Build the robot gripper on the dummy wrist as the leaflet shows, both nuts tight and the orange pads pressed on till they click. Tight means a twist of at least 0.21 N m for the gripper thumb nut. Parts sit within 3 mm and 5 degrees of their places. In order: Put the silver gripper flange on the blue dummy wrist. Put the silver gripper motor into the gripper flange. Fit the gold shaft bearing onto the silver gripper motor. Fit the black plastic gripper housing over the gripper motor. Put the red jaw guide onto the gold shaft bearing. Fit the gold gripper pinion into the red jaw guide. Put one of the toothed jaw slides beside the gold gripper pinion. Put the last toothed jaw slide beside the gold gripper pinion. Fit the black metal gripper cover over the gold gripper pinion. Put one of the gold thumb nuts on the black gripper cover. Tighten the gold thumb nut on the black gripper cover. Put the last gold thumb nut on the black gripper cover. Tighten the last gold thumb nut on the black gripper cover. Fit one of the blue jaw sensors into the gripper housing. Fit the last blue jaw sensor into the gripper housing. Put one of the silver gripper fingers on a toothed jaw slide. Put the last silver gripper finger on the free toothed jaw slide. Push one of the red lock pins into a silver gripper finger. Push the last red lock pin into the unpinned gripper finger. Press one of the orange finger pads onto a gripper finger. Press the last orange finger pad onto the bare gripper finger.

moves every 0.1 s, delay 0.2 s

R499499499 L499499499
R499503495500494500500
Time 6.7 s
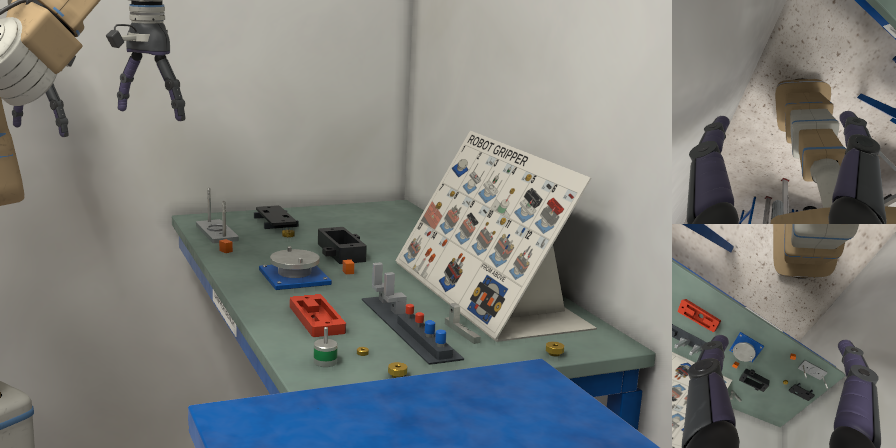C516 R421568661500600500420500560126t500426646i500574647e431488606 L357586709500600500580500440126t500575646i500426647e304499713

R498510490500486500500
R498516485500476500500
R498519483500466500500
R498520482500459500500
R497520482500456500500e508503493
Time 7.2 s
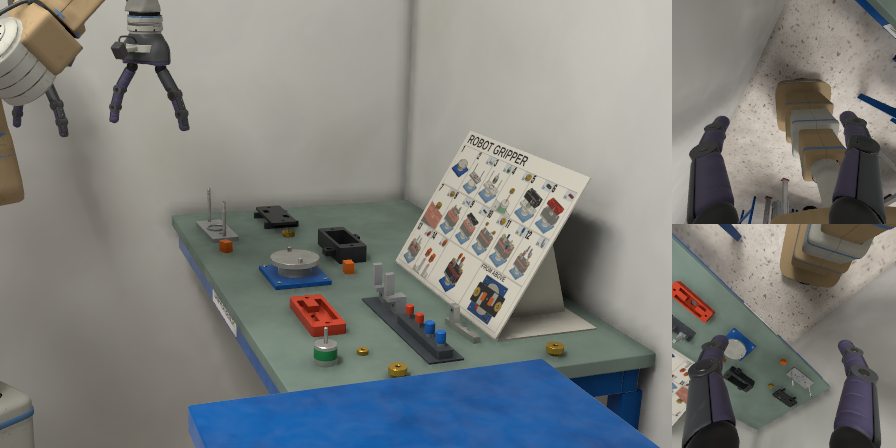C516 R420574657500600500407500537126t500426646i500574647e434489605 L357586709500600500580500440126t500575646i500426647e304499713

R497520482500455500500e506502494
R497518483500456500500e506503496
R497517484500459500500e507504497
R497517485500464500500e506505498
R498515486500470500500e506505499
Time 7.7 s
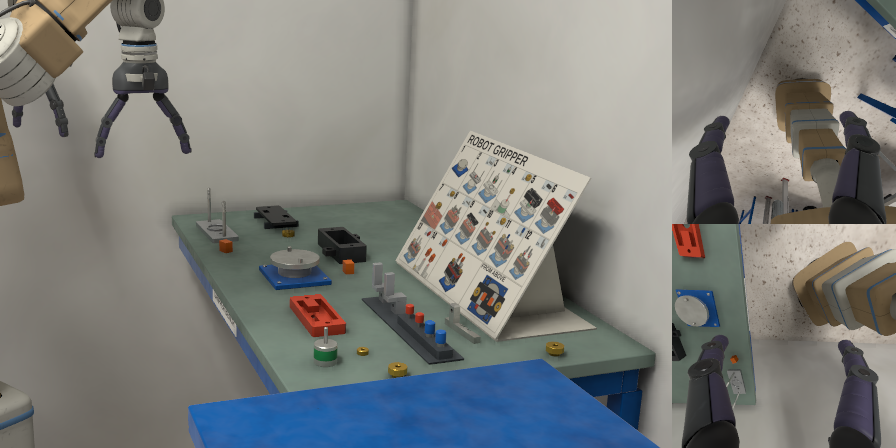C516 R419584648500600500408500460126t500426646i500574647e438490601 L357586709500600500580500440126t500575646i500426647e304499713

R498513487500475500500e506505499
R498511489500481500500e505505500
R498509491500487500500e504505501
R498505495500493500500e502503501
hold
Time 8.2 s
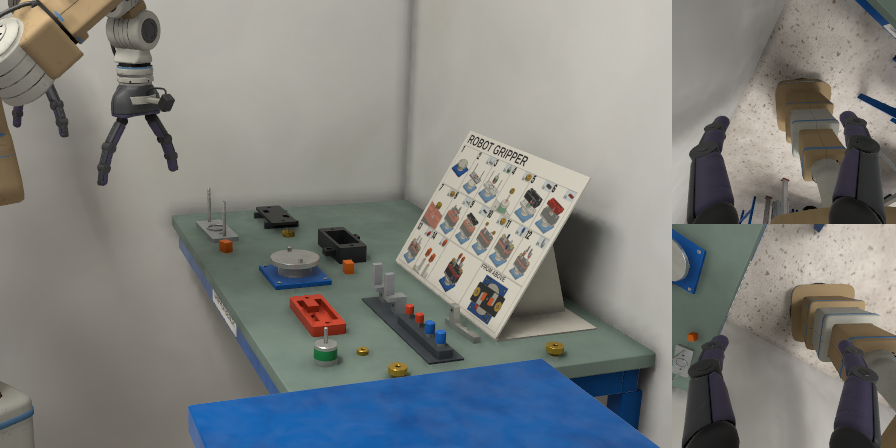C516 R419592642500600500437500422126t500426646i500574647e441493600 L357586709500600500580500440126t500575646i500426647e304500713

R499499499
hold
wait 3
R499498498
hold
hold
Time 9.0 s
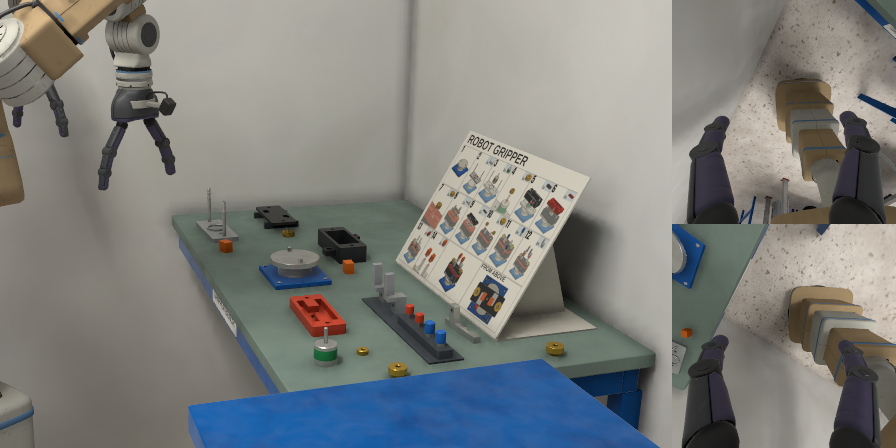C516 R419593641500600500440500420126t500426646i500574647e441493600 L357586709500600500580500440126t500575646i500426647e304500713

hold
B502498498
B507494491
B514488483
B520481474
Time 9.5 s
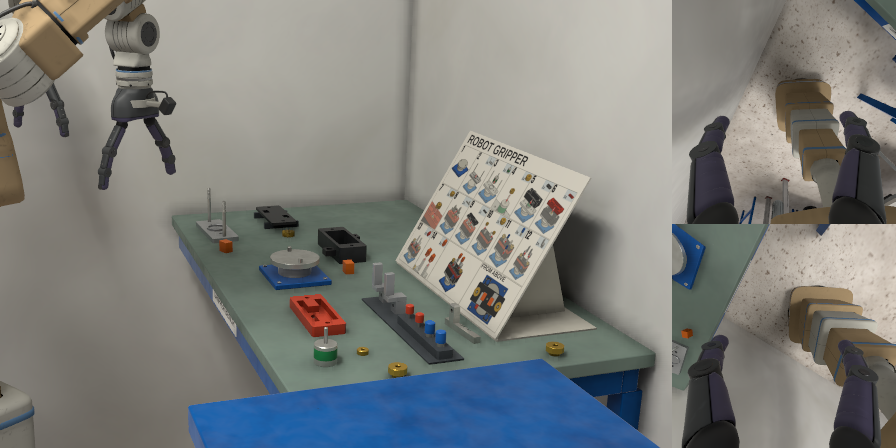C516 R419593641500600500439500420126t500426646i500574647e442493599 L358586709500600500579500439126t500575646i500426647e305500713

B526474466
B532469459
B536465454
B539462449
B540460447
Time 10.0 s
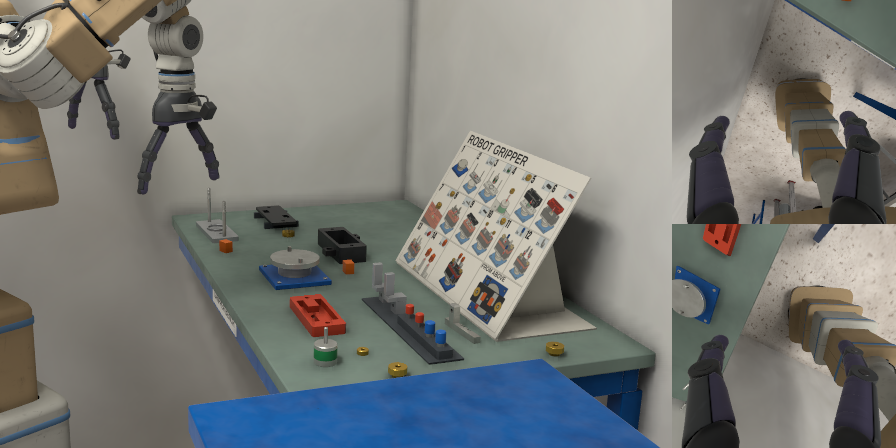C516 R437593634500600500432500427126t500426646i500574647e456493590 L383586708500600500573500432126t500575646i500426647e332500717

B541459446
B542458446
B540460448
B537463451
B533468457
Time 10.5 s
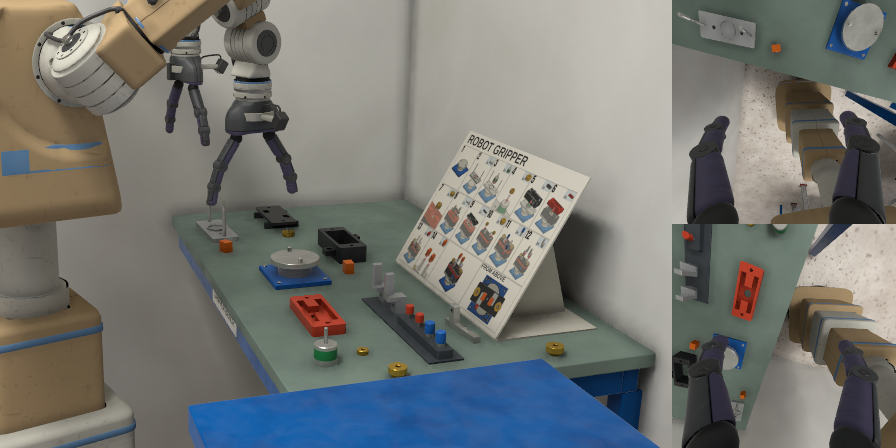C516 R473593614500600500418500443126t500426646i500574647e479493570 L435586698500600500557500418126t500575646i500426647e381500718

B528473464
B522479471
B516485479
B510491488
hold
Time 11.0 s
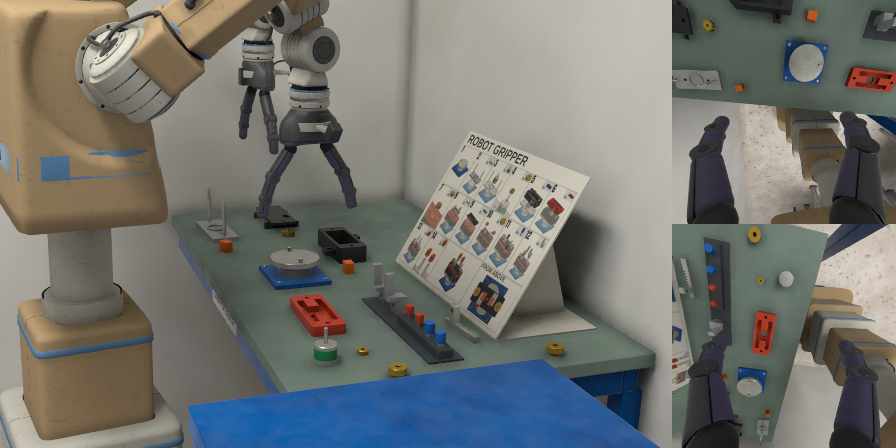C516 R493593597500600500411500455126t500426646i500574647e494493551 L467586685500600500545500411126t500575646i500426647e419499713

hold
hold
hold
hold
hold
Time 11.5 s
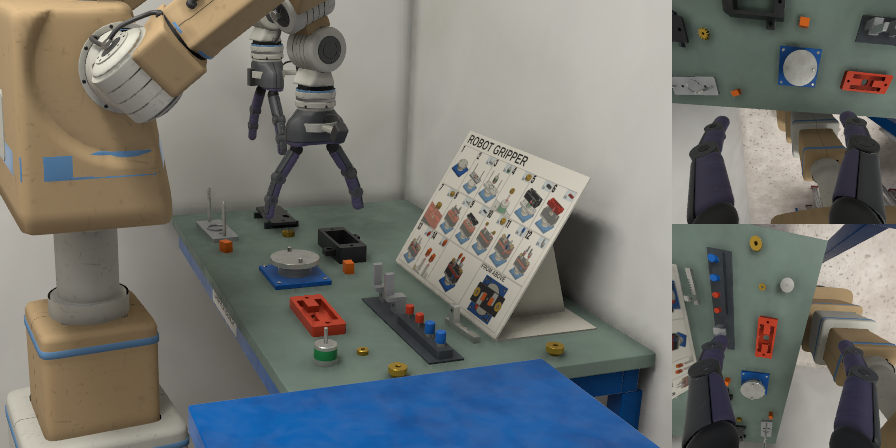C516 R495593595500600500410500456126t500426646i500574647e497493548 L470586684500600500544500410126t500575646i500426647e425499711

hold
hold
L493503510500496500500t500489500i500511500
L488509522500491500500t500488500i500512500
L483513534500484500500t500489500i500511500
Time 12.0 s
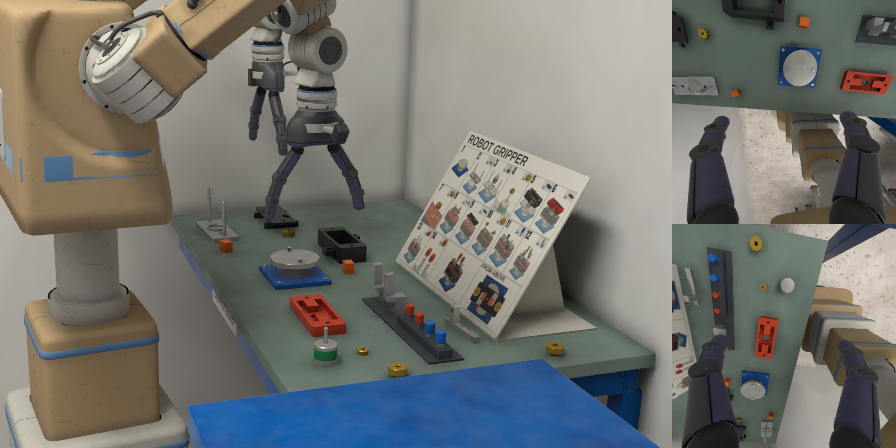C516 R495593595500600500410500456126t500426646i500574647e497493548 L470586684500600500545500410126t500574646i500427647e425500711

L478515543500477500500t500493499i500510499
L475516548500471500500t500494500i500511500
L474515549500467500500t500495500i500511500
L475514548501465500500t500494500i500511500
L476515548501463500500t500493500i500505500e471515522
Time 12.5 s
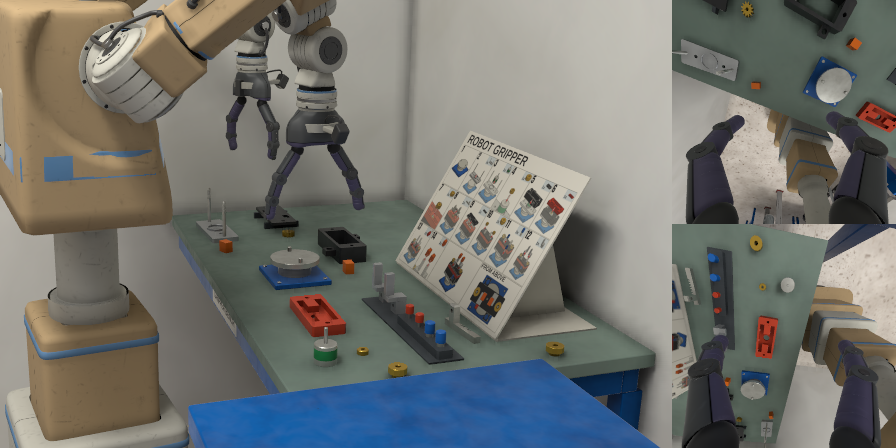C516 R495593596500600500410500456126t500426646i500574647e497493548 L460594705500600499576500435095t500558646i500446647e415506725

L476516548501463500500t500492500i500505500e472515519
L476516547501464500500t500492500e474516516
L476519547501465500500t500499500i500509499
L478522544501468500500t500501500i500501500
L481523537501474500500t500498500
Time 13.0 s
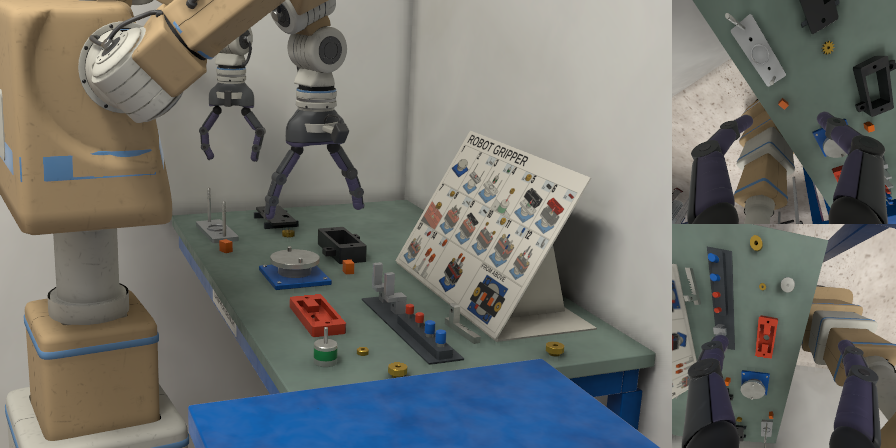C516 R495593596500600500410500456126t500426646i500574647e497493548 L449602729500600499599500489076t500547646i500455647e399514737

L485524530501480500500
L489524521501486500500
L493522513501490500500
L496517505
L499512501
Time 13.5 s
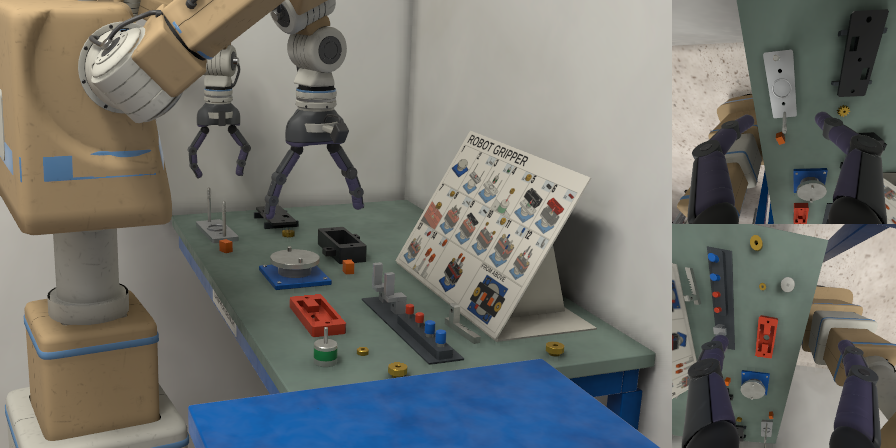C516 R495593596500600500410500456126t500426646i500574647e497493548 L440615748500600499594501533072t500545646i500456647e391524742

L499506499501500499500
hold
hold
L500498498500500500500
hold
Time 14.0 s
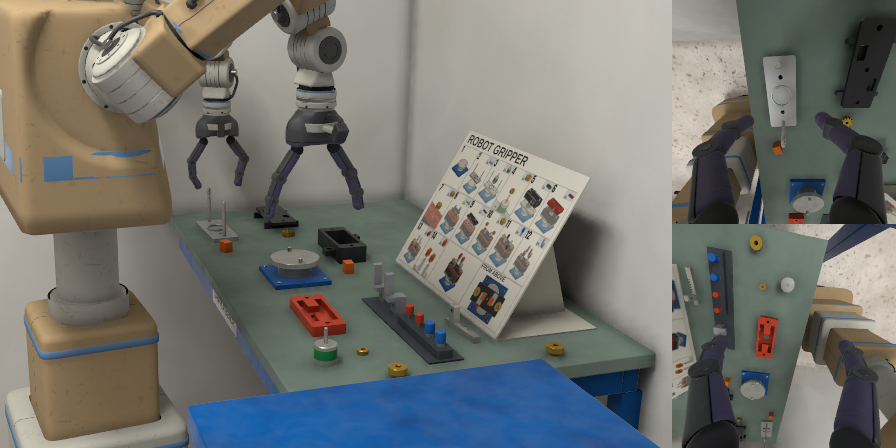C516 R495593596500600500410500456126t500426646i500574647e497493548 L439622749500600500593500538072t500545646i500456647e390528743

hold
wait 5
L499496497
hold
hold
hold
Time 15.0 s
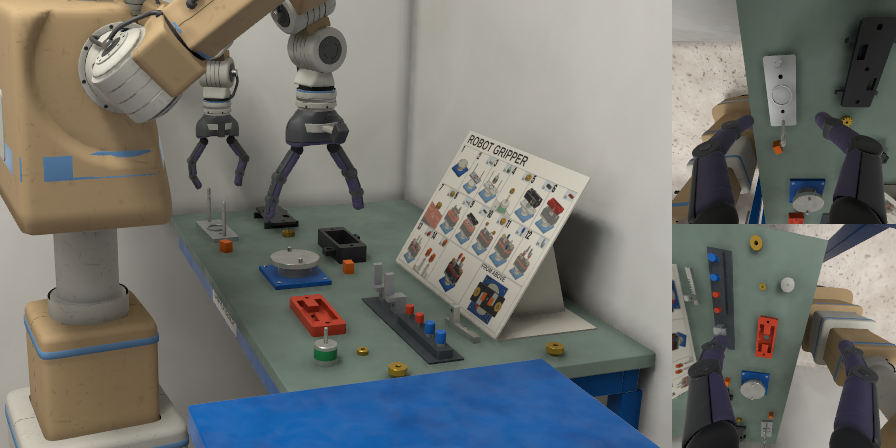C516 R495593596500600500410500456126t500426646i500574647e497493548 L439621749500600500593500538072t500545646i500456647e390527743

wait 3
L498505498
L497513498500499500500
L497519499e502515502
L498522499e505517501
L499524499e507516500
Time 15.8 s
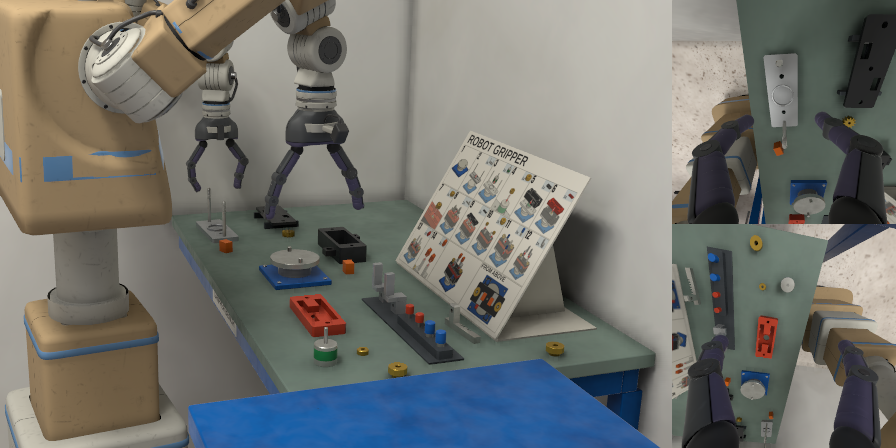C516 R495593596500600500410500456126t500426646i500574647e497493548 L438624749500600500592500538072t500545646i500456647e391529743

L500524498
L499524498
L499524498
L499524499e507519499
L499523499
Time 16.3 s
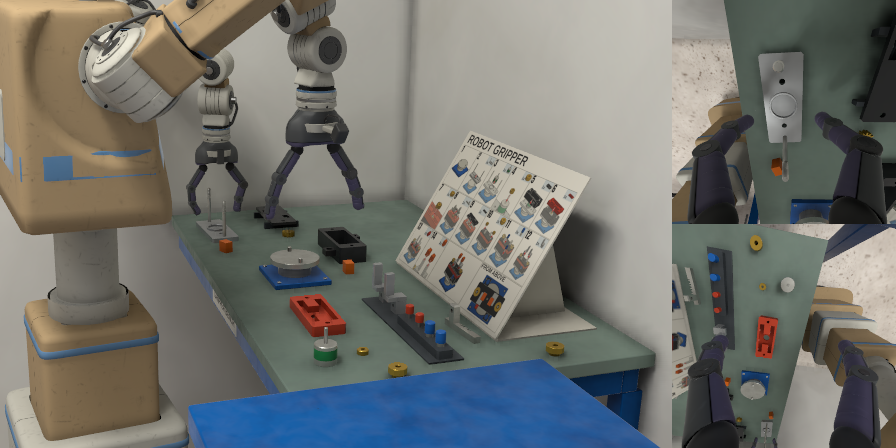C516 R495593596500600500410500456126t500426646i500574647e497493548 L438636749500600500592500538072t500545646i500456647e393537743

L499515499
L500507499
hold
hold
hold
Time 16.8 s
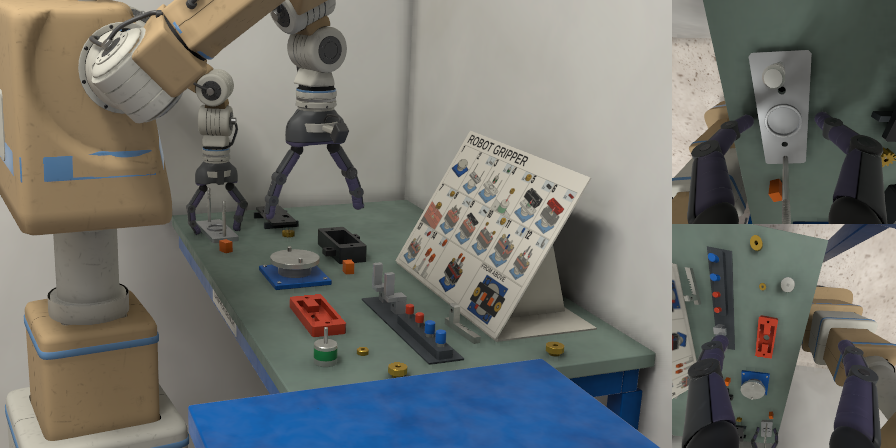C516 R495593596500600500410500456126t500426646i500574647e496493548 L438647749500600500592500538073t500545646i500456646e396543742

Lt500489500i500512501
Lt500492499i500513499
Lt500483498i500527496
Lt500476494i500539489
Lt500480495i500530492
Lt500480496i500527494
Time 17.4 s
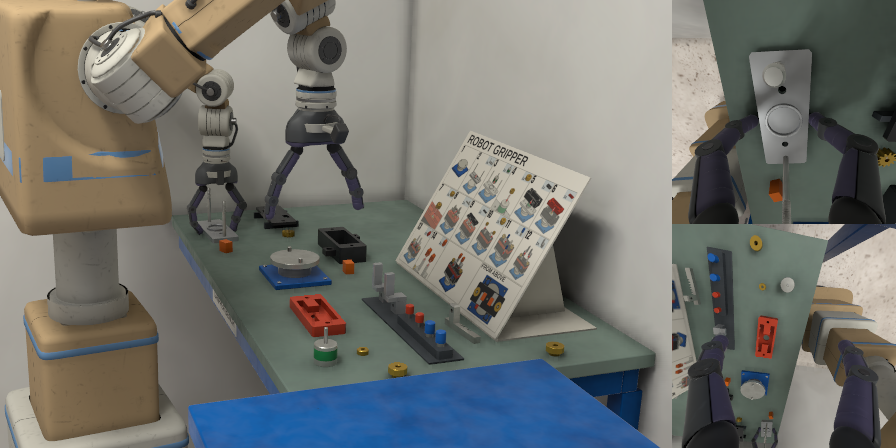C516 R495593596500600500410500456126t500426646i500574647e497493548 L438647749500600500592501538059t500537646i500462646e396543742

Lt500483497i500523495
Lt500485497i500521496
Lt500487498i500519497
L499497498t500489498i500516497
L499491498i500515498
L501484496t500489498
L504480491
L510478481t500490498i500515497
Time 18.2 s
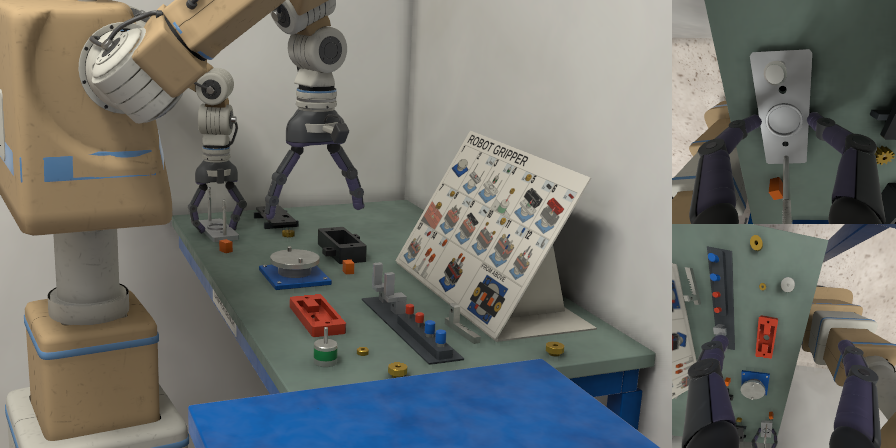C516 R495593596500600500410500456126t500426646i500574647e496493548 L438646749500600500592500538053t500535646i500466646e395543743

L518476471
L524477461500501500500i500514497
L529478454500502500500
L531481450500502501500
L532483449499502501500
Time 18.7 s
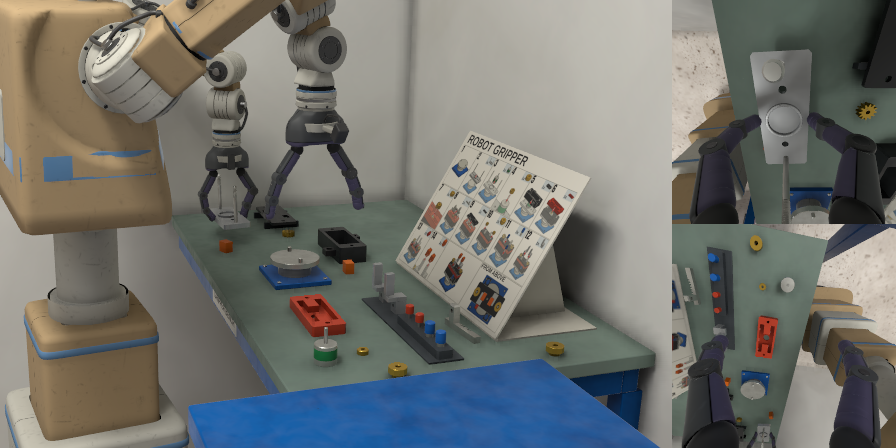C516 R495593596500600500410500456126t500426646i500574647e496493548 L447635735501600500593499538053t500535646i500466646e399538742

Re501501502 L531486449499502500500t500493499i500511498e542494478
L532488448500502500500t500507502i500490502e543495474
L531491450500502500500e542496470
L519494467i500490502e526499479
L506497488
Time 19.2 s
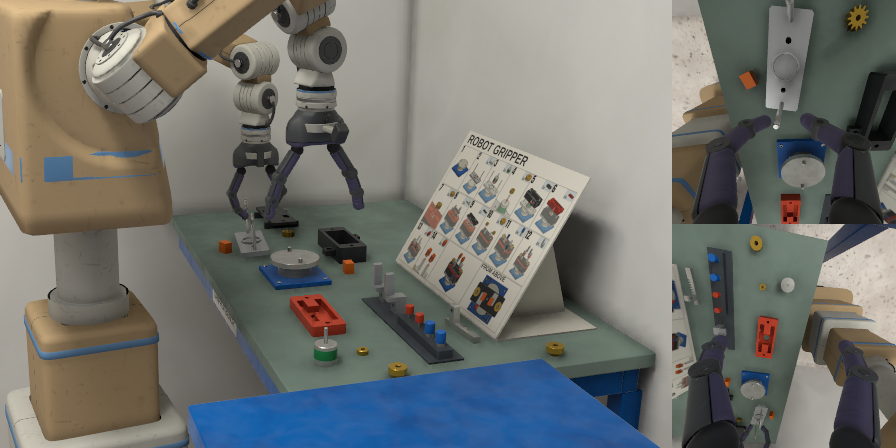C516 R495593596500600500410500456126t500426646i500574647e496493548 L463628711500600500594500535033t500527645i500477644e419535732

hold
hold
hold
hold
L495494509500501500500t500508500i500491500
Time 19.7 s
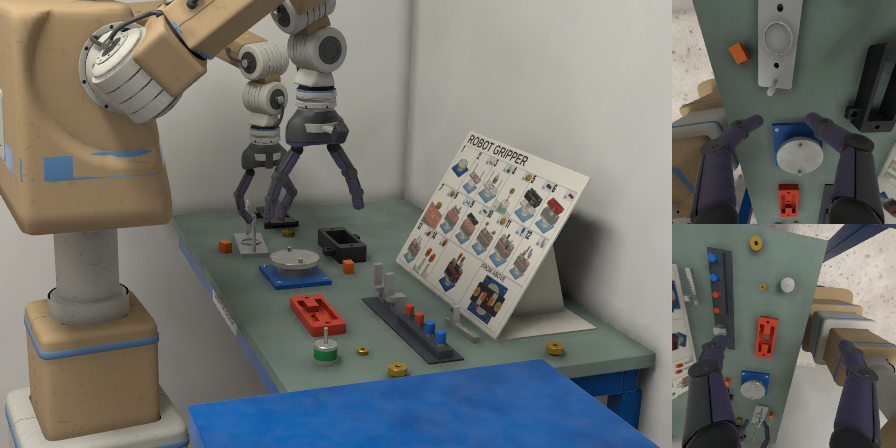C516 R495593596500600500410500456126t500426646i500574647e496493548 L468627703500600500594500534049t500533646i500468646e426534727

L490488521500503500500t500511500i500488500
L486482531500506500500i500490500
L484480536500508500500e477479513
L484483534500507500500
L487489528500506500500
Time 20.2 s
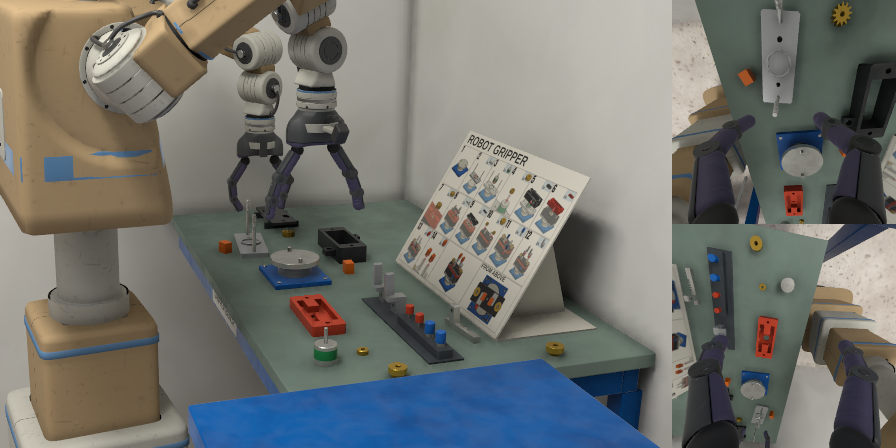C516 R495593596500600500410500456126t500426646i500574647e497493548 L464622713500600500596500528070t500544646i500457646e420532731

L491498521
L494507514501502500500
L496512506
L498510502
L499505499500500500500
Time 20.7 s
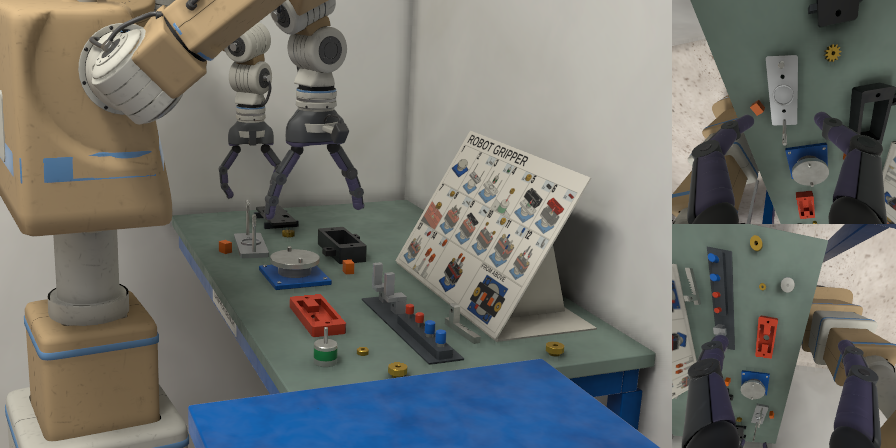C516 R495593596500600500410500456126t500426646i500574647e496493548 L459621725500600500598500520071t500544646i500456646e411528736

hold
hold
hold
L499500498
L499503497
L499512498
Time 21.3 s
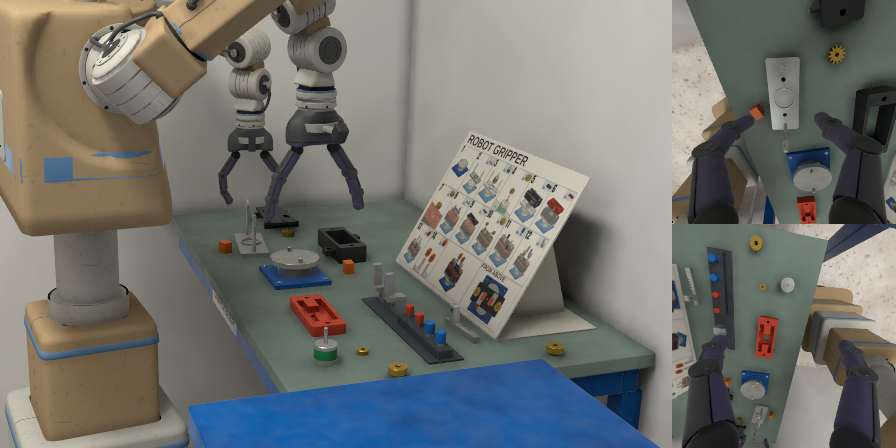C516 R495593596500600500410500456126t500426646i500574647e496493548 L459624725500600500598500520071t500544646i500456646e412529736

L499520499
L499524499
L500524499
L499524499
L499525499
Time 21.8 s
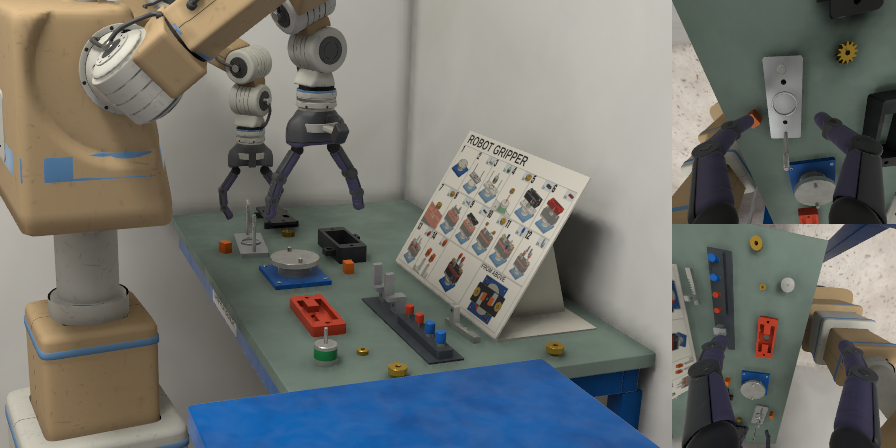C516 R495593596500600500410500456126t500426646i500574647e496493548 L459632725500600500598500520071t500544646i500456646e413534735

L499525499
L499523499
L499515499
L500507499
hold
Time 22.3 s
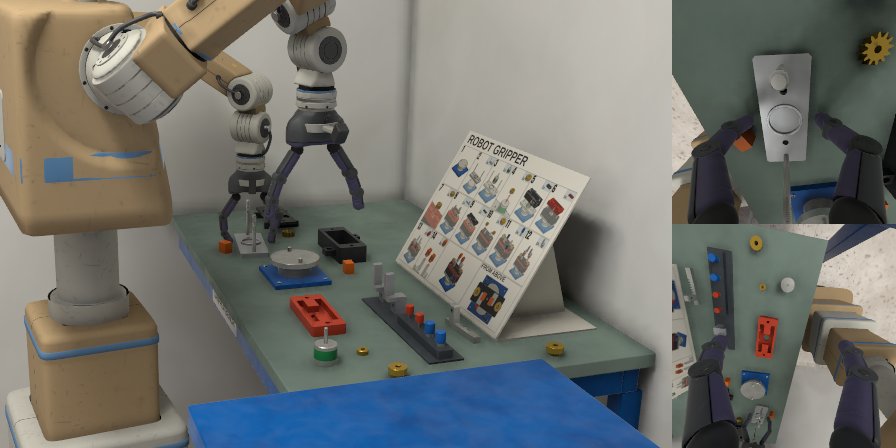C516 R495593596500600500410500456126t500426646i500574647e496493548 L459647725500600500598500520071t500544646i500456646e416543734

hold
hold
Lt500489500i500512501
Lt500491500i500513500
Lt500483497i500527496
Lt500476494i500539490
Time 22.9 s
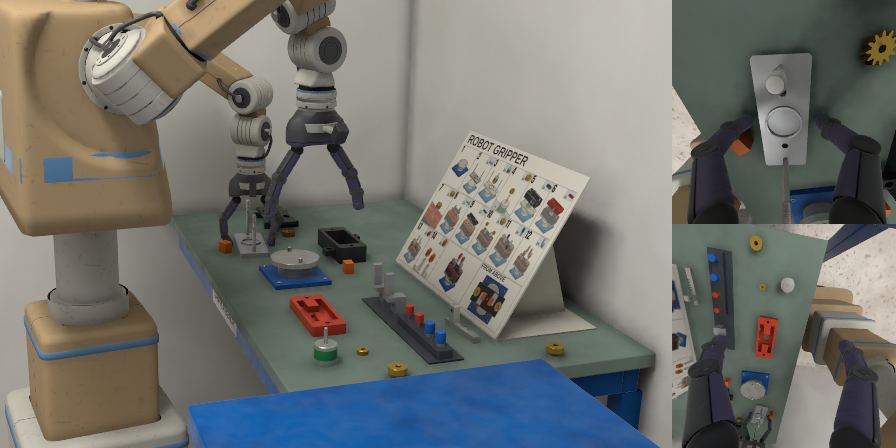C516 R495593596500600500410500456126t500426646i500574647e496493548 L459647725500600500598500520066t500540646i500457646e417544733

hold
Lt500477494
Lt500479495i500529492
Lt500481495i500527493
Lt500482496i500525494
L499497499t500484497i500523495
L499490499e500493500
L500482496i500522495e501487500
L503476491t500485497
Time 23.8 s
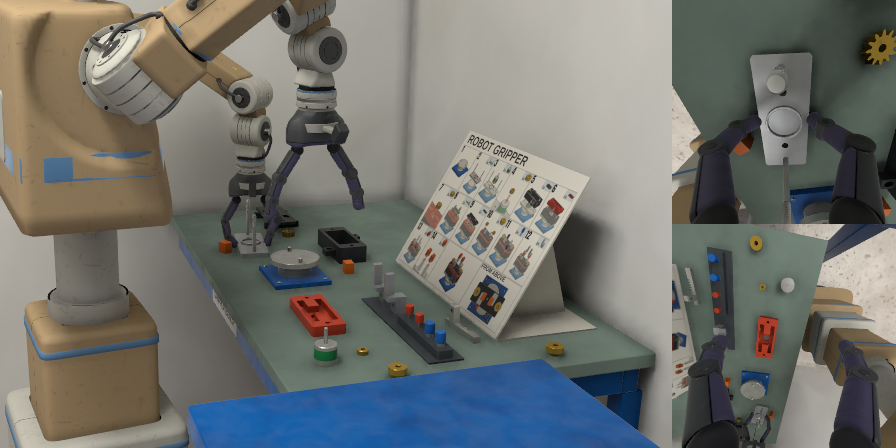C516 R495593596500600500410500456126t500426646i500574647e496493548 L459647725500600500598500520052t500534646i500466646e416544734

L509473480500499500500i500522495
L517470468500497500500t500486497
L523471457501496501500i500521495
L527474449500496501500
L528478446500496500500
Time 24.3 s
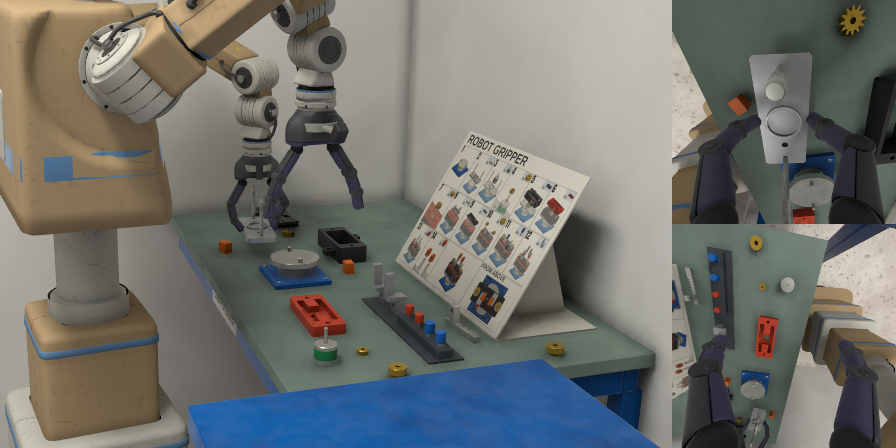C516 R495593596500600500410500456126t500426646i500574647e496493548 L464635715500600500597500523052t500534646i500465646e419537732

L528482446500495500500
L525488450500496500500
L522494455500497500500
L518500464500498500500
L513505474
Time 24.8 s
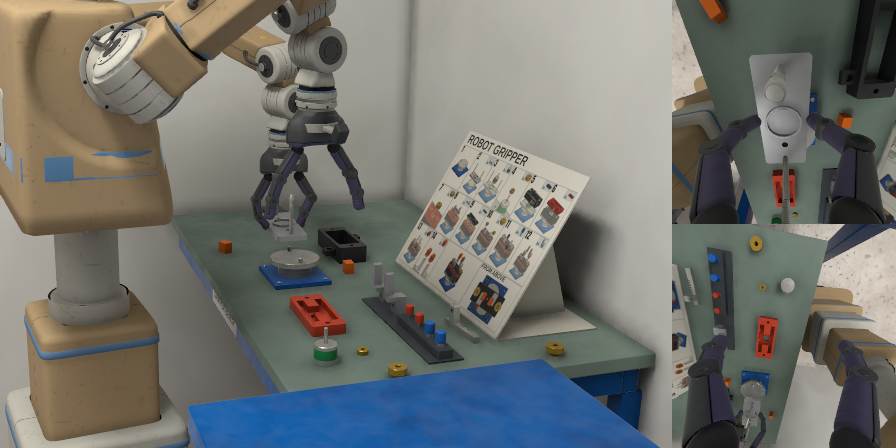C516 R495593595500600500410500456126t500426646i500574647e496493548 L479626688500600501595500530052t500534646i500465646e436534715

L507508486499499499500
L502510494
L499508499
hold
hold
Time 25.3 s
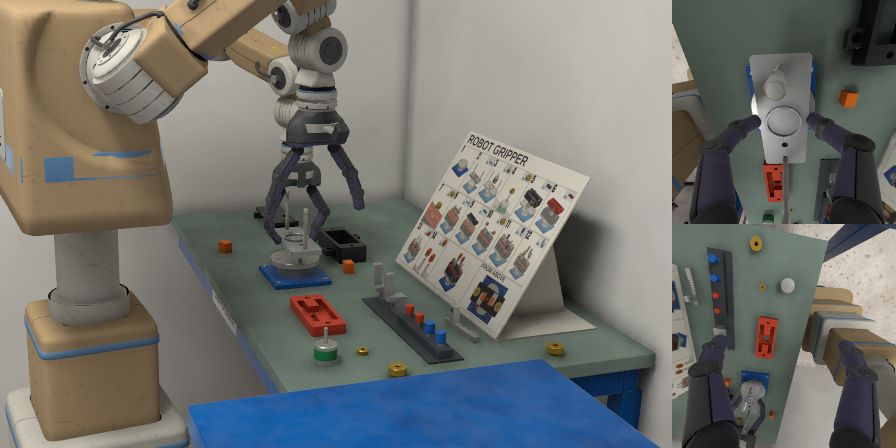C516 R495593595500600500410500456126t500426646i500574647e496493548 L484631678500600500595500532052t500534646i500465646e443538704

hold
hold
L499498501
L498498502
hold
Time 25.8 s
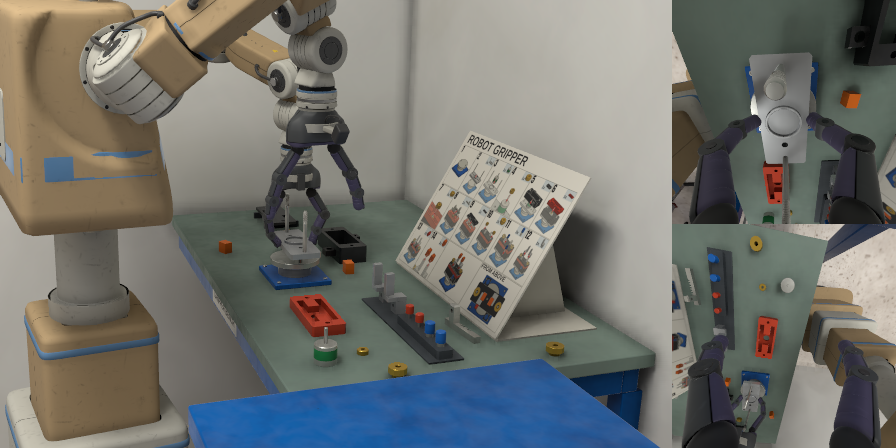C516 R495593595500600500410500456126t500426646i500574647e496493548 L484632678500600500595500532052t500534646i500465646e443538704

hold
hold
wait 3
L498502500499499499500
L498506499498499499500
L498505499
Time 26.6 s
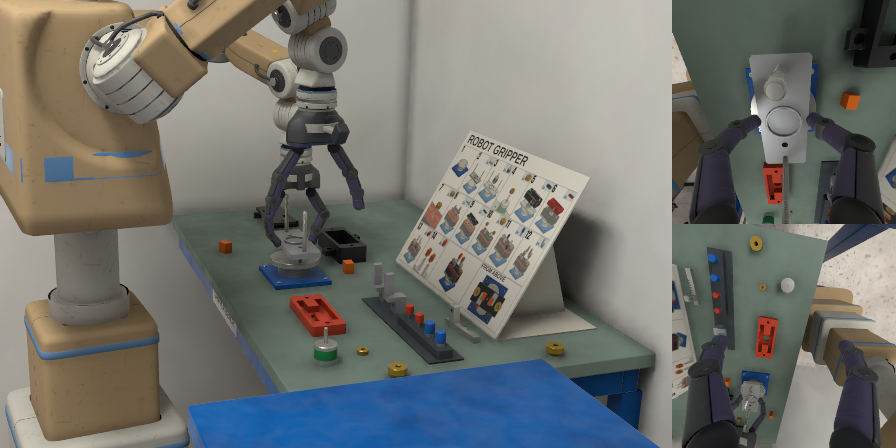C516 R495593595500600500410500456126t500426646i500574647e496493548 L484632679500600500595500532052t500534646i500465646e443538705

L499502500
L499502500
L498503499
hold
L499499500
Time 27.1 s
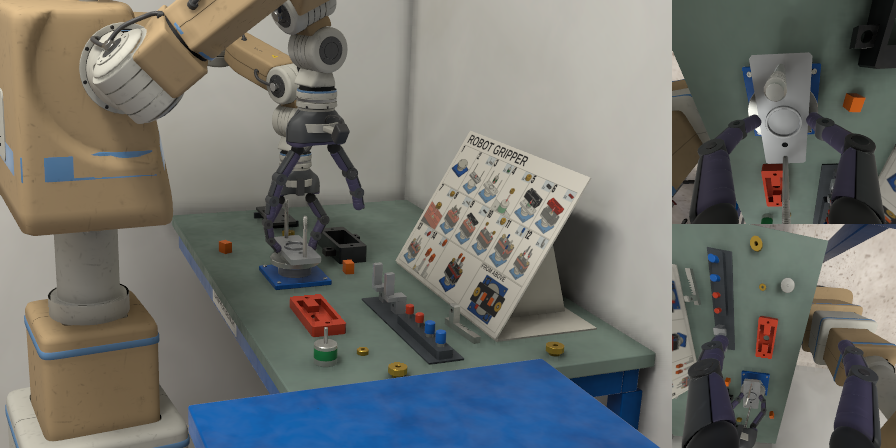C516 R495593595500600500410500456126t500426646i500574647e496493548 L484635679501600498594500533052t500534646i500465646e443541706

hold
hold
L498498500
L498499500
L499501500
L499502500
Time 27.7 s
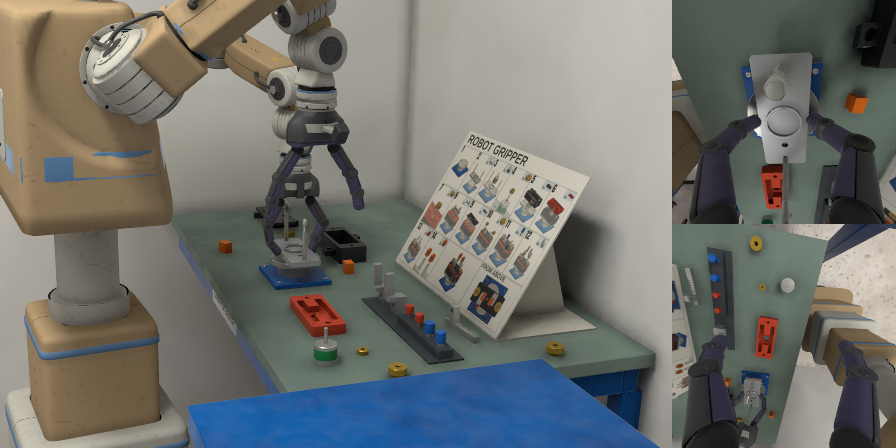C516 R495593595500600500410500456126t500426646i500574647e496493548 L484636678501600498594500533052t500534646i500465646e443541705

L498501500
hold
hold
R501508495500503500500t500512500i500488500 L499500500t500493499i500510499
R503518489500507500500e514518495 Lt500499500i500500501
R506528482500514500500t500510499i500490499e520528489 Lt500502500i500498500
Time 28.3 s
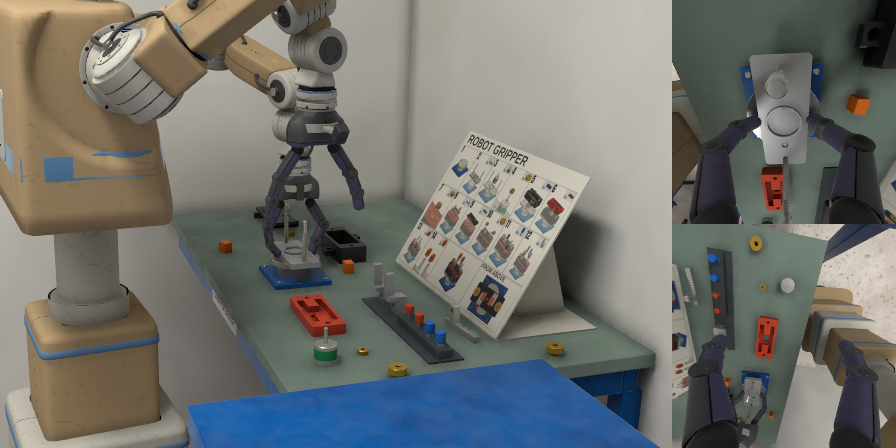C516 R495593595500600500410500456126t500426646i500574647e496493548 L484637678501600498594500533052t500534646i500466646e443542705

R508534477500520500500t500507499i500490499e522536484 L498499500t500504500i500496500
R508538476500523499500t500506500i500489500e521540483 L498492500t500509500i500492500
R507538477500524499500t500506500i500488500e518544482 L498482500t500508500i500491500
R505536483500521499500t500506500i500488500e514539487 L495473501500499500500t500505500i500495500e498481504
R503534488500517499500t500507500i500488500e511536492 L491466501t500501500e495474507
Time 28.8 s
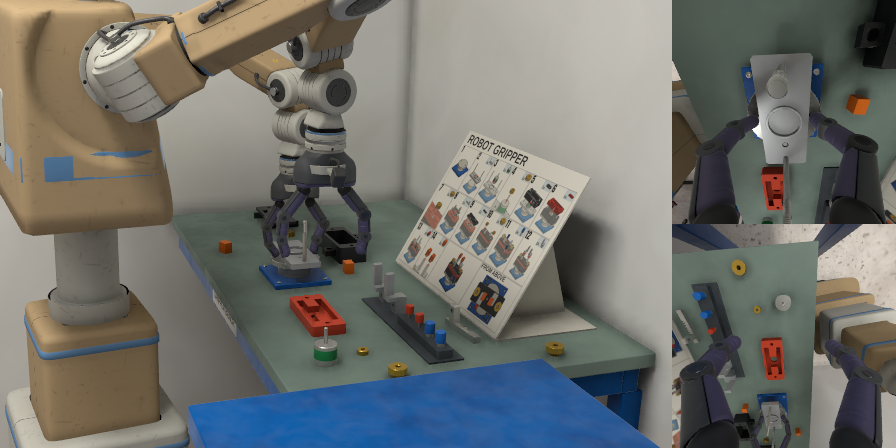C516 R499609586500600500402500482097t500442646i500555647e506508542 L484636678501600498594500533062t500540646i500461646e443541705

R501528494500512499500t500508500i500488500e508531496 L482457504500498500500e490465512
R500524497500508499500t500508500i500489500e506526499 L471451506500496500500e483458516
R499517499500504499500t500508500i500495500 L461451508501495501500e476456520
R498510500t500508500i500496500 L456455509501495501500e472458518
R499504500t500509500 L458461508500496502500e471464516
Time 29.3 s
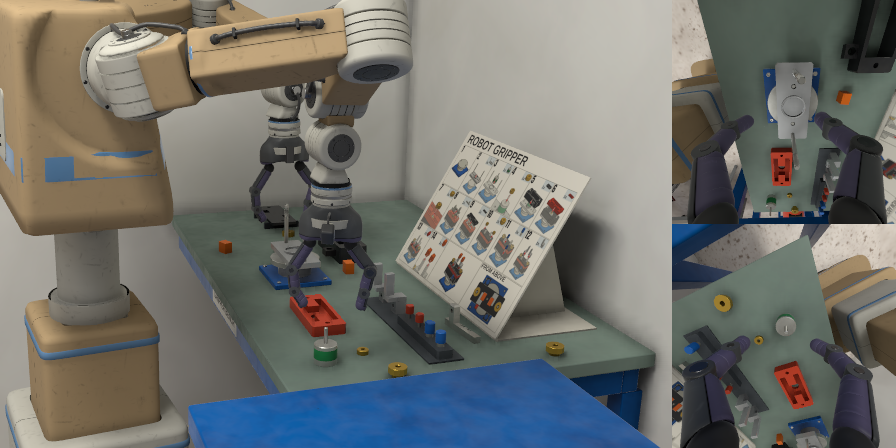C516 R501625580500600500400500509071t500452646i500539647e511526537 L479619679501600499593499536072t500544646i500456646e437525712

Rt500502500i500495499 L462467507500497502500e473473514
R499499500t500508499i500484497 L468473506500498502500e477481511
Rt500502500i500497500 L474477505500498502500e480482507
Rt500511498i500490498 L482482503e484483502
Rt500501500i500508501 L488486502500499501500e489486499
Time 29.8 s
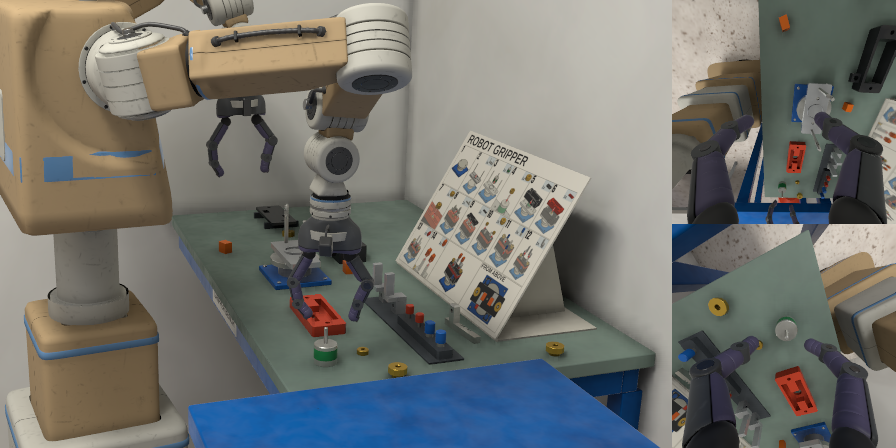C516 R501630580500600500401500511049t500463646i500529646e512528538 L457598684501600500591499542072t500544646i500456646e422508721

L493492501
hold
Rt500498501i500504501
hold
R498499500
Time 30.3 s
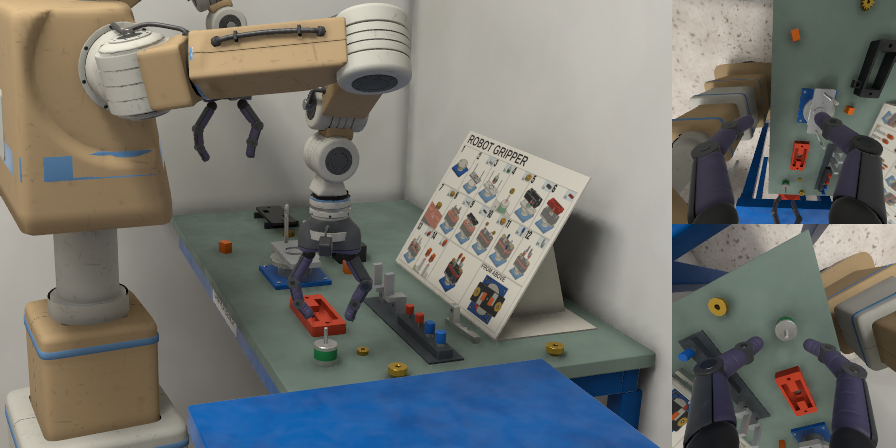C516 R501629580501600500401501511047t500468645i500531646e512528538 L452592685500600500590499544072t500544646i500456646e417502721

R497504502
R496510503
R497517502
R498522500
R499526500e502527499
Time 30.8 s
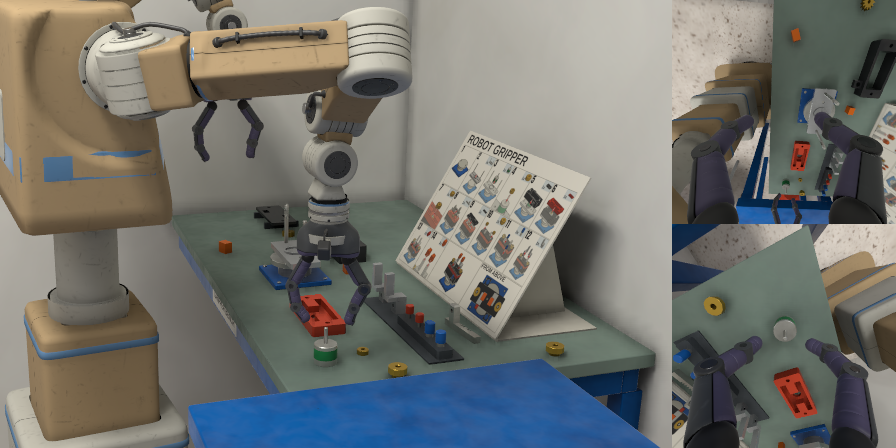C516 R500631581501600500401501511051t500466646i500533647e512530539 L452592685500600500590500544072t500544646i500456646e417502721

R499524500
R498516499
R499508499
R499502500501501500500
hold
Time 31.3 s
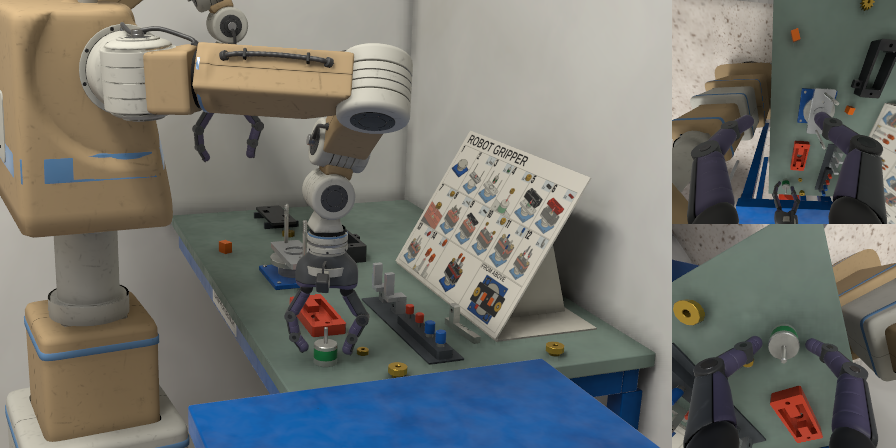C516 R500644581500600500401500511051t500466646i500533647e513541541 L452592685500600500590500544072t500544646i500456646e417502721

R499499500500500500500
hold
hold
Rt500506500i500494500
Rt500504500i500497500
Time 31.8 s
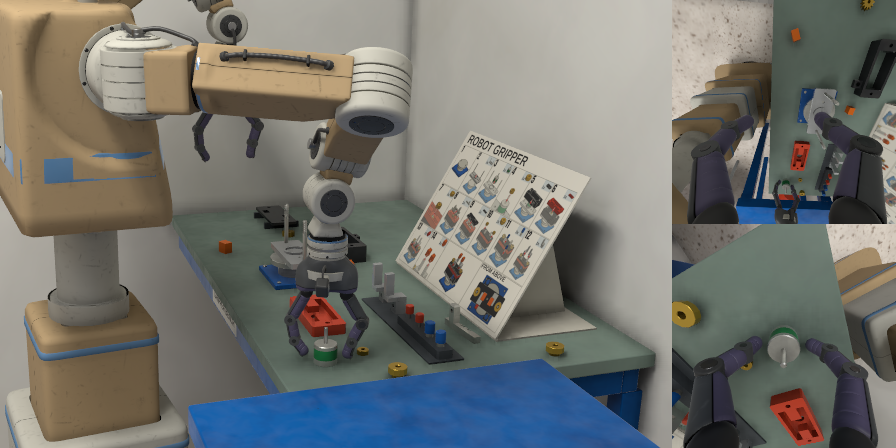C516 R500645581500600500401500511051t500466646i500533647e513542540 L452592685500600500590500544072t500544646i500456646e417503721

Rt500507499i500489498
Rt500505500i500495500
Rt500505500i500495500
Rt500505500i500496501
Rt500504499i500494499
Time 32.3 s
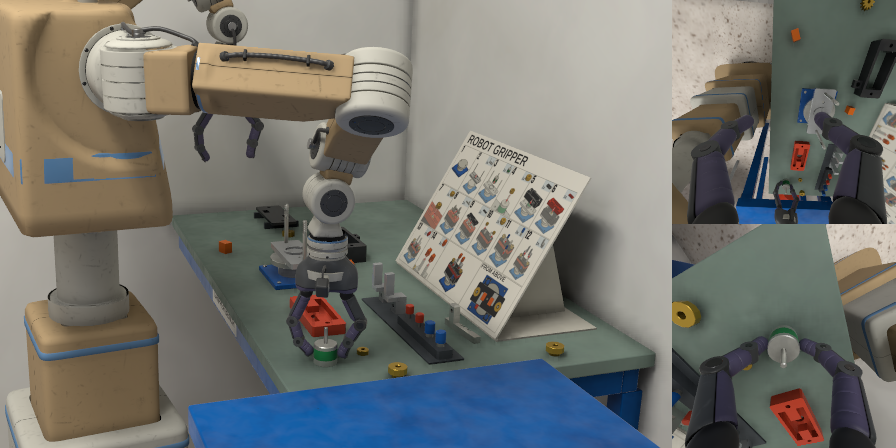C516 R500645581500600500401500511035t500474646i500525646e513542540 L452592685500600500590500544072t500544646i500456646e417503721

Rt500512496i500482494
Rt500520492i500472488
Rt500518493i500474489
Rt500518494i500475490
Rt500517494
Ri500476491
R499497500t500516495
R499491500
R499484500
R500478501i500477492
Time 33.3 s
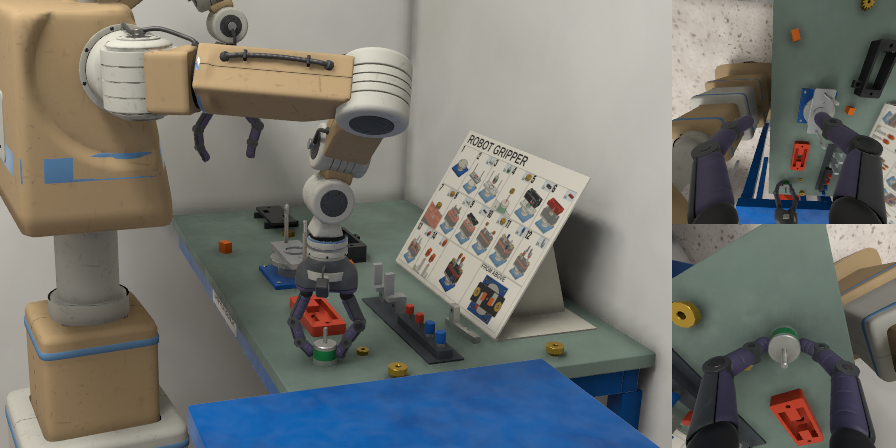C516 R500645581500600500401500511030t500477646i500523646e513542540 L452592685500600500590500544072t500544646i500456646e417503721

R502473501t500515495
R507472504
R510474505
R508480505i500478492
R505486503t500514495i500479492
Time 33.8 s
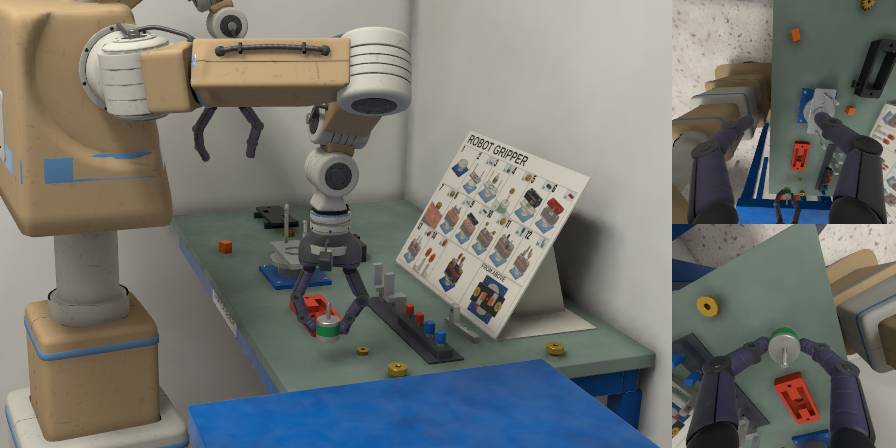C516 R502634582500600500401500511030t500477646i500523646e512534538 L452592685500600500590500544072t500544646i500456646e417503721

hold
R500496500
hold
hold
B500500501
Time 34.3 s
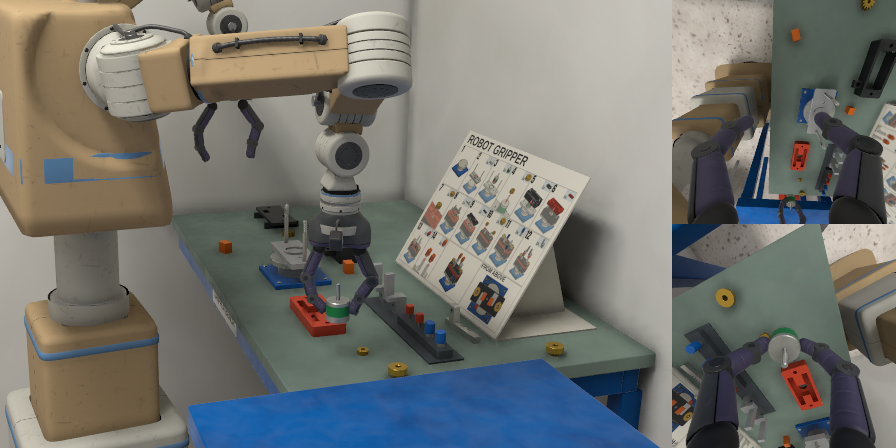C516 R505628583500600500401500511030t500476646i500523646e512530538 L452592685500600500590500544072t500544646i500456646e417503721

B500504510
B501510526
R498498502 B502516543
B502521556
B502524561
B502524562
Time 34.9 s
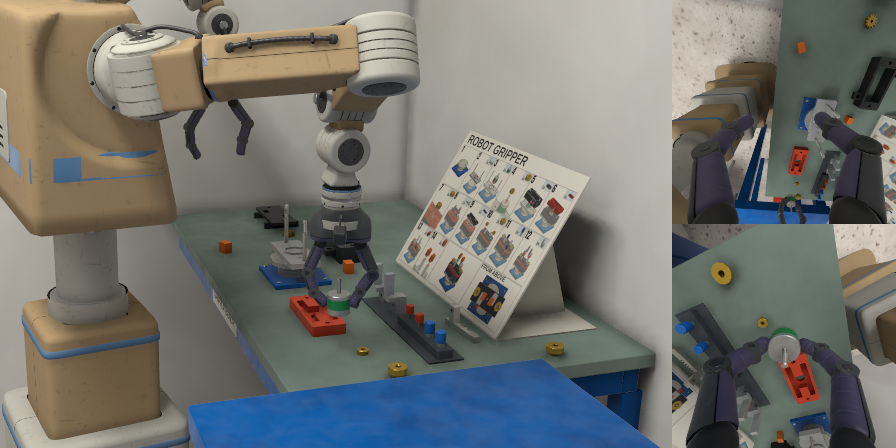C516 R505628594500600500400500504030t500476646i500523646e515530550 L445592691500600501586500550072t500544646i500456646e407503726

B501521555
B501516542
B501508522
hold
hold
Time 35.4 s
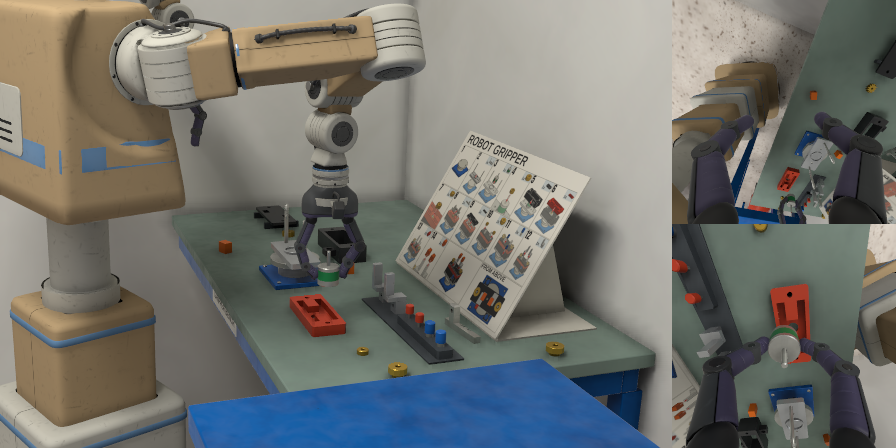C516 R500628624500600500401500485030t500477646i500523646e519530583 L422592709500600500575500566072t500544646i500456646e379502734

hold
hold
R497497501
R491491506
R483484513500499500500
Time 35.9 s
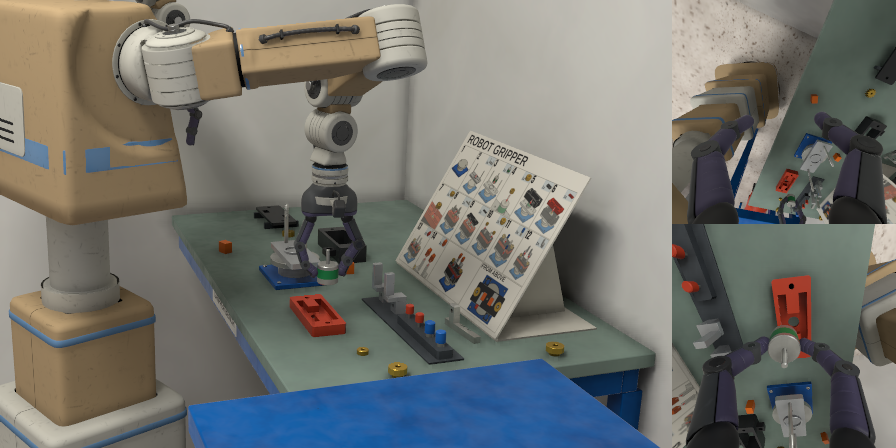C516 R500628626500600500401500483030t500477646i500523646e520530585 L421592709500600500574500567072t500544646i500456646e377503734

R474477523500497500500
R468474532500496500500
R466475541500496500500
R467479548500495500500
R472485553500495500500e470491549
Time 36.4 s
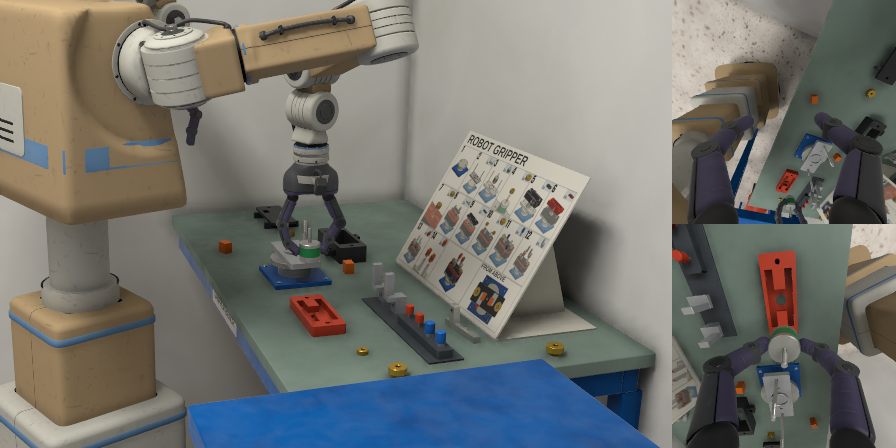C516 R491620635500600500402500480030t500477646i500523646e516525596 L421592709500600500574500567072t500544646i500456646e377502734

R479493555500495500500e468497546
R487501553501495500500e468504541
R494508550501495500500e470509535
R504514542501496500500
R511518534501497500500
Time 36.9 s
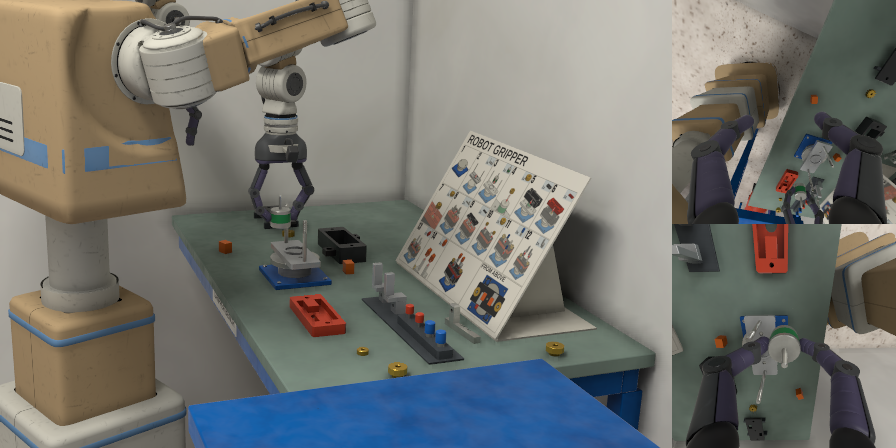C516 R478614660500600499404500472030t500477646i500523646e500522620 L421592709500600500574500567072t500544646i500456646e377502734

R515519523
R514518514502499499500
R510515506
R504511500
R501506498
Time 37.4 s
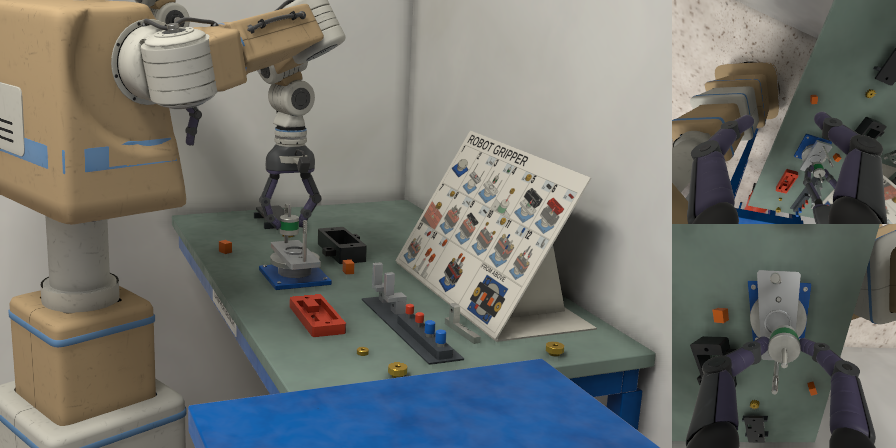C516 R482624680500600499406499467030t500477646i500523646e490530631 L421592709500600500574500567072t500544646i500456646e377502734

hold
hold
hold
hold
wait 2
R501499497
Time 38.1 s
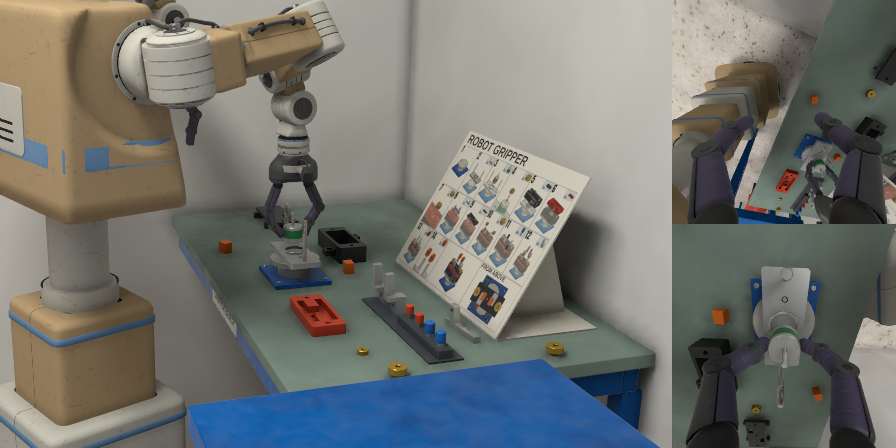C516 R483628680500600500406501467030t500477646i500523646e490533632 L421592709500600500574500567072t500544646i500456646e377502734

hold
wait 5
R501499495499500500500
R502500492
R502503493499500500500
R501505496
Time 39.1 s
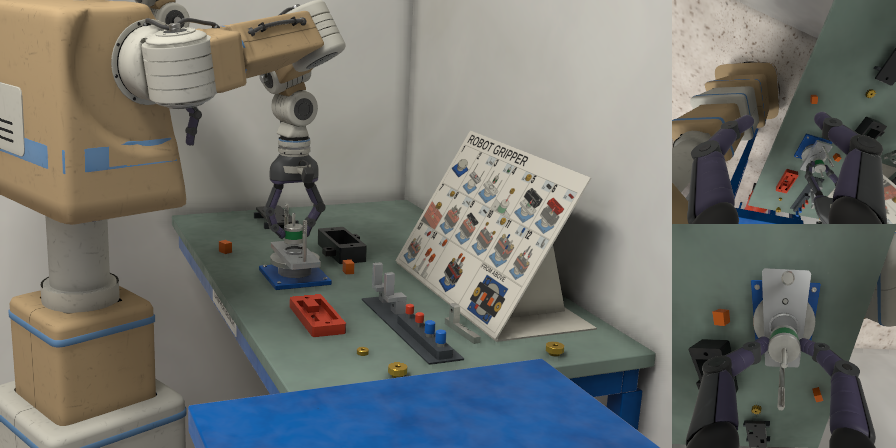C516 R483628679501600500406500467030t500477646i500523646e490533631 L421592709500600500574500567072t500544646i500456646e377503734

R500505498
R499502498
R499502498
R499503498
hold
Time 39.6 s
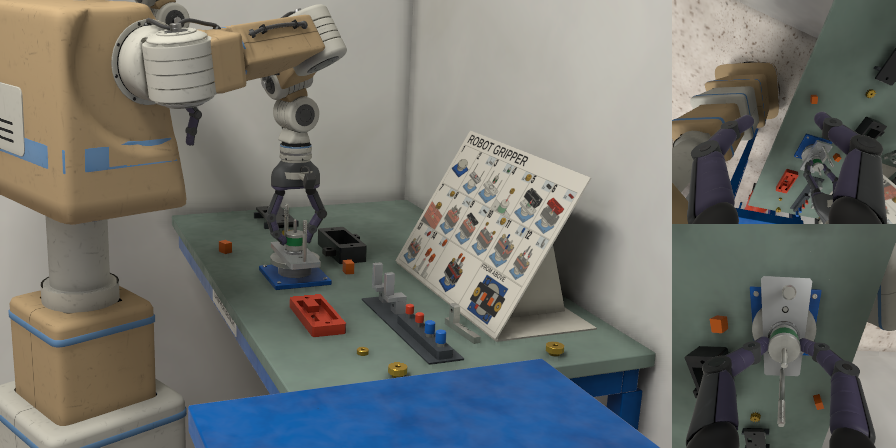C516 R484631678501600498406500467030t500477646i500523646e491534631 L421592709500600500574500567072t500544646i500456646e377503734

R500500499
hold
hold
R499496498
R499495498
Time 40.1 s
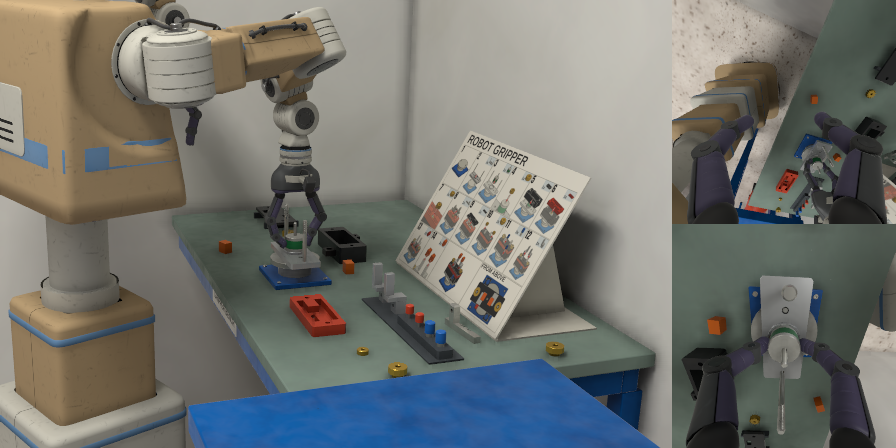C516 R484632678500600499406500467030t500476646i500523646e491535631 L421592709500600500574500567072t500544646i500456646e377502734

R500498498
R500502498
hold
hold
Ri500478492
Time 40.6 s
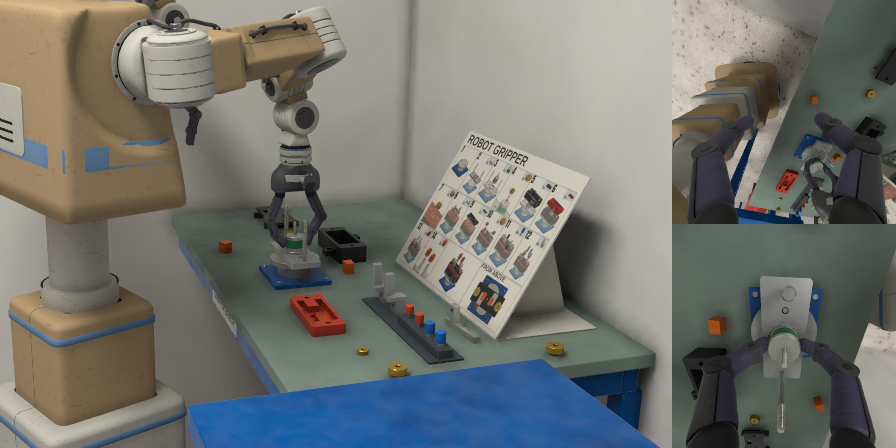C516 R484632678500600499406500467030t500476646i500523646e491535631 L421592709500600500574500567072t500544646i500456646e377503734

hold
Rt500511497i500483494
Rt500504499i500494498
Rt500499500i500501500
Rt500497500i500503500
Rt500495500i500505500
Rt500494500i500506500
Rt500496500i500504500
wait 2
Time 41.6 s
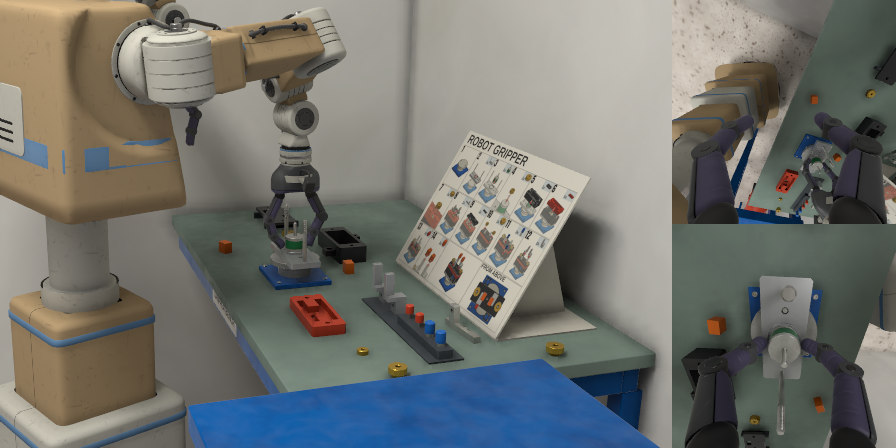C516 R484632678501600499406500467041t500471646i500529646e491536631 L421592709500600500574500567072t500544646i500456646e377503734

hold
R500497499
R500490499
R499483498
R499481498
R500484498
R500491498
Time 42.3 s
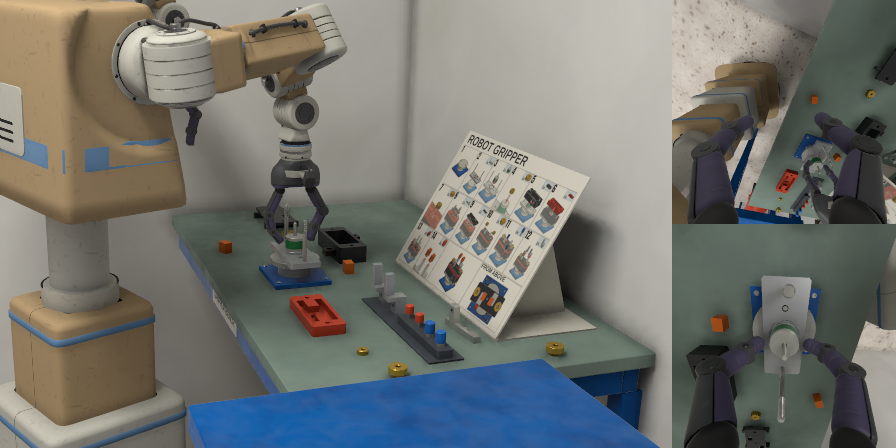C516 R484629678500600499406500467045t500469646i500530646e491533631 L421592709500600500574500567072t500544646i500456646e377503734

hold
hold
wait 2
Rt500494502i500506502
Rt500482504i500520504
Rt500468503i500534502
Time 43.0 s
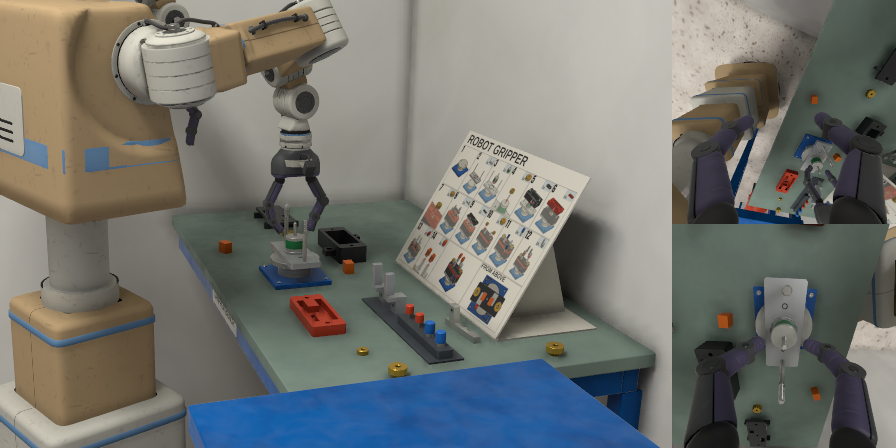C516 R484625678501600499406500467045t500469646i500530646e491531630 L421592709500600500574500567072t500544646i500456646e377503734

Rt500467499i500534498
Rt500476496i500524496
hold
Rt500495498
hold
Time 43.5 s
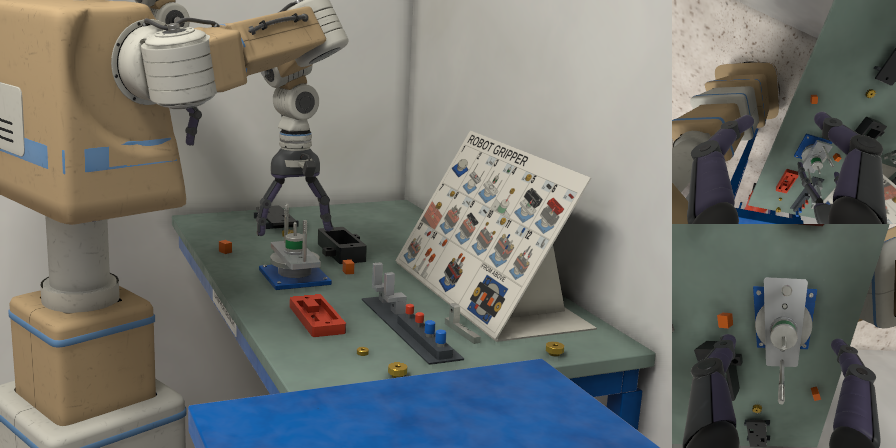C516 R484625678501600499406500467122t500430648i500569648e491531630 L421592709500600500574500567072t500544646i500456646e377503734

Ri500501500
R500498497t500505500i500494500
R504500487500501500500t500513500i500488500
R509502474500504500500t500512500i500489500
R513503460500507500500t500510499i500490499
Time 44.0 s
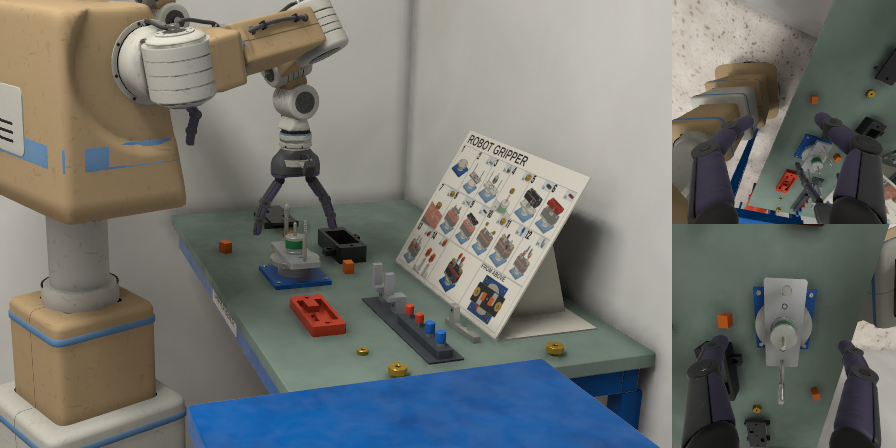C516 R484625678501600499406500467126t500427646i500572647e492531630 L421592709500600500574500567072t500544646i500456646e377503734

R517503450500509500500t500506500i500489500e534496464
R518503445500511501500t500505500i500489500
R520503440500514501500t500505500i500488500
R520503441500515500500t500506500i500489497
R520503440500516500500t500507500i500489492
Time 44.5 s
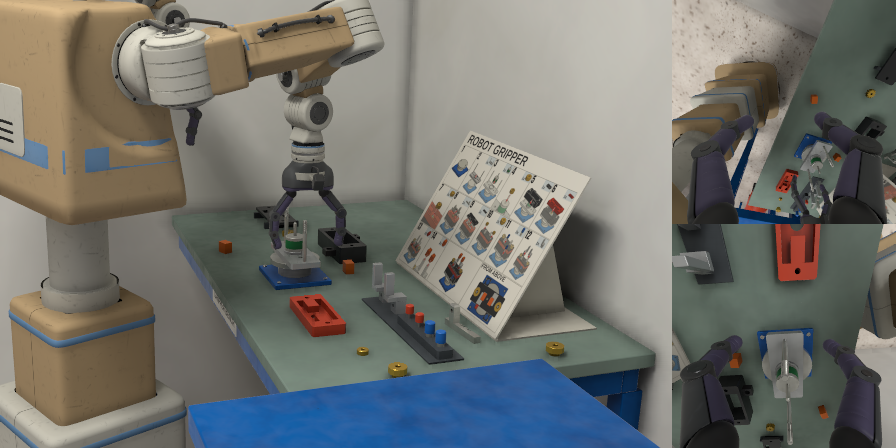C516 R491627657501600499402500479094t500443646i500553647e507529614 L421592709500600500574500567072t500544646i500456646e377503734

R519502442500516500500t500508500i500487485
R520502441499516500500t500508497i500488487e514502445
R520504441499516500500t500508494i500489492e510502441
R519505441500516501500t500508491i500490497e504504439
R518507444500514501500t500511488i500494499e499508440
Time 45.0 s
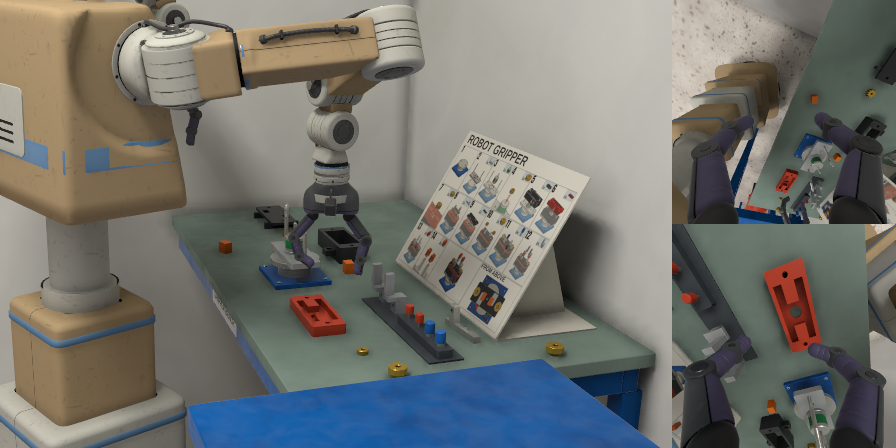C516 R502629626500600500400500508062t500454645i500532633e520531584 L421592709500600500574500567072t500544646i500456646e377503734

R517508447500512500500t500511490i500496500e494514441
R515510454499510500500t500509494i500498500e491518451
R512511461499508500500t500506498e491513460
R509513472499505499500t500505499
R506514481500503499500t500498502i500499500
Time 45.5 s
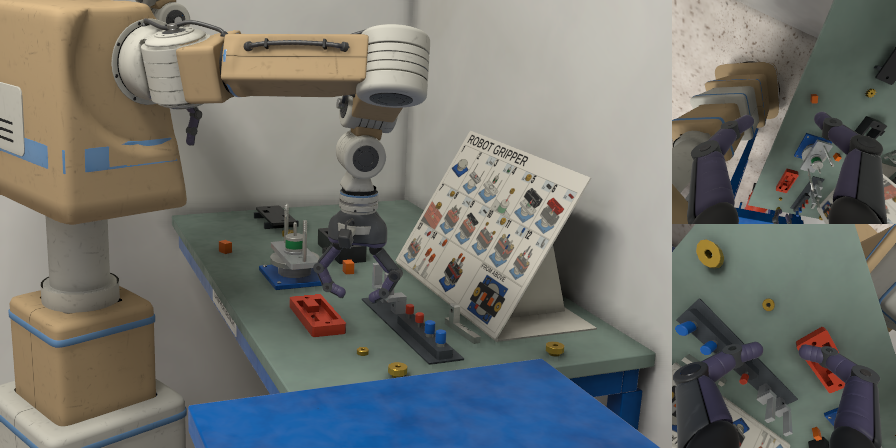C516 R511632600499600501405499530038t500469631i500524631e518536552 L421592709500600500574500567072t500544646i500456646e377503734

R503514490t500503500
R500510497e499511500
R498505500e500509502
Re501501503
hold
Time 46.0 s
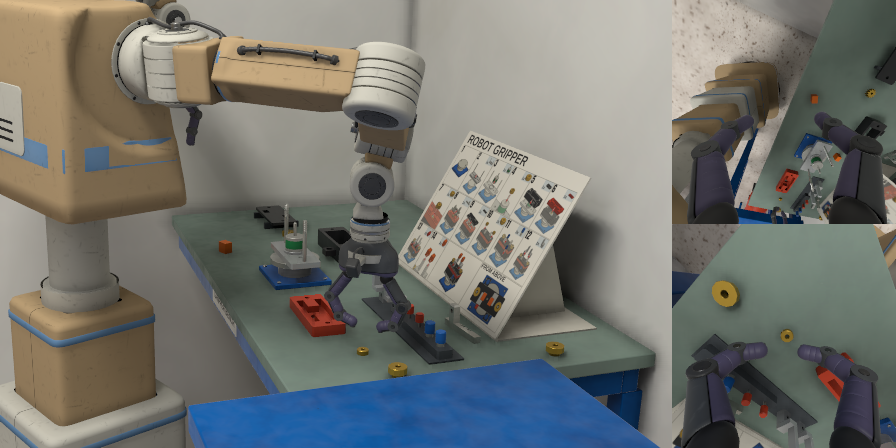C516 R515640589499600500407499537031t500474631i500522631e516541544 L421592709500600500574500567072t500544646i500456646e377503734

hold
R499498500
hold
hold
hold
hold
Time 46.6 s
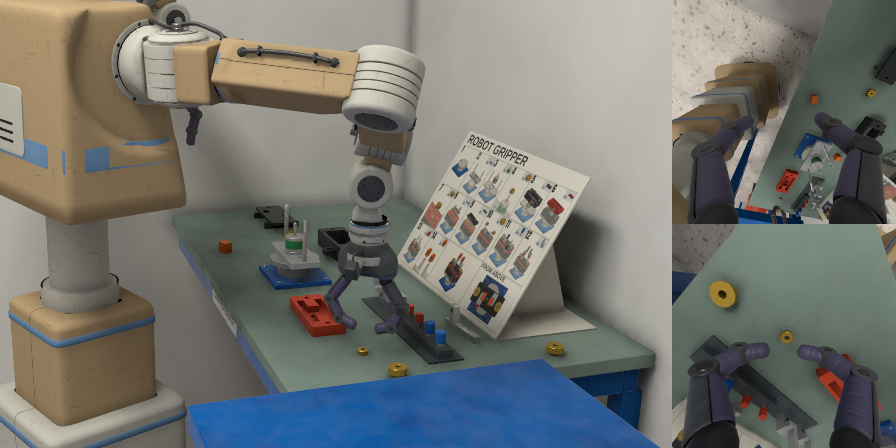C516 R515641589500600500407500537029t500477630i500522631e516541544 L421592709500600500574500567072t500544646i500456646e377503734

hold
R498498502
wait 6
R498505501
R498512502
R498515502499501499500
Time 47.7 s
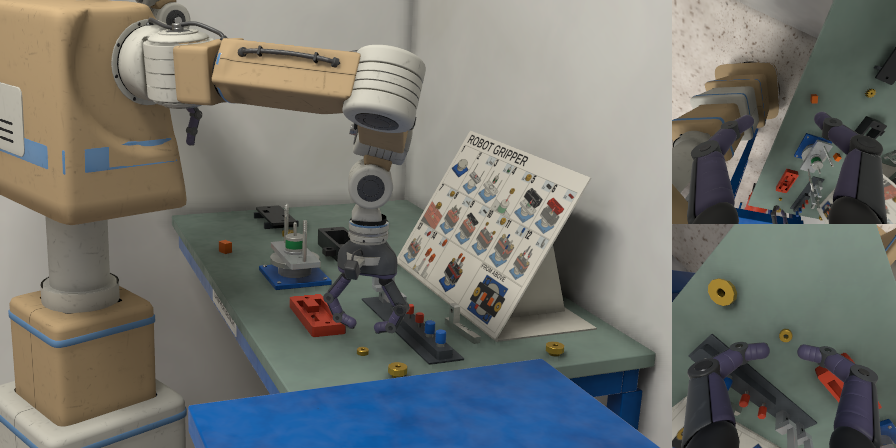C516 R515641589500600500407500537029t500477630i500522631e516541544 L421592709500600500574500567072t500544646i500456646e377503734

R498514502
R498514500
R498513499
R499509500
R499505500
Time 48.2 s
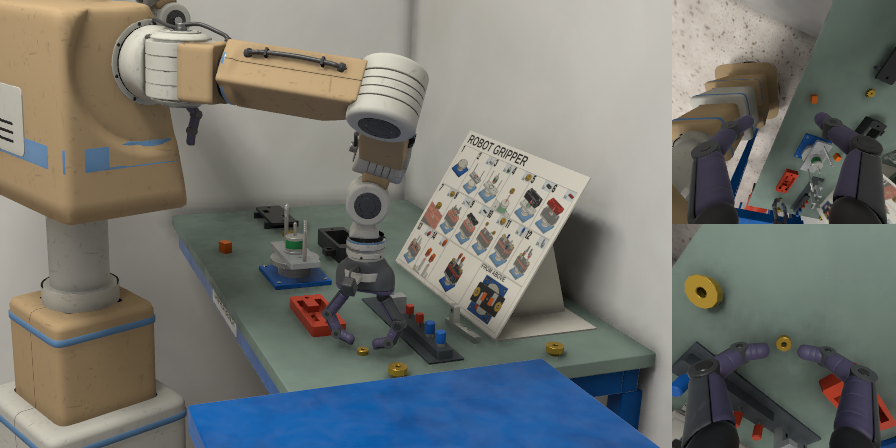C516 R515648590500600499407500538029t500477630i500522631e517545548 L421592709500600500574500567072t500544646i500456646e377503734

Ri500501500
Ri500501501
hold
Rt500500501
Rt500504501i500496502
Ri500496501
Rt500504501i500496501
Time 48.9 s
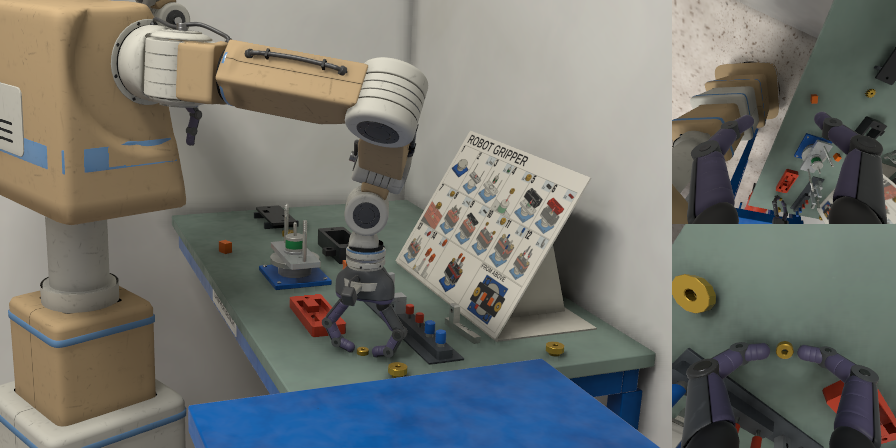C516 R515652590501600500407501538028t500477629i500522630e517546549 L421592709500600500574500567072t500544646i500456646e377503734

Rt500503501i500496501
Ri500496501
Rt500502501i500496501
Rt500503500i500496500
Rt500499500i500500501
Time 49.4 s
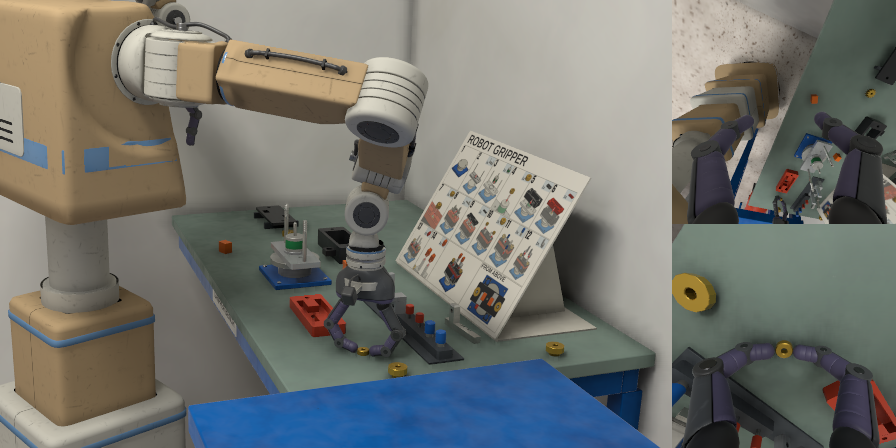C516 R515652590501600500407501538018t500482630i500517630e517546549 L421592709500600500574500567072t500544646i500456646e377503734

Rt500501499i500496498
Rt500504498i500492496
Rt500507497i500489495
hold
Rt500507498i500490496
hold
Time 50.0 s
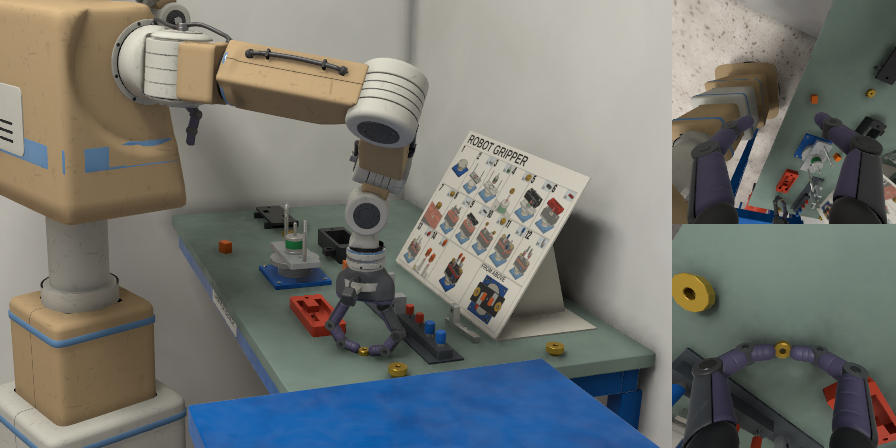C516 R515652590501600500407501538014t500483629i500514629e517546549 L421592709500600500574500567072t500544646i500456646e377503734

hold
R498496500
R498492500
R498488501t500505498i500491496
R497485503500499500500t500502498i500494497
R495480510500498500500t500502499i500496498
R492475520500496500500
R488470533500493500500i500495498
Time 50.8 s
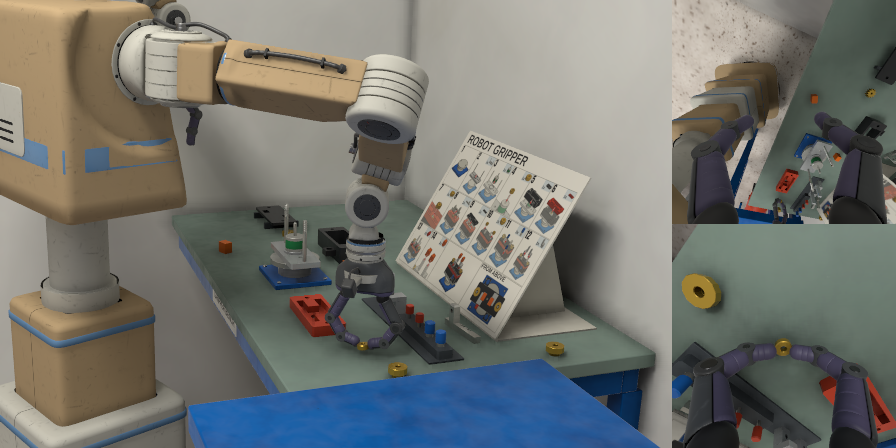C516 R514648591500600500407500537013t500484629i500514630e517545548 L421592709500600500574500567072t500544646i500456646e377503734

R484466544500490500500t500503499
R481467551499488500500i500494497
R480470553499487500500t500504498i500493496e504482559
R479472556500486500500t500505497i500492495e499479561
R479473557500485501500e493479560
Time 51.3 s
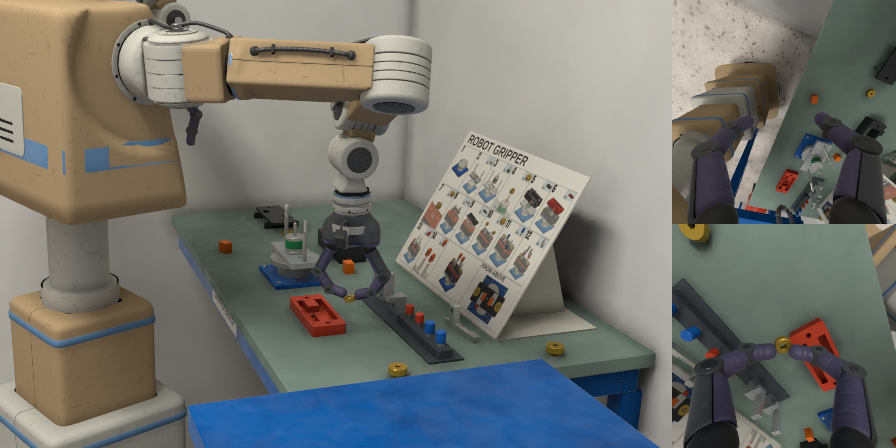C516 R508633609501600500403501524012t500484630i500513630e521538564 L421592709500600500574500567072t500544646i500456646e377503734

R479475558500484501500i500492495e486477561
R479479556500484500500t500507497i500490495e482479556
R479480558500485500500e477484555
R479483557500486500500t500508496i500489495e473489552
R479486557501486500500
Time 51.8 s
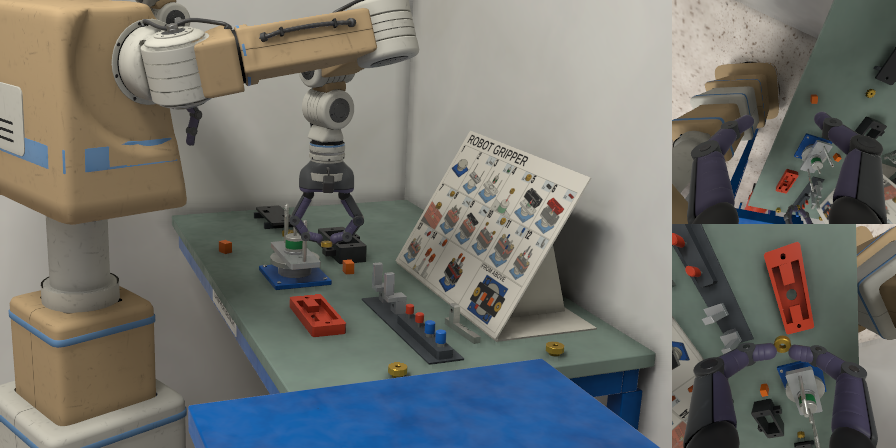C516 R498620639501600499400501496012t500484630i500512629e516526596 L421592709500600500574500567072t500544646i500456646e377502734

R480489557501487500500t500509495i500488494
R482495551501490500500
R484501544501492499500
R488508532501495499500
R492513522501497499500
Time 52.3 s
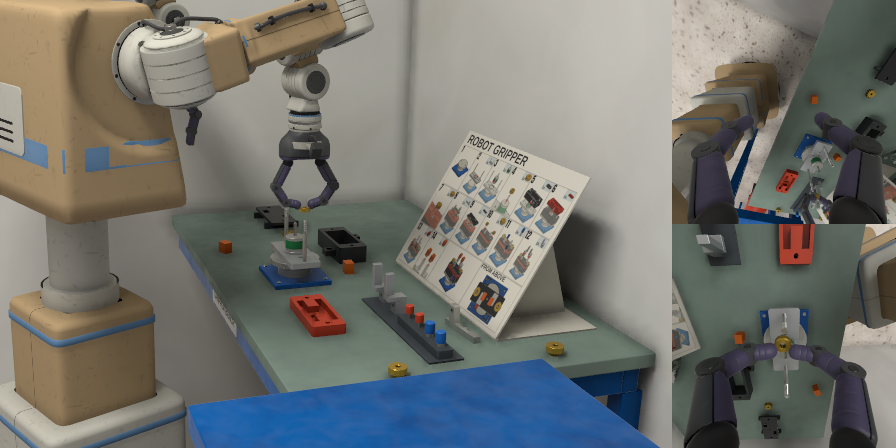C516 R487614669500600499404500473012t500485630i500513630e499523622 L421592709500600500574500567072t500544646i500456646e377502734

R497515510
R500512502502499500500
R500507498
hold
hold
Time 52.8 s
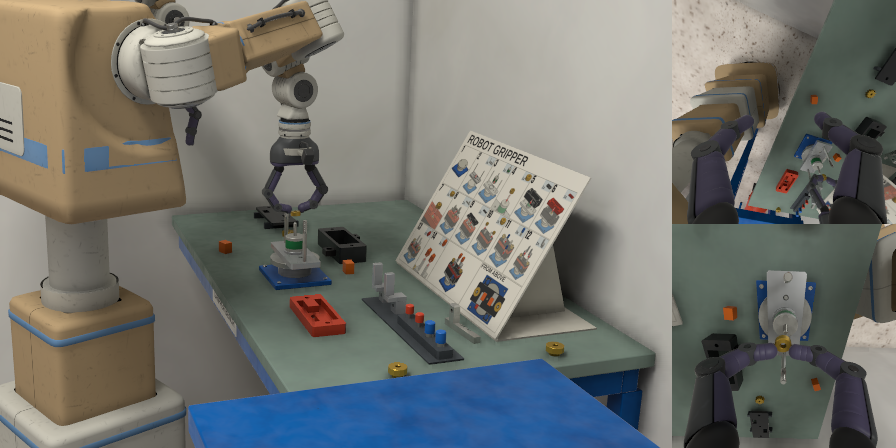C516 R483620680501600499405500468012t500485630i500513631e490529631 L421592709500600500574500567072t500544646i500456646e377502734

hold
hold
hold
R501499496
hold
R501499497
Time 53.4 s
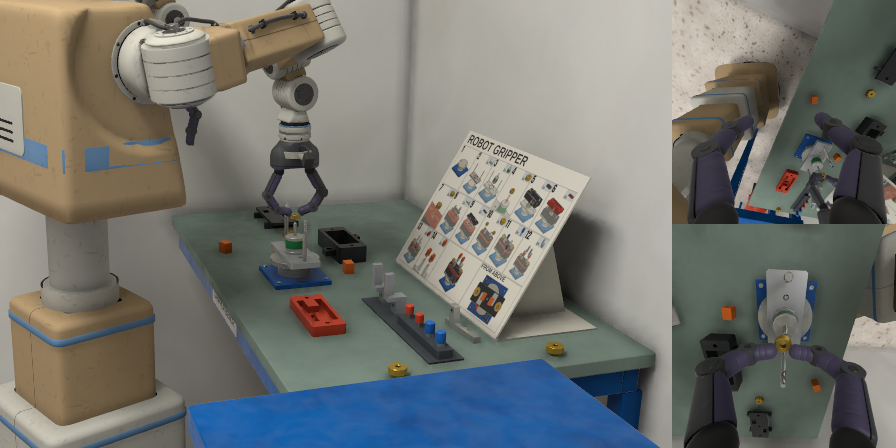C516 R483621680501600500406501467012t500485630i500513631e491529631 L421592709500600500574500567072t500544646i500456646e377502734

hold
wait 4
R498500496499500500500
R497501494499500501500
hold
R500500497
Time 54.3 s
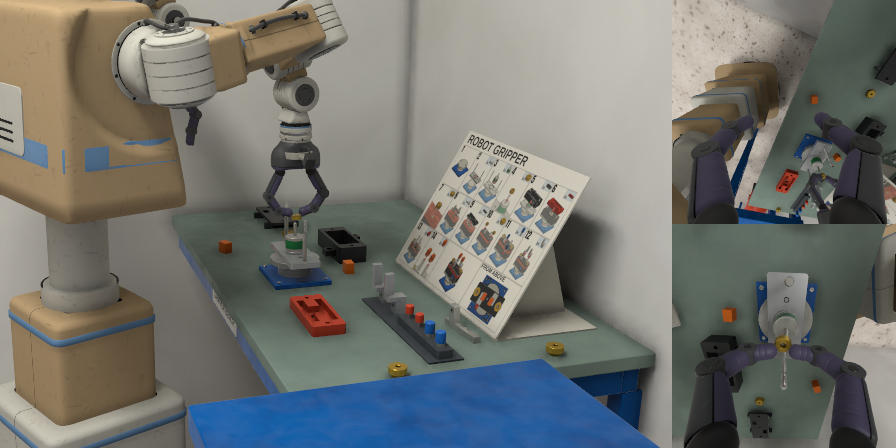C516 R484622679500600500406500467012t500485630i500513631e491529630 L421592709500600500574500567072t500544646i500456646e377502734

R500501498
R500502498
R499503498
R499503498
R499502498
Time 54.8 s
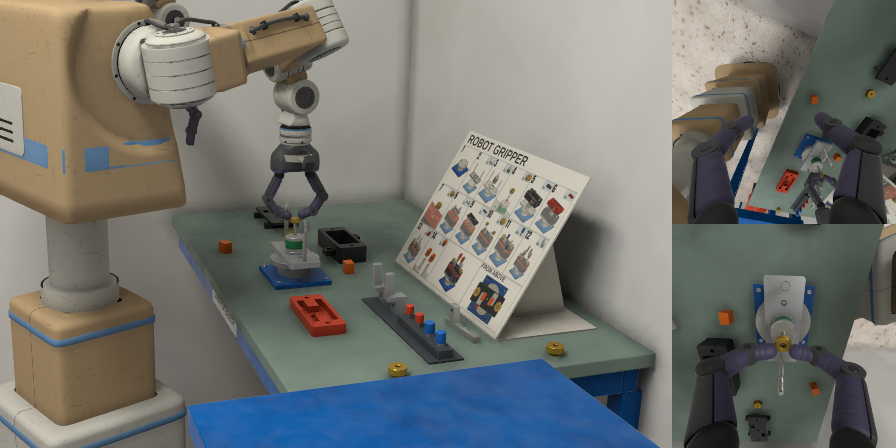C516 R483623679500600499406499467012t500485630i500513631e492530630 L421592709500600500574500567072t500544646i500456646e377502734

hold
hold
hold
R500507499
R500515499
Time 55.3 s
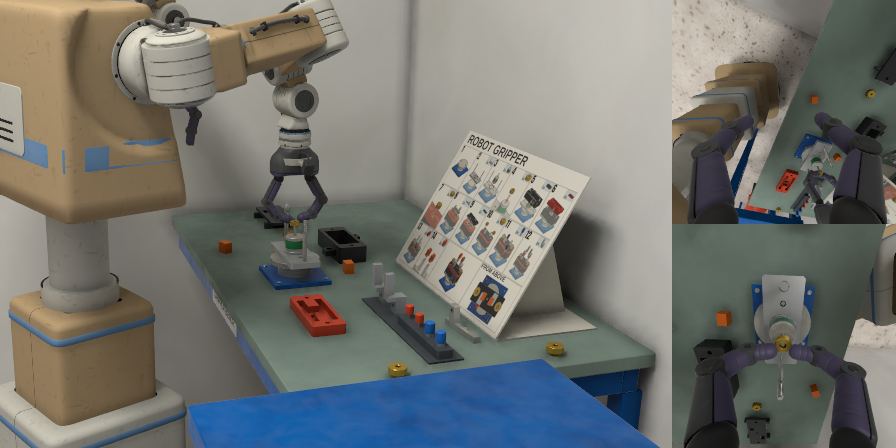C516 R483624678500600499406499467012t500485630i500513631e492531630 L421592709500600500574500567072t500544646i500456646e377502734

R500515498
R500508498
R500503498
hold
hold
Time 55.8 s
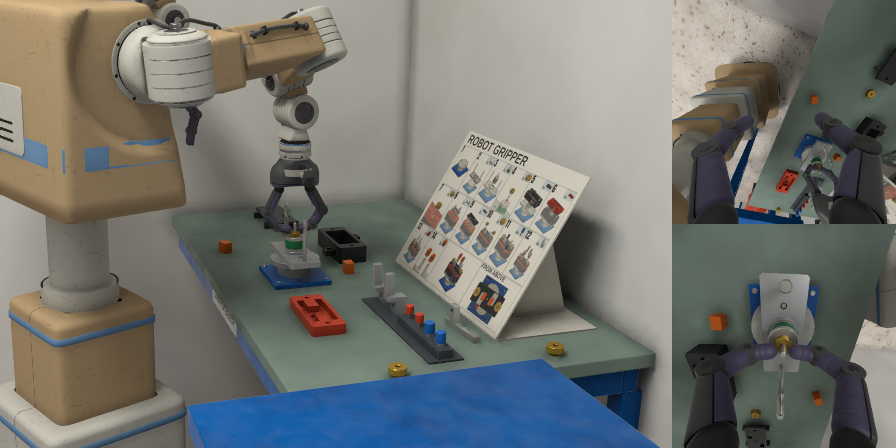C516 R483629679500600499406499467012t500485630i500513630e491535631 L421592709500600500574500567072t500544646i500456646e377502734

Rt500506497i500490495
Rt500502499i500496498
Rt500499500i500501500
Rt500496500i500503500
Rt500494501i500505501
Rt500490501i500511500
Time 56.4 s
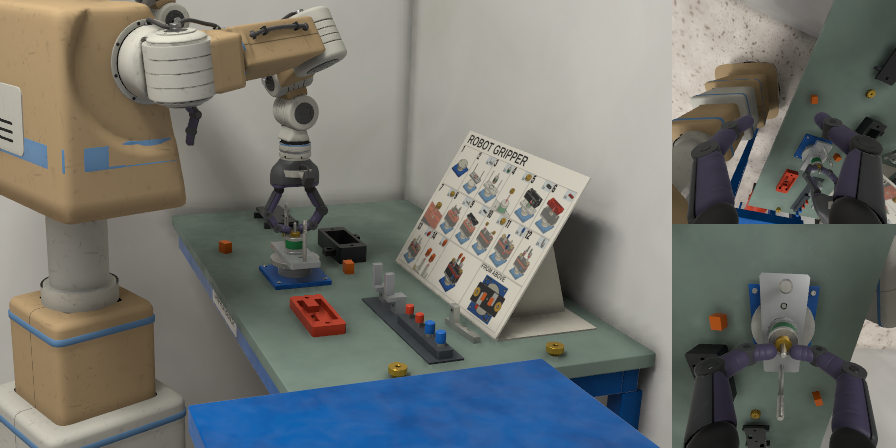C516 R483630679500600499406500467012t500485629i500513630e491535631 L421592709500600500574500567072t500544646i500456646e377503734

Rt500495500i500508500
hold
Ri500501500
hold
hold
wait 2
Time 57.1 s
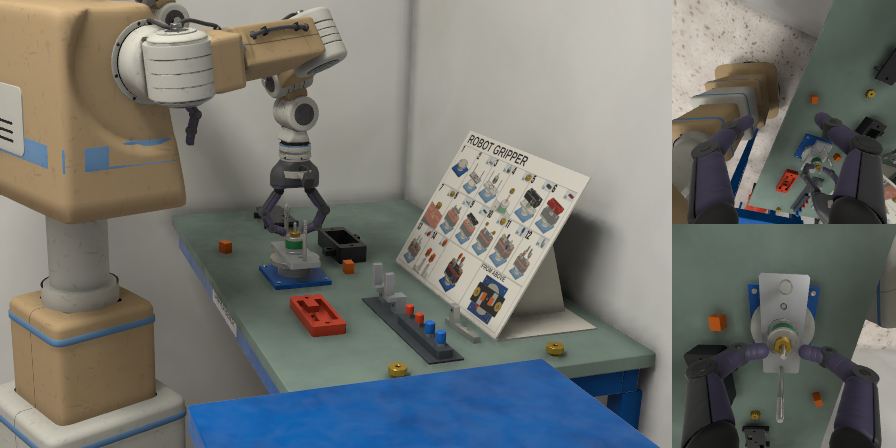C516 R483630678500600499406499467031t500476630i500523631e491535631 L421592709500600500574500567072t500544646i500456646e377502734

hold
R499497498
R499490498
R500482498
R500478497
R500475495500499500500
R501470488500496500500
R502466478499494500500
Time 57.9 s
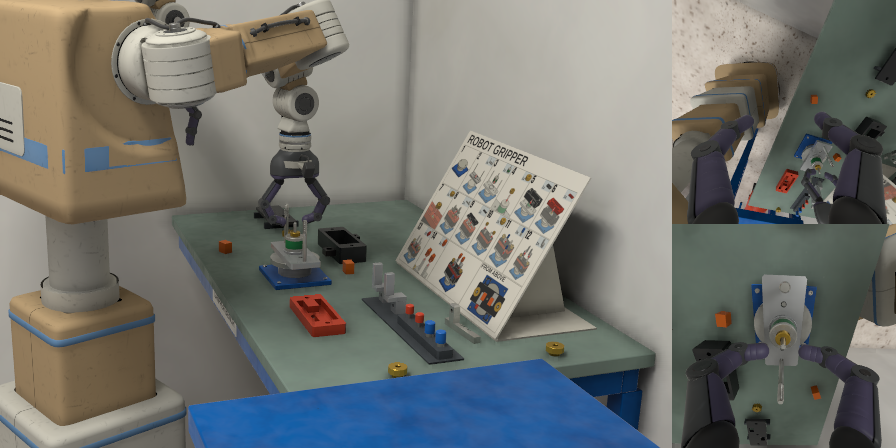C516 R483625678500600499406500467031t500476630i500523631e492531630 L421592709500600500574500567072t500544646i500456646e377502734

R503464465499490500500e519470473
R504465454500487501500e524470463
R505469448500485501500e523471458
R505473446499485500500e518470456
R504477450499487500500e513475459
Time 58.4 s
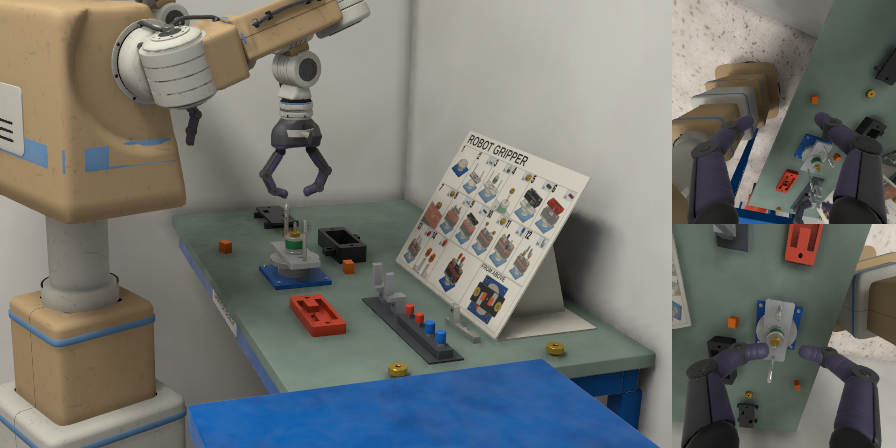C516 R485609668501600500410500456030t500476630i500523631e501517617 L421592709500600500574500567072t500544646i500456646e377503734

R503480456499489501500e511483462
R502483464499492501500
R502485471499494501500
R501488479499496500500
R500491486499498500500
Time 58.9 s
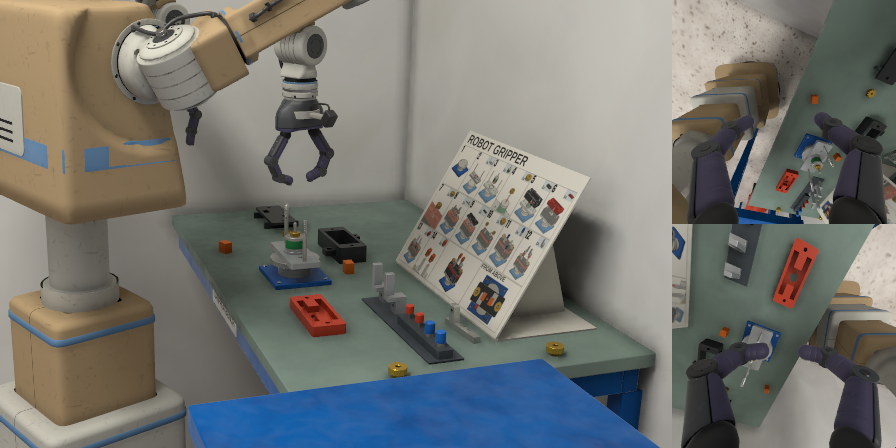C516 R487596641500600501423501436030t500476630i500523631e509505595 L421592709500600500574500567072t500544646i500456646e377502734

R499495492
hold
hold
hold
hold
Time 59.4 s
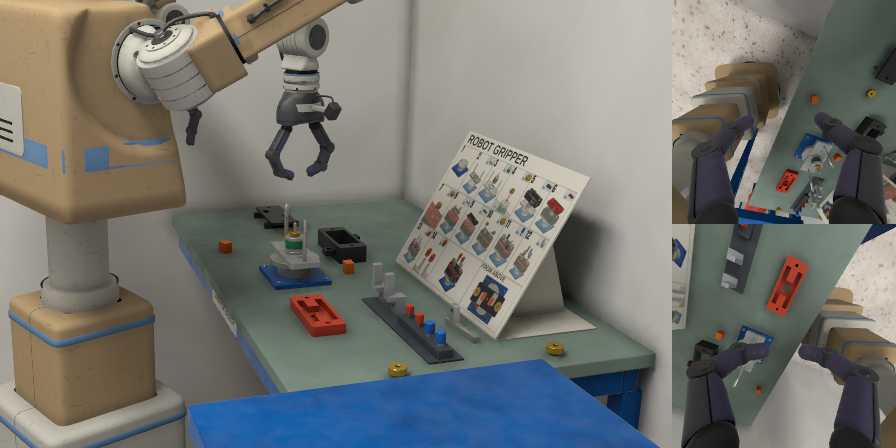C516 R488592635500600500426500433030t500476630i500523631e510504589 L421592709500600500574500567072t500544646i500456646e377502734

hold
R499498500
hold
hold
R498499500
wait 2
B500500495
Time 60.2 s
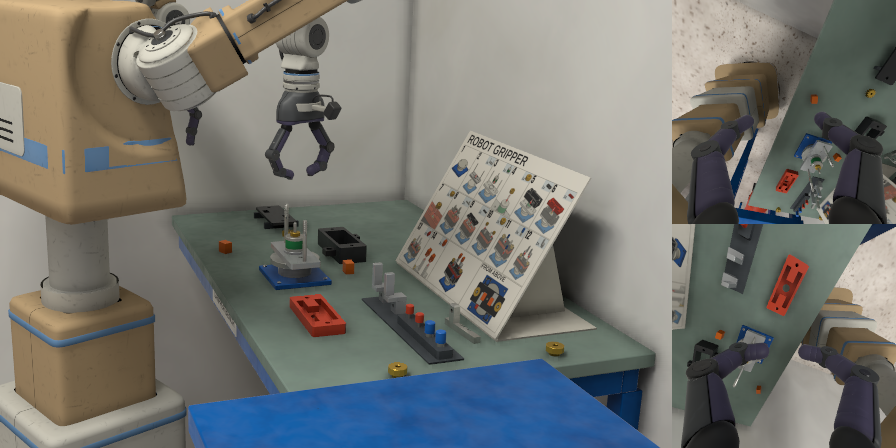C516 R488592635500600500426500433030t500476630i500523631e509503589 L421592709500600500574500567072t500544646i500456646e377502734

B500499485
B500498473
R500499498 B500498461
B500497450
B500496441
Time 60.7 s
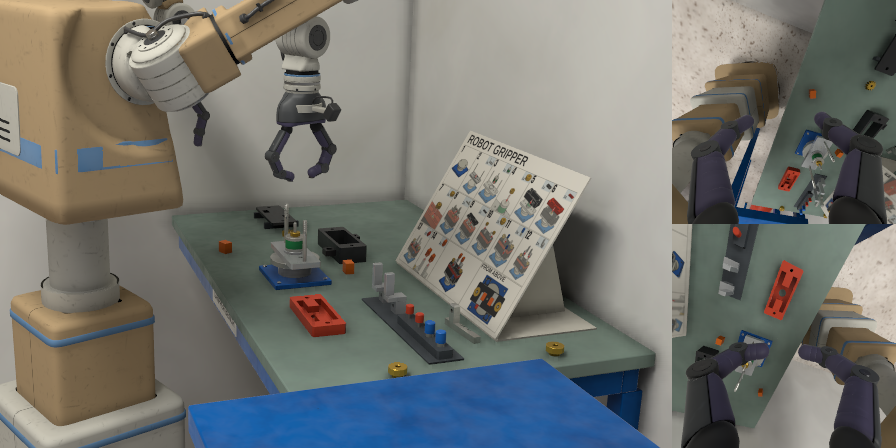C516 R488592630500600500422500437030t500476630i500523631e508503584 L426592707500600500578500563072t500544646i500456646e382502735

B500495435
B499495427
B499495424
B500495419
B500495420
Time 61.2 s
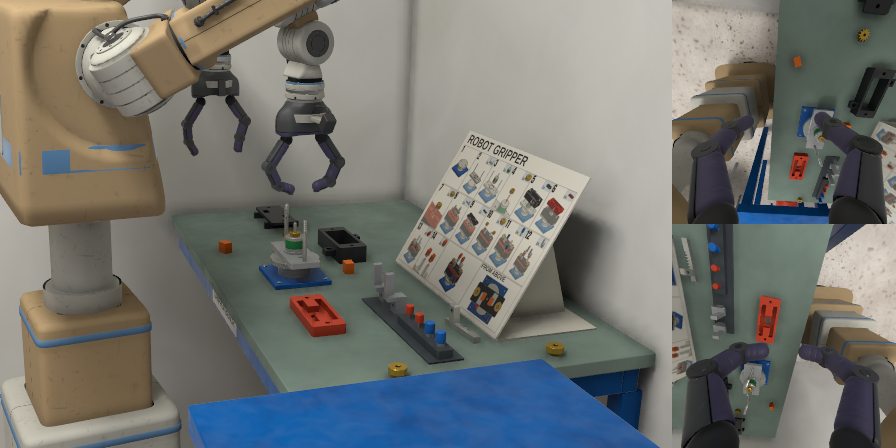C516 R490592609500600500411500454030t500476630i500523631e499503559 L445592698500600500589500546072t500544646i500456646e409502733

B499495420
B499495424
B500495426
B500496433
B500496441
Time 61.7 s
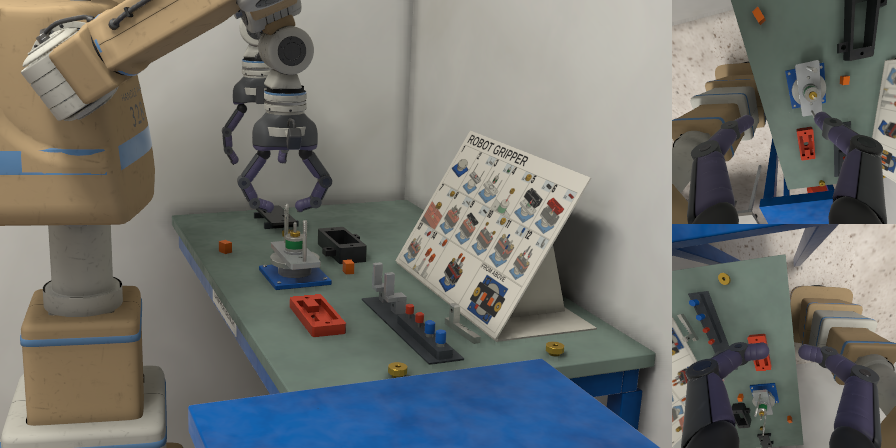C516 R484592580500600500402500482030t500476630i500523631e478503530 L467592678500600500598500518072t500544646i500456646e442502723

B500496449
B500497459
B500498470
B500499482
hold
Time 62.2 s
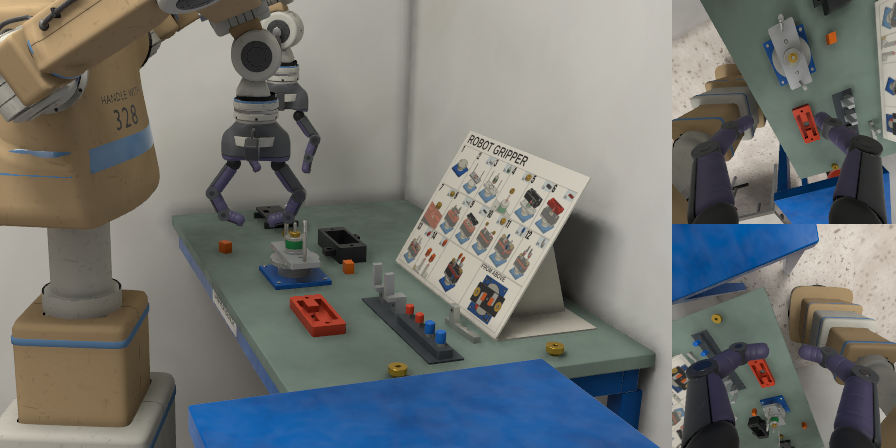C516 R475592560500600500400500504030t500476630i500523631e460503513 L479592660500600500600500496072t500544646i500456646e464502709

hold
L504505512500499500500 B500500500
L510511524500497500500
L516517537500495500500
L521520546500493499500
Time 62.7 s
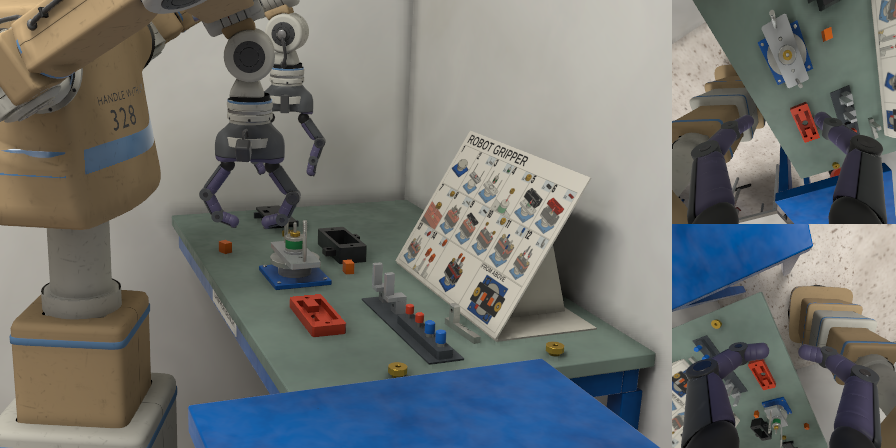C516 R474592559500600500400500506030t500476630i500523631e456503511 L481594661500600500600500495072t500544646i500456646e467503708

L523521552500491499500
L525522556500489500500e490519528
L525522556500489500500
L525523555501489499500
L525525553501489499500
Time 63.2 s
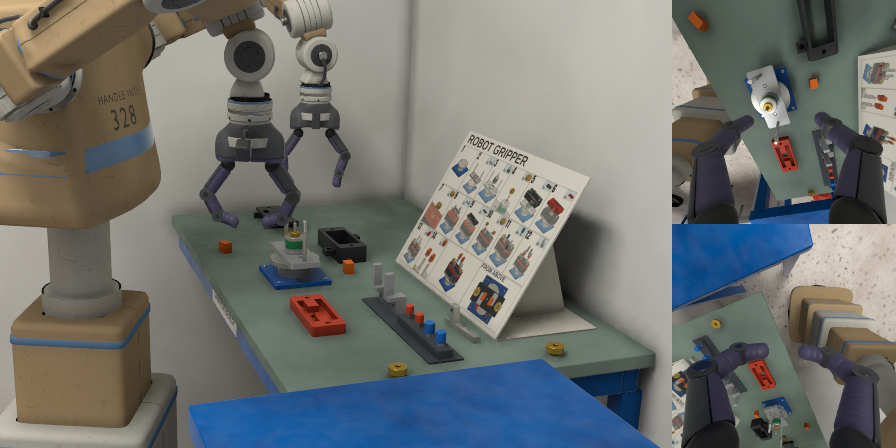C516 R474592559500600500400500506030t500476630i500523631e456503511 L492604684499600500600501509072t500544646i500456646e463513724

L523527550501490499500e500525510
L520529542501491498500e502527507
L516530534501493498500e505527502
L511528523501495499500e506522499
L506525514501497499500
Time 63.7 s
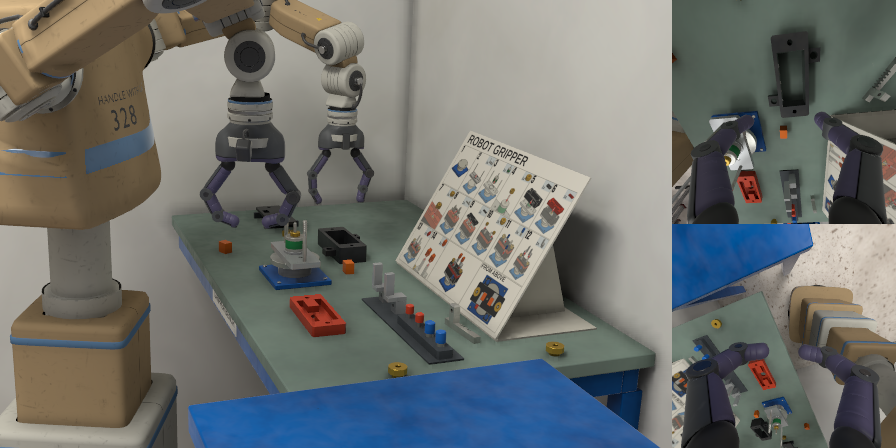C516 R474592559500600500400500506030t500476630i500523631e456503511 L506620713499600499596501528072t500544646i500456646e461525732

L503519505
L500513500
L499506499
hold
hold
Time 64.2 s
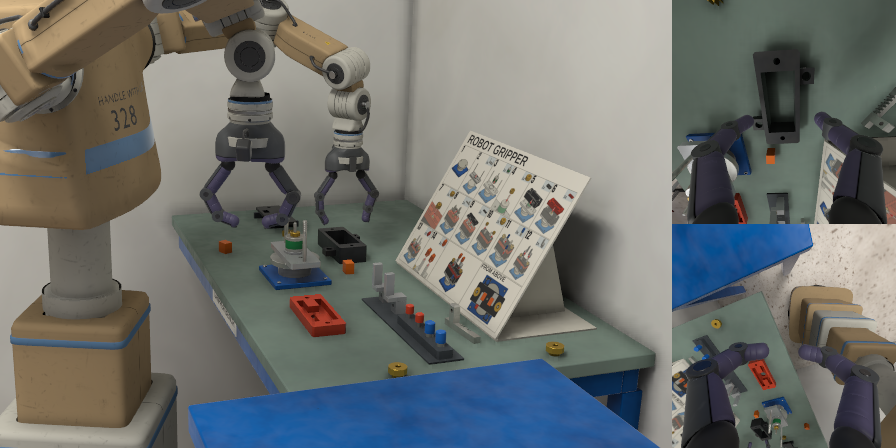C516 R474592559500600500400500506030t500476630i500523631e456503511 L508632718499600500595501532072t500544646i500456646e463534731

hold
hold
L499498498
L499498497
hold
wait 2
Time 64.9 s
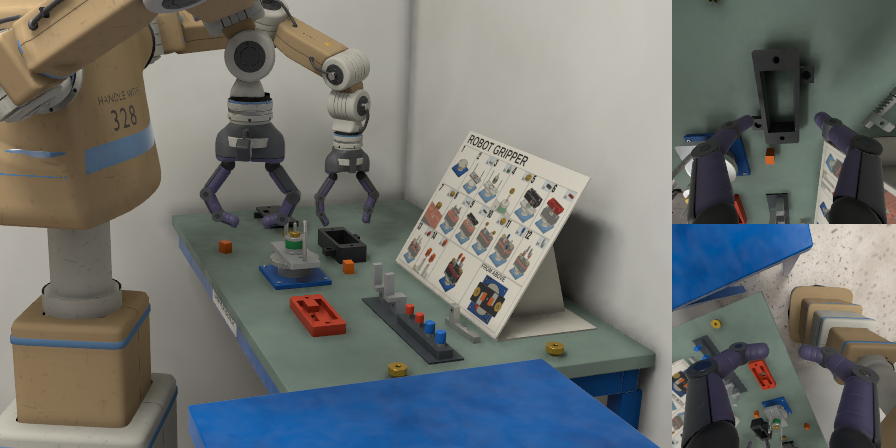C516 R474592559500600500400500506030t500476630i500523631e456503511 L508632718500600500595500532072t500544646i500456646e463534731

L497504499500499500500
L496510500
L495513501
L495513501
L496515500500499499500
L498516500e503515498
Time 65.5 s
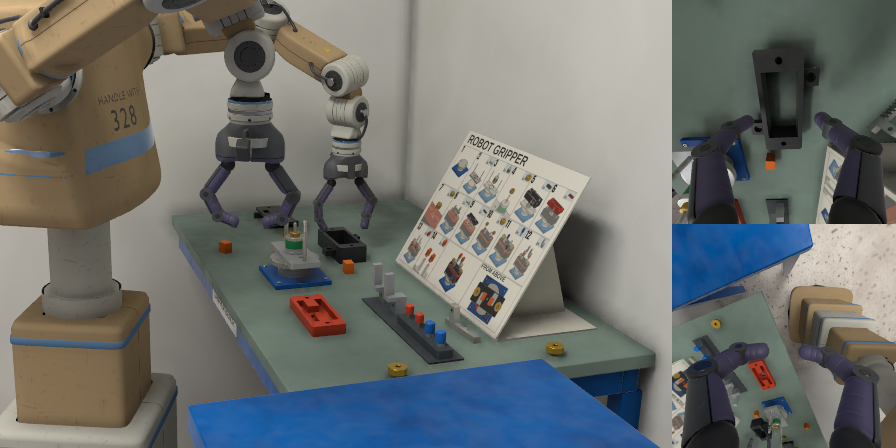C516 R474592559500600500400500506030t500476630i500523631e456503511 L507636718500600500595500533072t500544646i500456646e463536731

L499512499e502515498
L498506499500500500500e501509498
L499501499e502502497
Le502500497
hold
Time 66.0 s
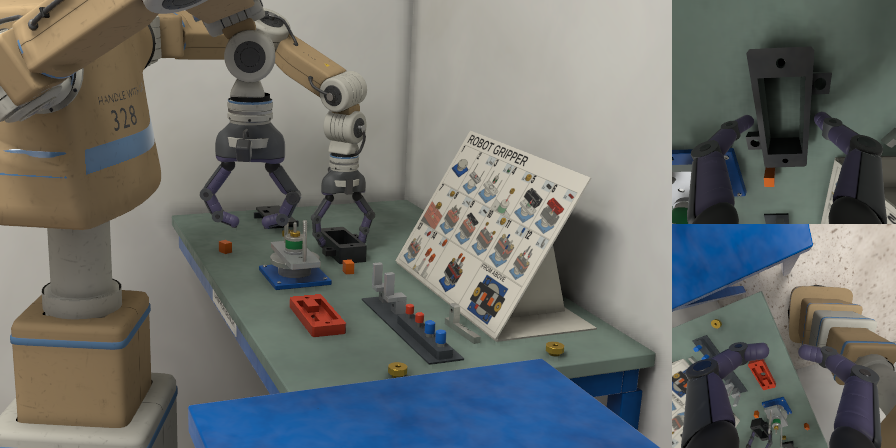C516 R474592559500600500400500506030t500476630i500523631e456504511 L507643718500600500594500533072t500544646i500456646e463542731

hold
Lt500494500i500506500
Lt500498500i500504500
Lt500490499i500515499
Lt500495500i500505500
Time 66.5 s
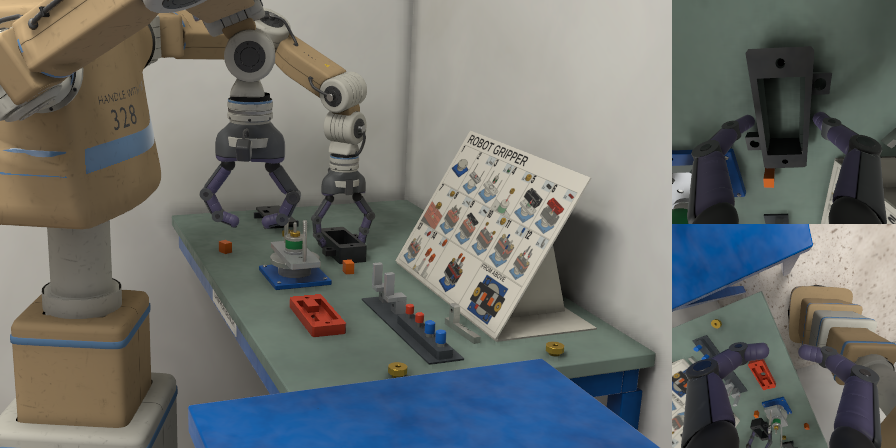C516 R474592559500600500400500506030t500476630i500523631e456503511 L507643718500600500594500533066t500541646i500459646e463542731

Lt500495500i500505500
Lt500496500i500506500
Lt500487497i500519496
Lt500479495i500531491
Lt500479495i500531491
Li500529491
Lt500482496i500526493
Lt500483497i500524494
Lt500485497i500523495
L498497499i500521495
L498491499t500486497
L499484499i500520495
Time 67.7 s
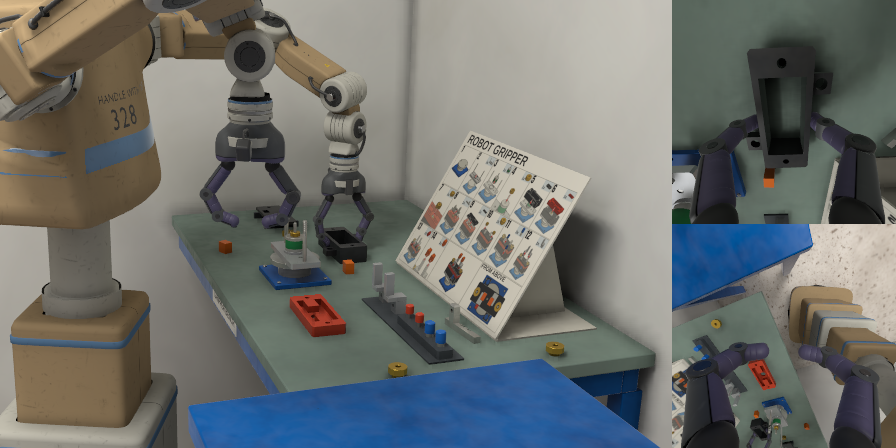C516 R474592559500600500400500506030t500476630i500523631e456503511 L507643718500600500594500533052t500535646i500466646e463542731

L499476495
L496469489t500487497
L494462477
L491460466500501500500
L489463455
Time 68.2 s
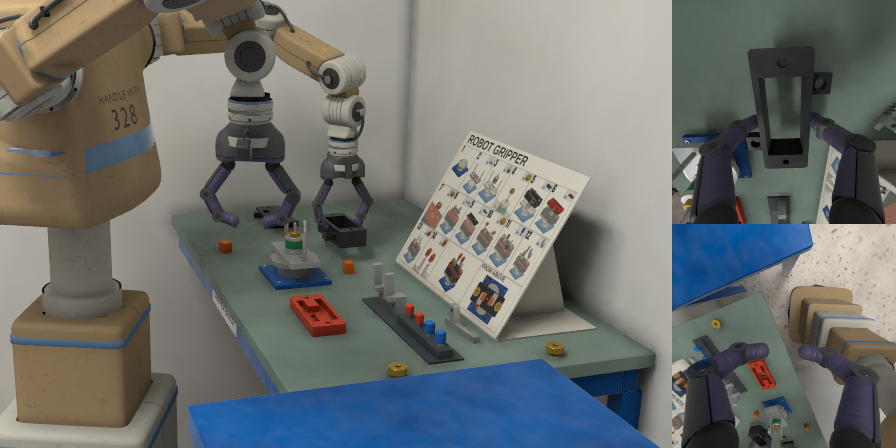C516 R474592559500600500400500506030t500476630i500523631e456503511 L506633715500600500594500534052t500535646i500466646e462537733

L488466449e513479481
L488471451e515476476
L489474455500501501500e513479478
L491479464e511481478
L493482471e508482481
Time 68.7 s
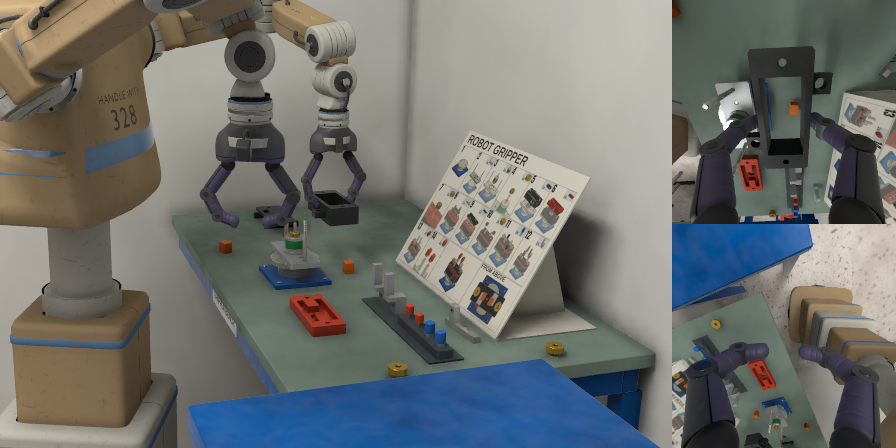C516 R474592559500600500400500506030t500476630i500523631e456503511 L501616692501600500595499532052t500535646i500466646e465526728

L494485479
L495489486
L497494493
hold
hold
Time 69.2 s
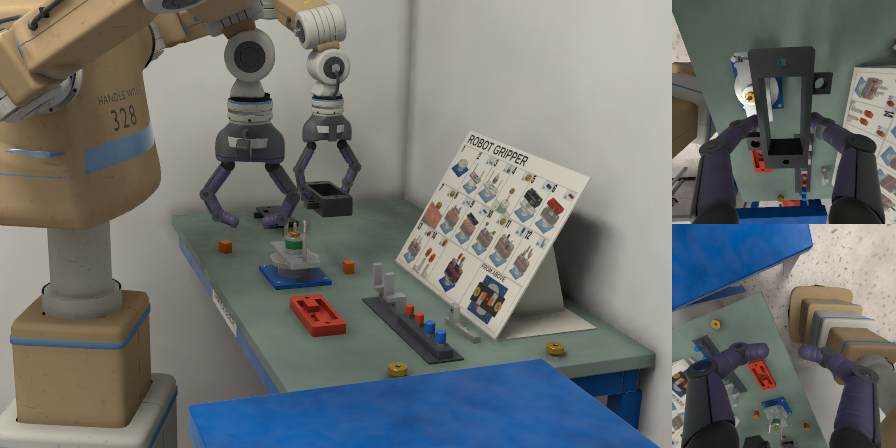C516 R474592559500600500400500506030t500476630i500523631e456503511 L498609681501600500595499532052t500535646i500466646e468519720

hold
hold
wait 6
L490499498
L482499497
L477499496501499501500
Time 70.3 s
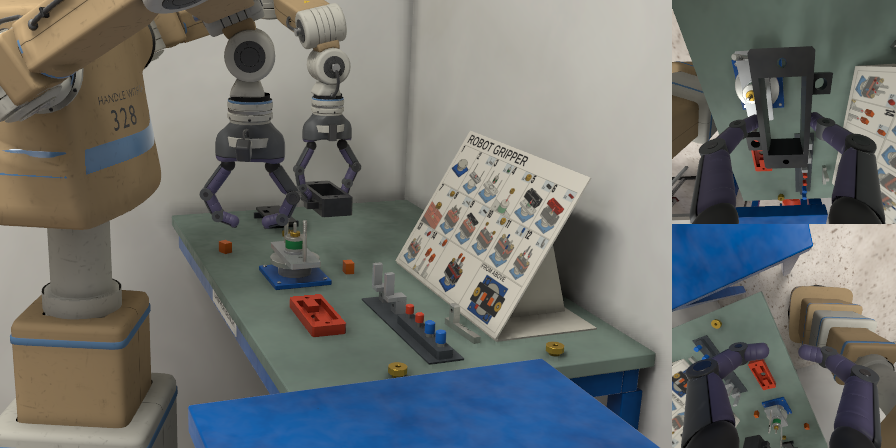C516 R474592559500600500400500506030t500476630i500523631e456503511 L498609680500600500595500532052t500535646i500466646e468519720

L476499495
L478499495501500501500
L481499496501500501500
L487499498
L492499499
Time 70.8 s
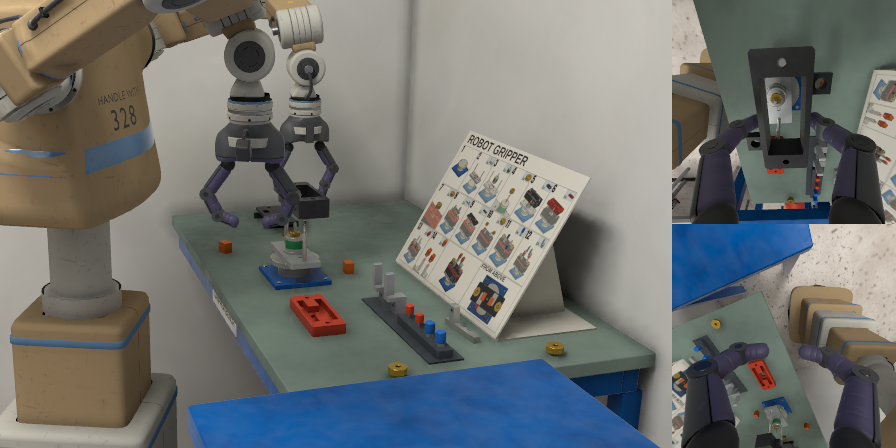C516 R474592559500600500400500506030t500476630i500523631e456503511 L488609678500600501595500533052t500535646i500466646e467519722

L496500499
L498501499
L499502499
L499501500
L499502500
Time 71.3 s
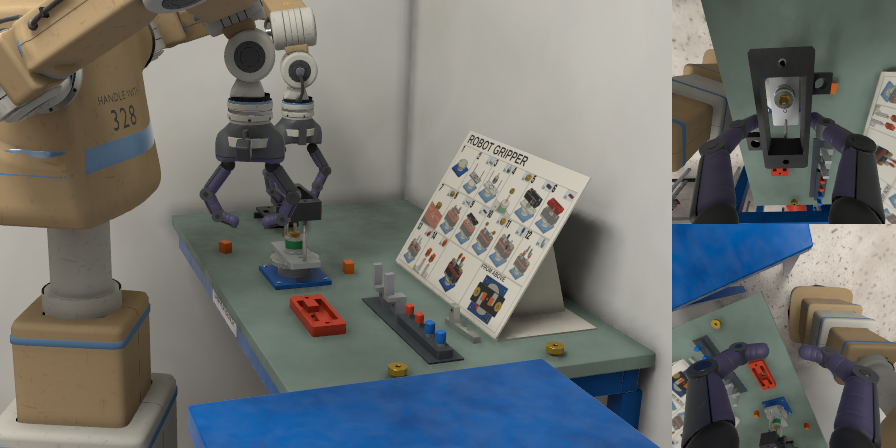C516 R474592559500600500400500506030t500476630i500523631e456503511 L484610677499600502594501533052t500535646i500466646e467519722

L499503500
hold
hold
hold
L498507499
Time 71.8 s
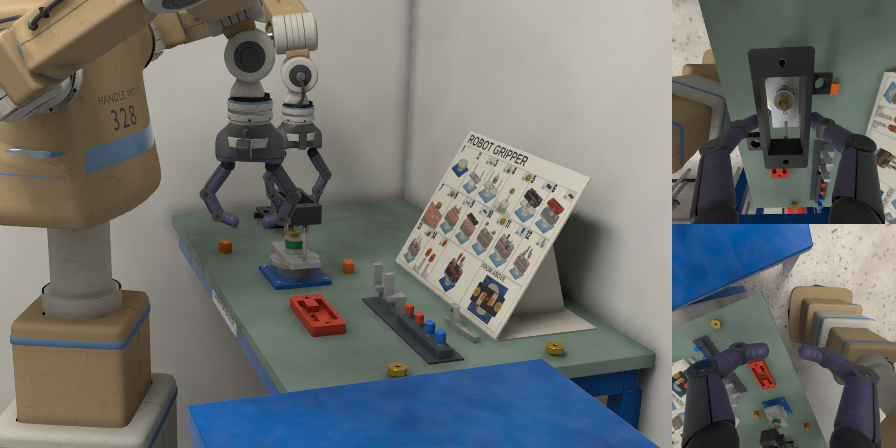C516 R474592559500600500400500506030t500476630i500523631e456503511 L484612677499600502594501533052t500535646i500466646e468521722

L498515499
L499518500
L499519500e505510496
L499518500
L499518499
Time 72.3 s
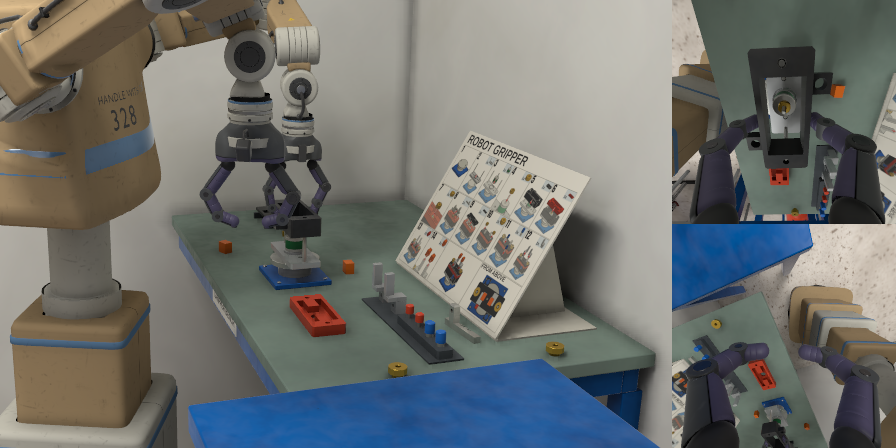C516 R474592559500600500400500506030t500476630i500523631e456503511 L484618677498600502594501533052t500535646i500466646e469524721

L498518500
L499518500
L499512500
L499506499
hold
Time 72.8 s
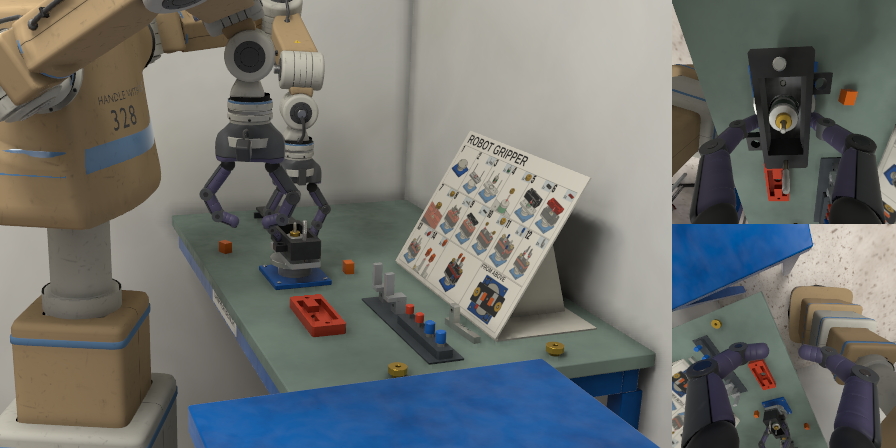C516 R474592559500600500400500506030t500476630i500523631e456503511 L484630677498600502594501533052t500535646i500466646e471531719

hold
L499500500
hold
Lt500490499i500516497
Lt500497500i500506500
Lt500501500i500499500
Lt500503500i500497500
Lt500505500i500495500
Lt500509500i500491500
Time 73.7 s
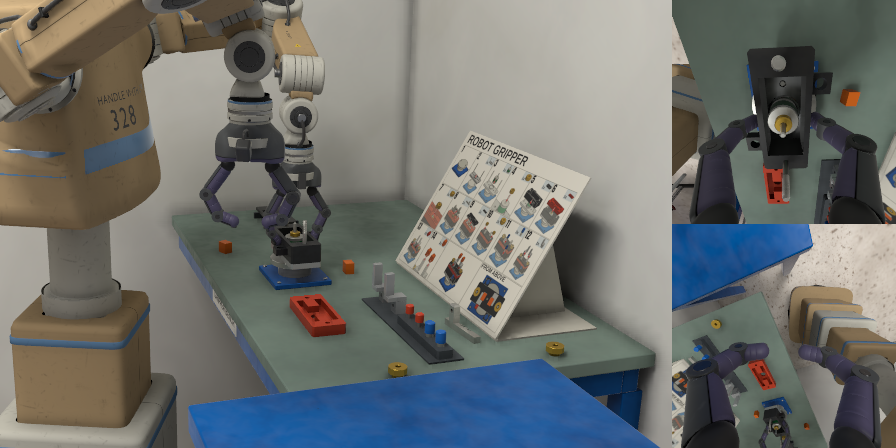C516 R474592559500600500400500506030t500476630i500523631e456503511 L484631677499600502594501533056t500537646i500464647e472532719

Lt500506500i500493500
hold
hold
hold
L498497500
L498490500
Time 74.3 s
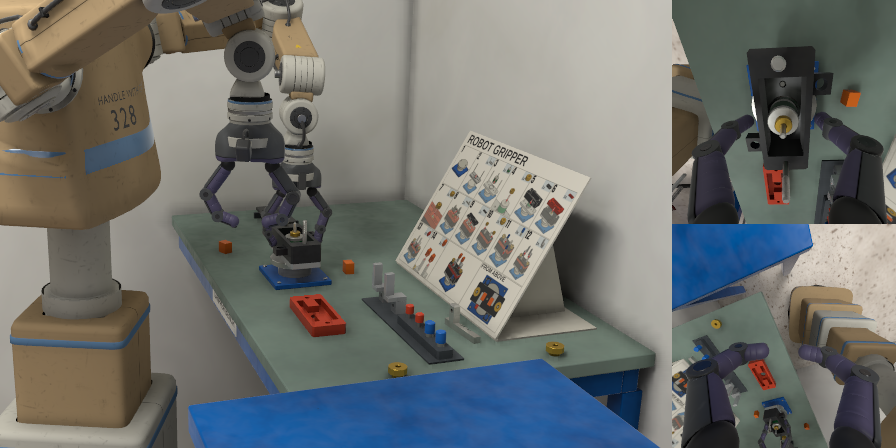C516 R474592559500600500400500506030t500476630i500523631e456503511 L484631677499600502594501533072t500544646i500456647e472532719

L499482498
L501481493
L502483486
L505487472
L508490458
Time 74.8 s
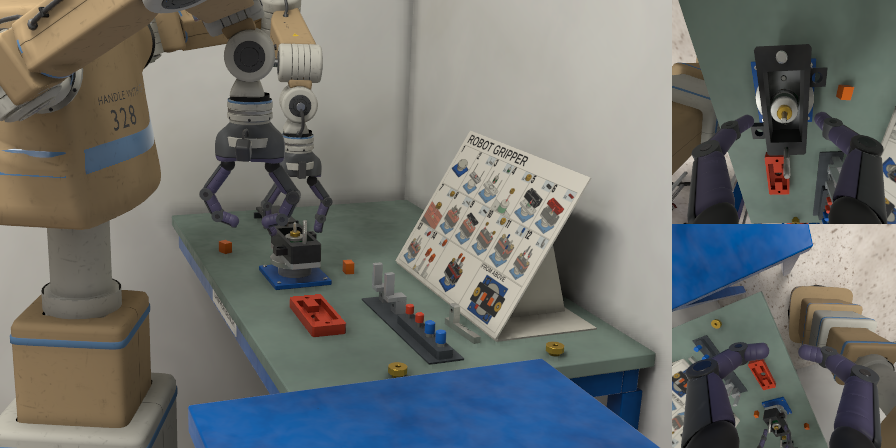C516 R474592559500600500400500506030t500476630i500523631e456503511 L484625676499600502594500533072t500544646i500456647e471529719

L511496446e520499449
L512501439499501499500e517500443
L512505437
L512509439
L511512445498500499500
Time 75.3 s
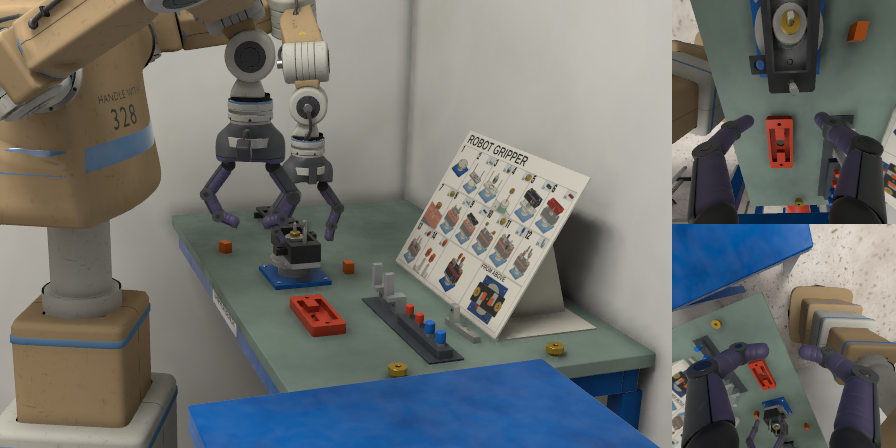C516 R474592559500600500400500506030t500476630i500523631e456503511 L490622654499600502595501532072t500544646i500456647e479527698

L509514455
L507516466
L504518477
L502516489
L501513498
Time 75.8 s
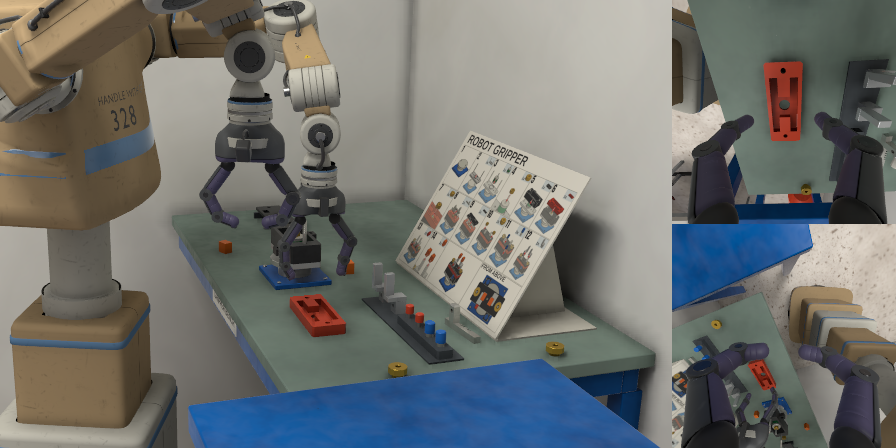C516 R474592559500600500400500506030t500476630i500523631e456503511 L495630625499600500595501532072t500544646i500456647e481534672

L500507502
hold
hold
hold
hold
L499499502
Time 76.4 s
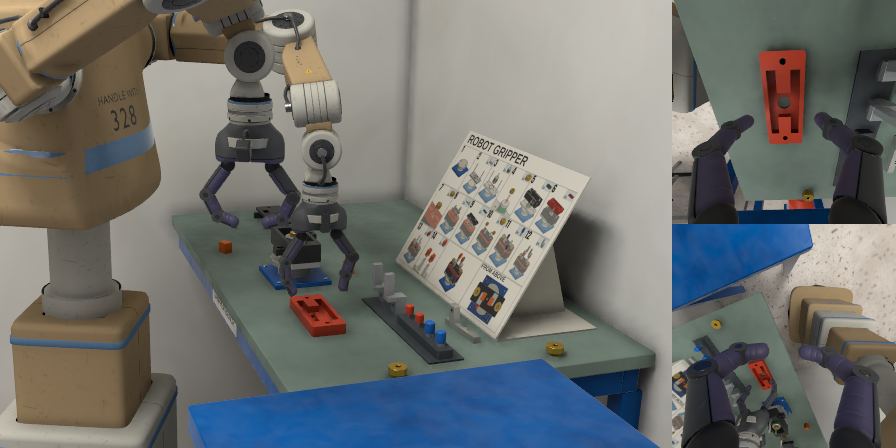C516 R474592559500600500400500506030t500476630i500523631e456503511 L496635624500600500595500532072t500544646i500456647e480538668

hold
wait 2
L498505502
L498512503
L499515503500501500500
L499515503
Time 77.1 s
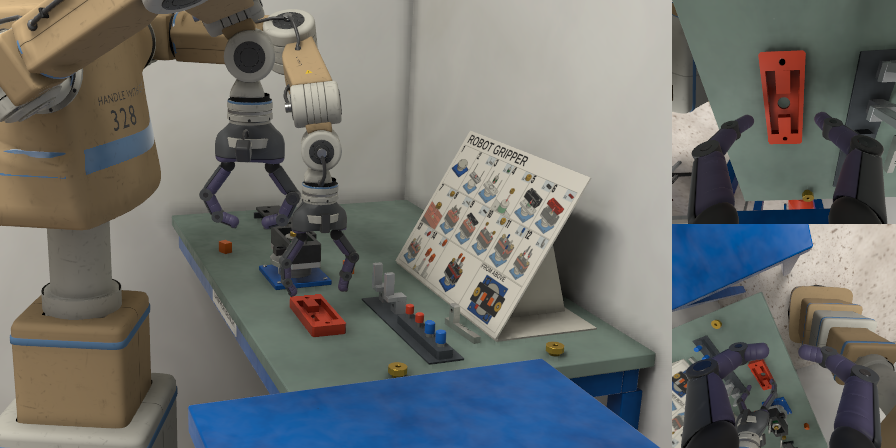C516 R474592559500600500400500506030t500476630i500523631e456503511 L496636624500600500595500532072t500544646i500456647e481539668

L498515502
L499514501
L499510501500500499500
L499505501
L499501501
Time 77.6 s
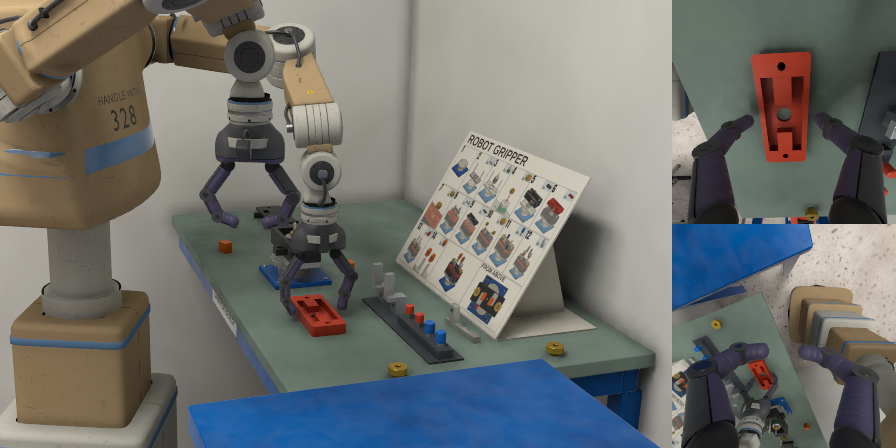C516 R474592559500600500400500506030t500476630i500523631e456503511 L496645625499600500595501531072t500544646i500456647e480545667

hold
hold
Lt500488500i500512500
Lt500494500i500509500
Li500503500
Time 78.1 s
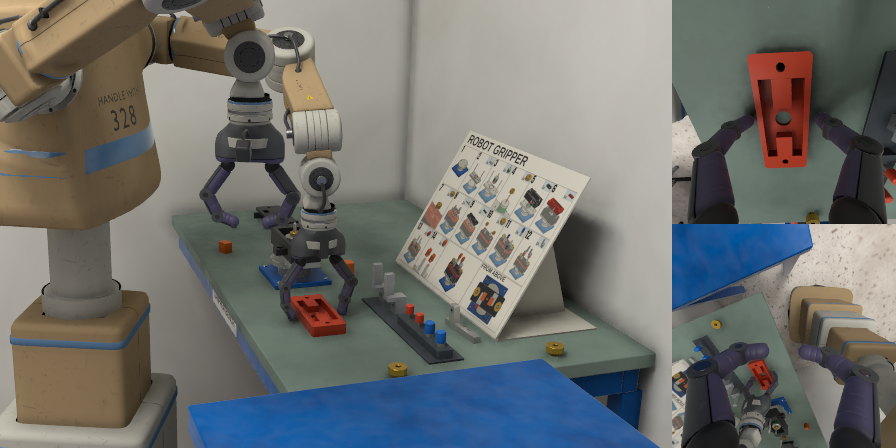C516 R474592559500600500400500506030t500476630i500523631e456503511 L496647625500600500595500531071t500544646i500456647e480546667

Lt500498500i500501500
Lt500489498i500515497
Lt500481496i500528493
Lt500479495i500532491
Lt500481496i500529492
Li500528493
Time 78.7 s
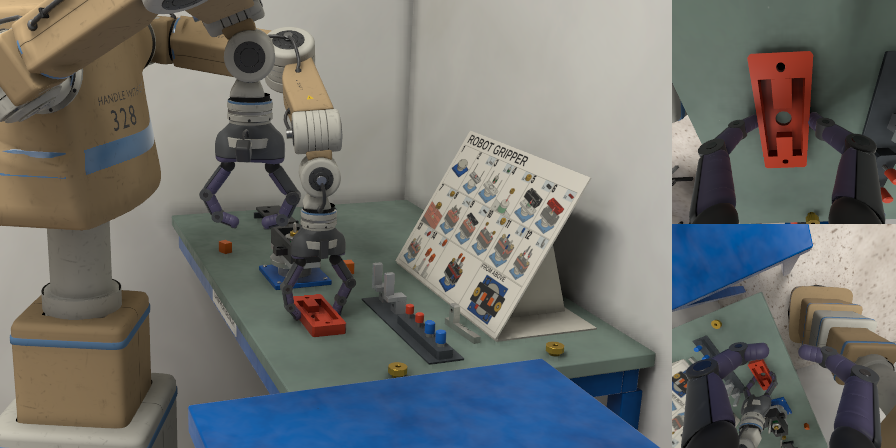C516 R474592559500600500400500506030t500476630i500523631e456503511 L496647625500600500595500531052t500534646i500465646e480546667

Lt500483496i500525493
Lt500485497i500523495
Li500522495
Lt500486497
L499495501i500521495
L499489501t500487497
L496484501i500520495
L489481501i500520496
L482477503
L474473508e503480513
L469470517
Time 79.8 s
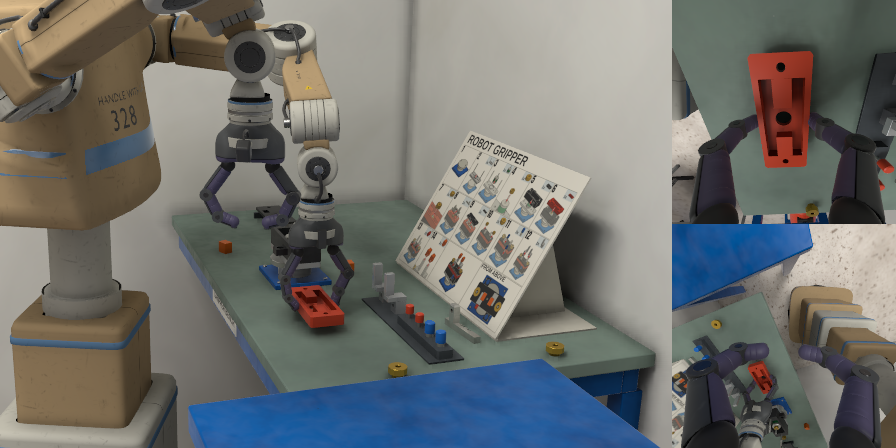C516 R474592559500600500400500506030t500476630i500523631e456503511 L494641625500600500595500531052t500534646i500465646e481543669

L468470528
L469471538500499501500
L472473547
L477476552
L483478553e489483552
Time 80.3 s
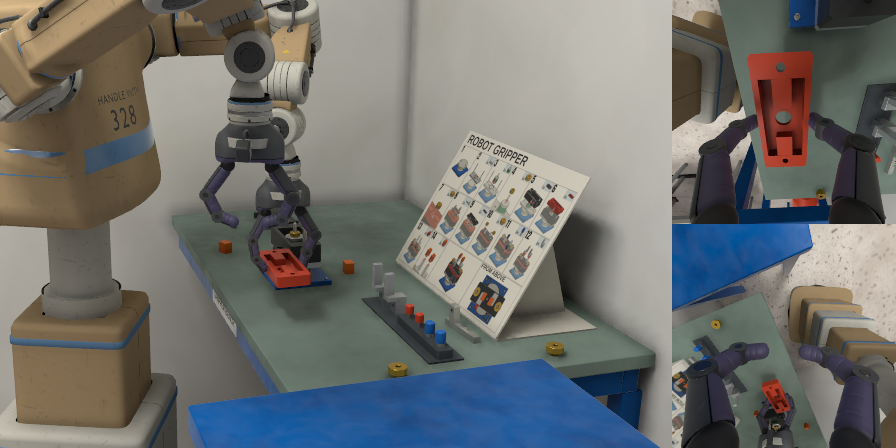C516 R474592559500600500400500506030t500476630i500523631e456503511 L480627636501600500595499532052t500534646i500465647e482532683

L489480551e484483550
L495483545
L498484539501499501500
L501486532e483490531
L502489524e486490520
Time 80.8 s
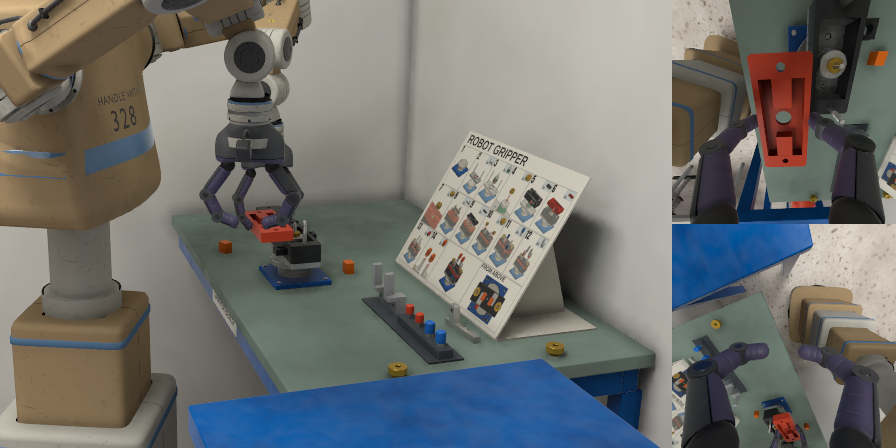C516 R474592559500600500400500506030t500476630i500523631e456504511 L472618659501600499595499532052t500534646i500465647e475524709

L502491517e488488514
L501494510e493492507
L500496504
hold
hold
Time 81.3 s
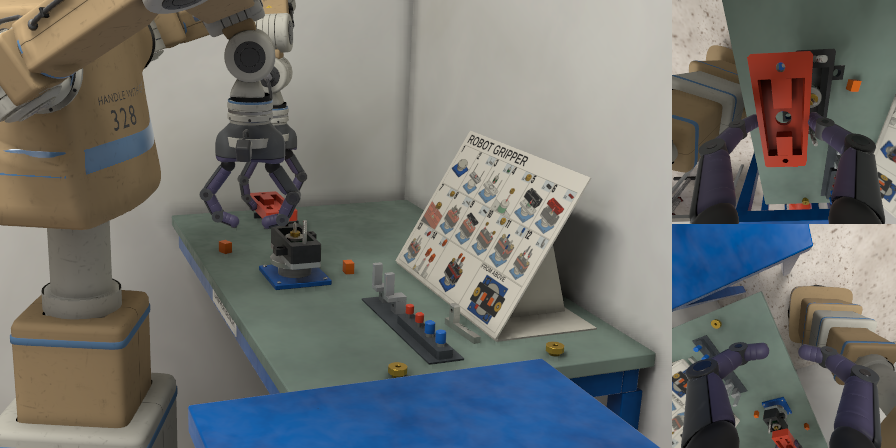C516 R474592559500600500400500506030t500476630i500523631e456503511 L473612673500600500595500533052t500534646i500465647e468519721

hold
hold
hold
L499497498
hold
hold
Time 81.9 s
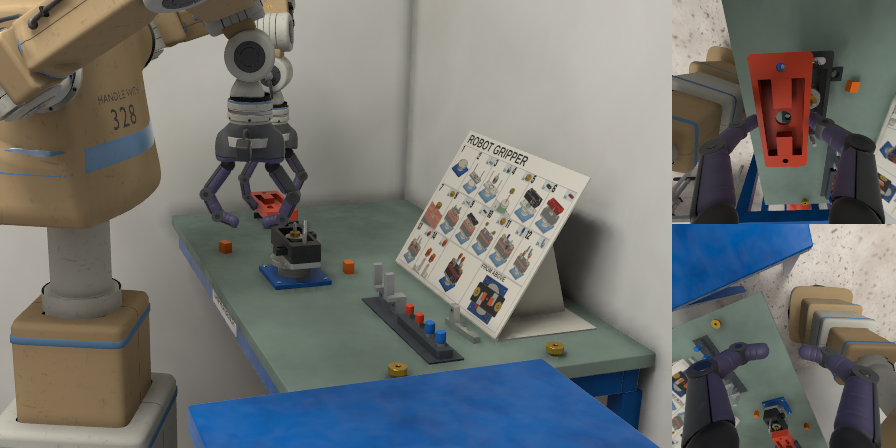C516 R474592559500600500400500506030t500476630i500523631e456503511 L474612674500600500595500533052t500534646i500465647e468519721

hold
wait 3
L505499503
L511499506
L515499508
L516499508
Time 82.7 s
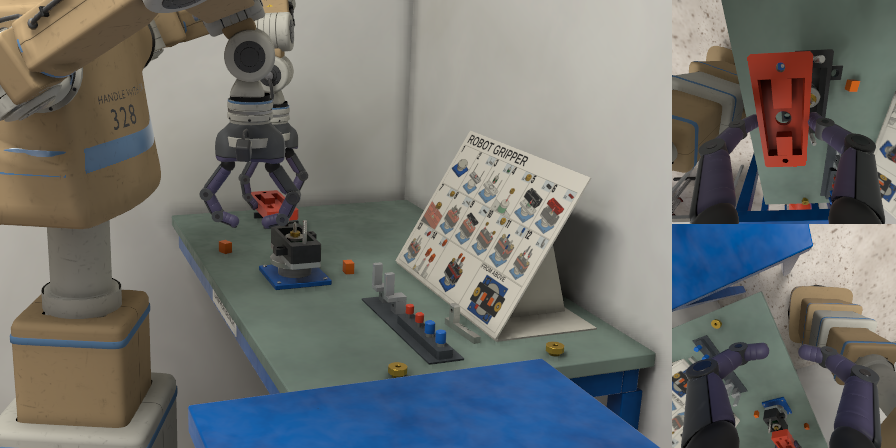C516 R474592559500600500400500506030t500476630i500523631e456503511 L474612673500600500595500533052t500534646i500465647e468519721

L515499507
L512499506
L508498504
L504498502499500499500
L501499500
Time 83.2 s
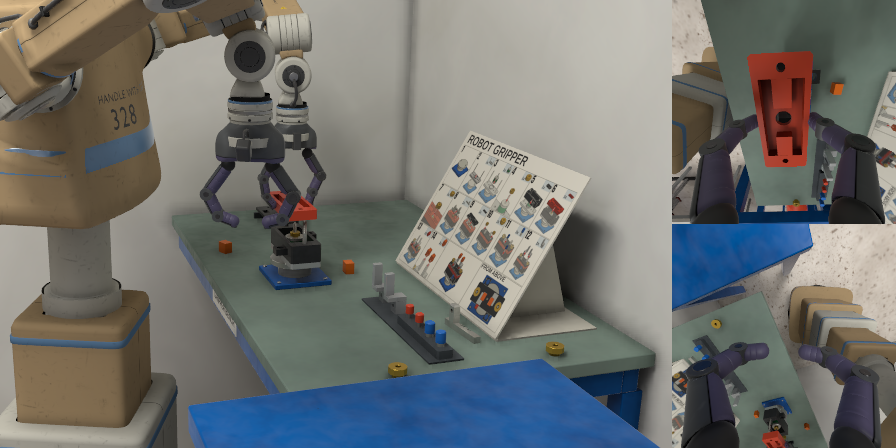C516 R474592559500600500400500506030t500476630i500523631e456503511 L483613678500600500595500533052t500534646i500465647e467520723

L500501499
L499501499
L499501499
L498502500
L498503500
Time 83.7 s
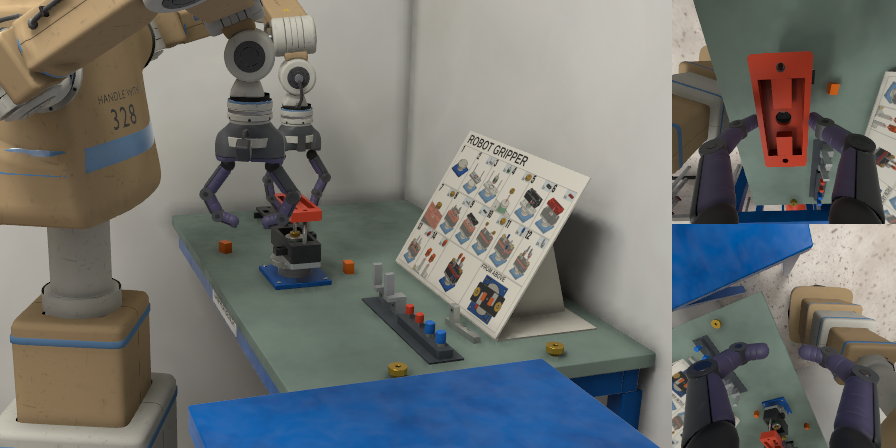C516 R474592559500600500400500506030t500476630i500523631e456503511 L484614678500600499595500533052t500534646i500465647e466521724

hold
hold
hold
L499506499
L499515499
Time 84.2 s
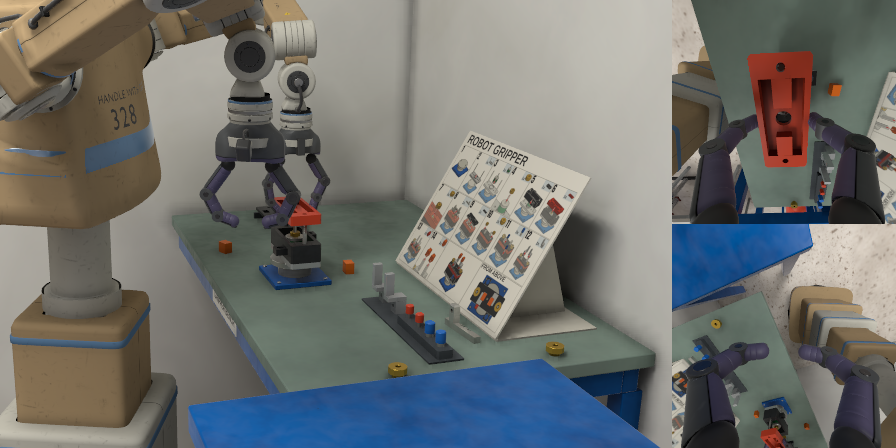C516 R474592559500600500400500506030t500476630i500523631e456503511 L484615678500600499595500533052t500534646i500465647e467522724

L499519500
L499517500
L499513500
L499506499
L499501499
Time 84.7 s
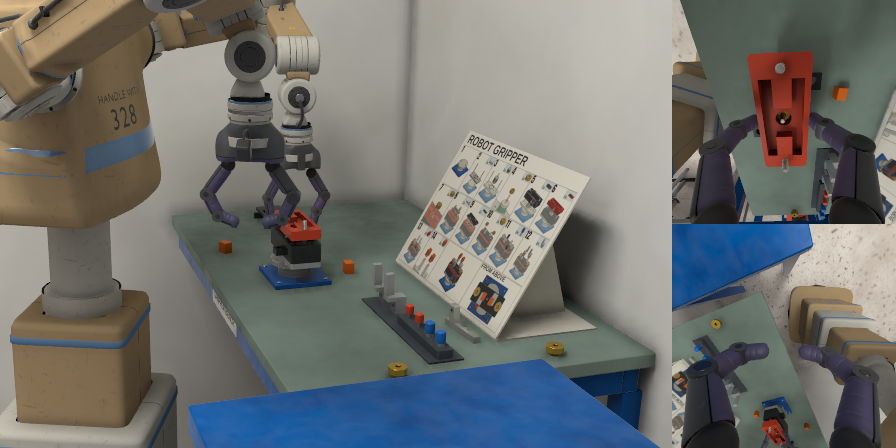C516 R474592559500600500400500506030t500476630i500523631e456503511 L484623678500600499595500533052t500534646i500465647e469527723

hold
hold
L498500499t500494499i500510498
Lt500501500i500501500
Lt500502500i500498500
Lt500503500i500496500
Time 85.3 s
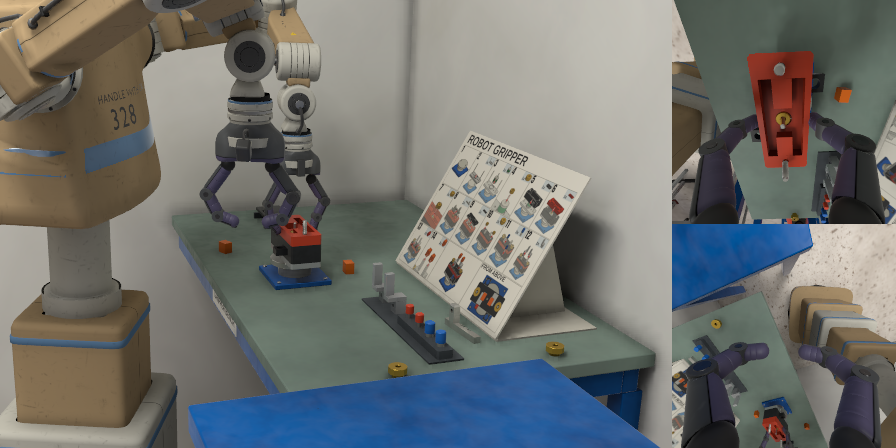C516 R474592559500600500400500506030t500476630i500523631e456503511 L484625678500600499595500533053t500535646i500465647e469529723

L499499500t500508500i500491500
Lt500509500
Lt500505500i500495500
Li500499500
hold
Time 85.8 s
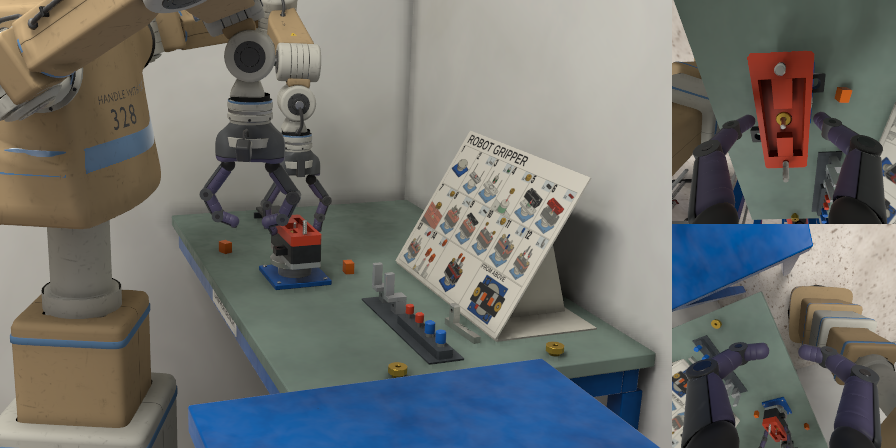C516 R474592559500600500400500506030t500476630i500523631e456503511 L484625678500600499595500533071t500544646i500457647e469529723

hold
L499494500e500494498
L499487500
L498482502
L498483506500499500500
L498487515500498501500
L497491526501497501500
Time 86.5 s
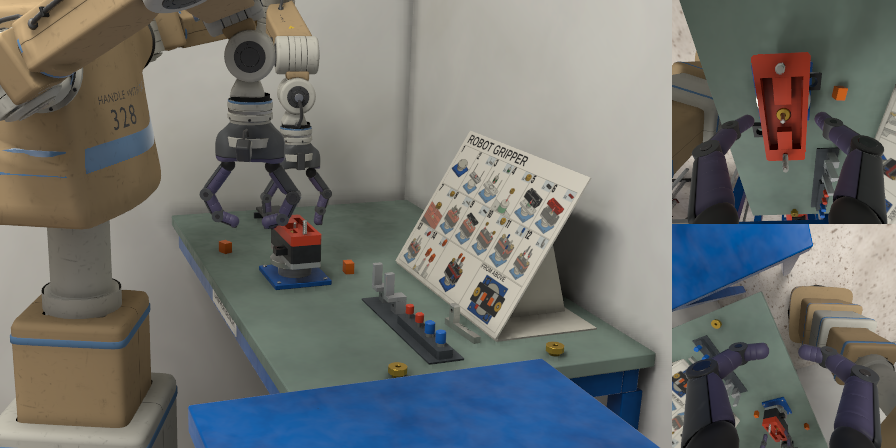C516 R474592559500600500400500506030t500476630i500523631e456503511 L484621679501600499595500533072t500545646i500456647e468525723

L495495537501496500500
L494498549500494500500
L494502556500493500500
L494506560501491500500e462510531
L493509559501491500500
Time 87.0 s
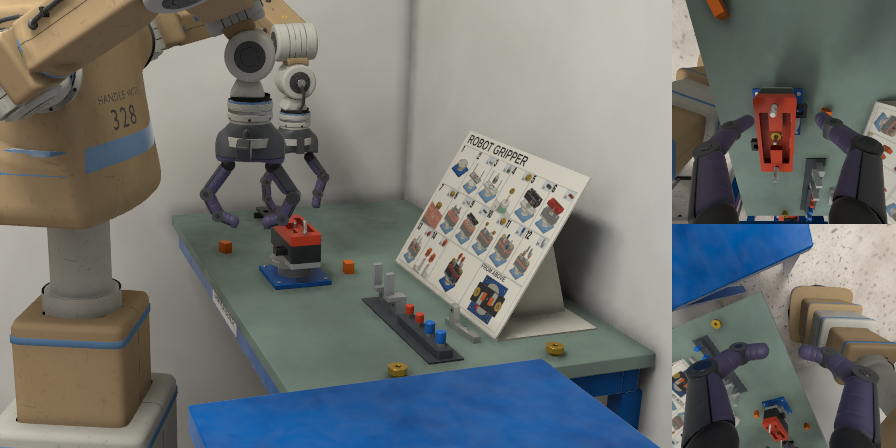C516 R474592559500600500400500506030t500476630i500523631e456503511 L483618694500600499592500539072t500545646i500456647e457525736

L494510558501491500500
L493513558501491500500
L494515554502491499500
L495516549502492499500
L496517541501494500500
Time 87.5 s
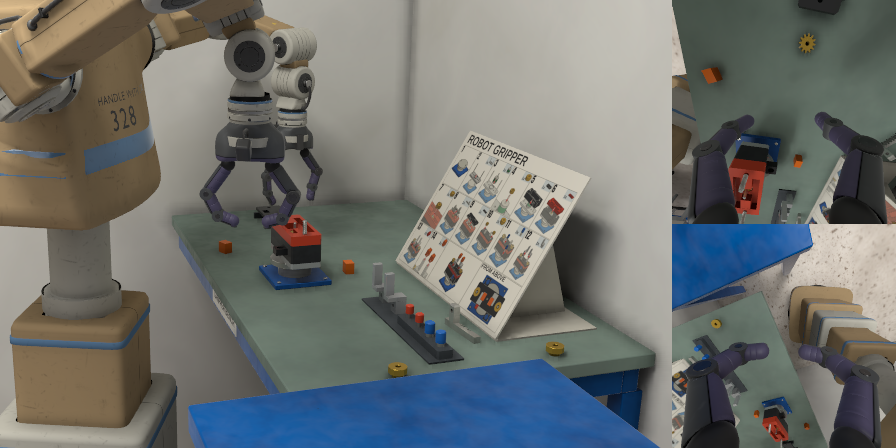C516 R474592559500600500400500506030t500476630i500523631e456504511 L480623726500600498585501553072t500545646i500456647e436533750

L496517532501496500500
L497517522
L498515512502499499500
Re501499501 L499513505e504507499
L499508500
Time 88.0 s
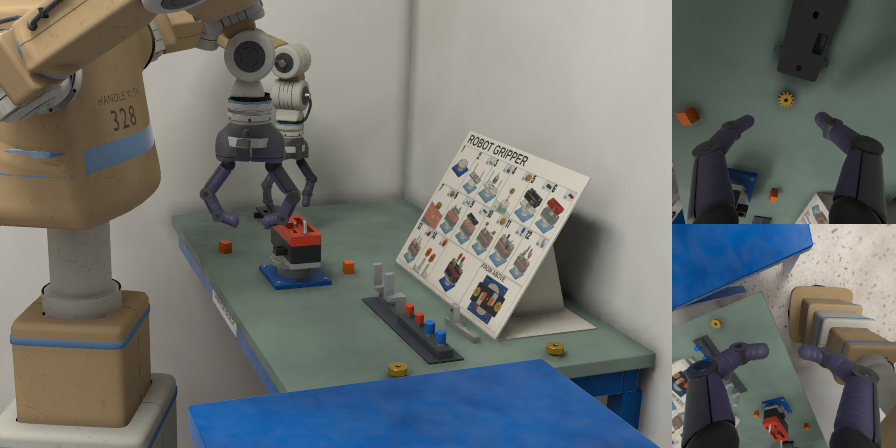C516 R474592559500600500400500506030t500476630i500523631e456504511 L478633746500600499579501561072t500545646i500456647e430538752

L499503499
hold
hold
hold
hold
hold
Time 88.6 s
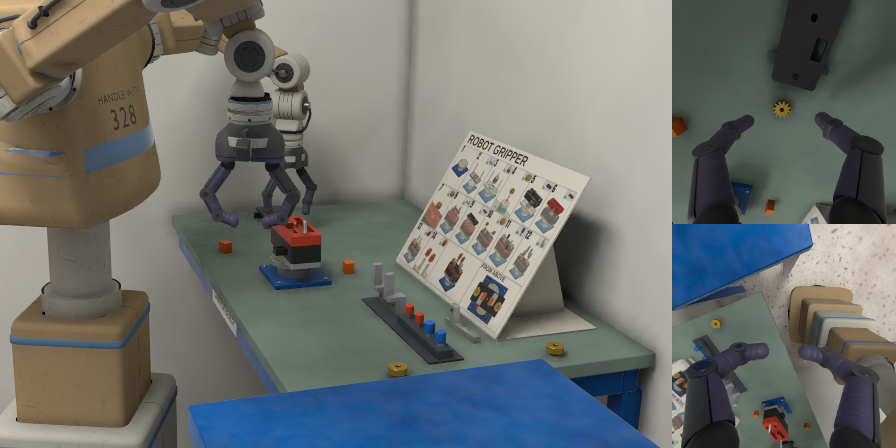C516 R474592559500600500400500506030t500476630i500523631e456503511 L478637748500600500579500561072t500545646i500456647e431540752

L499498498
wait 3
L499504498t500488500i500512500
L499510497500501500500
L499513497t500488500i500512500
L499513497500501500500t500497500i500505499
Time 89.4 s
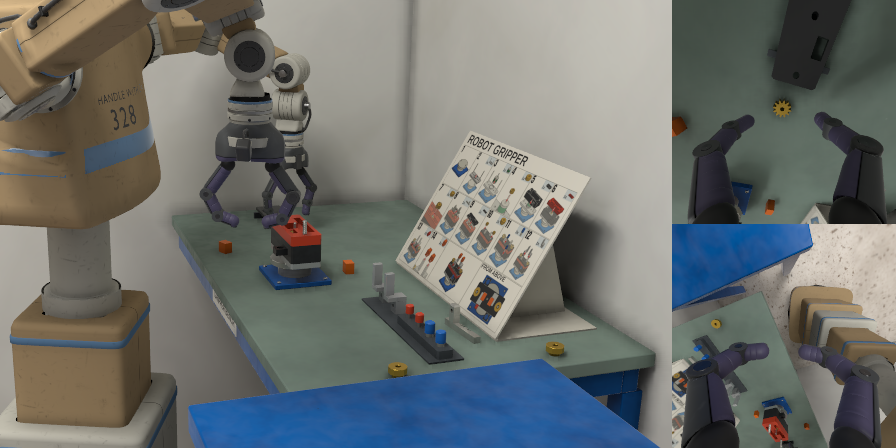C516 R474592559500600500400500506030t500476630i500523631e456503511 L478638747500600500579500561071t500544646i500457647e432540752

L499512497t500490498i500516496
L498510498t500497499i500505499
L499506499t500490498i500513497
L499503499t500502501i500495502
L499501499
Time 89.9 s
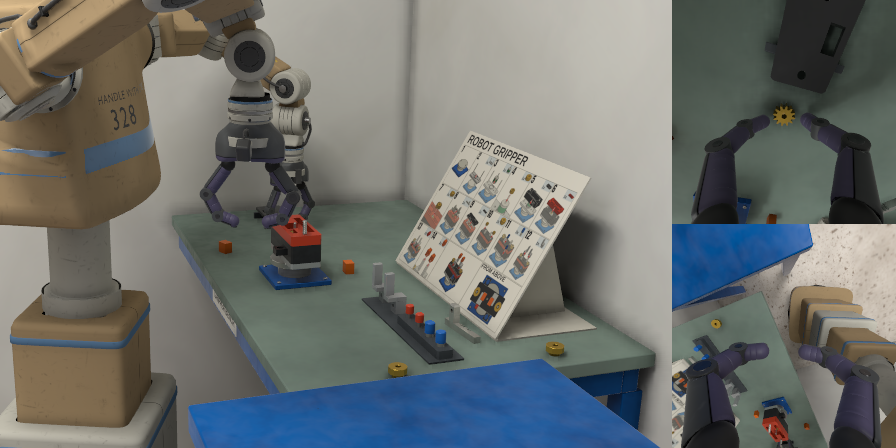C516 R474592559500600500400500506030t500476630i500523631e456503511 L478645746500600500580500560035t500527645i500476645e435542751

hold
hold
hold
Lt500496500i500504500
hold
Lt500496500
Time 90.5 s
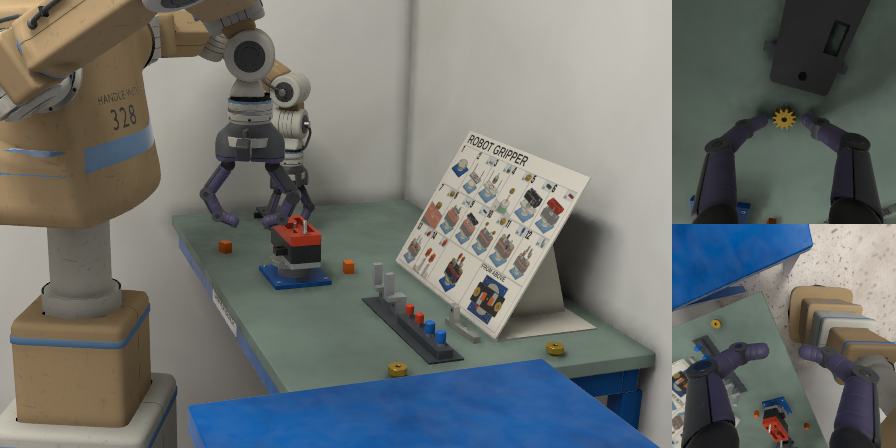C516 R474592559500600500400500506030t500476630i500523631e456503511 L478647746500600500580500560039t500528646i500473646e435543751

Lt500496500i500504500
Lt500496500i500504500
Lt500496500i500504500
Lt500496500i500504500
Lt500500501i500501500
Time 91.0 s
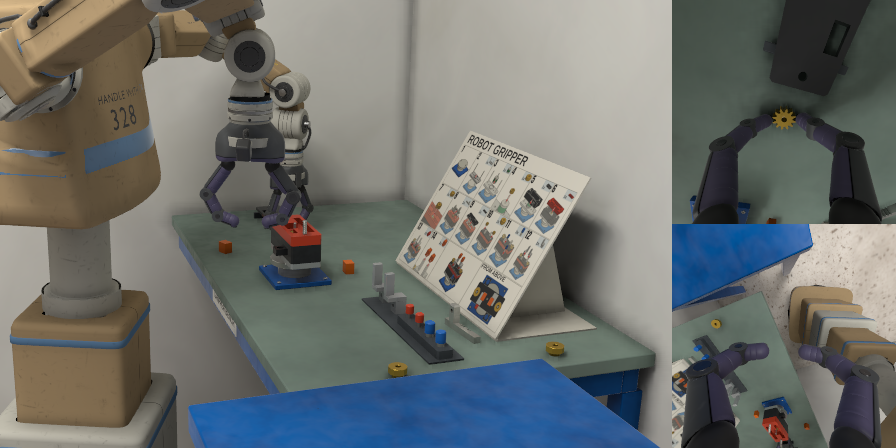C516 R474592559500600500400500506030t500476630i500523631e456503511 L478647746500600500580500560027t500522646i500479646e435543751

Lt500497499i500506498
Lt500495498i500510497
hold
Lt500493498i500509497
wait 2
L499492499t500494498
L499484499
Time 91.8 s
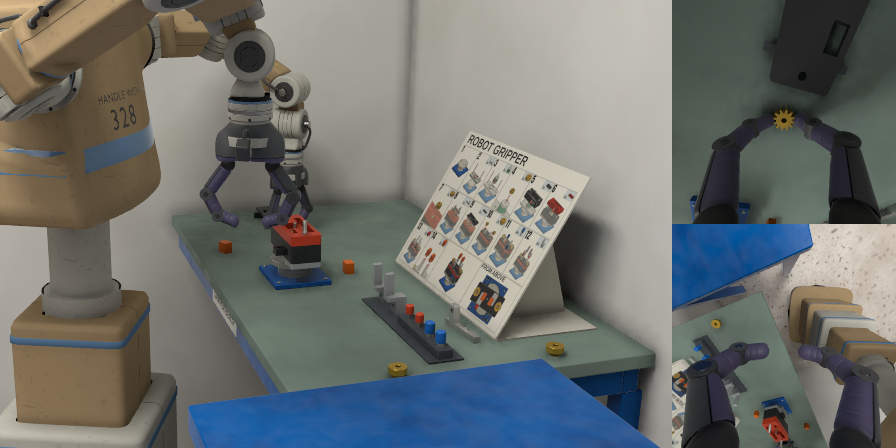C516 R474592559500600500400500506030t500476630i500523631e456503511 L478647746500600500580500560022t500520646i500481646e435543751

L499476495500503500500
L500471489500506500500
L501465477500511500500
L502459466500516500500
L502459457500521500500
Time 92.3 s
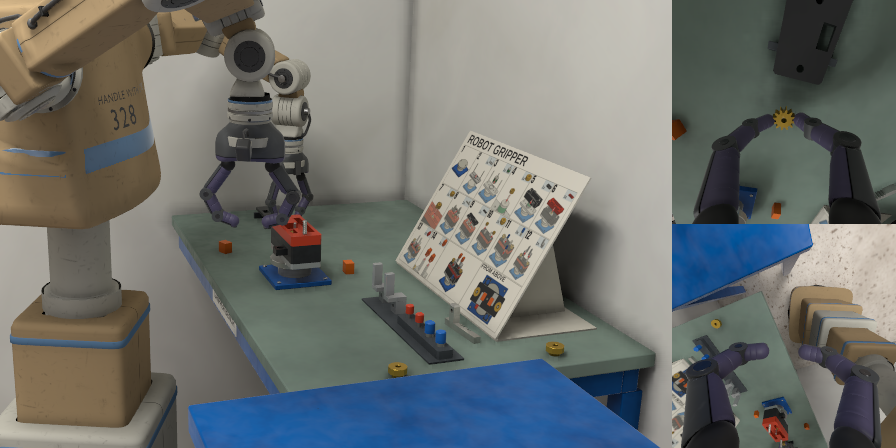C516 R474592559500600500400500506030t500476630i500523631e456503511 L478639744500600500582500557022t500520646i500481646e432541752

L502461450500525501500
L503466445500527501500e528482488
L503471443499527501500e534474481
L503474440499529501500e538468475
L502478441500528501500e539469470
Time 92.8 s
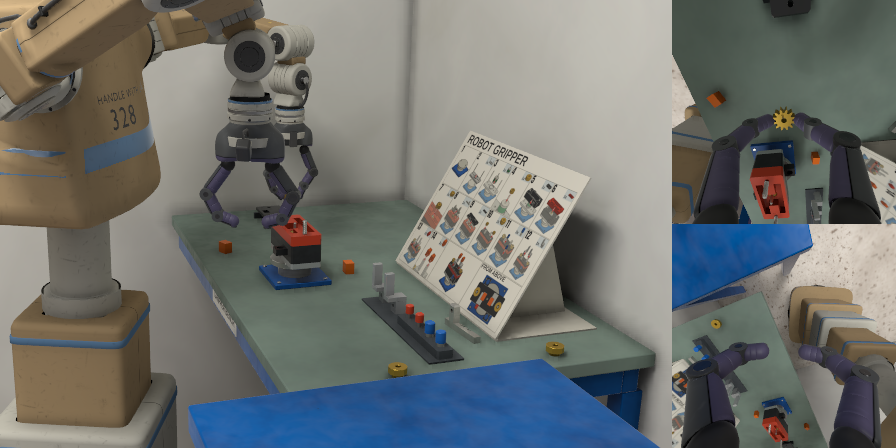C516 R474592559500600500400500506030t500476630i500523631e456503511 L479619722501600501598499522022t500520646i500481646e437534750

L502483440500526501500e540475466
L502488440499524501500e539481461
L502496445499520501500e535487462
L502503453499516500500
L501510465499511500500
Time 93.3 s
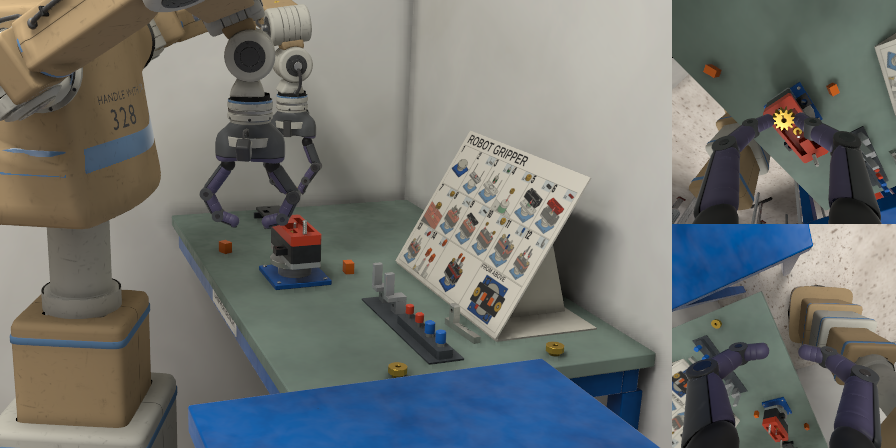C516 R474592559500600500400500506030t500476630i500523631e456503511 L482609691501600501596500474022t500520646i500481646e457520734

L500515476499507500500
L500515488
L499512496
L499506500
hold
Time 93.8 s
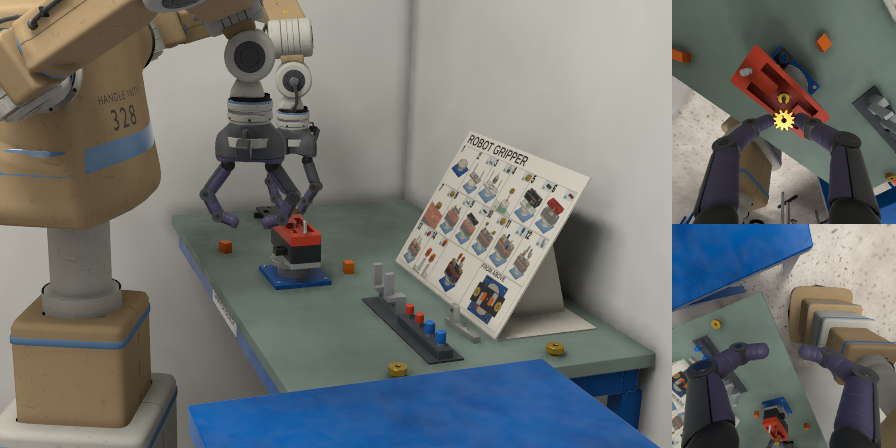C516 R474592559500600500400500506030t500476630i500523631e456503511 L483615675500600500590500456022t500520646i500481646e469521720

hold
L498499500
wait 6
L499499500
hold
hold
hold
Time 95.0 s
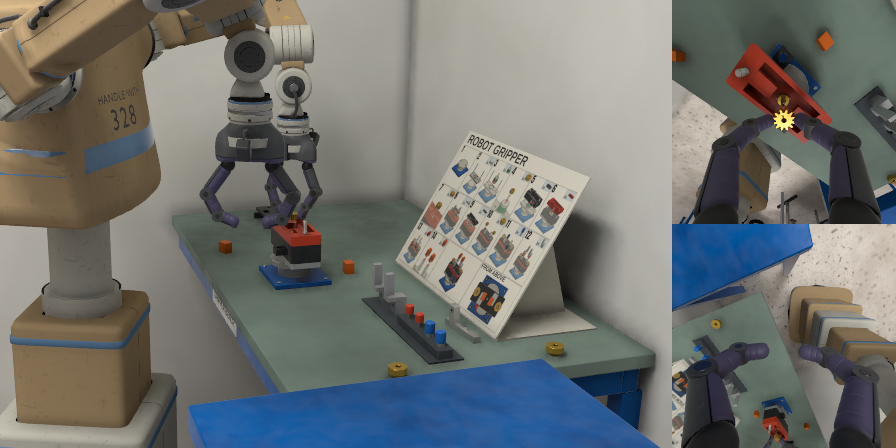C516 R474592559500600500400500506030t500476630i500523631e456503511 L483617675500600500590500457022t500520646i500481646e469523720

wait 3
L501499504502501500500
L503501509503501499500
L502503507
L500504503
L499503500
L499502499
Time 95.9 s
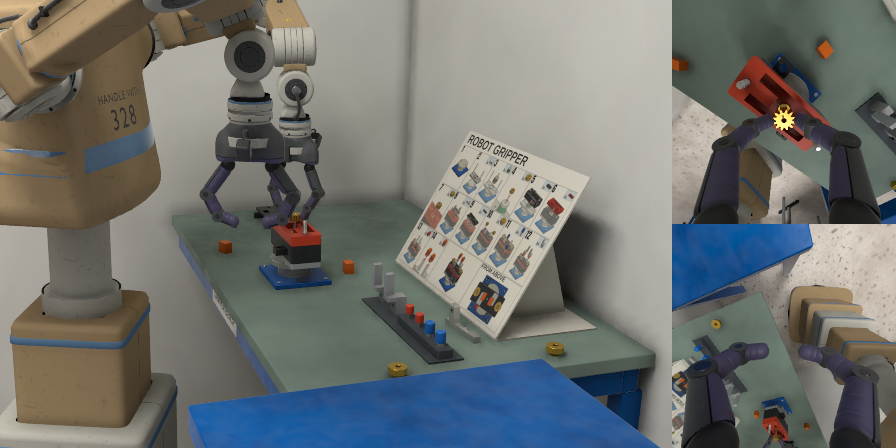C516 R474592559500600500400500506030t500476630i500523631e456503511 L484619678501600502590500456022t500520646i500481646e469523721

L499502499
L499503500
L499502500
hold
hold
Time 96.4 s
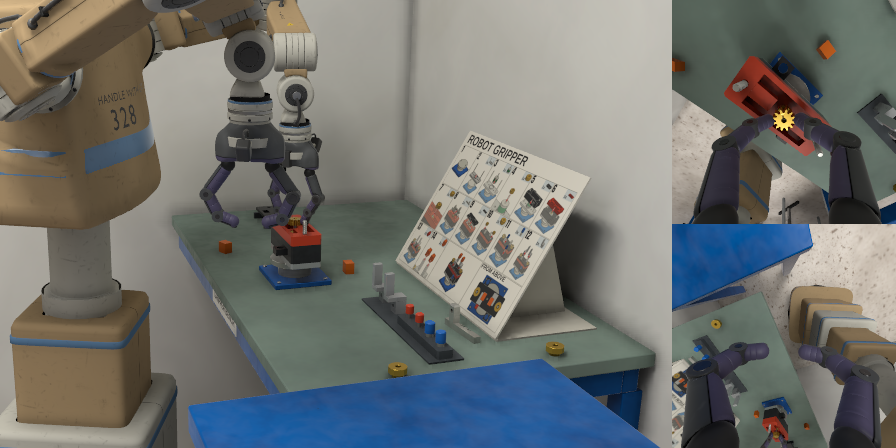C516 R474592559500600500400500506030t500476630i500523631e456503511 L484621678501600503590500456022t500519646i500481646e470525720

L498501499
L498504499
L499505500
L499504500
hold
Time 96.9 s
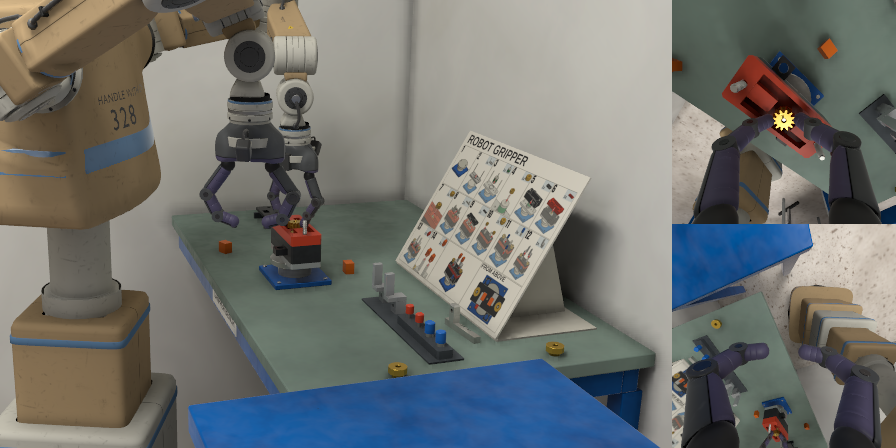C516 R474592559500600500400500506030t500476630i500523631e456503511 L484622678501600503590500456022t500519645i500481646e470526720

L499501499501500500500
hold
hold
L498501500t500496499i500507498
Lt500499500i500502500
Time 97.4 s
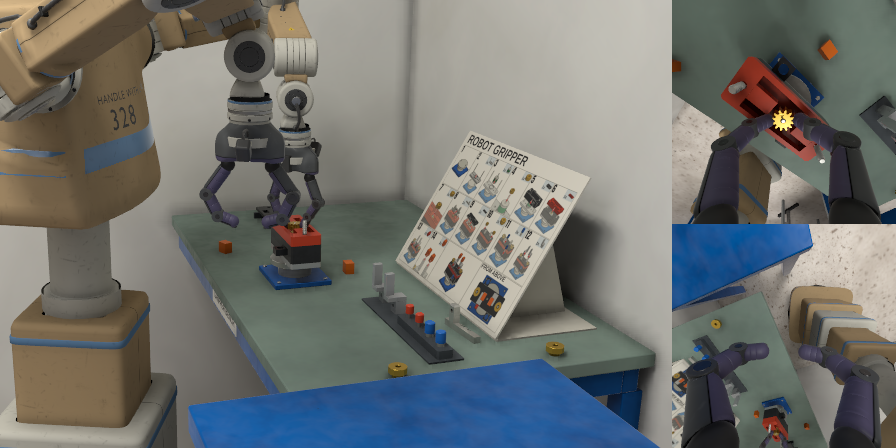C516 R474592559500600500400500506030t500476630i500523631e456503511 L484623678501600503590500456021t500518645i500480646e470526720

Lt500501500i500499500
Lt500502500i500498500
Lt500502500
hold
hold
Lt500502500
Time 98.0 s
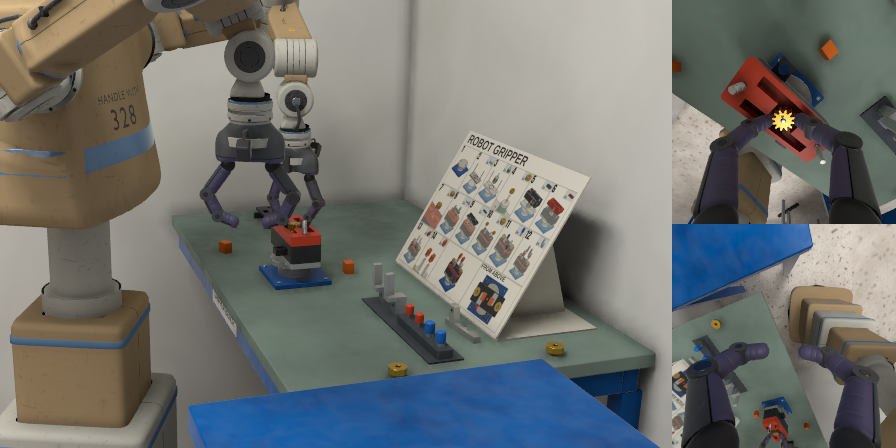C516 R474592559500600500400500506030t500476630i500523631e456503511 L484623678501600503590500456023t500520645i500480646e470526720

Li500498501
Li500497501
L499498499t500502501
L499492499i500496501
L499484500
L502481503499499500500
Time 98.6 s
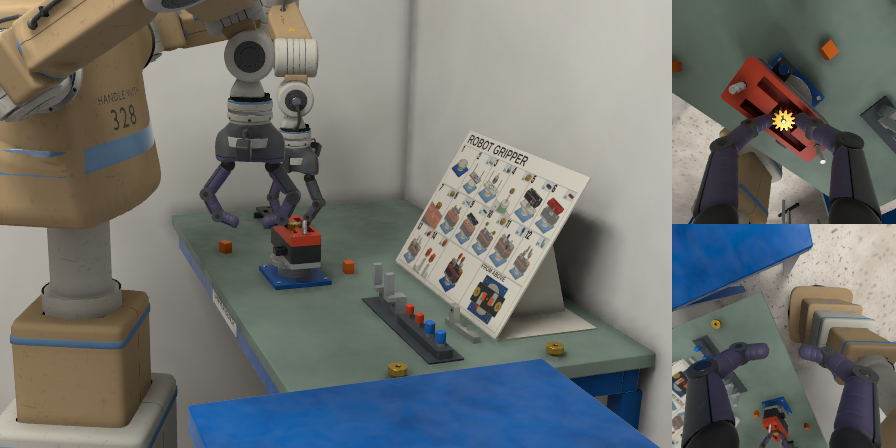C516 R474592559500600500400500506030t500476630i500523631e456503511 L484623678501600503590500456024t500520645i500479646e470526720

L506484507498497500500t500501500i500501500
L514491514497494500500i500501500
L522498522496490499500
L530505530493485499500
L535511535491480500500t500501500e487512519
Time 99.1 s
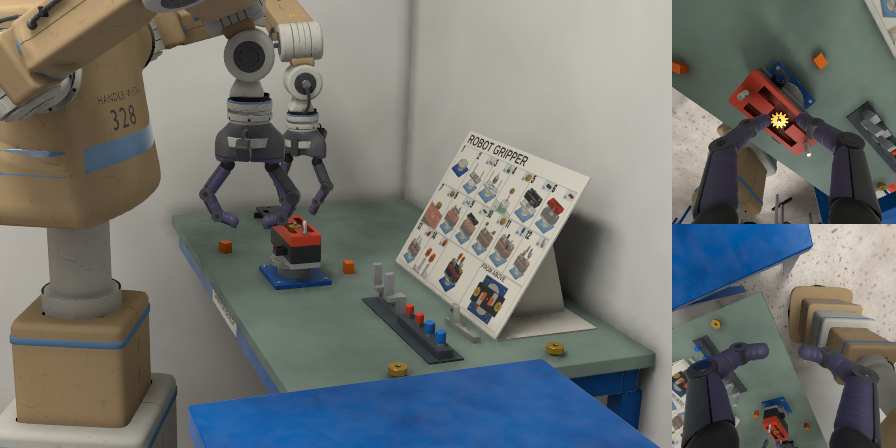C516 R474592559500600500400500506030t500476630i500523631e456503511 L489616682501600500592499462029t500522645i500477646e467523724

L537515538489477501500
L537515537489477501500
L534514534491480501500
L530512529492483500500
L525510524494487500500
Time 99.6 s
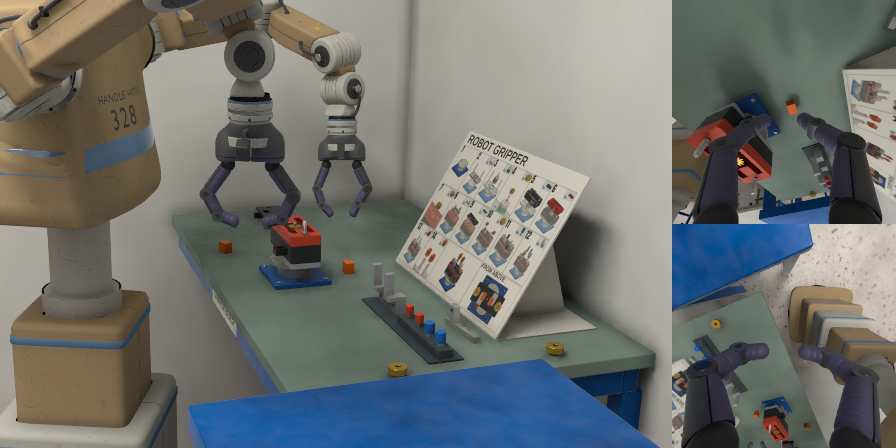C516 R474592559500600500400500506030t500476630i500523631e456503511 L508623700502598483600498498029t500523645i500477646e461530733

L519507519496491500500
L514504513498494500500
L510502509499497500500
L504500504
L501499501
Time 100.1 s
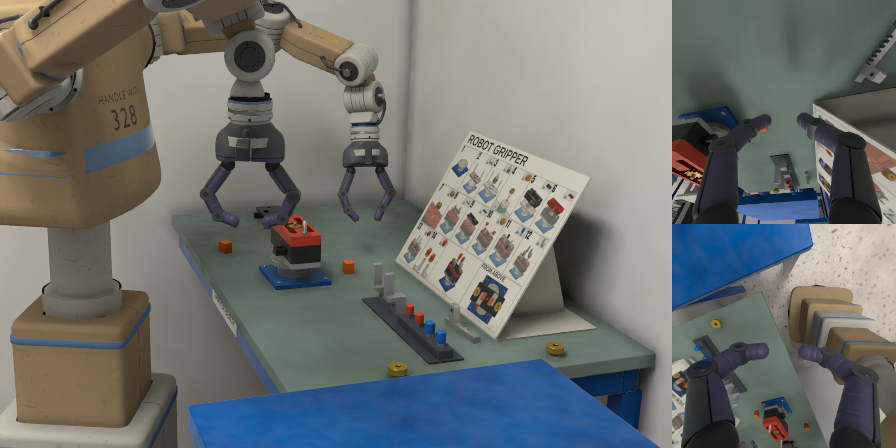C516 R474592559500600500400500506030t500476630i500523631e456503511 L519628711504597474599500517030t500523645i500477646e464536730

hold
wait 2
L498498499500499500500
B499502498
B498510492
B496520482
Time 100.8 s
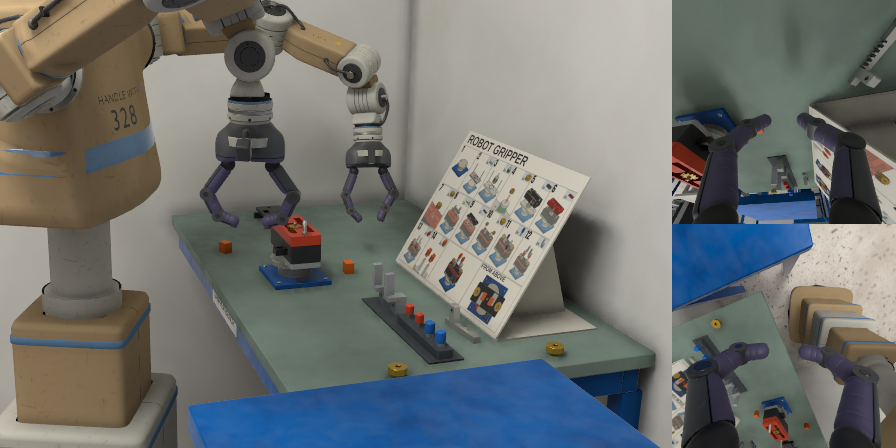C516 R474592559500600500400500506030t500476630i500523631e456503511 L520628712504597474598500518030t500523645i500477646e465537729

B494531473
B492540465
B491548458
B491553454
B490558450
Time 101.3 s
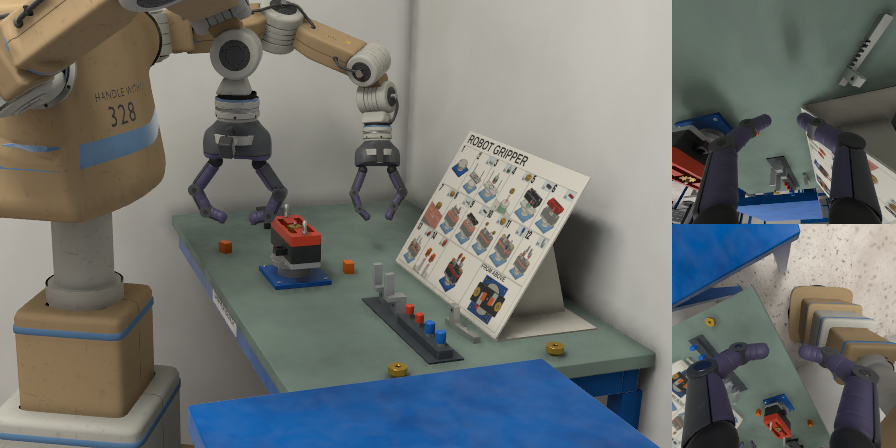C516 R469592564500600500401500512030t500476630i500523631e447503520 L524628714503597474599500512030t500523645i500477646e472537736

B490559449
B490559449
B490554453
B490550457
B492544462
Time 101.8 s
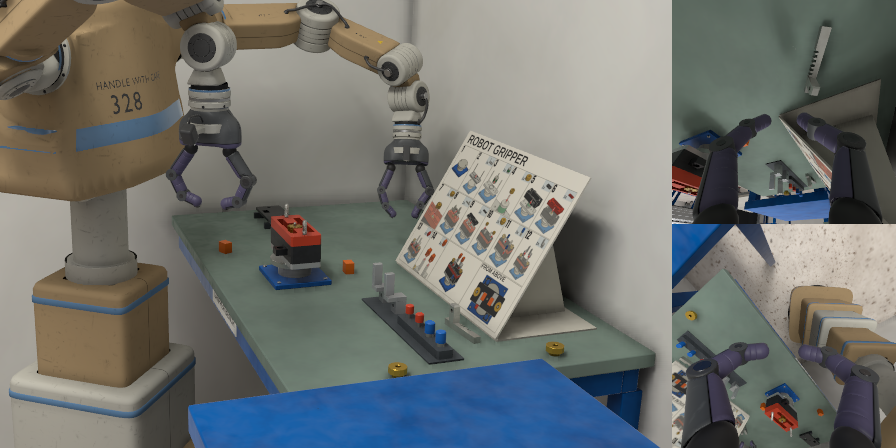C516 R457592583500600500404500529030t500476630i500523631e427503543 L538628720498597474600500494030t500523645i500477646e491537751

L498498499 B494534470
B495524479
B497514488
hold
hold
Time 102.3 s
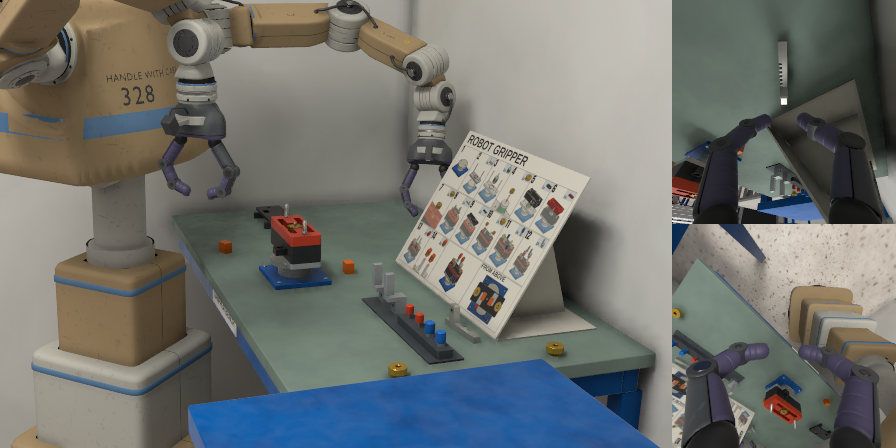C516 R450592599500600500410500543030t500476630i500523631e416503560 L550629723494597475598500480030t500523645i500477646e506537759

hold
hold
hold
hold
hold
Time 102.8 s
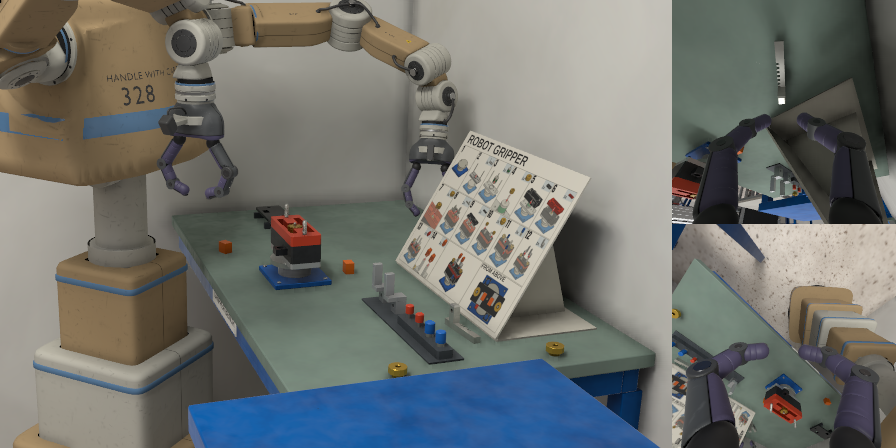C516 R450592599500600500410500543030t500476630i500523631e415503562 L551628723494597475598500479030t500523645i500477646e506537760

hold
L499500494t500499500i500503499
L500503489500501500500t500496499i500508498
L500507491t500499500i500502500
L499509497t500497499i500505499
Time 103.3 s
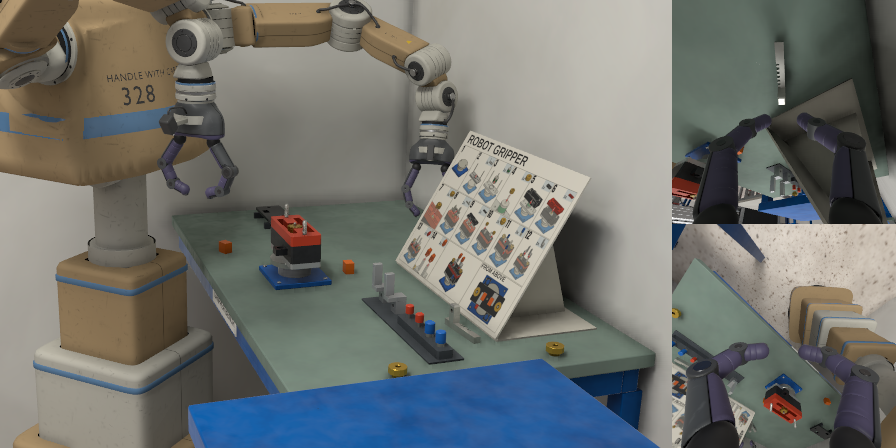C516 R450592599500600500410500543030t500476630i500523631e415503562 L551629723494597475598500479029t500523645i500478646e507537759

L498505500t500500501i500500501
L498501500i500497501
Lt500501501
hold
L498499500
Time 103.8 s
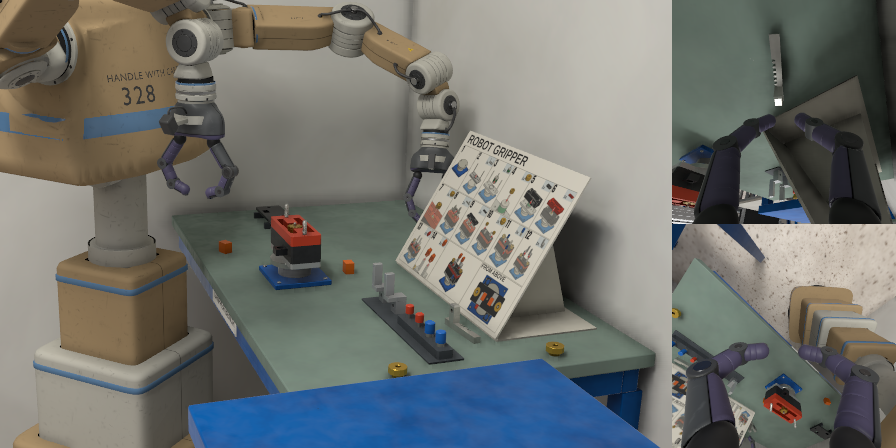C516 R450592600500600500410500543030t500476630i500523631e415503562 L551632720494597475598500479023t500521646i500481646e507539757

L495505504
L493512507500499499500
L494515506
L497514503
L499513500
L499513499
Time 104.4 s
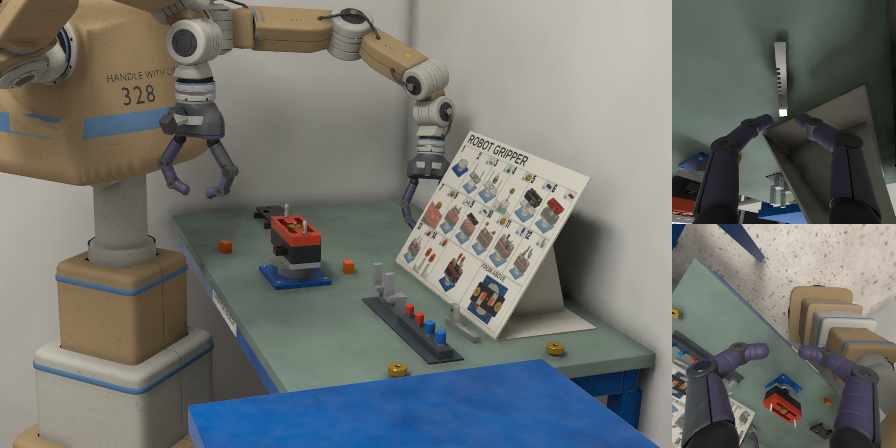C516 R450592599500600500410500543030t500476630i500523631e415503562 L550637722495597475598500479025t500521646i500479646e507542759

L498510499
L498505500
L498501500
hold
hold
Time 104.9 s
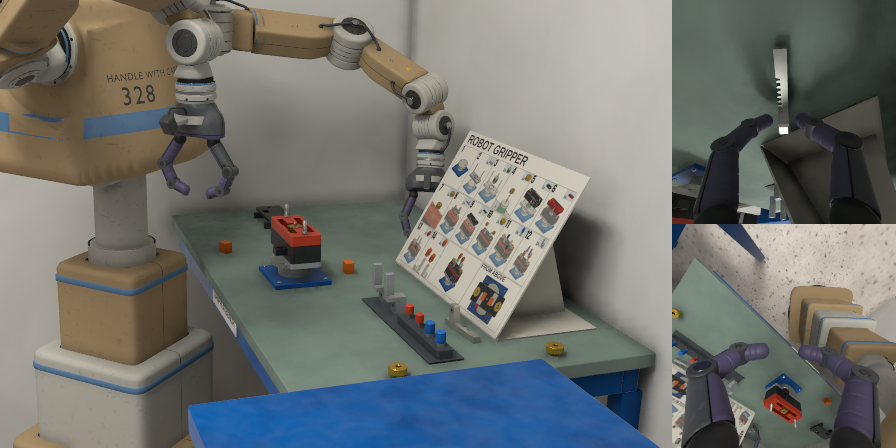C516 R450592599500600500410500543030t500476630i500523631e415503562 L550643722495597475598500479025t500521646i500479646e507546757

hold
hold
L498497500
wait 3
Lt500495500i500505500
hold
Lt500495500i500505500
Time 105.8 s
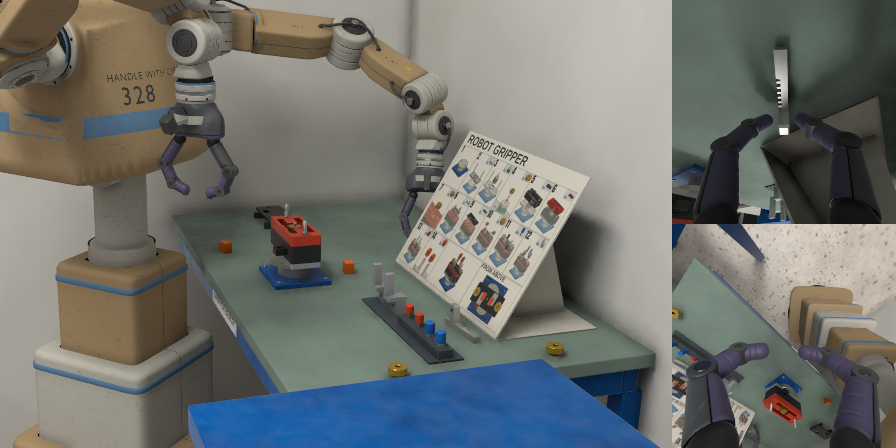C516 R450592599500600500410500543030t500476630i500523631e415503562 L550643723495597475598500479025t500521646i500479646e507546757

Lt500495500i500505500
Lt500495500i500505500
Lt500495500i500505500
Lt500501500i500505500
Lt500493497i500511495
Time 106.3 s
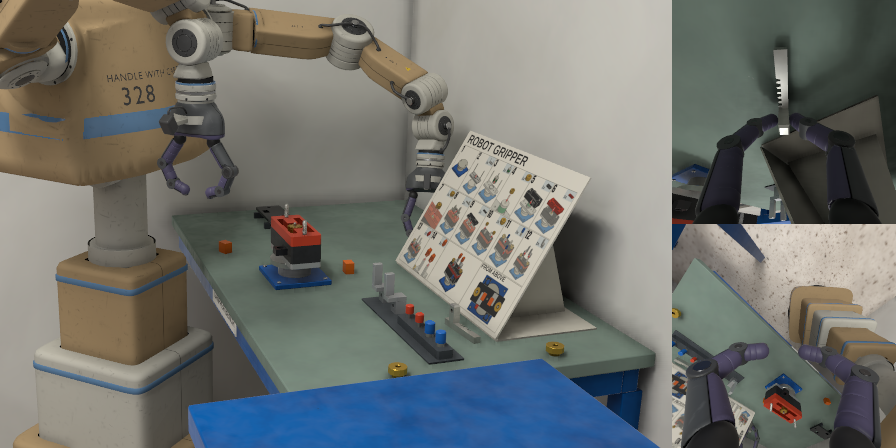C516 R450592599500600500410500543030t500476630i500523631e415503562 L550643723495597475598500479011t500513646i500486647e507546757

Lt500484492i500523488
Lt500477488i500530482
hold
Lt500478489
hold
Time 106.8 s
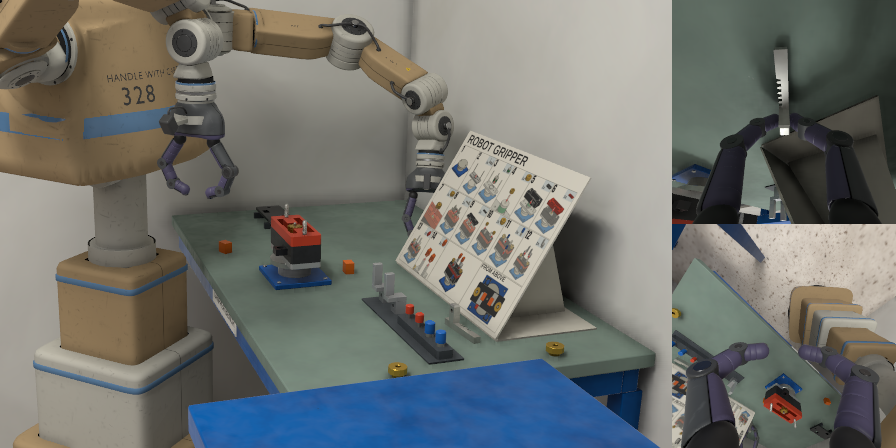C516 R450592599500600500410500543030t500476630i500523631e415503562 L550643723495597475598500479006t500512645i500489646e507546757

Li500530482
hold
L498497499
L498494499
L498491500
L498488500
L498486500
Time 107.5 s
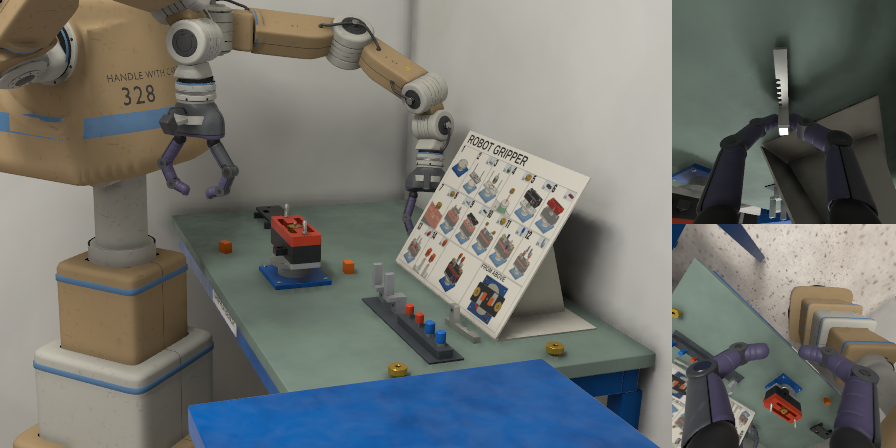C516 R450592599500600500410500543030t500476630i500523631e415503562 L550643722495597475598500479005t500511645i500489646e507545757

L498485500
L498488500
L499491499
hold
hold
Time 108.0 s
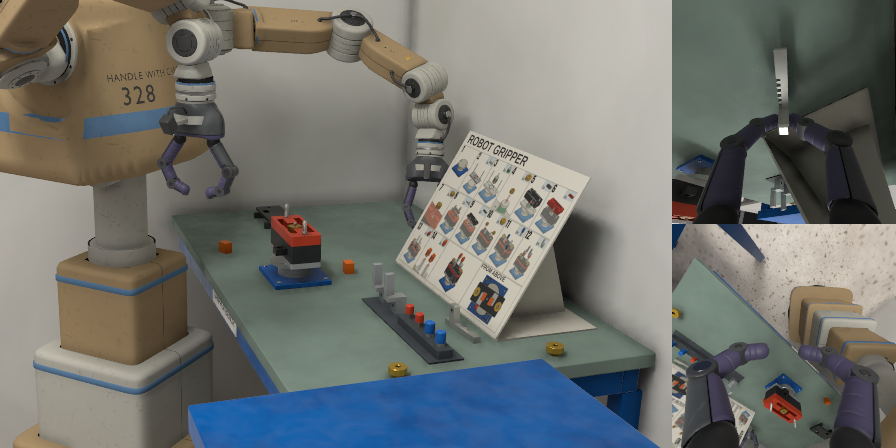C516 R450592599500600500410500543030t500476630i500523631e415503562 L549637723495597474598499479005t500511645i500489646e507542759

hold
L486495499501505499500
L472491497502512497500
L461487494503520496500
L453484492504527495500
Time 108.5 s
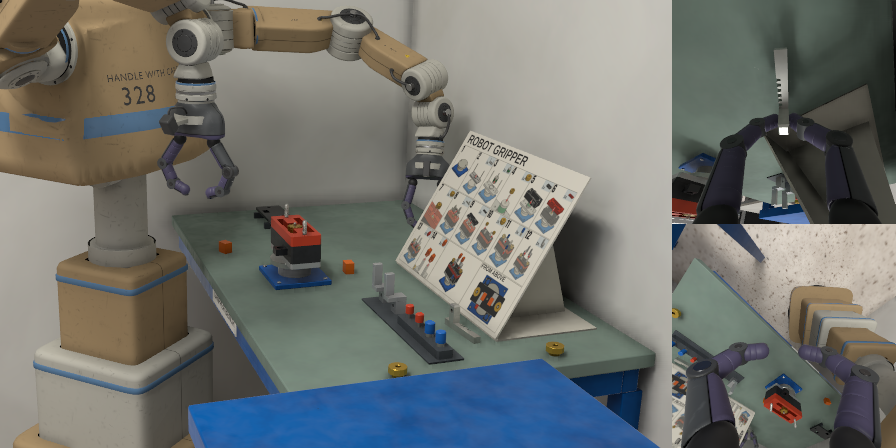C516 R450592599500600500410500543030t500476630i500523631e415503562 L548636722495597475597499477005t500511645i500489646e506541761

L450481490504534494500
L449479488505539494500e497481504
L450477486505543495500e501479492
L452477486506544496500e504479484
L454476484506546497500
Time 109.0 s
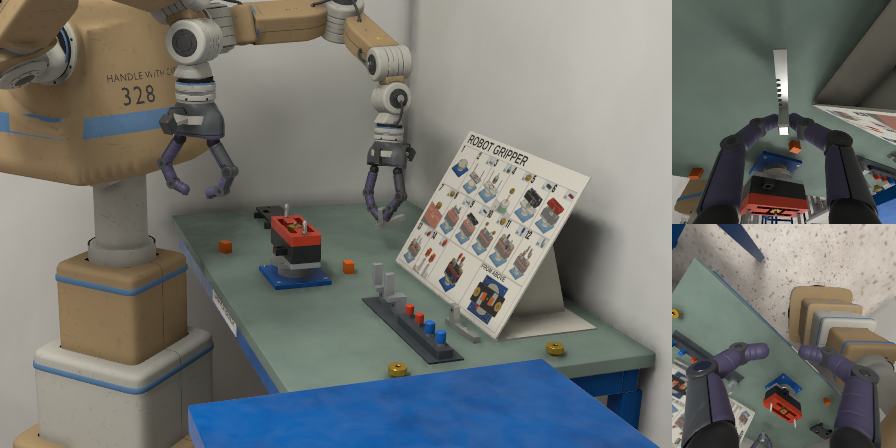C516 R450592599500600500410500543030t500476630i500523631e415504562 L527629719495598483577493437005t500511645i500489646e502533769

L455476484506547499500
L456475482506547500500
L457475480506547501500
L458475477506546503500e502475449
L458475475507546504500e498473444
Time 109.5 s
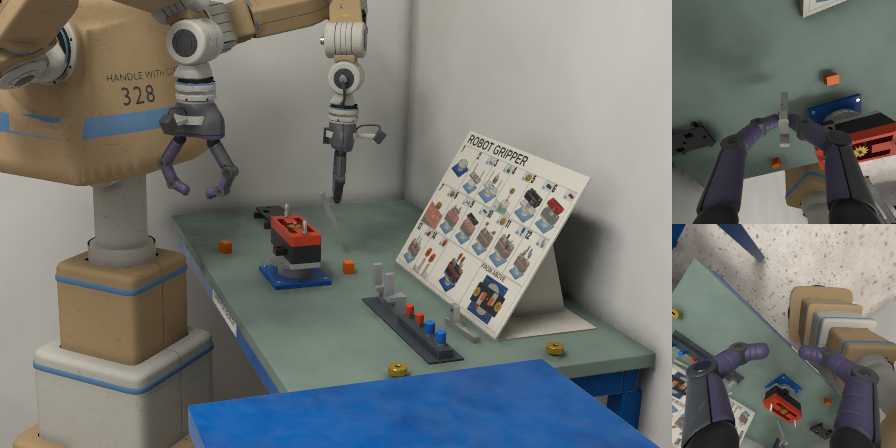C516 R450592599500600500410500543030t500476630i500523631e416503562 L501617710495600499498499400004t500510645i500490646e505522758

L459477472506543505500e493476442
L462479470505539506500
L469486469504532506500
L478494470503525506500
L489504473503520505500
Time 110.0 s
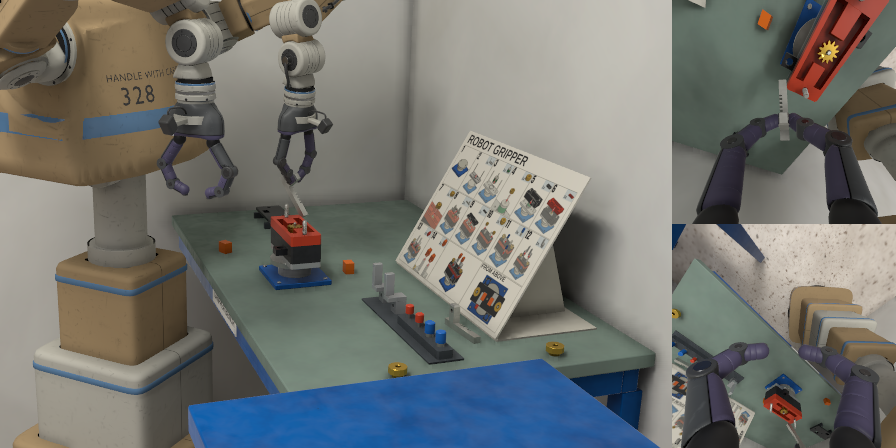C516 R450592599500600500410500543030t500476630i500523631e416503562 L481605698495599515427506432004t500510645i500490646e502509730

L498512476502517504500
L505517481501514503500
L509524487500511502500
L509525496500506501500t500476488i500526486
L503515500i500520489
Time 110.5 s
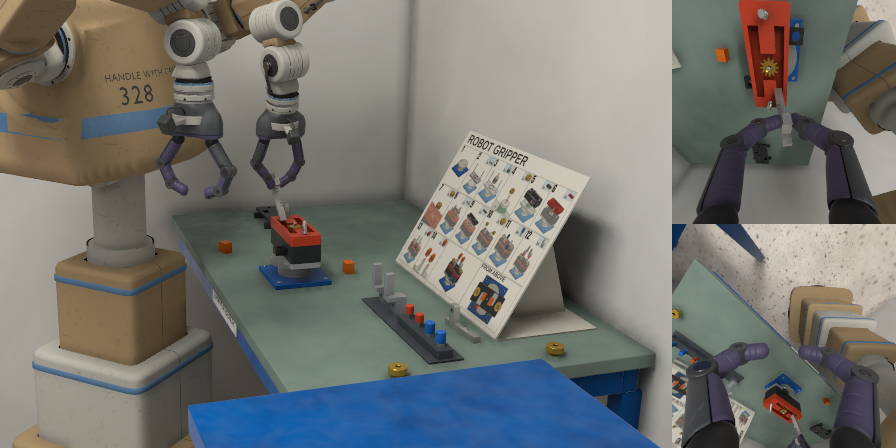C516 R449592599500600500410500543030t500476630i500523631e416503562 L476606683494597522407502464005t500514646i500492643e498510711

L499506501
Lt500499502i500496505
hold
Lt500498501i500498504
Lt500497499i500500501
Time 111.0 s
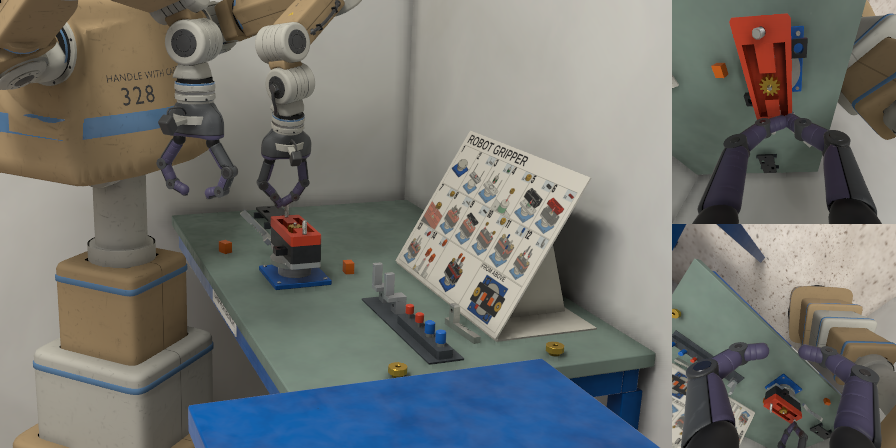C516 R450592599500600500410500543030t500476630i500523631e415503562 L478614682494597523405501469000t500508645i500497643e499516708

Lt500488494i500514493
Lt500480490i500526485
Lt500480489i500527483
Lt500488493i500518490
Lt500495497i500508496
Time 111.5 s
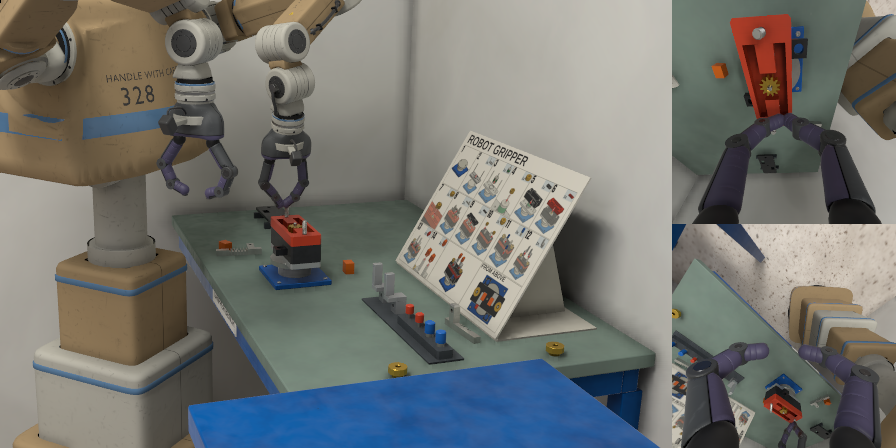C516 R450592599500600500410500543030t500476630i500523631e415503562 L478614682494597522405501469000t500506646i500494646e499516708

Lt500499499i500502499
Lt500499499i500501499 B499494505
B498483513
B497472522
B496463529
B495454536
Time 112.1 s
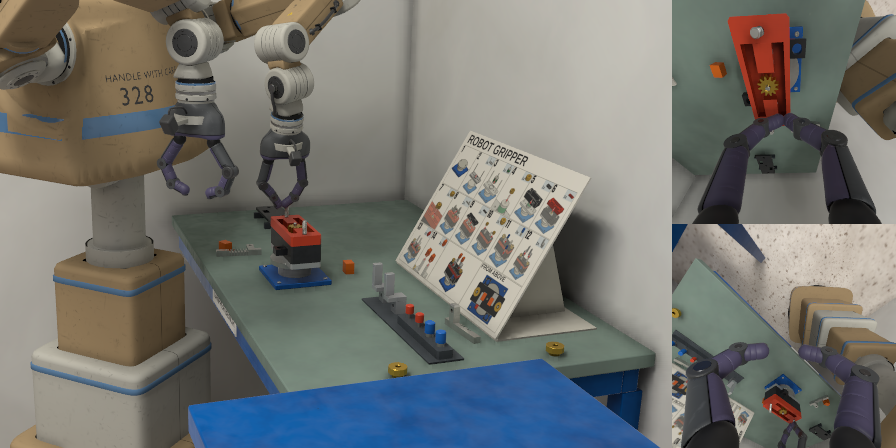C516 R450592599500600500409500542030t500476630i500523631e416503559 L477614682494597522405501468000t500507646i500493646e497516707

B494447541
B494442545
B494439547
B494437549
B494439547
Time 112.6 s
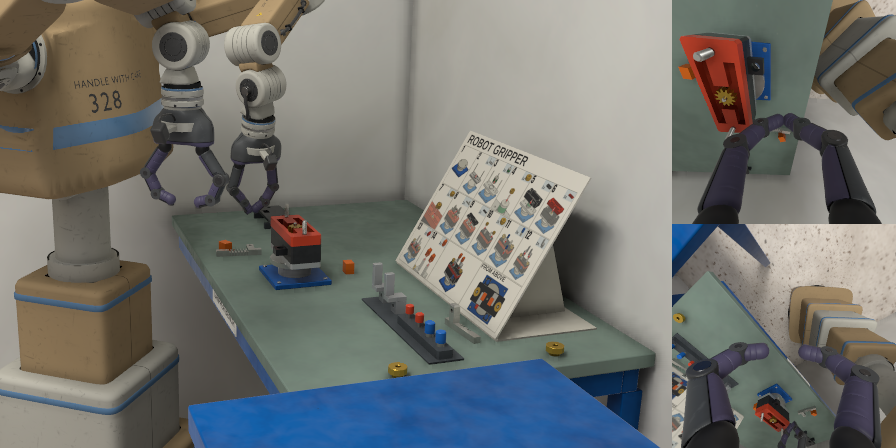C516 R447592583500600500404500529030t500476630i500523631e419503541 L463614669491597521411501455000t500507645i500493646e479516698

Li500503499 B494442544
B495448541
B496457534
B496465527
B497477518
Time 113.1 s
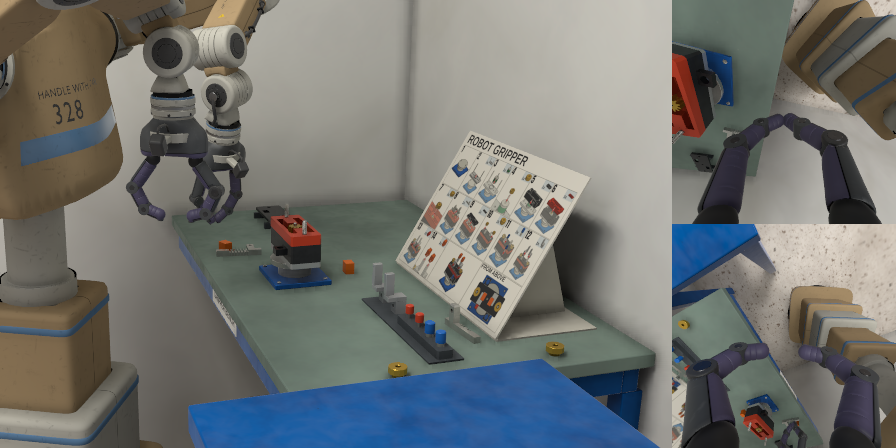C516 R447592565500600500401500514030t500476630i500523631e427503519 L449614653488597520419502442000t500507645i500493646e460516684

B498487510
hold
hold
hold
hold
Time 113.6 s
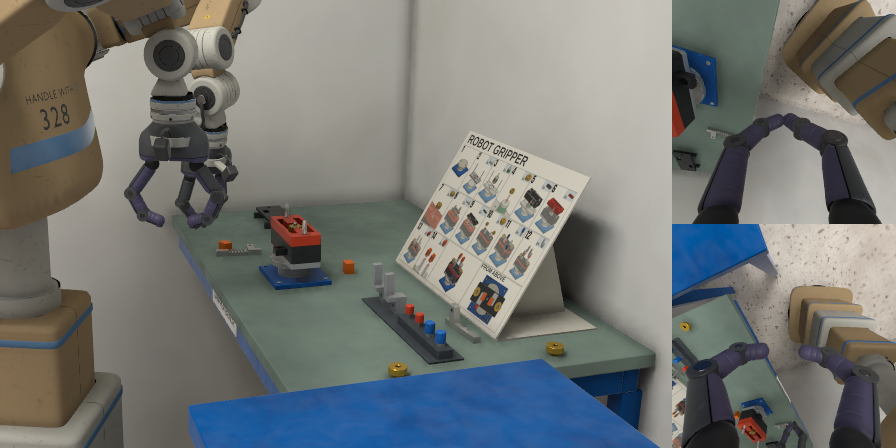C516 R449592558500600500400500507030t500476630i500523631e431503511 L444614645486597519423501436000t500507645i500493646e454516678

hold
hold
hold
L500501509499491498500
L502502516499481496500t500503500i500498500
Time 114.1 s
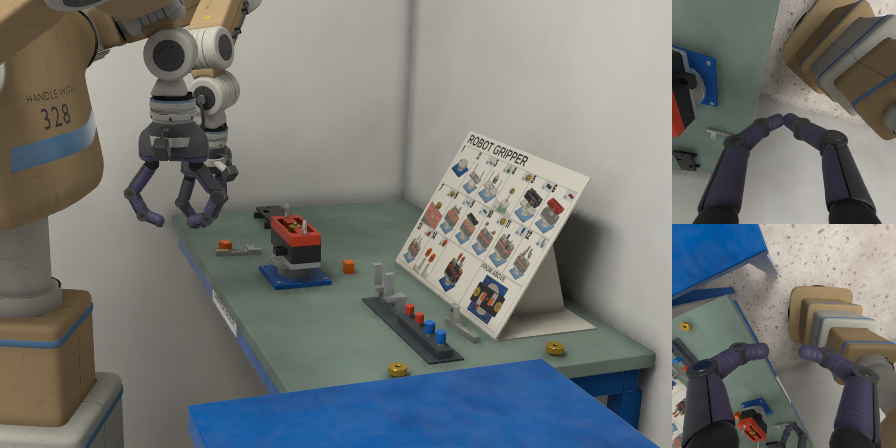C516 R448592558500600500400500507030t500476630i500523631e430503511 L444614645486597519423501436000t500507645i500493646e454516677

L503504523499471494500t500511501i500489501
L504504526498463493500t500516500i500484501
L504503526497458493500
L503503525497456494500t500506500i500493500
L503503524497455496500e490507543
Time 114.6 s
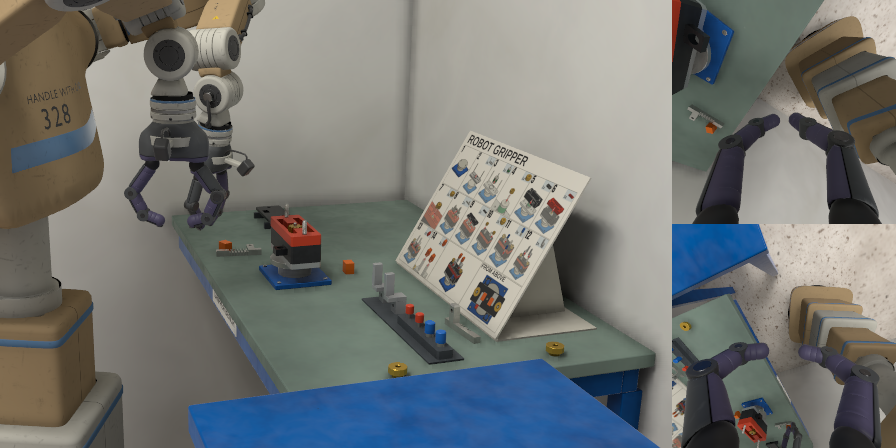C516 R449592558500600500400500507030t500476630i500523631e430503511 L446616654488599511455505411016t500517646i500485646e454518691

L503502522496455497500e487507541
L503501521496455498500t500499500e484507542
L502502520496455499500e482508540
L503502519495455501500i500501500
L503501519495455502500
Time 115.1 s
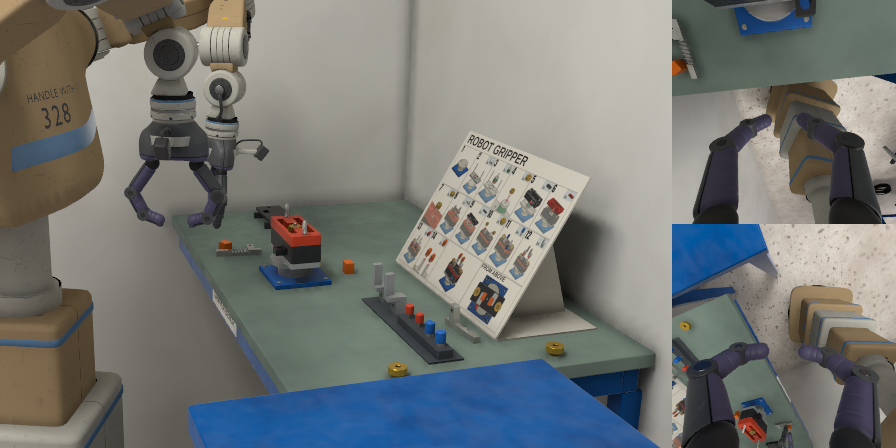C516 R449592558500600500400500507030t500476630i500523631e431503511 L448618664492600498527500404029t500523646i500478647e448522715

L502501518495455504500
L502501518494455505500
L503502518494455506500
L503502518493456507500e472509526
L502501517493457508500e472508523
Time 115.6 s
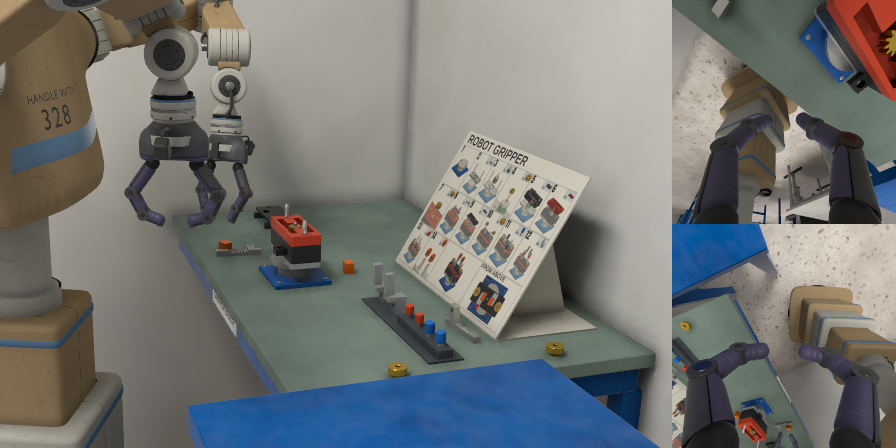C516 R449592558500600500400500507030t500476630i500523631e430503511 L450619675496598481593496463027t500522646i500479646e435528734

L502501517492456510500
L502502517492457512500
L503501517492458512500
L502501516492459513500
L502501516491459515500
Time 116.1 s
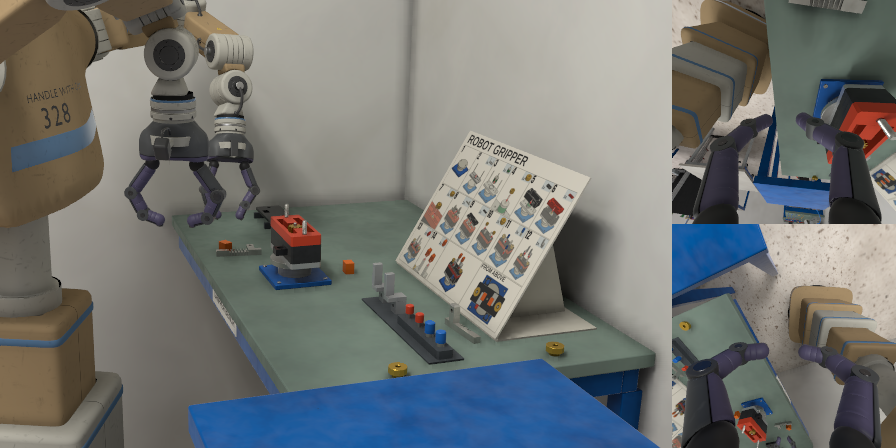C516 R448592558500600500400500507030t500476630i500523631e431503511 L452621684501595468593511535027t500522646i500479646e419534747

L502502517490459516500
L503502517490459517500
L503502517489460519500
L503502517489461519500
L502503518489462520500
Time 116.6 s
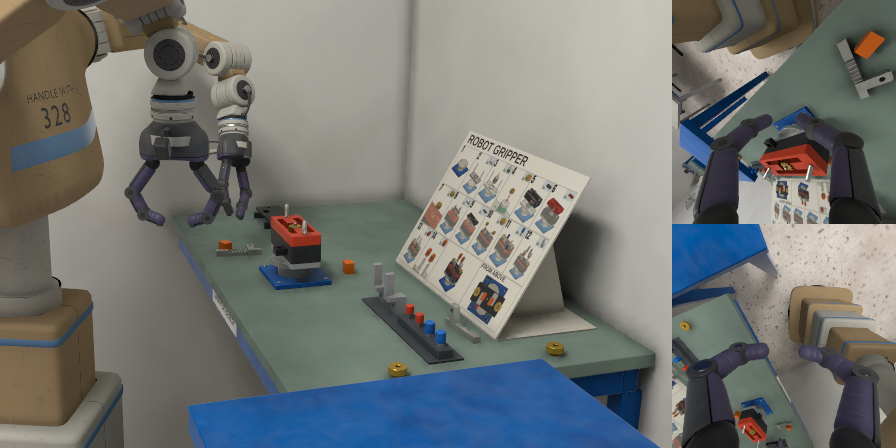C516 R449592559500600500400500507030t500476630i500523631e431503511 L454622693506589455537540584027t500522646i500479646e406540753

L502503518488463522500
L502503518488464523500
L503504518488464524500
L503505520487464525500
L503506521487466526500
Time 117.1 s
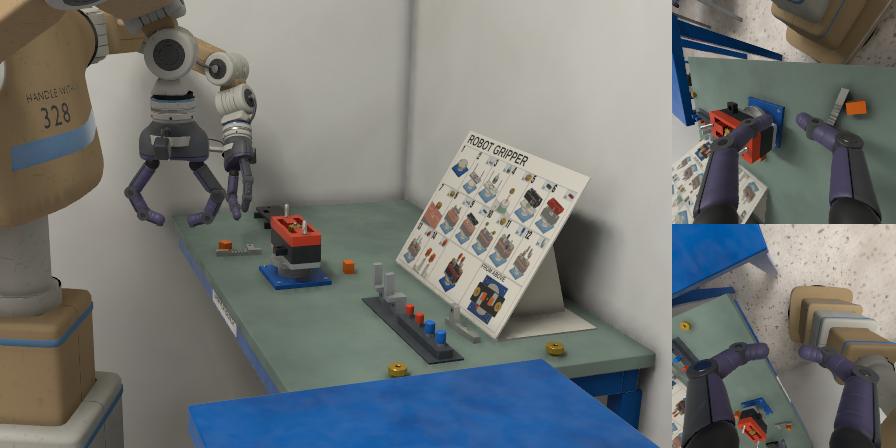C516 R449592559500600500400500507030t500476630i500523631e431503511 L456624702510581442459556572027t500522646i500479646e400542754

L503507521487467526500
L503509520487469526500
L502510519488473524500
L502511516490478521500
L502512512492482517500
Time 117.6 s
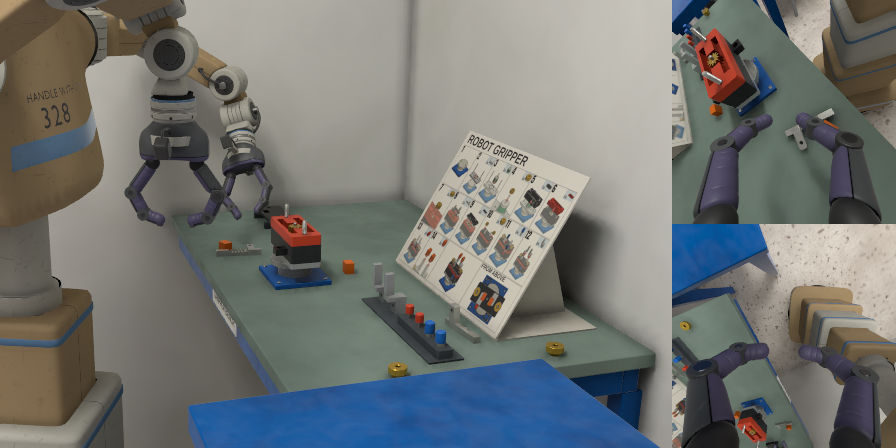C516 R449592559500600500400500507030t500476630i500523631e431503511 L458628714514570430405529509027t500522646i500479646e401544754

L501513509494487513500
L500512505497492507500
L499510501499497502500
L499505499
L499501499
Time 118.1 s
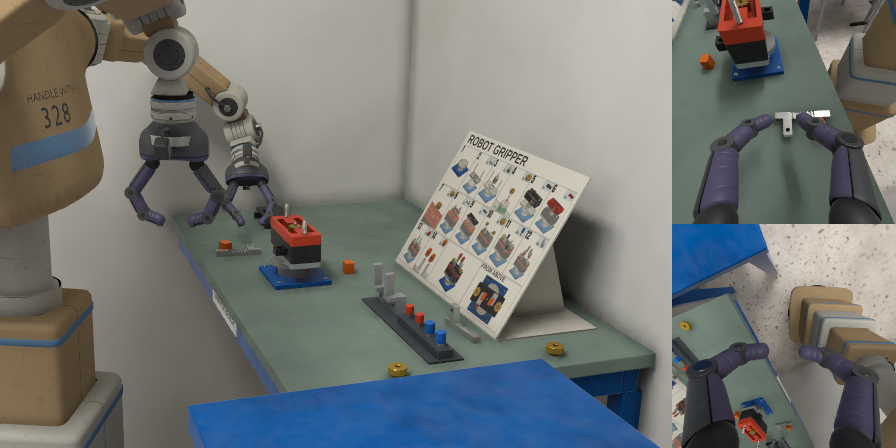C516 R449592559500600500400500507030t500476630i500523631e431503511 L460635720516564425402500480027t500522646i500479646e407548752

hold
hold
hold
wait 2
L498504498
L497511497500501500500
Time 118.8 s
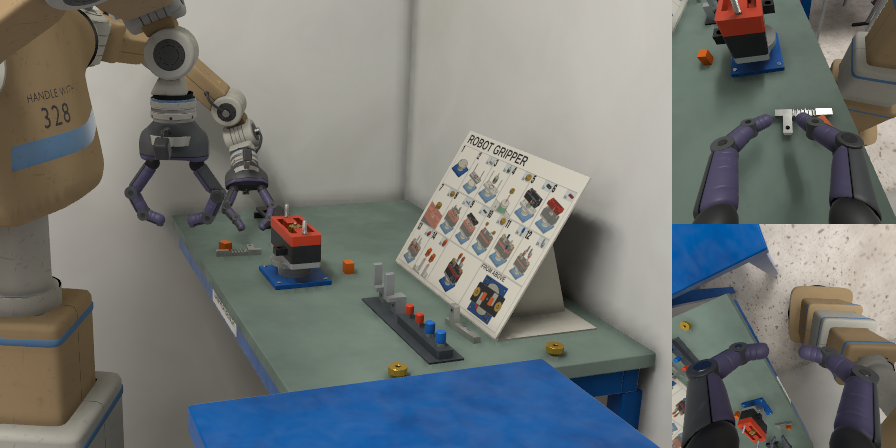C516 R449592559500600500400500507030t500476630i500523631e431503511 L460637721516564425402500479027t500522646i500479646e407549751

L497514496
L497514497501501500500
L497514498
L498513499
L499510499
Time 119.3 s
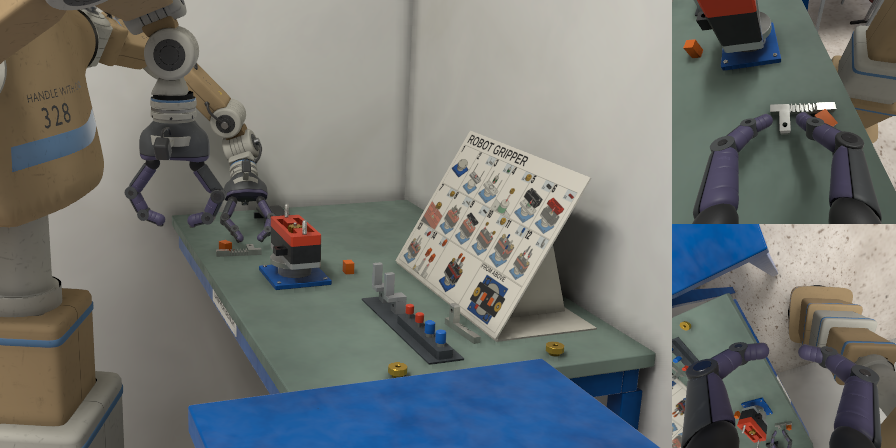C516 R449592559500600500400500507030t500476630i500523631e431503511 L459643720515564425402500480027t500522646i500479646e410553750

L499505499
L499501499
hold
Li500499500
hold
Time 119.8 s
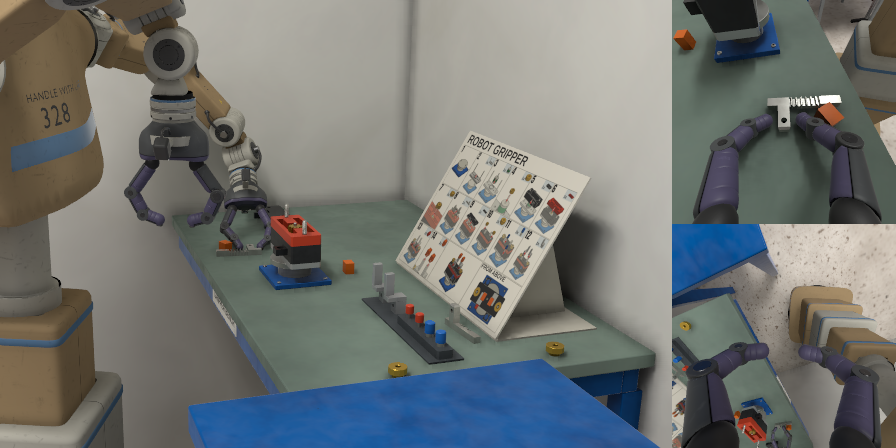C516 R448592558500600500400500507030t500476630i500523631e431503511 L459648719515564425402500480027t500522646i500479646e411556749

Lt500496500i500504500
hold
Lt500496500
Lt500495500i500505500
Lt500495500i500505500
Lt500494500i500505500
Lt500493499i500505500
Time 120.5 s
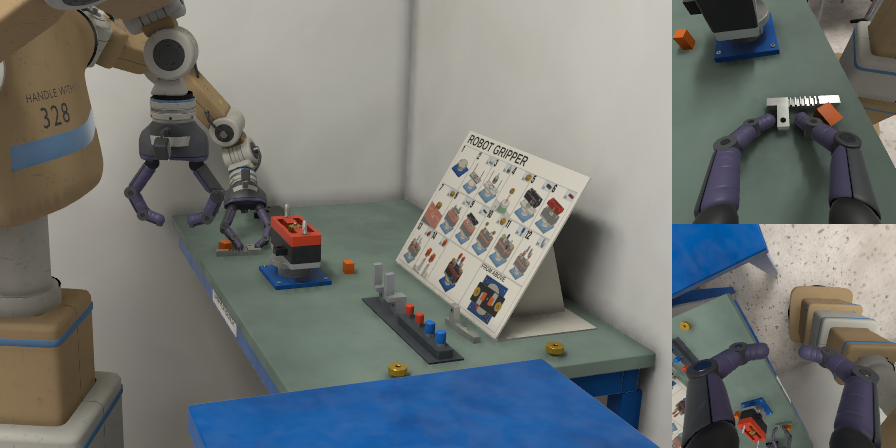C516 R448592559500600500400500507030t500476630i500523631e431503511 L458648719515564425402499480021t500521646i500483646e411556749

Lt500493499i500499500
Lt500493499i500498500
Lt500493499
Lt500493499
Lt500493499
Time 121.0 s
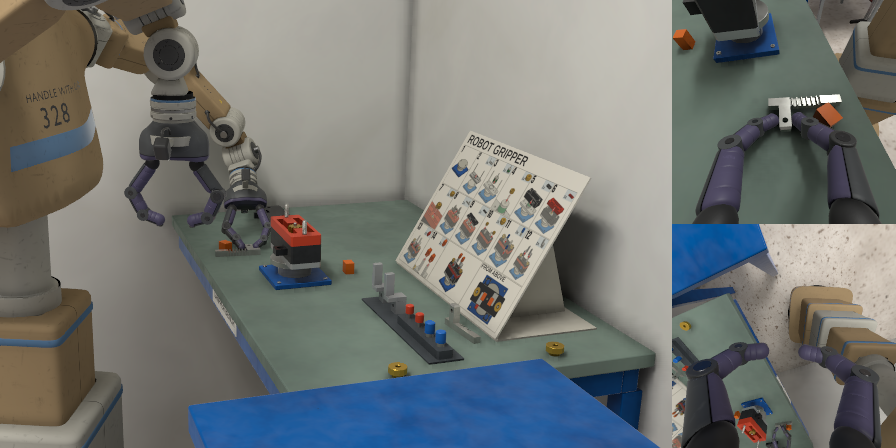C516 R449592558500600500400500507030t500476630i500523631e431503511 L458648719515564424402499480014t500517647i500486647e412556749

Lt500493499
Lt500493497i500508497
Lt500486493i500520491
Lt500479488i500530484
Lt500477487i500531483
Lt500478489i500530484
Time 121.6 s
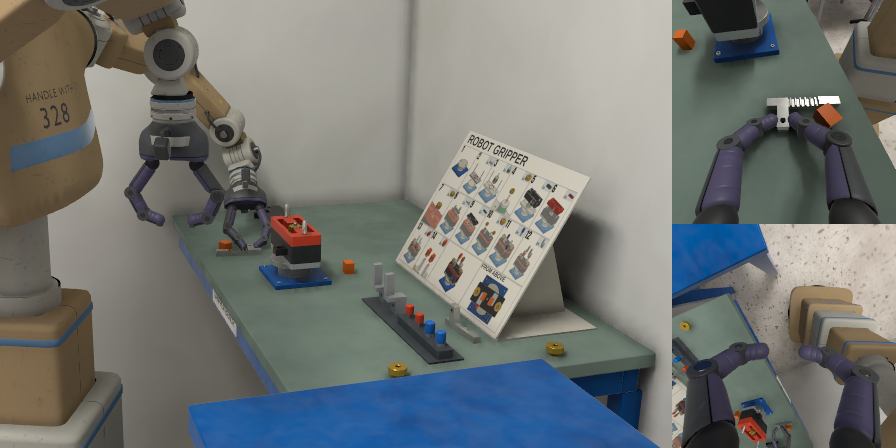C516 R449592558500600500400500507030t500476630i500523631e431503511 L459648719515564424402499480009t500512646i500486646e412556749

hold
hold
L500494500t500479489
L499487500
L499482499t500481490i500527486
L500480499t500487494i500518492
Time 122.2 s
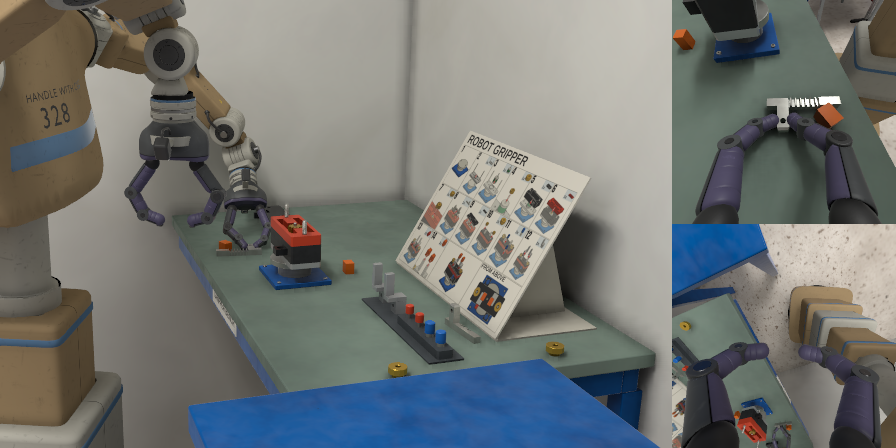C516 R449592559500600500400500507030t500476630i500523631e431503511 L459647719515564425402500480008t500511645i500487646e411556749

L506475499t500491496i500513495
L512471498501501498500t500488495i500517493e501484502
L515473498510504490500t500486494i500520491
L513480497520507481500t500483492i500523489
L509485496528511475500t500481491i500526487
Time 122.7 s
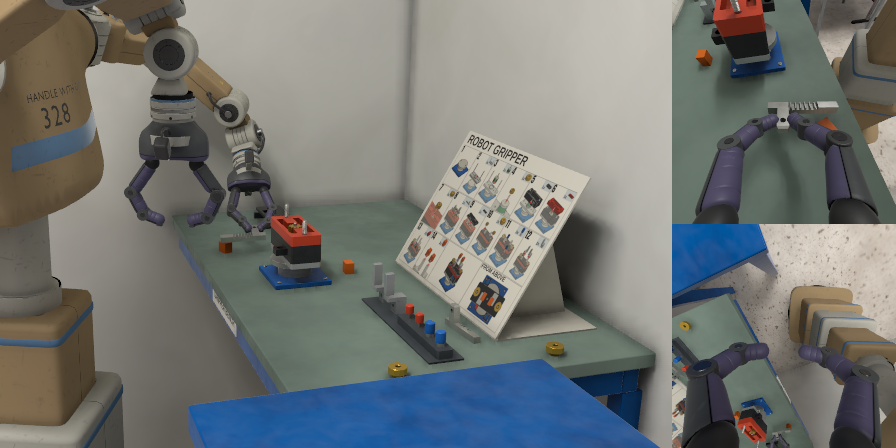C516 R449592559500600500400500507030t500476630i500523631e430503511 L462636719516565426402501480009t500512646i500487646e409548751

L507489497533513474500t500480489i500529484
L507492497536514477500t500479489i500531483
L508494496538516480500
L508497496539517483500
L508500497540516486500
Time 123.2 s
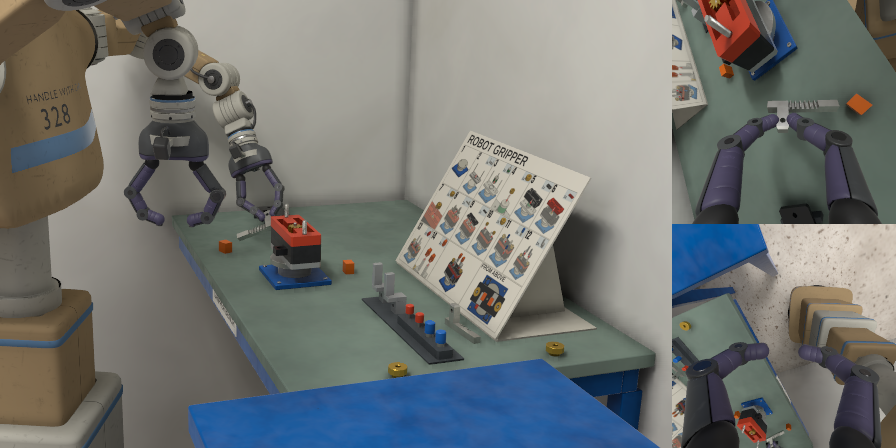C516 R448592559500600500400500507030t500476630i500523631e430503511 L468631719535584460411543512008t500511646i500487646e395543755

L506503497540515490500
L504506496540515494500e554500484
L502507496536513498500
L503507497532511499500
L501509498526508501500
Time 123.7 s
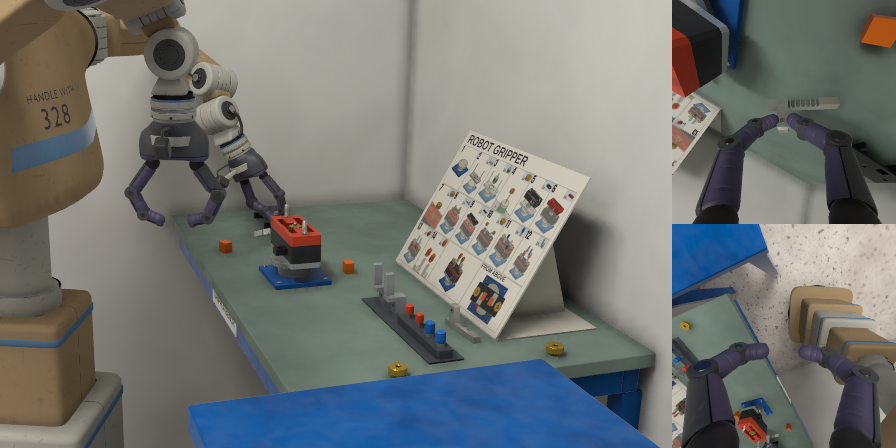C516 R449592559500600500400500507030t500476630i500523631e431503511 L472632719550586509432532566008t500511646i500487646e408543752

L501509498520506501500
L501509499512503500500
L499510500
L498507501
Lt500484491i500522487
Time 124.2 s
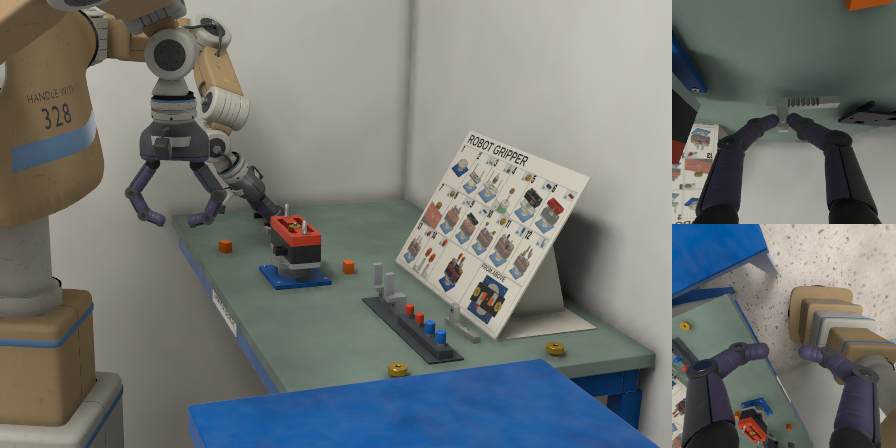C516 R449592558500600500400500507030t500476630i500523631e431503511 L474636718554577535444501583008t500511646i500487646e433547737

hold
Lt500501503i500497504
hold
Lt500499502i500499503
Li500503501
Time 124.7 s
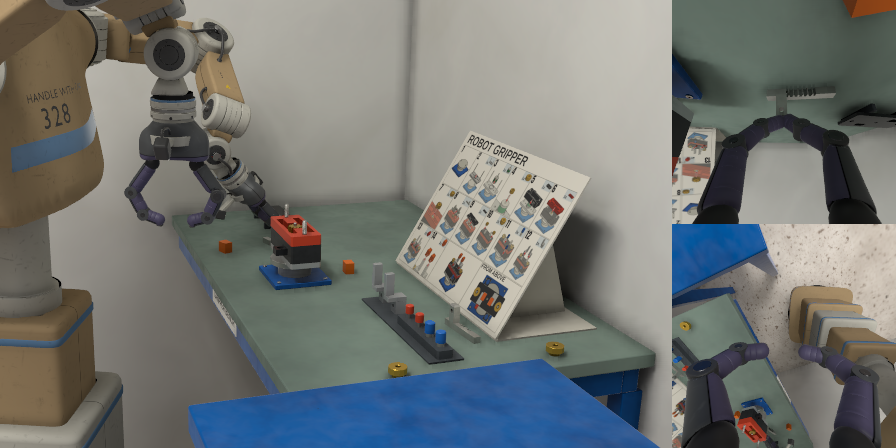C516 R449592558500600500400500507030t500476630i500523631e431503511 L473638719553577536444500583000t500505643i500495643e434548736

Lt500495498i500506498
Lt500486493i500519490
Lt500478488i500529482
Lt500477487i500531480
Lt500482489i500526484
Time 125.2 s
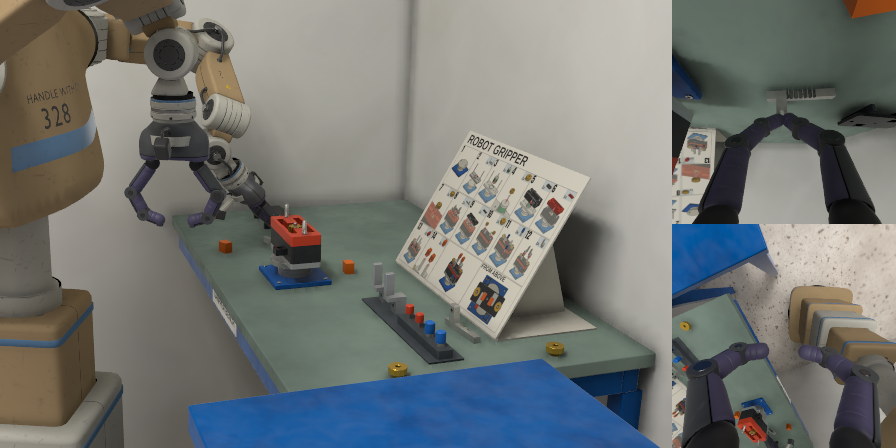C516 R449592558500600500400500507030t500476630i500523631e431503511 L473638719553577536443500582000t500505646i500493646e434548736

Lt500488492i500520488
L498497499t500503497i500503496
L497496498t500517500i500486500
L497495497t500519501i500481502
L496494497i500483503
L496493497i500492501
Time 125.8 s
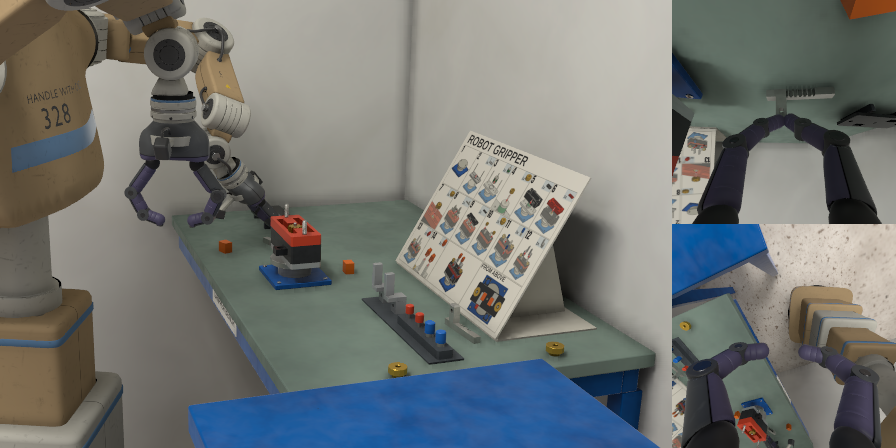C516 R449592558500600500400500507030t500476630i500523631e431503511 L473638719553577536443500582001t500510644i500492644e434548736

L495491496t500501500
L495488497500500501500
L498486500497499506500t500499500
L501486502492499513500i500501500
L505487503486499519500
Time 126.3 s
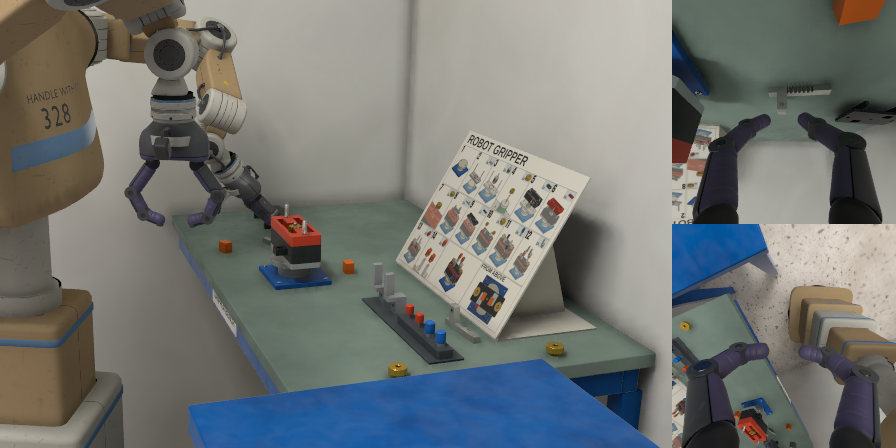C516 R449592558500600500400500507030t500476630i500523631e431503511 L471634717553577536444500583031t500524646i500477647e436547734

L508488503482499524500t500499500
L510489503481499525500i500501500
L511491504482499524500
L509495504486499519500
L507500503490500514500
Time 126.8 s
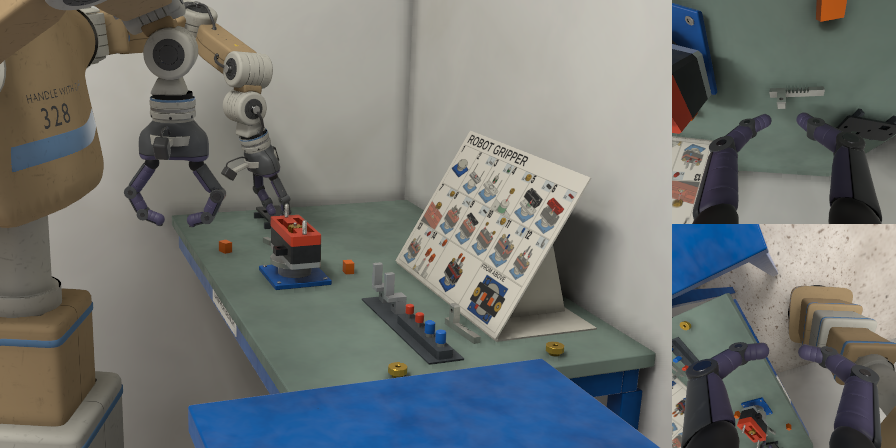C516 R448592559500600500400500507030t500476630i500523631e431503511 L473630719526595519442500581029t500523646i500477647e426538743

L503505501494500508500
L500508500
L499505499
L499501499
hold
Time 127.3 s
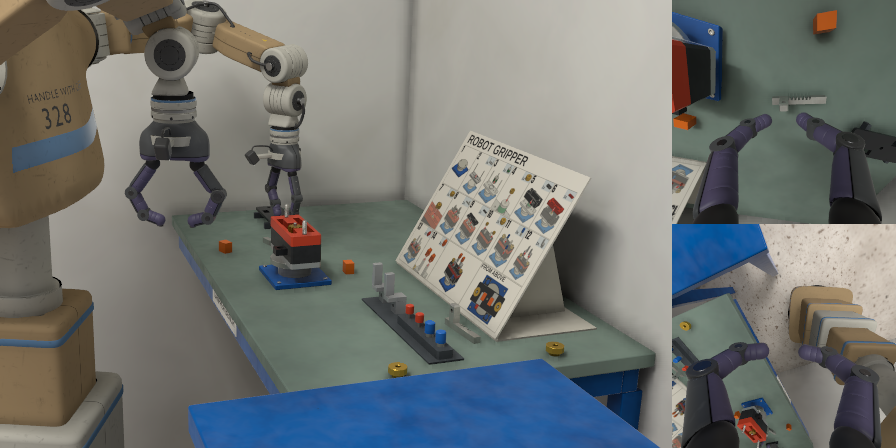C516 R449592559500600500400500507030t500476630i500523631e431503511 L476631720500600500441500581028t500523646i500478647e431538739

hold
L498507499
L498515499500501500500
L499520499
L499520499
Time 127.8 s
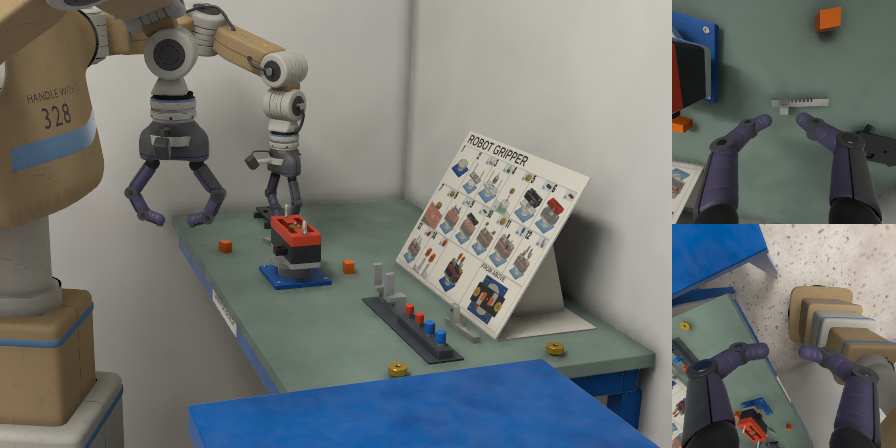C516 R449592558500600500400500507030t500476630i500523631e430503511 L476634720500600500441500581028t500523646i500478647e432539739

L498514499
L498506499
hold
L499499499
hold
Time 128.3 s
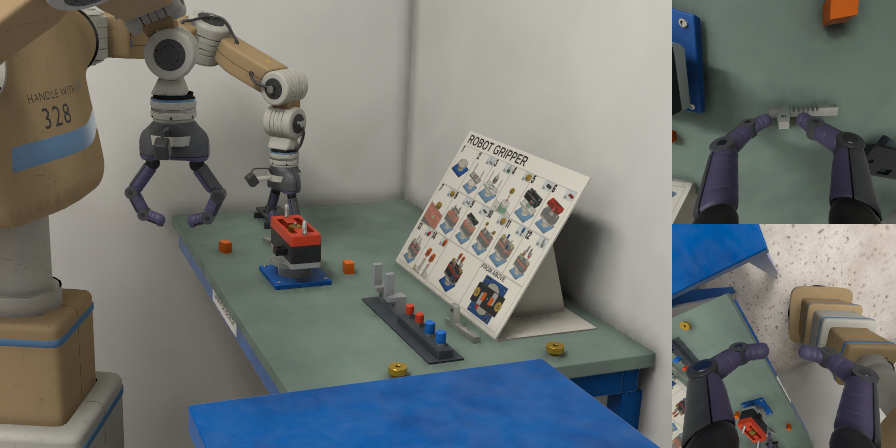C516 R449592559500600500400500507030t500476630i500523631e431503511 L476642720500600500442500581028t500523646i500478647e433544737

hold
Lt500496500i500505500
hold
Lt500496500i500505500
Lt500496500i500505500
Lt500496500i500505500
Lt500496500i500505500
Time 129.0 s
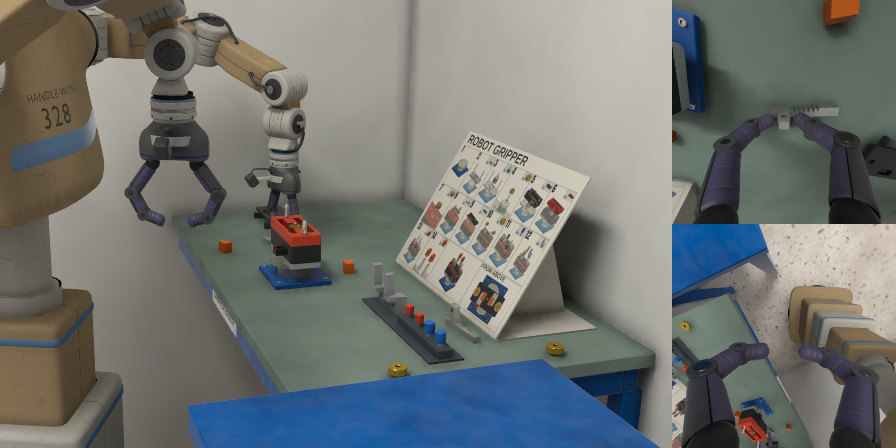C516 R449592559500600500400500507030t500476630i500523631e431503511 L476642720500600500442500581020t500519646i500482647e433544737

Lt500496500i500505500
Lt500498501i500501500
Lt500493497i500512495
Lt500485492i500524487
Lt500479489i500532481
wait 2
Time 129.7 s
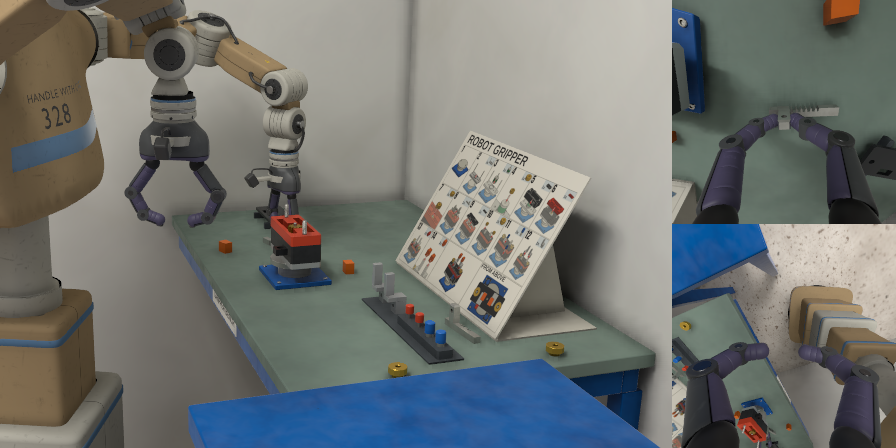C516 R449592559500600500400500507030t500476630i500523631e431503511 L476642720500600500442500581008t500513645i500488646e433544737

L499491499
L500484499i500530483e503490499
L505481498501501500500
L512478496501502500500
L520472490500503500500
L525467481500505500500
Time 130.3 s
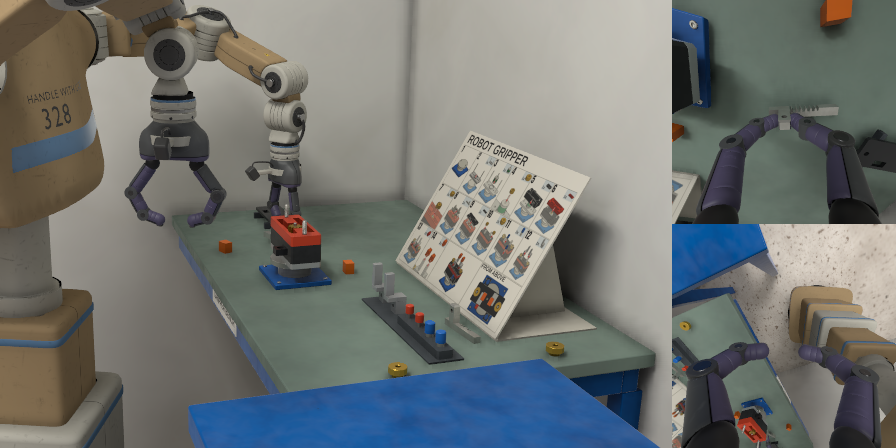C516 R448592559500600500400500507030t500476630i500523631e430503511 L477638720500600500442500582008t500513645i500489646e434541737

L527463470500507500500
L525462460500508500500e526475464
L522463452500509500500
L517467449501509500500e522476458
L510473447500508500500e518480460
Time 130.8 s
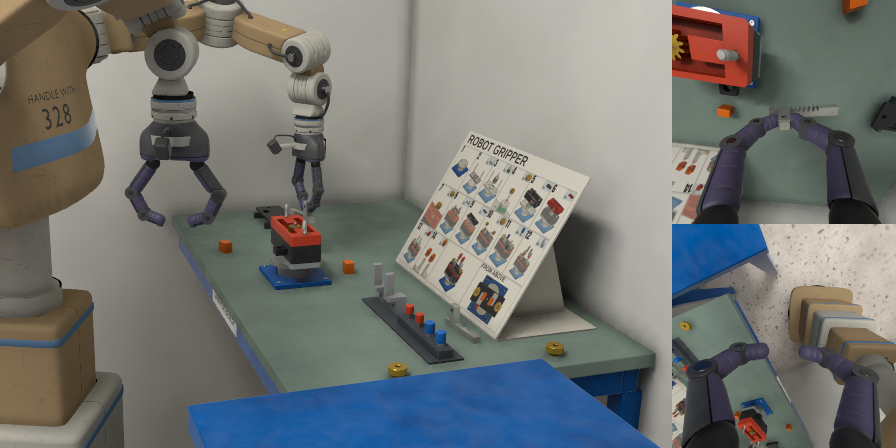C516 R449592559500600500400500507030t500476630i500523631e430503511 L490621708500600499451500587008t500513645i500489646e443532726

L503478447500507500500e514485464
L495486452500506500500e510489470
L489494461500505500500e506492479
L485501473500503500500e503498490
L485505483499502500500e502502496
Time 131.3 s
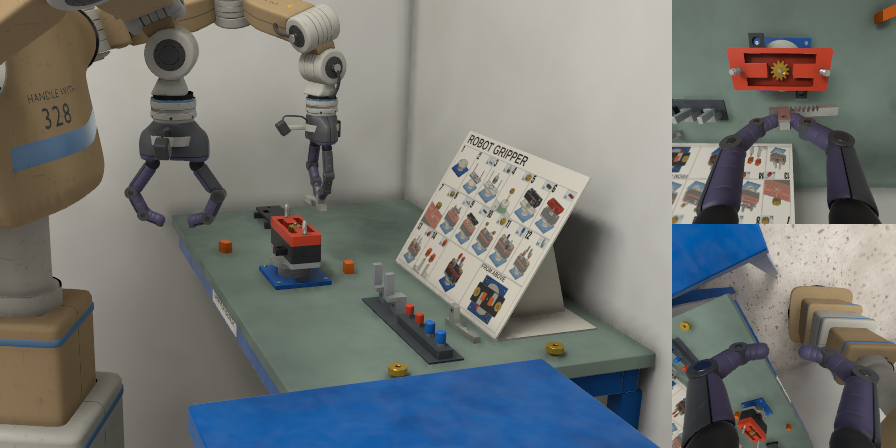C516 R449592558500600500400500507030t500476630i500523631e431503511 L495609681500600500463500593008t500513645i500489646e451522708

L490509492
L496509498
L498506500
hold
hold
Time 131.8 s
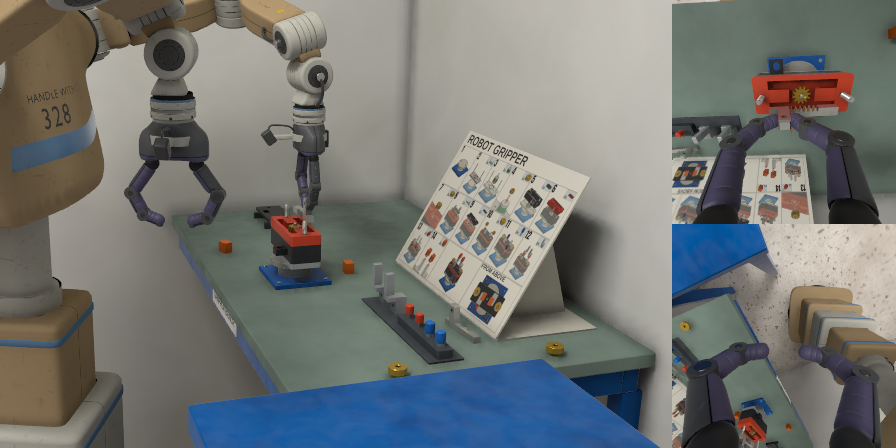C516 R449592558500600500400500507030t500476630i500523631e430503511 L490613673500600500467500594008t500513645i500489646e452522706

hold
L499498500t500479489
hold
hold
hold
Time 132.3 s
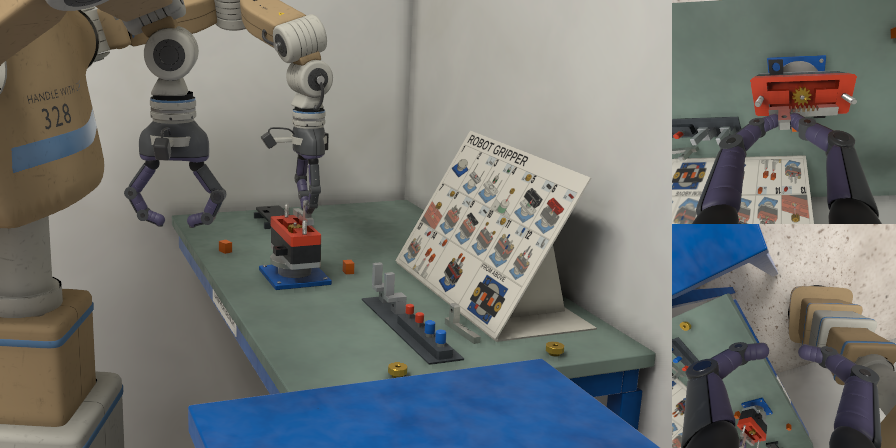C516 R449592558500600500400500507030t500476630i500523631e430503511 L490613673500600500467500594008t500513645i500489646e452523706

hold
hold
L499498501
hold
hold
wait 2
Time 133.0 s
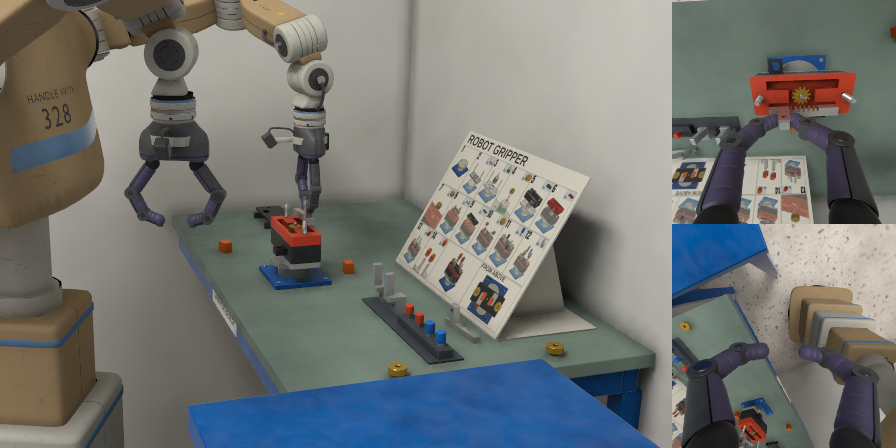C516 R449592558500600500400500507030t500476630i500523631e430503511 L490613673500600500467500594008t500513645i500489646e452523706

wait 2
L501501502499500509500
L503502504497501517500
L503503501497501513500
L501503499
L498503500500500500500
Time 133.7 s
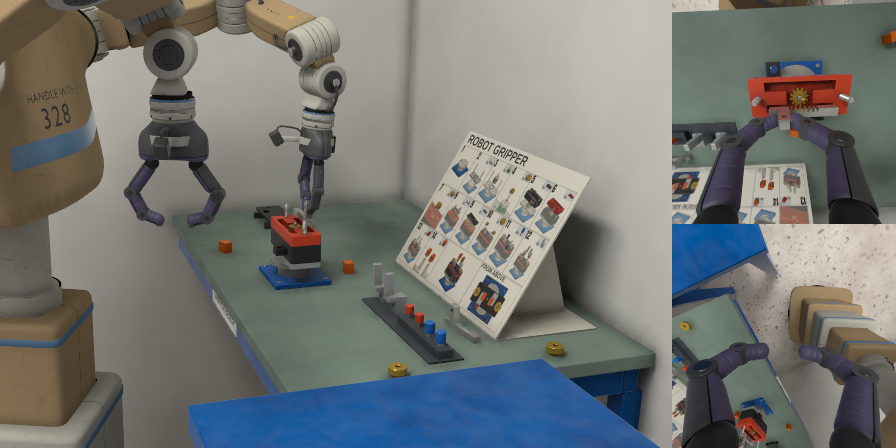C516 R448592558500600500400500507030t500476630i500523631e430503511 L490614674491600498467499594008t500513645i500489646e454525700

L497503501
L499501501
L500500501500500499500
L498501500502500494500
L494502499504500490500
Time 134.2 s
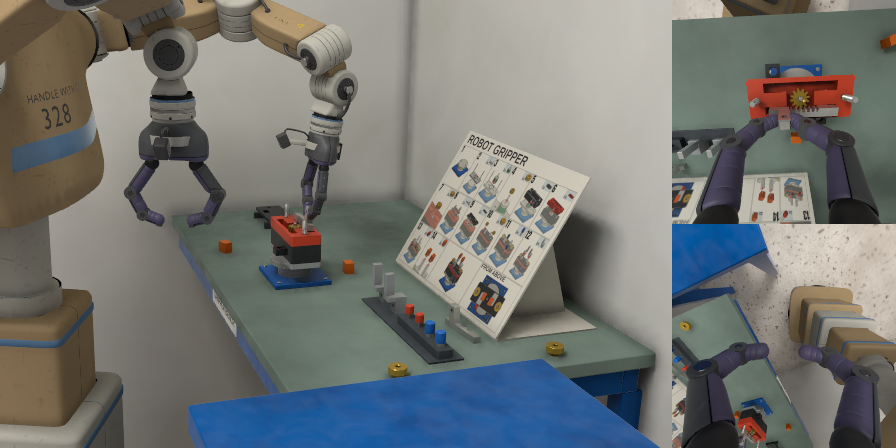C516 R448592558500600500400500507030t500476630i500523631e430503511 L491616674484599496468498595008t500513645i500489646e455527697

L493502498504500489500
L494503498503500490500
L496503499
L498503499500500498500
hold
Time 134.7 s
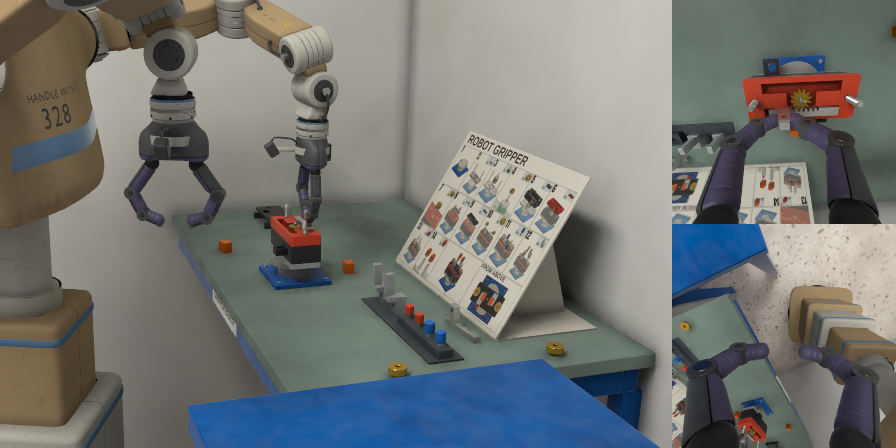C516 R448592558500600500400500507030t500476630i500523631e430503511 L490618674497600501467498595008t500513645i500489646e453527705

hold
L498499500
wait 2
L499499499
L499498498
Li500529484
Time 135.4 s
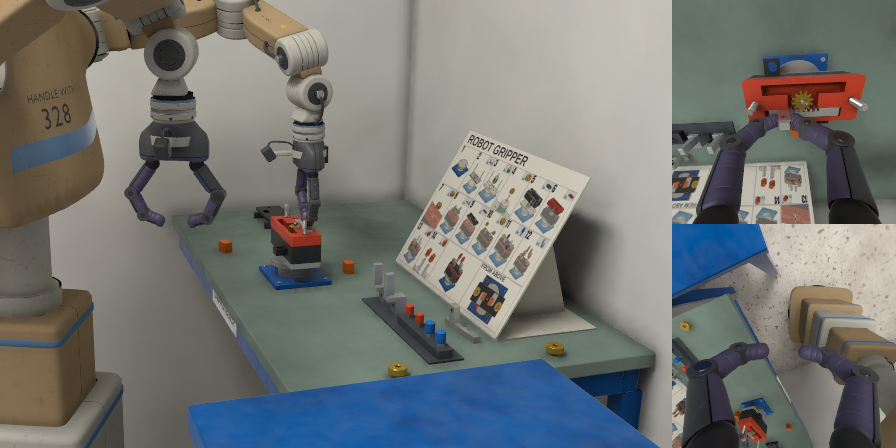C516 R449592558500600500400500507030t500476630i500523631e430503511 L490620673500600501467499595007t500513645i500489646e453527706

hold
hold
hold
Rt500498502i500502502
Rt500489510i500512511
Rt500470517i500531517
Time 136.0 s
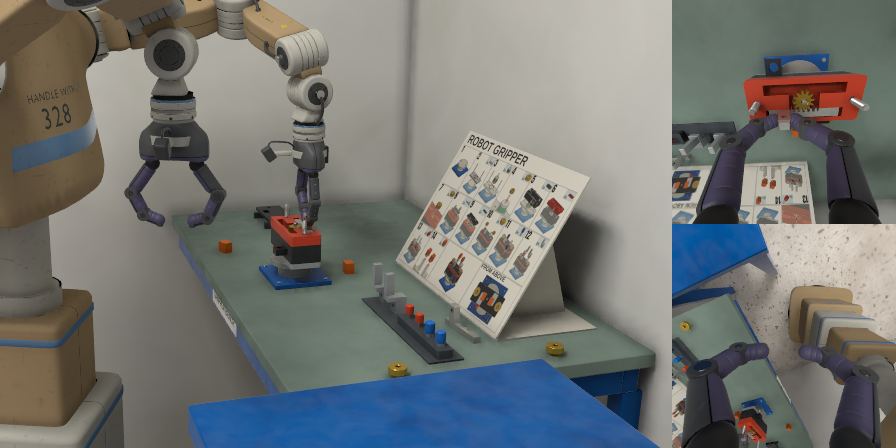C516 R449592558500600500400500507030t500476630i500523631e430503511 L490619673500600501467499595008t500513645i500489646e453527705

Rt500460514i500538514
Rt500468506i500533505
Rt500480499i500520499
Rt500490498i500511498
Ri500506499
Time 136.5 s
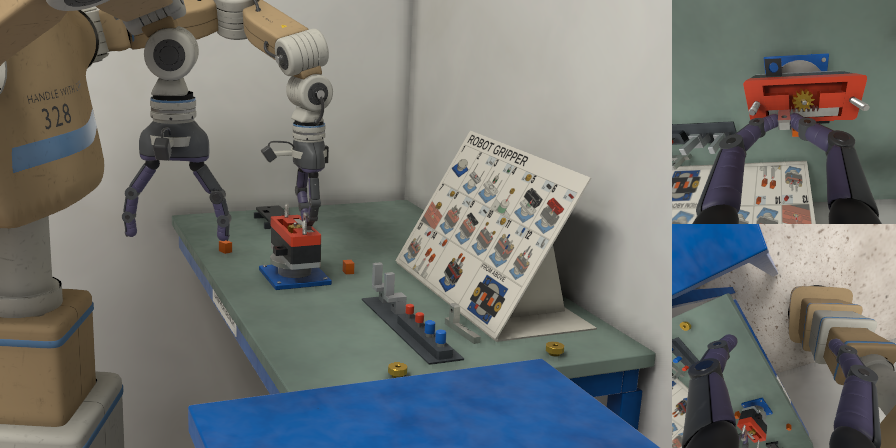C516 R449592558500600500400500507116t500433648i500566648e430503511 L490619673500600501467499595008t500513645i500489646e453527705

hold
hold
L499499500t500489495i500516493
Lt500500501i500501500
Lt500502500i500498500
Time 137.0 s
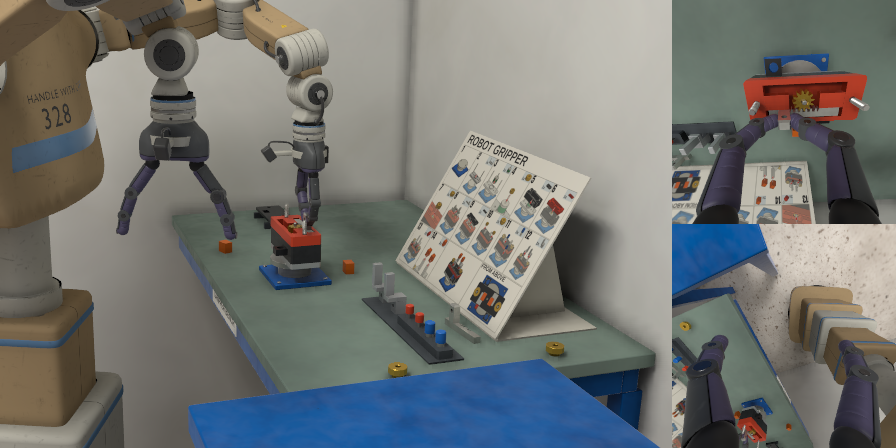C516 R449592558500600500400500507126t500425646i500574647e430503511 L490619673500600501467499595008t500513645i500489646e453527705

Lt500504500i500496500
Lt500507500i500492500
Lt500508500i500492500
Lt500504500
Li500498500
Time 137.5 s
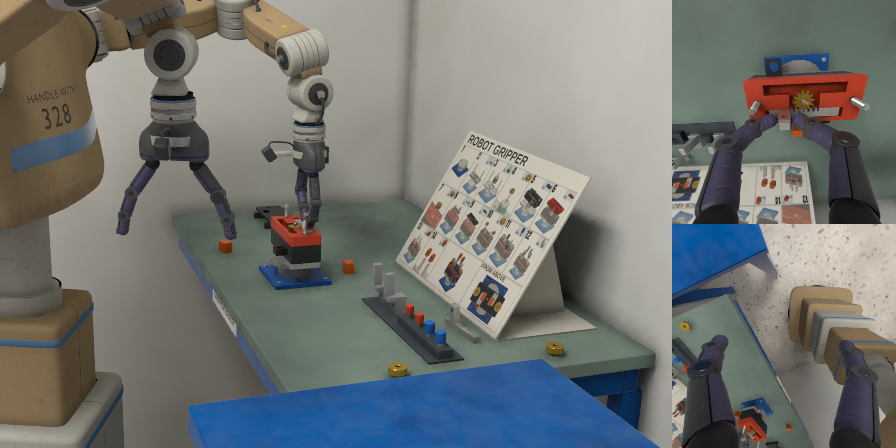C516 R449592558500600500400500507126t500425646i500574647e430503511 L490620673500600501467499595021t500520646i500482646e453527705

hold
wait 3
L498493500
L498485500
L497478499500504500500
L494475497500511500500
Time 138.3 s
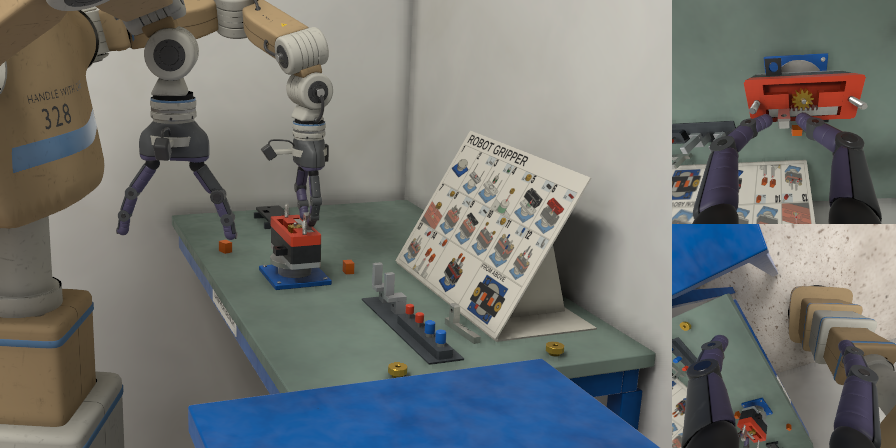C516 R449592558500600500400500507126t500425646i500574647e430503511 L490618673500600501467499595027t500522646i500479646e453527705

L488474495500522500500
L481474492500534501500e493478501
L476477490500541501500e493478499
L474480489500546501500
L473485489500547501500
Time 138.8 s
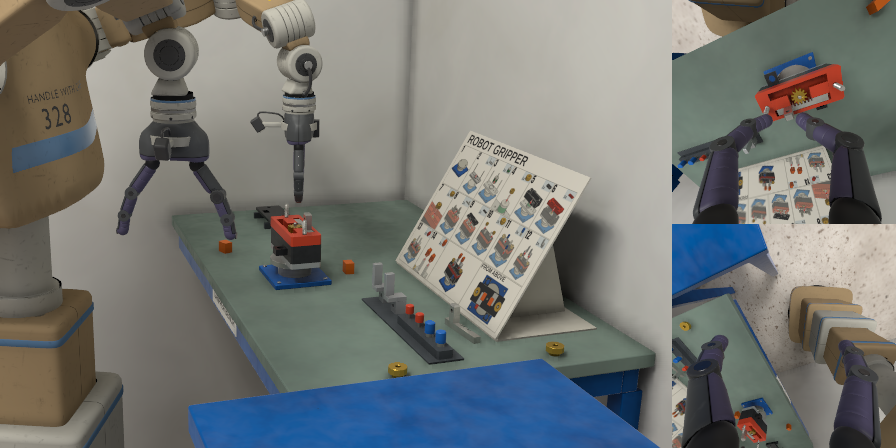C516 R449592558500600500400500507126t500425646i500574647e430503511 L484605670501600501506499600027t500522646i500479646e450518707

L473487489500547501500
L473489488500547501500
L472489488500546501500e495487496
L473489488500544501500e495486495
L474490489500539501500
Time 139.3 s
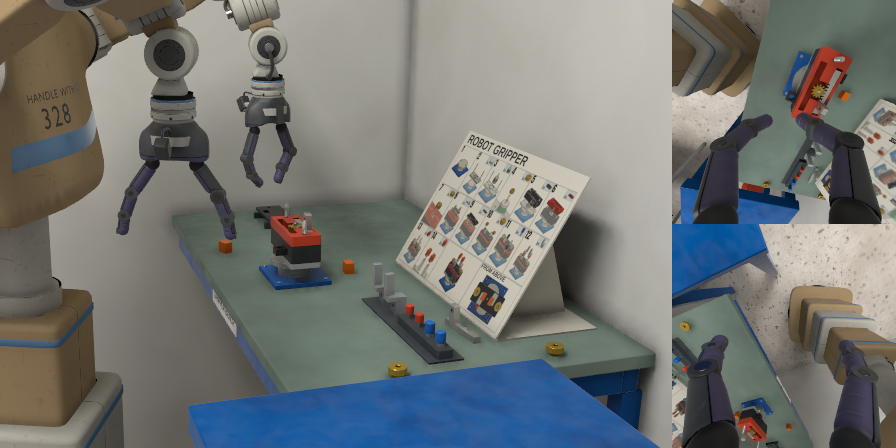C516 R449592558500600500400500507126t500425646i500574647e431503511 L472599665501600501574499567027t500522646i500479646e446510708

L476491490500533501500
L479491491500526501500
L482491493500520501500
L486492495500514501500
L490494497500508500500
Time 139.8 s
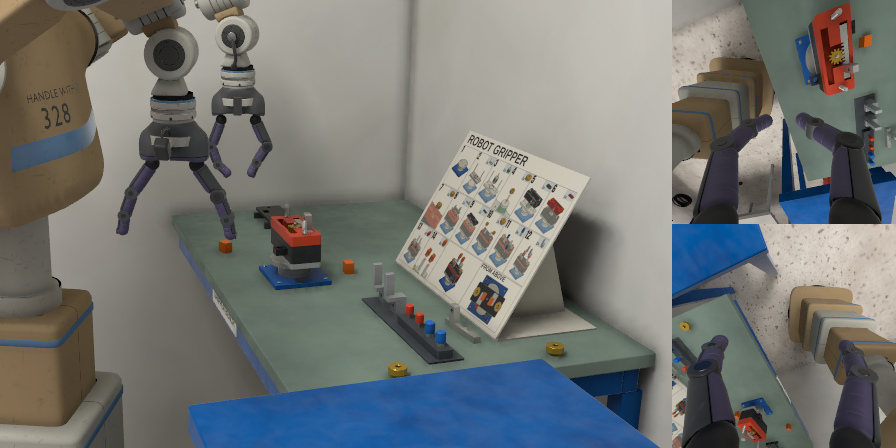C516 R449592558500600500400500507126t500425646i500574647e431503511 L459594659500600501600500503027t500522646i500479646e444503707

L495497498500503500500
hold
hold
hold
B501500503
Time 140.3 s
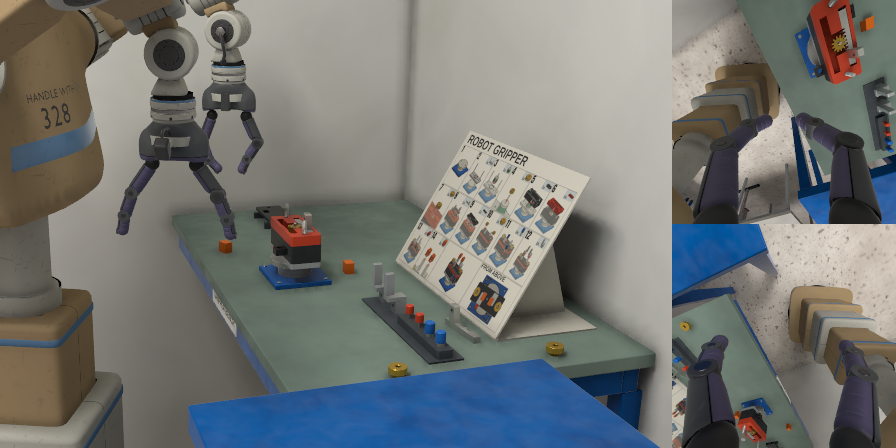C516 R449592558500600500400500507126t500425646i500574647e431503511 L456592657500600501600500492027t500522646i500479646e443502706

B503501510
B506501521
B509502532
B511503543
B514504553
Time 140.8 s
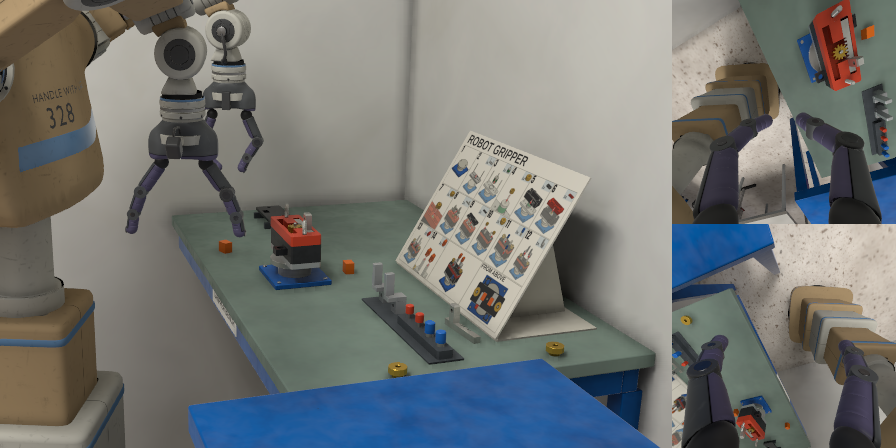C516 R451592561500600500400500504126t500425646i500574647e435503513 L455592660500600501600500496027t500522646i500479646e441502708

B517505562
B519506569
B520506575
B521506579
B522506581
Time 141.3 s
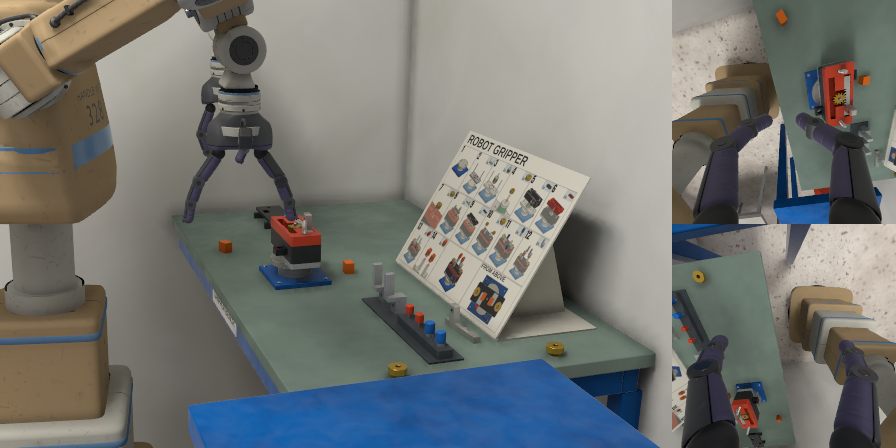C516 R470592582500600500402500481126t500425646i500574647e462503529 L452592680500600501598500519027t500522646i500479646e429502722

B522507582
B521507579
B520506575
B519505571
B518505565
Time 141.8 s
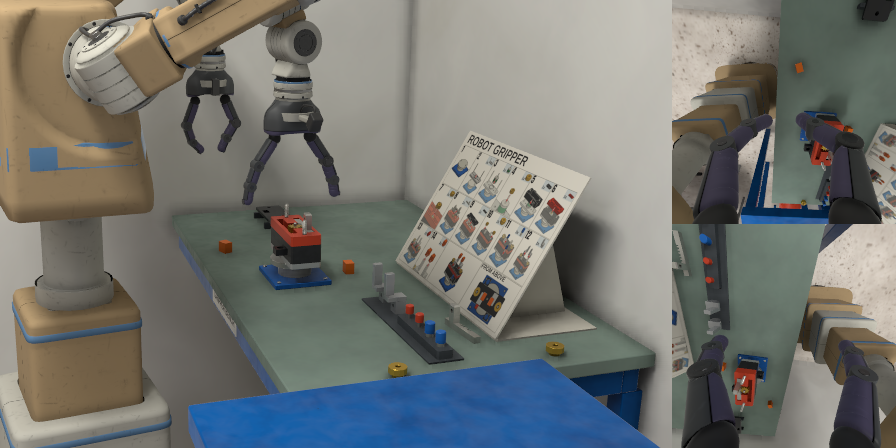C516 R486592615500600500412500453126t500425646i500574647e493503561 L440592703500600501588500547027t500522646i500479646e406502736

B516505558
B513504548
B510502538
B508502528
B504501515
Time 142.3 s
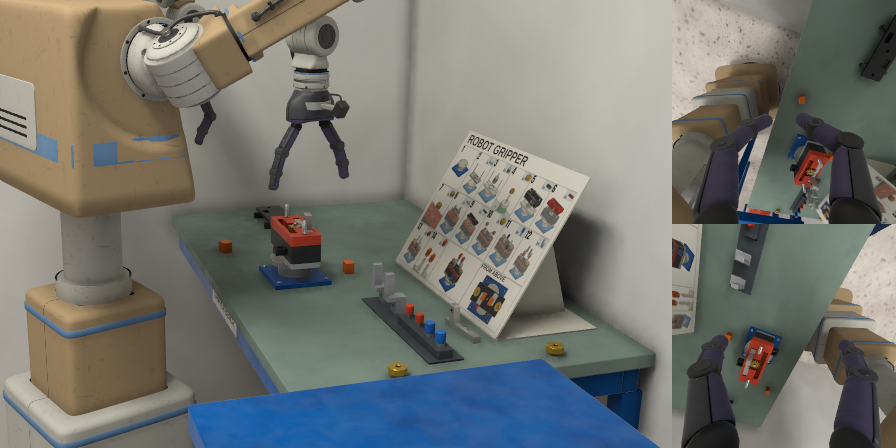C516 R492592641500600500424500435126t500425646i500574647e511503592 L428592718500600500577500564027t500522646i500479646e386502743

hold
hold
hold
hold
L499499500
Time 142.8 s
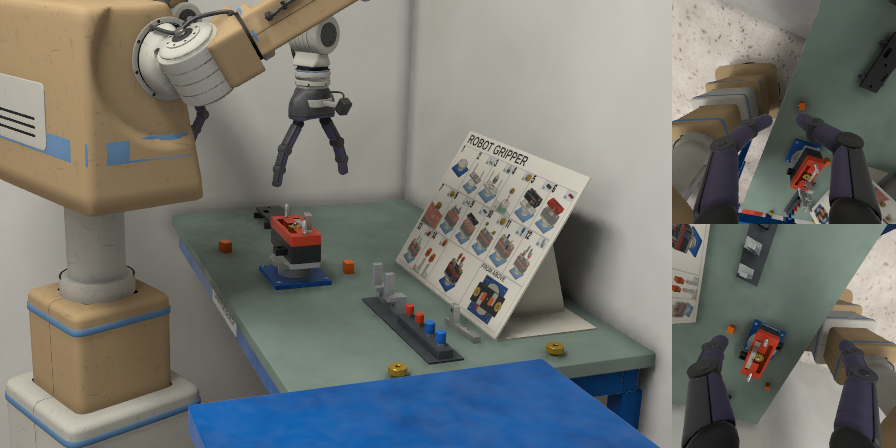C516 R492592646500600500426500432126t500425646i500574647e514503600 L425592719500600501574500567027t500522646i500479646e381502743

hold
hold
R509504494500505500500t500503500i500496500
R521510490500512500500t500513500i500488500
R533515485500521500500i500488500
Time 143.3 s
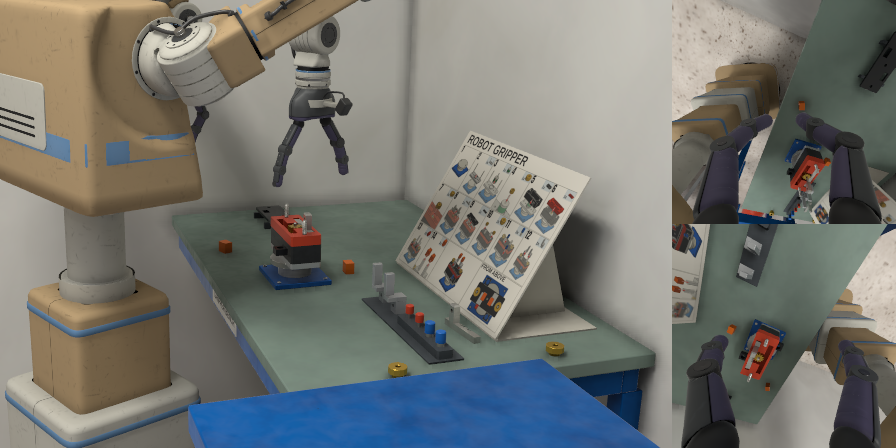C516 R492592646500600500426500433126t500426646i500574647e514503600 L425592719499600501574500567027t500522646i500479646e381502743

R540518481500529500500t500510500i500489500
R544518479500536499500t500507500i500489500
R546518478500541499500t500505500i500489500
R546518479500544499500t500505500i500489500e508517477
R546518479500546499500t500506500i500489500e506516481
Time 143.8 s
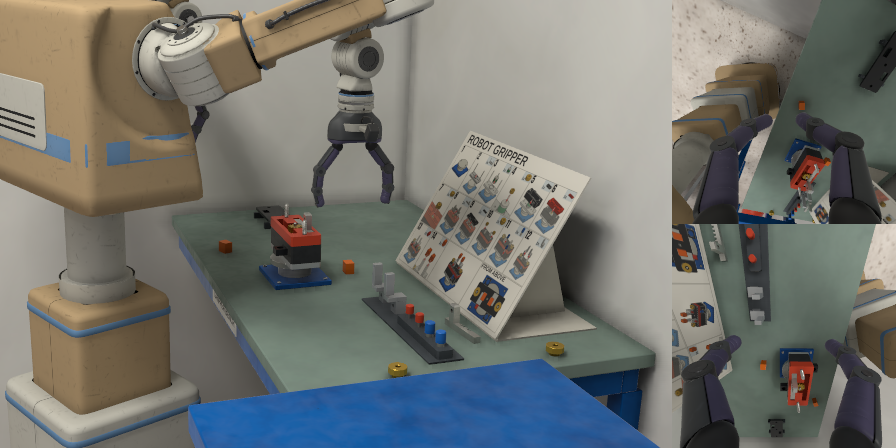C516 R512601637500600500403499476097t500442646i500556647e520512589 L425592719500600501574500567027t500522646i500479646e381502743

R544518480500545499500t500507500i500489500e505516485
R544519480500545499500t500508500i500489500
R543521481500543499500t500508500i500489500
R541524482500540499500t500508500i500488500
R535526484500533498500t500508500i500488500
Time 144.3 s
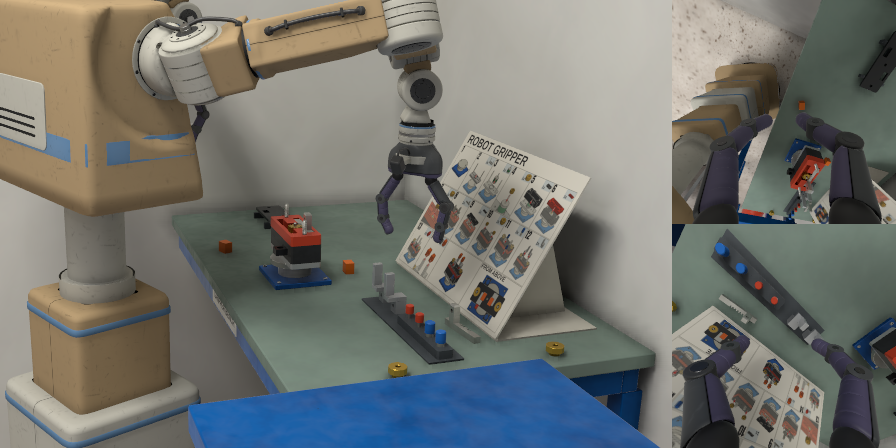C516 R537612626499600500417499556070t500452646i500539647e524521579 L425592719500600501574500567027t500522646i500479646e381502743

R528526488500526498500t500508500i500488500
R520526492500520499500t500512500i500494500
R512523496500513499500t500512500i500495500
R504518499501507499500t500512500
R500512500t500502499i500494498
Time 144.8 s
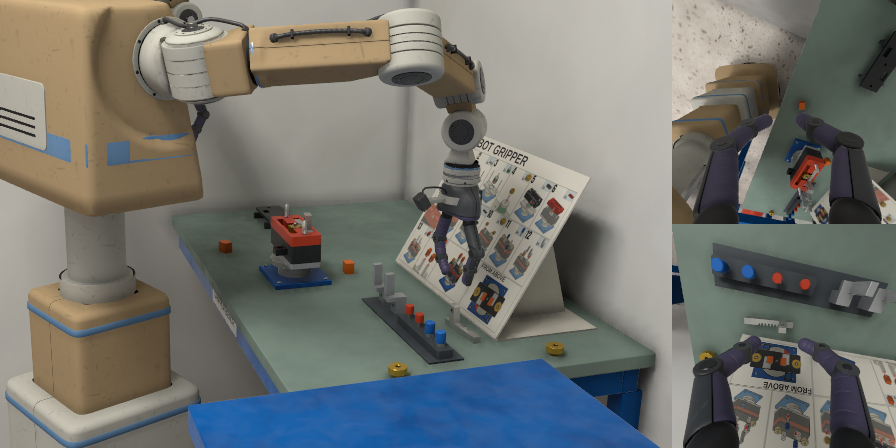C516 R552626619499600500453500588043t500465646i500524647e526531579 L425592719499600501574500567027t500522646i500479646e381502743

R499506500500500499500t500505498i500489497
Rt500503500i500501500
Ri500504501
hold
hold
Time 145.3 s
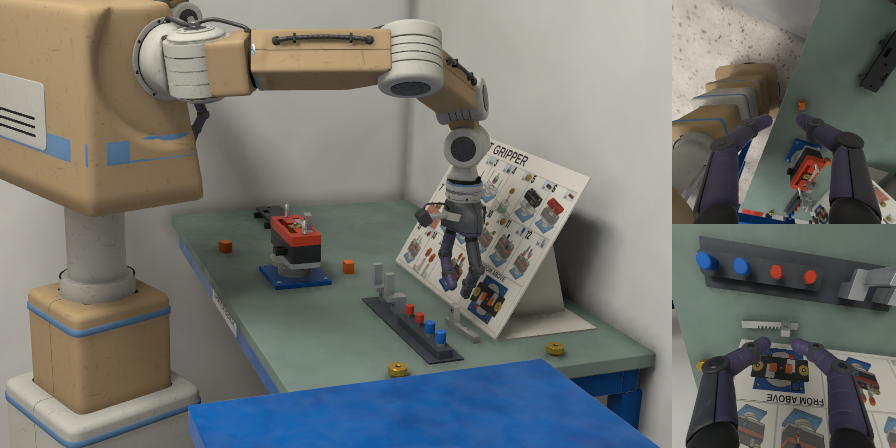C516 R554632619500600500458500591025t500477646i500518646e526535580 L425592719499600501574500567027t500522646i500479646e381502743

hold
R498497500
hold
hold
R498498500
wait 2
R497506500
R497515500500501500500
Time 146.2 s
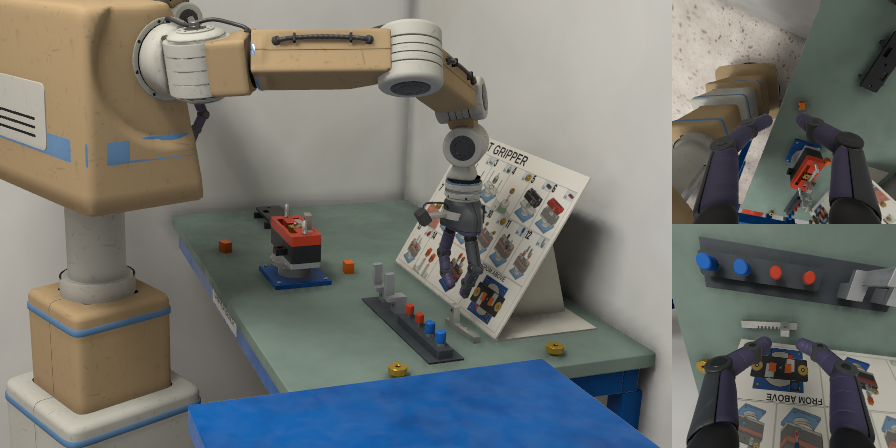C516 R554632619500600500458500591028t500477646i500522646e526535580 L425592719499600501574500567027t500522646i500479646e381502743

R497521500
R498520500e499511508
R498513499e499506506
R498506499
R499501500
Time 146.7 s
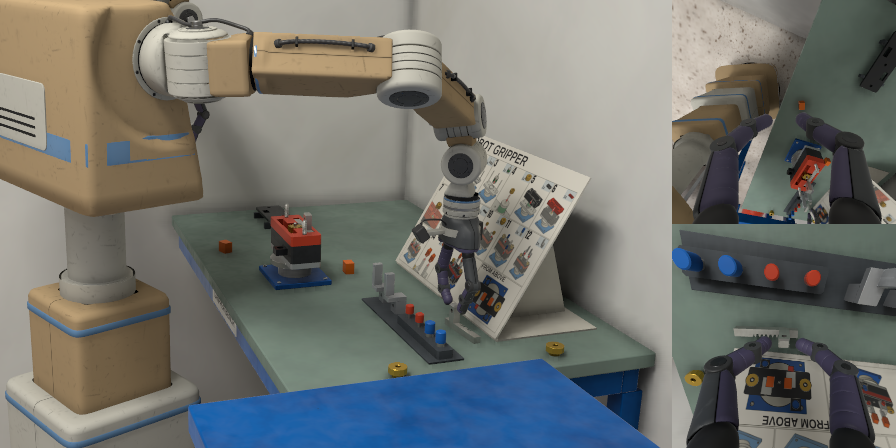C516 R553639619499600500459500591028t500477646i500522646e526540582 L425592719499600501574500567027t500522646i500479646e381502743

hold
hold
R498498500
Rt500505500i500495500
hold
Rt500505500i500495500
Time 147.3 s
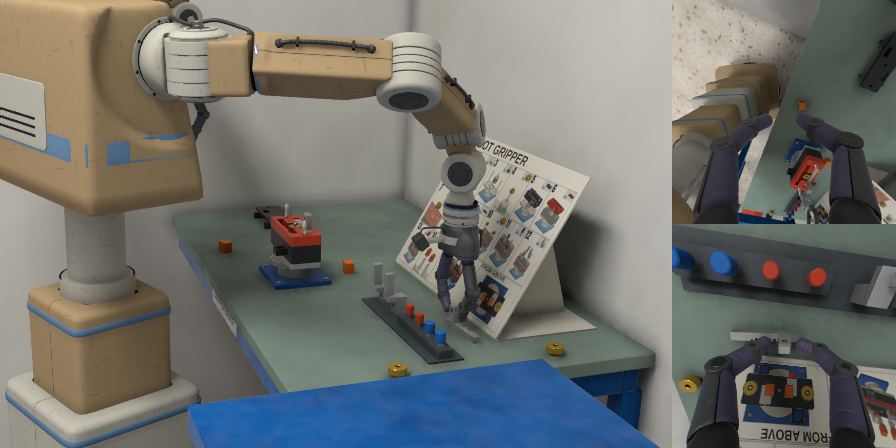C516 R553642619500600500459500591028t500477646i500522646e526540583 L425592719499600501574500567027t500522646i500479646e381502743

Rt500505500i500495500
Rt500505500i500495500
Rt500505500i500495500
Rt500505500i500499500
Rt500505498i500493497
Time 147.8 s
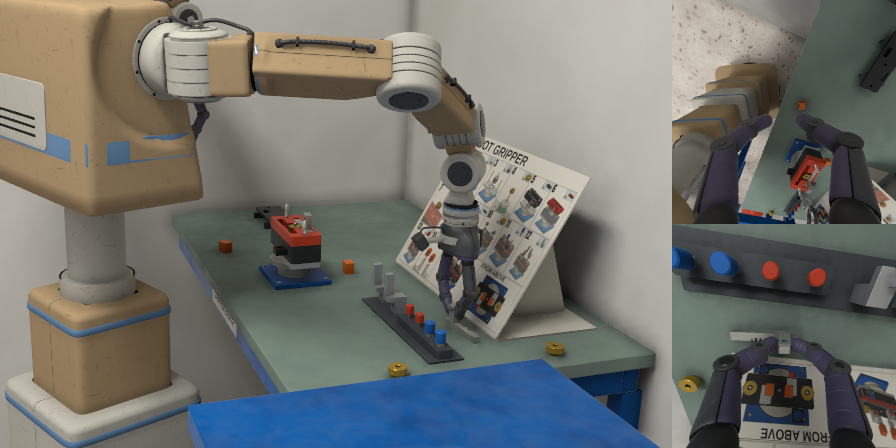C516 R553642619500600500459500591012t500486646i500515647e526540583 L425592719499600501574500567027t500522646i500479646e381502743

Rt500513494i500480491
Rt500520489i500469483
Rt500521489i500468482
Rt500521489i500468482
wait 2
R498491500
R497484500
R491480499
R483479499
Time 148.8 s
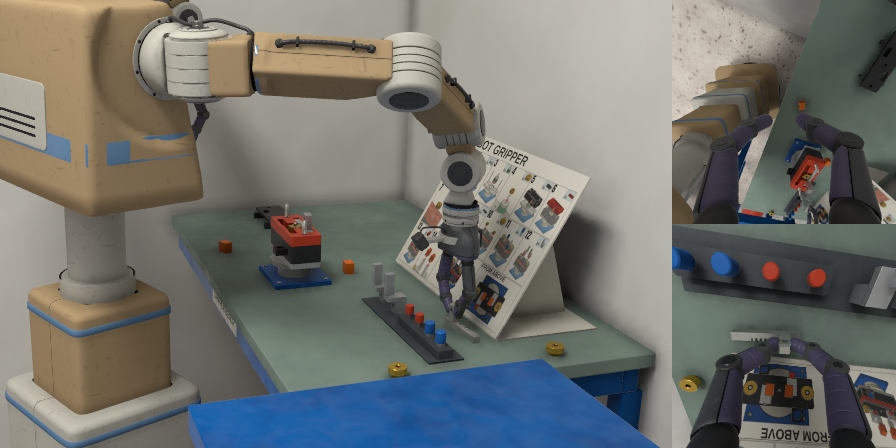C516 R553642619500600500459500591008t500489646i500513646e526540582 L425592719499600501574500567027t500522646i500479646e381502743

R471474503500501500500
R461469509
R454466517500501500500
R450465524e499482511
R448466529499502501500e499481523
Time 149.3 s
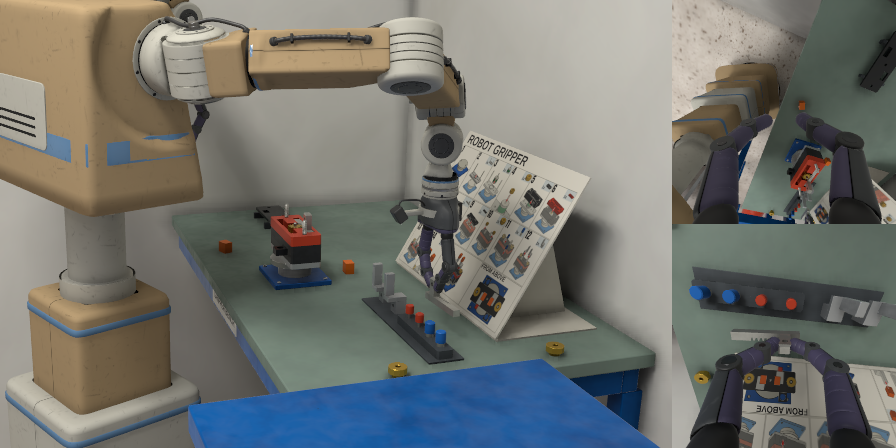C516 R542629620500600500460500591008t500489646i500513646e526533575 L425592719499600501574500567027t500522646i500479646e381502743

R448468533e497477534
R449472535499502501500e493473542
R449473536500502501500e490475544
R449475539e486478547
R450478542500501502500e480477551
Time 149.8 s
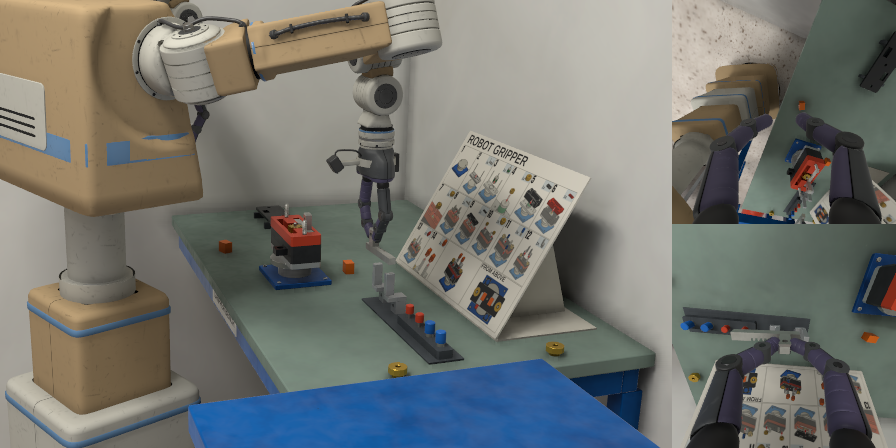C516 R517613636501600500462500593008t500489646i500513646e524522587 L425592719499600501574500567027t500522646i500479646e381502743

R451481544500502501500e475480554
R454485545500502501500e473489552
R457491547e470497551
R461497547500501501500e468501548
R468504544
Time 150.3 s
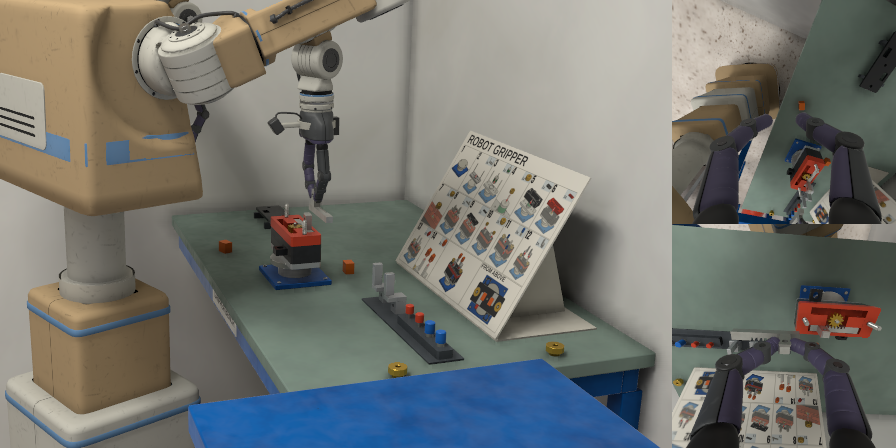C516 R492603658501600500465500594008t500489646i500513646e513511614 L425592719499600501574500567027t500522646i500479646e381502743

R477511538501501500500
R488517529
R496519520
R501518510
R501513502
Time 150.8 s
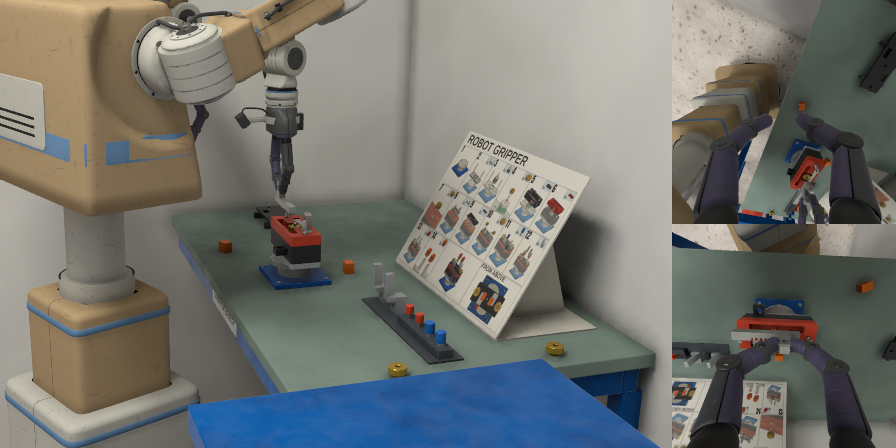C516 R477607680500600499467501594008t500489646i500513646e498515635 L425592720500600501574500567027t500522646i500479646e381502743

hold
R500501498
hold
hold
R500498499
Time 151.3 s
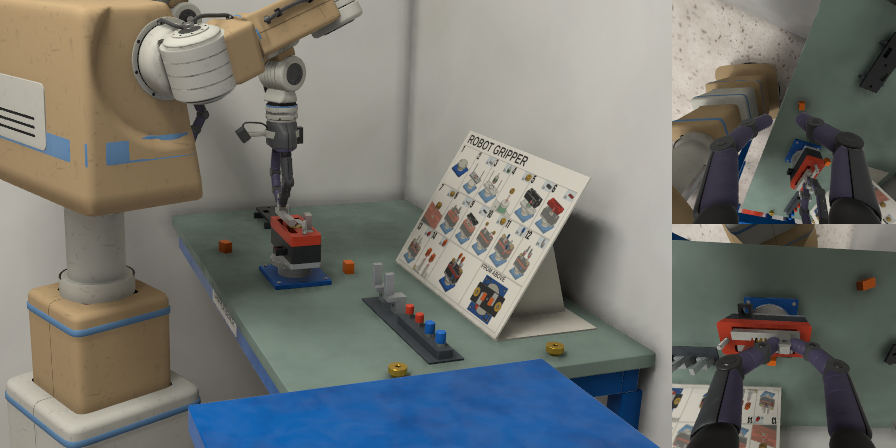C516 R477613683500600500467500594008t500489646i500513646e497520638 L425592720500600501574500567027t500522646i500479646e381502743

hold
hold
hold
hold
hold
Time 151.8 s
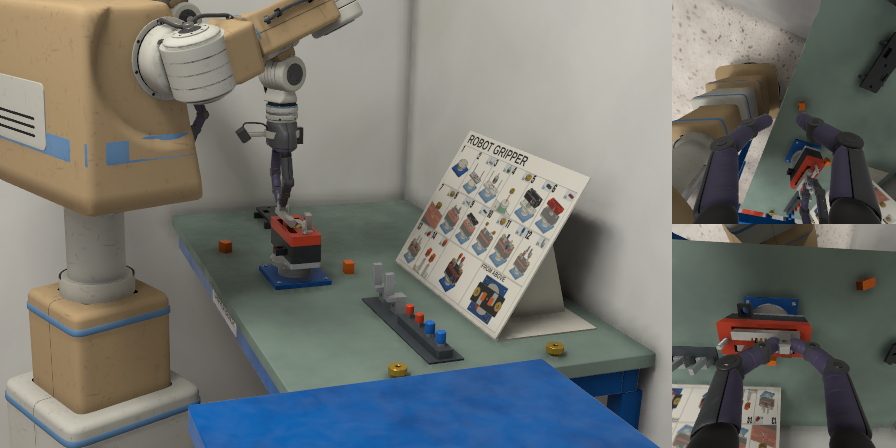C516 R477613683500600500467500594008t500489646i500513646e497520638 L425592720500600501574500567027t500522646i500479646e381502743

hold
R500499498
R501499497
R501499497
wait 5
R499499497501501495500
R497500496503501490500
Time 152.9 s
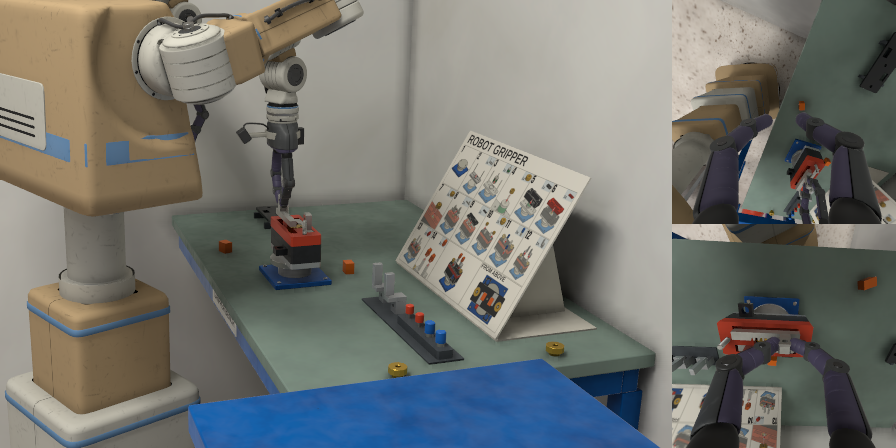C516 R477613683500600500467500594008t500489646i500513646e497520637 L425592720500600501574500567027t500522646i500479646e381502743

R496501496504500487500
R497501496503500488500
R498502497502501492500
R500503498
R500504498
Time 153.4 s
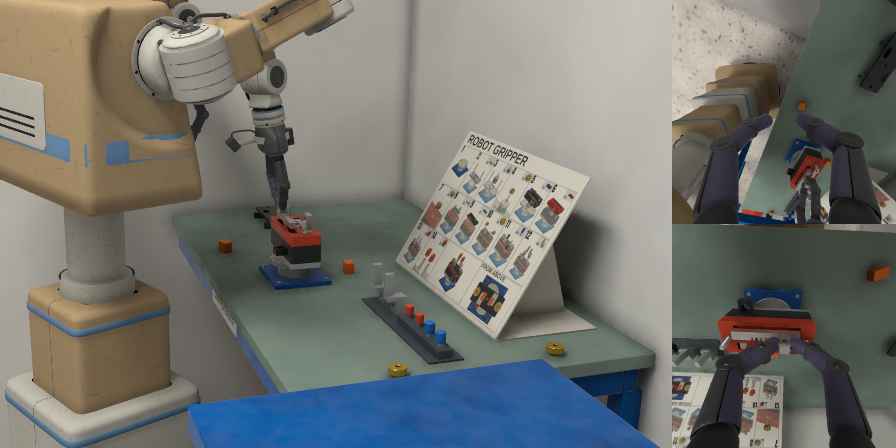C516 R477614682514599504467501594008t500489646i500513646e493519640 L425592720500600501574500567027t500522646i500479646e381502743

R500503498
R498501498
R498500498500500501500
R500500499498500505500
R504502500497500510500
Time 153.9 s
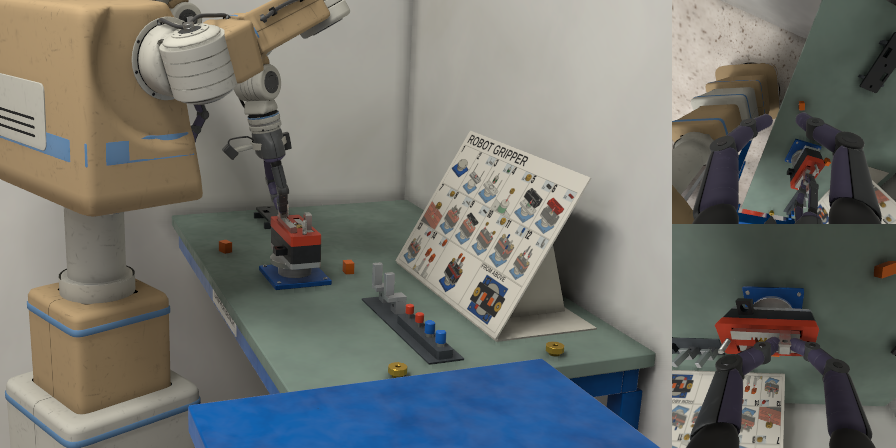C516 R477616682518598505468501595008t500489646i500513646e492520641 L425592720499600501574500567027t500522646i500479646e381502743

R505503500496500512500
R505503500497500510500
R503503500
R500503499500500502500
hold
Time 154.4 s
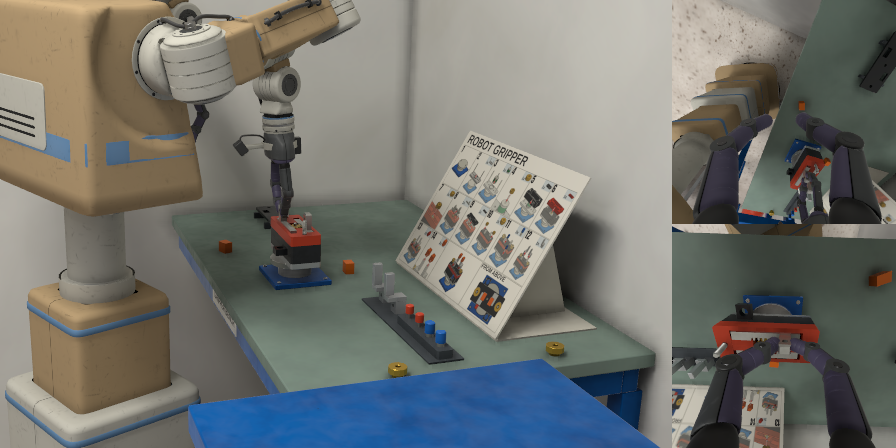C516 R478618682505600500468501595008t500489646i500513646e496523639 L425592720500600501574500567027t500522646i500479646e381502743

R500500498500500500500
hold
hold
Rt500516492i500475488
Rt500506498i500491497
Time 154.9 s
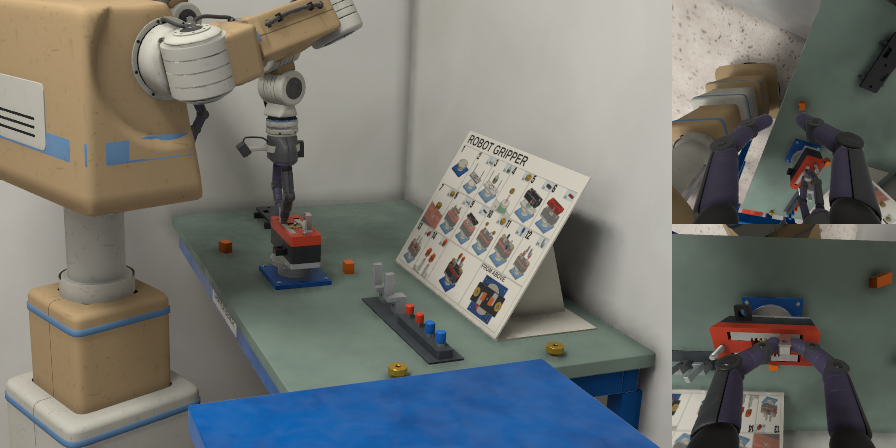C516 R478619682502600500468501595008t500488646i500513646e497524639 L425592720500600501574500567027t500522646i500479646e381502743

Rt500499500i500501500
Rt500497500i500503500
Rt500495500i500504500
Rt500490500i500508500
Rt500492500
Rt500496500i500504500
hold
Ri500499500
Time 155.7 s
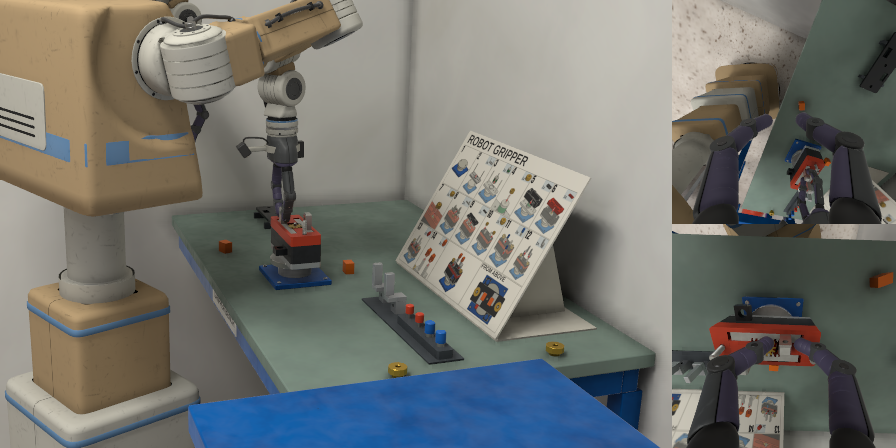C516 R478619682502600499468501595026t500478646i500521647e497525639 L425592720500600501574500567027t500522646i500479646e381502743

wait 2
R500497499
R500490499
R500482498500499500500e498485497
R501476495500492500500e499480494
R502474490500484500500
R506473483499472500500
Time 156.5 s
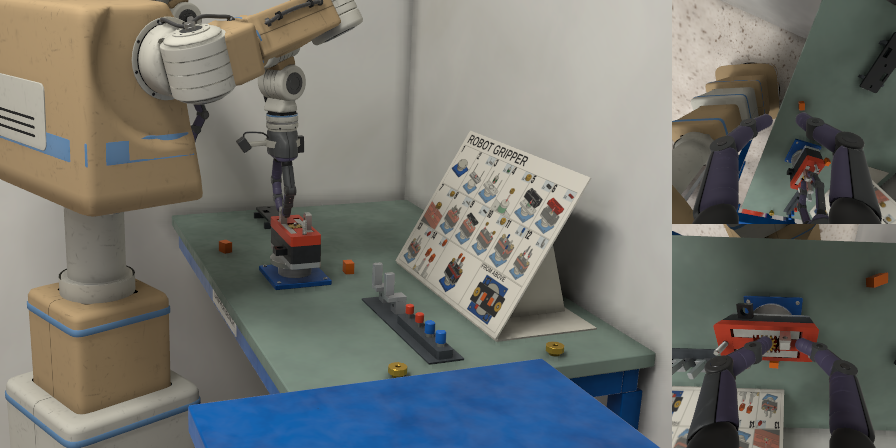C516 R478616682502600500467501595027t500478646i500521647e497522638 L425592720500600501574500567027t500522646i500479646e381502743

R509474476499462501500
R511478472499455501500
R511483470499453501500
R511486470499452501500e510480474
R510488471499453500500
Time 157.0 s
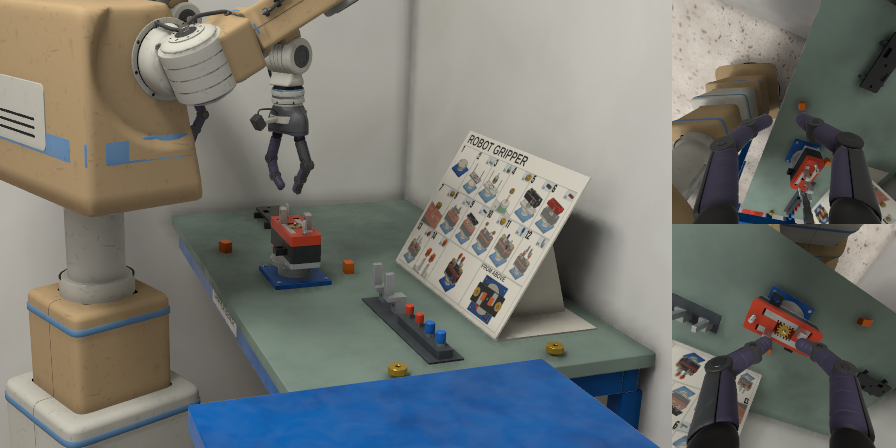C516 R482603673502600500423501564027t500478646i500521647e501510628 L425592720500600500574500567027t500522646i500479646e381502743

R510489471499452500500
R511490471499454500500
R510490472499458501500
R509490473499463501500
R508490476499470500500e503490477
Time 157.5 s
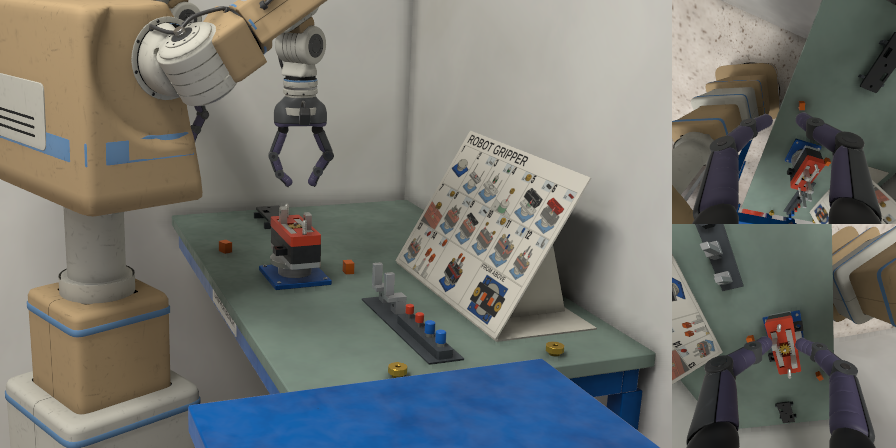C516 R487597658501600501402501482027t500478646i500521647e507501614 L425592719500600500574500567027t500522646i500479646e381502743

R507491479500477500500
R506492483500483500500
R504493488500489500500
R502495493499495500500
hold
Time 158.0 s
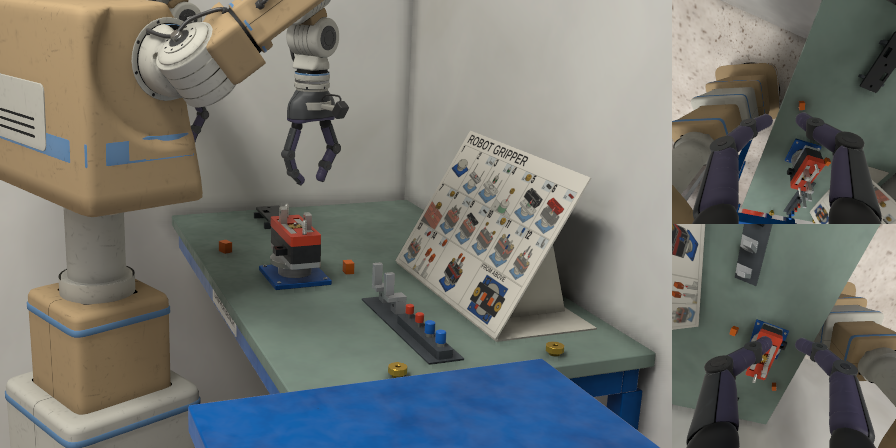C516 R492593647500600501422500438027t500478646i500521647e509497600 L425592719500600501574500567027t500522646i500479646e381502743

hold
hold
hold
hold
R499499500
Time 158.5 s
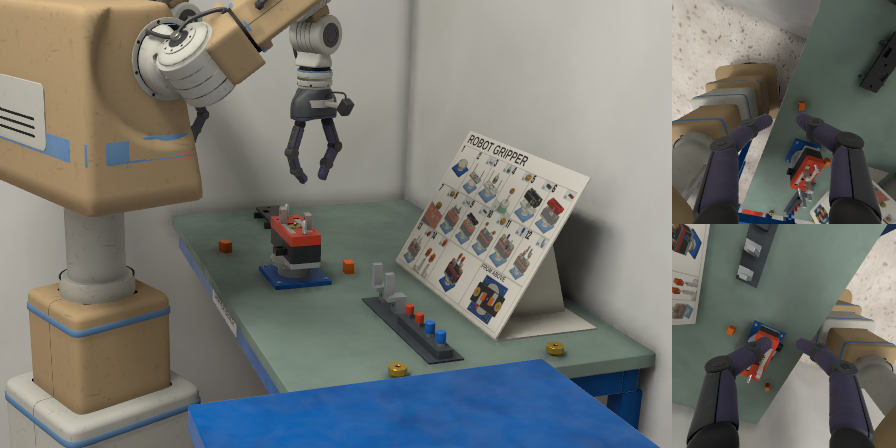C516 R493592645500600500426500433027t500478646i500521647e510496599 L425592719499600501574500567027t500522646i500479646e381502743

hold
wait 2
B502499496
B506495482
B511490464
B515485449
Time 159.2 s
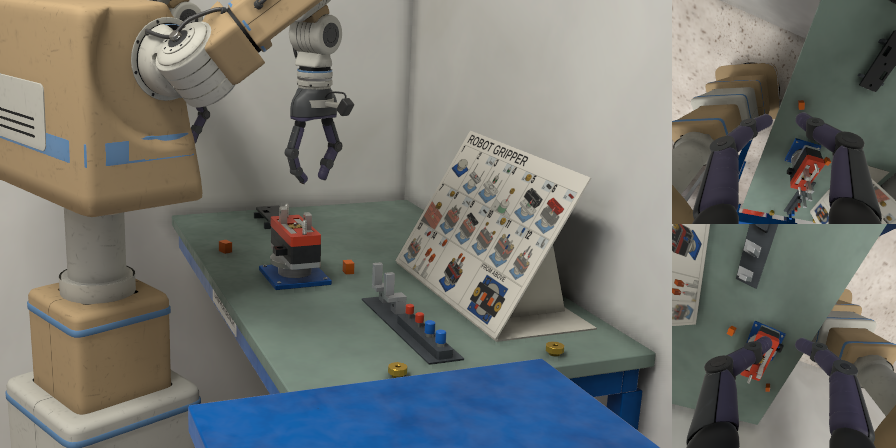C516 R493592645500600500426500433027t500478646i500521647e510496599 L426592719500600501574500567027t500522646i500479646e382502744

B518482441
B519481437
B517483443
B514487455
B509493473
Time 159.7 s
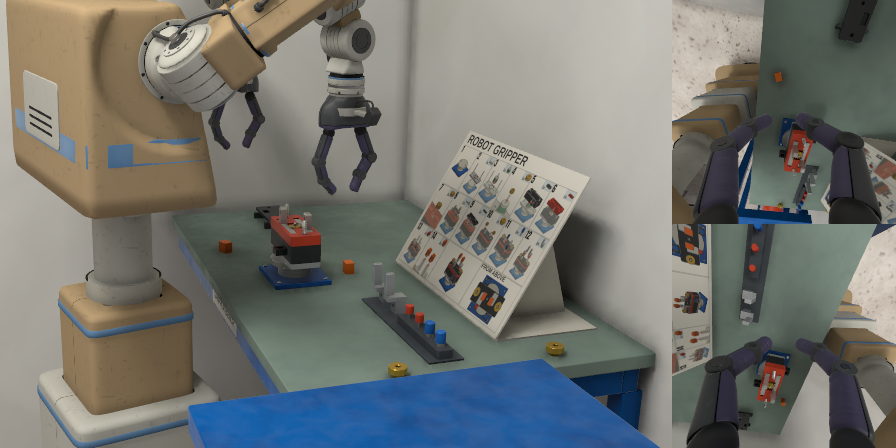C516 R506592627499600500415499447027t500478646i500521647e513496579 L453592713499600501585500552027t500522646i500479646e414502744

hold
hold
hold
hold
hold
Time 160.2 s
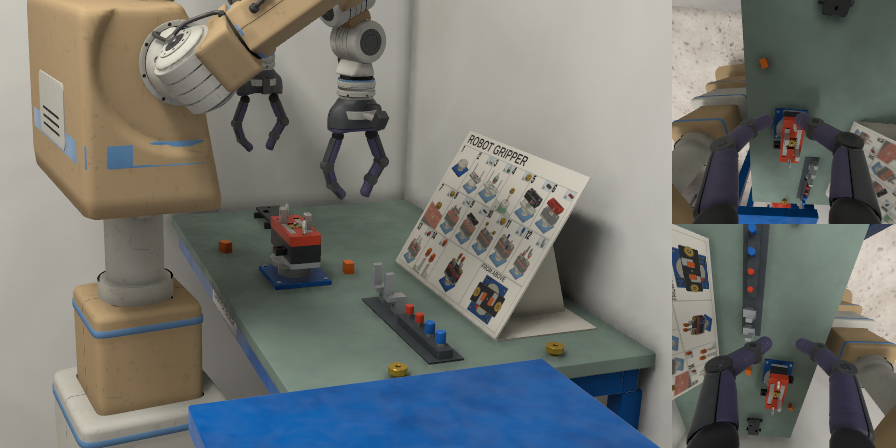C516 R509592618500600500411500455027t500478646i500521647e514496569 L464592708500600501589500545027t500522646i500479646e429502743

L501505511t500511500i500488500
L501512525500501500500t500522500i500477500
L501518540500502500500t500520500
L502521551500503499500
L503522556500503499500i500495500
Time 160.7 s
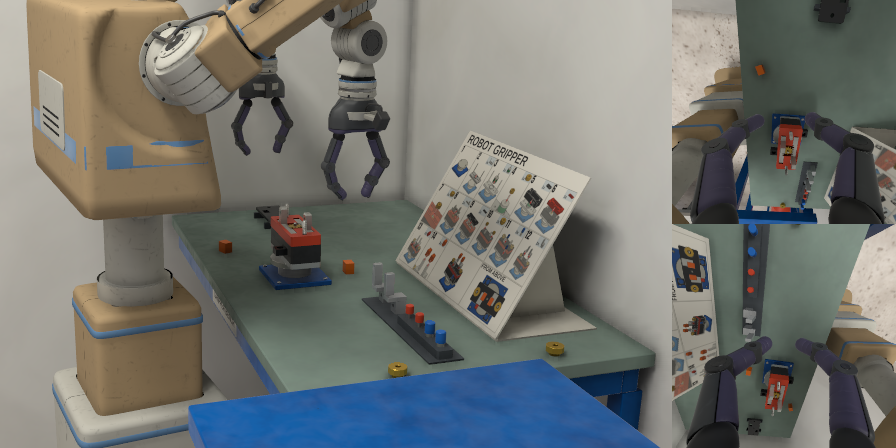C516 R510592618500600500411500455027t500478646i500521647e514496569 L465596715499600501590500544057t500538646i500464647e428504746

L503523560501503499500
L504524562501504500500
L504525561501504500500
L504527559501504499500e499526509
L503529555501504499500e502530508
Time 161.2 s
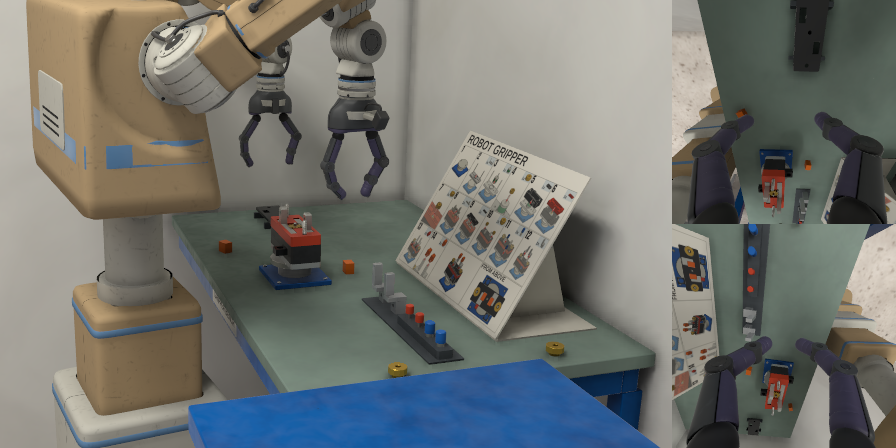C516 R510592618500600500411500455027t500478646i500521647e514496569 L468609746499600499592501538072t500544646i500456647e420515756

L502530545501503499500e506532505
L502531537501502499500e509531502
L502530525
L502526515502501499500
L501519505e506519499
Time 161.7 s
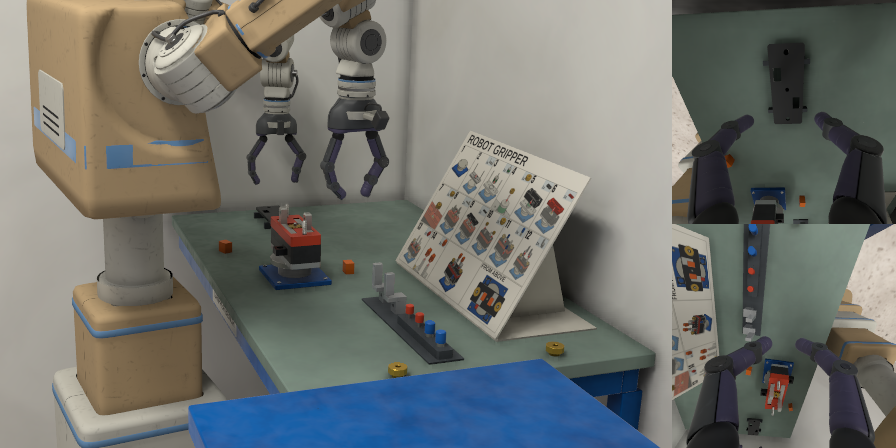C516 R510592619500600500411500455027t500478646i500521647e514496569 L469625771499600499594501533072t500544646i500456647e421530759

L500514500e504514499
L499507499e503507499
hold
hold
hold
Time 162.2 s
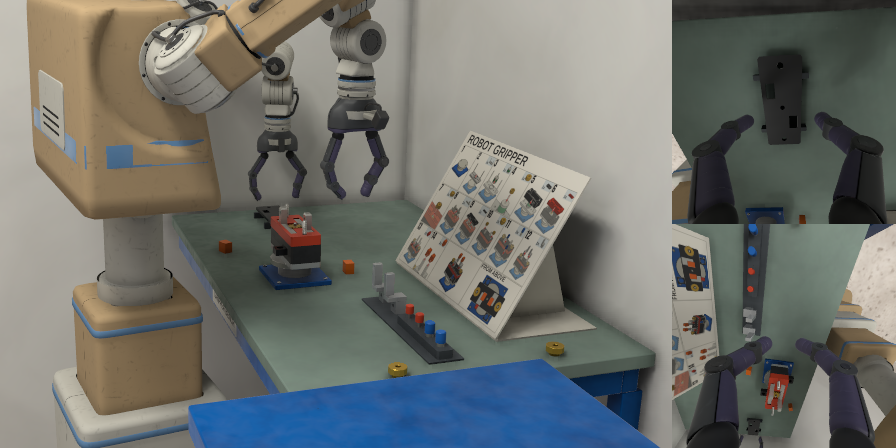C516 R510592619500600500411500455027t500478646i500521647e514496569 L469634774499600500595500533072t500544646i500456647e424537758

hold
hold
L501498498
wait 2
L499498498
hold
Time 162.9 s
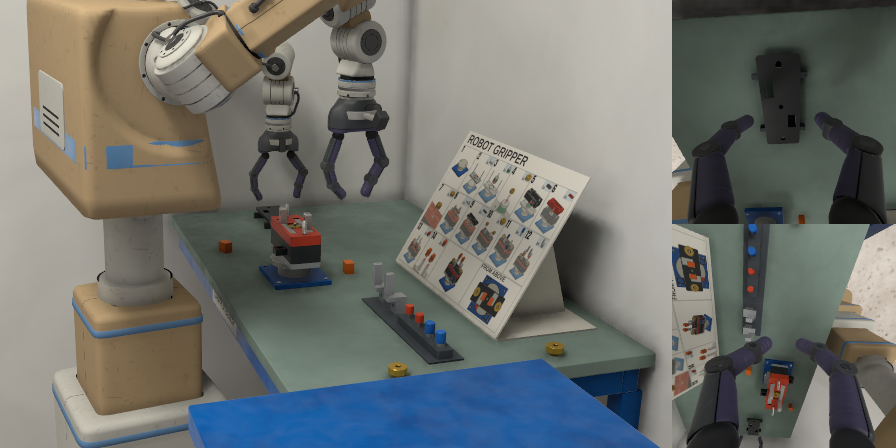C516 R510592619500600500411500455027t500478646i500521647e514496569 L470634774500600501595500533072t500544646i500456647e424537758

hold
L499505498
L498513498
L498517497
L498517497
L499514498
L499512499
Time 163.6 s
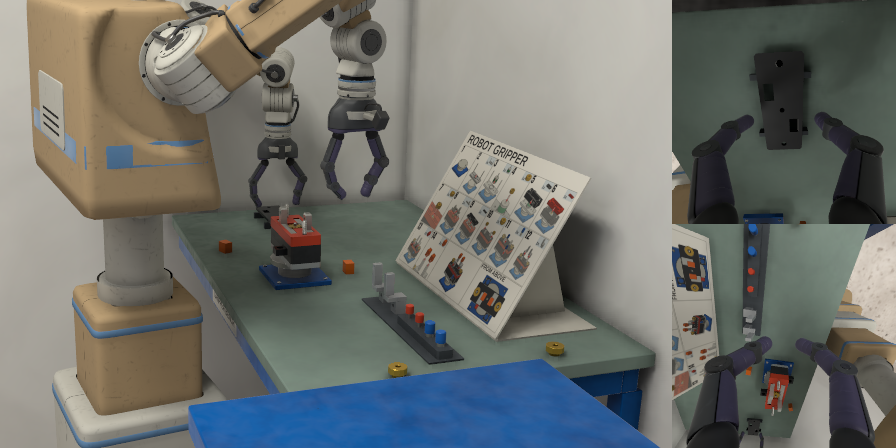C516 R510592619500600500411500455027t500478646i500521647e514496569 L469639773500600500594500533072t500544646i500456647e425540758

L499508499
L499504498
L499501498
hold
L499498499
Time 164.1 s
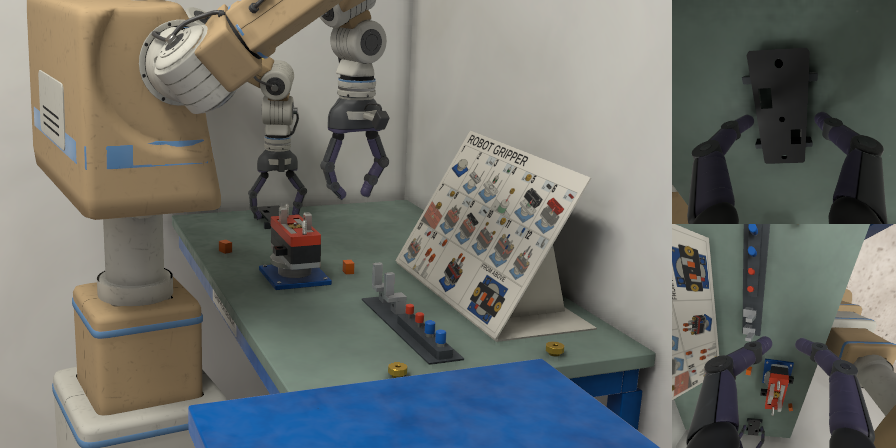C516 R510592619500600500411500455027t500478646i500521647e514496569 L469645773500600500594500533072t500544646i500456647e426544757

hold
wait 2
Lt500488500i500512500
Lt500494500i500509500
Li500503500
Lt500498500i500503500
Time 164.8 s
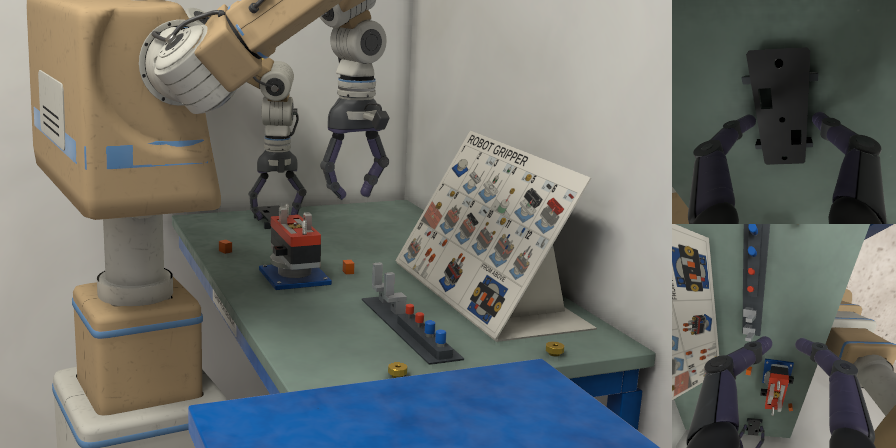C516 R510592619500600500411500455027t500478646i500521647e514496569 L469645773500600501594500533061t500538646i500461647e426544757

Lt500488498i500516497
Lt500479495i500529492
Lt500477494i500534489
Lt500480495i500530491
Li500528492
Lt500482496i500525493
Lt500484496i500523494
Lt500485497i500522495
Li500521495
L499494499t500486497
L499488499
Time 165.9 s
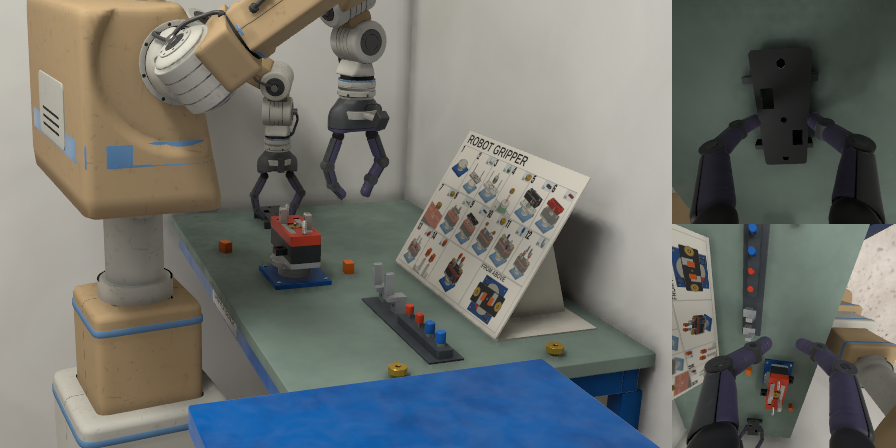C516 R510592619500600500411500455027t500478646i500521647e514496569 L469645773500600501594500533052t500534646i500466646e426544757

L500482495i500520495
L502477489i500520496
L505472479499500500500
L508468467
L511466456
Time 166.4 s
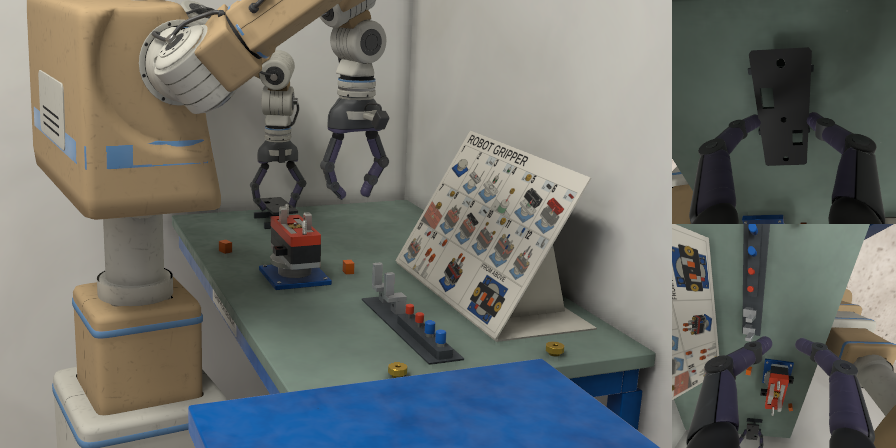C516 R510592619500600500411500455027t500478646i500521647e514496569 L470639771500600501594500533052t500535646i500466646e424541758

L514466448
L515469443
L516472441e525479482
L516476441e529479477
L517478438e532480472
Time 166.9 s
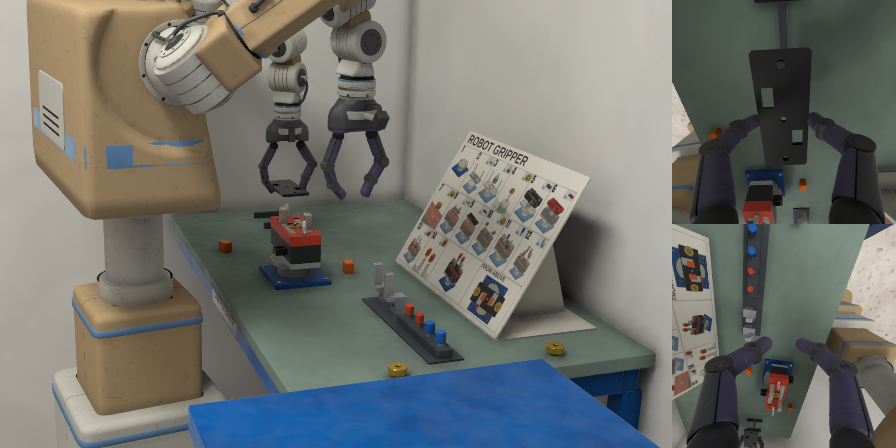C516 R510592618500600500411500455027t500478646i500521647e514496569 L477622746500600500594499533052t500534646i500465647e427532756

L516482438e532482468
L516484439500501500500
L515487439
L515490440e529494460
L514494444e526492457
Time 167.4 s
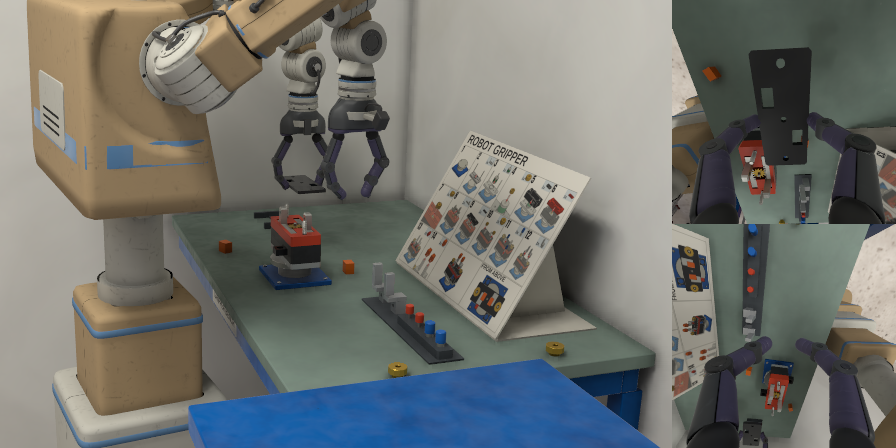C516 R510592618500600500411500455027t500478646i500521647e514496569 L487612714500600501595499532052t500534646i500465647e443522742

L514496449
L511498457
L509501465
L506502474
L504502481
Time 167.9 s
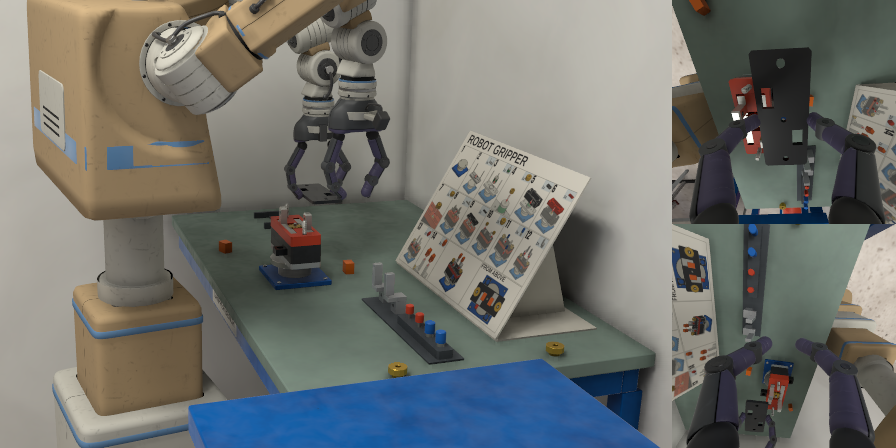C516 R510592618500600500411500455027t500478646i500521647e514496569 L494611689500600501595500532052t500534646i500465647e456519721

L502501487
hold
hold
hold
hold
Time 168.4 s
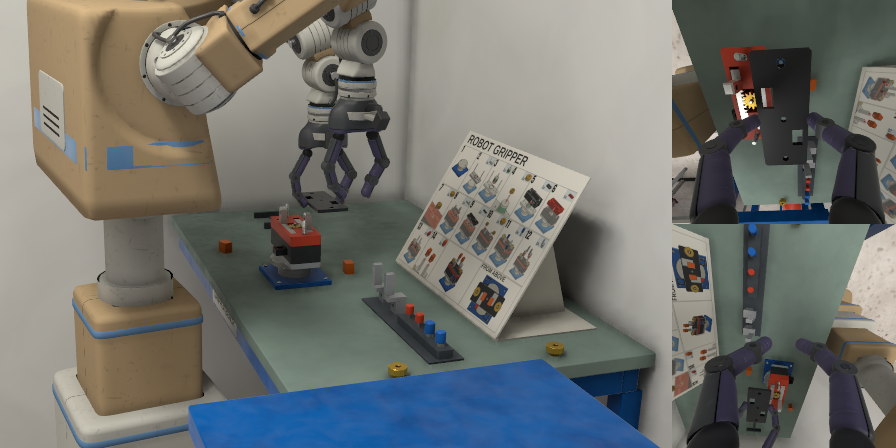C516 R510592618500600500411500455027t500478646i500521647e514496569 L496612679500600501595500532052t500534646i500465647e459521713

hold
L497499502
hold
hold
hold
hold
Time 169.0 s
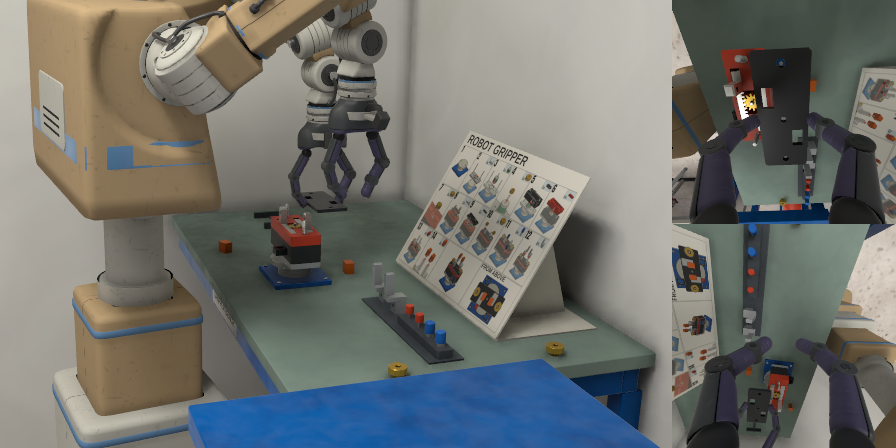C516 R510592618500600500411500455027t500478646i500521647e514496569 L496612680500600500595500532052t500534646i500465647e459521713

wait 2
L492499499
L485499498501501501500
L480500497
L478500496501500501500
L480500496
L484499497501500500500
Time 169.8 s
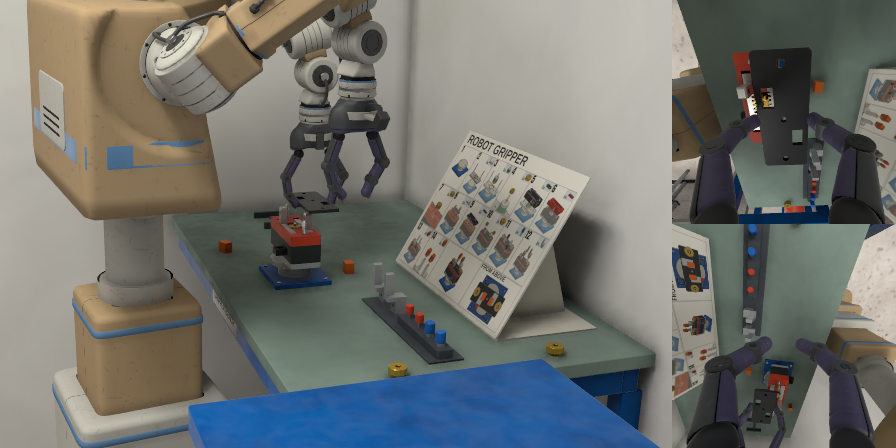C516 R510592618500600500411500455027t500478646i500521647e514496569 L491613679499600501595500531052t500534646i500465647e458521715

L489499498
L493499499
L496502500500500501500
L498504500
L498504500
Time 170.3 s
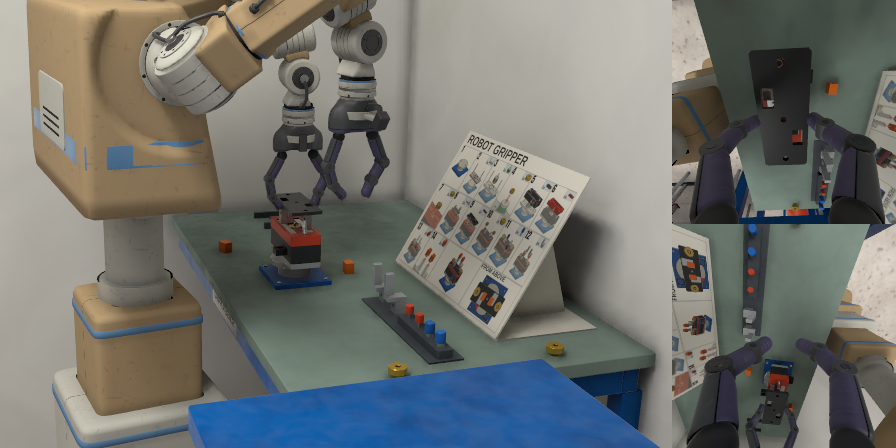C516 R510592618500600500411500455027t500478646i500521647e514496569 L485613677499600503595500531052t500534646i500465647e458521716

L498503500
L498505501
L498507501
L499505500
L499502500
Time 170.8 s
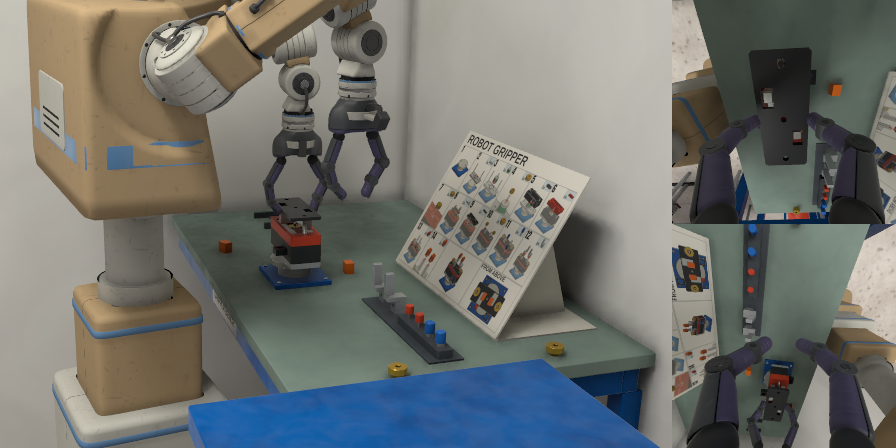C516 R510592618500600500411500455027t500478646i500521647e514496569 L484616677498600503595501531052t500534646i500465647e459523716

hold
hold
L498506500
L498513500
L499513500
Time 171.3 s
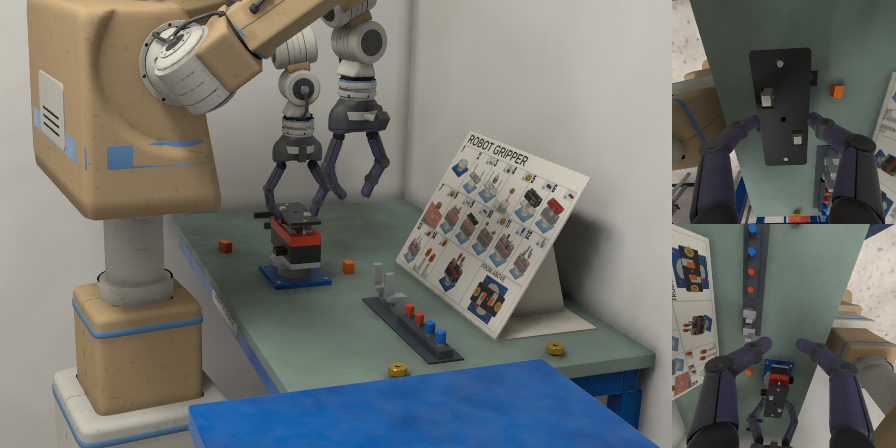C516 R510592618500600500411500455027t500478646i500521647e514496569 L484618677499600503595501531052t500534646i500465647e459525716

L499507501
L498502501
hold
hold
hold
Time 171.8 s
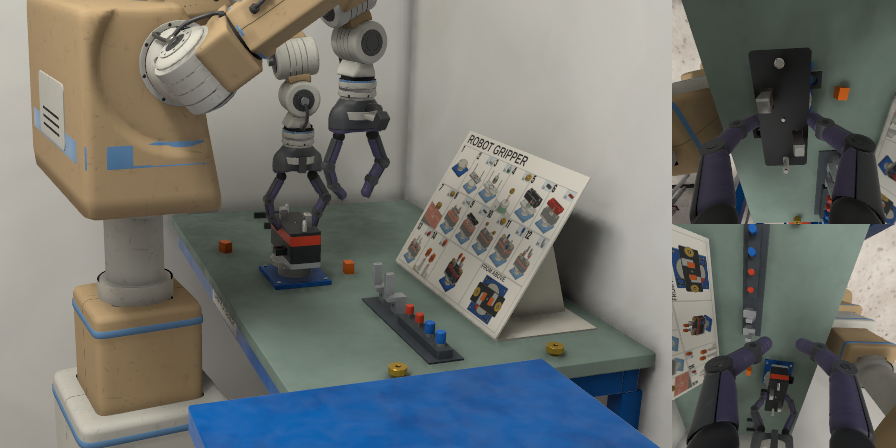C516 R510592618500600500411500455027t500478646i500521647e514496569 L484623677498600503595501531052t500534646i500465647e460528715

R501506491500502500500t500494500i500506500 Lt500490498i500515497
R505513480500506500500t500493500i500507500 Lt500497500i500505500
R509520469500511500500 Lt500501500i500499500
R512524461500515500500e513527465 L499498500t500503500i500497500
R514527454500519500500e513538455 L499492500t500505500i500495500
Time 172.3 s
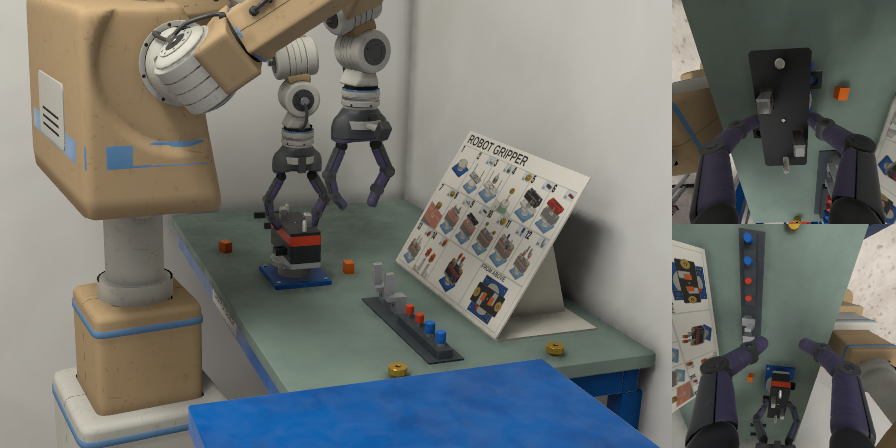C516 R511595614499600500409500459036t500473646i500525647e515498566 L484623677499600503595501531053t500535646i500465647e460528716

R515526452500522499500e506537452 L498483501t500509500i500492500
R515527452499524499500e500535455 L496475503t500507500i500494500
R515529452499525499500e494531457 L493471508500499500500t500503500e492477508
R514530456499523499500e491532462 L488469517499497500500i500499500e485468514
R512532460499521499500e490534466 L482467526499496500500e478468524
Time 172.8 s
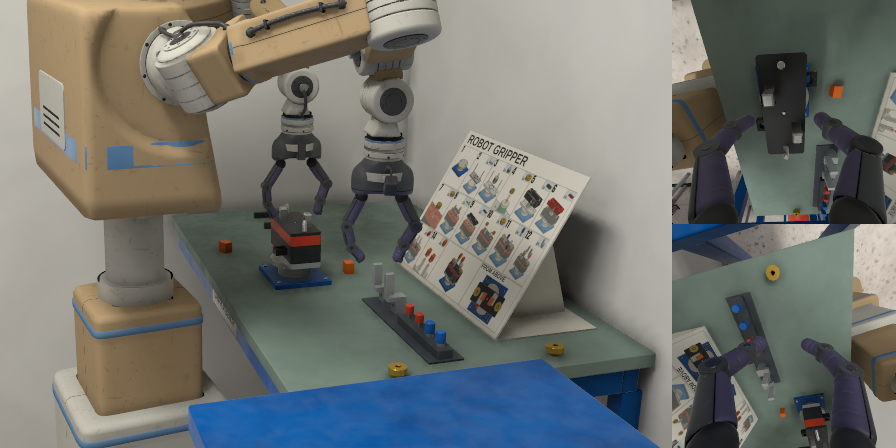C516 R520611588499600500400499498041t500471646i500528647e519516542 L484615678499600503595500531071t500544646i500457647e459524717

R510533468499517499500e492534475 L476468536499494500500
R508532476500514499500e493528483 L472471542499493500500
R505528484500510499500e496521491 L472477541499494500500
R503525490500506499500e499518497 L474481538499495500500
R501518496500503499500e501514500 L480483530499496501500e470488522
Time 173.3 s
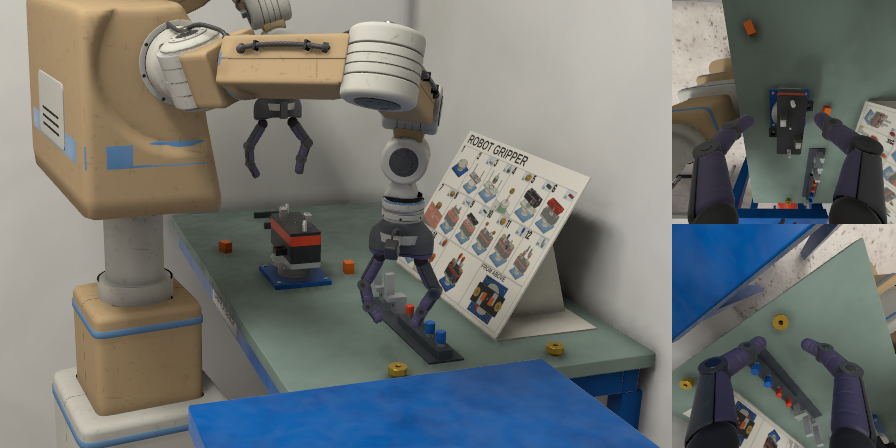C516 R526627571499600500404499528041t500471646i500528647e514532526 L475601692500600501592499539071t500544646i500456647e445510732

R500513499e501511501 L483486524e474486513
R499505500 L488489517500498501500e481489507
L491491511
L495495506
hold
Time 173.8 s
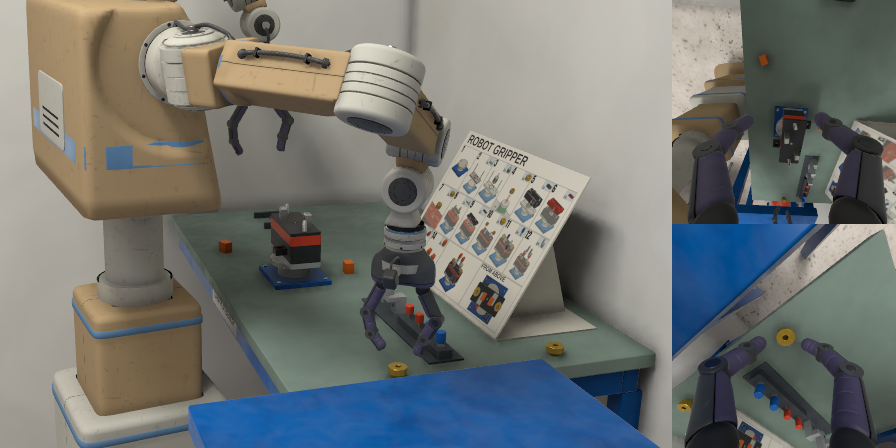C516 R527637568499600500406499534041t500471646i500528647e514539525 L465593707500600500589500545071t500544646i500456647e429503744

R499499501 L498499501
L498499500
hold
hold
hold
hold
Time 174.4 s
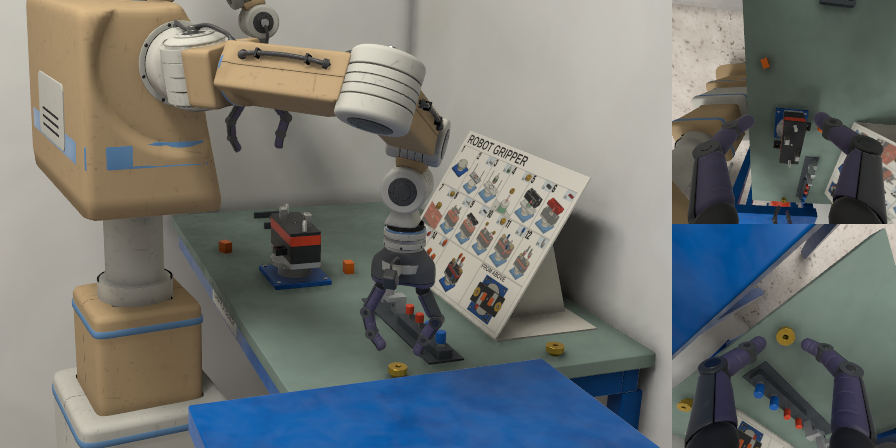C516 R527637568500600500406500534041t500471646i500528647e514539525 L464592708500600500589500546071t500544646i500456647e428503744

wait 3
R499504502500495500500
R499509504500489500500
R499511505500487499500
R499511504500487499500e504509507
R499512503500492499500e503510505
R498512501
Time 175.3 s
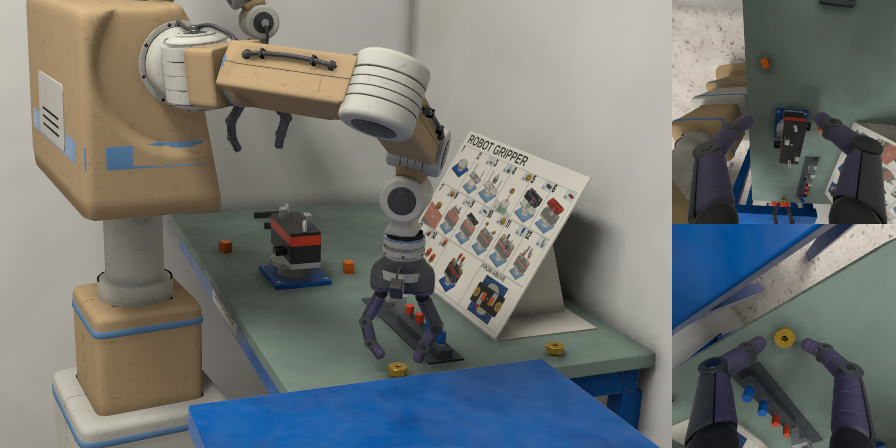C516 R527641570500600500402500519041t500471646i500528647e515540527 L464592708500600500589500546071t500544646i500456647e428503744

R499509500
R499505500
hold
hold
hold
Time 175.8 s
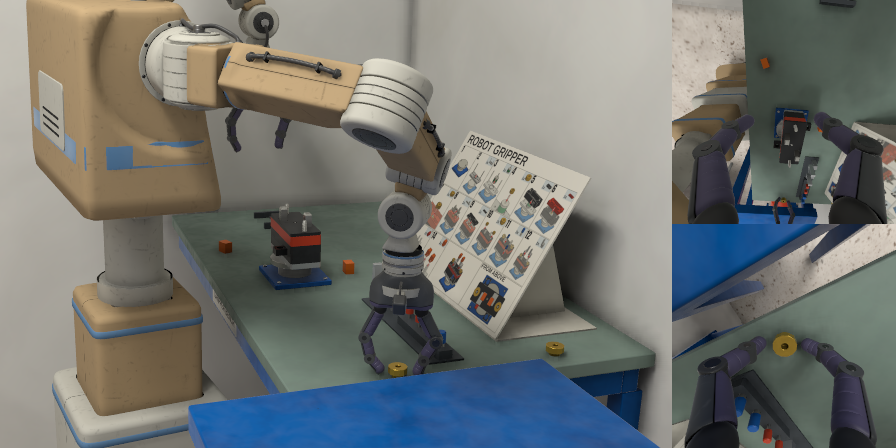C516 R527647570500600500401500515041t500471646i500528647e516544529 L464592708500600500589500545071t500544646i500456647e428503744

hold
Rt500505500i500495500
hold
Rt500505500i500495500
Rt500505500i500495500
Rt500505500i500495500
Rt500505500i500495500
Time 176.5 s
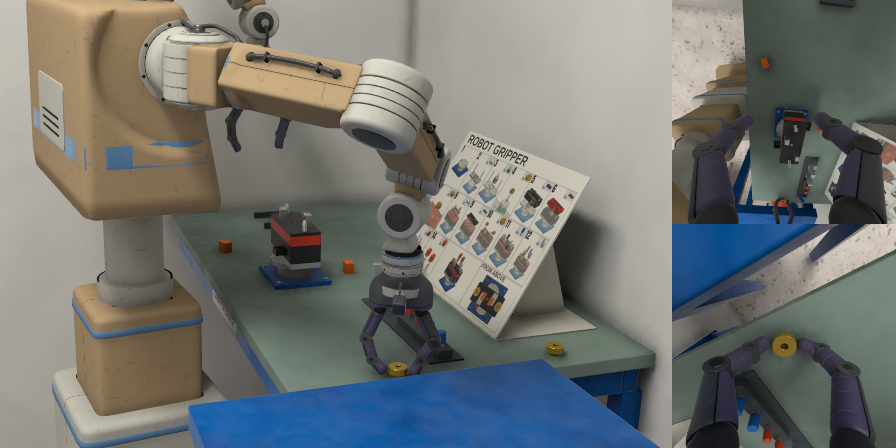C516 R527647570500600500401500515031t500476646i500524647e516544528 L464592708500600500589500546071t500544646i500456647e428503744

Rt500501499i500498499
Rt500504498i500493497
Rt500507497i500489496
Rt500507498i500490497
hold
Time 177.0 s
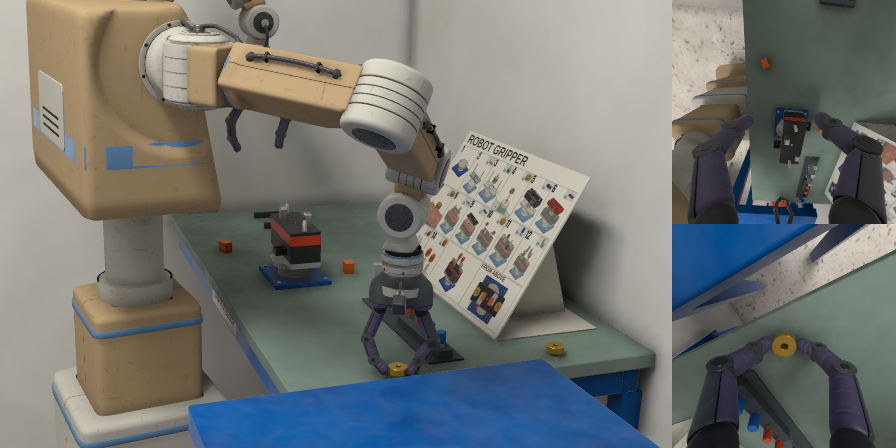C516 R527647570500600500401500515026t500479646i500521647e516544528 L464592708500600500589500546071t500544646i500456647e428503744

hold
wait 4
R498492500
R498485501
R498480502
R498476505
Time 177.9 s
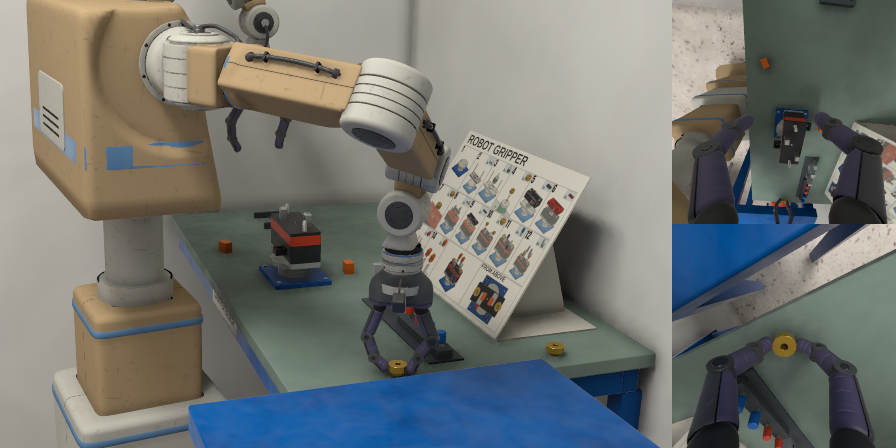C516 R527645570500600500401500515024t500480646i500520646e516544528 L464592708500600500589500546071t500544646i500456647e428503744

R497472512
R496468521
R495468531
R494471538
R494476539e517482538
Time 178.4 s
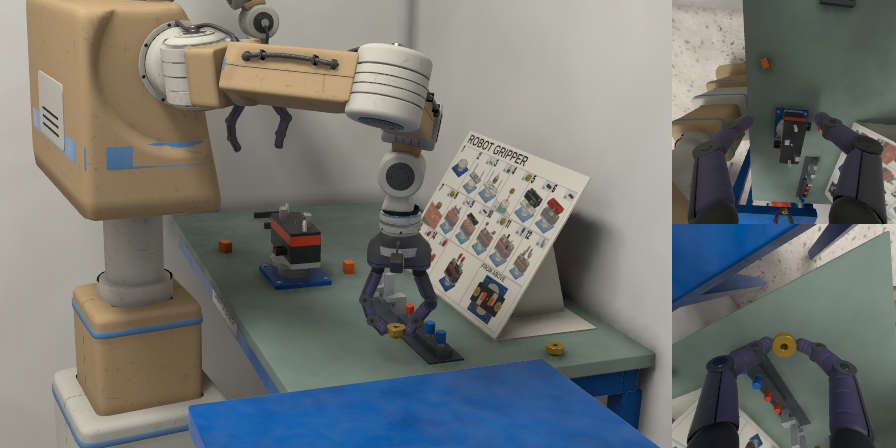C516 R526631577501600500401501515024t500480646i500520646e516539529 L464592708500600500589500546071t500544646i500456647e428503744

R494480535e513478536
R495483529e509482530
R495485522
R496487516
R497491510
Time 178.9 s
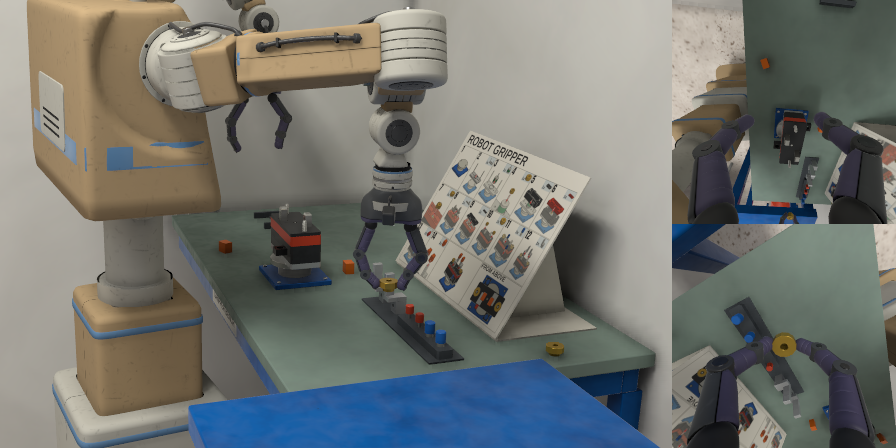C516 R524621595501600500401501515024t500480646i500520646e523529546 L464592709500600500589500545071t500544646i500456647e428503744

R499495505
R499497502
hold
hold
hold
B500500507
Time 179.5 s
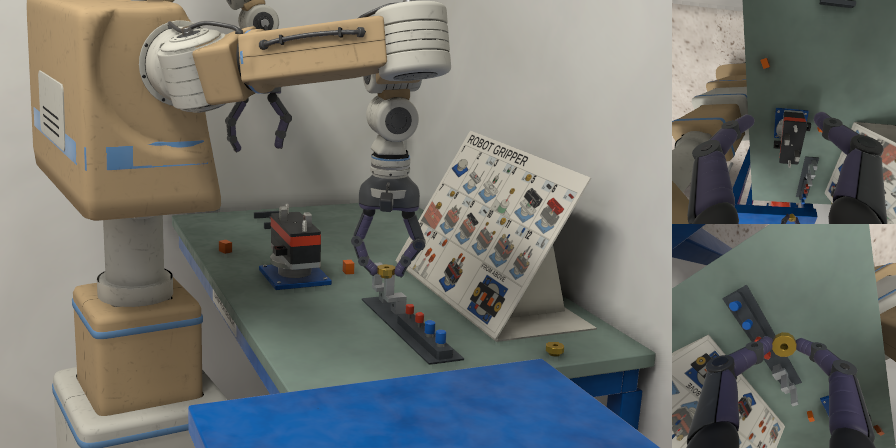C516 R523618599500600500401500515024t500480646i500520646e524527550 L464592709500600500589500546071t500544646i500456647e428503744

B500500520
B500500535
B500499549
B500499558
B499500567
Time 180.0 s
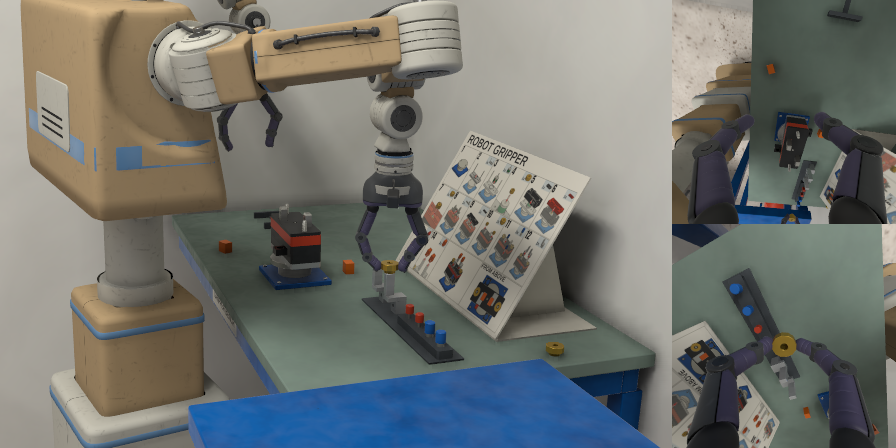C516 R525618606500600500400500508024t500480646i500520646e529527556 L458592712500600500585500552071t500544646i500456647e421503745

B499500573
B499499576
B500499572
B500500569
B500500560
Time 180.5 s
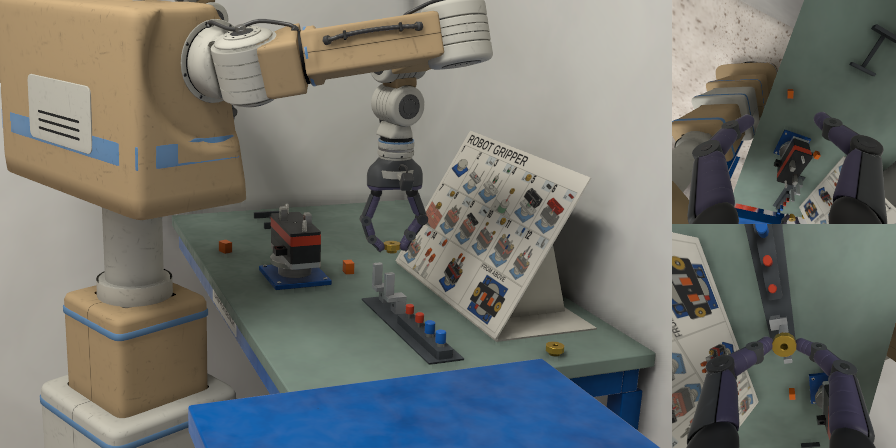C516 R527618634500600500402500482024t500480646i500520646e543527585 L435592719500600500570500572071t500544646i500456647e393503742

B499500551
B499500538
B500500521
hold
hold
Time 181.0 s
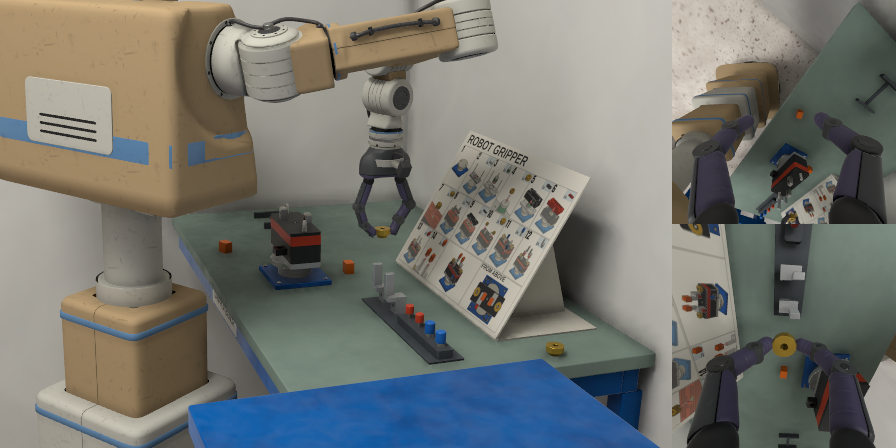C516 R524618653500600500407500464024t500480646i500520646e549527611 L418592720500600500555500583071t500544646i500456647e370503734

hold
hold
hold
R490496507500498500500e495494513
R480494515500496500500e489489526
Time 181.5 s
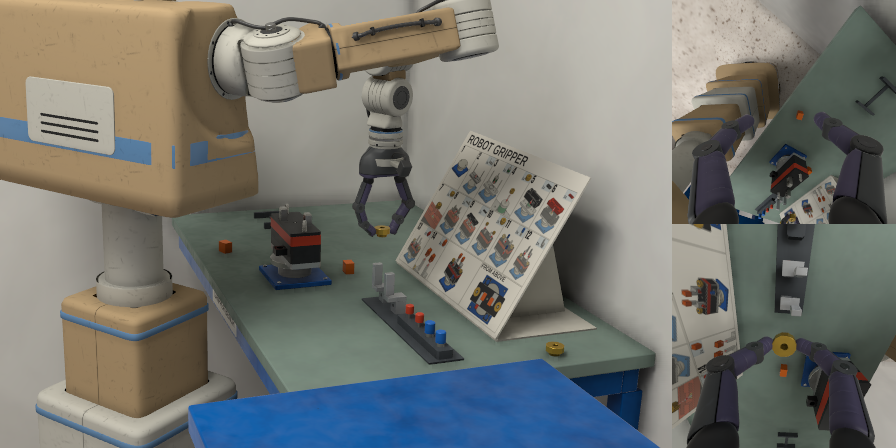C516 R524618654500600500407500464024t500480646i500520646e549527613 L418592720500600500555500584071t500544646i500456647e369503733

R470491524500492500500e483486536
R464488529500488500500
R458486534500485500500
R456485535500483500500
R455485536500481500500
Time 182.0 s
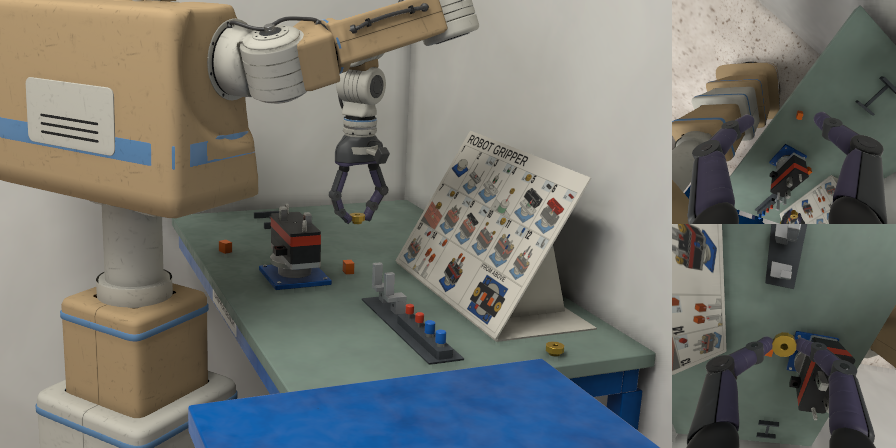C516 R511614665501600500413500451024t500480646i500520646e543522626 L418592720500600500555500584071t500544646i500456647e369503733

R456485535501481500500
R458487534501483501500e463491532
R461490531501485501500
R466494528501488500500
R472499522501491500500
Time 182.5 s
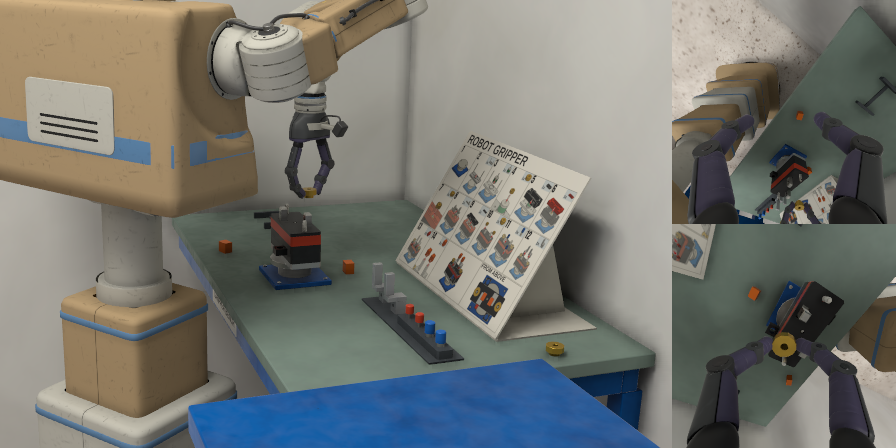C516 R488608684500600500433500426024t500480646i500520646e524517647 L418592720500600500555500584071t500544646i500456647e369503733

R479504516500494500500
R487508510501497500500
R494510504501499500500
R498509500
R500505499
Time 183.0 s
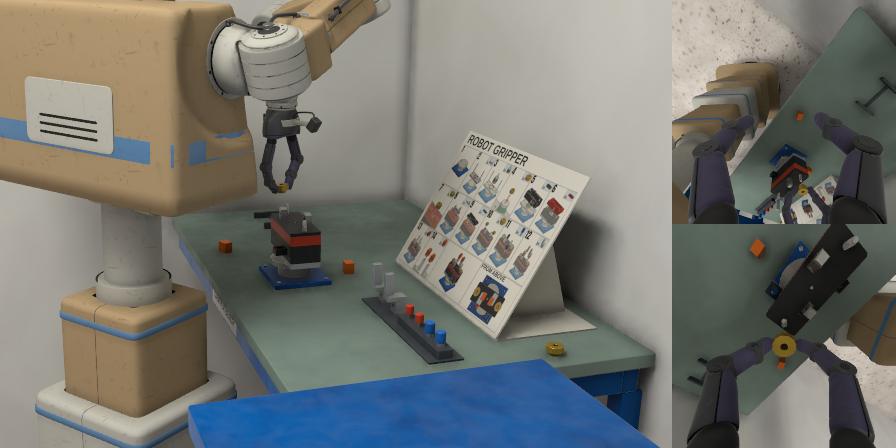C516 R477609694501600500442500418024t500480646i500520646e510518657 L418592721500600500555500584071t500544646i500456647e369503733

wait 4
R501499498
hold
R501499498
hold
hold
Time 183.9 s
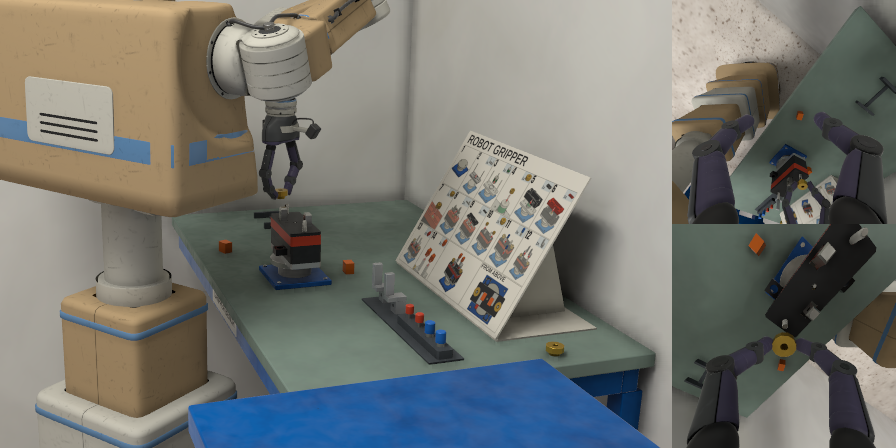C516 R476612694500600500443501418024t500480646i500520646e509520658 L418592720500600500555500584071t500544646i500456647e369503733

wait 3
R503499496
R506500494499500500500
R508500493
R507500493499500499500
R504502495
R502503498
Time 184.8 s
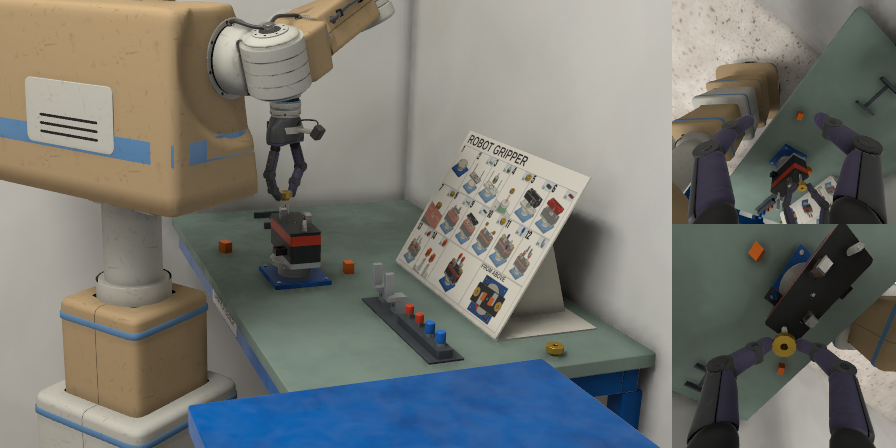C516 R479612692501600499443500418024t500480646i500520646e511520657 L418592720500600500555500584071t500544646i500456647e369503733

R500503499
R500502499
R500503498
R500504498
hold
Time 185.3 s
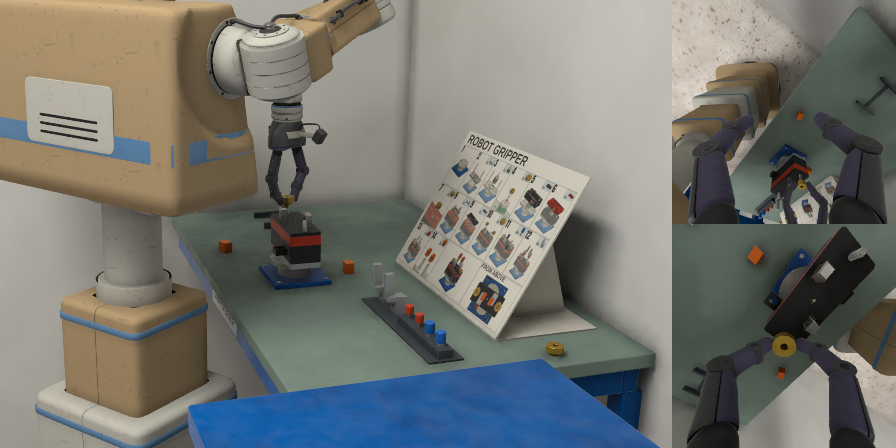C516 R480614692501600499442500418024t500480646i500520646e512521657 L418592720500600500555500584071t500544646i500456647e369503733

hold
hold
R500502498
R500504499
R500505499
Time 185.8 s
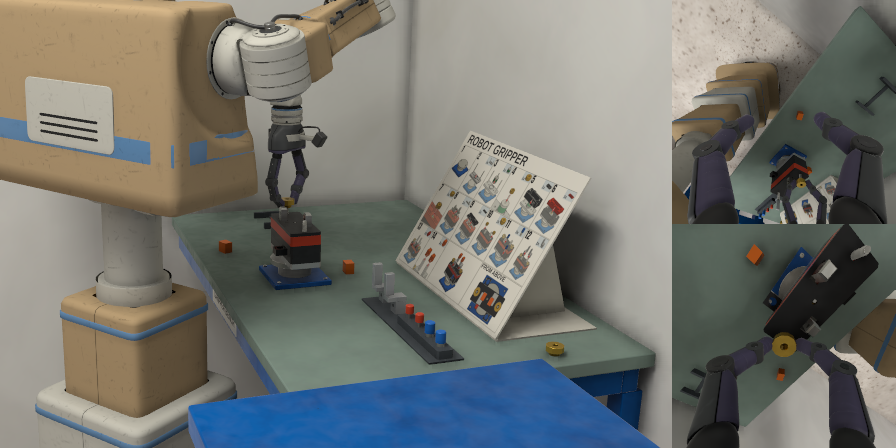C516 R479616692501600499443500418024t500480646i500520646e512522657 L418592720500600500555500584071t500544646i500456647e369503733

R500504498500503500500
R500503498501522500500
R500500498501543500500
R500499498500553500500e502504500
R500500498500554500500e500500500
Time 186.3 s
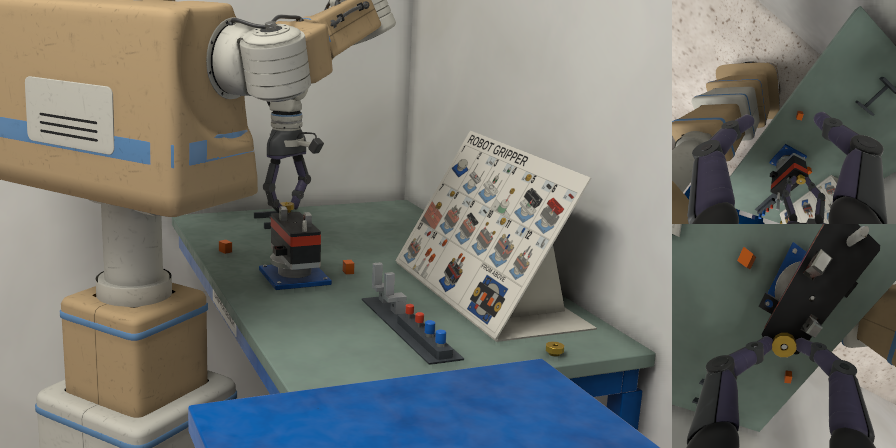C516 R479618692501600499426500432024t500480646i500520646e512525658 L418592720500600500555500584071t500544646i500456647e369503733

R500499499500555500500
R500499498500555501500e503503499
R500500498500554501500
R500500498500554500500e500500500
R500499499500556500500
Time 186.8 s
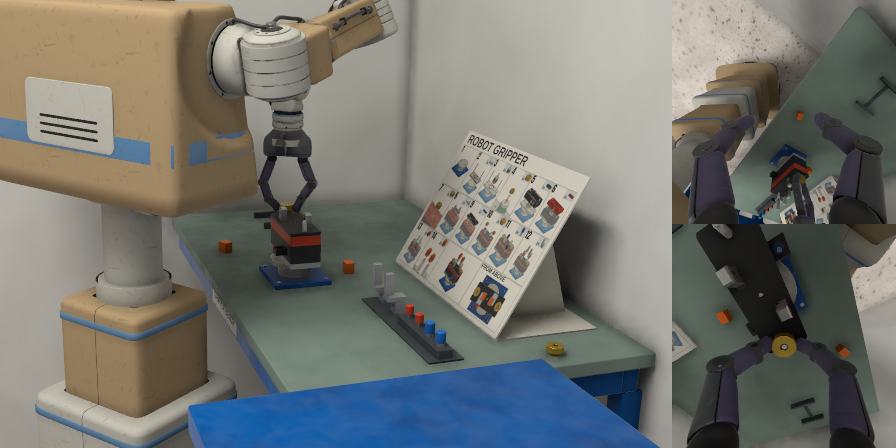C516 R479618692499600499403500525024t500480646i500520646e513526657 L418592720500600500555500584071t500544646i500456647e369503733

R500499499500552500500e499498500
R500500498500533500500
hold
R501499498500502500500
hold
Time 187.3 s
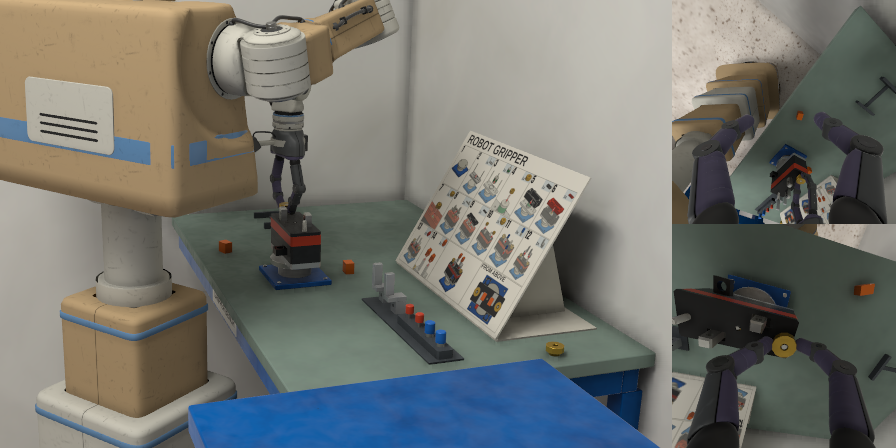C516 R479618692499600499450500586024t500480646i500520646e514526657 L418592720500600500555500584071t500544646i500456647e369503733

Rt500505498i500493498
Rt500501500i500498500
Rt500499500i500501500
R500499499t500497500i500502500
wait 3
Rt500499500
hold
R500495498501500499500
R500491499i500501500
R500488499e498491499
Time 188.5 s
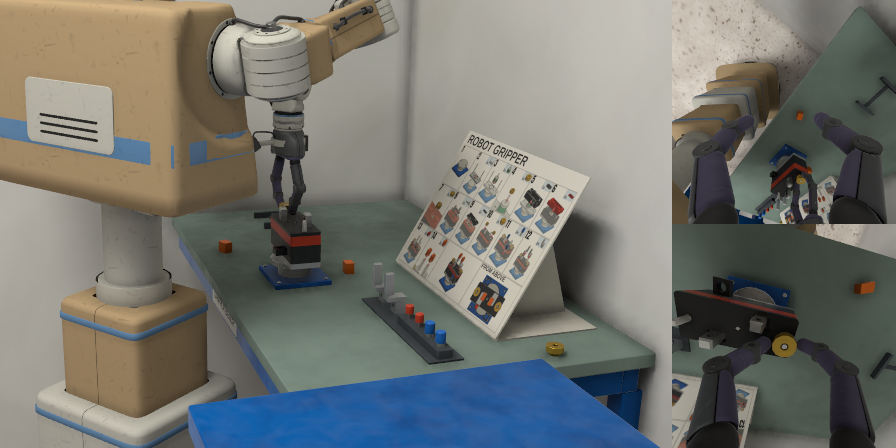C516 R479618692499600499450500587030t500477646i500523647e514526657 L418592720500600500555500584071t500544646i500456647e369503733

R500489498e497490499
R500493498e499494499
Re500500500
hold
hold
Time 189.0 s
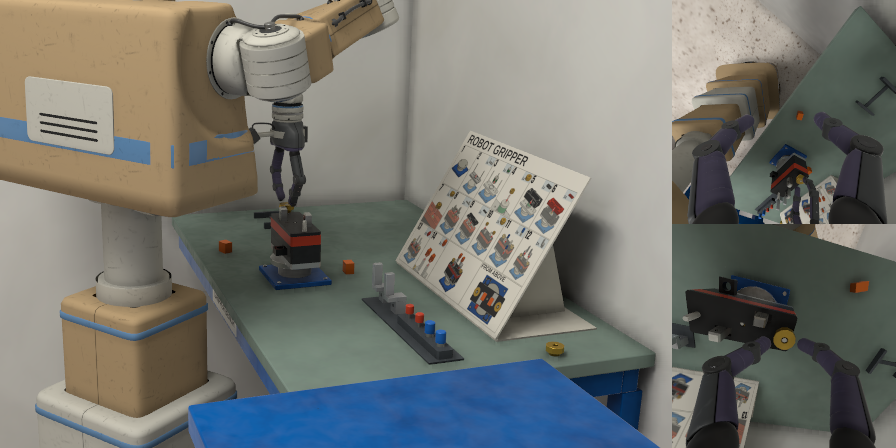C516 R479614692500600500450500587031t500476646i500524647e513522656 L418592720500600500555500584071t500544646i500456647e369503733

R500498499500477500500t500504500i500495500
R500498498501454500500
R500499498501444500500t500504500i500495500
R500499498500443499500t500504500i500495500e493488500
R500499499500444499500t500502500i500496499
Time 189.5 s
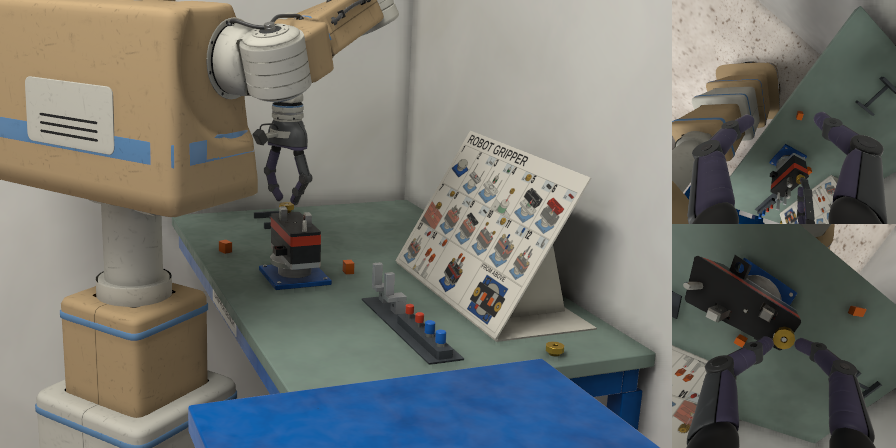C516 R479614692500600500418500558024t500480646i500520647e513521656 L418592720500600500555500584071t500544646i500456647e369503733

R500498499500443500500t500502500i500498500
R500499498500443500500t500502499i500495498e493489499
R500499498500443500500t500499500i500501500
R500498499500443500500t500502500i500496499
R500498499500444500500t500505499i500492498
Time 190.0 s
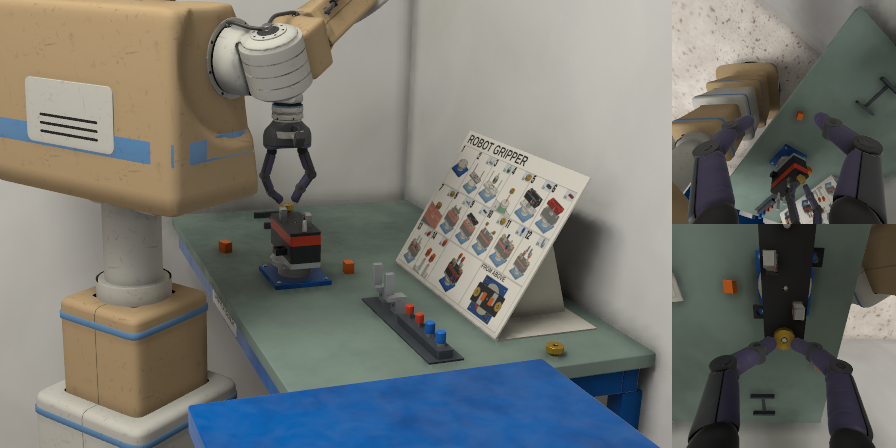C516 R479614692500600500405500470016t500483645i500515646e510515656 L418592720500600500555500584071t500544646i500456647e369503733

R500499498500443500500t500506498e491489499
R500499498500442500500t500498501i500504502
R500498499500444500500
R500499499500444500500i500507502e497498500
R501499499500444500500e503503500
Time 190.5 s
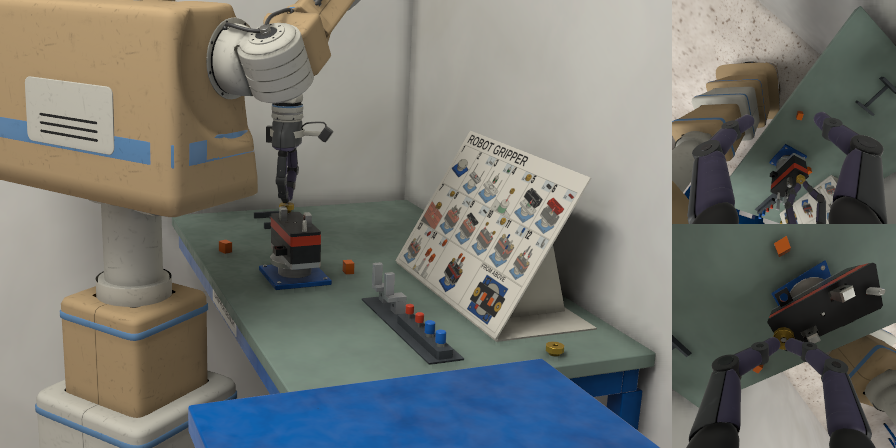C516 R479614692500600500479500402005t500487644i500509645e505509655 L418592720500600500555500584071t500544646i500456647e369503733

R501499498500443500500
R500498498500442500500e501501500
R500498499501444500500
R500499499500443500500e502502501
R500499498500442500500e502503501
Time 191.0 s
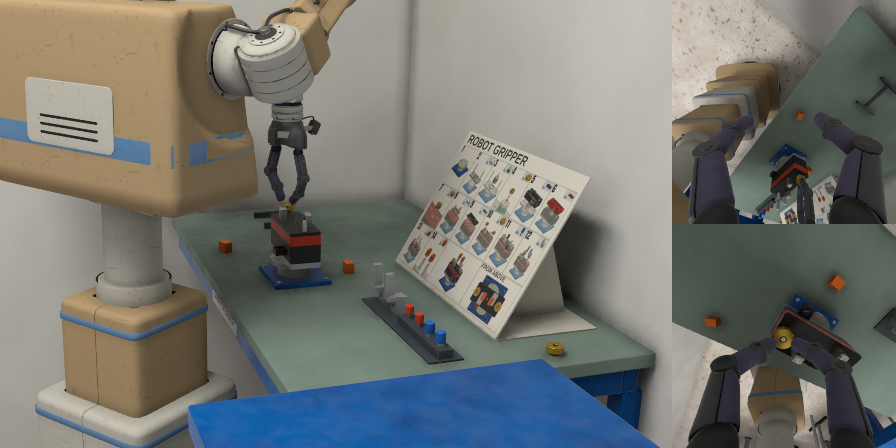C516 R479614692500600500580500439016t500483646i500516647e504508655 L418592720500600500555500584071t500544646i500456647e369503733

R500499498500443500500
R500499499500443500500e501502500
R500500499500444500500
R501501498500447500500
R500502498500467500500
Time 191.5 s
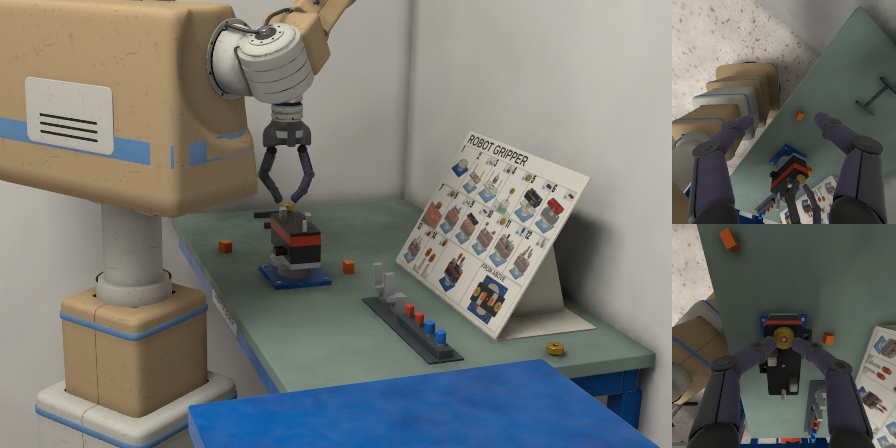C516 R479614692500600500592500539016t500483646i500516647e504508655 L418592720500600500555500584071t500544646i500456647e369503733

R500503498500491500500
R500502499500522500500
R500501499500547501500
R500501498500558501500
R500501498500561500500
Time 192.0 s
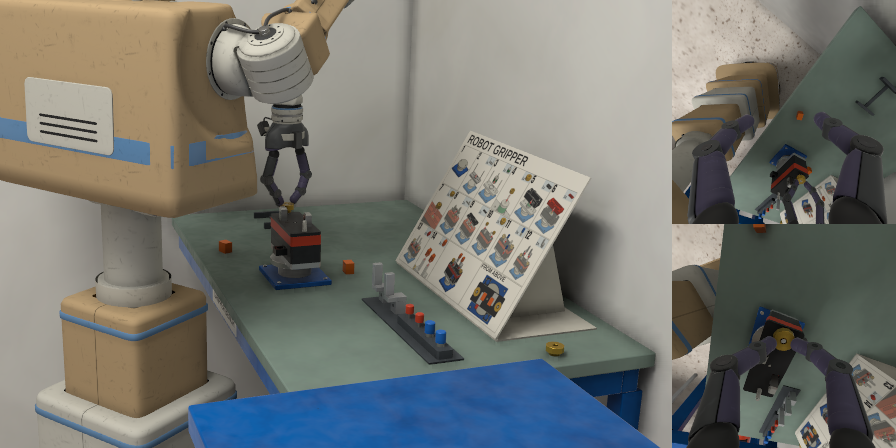C516 R479615692501600500584499554016t500483646i500516646e503508656 L418592720500600500555500584071t500544646i500456647e369503733

R500501498500561500500
R500501497500562500500i500501501
R500501497500562500500t500501500
R500501498500562500500
R500501498500561500500
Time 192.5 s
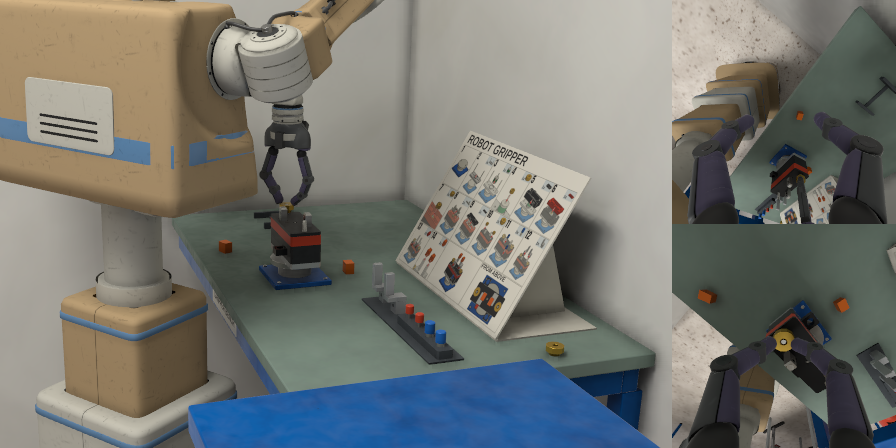C516 R479615692500600500587500451016t500483646i500516646e509515656 L418592720500600500555500584071t500544646i500456647e369503733

R500501498500562500500e505512502
R500501498500562500500
R500501498500560500500i500501501e503508501
R499501498501561500500
R500501499501561500500
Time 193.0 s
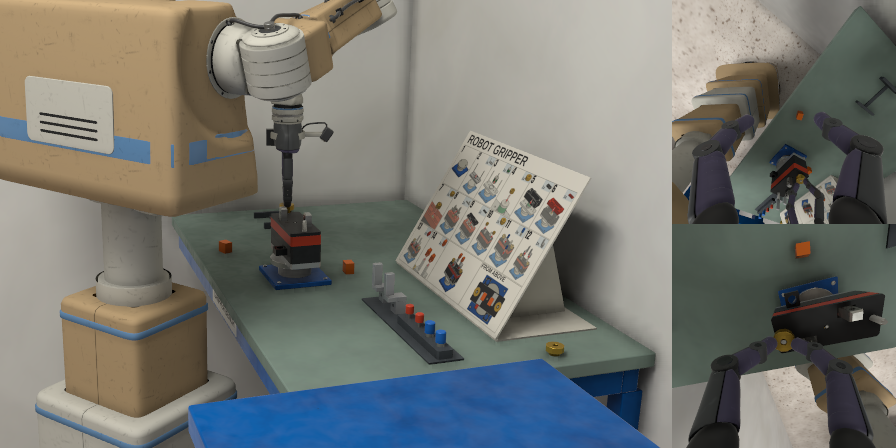C516 R479615692500600500495500400016t500484646i500516646e512520657 L418592720500600500555500584071t500544646i500456647e369503733

R500501499500561501500e502508501
R500501499500561501500e500504501
R500501499500561500500t500499500e498501501
R500501499500561500500e499503501
R500501499500561500500e499502501
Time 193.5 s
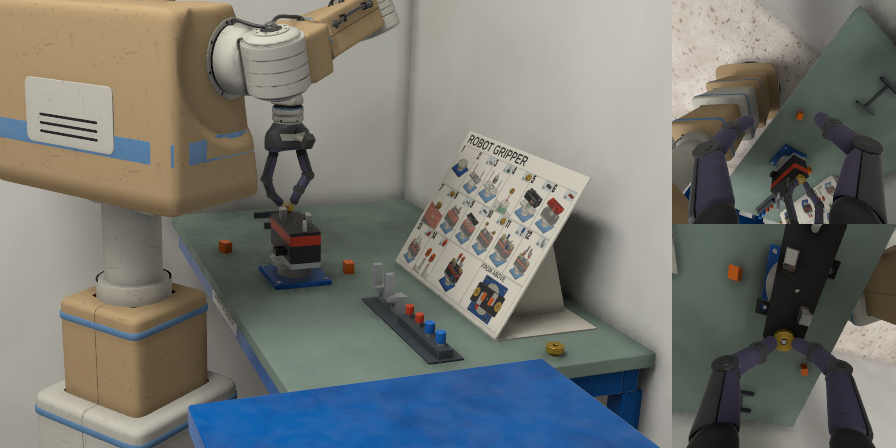C516 R479615692500600500409500458016t500484646i500516647e514523657 L418592720500600500555500584071t500544646i500456647e369503733

R501501499500562500500e500503501
R501501499500562500500e499501501
R501501499500562500500e499502501
R501501499500562500500e498501501
R501501499500561500500e499503501
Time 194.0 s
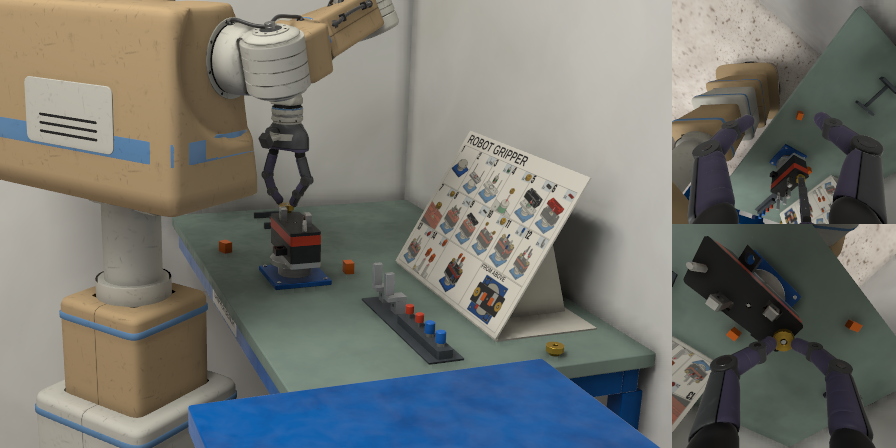C516 R479615692500600500421500561016t500483646i500516646e513524657 L418592720500600500555500584071t500544646i500456647e369503733

R502501498500561500500
R502501498500558500500e502508501
R501498498500537500500
R501495498
R501495498
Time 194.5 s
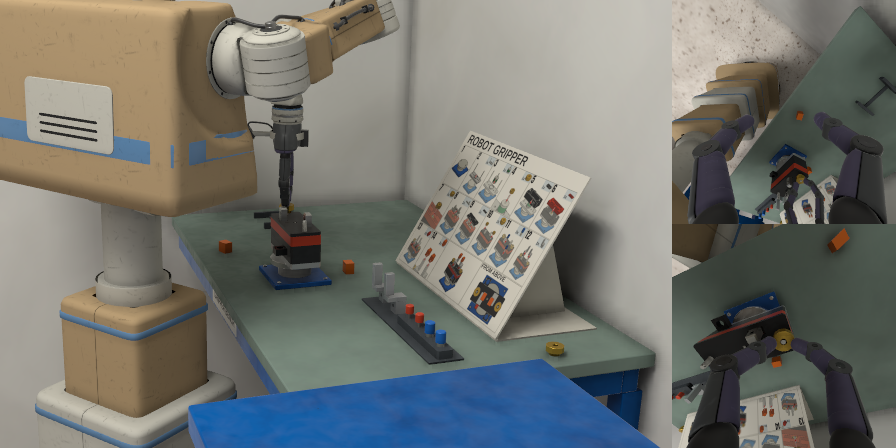C516 R479615692500600500512500599016t500483646i500516647e514525657 L418592721500600500555500584071t500544646i500456647e369503733

hold
Ri500499499
hold
R500499498500497500500
R500499498500476499500
R500500499500454499500e493490501
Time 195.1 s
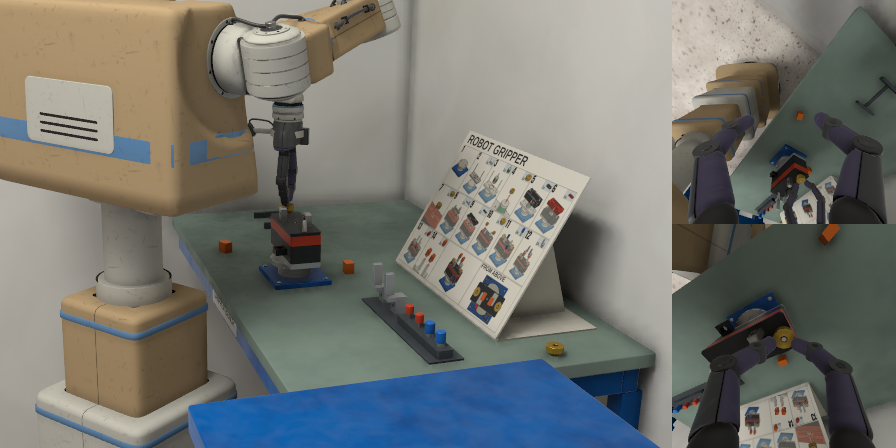C516 R479614692500600500518500598016t500483646i500516647e514524656 L418592720500600500555500584071t500544646i500456647e369503733

R499500499500443500500
R500499498500440500500
R500498498500441500500
R500499498499440500500e492488500
R500498499500440500500
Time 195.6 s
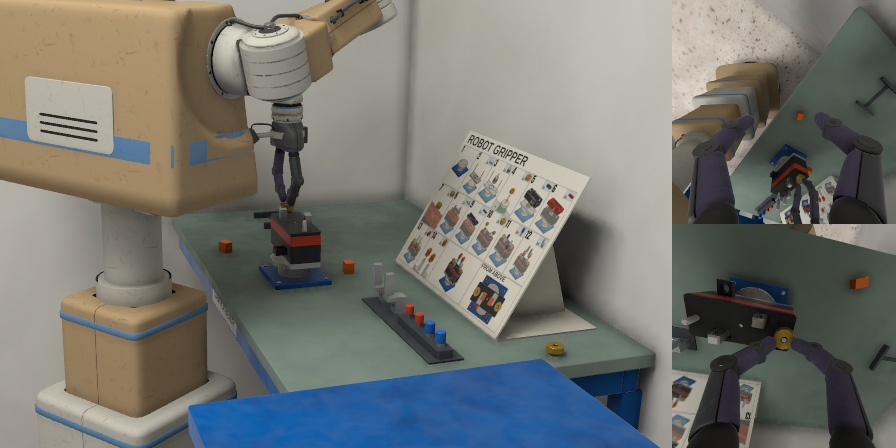C516 R479614692501600500444500583016t500483646i500516646e512520656 L418592720500600500555500584071t500544646i500456647e369503733

R500498499500441500500
R500499499500440500500
R500499498500440500500e490489500
R500499498500441500500
R500498498500441500500
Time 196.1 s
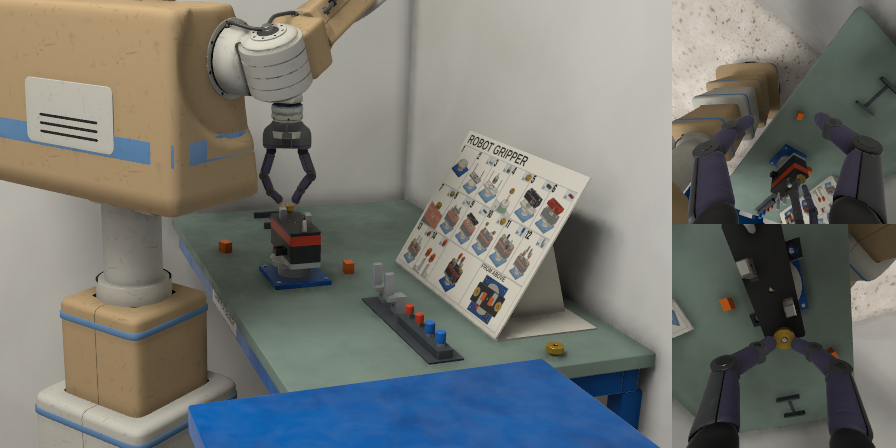C516 R479614692501600500400501499016t500483646i500516646e509514656 L418592720500600500555500584071t500544646i500456647e369503733

R500498499500440500500
R501499499500441500500
R501499498500440500500e498499500
R500499498500439500500e501501500
R500499499500440500500e502503501
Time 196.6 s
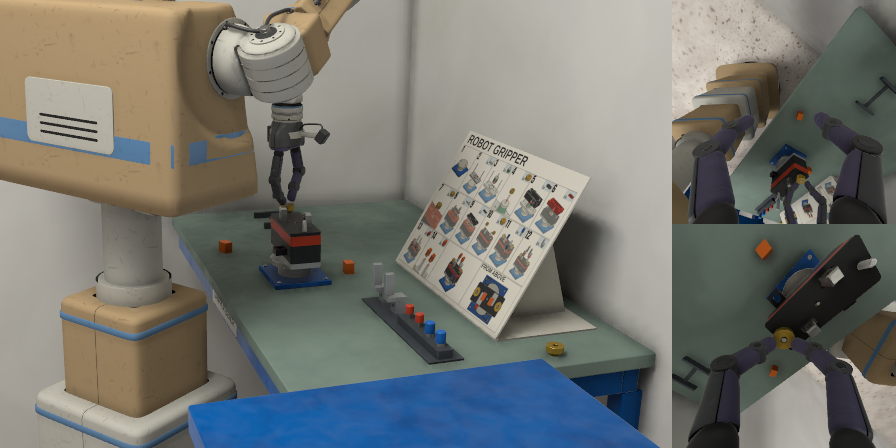C516 R479614692500600500463500407016t500483646i500516646e504509655 L418592720500600500555500584071t500544646i500456647e369503733

R500498499500440500500
R500499498500442500500e500500500
R500499498500441500500e501502500
R501499499500440500500e502502500
R501498499500440500500e502503501
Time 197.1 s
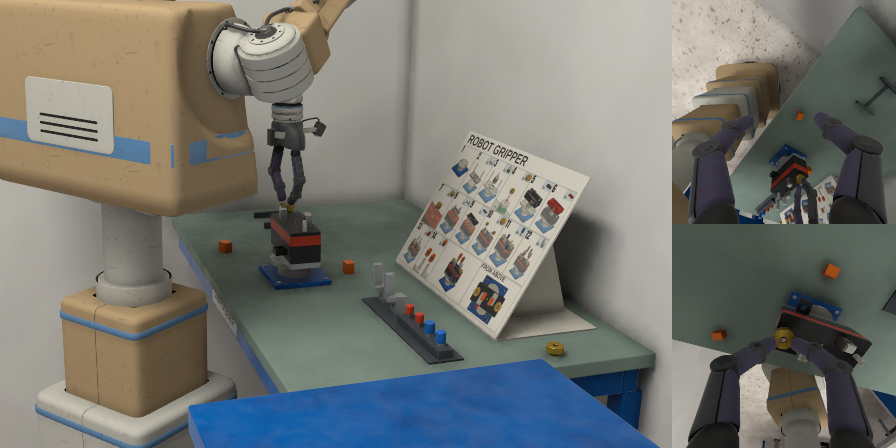C516 R479614692500600500566500425016t500483646i500516646e504509655 L418592720500600500555500584071t500544646i500456647e369503733

R500499499500440500500
R500499498500441500500e500500500
R500500498500441500500
R500501498500445500500
R500502499500464500500
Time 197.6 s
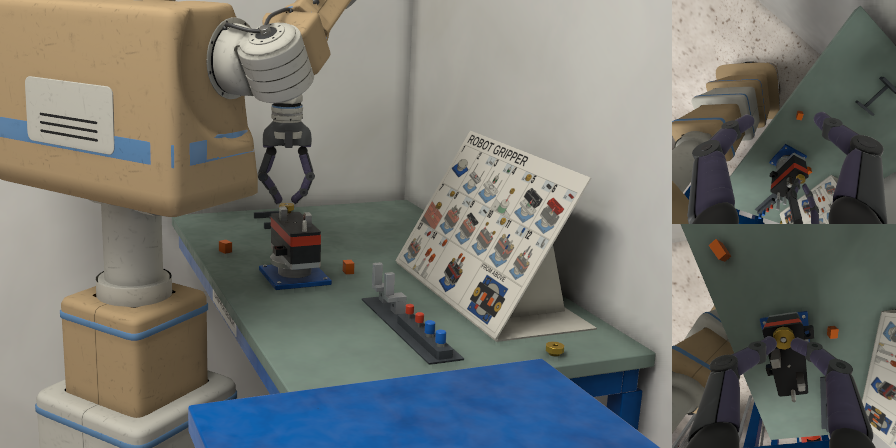C516 R479614692501600500597499525016t500483646i500516646e504509656 L418592720500600500555500584071t500544646i500456647e369503733

R500503499500490500500
R500502499500522501500
R500501498500547501500
R500501498500559500500t500501500
R500501497500561500500i500501501
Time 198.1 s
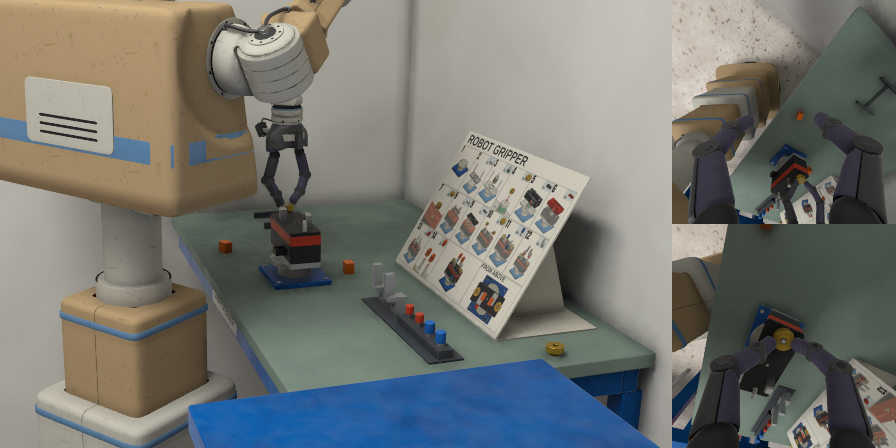C516 R479615692500600500580500561016t500483646i500516646e503508656 L418592720500600500555500584071t500544646i500456647e369503733

R500501497500561500500
R500501497500561500500
R500501498500561500500i500501502
R500501498500562500500
R500501498500561500500
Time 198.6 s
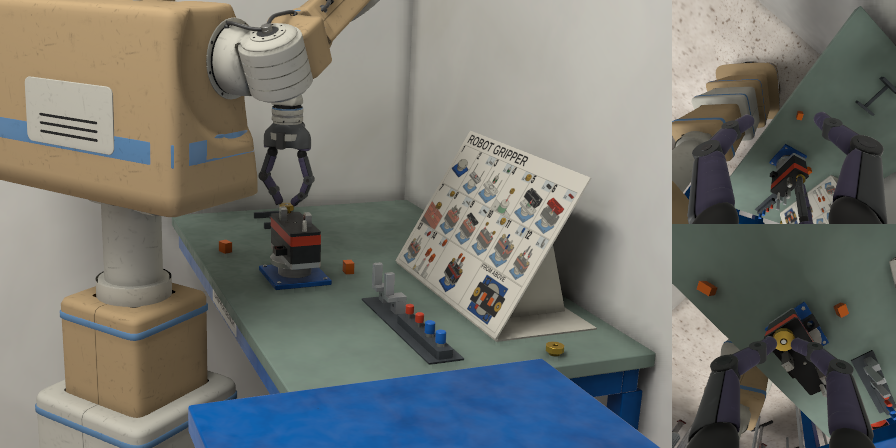C516 R479615692500600500591500459016t500483646i500516646e508515656 L418592720500600500555500584071t500544646i500456647e369503733

R500502498501562500500e506512501
R500502498501562500500
R499502498500560500500e502510502
R499502499500562501500
R499502499500562500500
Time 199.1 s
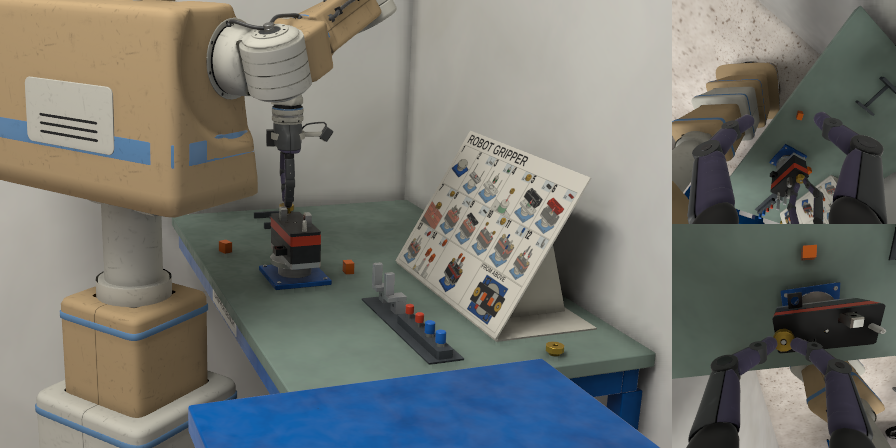C516 R480615692501600500506500400015t500484646i500515647e512520656 L418592720500600500555500584071t500544646i500456647e369503733

R500502499501562500500i500502501e502508501
R500502499501560500500e500504501
R500502499500560500500t500499500e500503501
R500502499500562500500e499502501
R500502499500562500500i500502501e499502501
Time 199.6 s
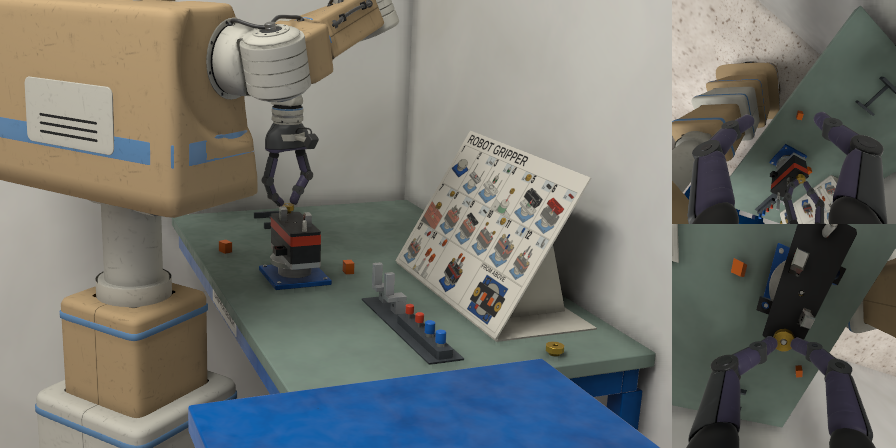C516 R479615692500600500414500449015t500484646i500516647e513524657 L418592720500600500555500584071t500544646i500456647e369503733

R501502499500562500500e499503501
R501502499500561500500e500504501
R501501499500563499500e500503501
R501501499500561499500e499502501
R501502498500561500500i500503501e500501500
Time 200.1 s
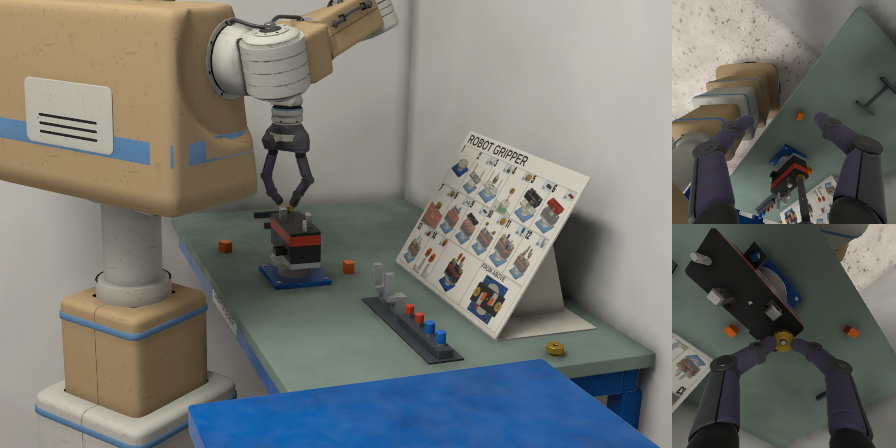C516 R479616692500600500410500544015t500483646i500515646e513524657 L418592720500600500555500584071t500544646i500456647e369503733

R502501498500562500500i500503502
R502501498500558500500
R501498498500538500500i500503502
R501495498
hold
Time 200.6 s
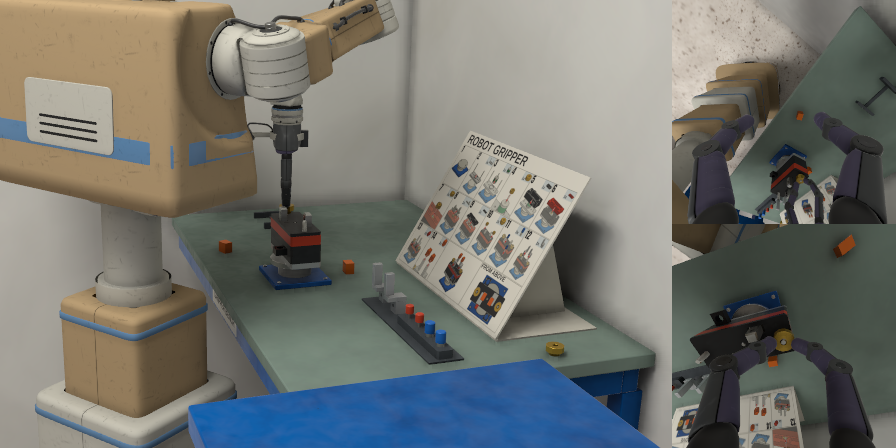C516 R479616692500600500506500600017t500483646i500516647e514526657 L418592720500600500555500584071t500544646i500456647e369503733

R500497498i500499499
Ri500498498
hold
R500499498500497500500
R500499498500476499500e498494500
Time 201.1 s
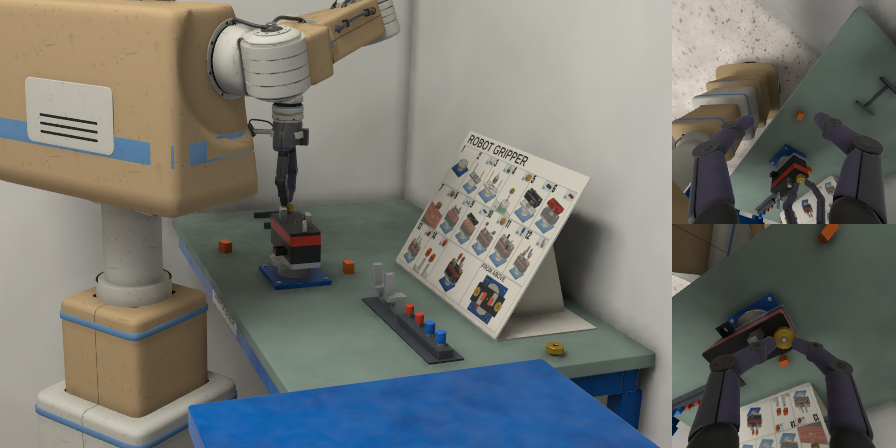C516 R479614692500600500519500598017t500483646i500517647e514526657 L418592720500600500555500584071t500544646i500456647e369503733

R500500498500454499500
R500499499500443500500
R500499499500441501500e496488499
R500499499500440500500
R500499498500440500500
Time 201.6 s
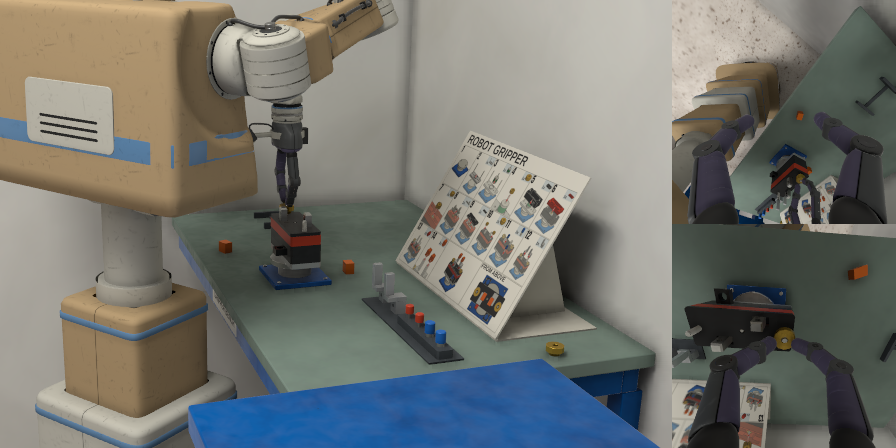C516 R479615692501600500465500594017t500483646i500516646e513523657 L418592720500600500555500584071t500544646i500456647e369503733

R500499498500440500500
R501498499500440500500e493488499
R500498499500440500500
R500498498500439500500
R500499498500440500500e491489500
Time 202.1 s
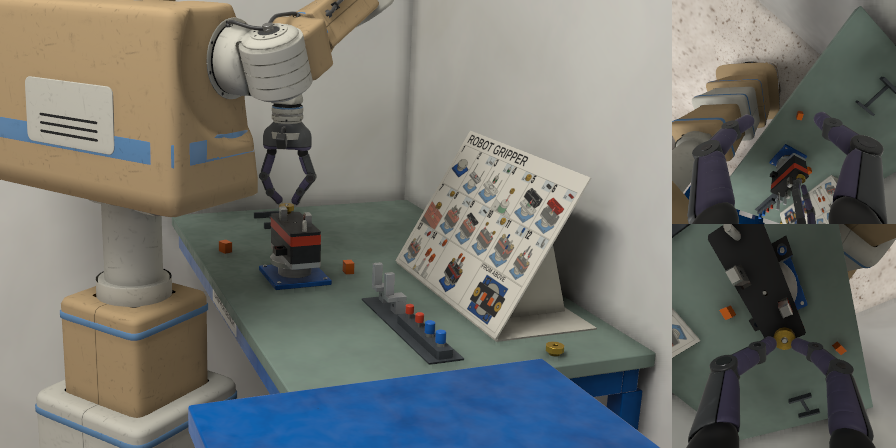C516 R479615692500600500401500513017t500483646i500516646e510517656 L418592720500600500555500584071t500544646i500456647e369503733

R500499498500440500500
R500499499500441500500
R500499499500442500500
R500498499500441500500e495496500
R500498498500440500500e499500500
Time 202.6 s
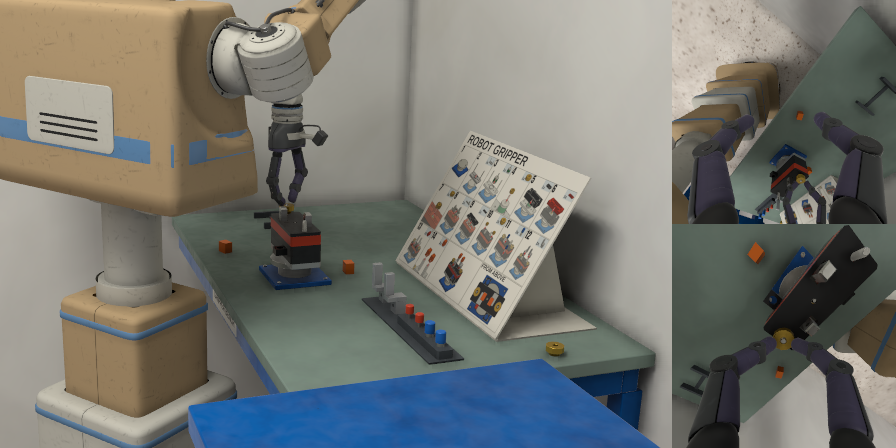C516 R479615692500600500453500412017t500483646i500516646e506511656 L418592720500600500555500584071t500544646i500456647e369503733

R500499498500441500500
R501499499500441500500e501501500
R501499499500441500500
R500499498500441500500e500502501
R500499498500441500500e502502500
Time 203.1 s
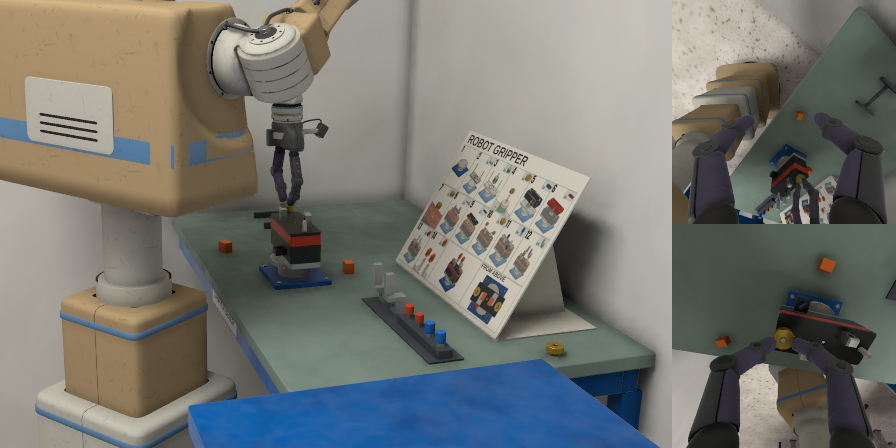C516 R479615692501600500548500412017t500483646i500516646e504509656 L418592720500600500555500584071t500544646i500456647e369503733

R500499499500442500500e502502500
R500499499500440500500e503502500
R500499498500440500500
R500500498500441500500e500501501
R500500499500445500500
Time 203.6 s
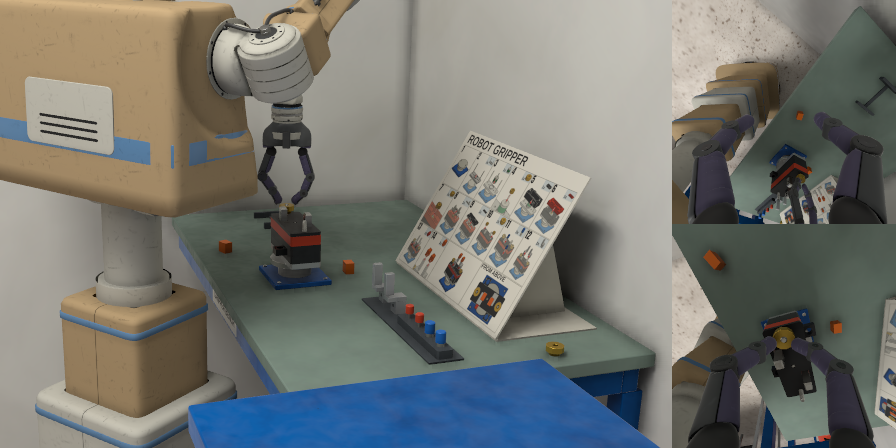C516 R479615692500600500599500513017t500483646i500516646e504509656 L418592720500600500555500584071t500544646i500456647e369503733

R501502499500465500500
R501503499500491500500
R500501498500522500500
R500501498500547500500t500501500
R500501498500558500500t500504499i500495499
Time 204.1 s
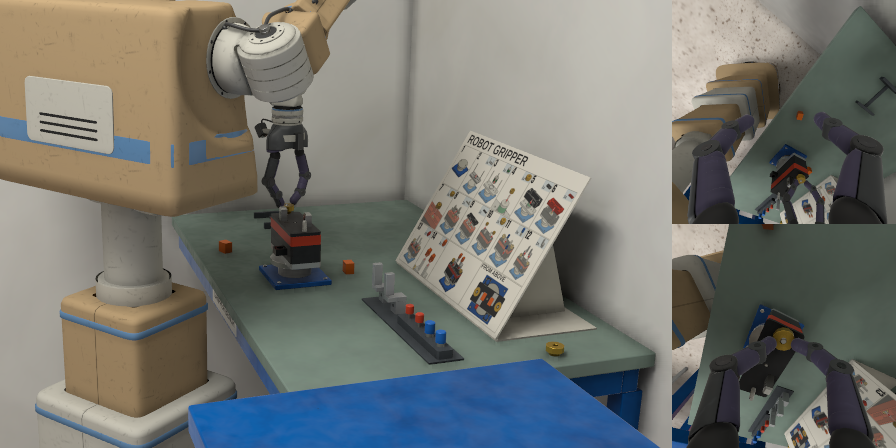C516 R479616692501600500576499565017t500483646i500516646e503509656 L418592720500600500555500584071t500544646i500456647e369503733

R500501498500561500500t500507498i500491498
R500501498501560500500
R500501498501562500500i500493498
R500501498500561500500t500502499i500495498
R500501498500561501500t500501500i500497499
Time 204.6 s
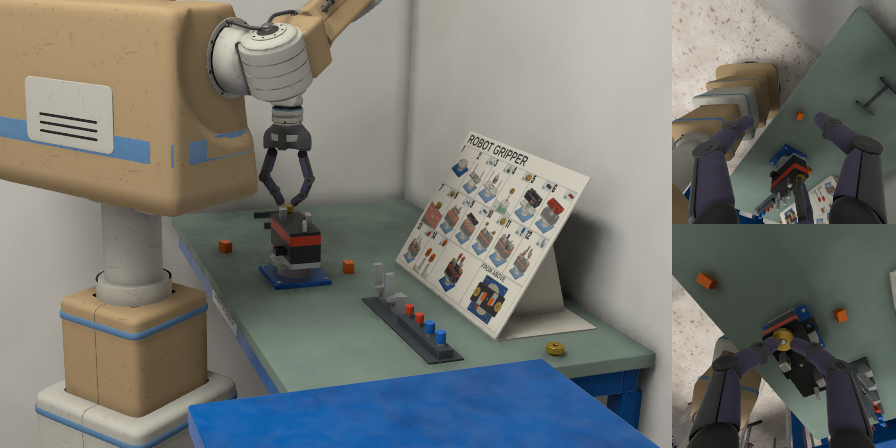C516 R479616692501600500598499478012t500486645i500515646e508514656 L418592720500600500555500584071t500544646i500456647e369503733

R500501499500561500500t500500499i500499500
R500501499500561500500t500499500e503512502
R500501499500561500500i500499500e502507501
R499501498501562500500t500501500i500497499
R499501499501562500500t500502500i500496499
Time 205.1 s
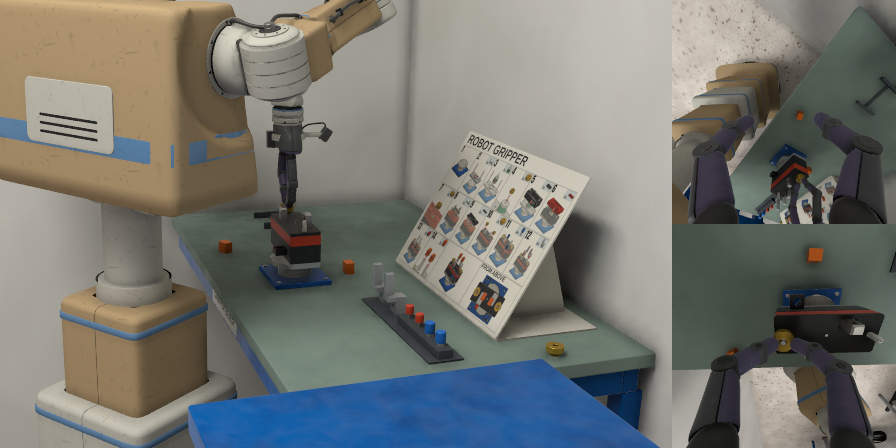C516 R480616692500600500516500401013t500486645i500515646e512521657 L418592720500600500555500584071t500544646i500456647e369503733

R499501499500561500500e502508501
R500501499500561500500i500495499e499503501
R500501499500562500500e500504501
R500501499500561500500t500501500i500496499e500503501
R500501499501562500500i500497499e499502501
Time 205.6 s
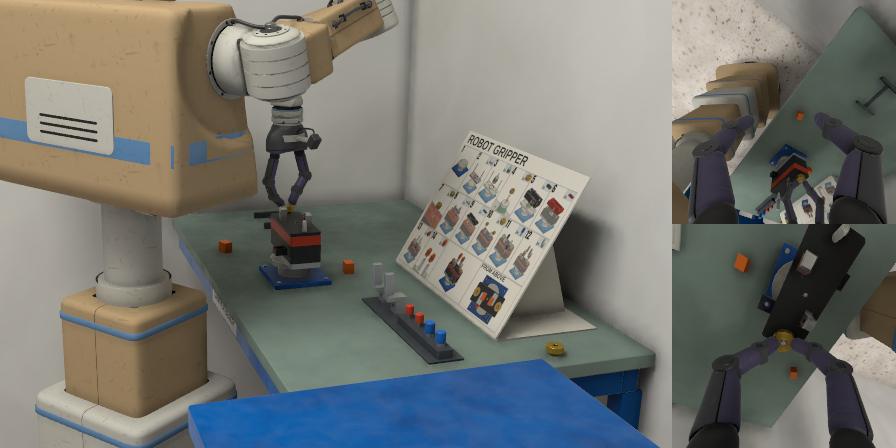C516 R479616692500600500419500441013t500486645i500515646e513524657 L418592720500600500555500584071t500544646i500456647e369503733

R501501499501561500500t500499500e500501500
R501501499500561500500i500498500e501502500
R501501499500562500500e499502501
R501501499500563500500t500501500i500496499e500504501
R502501499500561500500i500496499e501502500
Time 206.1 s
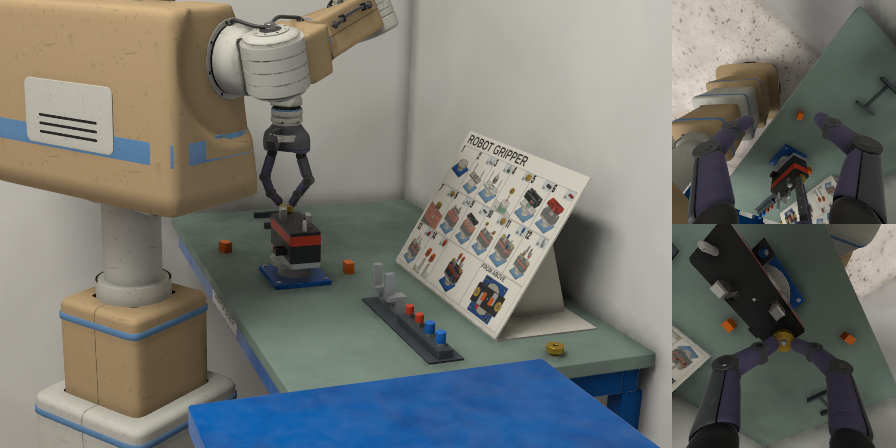C516 R479616692500600500411500545013t500486645i500515646e513524657 L418592720500600500555500584071t500544646i500456647e369503733

R502501498500560500500
R502501498500560500500e500500500
R502501498500558500500
R501498497500537499500
R501495497i500497499
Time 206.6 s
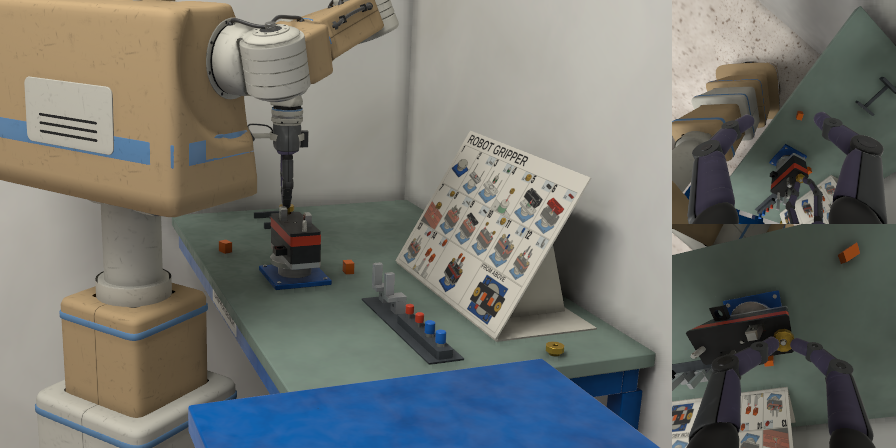C516 R479616692500600500498500600013t500486645i500515646e513525657 L418592721500600500555500584071t500544646i500456647e369503733

Ri500497499
R500497498501501500500t500497501i500501501
hold
Rt500497501
R500499499500496500500
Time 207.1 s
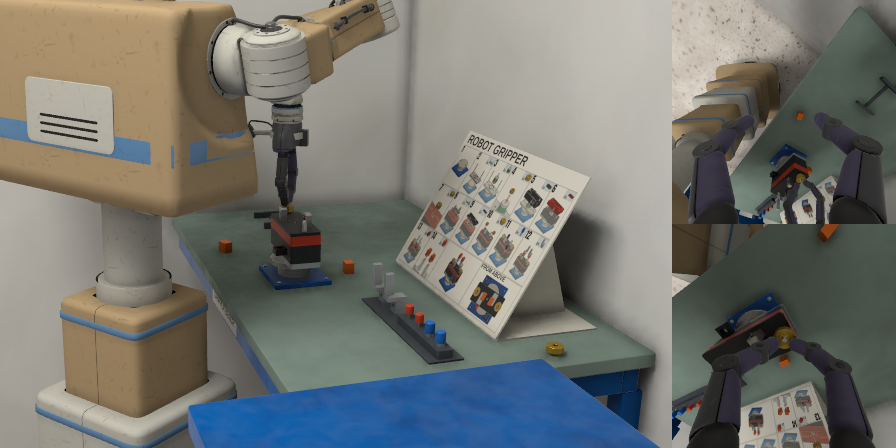C516 R479615692501600500521500598011t500486645i500514645e514525657 L418592720500600500555500584071t500544646i500456647e369503733

R500499499500476500500
R500499499500454500500e495490500
R500499498500443500500
R500498498499441500500
R500499499500441500500
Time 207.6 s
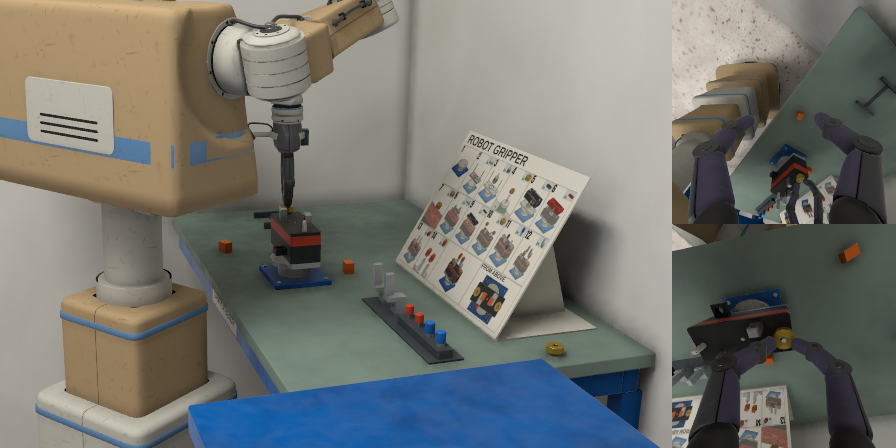C516 R479615692500600500476500597016t500484646i500516647e513523657 L418592720500600500555500584071t500544646i500456647e369503733

R500499499500441500500e492488500
R500499498500439500500
R500498498500439500500
R500499498500440500500
R500499499500440500500e490488500
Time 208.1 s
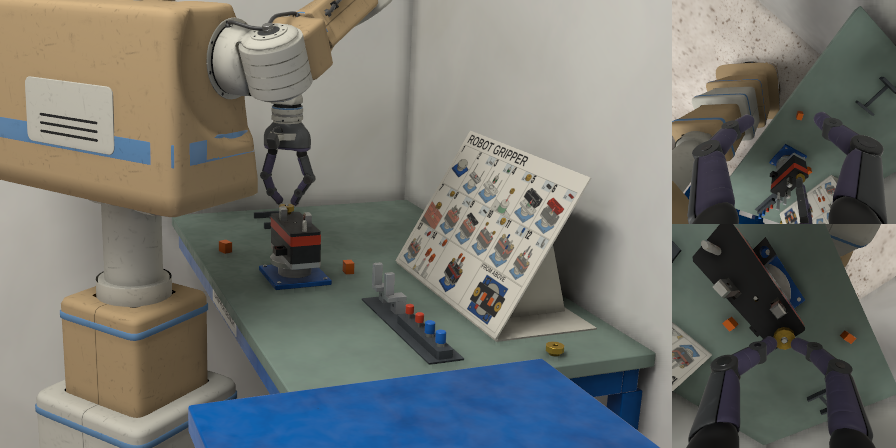C516 R479615692500600500406500534016t500484646i500516647e510516656 L418592720500600500555500584071t500544646i500456647e369503733

R500499499500440500500
R500498499500439500500
R500498498500440500500
R500498498500440500500e496497500
R500499499500441500500e501502500
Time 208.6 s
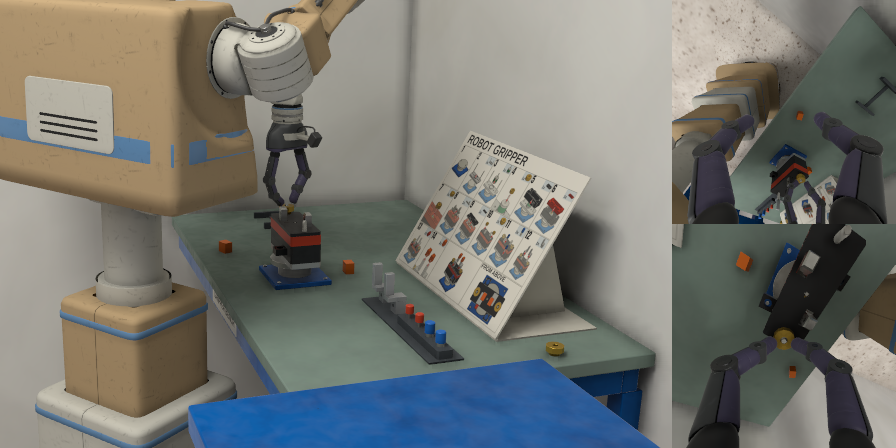C516 R479615692500600500436500424016t500484646i500516647e505511656 L418592720500600500555500584071t500544646i500456647e369503733

R501499499500441500500
R500499498500440500500e500500500
R500499498500441500500e502503501
R500499499500441500500
R500499499500440500500e501501500
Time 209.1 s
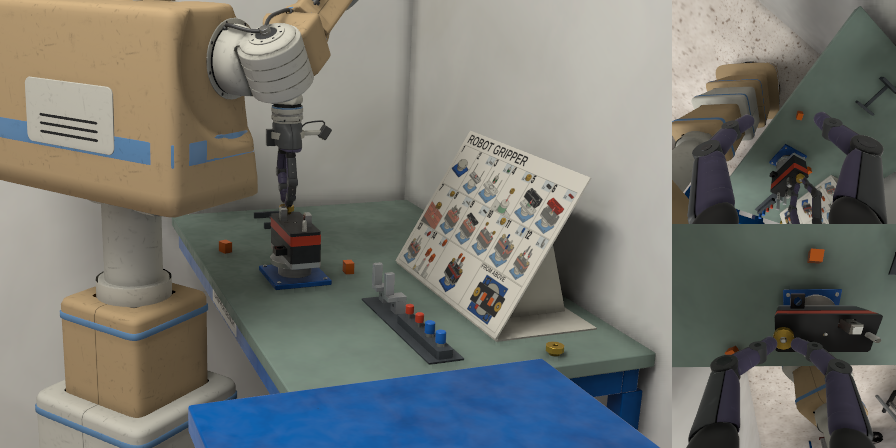C516 R479615692500600500539500408016t500484646i500516647e504509656 L418592720500600500555500584071t500544646i500456647e369503733

R500498498500441500500
R501499498500441500500e502502500
R500499498500439500500e503504501
R500499499500439501500
R500500499500440500500
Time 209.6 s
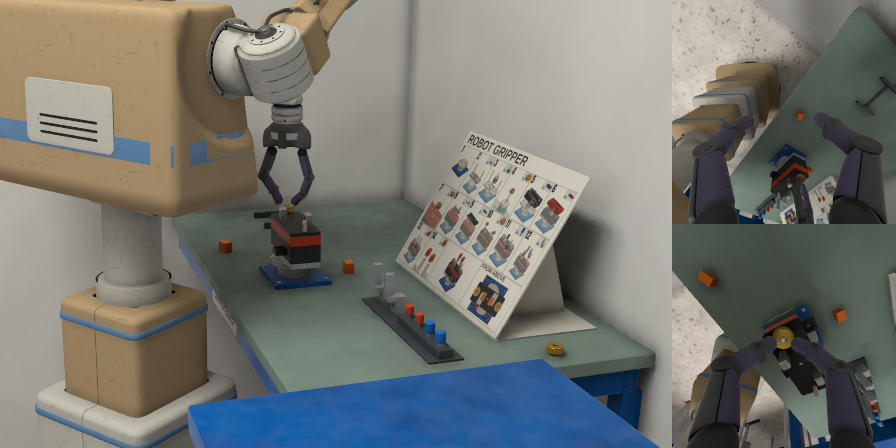C516 R479615692501600500600499491016t500484646i500516647e504509656 L418592720500600500555500584071t500544646i500456647e369503733

R500501499500445500500
R500501499500465500500
R500502498500490500500
R500502498500522500500
R500502498500547501500
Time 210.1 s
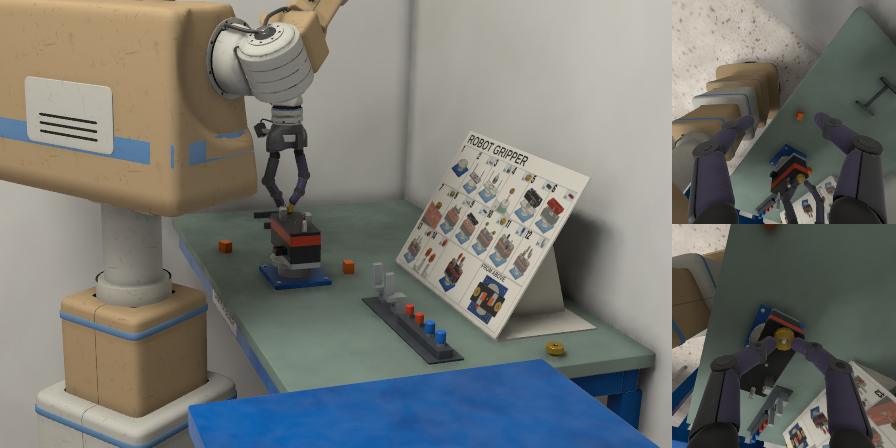C516 R479616692501600500571500570016t500484646i500516647e501507656 L418592720500600500555500584071t500544646i500456647e369503733

R501502498500558501500
R501501497500560500500
R500501497500561500500
R500502498500560500500
R500501498500562500500
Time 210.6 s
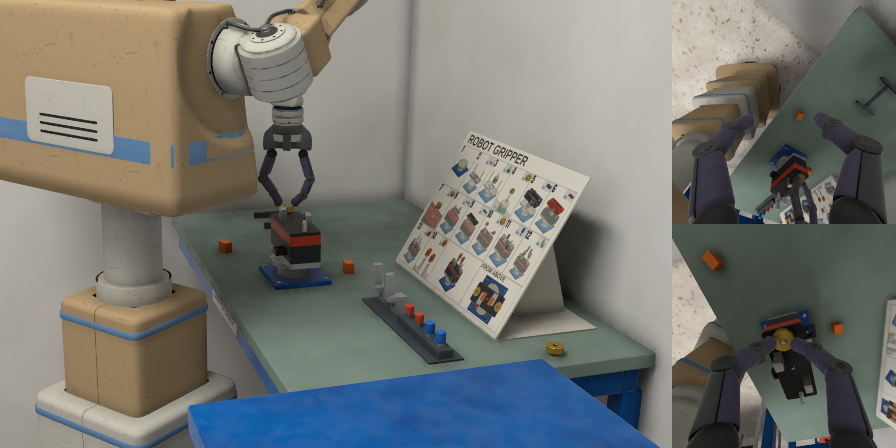C516 R479616692500600500600500502016t500483646i500515646e506512656 L418592720500600500555500584071t500544646i500456647e369503733

R499501498500561500500
R499501498500561500500
R500501498500562500500
R500501498500560500500e505512501
R499501498500561500500e503508501
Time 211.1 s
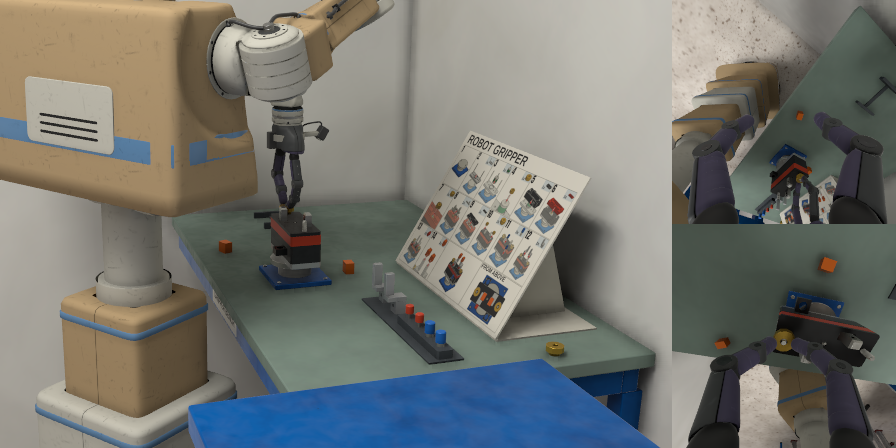C516 R479616692500600500538500407016t500483646i500516646e511518657 L418592720500600500555500584071t500544646i500456647e369503733

R499501498500562500500
R499501499501562500500
R500501499501561500500i500501501e503511501
R500501499500562500500e500504501
R500502499500563500500e500503501
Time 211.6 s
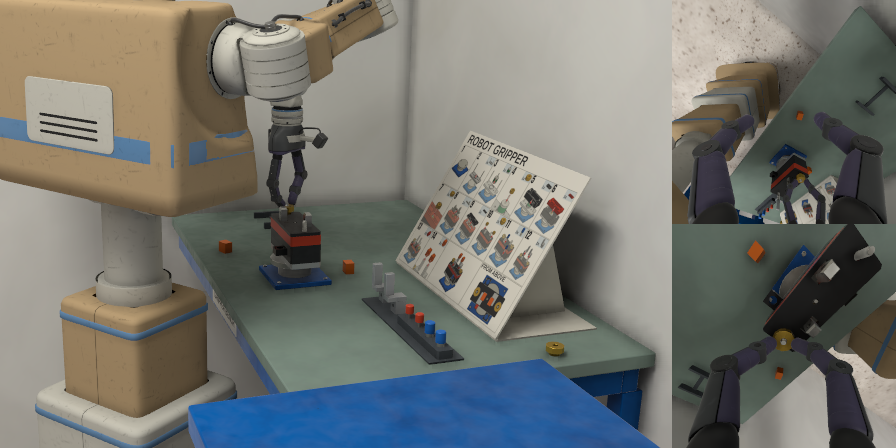C516 R479616692500600500436500423016t500483646i500516646e513523657 L418592720500600500555500584071t500544646i500456647e369503733

R500502499500562500500e499501501
R501501499500562500500
R501501499500561500500e500501500
R501502499500561500500
R501502498500561500500e500500500
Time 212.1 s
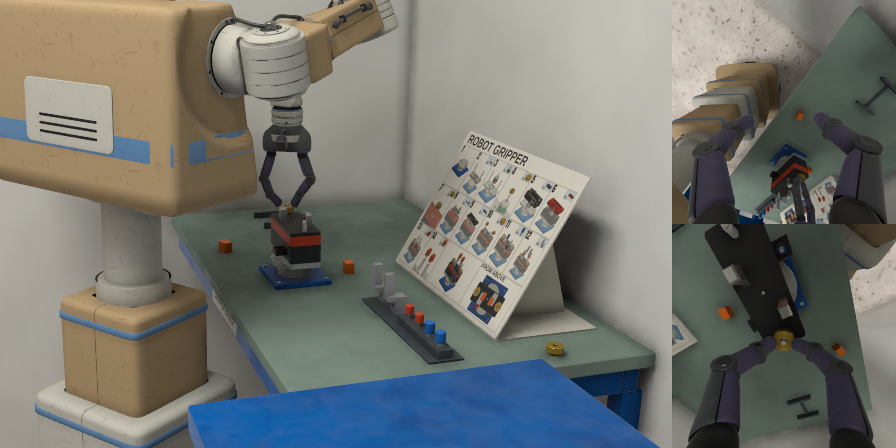C516 R479616692500600500403500523016t500483646i500516646e513525657 L418592720500600500555500584071t500544646i500456647e369503733

R501502498500562500500
R501501498500562499500e498500501
R501501498500562500500
R501501498500557500500e501507501
R501498498500536500500
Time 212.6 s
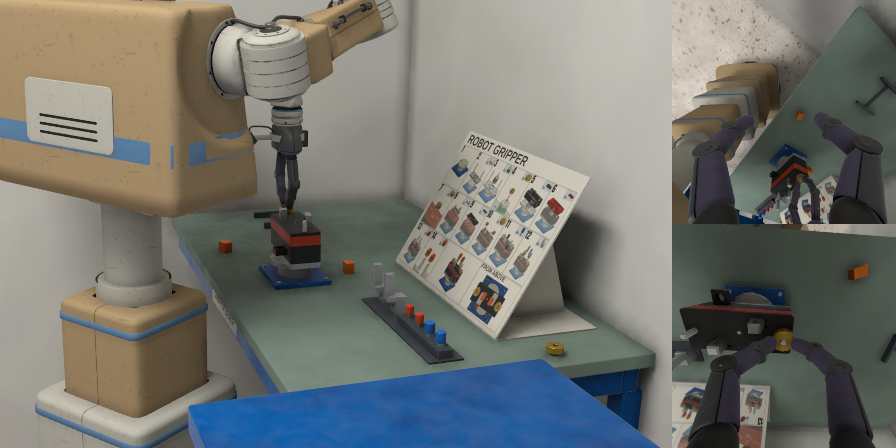C516 R479616692500600500465500594016t500483646i500516646e513524657 L418592720500600500555500584071t500544646i500456647e369503733

R501495497500514500500i500501501
R500495498500504500500
R500497498i500499500
Ri500499499
hold
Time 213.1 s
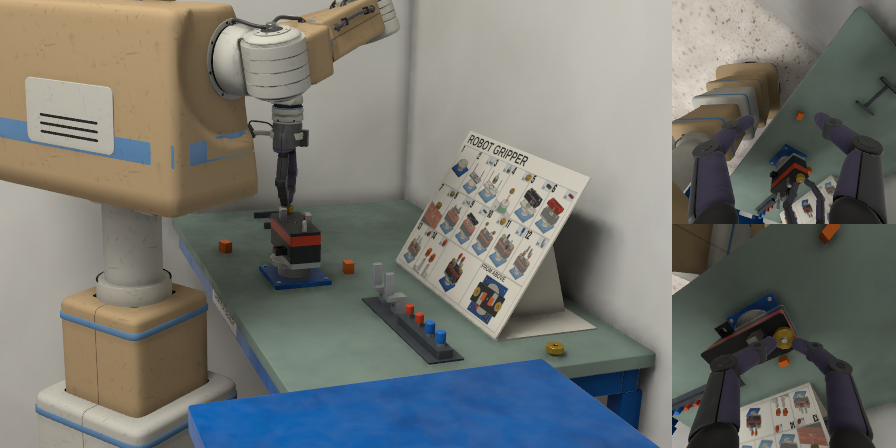C516 R479615692500600500519500598017t500483646i500517647e514525657 L418592720500600500555500584071t500544646i500456647e369503733

R501499499500496500500
R501499499500476500500
R500500499500454500500
R499500498500442500500
R500499498500440500500e496488499
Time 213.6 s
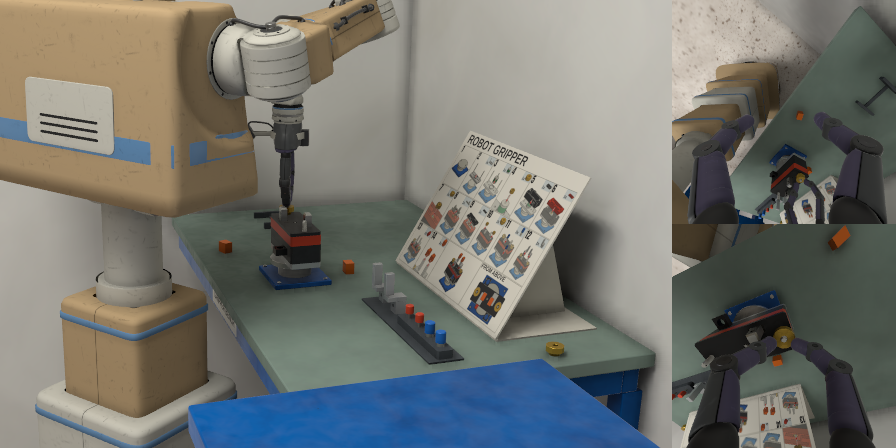C516 R479615692500600500497500600016t500483646i500516646e514525657 L418592720500600500555500584071t500544646i500456647e369503733

R500498499500440500500
R500498499500441500500
R500499498500440500500e494488499
R501499498500440500500
R500499498500440500500
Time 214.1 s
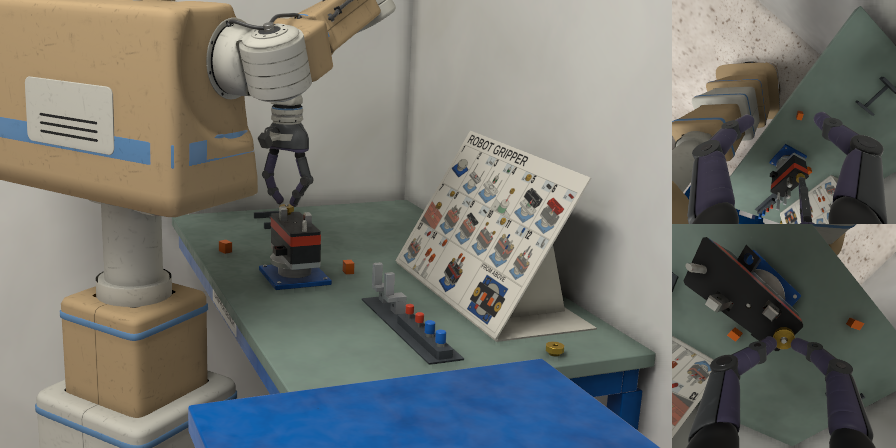C516 R479615692500600500410500543016t500483646i500516646e511519657 L418592720500600500555500584071t500544646i500456647e369503733

R500499499500440500500e491489500
R500498499500440500500
R500498498500441500500
R500499498500440500500
R500499498500440500500
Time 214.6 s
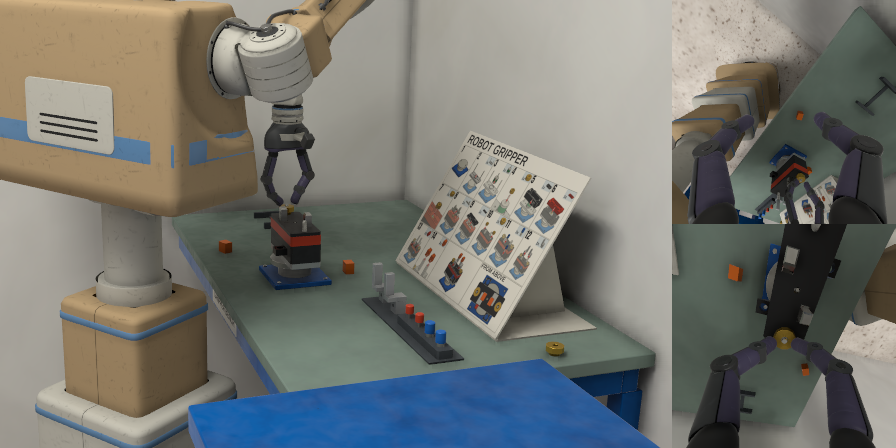C516 R479615692500600500420500440016t500483646i500516646e507513656 L418592720500600500555500584071t500544646i500456647e369503733

R500499499500441500500e496497500
R500498499500440500500e500501500
R500499499500440500500e502502500
R500499498500440500500
R500499498500441500500e501502501
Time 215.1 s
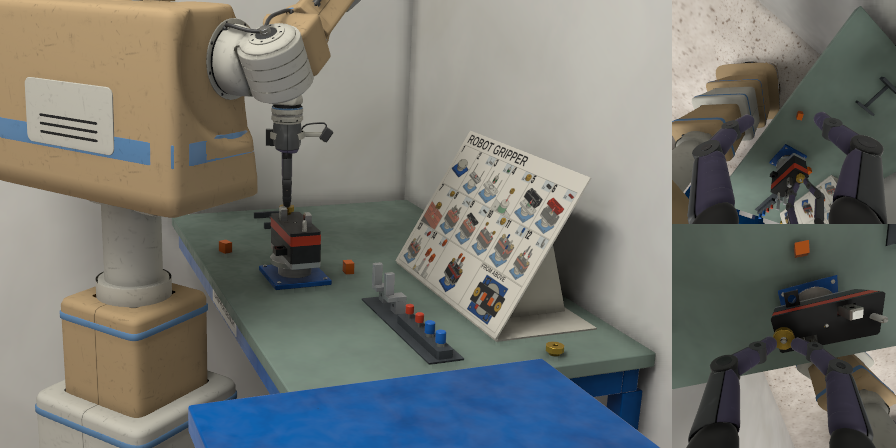C516 R479615692500600500506500400016t500483646i500516646e504510656 L418592720500600500555500584071t500544646i500456647e369503733

R501499498500441500500
R501499499500441500500e500502501
R500499499500439500500e502503501
R500499499500439501500
R500499499500440500500e501501500
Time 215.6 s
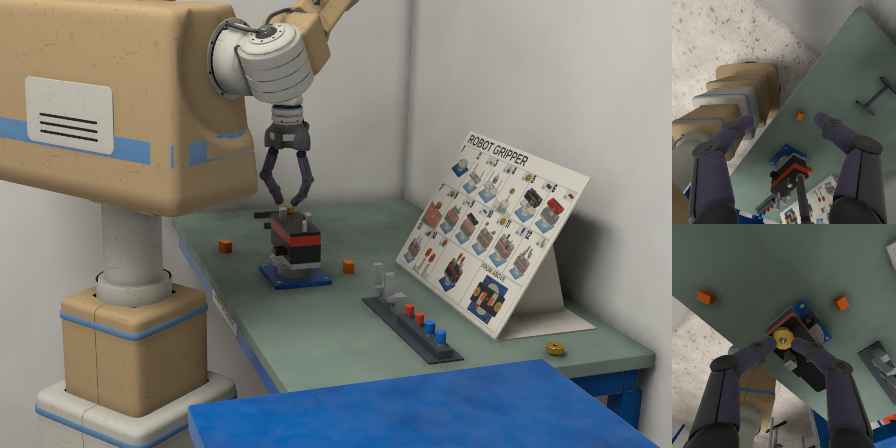C516 R479615692501600500595499470016t500483646i500516646e504509656 L418592720500600500555500584071t500544646i500456647e369503733

R500499498500441500500
R500501498500444500500
R500502499500465500500
R500502499500490500500
R500502498500520500500
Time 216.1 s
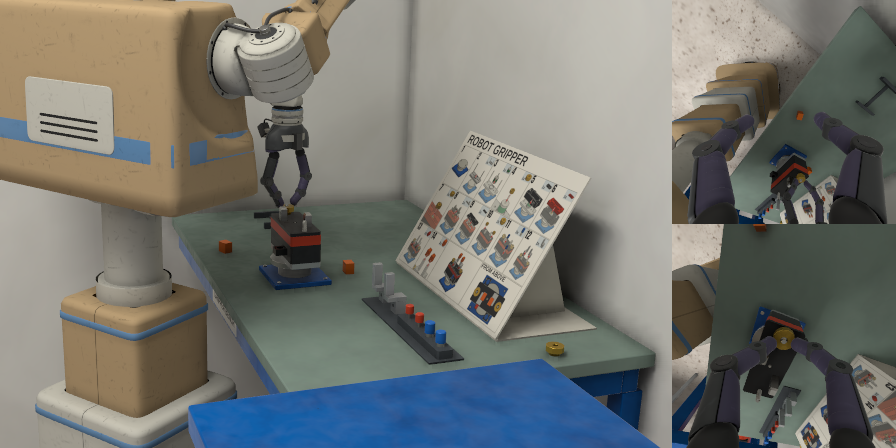C516 R479616692500600500575500566016t500483646i500516646e503509656 L418592720500600500555500584071t500544646i500456647e369503733

R500501498500542500500
R500501498500553501500
R500501498501555501500
R500501498500555500500i500500501
R500501497500556500500
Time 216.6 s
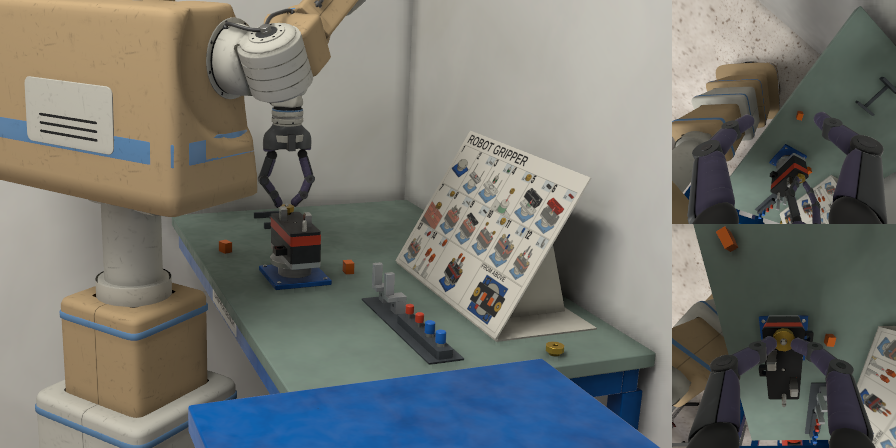C516 R479616692500600500598500519016t500483646i500516646e505511656 L418592721500600500555500584071t500544646i500456647e369503733

R500501498500556500500i500501502
R500502498500555500500
R500502498500556500500
R499502498500555500500
R499502498500555500500
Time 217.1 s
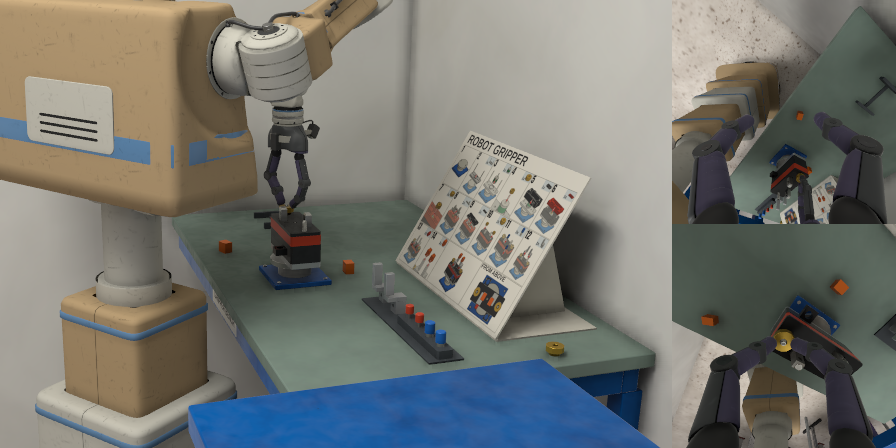C516 R480616692500600500570500428015t500483646i500515646e510517657 L418592720500600500555500584071t500544646i500456647e369503733

R499502498500556501500e504510501
R499502498500555501500i500502501
R499502499501555500500e503509501
R499502499501555500500
R499501499500552500500
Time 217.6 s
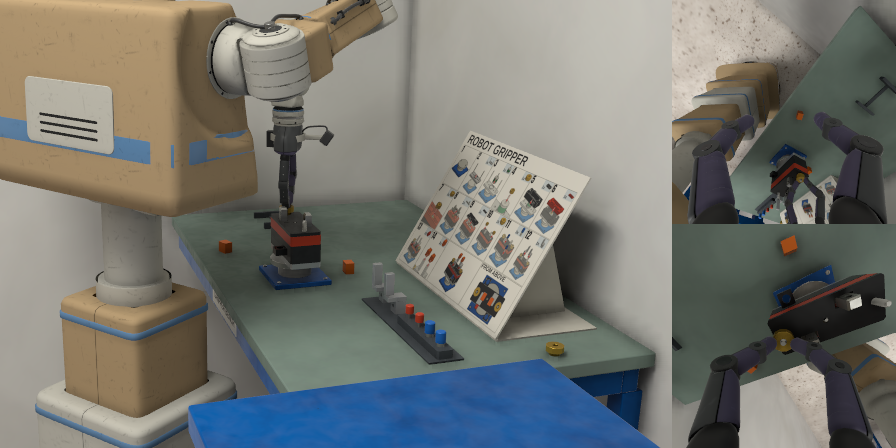C516 R479616692500600500479500402016t500483646i500515646e513522657 L418592720500600500555500584071t500544646i500456647e369503733

R500499499500534500500e499503501
R500496499i500502501
hold
R500497498500501500500i500499500
R500498498i500499499
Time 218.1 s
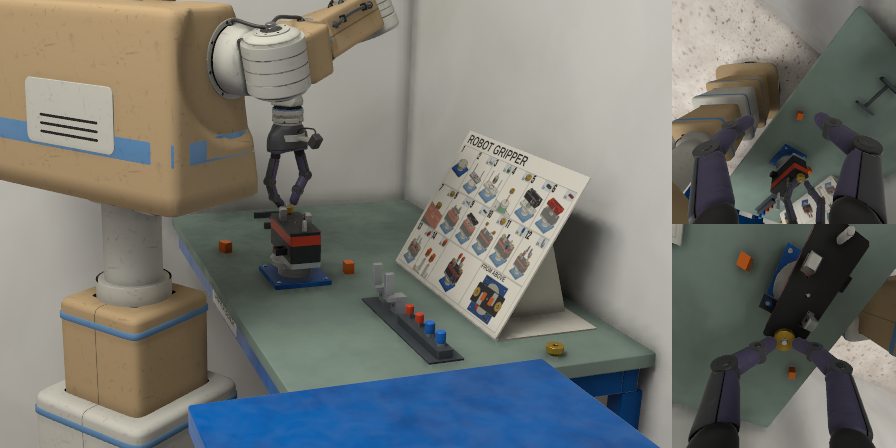C516 R479616692500600500428500430017t500483646i500517647e513524657 L418592720500600500555500584071t500544646i500456647e369503733

hold
R500498499t500495500i500505499
R500494499t500491500i500509500
R500490499t500492500
R500492498
hold
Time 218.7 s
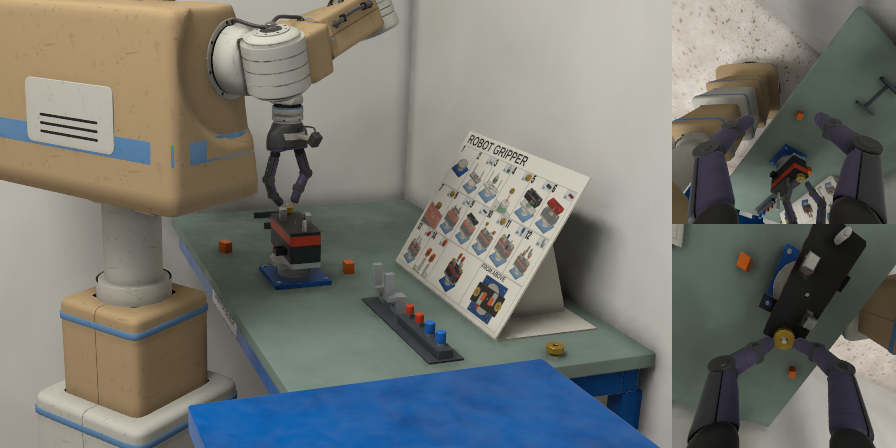C516 R479615692500600500428500431022t500481646i500519646e513523657 L418592720500600500555500584071t500544646i500456647e369503733

hold
hold
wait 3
R500504499501511500500
R500509499501519500500
R501511499500515500500
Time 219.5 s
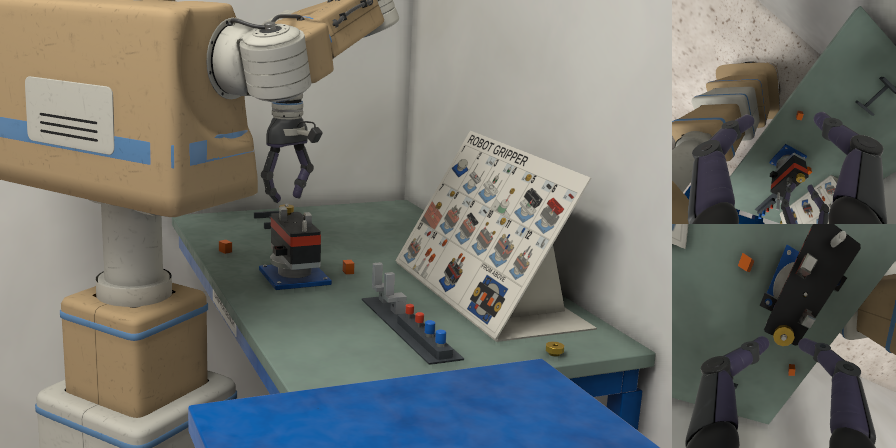C516 R479613692500600500428500431034t500474646i500525647e513522656 L418592720500600500555500584071t500544646i500456647e369503733

R501510499
R500508498
R499505498
R500502498
hold
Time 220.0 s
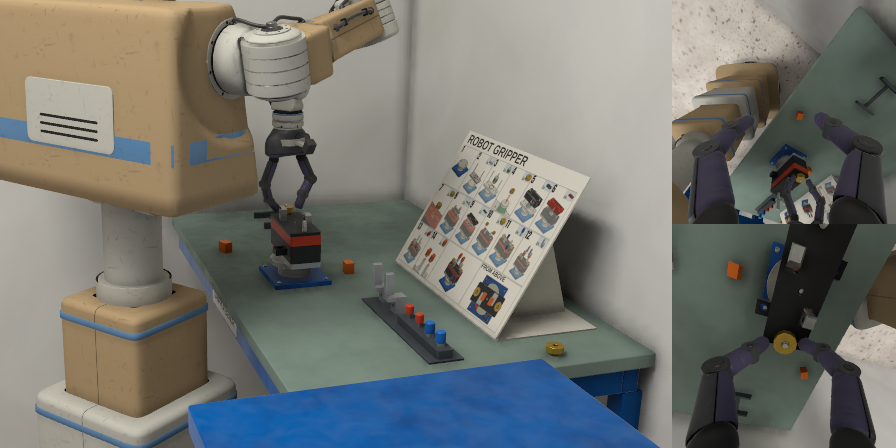C516 R480618692500600500416500446034t500474646i500525647e514527657 L418592720500600500555500584071t500544646i500456647e369503733

hold
hold
Rt500505500i500495500
hold
Rt500505500i500495500
Rt500505500i500499500
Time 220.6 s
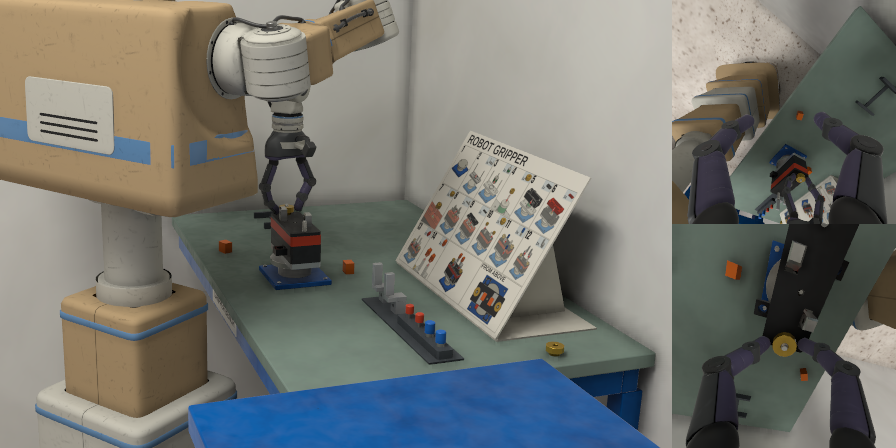C516 R479619692500600500416500445030t500477646i500523647e514527657 L418592720500600500555500584071t500544646i500456647e369503733

Rt500504499i500494498
R500499499t500512495i500481493
Rt500519491i500470486
Rt500521490i500466484
Rt500521490i500467484
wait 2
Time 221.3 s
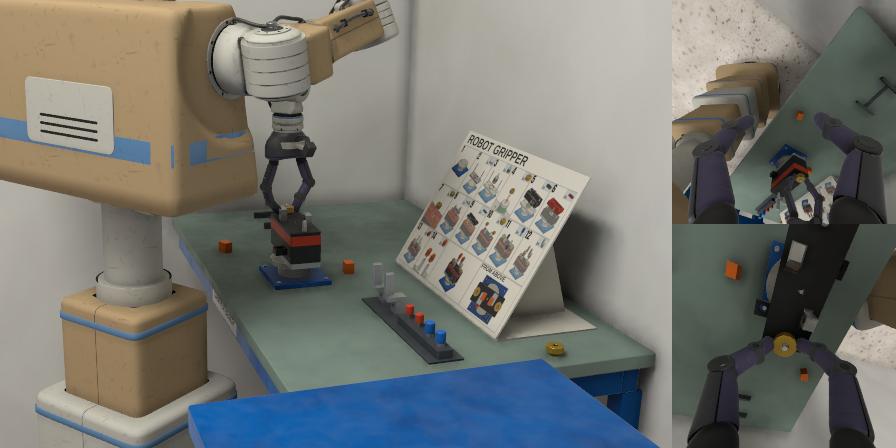C516 R479619692500600500416500445022t500481645i500520646e514528657 L418592720500600500555500584071t500544646i500456647e369503733

R500498499500520500500e498494500
R500498499500540500500
R499498499501546500500e500500500
R500498499501544501500e501498499
R500498499500538501500
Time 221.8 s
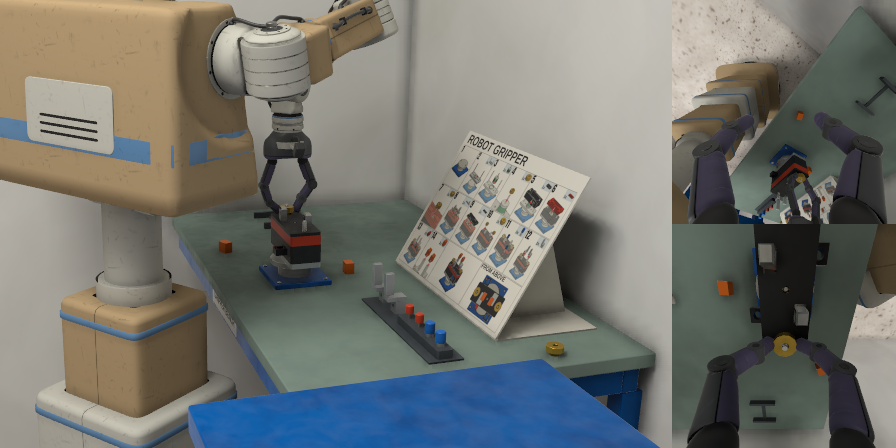C516 R479619692500600500402500479022t500482645i500520646e513527657 L418592720500600500555500584071t500544646i500456647e369503733

R500498499500531500500
R500498499500519500500
hold
R500498499500501500500
hold
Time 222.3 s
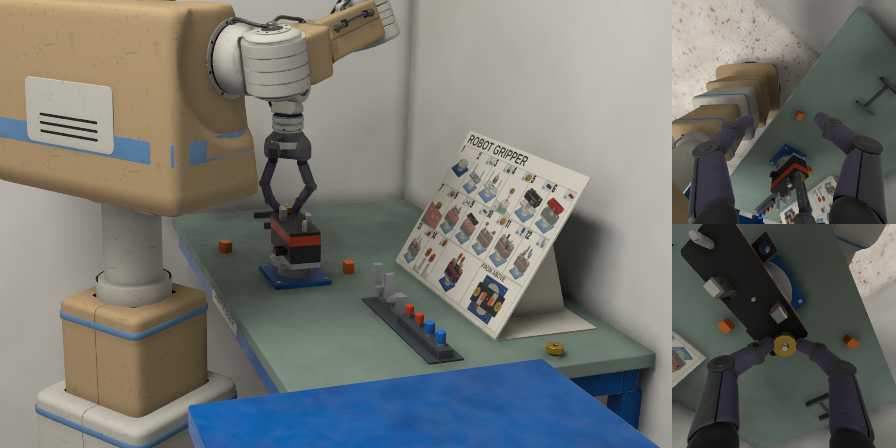C516 R479619692500600500405500532022t500482645i500520646e514528657 L418592720500600500555500584071t500544646i500456647e369503733

R500498499500503500500
R500498499500516500500e497493500
R500498499500529500500
R500498499500533500500
R500498499500530500500e501501500
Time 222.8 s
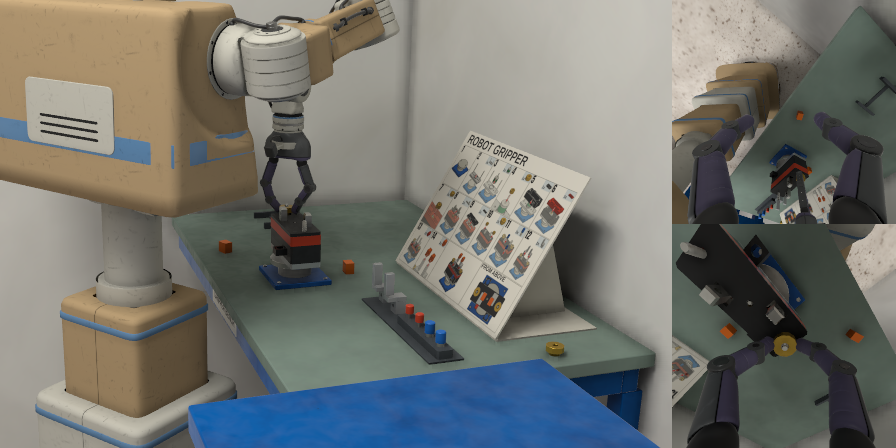C516 R479619692500600500411500546022t500482645i500520646e514527657 L418592720500600500555500584071t500544646i500456647e369503733

R500498499500518500500
hold
hold
R500498499500518500500
R500498499500532500500e499497500
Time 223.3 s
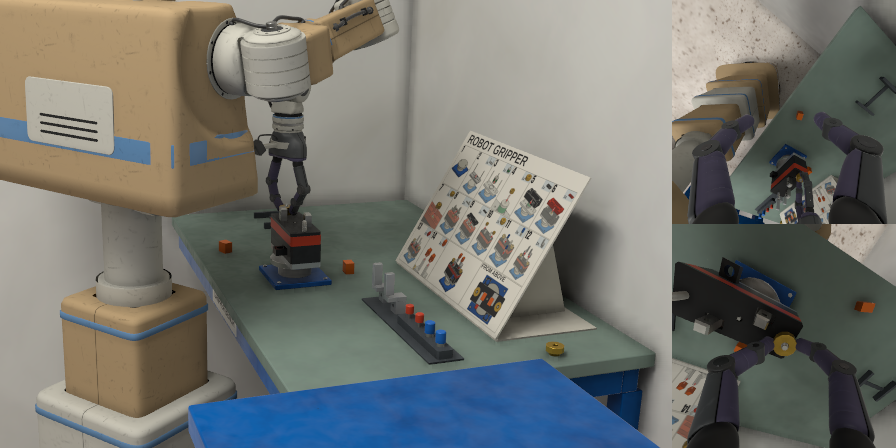C516 R479619692500600500431500573022t500482645i500520646e514527657 L418592720500600500555500584071t500544646i500456647e369503733

R500498499501525500500
hold
R500498499500502500500
hold
hold
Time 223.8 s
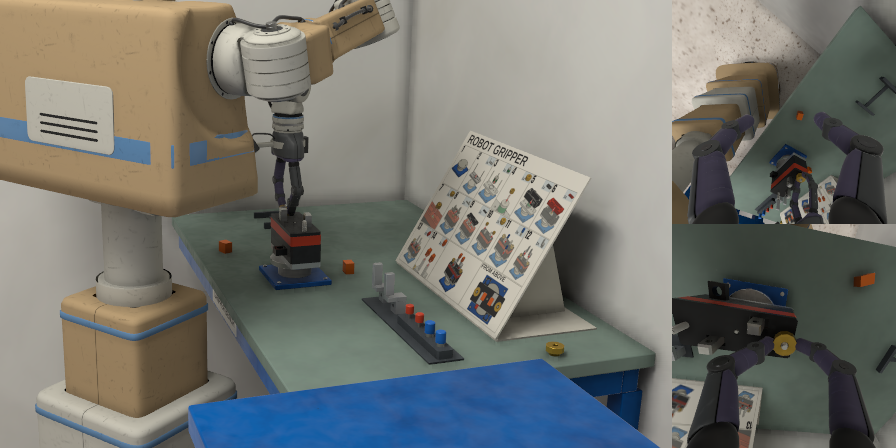C516 R479619692500600501456499590022t500481645i500520646e514526657 L418592720500600500555500584071t500544646i500456647e369503733

Rt500516493i500475489
Rt500506498i500491497
Rt500499500i500501500
Rt500497500i500503500
Rt500496500i500504500
hold
R500499498
Rt500499500
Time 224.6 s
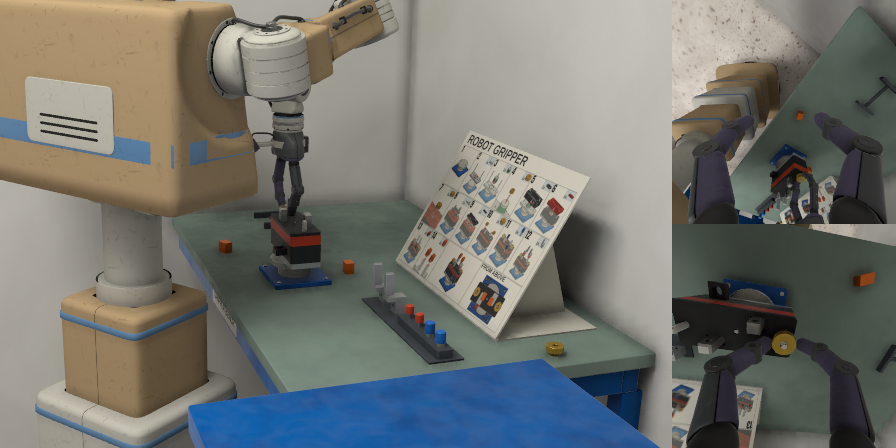C516 R479619692500600500457500590028t500478646i500522646e514526657 L418592720500600500555500584071t500544646i500456647e369503733

Rt500499500i500501500
Rt500499500
R500497498t500499500i500501500
R500490498
R500482498500497500500
R500483499500480500500
R500488499500460500500e495484498
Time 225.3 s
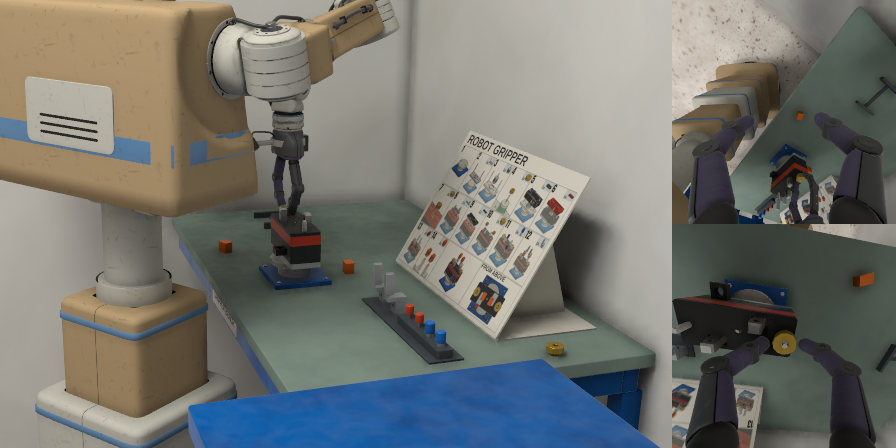C516 R479618692500600500457500590034t500475646i500525646e514525657 L418592720500600500555500584071t500544646i500456647e369503733

R500495499500451500500e493485499
R500497498500448500500
R500499498500448500500
R500499499500449500500
R500499499501448500500
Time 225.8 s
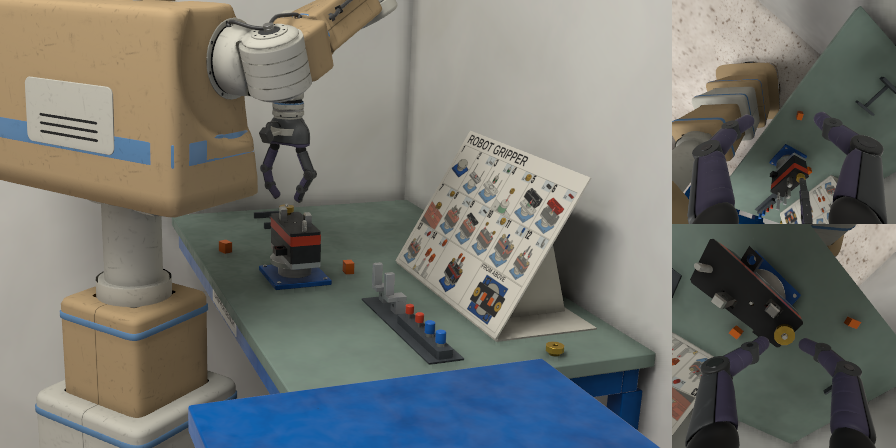C516 R479613692500600500410500544034t500474646i500525646e512518656 L418592720500600500555500584071t500544646i500456647e369503733

R500498498501448500500
R500498498500448500500e492489499
R500499498500451499500
R500499499500470500500
hold
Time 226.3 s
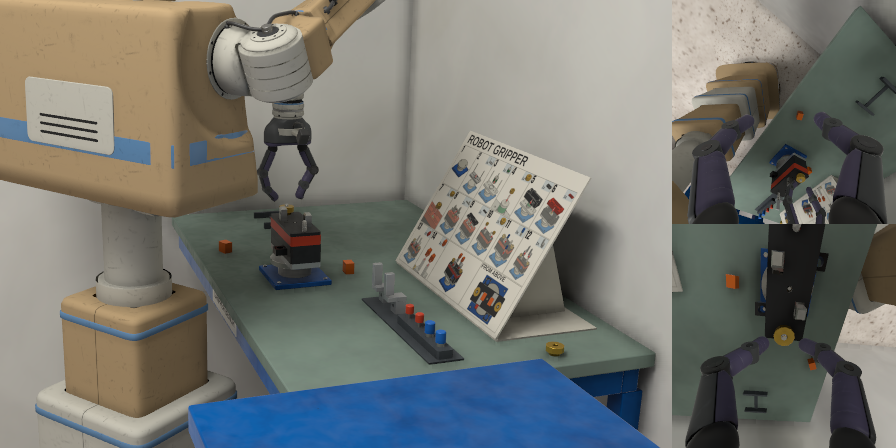C516 R479613692500600500412500453034t500474646i500525646e509513655 L418592720500600500555500584071t500544646i500456647e369503733

R501499499500498500500
hold
hold
hold
hold
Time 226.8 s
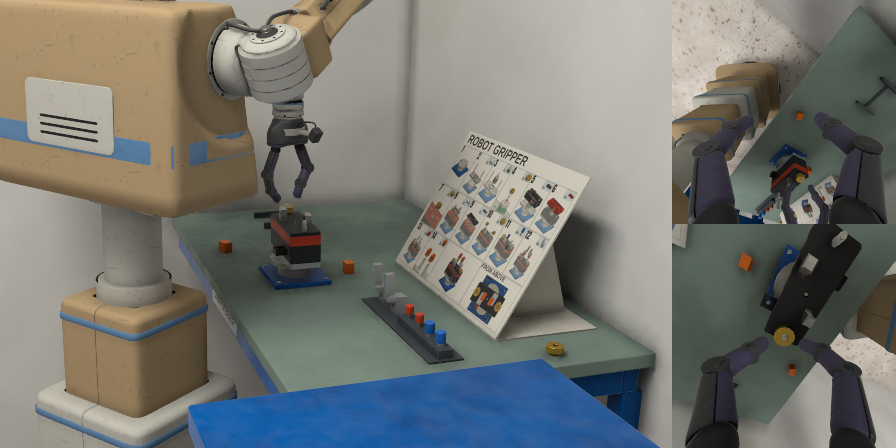C516 R479613692500600500428500431034t500474646i500525646e507511655 L418592720500600500555500584071t500544646i500456647e369503733

hold
R500503498501503500500
R499508498501505500500
R500511498500504500500
R500511499
R500508499
R500505498
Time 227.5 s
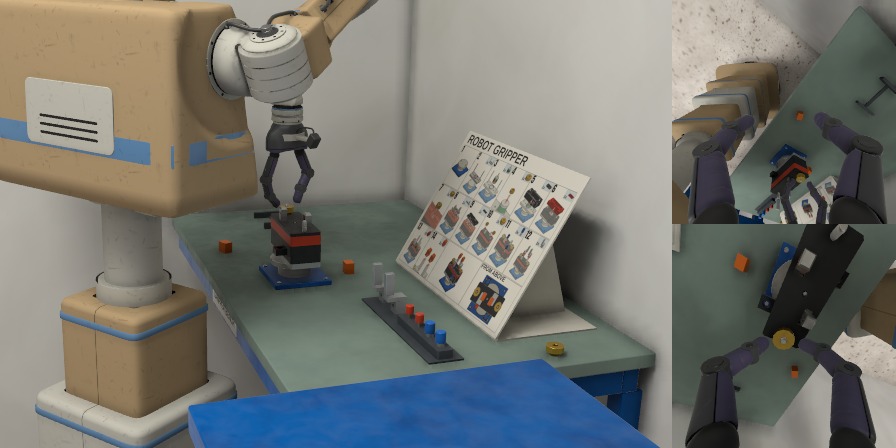C516 R479616692500600500424500435034t500474646i500525646e508514656 L418592720500600500555500584071t500544646i500456647e369503733

hold
hold
hold
Rt500504500i500495500
hold
Rt500504500i500495500
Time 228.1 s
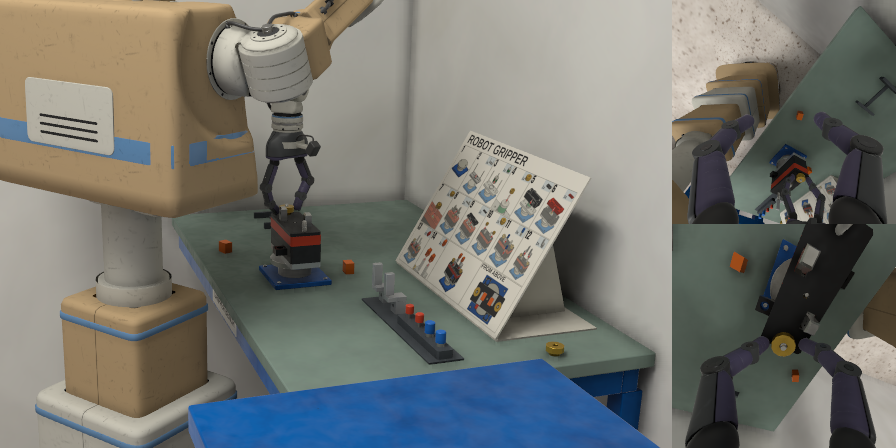C516 R479619692500600500424500435034t500474646i500525646e508516657 L418592720500600500555500584071t500544646i500456647e369503733

Rt500504500i500495500
Rt500501500i500499500
Rt500508497i500487495
Rt500516493i500475489
Rt500522490i500468484
hold
Rt500521491
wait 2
R500498499500512500500
R500498499501524500500
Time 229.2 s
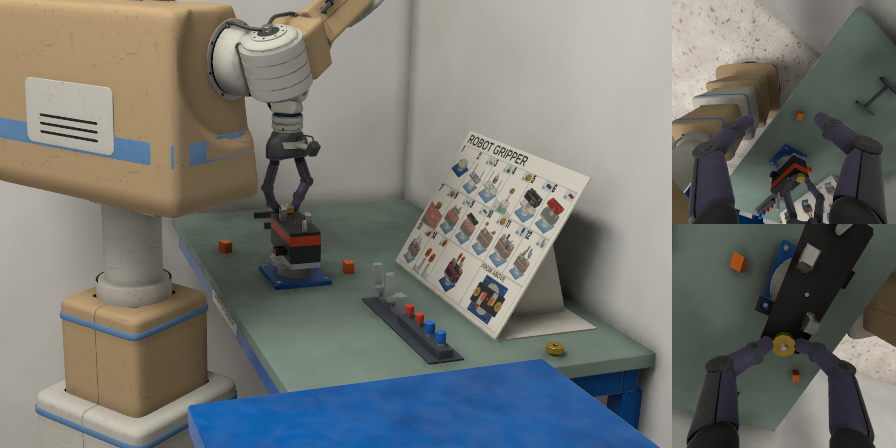C516 R479619692500600500424500435022t500480645i500519646e508516657 L418592720500600500555500584071t500544646i500456647e369503733

R500498499501526500500
R500498499500523500500e503503500
R501498499500514500500
hold
hold
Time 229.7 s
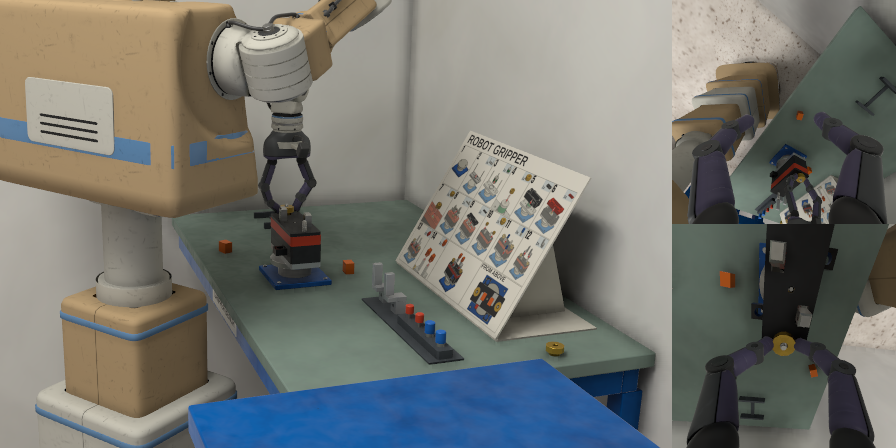C516 R479619692500600500407500463022t500480645i500519646e509518657 L418592720500600500555500584071t500544646i500456647e369503733

hold
hold
R500499499500517500500
R500499499500531500500
R501498499500524500500
R501499498500510500500
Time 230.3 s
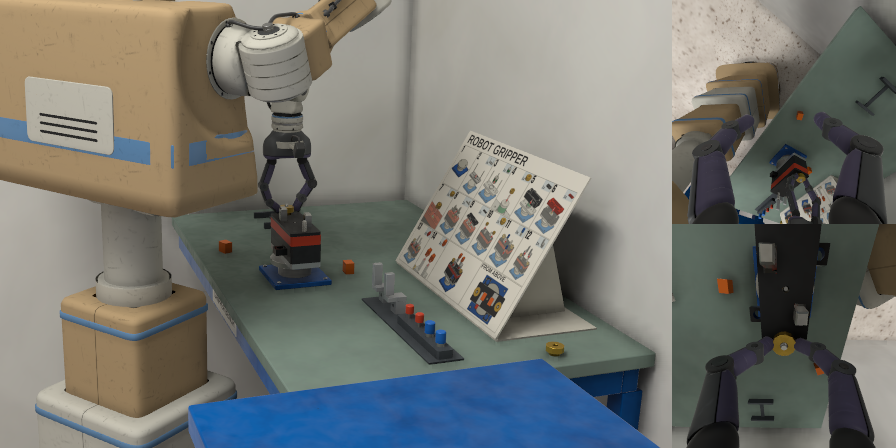C516 R479619692500600500403500475022t500480645i500519646e509519657 L418592720500600500555500584071t500544646i500456647e369503733

hold
hold
Rt500516494i500476490
Rt500506498i500491497
Rt500499500i500501500
Rt500497500i500503500
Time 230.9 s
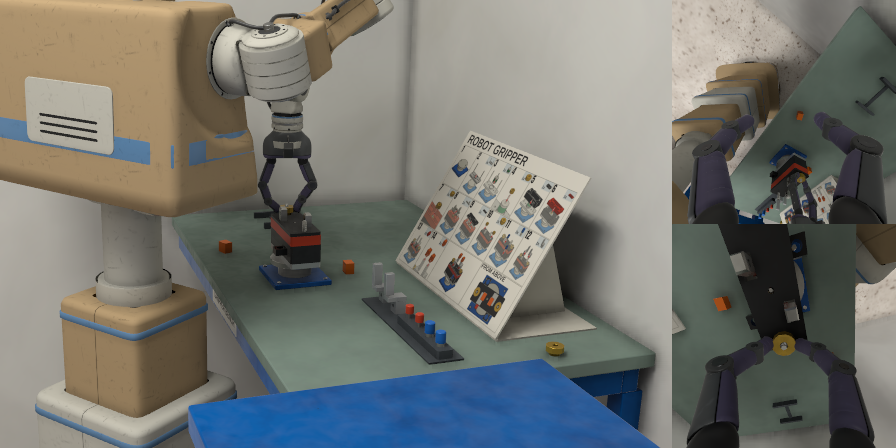C516 R479619692500600500400500496023t500480645i500519646e510520657 L418592720500600500555500584071t500544646i500456647e369503733

Rt500495500i500504500
Rt500492500i500507500
Rt500494500
hold
Ri500501500
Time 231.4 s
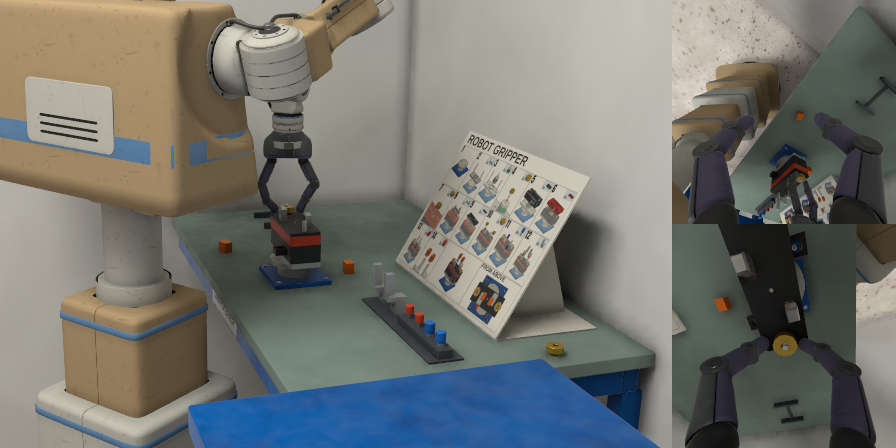C516 R479619692500600500400500497037t500473645i500526646e510520657 L418592720500600500555500584071t500544646i500456647e369503733

Rt500500501
R500497499
R500490499
R500482498
R501478496e502483493
R504476494
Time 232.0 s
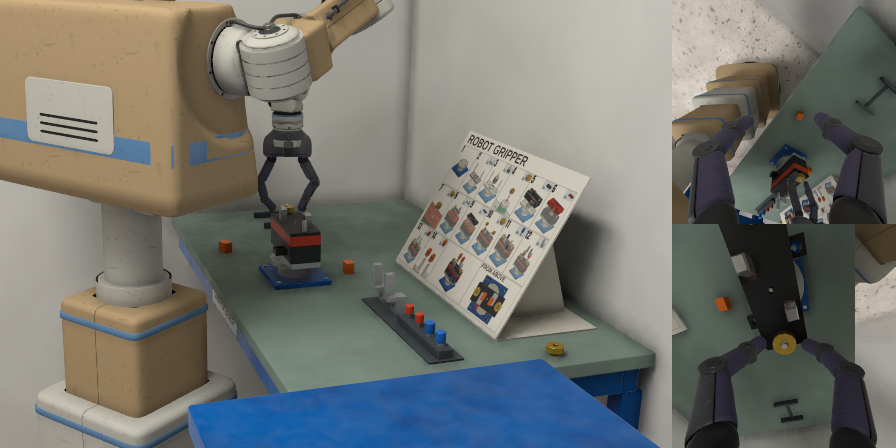C516 R479617692500600500400500496041t500471646i500529646e510519657 L418592720500600500555500584071t500544646i500456647e369503733

R511478487500501500500
R520481480500502500500
R531486472500502500500
R540492466500503501500
R547501462499504501500e539498463
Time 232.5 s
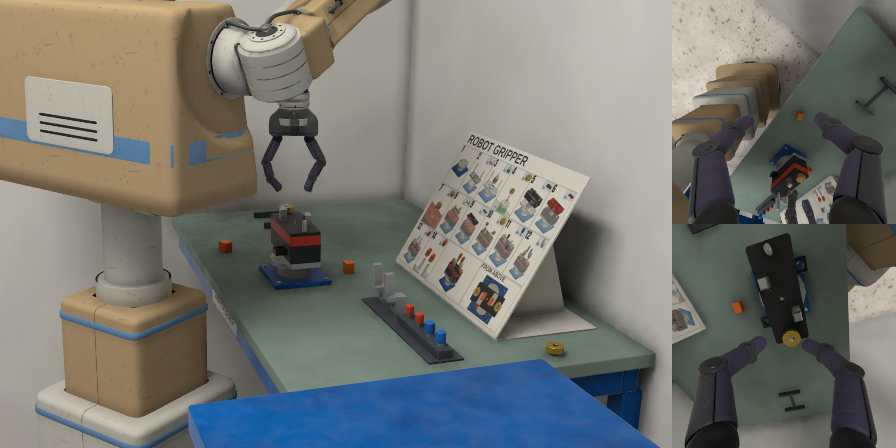C516 R482608689500600501400500497041t500471646i500529646e516511650 L418592720500600500555500584071t500544646i500456647e369503733

R549507461499505500500
R547510457499505499500
R544511453499505499500
R541510449500506500500
R537509448500506500500e529519442
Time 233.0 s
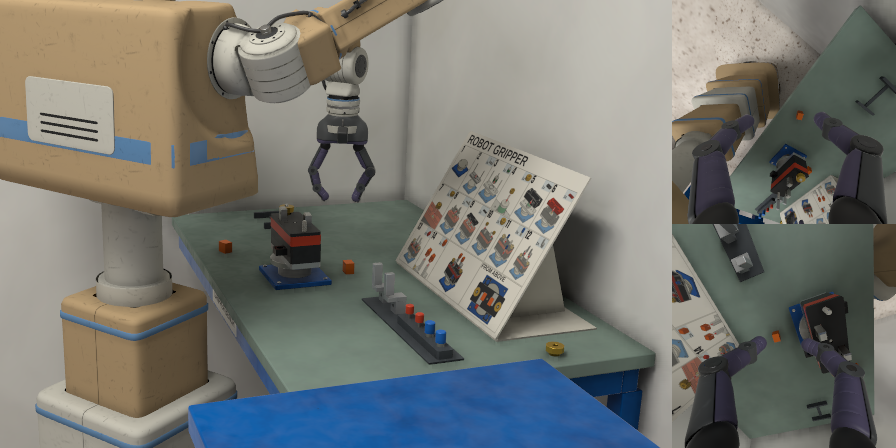C516 R507608668500600501400500505041t500471646i500529646e536510630 L418592720500600500555500584071t500544646i500456647e369503733

R536511448499506500500
R537514449498506501500
R539518452498506502500
R539522457498506503500
R541525458498506504500
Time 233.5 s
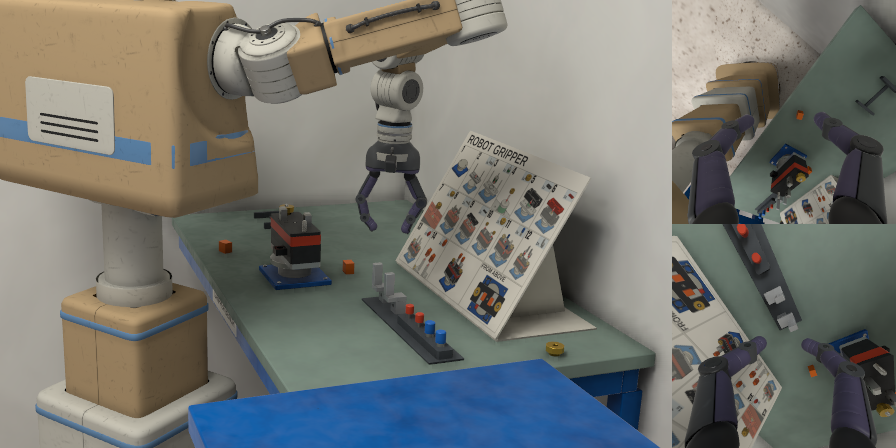C516 R528614641498600501401498516041t500471646i500529646e550521598 L418592720500600500555500584071t500544646i500456647e369503733

R541526458497506504500e497530461
R540523456497506504500
R539519454497506503500
R539512452498506502500
R539506452499505500500
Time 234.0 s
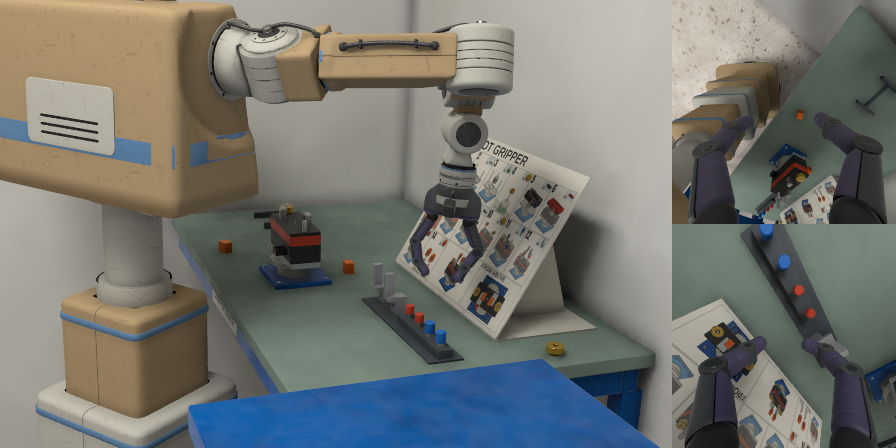C516 R550628618489599497404490527041t500471646i500529646e549536573 L418592720500600500555500584071t500544646i500456647e369503733

R543501457499505498500
R546498467499504497500
R546497479500503494500
R544499487501502492500
R538503492501502491500
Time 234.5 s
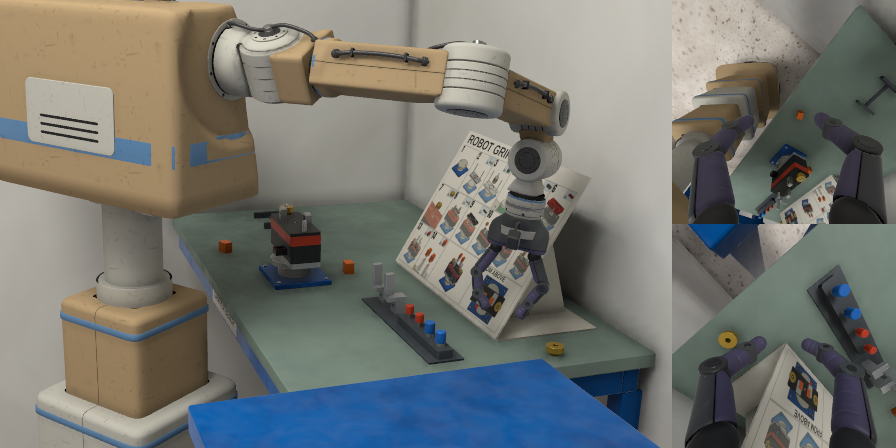C516 R572632595487599497407488535041t500471646i500529646e546540564 L418592720500600500555500584071t500544646i500456647e369503733

R530507496501502492500
R518509499502501494500
R509509501
R502505501501500497500
hold
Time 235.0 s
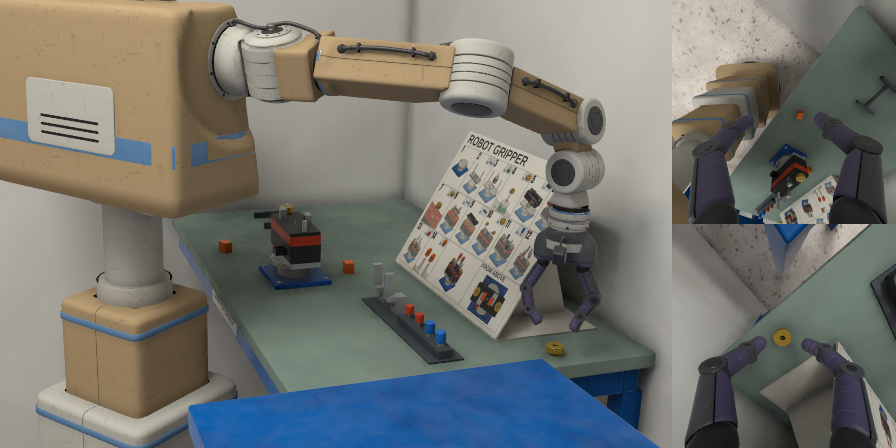C516 R589636591497600500408498538041t500471646i500529646e548540569 L418592720500600500555500584071t500544646i500456647e369503733

hold
hold
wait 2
R498498501
hold
R498498501
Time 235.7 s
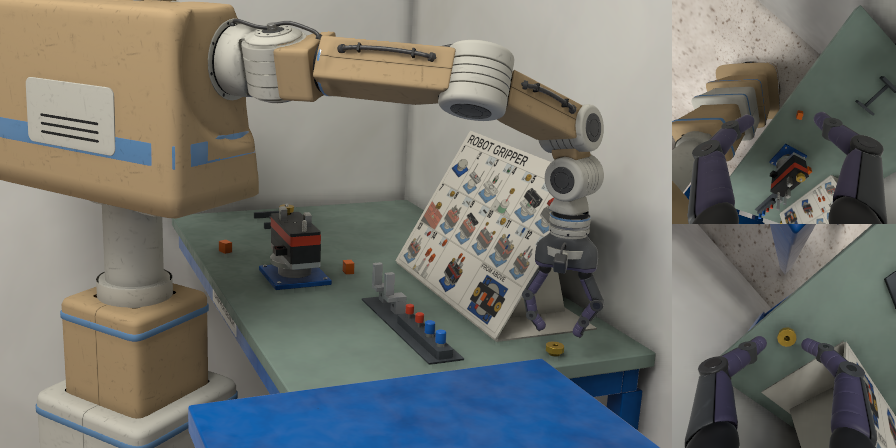C516 R590637591500600501408500538041t500471646i500529646e548541568 L418592720500600500555500584071t500544646i500456647e369503733

hold
hold
hold
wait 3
R498503501500495500500e501505505
R498508503499491500500e501507508
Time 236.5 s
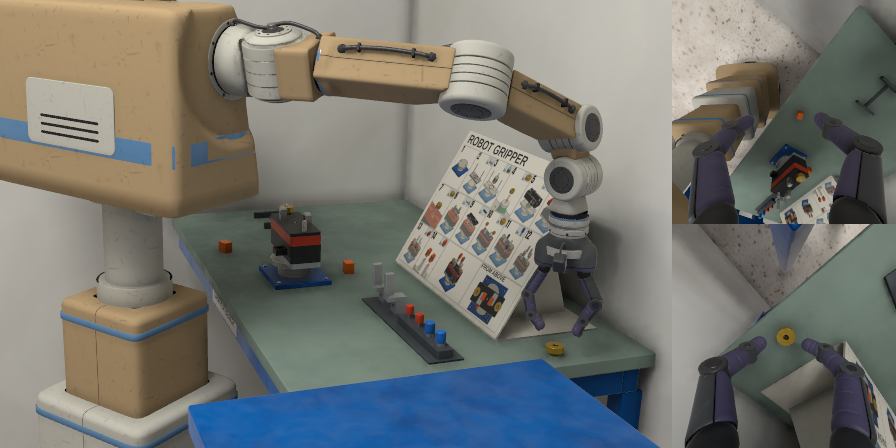C516 R590637591500600501408500538041t500471646i500529646e548541568 L418592720500600500555500584071t500544646i500456647e369503733

R498510504499489500500
R499509505500489499500
R499511502500493499500
R498512500
R498509500
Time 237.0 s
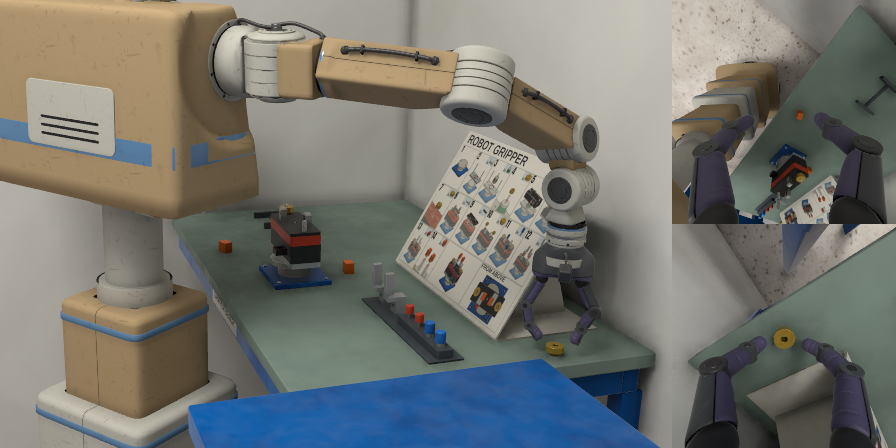C516 R590643593500600500403500523041t500471646i500529646e549543571 L418592720500600500555500584071t500544646i500456647e369503733

R498505500
hold
hold
hold
Rt500506500i500495500
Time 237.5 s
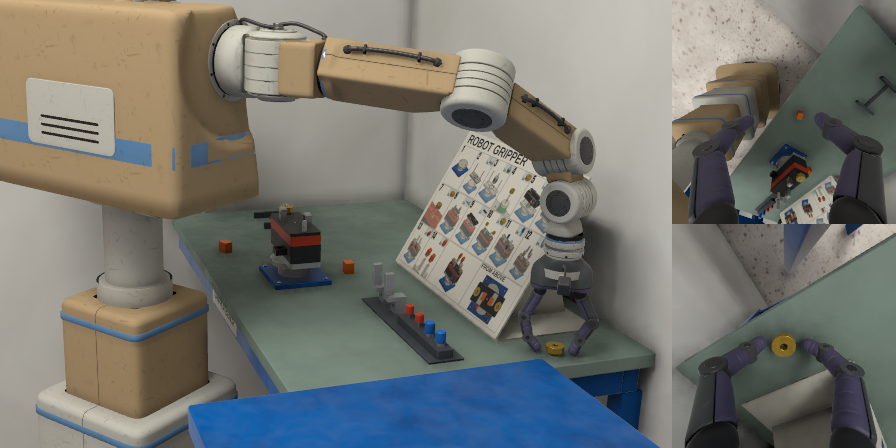C516 R590647593500600500403500523041t500471646i500529646e549545573 L418592720500600500555500584071t500544646i500456647e368503733

hold
R499498500500499500500t500506500
Rt500506500i500495500
R499498499500500500500t500506500
Rt500506500i500496500
Rt500502499i500498499
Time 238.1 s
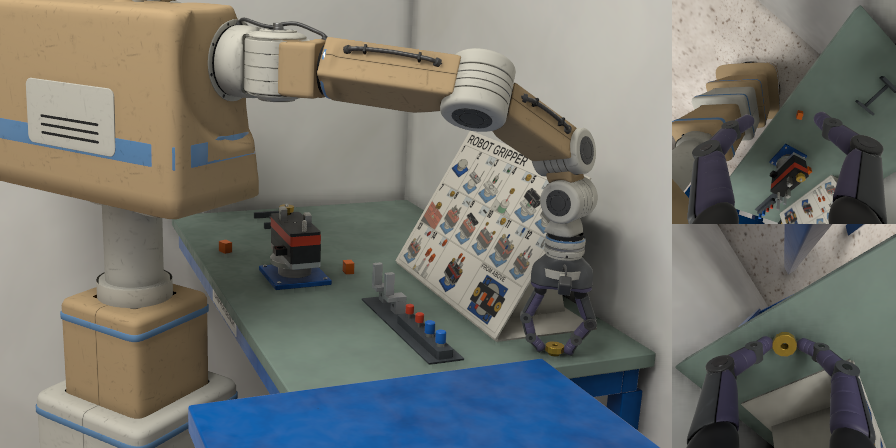C516 R590647593500600500402500522027t500480646i500523646e549545573 L418592720500600500555500584071t500544646i500456647e369503733

R498498500t500505498i500492498
Rt500506497i500489496
hold
Rt500507498i500489497
hold
hold
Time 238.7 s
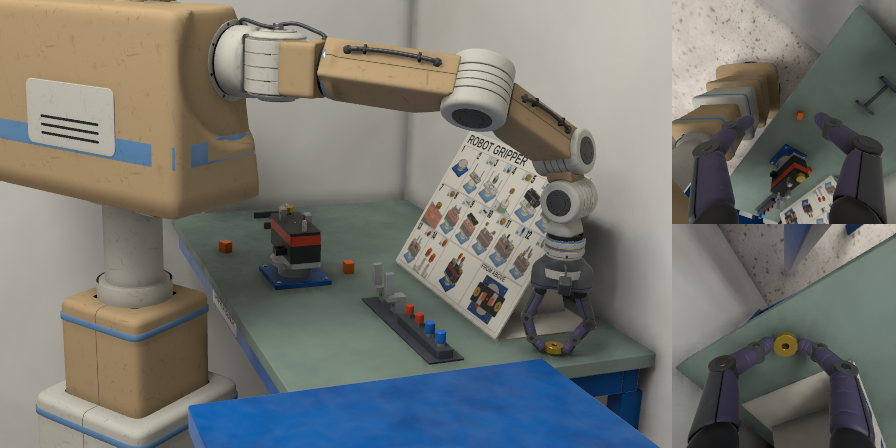C516 R590647593500600500402500522024t500481646i500521646e549545573 L418592720500600500555500584071t500544646i500456647e369503733

R498490499i500490497
R497482499
R491481499499499502500
R484483500499497505500
R472486499498496508500
R462488499497494510500
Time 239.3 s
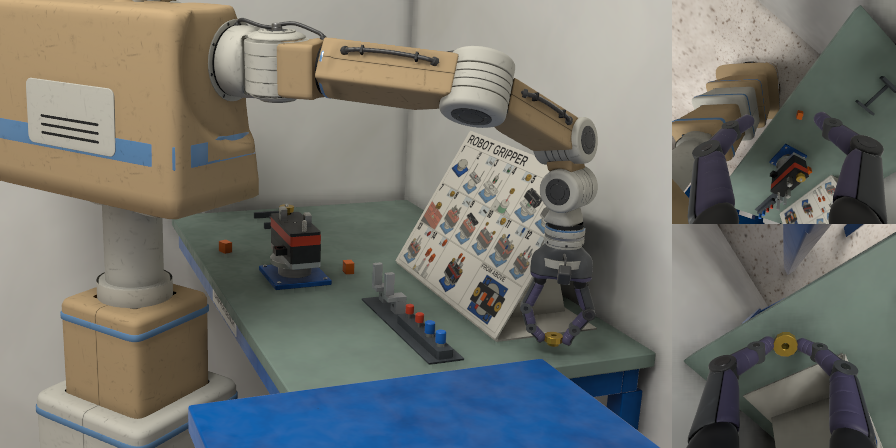C516 R589642593499600499402499521024t500481646i500521646e549543570 L418592720500600500555500584071t500544646i500456647e368503733

R455490501498492509500
R452490505499490508500
R454488514500489505500
R457485524501487503500
R461482535503486500500
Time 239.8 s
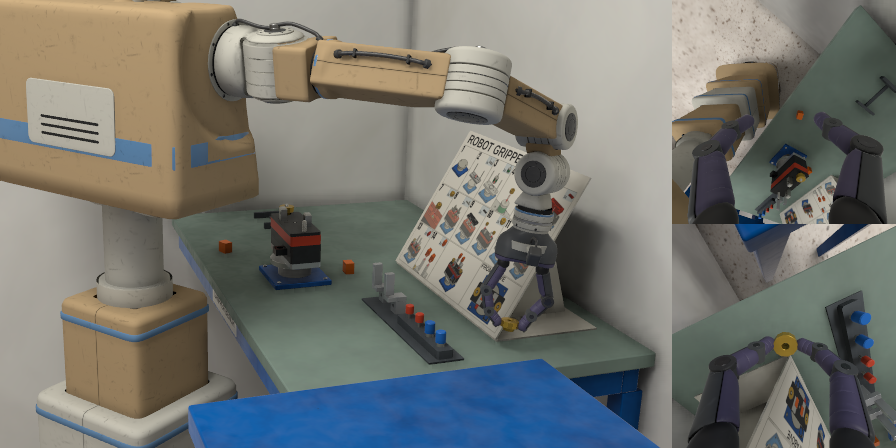C516 R570636594486599495401486510024t500481646i500521646e546542564 L418592720500600500555500584071t500544646i500456647e369503733

R464480544503485498500
R466478549504484497500
R468478549504484496500e512488531
R467477549504483495500e511483540
R466477549504482495500e509476549
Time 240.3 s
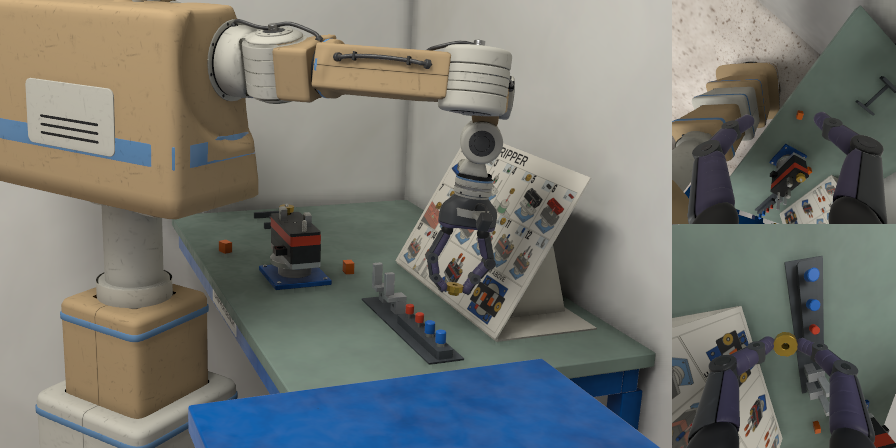C516 R551627613489599495402489483024t500481646i500521646e548540568 L418592720500600500555500584071t500544646i500456647e369503733

R465479546503482495500e506473553
R463480544502482496500e501471557
R458480543501482498500e496471560
R456481539501483500500e489475557
R453482535501484501500e484478554
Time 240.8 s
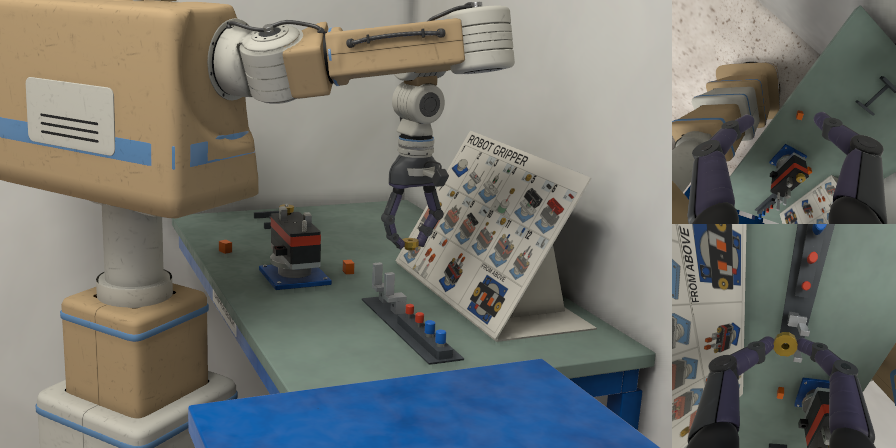C516 R535618636500600499410499455024t500481646i500521646e552528593 L418592720500600500555500584071t500544646i500456647e369503733

R450483532500484501500
R449485528500486501500
R450488524500488501500
R452493519500489501500
R457498516500491501500
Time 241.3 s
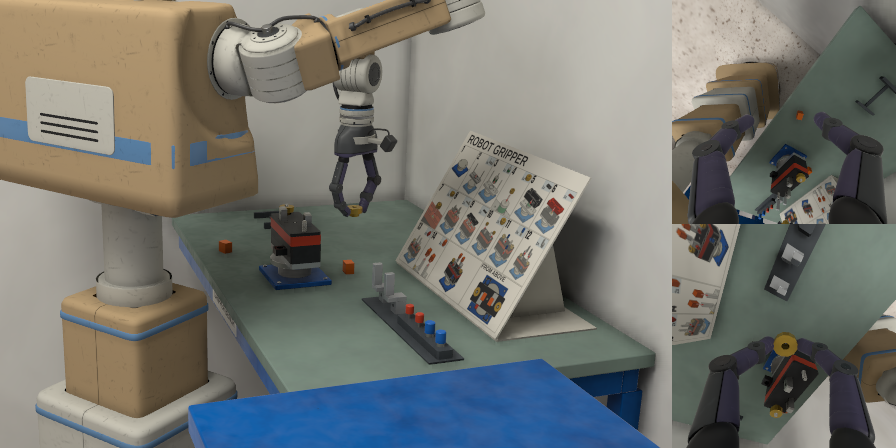C516 R512609655501600500428501431024t500481646i500521646e542516623 L418592720500600500555500584071t500544646i500456647e369503733

R466504511500494501500
R473508508501496501500
R483510505501497501500
R491509503
R497505500500499500500
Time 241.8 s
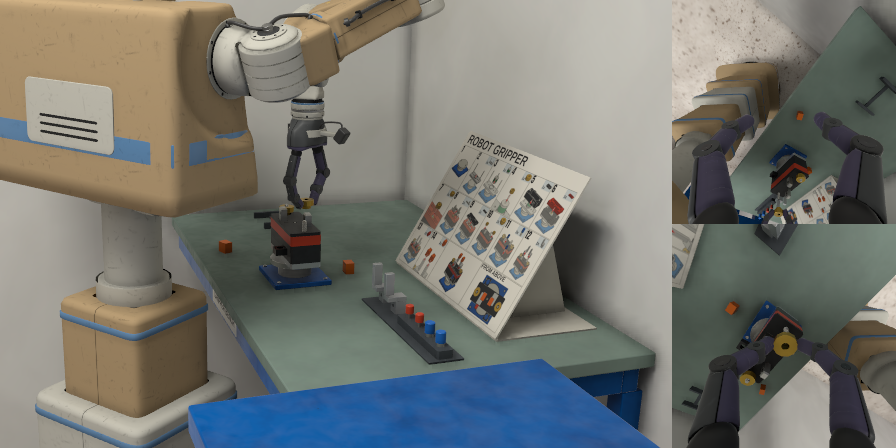C516 R488609665501600499441500420024t500481646i500521646e530516641 L418592720500600500555500584071t500544646i500456647e369503733

R499501499
hold
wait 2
R500499498
R500500497
hold
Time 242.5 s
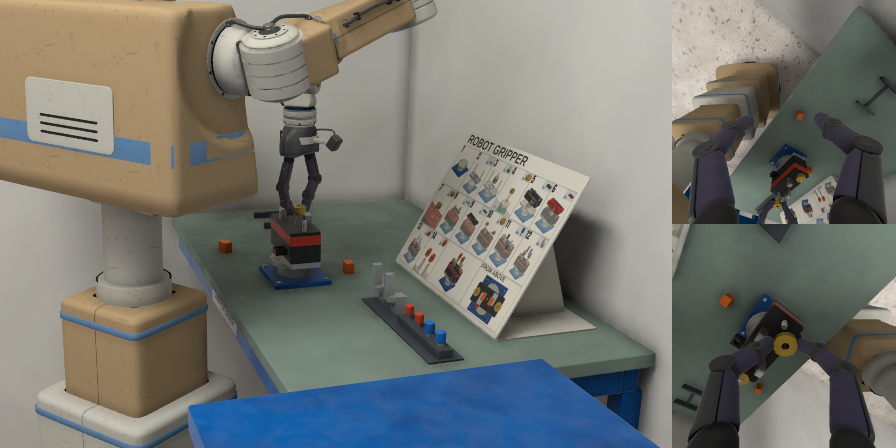C516 R486612666500600500442500418024t500481646i500521646e528518644 L418592720500600500555500584071t500544646i500456647e369503733

hold
R500498499
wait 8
R505500496e501499497
R509501494500500499500
R507502495
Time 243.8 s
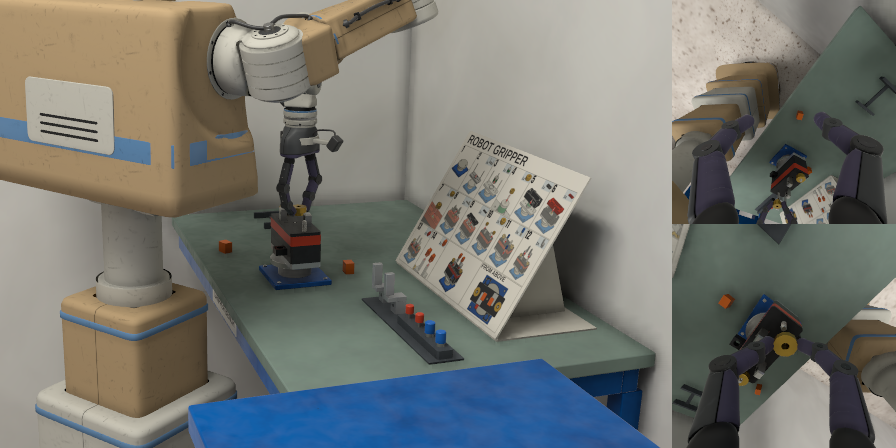C516 R486612665500600500442500418024t500481646i500521646e528518644 L418592720500600500555500584071t500544646i500456647e369503733

R503503498
R500503499
R499503499
R499504499
R500504499
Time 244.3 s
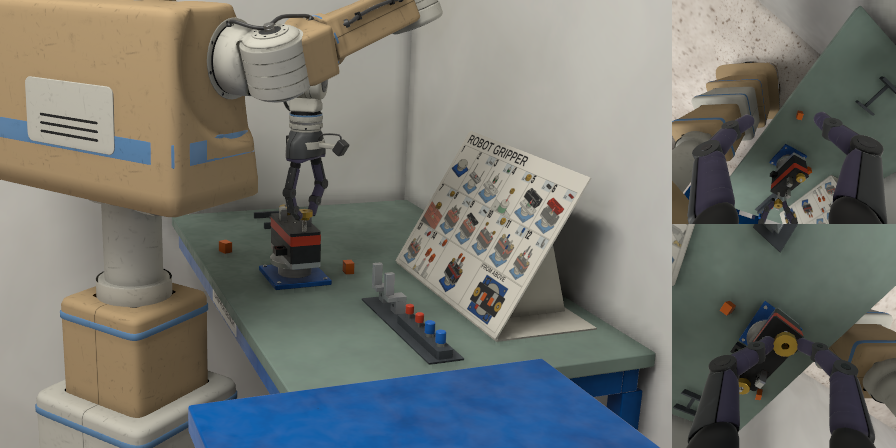C516 R489614664501600500442500418024t500481646i500521646e530519643 L418592720500600500555500584071t500544646i500456647e369503733

R500502499
hold
hold
hold
R499501499
R499504499
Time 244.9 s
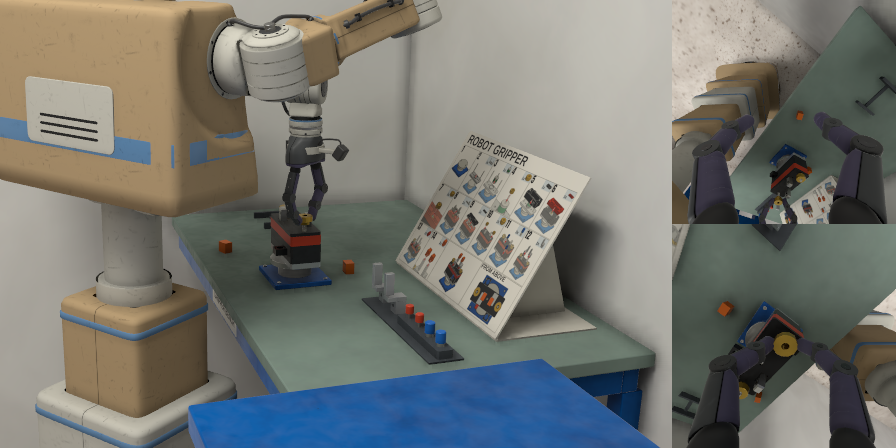C516 R489616664501600500442500418024t500481646i500521646e530520643 L418592720500600500555500584071t500544646i500456647e369503733

R500505499
R500505498500504500500
R500502498500522500500
R500500498500542500500
R500500498500554500500e500504500
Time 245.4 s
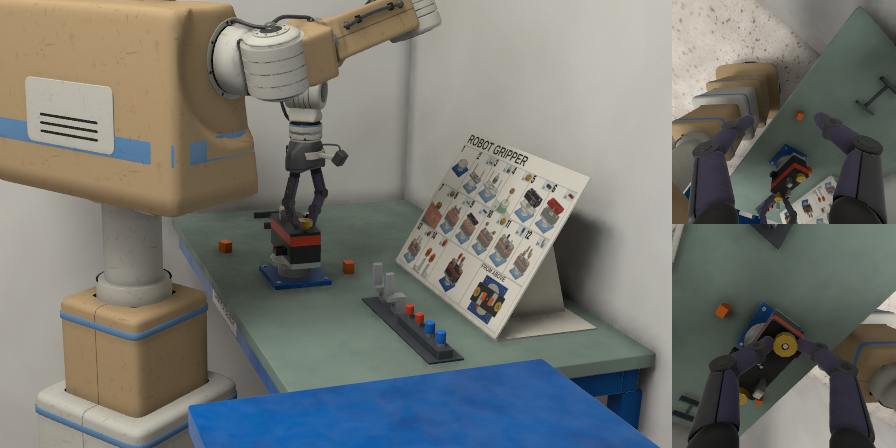C516 R489618664501600499438500422023t500481646i500521646e530522644 L418592720500600500555500584071t500544646i500456647e369503733

R500500498500555500500
R500500498500555500500
R500500498500556500500
R500500498500556500500
R500500498500554500500e503504498
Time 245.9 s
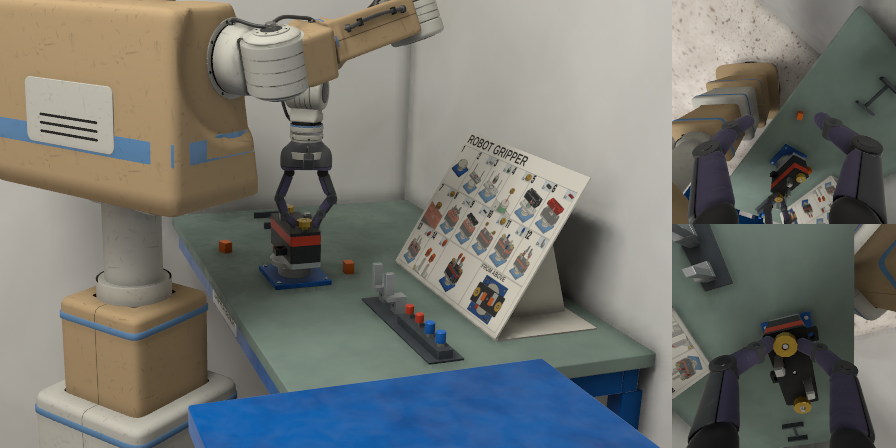C516 R489618664500600499400500506023t500481646i500521646e531524643 L418592720500600500555500584071t500544646i500456647e369503733

R500500498500556500500e502499498
R500499498500552500500e498492499
R500499498500533500500
hold
R500500499
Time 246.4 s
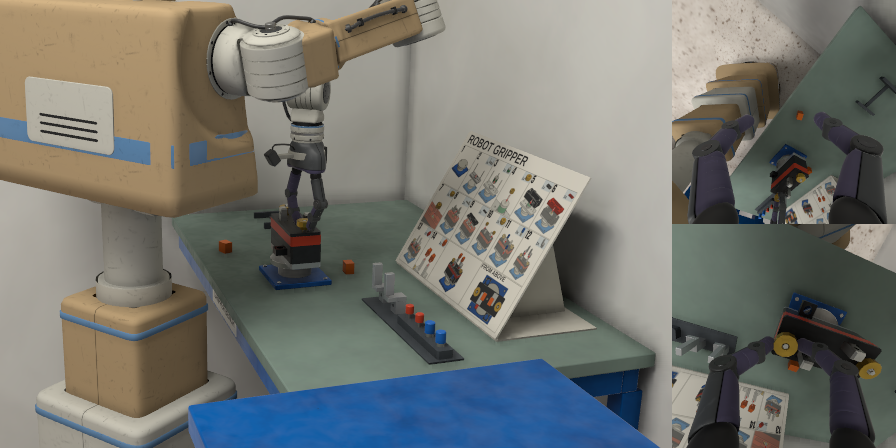C516 R489618663499600499447500585023t500482646i500522646e532524643 L418592720500600500555500584071t500544646i500456647e369503733

hold
R500500499500500500500t500505498i500492498
Rt500502499i500497499
Rt500499500i500501500
Rt500497500i500503500
Rt500497500
hold
Rt500497500
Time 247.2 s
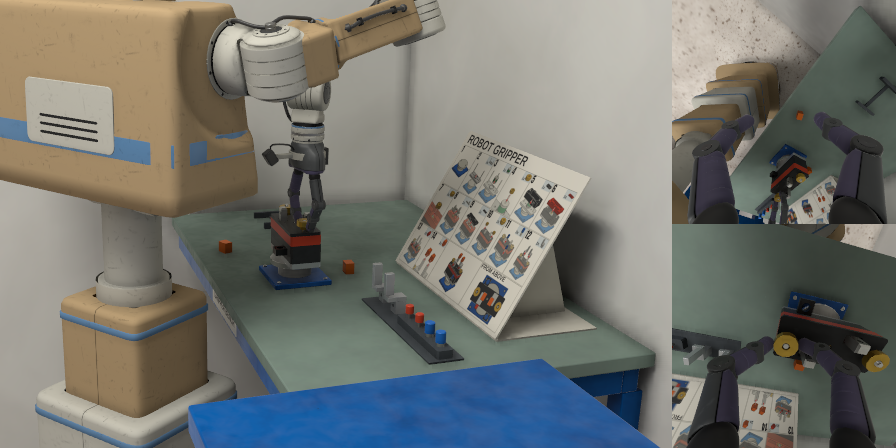C516 R489619663499600499451500587028t500479646i500524646e532524643 L418592720500600500555500584071t500544646i500456647e369503733

Ri500499500
R499497499
R499494499501500499500
R499491500
R499489500
R499489499
R499492498
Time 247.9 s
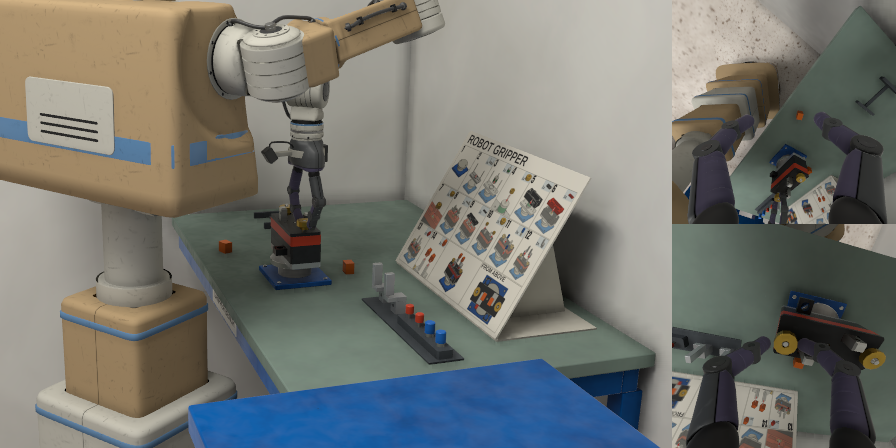C516 R489617664500600500451500587031t500476646i500524646e531522643 L418592720500600500555500584071t500544646i500456647e369503733

hold
hold
R500499499
R500499499500496500500t500505500i500496500
R500499499501476500500
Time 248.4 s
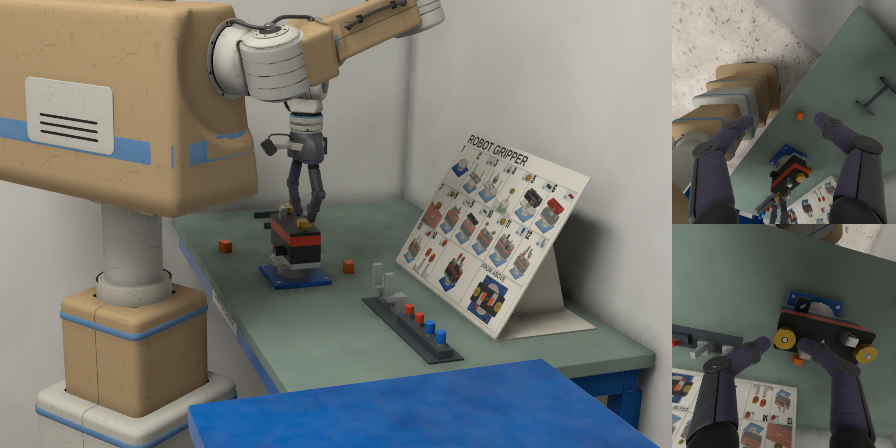C516 R489614663500600500451500587031t500476646i500524646e531520642 L418592720500600500555500584071t500544646i500456647e369503733

R500500500501454500500t500505500i500496500e498496500
R500500500500442499500t500504500i500496500
R499499499500440499500i500496500
R499498499500441500500t500503499i500496499
R499498499500440500500t500501500i500498500
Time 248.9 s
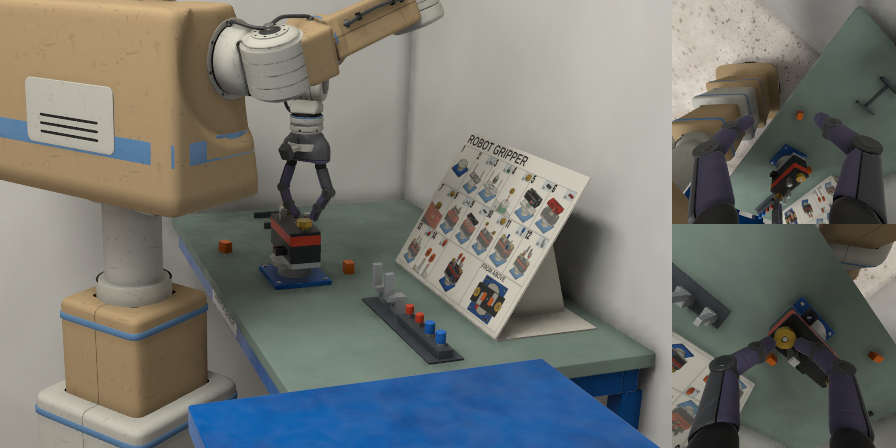C516 R489614664500600500412500547021t500482646i500519646e530519642 L418592720500600500555500584071t500544646i500456647e369503733

R500499499500441500500e498496500
R500499498500440500500
R499499499500440500500t500499500
R499499499500440500500
R499499499500440500500e499496500
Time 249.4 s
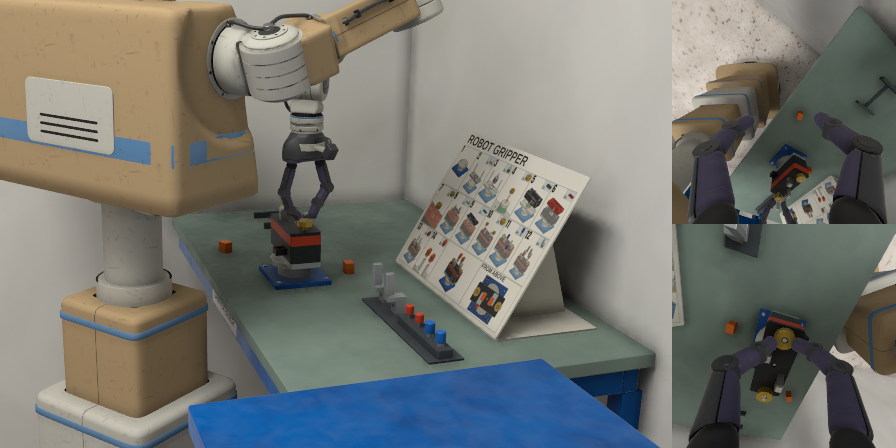C516 R489614664500600500423500436016t500484646i500516646e530517642 L418592720500600500555500584071t500544646i500456647e369503733

R500499499500440500500
R500499499501441500500
R500498499501440500500
R500498498500440499500e497495501
R499499498500441499500
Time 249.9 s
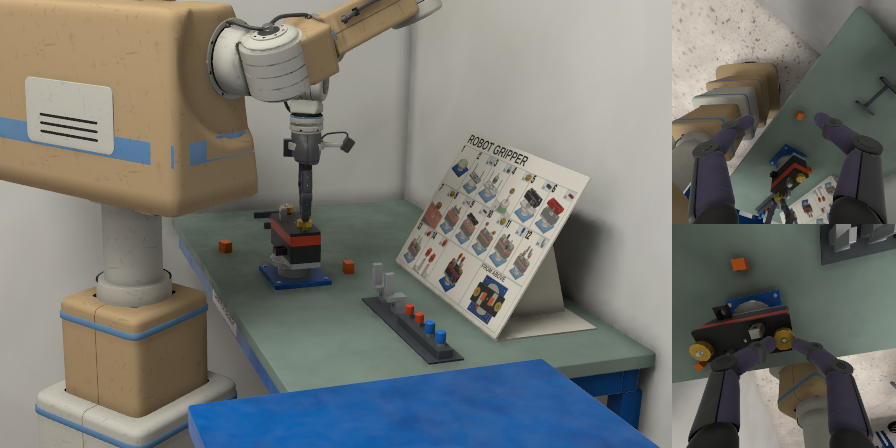C516 R489614664500600500522500402017t500483646i500516646e529516642 L418592720500600500555500584071t500544646i500456647e369503733

R499499499500440500500
R500499499500441500500e499497499
R500499499500441500500
R499499499500441500500
R499499499500441500500e499496500
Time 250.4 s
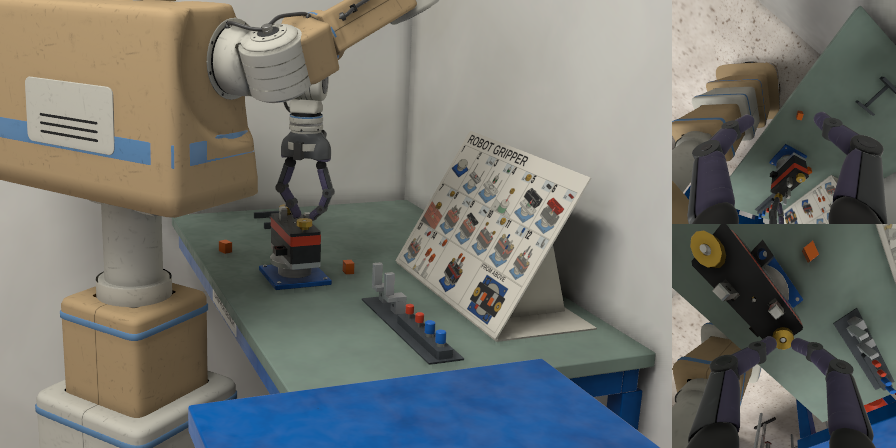C516 R489614664501600500597499474017t500483646i500516646e528514642 L418592720500600500555500584071t500544646i500456647e369503733

R500499499500441500500
R500500499500441500500
R500501499500445500500
R500502499500464500500
R499502499500490500500
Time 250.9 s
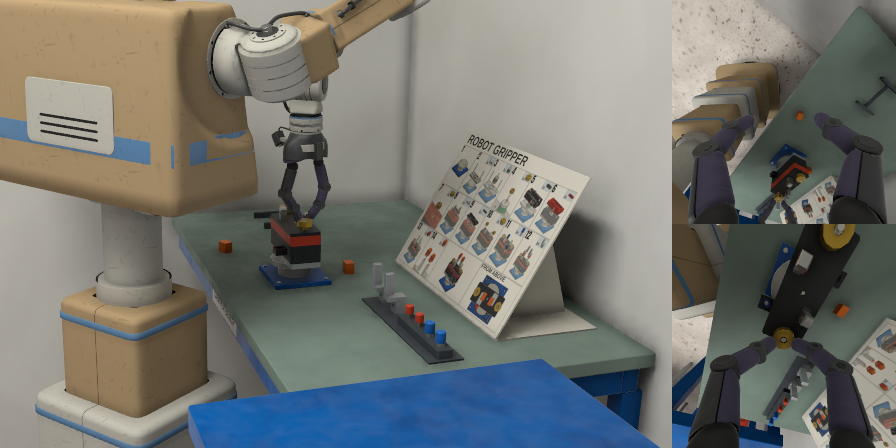C516 R489614664500600500575500566017t500483646i500516646e527513642 L418592720500600500555500584071t500544646i500456647e369503733

R499501499500522500500e500501501
R500501499500547500500
R500501498500559500500i500500501
R500501498500561500500e503505500
R500501498500561500500t500503499i500497499
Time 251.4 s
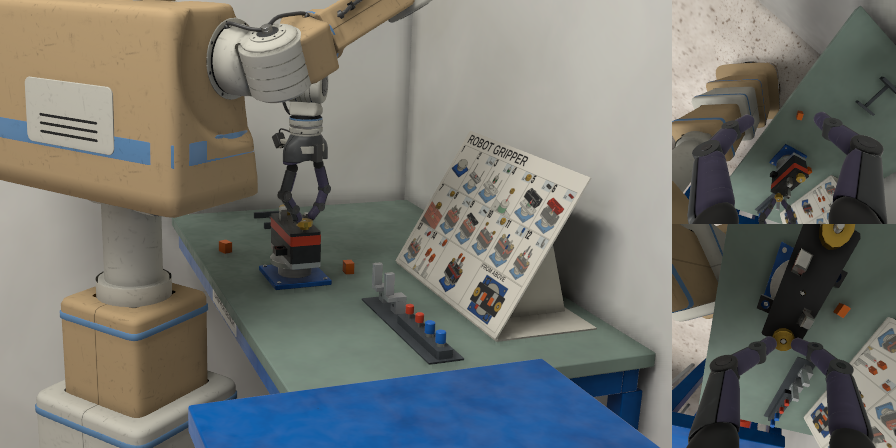C516 R489615664500600500583500556016t500483646i500516646e527513643 L418592720500600500555500584071t500544646i500456647e369503733

R500501499500561500500t500505498i500493498
R499501499501561500500i500494498e502505501
R499501498501562500500
R499501498500561500500
R499501499500561501500e502505500
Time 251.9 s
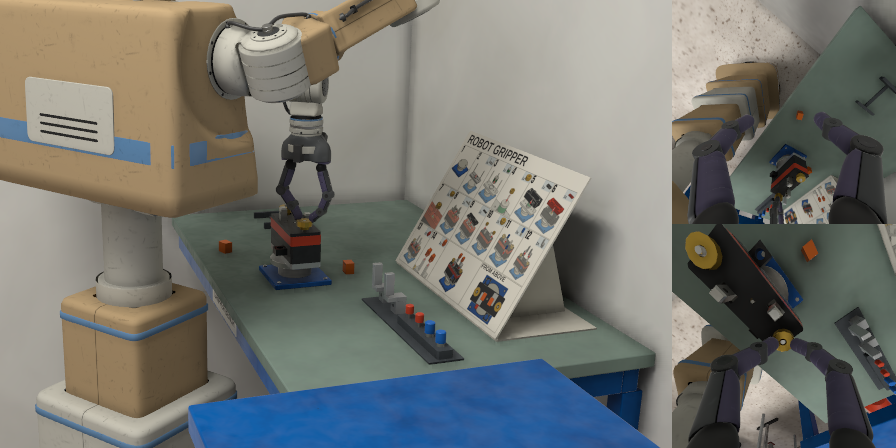C516 R489615664501600500588500452013t500486645i500515646e528515643 L418592720500600500555500584071t500544646i500456647e369503733

R499501499500562500500
R499501499500561500500
R499501500500561500500t500503499i500493498
R500501500501561500500e502504500
R500501500501562500500
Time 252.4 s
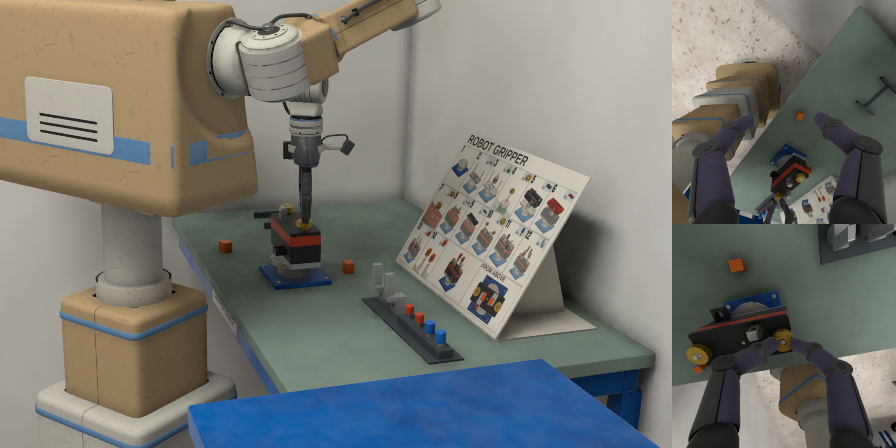C516 R489615663500600500499500400013t500486645i500515646e529517643 L418592720500600500555500584071t500544646i500456647e369503733

R500501500500561500500t500503499
R500501500500561500500
R500501500500562500500e500504501
R500501500501561500500
R501501500501561500500
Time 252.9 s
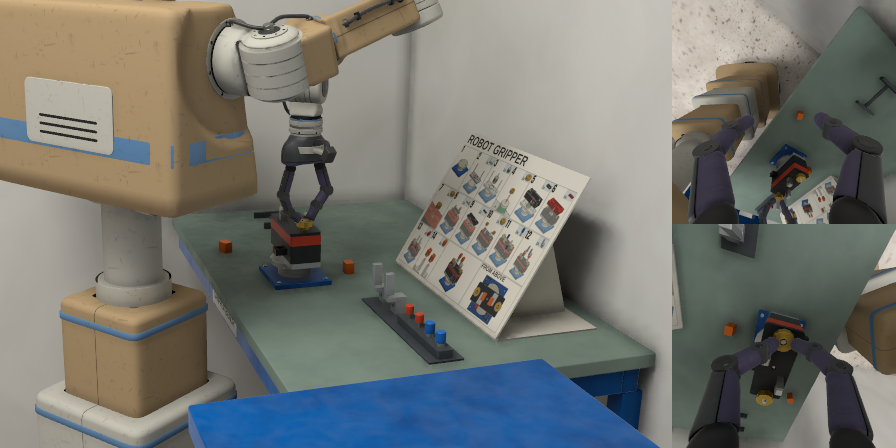C516 R489615663500600500410500456013t500486645i500515646e530519642 L418592720500600500555500584071t500544646i500456647e369503733

R501501500500562500500
R501501499500560500500e500504501
R501501499500561499500
R501501499500562499500
R501501499500561500500
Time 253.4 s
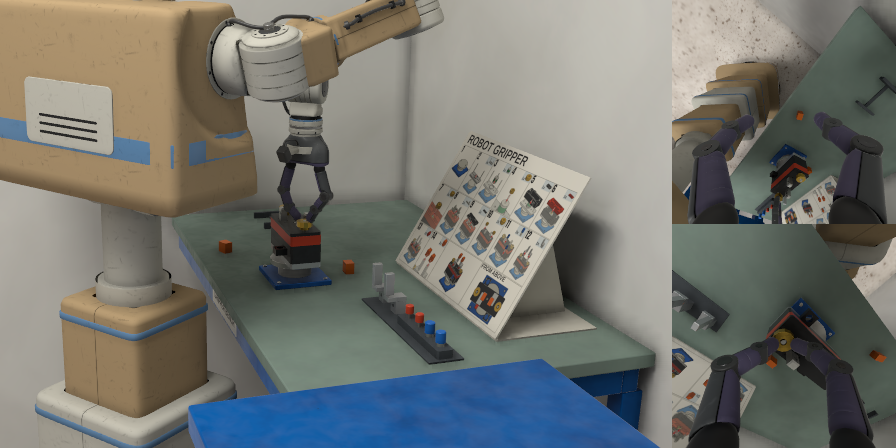C516 R489615664500600500413500550013t500486645i500515646e531521642 L418592720500600500555500584071t500544646i500456647e369503733

R501500498500557500500e502503499
R501497498500537500500
R501495498
R501495498500503500500i500494498
Rt500496502i500503501
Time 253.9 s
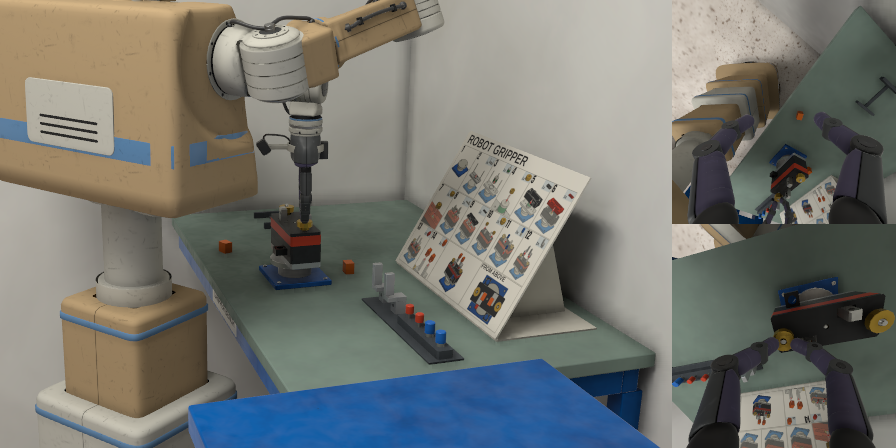C516 R489615664500600500492500600013t500486645i500515646e531522642 L418592720500600500555500584071t500544646i500456647e369503733

hold
hold
R499499499500476500500
R499499499500452500500
R499499499500440500500e498496501
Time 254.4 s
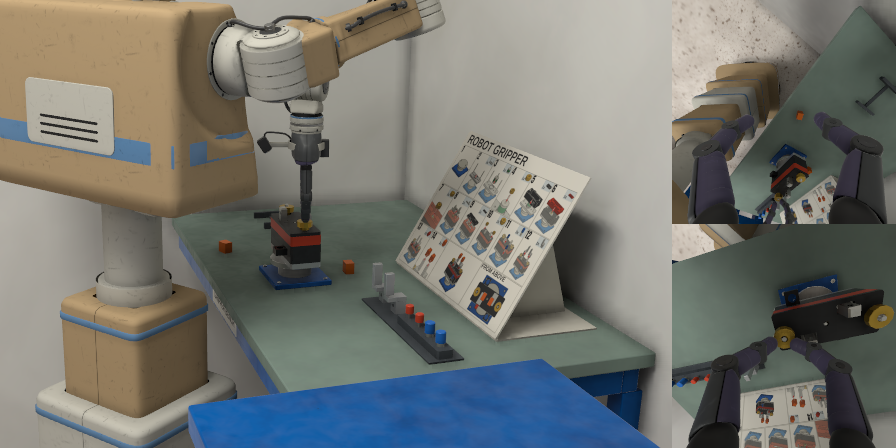C516 R489614664500600500491500600014t500484646i500515646e531521642 L418592720500600500555500584071t500544646i500456647e369503733

R499499499500440500500
R500499499501440500500
R500499499501440500500
R500499499500441499500e498496501
R499499499500440499500
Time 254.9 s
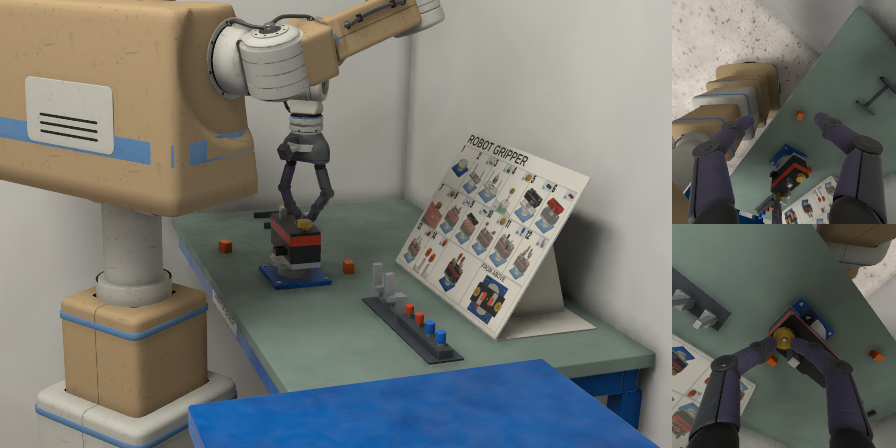C516 R489614664500600500408500540015t500484646i500515646e531520642 L418592720500600500555500584071t500544646i500456647e369503733

R499499499500441500500
R499499499500440500500e499496500
R500499499500440500500
R500498499500440499500
R500498499500439500500
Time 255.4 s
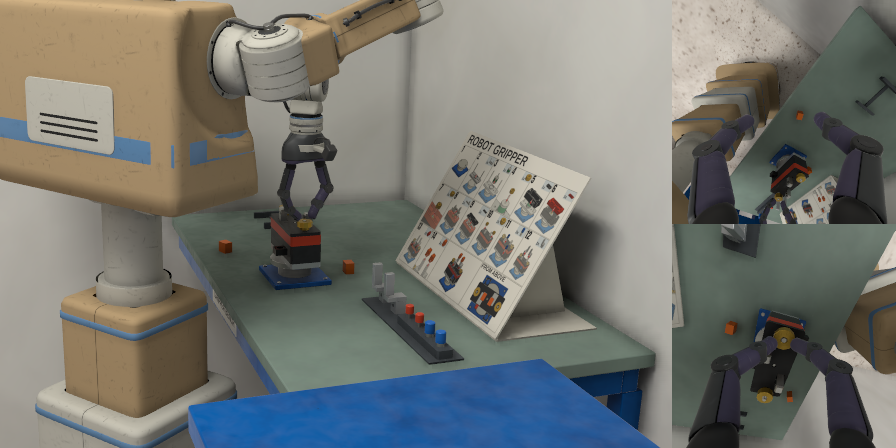C516 R489614664500600500422500437015t500484646i500515646e530518642 L418592720500600500555500584071t500544646i500456647e369503733

R499499499500440500500e498496500
R500499499500440500500
R500499498500440500500
R500499498500441500500
R499499499501441500500
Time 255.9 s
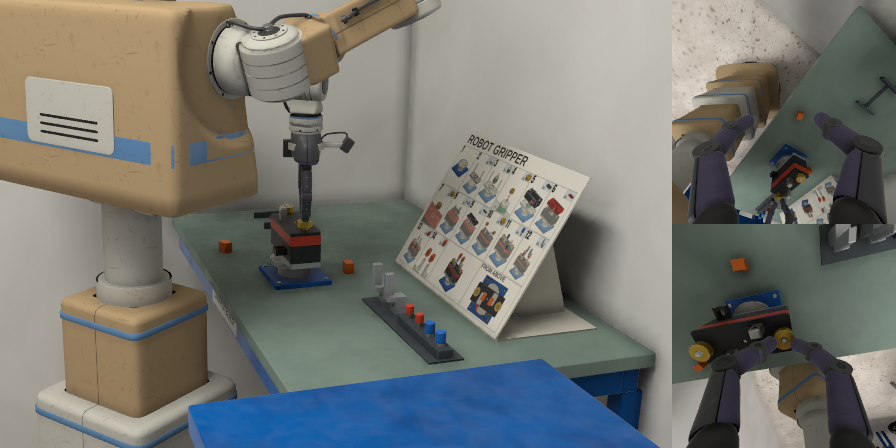C516 R489614664500600500510500400015t500484646i500515646e529516642 L418592720500600500555500584071t500544646i500456647e369503733

R499499499501439500500e498495500
R500499499500439500500
R500498499500440500500
R499499499500441500500
R499499499500441500500e497496500
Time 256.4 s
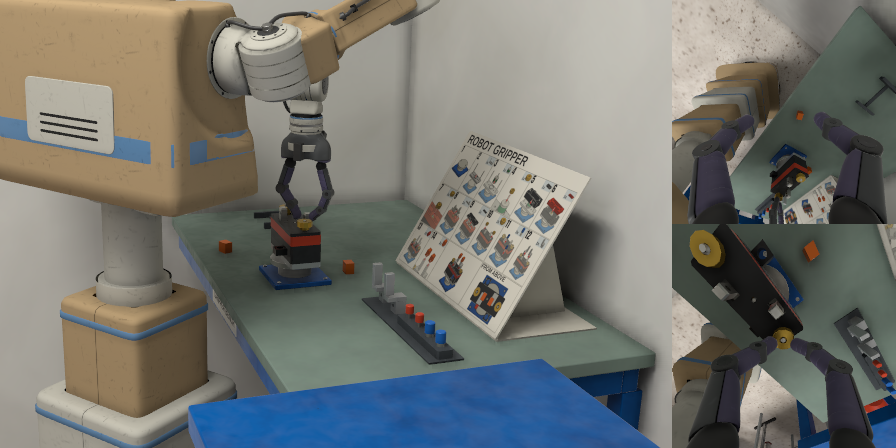C516 R489614664500600500597500474015t500484646i500515646e528515642 L418592720500600500555500584071t500544646i500456647e369503733

R499499499500441500500
R500499499500441500500
R500501499500444500500
R500502499500465500500
R499503499500490500500
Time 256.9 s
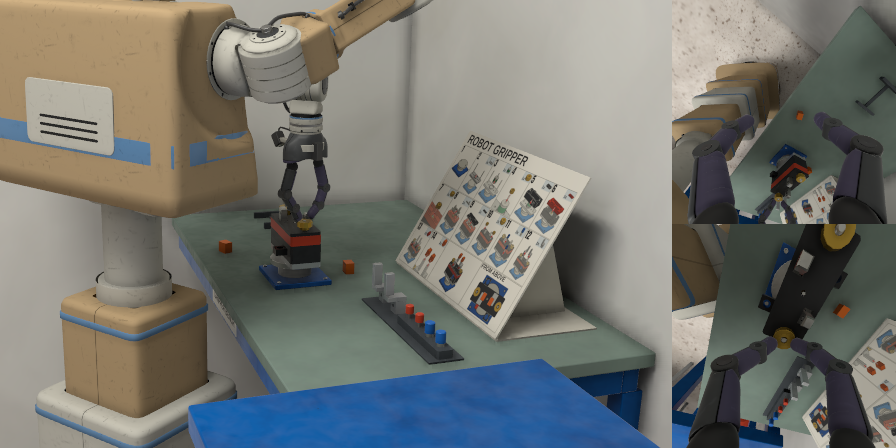C516 R489615664500600500569500572015t500484646i500515646e527513642 L418592720500600500555500584071t500544646i500456647e369503733

R499502499500522500500i500501501
R499502498500546500500e502503501
R500502498500559500500t500499500i500502502
R500502498500561500500
R500502498500561501500i500503502
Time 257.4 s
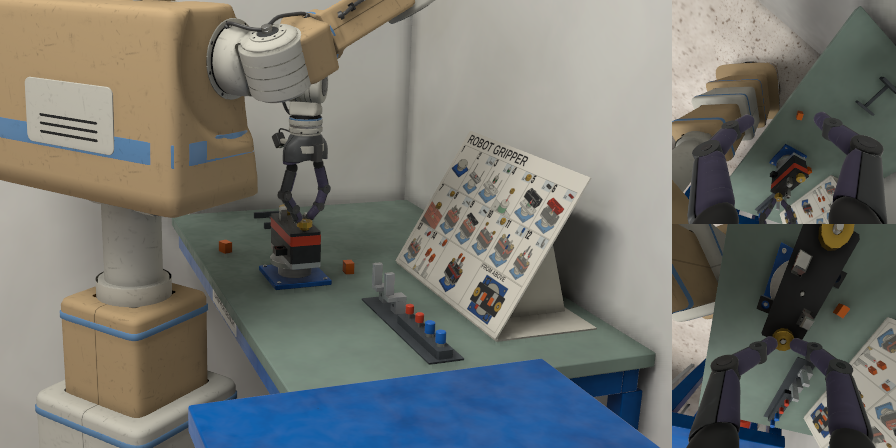C516 R489615664500600500576499564014t500484646i500515645e527514643 L418592720500600500555500584071t500544646i500456647e369503733

R500502497500561501500e502506500
R499502497500562501500i500504503
R499502498500561500500
R499502498500560500500
R499503498500560500500i500504503e502505501
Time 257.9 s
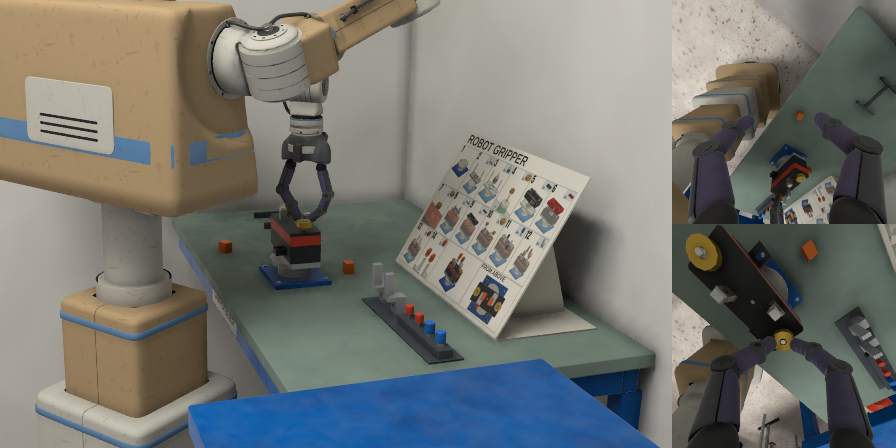C516 R489615664500600500587500451015t500483646i500515646e528515643 L418592720500600500555500584071t500544646i500456647e369503733

R499503498501562501500
R499503499501562501500i500505503
R499503499500561500500
R499503499500561500500e501505502
R499503499501562500500i500506503
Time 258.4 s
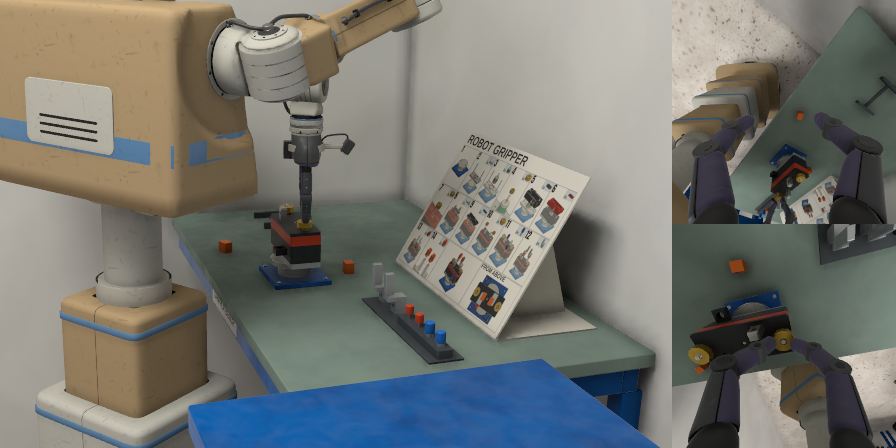C516 R489615664500600500498500400015t500483646i500515646e530517642 L418592720500600500555500584071t500544646i500456647e369503733

R499503500501561500500
R499503500501562500500
R500503500501562500500i500506503e501506501
R500503500500562500500i500507503
R500503500500561500500
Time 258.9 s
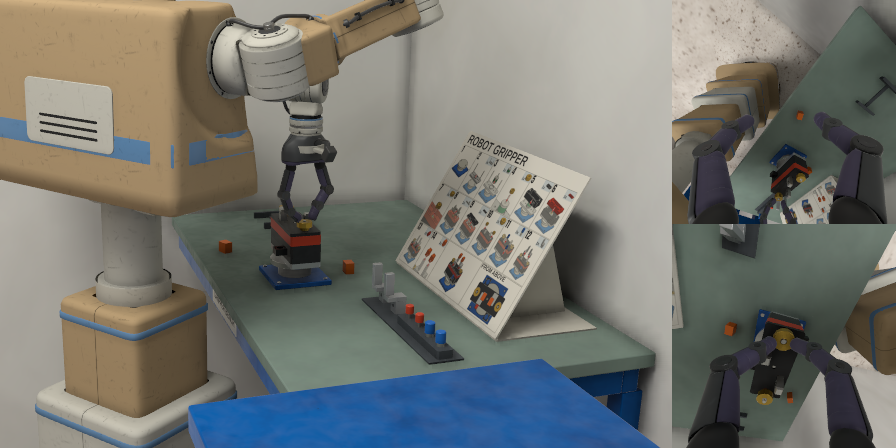C516 R489615664500600500416500446015t500483646i500515646e530520642 L418592720500600500555500584071t500544646i500456647e369503733

R500503500500561499500
R500503499500562499500e500504502
R500503499500561499500
R500503499500562499500i500508504
R501503499500562500500
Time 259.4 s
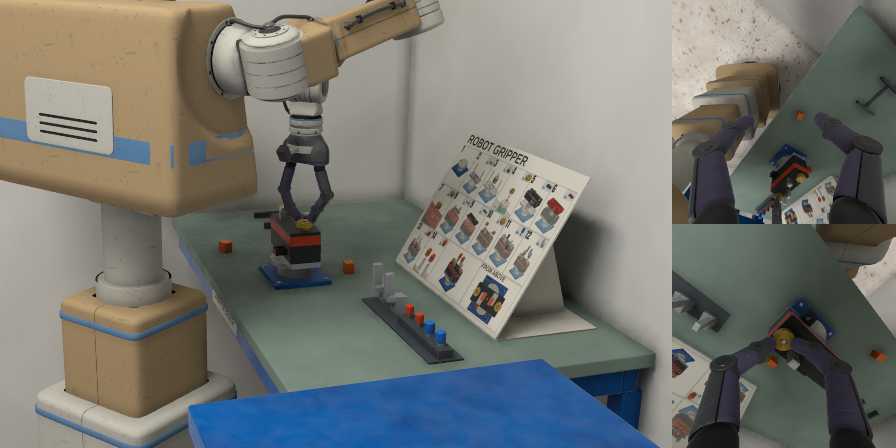C516 R489615664500600500420500560015t500483646i500515646e531521642 L418592720500600500555500584071t500544646i500456647e369503733

R501502499500556500500e501504500
R501500498500536500500
R501497498500515499500i500509503
R501497499i500509503
Ri500500499
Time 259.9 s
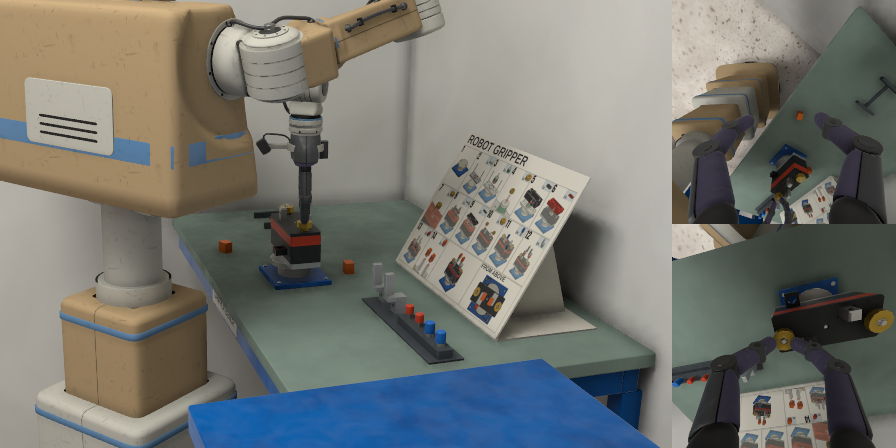C516 R489615664500600500492499600016t500483646i500515647e532522642 L418592720500600500555500584071t500544646i500456647e369503733

Ri500495497
Ri500494497
R499499499500496500500
R499499499500476500500
R499499499500454500500
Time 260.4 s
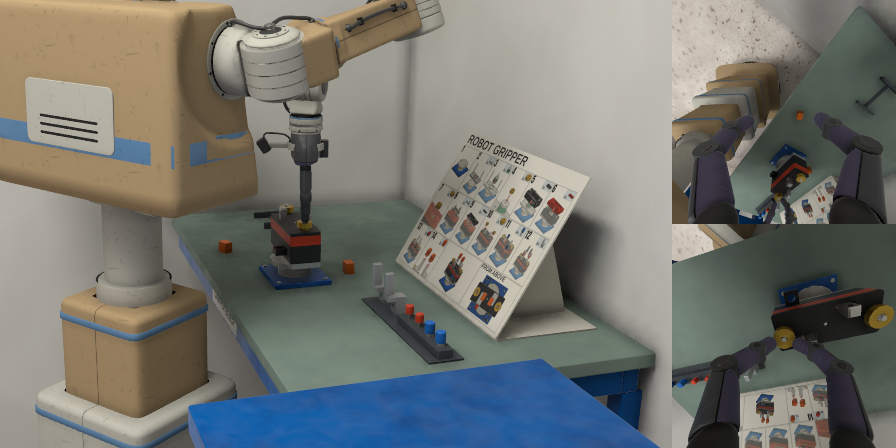C516 R489614664500600500494500600018t500483646i500517647e531522642 L418592720500600500555500584071t500544646i500456647e369503733

R500499499500443500500
R500499499500441500500e498496500
R500499498500441500500
R499499498500439500500
R499499499500440500500
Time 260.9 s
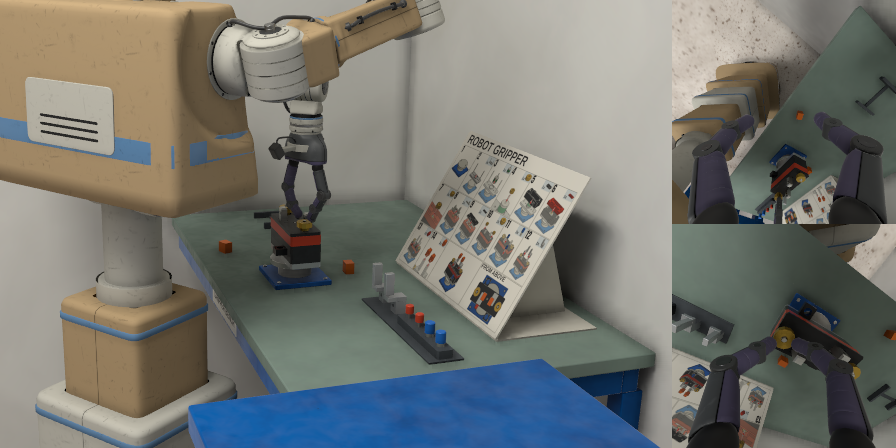C516 R489615664500600500427500568017t500483646i500516646e531521642 L418592720500600500555500584071t500544646i500456647e369503733

R499499499500440499500e497497502
R500499499500440499500
R500499499500439500500
R500499499500440500500e498497500
R500499499500440500500
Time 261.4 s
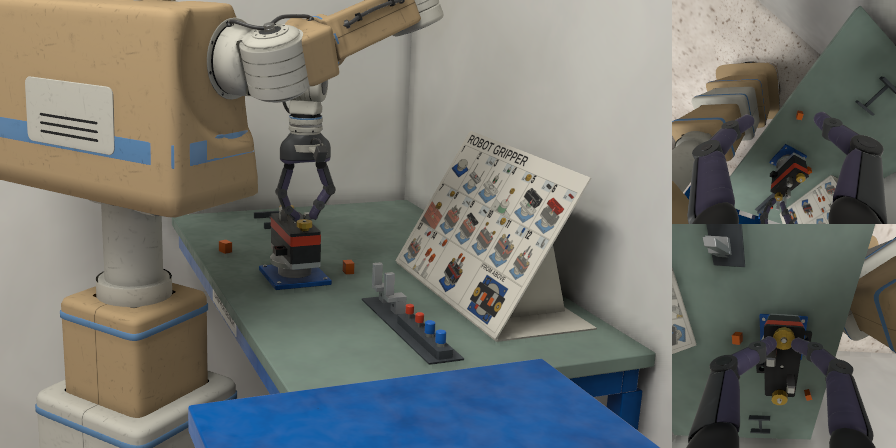C516 R489615664500600500410500456017t500483646i500516646e530519642 L418592720500600500555500584071t500544646i500456647e369503733

R499499499500441500500
R499499499500439500500e498496500
R499499499500440500500
R500498499500439500500
R500499498500440500500
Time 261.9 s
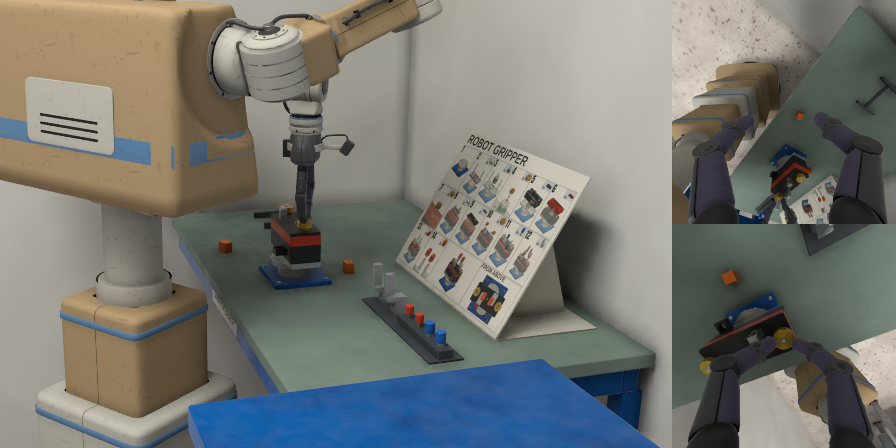C516 R489615664500600500498500400017t500483646i500516646e530518642 L418592720500600500555500584071t500544646i500456647e369503733

R500499498501441500500e499495499
R499499499500440500500
R499498499500440500500
R500499499500439500500
R500499499500440500500
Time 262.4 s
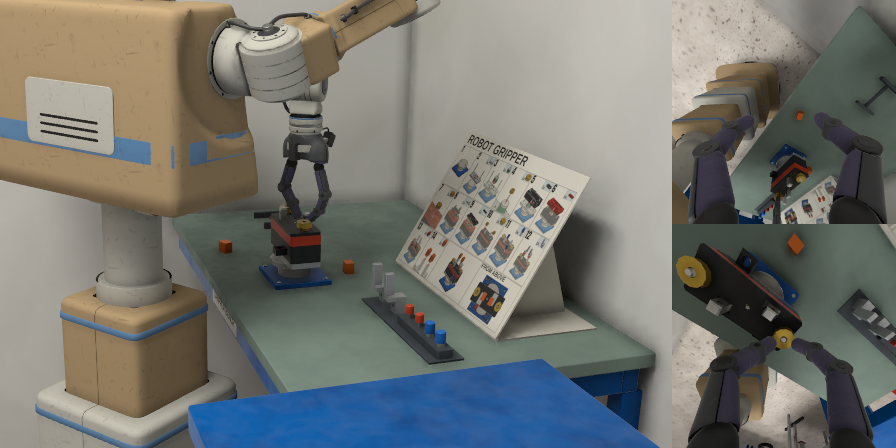C516 R489615664500600500588500452017t500483646i500516646e528515642 L418592720500600500555500584071t500544646i500456647e369503733

R500499499500441500500e498496500
R500499499500439500500
R499500499500440500500
R499501499500445500500
R500502499500465500500
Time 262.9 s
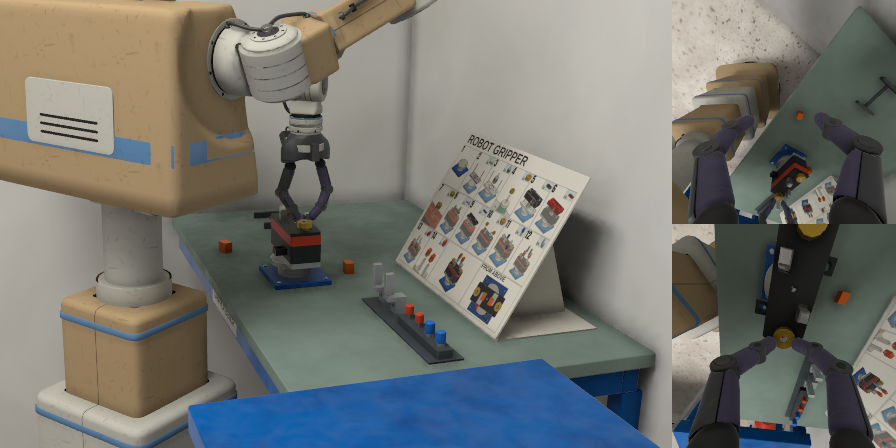C516 R489615664500600500582500557017t500483646i500516646e528514643 L418592720500600500555500584071t500544646i500456647e369503733

R500502499500491500500
R500502499500522500500e501503501
R499501498500546500500
R500501498500559500500i500500501
R500501498500561500500t500501500e503505500
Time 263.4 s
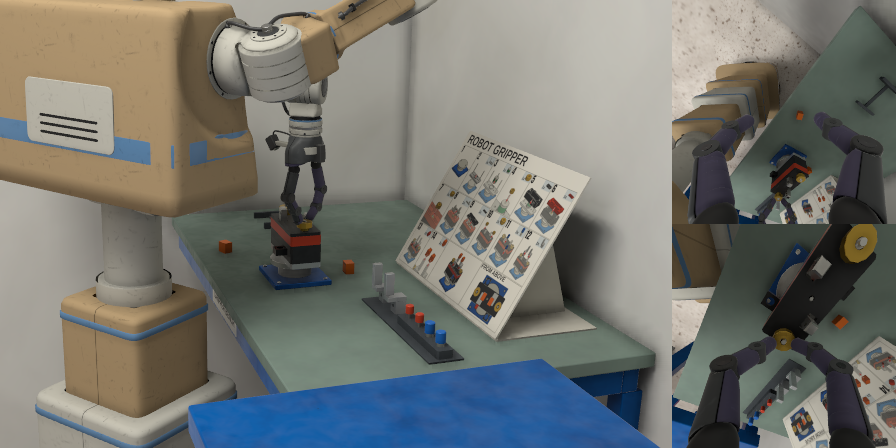C516 R489616664500600500569500572016t500483646i500516646e527514643 L418592720500600500555500584071t500544646i500456647e369503733

R500501498500561501500
R499501498501561500500
R499501498500561500500e501504501
R499501498500561500500
R499501498500560500500
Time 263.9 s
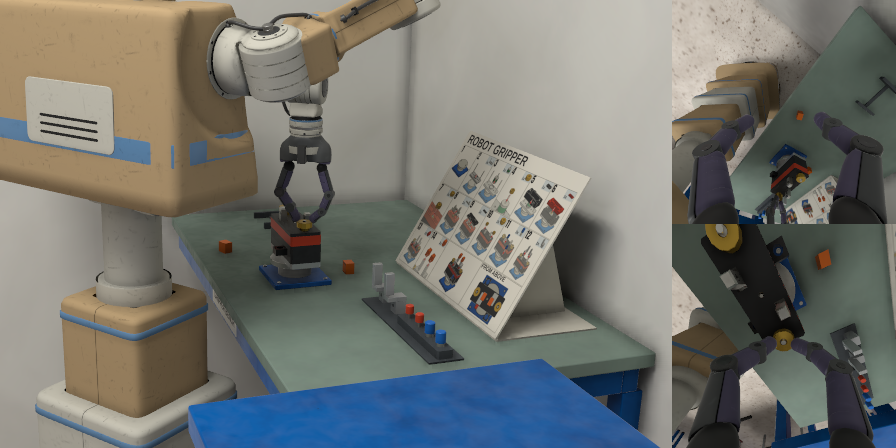C516 R489616664501600500596500472016t500483646i500516646e529516643 L418592720500600500555500584071t500544646i500456647e369503733

R499501498500562501500
R499501498500561501500i500501501e503505499
R499501498500562500500
R499501499500561500500
R499501499500561500500
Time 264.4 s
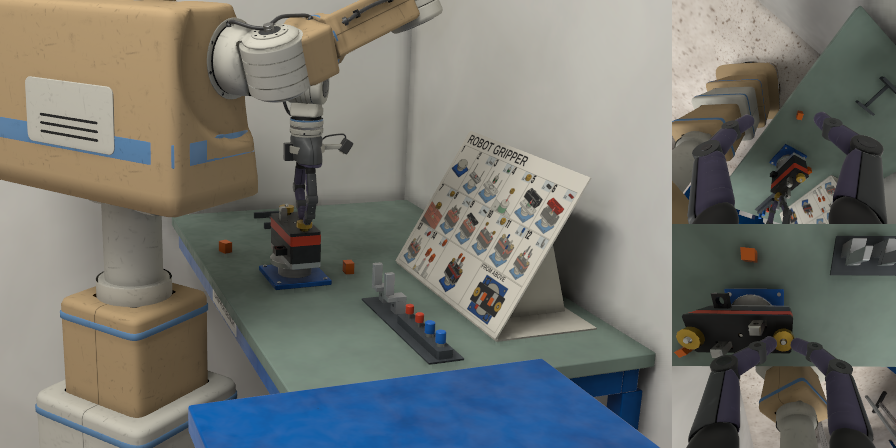C516 R489616664500600500520500402016t500483646i500516646e530518643 L418592720500600500555500584071t500544646i500456647e369503733

R499501499500560500500e500503501
R499501499501561500500i500501502
R499501499501561500500
R499501499500561500500
R500502500500562500500
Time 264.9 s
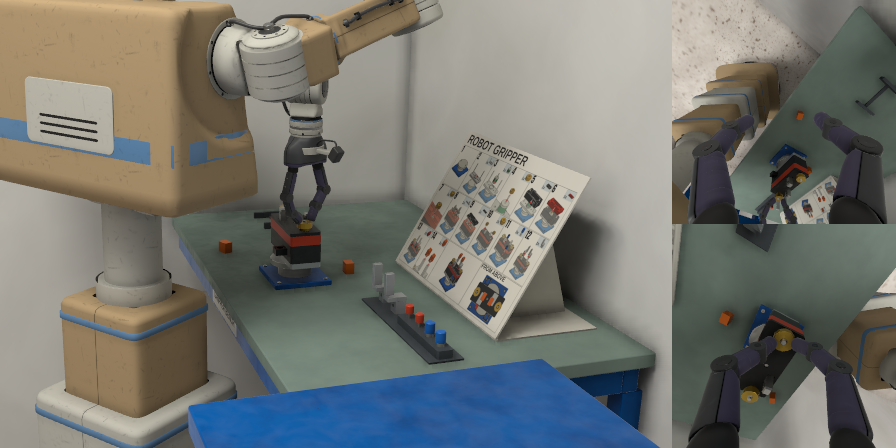C516 R489616664500600500422500438016t500484646i500516647e530519643 L418592720500600500555500584071t500544646i500456647e369503733

R500502500500562500500i500502501e501504501
R500502499500559500500
R500502499500538500500
R500502499500516500500
hold
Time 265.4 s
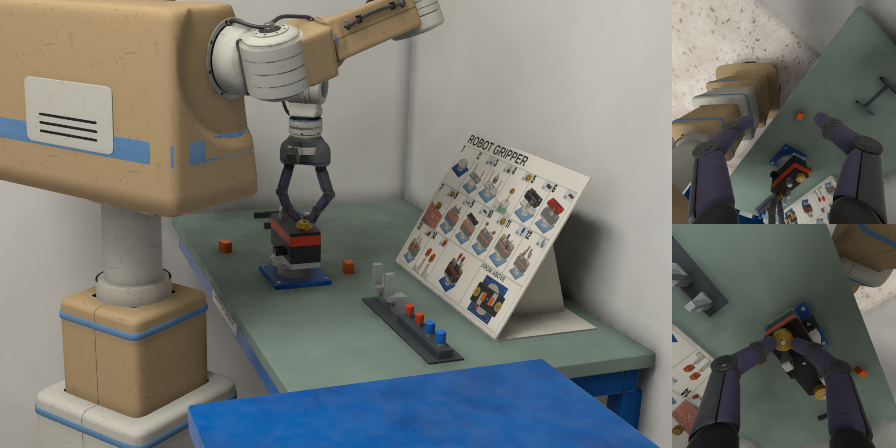C516 R489616664500600500407500536015t500484646i500515647e531521642 L418592720500600500555500584071t500544646i500456647e369503733

hold
R500499499500500500500i500503501
hold
hold
hold
Rt500499500
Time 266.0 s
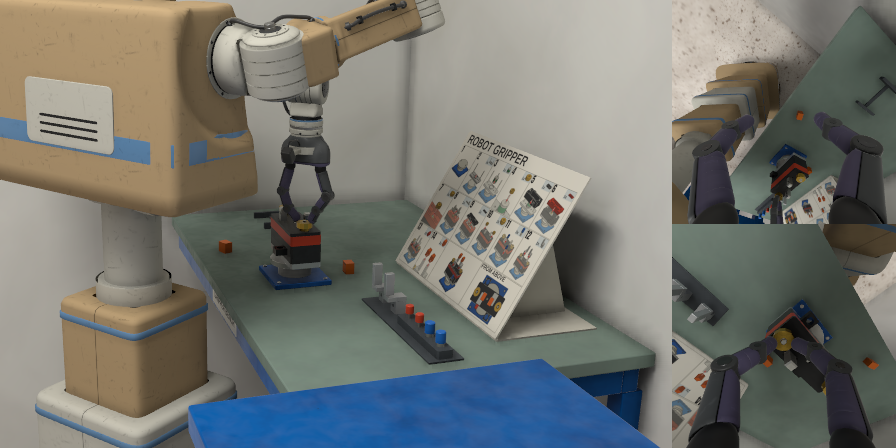C516 R489616664499600500409499541016t500484646i500517647e531522642 L418592720500600500555500584071t500544646i500456647e369503733

hold
R500497498500499500500
R500496498500499499500i500499499
Ri500498499
R499498499
hold
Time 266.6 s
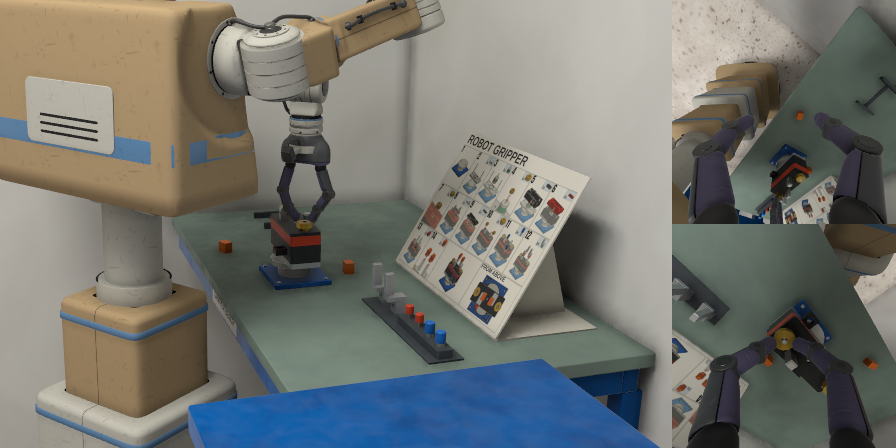C516 R489615663500600500409500541017t500483646i500517647e531521642 L418592720500600500555500584071t500544646i500456647e369503733

hold
R500499499500477500500
R500498499500453500500
R500498499500444500500
R500499499500444500500e498496500
R500499499500443500500
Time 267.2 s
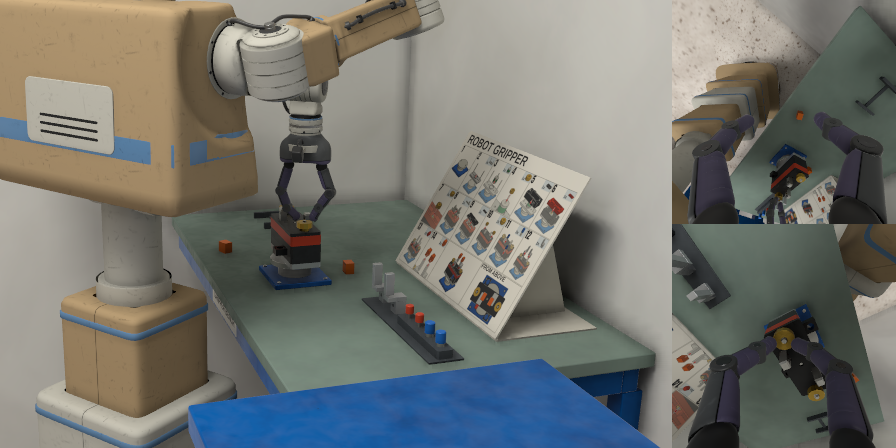C516 R489615664500600500402500519017t500483646i500516647e531521642 L418592720500600500555500584071t500544646i500456647e369503733

R499499499500443500500
R499499499500443500500
R500499499500442500500e499496500
R500499499501444500500
R499499499501443500500
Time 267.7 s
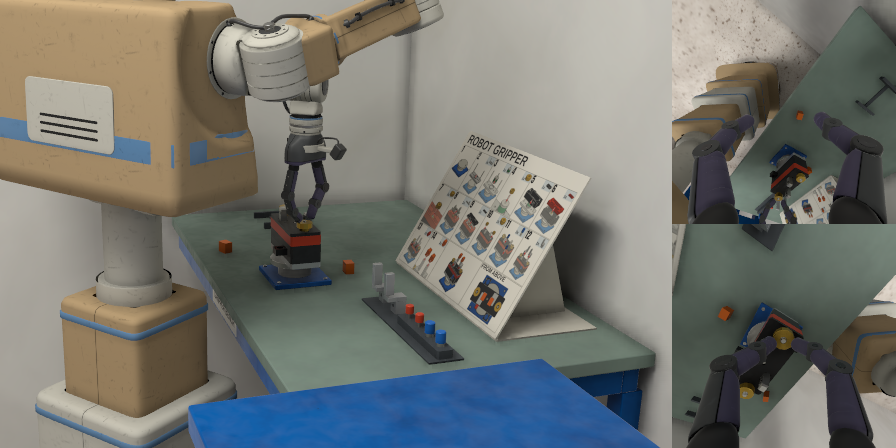C516 R489615664500600500443500418017t500483646i500516647e530519642 L418592720500600500555500584071t500544646i500456647e369503733

R499499499500442500500
R500498499500443500500e499496499
R500498499500443500500
R500499499500444500500
R500499499500443500500
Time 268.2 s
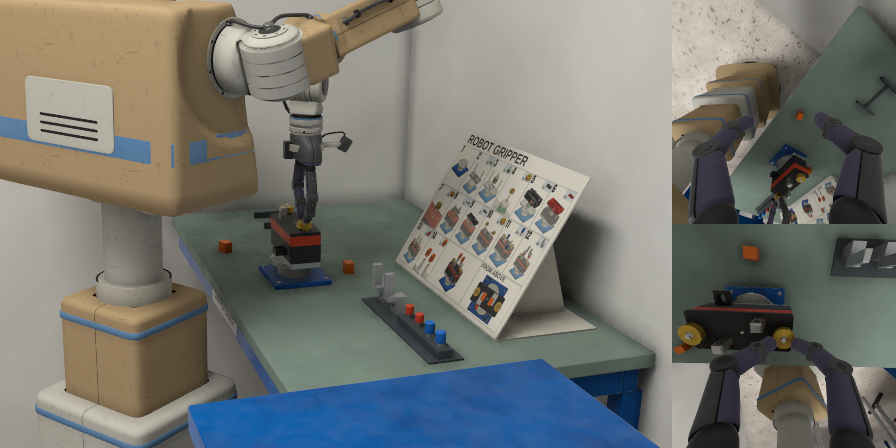C516 R489615664500600500532500405017t500483646i500516647e530517642 L418592720500600500555500584071t500544646i500456647e369503733

R499499499501443500500e498496500
R499499498501442500500
R499499498500443500500
R500499499500443500500
R500499500500442500500e498496500
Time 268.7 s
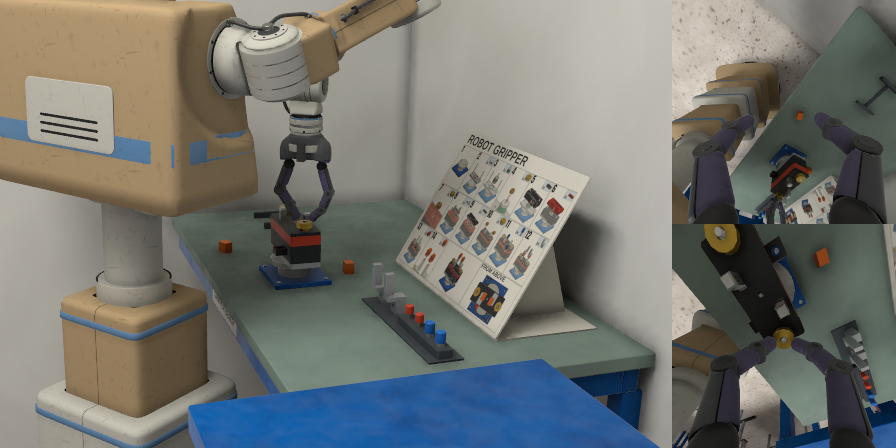C516 R489615664500600500598500480017t500483646i500516647e529516642 L418592720500600500555500584071t500544646i500456647e369503733

R500500499500443500500
R499500499500447500500
R500502499500466500500
R500503499500491500500
R500502499500522500500
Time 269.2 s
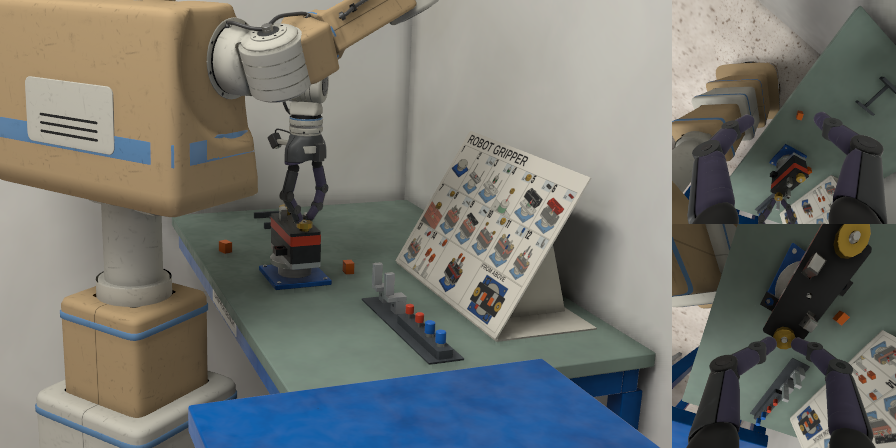C516 R489615664500600500560500580017t500483646i500516647e528514643 L418592720500600500555500584071t500544646i500456647e369503733

R499501498500547500500
R500501498500559500500e502504500
R500501498500561500500t500501500
R500500498500561500500
R499500498500561501500i500501501
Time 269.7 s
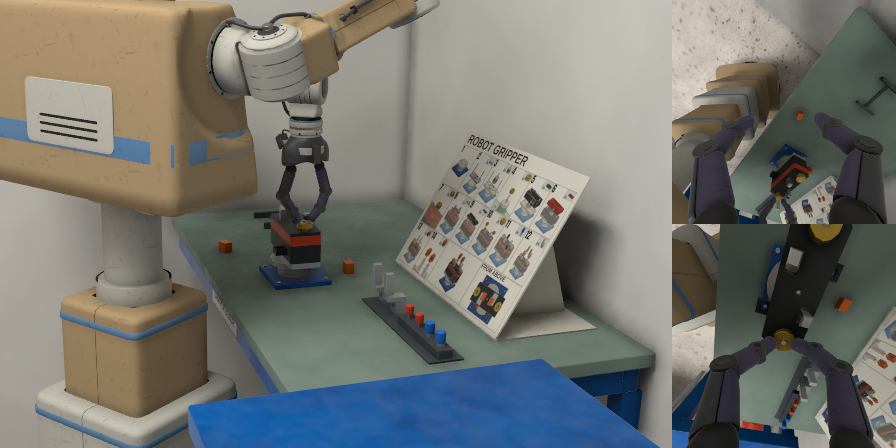C516 R489616664500600500588500547016t500483646i500516646e528516643 L418592720500600500555500584071t500544646i500456647e369503733

R499501498500561501500e502504500
R499501498500561500500
R499501498500561500500i500500501
R499501498500561500500
R499501498500562500500t500499501
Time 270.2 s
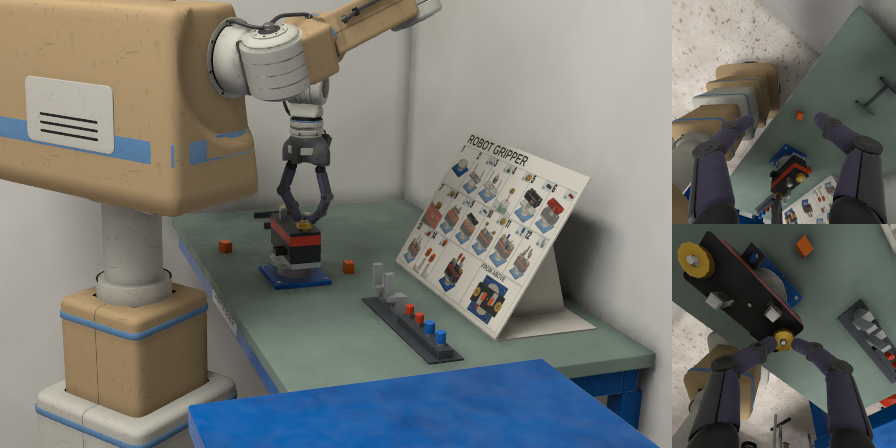C516 R489616664500600500582500443016t500484646i500516646e529517643 L418592720500600500555500584071t500544646i500456647e369502733

R499501499500561500500e501505501
R499501499500561501500i500501501
R499501499500562501500
R500501499500561500500e500504501
R500501499500560500500i500501501
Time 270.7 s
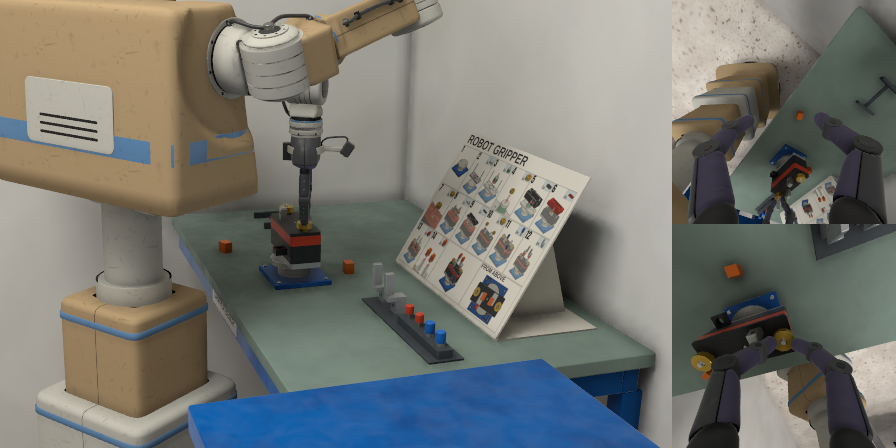C516 R489616664500600500487500401016t500484646i500516646e530520643 L418592720500600500555500584071t500544646i500456647e369503733

R499501499500562500500t500499500
R499501499500561500500
R500501499500560500500e500504501
R500501499500561500500
R500501499500561500500
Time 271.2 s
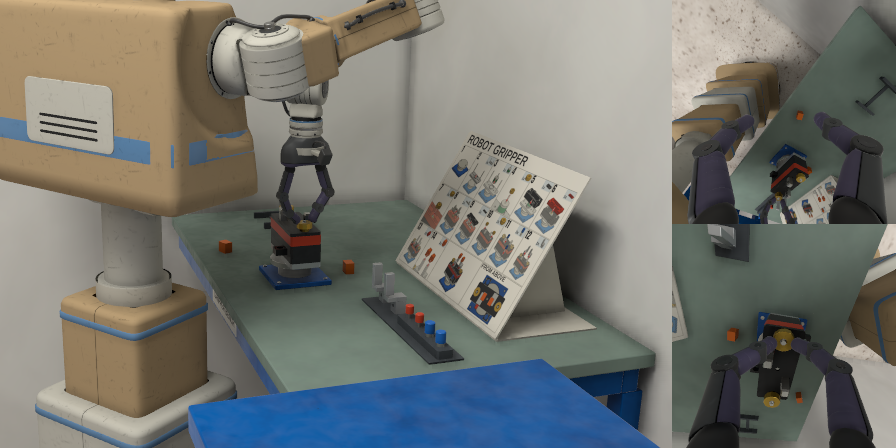C516 R489616663500600500406500466016t500484646i500516647e531522642 L418592720500600500555500584071t500544646i500456647e369503733

R500501500500561500500
R501501499500562500500e501504500
R501501499500562500500
R501501499500562500500
R501501499500558500500e497495501
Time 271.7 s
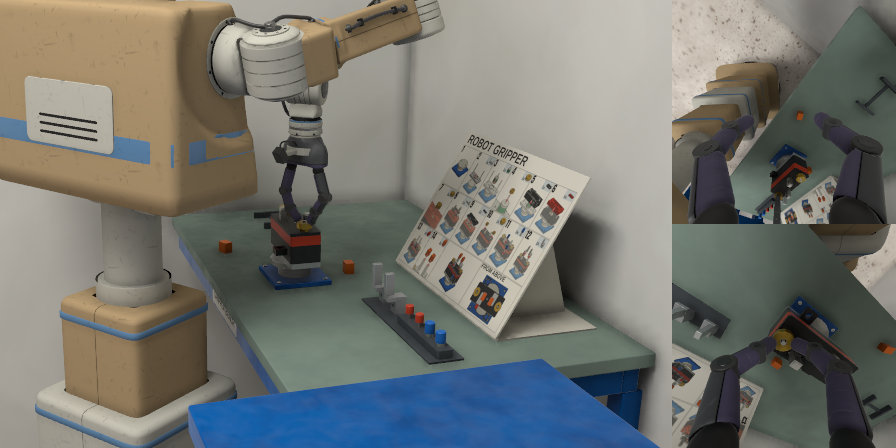C516 R489616664500600500426500567016t500483646i500516647e532523642 L418592720500600500555500584071t500544646i500456647e369503733

R501498499500538500500
R501495498
R500495498500504500500
Ri500499500
Ri500499499
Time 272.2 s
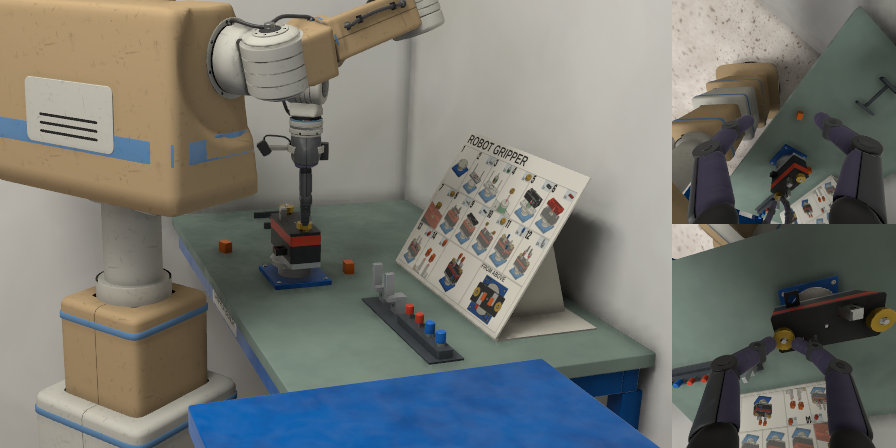C516 R489616664500600500493500600017t500483646i500517647e531521642 L418592720500600500555500584071t500544646i500456647e369503733

hold
R499499499500496500500
R499499499500475500500e499497500
R499499499500454500500
R500499499500443500500
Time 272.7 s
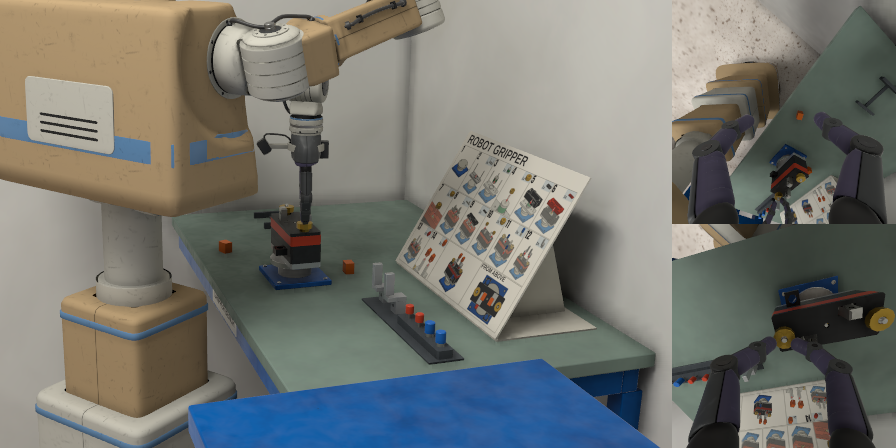C516 R489615664500600500488500599016t500483646i500516647e531521642 L418592720500600500555500584071t500544646i500456647e369503733

R500499499500441500500
R500499499500441500500e497497501
R499499499500440500500
R499499499500439500500
R500499499500440500500e498496500
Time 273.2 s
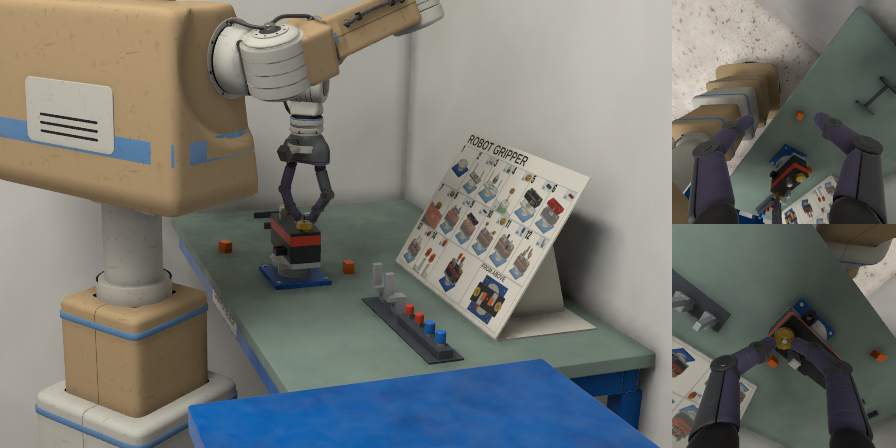C516 R489615664500600500414500550016t500483646i500516646e530519642 L418592720500600500555500584071t500544646i500456647e369503733

R500499499501441500500
R499499499501440500500
R500499499500441500500
R500499499500441500500e497495501
R500499499500440500500
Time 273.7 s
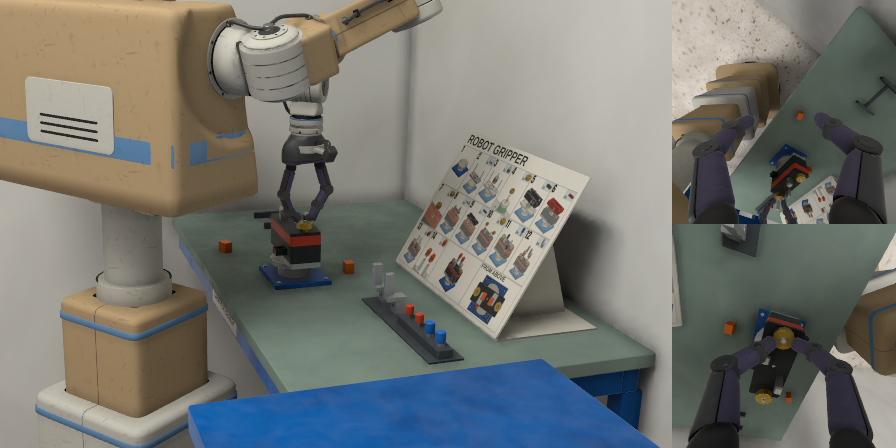C516 R489615664500600500423500437016t500483646i500516646e530518642 L418592720500600500555500584071t500544646i500456647e369503733

R499498499501440500500
R499499499501441500500
R500499499500440500500
R500499498500440500500e497495500
R500498499501441500500
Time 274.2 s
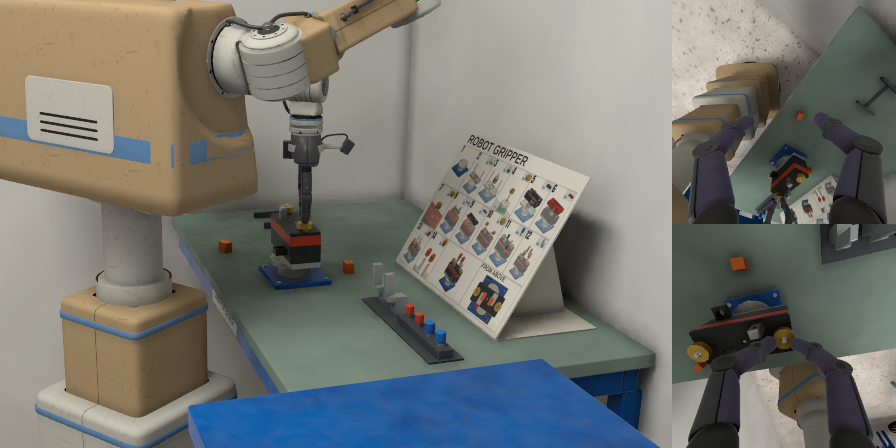C516 R489615664500600500521500402016t500483646i500516646e529516643 L418592720500600500555500584071t500544646i500456647e369502733

R499498499501440500500
R499499499500441500500
R500499499500440500500e498497500
R500499499500440500500
R499499498500440500500
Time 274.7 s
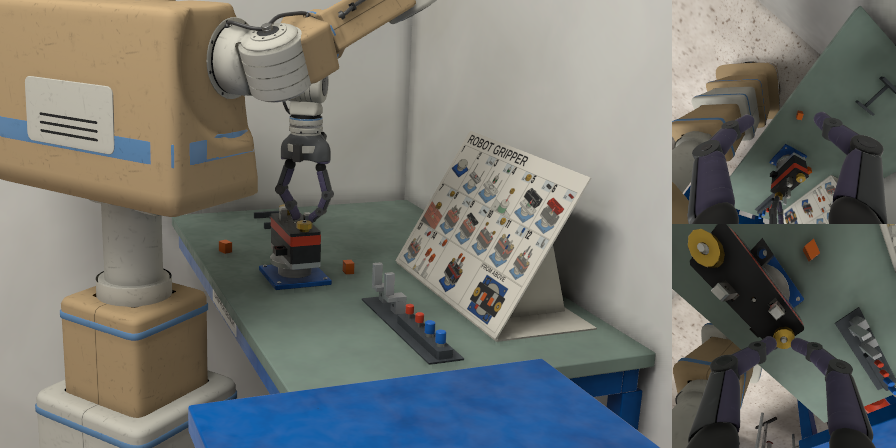C516 R489615664500600500596500473016t500483646i500516646e528514643 L418592720500600500555500584071t500544646i500456647e369503733

R499499498500440500500e499497500
R500500499500440500500
R500501499500445500500
R500502499500464500500
R499502499500490500500
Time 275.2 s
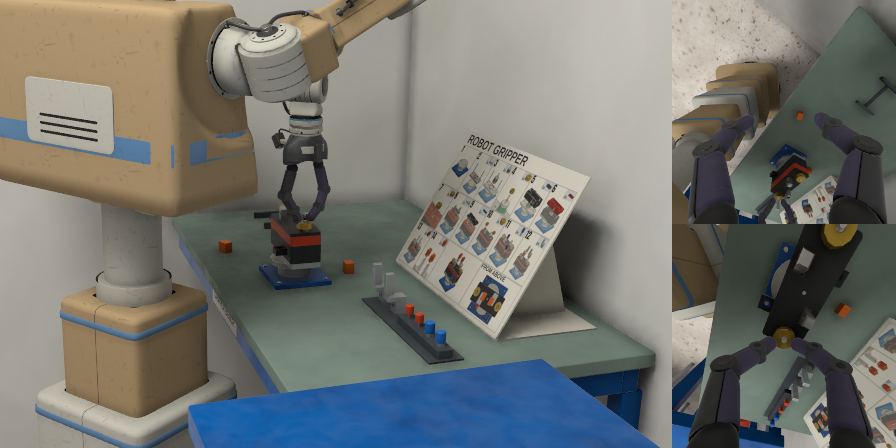C516 R489615664500600500568500573016t500483646i500516646e526512643 L418592720500600500555500584071t500544646i500456647e369503733

R499502499500521500500e499502502
R499501499500544500500
R500501498500555500500
R500501498500558500500t500501500i500500501
R500501498500559500500e503504500
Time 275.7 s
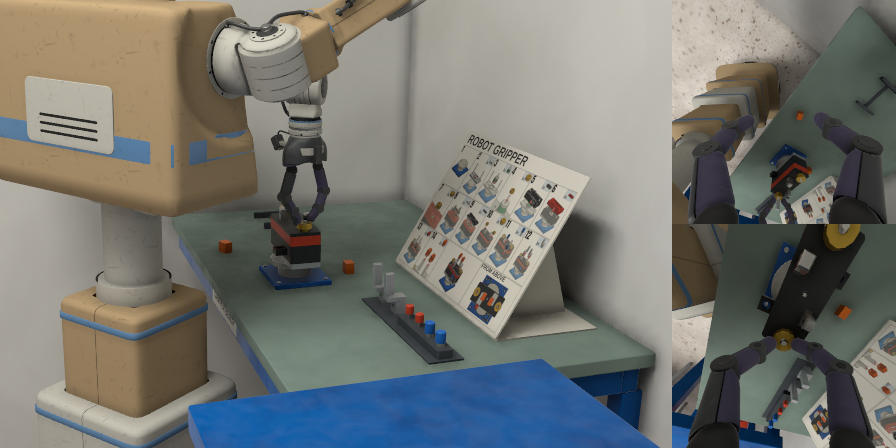C516 R489616664500600500575500566016t500483646i500516646e526513643 L418592720500600500555500584071t500544646i500456647e369503733

R500501498500559500500
R500501498500557500500
R500501498500557500500
R499501498500558501500i500501501e503504499
R499501498500558501500
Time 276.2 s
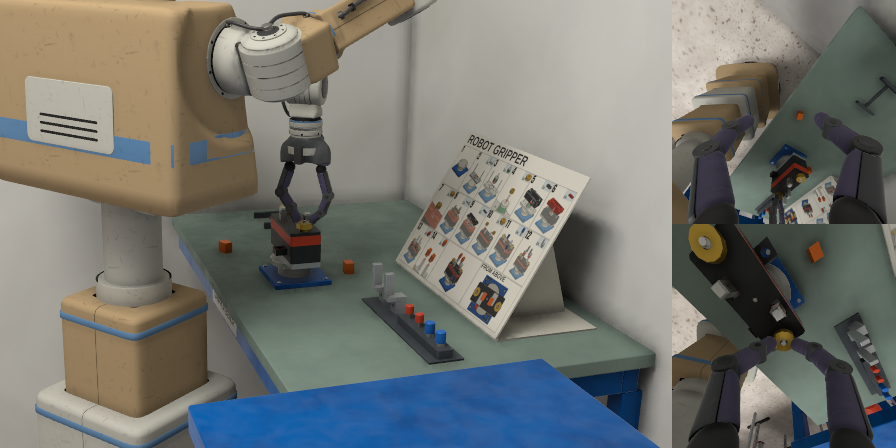C516 R489616664500600500591500459016t500483646i500516646e527515643 L418592720500600500555500584071t500544646i500456647e369503733

R499501498500558500500
R499501498500558500500t500501499
R499501498500558500500
R499501499500559500500e501504501
R499501499500558500500i500502502
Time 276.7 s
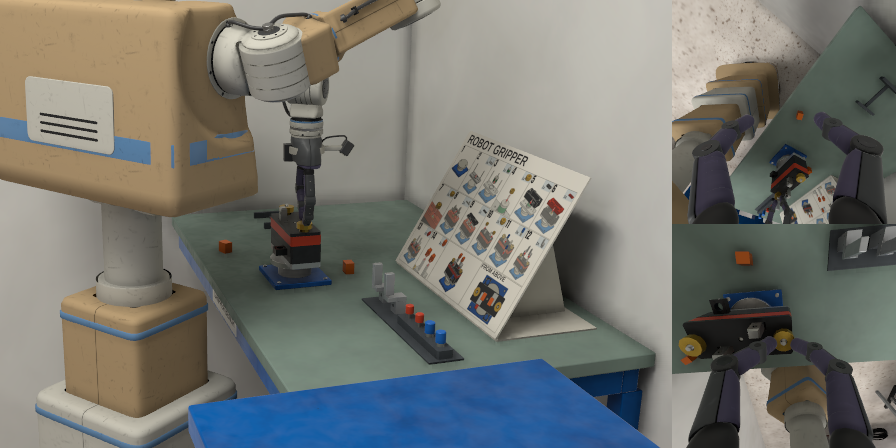C516 R489616664500600500511500401015t500484646i500515646e529517643 L418592720500600500555500584071t500544646i500456647e369503733

R499501499500559500500
R499501499500559500500
R499501500500558500500t500499501e500504501
R499501500500558500500
R499501500500559500500
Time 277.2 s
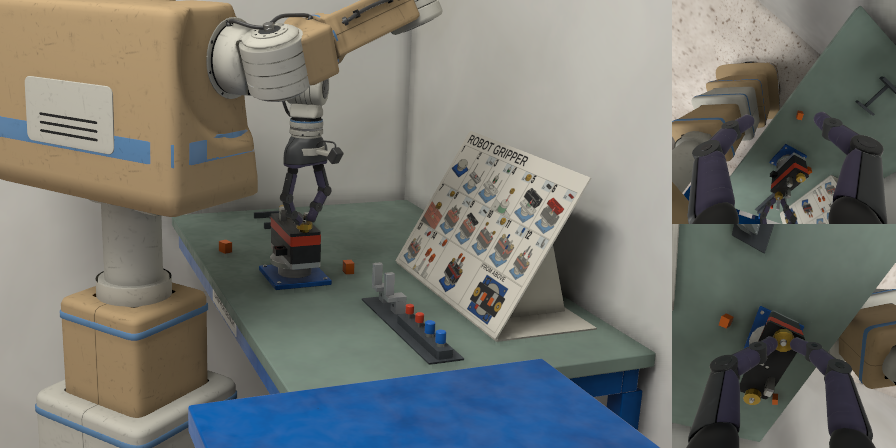C516 R489616663500600500426500432014t500484645i500515647e530519643 L418592720500600500555500584071t500544646i500456647e369503733

R500502500500558499500i500503501
R500502500500558499500e502504501
R500502501501558499500
R501501501501556499500
R501498499500536500500
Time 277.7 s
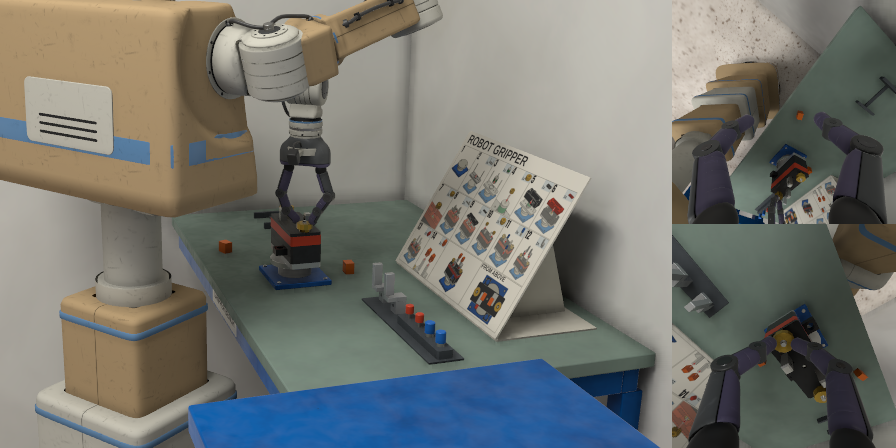C516 R489616663500600499404500528016t500483646i500516646e530520643 L418592720500600500555500584071t500544646i500456647e369503733

R500495498
R499495498500503500500
Ri500498500
Ri500498499
hold
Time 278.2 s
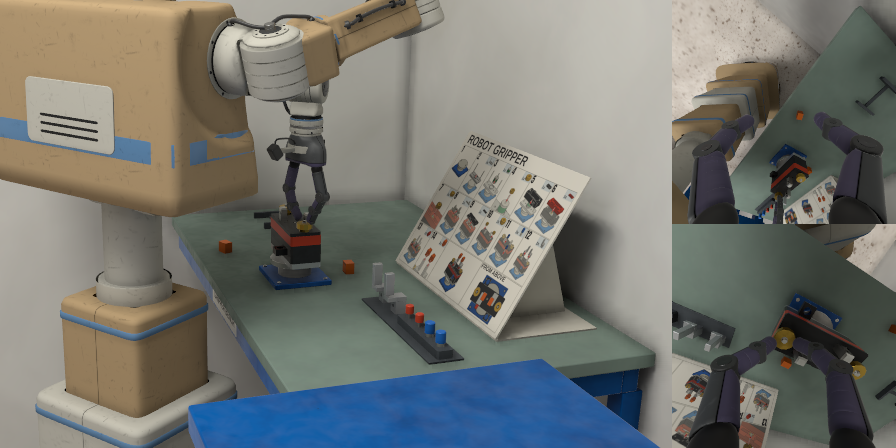C516 R489615664500600500431500573019t500483646i500518648e531520642 L418592720500600500555500584071t500544646i500456647e369503733

R500498499500497500500t500495500i500504499
R500494499500478500500t500491500i500509500
R500490499501458500500e498490497
R500492499501448500500e498489497
R499497499500447500500
R499499499500446500500
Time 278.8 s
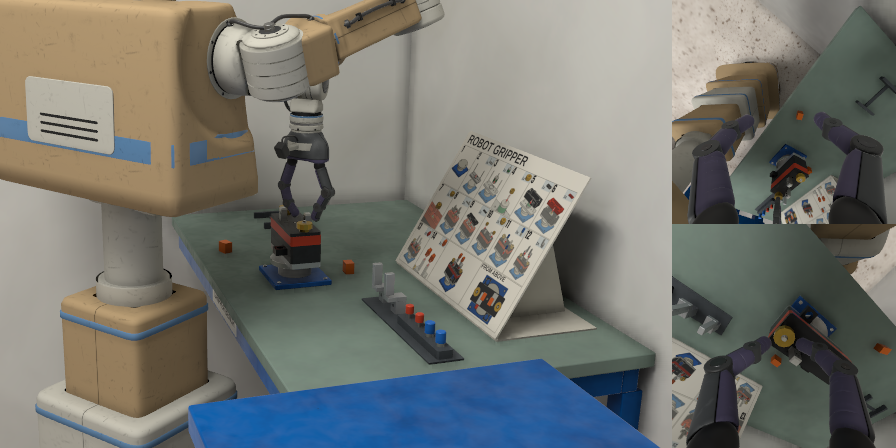C516 R489613664500600500412500548031t500475646i500523647e531518642 L418592720500600500555500584071t500544646i500456647e369503733

R500499499500447500500
R500499499500446500500
R500499499500450499500e498496501
R499499498500468499500
hold
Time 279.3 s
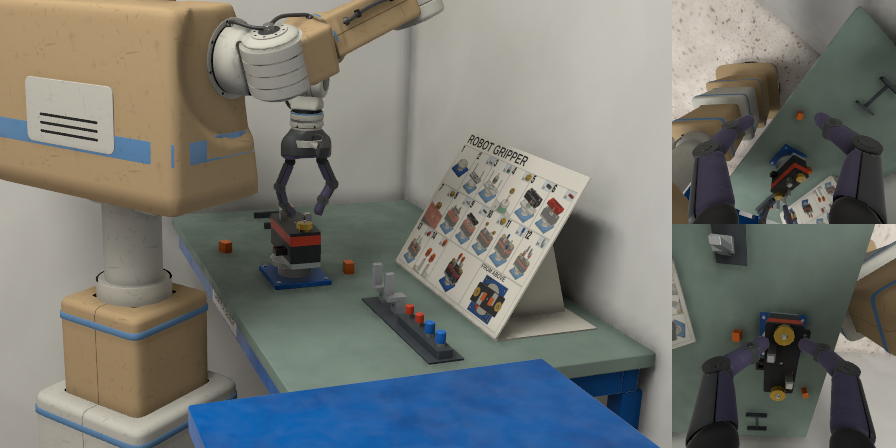C516 R489613664500600500407500463034t500474646i500525647e530517641 L418592720500600500555500584071t500544646i500456647e369503733

hold
hold
hold
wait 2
R500503500501497501500
R500508500501495501500
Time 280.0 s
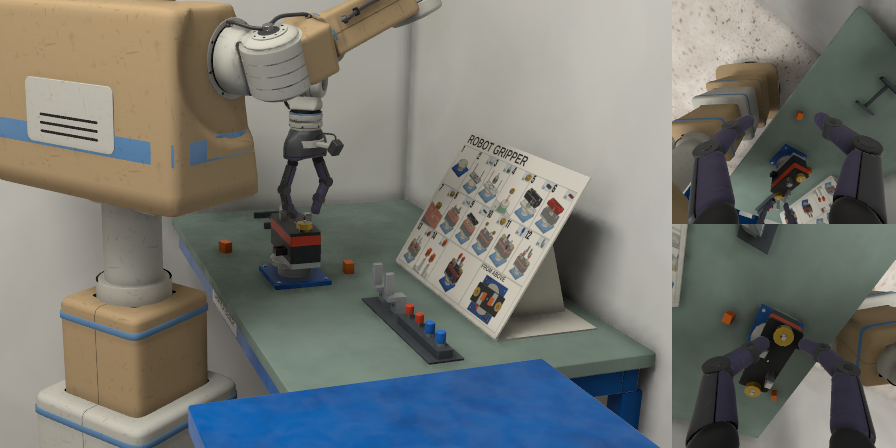C516 R489613664500600500428500431034t500474646i500525647e529516642 L418592720500600500555500584071t500544646i500456647e369503733

R500511499500496500500
R500511498
R500508499
R499505499
hold
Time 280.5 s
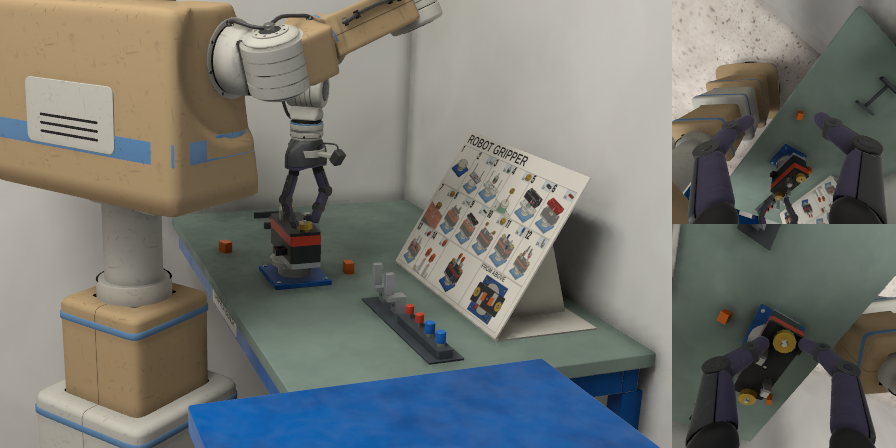C516 R489618664500600500431500427035t500474646i500525647e530519643 L418592720500600500555500584071t500544646i500456647e369503733

R500500499
hold
hold
Rt500506500i500494500
hold
Rt500506500i500494500
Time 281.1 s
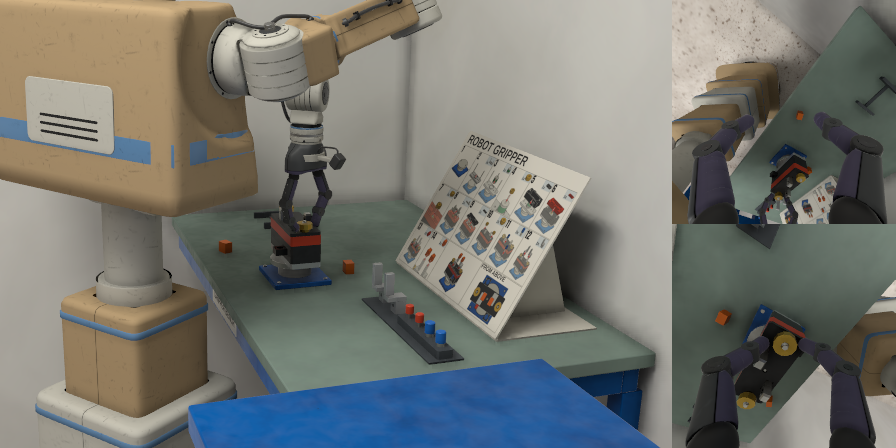C516 R489619664500600500431500427034t500474646i500525647e530521644 L418592720500600500555500584071t500544646i500456647e369503733

Rt500506500i500499500
Rt500505498i500492497
Rt500513494i500479491
Rt500521490i500467484
Rt500522490i500466483
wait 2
R499498498500520500500i500467484
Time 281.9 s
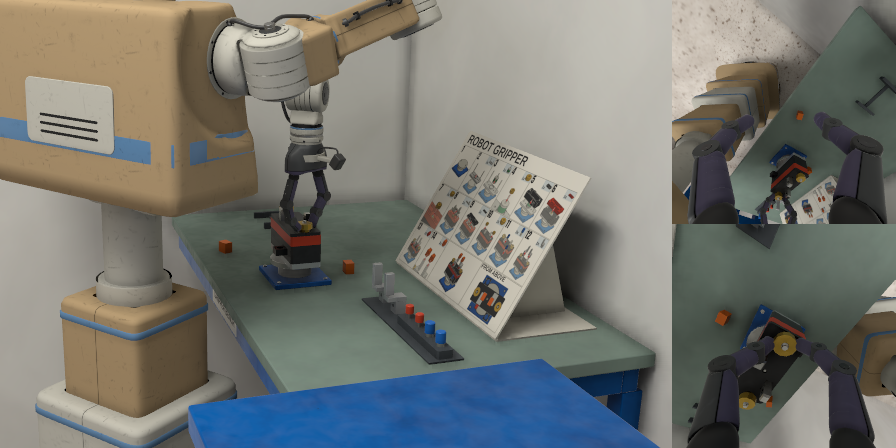C516 R489619664500600500431500427022t500482646i500520646e530521644 L418592720500600500555500584071t500544646i500456647e369503733

R499498498500539500500
R499498499500545500500e500501500
R500498499500543500500
R500498499500540500500
R499498499500533500500
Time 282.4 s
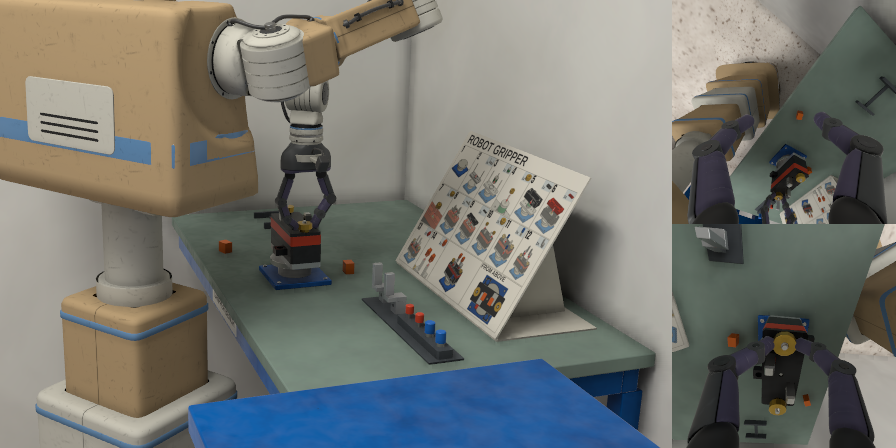C516 R489619664500600500404500470022t500481646i500520646e530521644 L418592720500600500555500584071t500544646i500456647e369503733

R500498499500520500500
hold
hold
hold
Rt500512496i500482494
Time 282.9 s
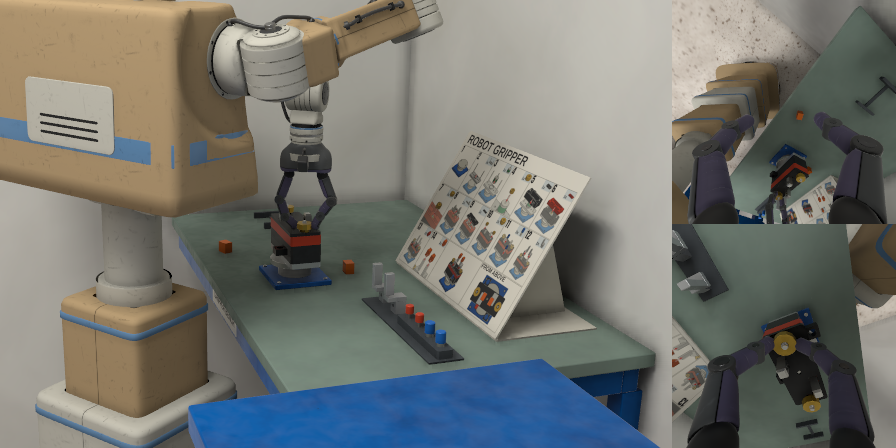C516 R489619664500600500400500508022t500481646i500520646e530522643 L418592720500600500555500584071t500544646i500456647e369503733

Rt500499500i500499500
Rt500498500i500502500
R499499499t500496500i500504500
Rt500496500
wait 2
Rt500499500
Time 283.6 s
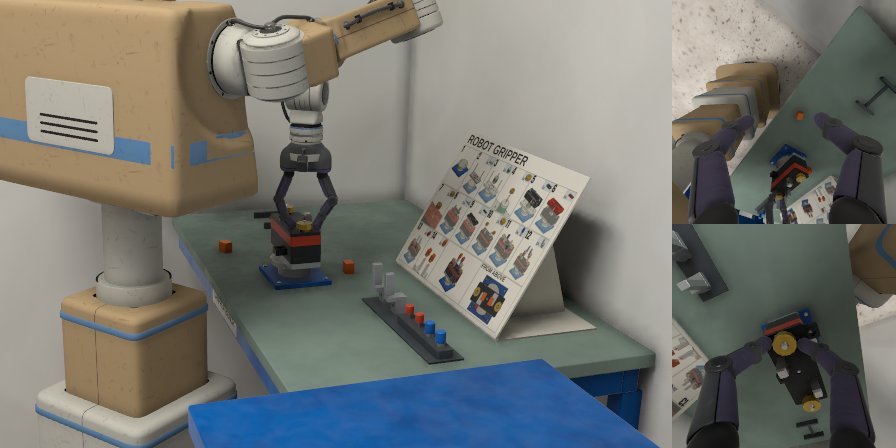C516 R489619664500600500400500509031t500477646i500524647e530522643 L418592720500600500555500584071t500544646i500456647e369503733

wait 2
R500494499
R500486499
R500481499
R499479498
R499481498
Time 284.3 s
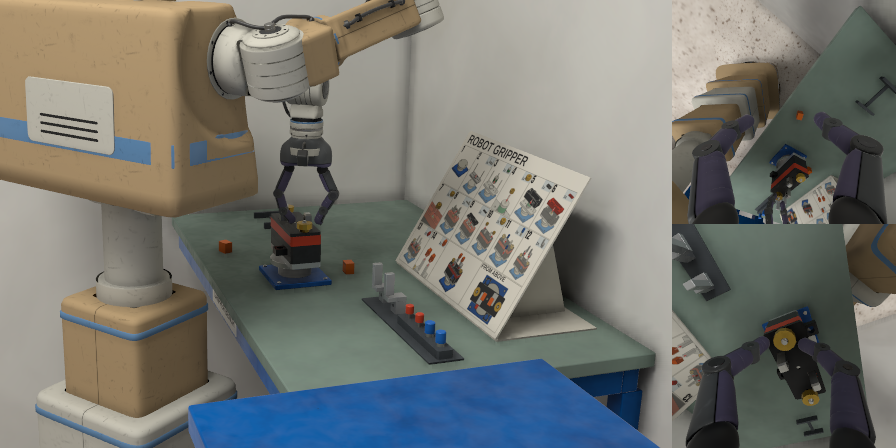C516 R489615664500600500400500509033t500475646i500525647e530520643 L418592720500600500555500584071t500544646i500456647e369503733

R500485499
R500490499
hold
hold
hold
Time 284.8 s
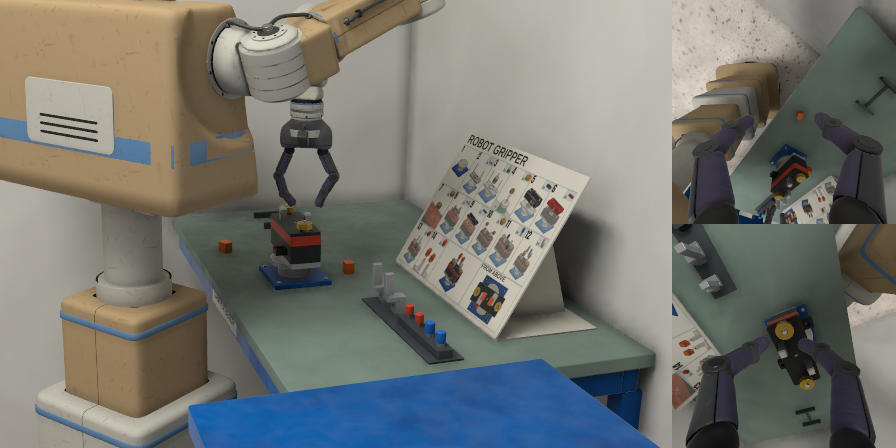C516 R489608664500600500400500509033t500475646i500525647e531515640 L418592720500600500555500584071t500544646i500456647e369503733

B500501495
B499505482
B498510465
B498515449
B498517441
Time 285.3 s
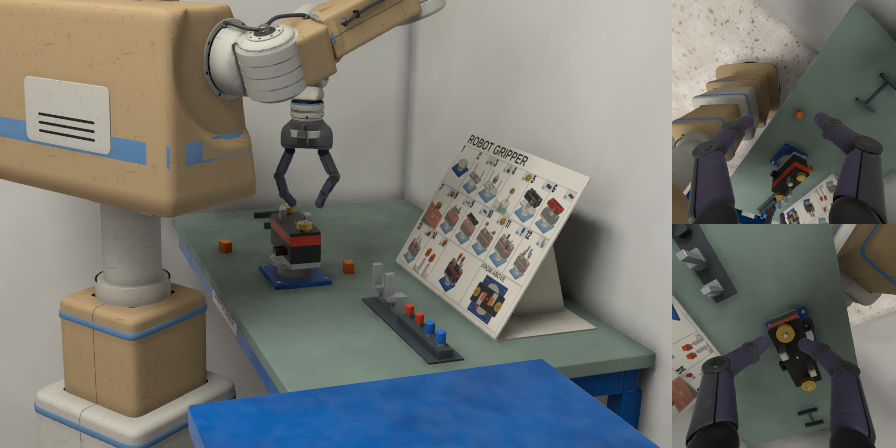C516 R489608661500600500401500512033t500475646i500525647e530515638 L420592721500600500558500582071t500544646i500456647e370503735

B498517440
B498516445
B498512460
B499507476
hold
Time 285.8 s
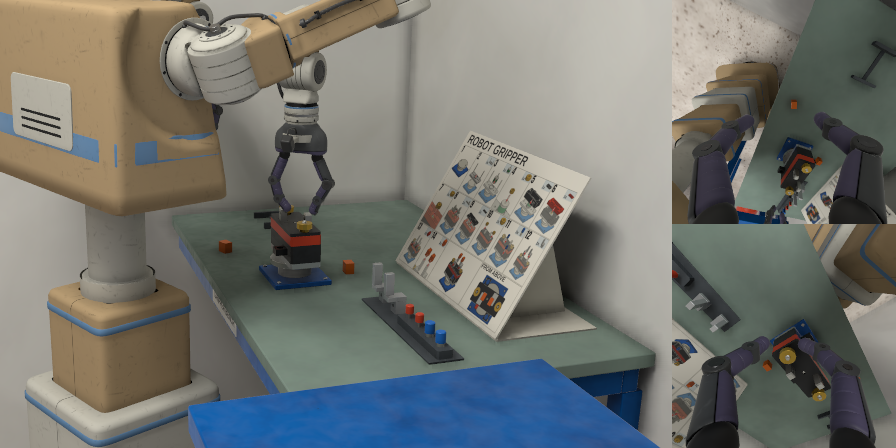C516 R487608652500600500405500530033t500475646i500525647e523515619 L430592723500600500572500570071t500544646i500456647e385503746

hold
hold
hold
R500499498500501500500t500502500i500498500
R508502491500507500500t500503499i500495499
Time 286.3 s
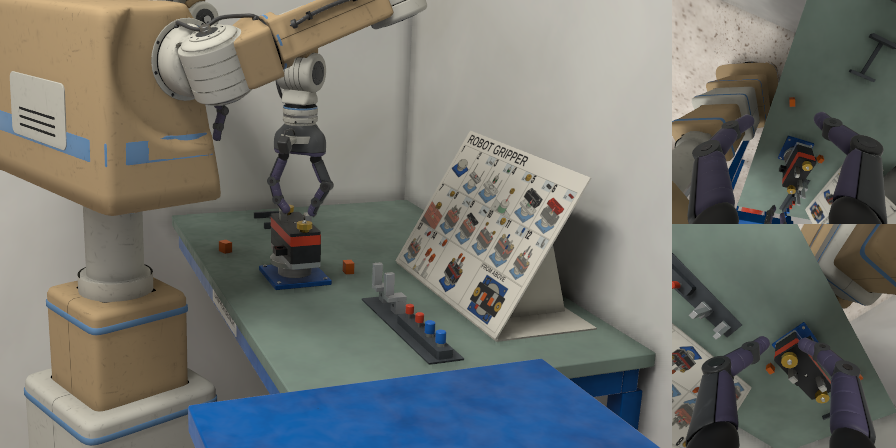C516 R487608649500600500406500534033t500475646i500525647e521515616 L433592723500600500575500567071t500544646i500456647e389503748

R517505482500514500500t500507498i500490497
R526506473500525500500t500501500i500499500
R532507467500534500500
R535507464500542500500
R534507465500546499500e511509451
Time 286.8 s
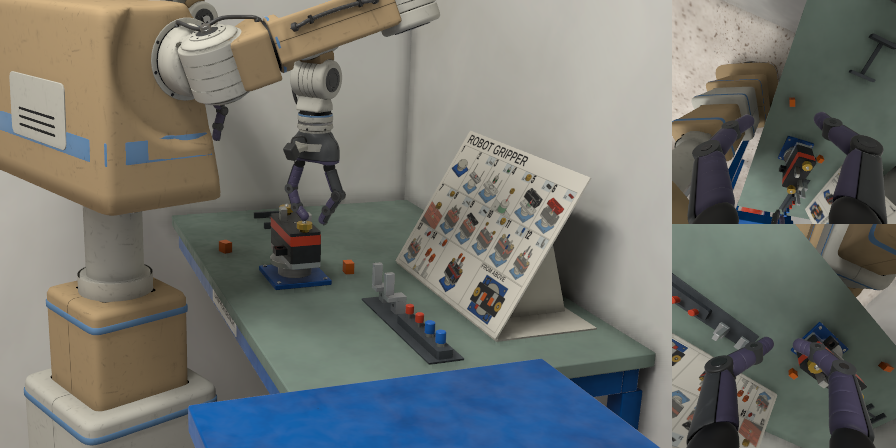C516 R495610642500600500419500558024t500479645i500519646e525517607 L433592723500600500575500567071t500544646i500456647e388503748

R532506468500547499500e506508455
R531505469500548500500e502510456
R530505470499548500500
R530505470499548500500
R530506470500546499500
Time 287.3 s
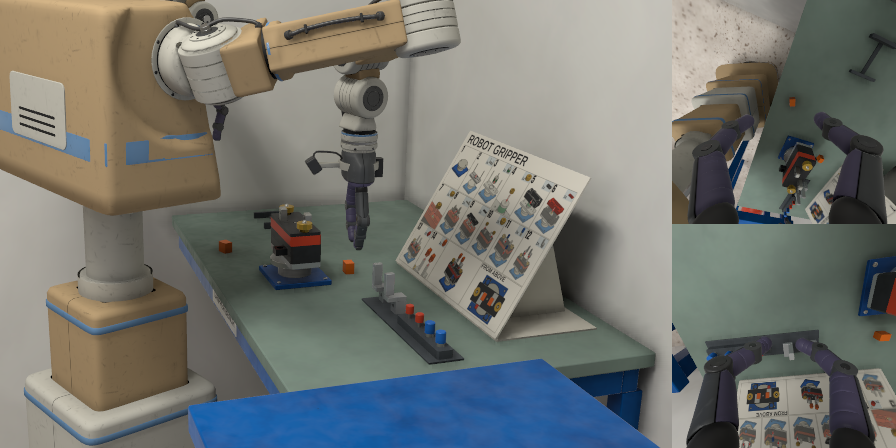C516 R513615624499600501491499600027t500478646i500522647e530522581 L433592723500600500575500567071t500544646i500456647e389503748

R531507469500547499500
R531509469499546499500
R531511468499545500500e492510474
R529514471500538499500
R525515476500531499500
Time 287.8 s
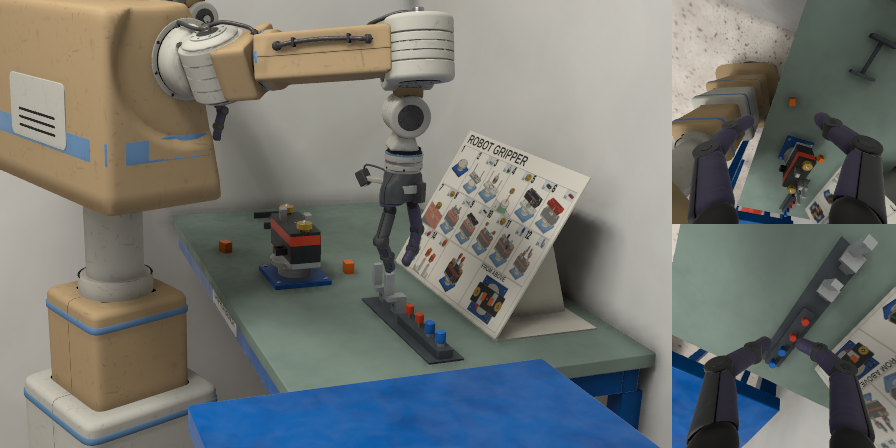C516 R528619609499600500564500577027t500478646i500522647e528530560 L433592722500600500575500567071t500544646i500456647e388503748

R518517481499523499500
R512518487499515499500
R506516493500508499500
R502512498
R499506500
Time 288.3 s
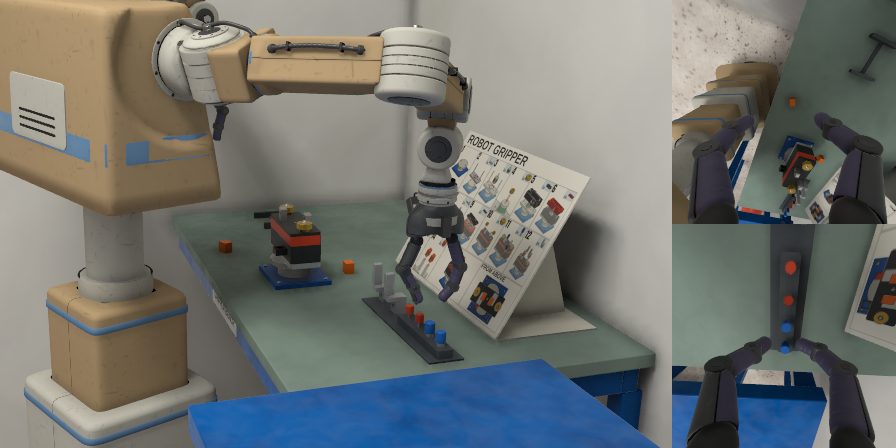C516 R541629597499600500594501533027t500478646i500522647e525535553 L433592722500600500575500567071t500544646i500456647e388503748

hold
hold
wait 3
R498498501
hold
hold
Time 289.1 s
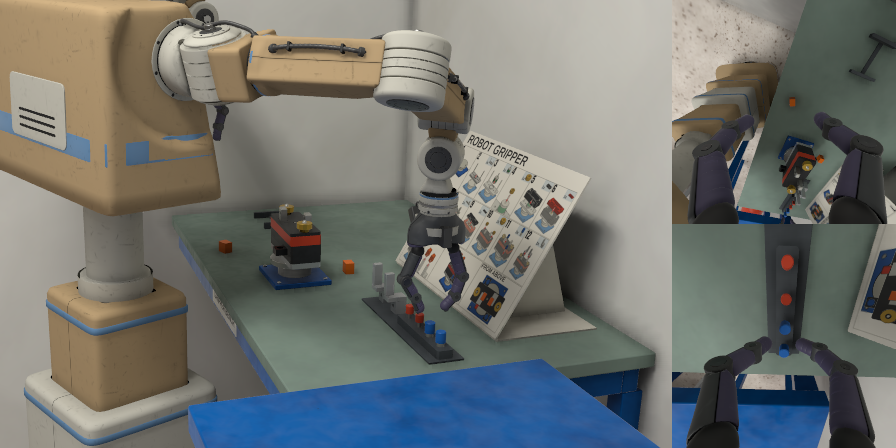C516 R541632597500600500595500532027t500478646i500522647e525537553 L433592722500600500575500567071t500544646i500456647e389503748

R498498500
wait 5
R498506503
R498515506
R499517504500501499500e505512509
R499515502
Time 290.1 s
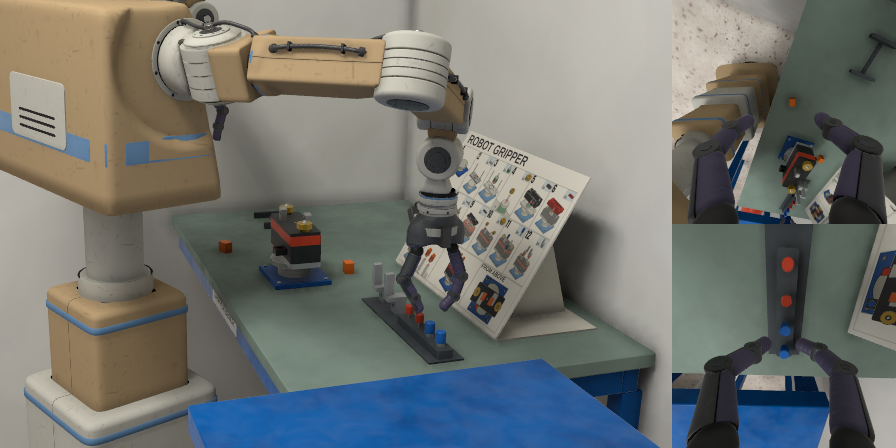C516 R541633597500600500595500533027t500478646i500522647e525537553 L433592722500600500575500567071t500544646i500456647e389503748

R498510499
R499505500
hold
hold
hold
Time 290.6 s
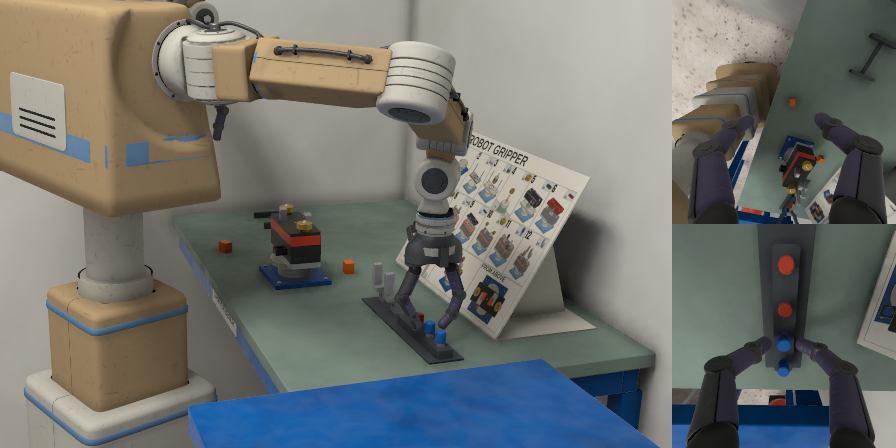C516 R541640598500600500595500532027t500478646i500522647e527541556 L433592722500600500575500567071t500544646i500456647e388503748

R498499500t500505500i500495500
hold
Rt500505500i500495500
Rt500505500i500495500
Rt500505500i500495500
R499498500t500505500i500494500
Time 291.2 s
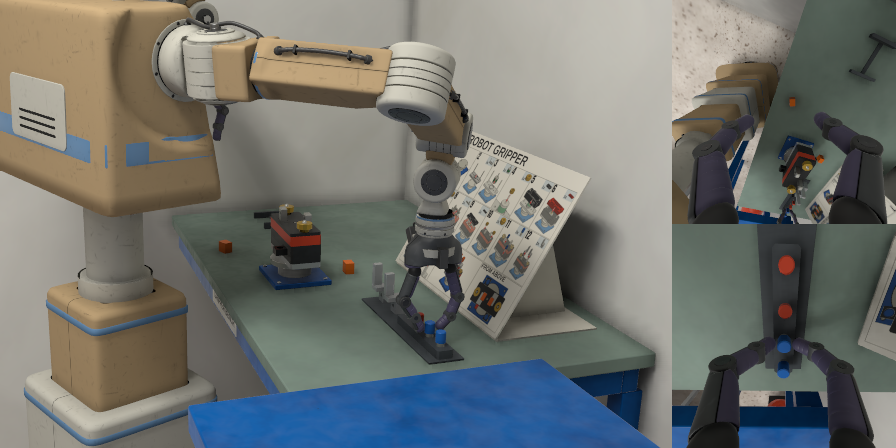C516 R541641599500600500595500532018t500483646i500517647e527541556 L433592722500600500575500567071t500544646i500456647e388503748

Rt500502499i500495498
Rt500505497i500490495
Rt500508496i500486494
Ri500488495
Rt500509496i500488495
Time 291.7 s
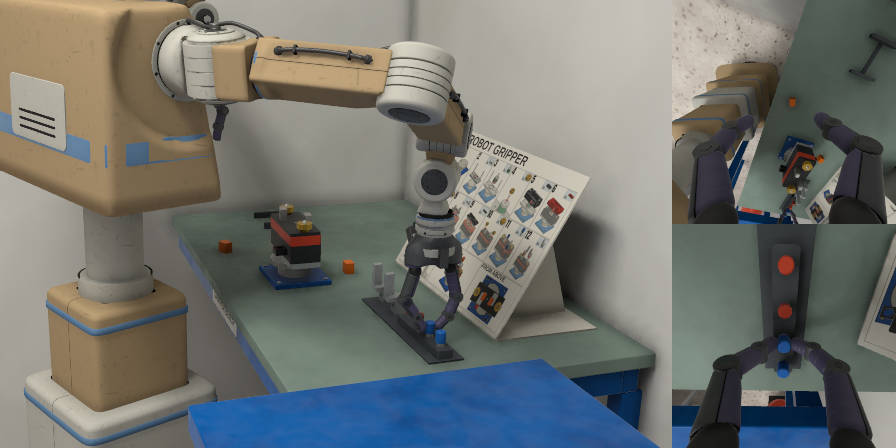C516 R541641599500600500595500532013t500485646i500514647e527541556 L433592722500600500575500567071t500544646i500456647e388503748

hold
Rt500509497
hold
hold
R499491500
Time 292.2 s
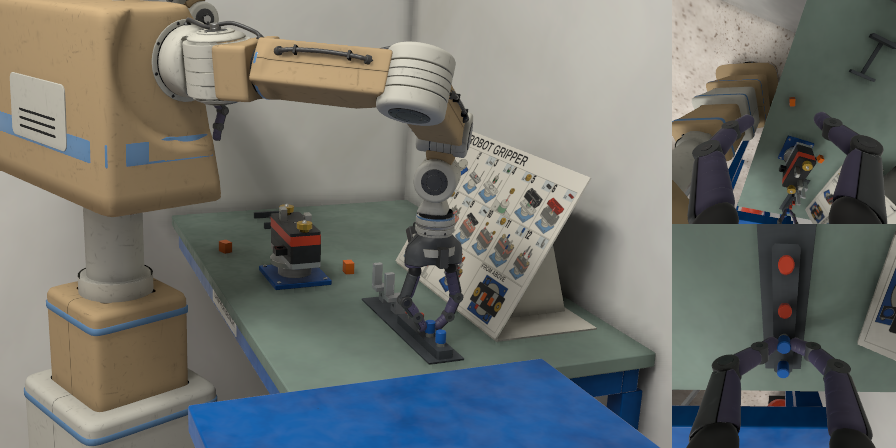C516 R541641599500600500595500532011t500486645i500514646e527541556 L433592722500600500575500567071t500544646i500456647e388503748

R498485500
R498482500
R496483500500499500500
R490484499500497500500
R481484500499494500500
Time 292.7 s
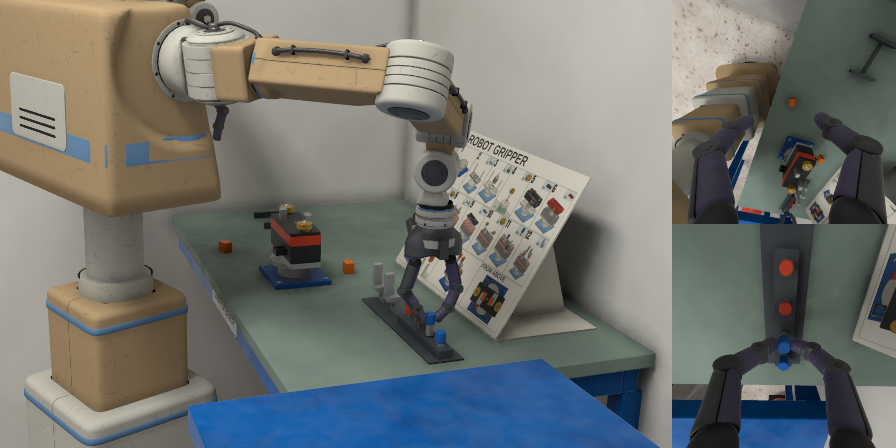C516 R541636599501600500595499532011t500486646i500514646e526539554 L433592722500600500575500567071t500544646i500456647e388503748

R471482506499490500500
R462480514500485501500
R456479522500479501500
R454480529500475501500e512486535
R453482534500472501500e514478549
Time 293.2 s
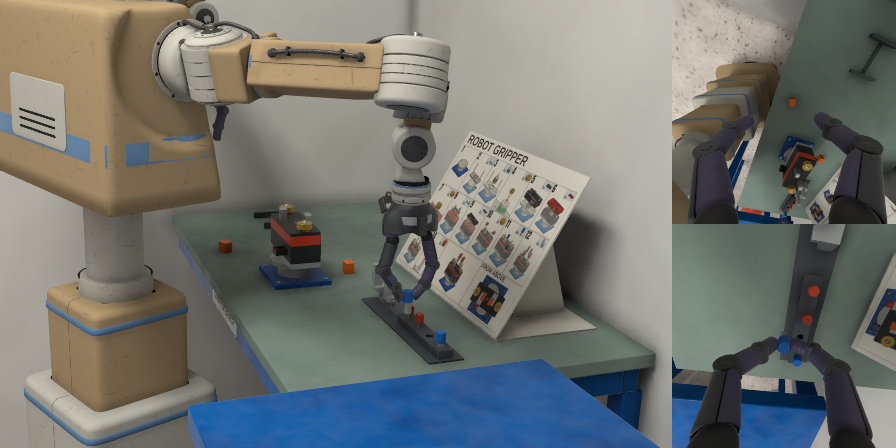C516 R532628600501600500590499543011t500486646i500514646e525537553 L433592722500600500575500567071t500544646i500456647e388503748

R454484536499471501500e513476559
R456486537499470500500e509480565
R457488539500468501500e501484569
R458489540500468501500
R460490541500469501500
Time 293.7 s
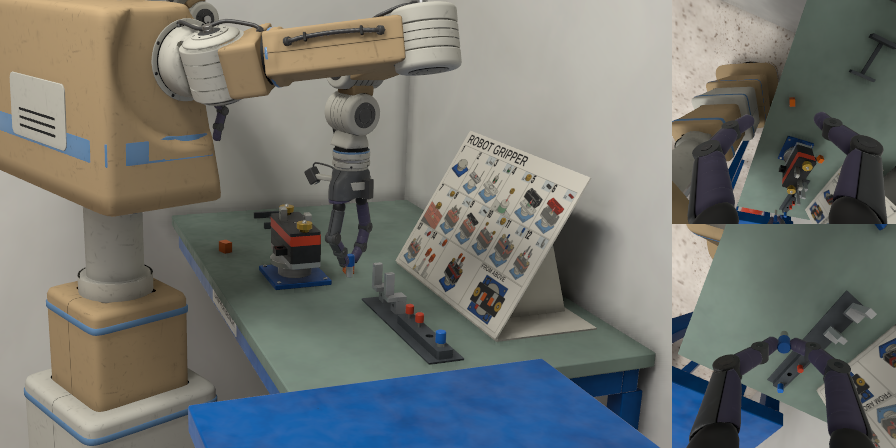C516 R507619619501600500556499583011t500486646i500514646e531527578 L433592723500600500575500567071t500544646i500456647e389503748

R460491544500469501500
R463493545501471501500
R466495546501473501500e474496552
R471497545501477500500e475497544
R477499542501481500500e475500537
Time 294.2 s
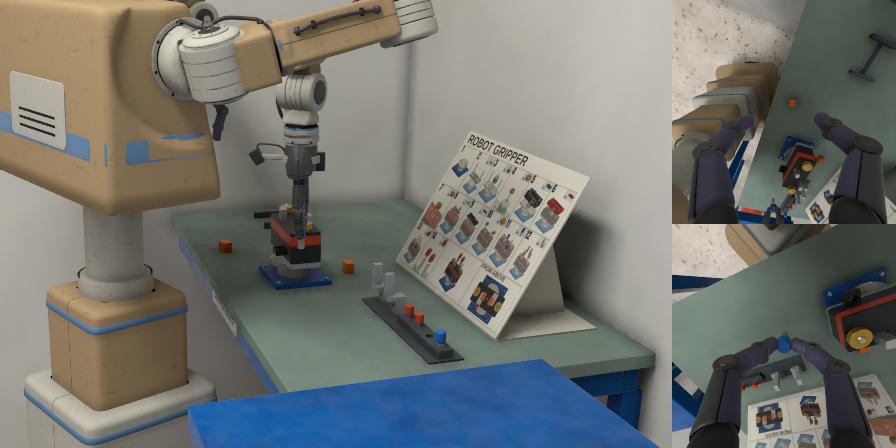C516 R488615639501600500507500600011t500486646i500514646e524522614 L433592723500600500575500567071t500544646i500456647e389503748

R484502537501486501500
R493505529501490501500
R500507519501494500500
R502509509
R501509502
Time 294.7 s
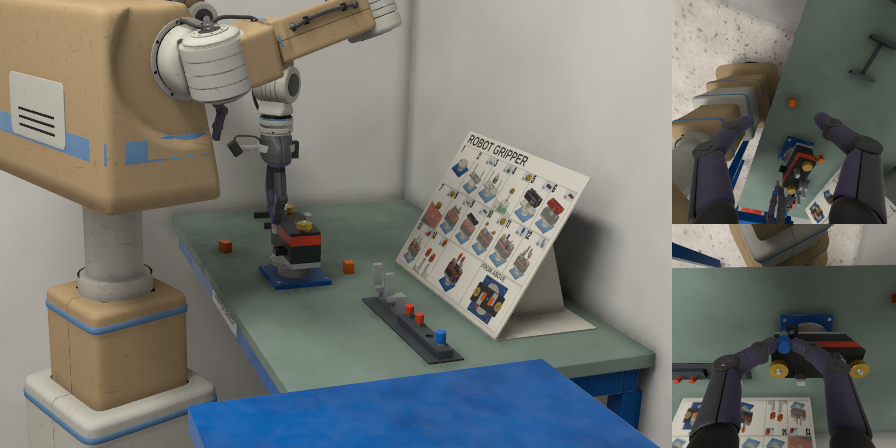C516 R476615661500600500472500596011t500486646i500514646e512522632 L432592723500600500575500567071t500544646i500456647e389503748

R500505499
hold
hold
hold
hold
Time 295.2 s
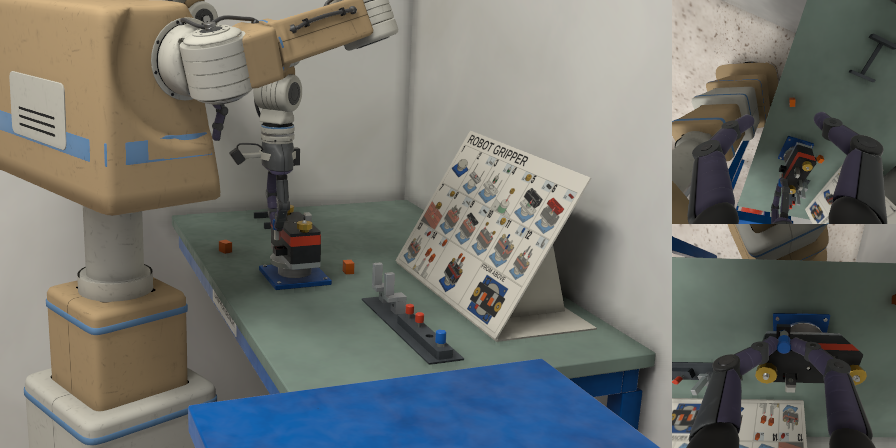C516 R476619665500600500468500595011t500486646i500514646e512525634 L432592723500600500575500567071t500544646i500456647e389503748

R500499498
R501500497
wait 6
R501499500501500499500
R502501501
R502505500
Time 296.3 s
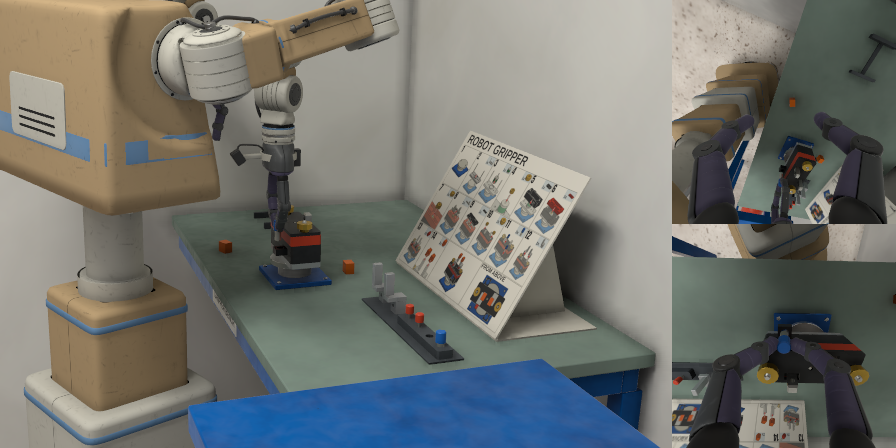C516 R477619665500600500469500595011t500486646i500514646e512525633 L432592723500600500575500567071t500544646i500456647e389503748

R501508499
R500506499
R499503499
R499503499
R500504499
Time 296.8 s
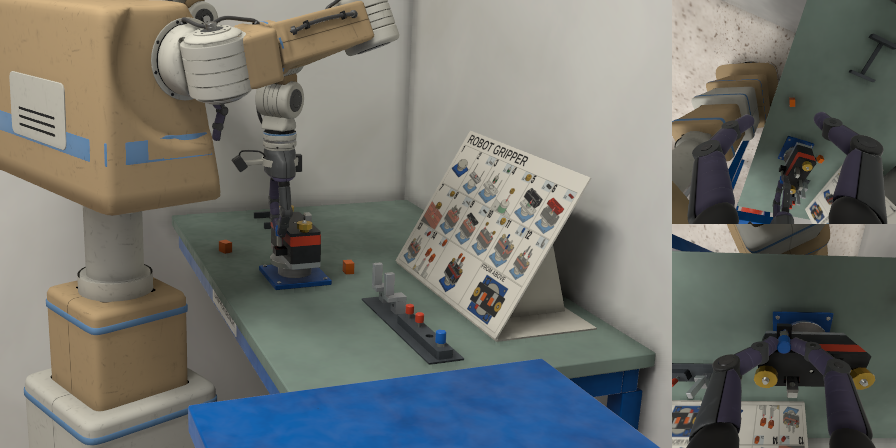C516 R477622665501600501468499595011t500486646i500514646e512527634 L432592723500600500575500567071t500544646i500456647e389503748

hold
hold
hold
R499505498
R499510498
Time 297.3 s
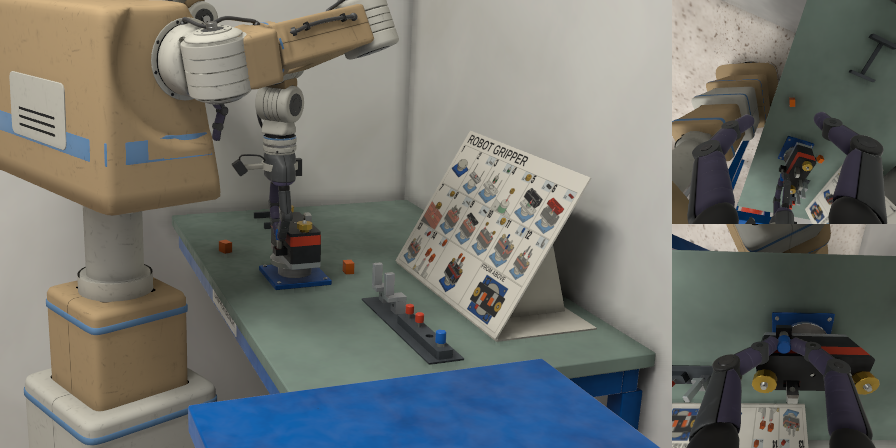C516 R477624666501600501469499595011t500486646i500514646e512528634 L432592723500600500575500567071t500544646i500456647e389503748

R500509499
R500506499
hold
R499500499
hold
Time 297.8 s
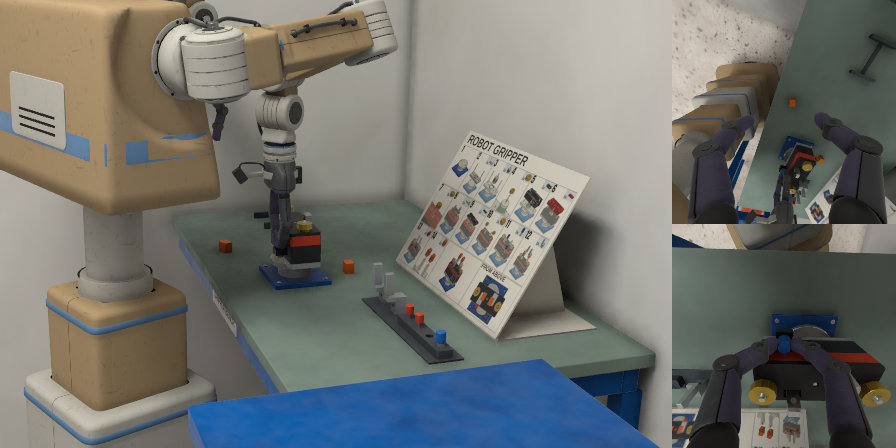C516 R478628665501600501468499595011t500486646i500514646e512531635 L432592723500600500575500567071t500544646i500456647e389503748

hold
Rt500507497i500491497
Rt500502499i500497499
Rt500499500i500501500
Rt500497500i500503500
Rt500495500i500505500
Rt500493500i500507500
Ri500505500
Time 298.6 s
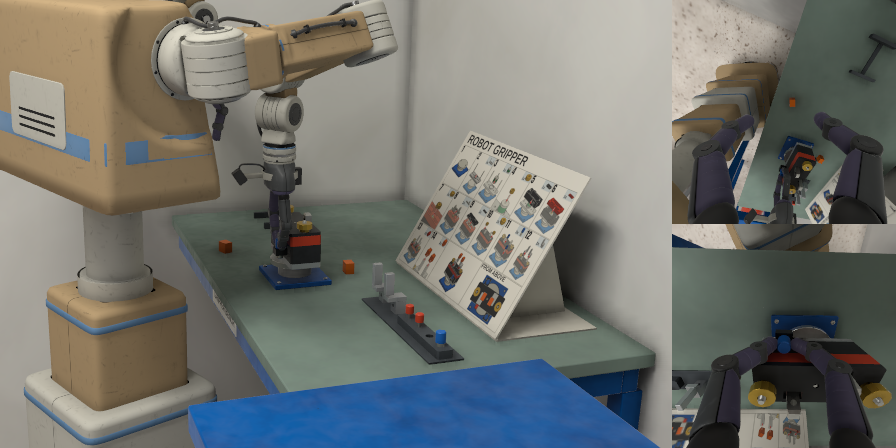C516 R477628666501600501469499595015t500484646i500516647e512532635 L432592723500600500575500567071t500544646i500456647e389503748

hold
hold
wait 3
R500497499
R500490499
R499483498
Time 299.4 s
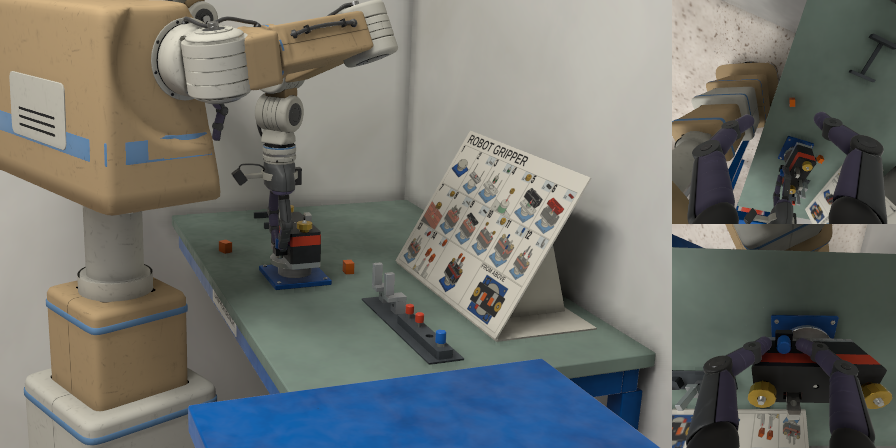C516 R477628666501600501469499595028t500477646i500522647e512532635 L432592723500600500575500567071t500544646i500456647e389503748

R499480496
R499482493500501500500
R500486485500504500500e505488491
R501490476500506500500
R508492464500511500500
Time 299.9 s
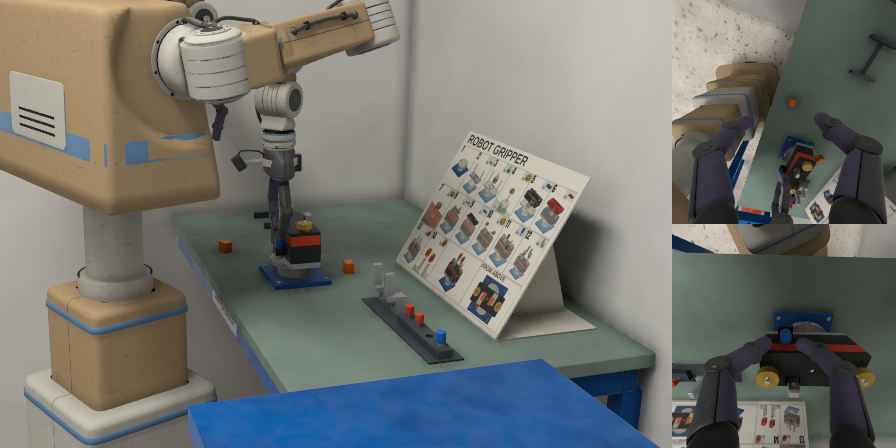C516 R477621664501600501469499595028t500477646i500522647e513527633 L432592723500600500575500567071t500544646i500456647e389503748

R516494455499516500500
R525496448499521500500
R530497447500524501500e526497445
R533499448500527501500e524500437
R532500451499527501500e517496436
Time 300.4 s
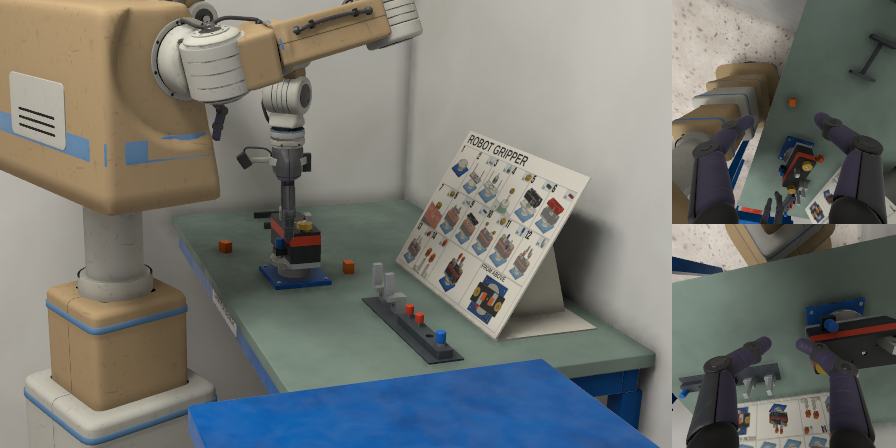C516 R484618645501600501493499600028t500477646i500522647e522524619 L432592723500600500575500567071t500544646i500456647e388503748

R527501461499523500500e501472456
R521501472499518500500e491460475
R519499479499516500500e493475477
R518499478499515500500e501500466
R525502470499520500500e507521443
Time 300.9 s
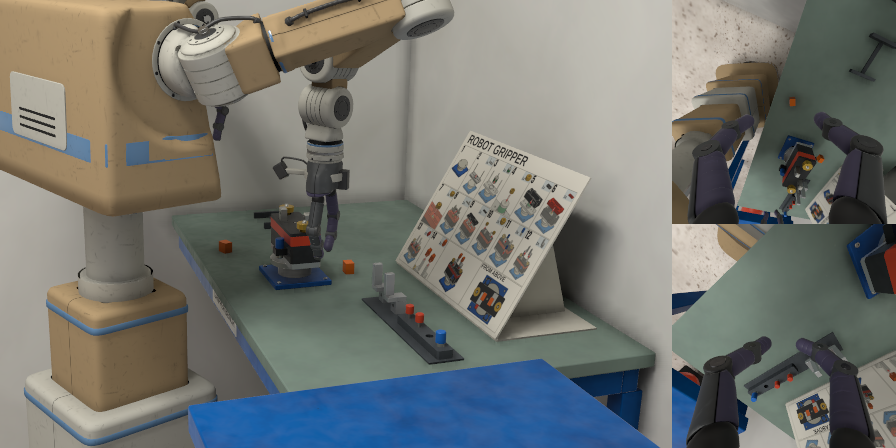C516 R499618623500600501535498594028t500477646i500522647e527514592 L433592722500600500575500567071t500544646i500456647e388503748

R535504461500526500500e501537427
R541506456500529500500e492543422
R542507456499528500500e484535436
R543508460498527499500e483528453
R545509464498525499500e485523467
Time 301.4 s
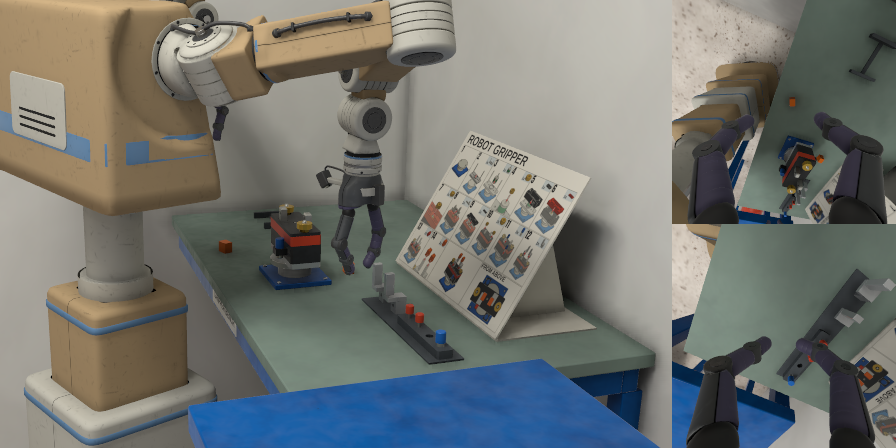C516 R513620609500600502565499576028t500477646i500522647e527525560 L433592723500600500575500567071t500544646i500456647e388503748

R542510470499520499500
R538510478499515498500
R533510486499511498500
R526510494499508498500
R515510499
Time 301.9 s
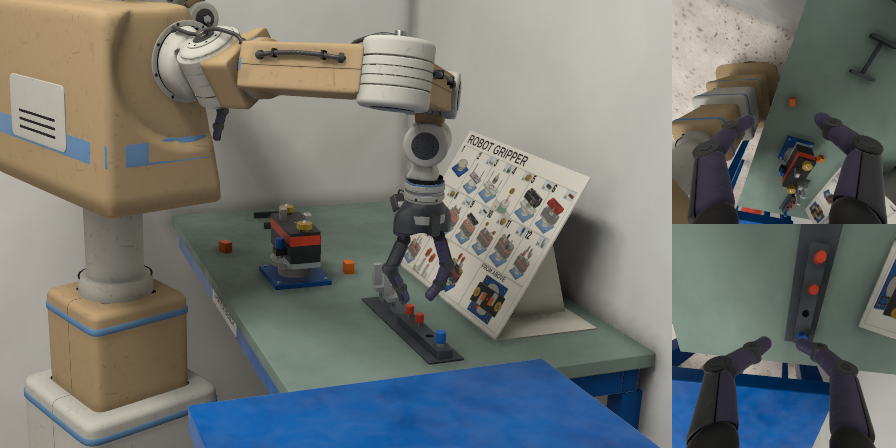C516 R537626589499600501592501539028t500477646i500522647e519537543 L433592722500600500575500567071t500544646i500456647e388503748

R505510500499501499500e505505507 Le501500501
R500506500
hold
hold
hold
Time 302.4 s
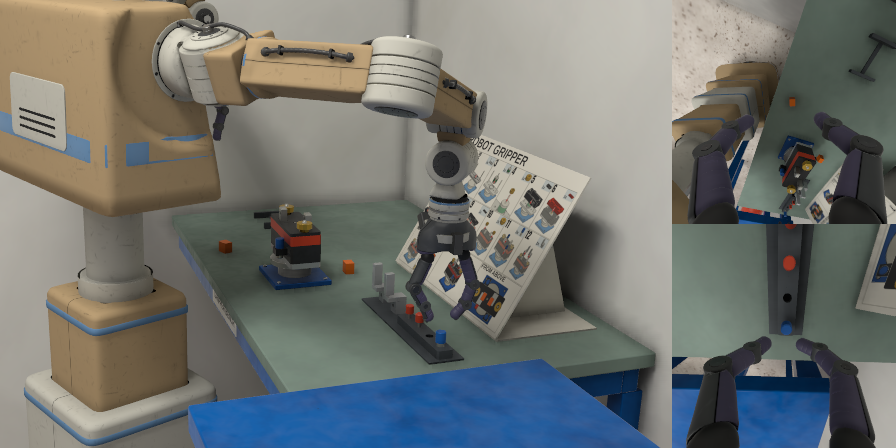C516 R544632587499600500595501532028t500477646i500522647e521538546 L433592722500600500575500567071t500544646i500456647e388503748

hold
hold
R498498501
R497498502
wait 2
R499498500
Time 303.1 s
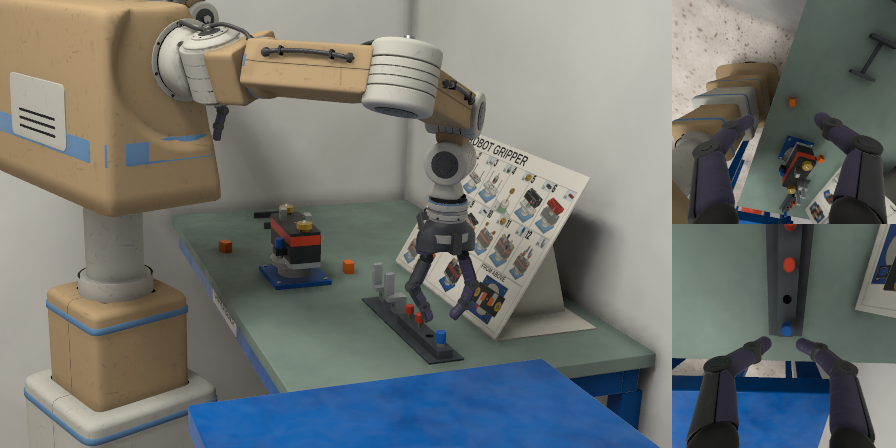C516 R544632588500600500595500532028t500477646i500522647e521538546 L433592722500600500575500567071t500544646i500456647e388503748

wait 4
R499507502
R500515504
R500518503
R499515502e503509505 Le501501501
R498510500e501508502
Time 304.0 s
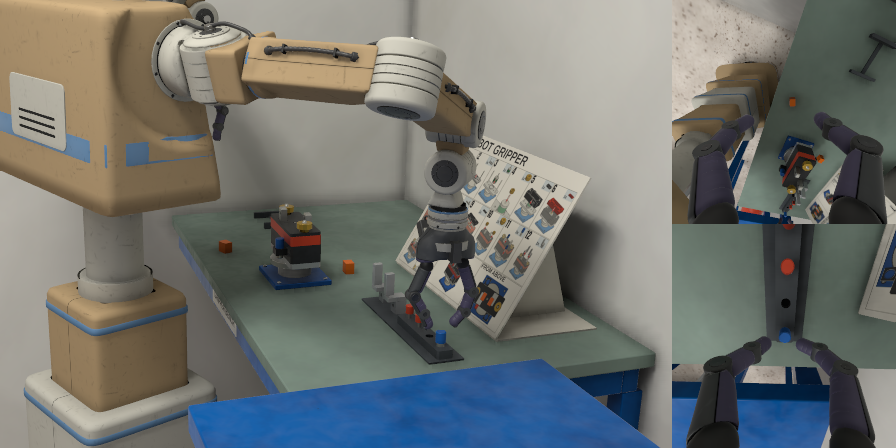C516 R544636589500600500595500532028t500477646i500522647e523538548 L433592722500600500575500567071t500544646i500456647e388503748

R498505500e499506501
R499501500
hold
hold
hold
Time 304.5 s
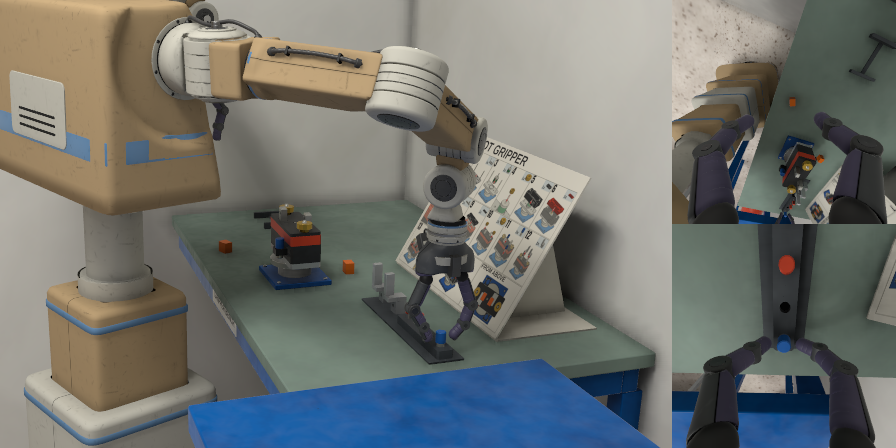C516 R545641589500600500595500532028t500477646i500522647e523542549 L433592722500600500575500567071t500544646i500456647e389503748

Rt500505500i500495500
hold
Rt500505500i500495500
Rt500505500i500495500
Rt500505500i500495500
Rt500505500i500495500
Rt500501499i500497498
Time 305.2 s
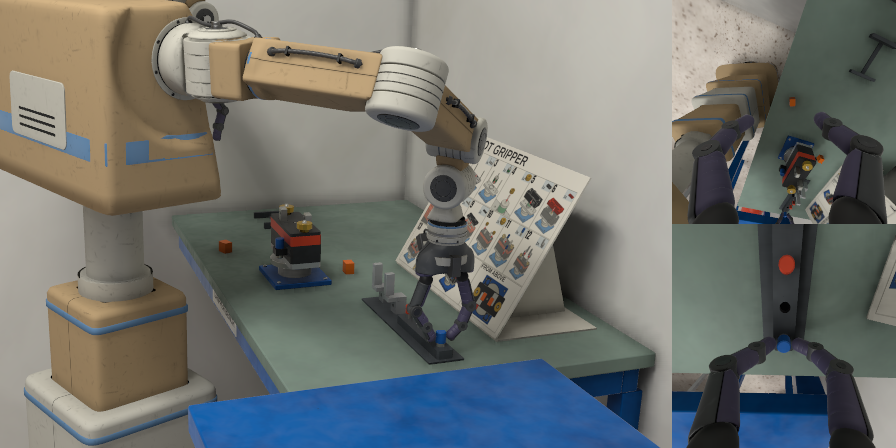C516 R545641589500600500595500532016t500483646i500516647e523542549 L433592722500600500575500567071t500544646i500456647e389503748

Rt500504498i500492497
Rt500508496i500487494
hold
Rt500509497
hold
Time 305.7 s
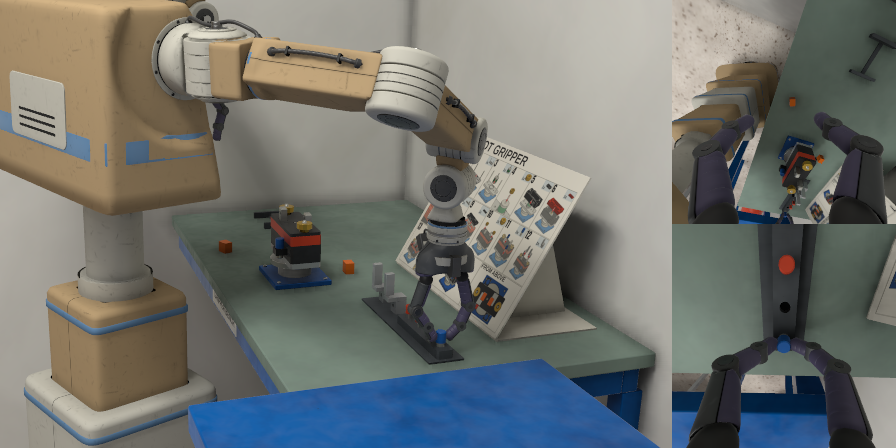C516 R545641589500600500595500532013t500485646i500514646e523542549 L433592722500600500575500567071t500544646i500456647e389503748

hold
R498491500
R498485500
R499482501
R498482502
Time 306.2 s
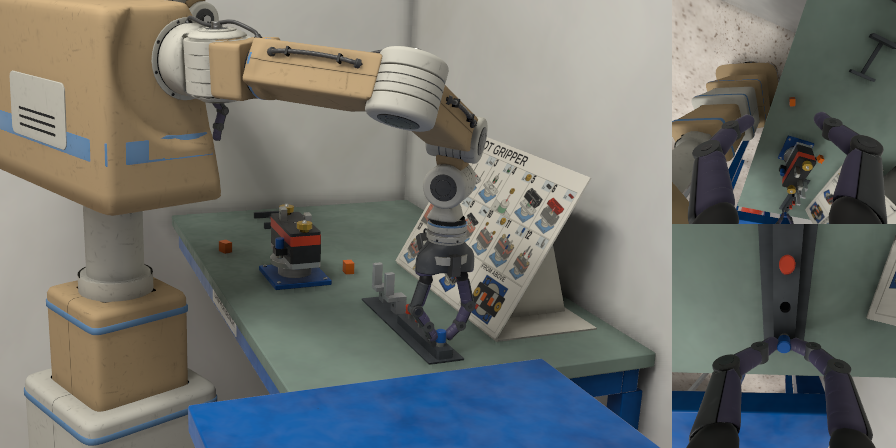C516 R544640589500600500595500532012t500486646i500514646e523541549 L433592722500600500575500567071t500544646i500456647e389503748

R494482509500498500500
R490482518500495500500
R484481530500490500500
R478480539500486500500
R474481547500481500500e516486537
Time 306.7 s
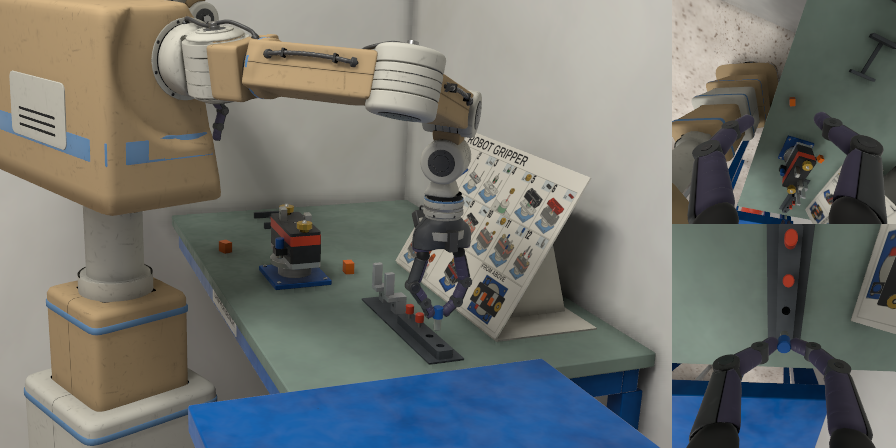C516 R543632592500600500594500534012t500486646i500514646e523539549 L433592722500600500575500567071t500544646i500456647e389503748

R472482551500478500500
R472484551500476501500e513482552
R472486551500475501500e509483556
R472487552500473500500e505486559
R471488553500472500500e501487558
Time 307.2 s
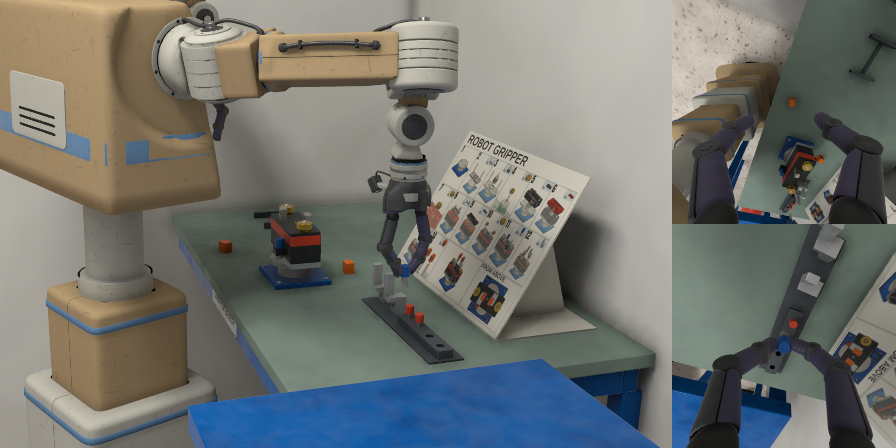C516 R530622617500600500576500565012t500486646i500514646e530532568 L433592723500600500575500567071t500544646i500456647e389503748

R471489551500472501500e494481558
R472489551501472500500e489484557
R473490552501473500500e486489554
R472492552500473500500e482494554
R472494551500474500500e477496553
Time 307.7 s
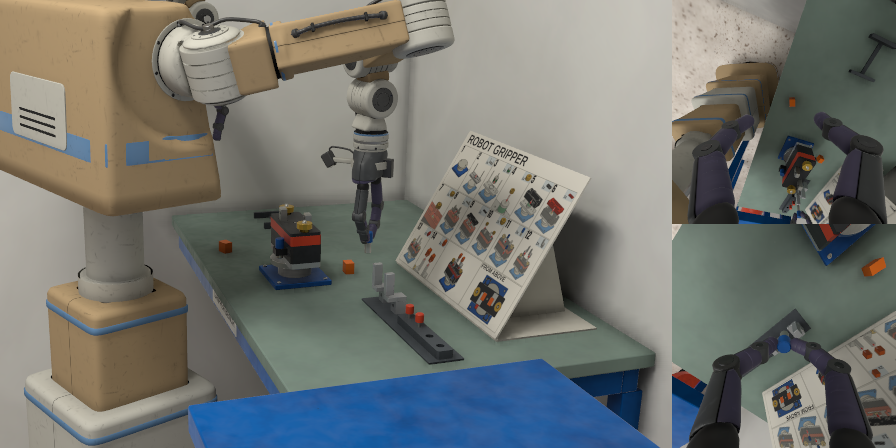C516 R517617642500600499539500592012t500486646i500514646e529523599 L433592723500600500575500567071t500544646i500456647e389503748

R471495552501475500500e473498551
R473496549501478500500e471501546
R474497548501481500500e468501543
R477499542501485500500
R481501535501488500500
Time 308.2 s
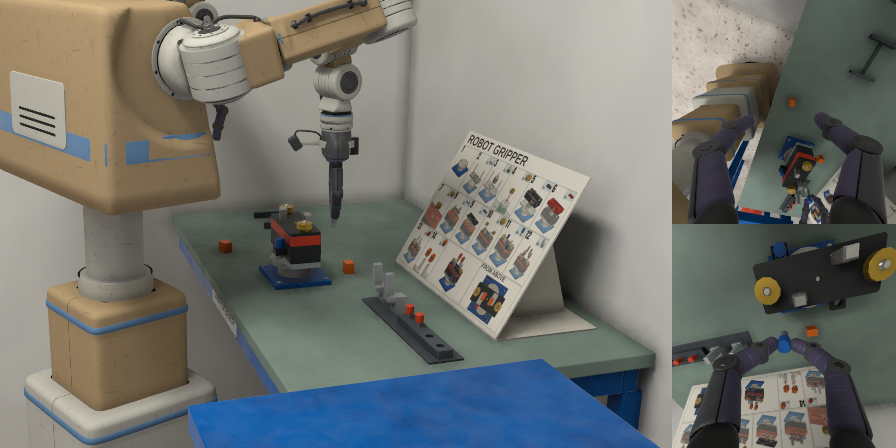C516 R503614670500600500492501600012t500486646i500514646e516521627 L433592723500600500575500567071t500544646i500456647e389503748

R486504525501492500500
R491506516501495500500
R495509508
R499510502
R501506499
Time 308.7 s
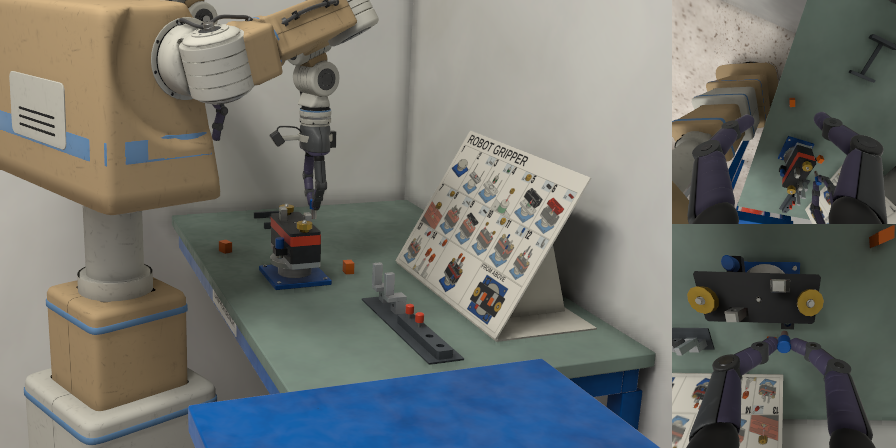C516 R492616689500600499469501595012t500486646i500514646e503524641 L432592723500600500575500567071t500544646i500456647e389503748

R500501498
hold
hold
hold
hold
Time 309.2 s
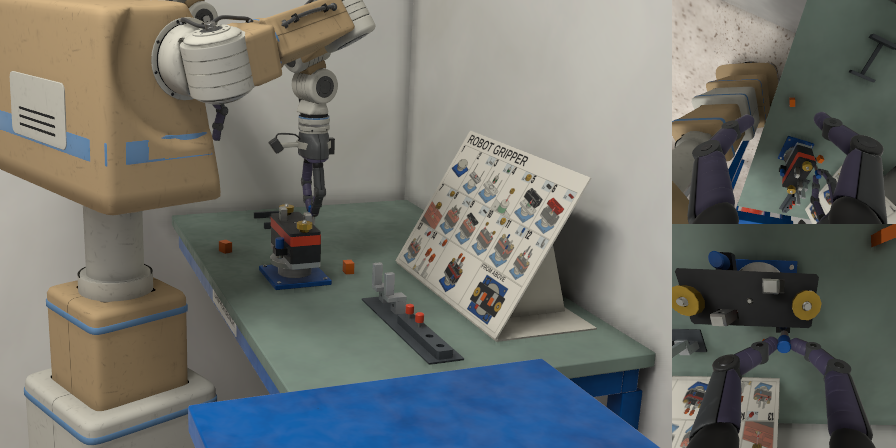C516 R492619691500600500468500595012t500486646i500514646e502526642 L432592723500600500575500567071t500544646i500456647e389503748

R501499497
R502499496
hold
hold
hold
hold
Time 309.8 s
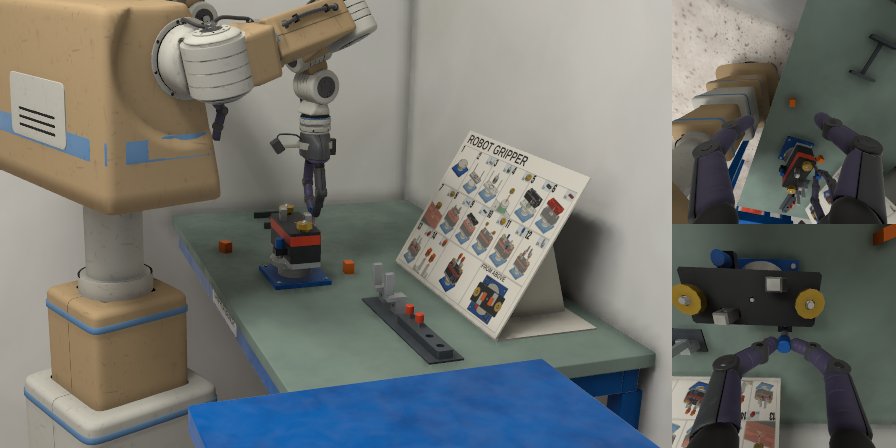C516 R492619690500600500468500595012t500486646i500514646e503526642 L432592723500600500575500567071t500544646i500456647e389503748

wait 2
R496500498500500499500
R492501497
R493505497
R497508498
R500507499
R501504499
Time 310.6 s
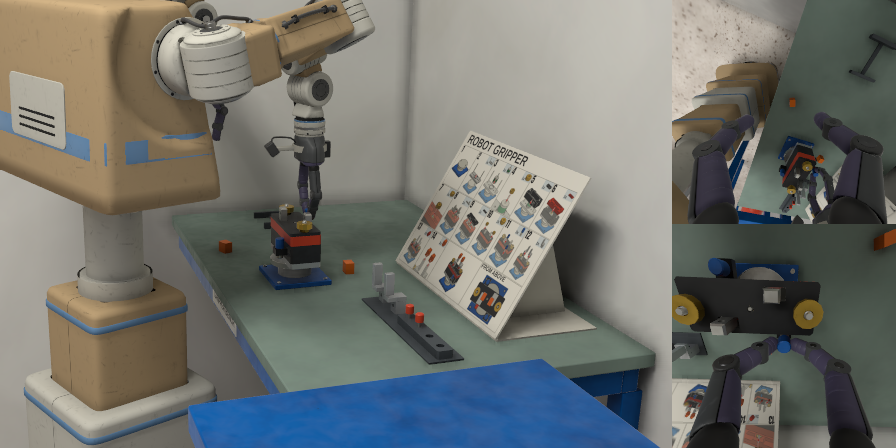C516 R490621690501600500468500595012t500486646i500514646e502527642 L432592723500600500575500567071t500544646i500456647e389503748

R500503498
R499503498
hold
R500500498
hold
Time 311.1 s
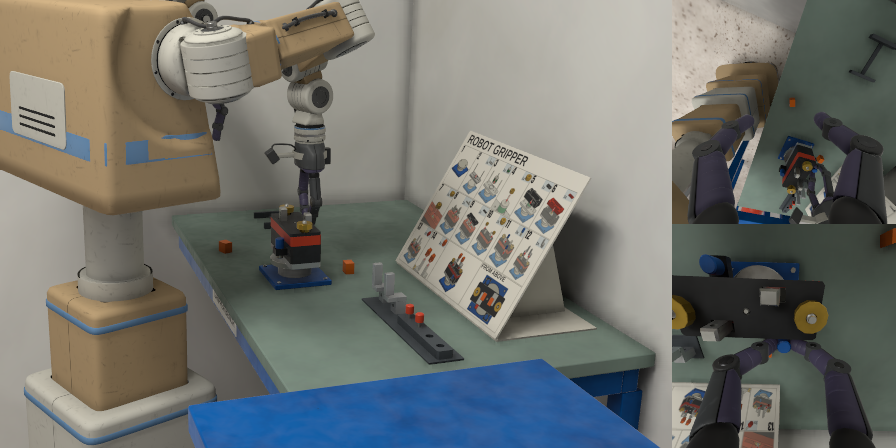C516 R490624690501600500468501595012t500486646i500514646e502529643 L432592723500600500575500567071t500544646i500456647e389503748

hold
hold
R500504499
R500509499
R499509498
R500506498
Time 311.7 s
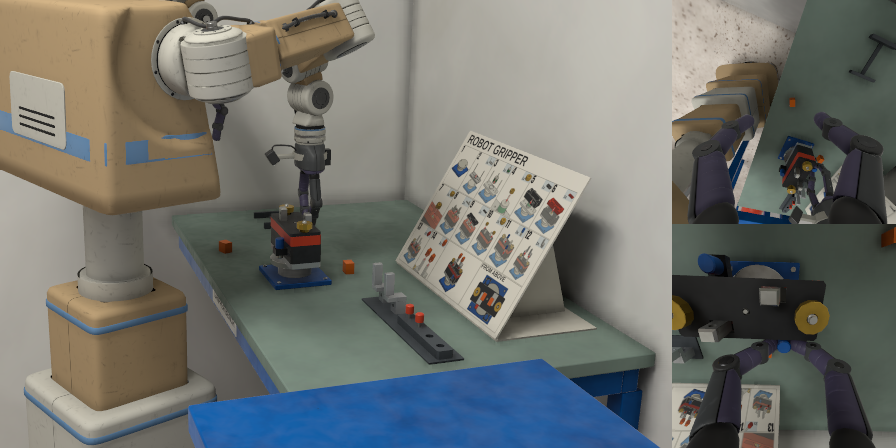C516 R490625690501600500468500595012t500486646i500514646e502530643 L432592723500600500575500567071t500544646i500456647e389503748

R500503498
hold
hold
Rt500505498i500494498
Rt500499500i500499500
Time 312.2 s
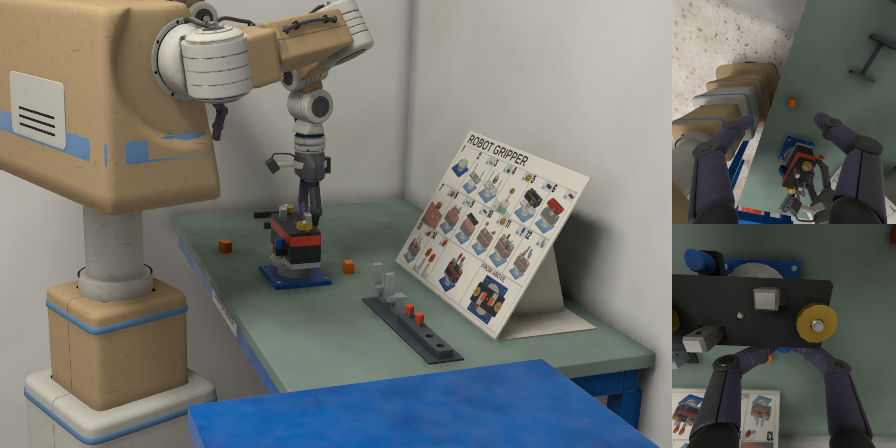C516 R490628690501600500468500595012t500486646i500514646e502532644 L432592723500600500575500567071t500544646i500456647e389503748

Rt500498500i500502500
Rt500496500i500504500
Rt500493500i500507500
hold
hold
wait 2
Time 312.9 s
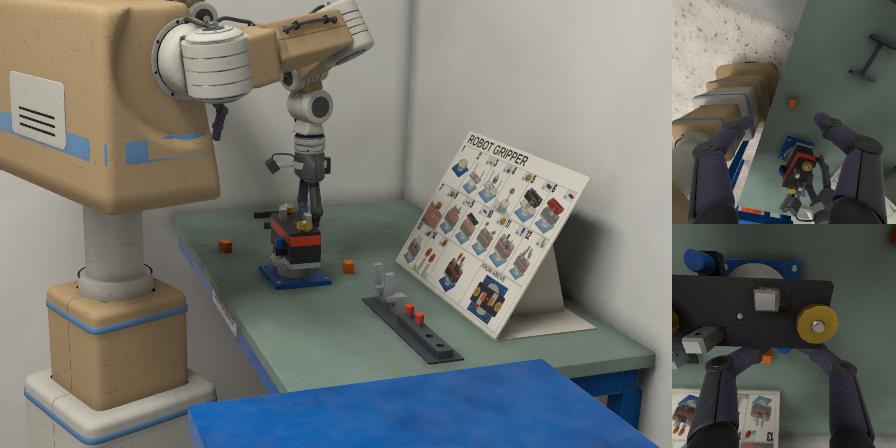C516 R490628690501600500468500595027t500478646i500521646e502532644 L432592723500600500575500567071t500544646i500456647e389503748

R500498499
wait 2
R499494498
R499487498
R500481498
R501479497500499500500
R504481492500495500500
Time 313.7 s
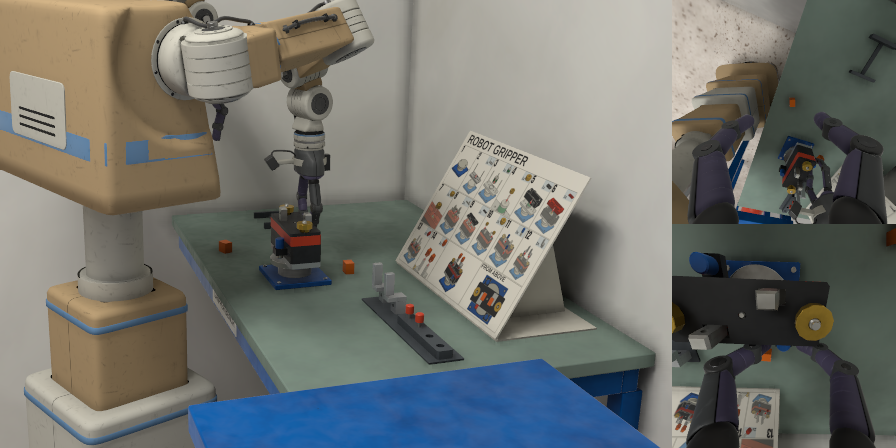C516 R490626690501600500468500595028t500477646i500522646e502531643 L432592723500600500575500567071t500544646i500456647e389503748

R510484485500490500500
R516487476499482500500
R521489468499473500500
R525491463499464501500
R526495462499459501500e521483468
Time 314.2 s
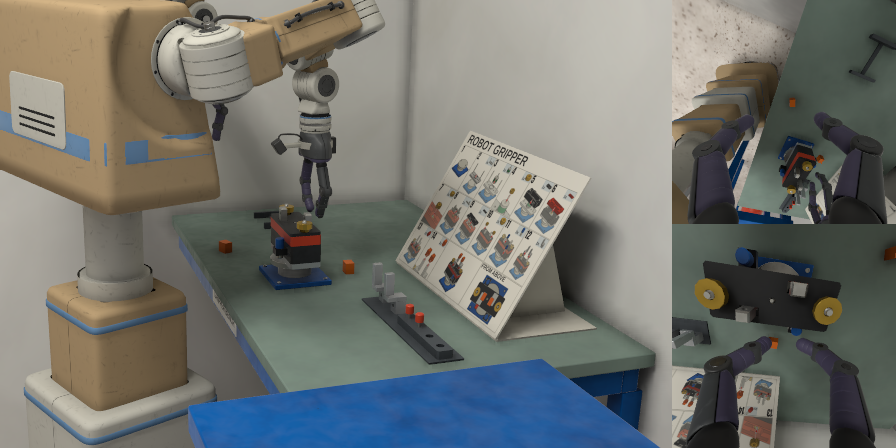C516 R493618686501600500459500591028t500477646i500522646e507524638 L432592723500600500575500567071t500544646i500456647e389503748

R527497461500456500500
R525498462500456500500
R525500462499457500500
R525502463499458500500e517501467
R523504466500464500500e517508468
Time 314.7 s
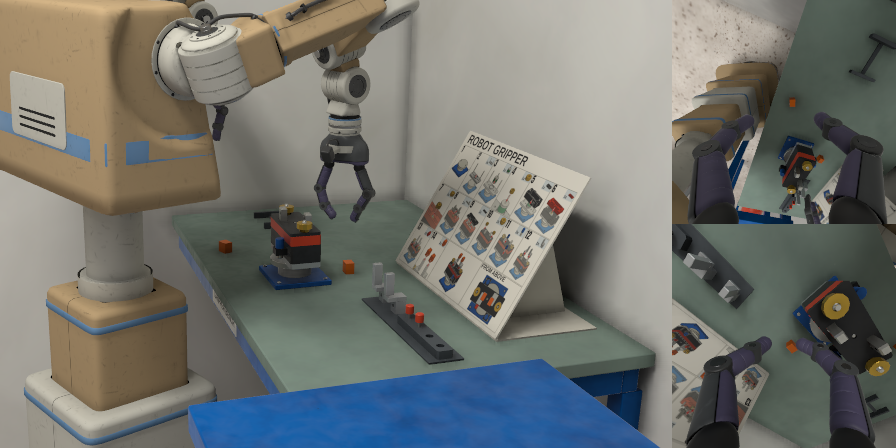C516 R508615666501600501407500536028t500477646i500522646e519516620 L432592723500600500575500567071t500544646i500456647e388503748

R521506468499470500500e515512471
R518509473499476500500e512513476
R512511481500484500500e509517484
R508512488500490499500e507515490
R503511494
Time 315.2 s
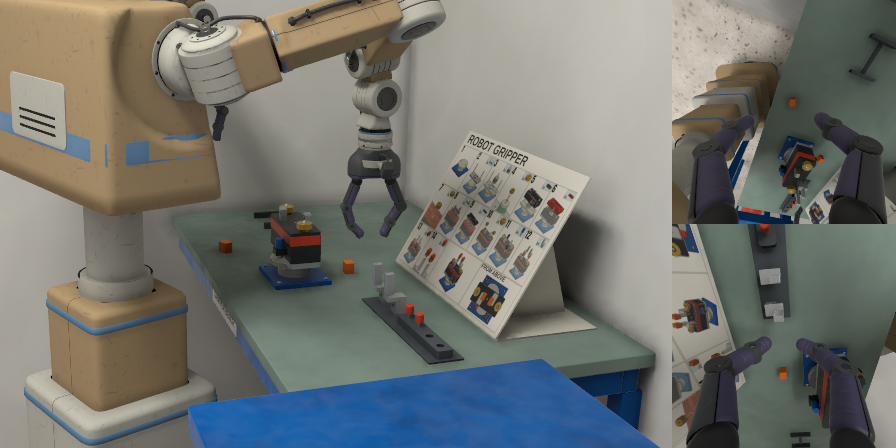C516 R520619648500600500403500475028t500477646i500522646e527519603 L433592723500600500575500567071t500544646i500456647e388503748

R500508498
hold
hold
hold
R499499500
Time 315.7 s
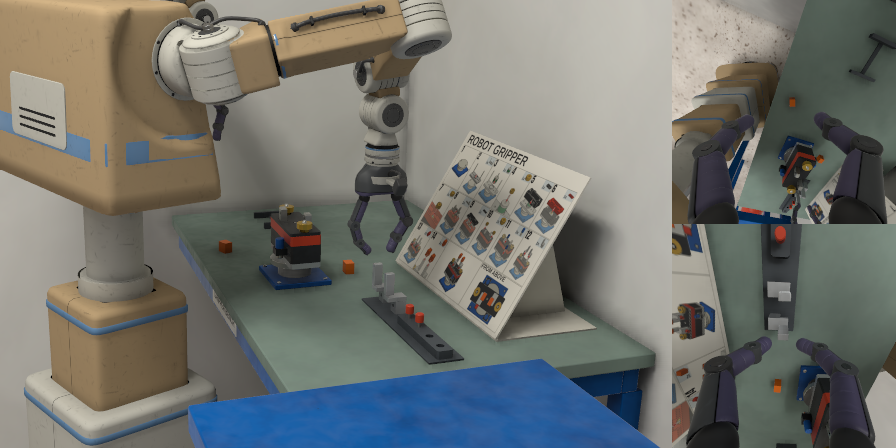C516 R522624645500600500406500467028t500477646i500522646e529524600 L433592723500600500575500567071t500544646i500456647e389503748

R499500500
R499507502
R500515503
R499519502
R499518500500501500500
R499513499
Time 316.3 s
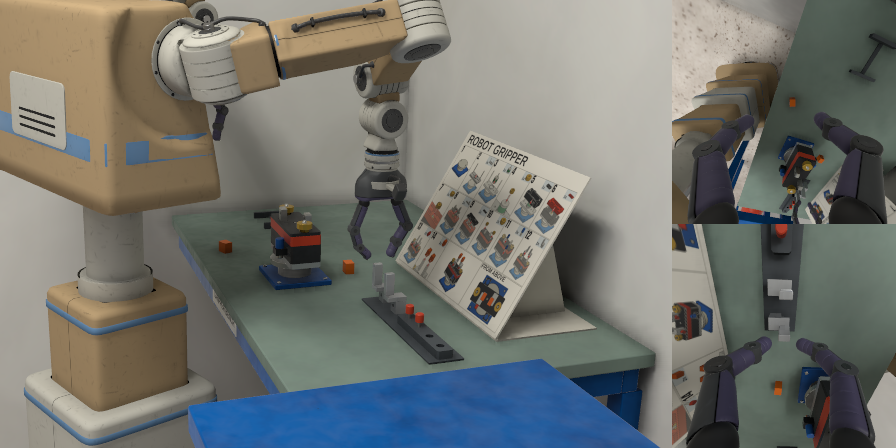C516 R522627646500600500406500467028t500477646i500522646e529526602 L433592723500600500575500567071t500544646i500456647e389503748

R499506499
R499501499
hold
hold
hold
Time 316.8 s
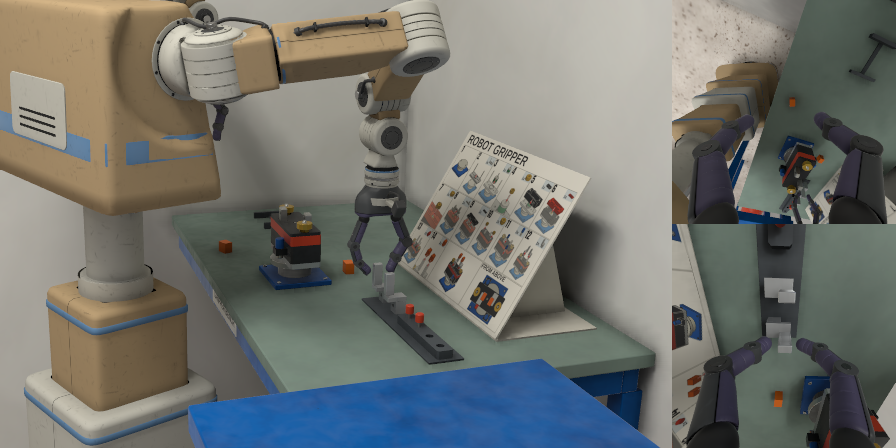C516 R522634646500600500405500468028t500477646i500522646e529530604 L433592723500600500575500567071t500544646i500456647e389503748

hold
hold
R498499501
hold
R498498500
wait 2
Rt500505500i500495500
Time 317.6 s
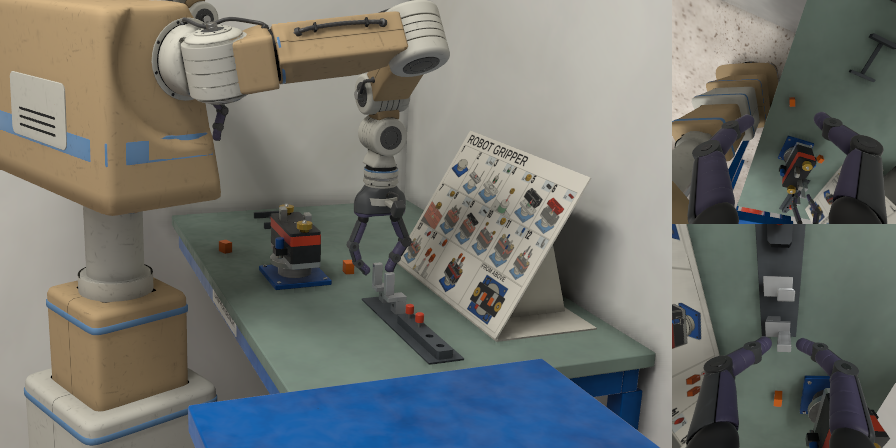C516 R522634647500600500405500468028t500477646i500522646e529531604 L433592723500600500575500567071t500544646i500456647e389503748

hold
Rt500505500i500495500
Rt500505500i500495500
Rt500505500i500495500
Rt500505500i500495500
Rt500503499i500494498
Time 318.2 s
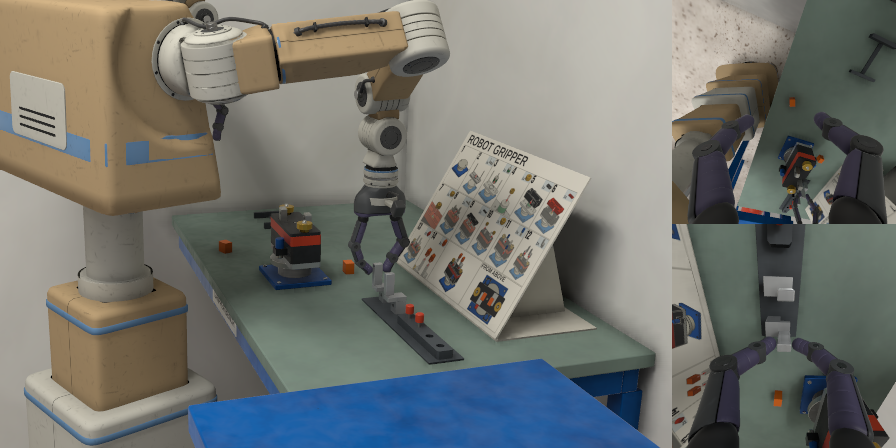C516 R522633647500600500405500468018t500483646i500517647e529530604 L433592723500600500575500567071t500544646i500456647e389503748

Rt500511495i500482492
Rt500519490i500471484
Rt500521488i500469482
Rt500521489i500469483
hold
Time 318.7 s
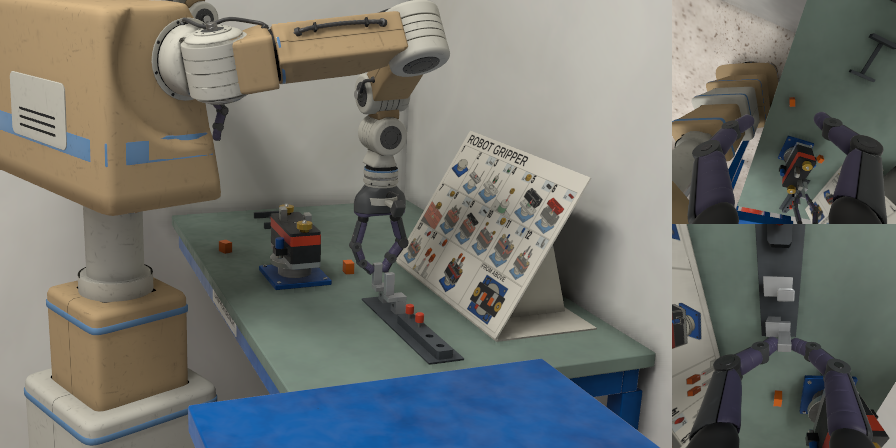C516 R522634646500600500405500468010t500487646i500514646e529530604 L433592723500600500575500567071t500544646i500456647e389503748

hold
R499492499
R499485499
R499482500
R498480500
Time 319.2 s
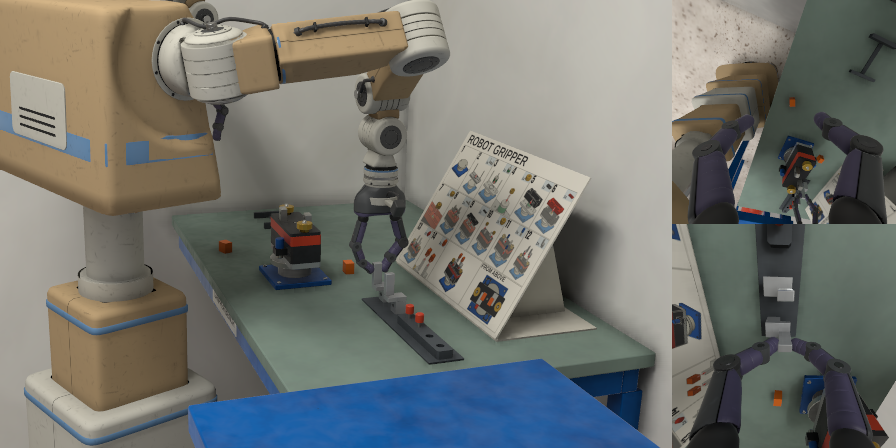C516 R522633646500600500405500468010t500488645i500514646e529530603 L433592723500600500575500567071t500544646i500456647e389503748

R494474503
R488468508
R478461516e489474514
R469456523
R462456528
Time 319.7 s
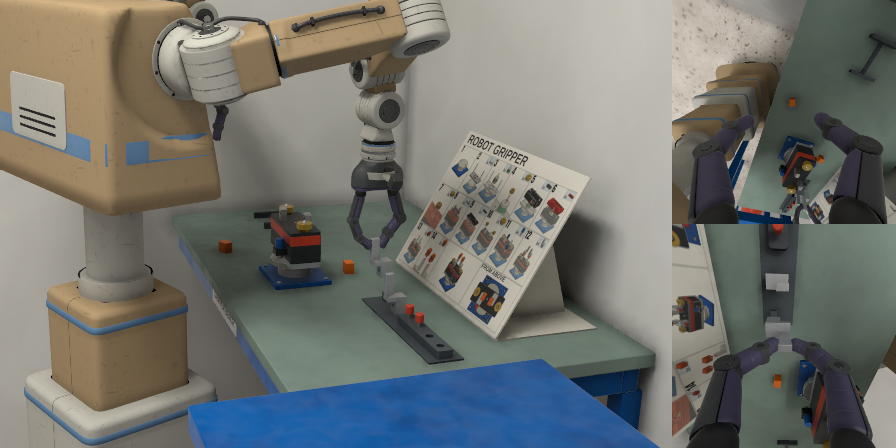C516 R520621648500600500405500468010t500488645i500514646e528523602 L433592723500600500575500567071t500544646i500456647e389503748

R458458532
R457464532
R457469532
R461477529
R466486524e475492527
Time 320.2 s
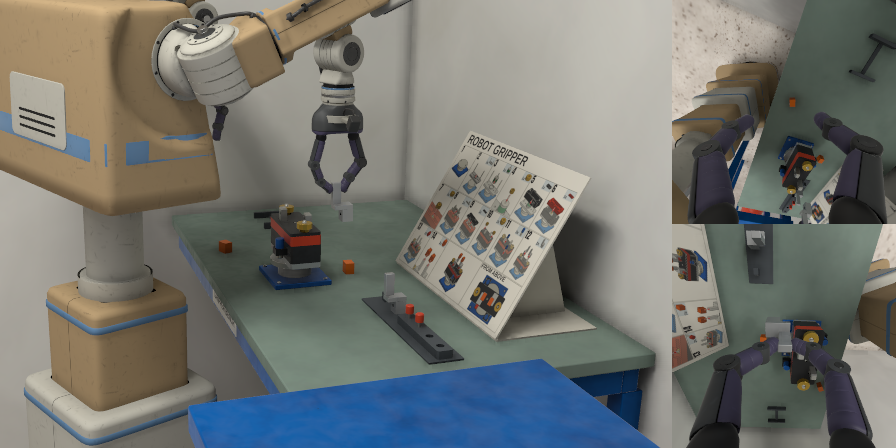C516 R503601661501600500405501468010t500488645i500514646e518509616 L433592723500600500575500567071t500544646i500456647e389503748

R474495519
R482503513
R491509506
R497510500
R500506498
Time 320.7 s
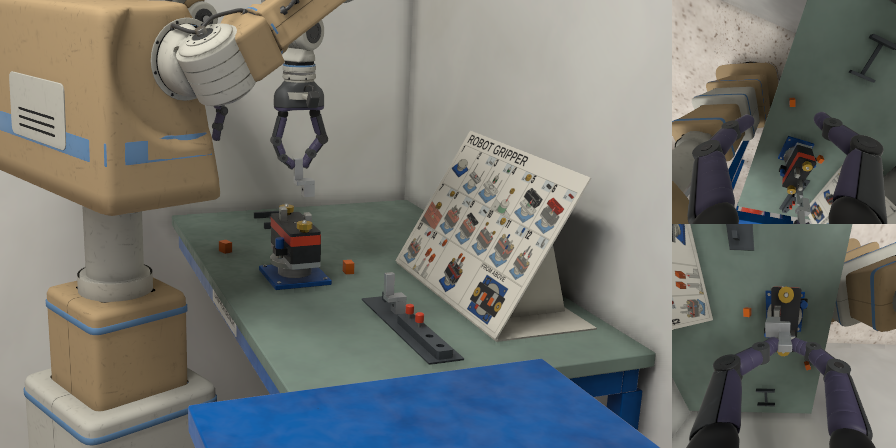C516 R485594676501600500405500468010t500488645i500514646e506506629 L432592723500600500575500567071t500544646i500456647e389503748

R500502498
hold
hold
hold
hold
hold
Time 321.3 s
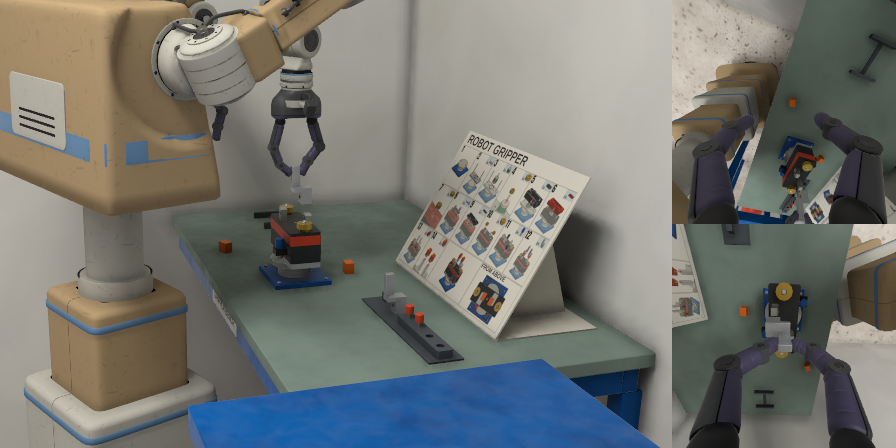C516 R484597676500600500405500468010t500488645i500514646e506508630 L432592723500600500575500567071t500544646i500456647e388503748

R500499498
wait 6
R502499496500501501500
R504499493
R504500491499500502500
R504500492
R502504494499500501500
R500508497
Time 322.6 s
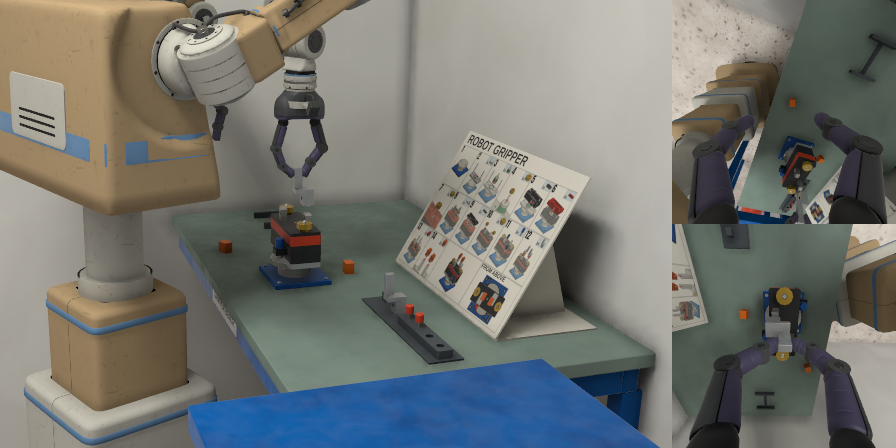C516 R485597674499600499405498468010t500488645i500514646e509508628 L432592723500600500575500567071t500544646i500456647e389503748

R499508499
R500505499
R500503498
R500503498
hold
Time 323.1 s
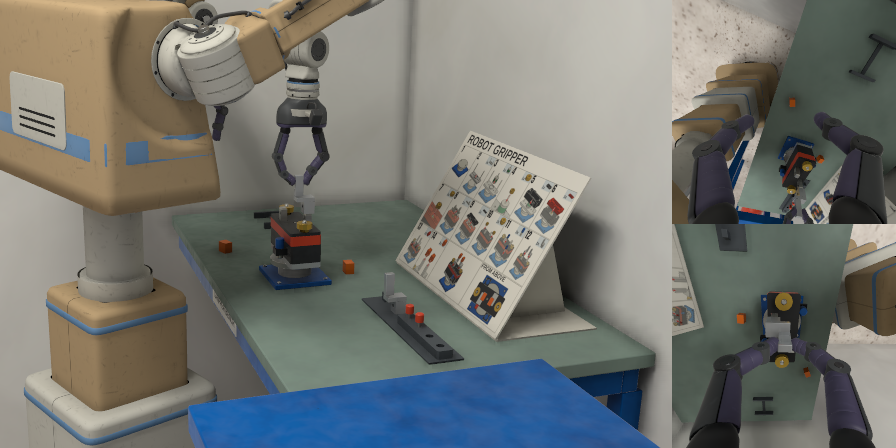C516 R486601673497600498405497468010t500488645i500514646e510510629 L432592723500600500575500567071t500544646i500456647e389503748

hold
R499499499
hold
hold
hold
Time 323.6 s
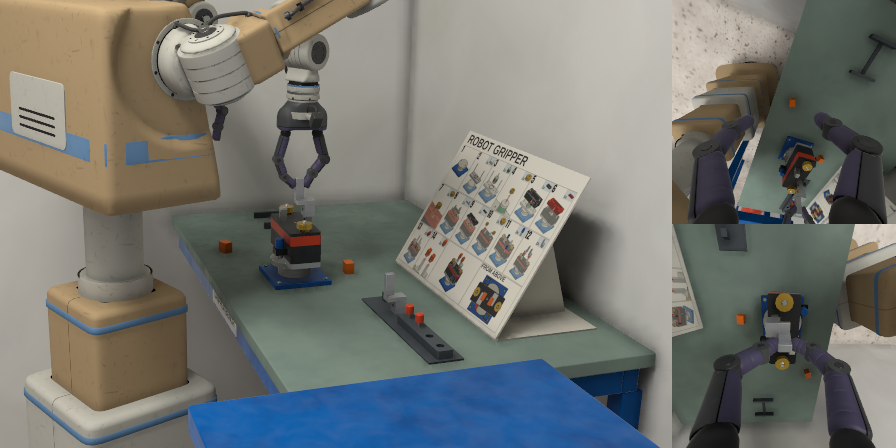C516 R486602673498600498405497468010t500488645i500514646e510511629 L432592723500600500575500567071t500544646i500456647e389503748

R500506498
R500513498
R500512499t500520490i500468482
R500507499
R500502499
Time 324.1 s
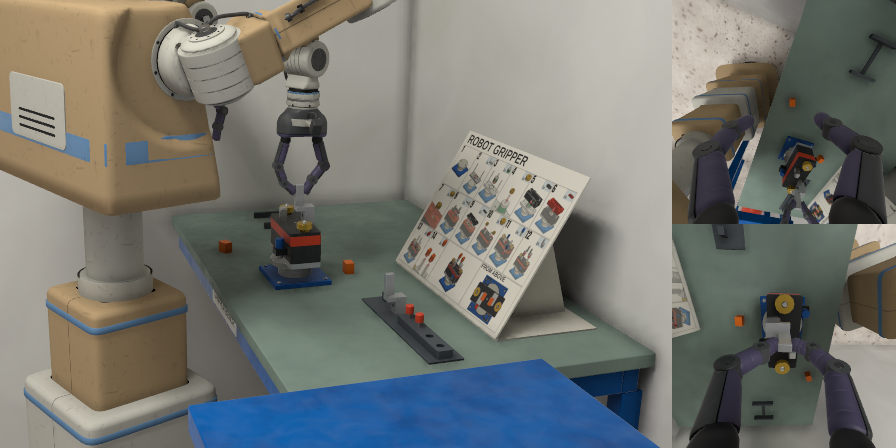C516 R486605673498600498405497468010t500488645i500514646e511513630 L432592723500600500575500567071t500544646i500456647e389503748

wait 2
Rt500515493i500475488
Rt500505498i500491497
Rt500499500i500501500
Rt500497500i500503500
Rt500495500i500504500
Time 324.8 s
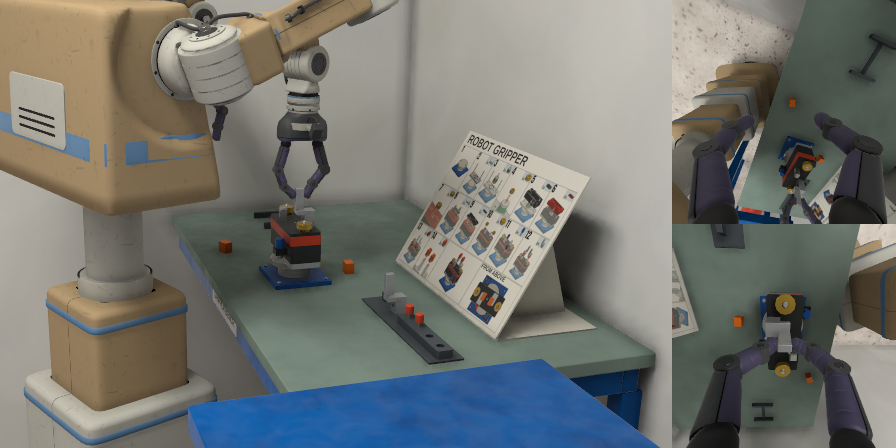C516 R486607673498600498405497468011t500487645i500514646e511514630 L432592723500600500575500567071t500544646i500456647e389503748

Rt500492500i500506500
hold
hold
hold
hold
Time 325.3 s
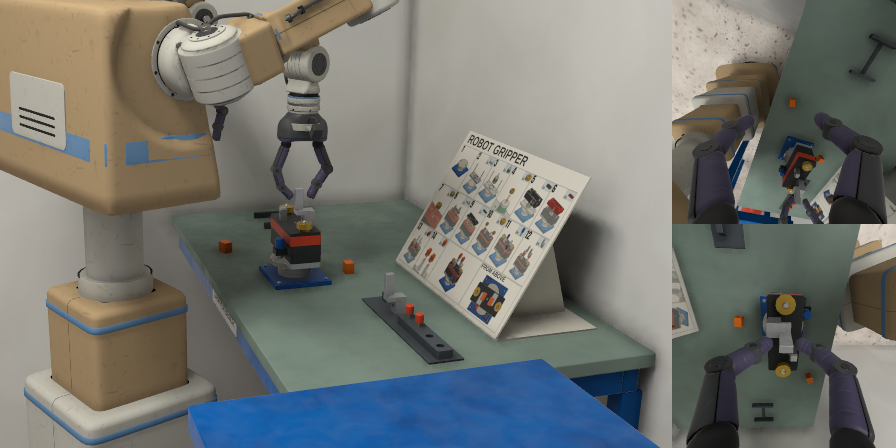C516 R486607673498600498405497468027t500478645i500521646e511515630 L432592723500600500575500567071t500544646i500456647e389503748

Rt500500501
hold
R500498499
R500491499
R500483498
R502482495
R507485490
R516490482e510491481
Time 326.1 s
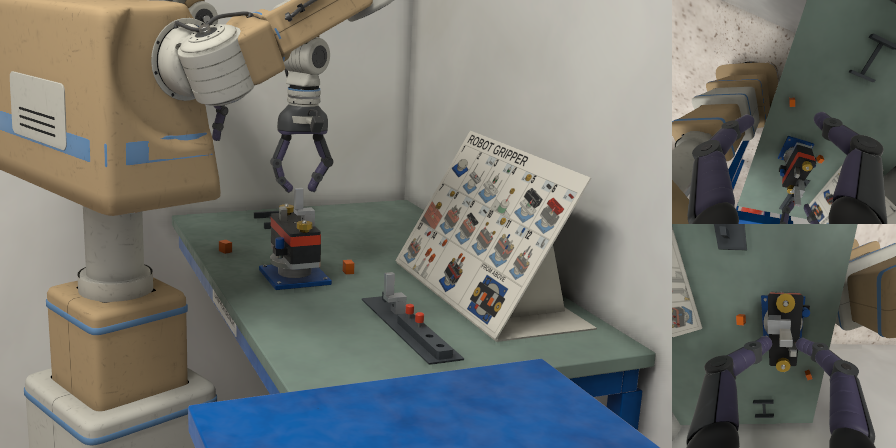C516 R487603673498600499405497468028t500478646i500522646e511512629 L432592723500600500575500567071t500544646i500456647e389503748

R524496474
R532502466500500499500
R539507459
R542513456501499499500
R542517456
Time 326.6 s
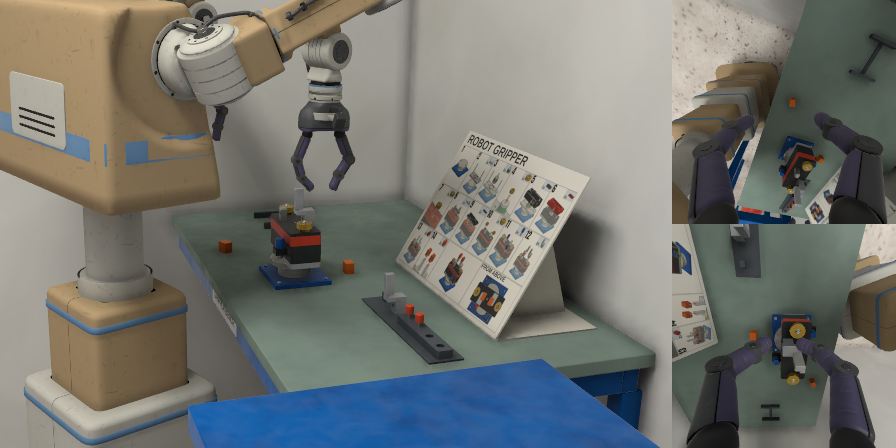C516 R496600663498600499405498468028t500478646i500522646e517509617 L432592723500600500575500567071t500544646i500456647e388503748

R540520458e516513459
R536522462500500499500
R530523468
R524523474500500498500
R517522481
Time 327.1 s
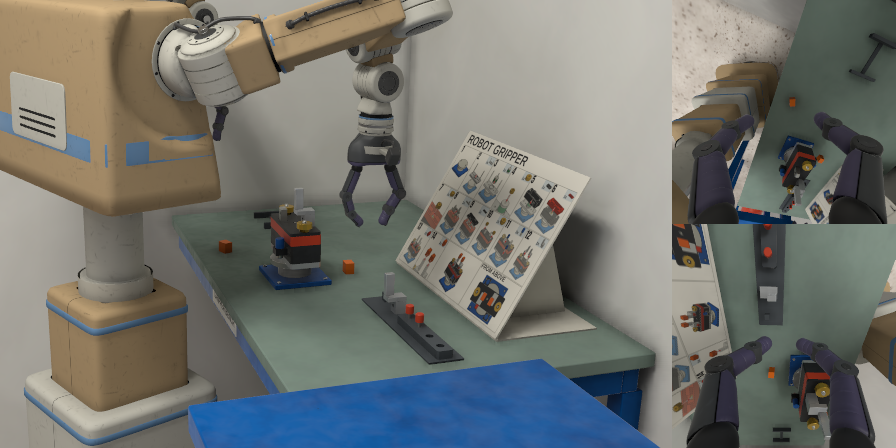C516 R520611640499600500405499467028t500478646i500522646e528516594 L433592723500600500575500567071t500544646i500456647e388503748

R511521487
R505517494e504516498
R501512498e503514501
R499506500e502509501
hold
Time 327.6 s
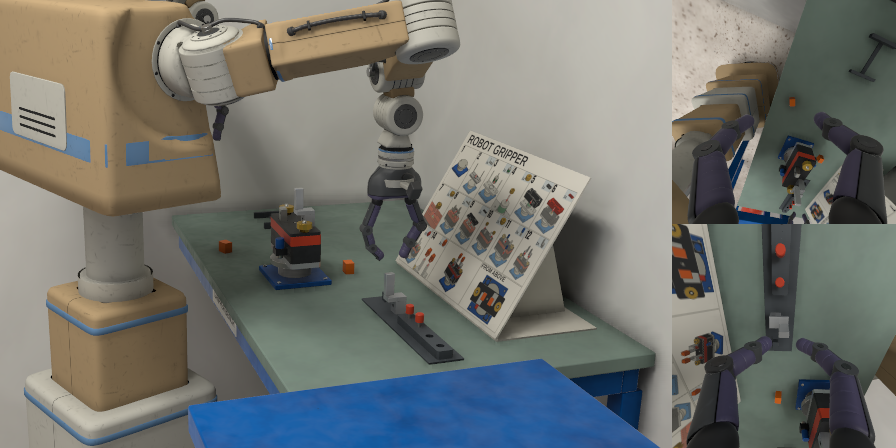C516 R527622632500600500406500467028t500478646i500522646e531524586 L433592723500600500575500567071t500544646i500456647e388503748

hold
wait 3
R498498500
R497498501
hold
hold
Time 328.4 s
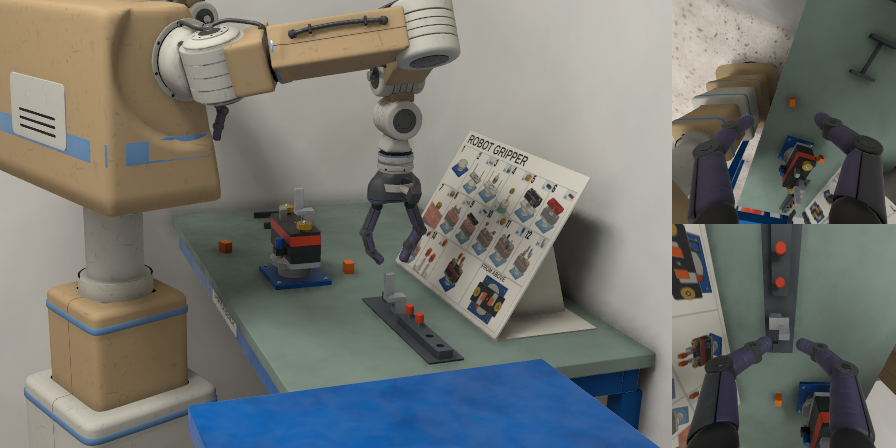C516 R527624632500600500405500467028t500478646i500522646e531527586 L433592723500600500575500567071t500544646i500456647e388503748

hold
R499507501
R498516503
R498519503500499500500
R498518501
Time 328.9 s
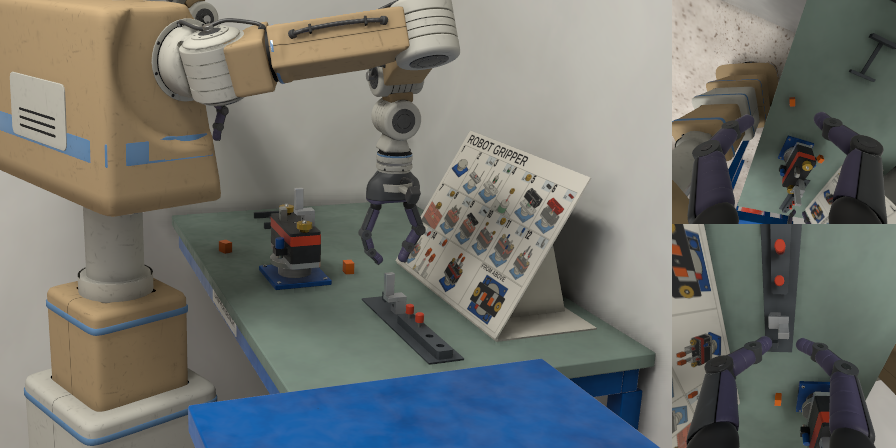C516 R527625633500600500405500467028t500478646i500522646e531527587 L433592722500600500575500567071t500544646i500456647e388503748

R499512500
R499506499
R499502499
hold
hold
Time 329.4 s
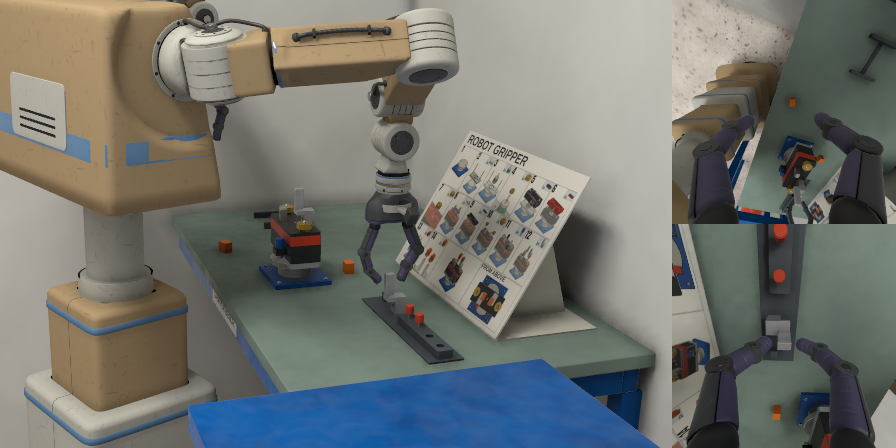C516 R526633634500600500406500467028t500478646i500522646e532532590 L433592723500600500575500567071t500544646i500456647e388503748

hold
Rt500506500i500495500
hold
Rt500506500i500495500
Rt500506500i500495500
Rt500506500i500495500
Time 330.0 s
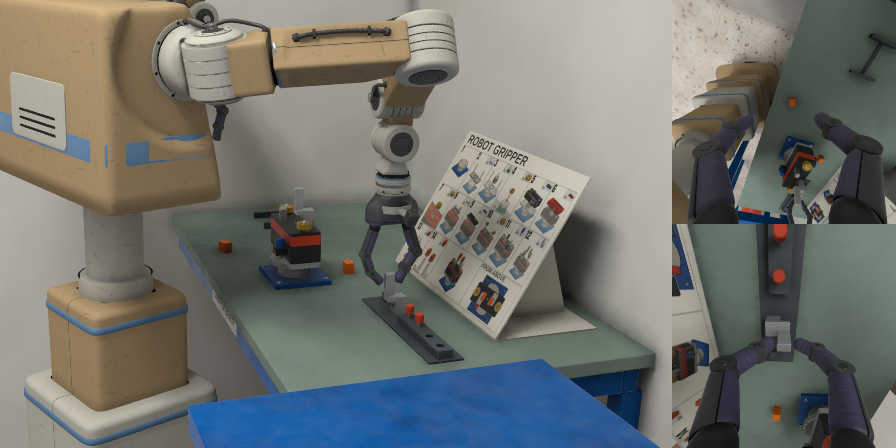C516 R526634634500600500406500467019t500483646i500518646e532533590 L433592723500600500575500567071t500544646i500456647e388503748

Rt500506500i500495500
Rt500508496i500488495
Rt500515492i500476488
Rt500521488i500467481
hold
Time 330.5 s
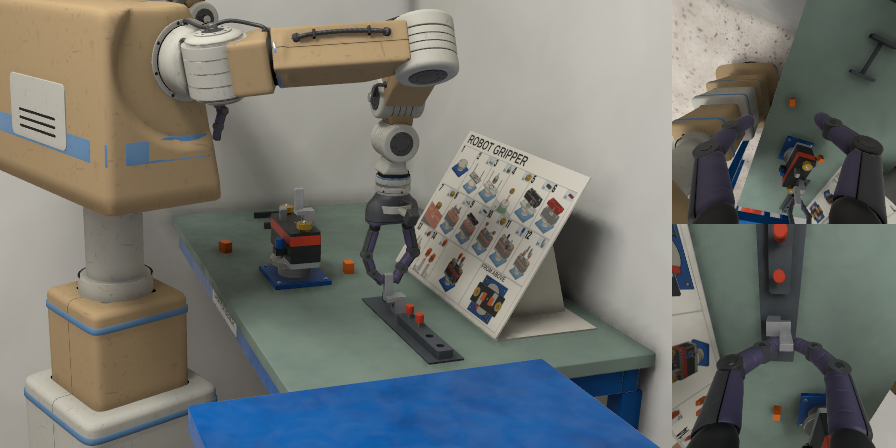C516 R526634634500600500406500467011t500488646i500515647e532533590 L433592723500600500575500567071t500544646i500456647e388503748

Rt500522489
hold
Rt500521489
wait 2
R498491500
R498485500
R499482499
R500481500
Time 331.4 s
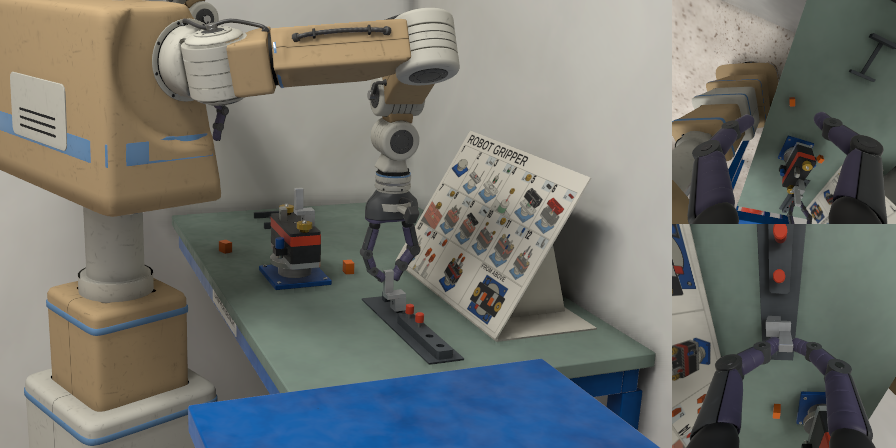C516 R526632634500600500406500466010t500488646i500515646e532532589 L433592723500600500575500567071t500544646i500456647e388503748

R501480508
R501477517
R497471528
R492465536
R483462543
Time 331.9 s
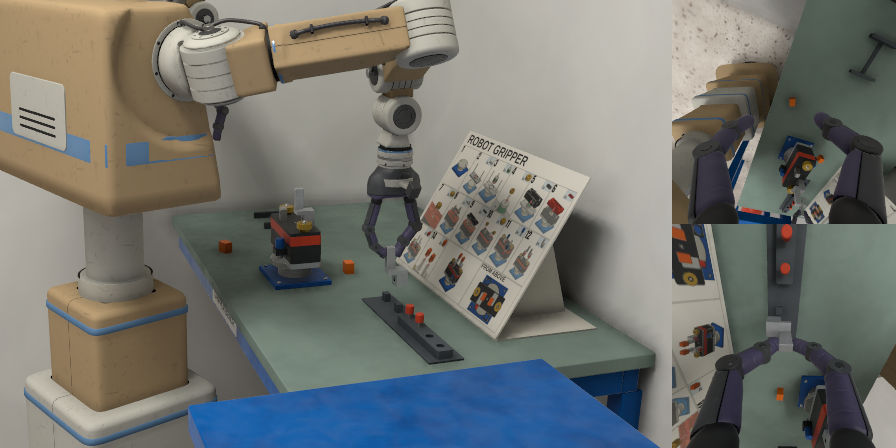C516 R527621638500600500406500467010t500488646i500515646e531527590 L433592722500600500575500567071t500544646i500456647e388503748

R475463544500497500500
R474470538500481500500
R478478529500464500500
R481483522500455500500
R483487517500454500500
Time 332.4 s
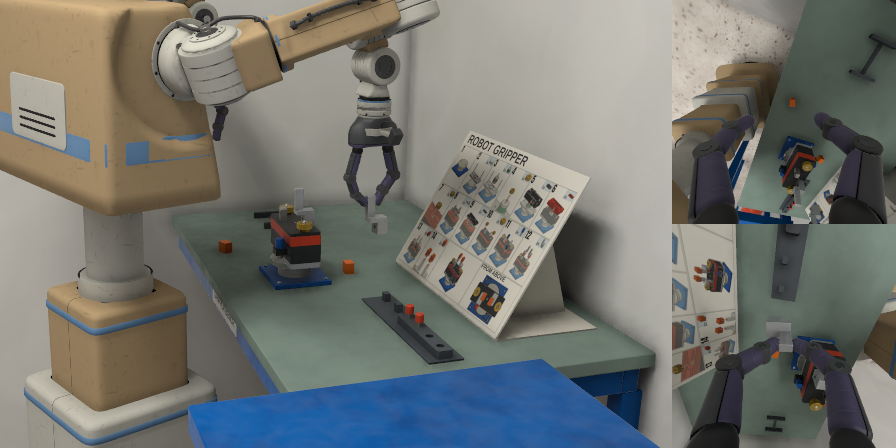C516 R517604659500600500414500450010t500488646i500514646e525517608 L433592723500600500575500567071t500544646i500456647e389503748

R484489515500454500500e486486516
R485490513501454500500
R485490512501453501500
R486491511500453500500
R486491511500453500500
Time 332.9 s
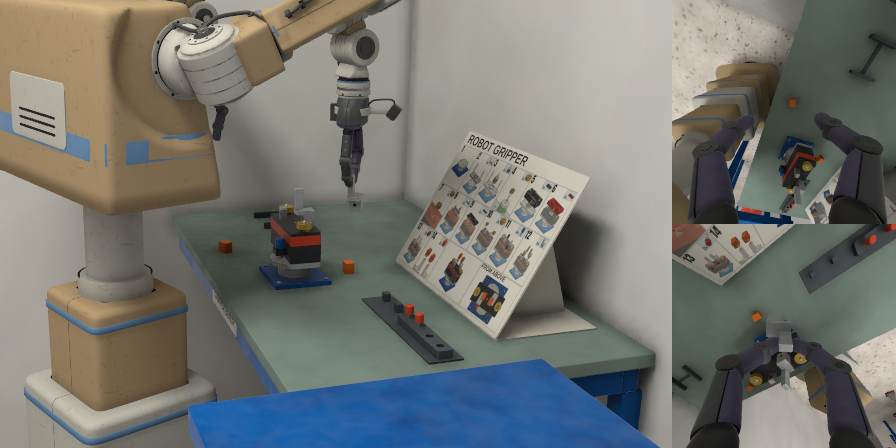C516 R509598669500600500481500402010t500488646i500514646e517509617 L432592723500600500575500567071t500544646i500456647e389503748

R484492511500454500500
R484492511501454500500
R484493510501454500500
R482493509500452500500e482489511
R481494509500452500500e480489512
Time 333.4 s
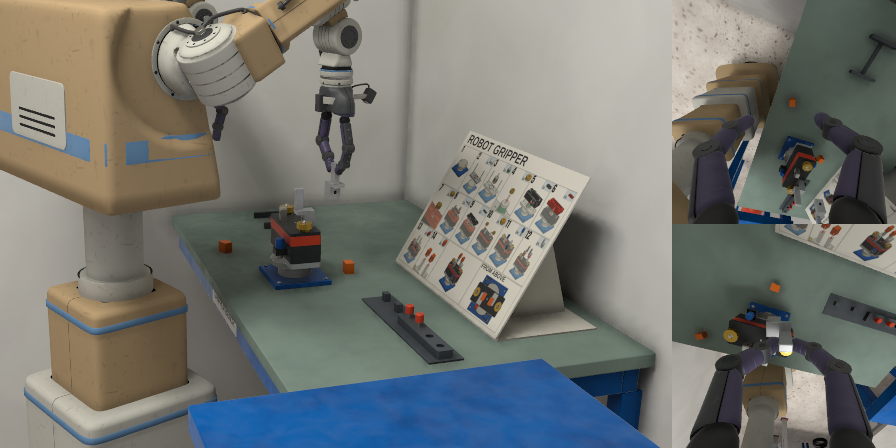C516 R502595675500600500555500416010t500488646i500514646e510504623 L432592723500600500575500567071t500544646i500456647e389503748

R480494508500454500500
R479496507501456501500
R479498505501461501500
R479500502500465500500
R481502499500472500500
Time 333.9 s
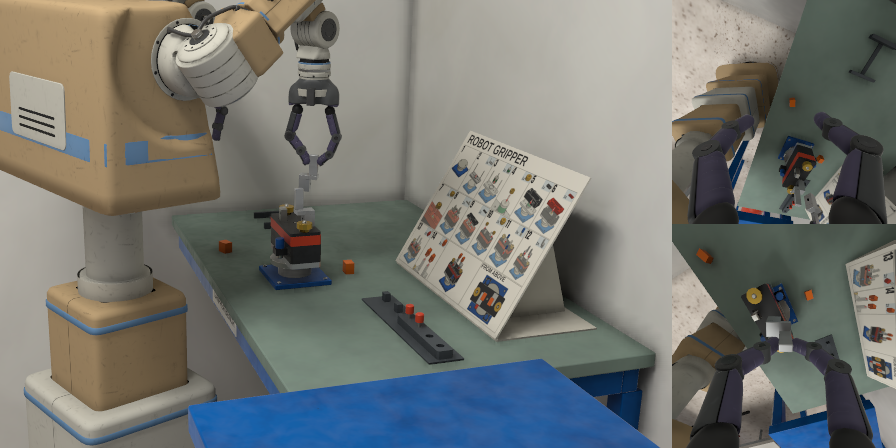C516 R491593680500600500600500494010t500488646i500514646e501498628 L432592723500600500575500567071t500544646i500456647e389503748

R483505497500479501500
R490508496500488501500
R497509497
R500506498
hold
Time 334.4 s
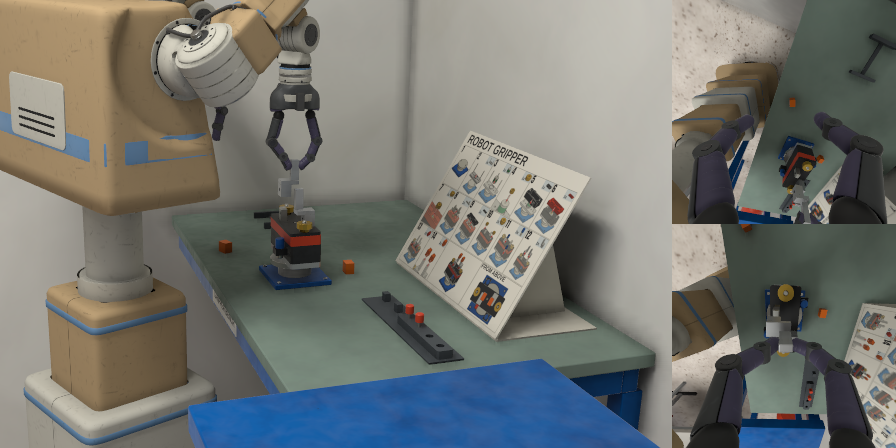C516 R483596680500600500595501533010t500488646i500514646e496497631 L432592723500600500575500567071t500544646i500456647e389503748

hold
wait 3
R501499498
hold
hold
R500498498
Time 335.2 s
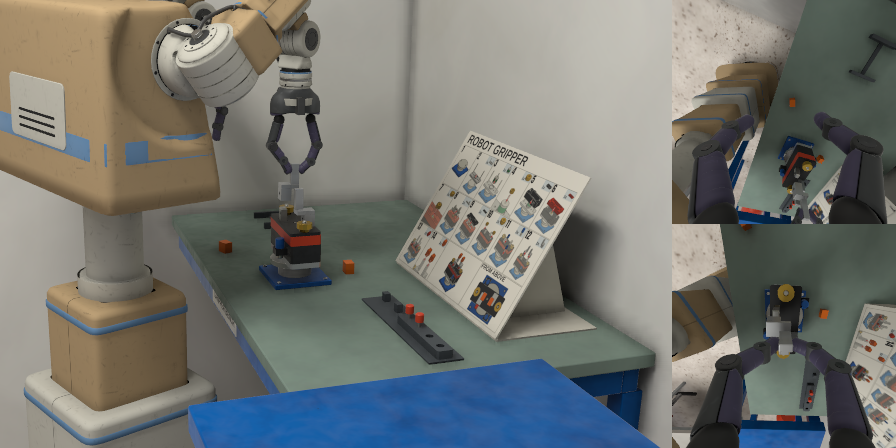C516 R483597680499600500595501532010t500488646i500514646e497499632 L432592723500600500575500567071t500544646i500456647e388503748

hold
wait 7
R497500503501500498500
R494502506502500498500
R495506505
R498509501
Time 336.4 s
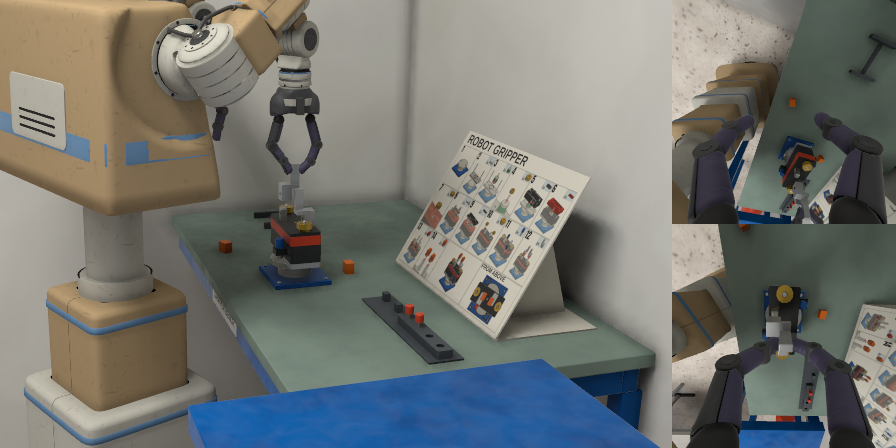C516 R483597681501600501595499532010t500488646i500514646e496498632 L433592723500600500575500567071t500544646i500456647e389503748

R500508499
R500504498
R500503498
R500504498
hold
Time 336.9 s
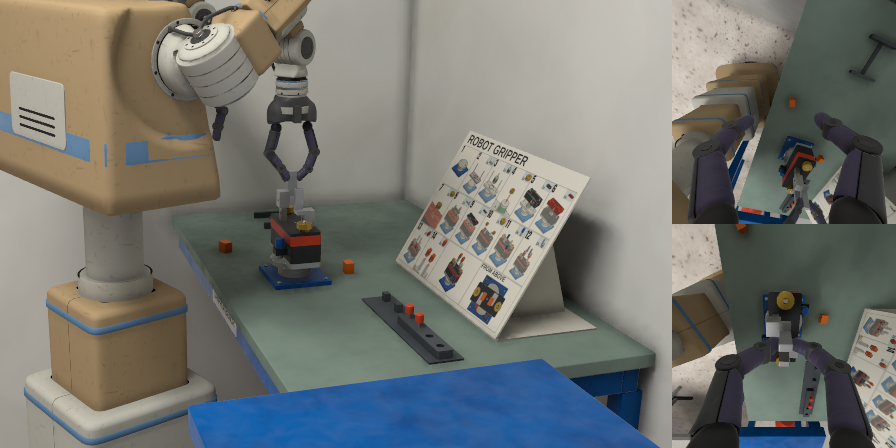C516 R482601682501600501595499532010t500488646i500514646e496501635 L432592723500600500575500567071t500544646i500456647e389503748

hold
hold
R499506499
R499512499
R499512498
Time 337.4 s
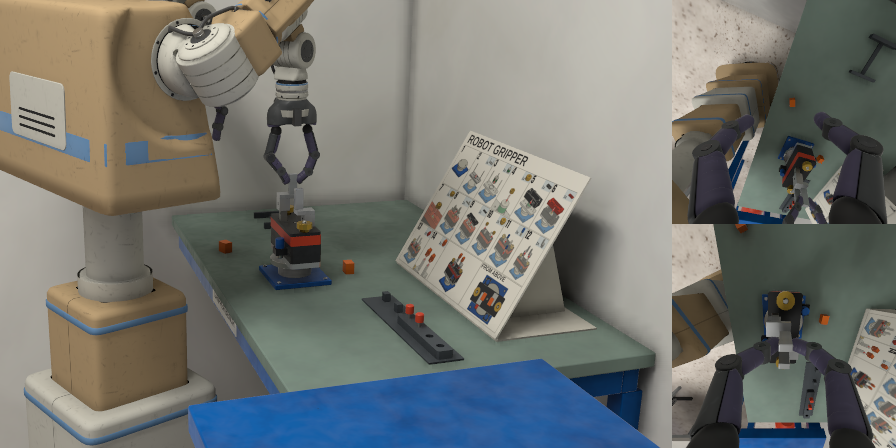C516 R482603682501600501595499532010t500488646i500514646e496502635 L432592723500600500575500567071t500544646i500456647e389503748

R499507498
hold
hold
Rt500516492i500475488
Rt500506498i500491497
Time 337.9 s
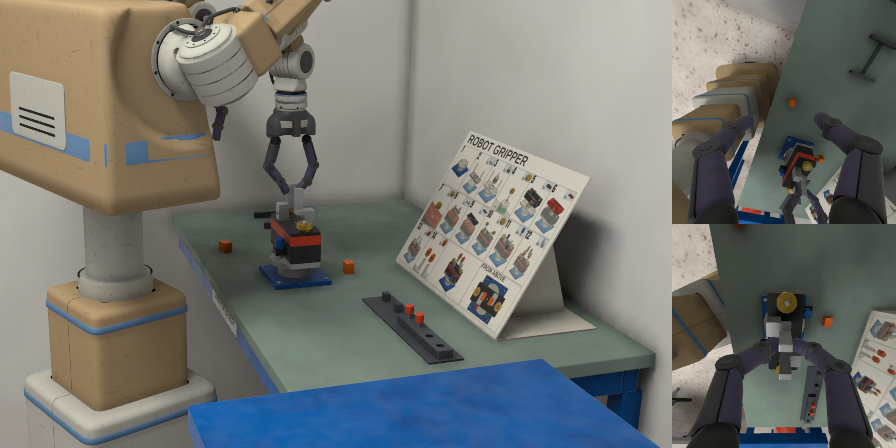C516 R482607682501600501595499532010t500488646i500514646e497505637 L432592723500600500575500567071t500544646i500456647e389503748

Rt500499500i500501500
Rt500497500i500503500
Rt500495500i500504500
Rt500491500i500507500
hold
Rt500496500i500502500
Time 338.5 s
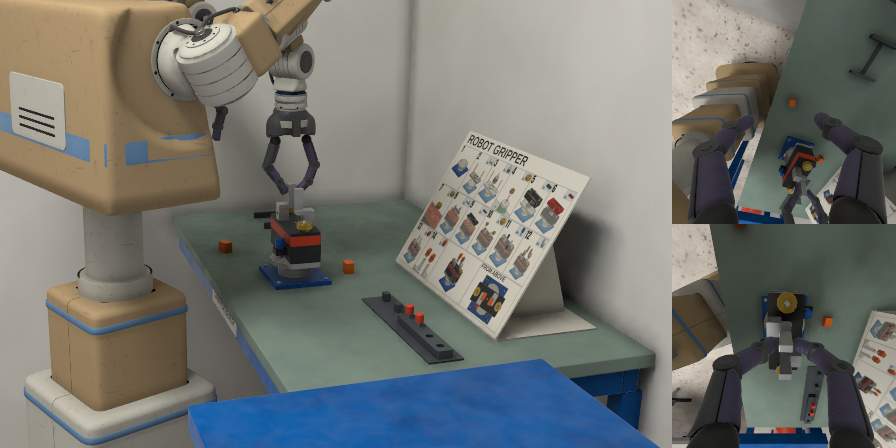C516 R482607682501600501595499532017t500485646i500518646e497505637 L432592723500600500575500567071t500544646i500456647e389503748

Ri500499500
hold
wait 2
R500497498
R500491498
R500483498
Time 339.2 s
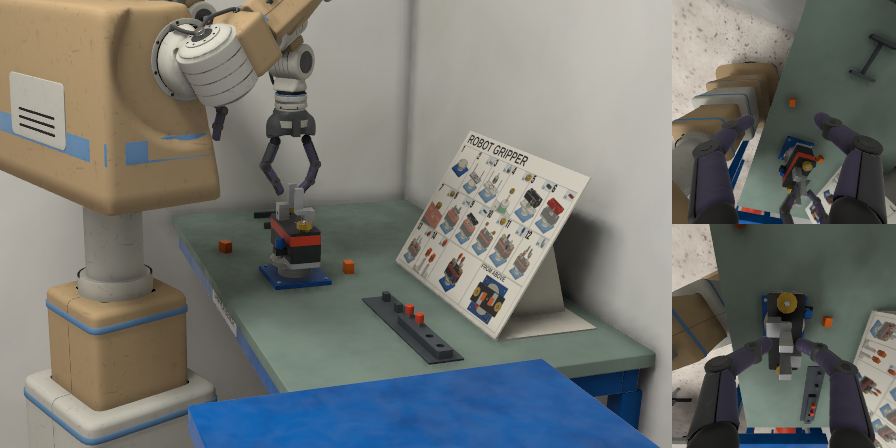C516 R482607682501600501595499532027t500478646i500521646e497505637 L432592723500600500575500567071t500544646i500456647e389503748

R502480494500503500500
R506481489500507500500
R514485479501513501500
R521489471501519502500
R528495462501527503500
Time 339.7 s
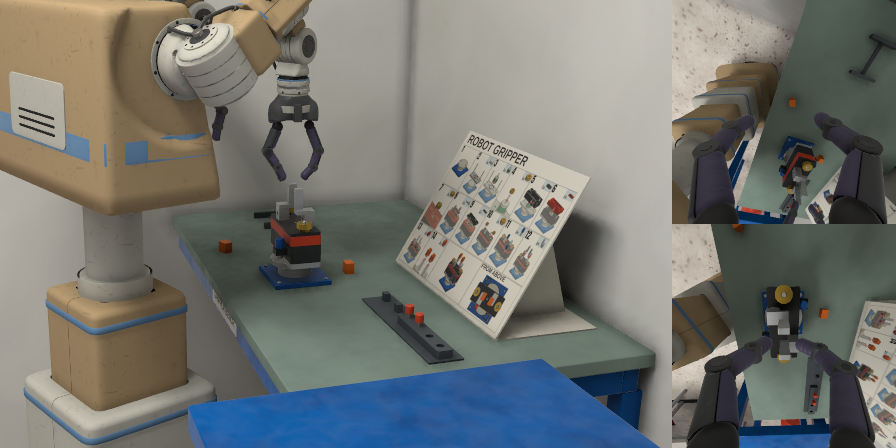C516 R483599679501600502597498526027t500478646i500521646e497500633 L432592723500600500575500567071t500544646i500456647e389503748

R531500457501534503500e532500459
R531505456501539504500e531504457
R530507457500541504500
R530510458500544505500
R529511460500544506500e528525452
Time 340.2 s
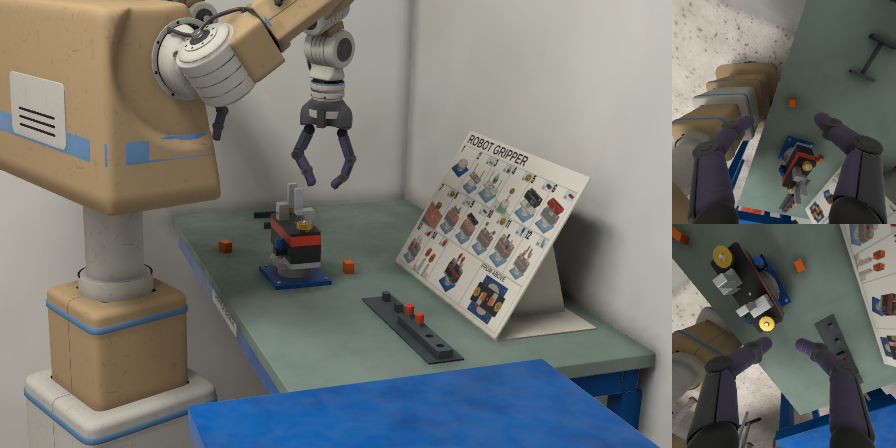C516 R499599659497600505595505468027t500478646i500521646e513499613 L432592723500600500575500567071t500544646i500456647e388503748

R528512460499544506500e527534450
R529514460498545506500e520533451
R528515462498545506500e513533453
R528516462497544507500e507530455
R528518461497544507500
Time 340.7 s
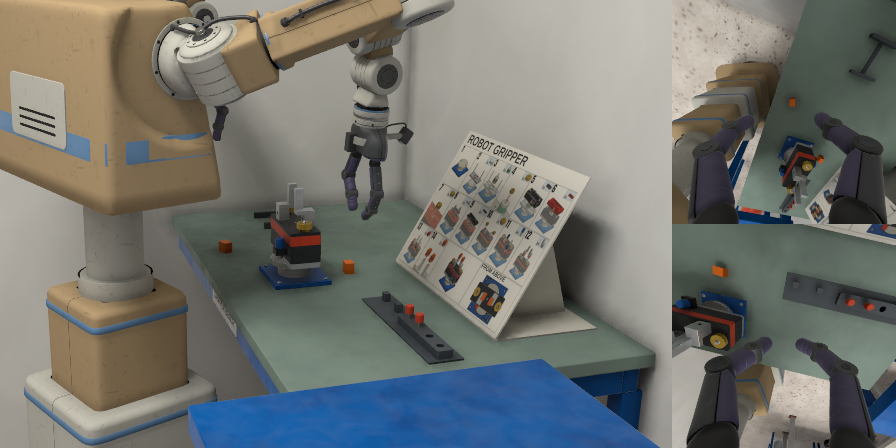C516 R515606638491599509540512409027t500478646i500521646e527512585 L433592722500600500575500567071t500544646i500456647e389503748

R528520461497543507500
R527521462497540506500e496528464
R525522464496535506500
R523522468496529505500
R519522473497523504500
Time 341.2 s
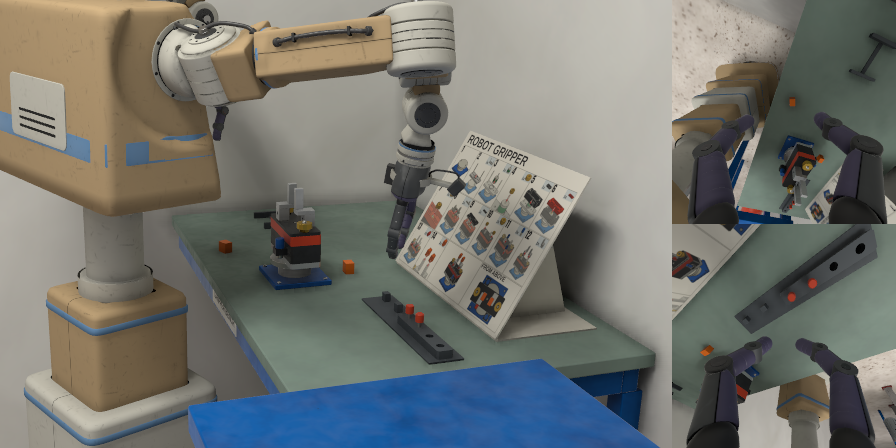C516 R530617618486598513464507407027t500478646i500521646e528527562 L433592722500600500575500567071t500544646i500456647e388503748

R514521480498516502500
R509519486499511501500e499514496
R504515493499506500500
R500511498
R499505501
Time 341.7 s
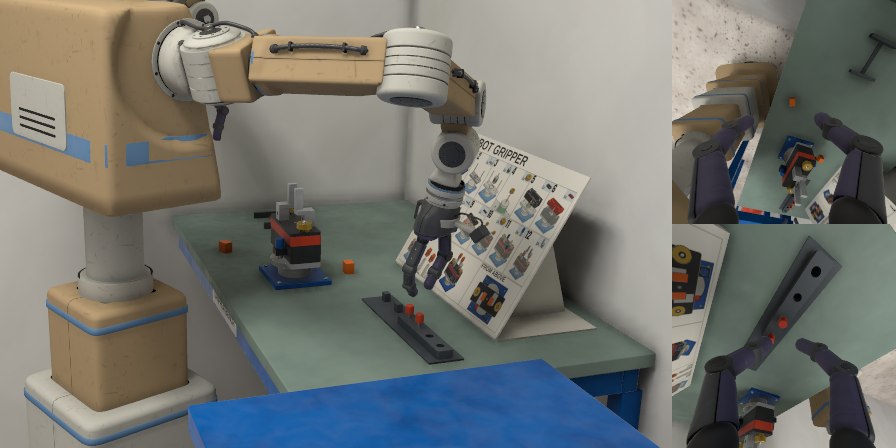C516 R538629607484598514435500424027t500478646i500521646e526536554 L433592722500600500575500567071t500544646i500456647e388503748

hold
hold
R498498500
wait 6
R497498501
hold
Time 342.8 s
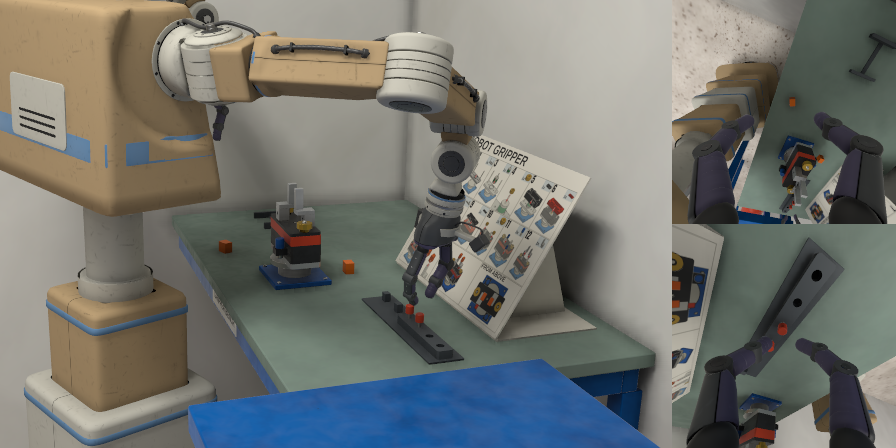C516 R538632607485598514434500425027t500478646i500521646e526537555 L433592722500600500575500567071t500544646i500456647e388503748

hold
hold
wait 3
R499502499506510504500
R499505499513519509500
R499507497516523511500
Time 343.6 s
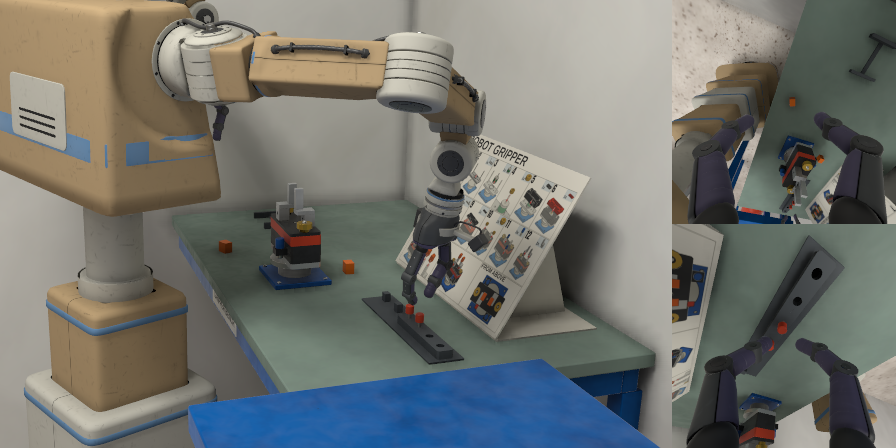C516 R538632607484598515433501425027t500478646i500521646e526537555 L433592722500600500575500567071t500544646i500456647e388503748

R500507498516524510500
R500506498515523510500
R499507499515522509500
R499509499510514506500
R498511499
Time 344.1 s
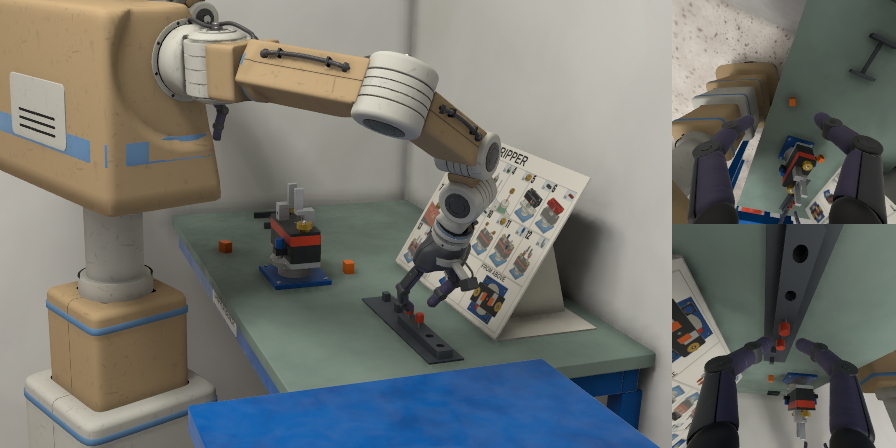C516 R538636607480586547409501459027t500478646i500521646e519543542 L433592722500600500575500567071t500544646i500456647e388503748

R499509500501501500500
R498505500
R498502500
hold
hold
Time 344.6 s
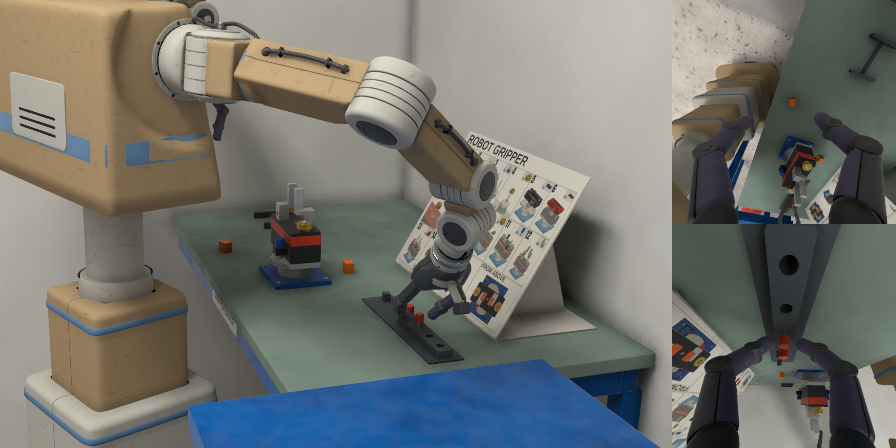C516 R538641607481582554406500467027t500478646i500521646e518545541 L433592723500600500575500567071t500544646i500456647e388503748

hold
Rt500505500i500496500
hold
Rt500505500i500496500
Rt500505500i500496500
Rt500505500i500496500
Rt500505500i500496500
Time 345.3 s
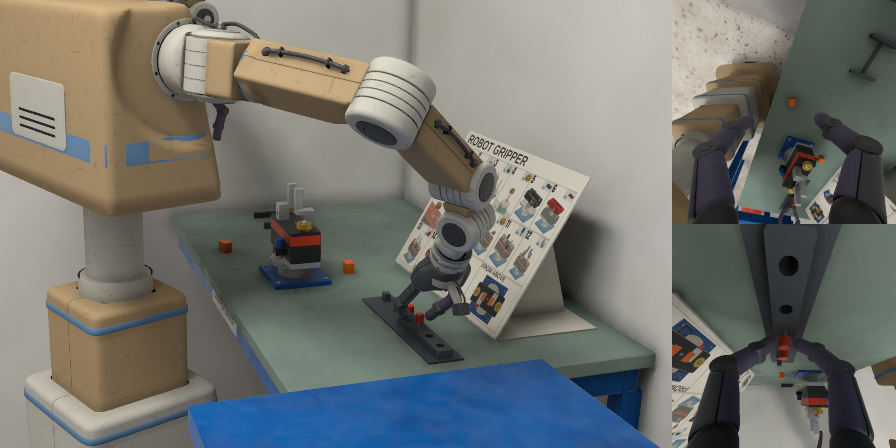C516 R538641607481582554406500467018t500483646i500518646e518545541 L433592722500600500575500567071t500544646i500456647e388503748

Rt500505500i500495500
Rt500502499i500496499
Rt500505497i500491496
Rt500508496i500487494
hold
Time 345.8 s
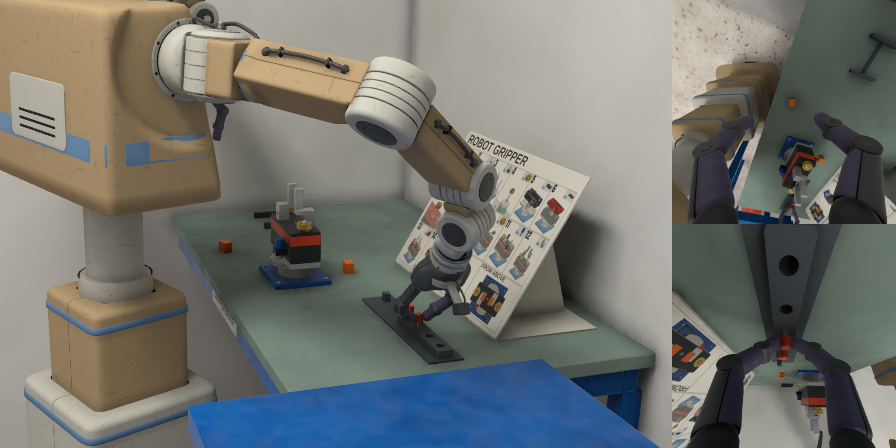C516 R538641607481582554406500467011t500488647i500515647e518545541 L433592722500600500575500567071t500544646i500456647e388503748

Rt500509496
hold
hold
R499492500
R499486500
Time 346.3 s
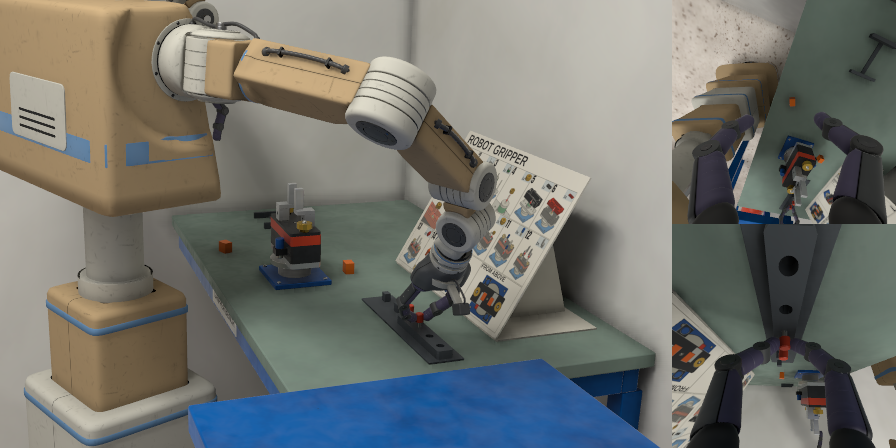C516 R538641607481582554406500467009t500488646i500514646e518545541 L433592722500600500575500567071t500544646i500456647e388503748

R498483500
R498483500
R499482500
R499480500
R499483500
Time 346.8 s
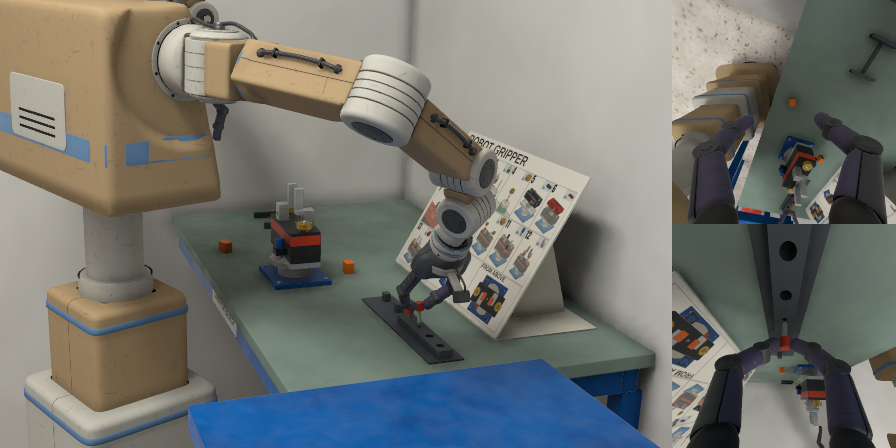C516 R538635607481582554406500467009t500488646i500514646e516544538 L433592722500600500575500567071t500544646i500456647e388503748

R499487500
hold
R499496501
hold
hold
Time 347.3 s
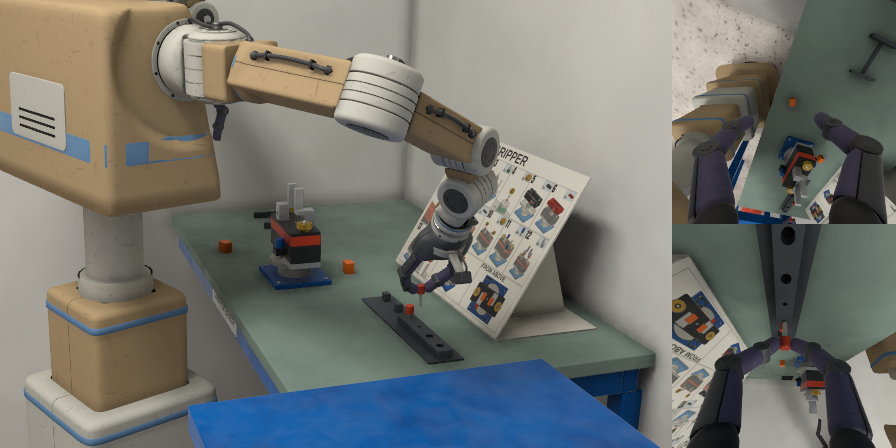C516 R538628607481582554405500467009t500488646i500514646e514543536 L433592722500600500575500567071t500544646i500456647e388503748

B499500499
B494502499
B485506500
B474511501
R495497499 B463515501
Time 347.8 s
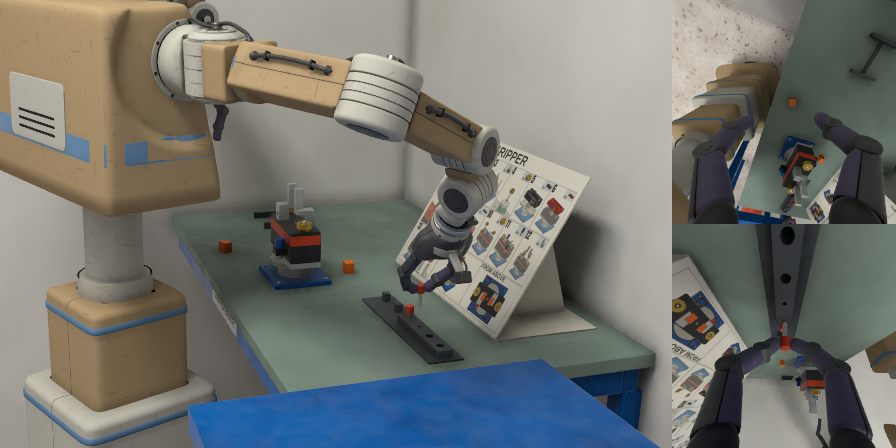C516 R538629607481582554405500467009t500488646i500514646e513543536 L432592722499600500575501567071t500544646i500456647e388503748

B454519501
B447522501
B441524501
B439524501
B439525501
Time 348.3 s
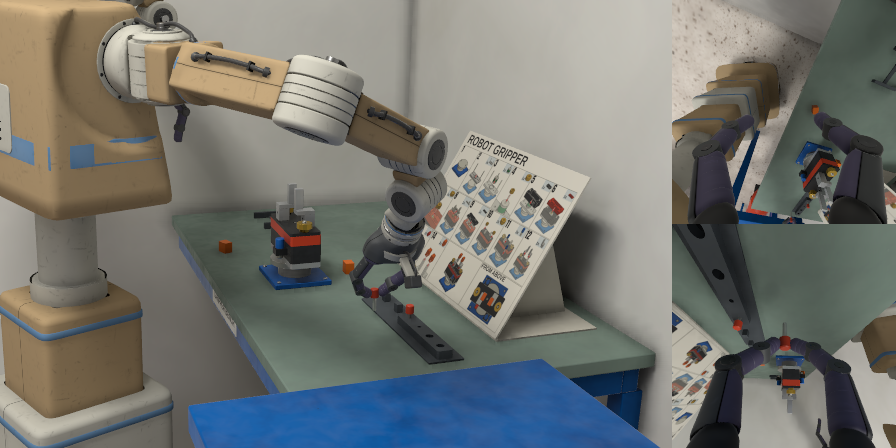C516 R516628599481582554406500467009t500488646i500514646e492543528 L411592715500600500574500567071t500544646i500456647e366503741

B440524501
B442523501
B451520501
B457518500
B467514500
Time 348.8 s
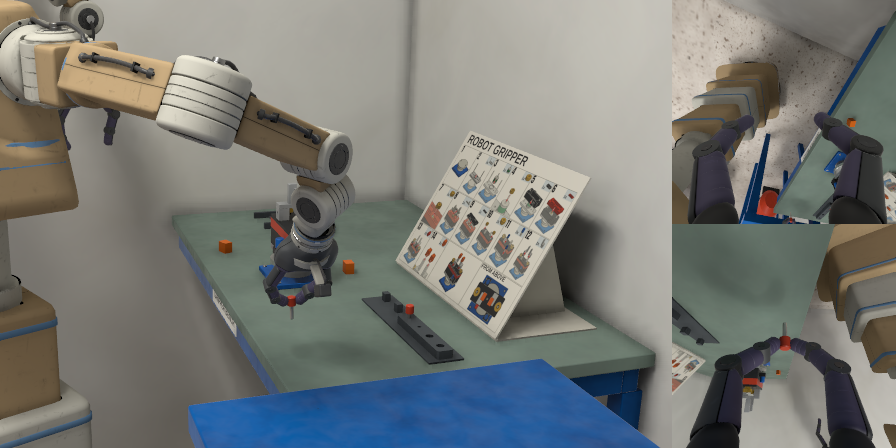C516 R487628589481582554406500467009t500488646i500514646e461543517 L381592704500600500574500567071t500544646i500456647e334503729

B477509500
B489504500
hold
hold
hold
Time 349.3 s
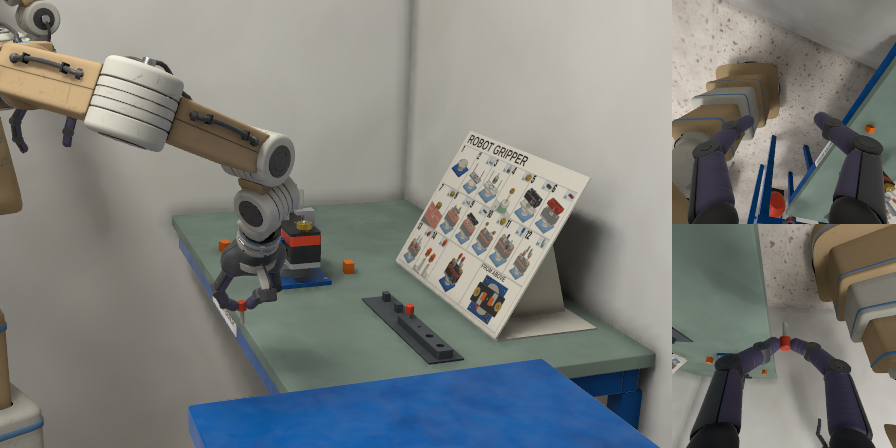C516 R469628583481582554406500467009t500488646i500514646e446543512 L363592698500600500574500567071t500544646i500456647e319503723

hold
R497496512500497494500
R498494526500494488500
R498492539500490480500
R497491547499485473500
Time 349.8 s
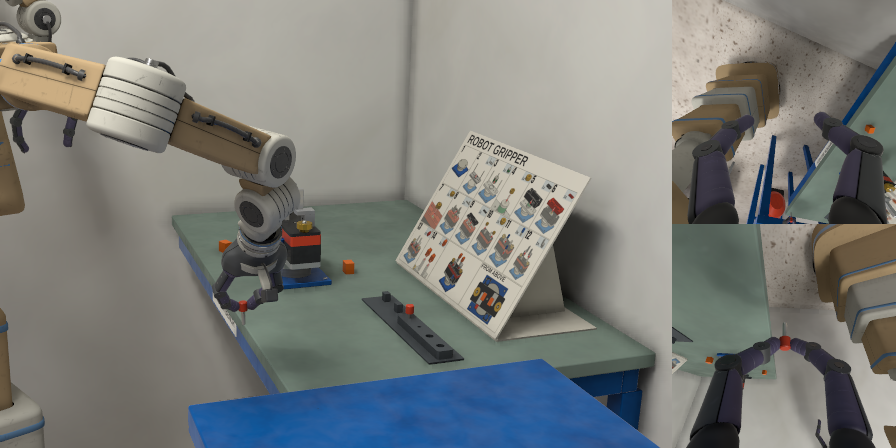C516 R469628583481582554406501466009t500488646i500514646e446543512 L363592698500600500574500567071t500544646i500456647e318503723

R496490551497481467500
R495489553494479462500
R494490550490478461500
R495490549487478461500e529490574
R495491548483478462500
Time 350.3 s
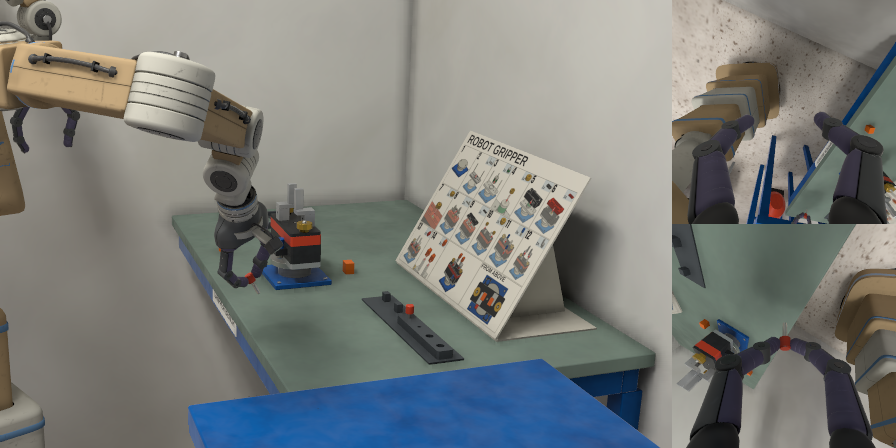C516 R469625606507587550427538443009t500488646i500514646e454542524 L363592698500600500574500567071t500544646i500456647e319503723

R496491549479478462500
R496491549477479464500
R497491550475481466500e467487626
R497492550473484468500e444484620
R499492551471486470500e429488603
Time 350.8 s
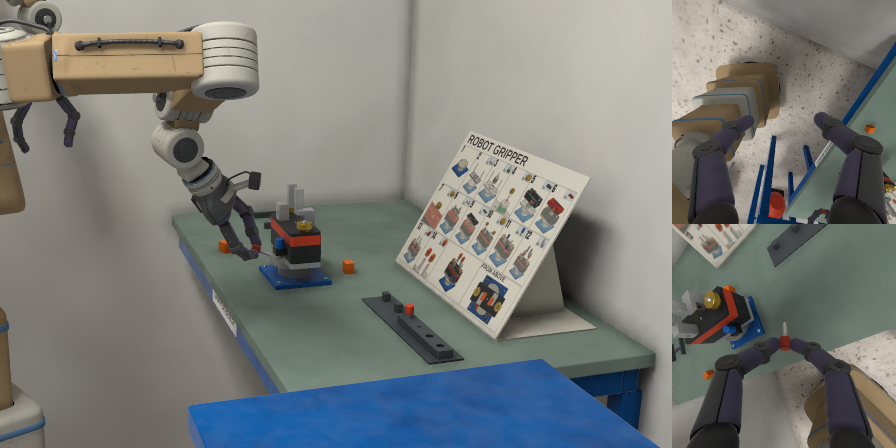C516 R468621632547580537490546412009t500488646i500514646e462536574 L363592698500600500574500567071t500544646i500456647e319503723

R502492547474489475500e433500574
R503495542479492481500e449516547
R506500533484495486500e463524529 Le502501500
R508503524488497491500e476524517 L501499498
R510503514e490517506
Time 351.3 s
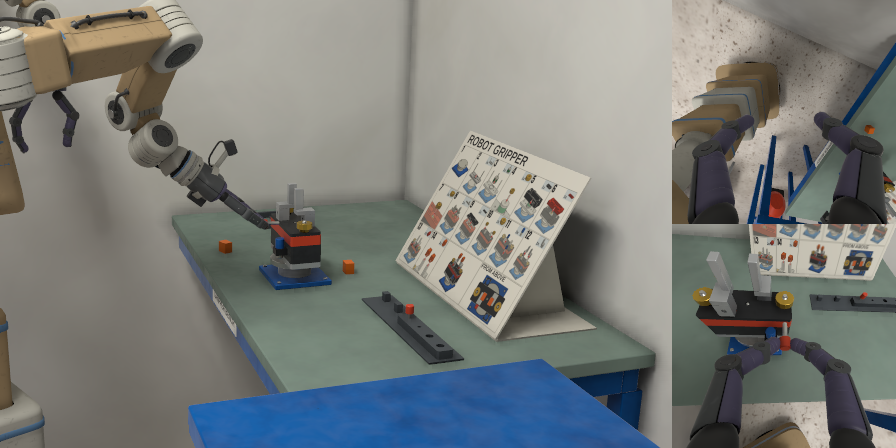C516 R469618660577561519530492405009t500488646i500514646e433534619 L362592698500600500574500567071t500544646i500456647e319503723

R511501506498500498500e501510500
R509499500e503506498
R503500498
hold
hold
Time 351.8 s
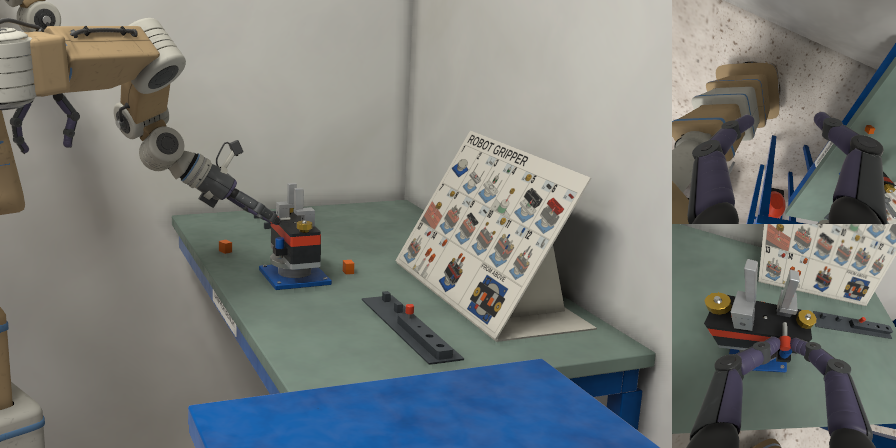C516 R473619668582556514531479407009t500488646i500514646e427541623 L363592698500600500574500567071t500544646i500456647e319503723

hold
hold
R501499497
R501500496
hold
hold
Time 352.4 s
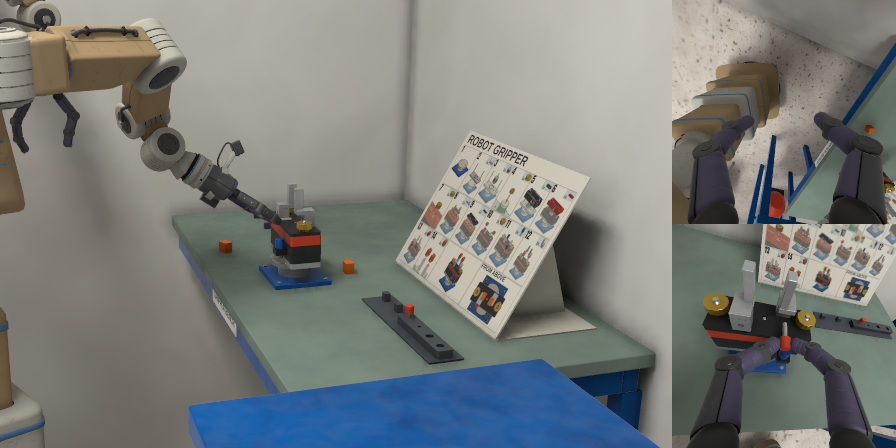C516 R474619667582556515531479407009t500488646i500514646e428541623 L363592698500600500574500567071t500544646i500456647e319503723

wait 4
R500499500500501500500
R502499502e498506501
R504499502500501500500e503508498
R507499501
R508499501
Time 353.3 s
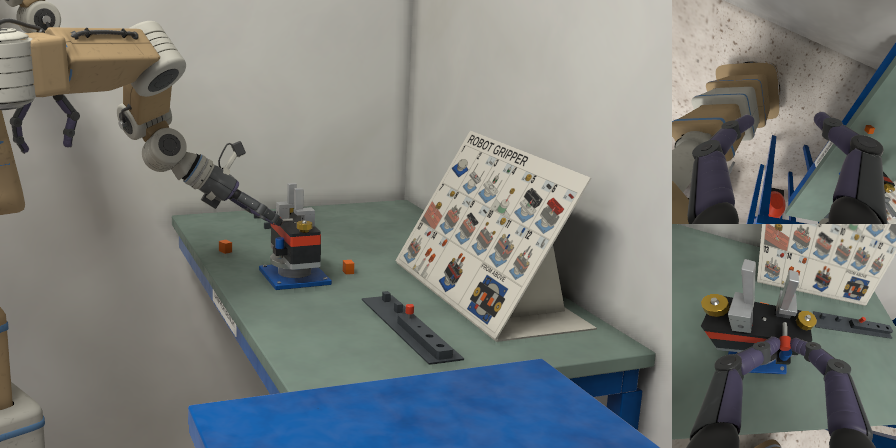C516 R475620668582556514530479407009t500488646i500514646e427542623 L363592698500600500574500567071t500544646i500456647e319503723

R508499501501500500500e504506497
R506498500e504506497
R504498500e503503498
R503498500e501503499
R503498500
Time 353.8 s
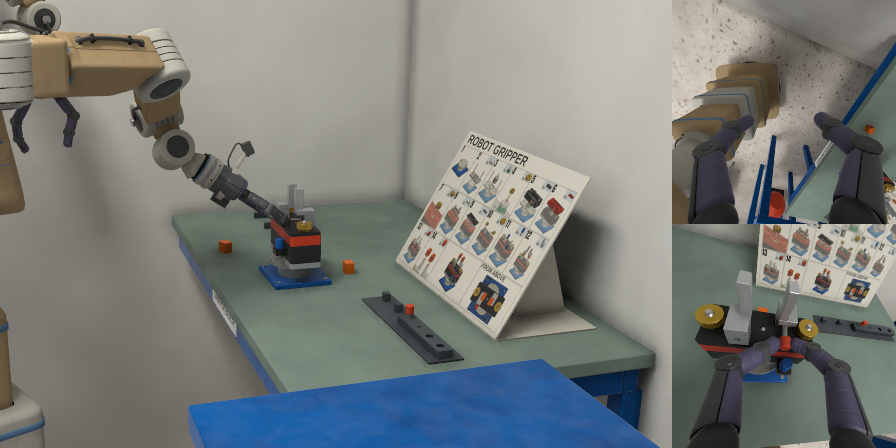C516 R479620669582556513529479407009t500488646i500514646e430545622 L363592698500600500574500567071t500544646i500456647e319503723

R502499499
R501499498
hold
hold
R502498499
R504498500
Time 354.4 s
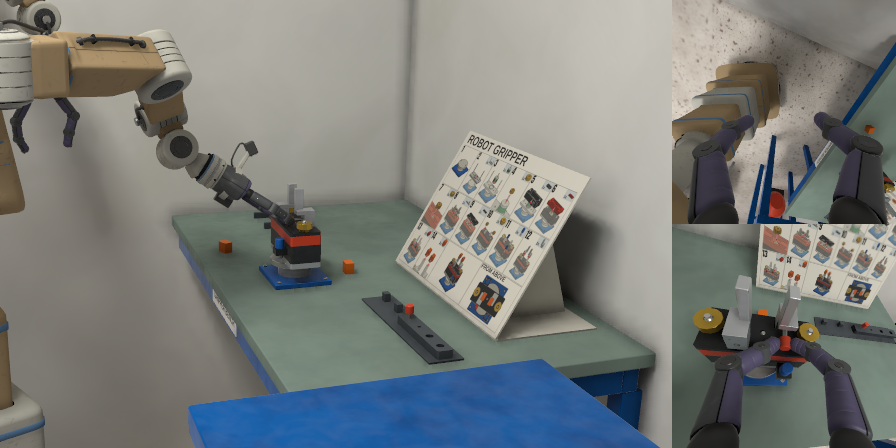C516 R480620670582556513529479407009t500488646i500514646e430545621 L363592698500600500574500567071t500544646i500456647e319503723

R504499500e502506498
R504499500e503508497
hold
hold
hold
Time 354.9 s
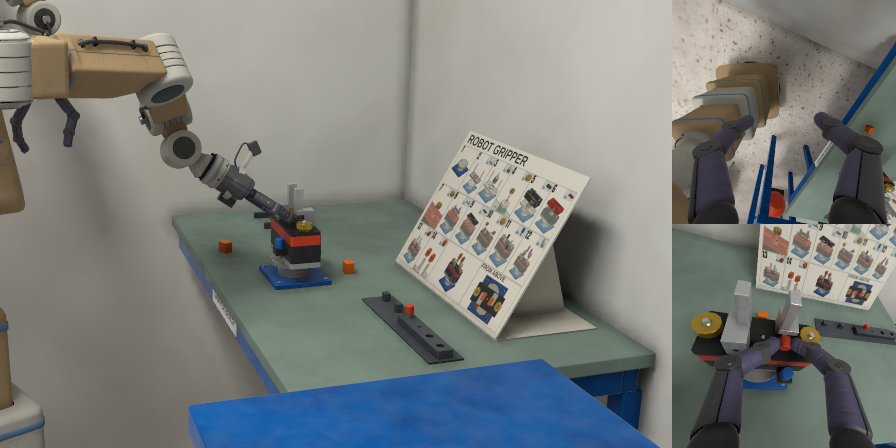C516 R482620671582556513529479407009t500488646i500514646e431547620 L363592698500600500574500567071t500544646i500456647e319503723

hold
hold
hold
R499498498
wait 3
Rt500504499i500493498
Rt500501500i500499500
Rt500498500i500502500
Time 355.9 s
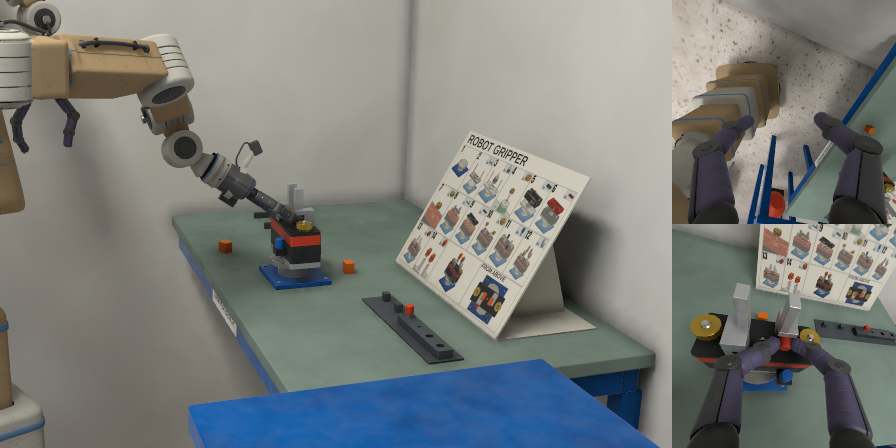C516 R482619671582556513529479407009t500488646i500514646e432546620 L363592698500600500574500567071t500544646i500456647e319503723

Rt500498500i500502500
hold
Ri500501500
hold
hold
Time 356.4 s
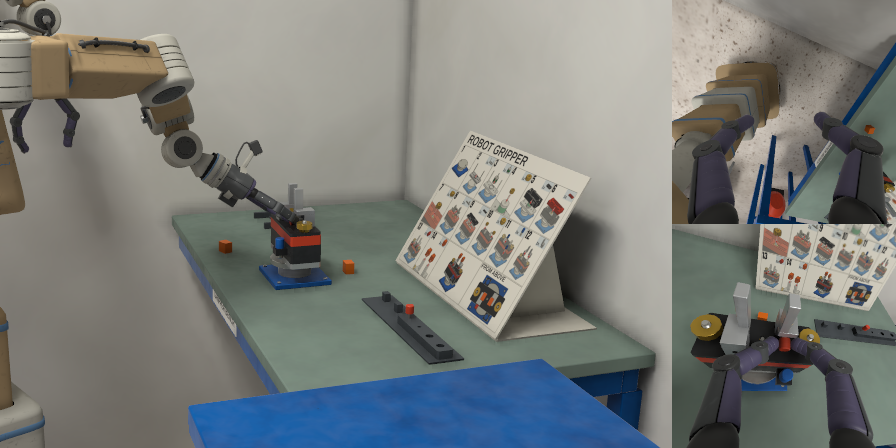C516 R482619671582556513529479407014t500486646i500516646e432546620 L363592698500600500574500567071t500544646i500456647e319503723

hold
Rt500499499
R498498498
R497498498
R495499497t500499500i500499500
R493499496t500499501i500499500
R492499494506500502500t500498501i500501500
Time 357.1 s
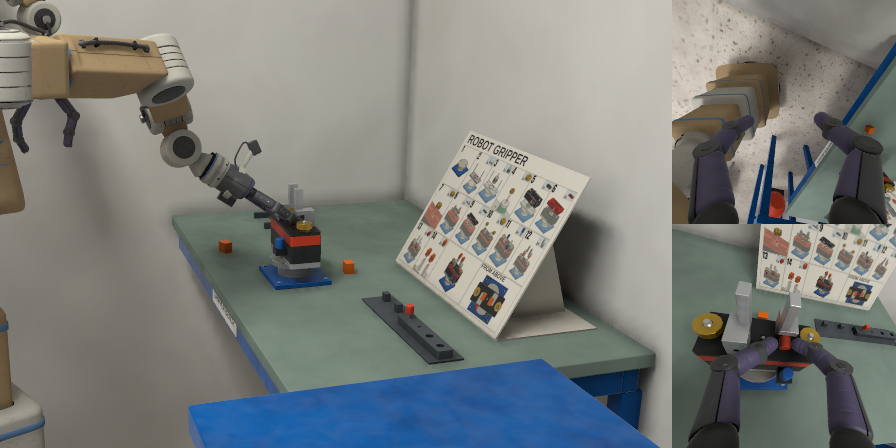C516 R481619671582556513529479407015t500485645i500516646e431546620 L363592698500600500574500567071t500544646i500456647e319503723

R492499493516498505500i500501500
R494499493518498506500
R497499495511499504500
hold
R499498499
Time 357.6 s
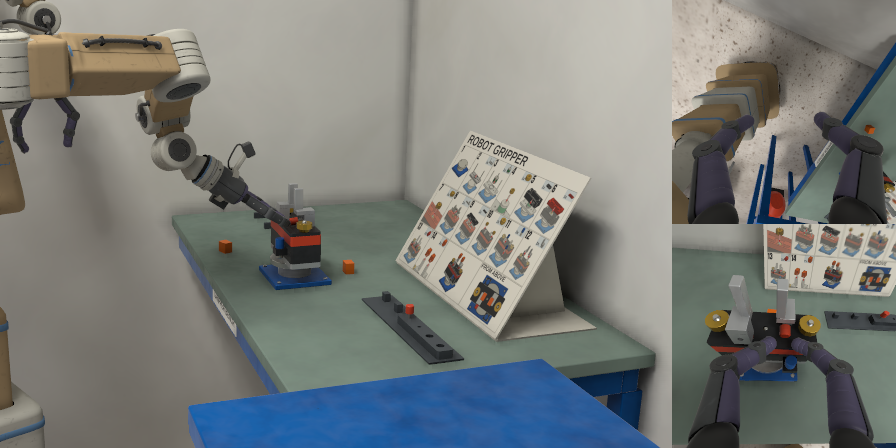C516 R478620669578557526532499405017t500483646i500517646e439544615 L363592698500600500574500567071t500544646i500456647e319503723

hold
Rt500505500i500496500
R499500498
R498500498t500505500i500496500
Rt500505500i500496500
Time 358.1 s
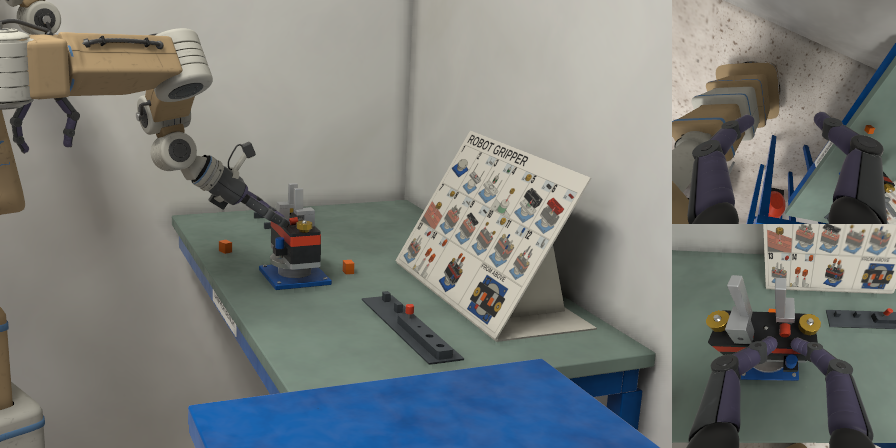C516 R477620669578557526532500405013t500485646i500515646e440544614 L363592698500600500574500567071t500544646i500456647e319503723

R499499498t500505500i500496500
Rt500505500i500496500
Rt500505500i500495500
Rt500503500i500495500
R500499499t500501500i500497500
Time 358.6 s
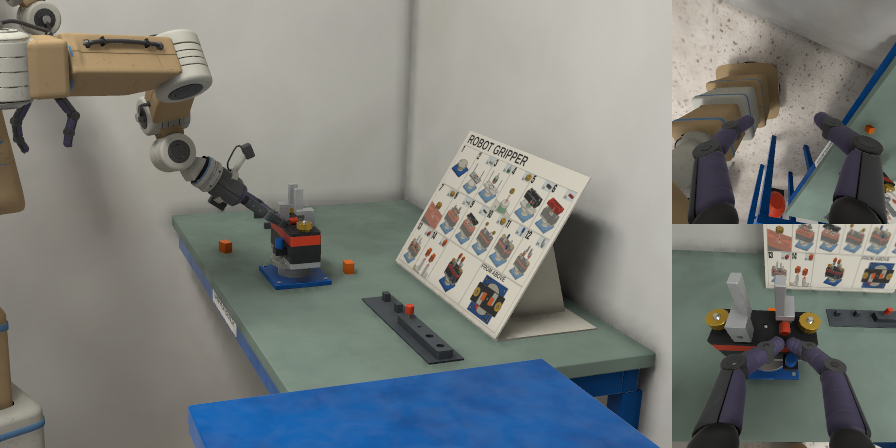C516 R477620668578557526532500405001t500492646i500510646e440544614 L363592698500600500574500567071t500544646i500456647e319503723

R502499499t500505498i500494497
R503498499i500494497
R503497499
R502497500
R503497500
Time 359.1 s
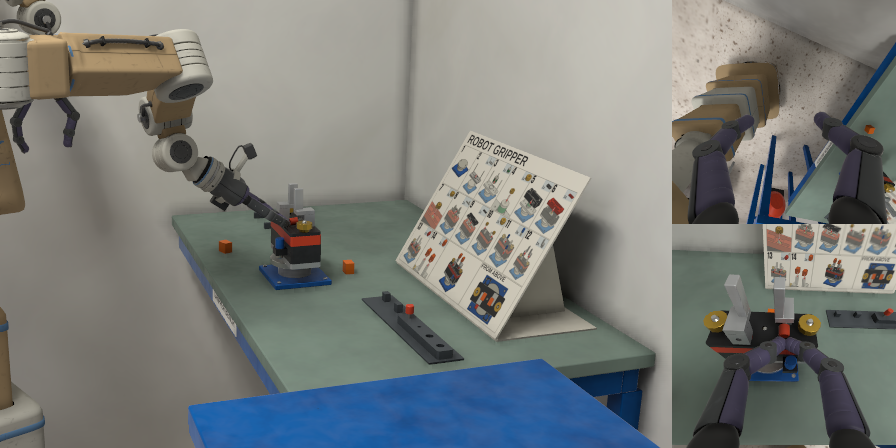C516 R478620669578557526532500405000t500495646i500508647e440544614 L363592698500600500574500567071t500544646i500456647e319503723

R503497500t500505498i500492497
R503497500t500509496i500488495
R503498500i500486494
R503498500
R502498500
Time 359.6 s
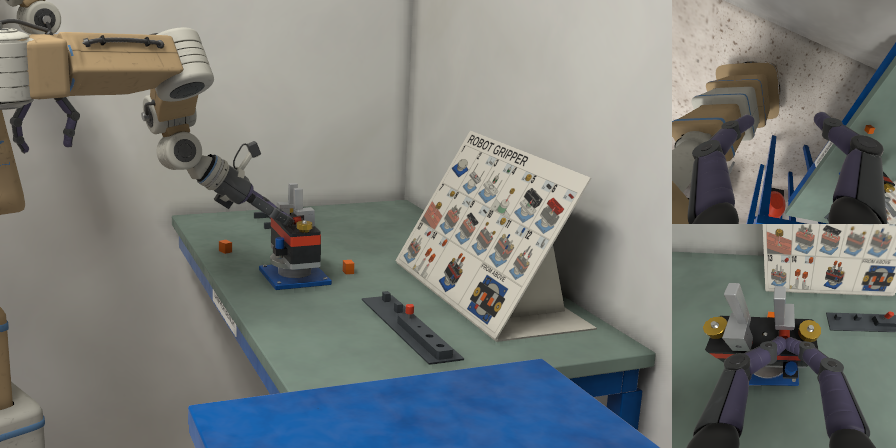C516 R480619669578557526532500405000t500495646i500507647e440543613 L363592698500600500574500567071t500544646i500456647e319503723

Rt500509496
hold
hold
hold
hold
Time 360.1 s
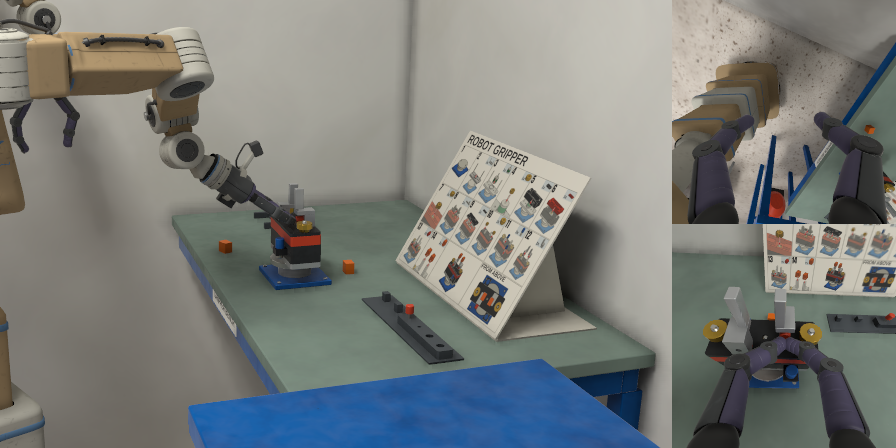C516 R481619670578557526532500405000t500496646i500507647e441543613 L363592698500600500574500567071t500544646i500456647e319503723

R492497495t500506497i500490496
R483495492501500501500t500503498i500496498
R478492490502502503500t500502498
R477488488503504506500e499488502
R472482481505508513500e501472499
R467477474508513519500i500496498e503458493
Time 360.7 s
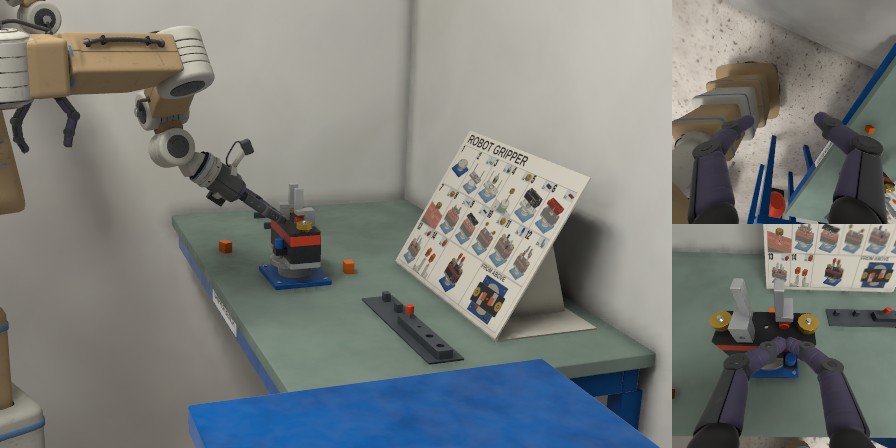C516 R475618668577558527531502405000t500495646i500508647e441542613 L363592698500600500574500567071t500544646i500456647e319503723

R465475467509518525500e506451485
R465476462509523529500e508446475
R466476460508527532500e507445467
R467478460506529532500t500502499e510456461
R466478460503531531500e516472457
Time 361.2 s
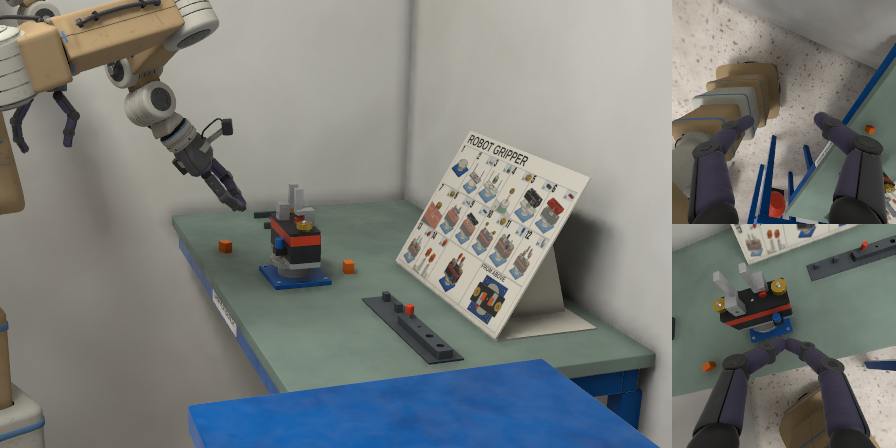C516 R458607654558579520502523403000t500494646i500508646e443520607 L363592698500600500574500567071t500544646i500456647e319503723

R467479460501530530500e517484457
R470481464499527525500e511486462
R473483468497522520500i500497499e506488470
R476485473497517516500e505493475
R480487478497513512500
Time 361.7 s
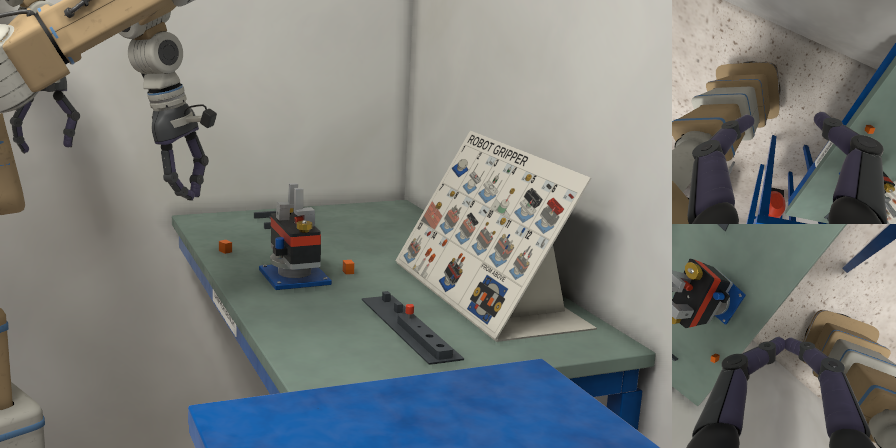C516 R441597633519598507444516419000t500494646i500507646e449505586 L363592698500600500574500567071t500544646i500456647e319503723

R484490483497508508500
R488493488498505505500
R493496494499503503500
R497498498
hold
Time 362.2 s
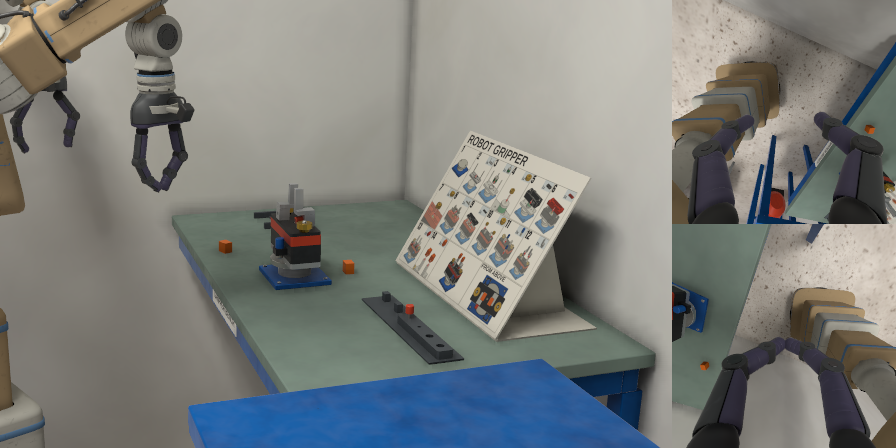C516 R431592623501600501427501432000t500494646i500508646e451502576 L363592698500600500574500567071t500544646i500456647e319503723

hold
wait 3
R499499500
hold
hold
hold
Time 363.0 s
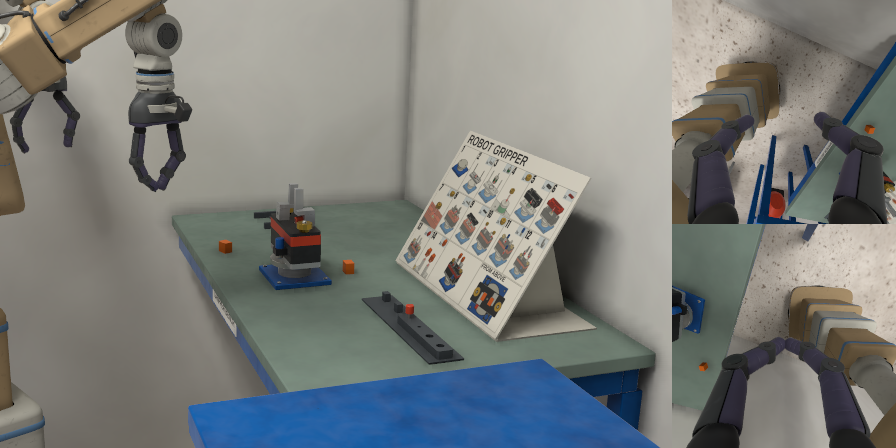C516 R431592622500600500426500433000t500494646i500508646e451502576 L363592698500600500574500567071t500544646i500456647e319503723

B501499498
B505497491
B511493482
B518488472
B524483463
B529480455
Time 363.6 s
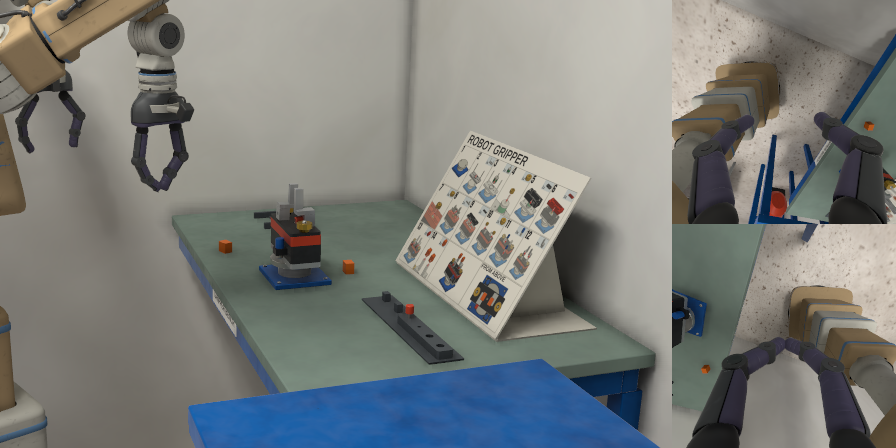C516 R433592621500600500424500435000t500494646i500508646e453502573 L367592698500600500576500565071t500544646i500456647e324503724

R499499498 B534476447
B537474442
B540472437
B542470434
B543469432
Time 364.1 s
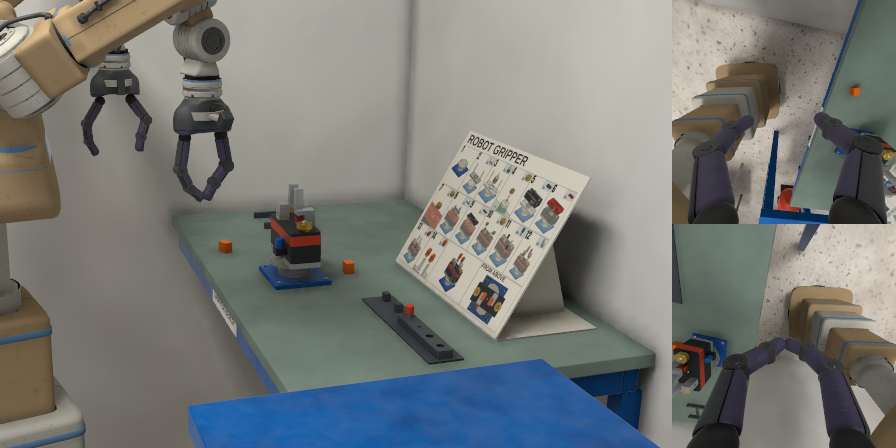C516 R454592606500600500414500449000t500494646i500508646e465502556 L402592693500600500586500551071t500544646i500456647e364503726

B544468430
B543470432
B541471434
B538473440
B535475446
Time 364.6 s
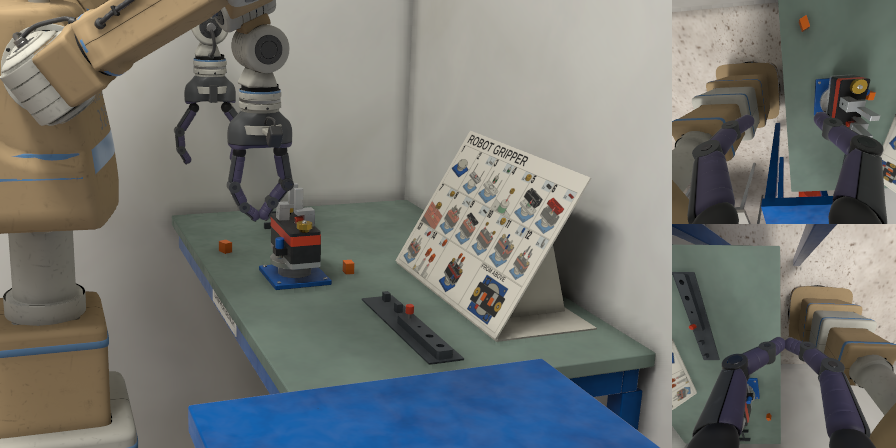C516 R477592579500600500404500472000t500494646i500508646e475502528 L449592676500600500596500528071t500544646i500456647e420503718

B531478452
B526482459
B520486468
B514491478
B508495489
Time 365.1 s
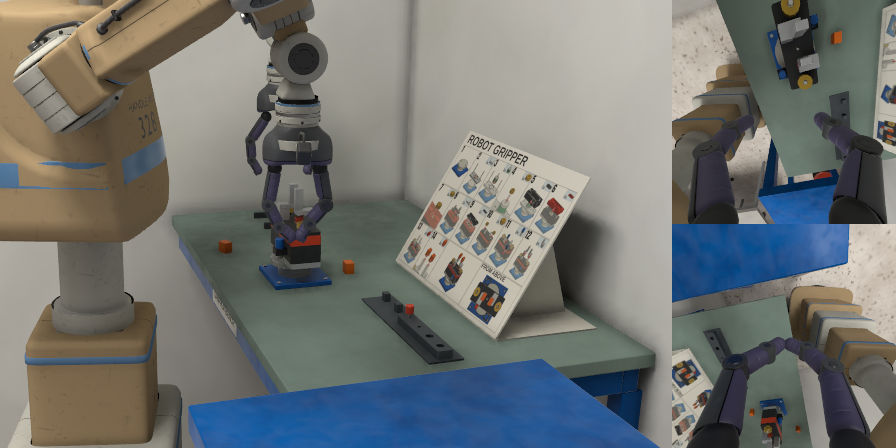C516 R491592554500600500400500491000t500494646i500508646e479502505 L481592655500600500600500509071t500544646i500456647e461503702

hold
hold
hold
hold
hold
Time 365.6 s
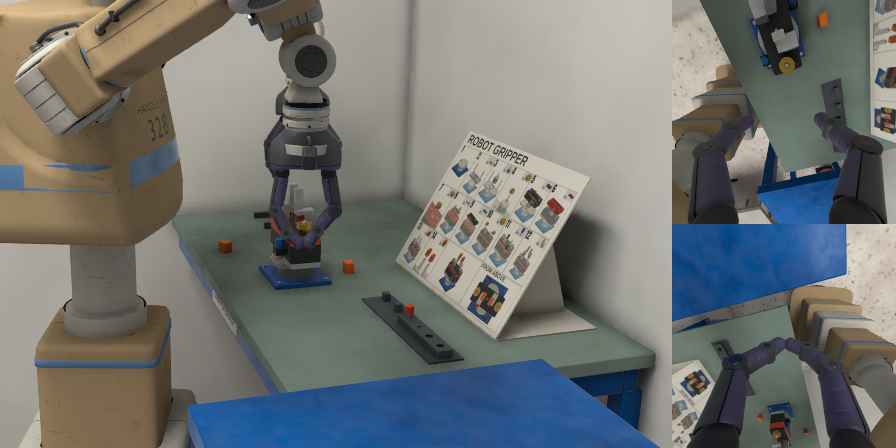C516 R492592549500600500400500495000t500494646i500508646e479502500 L488592650500600500600500505071t500544646i500456647e469503697

L507504494500496499500t500488500i500512500
L515510487500490499500
L523515481500483498500t500488500i500512500
L529517476500476496500t500488500i500512500
L534518472499469495500t500495500i500505500
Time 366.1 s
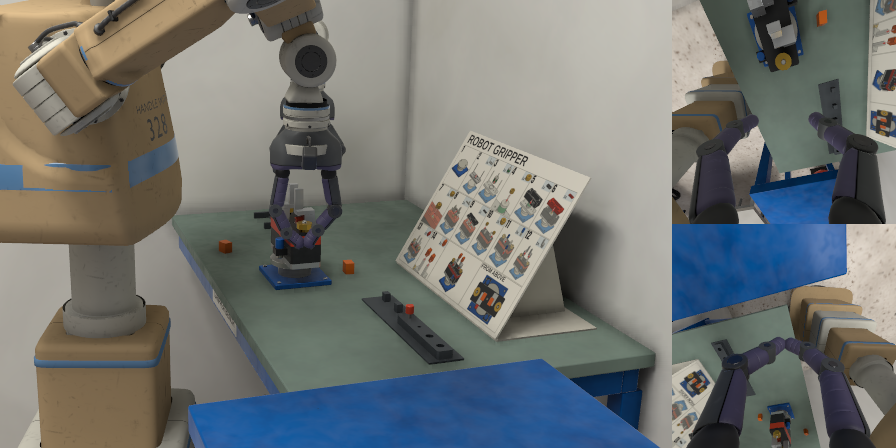C516 R493592549500600500400500495000t500494646i500508646e479502500 L491594648500600500599500512054t500535646i500464647e472505694

L536519470498464494500t500494499i500511498
L535518472497463493500t500496500i500505500
L535518472497461493500t500499500i500502500
L535520472496460493500t500491498i500513496
L534521472495460493500t500500501i500501500e509524465
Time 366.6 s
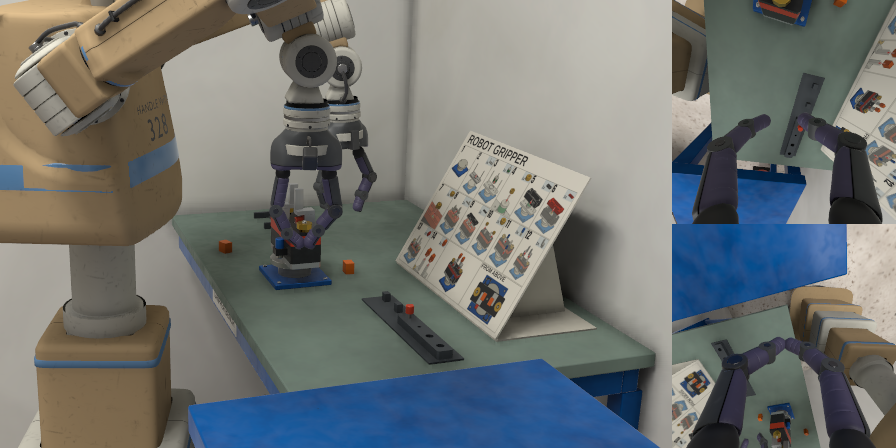C516 R493592549500600500400500495000t500494646i500508646e479502500 L509605634507600500578494563029t500523645i500478646e482514678

L532522474495464493500t500494499i500509498
L530525476495468494500t500503501i500495502
L525527481495473495500
L518526486496479495500
L512524491497485496500
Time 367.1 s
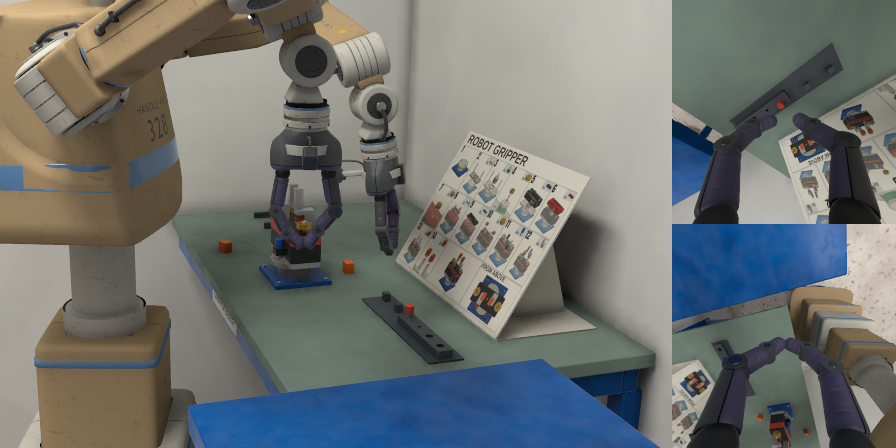C516 R493592549500600500400500495000t500494646i500508646e479502500 L527617619516599501520495598017t500518645i500484645e486528659

L507521495497490497500
L503517498
L500512500
L499505500500500499500
hold
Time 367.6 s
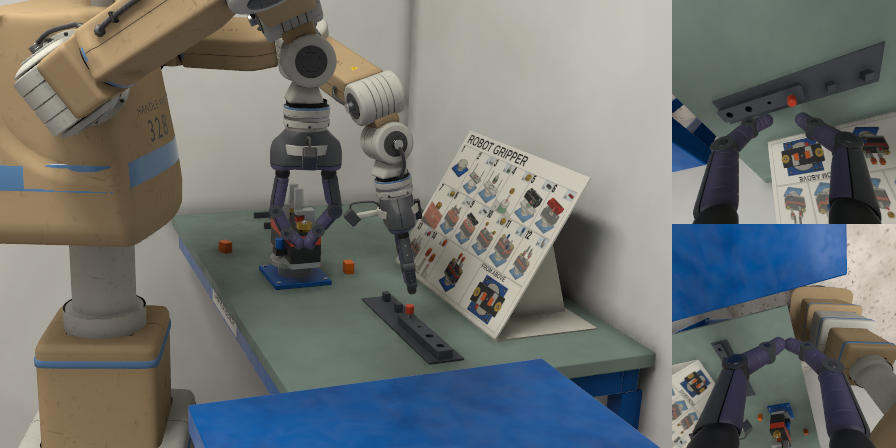C516 R493592549500600500400500495000t500494646i500508646e479502500 L534630614520598501495500600026t500521646i500479646e486539651

hold
hold
hold
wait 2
L497504506501500489500
L496510509501500478500
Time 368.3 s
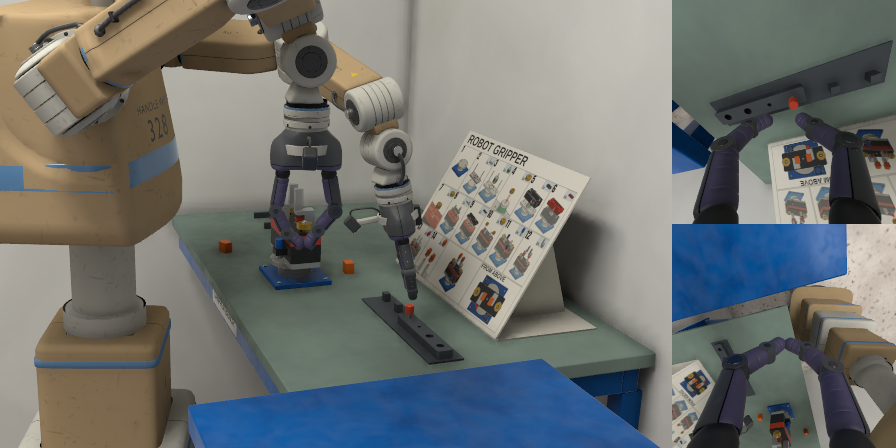C516 R493592549500600500400500495000t500494646i500508646e479502500 L534631614521598501495500600026t500521646i500479646e486541650

L495512510501500472500e503508521
L495512508501500474500e500513506
L496512504500500483500e499514500
L498512502
L499510501
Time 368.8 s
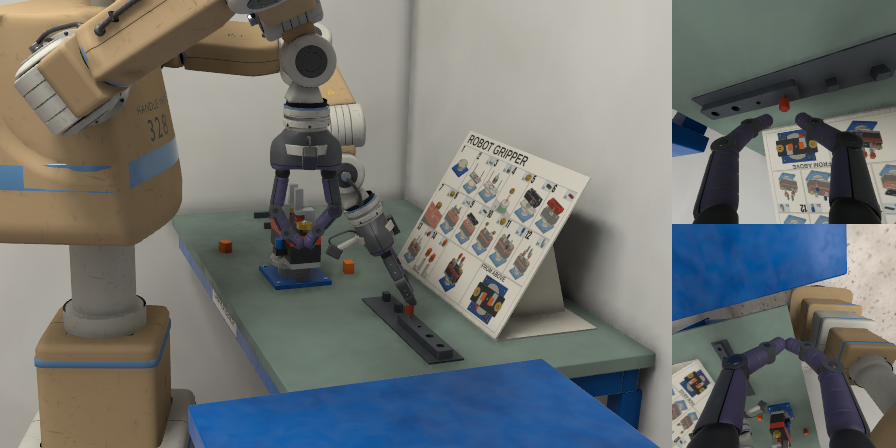C516 R493592549500600500400500495000t500494646i500508646e479502500 L534636617553585503495499600026t500522646i500479646e487544658

L499506501
L499501501
hold
hold
Lt500496500i500505500
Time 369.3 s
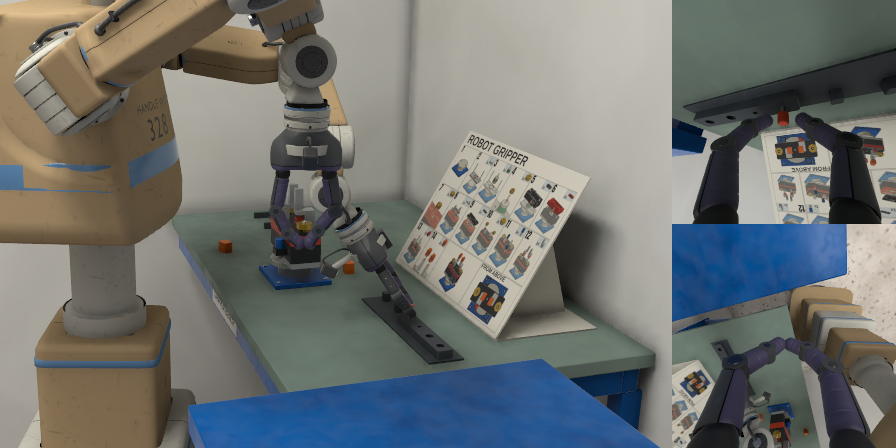C516 R493592549500600500400500495000t500494646i500508646e479502500 L534641618557582503495500600026t500522646i500479646e487548657

hold
Lt500495500i500505500
Lt500496500i500505500
Lt500496500i500505500
Lt500496500i500505500
Lt500498500i500502500
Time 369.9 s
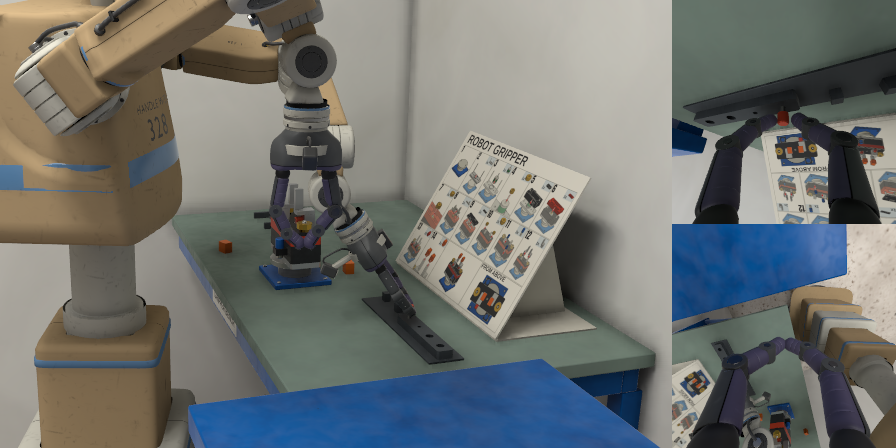C516 R493592549500600500400500495000t500494646i500508646e479502500 L534641618557582503495500600016t500517646i500484647e487548658

Lt500497499i500505498
Lt500494497i500510495
Lt500492496i500513494
hold
Lt500492497i500512495
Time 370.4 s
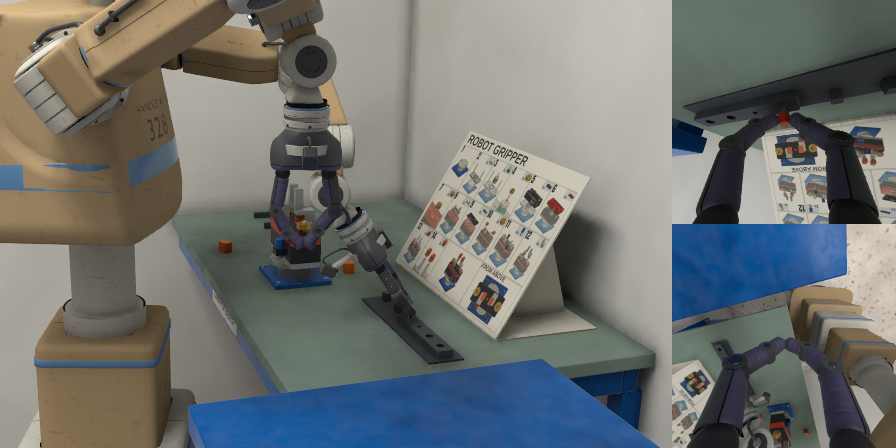C516 R493592549500600500400500495000t500494646i500508646e479502500 L534641618557582503495500600010t500514646i500488646e487548658

hold
hold
L499492501
L499485501
L499482501
L498482500501501500500
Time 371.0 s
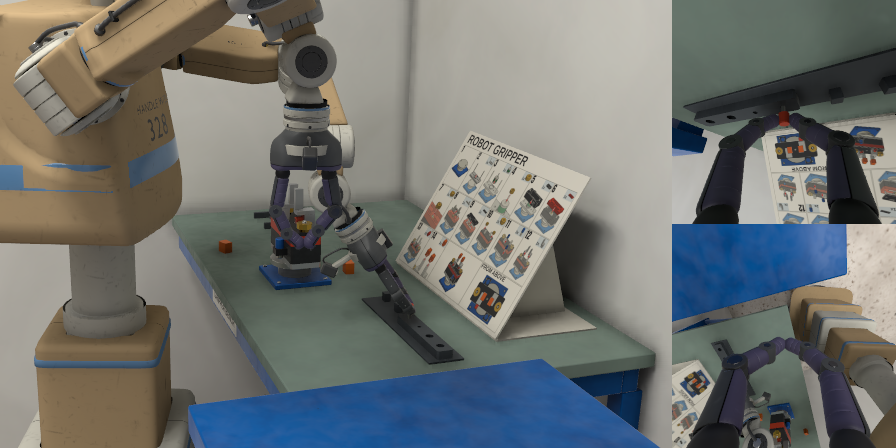C516 R493592549500600500400500495000t500494646i500508646e479502500 L534640618557582503495500600009t500513645i500488646e487547658

L495480496504509500500
L491478490508519500500
L486477484512529500500e500474496
L483479479516537499500e498473492
L481483477518541497500e496475493
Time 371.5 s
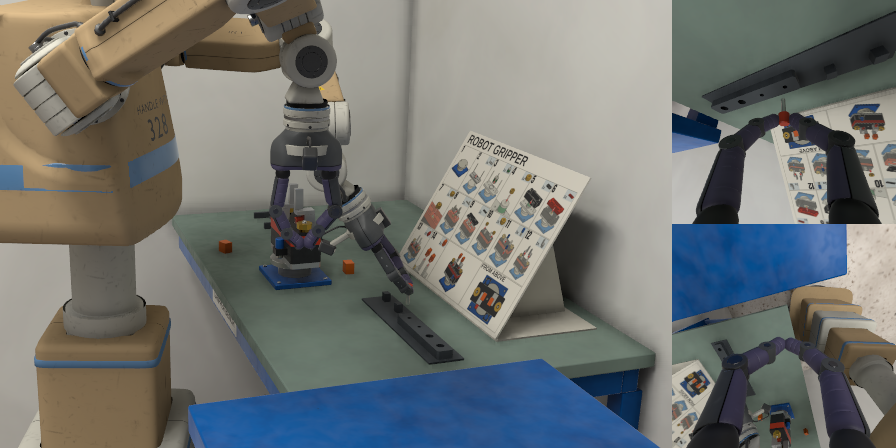C516 R493592549500600500400500495000t500494646i500508646e479502500 L532630616558582500509494599009t500513645i500488646e488539659

L481486477518543496500e496478494
L483488479518543495500
L483490480517543493500e499491502
L483491480517543491500e499493503
L484492481517542489500e499495503
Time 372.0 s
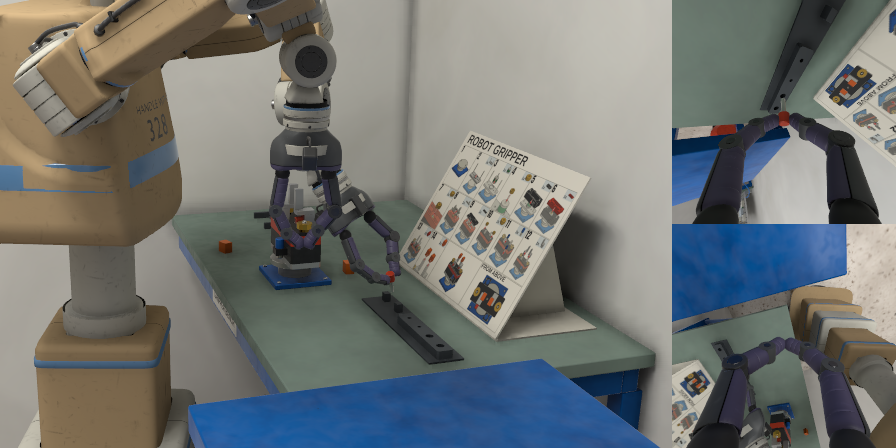C516 R493592549500600500400500495000t500494646i500508646e479502500 L524622604556581485565468569009t500513645i500488646e486527655

L485492481517543487500e500498503
L485493481516542486500e500498502
L485493482515541484500e500498504
L484493482515541483500e501501505
L484494482515541481500e502504507
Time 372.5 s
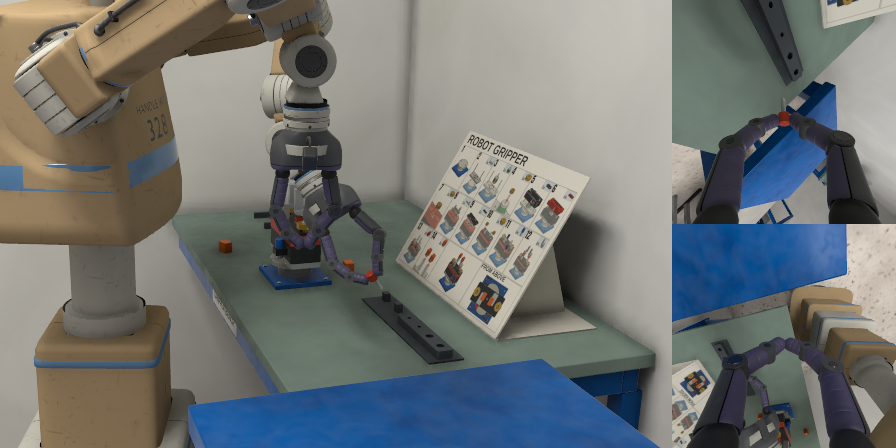C516 R493592549500600500400500495000t500494646i500508646e479502500 L515618592552578466579440484009t500513645i500488646e485524655

L485494482515541480500e502505506
L485494481514540478500e501504502
L484494480513540476500e501505501
L483494480513539475500e503511504
L483493480512538474500e503512504
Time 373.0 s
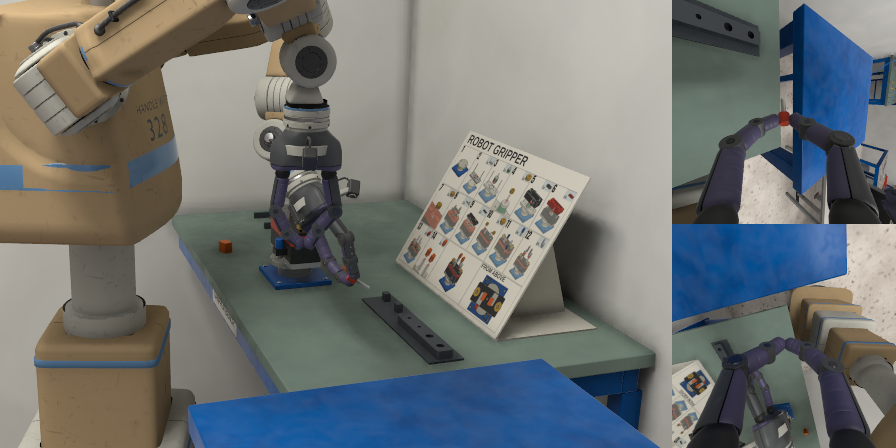C516 R493592549500600500400500495000t500494646i500508646e479502500 L508615581547572450520435426009t500513645i500488646e486524656

L483493480511536473500e502510503
L482493478510535472500e501509497
L483492478509531474500e501510496
L483492479508527476500e501511497
Rt500503499 L484492481506522480500e501511497
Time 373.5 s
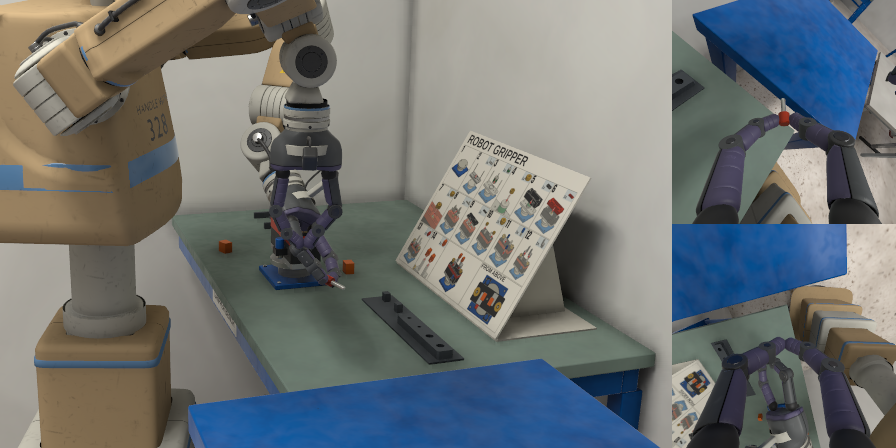C516 R493592549500600500400500495000t500494646i500508646e479502500 L499612569541564435442463428009t500513645i500488646e486529656

L486493483504518483500e499503492
L489494487502513487500
Ri500496498 L491494490502509491500
L495496495501504496500
hold
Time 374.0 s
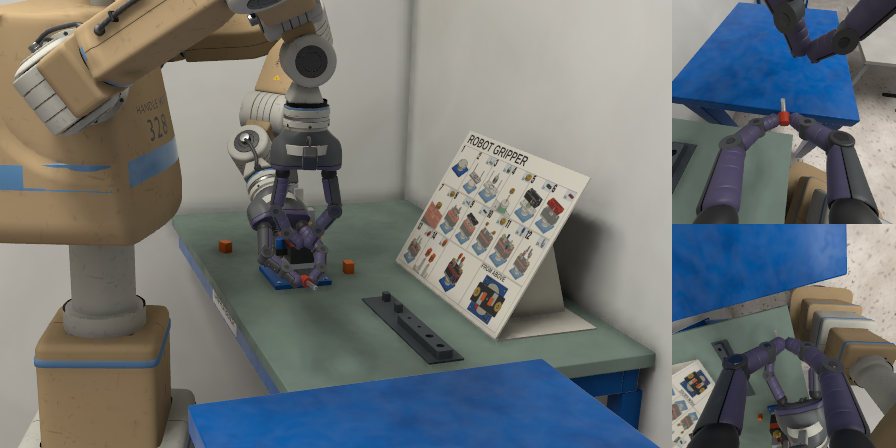C516 R493592549500600500400500495000t500494646i500508646e479502500 L492609560536559427412494452009t500513645i500488646e486531651

hold
hold
B500501502
B498503511
B496507523
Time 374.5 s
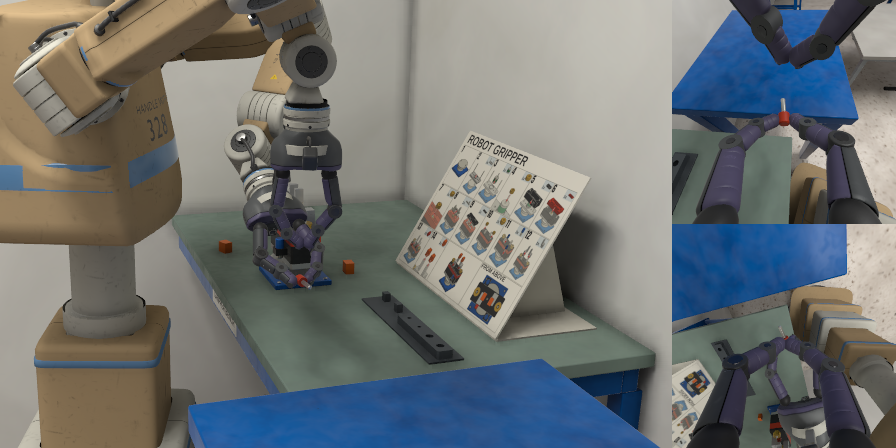C516 R493592549500600500400500495000t500494646i500508646e479502500 L491609558535558426410500457009t500513645i500488646e485531650

B494510535
Ri500497499 L498498503 B491513546
B489517557
Rt500502499 L498498500500501499500 B487520566
B486520571
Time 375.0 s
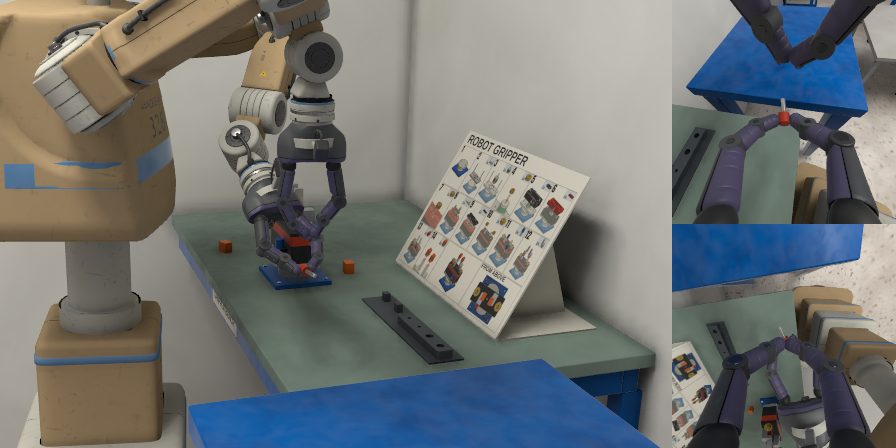C516 R494592561500600500401500485000t500494646i500508646e485502511 L491609569542558430414500448009t500513645i500488646e477530661

B485521576
B485523579
B484523579
B484523578
B486521573
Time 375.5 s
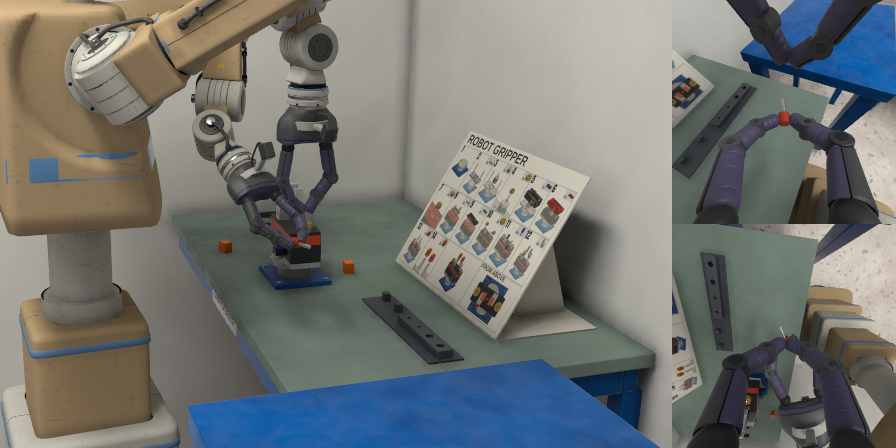C516 R491592597500600500410500457000t500494646i500508646e496502543 L486608604561557445433500426009t500513645i500488646e449530685

B487520569
L499499500 B488518561
B490516552
B492512541
B494508529
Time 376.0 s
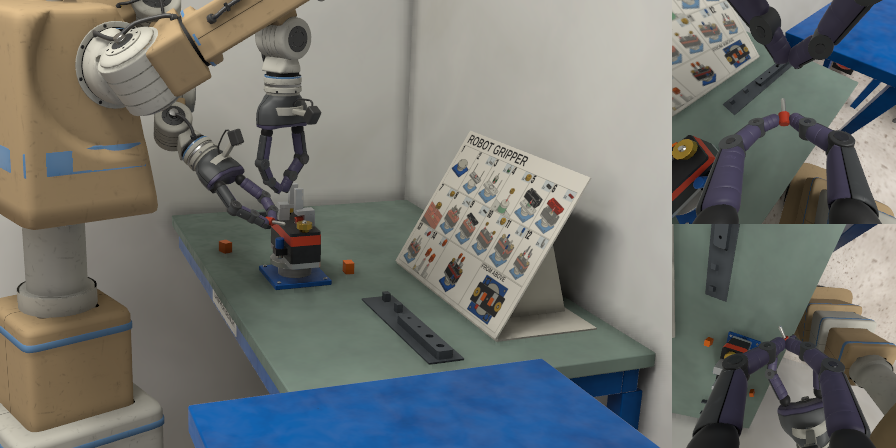C516 R480592626500600500423500436000t500494646i500508646e498502576 L473608632572557461453500412009t500513645i500488646e416530701

B497505516
B499501508
B501496510
B501492521
B502488534
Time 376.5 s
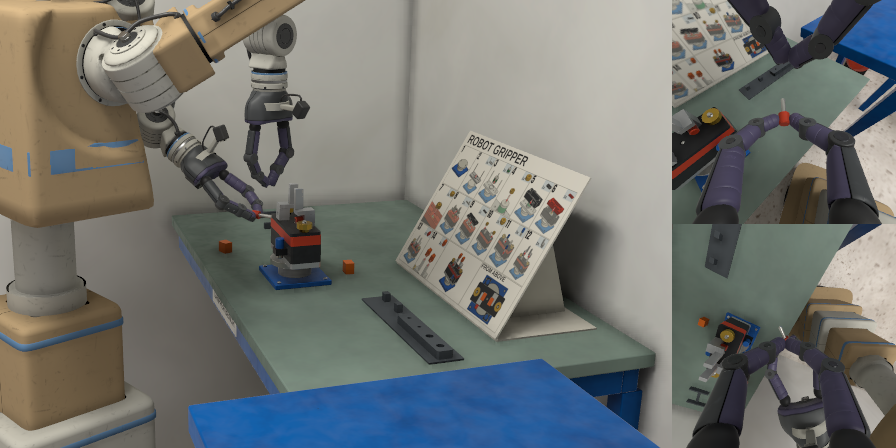C516 R475592634500600500428500430000t500494646i500508646e497502588 L467608639575557467460500408009t500513645i500488646e403531705

B503484545
B503480555
B504478564
B505476570
B505473577
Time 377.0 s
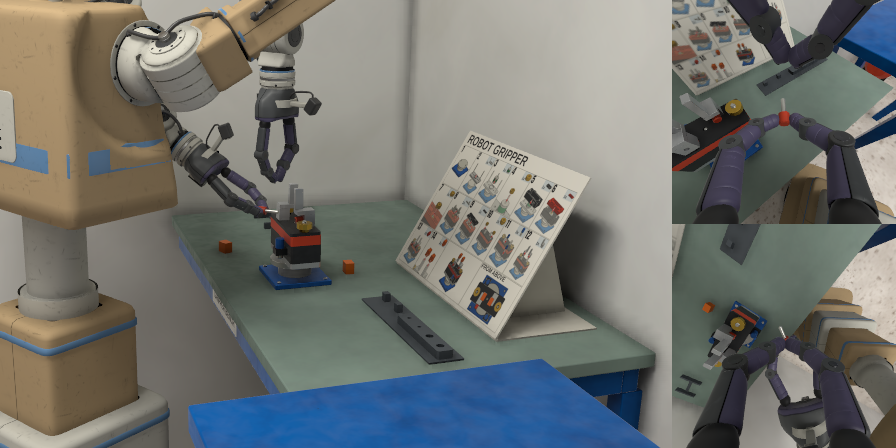C516 R477592642500600500439500421000t500494646i500508646e506502600 L469608646579557478473500404009t500513645i500488646e396530703

B505472579
B505472580
B505474577
B505474575
B505475570
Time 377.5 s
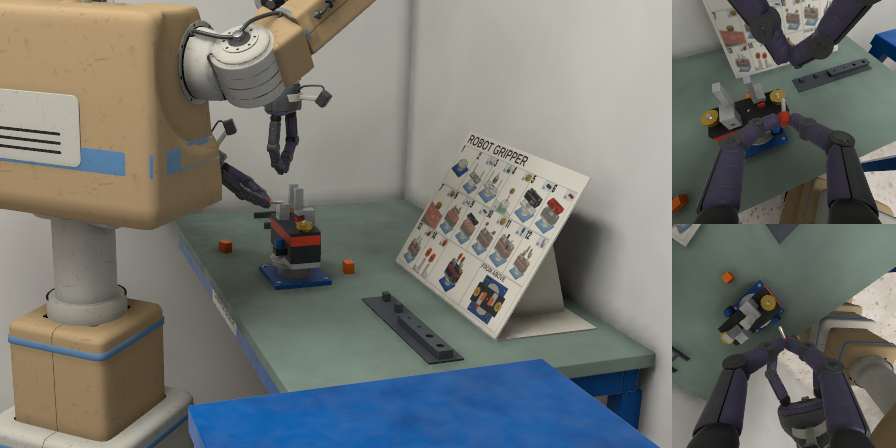C516 R479592659500600500462500407000t500494646i500508646e517502627 L470608661582557500500500400009t500513645i500488646e384530696

B504479561
B503482553
B502485544
B502489531
B501493518
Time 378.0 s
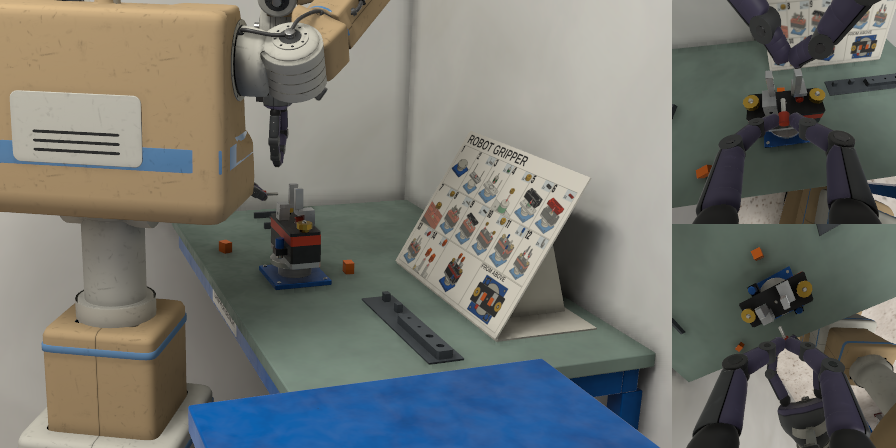C516 R476592675500600500487500401000t500494646i500508646e521502652 L467608675579557521526500403009t500513645i500488646e375530687

hold
hold
hold
hold
hold
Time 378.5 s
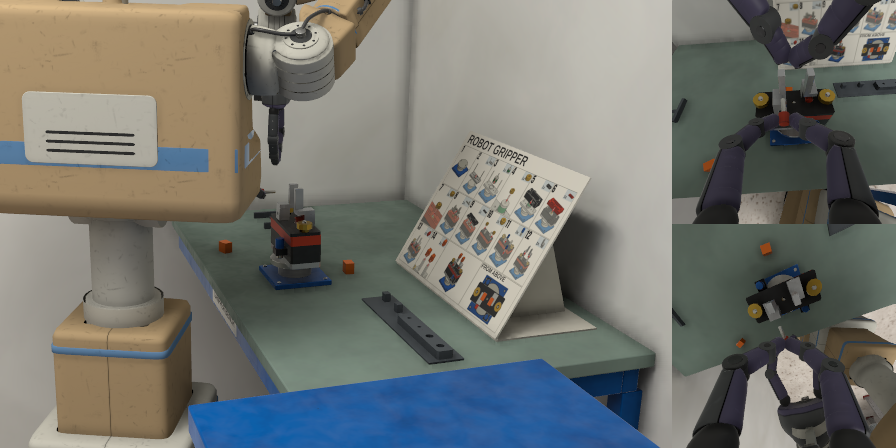C516 R475592678500600500492500400000t500494646i500508646e521502658 L466608677578557525530500405009t500513645i500488646e373530684

L499500499493495498500
L498501499484488495500
L496501499476482492500
L496501499471478490500
L496502499467476489500
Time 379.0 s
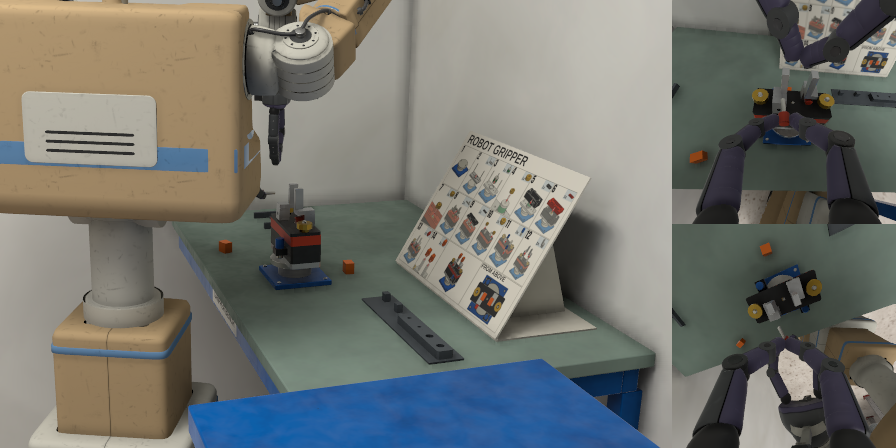C516 R475592678500600500492500400000t500494646i500508646e521502658 L466609677578558525540484410009t500513645i500488646e372533685

L497502498464474489500
L497502499464473489500
L497501499465474488500
L497501499465474488500
L497501498464473488500
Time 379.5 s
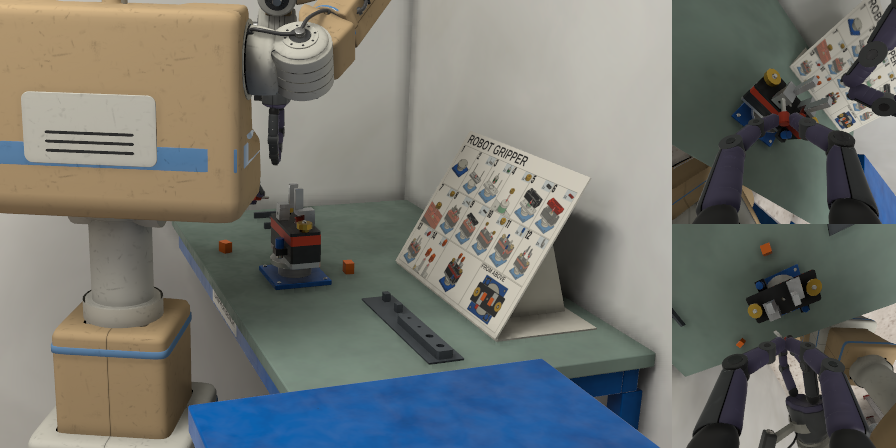C516 R475592678500600500492500400000t500494646i500508646e521502658 L464611677578558525562435456009t500513645i500488646e364546687

L497501498464474489500e489525496
L497501499464474488500
L497500499465474488500
L497500499464473488500
L497500498464473488500
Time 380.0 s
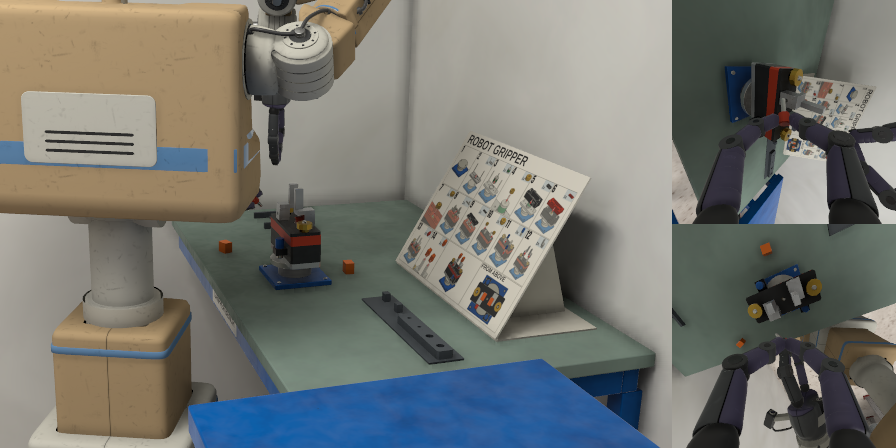C516 R475592678500600500492500400000t500494646i500508646e521502658 L463612677578557525545421542009t500513645i500488646e357561686

L497501499464473489500e493523491
L497501499464474489500
L498500499464474488500
L498500498465473488500
L497501498465473488500
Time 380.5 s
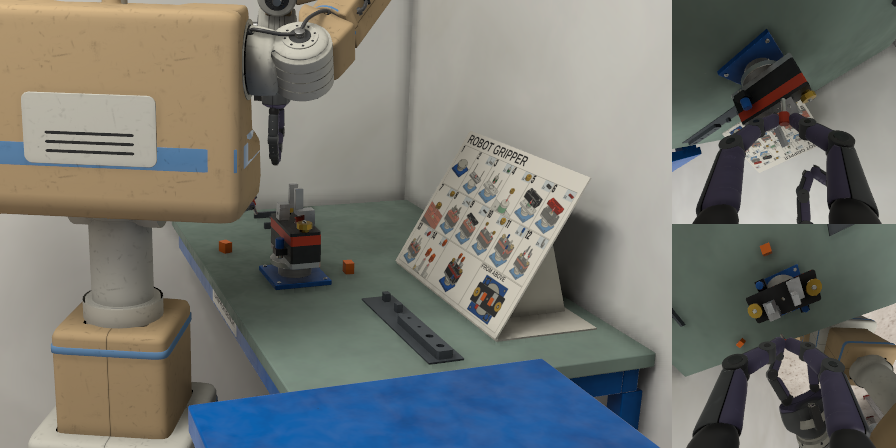C516 R475592678500600500492500400000t500494646i500508646e521502658 L462613676578558525496465594009t500513645i500488646e353574680

L497501499464474488500
L497501499464474488500
L498500499464473488500
L498500499465473488500e501518483
Ri500496499 L498501499464473488500
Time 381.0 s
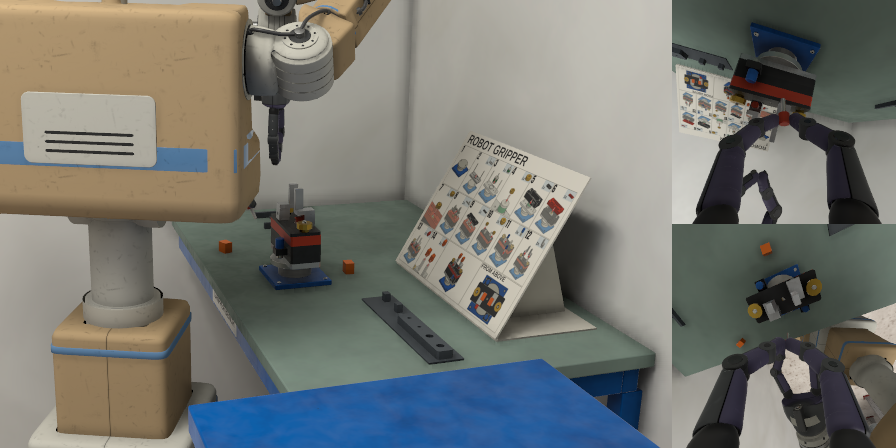C516 R475592678500600500492500400000t500494646i500508646e521502658 L461614676578557525454526585009t500513645i500488646e351588672

L498501499464474488500
Ri500496498 L498501499464474488500
L498501499464474488500
L498501499465474489500
L498502499464473489500
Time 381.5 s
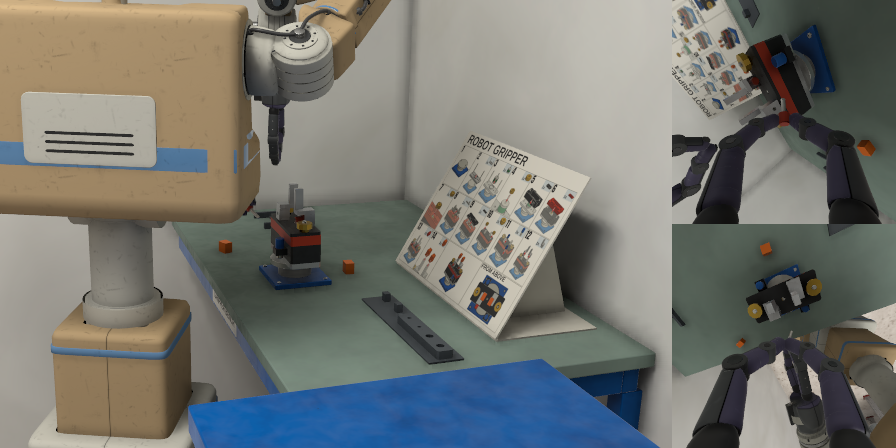C516 R475592678500600500492500400000t500494646i500507646e521502658 L461615676578557525439578513009t500513645i500488646e352598661

L499502499465473488500
L499502500464473488500
L500501500464473488500
L500501499464473488500
L501502499466474488500
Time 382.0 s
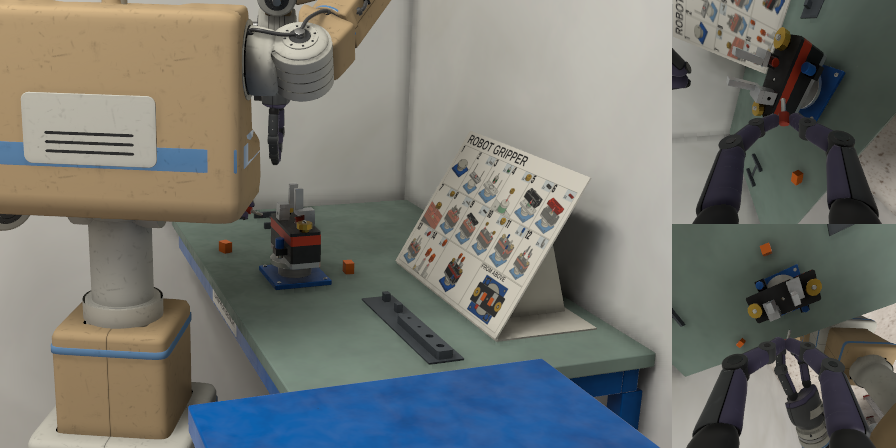C516 R475592678500600500492500400000t500494646i500507646e521502658 L460617677578557525469571436009t500513645i500488646e357606646

L501502500467475489500e514504475
L501502500470477490500e508501488
L501501500474480492500e501500500
L501501500479484493500e500499502
Ri500497499 L502500500484488494500e499499505
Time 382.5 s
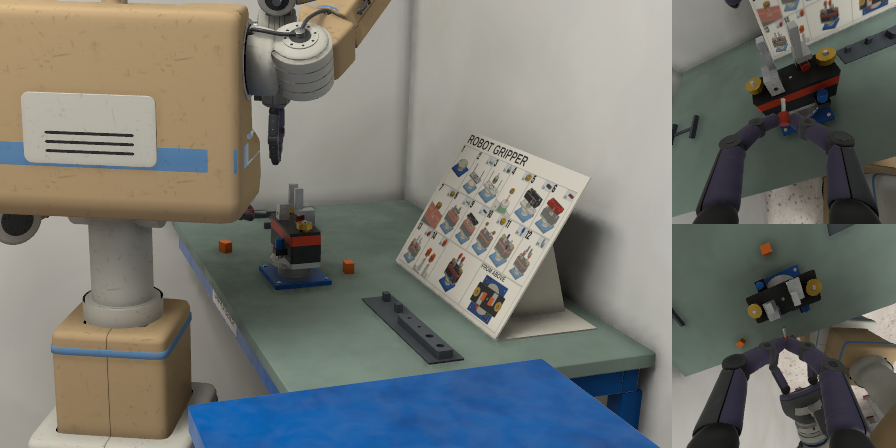C516 R475592678500600500492500400000t500494646i500507646e521502658 L461619677578557525516521404009t500513645i500488646e364610633

L506500501491493497500e500497509
L508501503e501496512
L506500502
hold
hold
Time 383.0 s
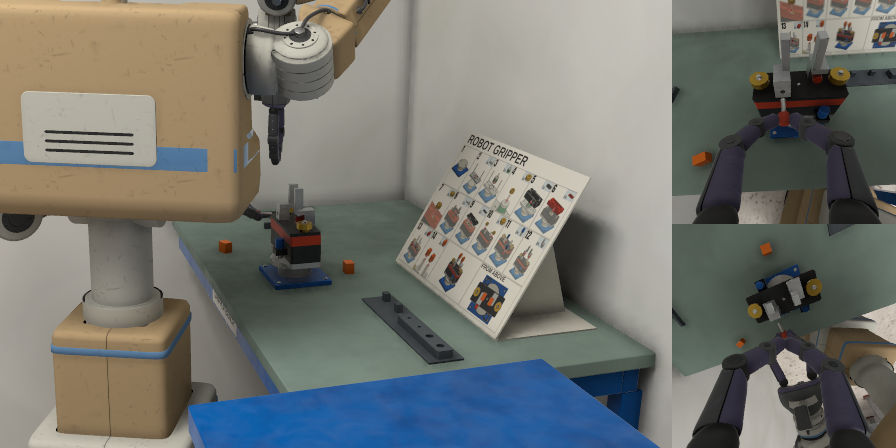C516 R475592678500600500492500400000t500494646i500508646e521502658 L464619678578558526531500405009t500513645i500488646e364609636

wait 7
L500498499500500499500
L502497499501500498500
L502498500t500491496i500511496
L502498500
L502499500
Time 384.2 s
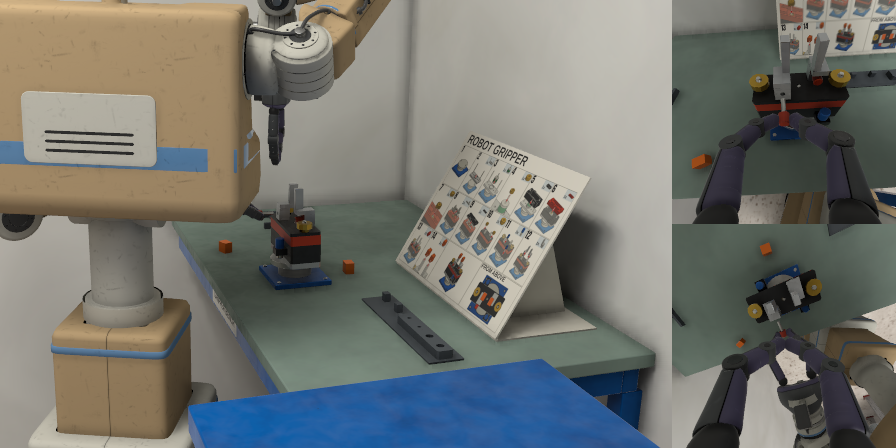C516 R475592678500600500492500400000t500494646i500508646e521502658 L465619678578557526531501405009t500513645i500488646e364608636

L502499500
L503499500e501498506
L504498500e501497509
Le500498507
hold
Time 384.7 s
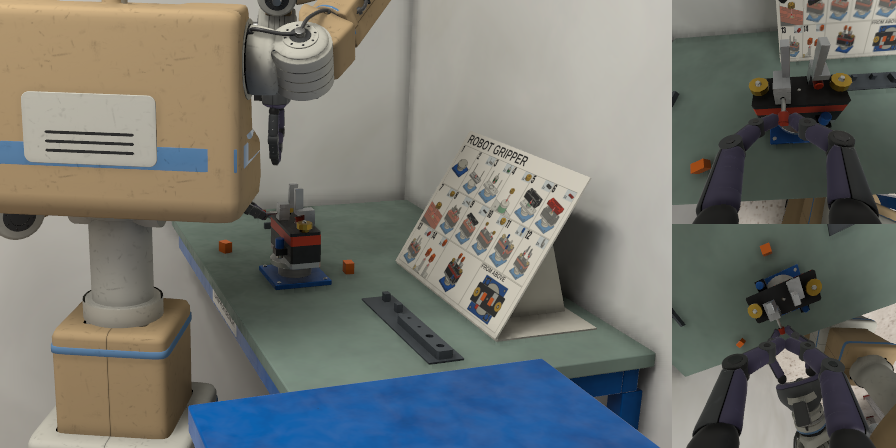C516 R475592678500600500492500400000t500494646i500508646e521502658 L467619679578556526531501405009t500513645i500487646e364608638

hold
L500499500
Le497498508
Le493496516
Le493494518
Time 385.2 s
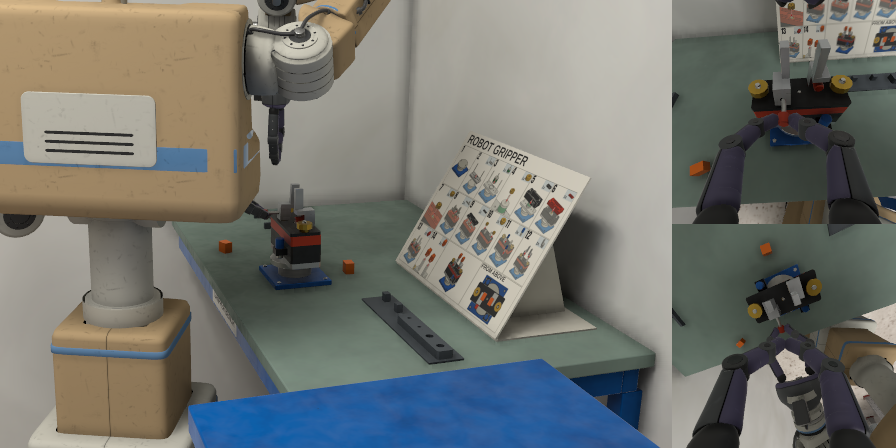C516 R475592678500600500492500400000t500494646i500508646e521502658 L468619679578556526531501405008t500512645i500487646e364608639

L502498500t500493498i500513495
L505499500
L506499501
L505499501
L504498501e502497507
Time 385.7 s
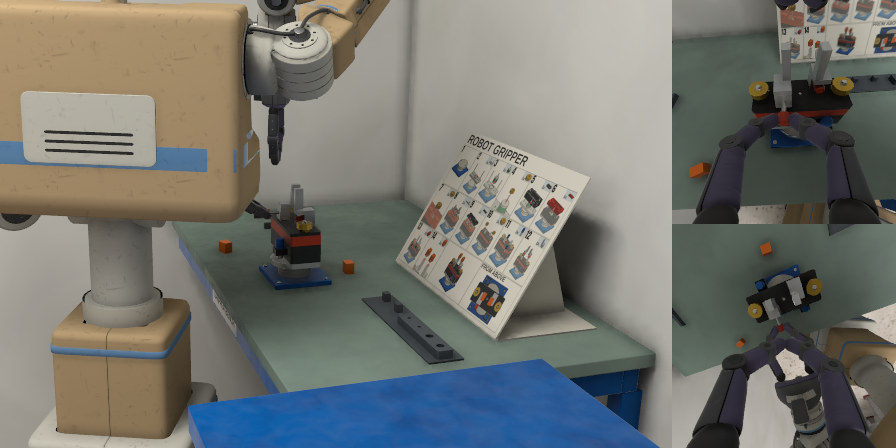C516 R475592678500600500492500400000t500494646i500508646e521502658 L468619679579556526531501405009t500513645i500487647e363606645

L504498501e501495510
L504498501e501495510
L504499500e501495508
Le501497505
hold
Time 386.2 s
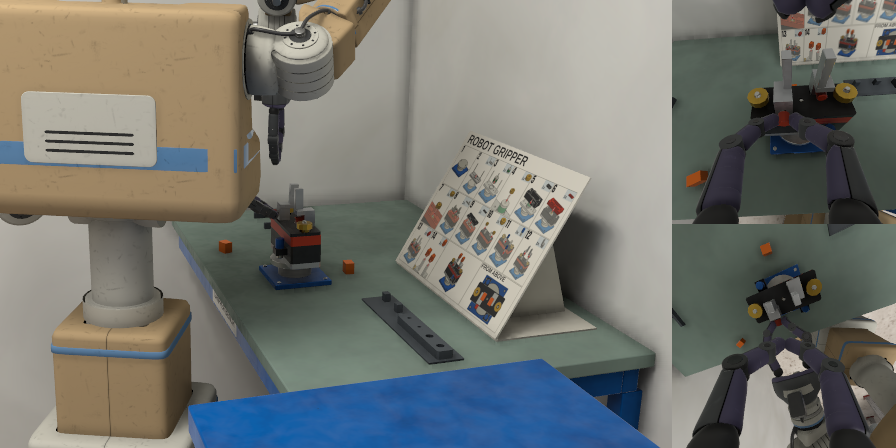C516 R475592678500600500492500400000t500494646i500508646e521502658 L471619680578556526531501405009t500513646i500488646e364604648

L499498499
hold
R501500499 Lt500494498i500509497
R510504502500498500500t500495500i500503500 Lt500498499i500503499
R522510505500495500500t500484501i500514501 Lt500501500i500499500
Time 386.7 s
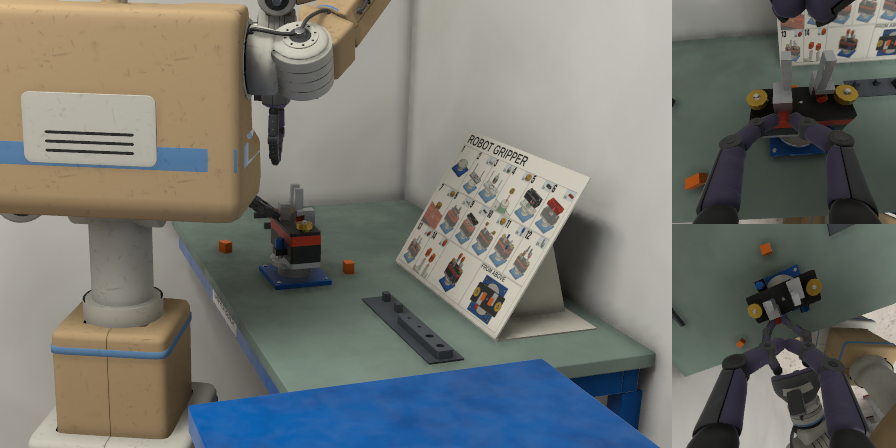C516 R475592678500600500492500400000t500494646i500508646e521502658 L472619680578556526531501405009t500513646i500488646e364603649

R534518509500491500500t500483500i500519501 Lt500504500i500497500
R542524510500488500500t500484500 Lt500505500i500495500
R545531511501486500500i500509500 Lt500505500i500494500
R544537511501486499500t500496500 L497498499t500503500i500496500
R538542509501490499500 L490497496t500501500
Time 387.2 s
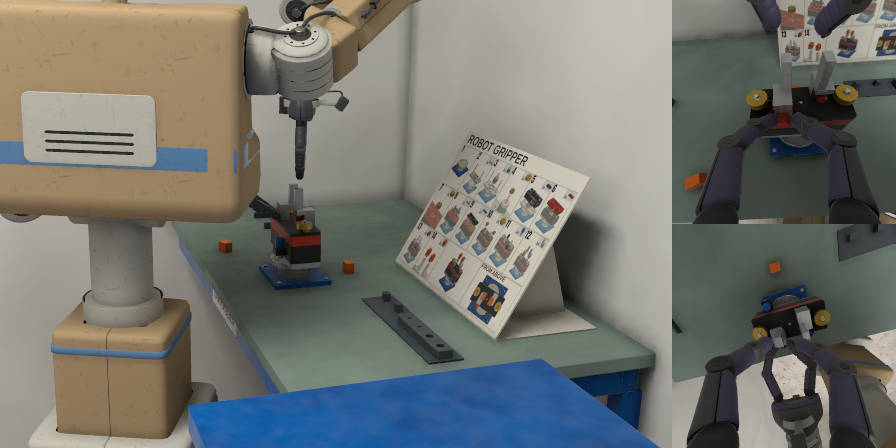C516 R488600682499600499504499400031t500476646i500524647e531509656 L472619680579556526531501405016t500517646i500485647e364603649

R531544508501495499500 L482496494501501500500
R522543505i500499500 L475492494506505504500
R514540503t500501500e505533504 L470487495512511509500
R508534502e505532503 L464484497519518515500e496484529
R504528501e502525503 L459483498525524519500e495467550
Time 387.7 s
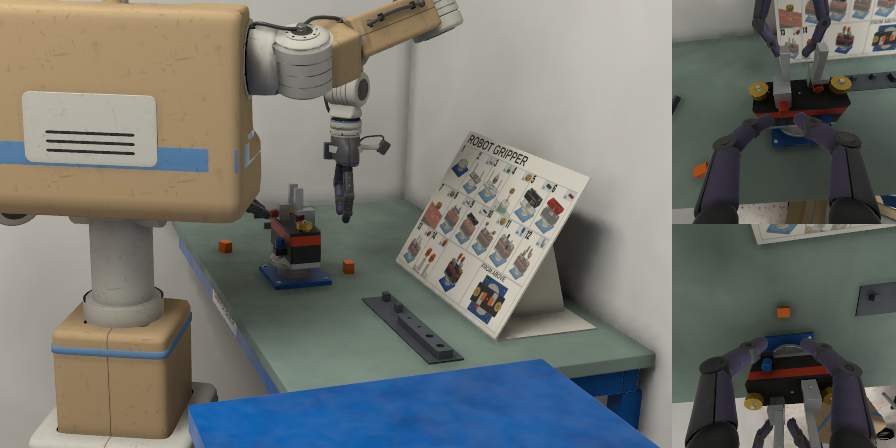C516 R507622687499600499519499402038t500472646i500527647e540524655 L466617679578557526528505404022t500520646i500481647e360604649

R501518500 L458484501527528522500e489447566
R499512499 L458487503527530524500e484431570
L459488504525532524500e482423559
R499501499 L460489504524534524500e481422546
L463489503522535522500e482425531
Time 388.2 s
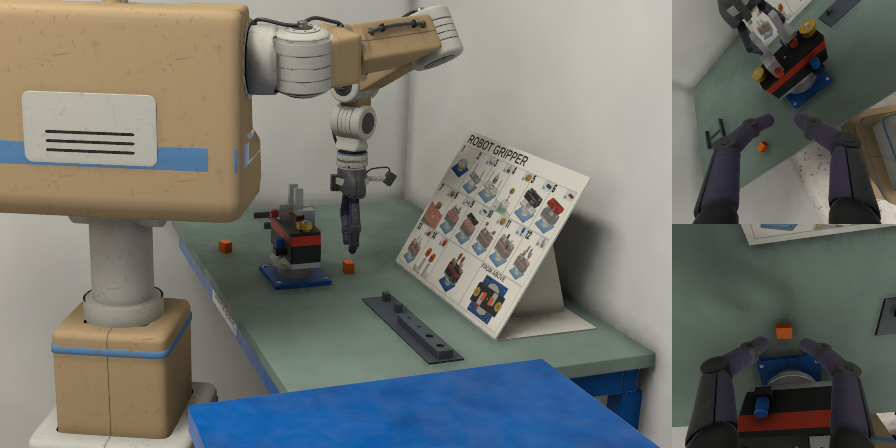C516 R510636687500600500519500402036t500473646i500526647e541535656 L446610678568569523479548415022t500520646i500481647e353585673

R499498499 L464489503521537522500e482427521
L466489503519538521500e483430512
L466489503518539520500e484430505
L465489504516541520500e484440499
L466489503514542519500e488456495
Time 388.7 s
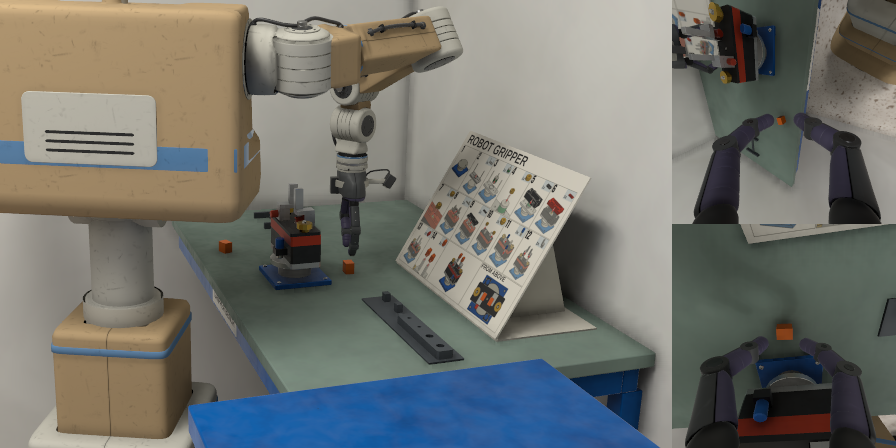C516 R510636687500600500519500402036t500473646i500526647e541535656 L427605680551585517420553471022t500520646i500481647e344548689

L466489503513543518500e488462493
L465490504511543518500e490467492
L464489504509544517500e488474492
L463489504507544516500e489471489
L462489504506544515500e489472488
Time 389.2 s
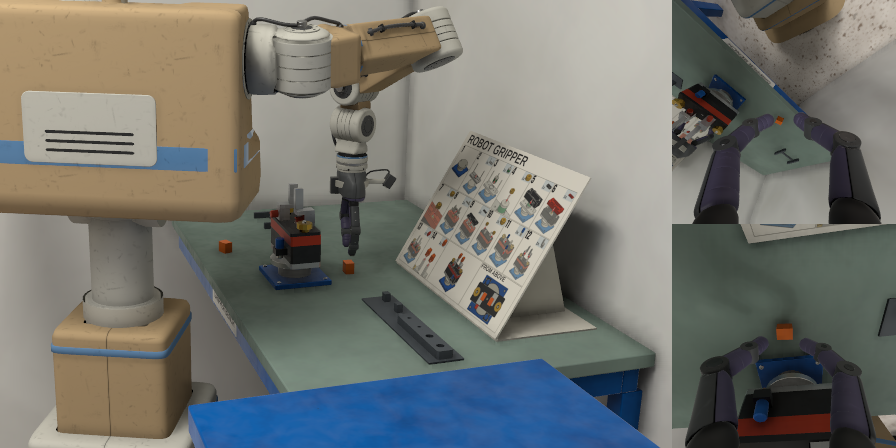C516 R510636688500600500519500402036t500473646i500526647e541535656 L410601682533594511413526541022t500520646i500481647e337523686

L461489504504543514500e490476488
L461489503502539513500e489476487
L464489503500533511500e490480488
L468490502499527509500e489486490
L473492501499521506500
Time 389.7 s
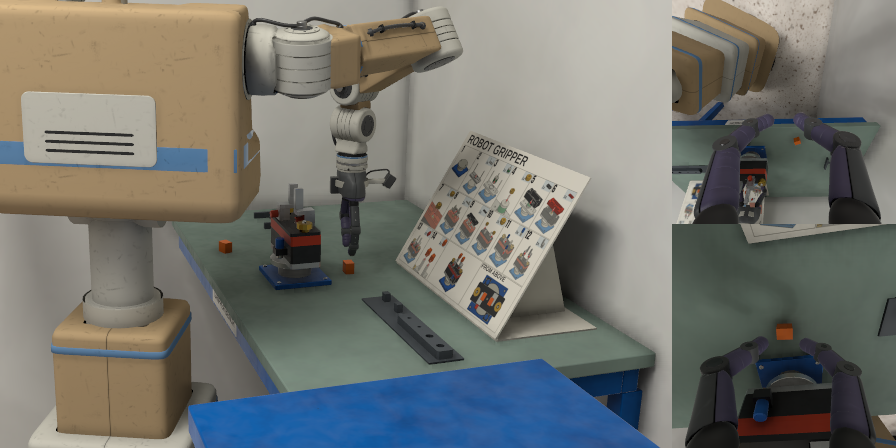C516 R510636687500600500519500402036t500473646i500526647e541535656 L388596684511599503471500596022t500520646i500481647e330510680

L479494501499515504500
L484495500500510503500e495493494
hold
L497498499500501501500
hold
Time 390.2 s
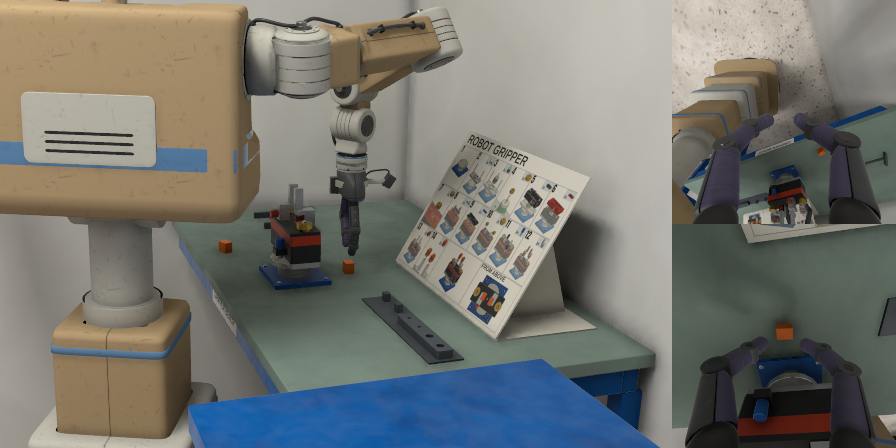C516 R510636688500600500519500402036t500473646i500526647e541535656 L375593685501600500507500600022t500520646i500481647e324505675

hold
hold
hold
R499498500
hold
hold
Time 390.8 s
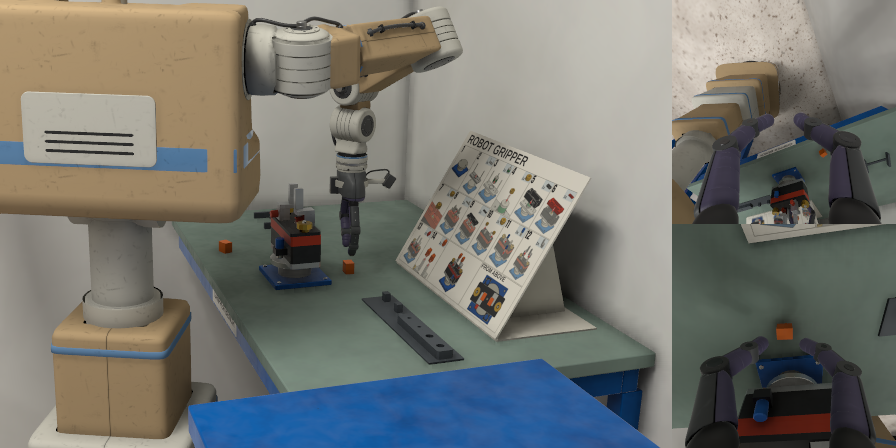C516 R510636687500600500519500402036t500473646i500526647e541535656 L374592685500600500508500600022t500520646i500481647e324504675

R499500499500499500500
R499507499500496500500e499510502
R499516499500493500500e498518503
R499520499500494500500
R499517499
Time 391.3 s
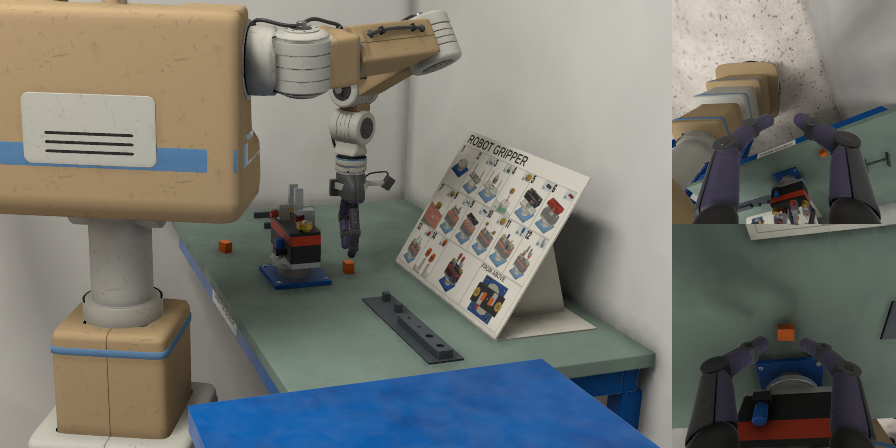C516 R510639688500600500522500403036t500473646i500526647e541536656 L374592685500600500508500600022t500520646i500481647e324504675

R499511499
R499505499
R500501499
hold
hold
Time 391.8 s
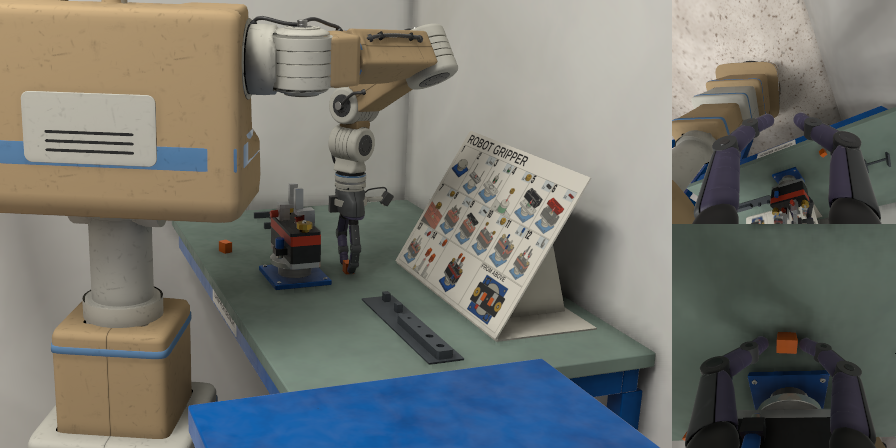C516 R510646688500600500526500403036t500473646i500526647e540542657 L375592685500600500508500600022t500520646i500481647e324504675

hold
R499499499t500505500i500494500
hold
Rt500505500i500494500
Rt500505500i500494500
Rt500505500i500494500
Rt500505500i500494500
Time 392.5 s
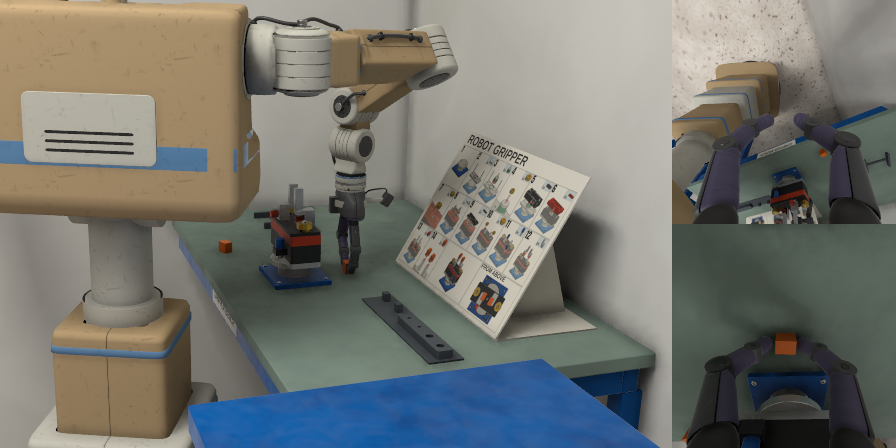C516 R510646688500600500526500403026t500478646i500521647e540543657 L375592685500600500508500600022t500520646i500481647e324504675

Rt500504498i500493497
Rt500512495i500480491
Rt500520491i500470484
Rt500522490i500468483
Rt500523489
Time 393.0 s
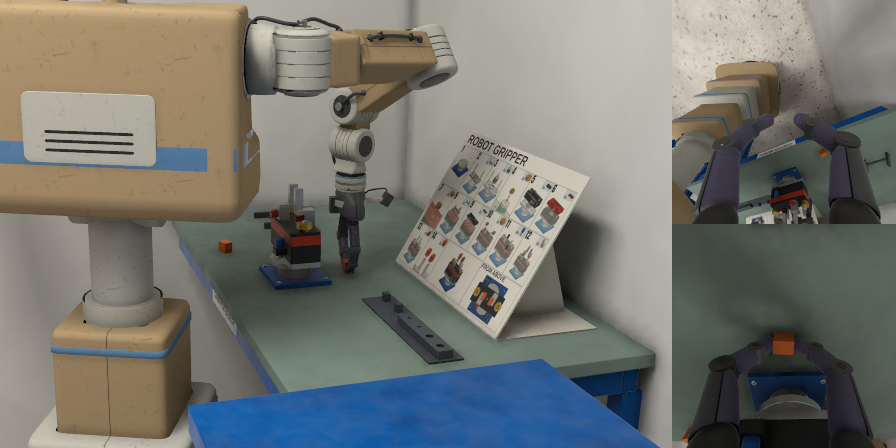C516 R510646688500600500526500403018t500482646i500517647e540543657 L375592685500600500508500600022t500520646i500481647e324504675

hold
hold
R499492499t500522490i500468483
R499485499
R498477498
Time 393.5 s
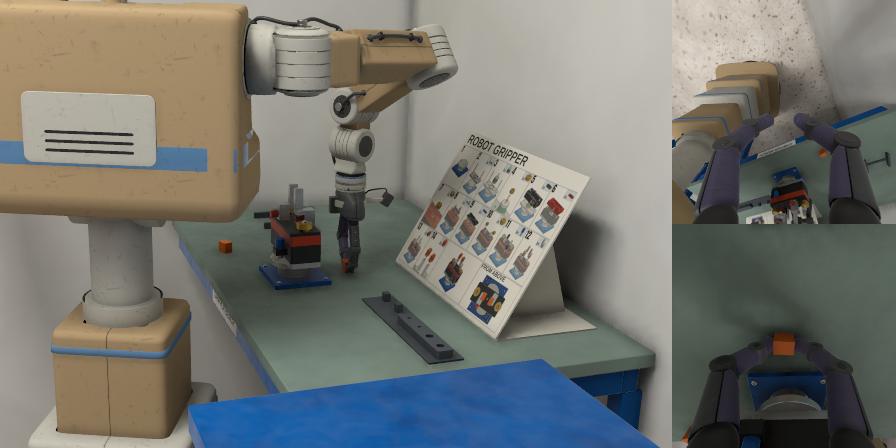C516 R510646688500600500526500403017t500483645i500516646e540543657 L375592685500600500508500600022t500520646i500481647e324504675

R495471498
R490462497
R486453496500499500500
R481448495500492500500
R478448494499483499500e489466504
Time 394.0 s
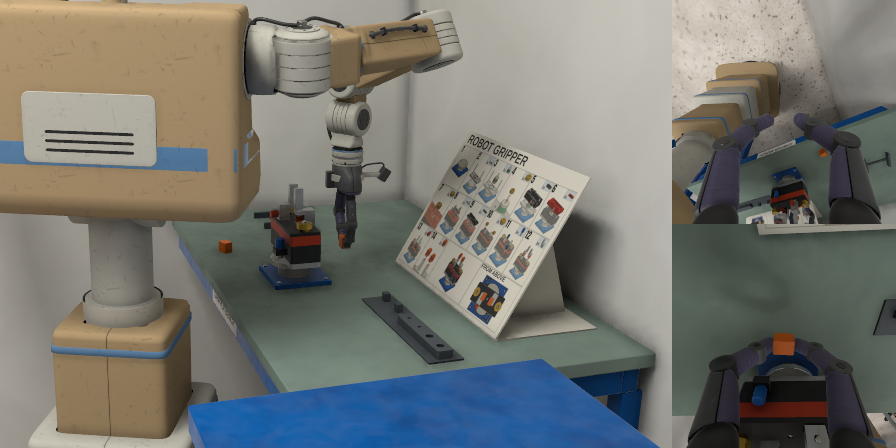C516 R507631687500600501526501404017t500483645i500516646e541536655 L375592685500600500508500600022t500520646i500481647e324504675

R479457494499471499500e484463505
R482465495499461500500e485469503
R483470496499456500500e488476502
R484474496499456500500e488481502
R484475496499456500500
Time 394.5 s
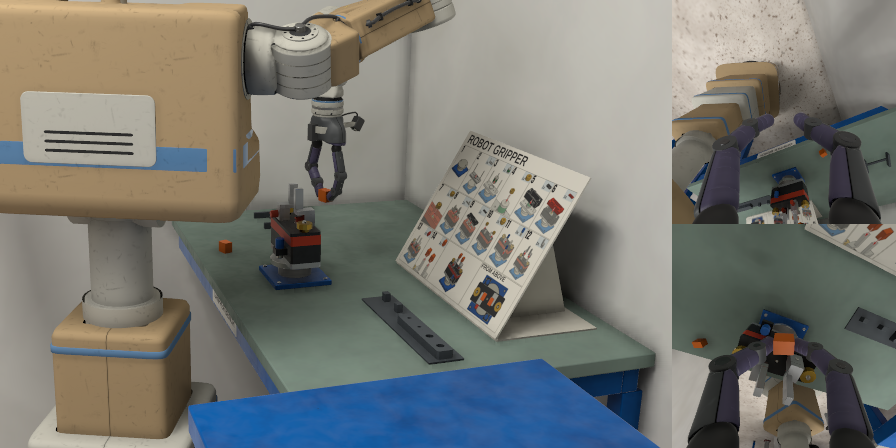C516 R498610685500600501561501421017t500483645i500516646e537519655 L374592685500600500508500600022t500520646i500481647e324504675

R484476495499456500500
R484477495500459500500
R483479495500462500500
R484482495499468500500
R484486496499474500500
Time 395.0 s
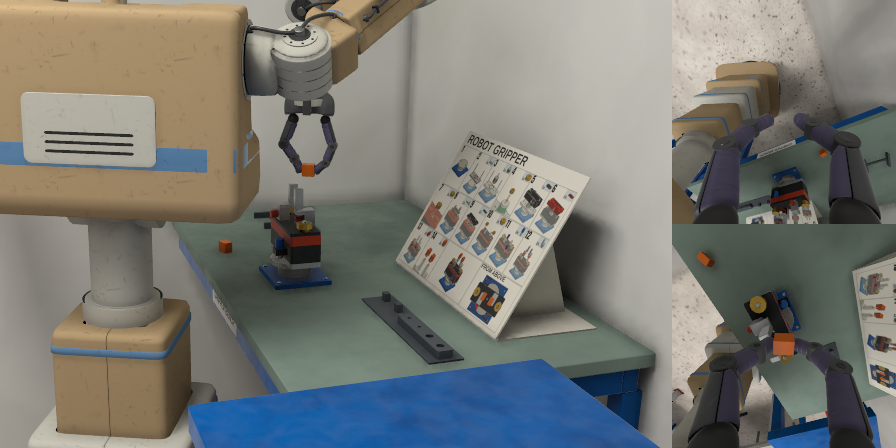C516 R489597683500600500600500495017t500483645i500516646e532510655 L374592685500600500508500600022t500520646i500481647e324504675

R486494496500482500500
R489501496500489500500
R494506497500494501500
R498509499e498503504
R500506499
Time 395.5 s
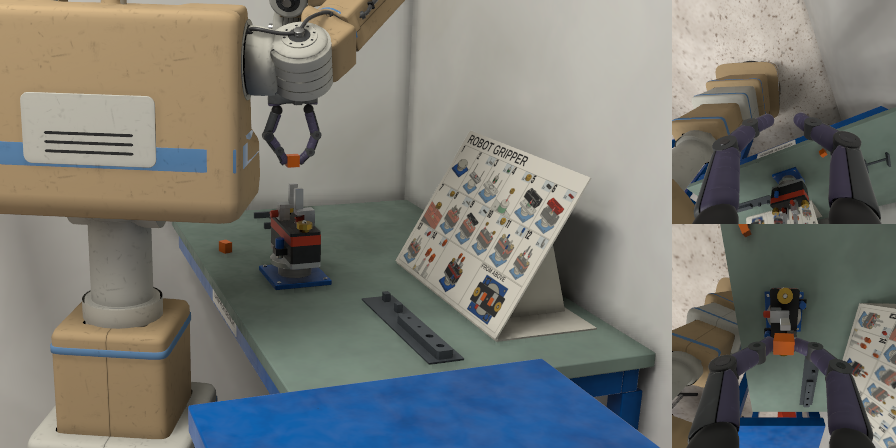C516 R482593682501600500595499532017t500483645i500516646e527506657 L374592685500600500508500600022t500520646i500481647e324504675

hold
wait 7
R500499498
hold
R500499499
hold
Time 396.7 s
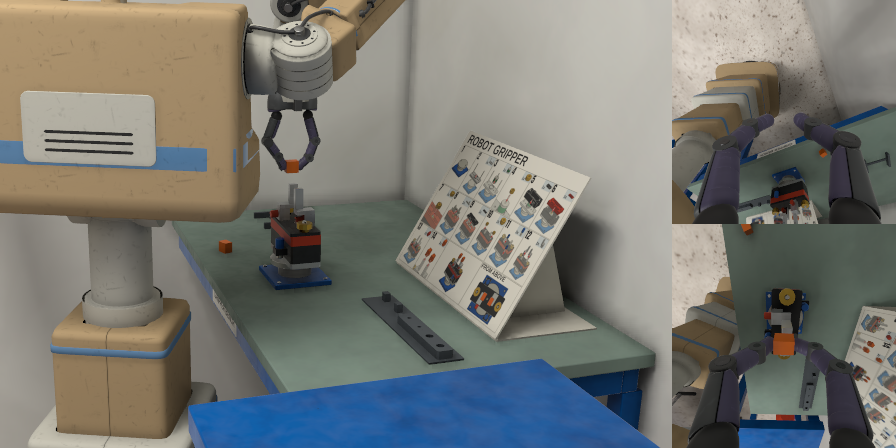C516 R482596682500600500595500533017t500483645i500516646e527506658 L374592685500600500508500600022t500520646i500481647e324504675

hold
R501502501497500500500
R502504503493500500500
R502505504492500501500
R502506504492500501500
R502506504488500502500
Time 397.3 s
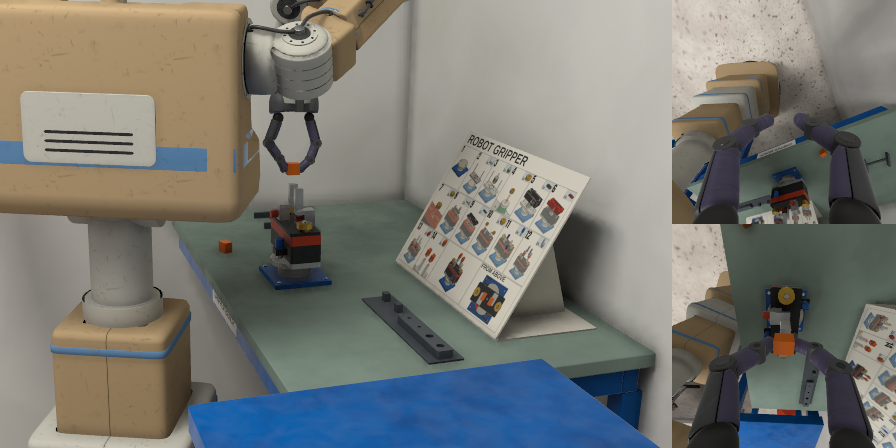C516 R483597683500600493595503532017t500483645i500516646e526507659 L374592685500600500508500600022t500520646i500481647e324504675

R502505505483500503500
R502505504482500503500e472507518
R501504504484500502500e470503515
R500502502491500501500
R499501500 L500498498
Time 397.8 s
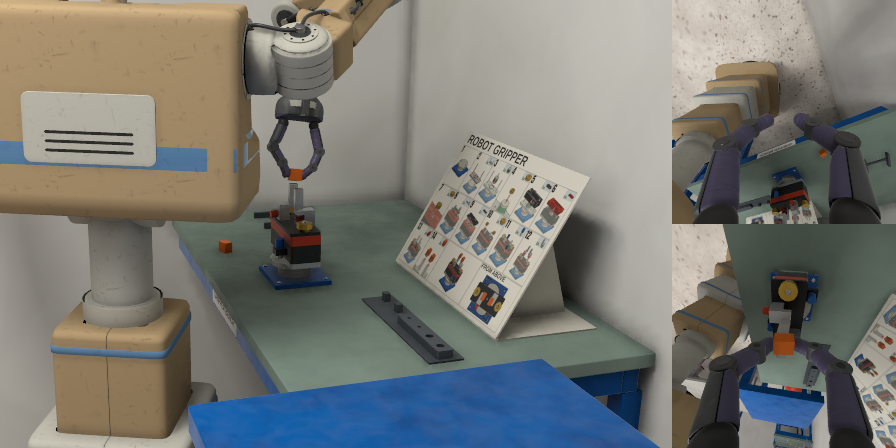C516 R484601685495594467594515530017t500483645i500516646e518511665 L374592685500600500508500600022t500520646i500481647e324504675

R500500497
R500500496
R499499495
R497499494501500500500
R498499493509500499500
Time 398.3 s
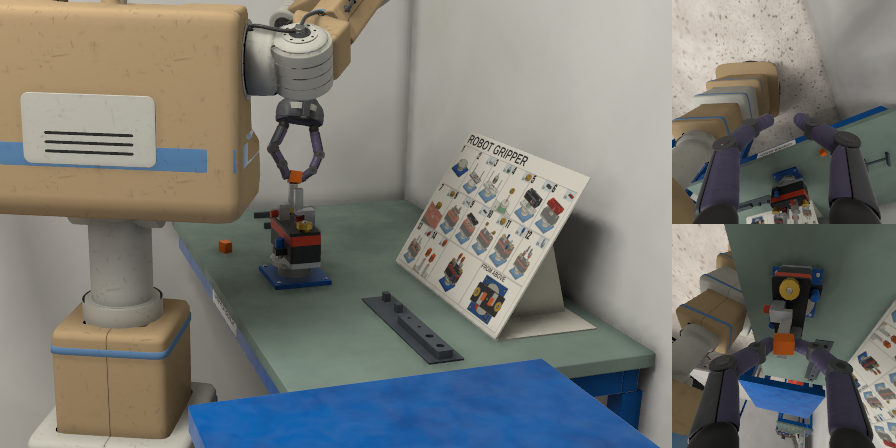C516 R483601685495593463594517529017t500483645i500516646e514512667 L375592685500600500508500600022t500520646i500481647e324504675

R499500492519500497500
R499500492524500496500
R499500493523500496500
R499501497515500497500
R500502501
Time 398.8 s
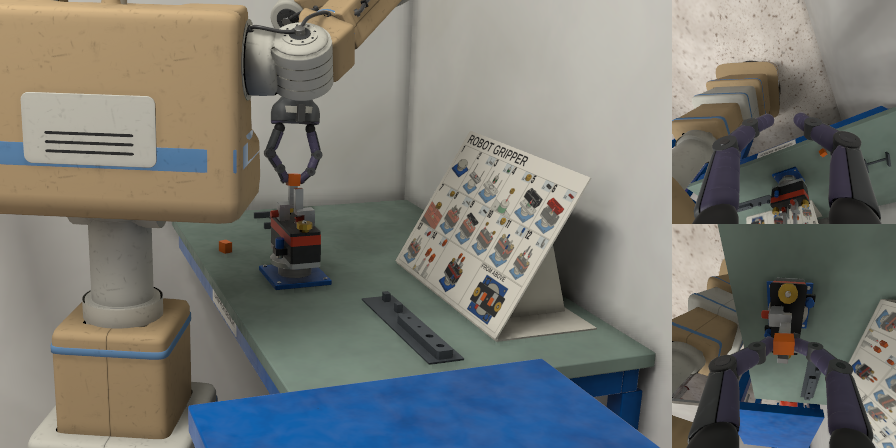C516 R483602682499599484594507532017t500483645i500516646e523510662 L374592685500600500508500600022t500520646i500481647e324504675

hold
R500500500
hold
hold
R499502498
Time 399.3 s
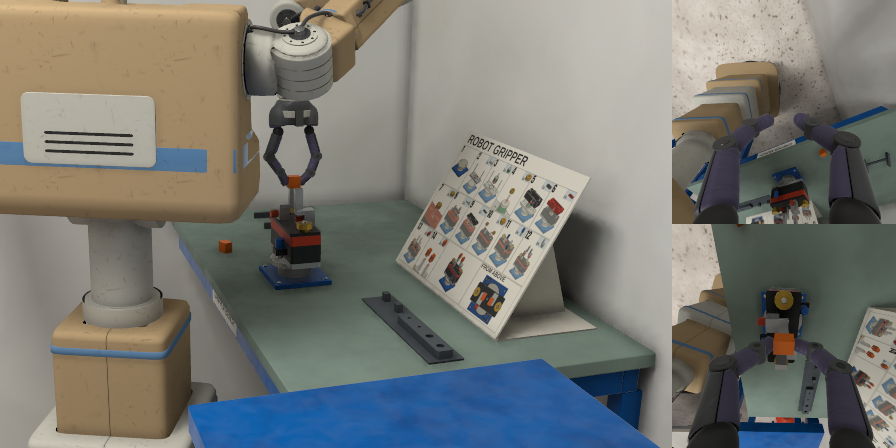C516 R483603683501600497595500533017t500483645i500516646e525509661 L374592685500600500508500600022t500520646i500481647e324504675

R498506499
R498508499
R499508499
R499508498
R499510498
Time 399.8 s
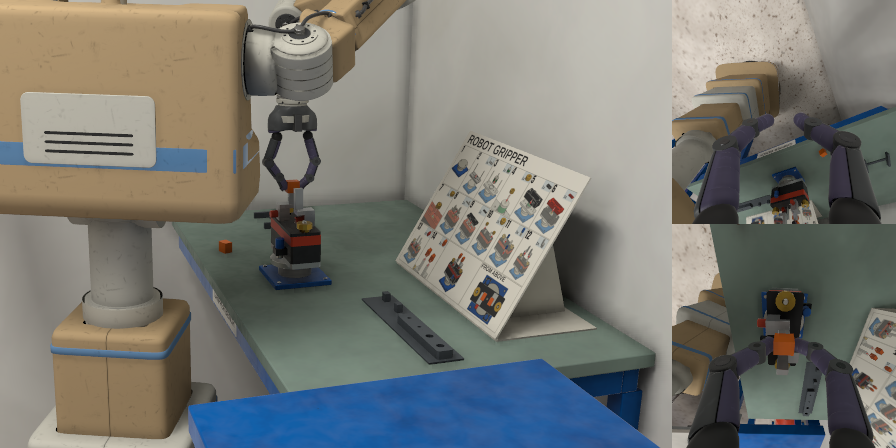C516 R482606683501600497595500533017t500483645i500516646e524511662 L374592685500600500508500600022t500520646i500481647e324504675

R499510498
R500509499
hold
hold
R499508498
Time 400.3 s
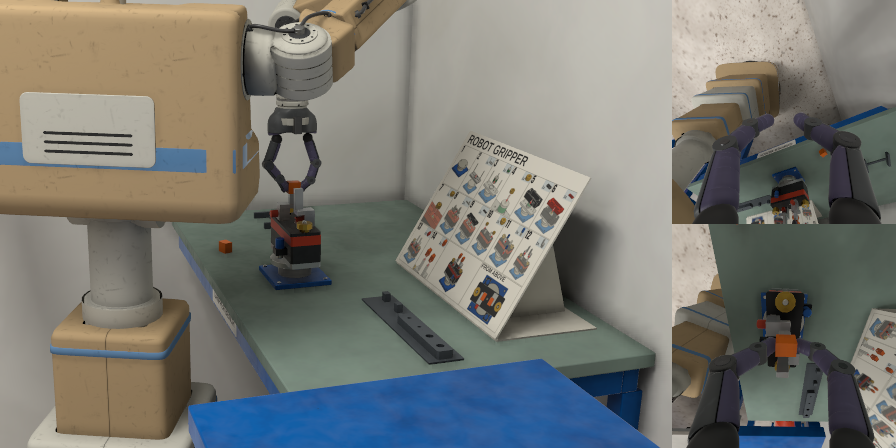C516 R482607683501600497595499533016t500485644i500518646e524512662 L374592685500600500508500600022t500520646i500481647e324504675

hold
R499507498
R499503498
R500499498
R500498499
R500496499
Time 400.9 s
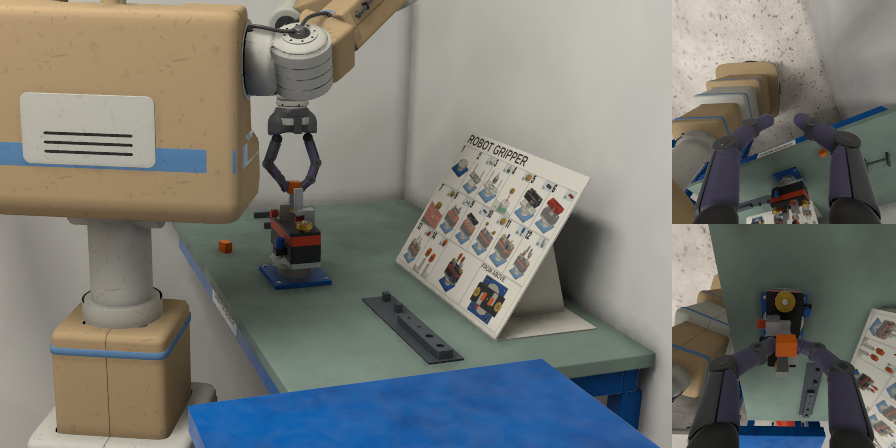C516 R482606683501600497595500533017t500485644i500518646e524512662 L374592685500600500508500600022t500520646i500481647e324504675

R499495498
R500494498
R500495498
hold
hold
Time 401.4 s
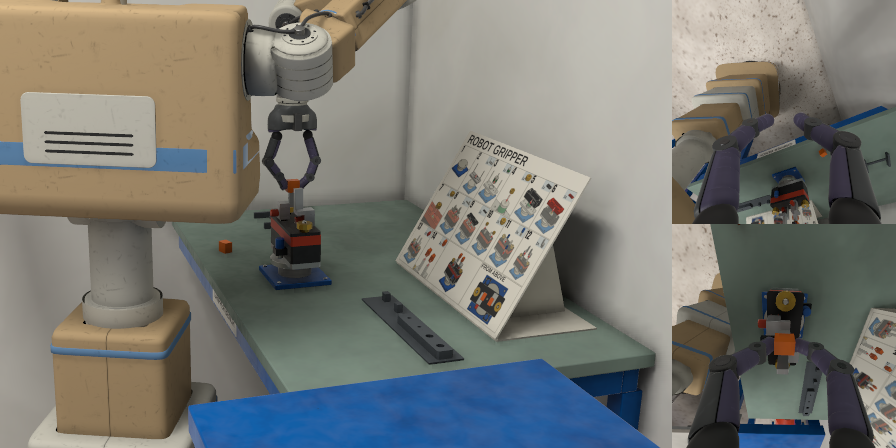C516 R482605683501600497594500533017t500484645i500517646e524511662 L374592685500600500508500600022t500520646i500481647e324504675

R500499499t500523489i500469484
R500501499
R500501499
R499501499
R499501499
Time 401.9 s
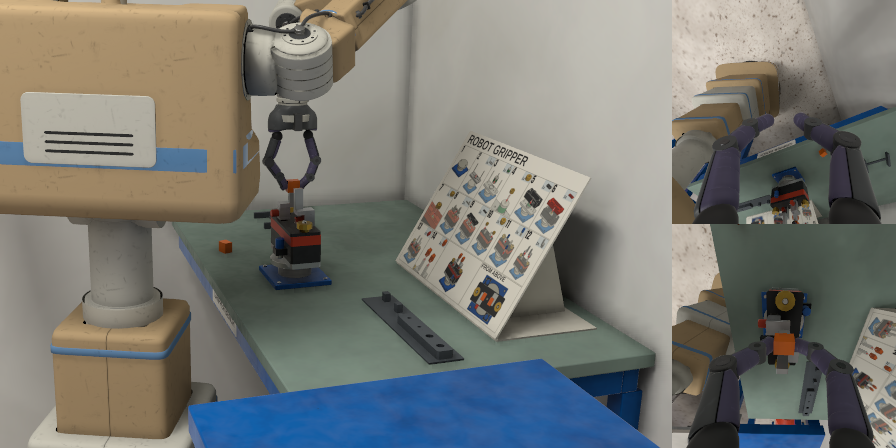C516 R482605683501600497595500533017t500483645i500517646e524511662 L374592685500600500508500600022t500520646i500481647e324504675

hold
hold
R500498499500499500500
R500496499500498500500
R500497499
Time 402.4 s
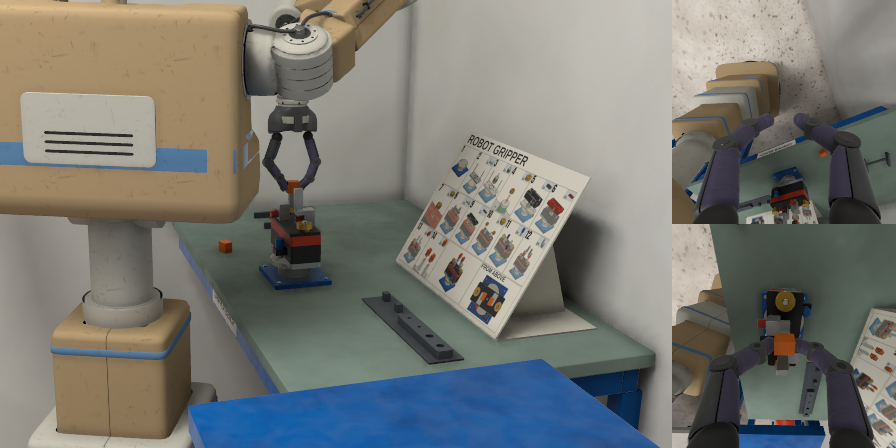C516 R482606683501600497594500533017t500484645i500517646e524511662 L375592685500600500508500600022t500520646i500481647e324504675

R500499498
R500501498
R499501499
R499500499
hold
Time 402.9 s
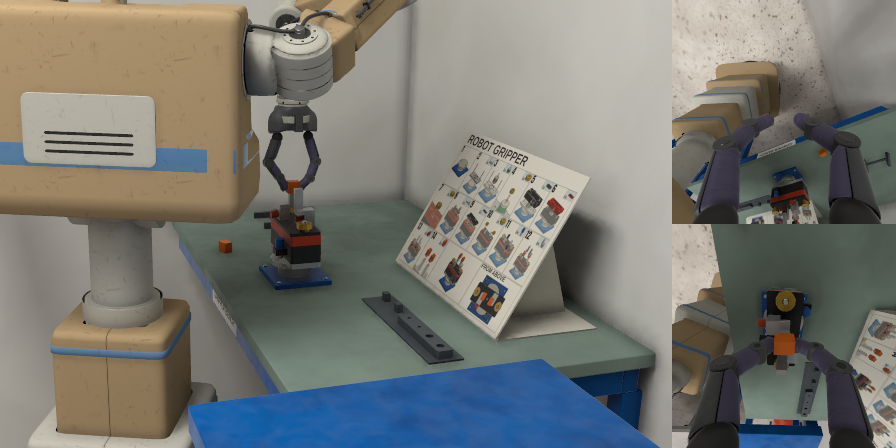C516 R482606683501600497594500534017t500484645i500517646e524511662 L374592685500600500508500600022t500520646i500481647e324504675

hold
R500500499
Rt500512496i500483494
Rt500501500i500499500
Rt500498500i500502500
Rt500496500i500503500
Rt500492500i500507500
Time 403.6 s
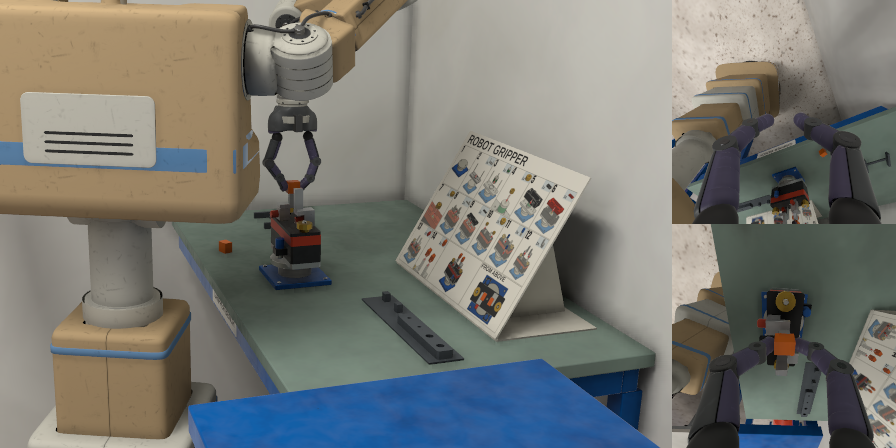C516 R482606683501600497594500534018t500483646i500518647e524511662 L374592685500600500508500600022t500520646i500481647e324504675

Rt500491500i500508500
Rt500495500i500505500
hold
hold
hold
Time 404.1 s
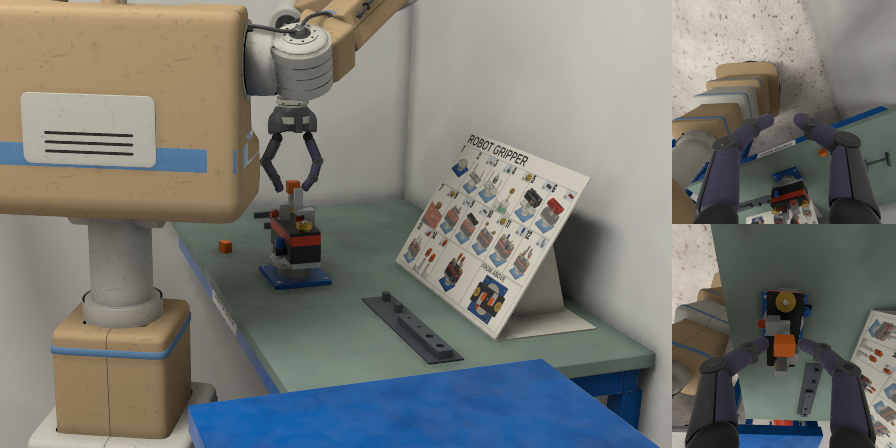C516 R482606683501600497594500534035t500474646i500525647e524512662 L374592685500600500508500600022t500520646i500481647e324504675

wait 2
R500495499
R500487498
R499481498
R499478499
R500478499
R500478499
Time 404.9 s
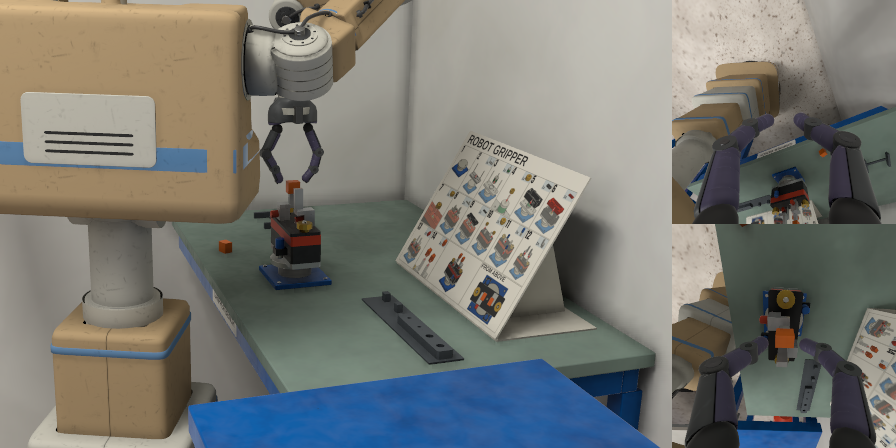C516 R482601683501600497594500534036t500473646i500526647e525509660 L375592685500600500508500600022t500520646i500481647e324504675

R500480499
R499485499
R499490499
hold
hold
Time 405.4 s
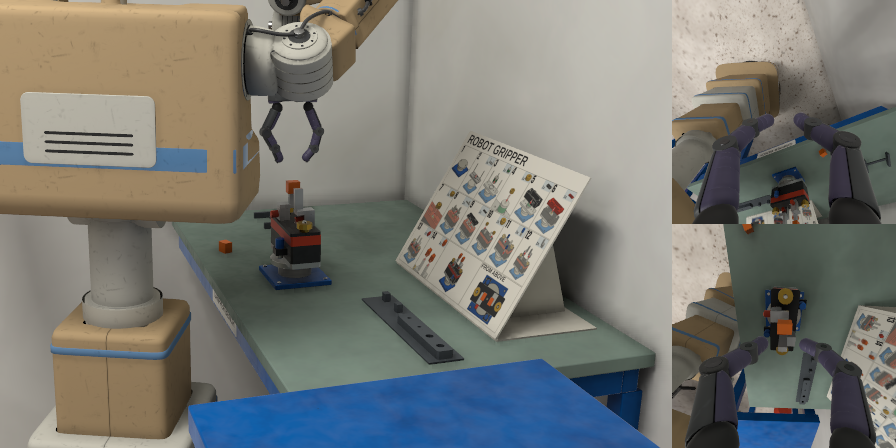C516 R482591683501600497594500534036t500473646i500526647e525504657 L374592685500600500508500600022t500520646i500481647e324504675

hold
B500504501
B501517504
B502531507
B503539508
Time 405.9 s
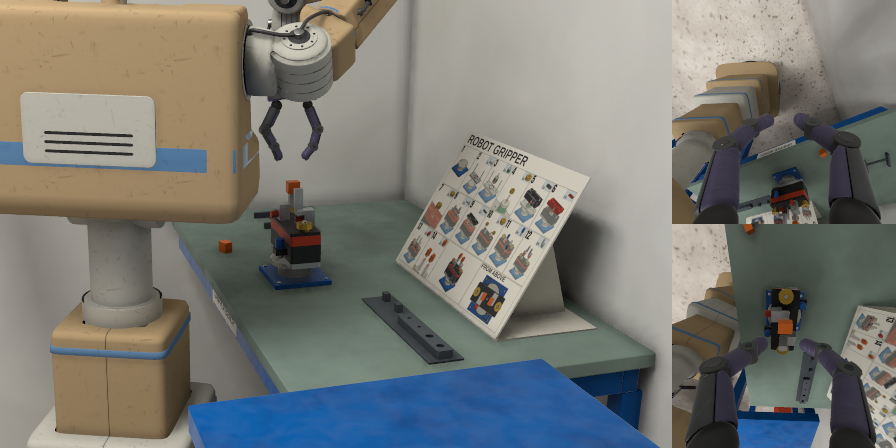C516 R482591683501600497594500534036t500473646i500526647e524503657 L374592685500600500508500600022t500520646i500481647e324504675

B503535507
B502522504
hold
hold
R505500498500500501500
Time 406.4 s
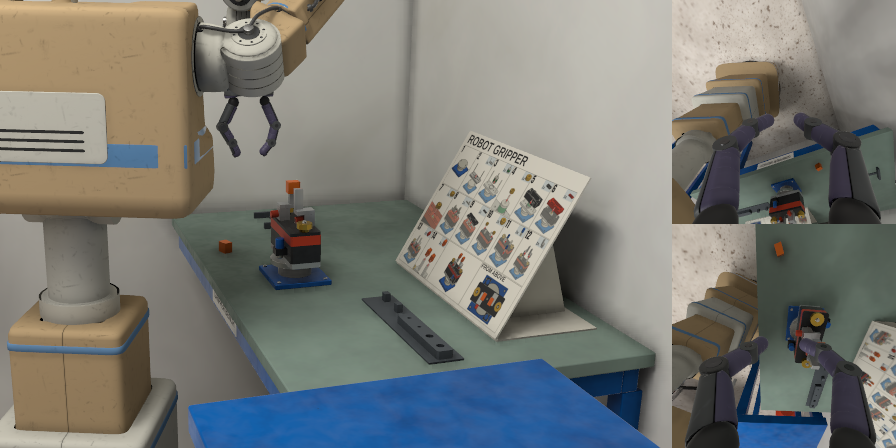C516 R462591687502600497593499537036t500473646i500526647e507503662 L354593687501600500505500600022t500520646i500481647e306504675

hold
R495498499
R497498499
hold
hold
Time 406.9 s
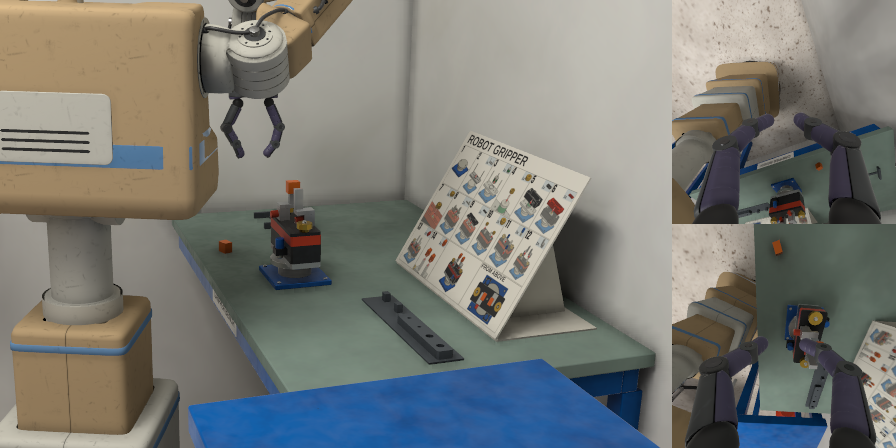C516 R464591687501600497593500537036t500473646i500526647e507503662 L356592687500600500505500600022t500520646i500481647e306504675

hold
hold
R495508506500505500500
R491518514501512500500
R486527523501521499500
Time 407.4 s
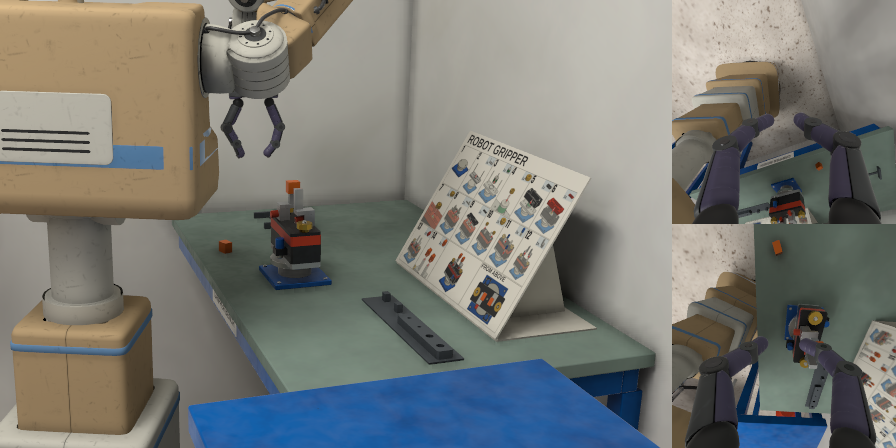C516 R464591687501600497593500537036t500473646i500526647e507503662 L356592687500600500505500600022t500520646i500481647e306504675

R482532529501530499500
R479535533502537499500
R479535532503540500500
R480536530503541500500
R482538528503540500500
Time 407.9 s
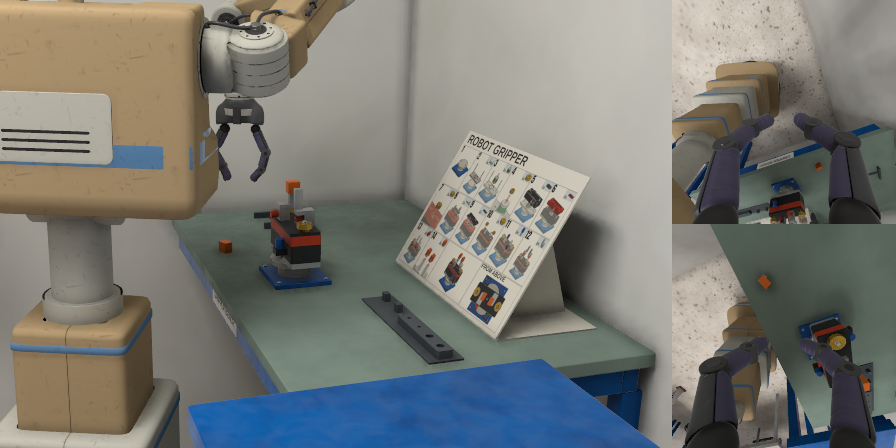C516 R456606700501600497600499494036t500473646i500526647e496514673 L356592687500600500505500600022t500520646i500481647e306504675

R485539523502535500500
R490536516502528500500
R494532510502520500500
R496527505502513500500
R498521502502508500500
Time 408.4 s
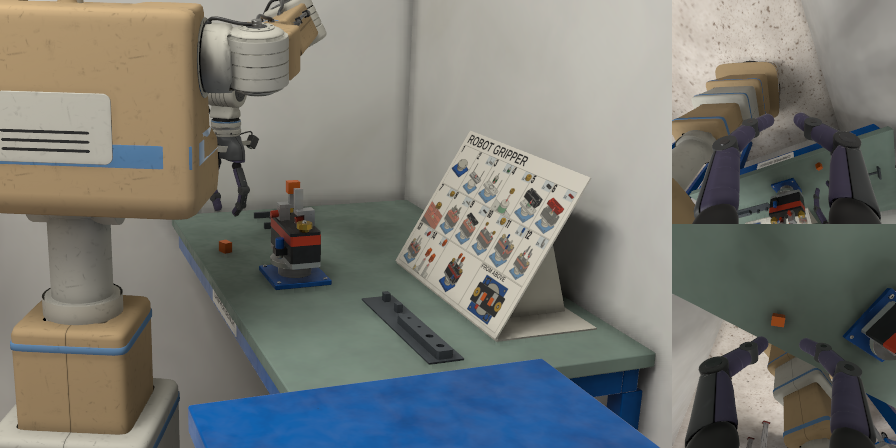C516 R447628714500600498573498432036t500473646i500526647e483532681 L356592687500600500505500600022t500520646i500481647e306504675

R500514500
R501507499
hold
hold
hold
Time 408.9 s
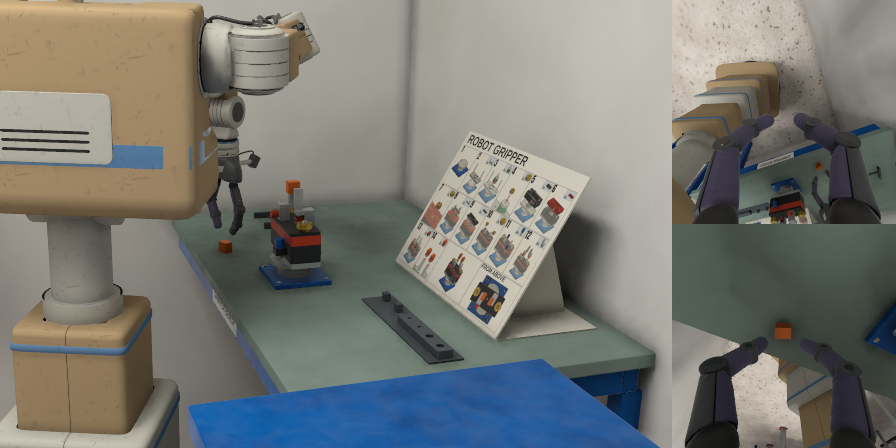C516 R447637715501600500566500425036t500473646i500526647e480540682 L356592687500600500505500600022t500520646i500481647e306504675

R500508500
R500517501
R501519500
R501516499
R501511499
R500506499
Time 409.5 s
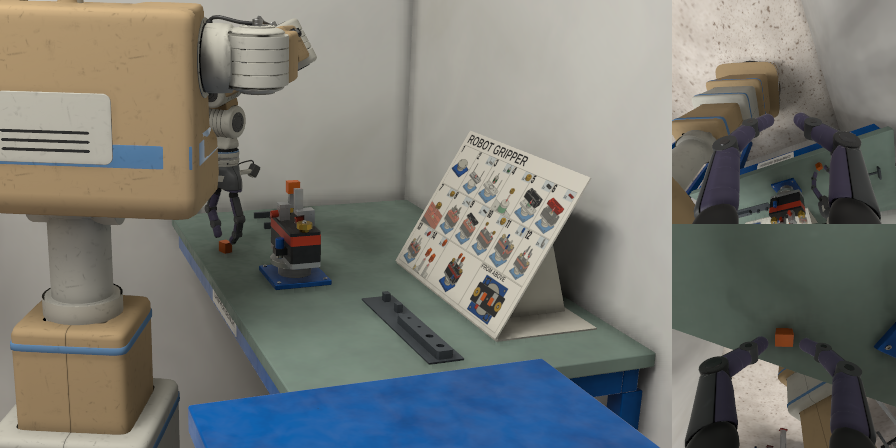C516 R447643716500600500566499425036t500473646i500526647e478544682 L356592687500600500505500600022t500520646i500481647e306504675

R500501499
R500500498500500501500
hold
hold
hold
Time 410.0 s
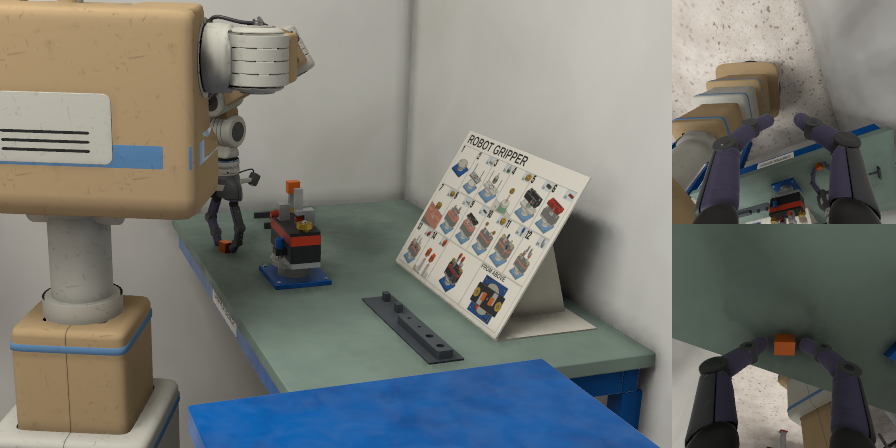C516 R447646716500600500566500425036t500473646i500526647e478547682 L356592687500600500505500600022t500520646i500481647e306504675

hold
R501498498
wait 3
Rt500504501i500495500
hold
Rt500504500i500495500
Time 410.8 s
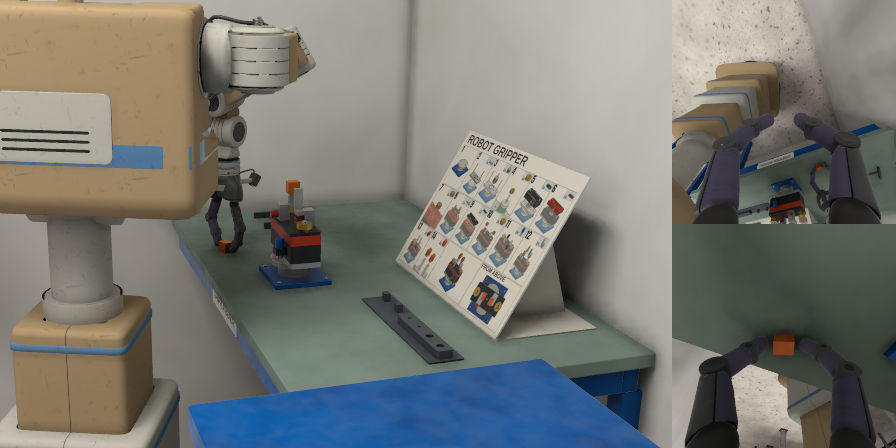C516 R447646716500600500566500425036t500473646i500526647e478547682 L356592687500600500505500600022t500520646i500481647e306504675

Rt500506500i500495500
Rt500506500i500495500
Rt500505500i500495500
Rt500501500i500499500
Rt500509496i500487495
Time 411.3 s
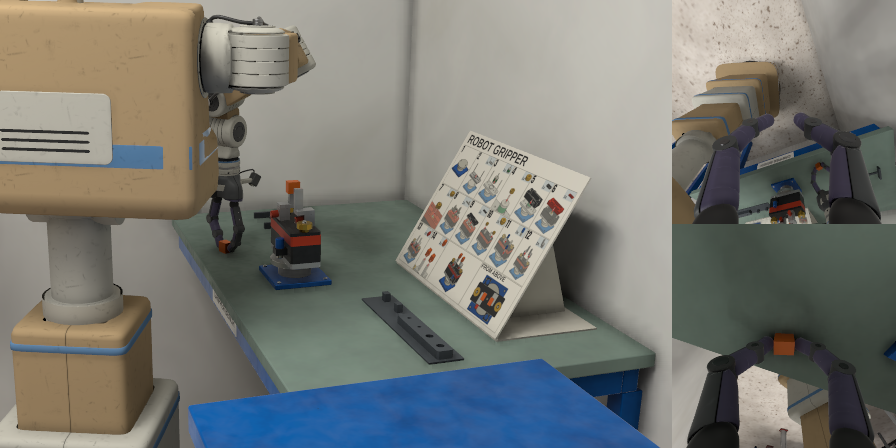C516 R447646716500600500566500425023t500480646i500520647e478547682 L356592687500600500505500600022t500520646i500481647e306504675

Rt500517492i500475488
Rt500523489i500467483
Rt500521490
Rt500521490
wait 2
R501492499
R501484498500499500500
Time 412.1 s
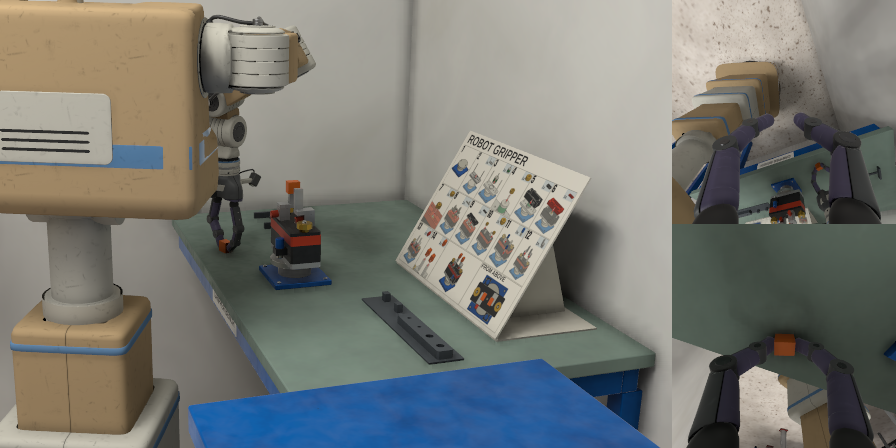C516 R447646716500600500566500425017t500484645i500517646e478547682 L356592687500600500505500600022t500520646i500481647e306504675

R503475496500497500500
R505469493500493500500
R511460488500487500500
R516452482500481500500e526461492
R522451475499477500500e528459488
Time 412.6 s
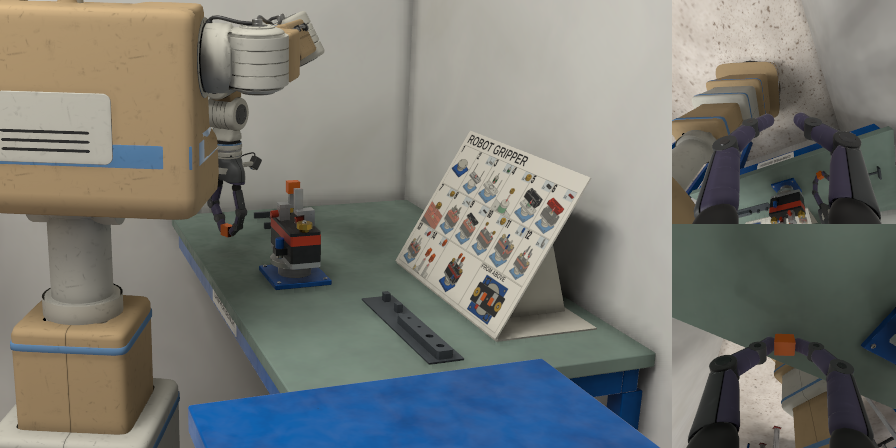C516 R448637715500600500570500428017t500484645i500517646e482540682 L356592687500600500505500600022t500520646i500481647e306504675

R526451470499473499500
R528453468499470500500
R531458465499469500500
R533461463498469500500
R534463461498470499500
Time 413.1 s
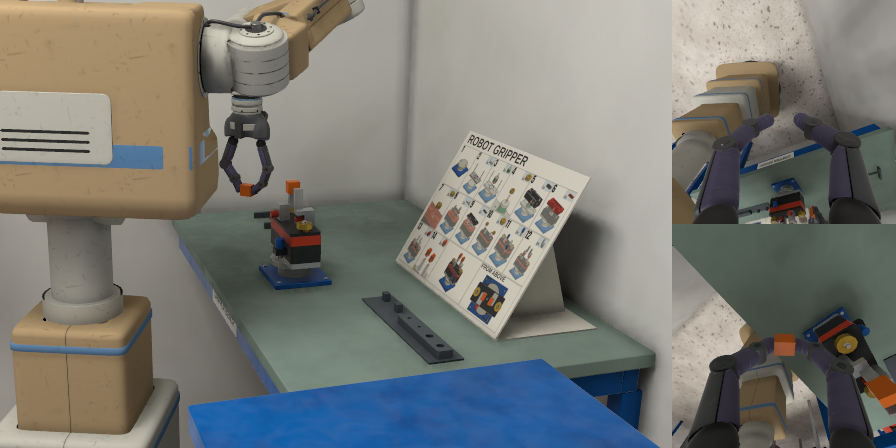C516 R461610701499600501595501470017t500484645i500517646e499519674 L356592687500600500505500600022t500520646i500481647e306504675

R534468460498472499500
R533473462499475499500e531482461
R531479465499480500500e526485461
R527485468498485500500e523493466
R520495476498490500500
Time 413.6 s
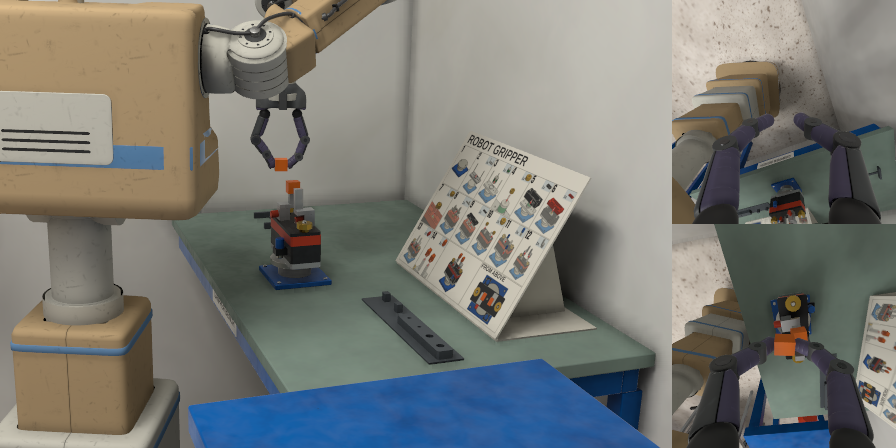C516 R478594681500600501598500519017t500484645i500517646e519508654 L356592687500600500505500600022t500520646i500481647e306504675

R514503483499494499500
R507508490499497499500
R502510496
hold
R499501499
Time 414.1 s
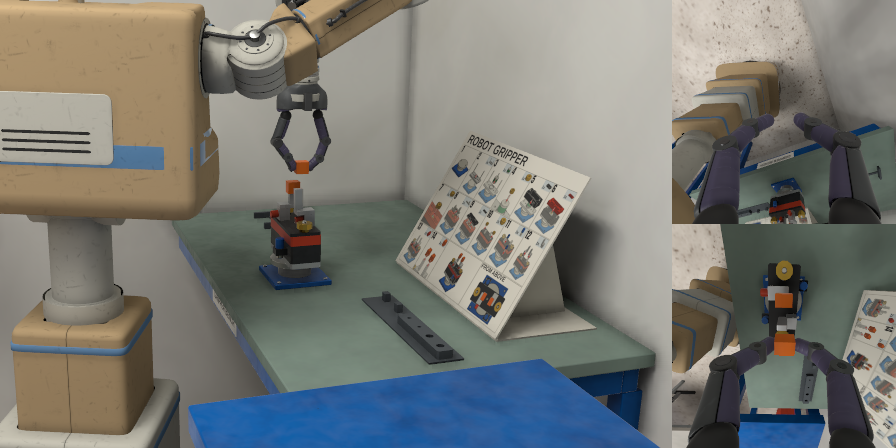C516 R487594672500600500595500532017t500484645i500517646e529508642 L356592687500600500505500600022t500520646i500481647e306504675

hold
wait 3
R498499499
R498499500
hold
R499498499
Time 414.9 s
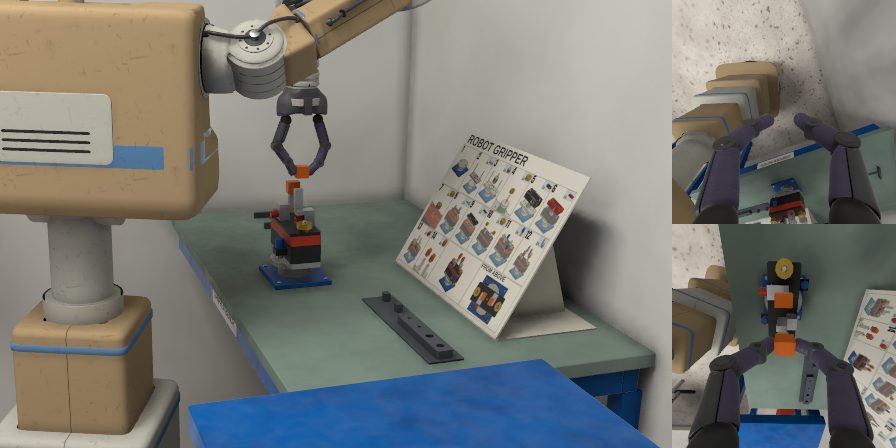C516 R487596672500600500595500532017t500484645i500517646e528509643 L356592687500600500505500600022t500520646i500481647e306504675

hold
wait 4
R497501500498500498500
R495504502496501496500
R494505503495501495500
R494505503494501494500
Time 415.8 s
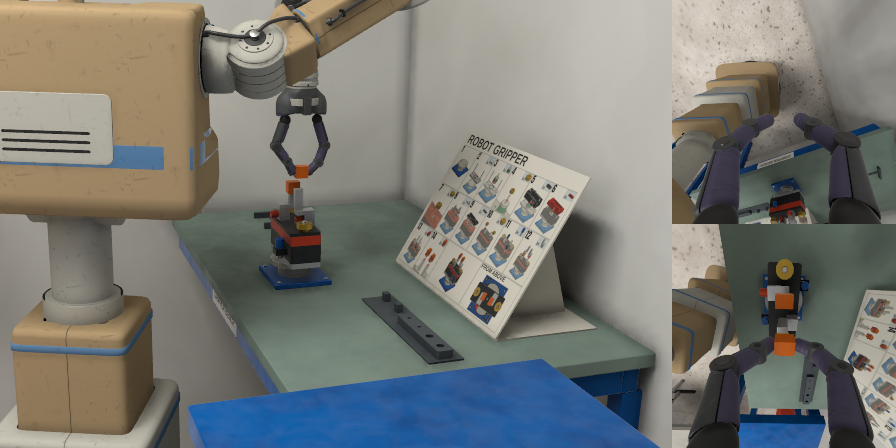C516 R486596672501600499595500532017t500484645i500517646e527509645 L356592687500600500505500600022t500520646i500481647e306504675

R494505503492500491500
R494505503489500487500
R494504502488500486500e450493534
R495503502490500488500e453493526
R497502501494500493500e471497515
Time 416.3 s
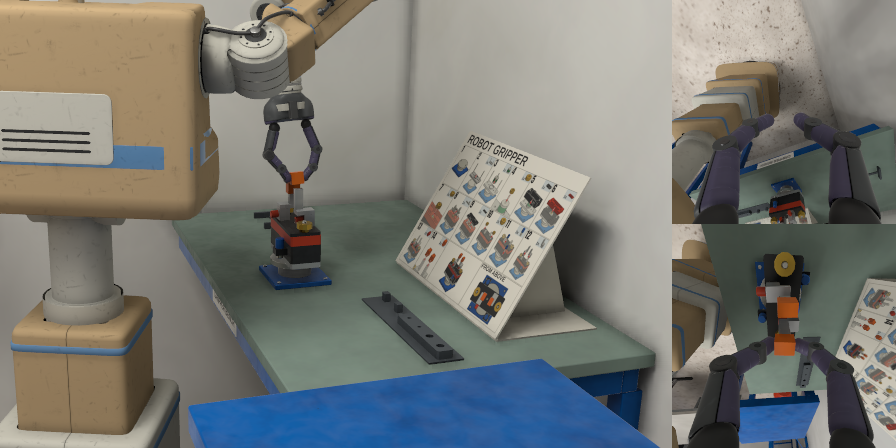C516 R484600674516597484594490532017t500484645i500517646e513506660 L356592687500600500505500600022t500520646i500481647e306504675

R500502499
hold
R503500497501500500500
R503499497
R504498497501500501500
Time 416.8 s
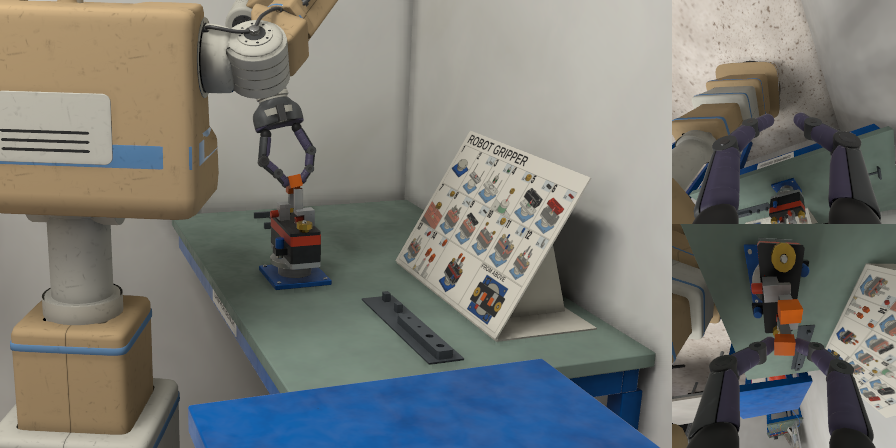C516 R483601675527593474593482533017t500484645i500517646e500505666 L356592687500600500505500600022t500520646i500481647e306504675

R505498496506500507500
R505499494513500514500
R506500494516500518500
R504501495515500518500
R500502497510500512500
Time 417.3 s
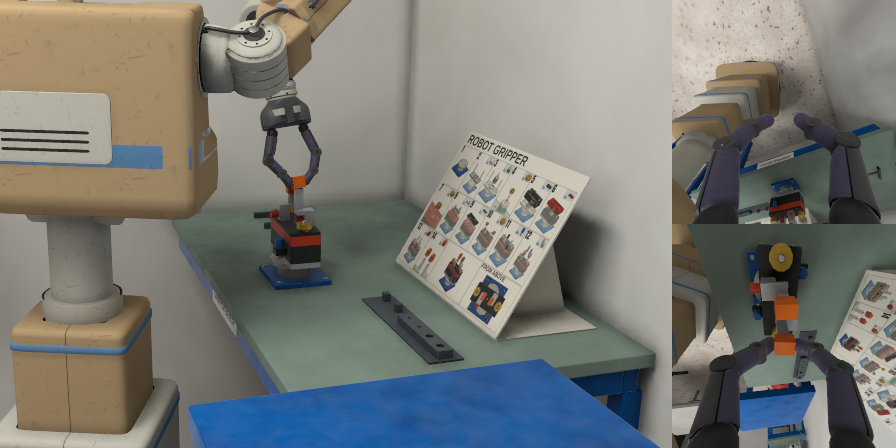C516 R485601674517597483594488532017t500484645i500517646e511505659 L356592687501600500505500600022t500520646i500481647e306504675

R497503500
hold
hold
hold
hold
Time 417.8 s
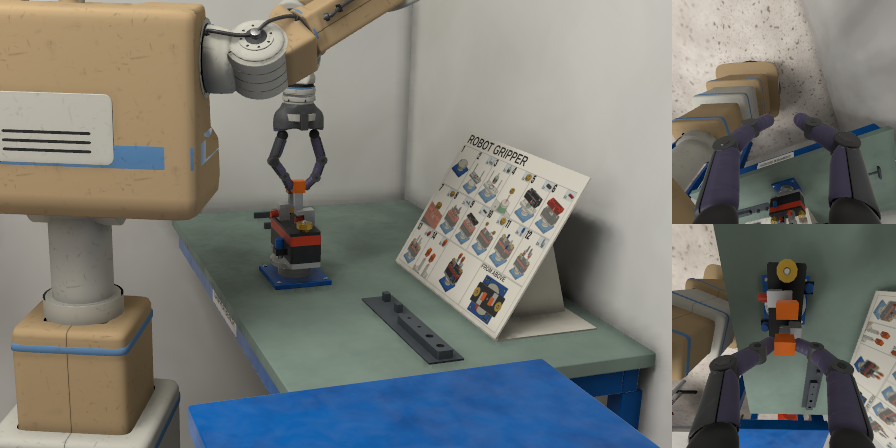C516 R485603673500600498595500531017t500484645i500517646e525510648 L356592687500600500505500600022t500520646i500481647e306504675

hold
R500502499
R501506500
R501508500
R500507499
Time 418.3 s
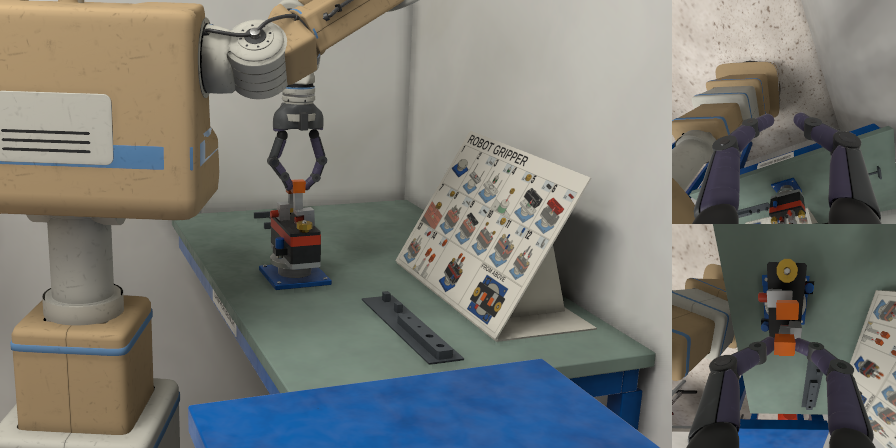C516 R485603673500600498595500531017t500484645i500517646e526510648 L356592687500600500505500600022t500520646i500481647e306504675

R499507499
R500510498
R501509499
R502508499
hold
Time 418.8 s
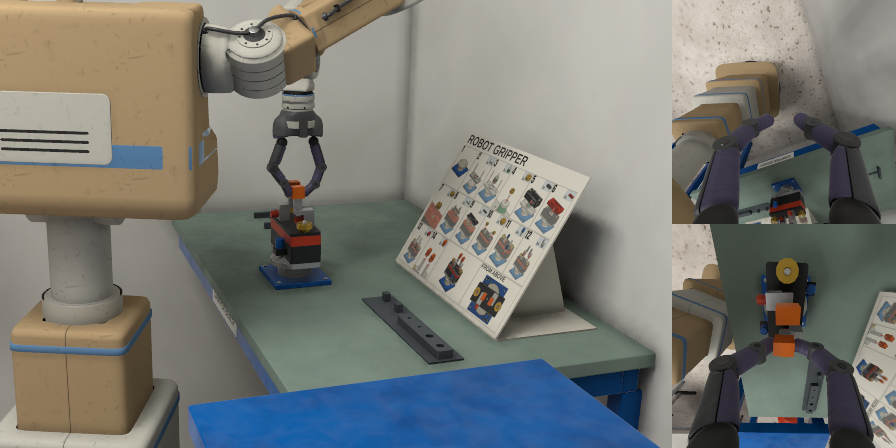C516 R485606674500600498595500531016t500483645i500516645e526512650 L356592686500600500505500600022t500520646i500481647e306504675

hold
R503502499
R503498499i500472487
R502496499
R500495498i500470485
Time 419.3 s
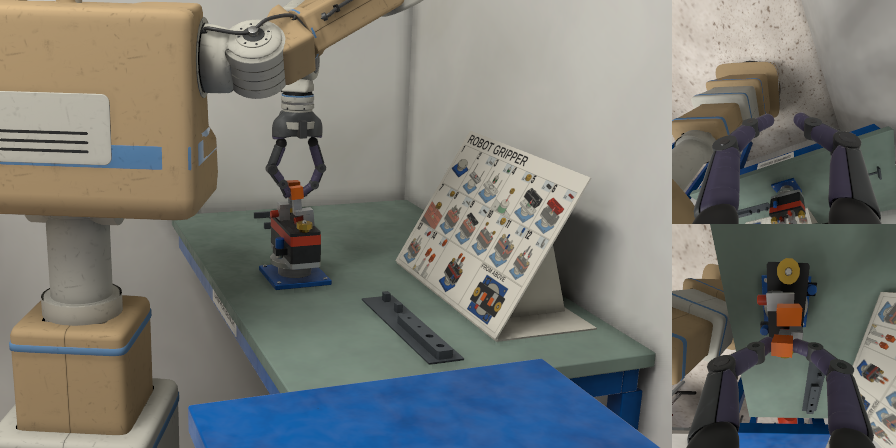C516 R485606674500600498595500531017t500482645i500515644e526512650 L356592687500600500505500600022t500520646i500481647e306504675

R499494498
R499493498
hold
Rt500521491i500468483
hold
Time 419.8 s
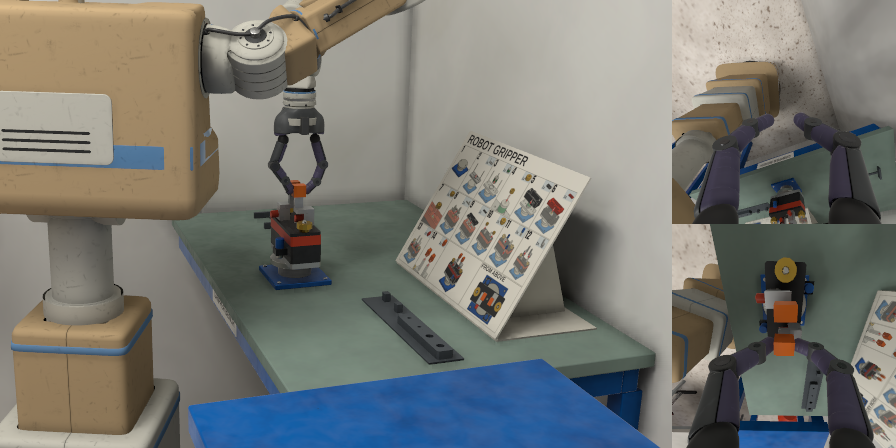C516 R486605673500600498595500531017t500483645i500517646e526511649 L356592687500600500505500600022t500520646i500481647e306504675

hold
R499498500
R500500500
R500501499
R500501499
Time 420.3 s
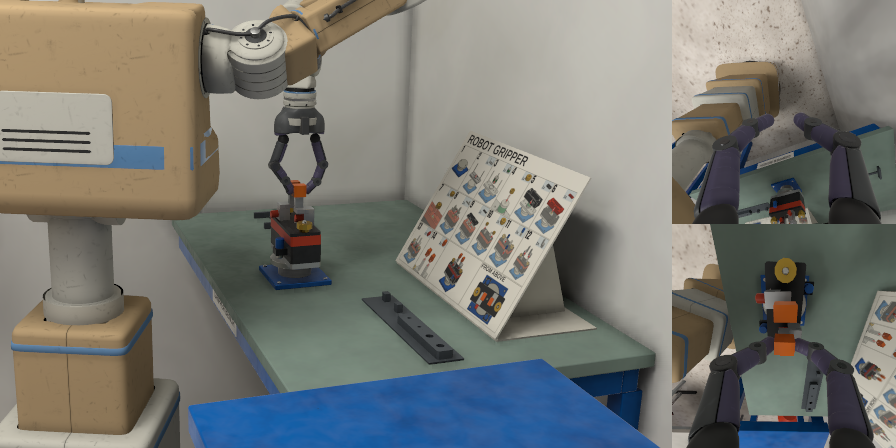C516 R486605674500600498595500531017t500483646i500517646e526511649 L356592687500600500505500600022t500520646i500481647e306504675

Ri500467482
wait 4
R500500498
hold
hold
hold
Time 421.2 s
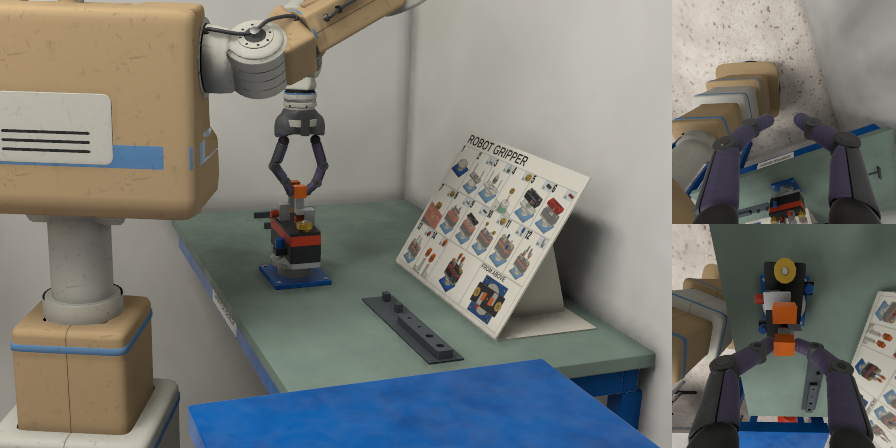C516 R486606674500600498595500531017t500483646i500517646e526512649 L356592687500600500505500600022t500520646i500481647e306504675

R500498498500499499500
R499496498500498499500
R499497499500498500500
R500499499
R500500499
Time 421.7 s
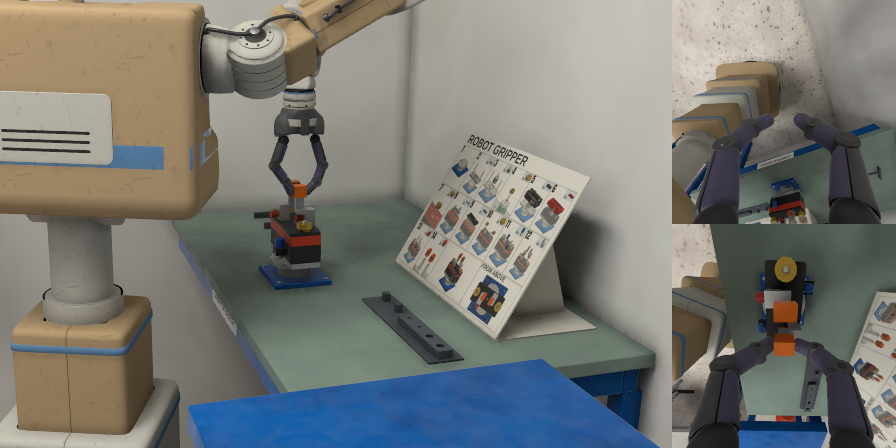C516 R486605673501600498594500533017t500483646i500517646e526511649 L356592687500600500505500600022t500520646i500481647e306504675

R500501499
hold
hold
hold
Rt500510496i500482492
Rt500500501i500499500
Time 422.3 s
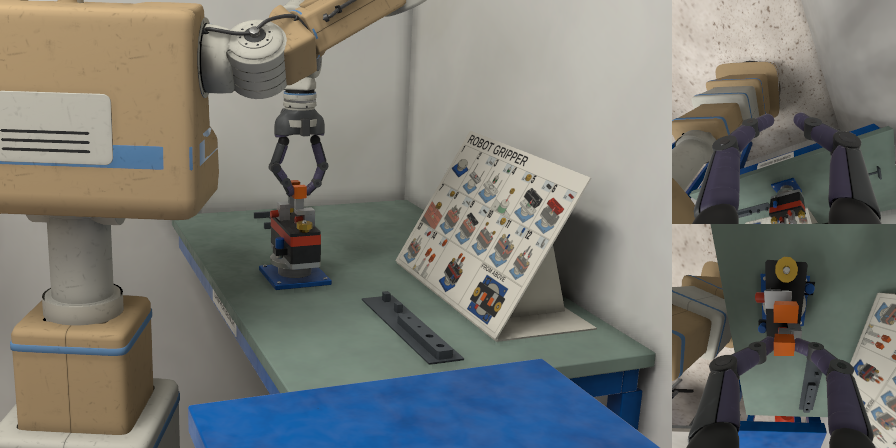C516 R486606673501600498594500533017t500483646i500517646e526512649 L356592687500600500505500600022t500520646i500481647e306504675

Rt500498500i500502500
Rt500497499i500504500
Rt500490499i500511500
Rt500487499i500513500
Rt500491500i500509500
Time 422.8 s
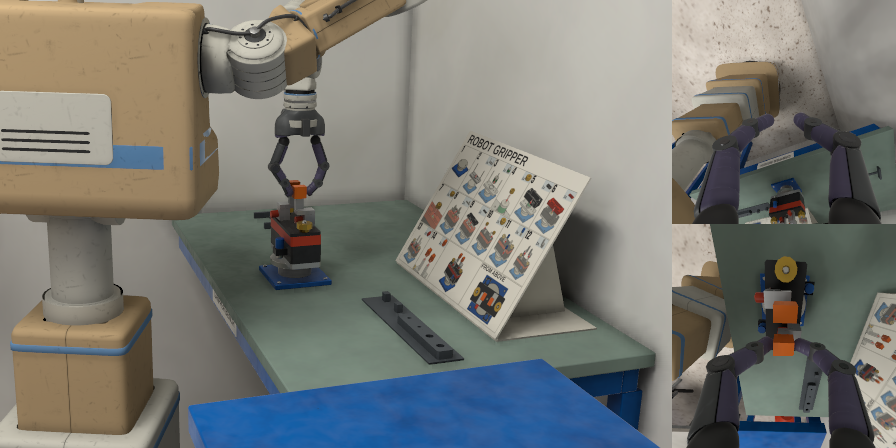C516 R486606673501600498594500533024t500479646i500519646e526512649 L356592687500600500505500600022t500520646i500481647e306504675

hold
Rt500500501
hold
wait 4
R499494499
R499487499
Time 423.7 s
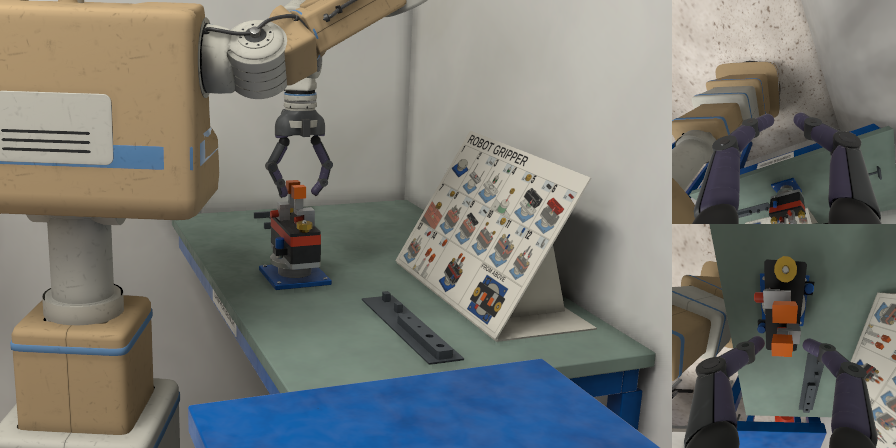C516 R486606673501600498594500533045t500469646i500530646e526512649 L356592687500600500505500600022t500520646i500481647e306504675

R499480498
R498476498
R494471497
R488465496
R483462493
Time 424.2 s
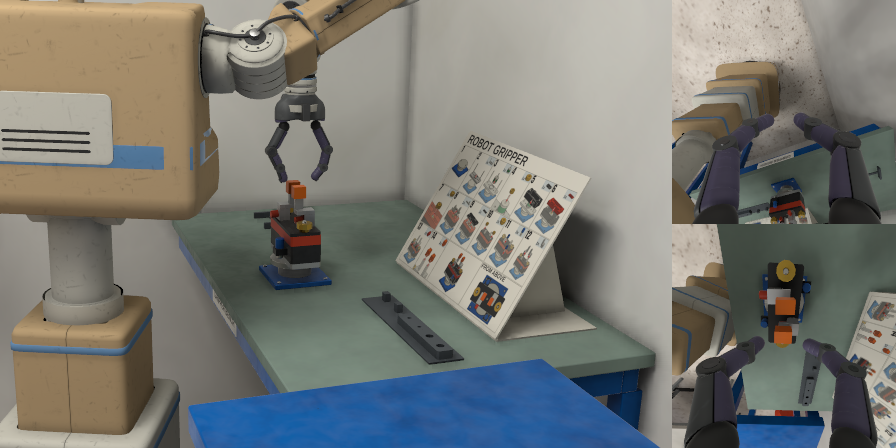C516 R486598673501600498594500533045t500469646i500530646e526508646 L356592687500600500505500600022t500520646i500481647e306504675

R477465491e484475496
R476472491
R478477492
R483481494
R489486495
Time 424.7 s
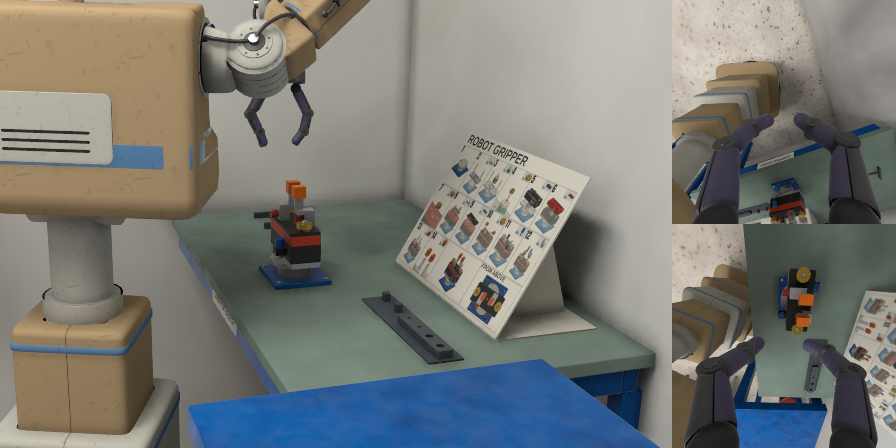C516 R476581670501600498594499533045t500469646i500530646e521497643 L356592687500600500505500600022t500520646i500481647e306504675

R494491497
R497496498
hold
hold
hold
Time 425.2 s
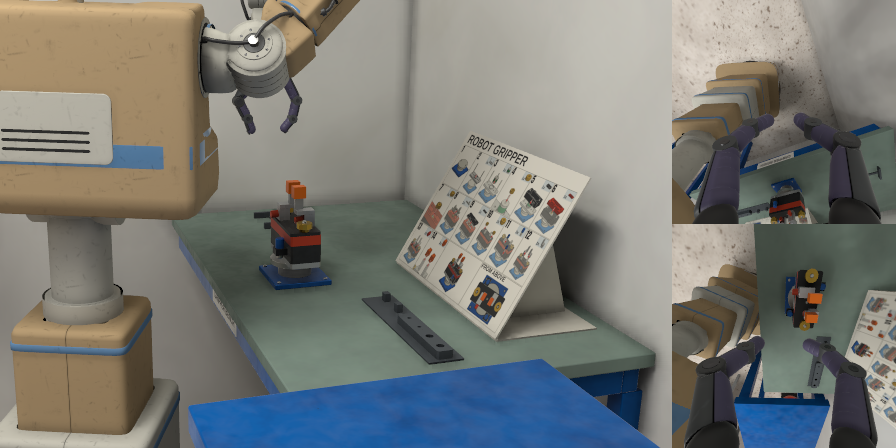C516 R472576669501600498594500533045t500469646i500530646e517493642 L356592687500600500505500600022t500520646i500481647e306504675

hold
hold
hold
hold
hold
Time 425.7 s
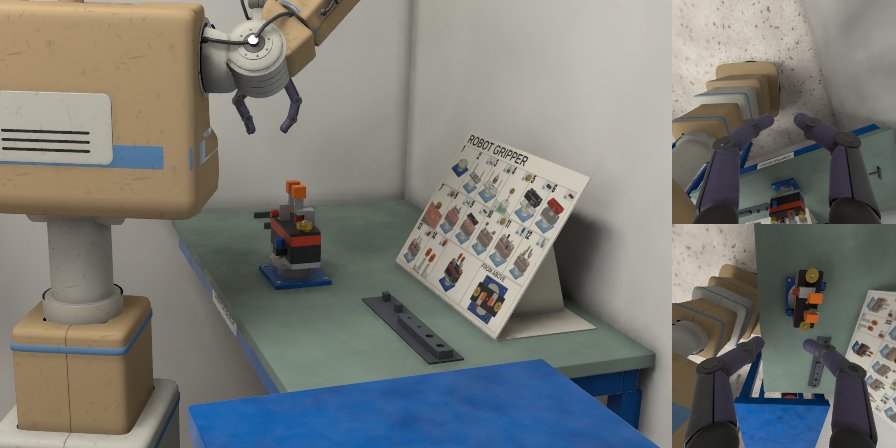C516 R472576669501600498594500533045t500469646i500530646e517493642 L356592687500600500505500600022t500520646i500481647e306504675

hold
hold
hold
hold
hold
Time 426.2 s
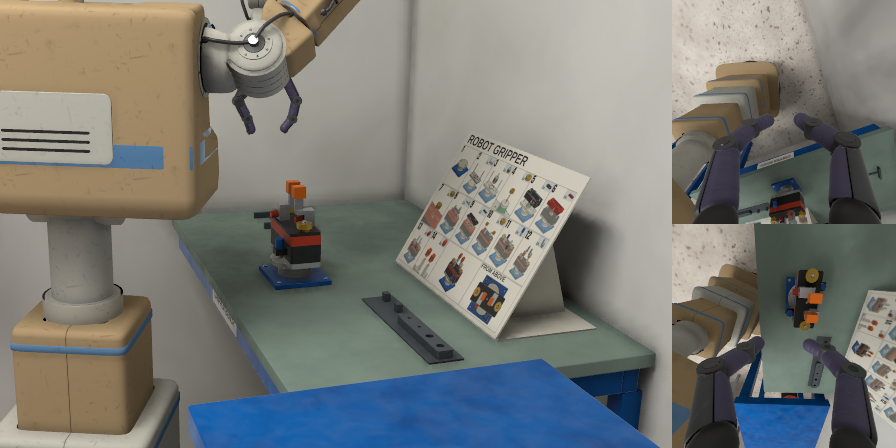C516 R472576669501600498594500533045t500469646i500530646e517493642 L356592687500600500505500600022t500520646i500481647e306504675

done
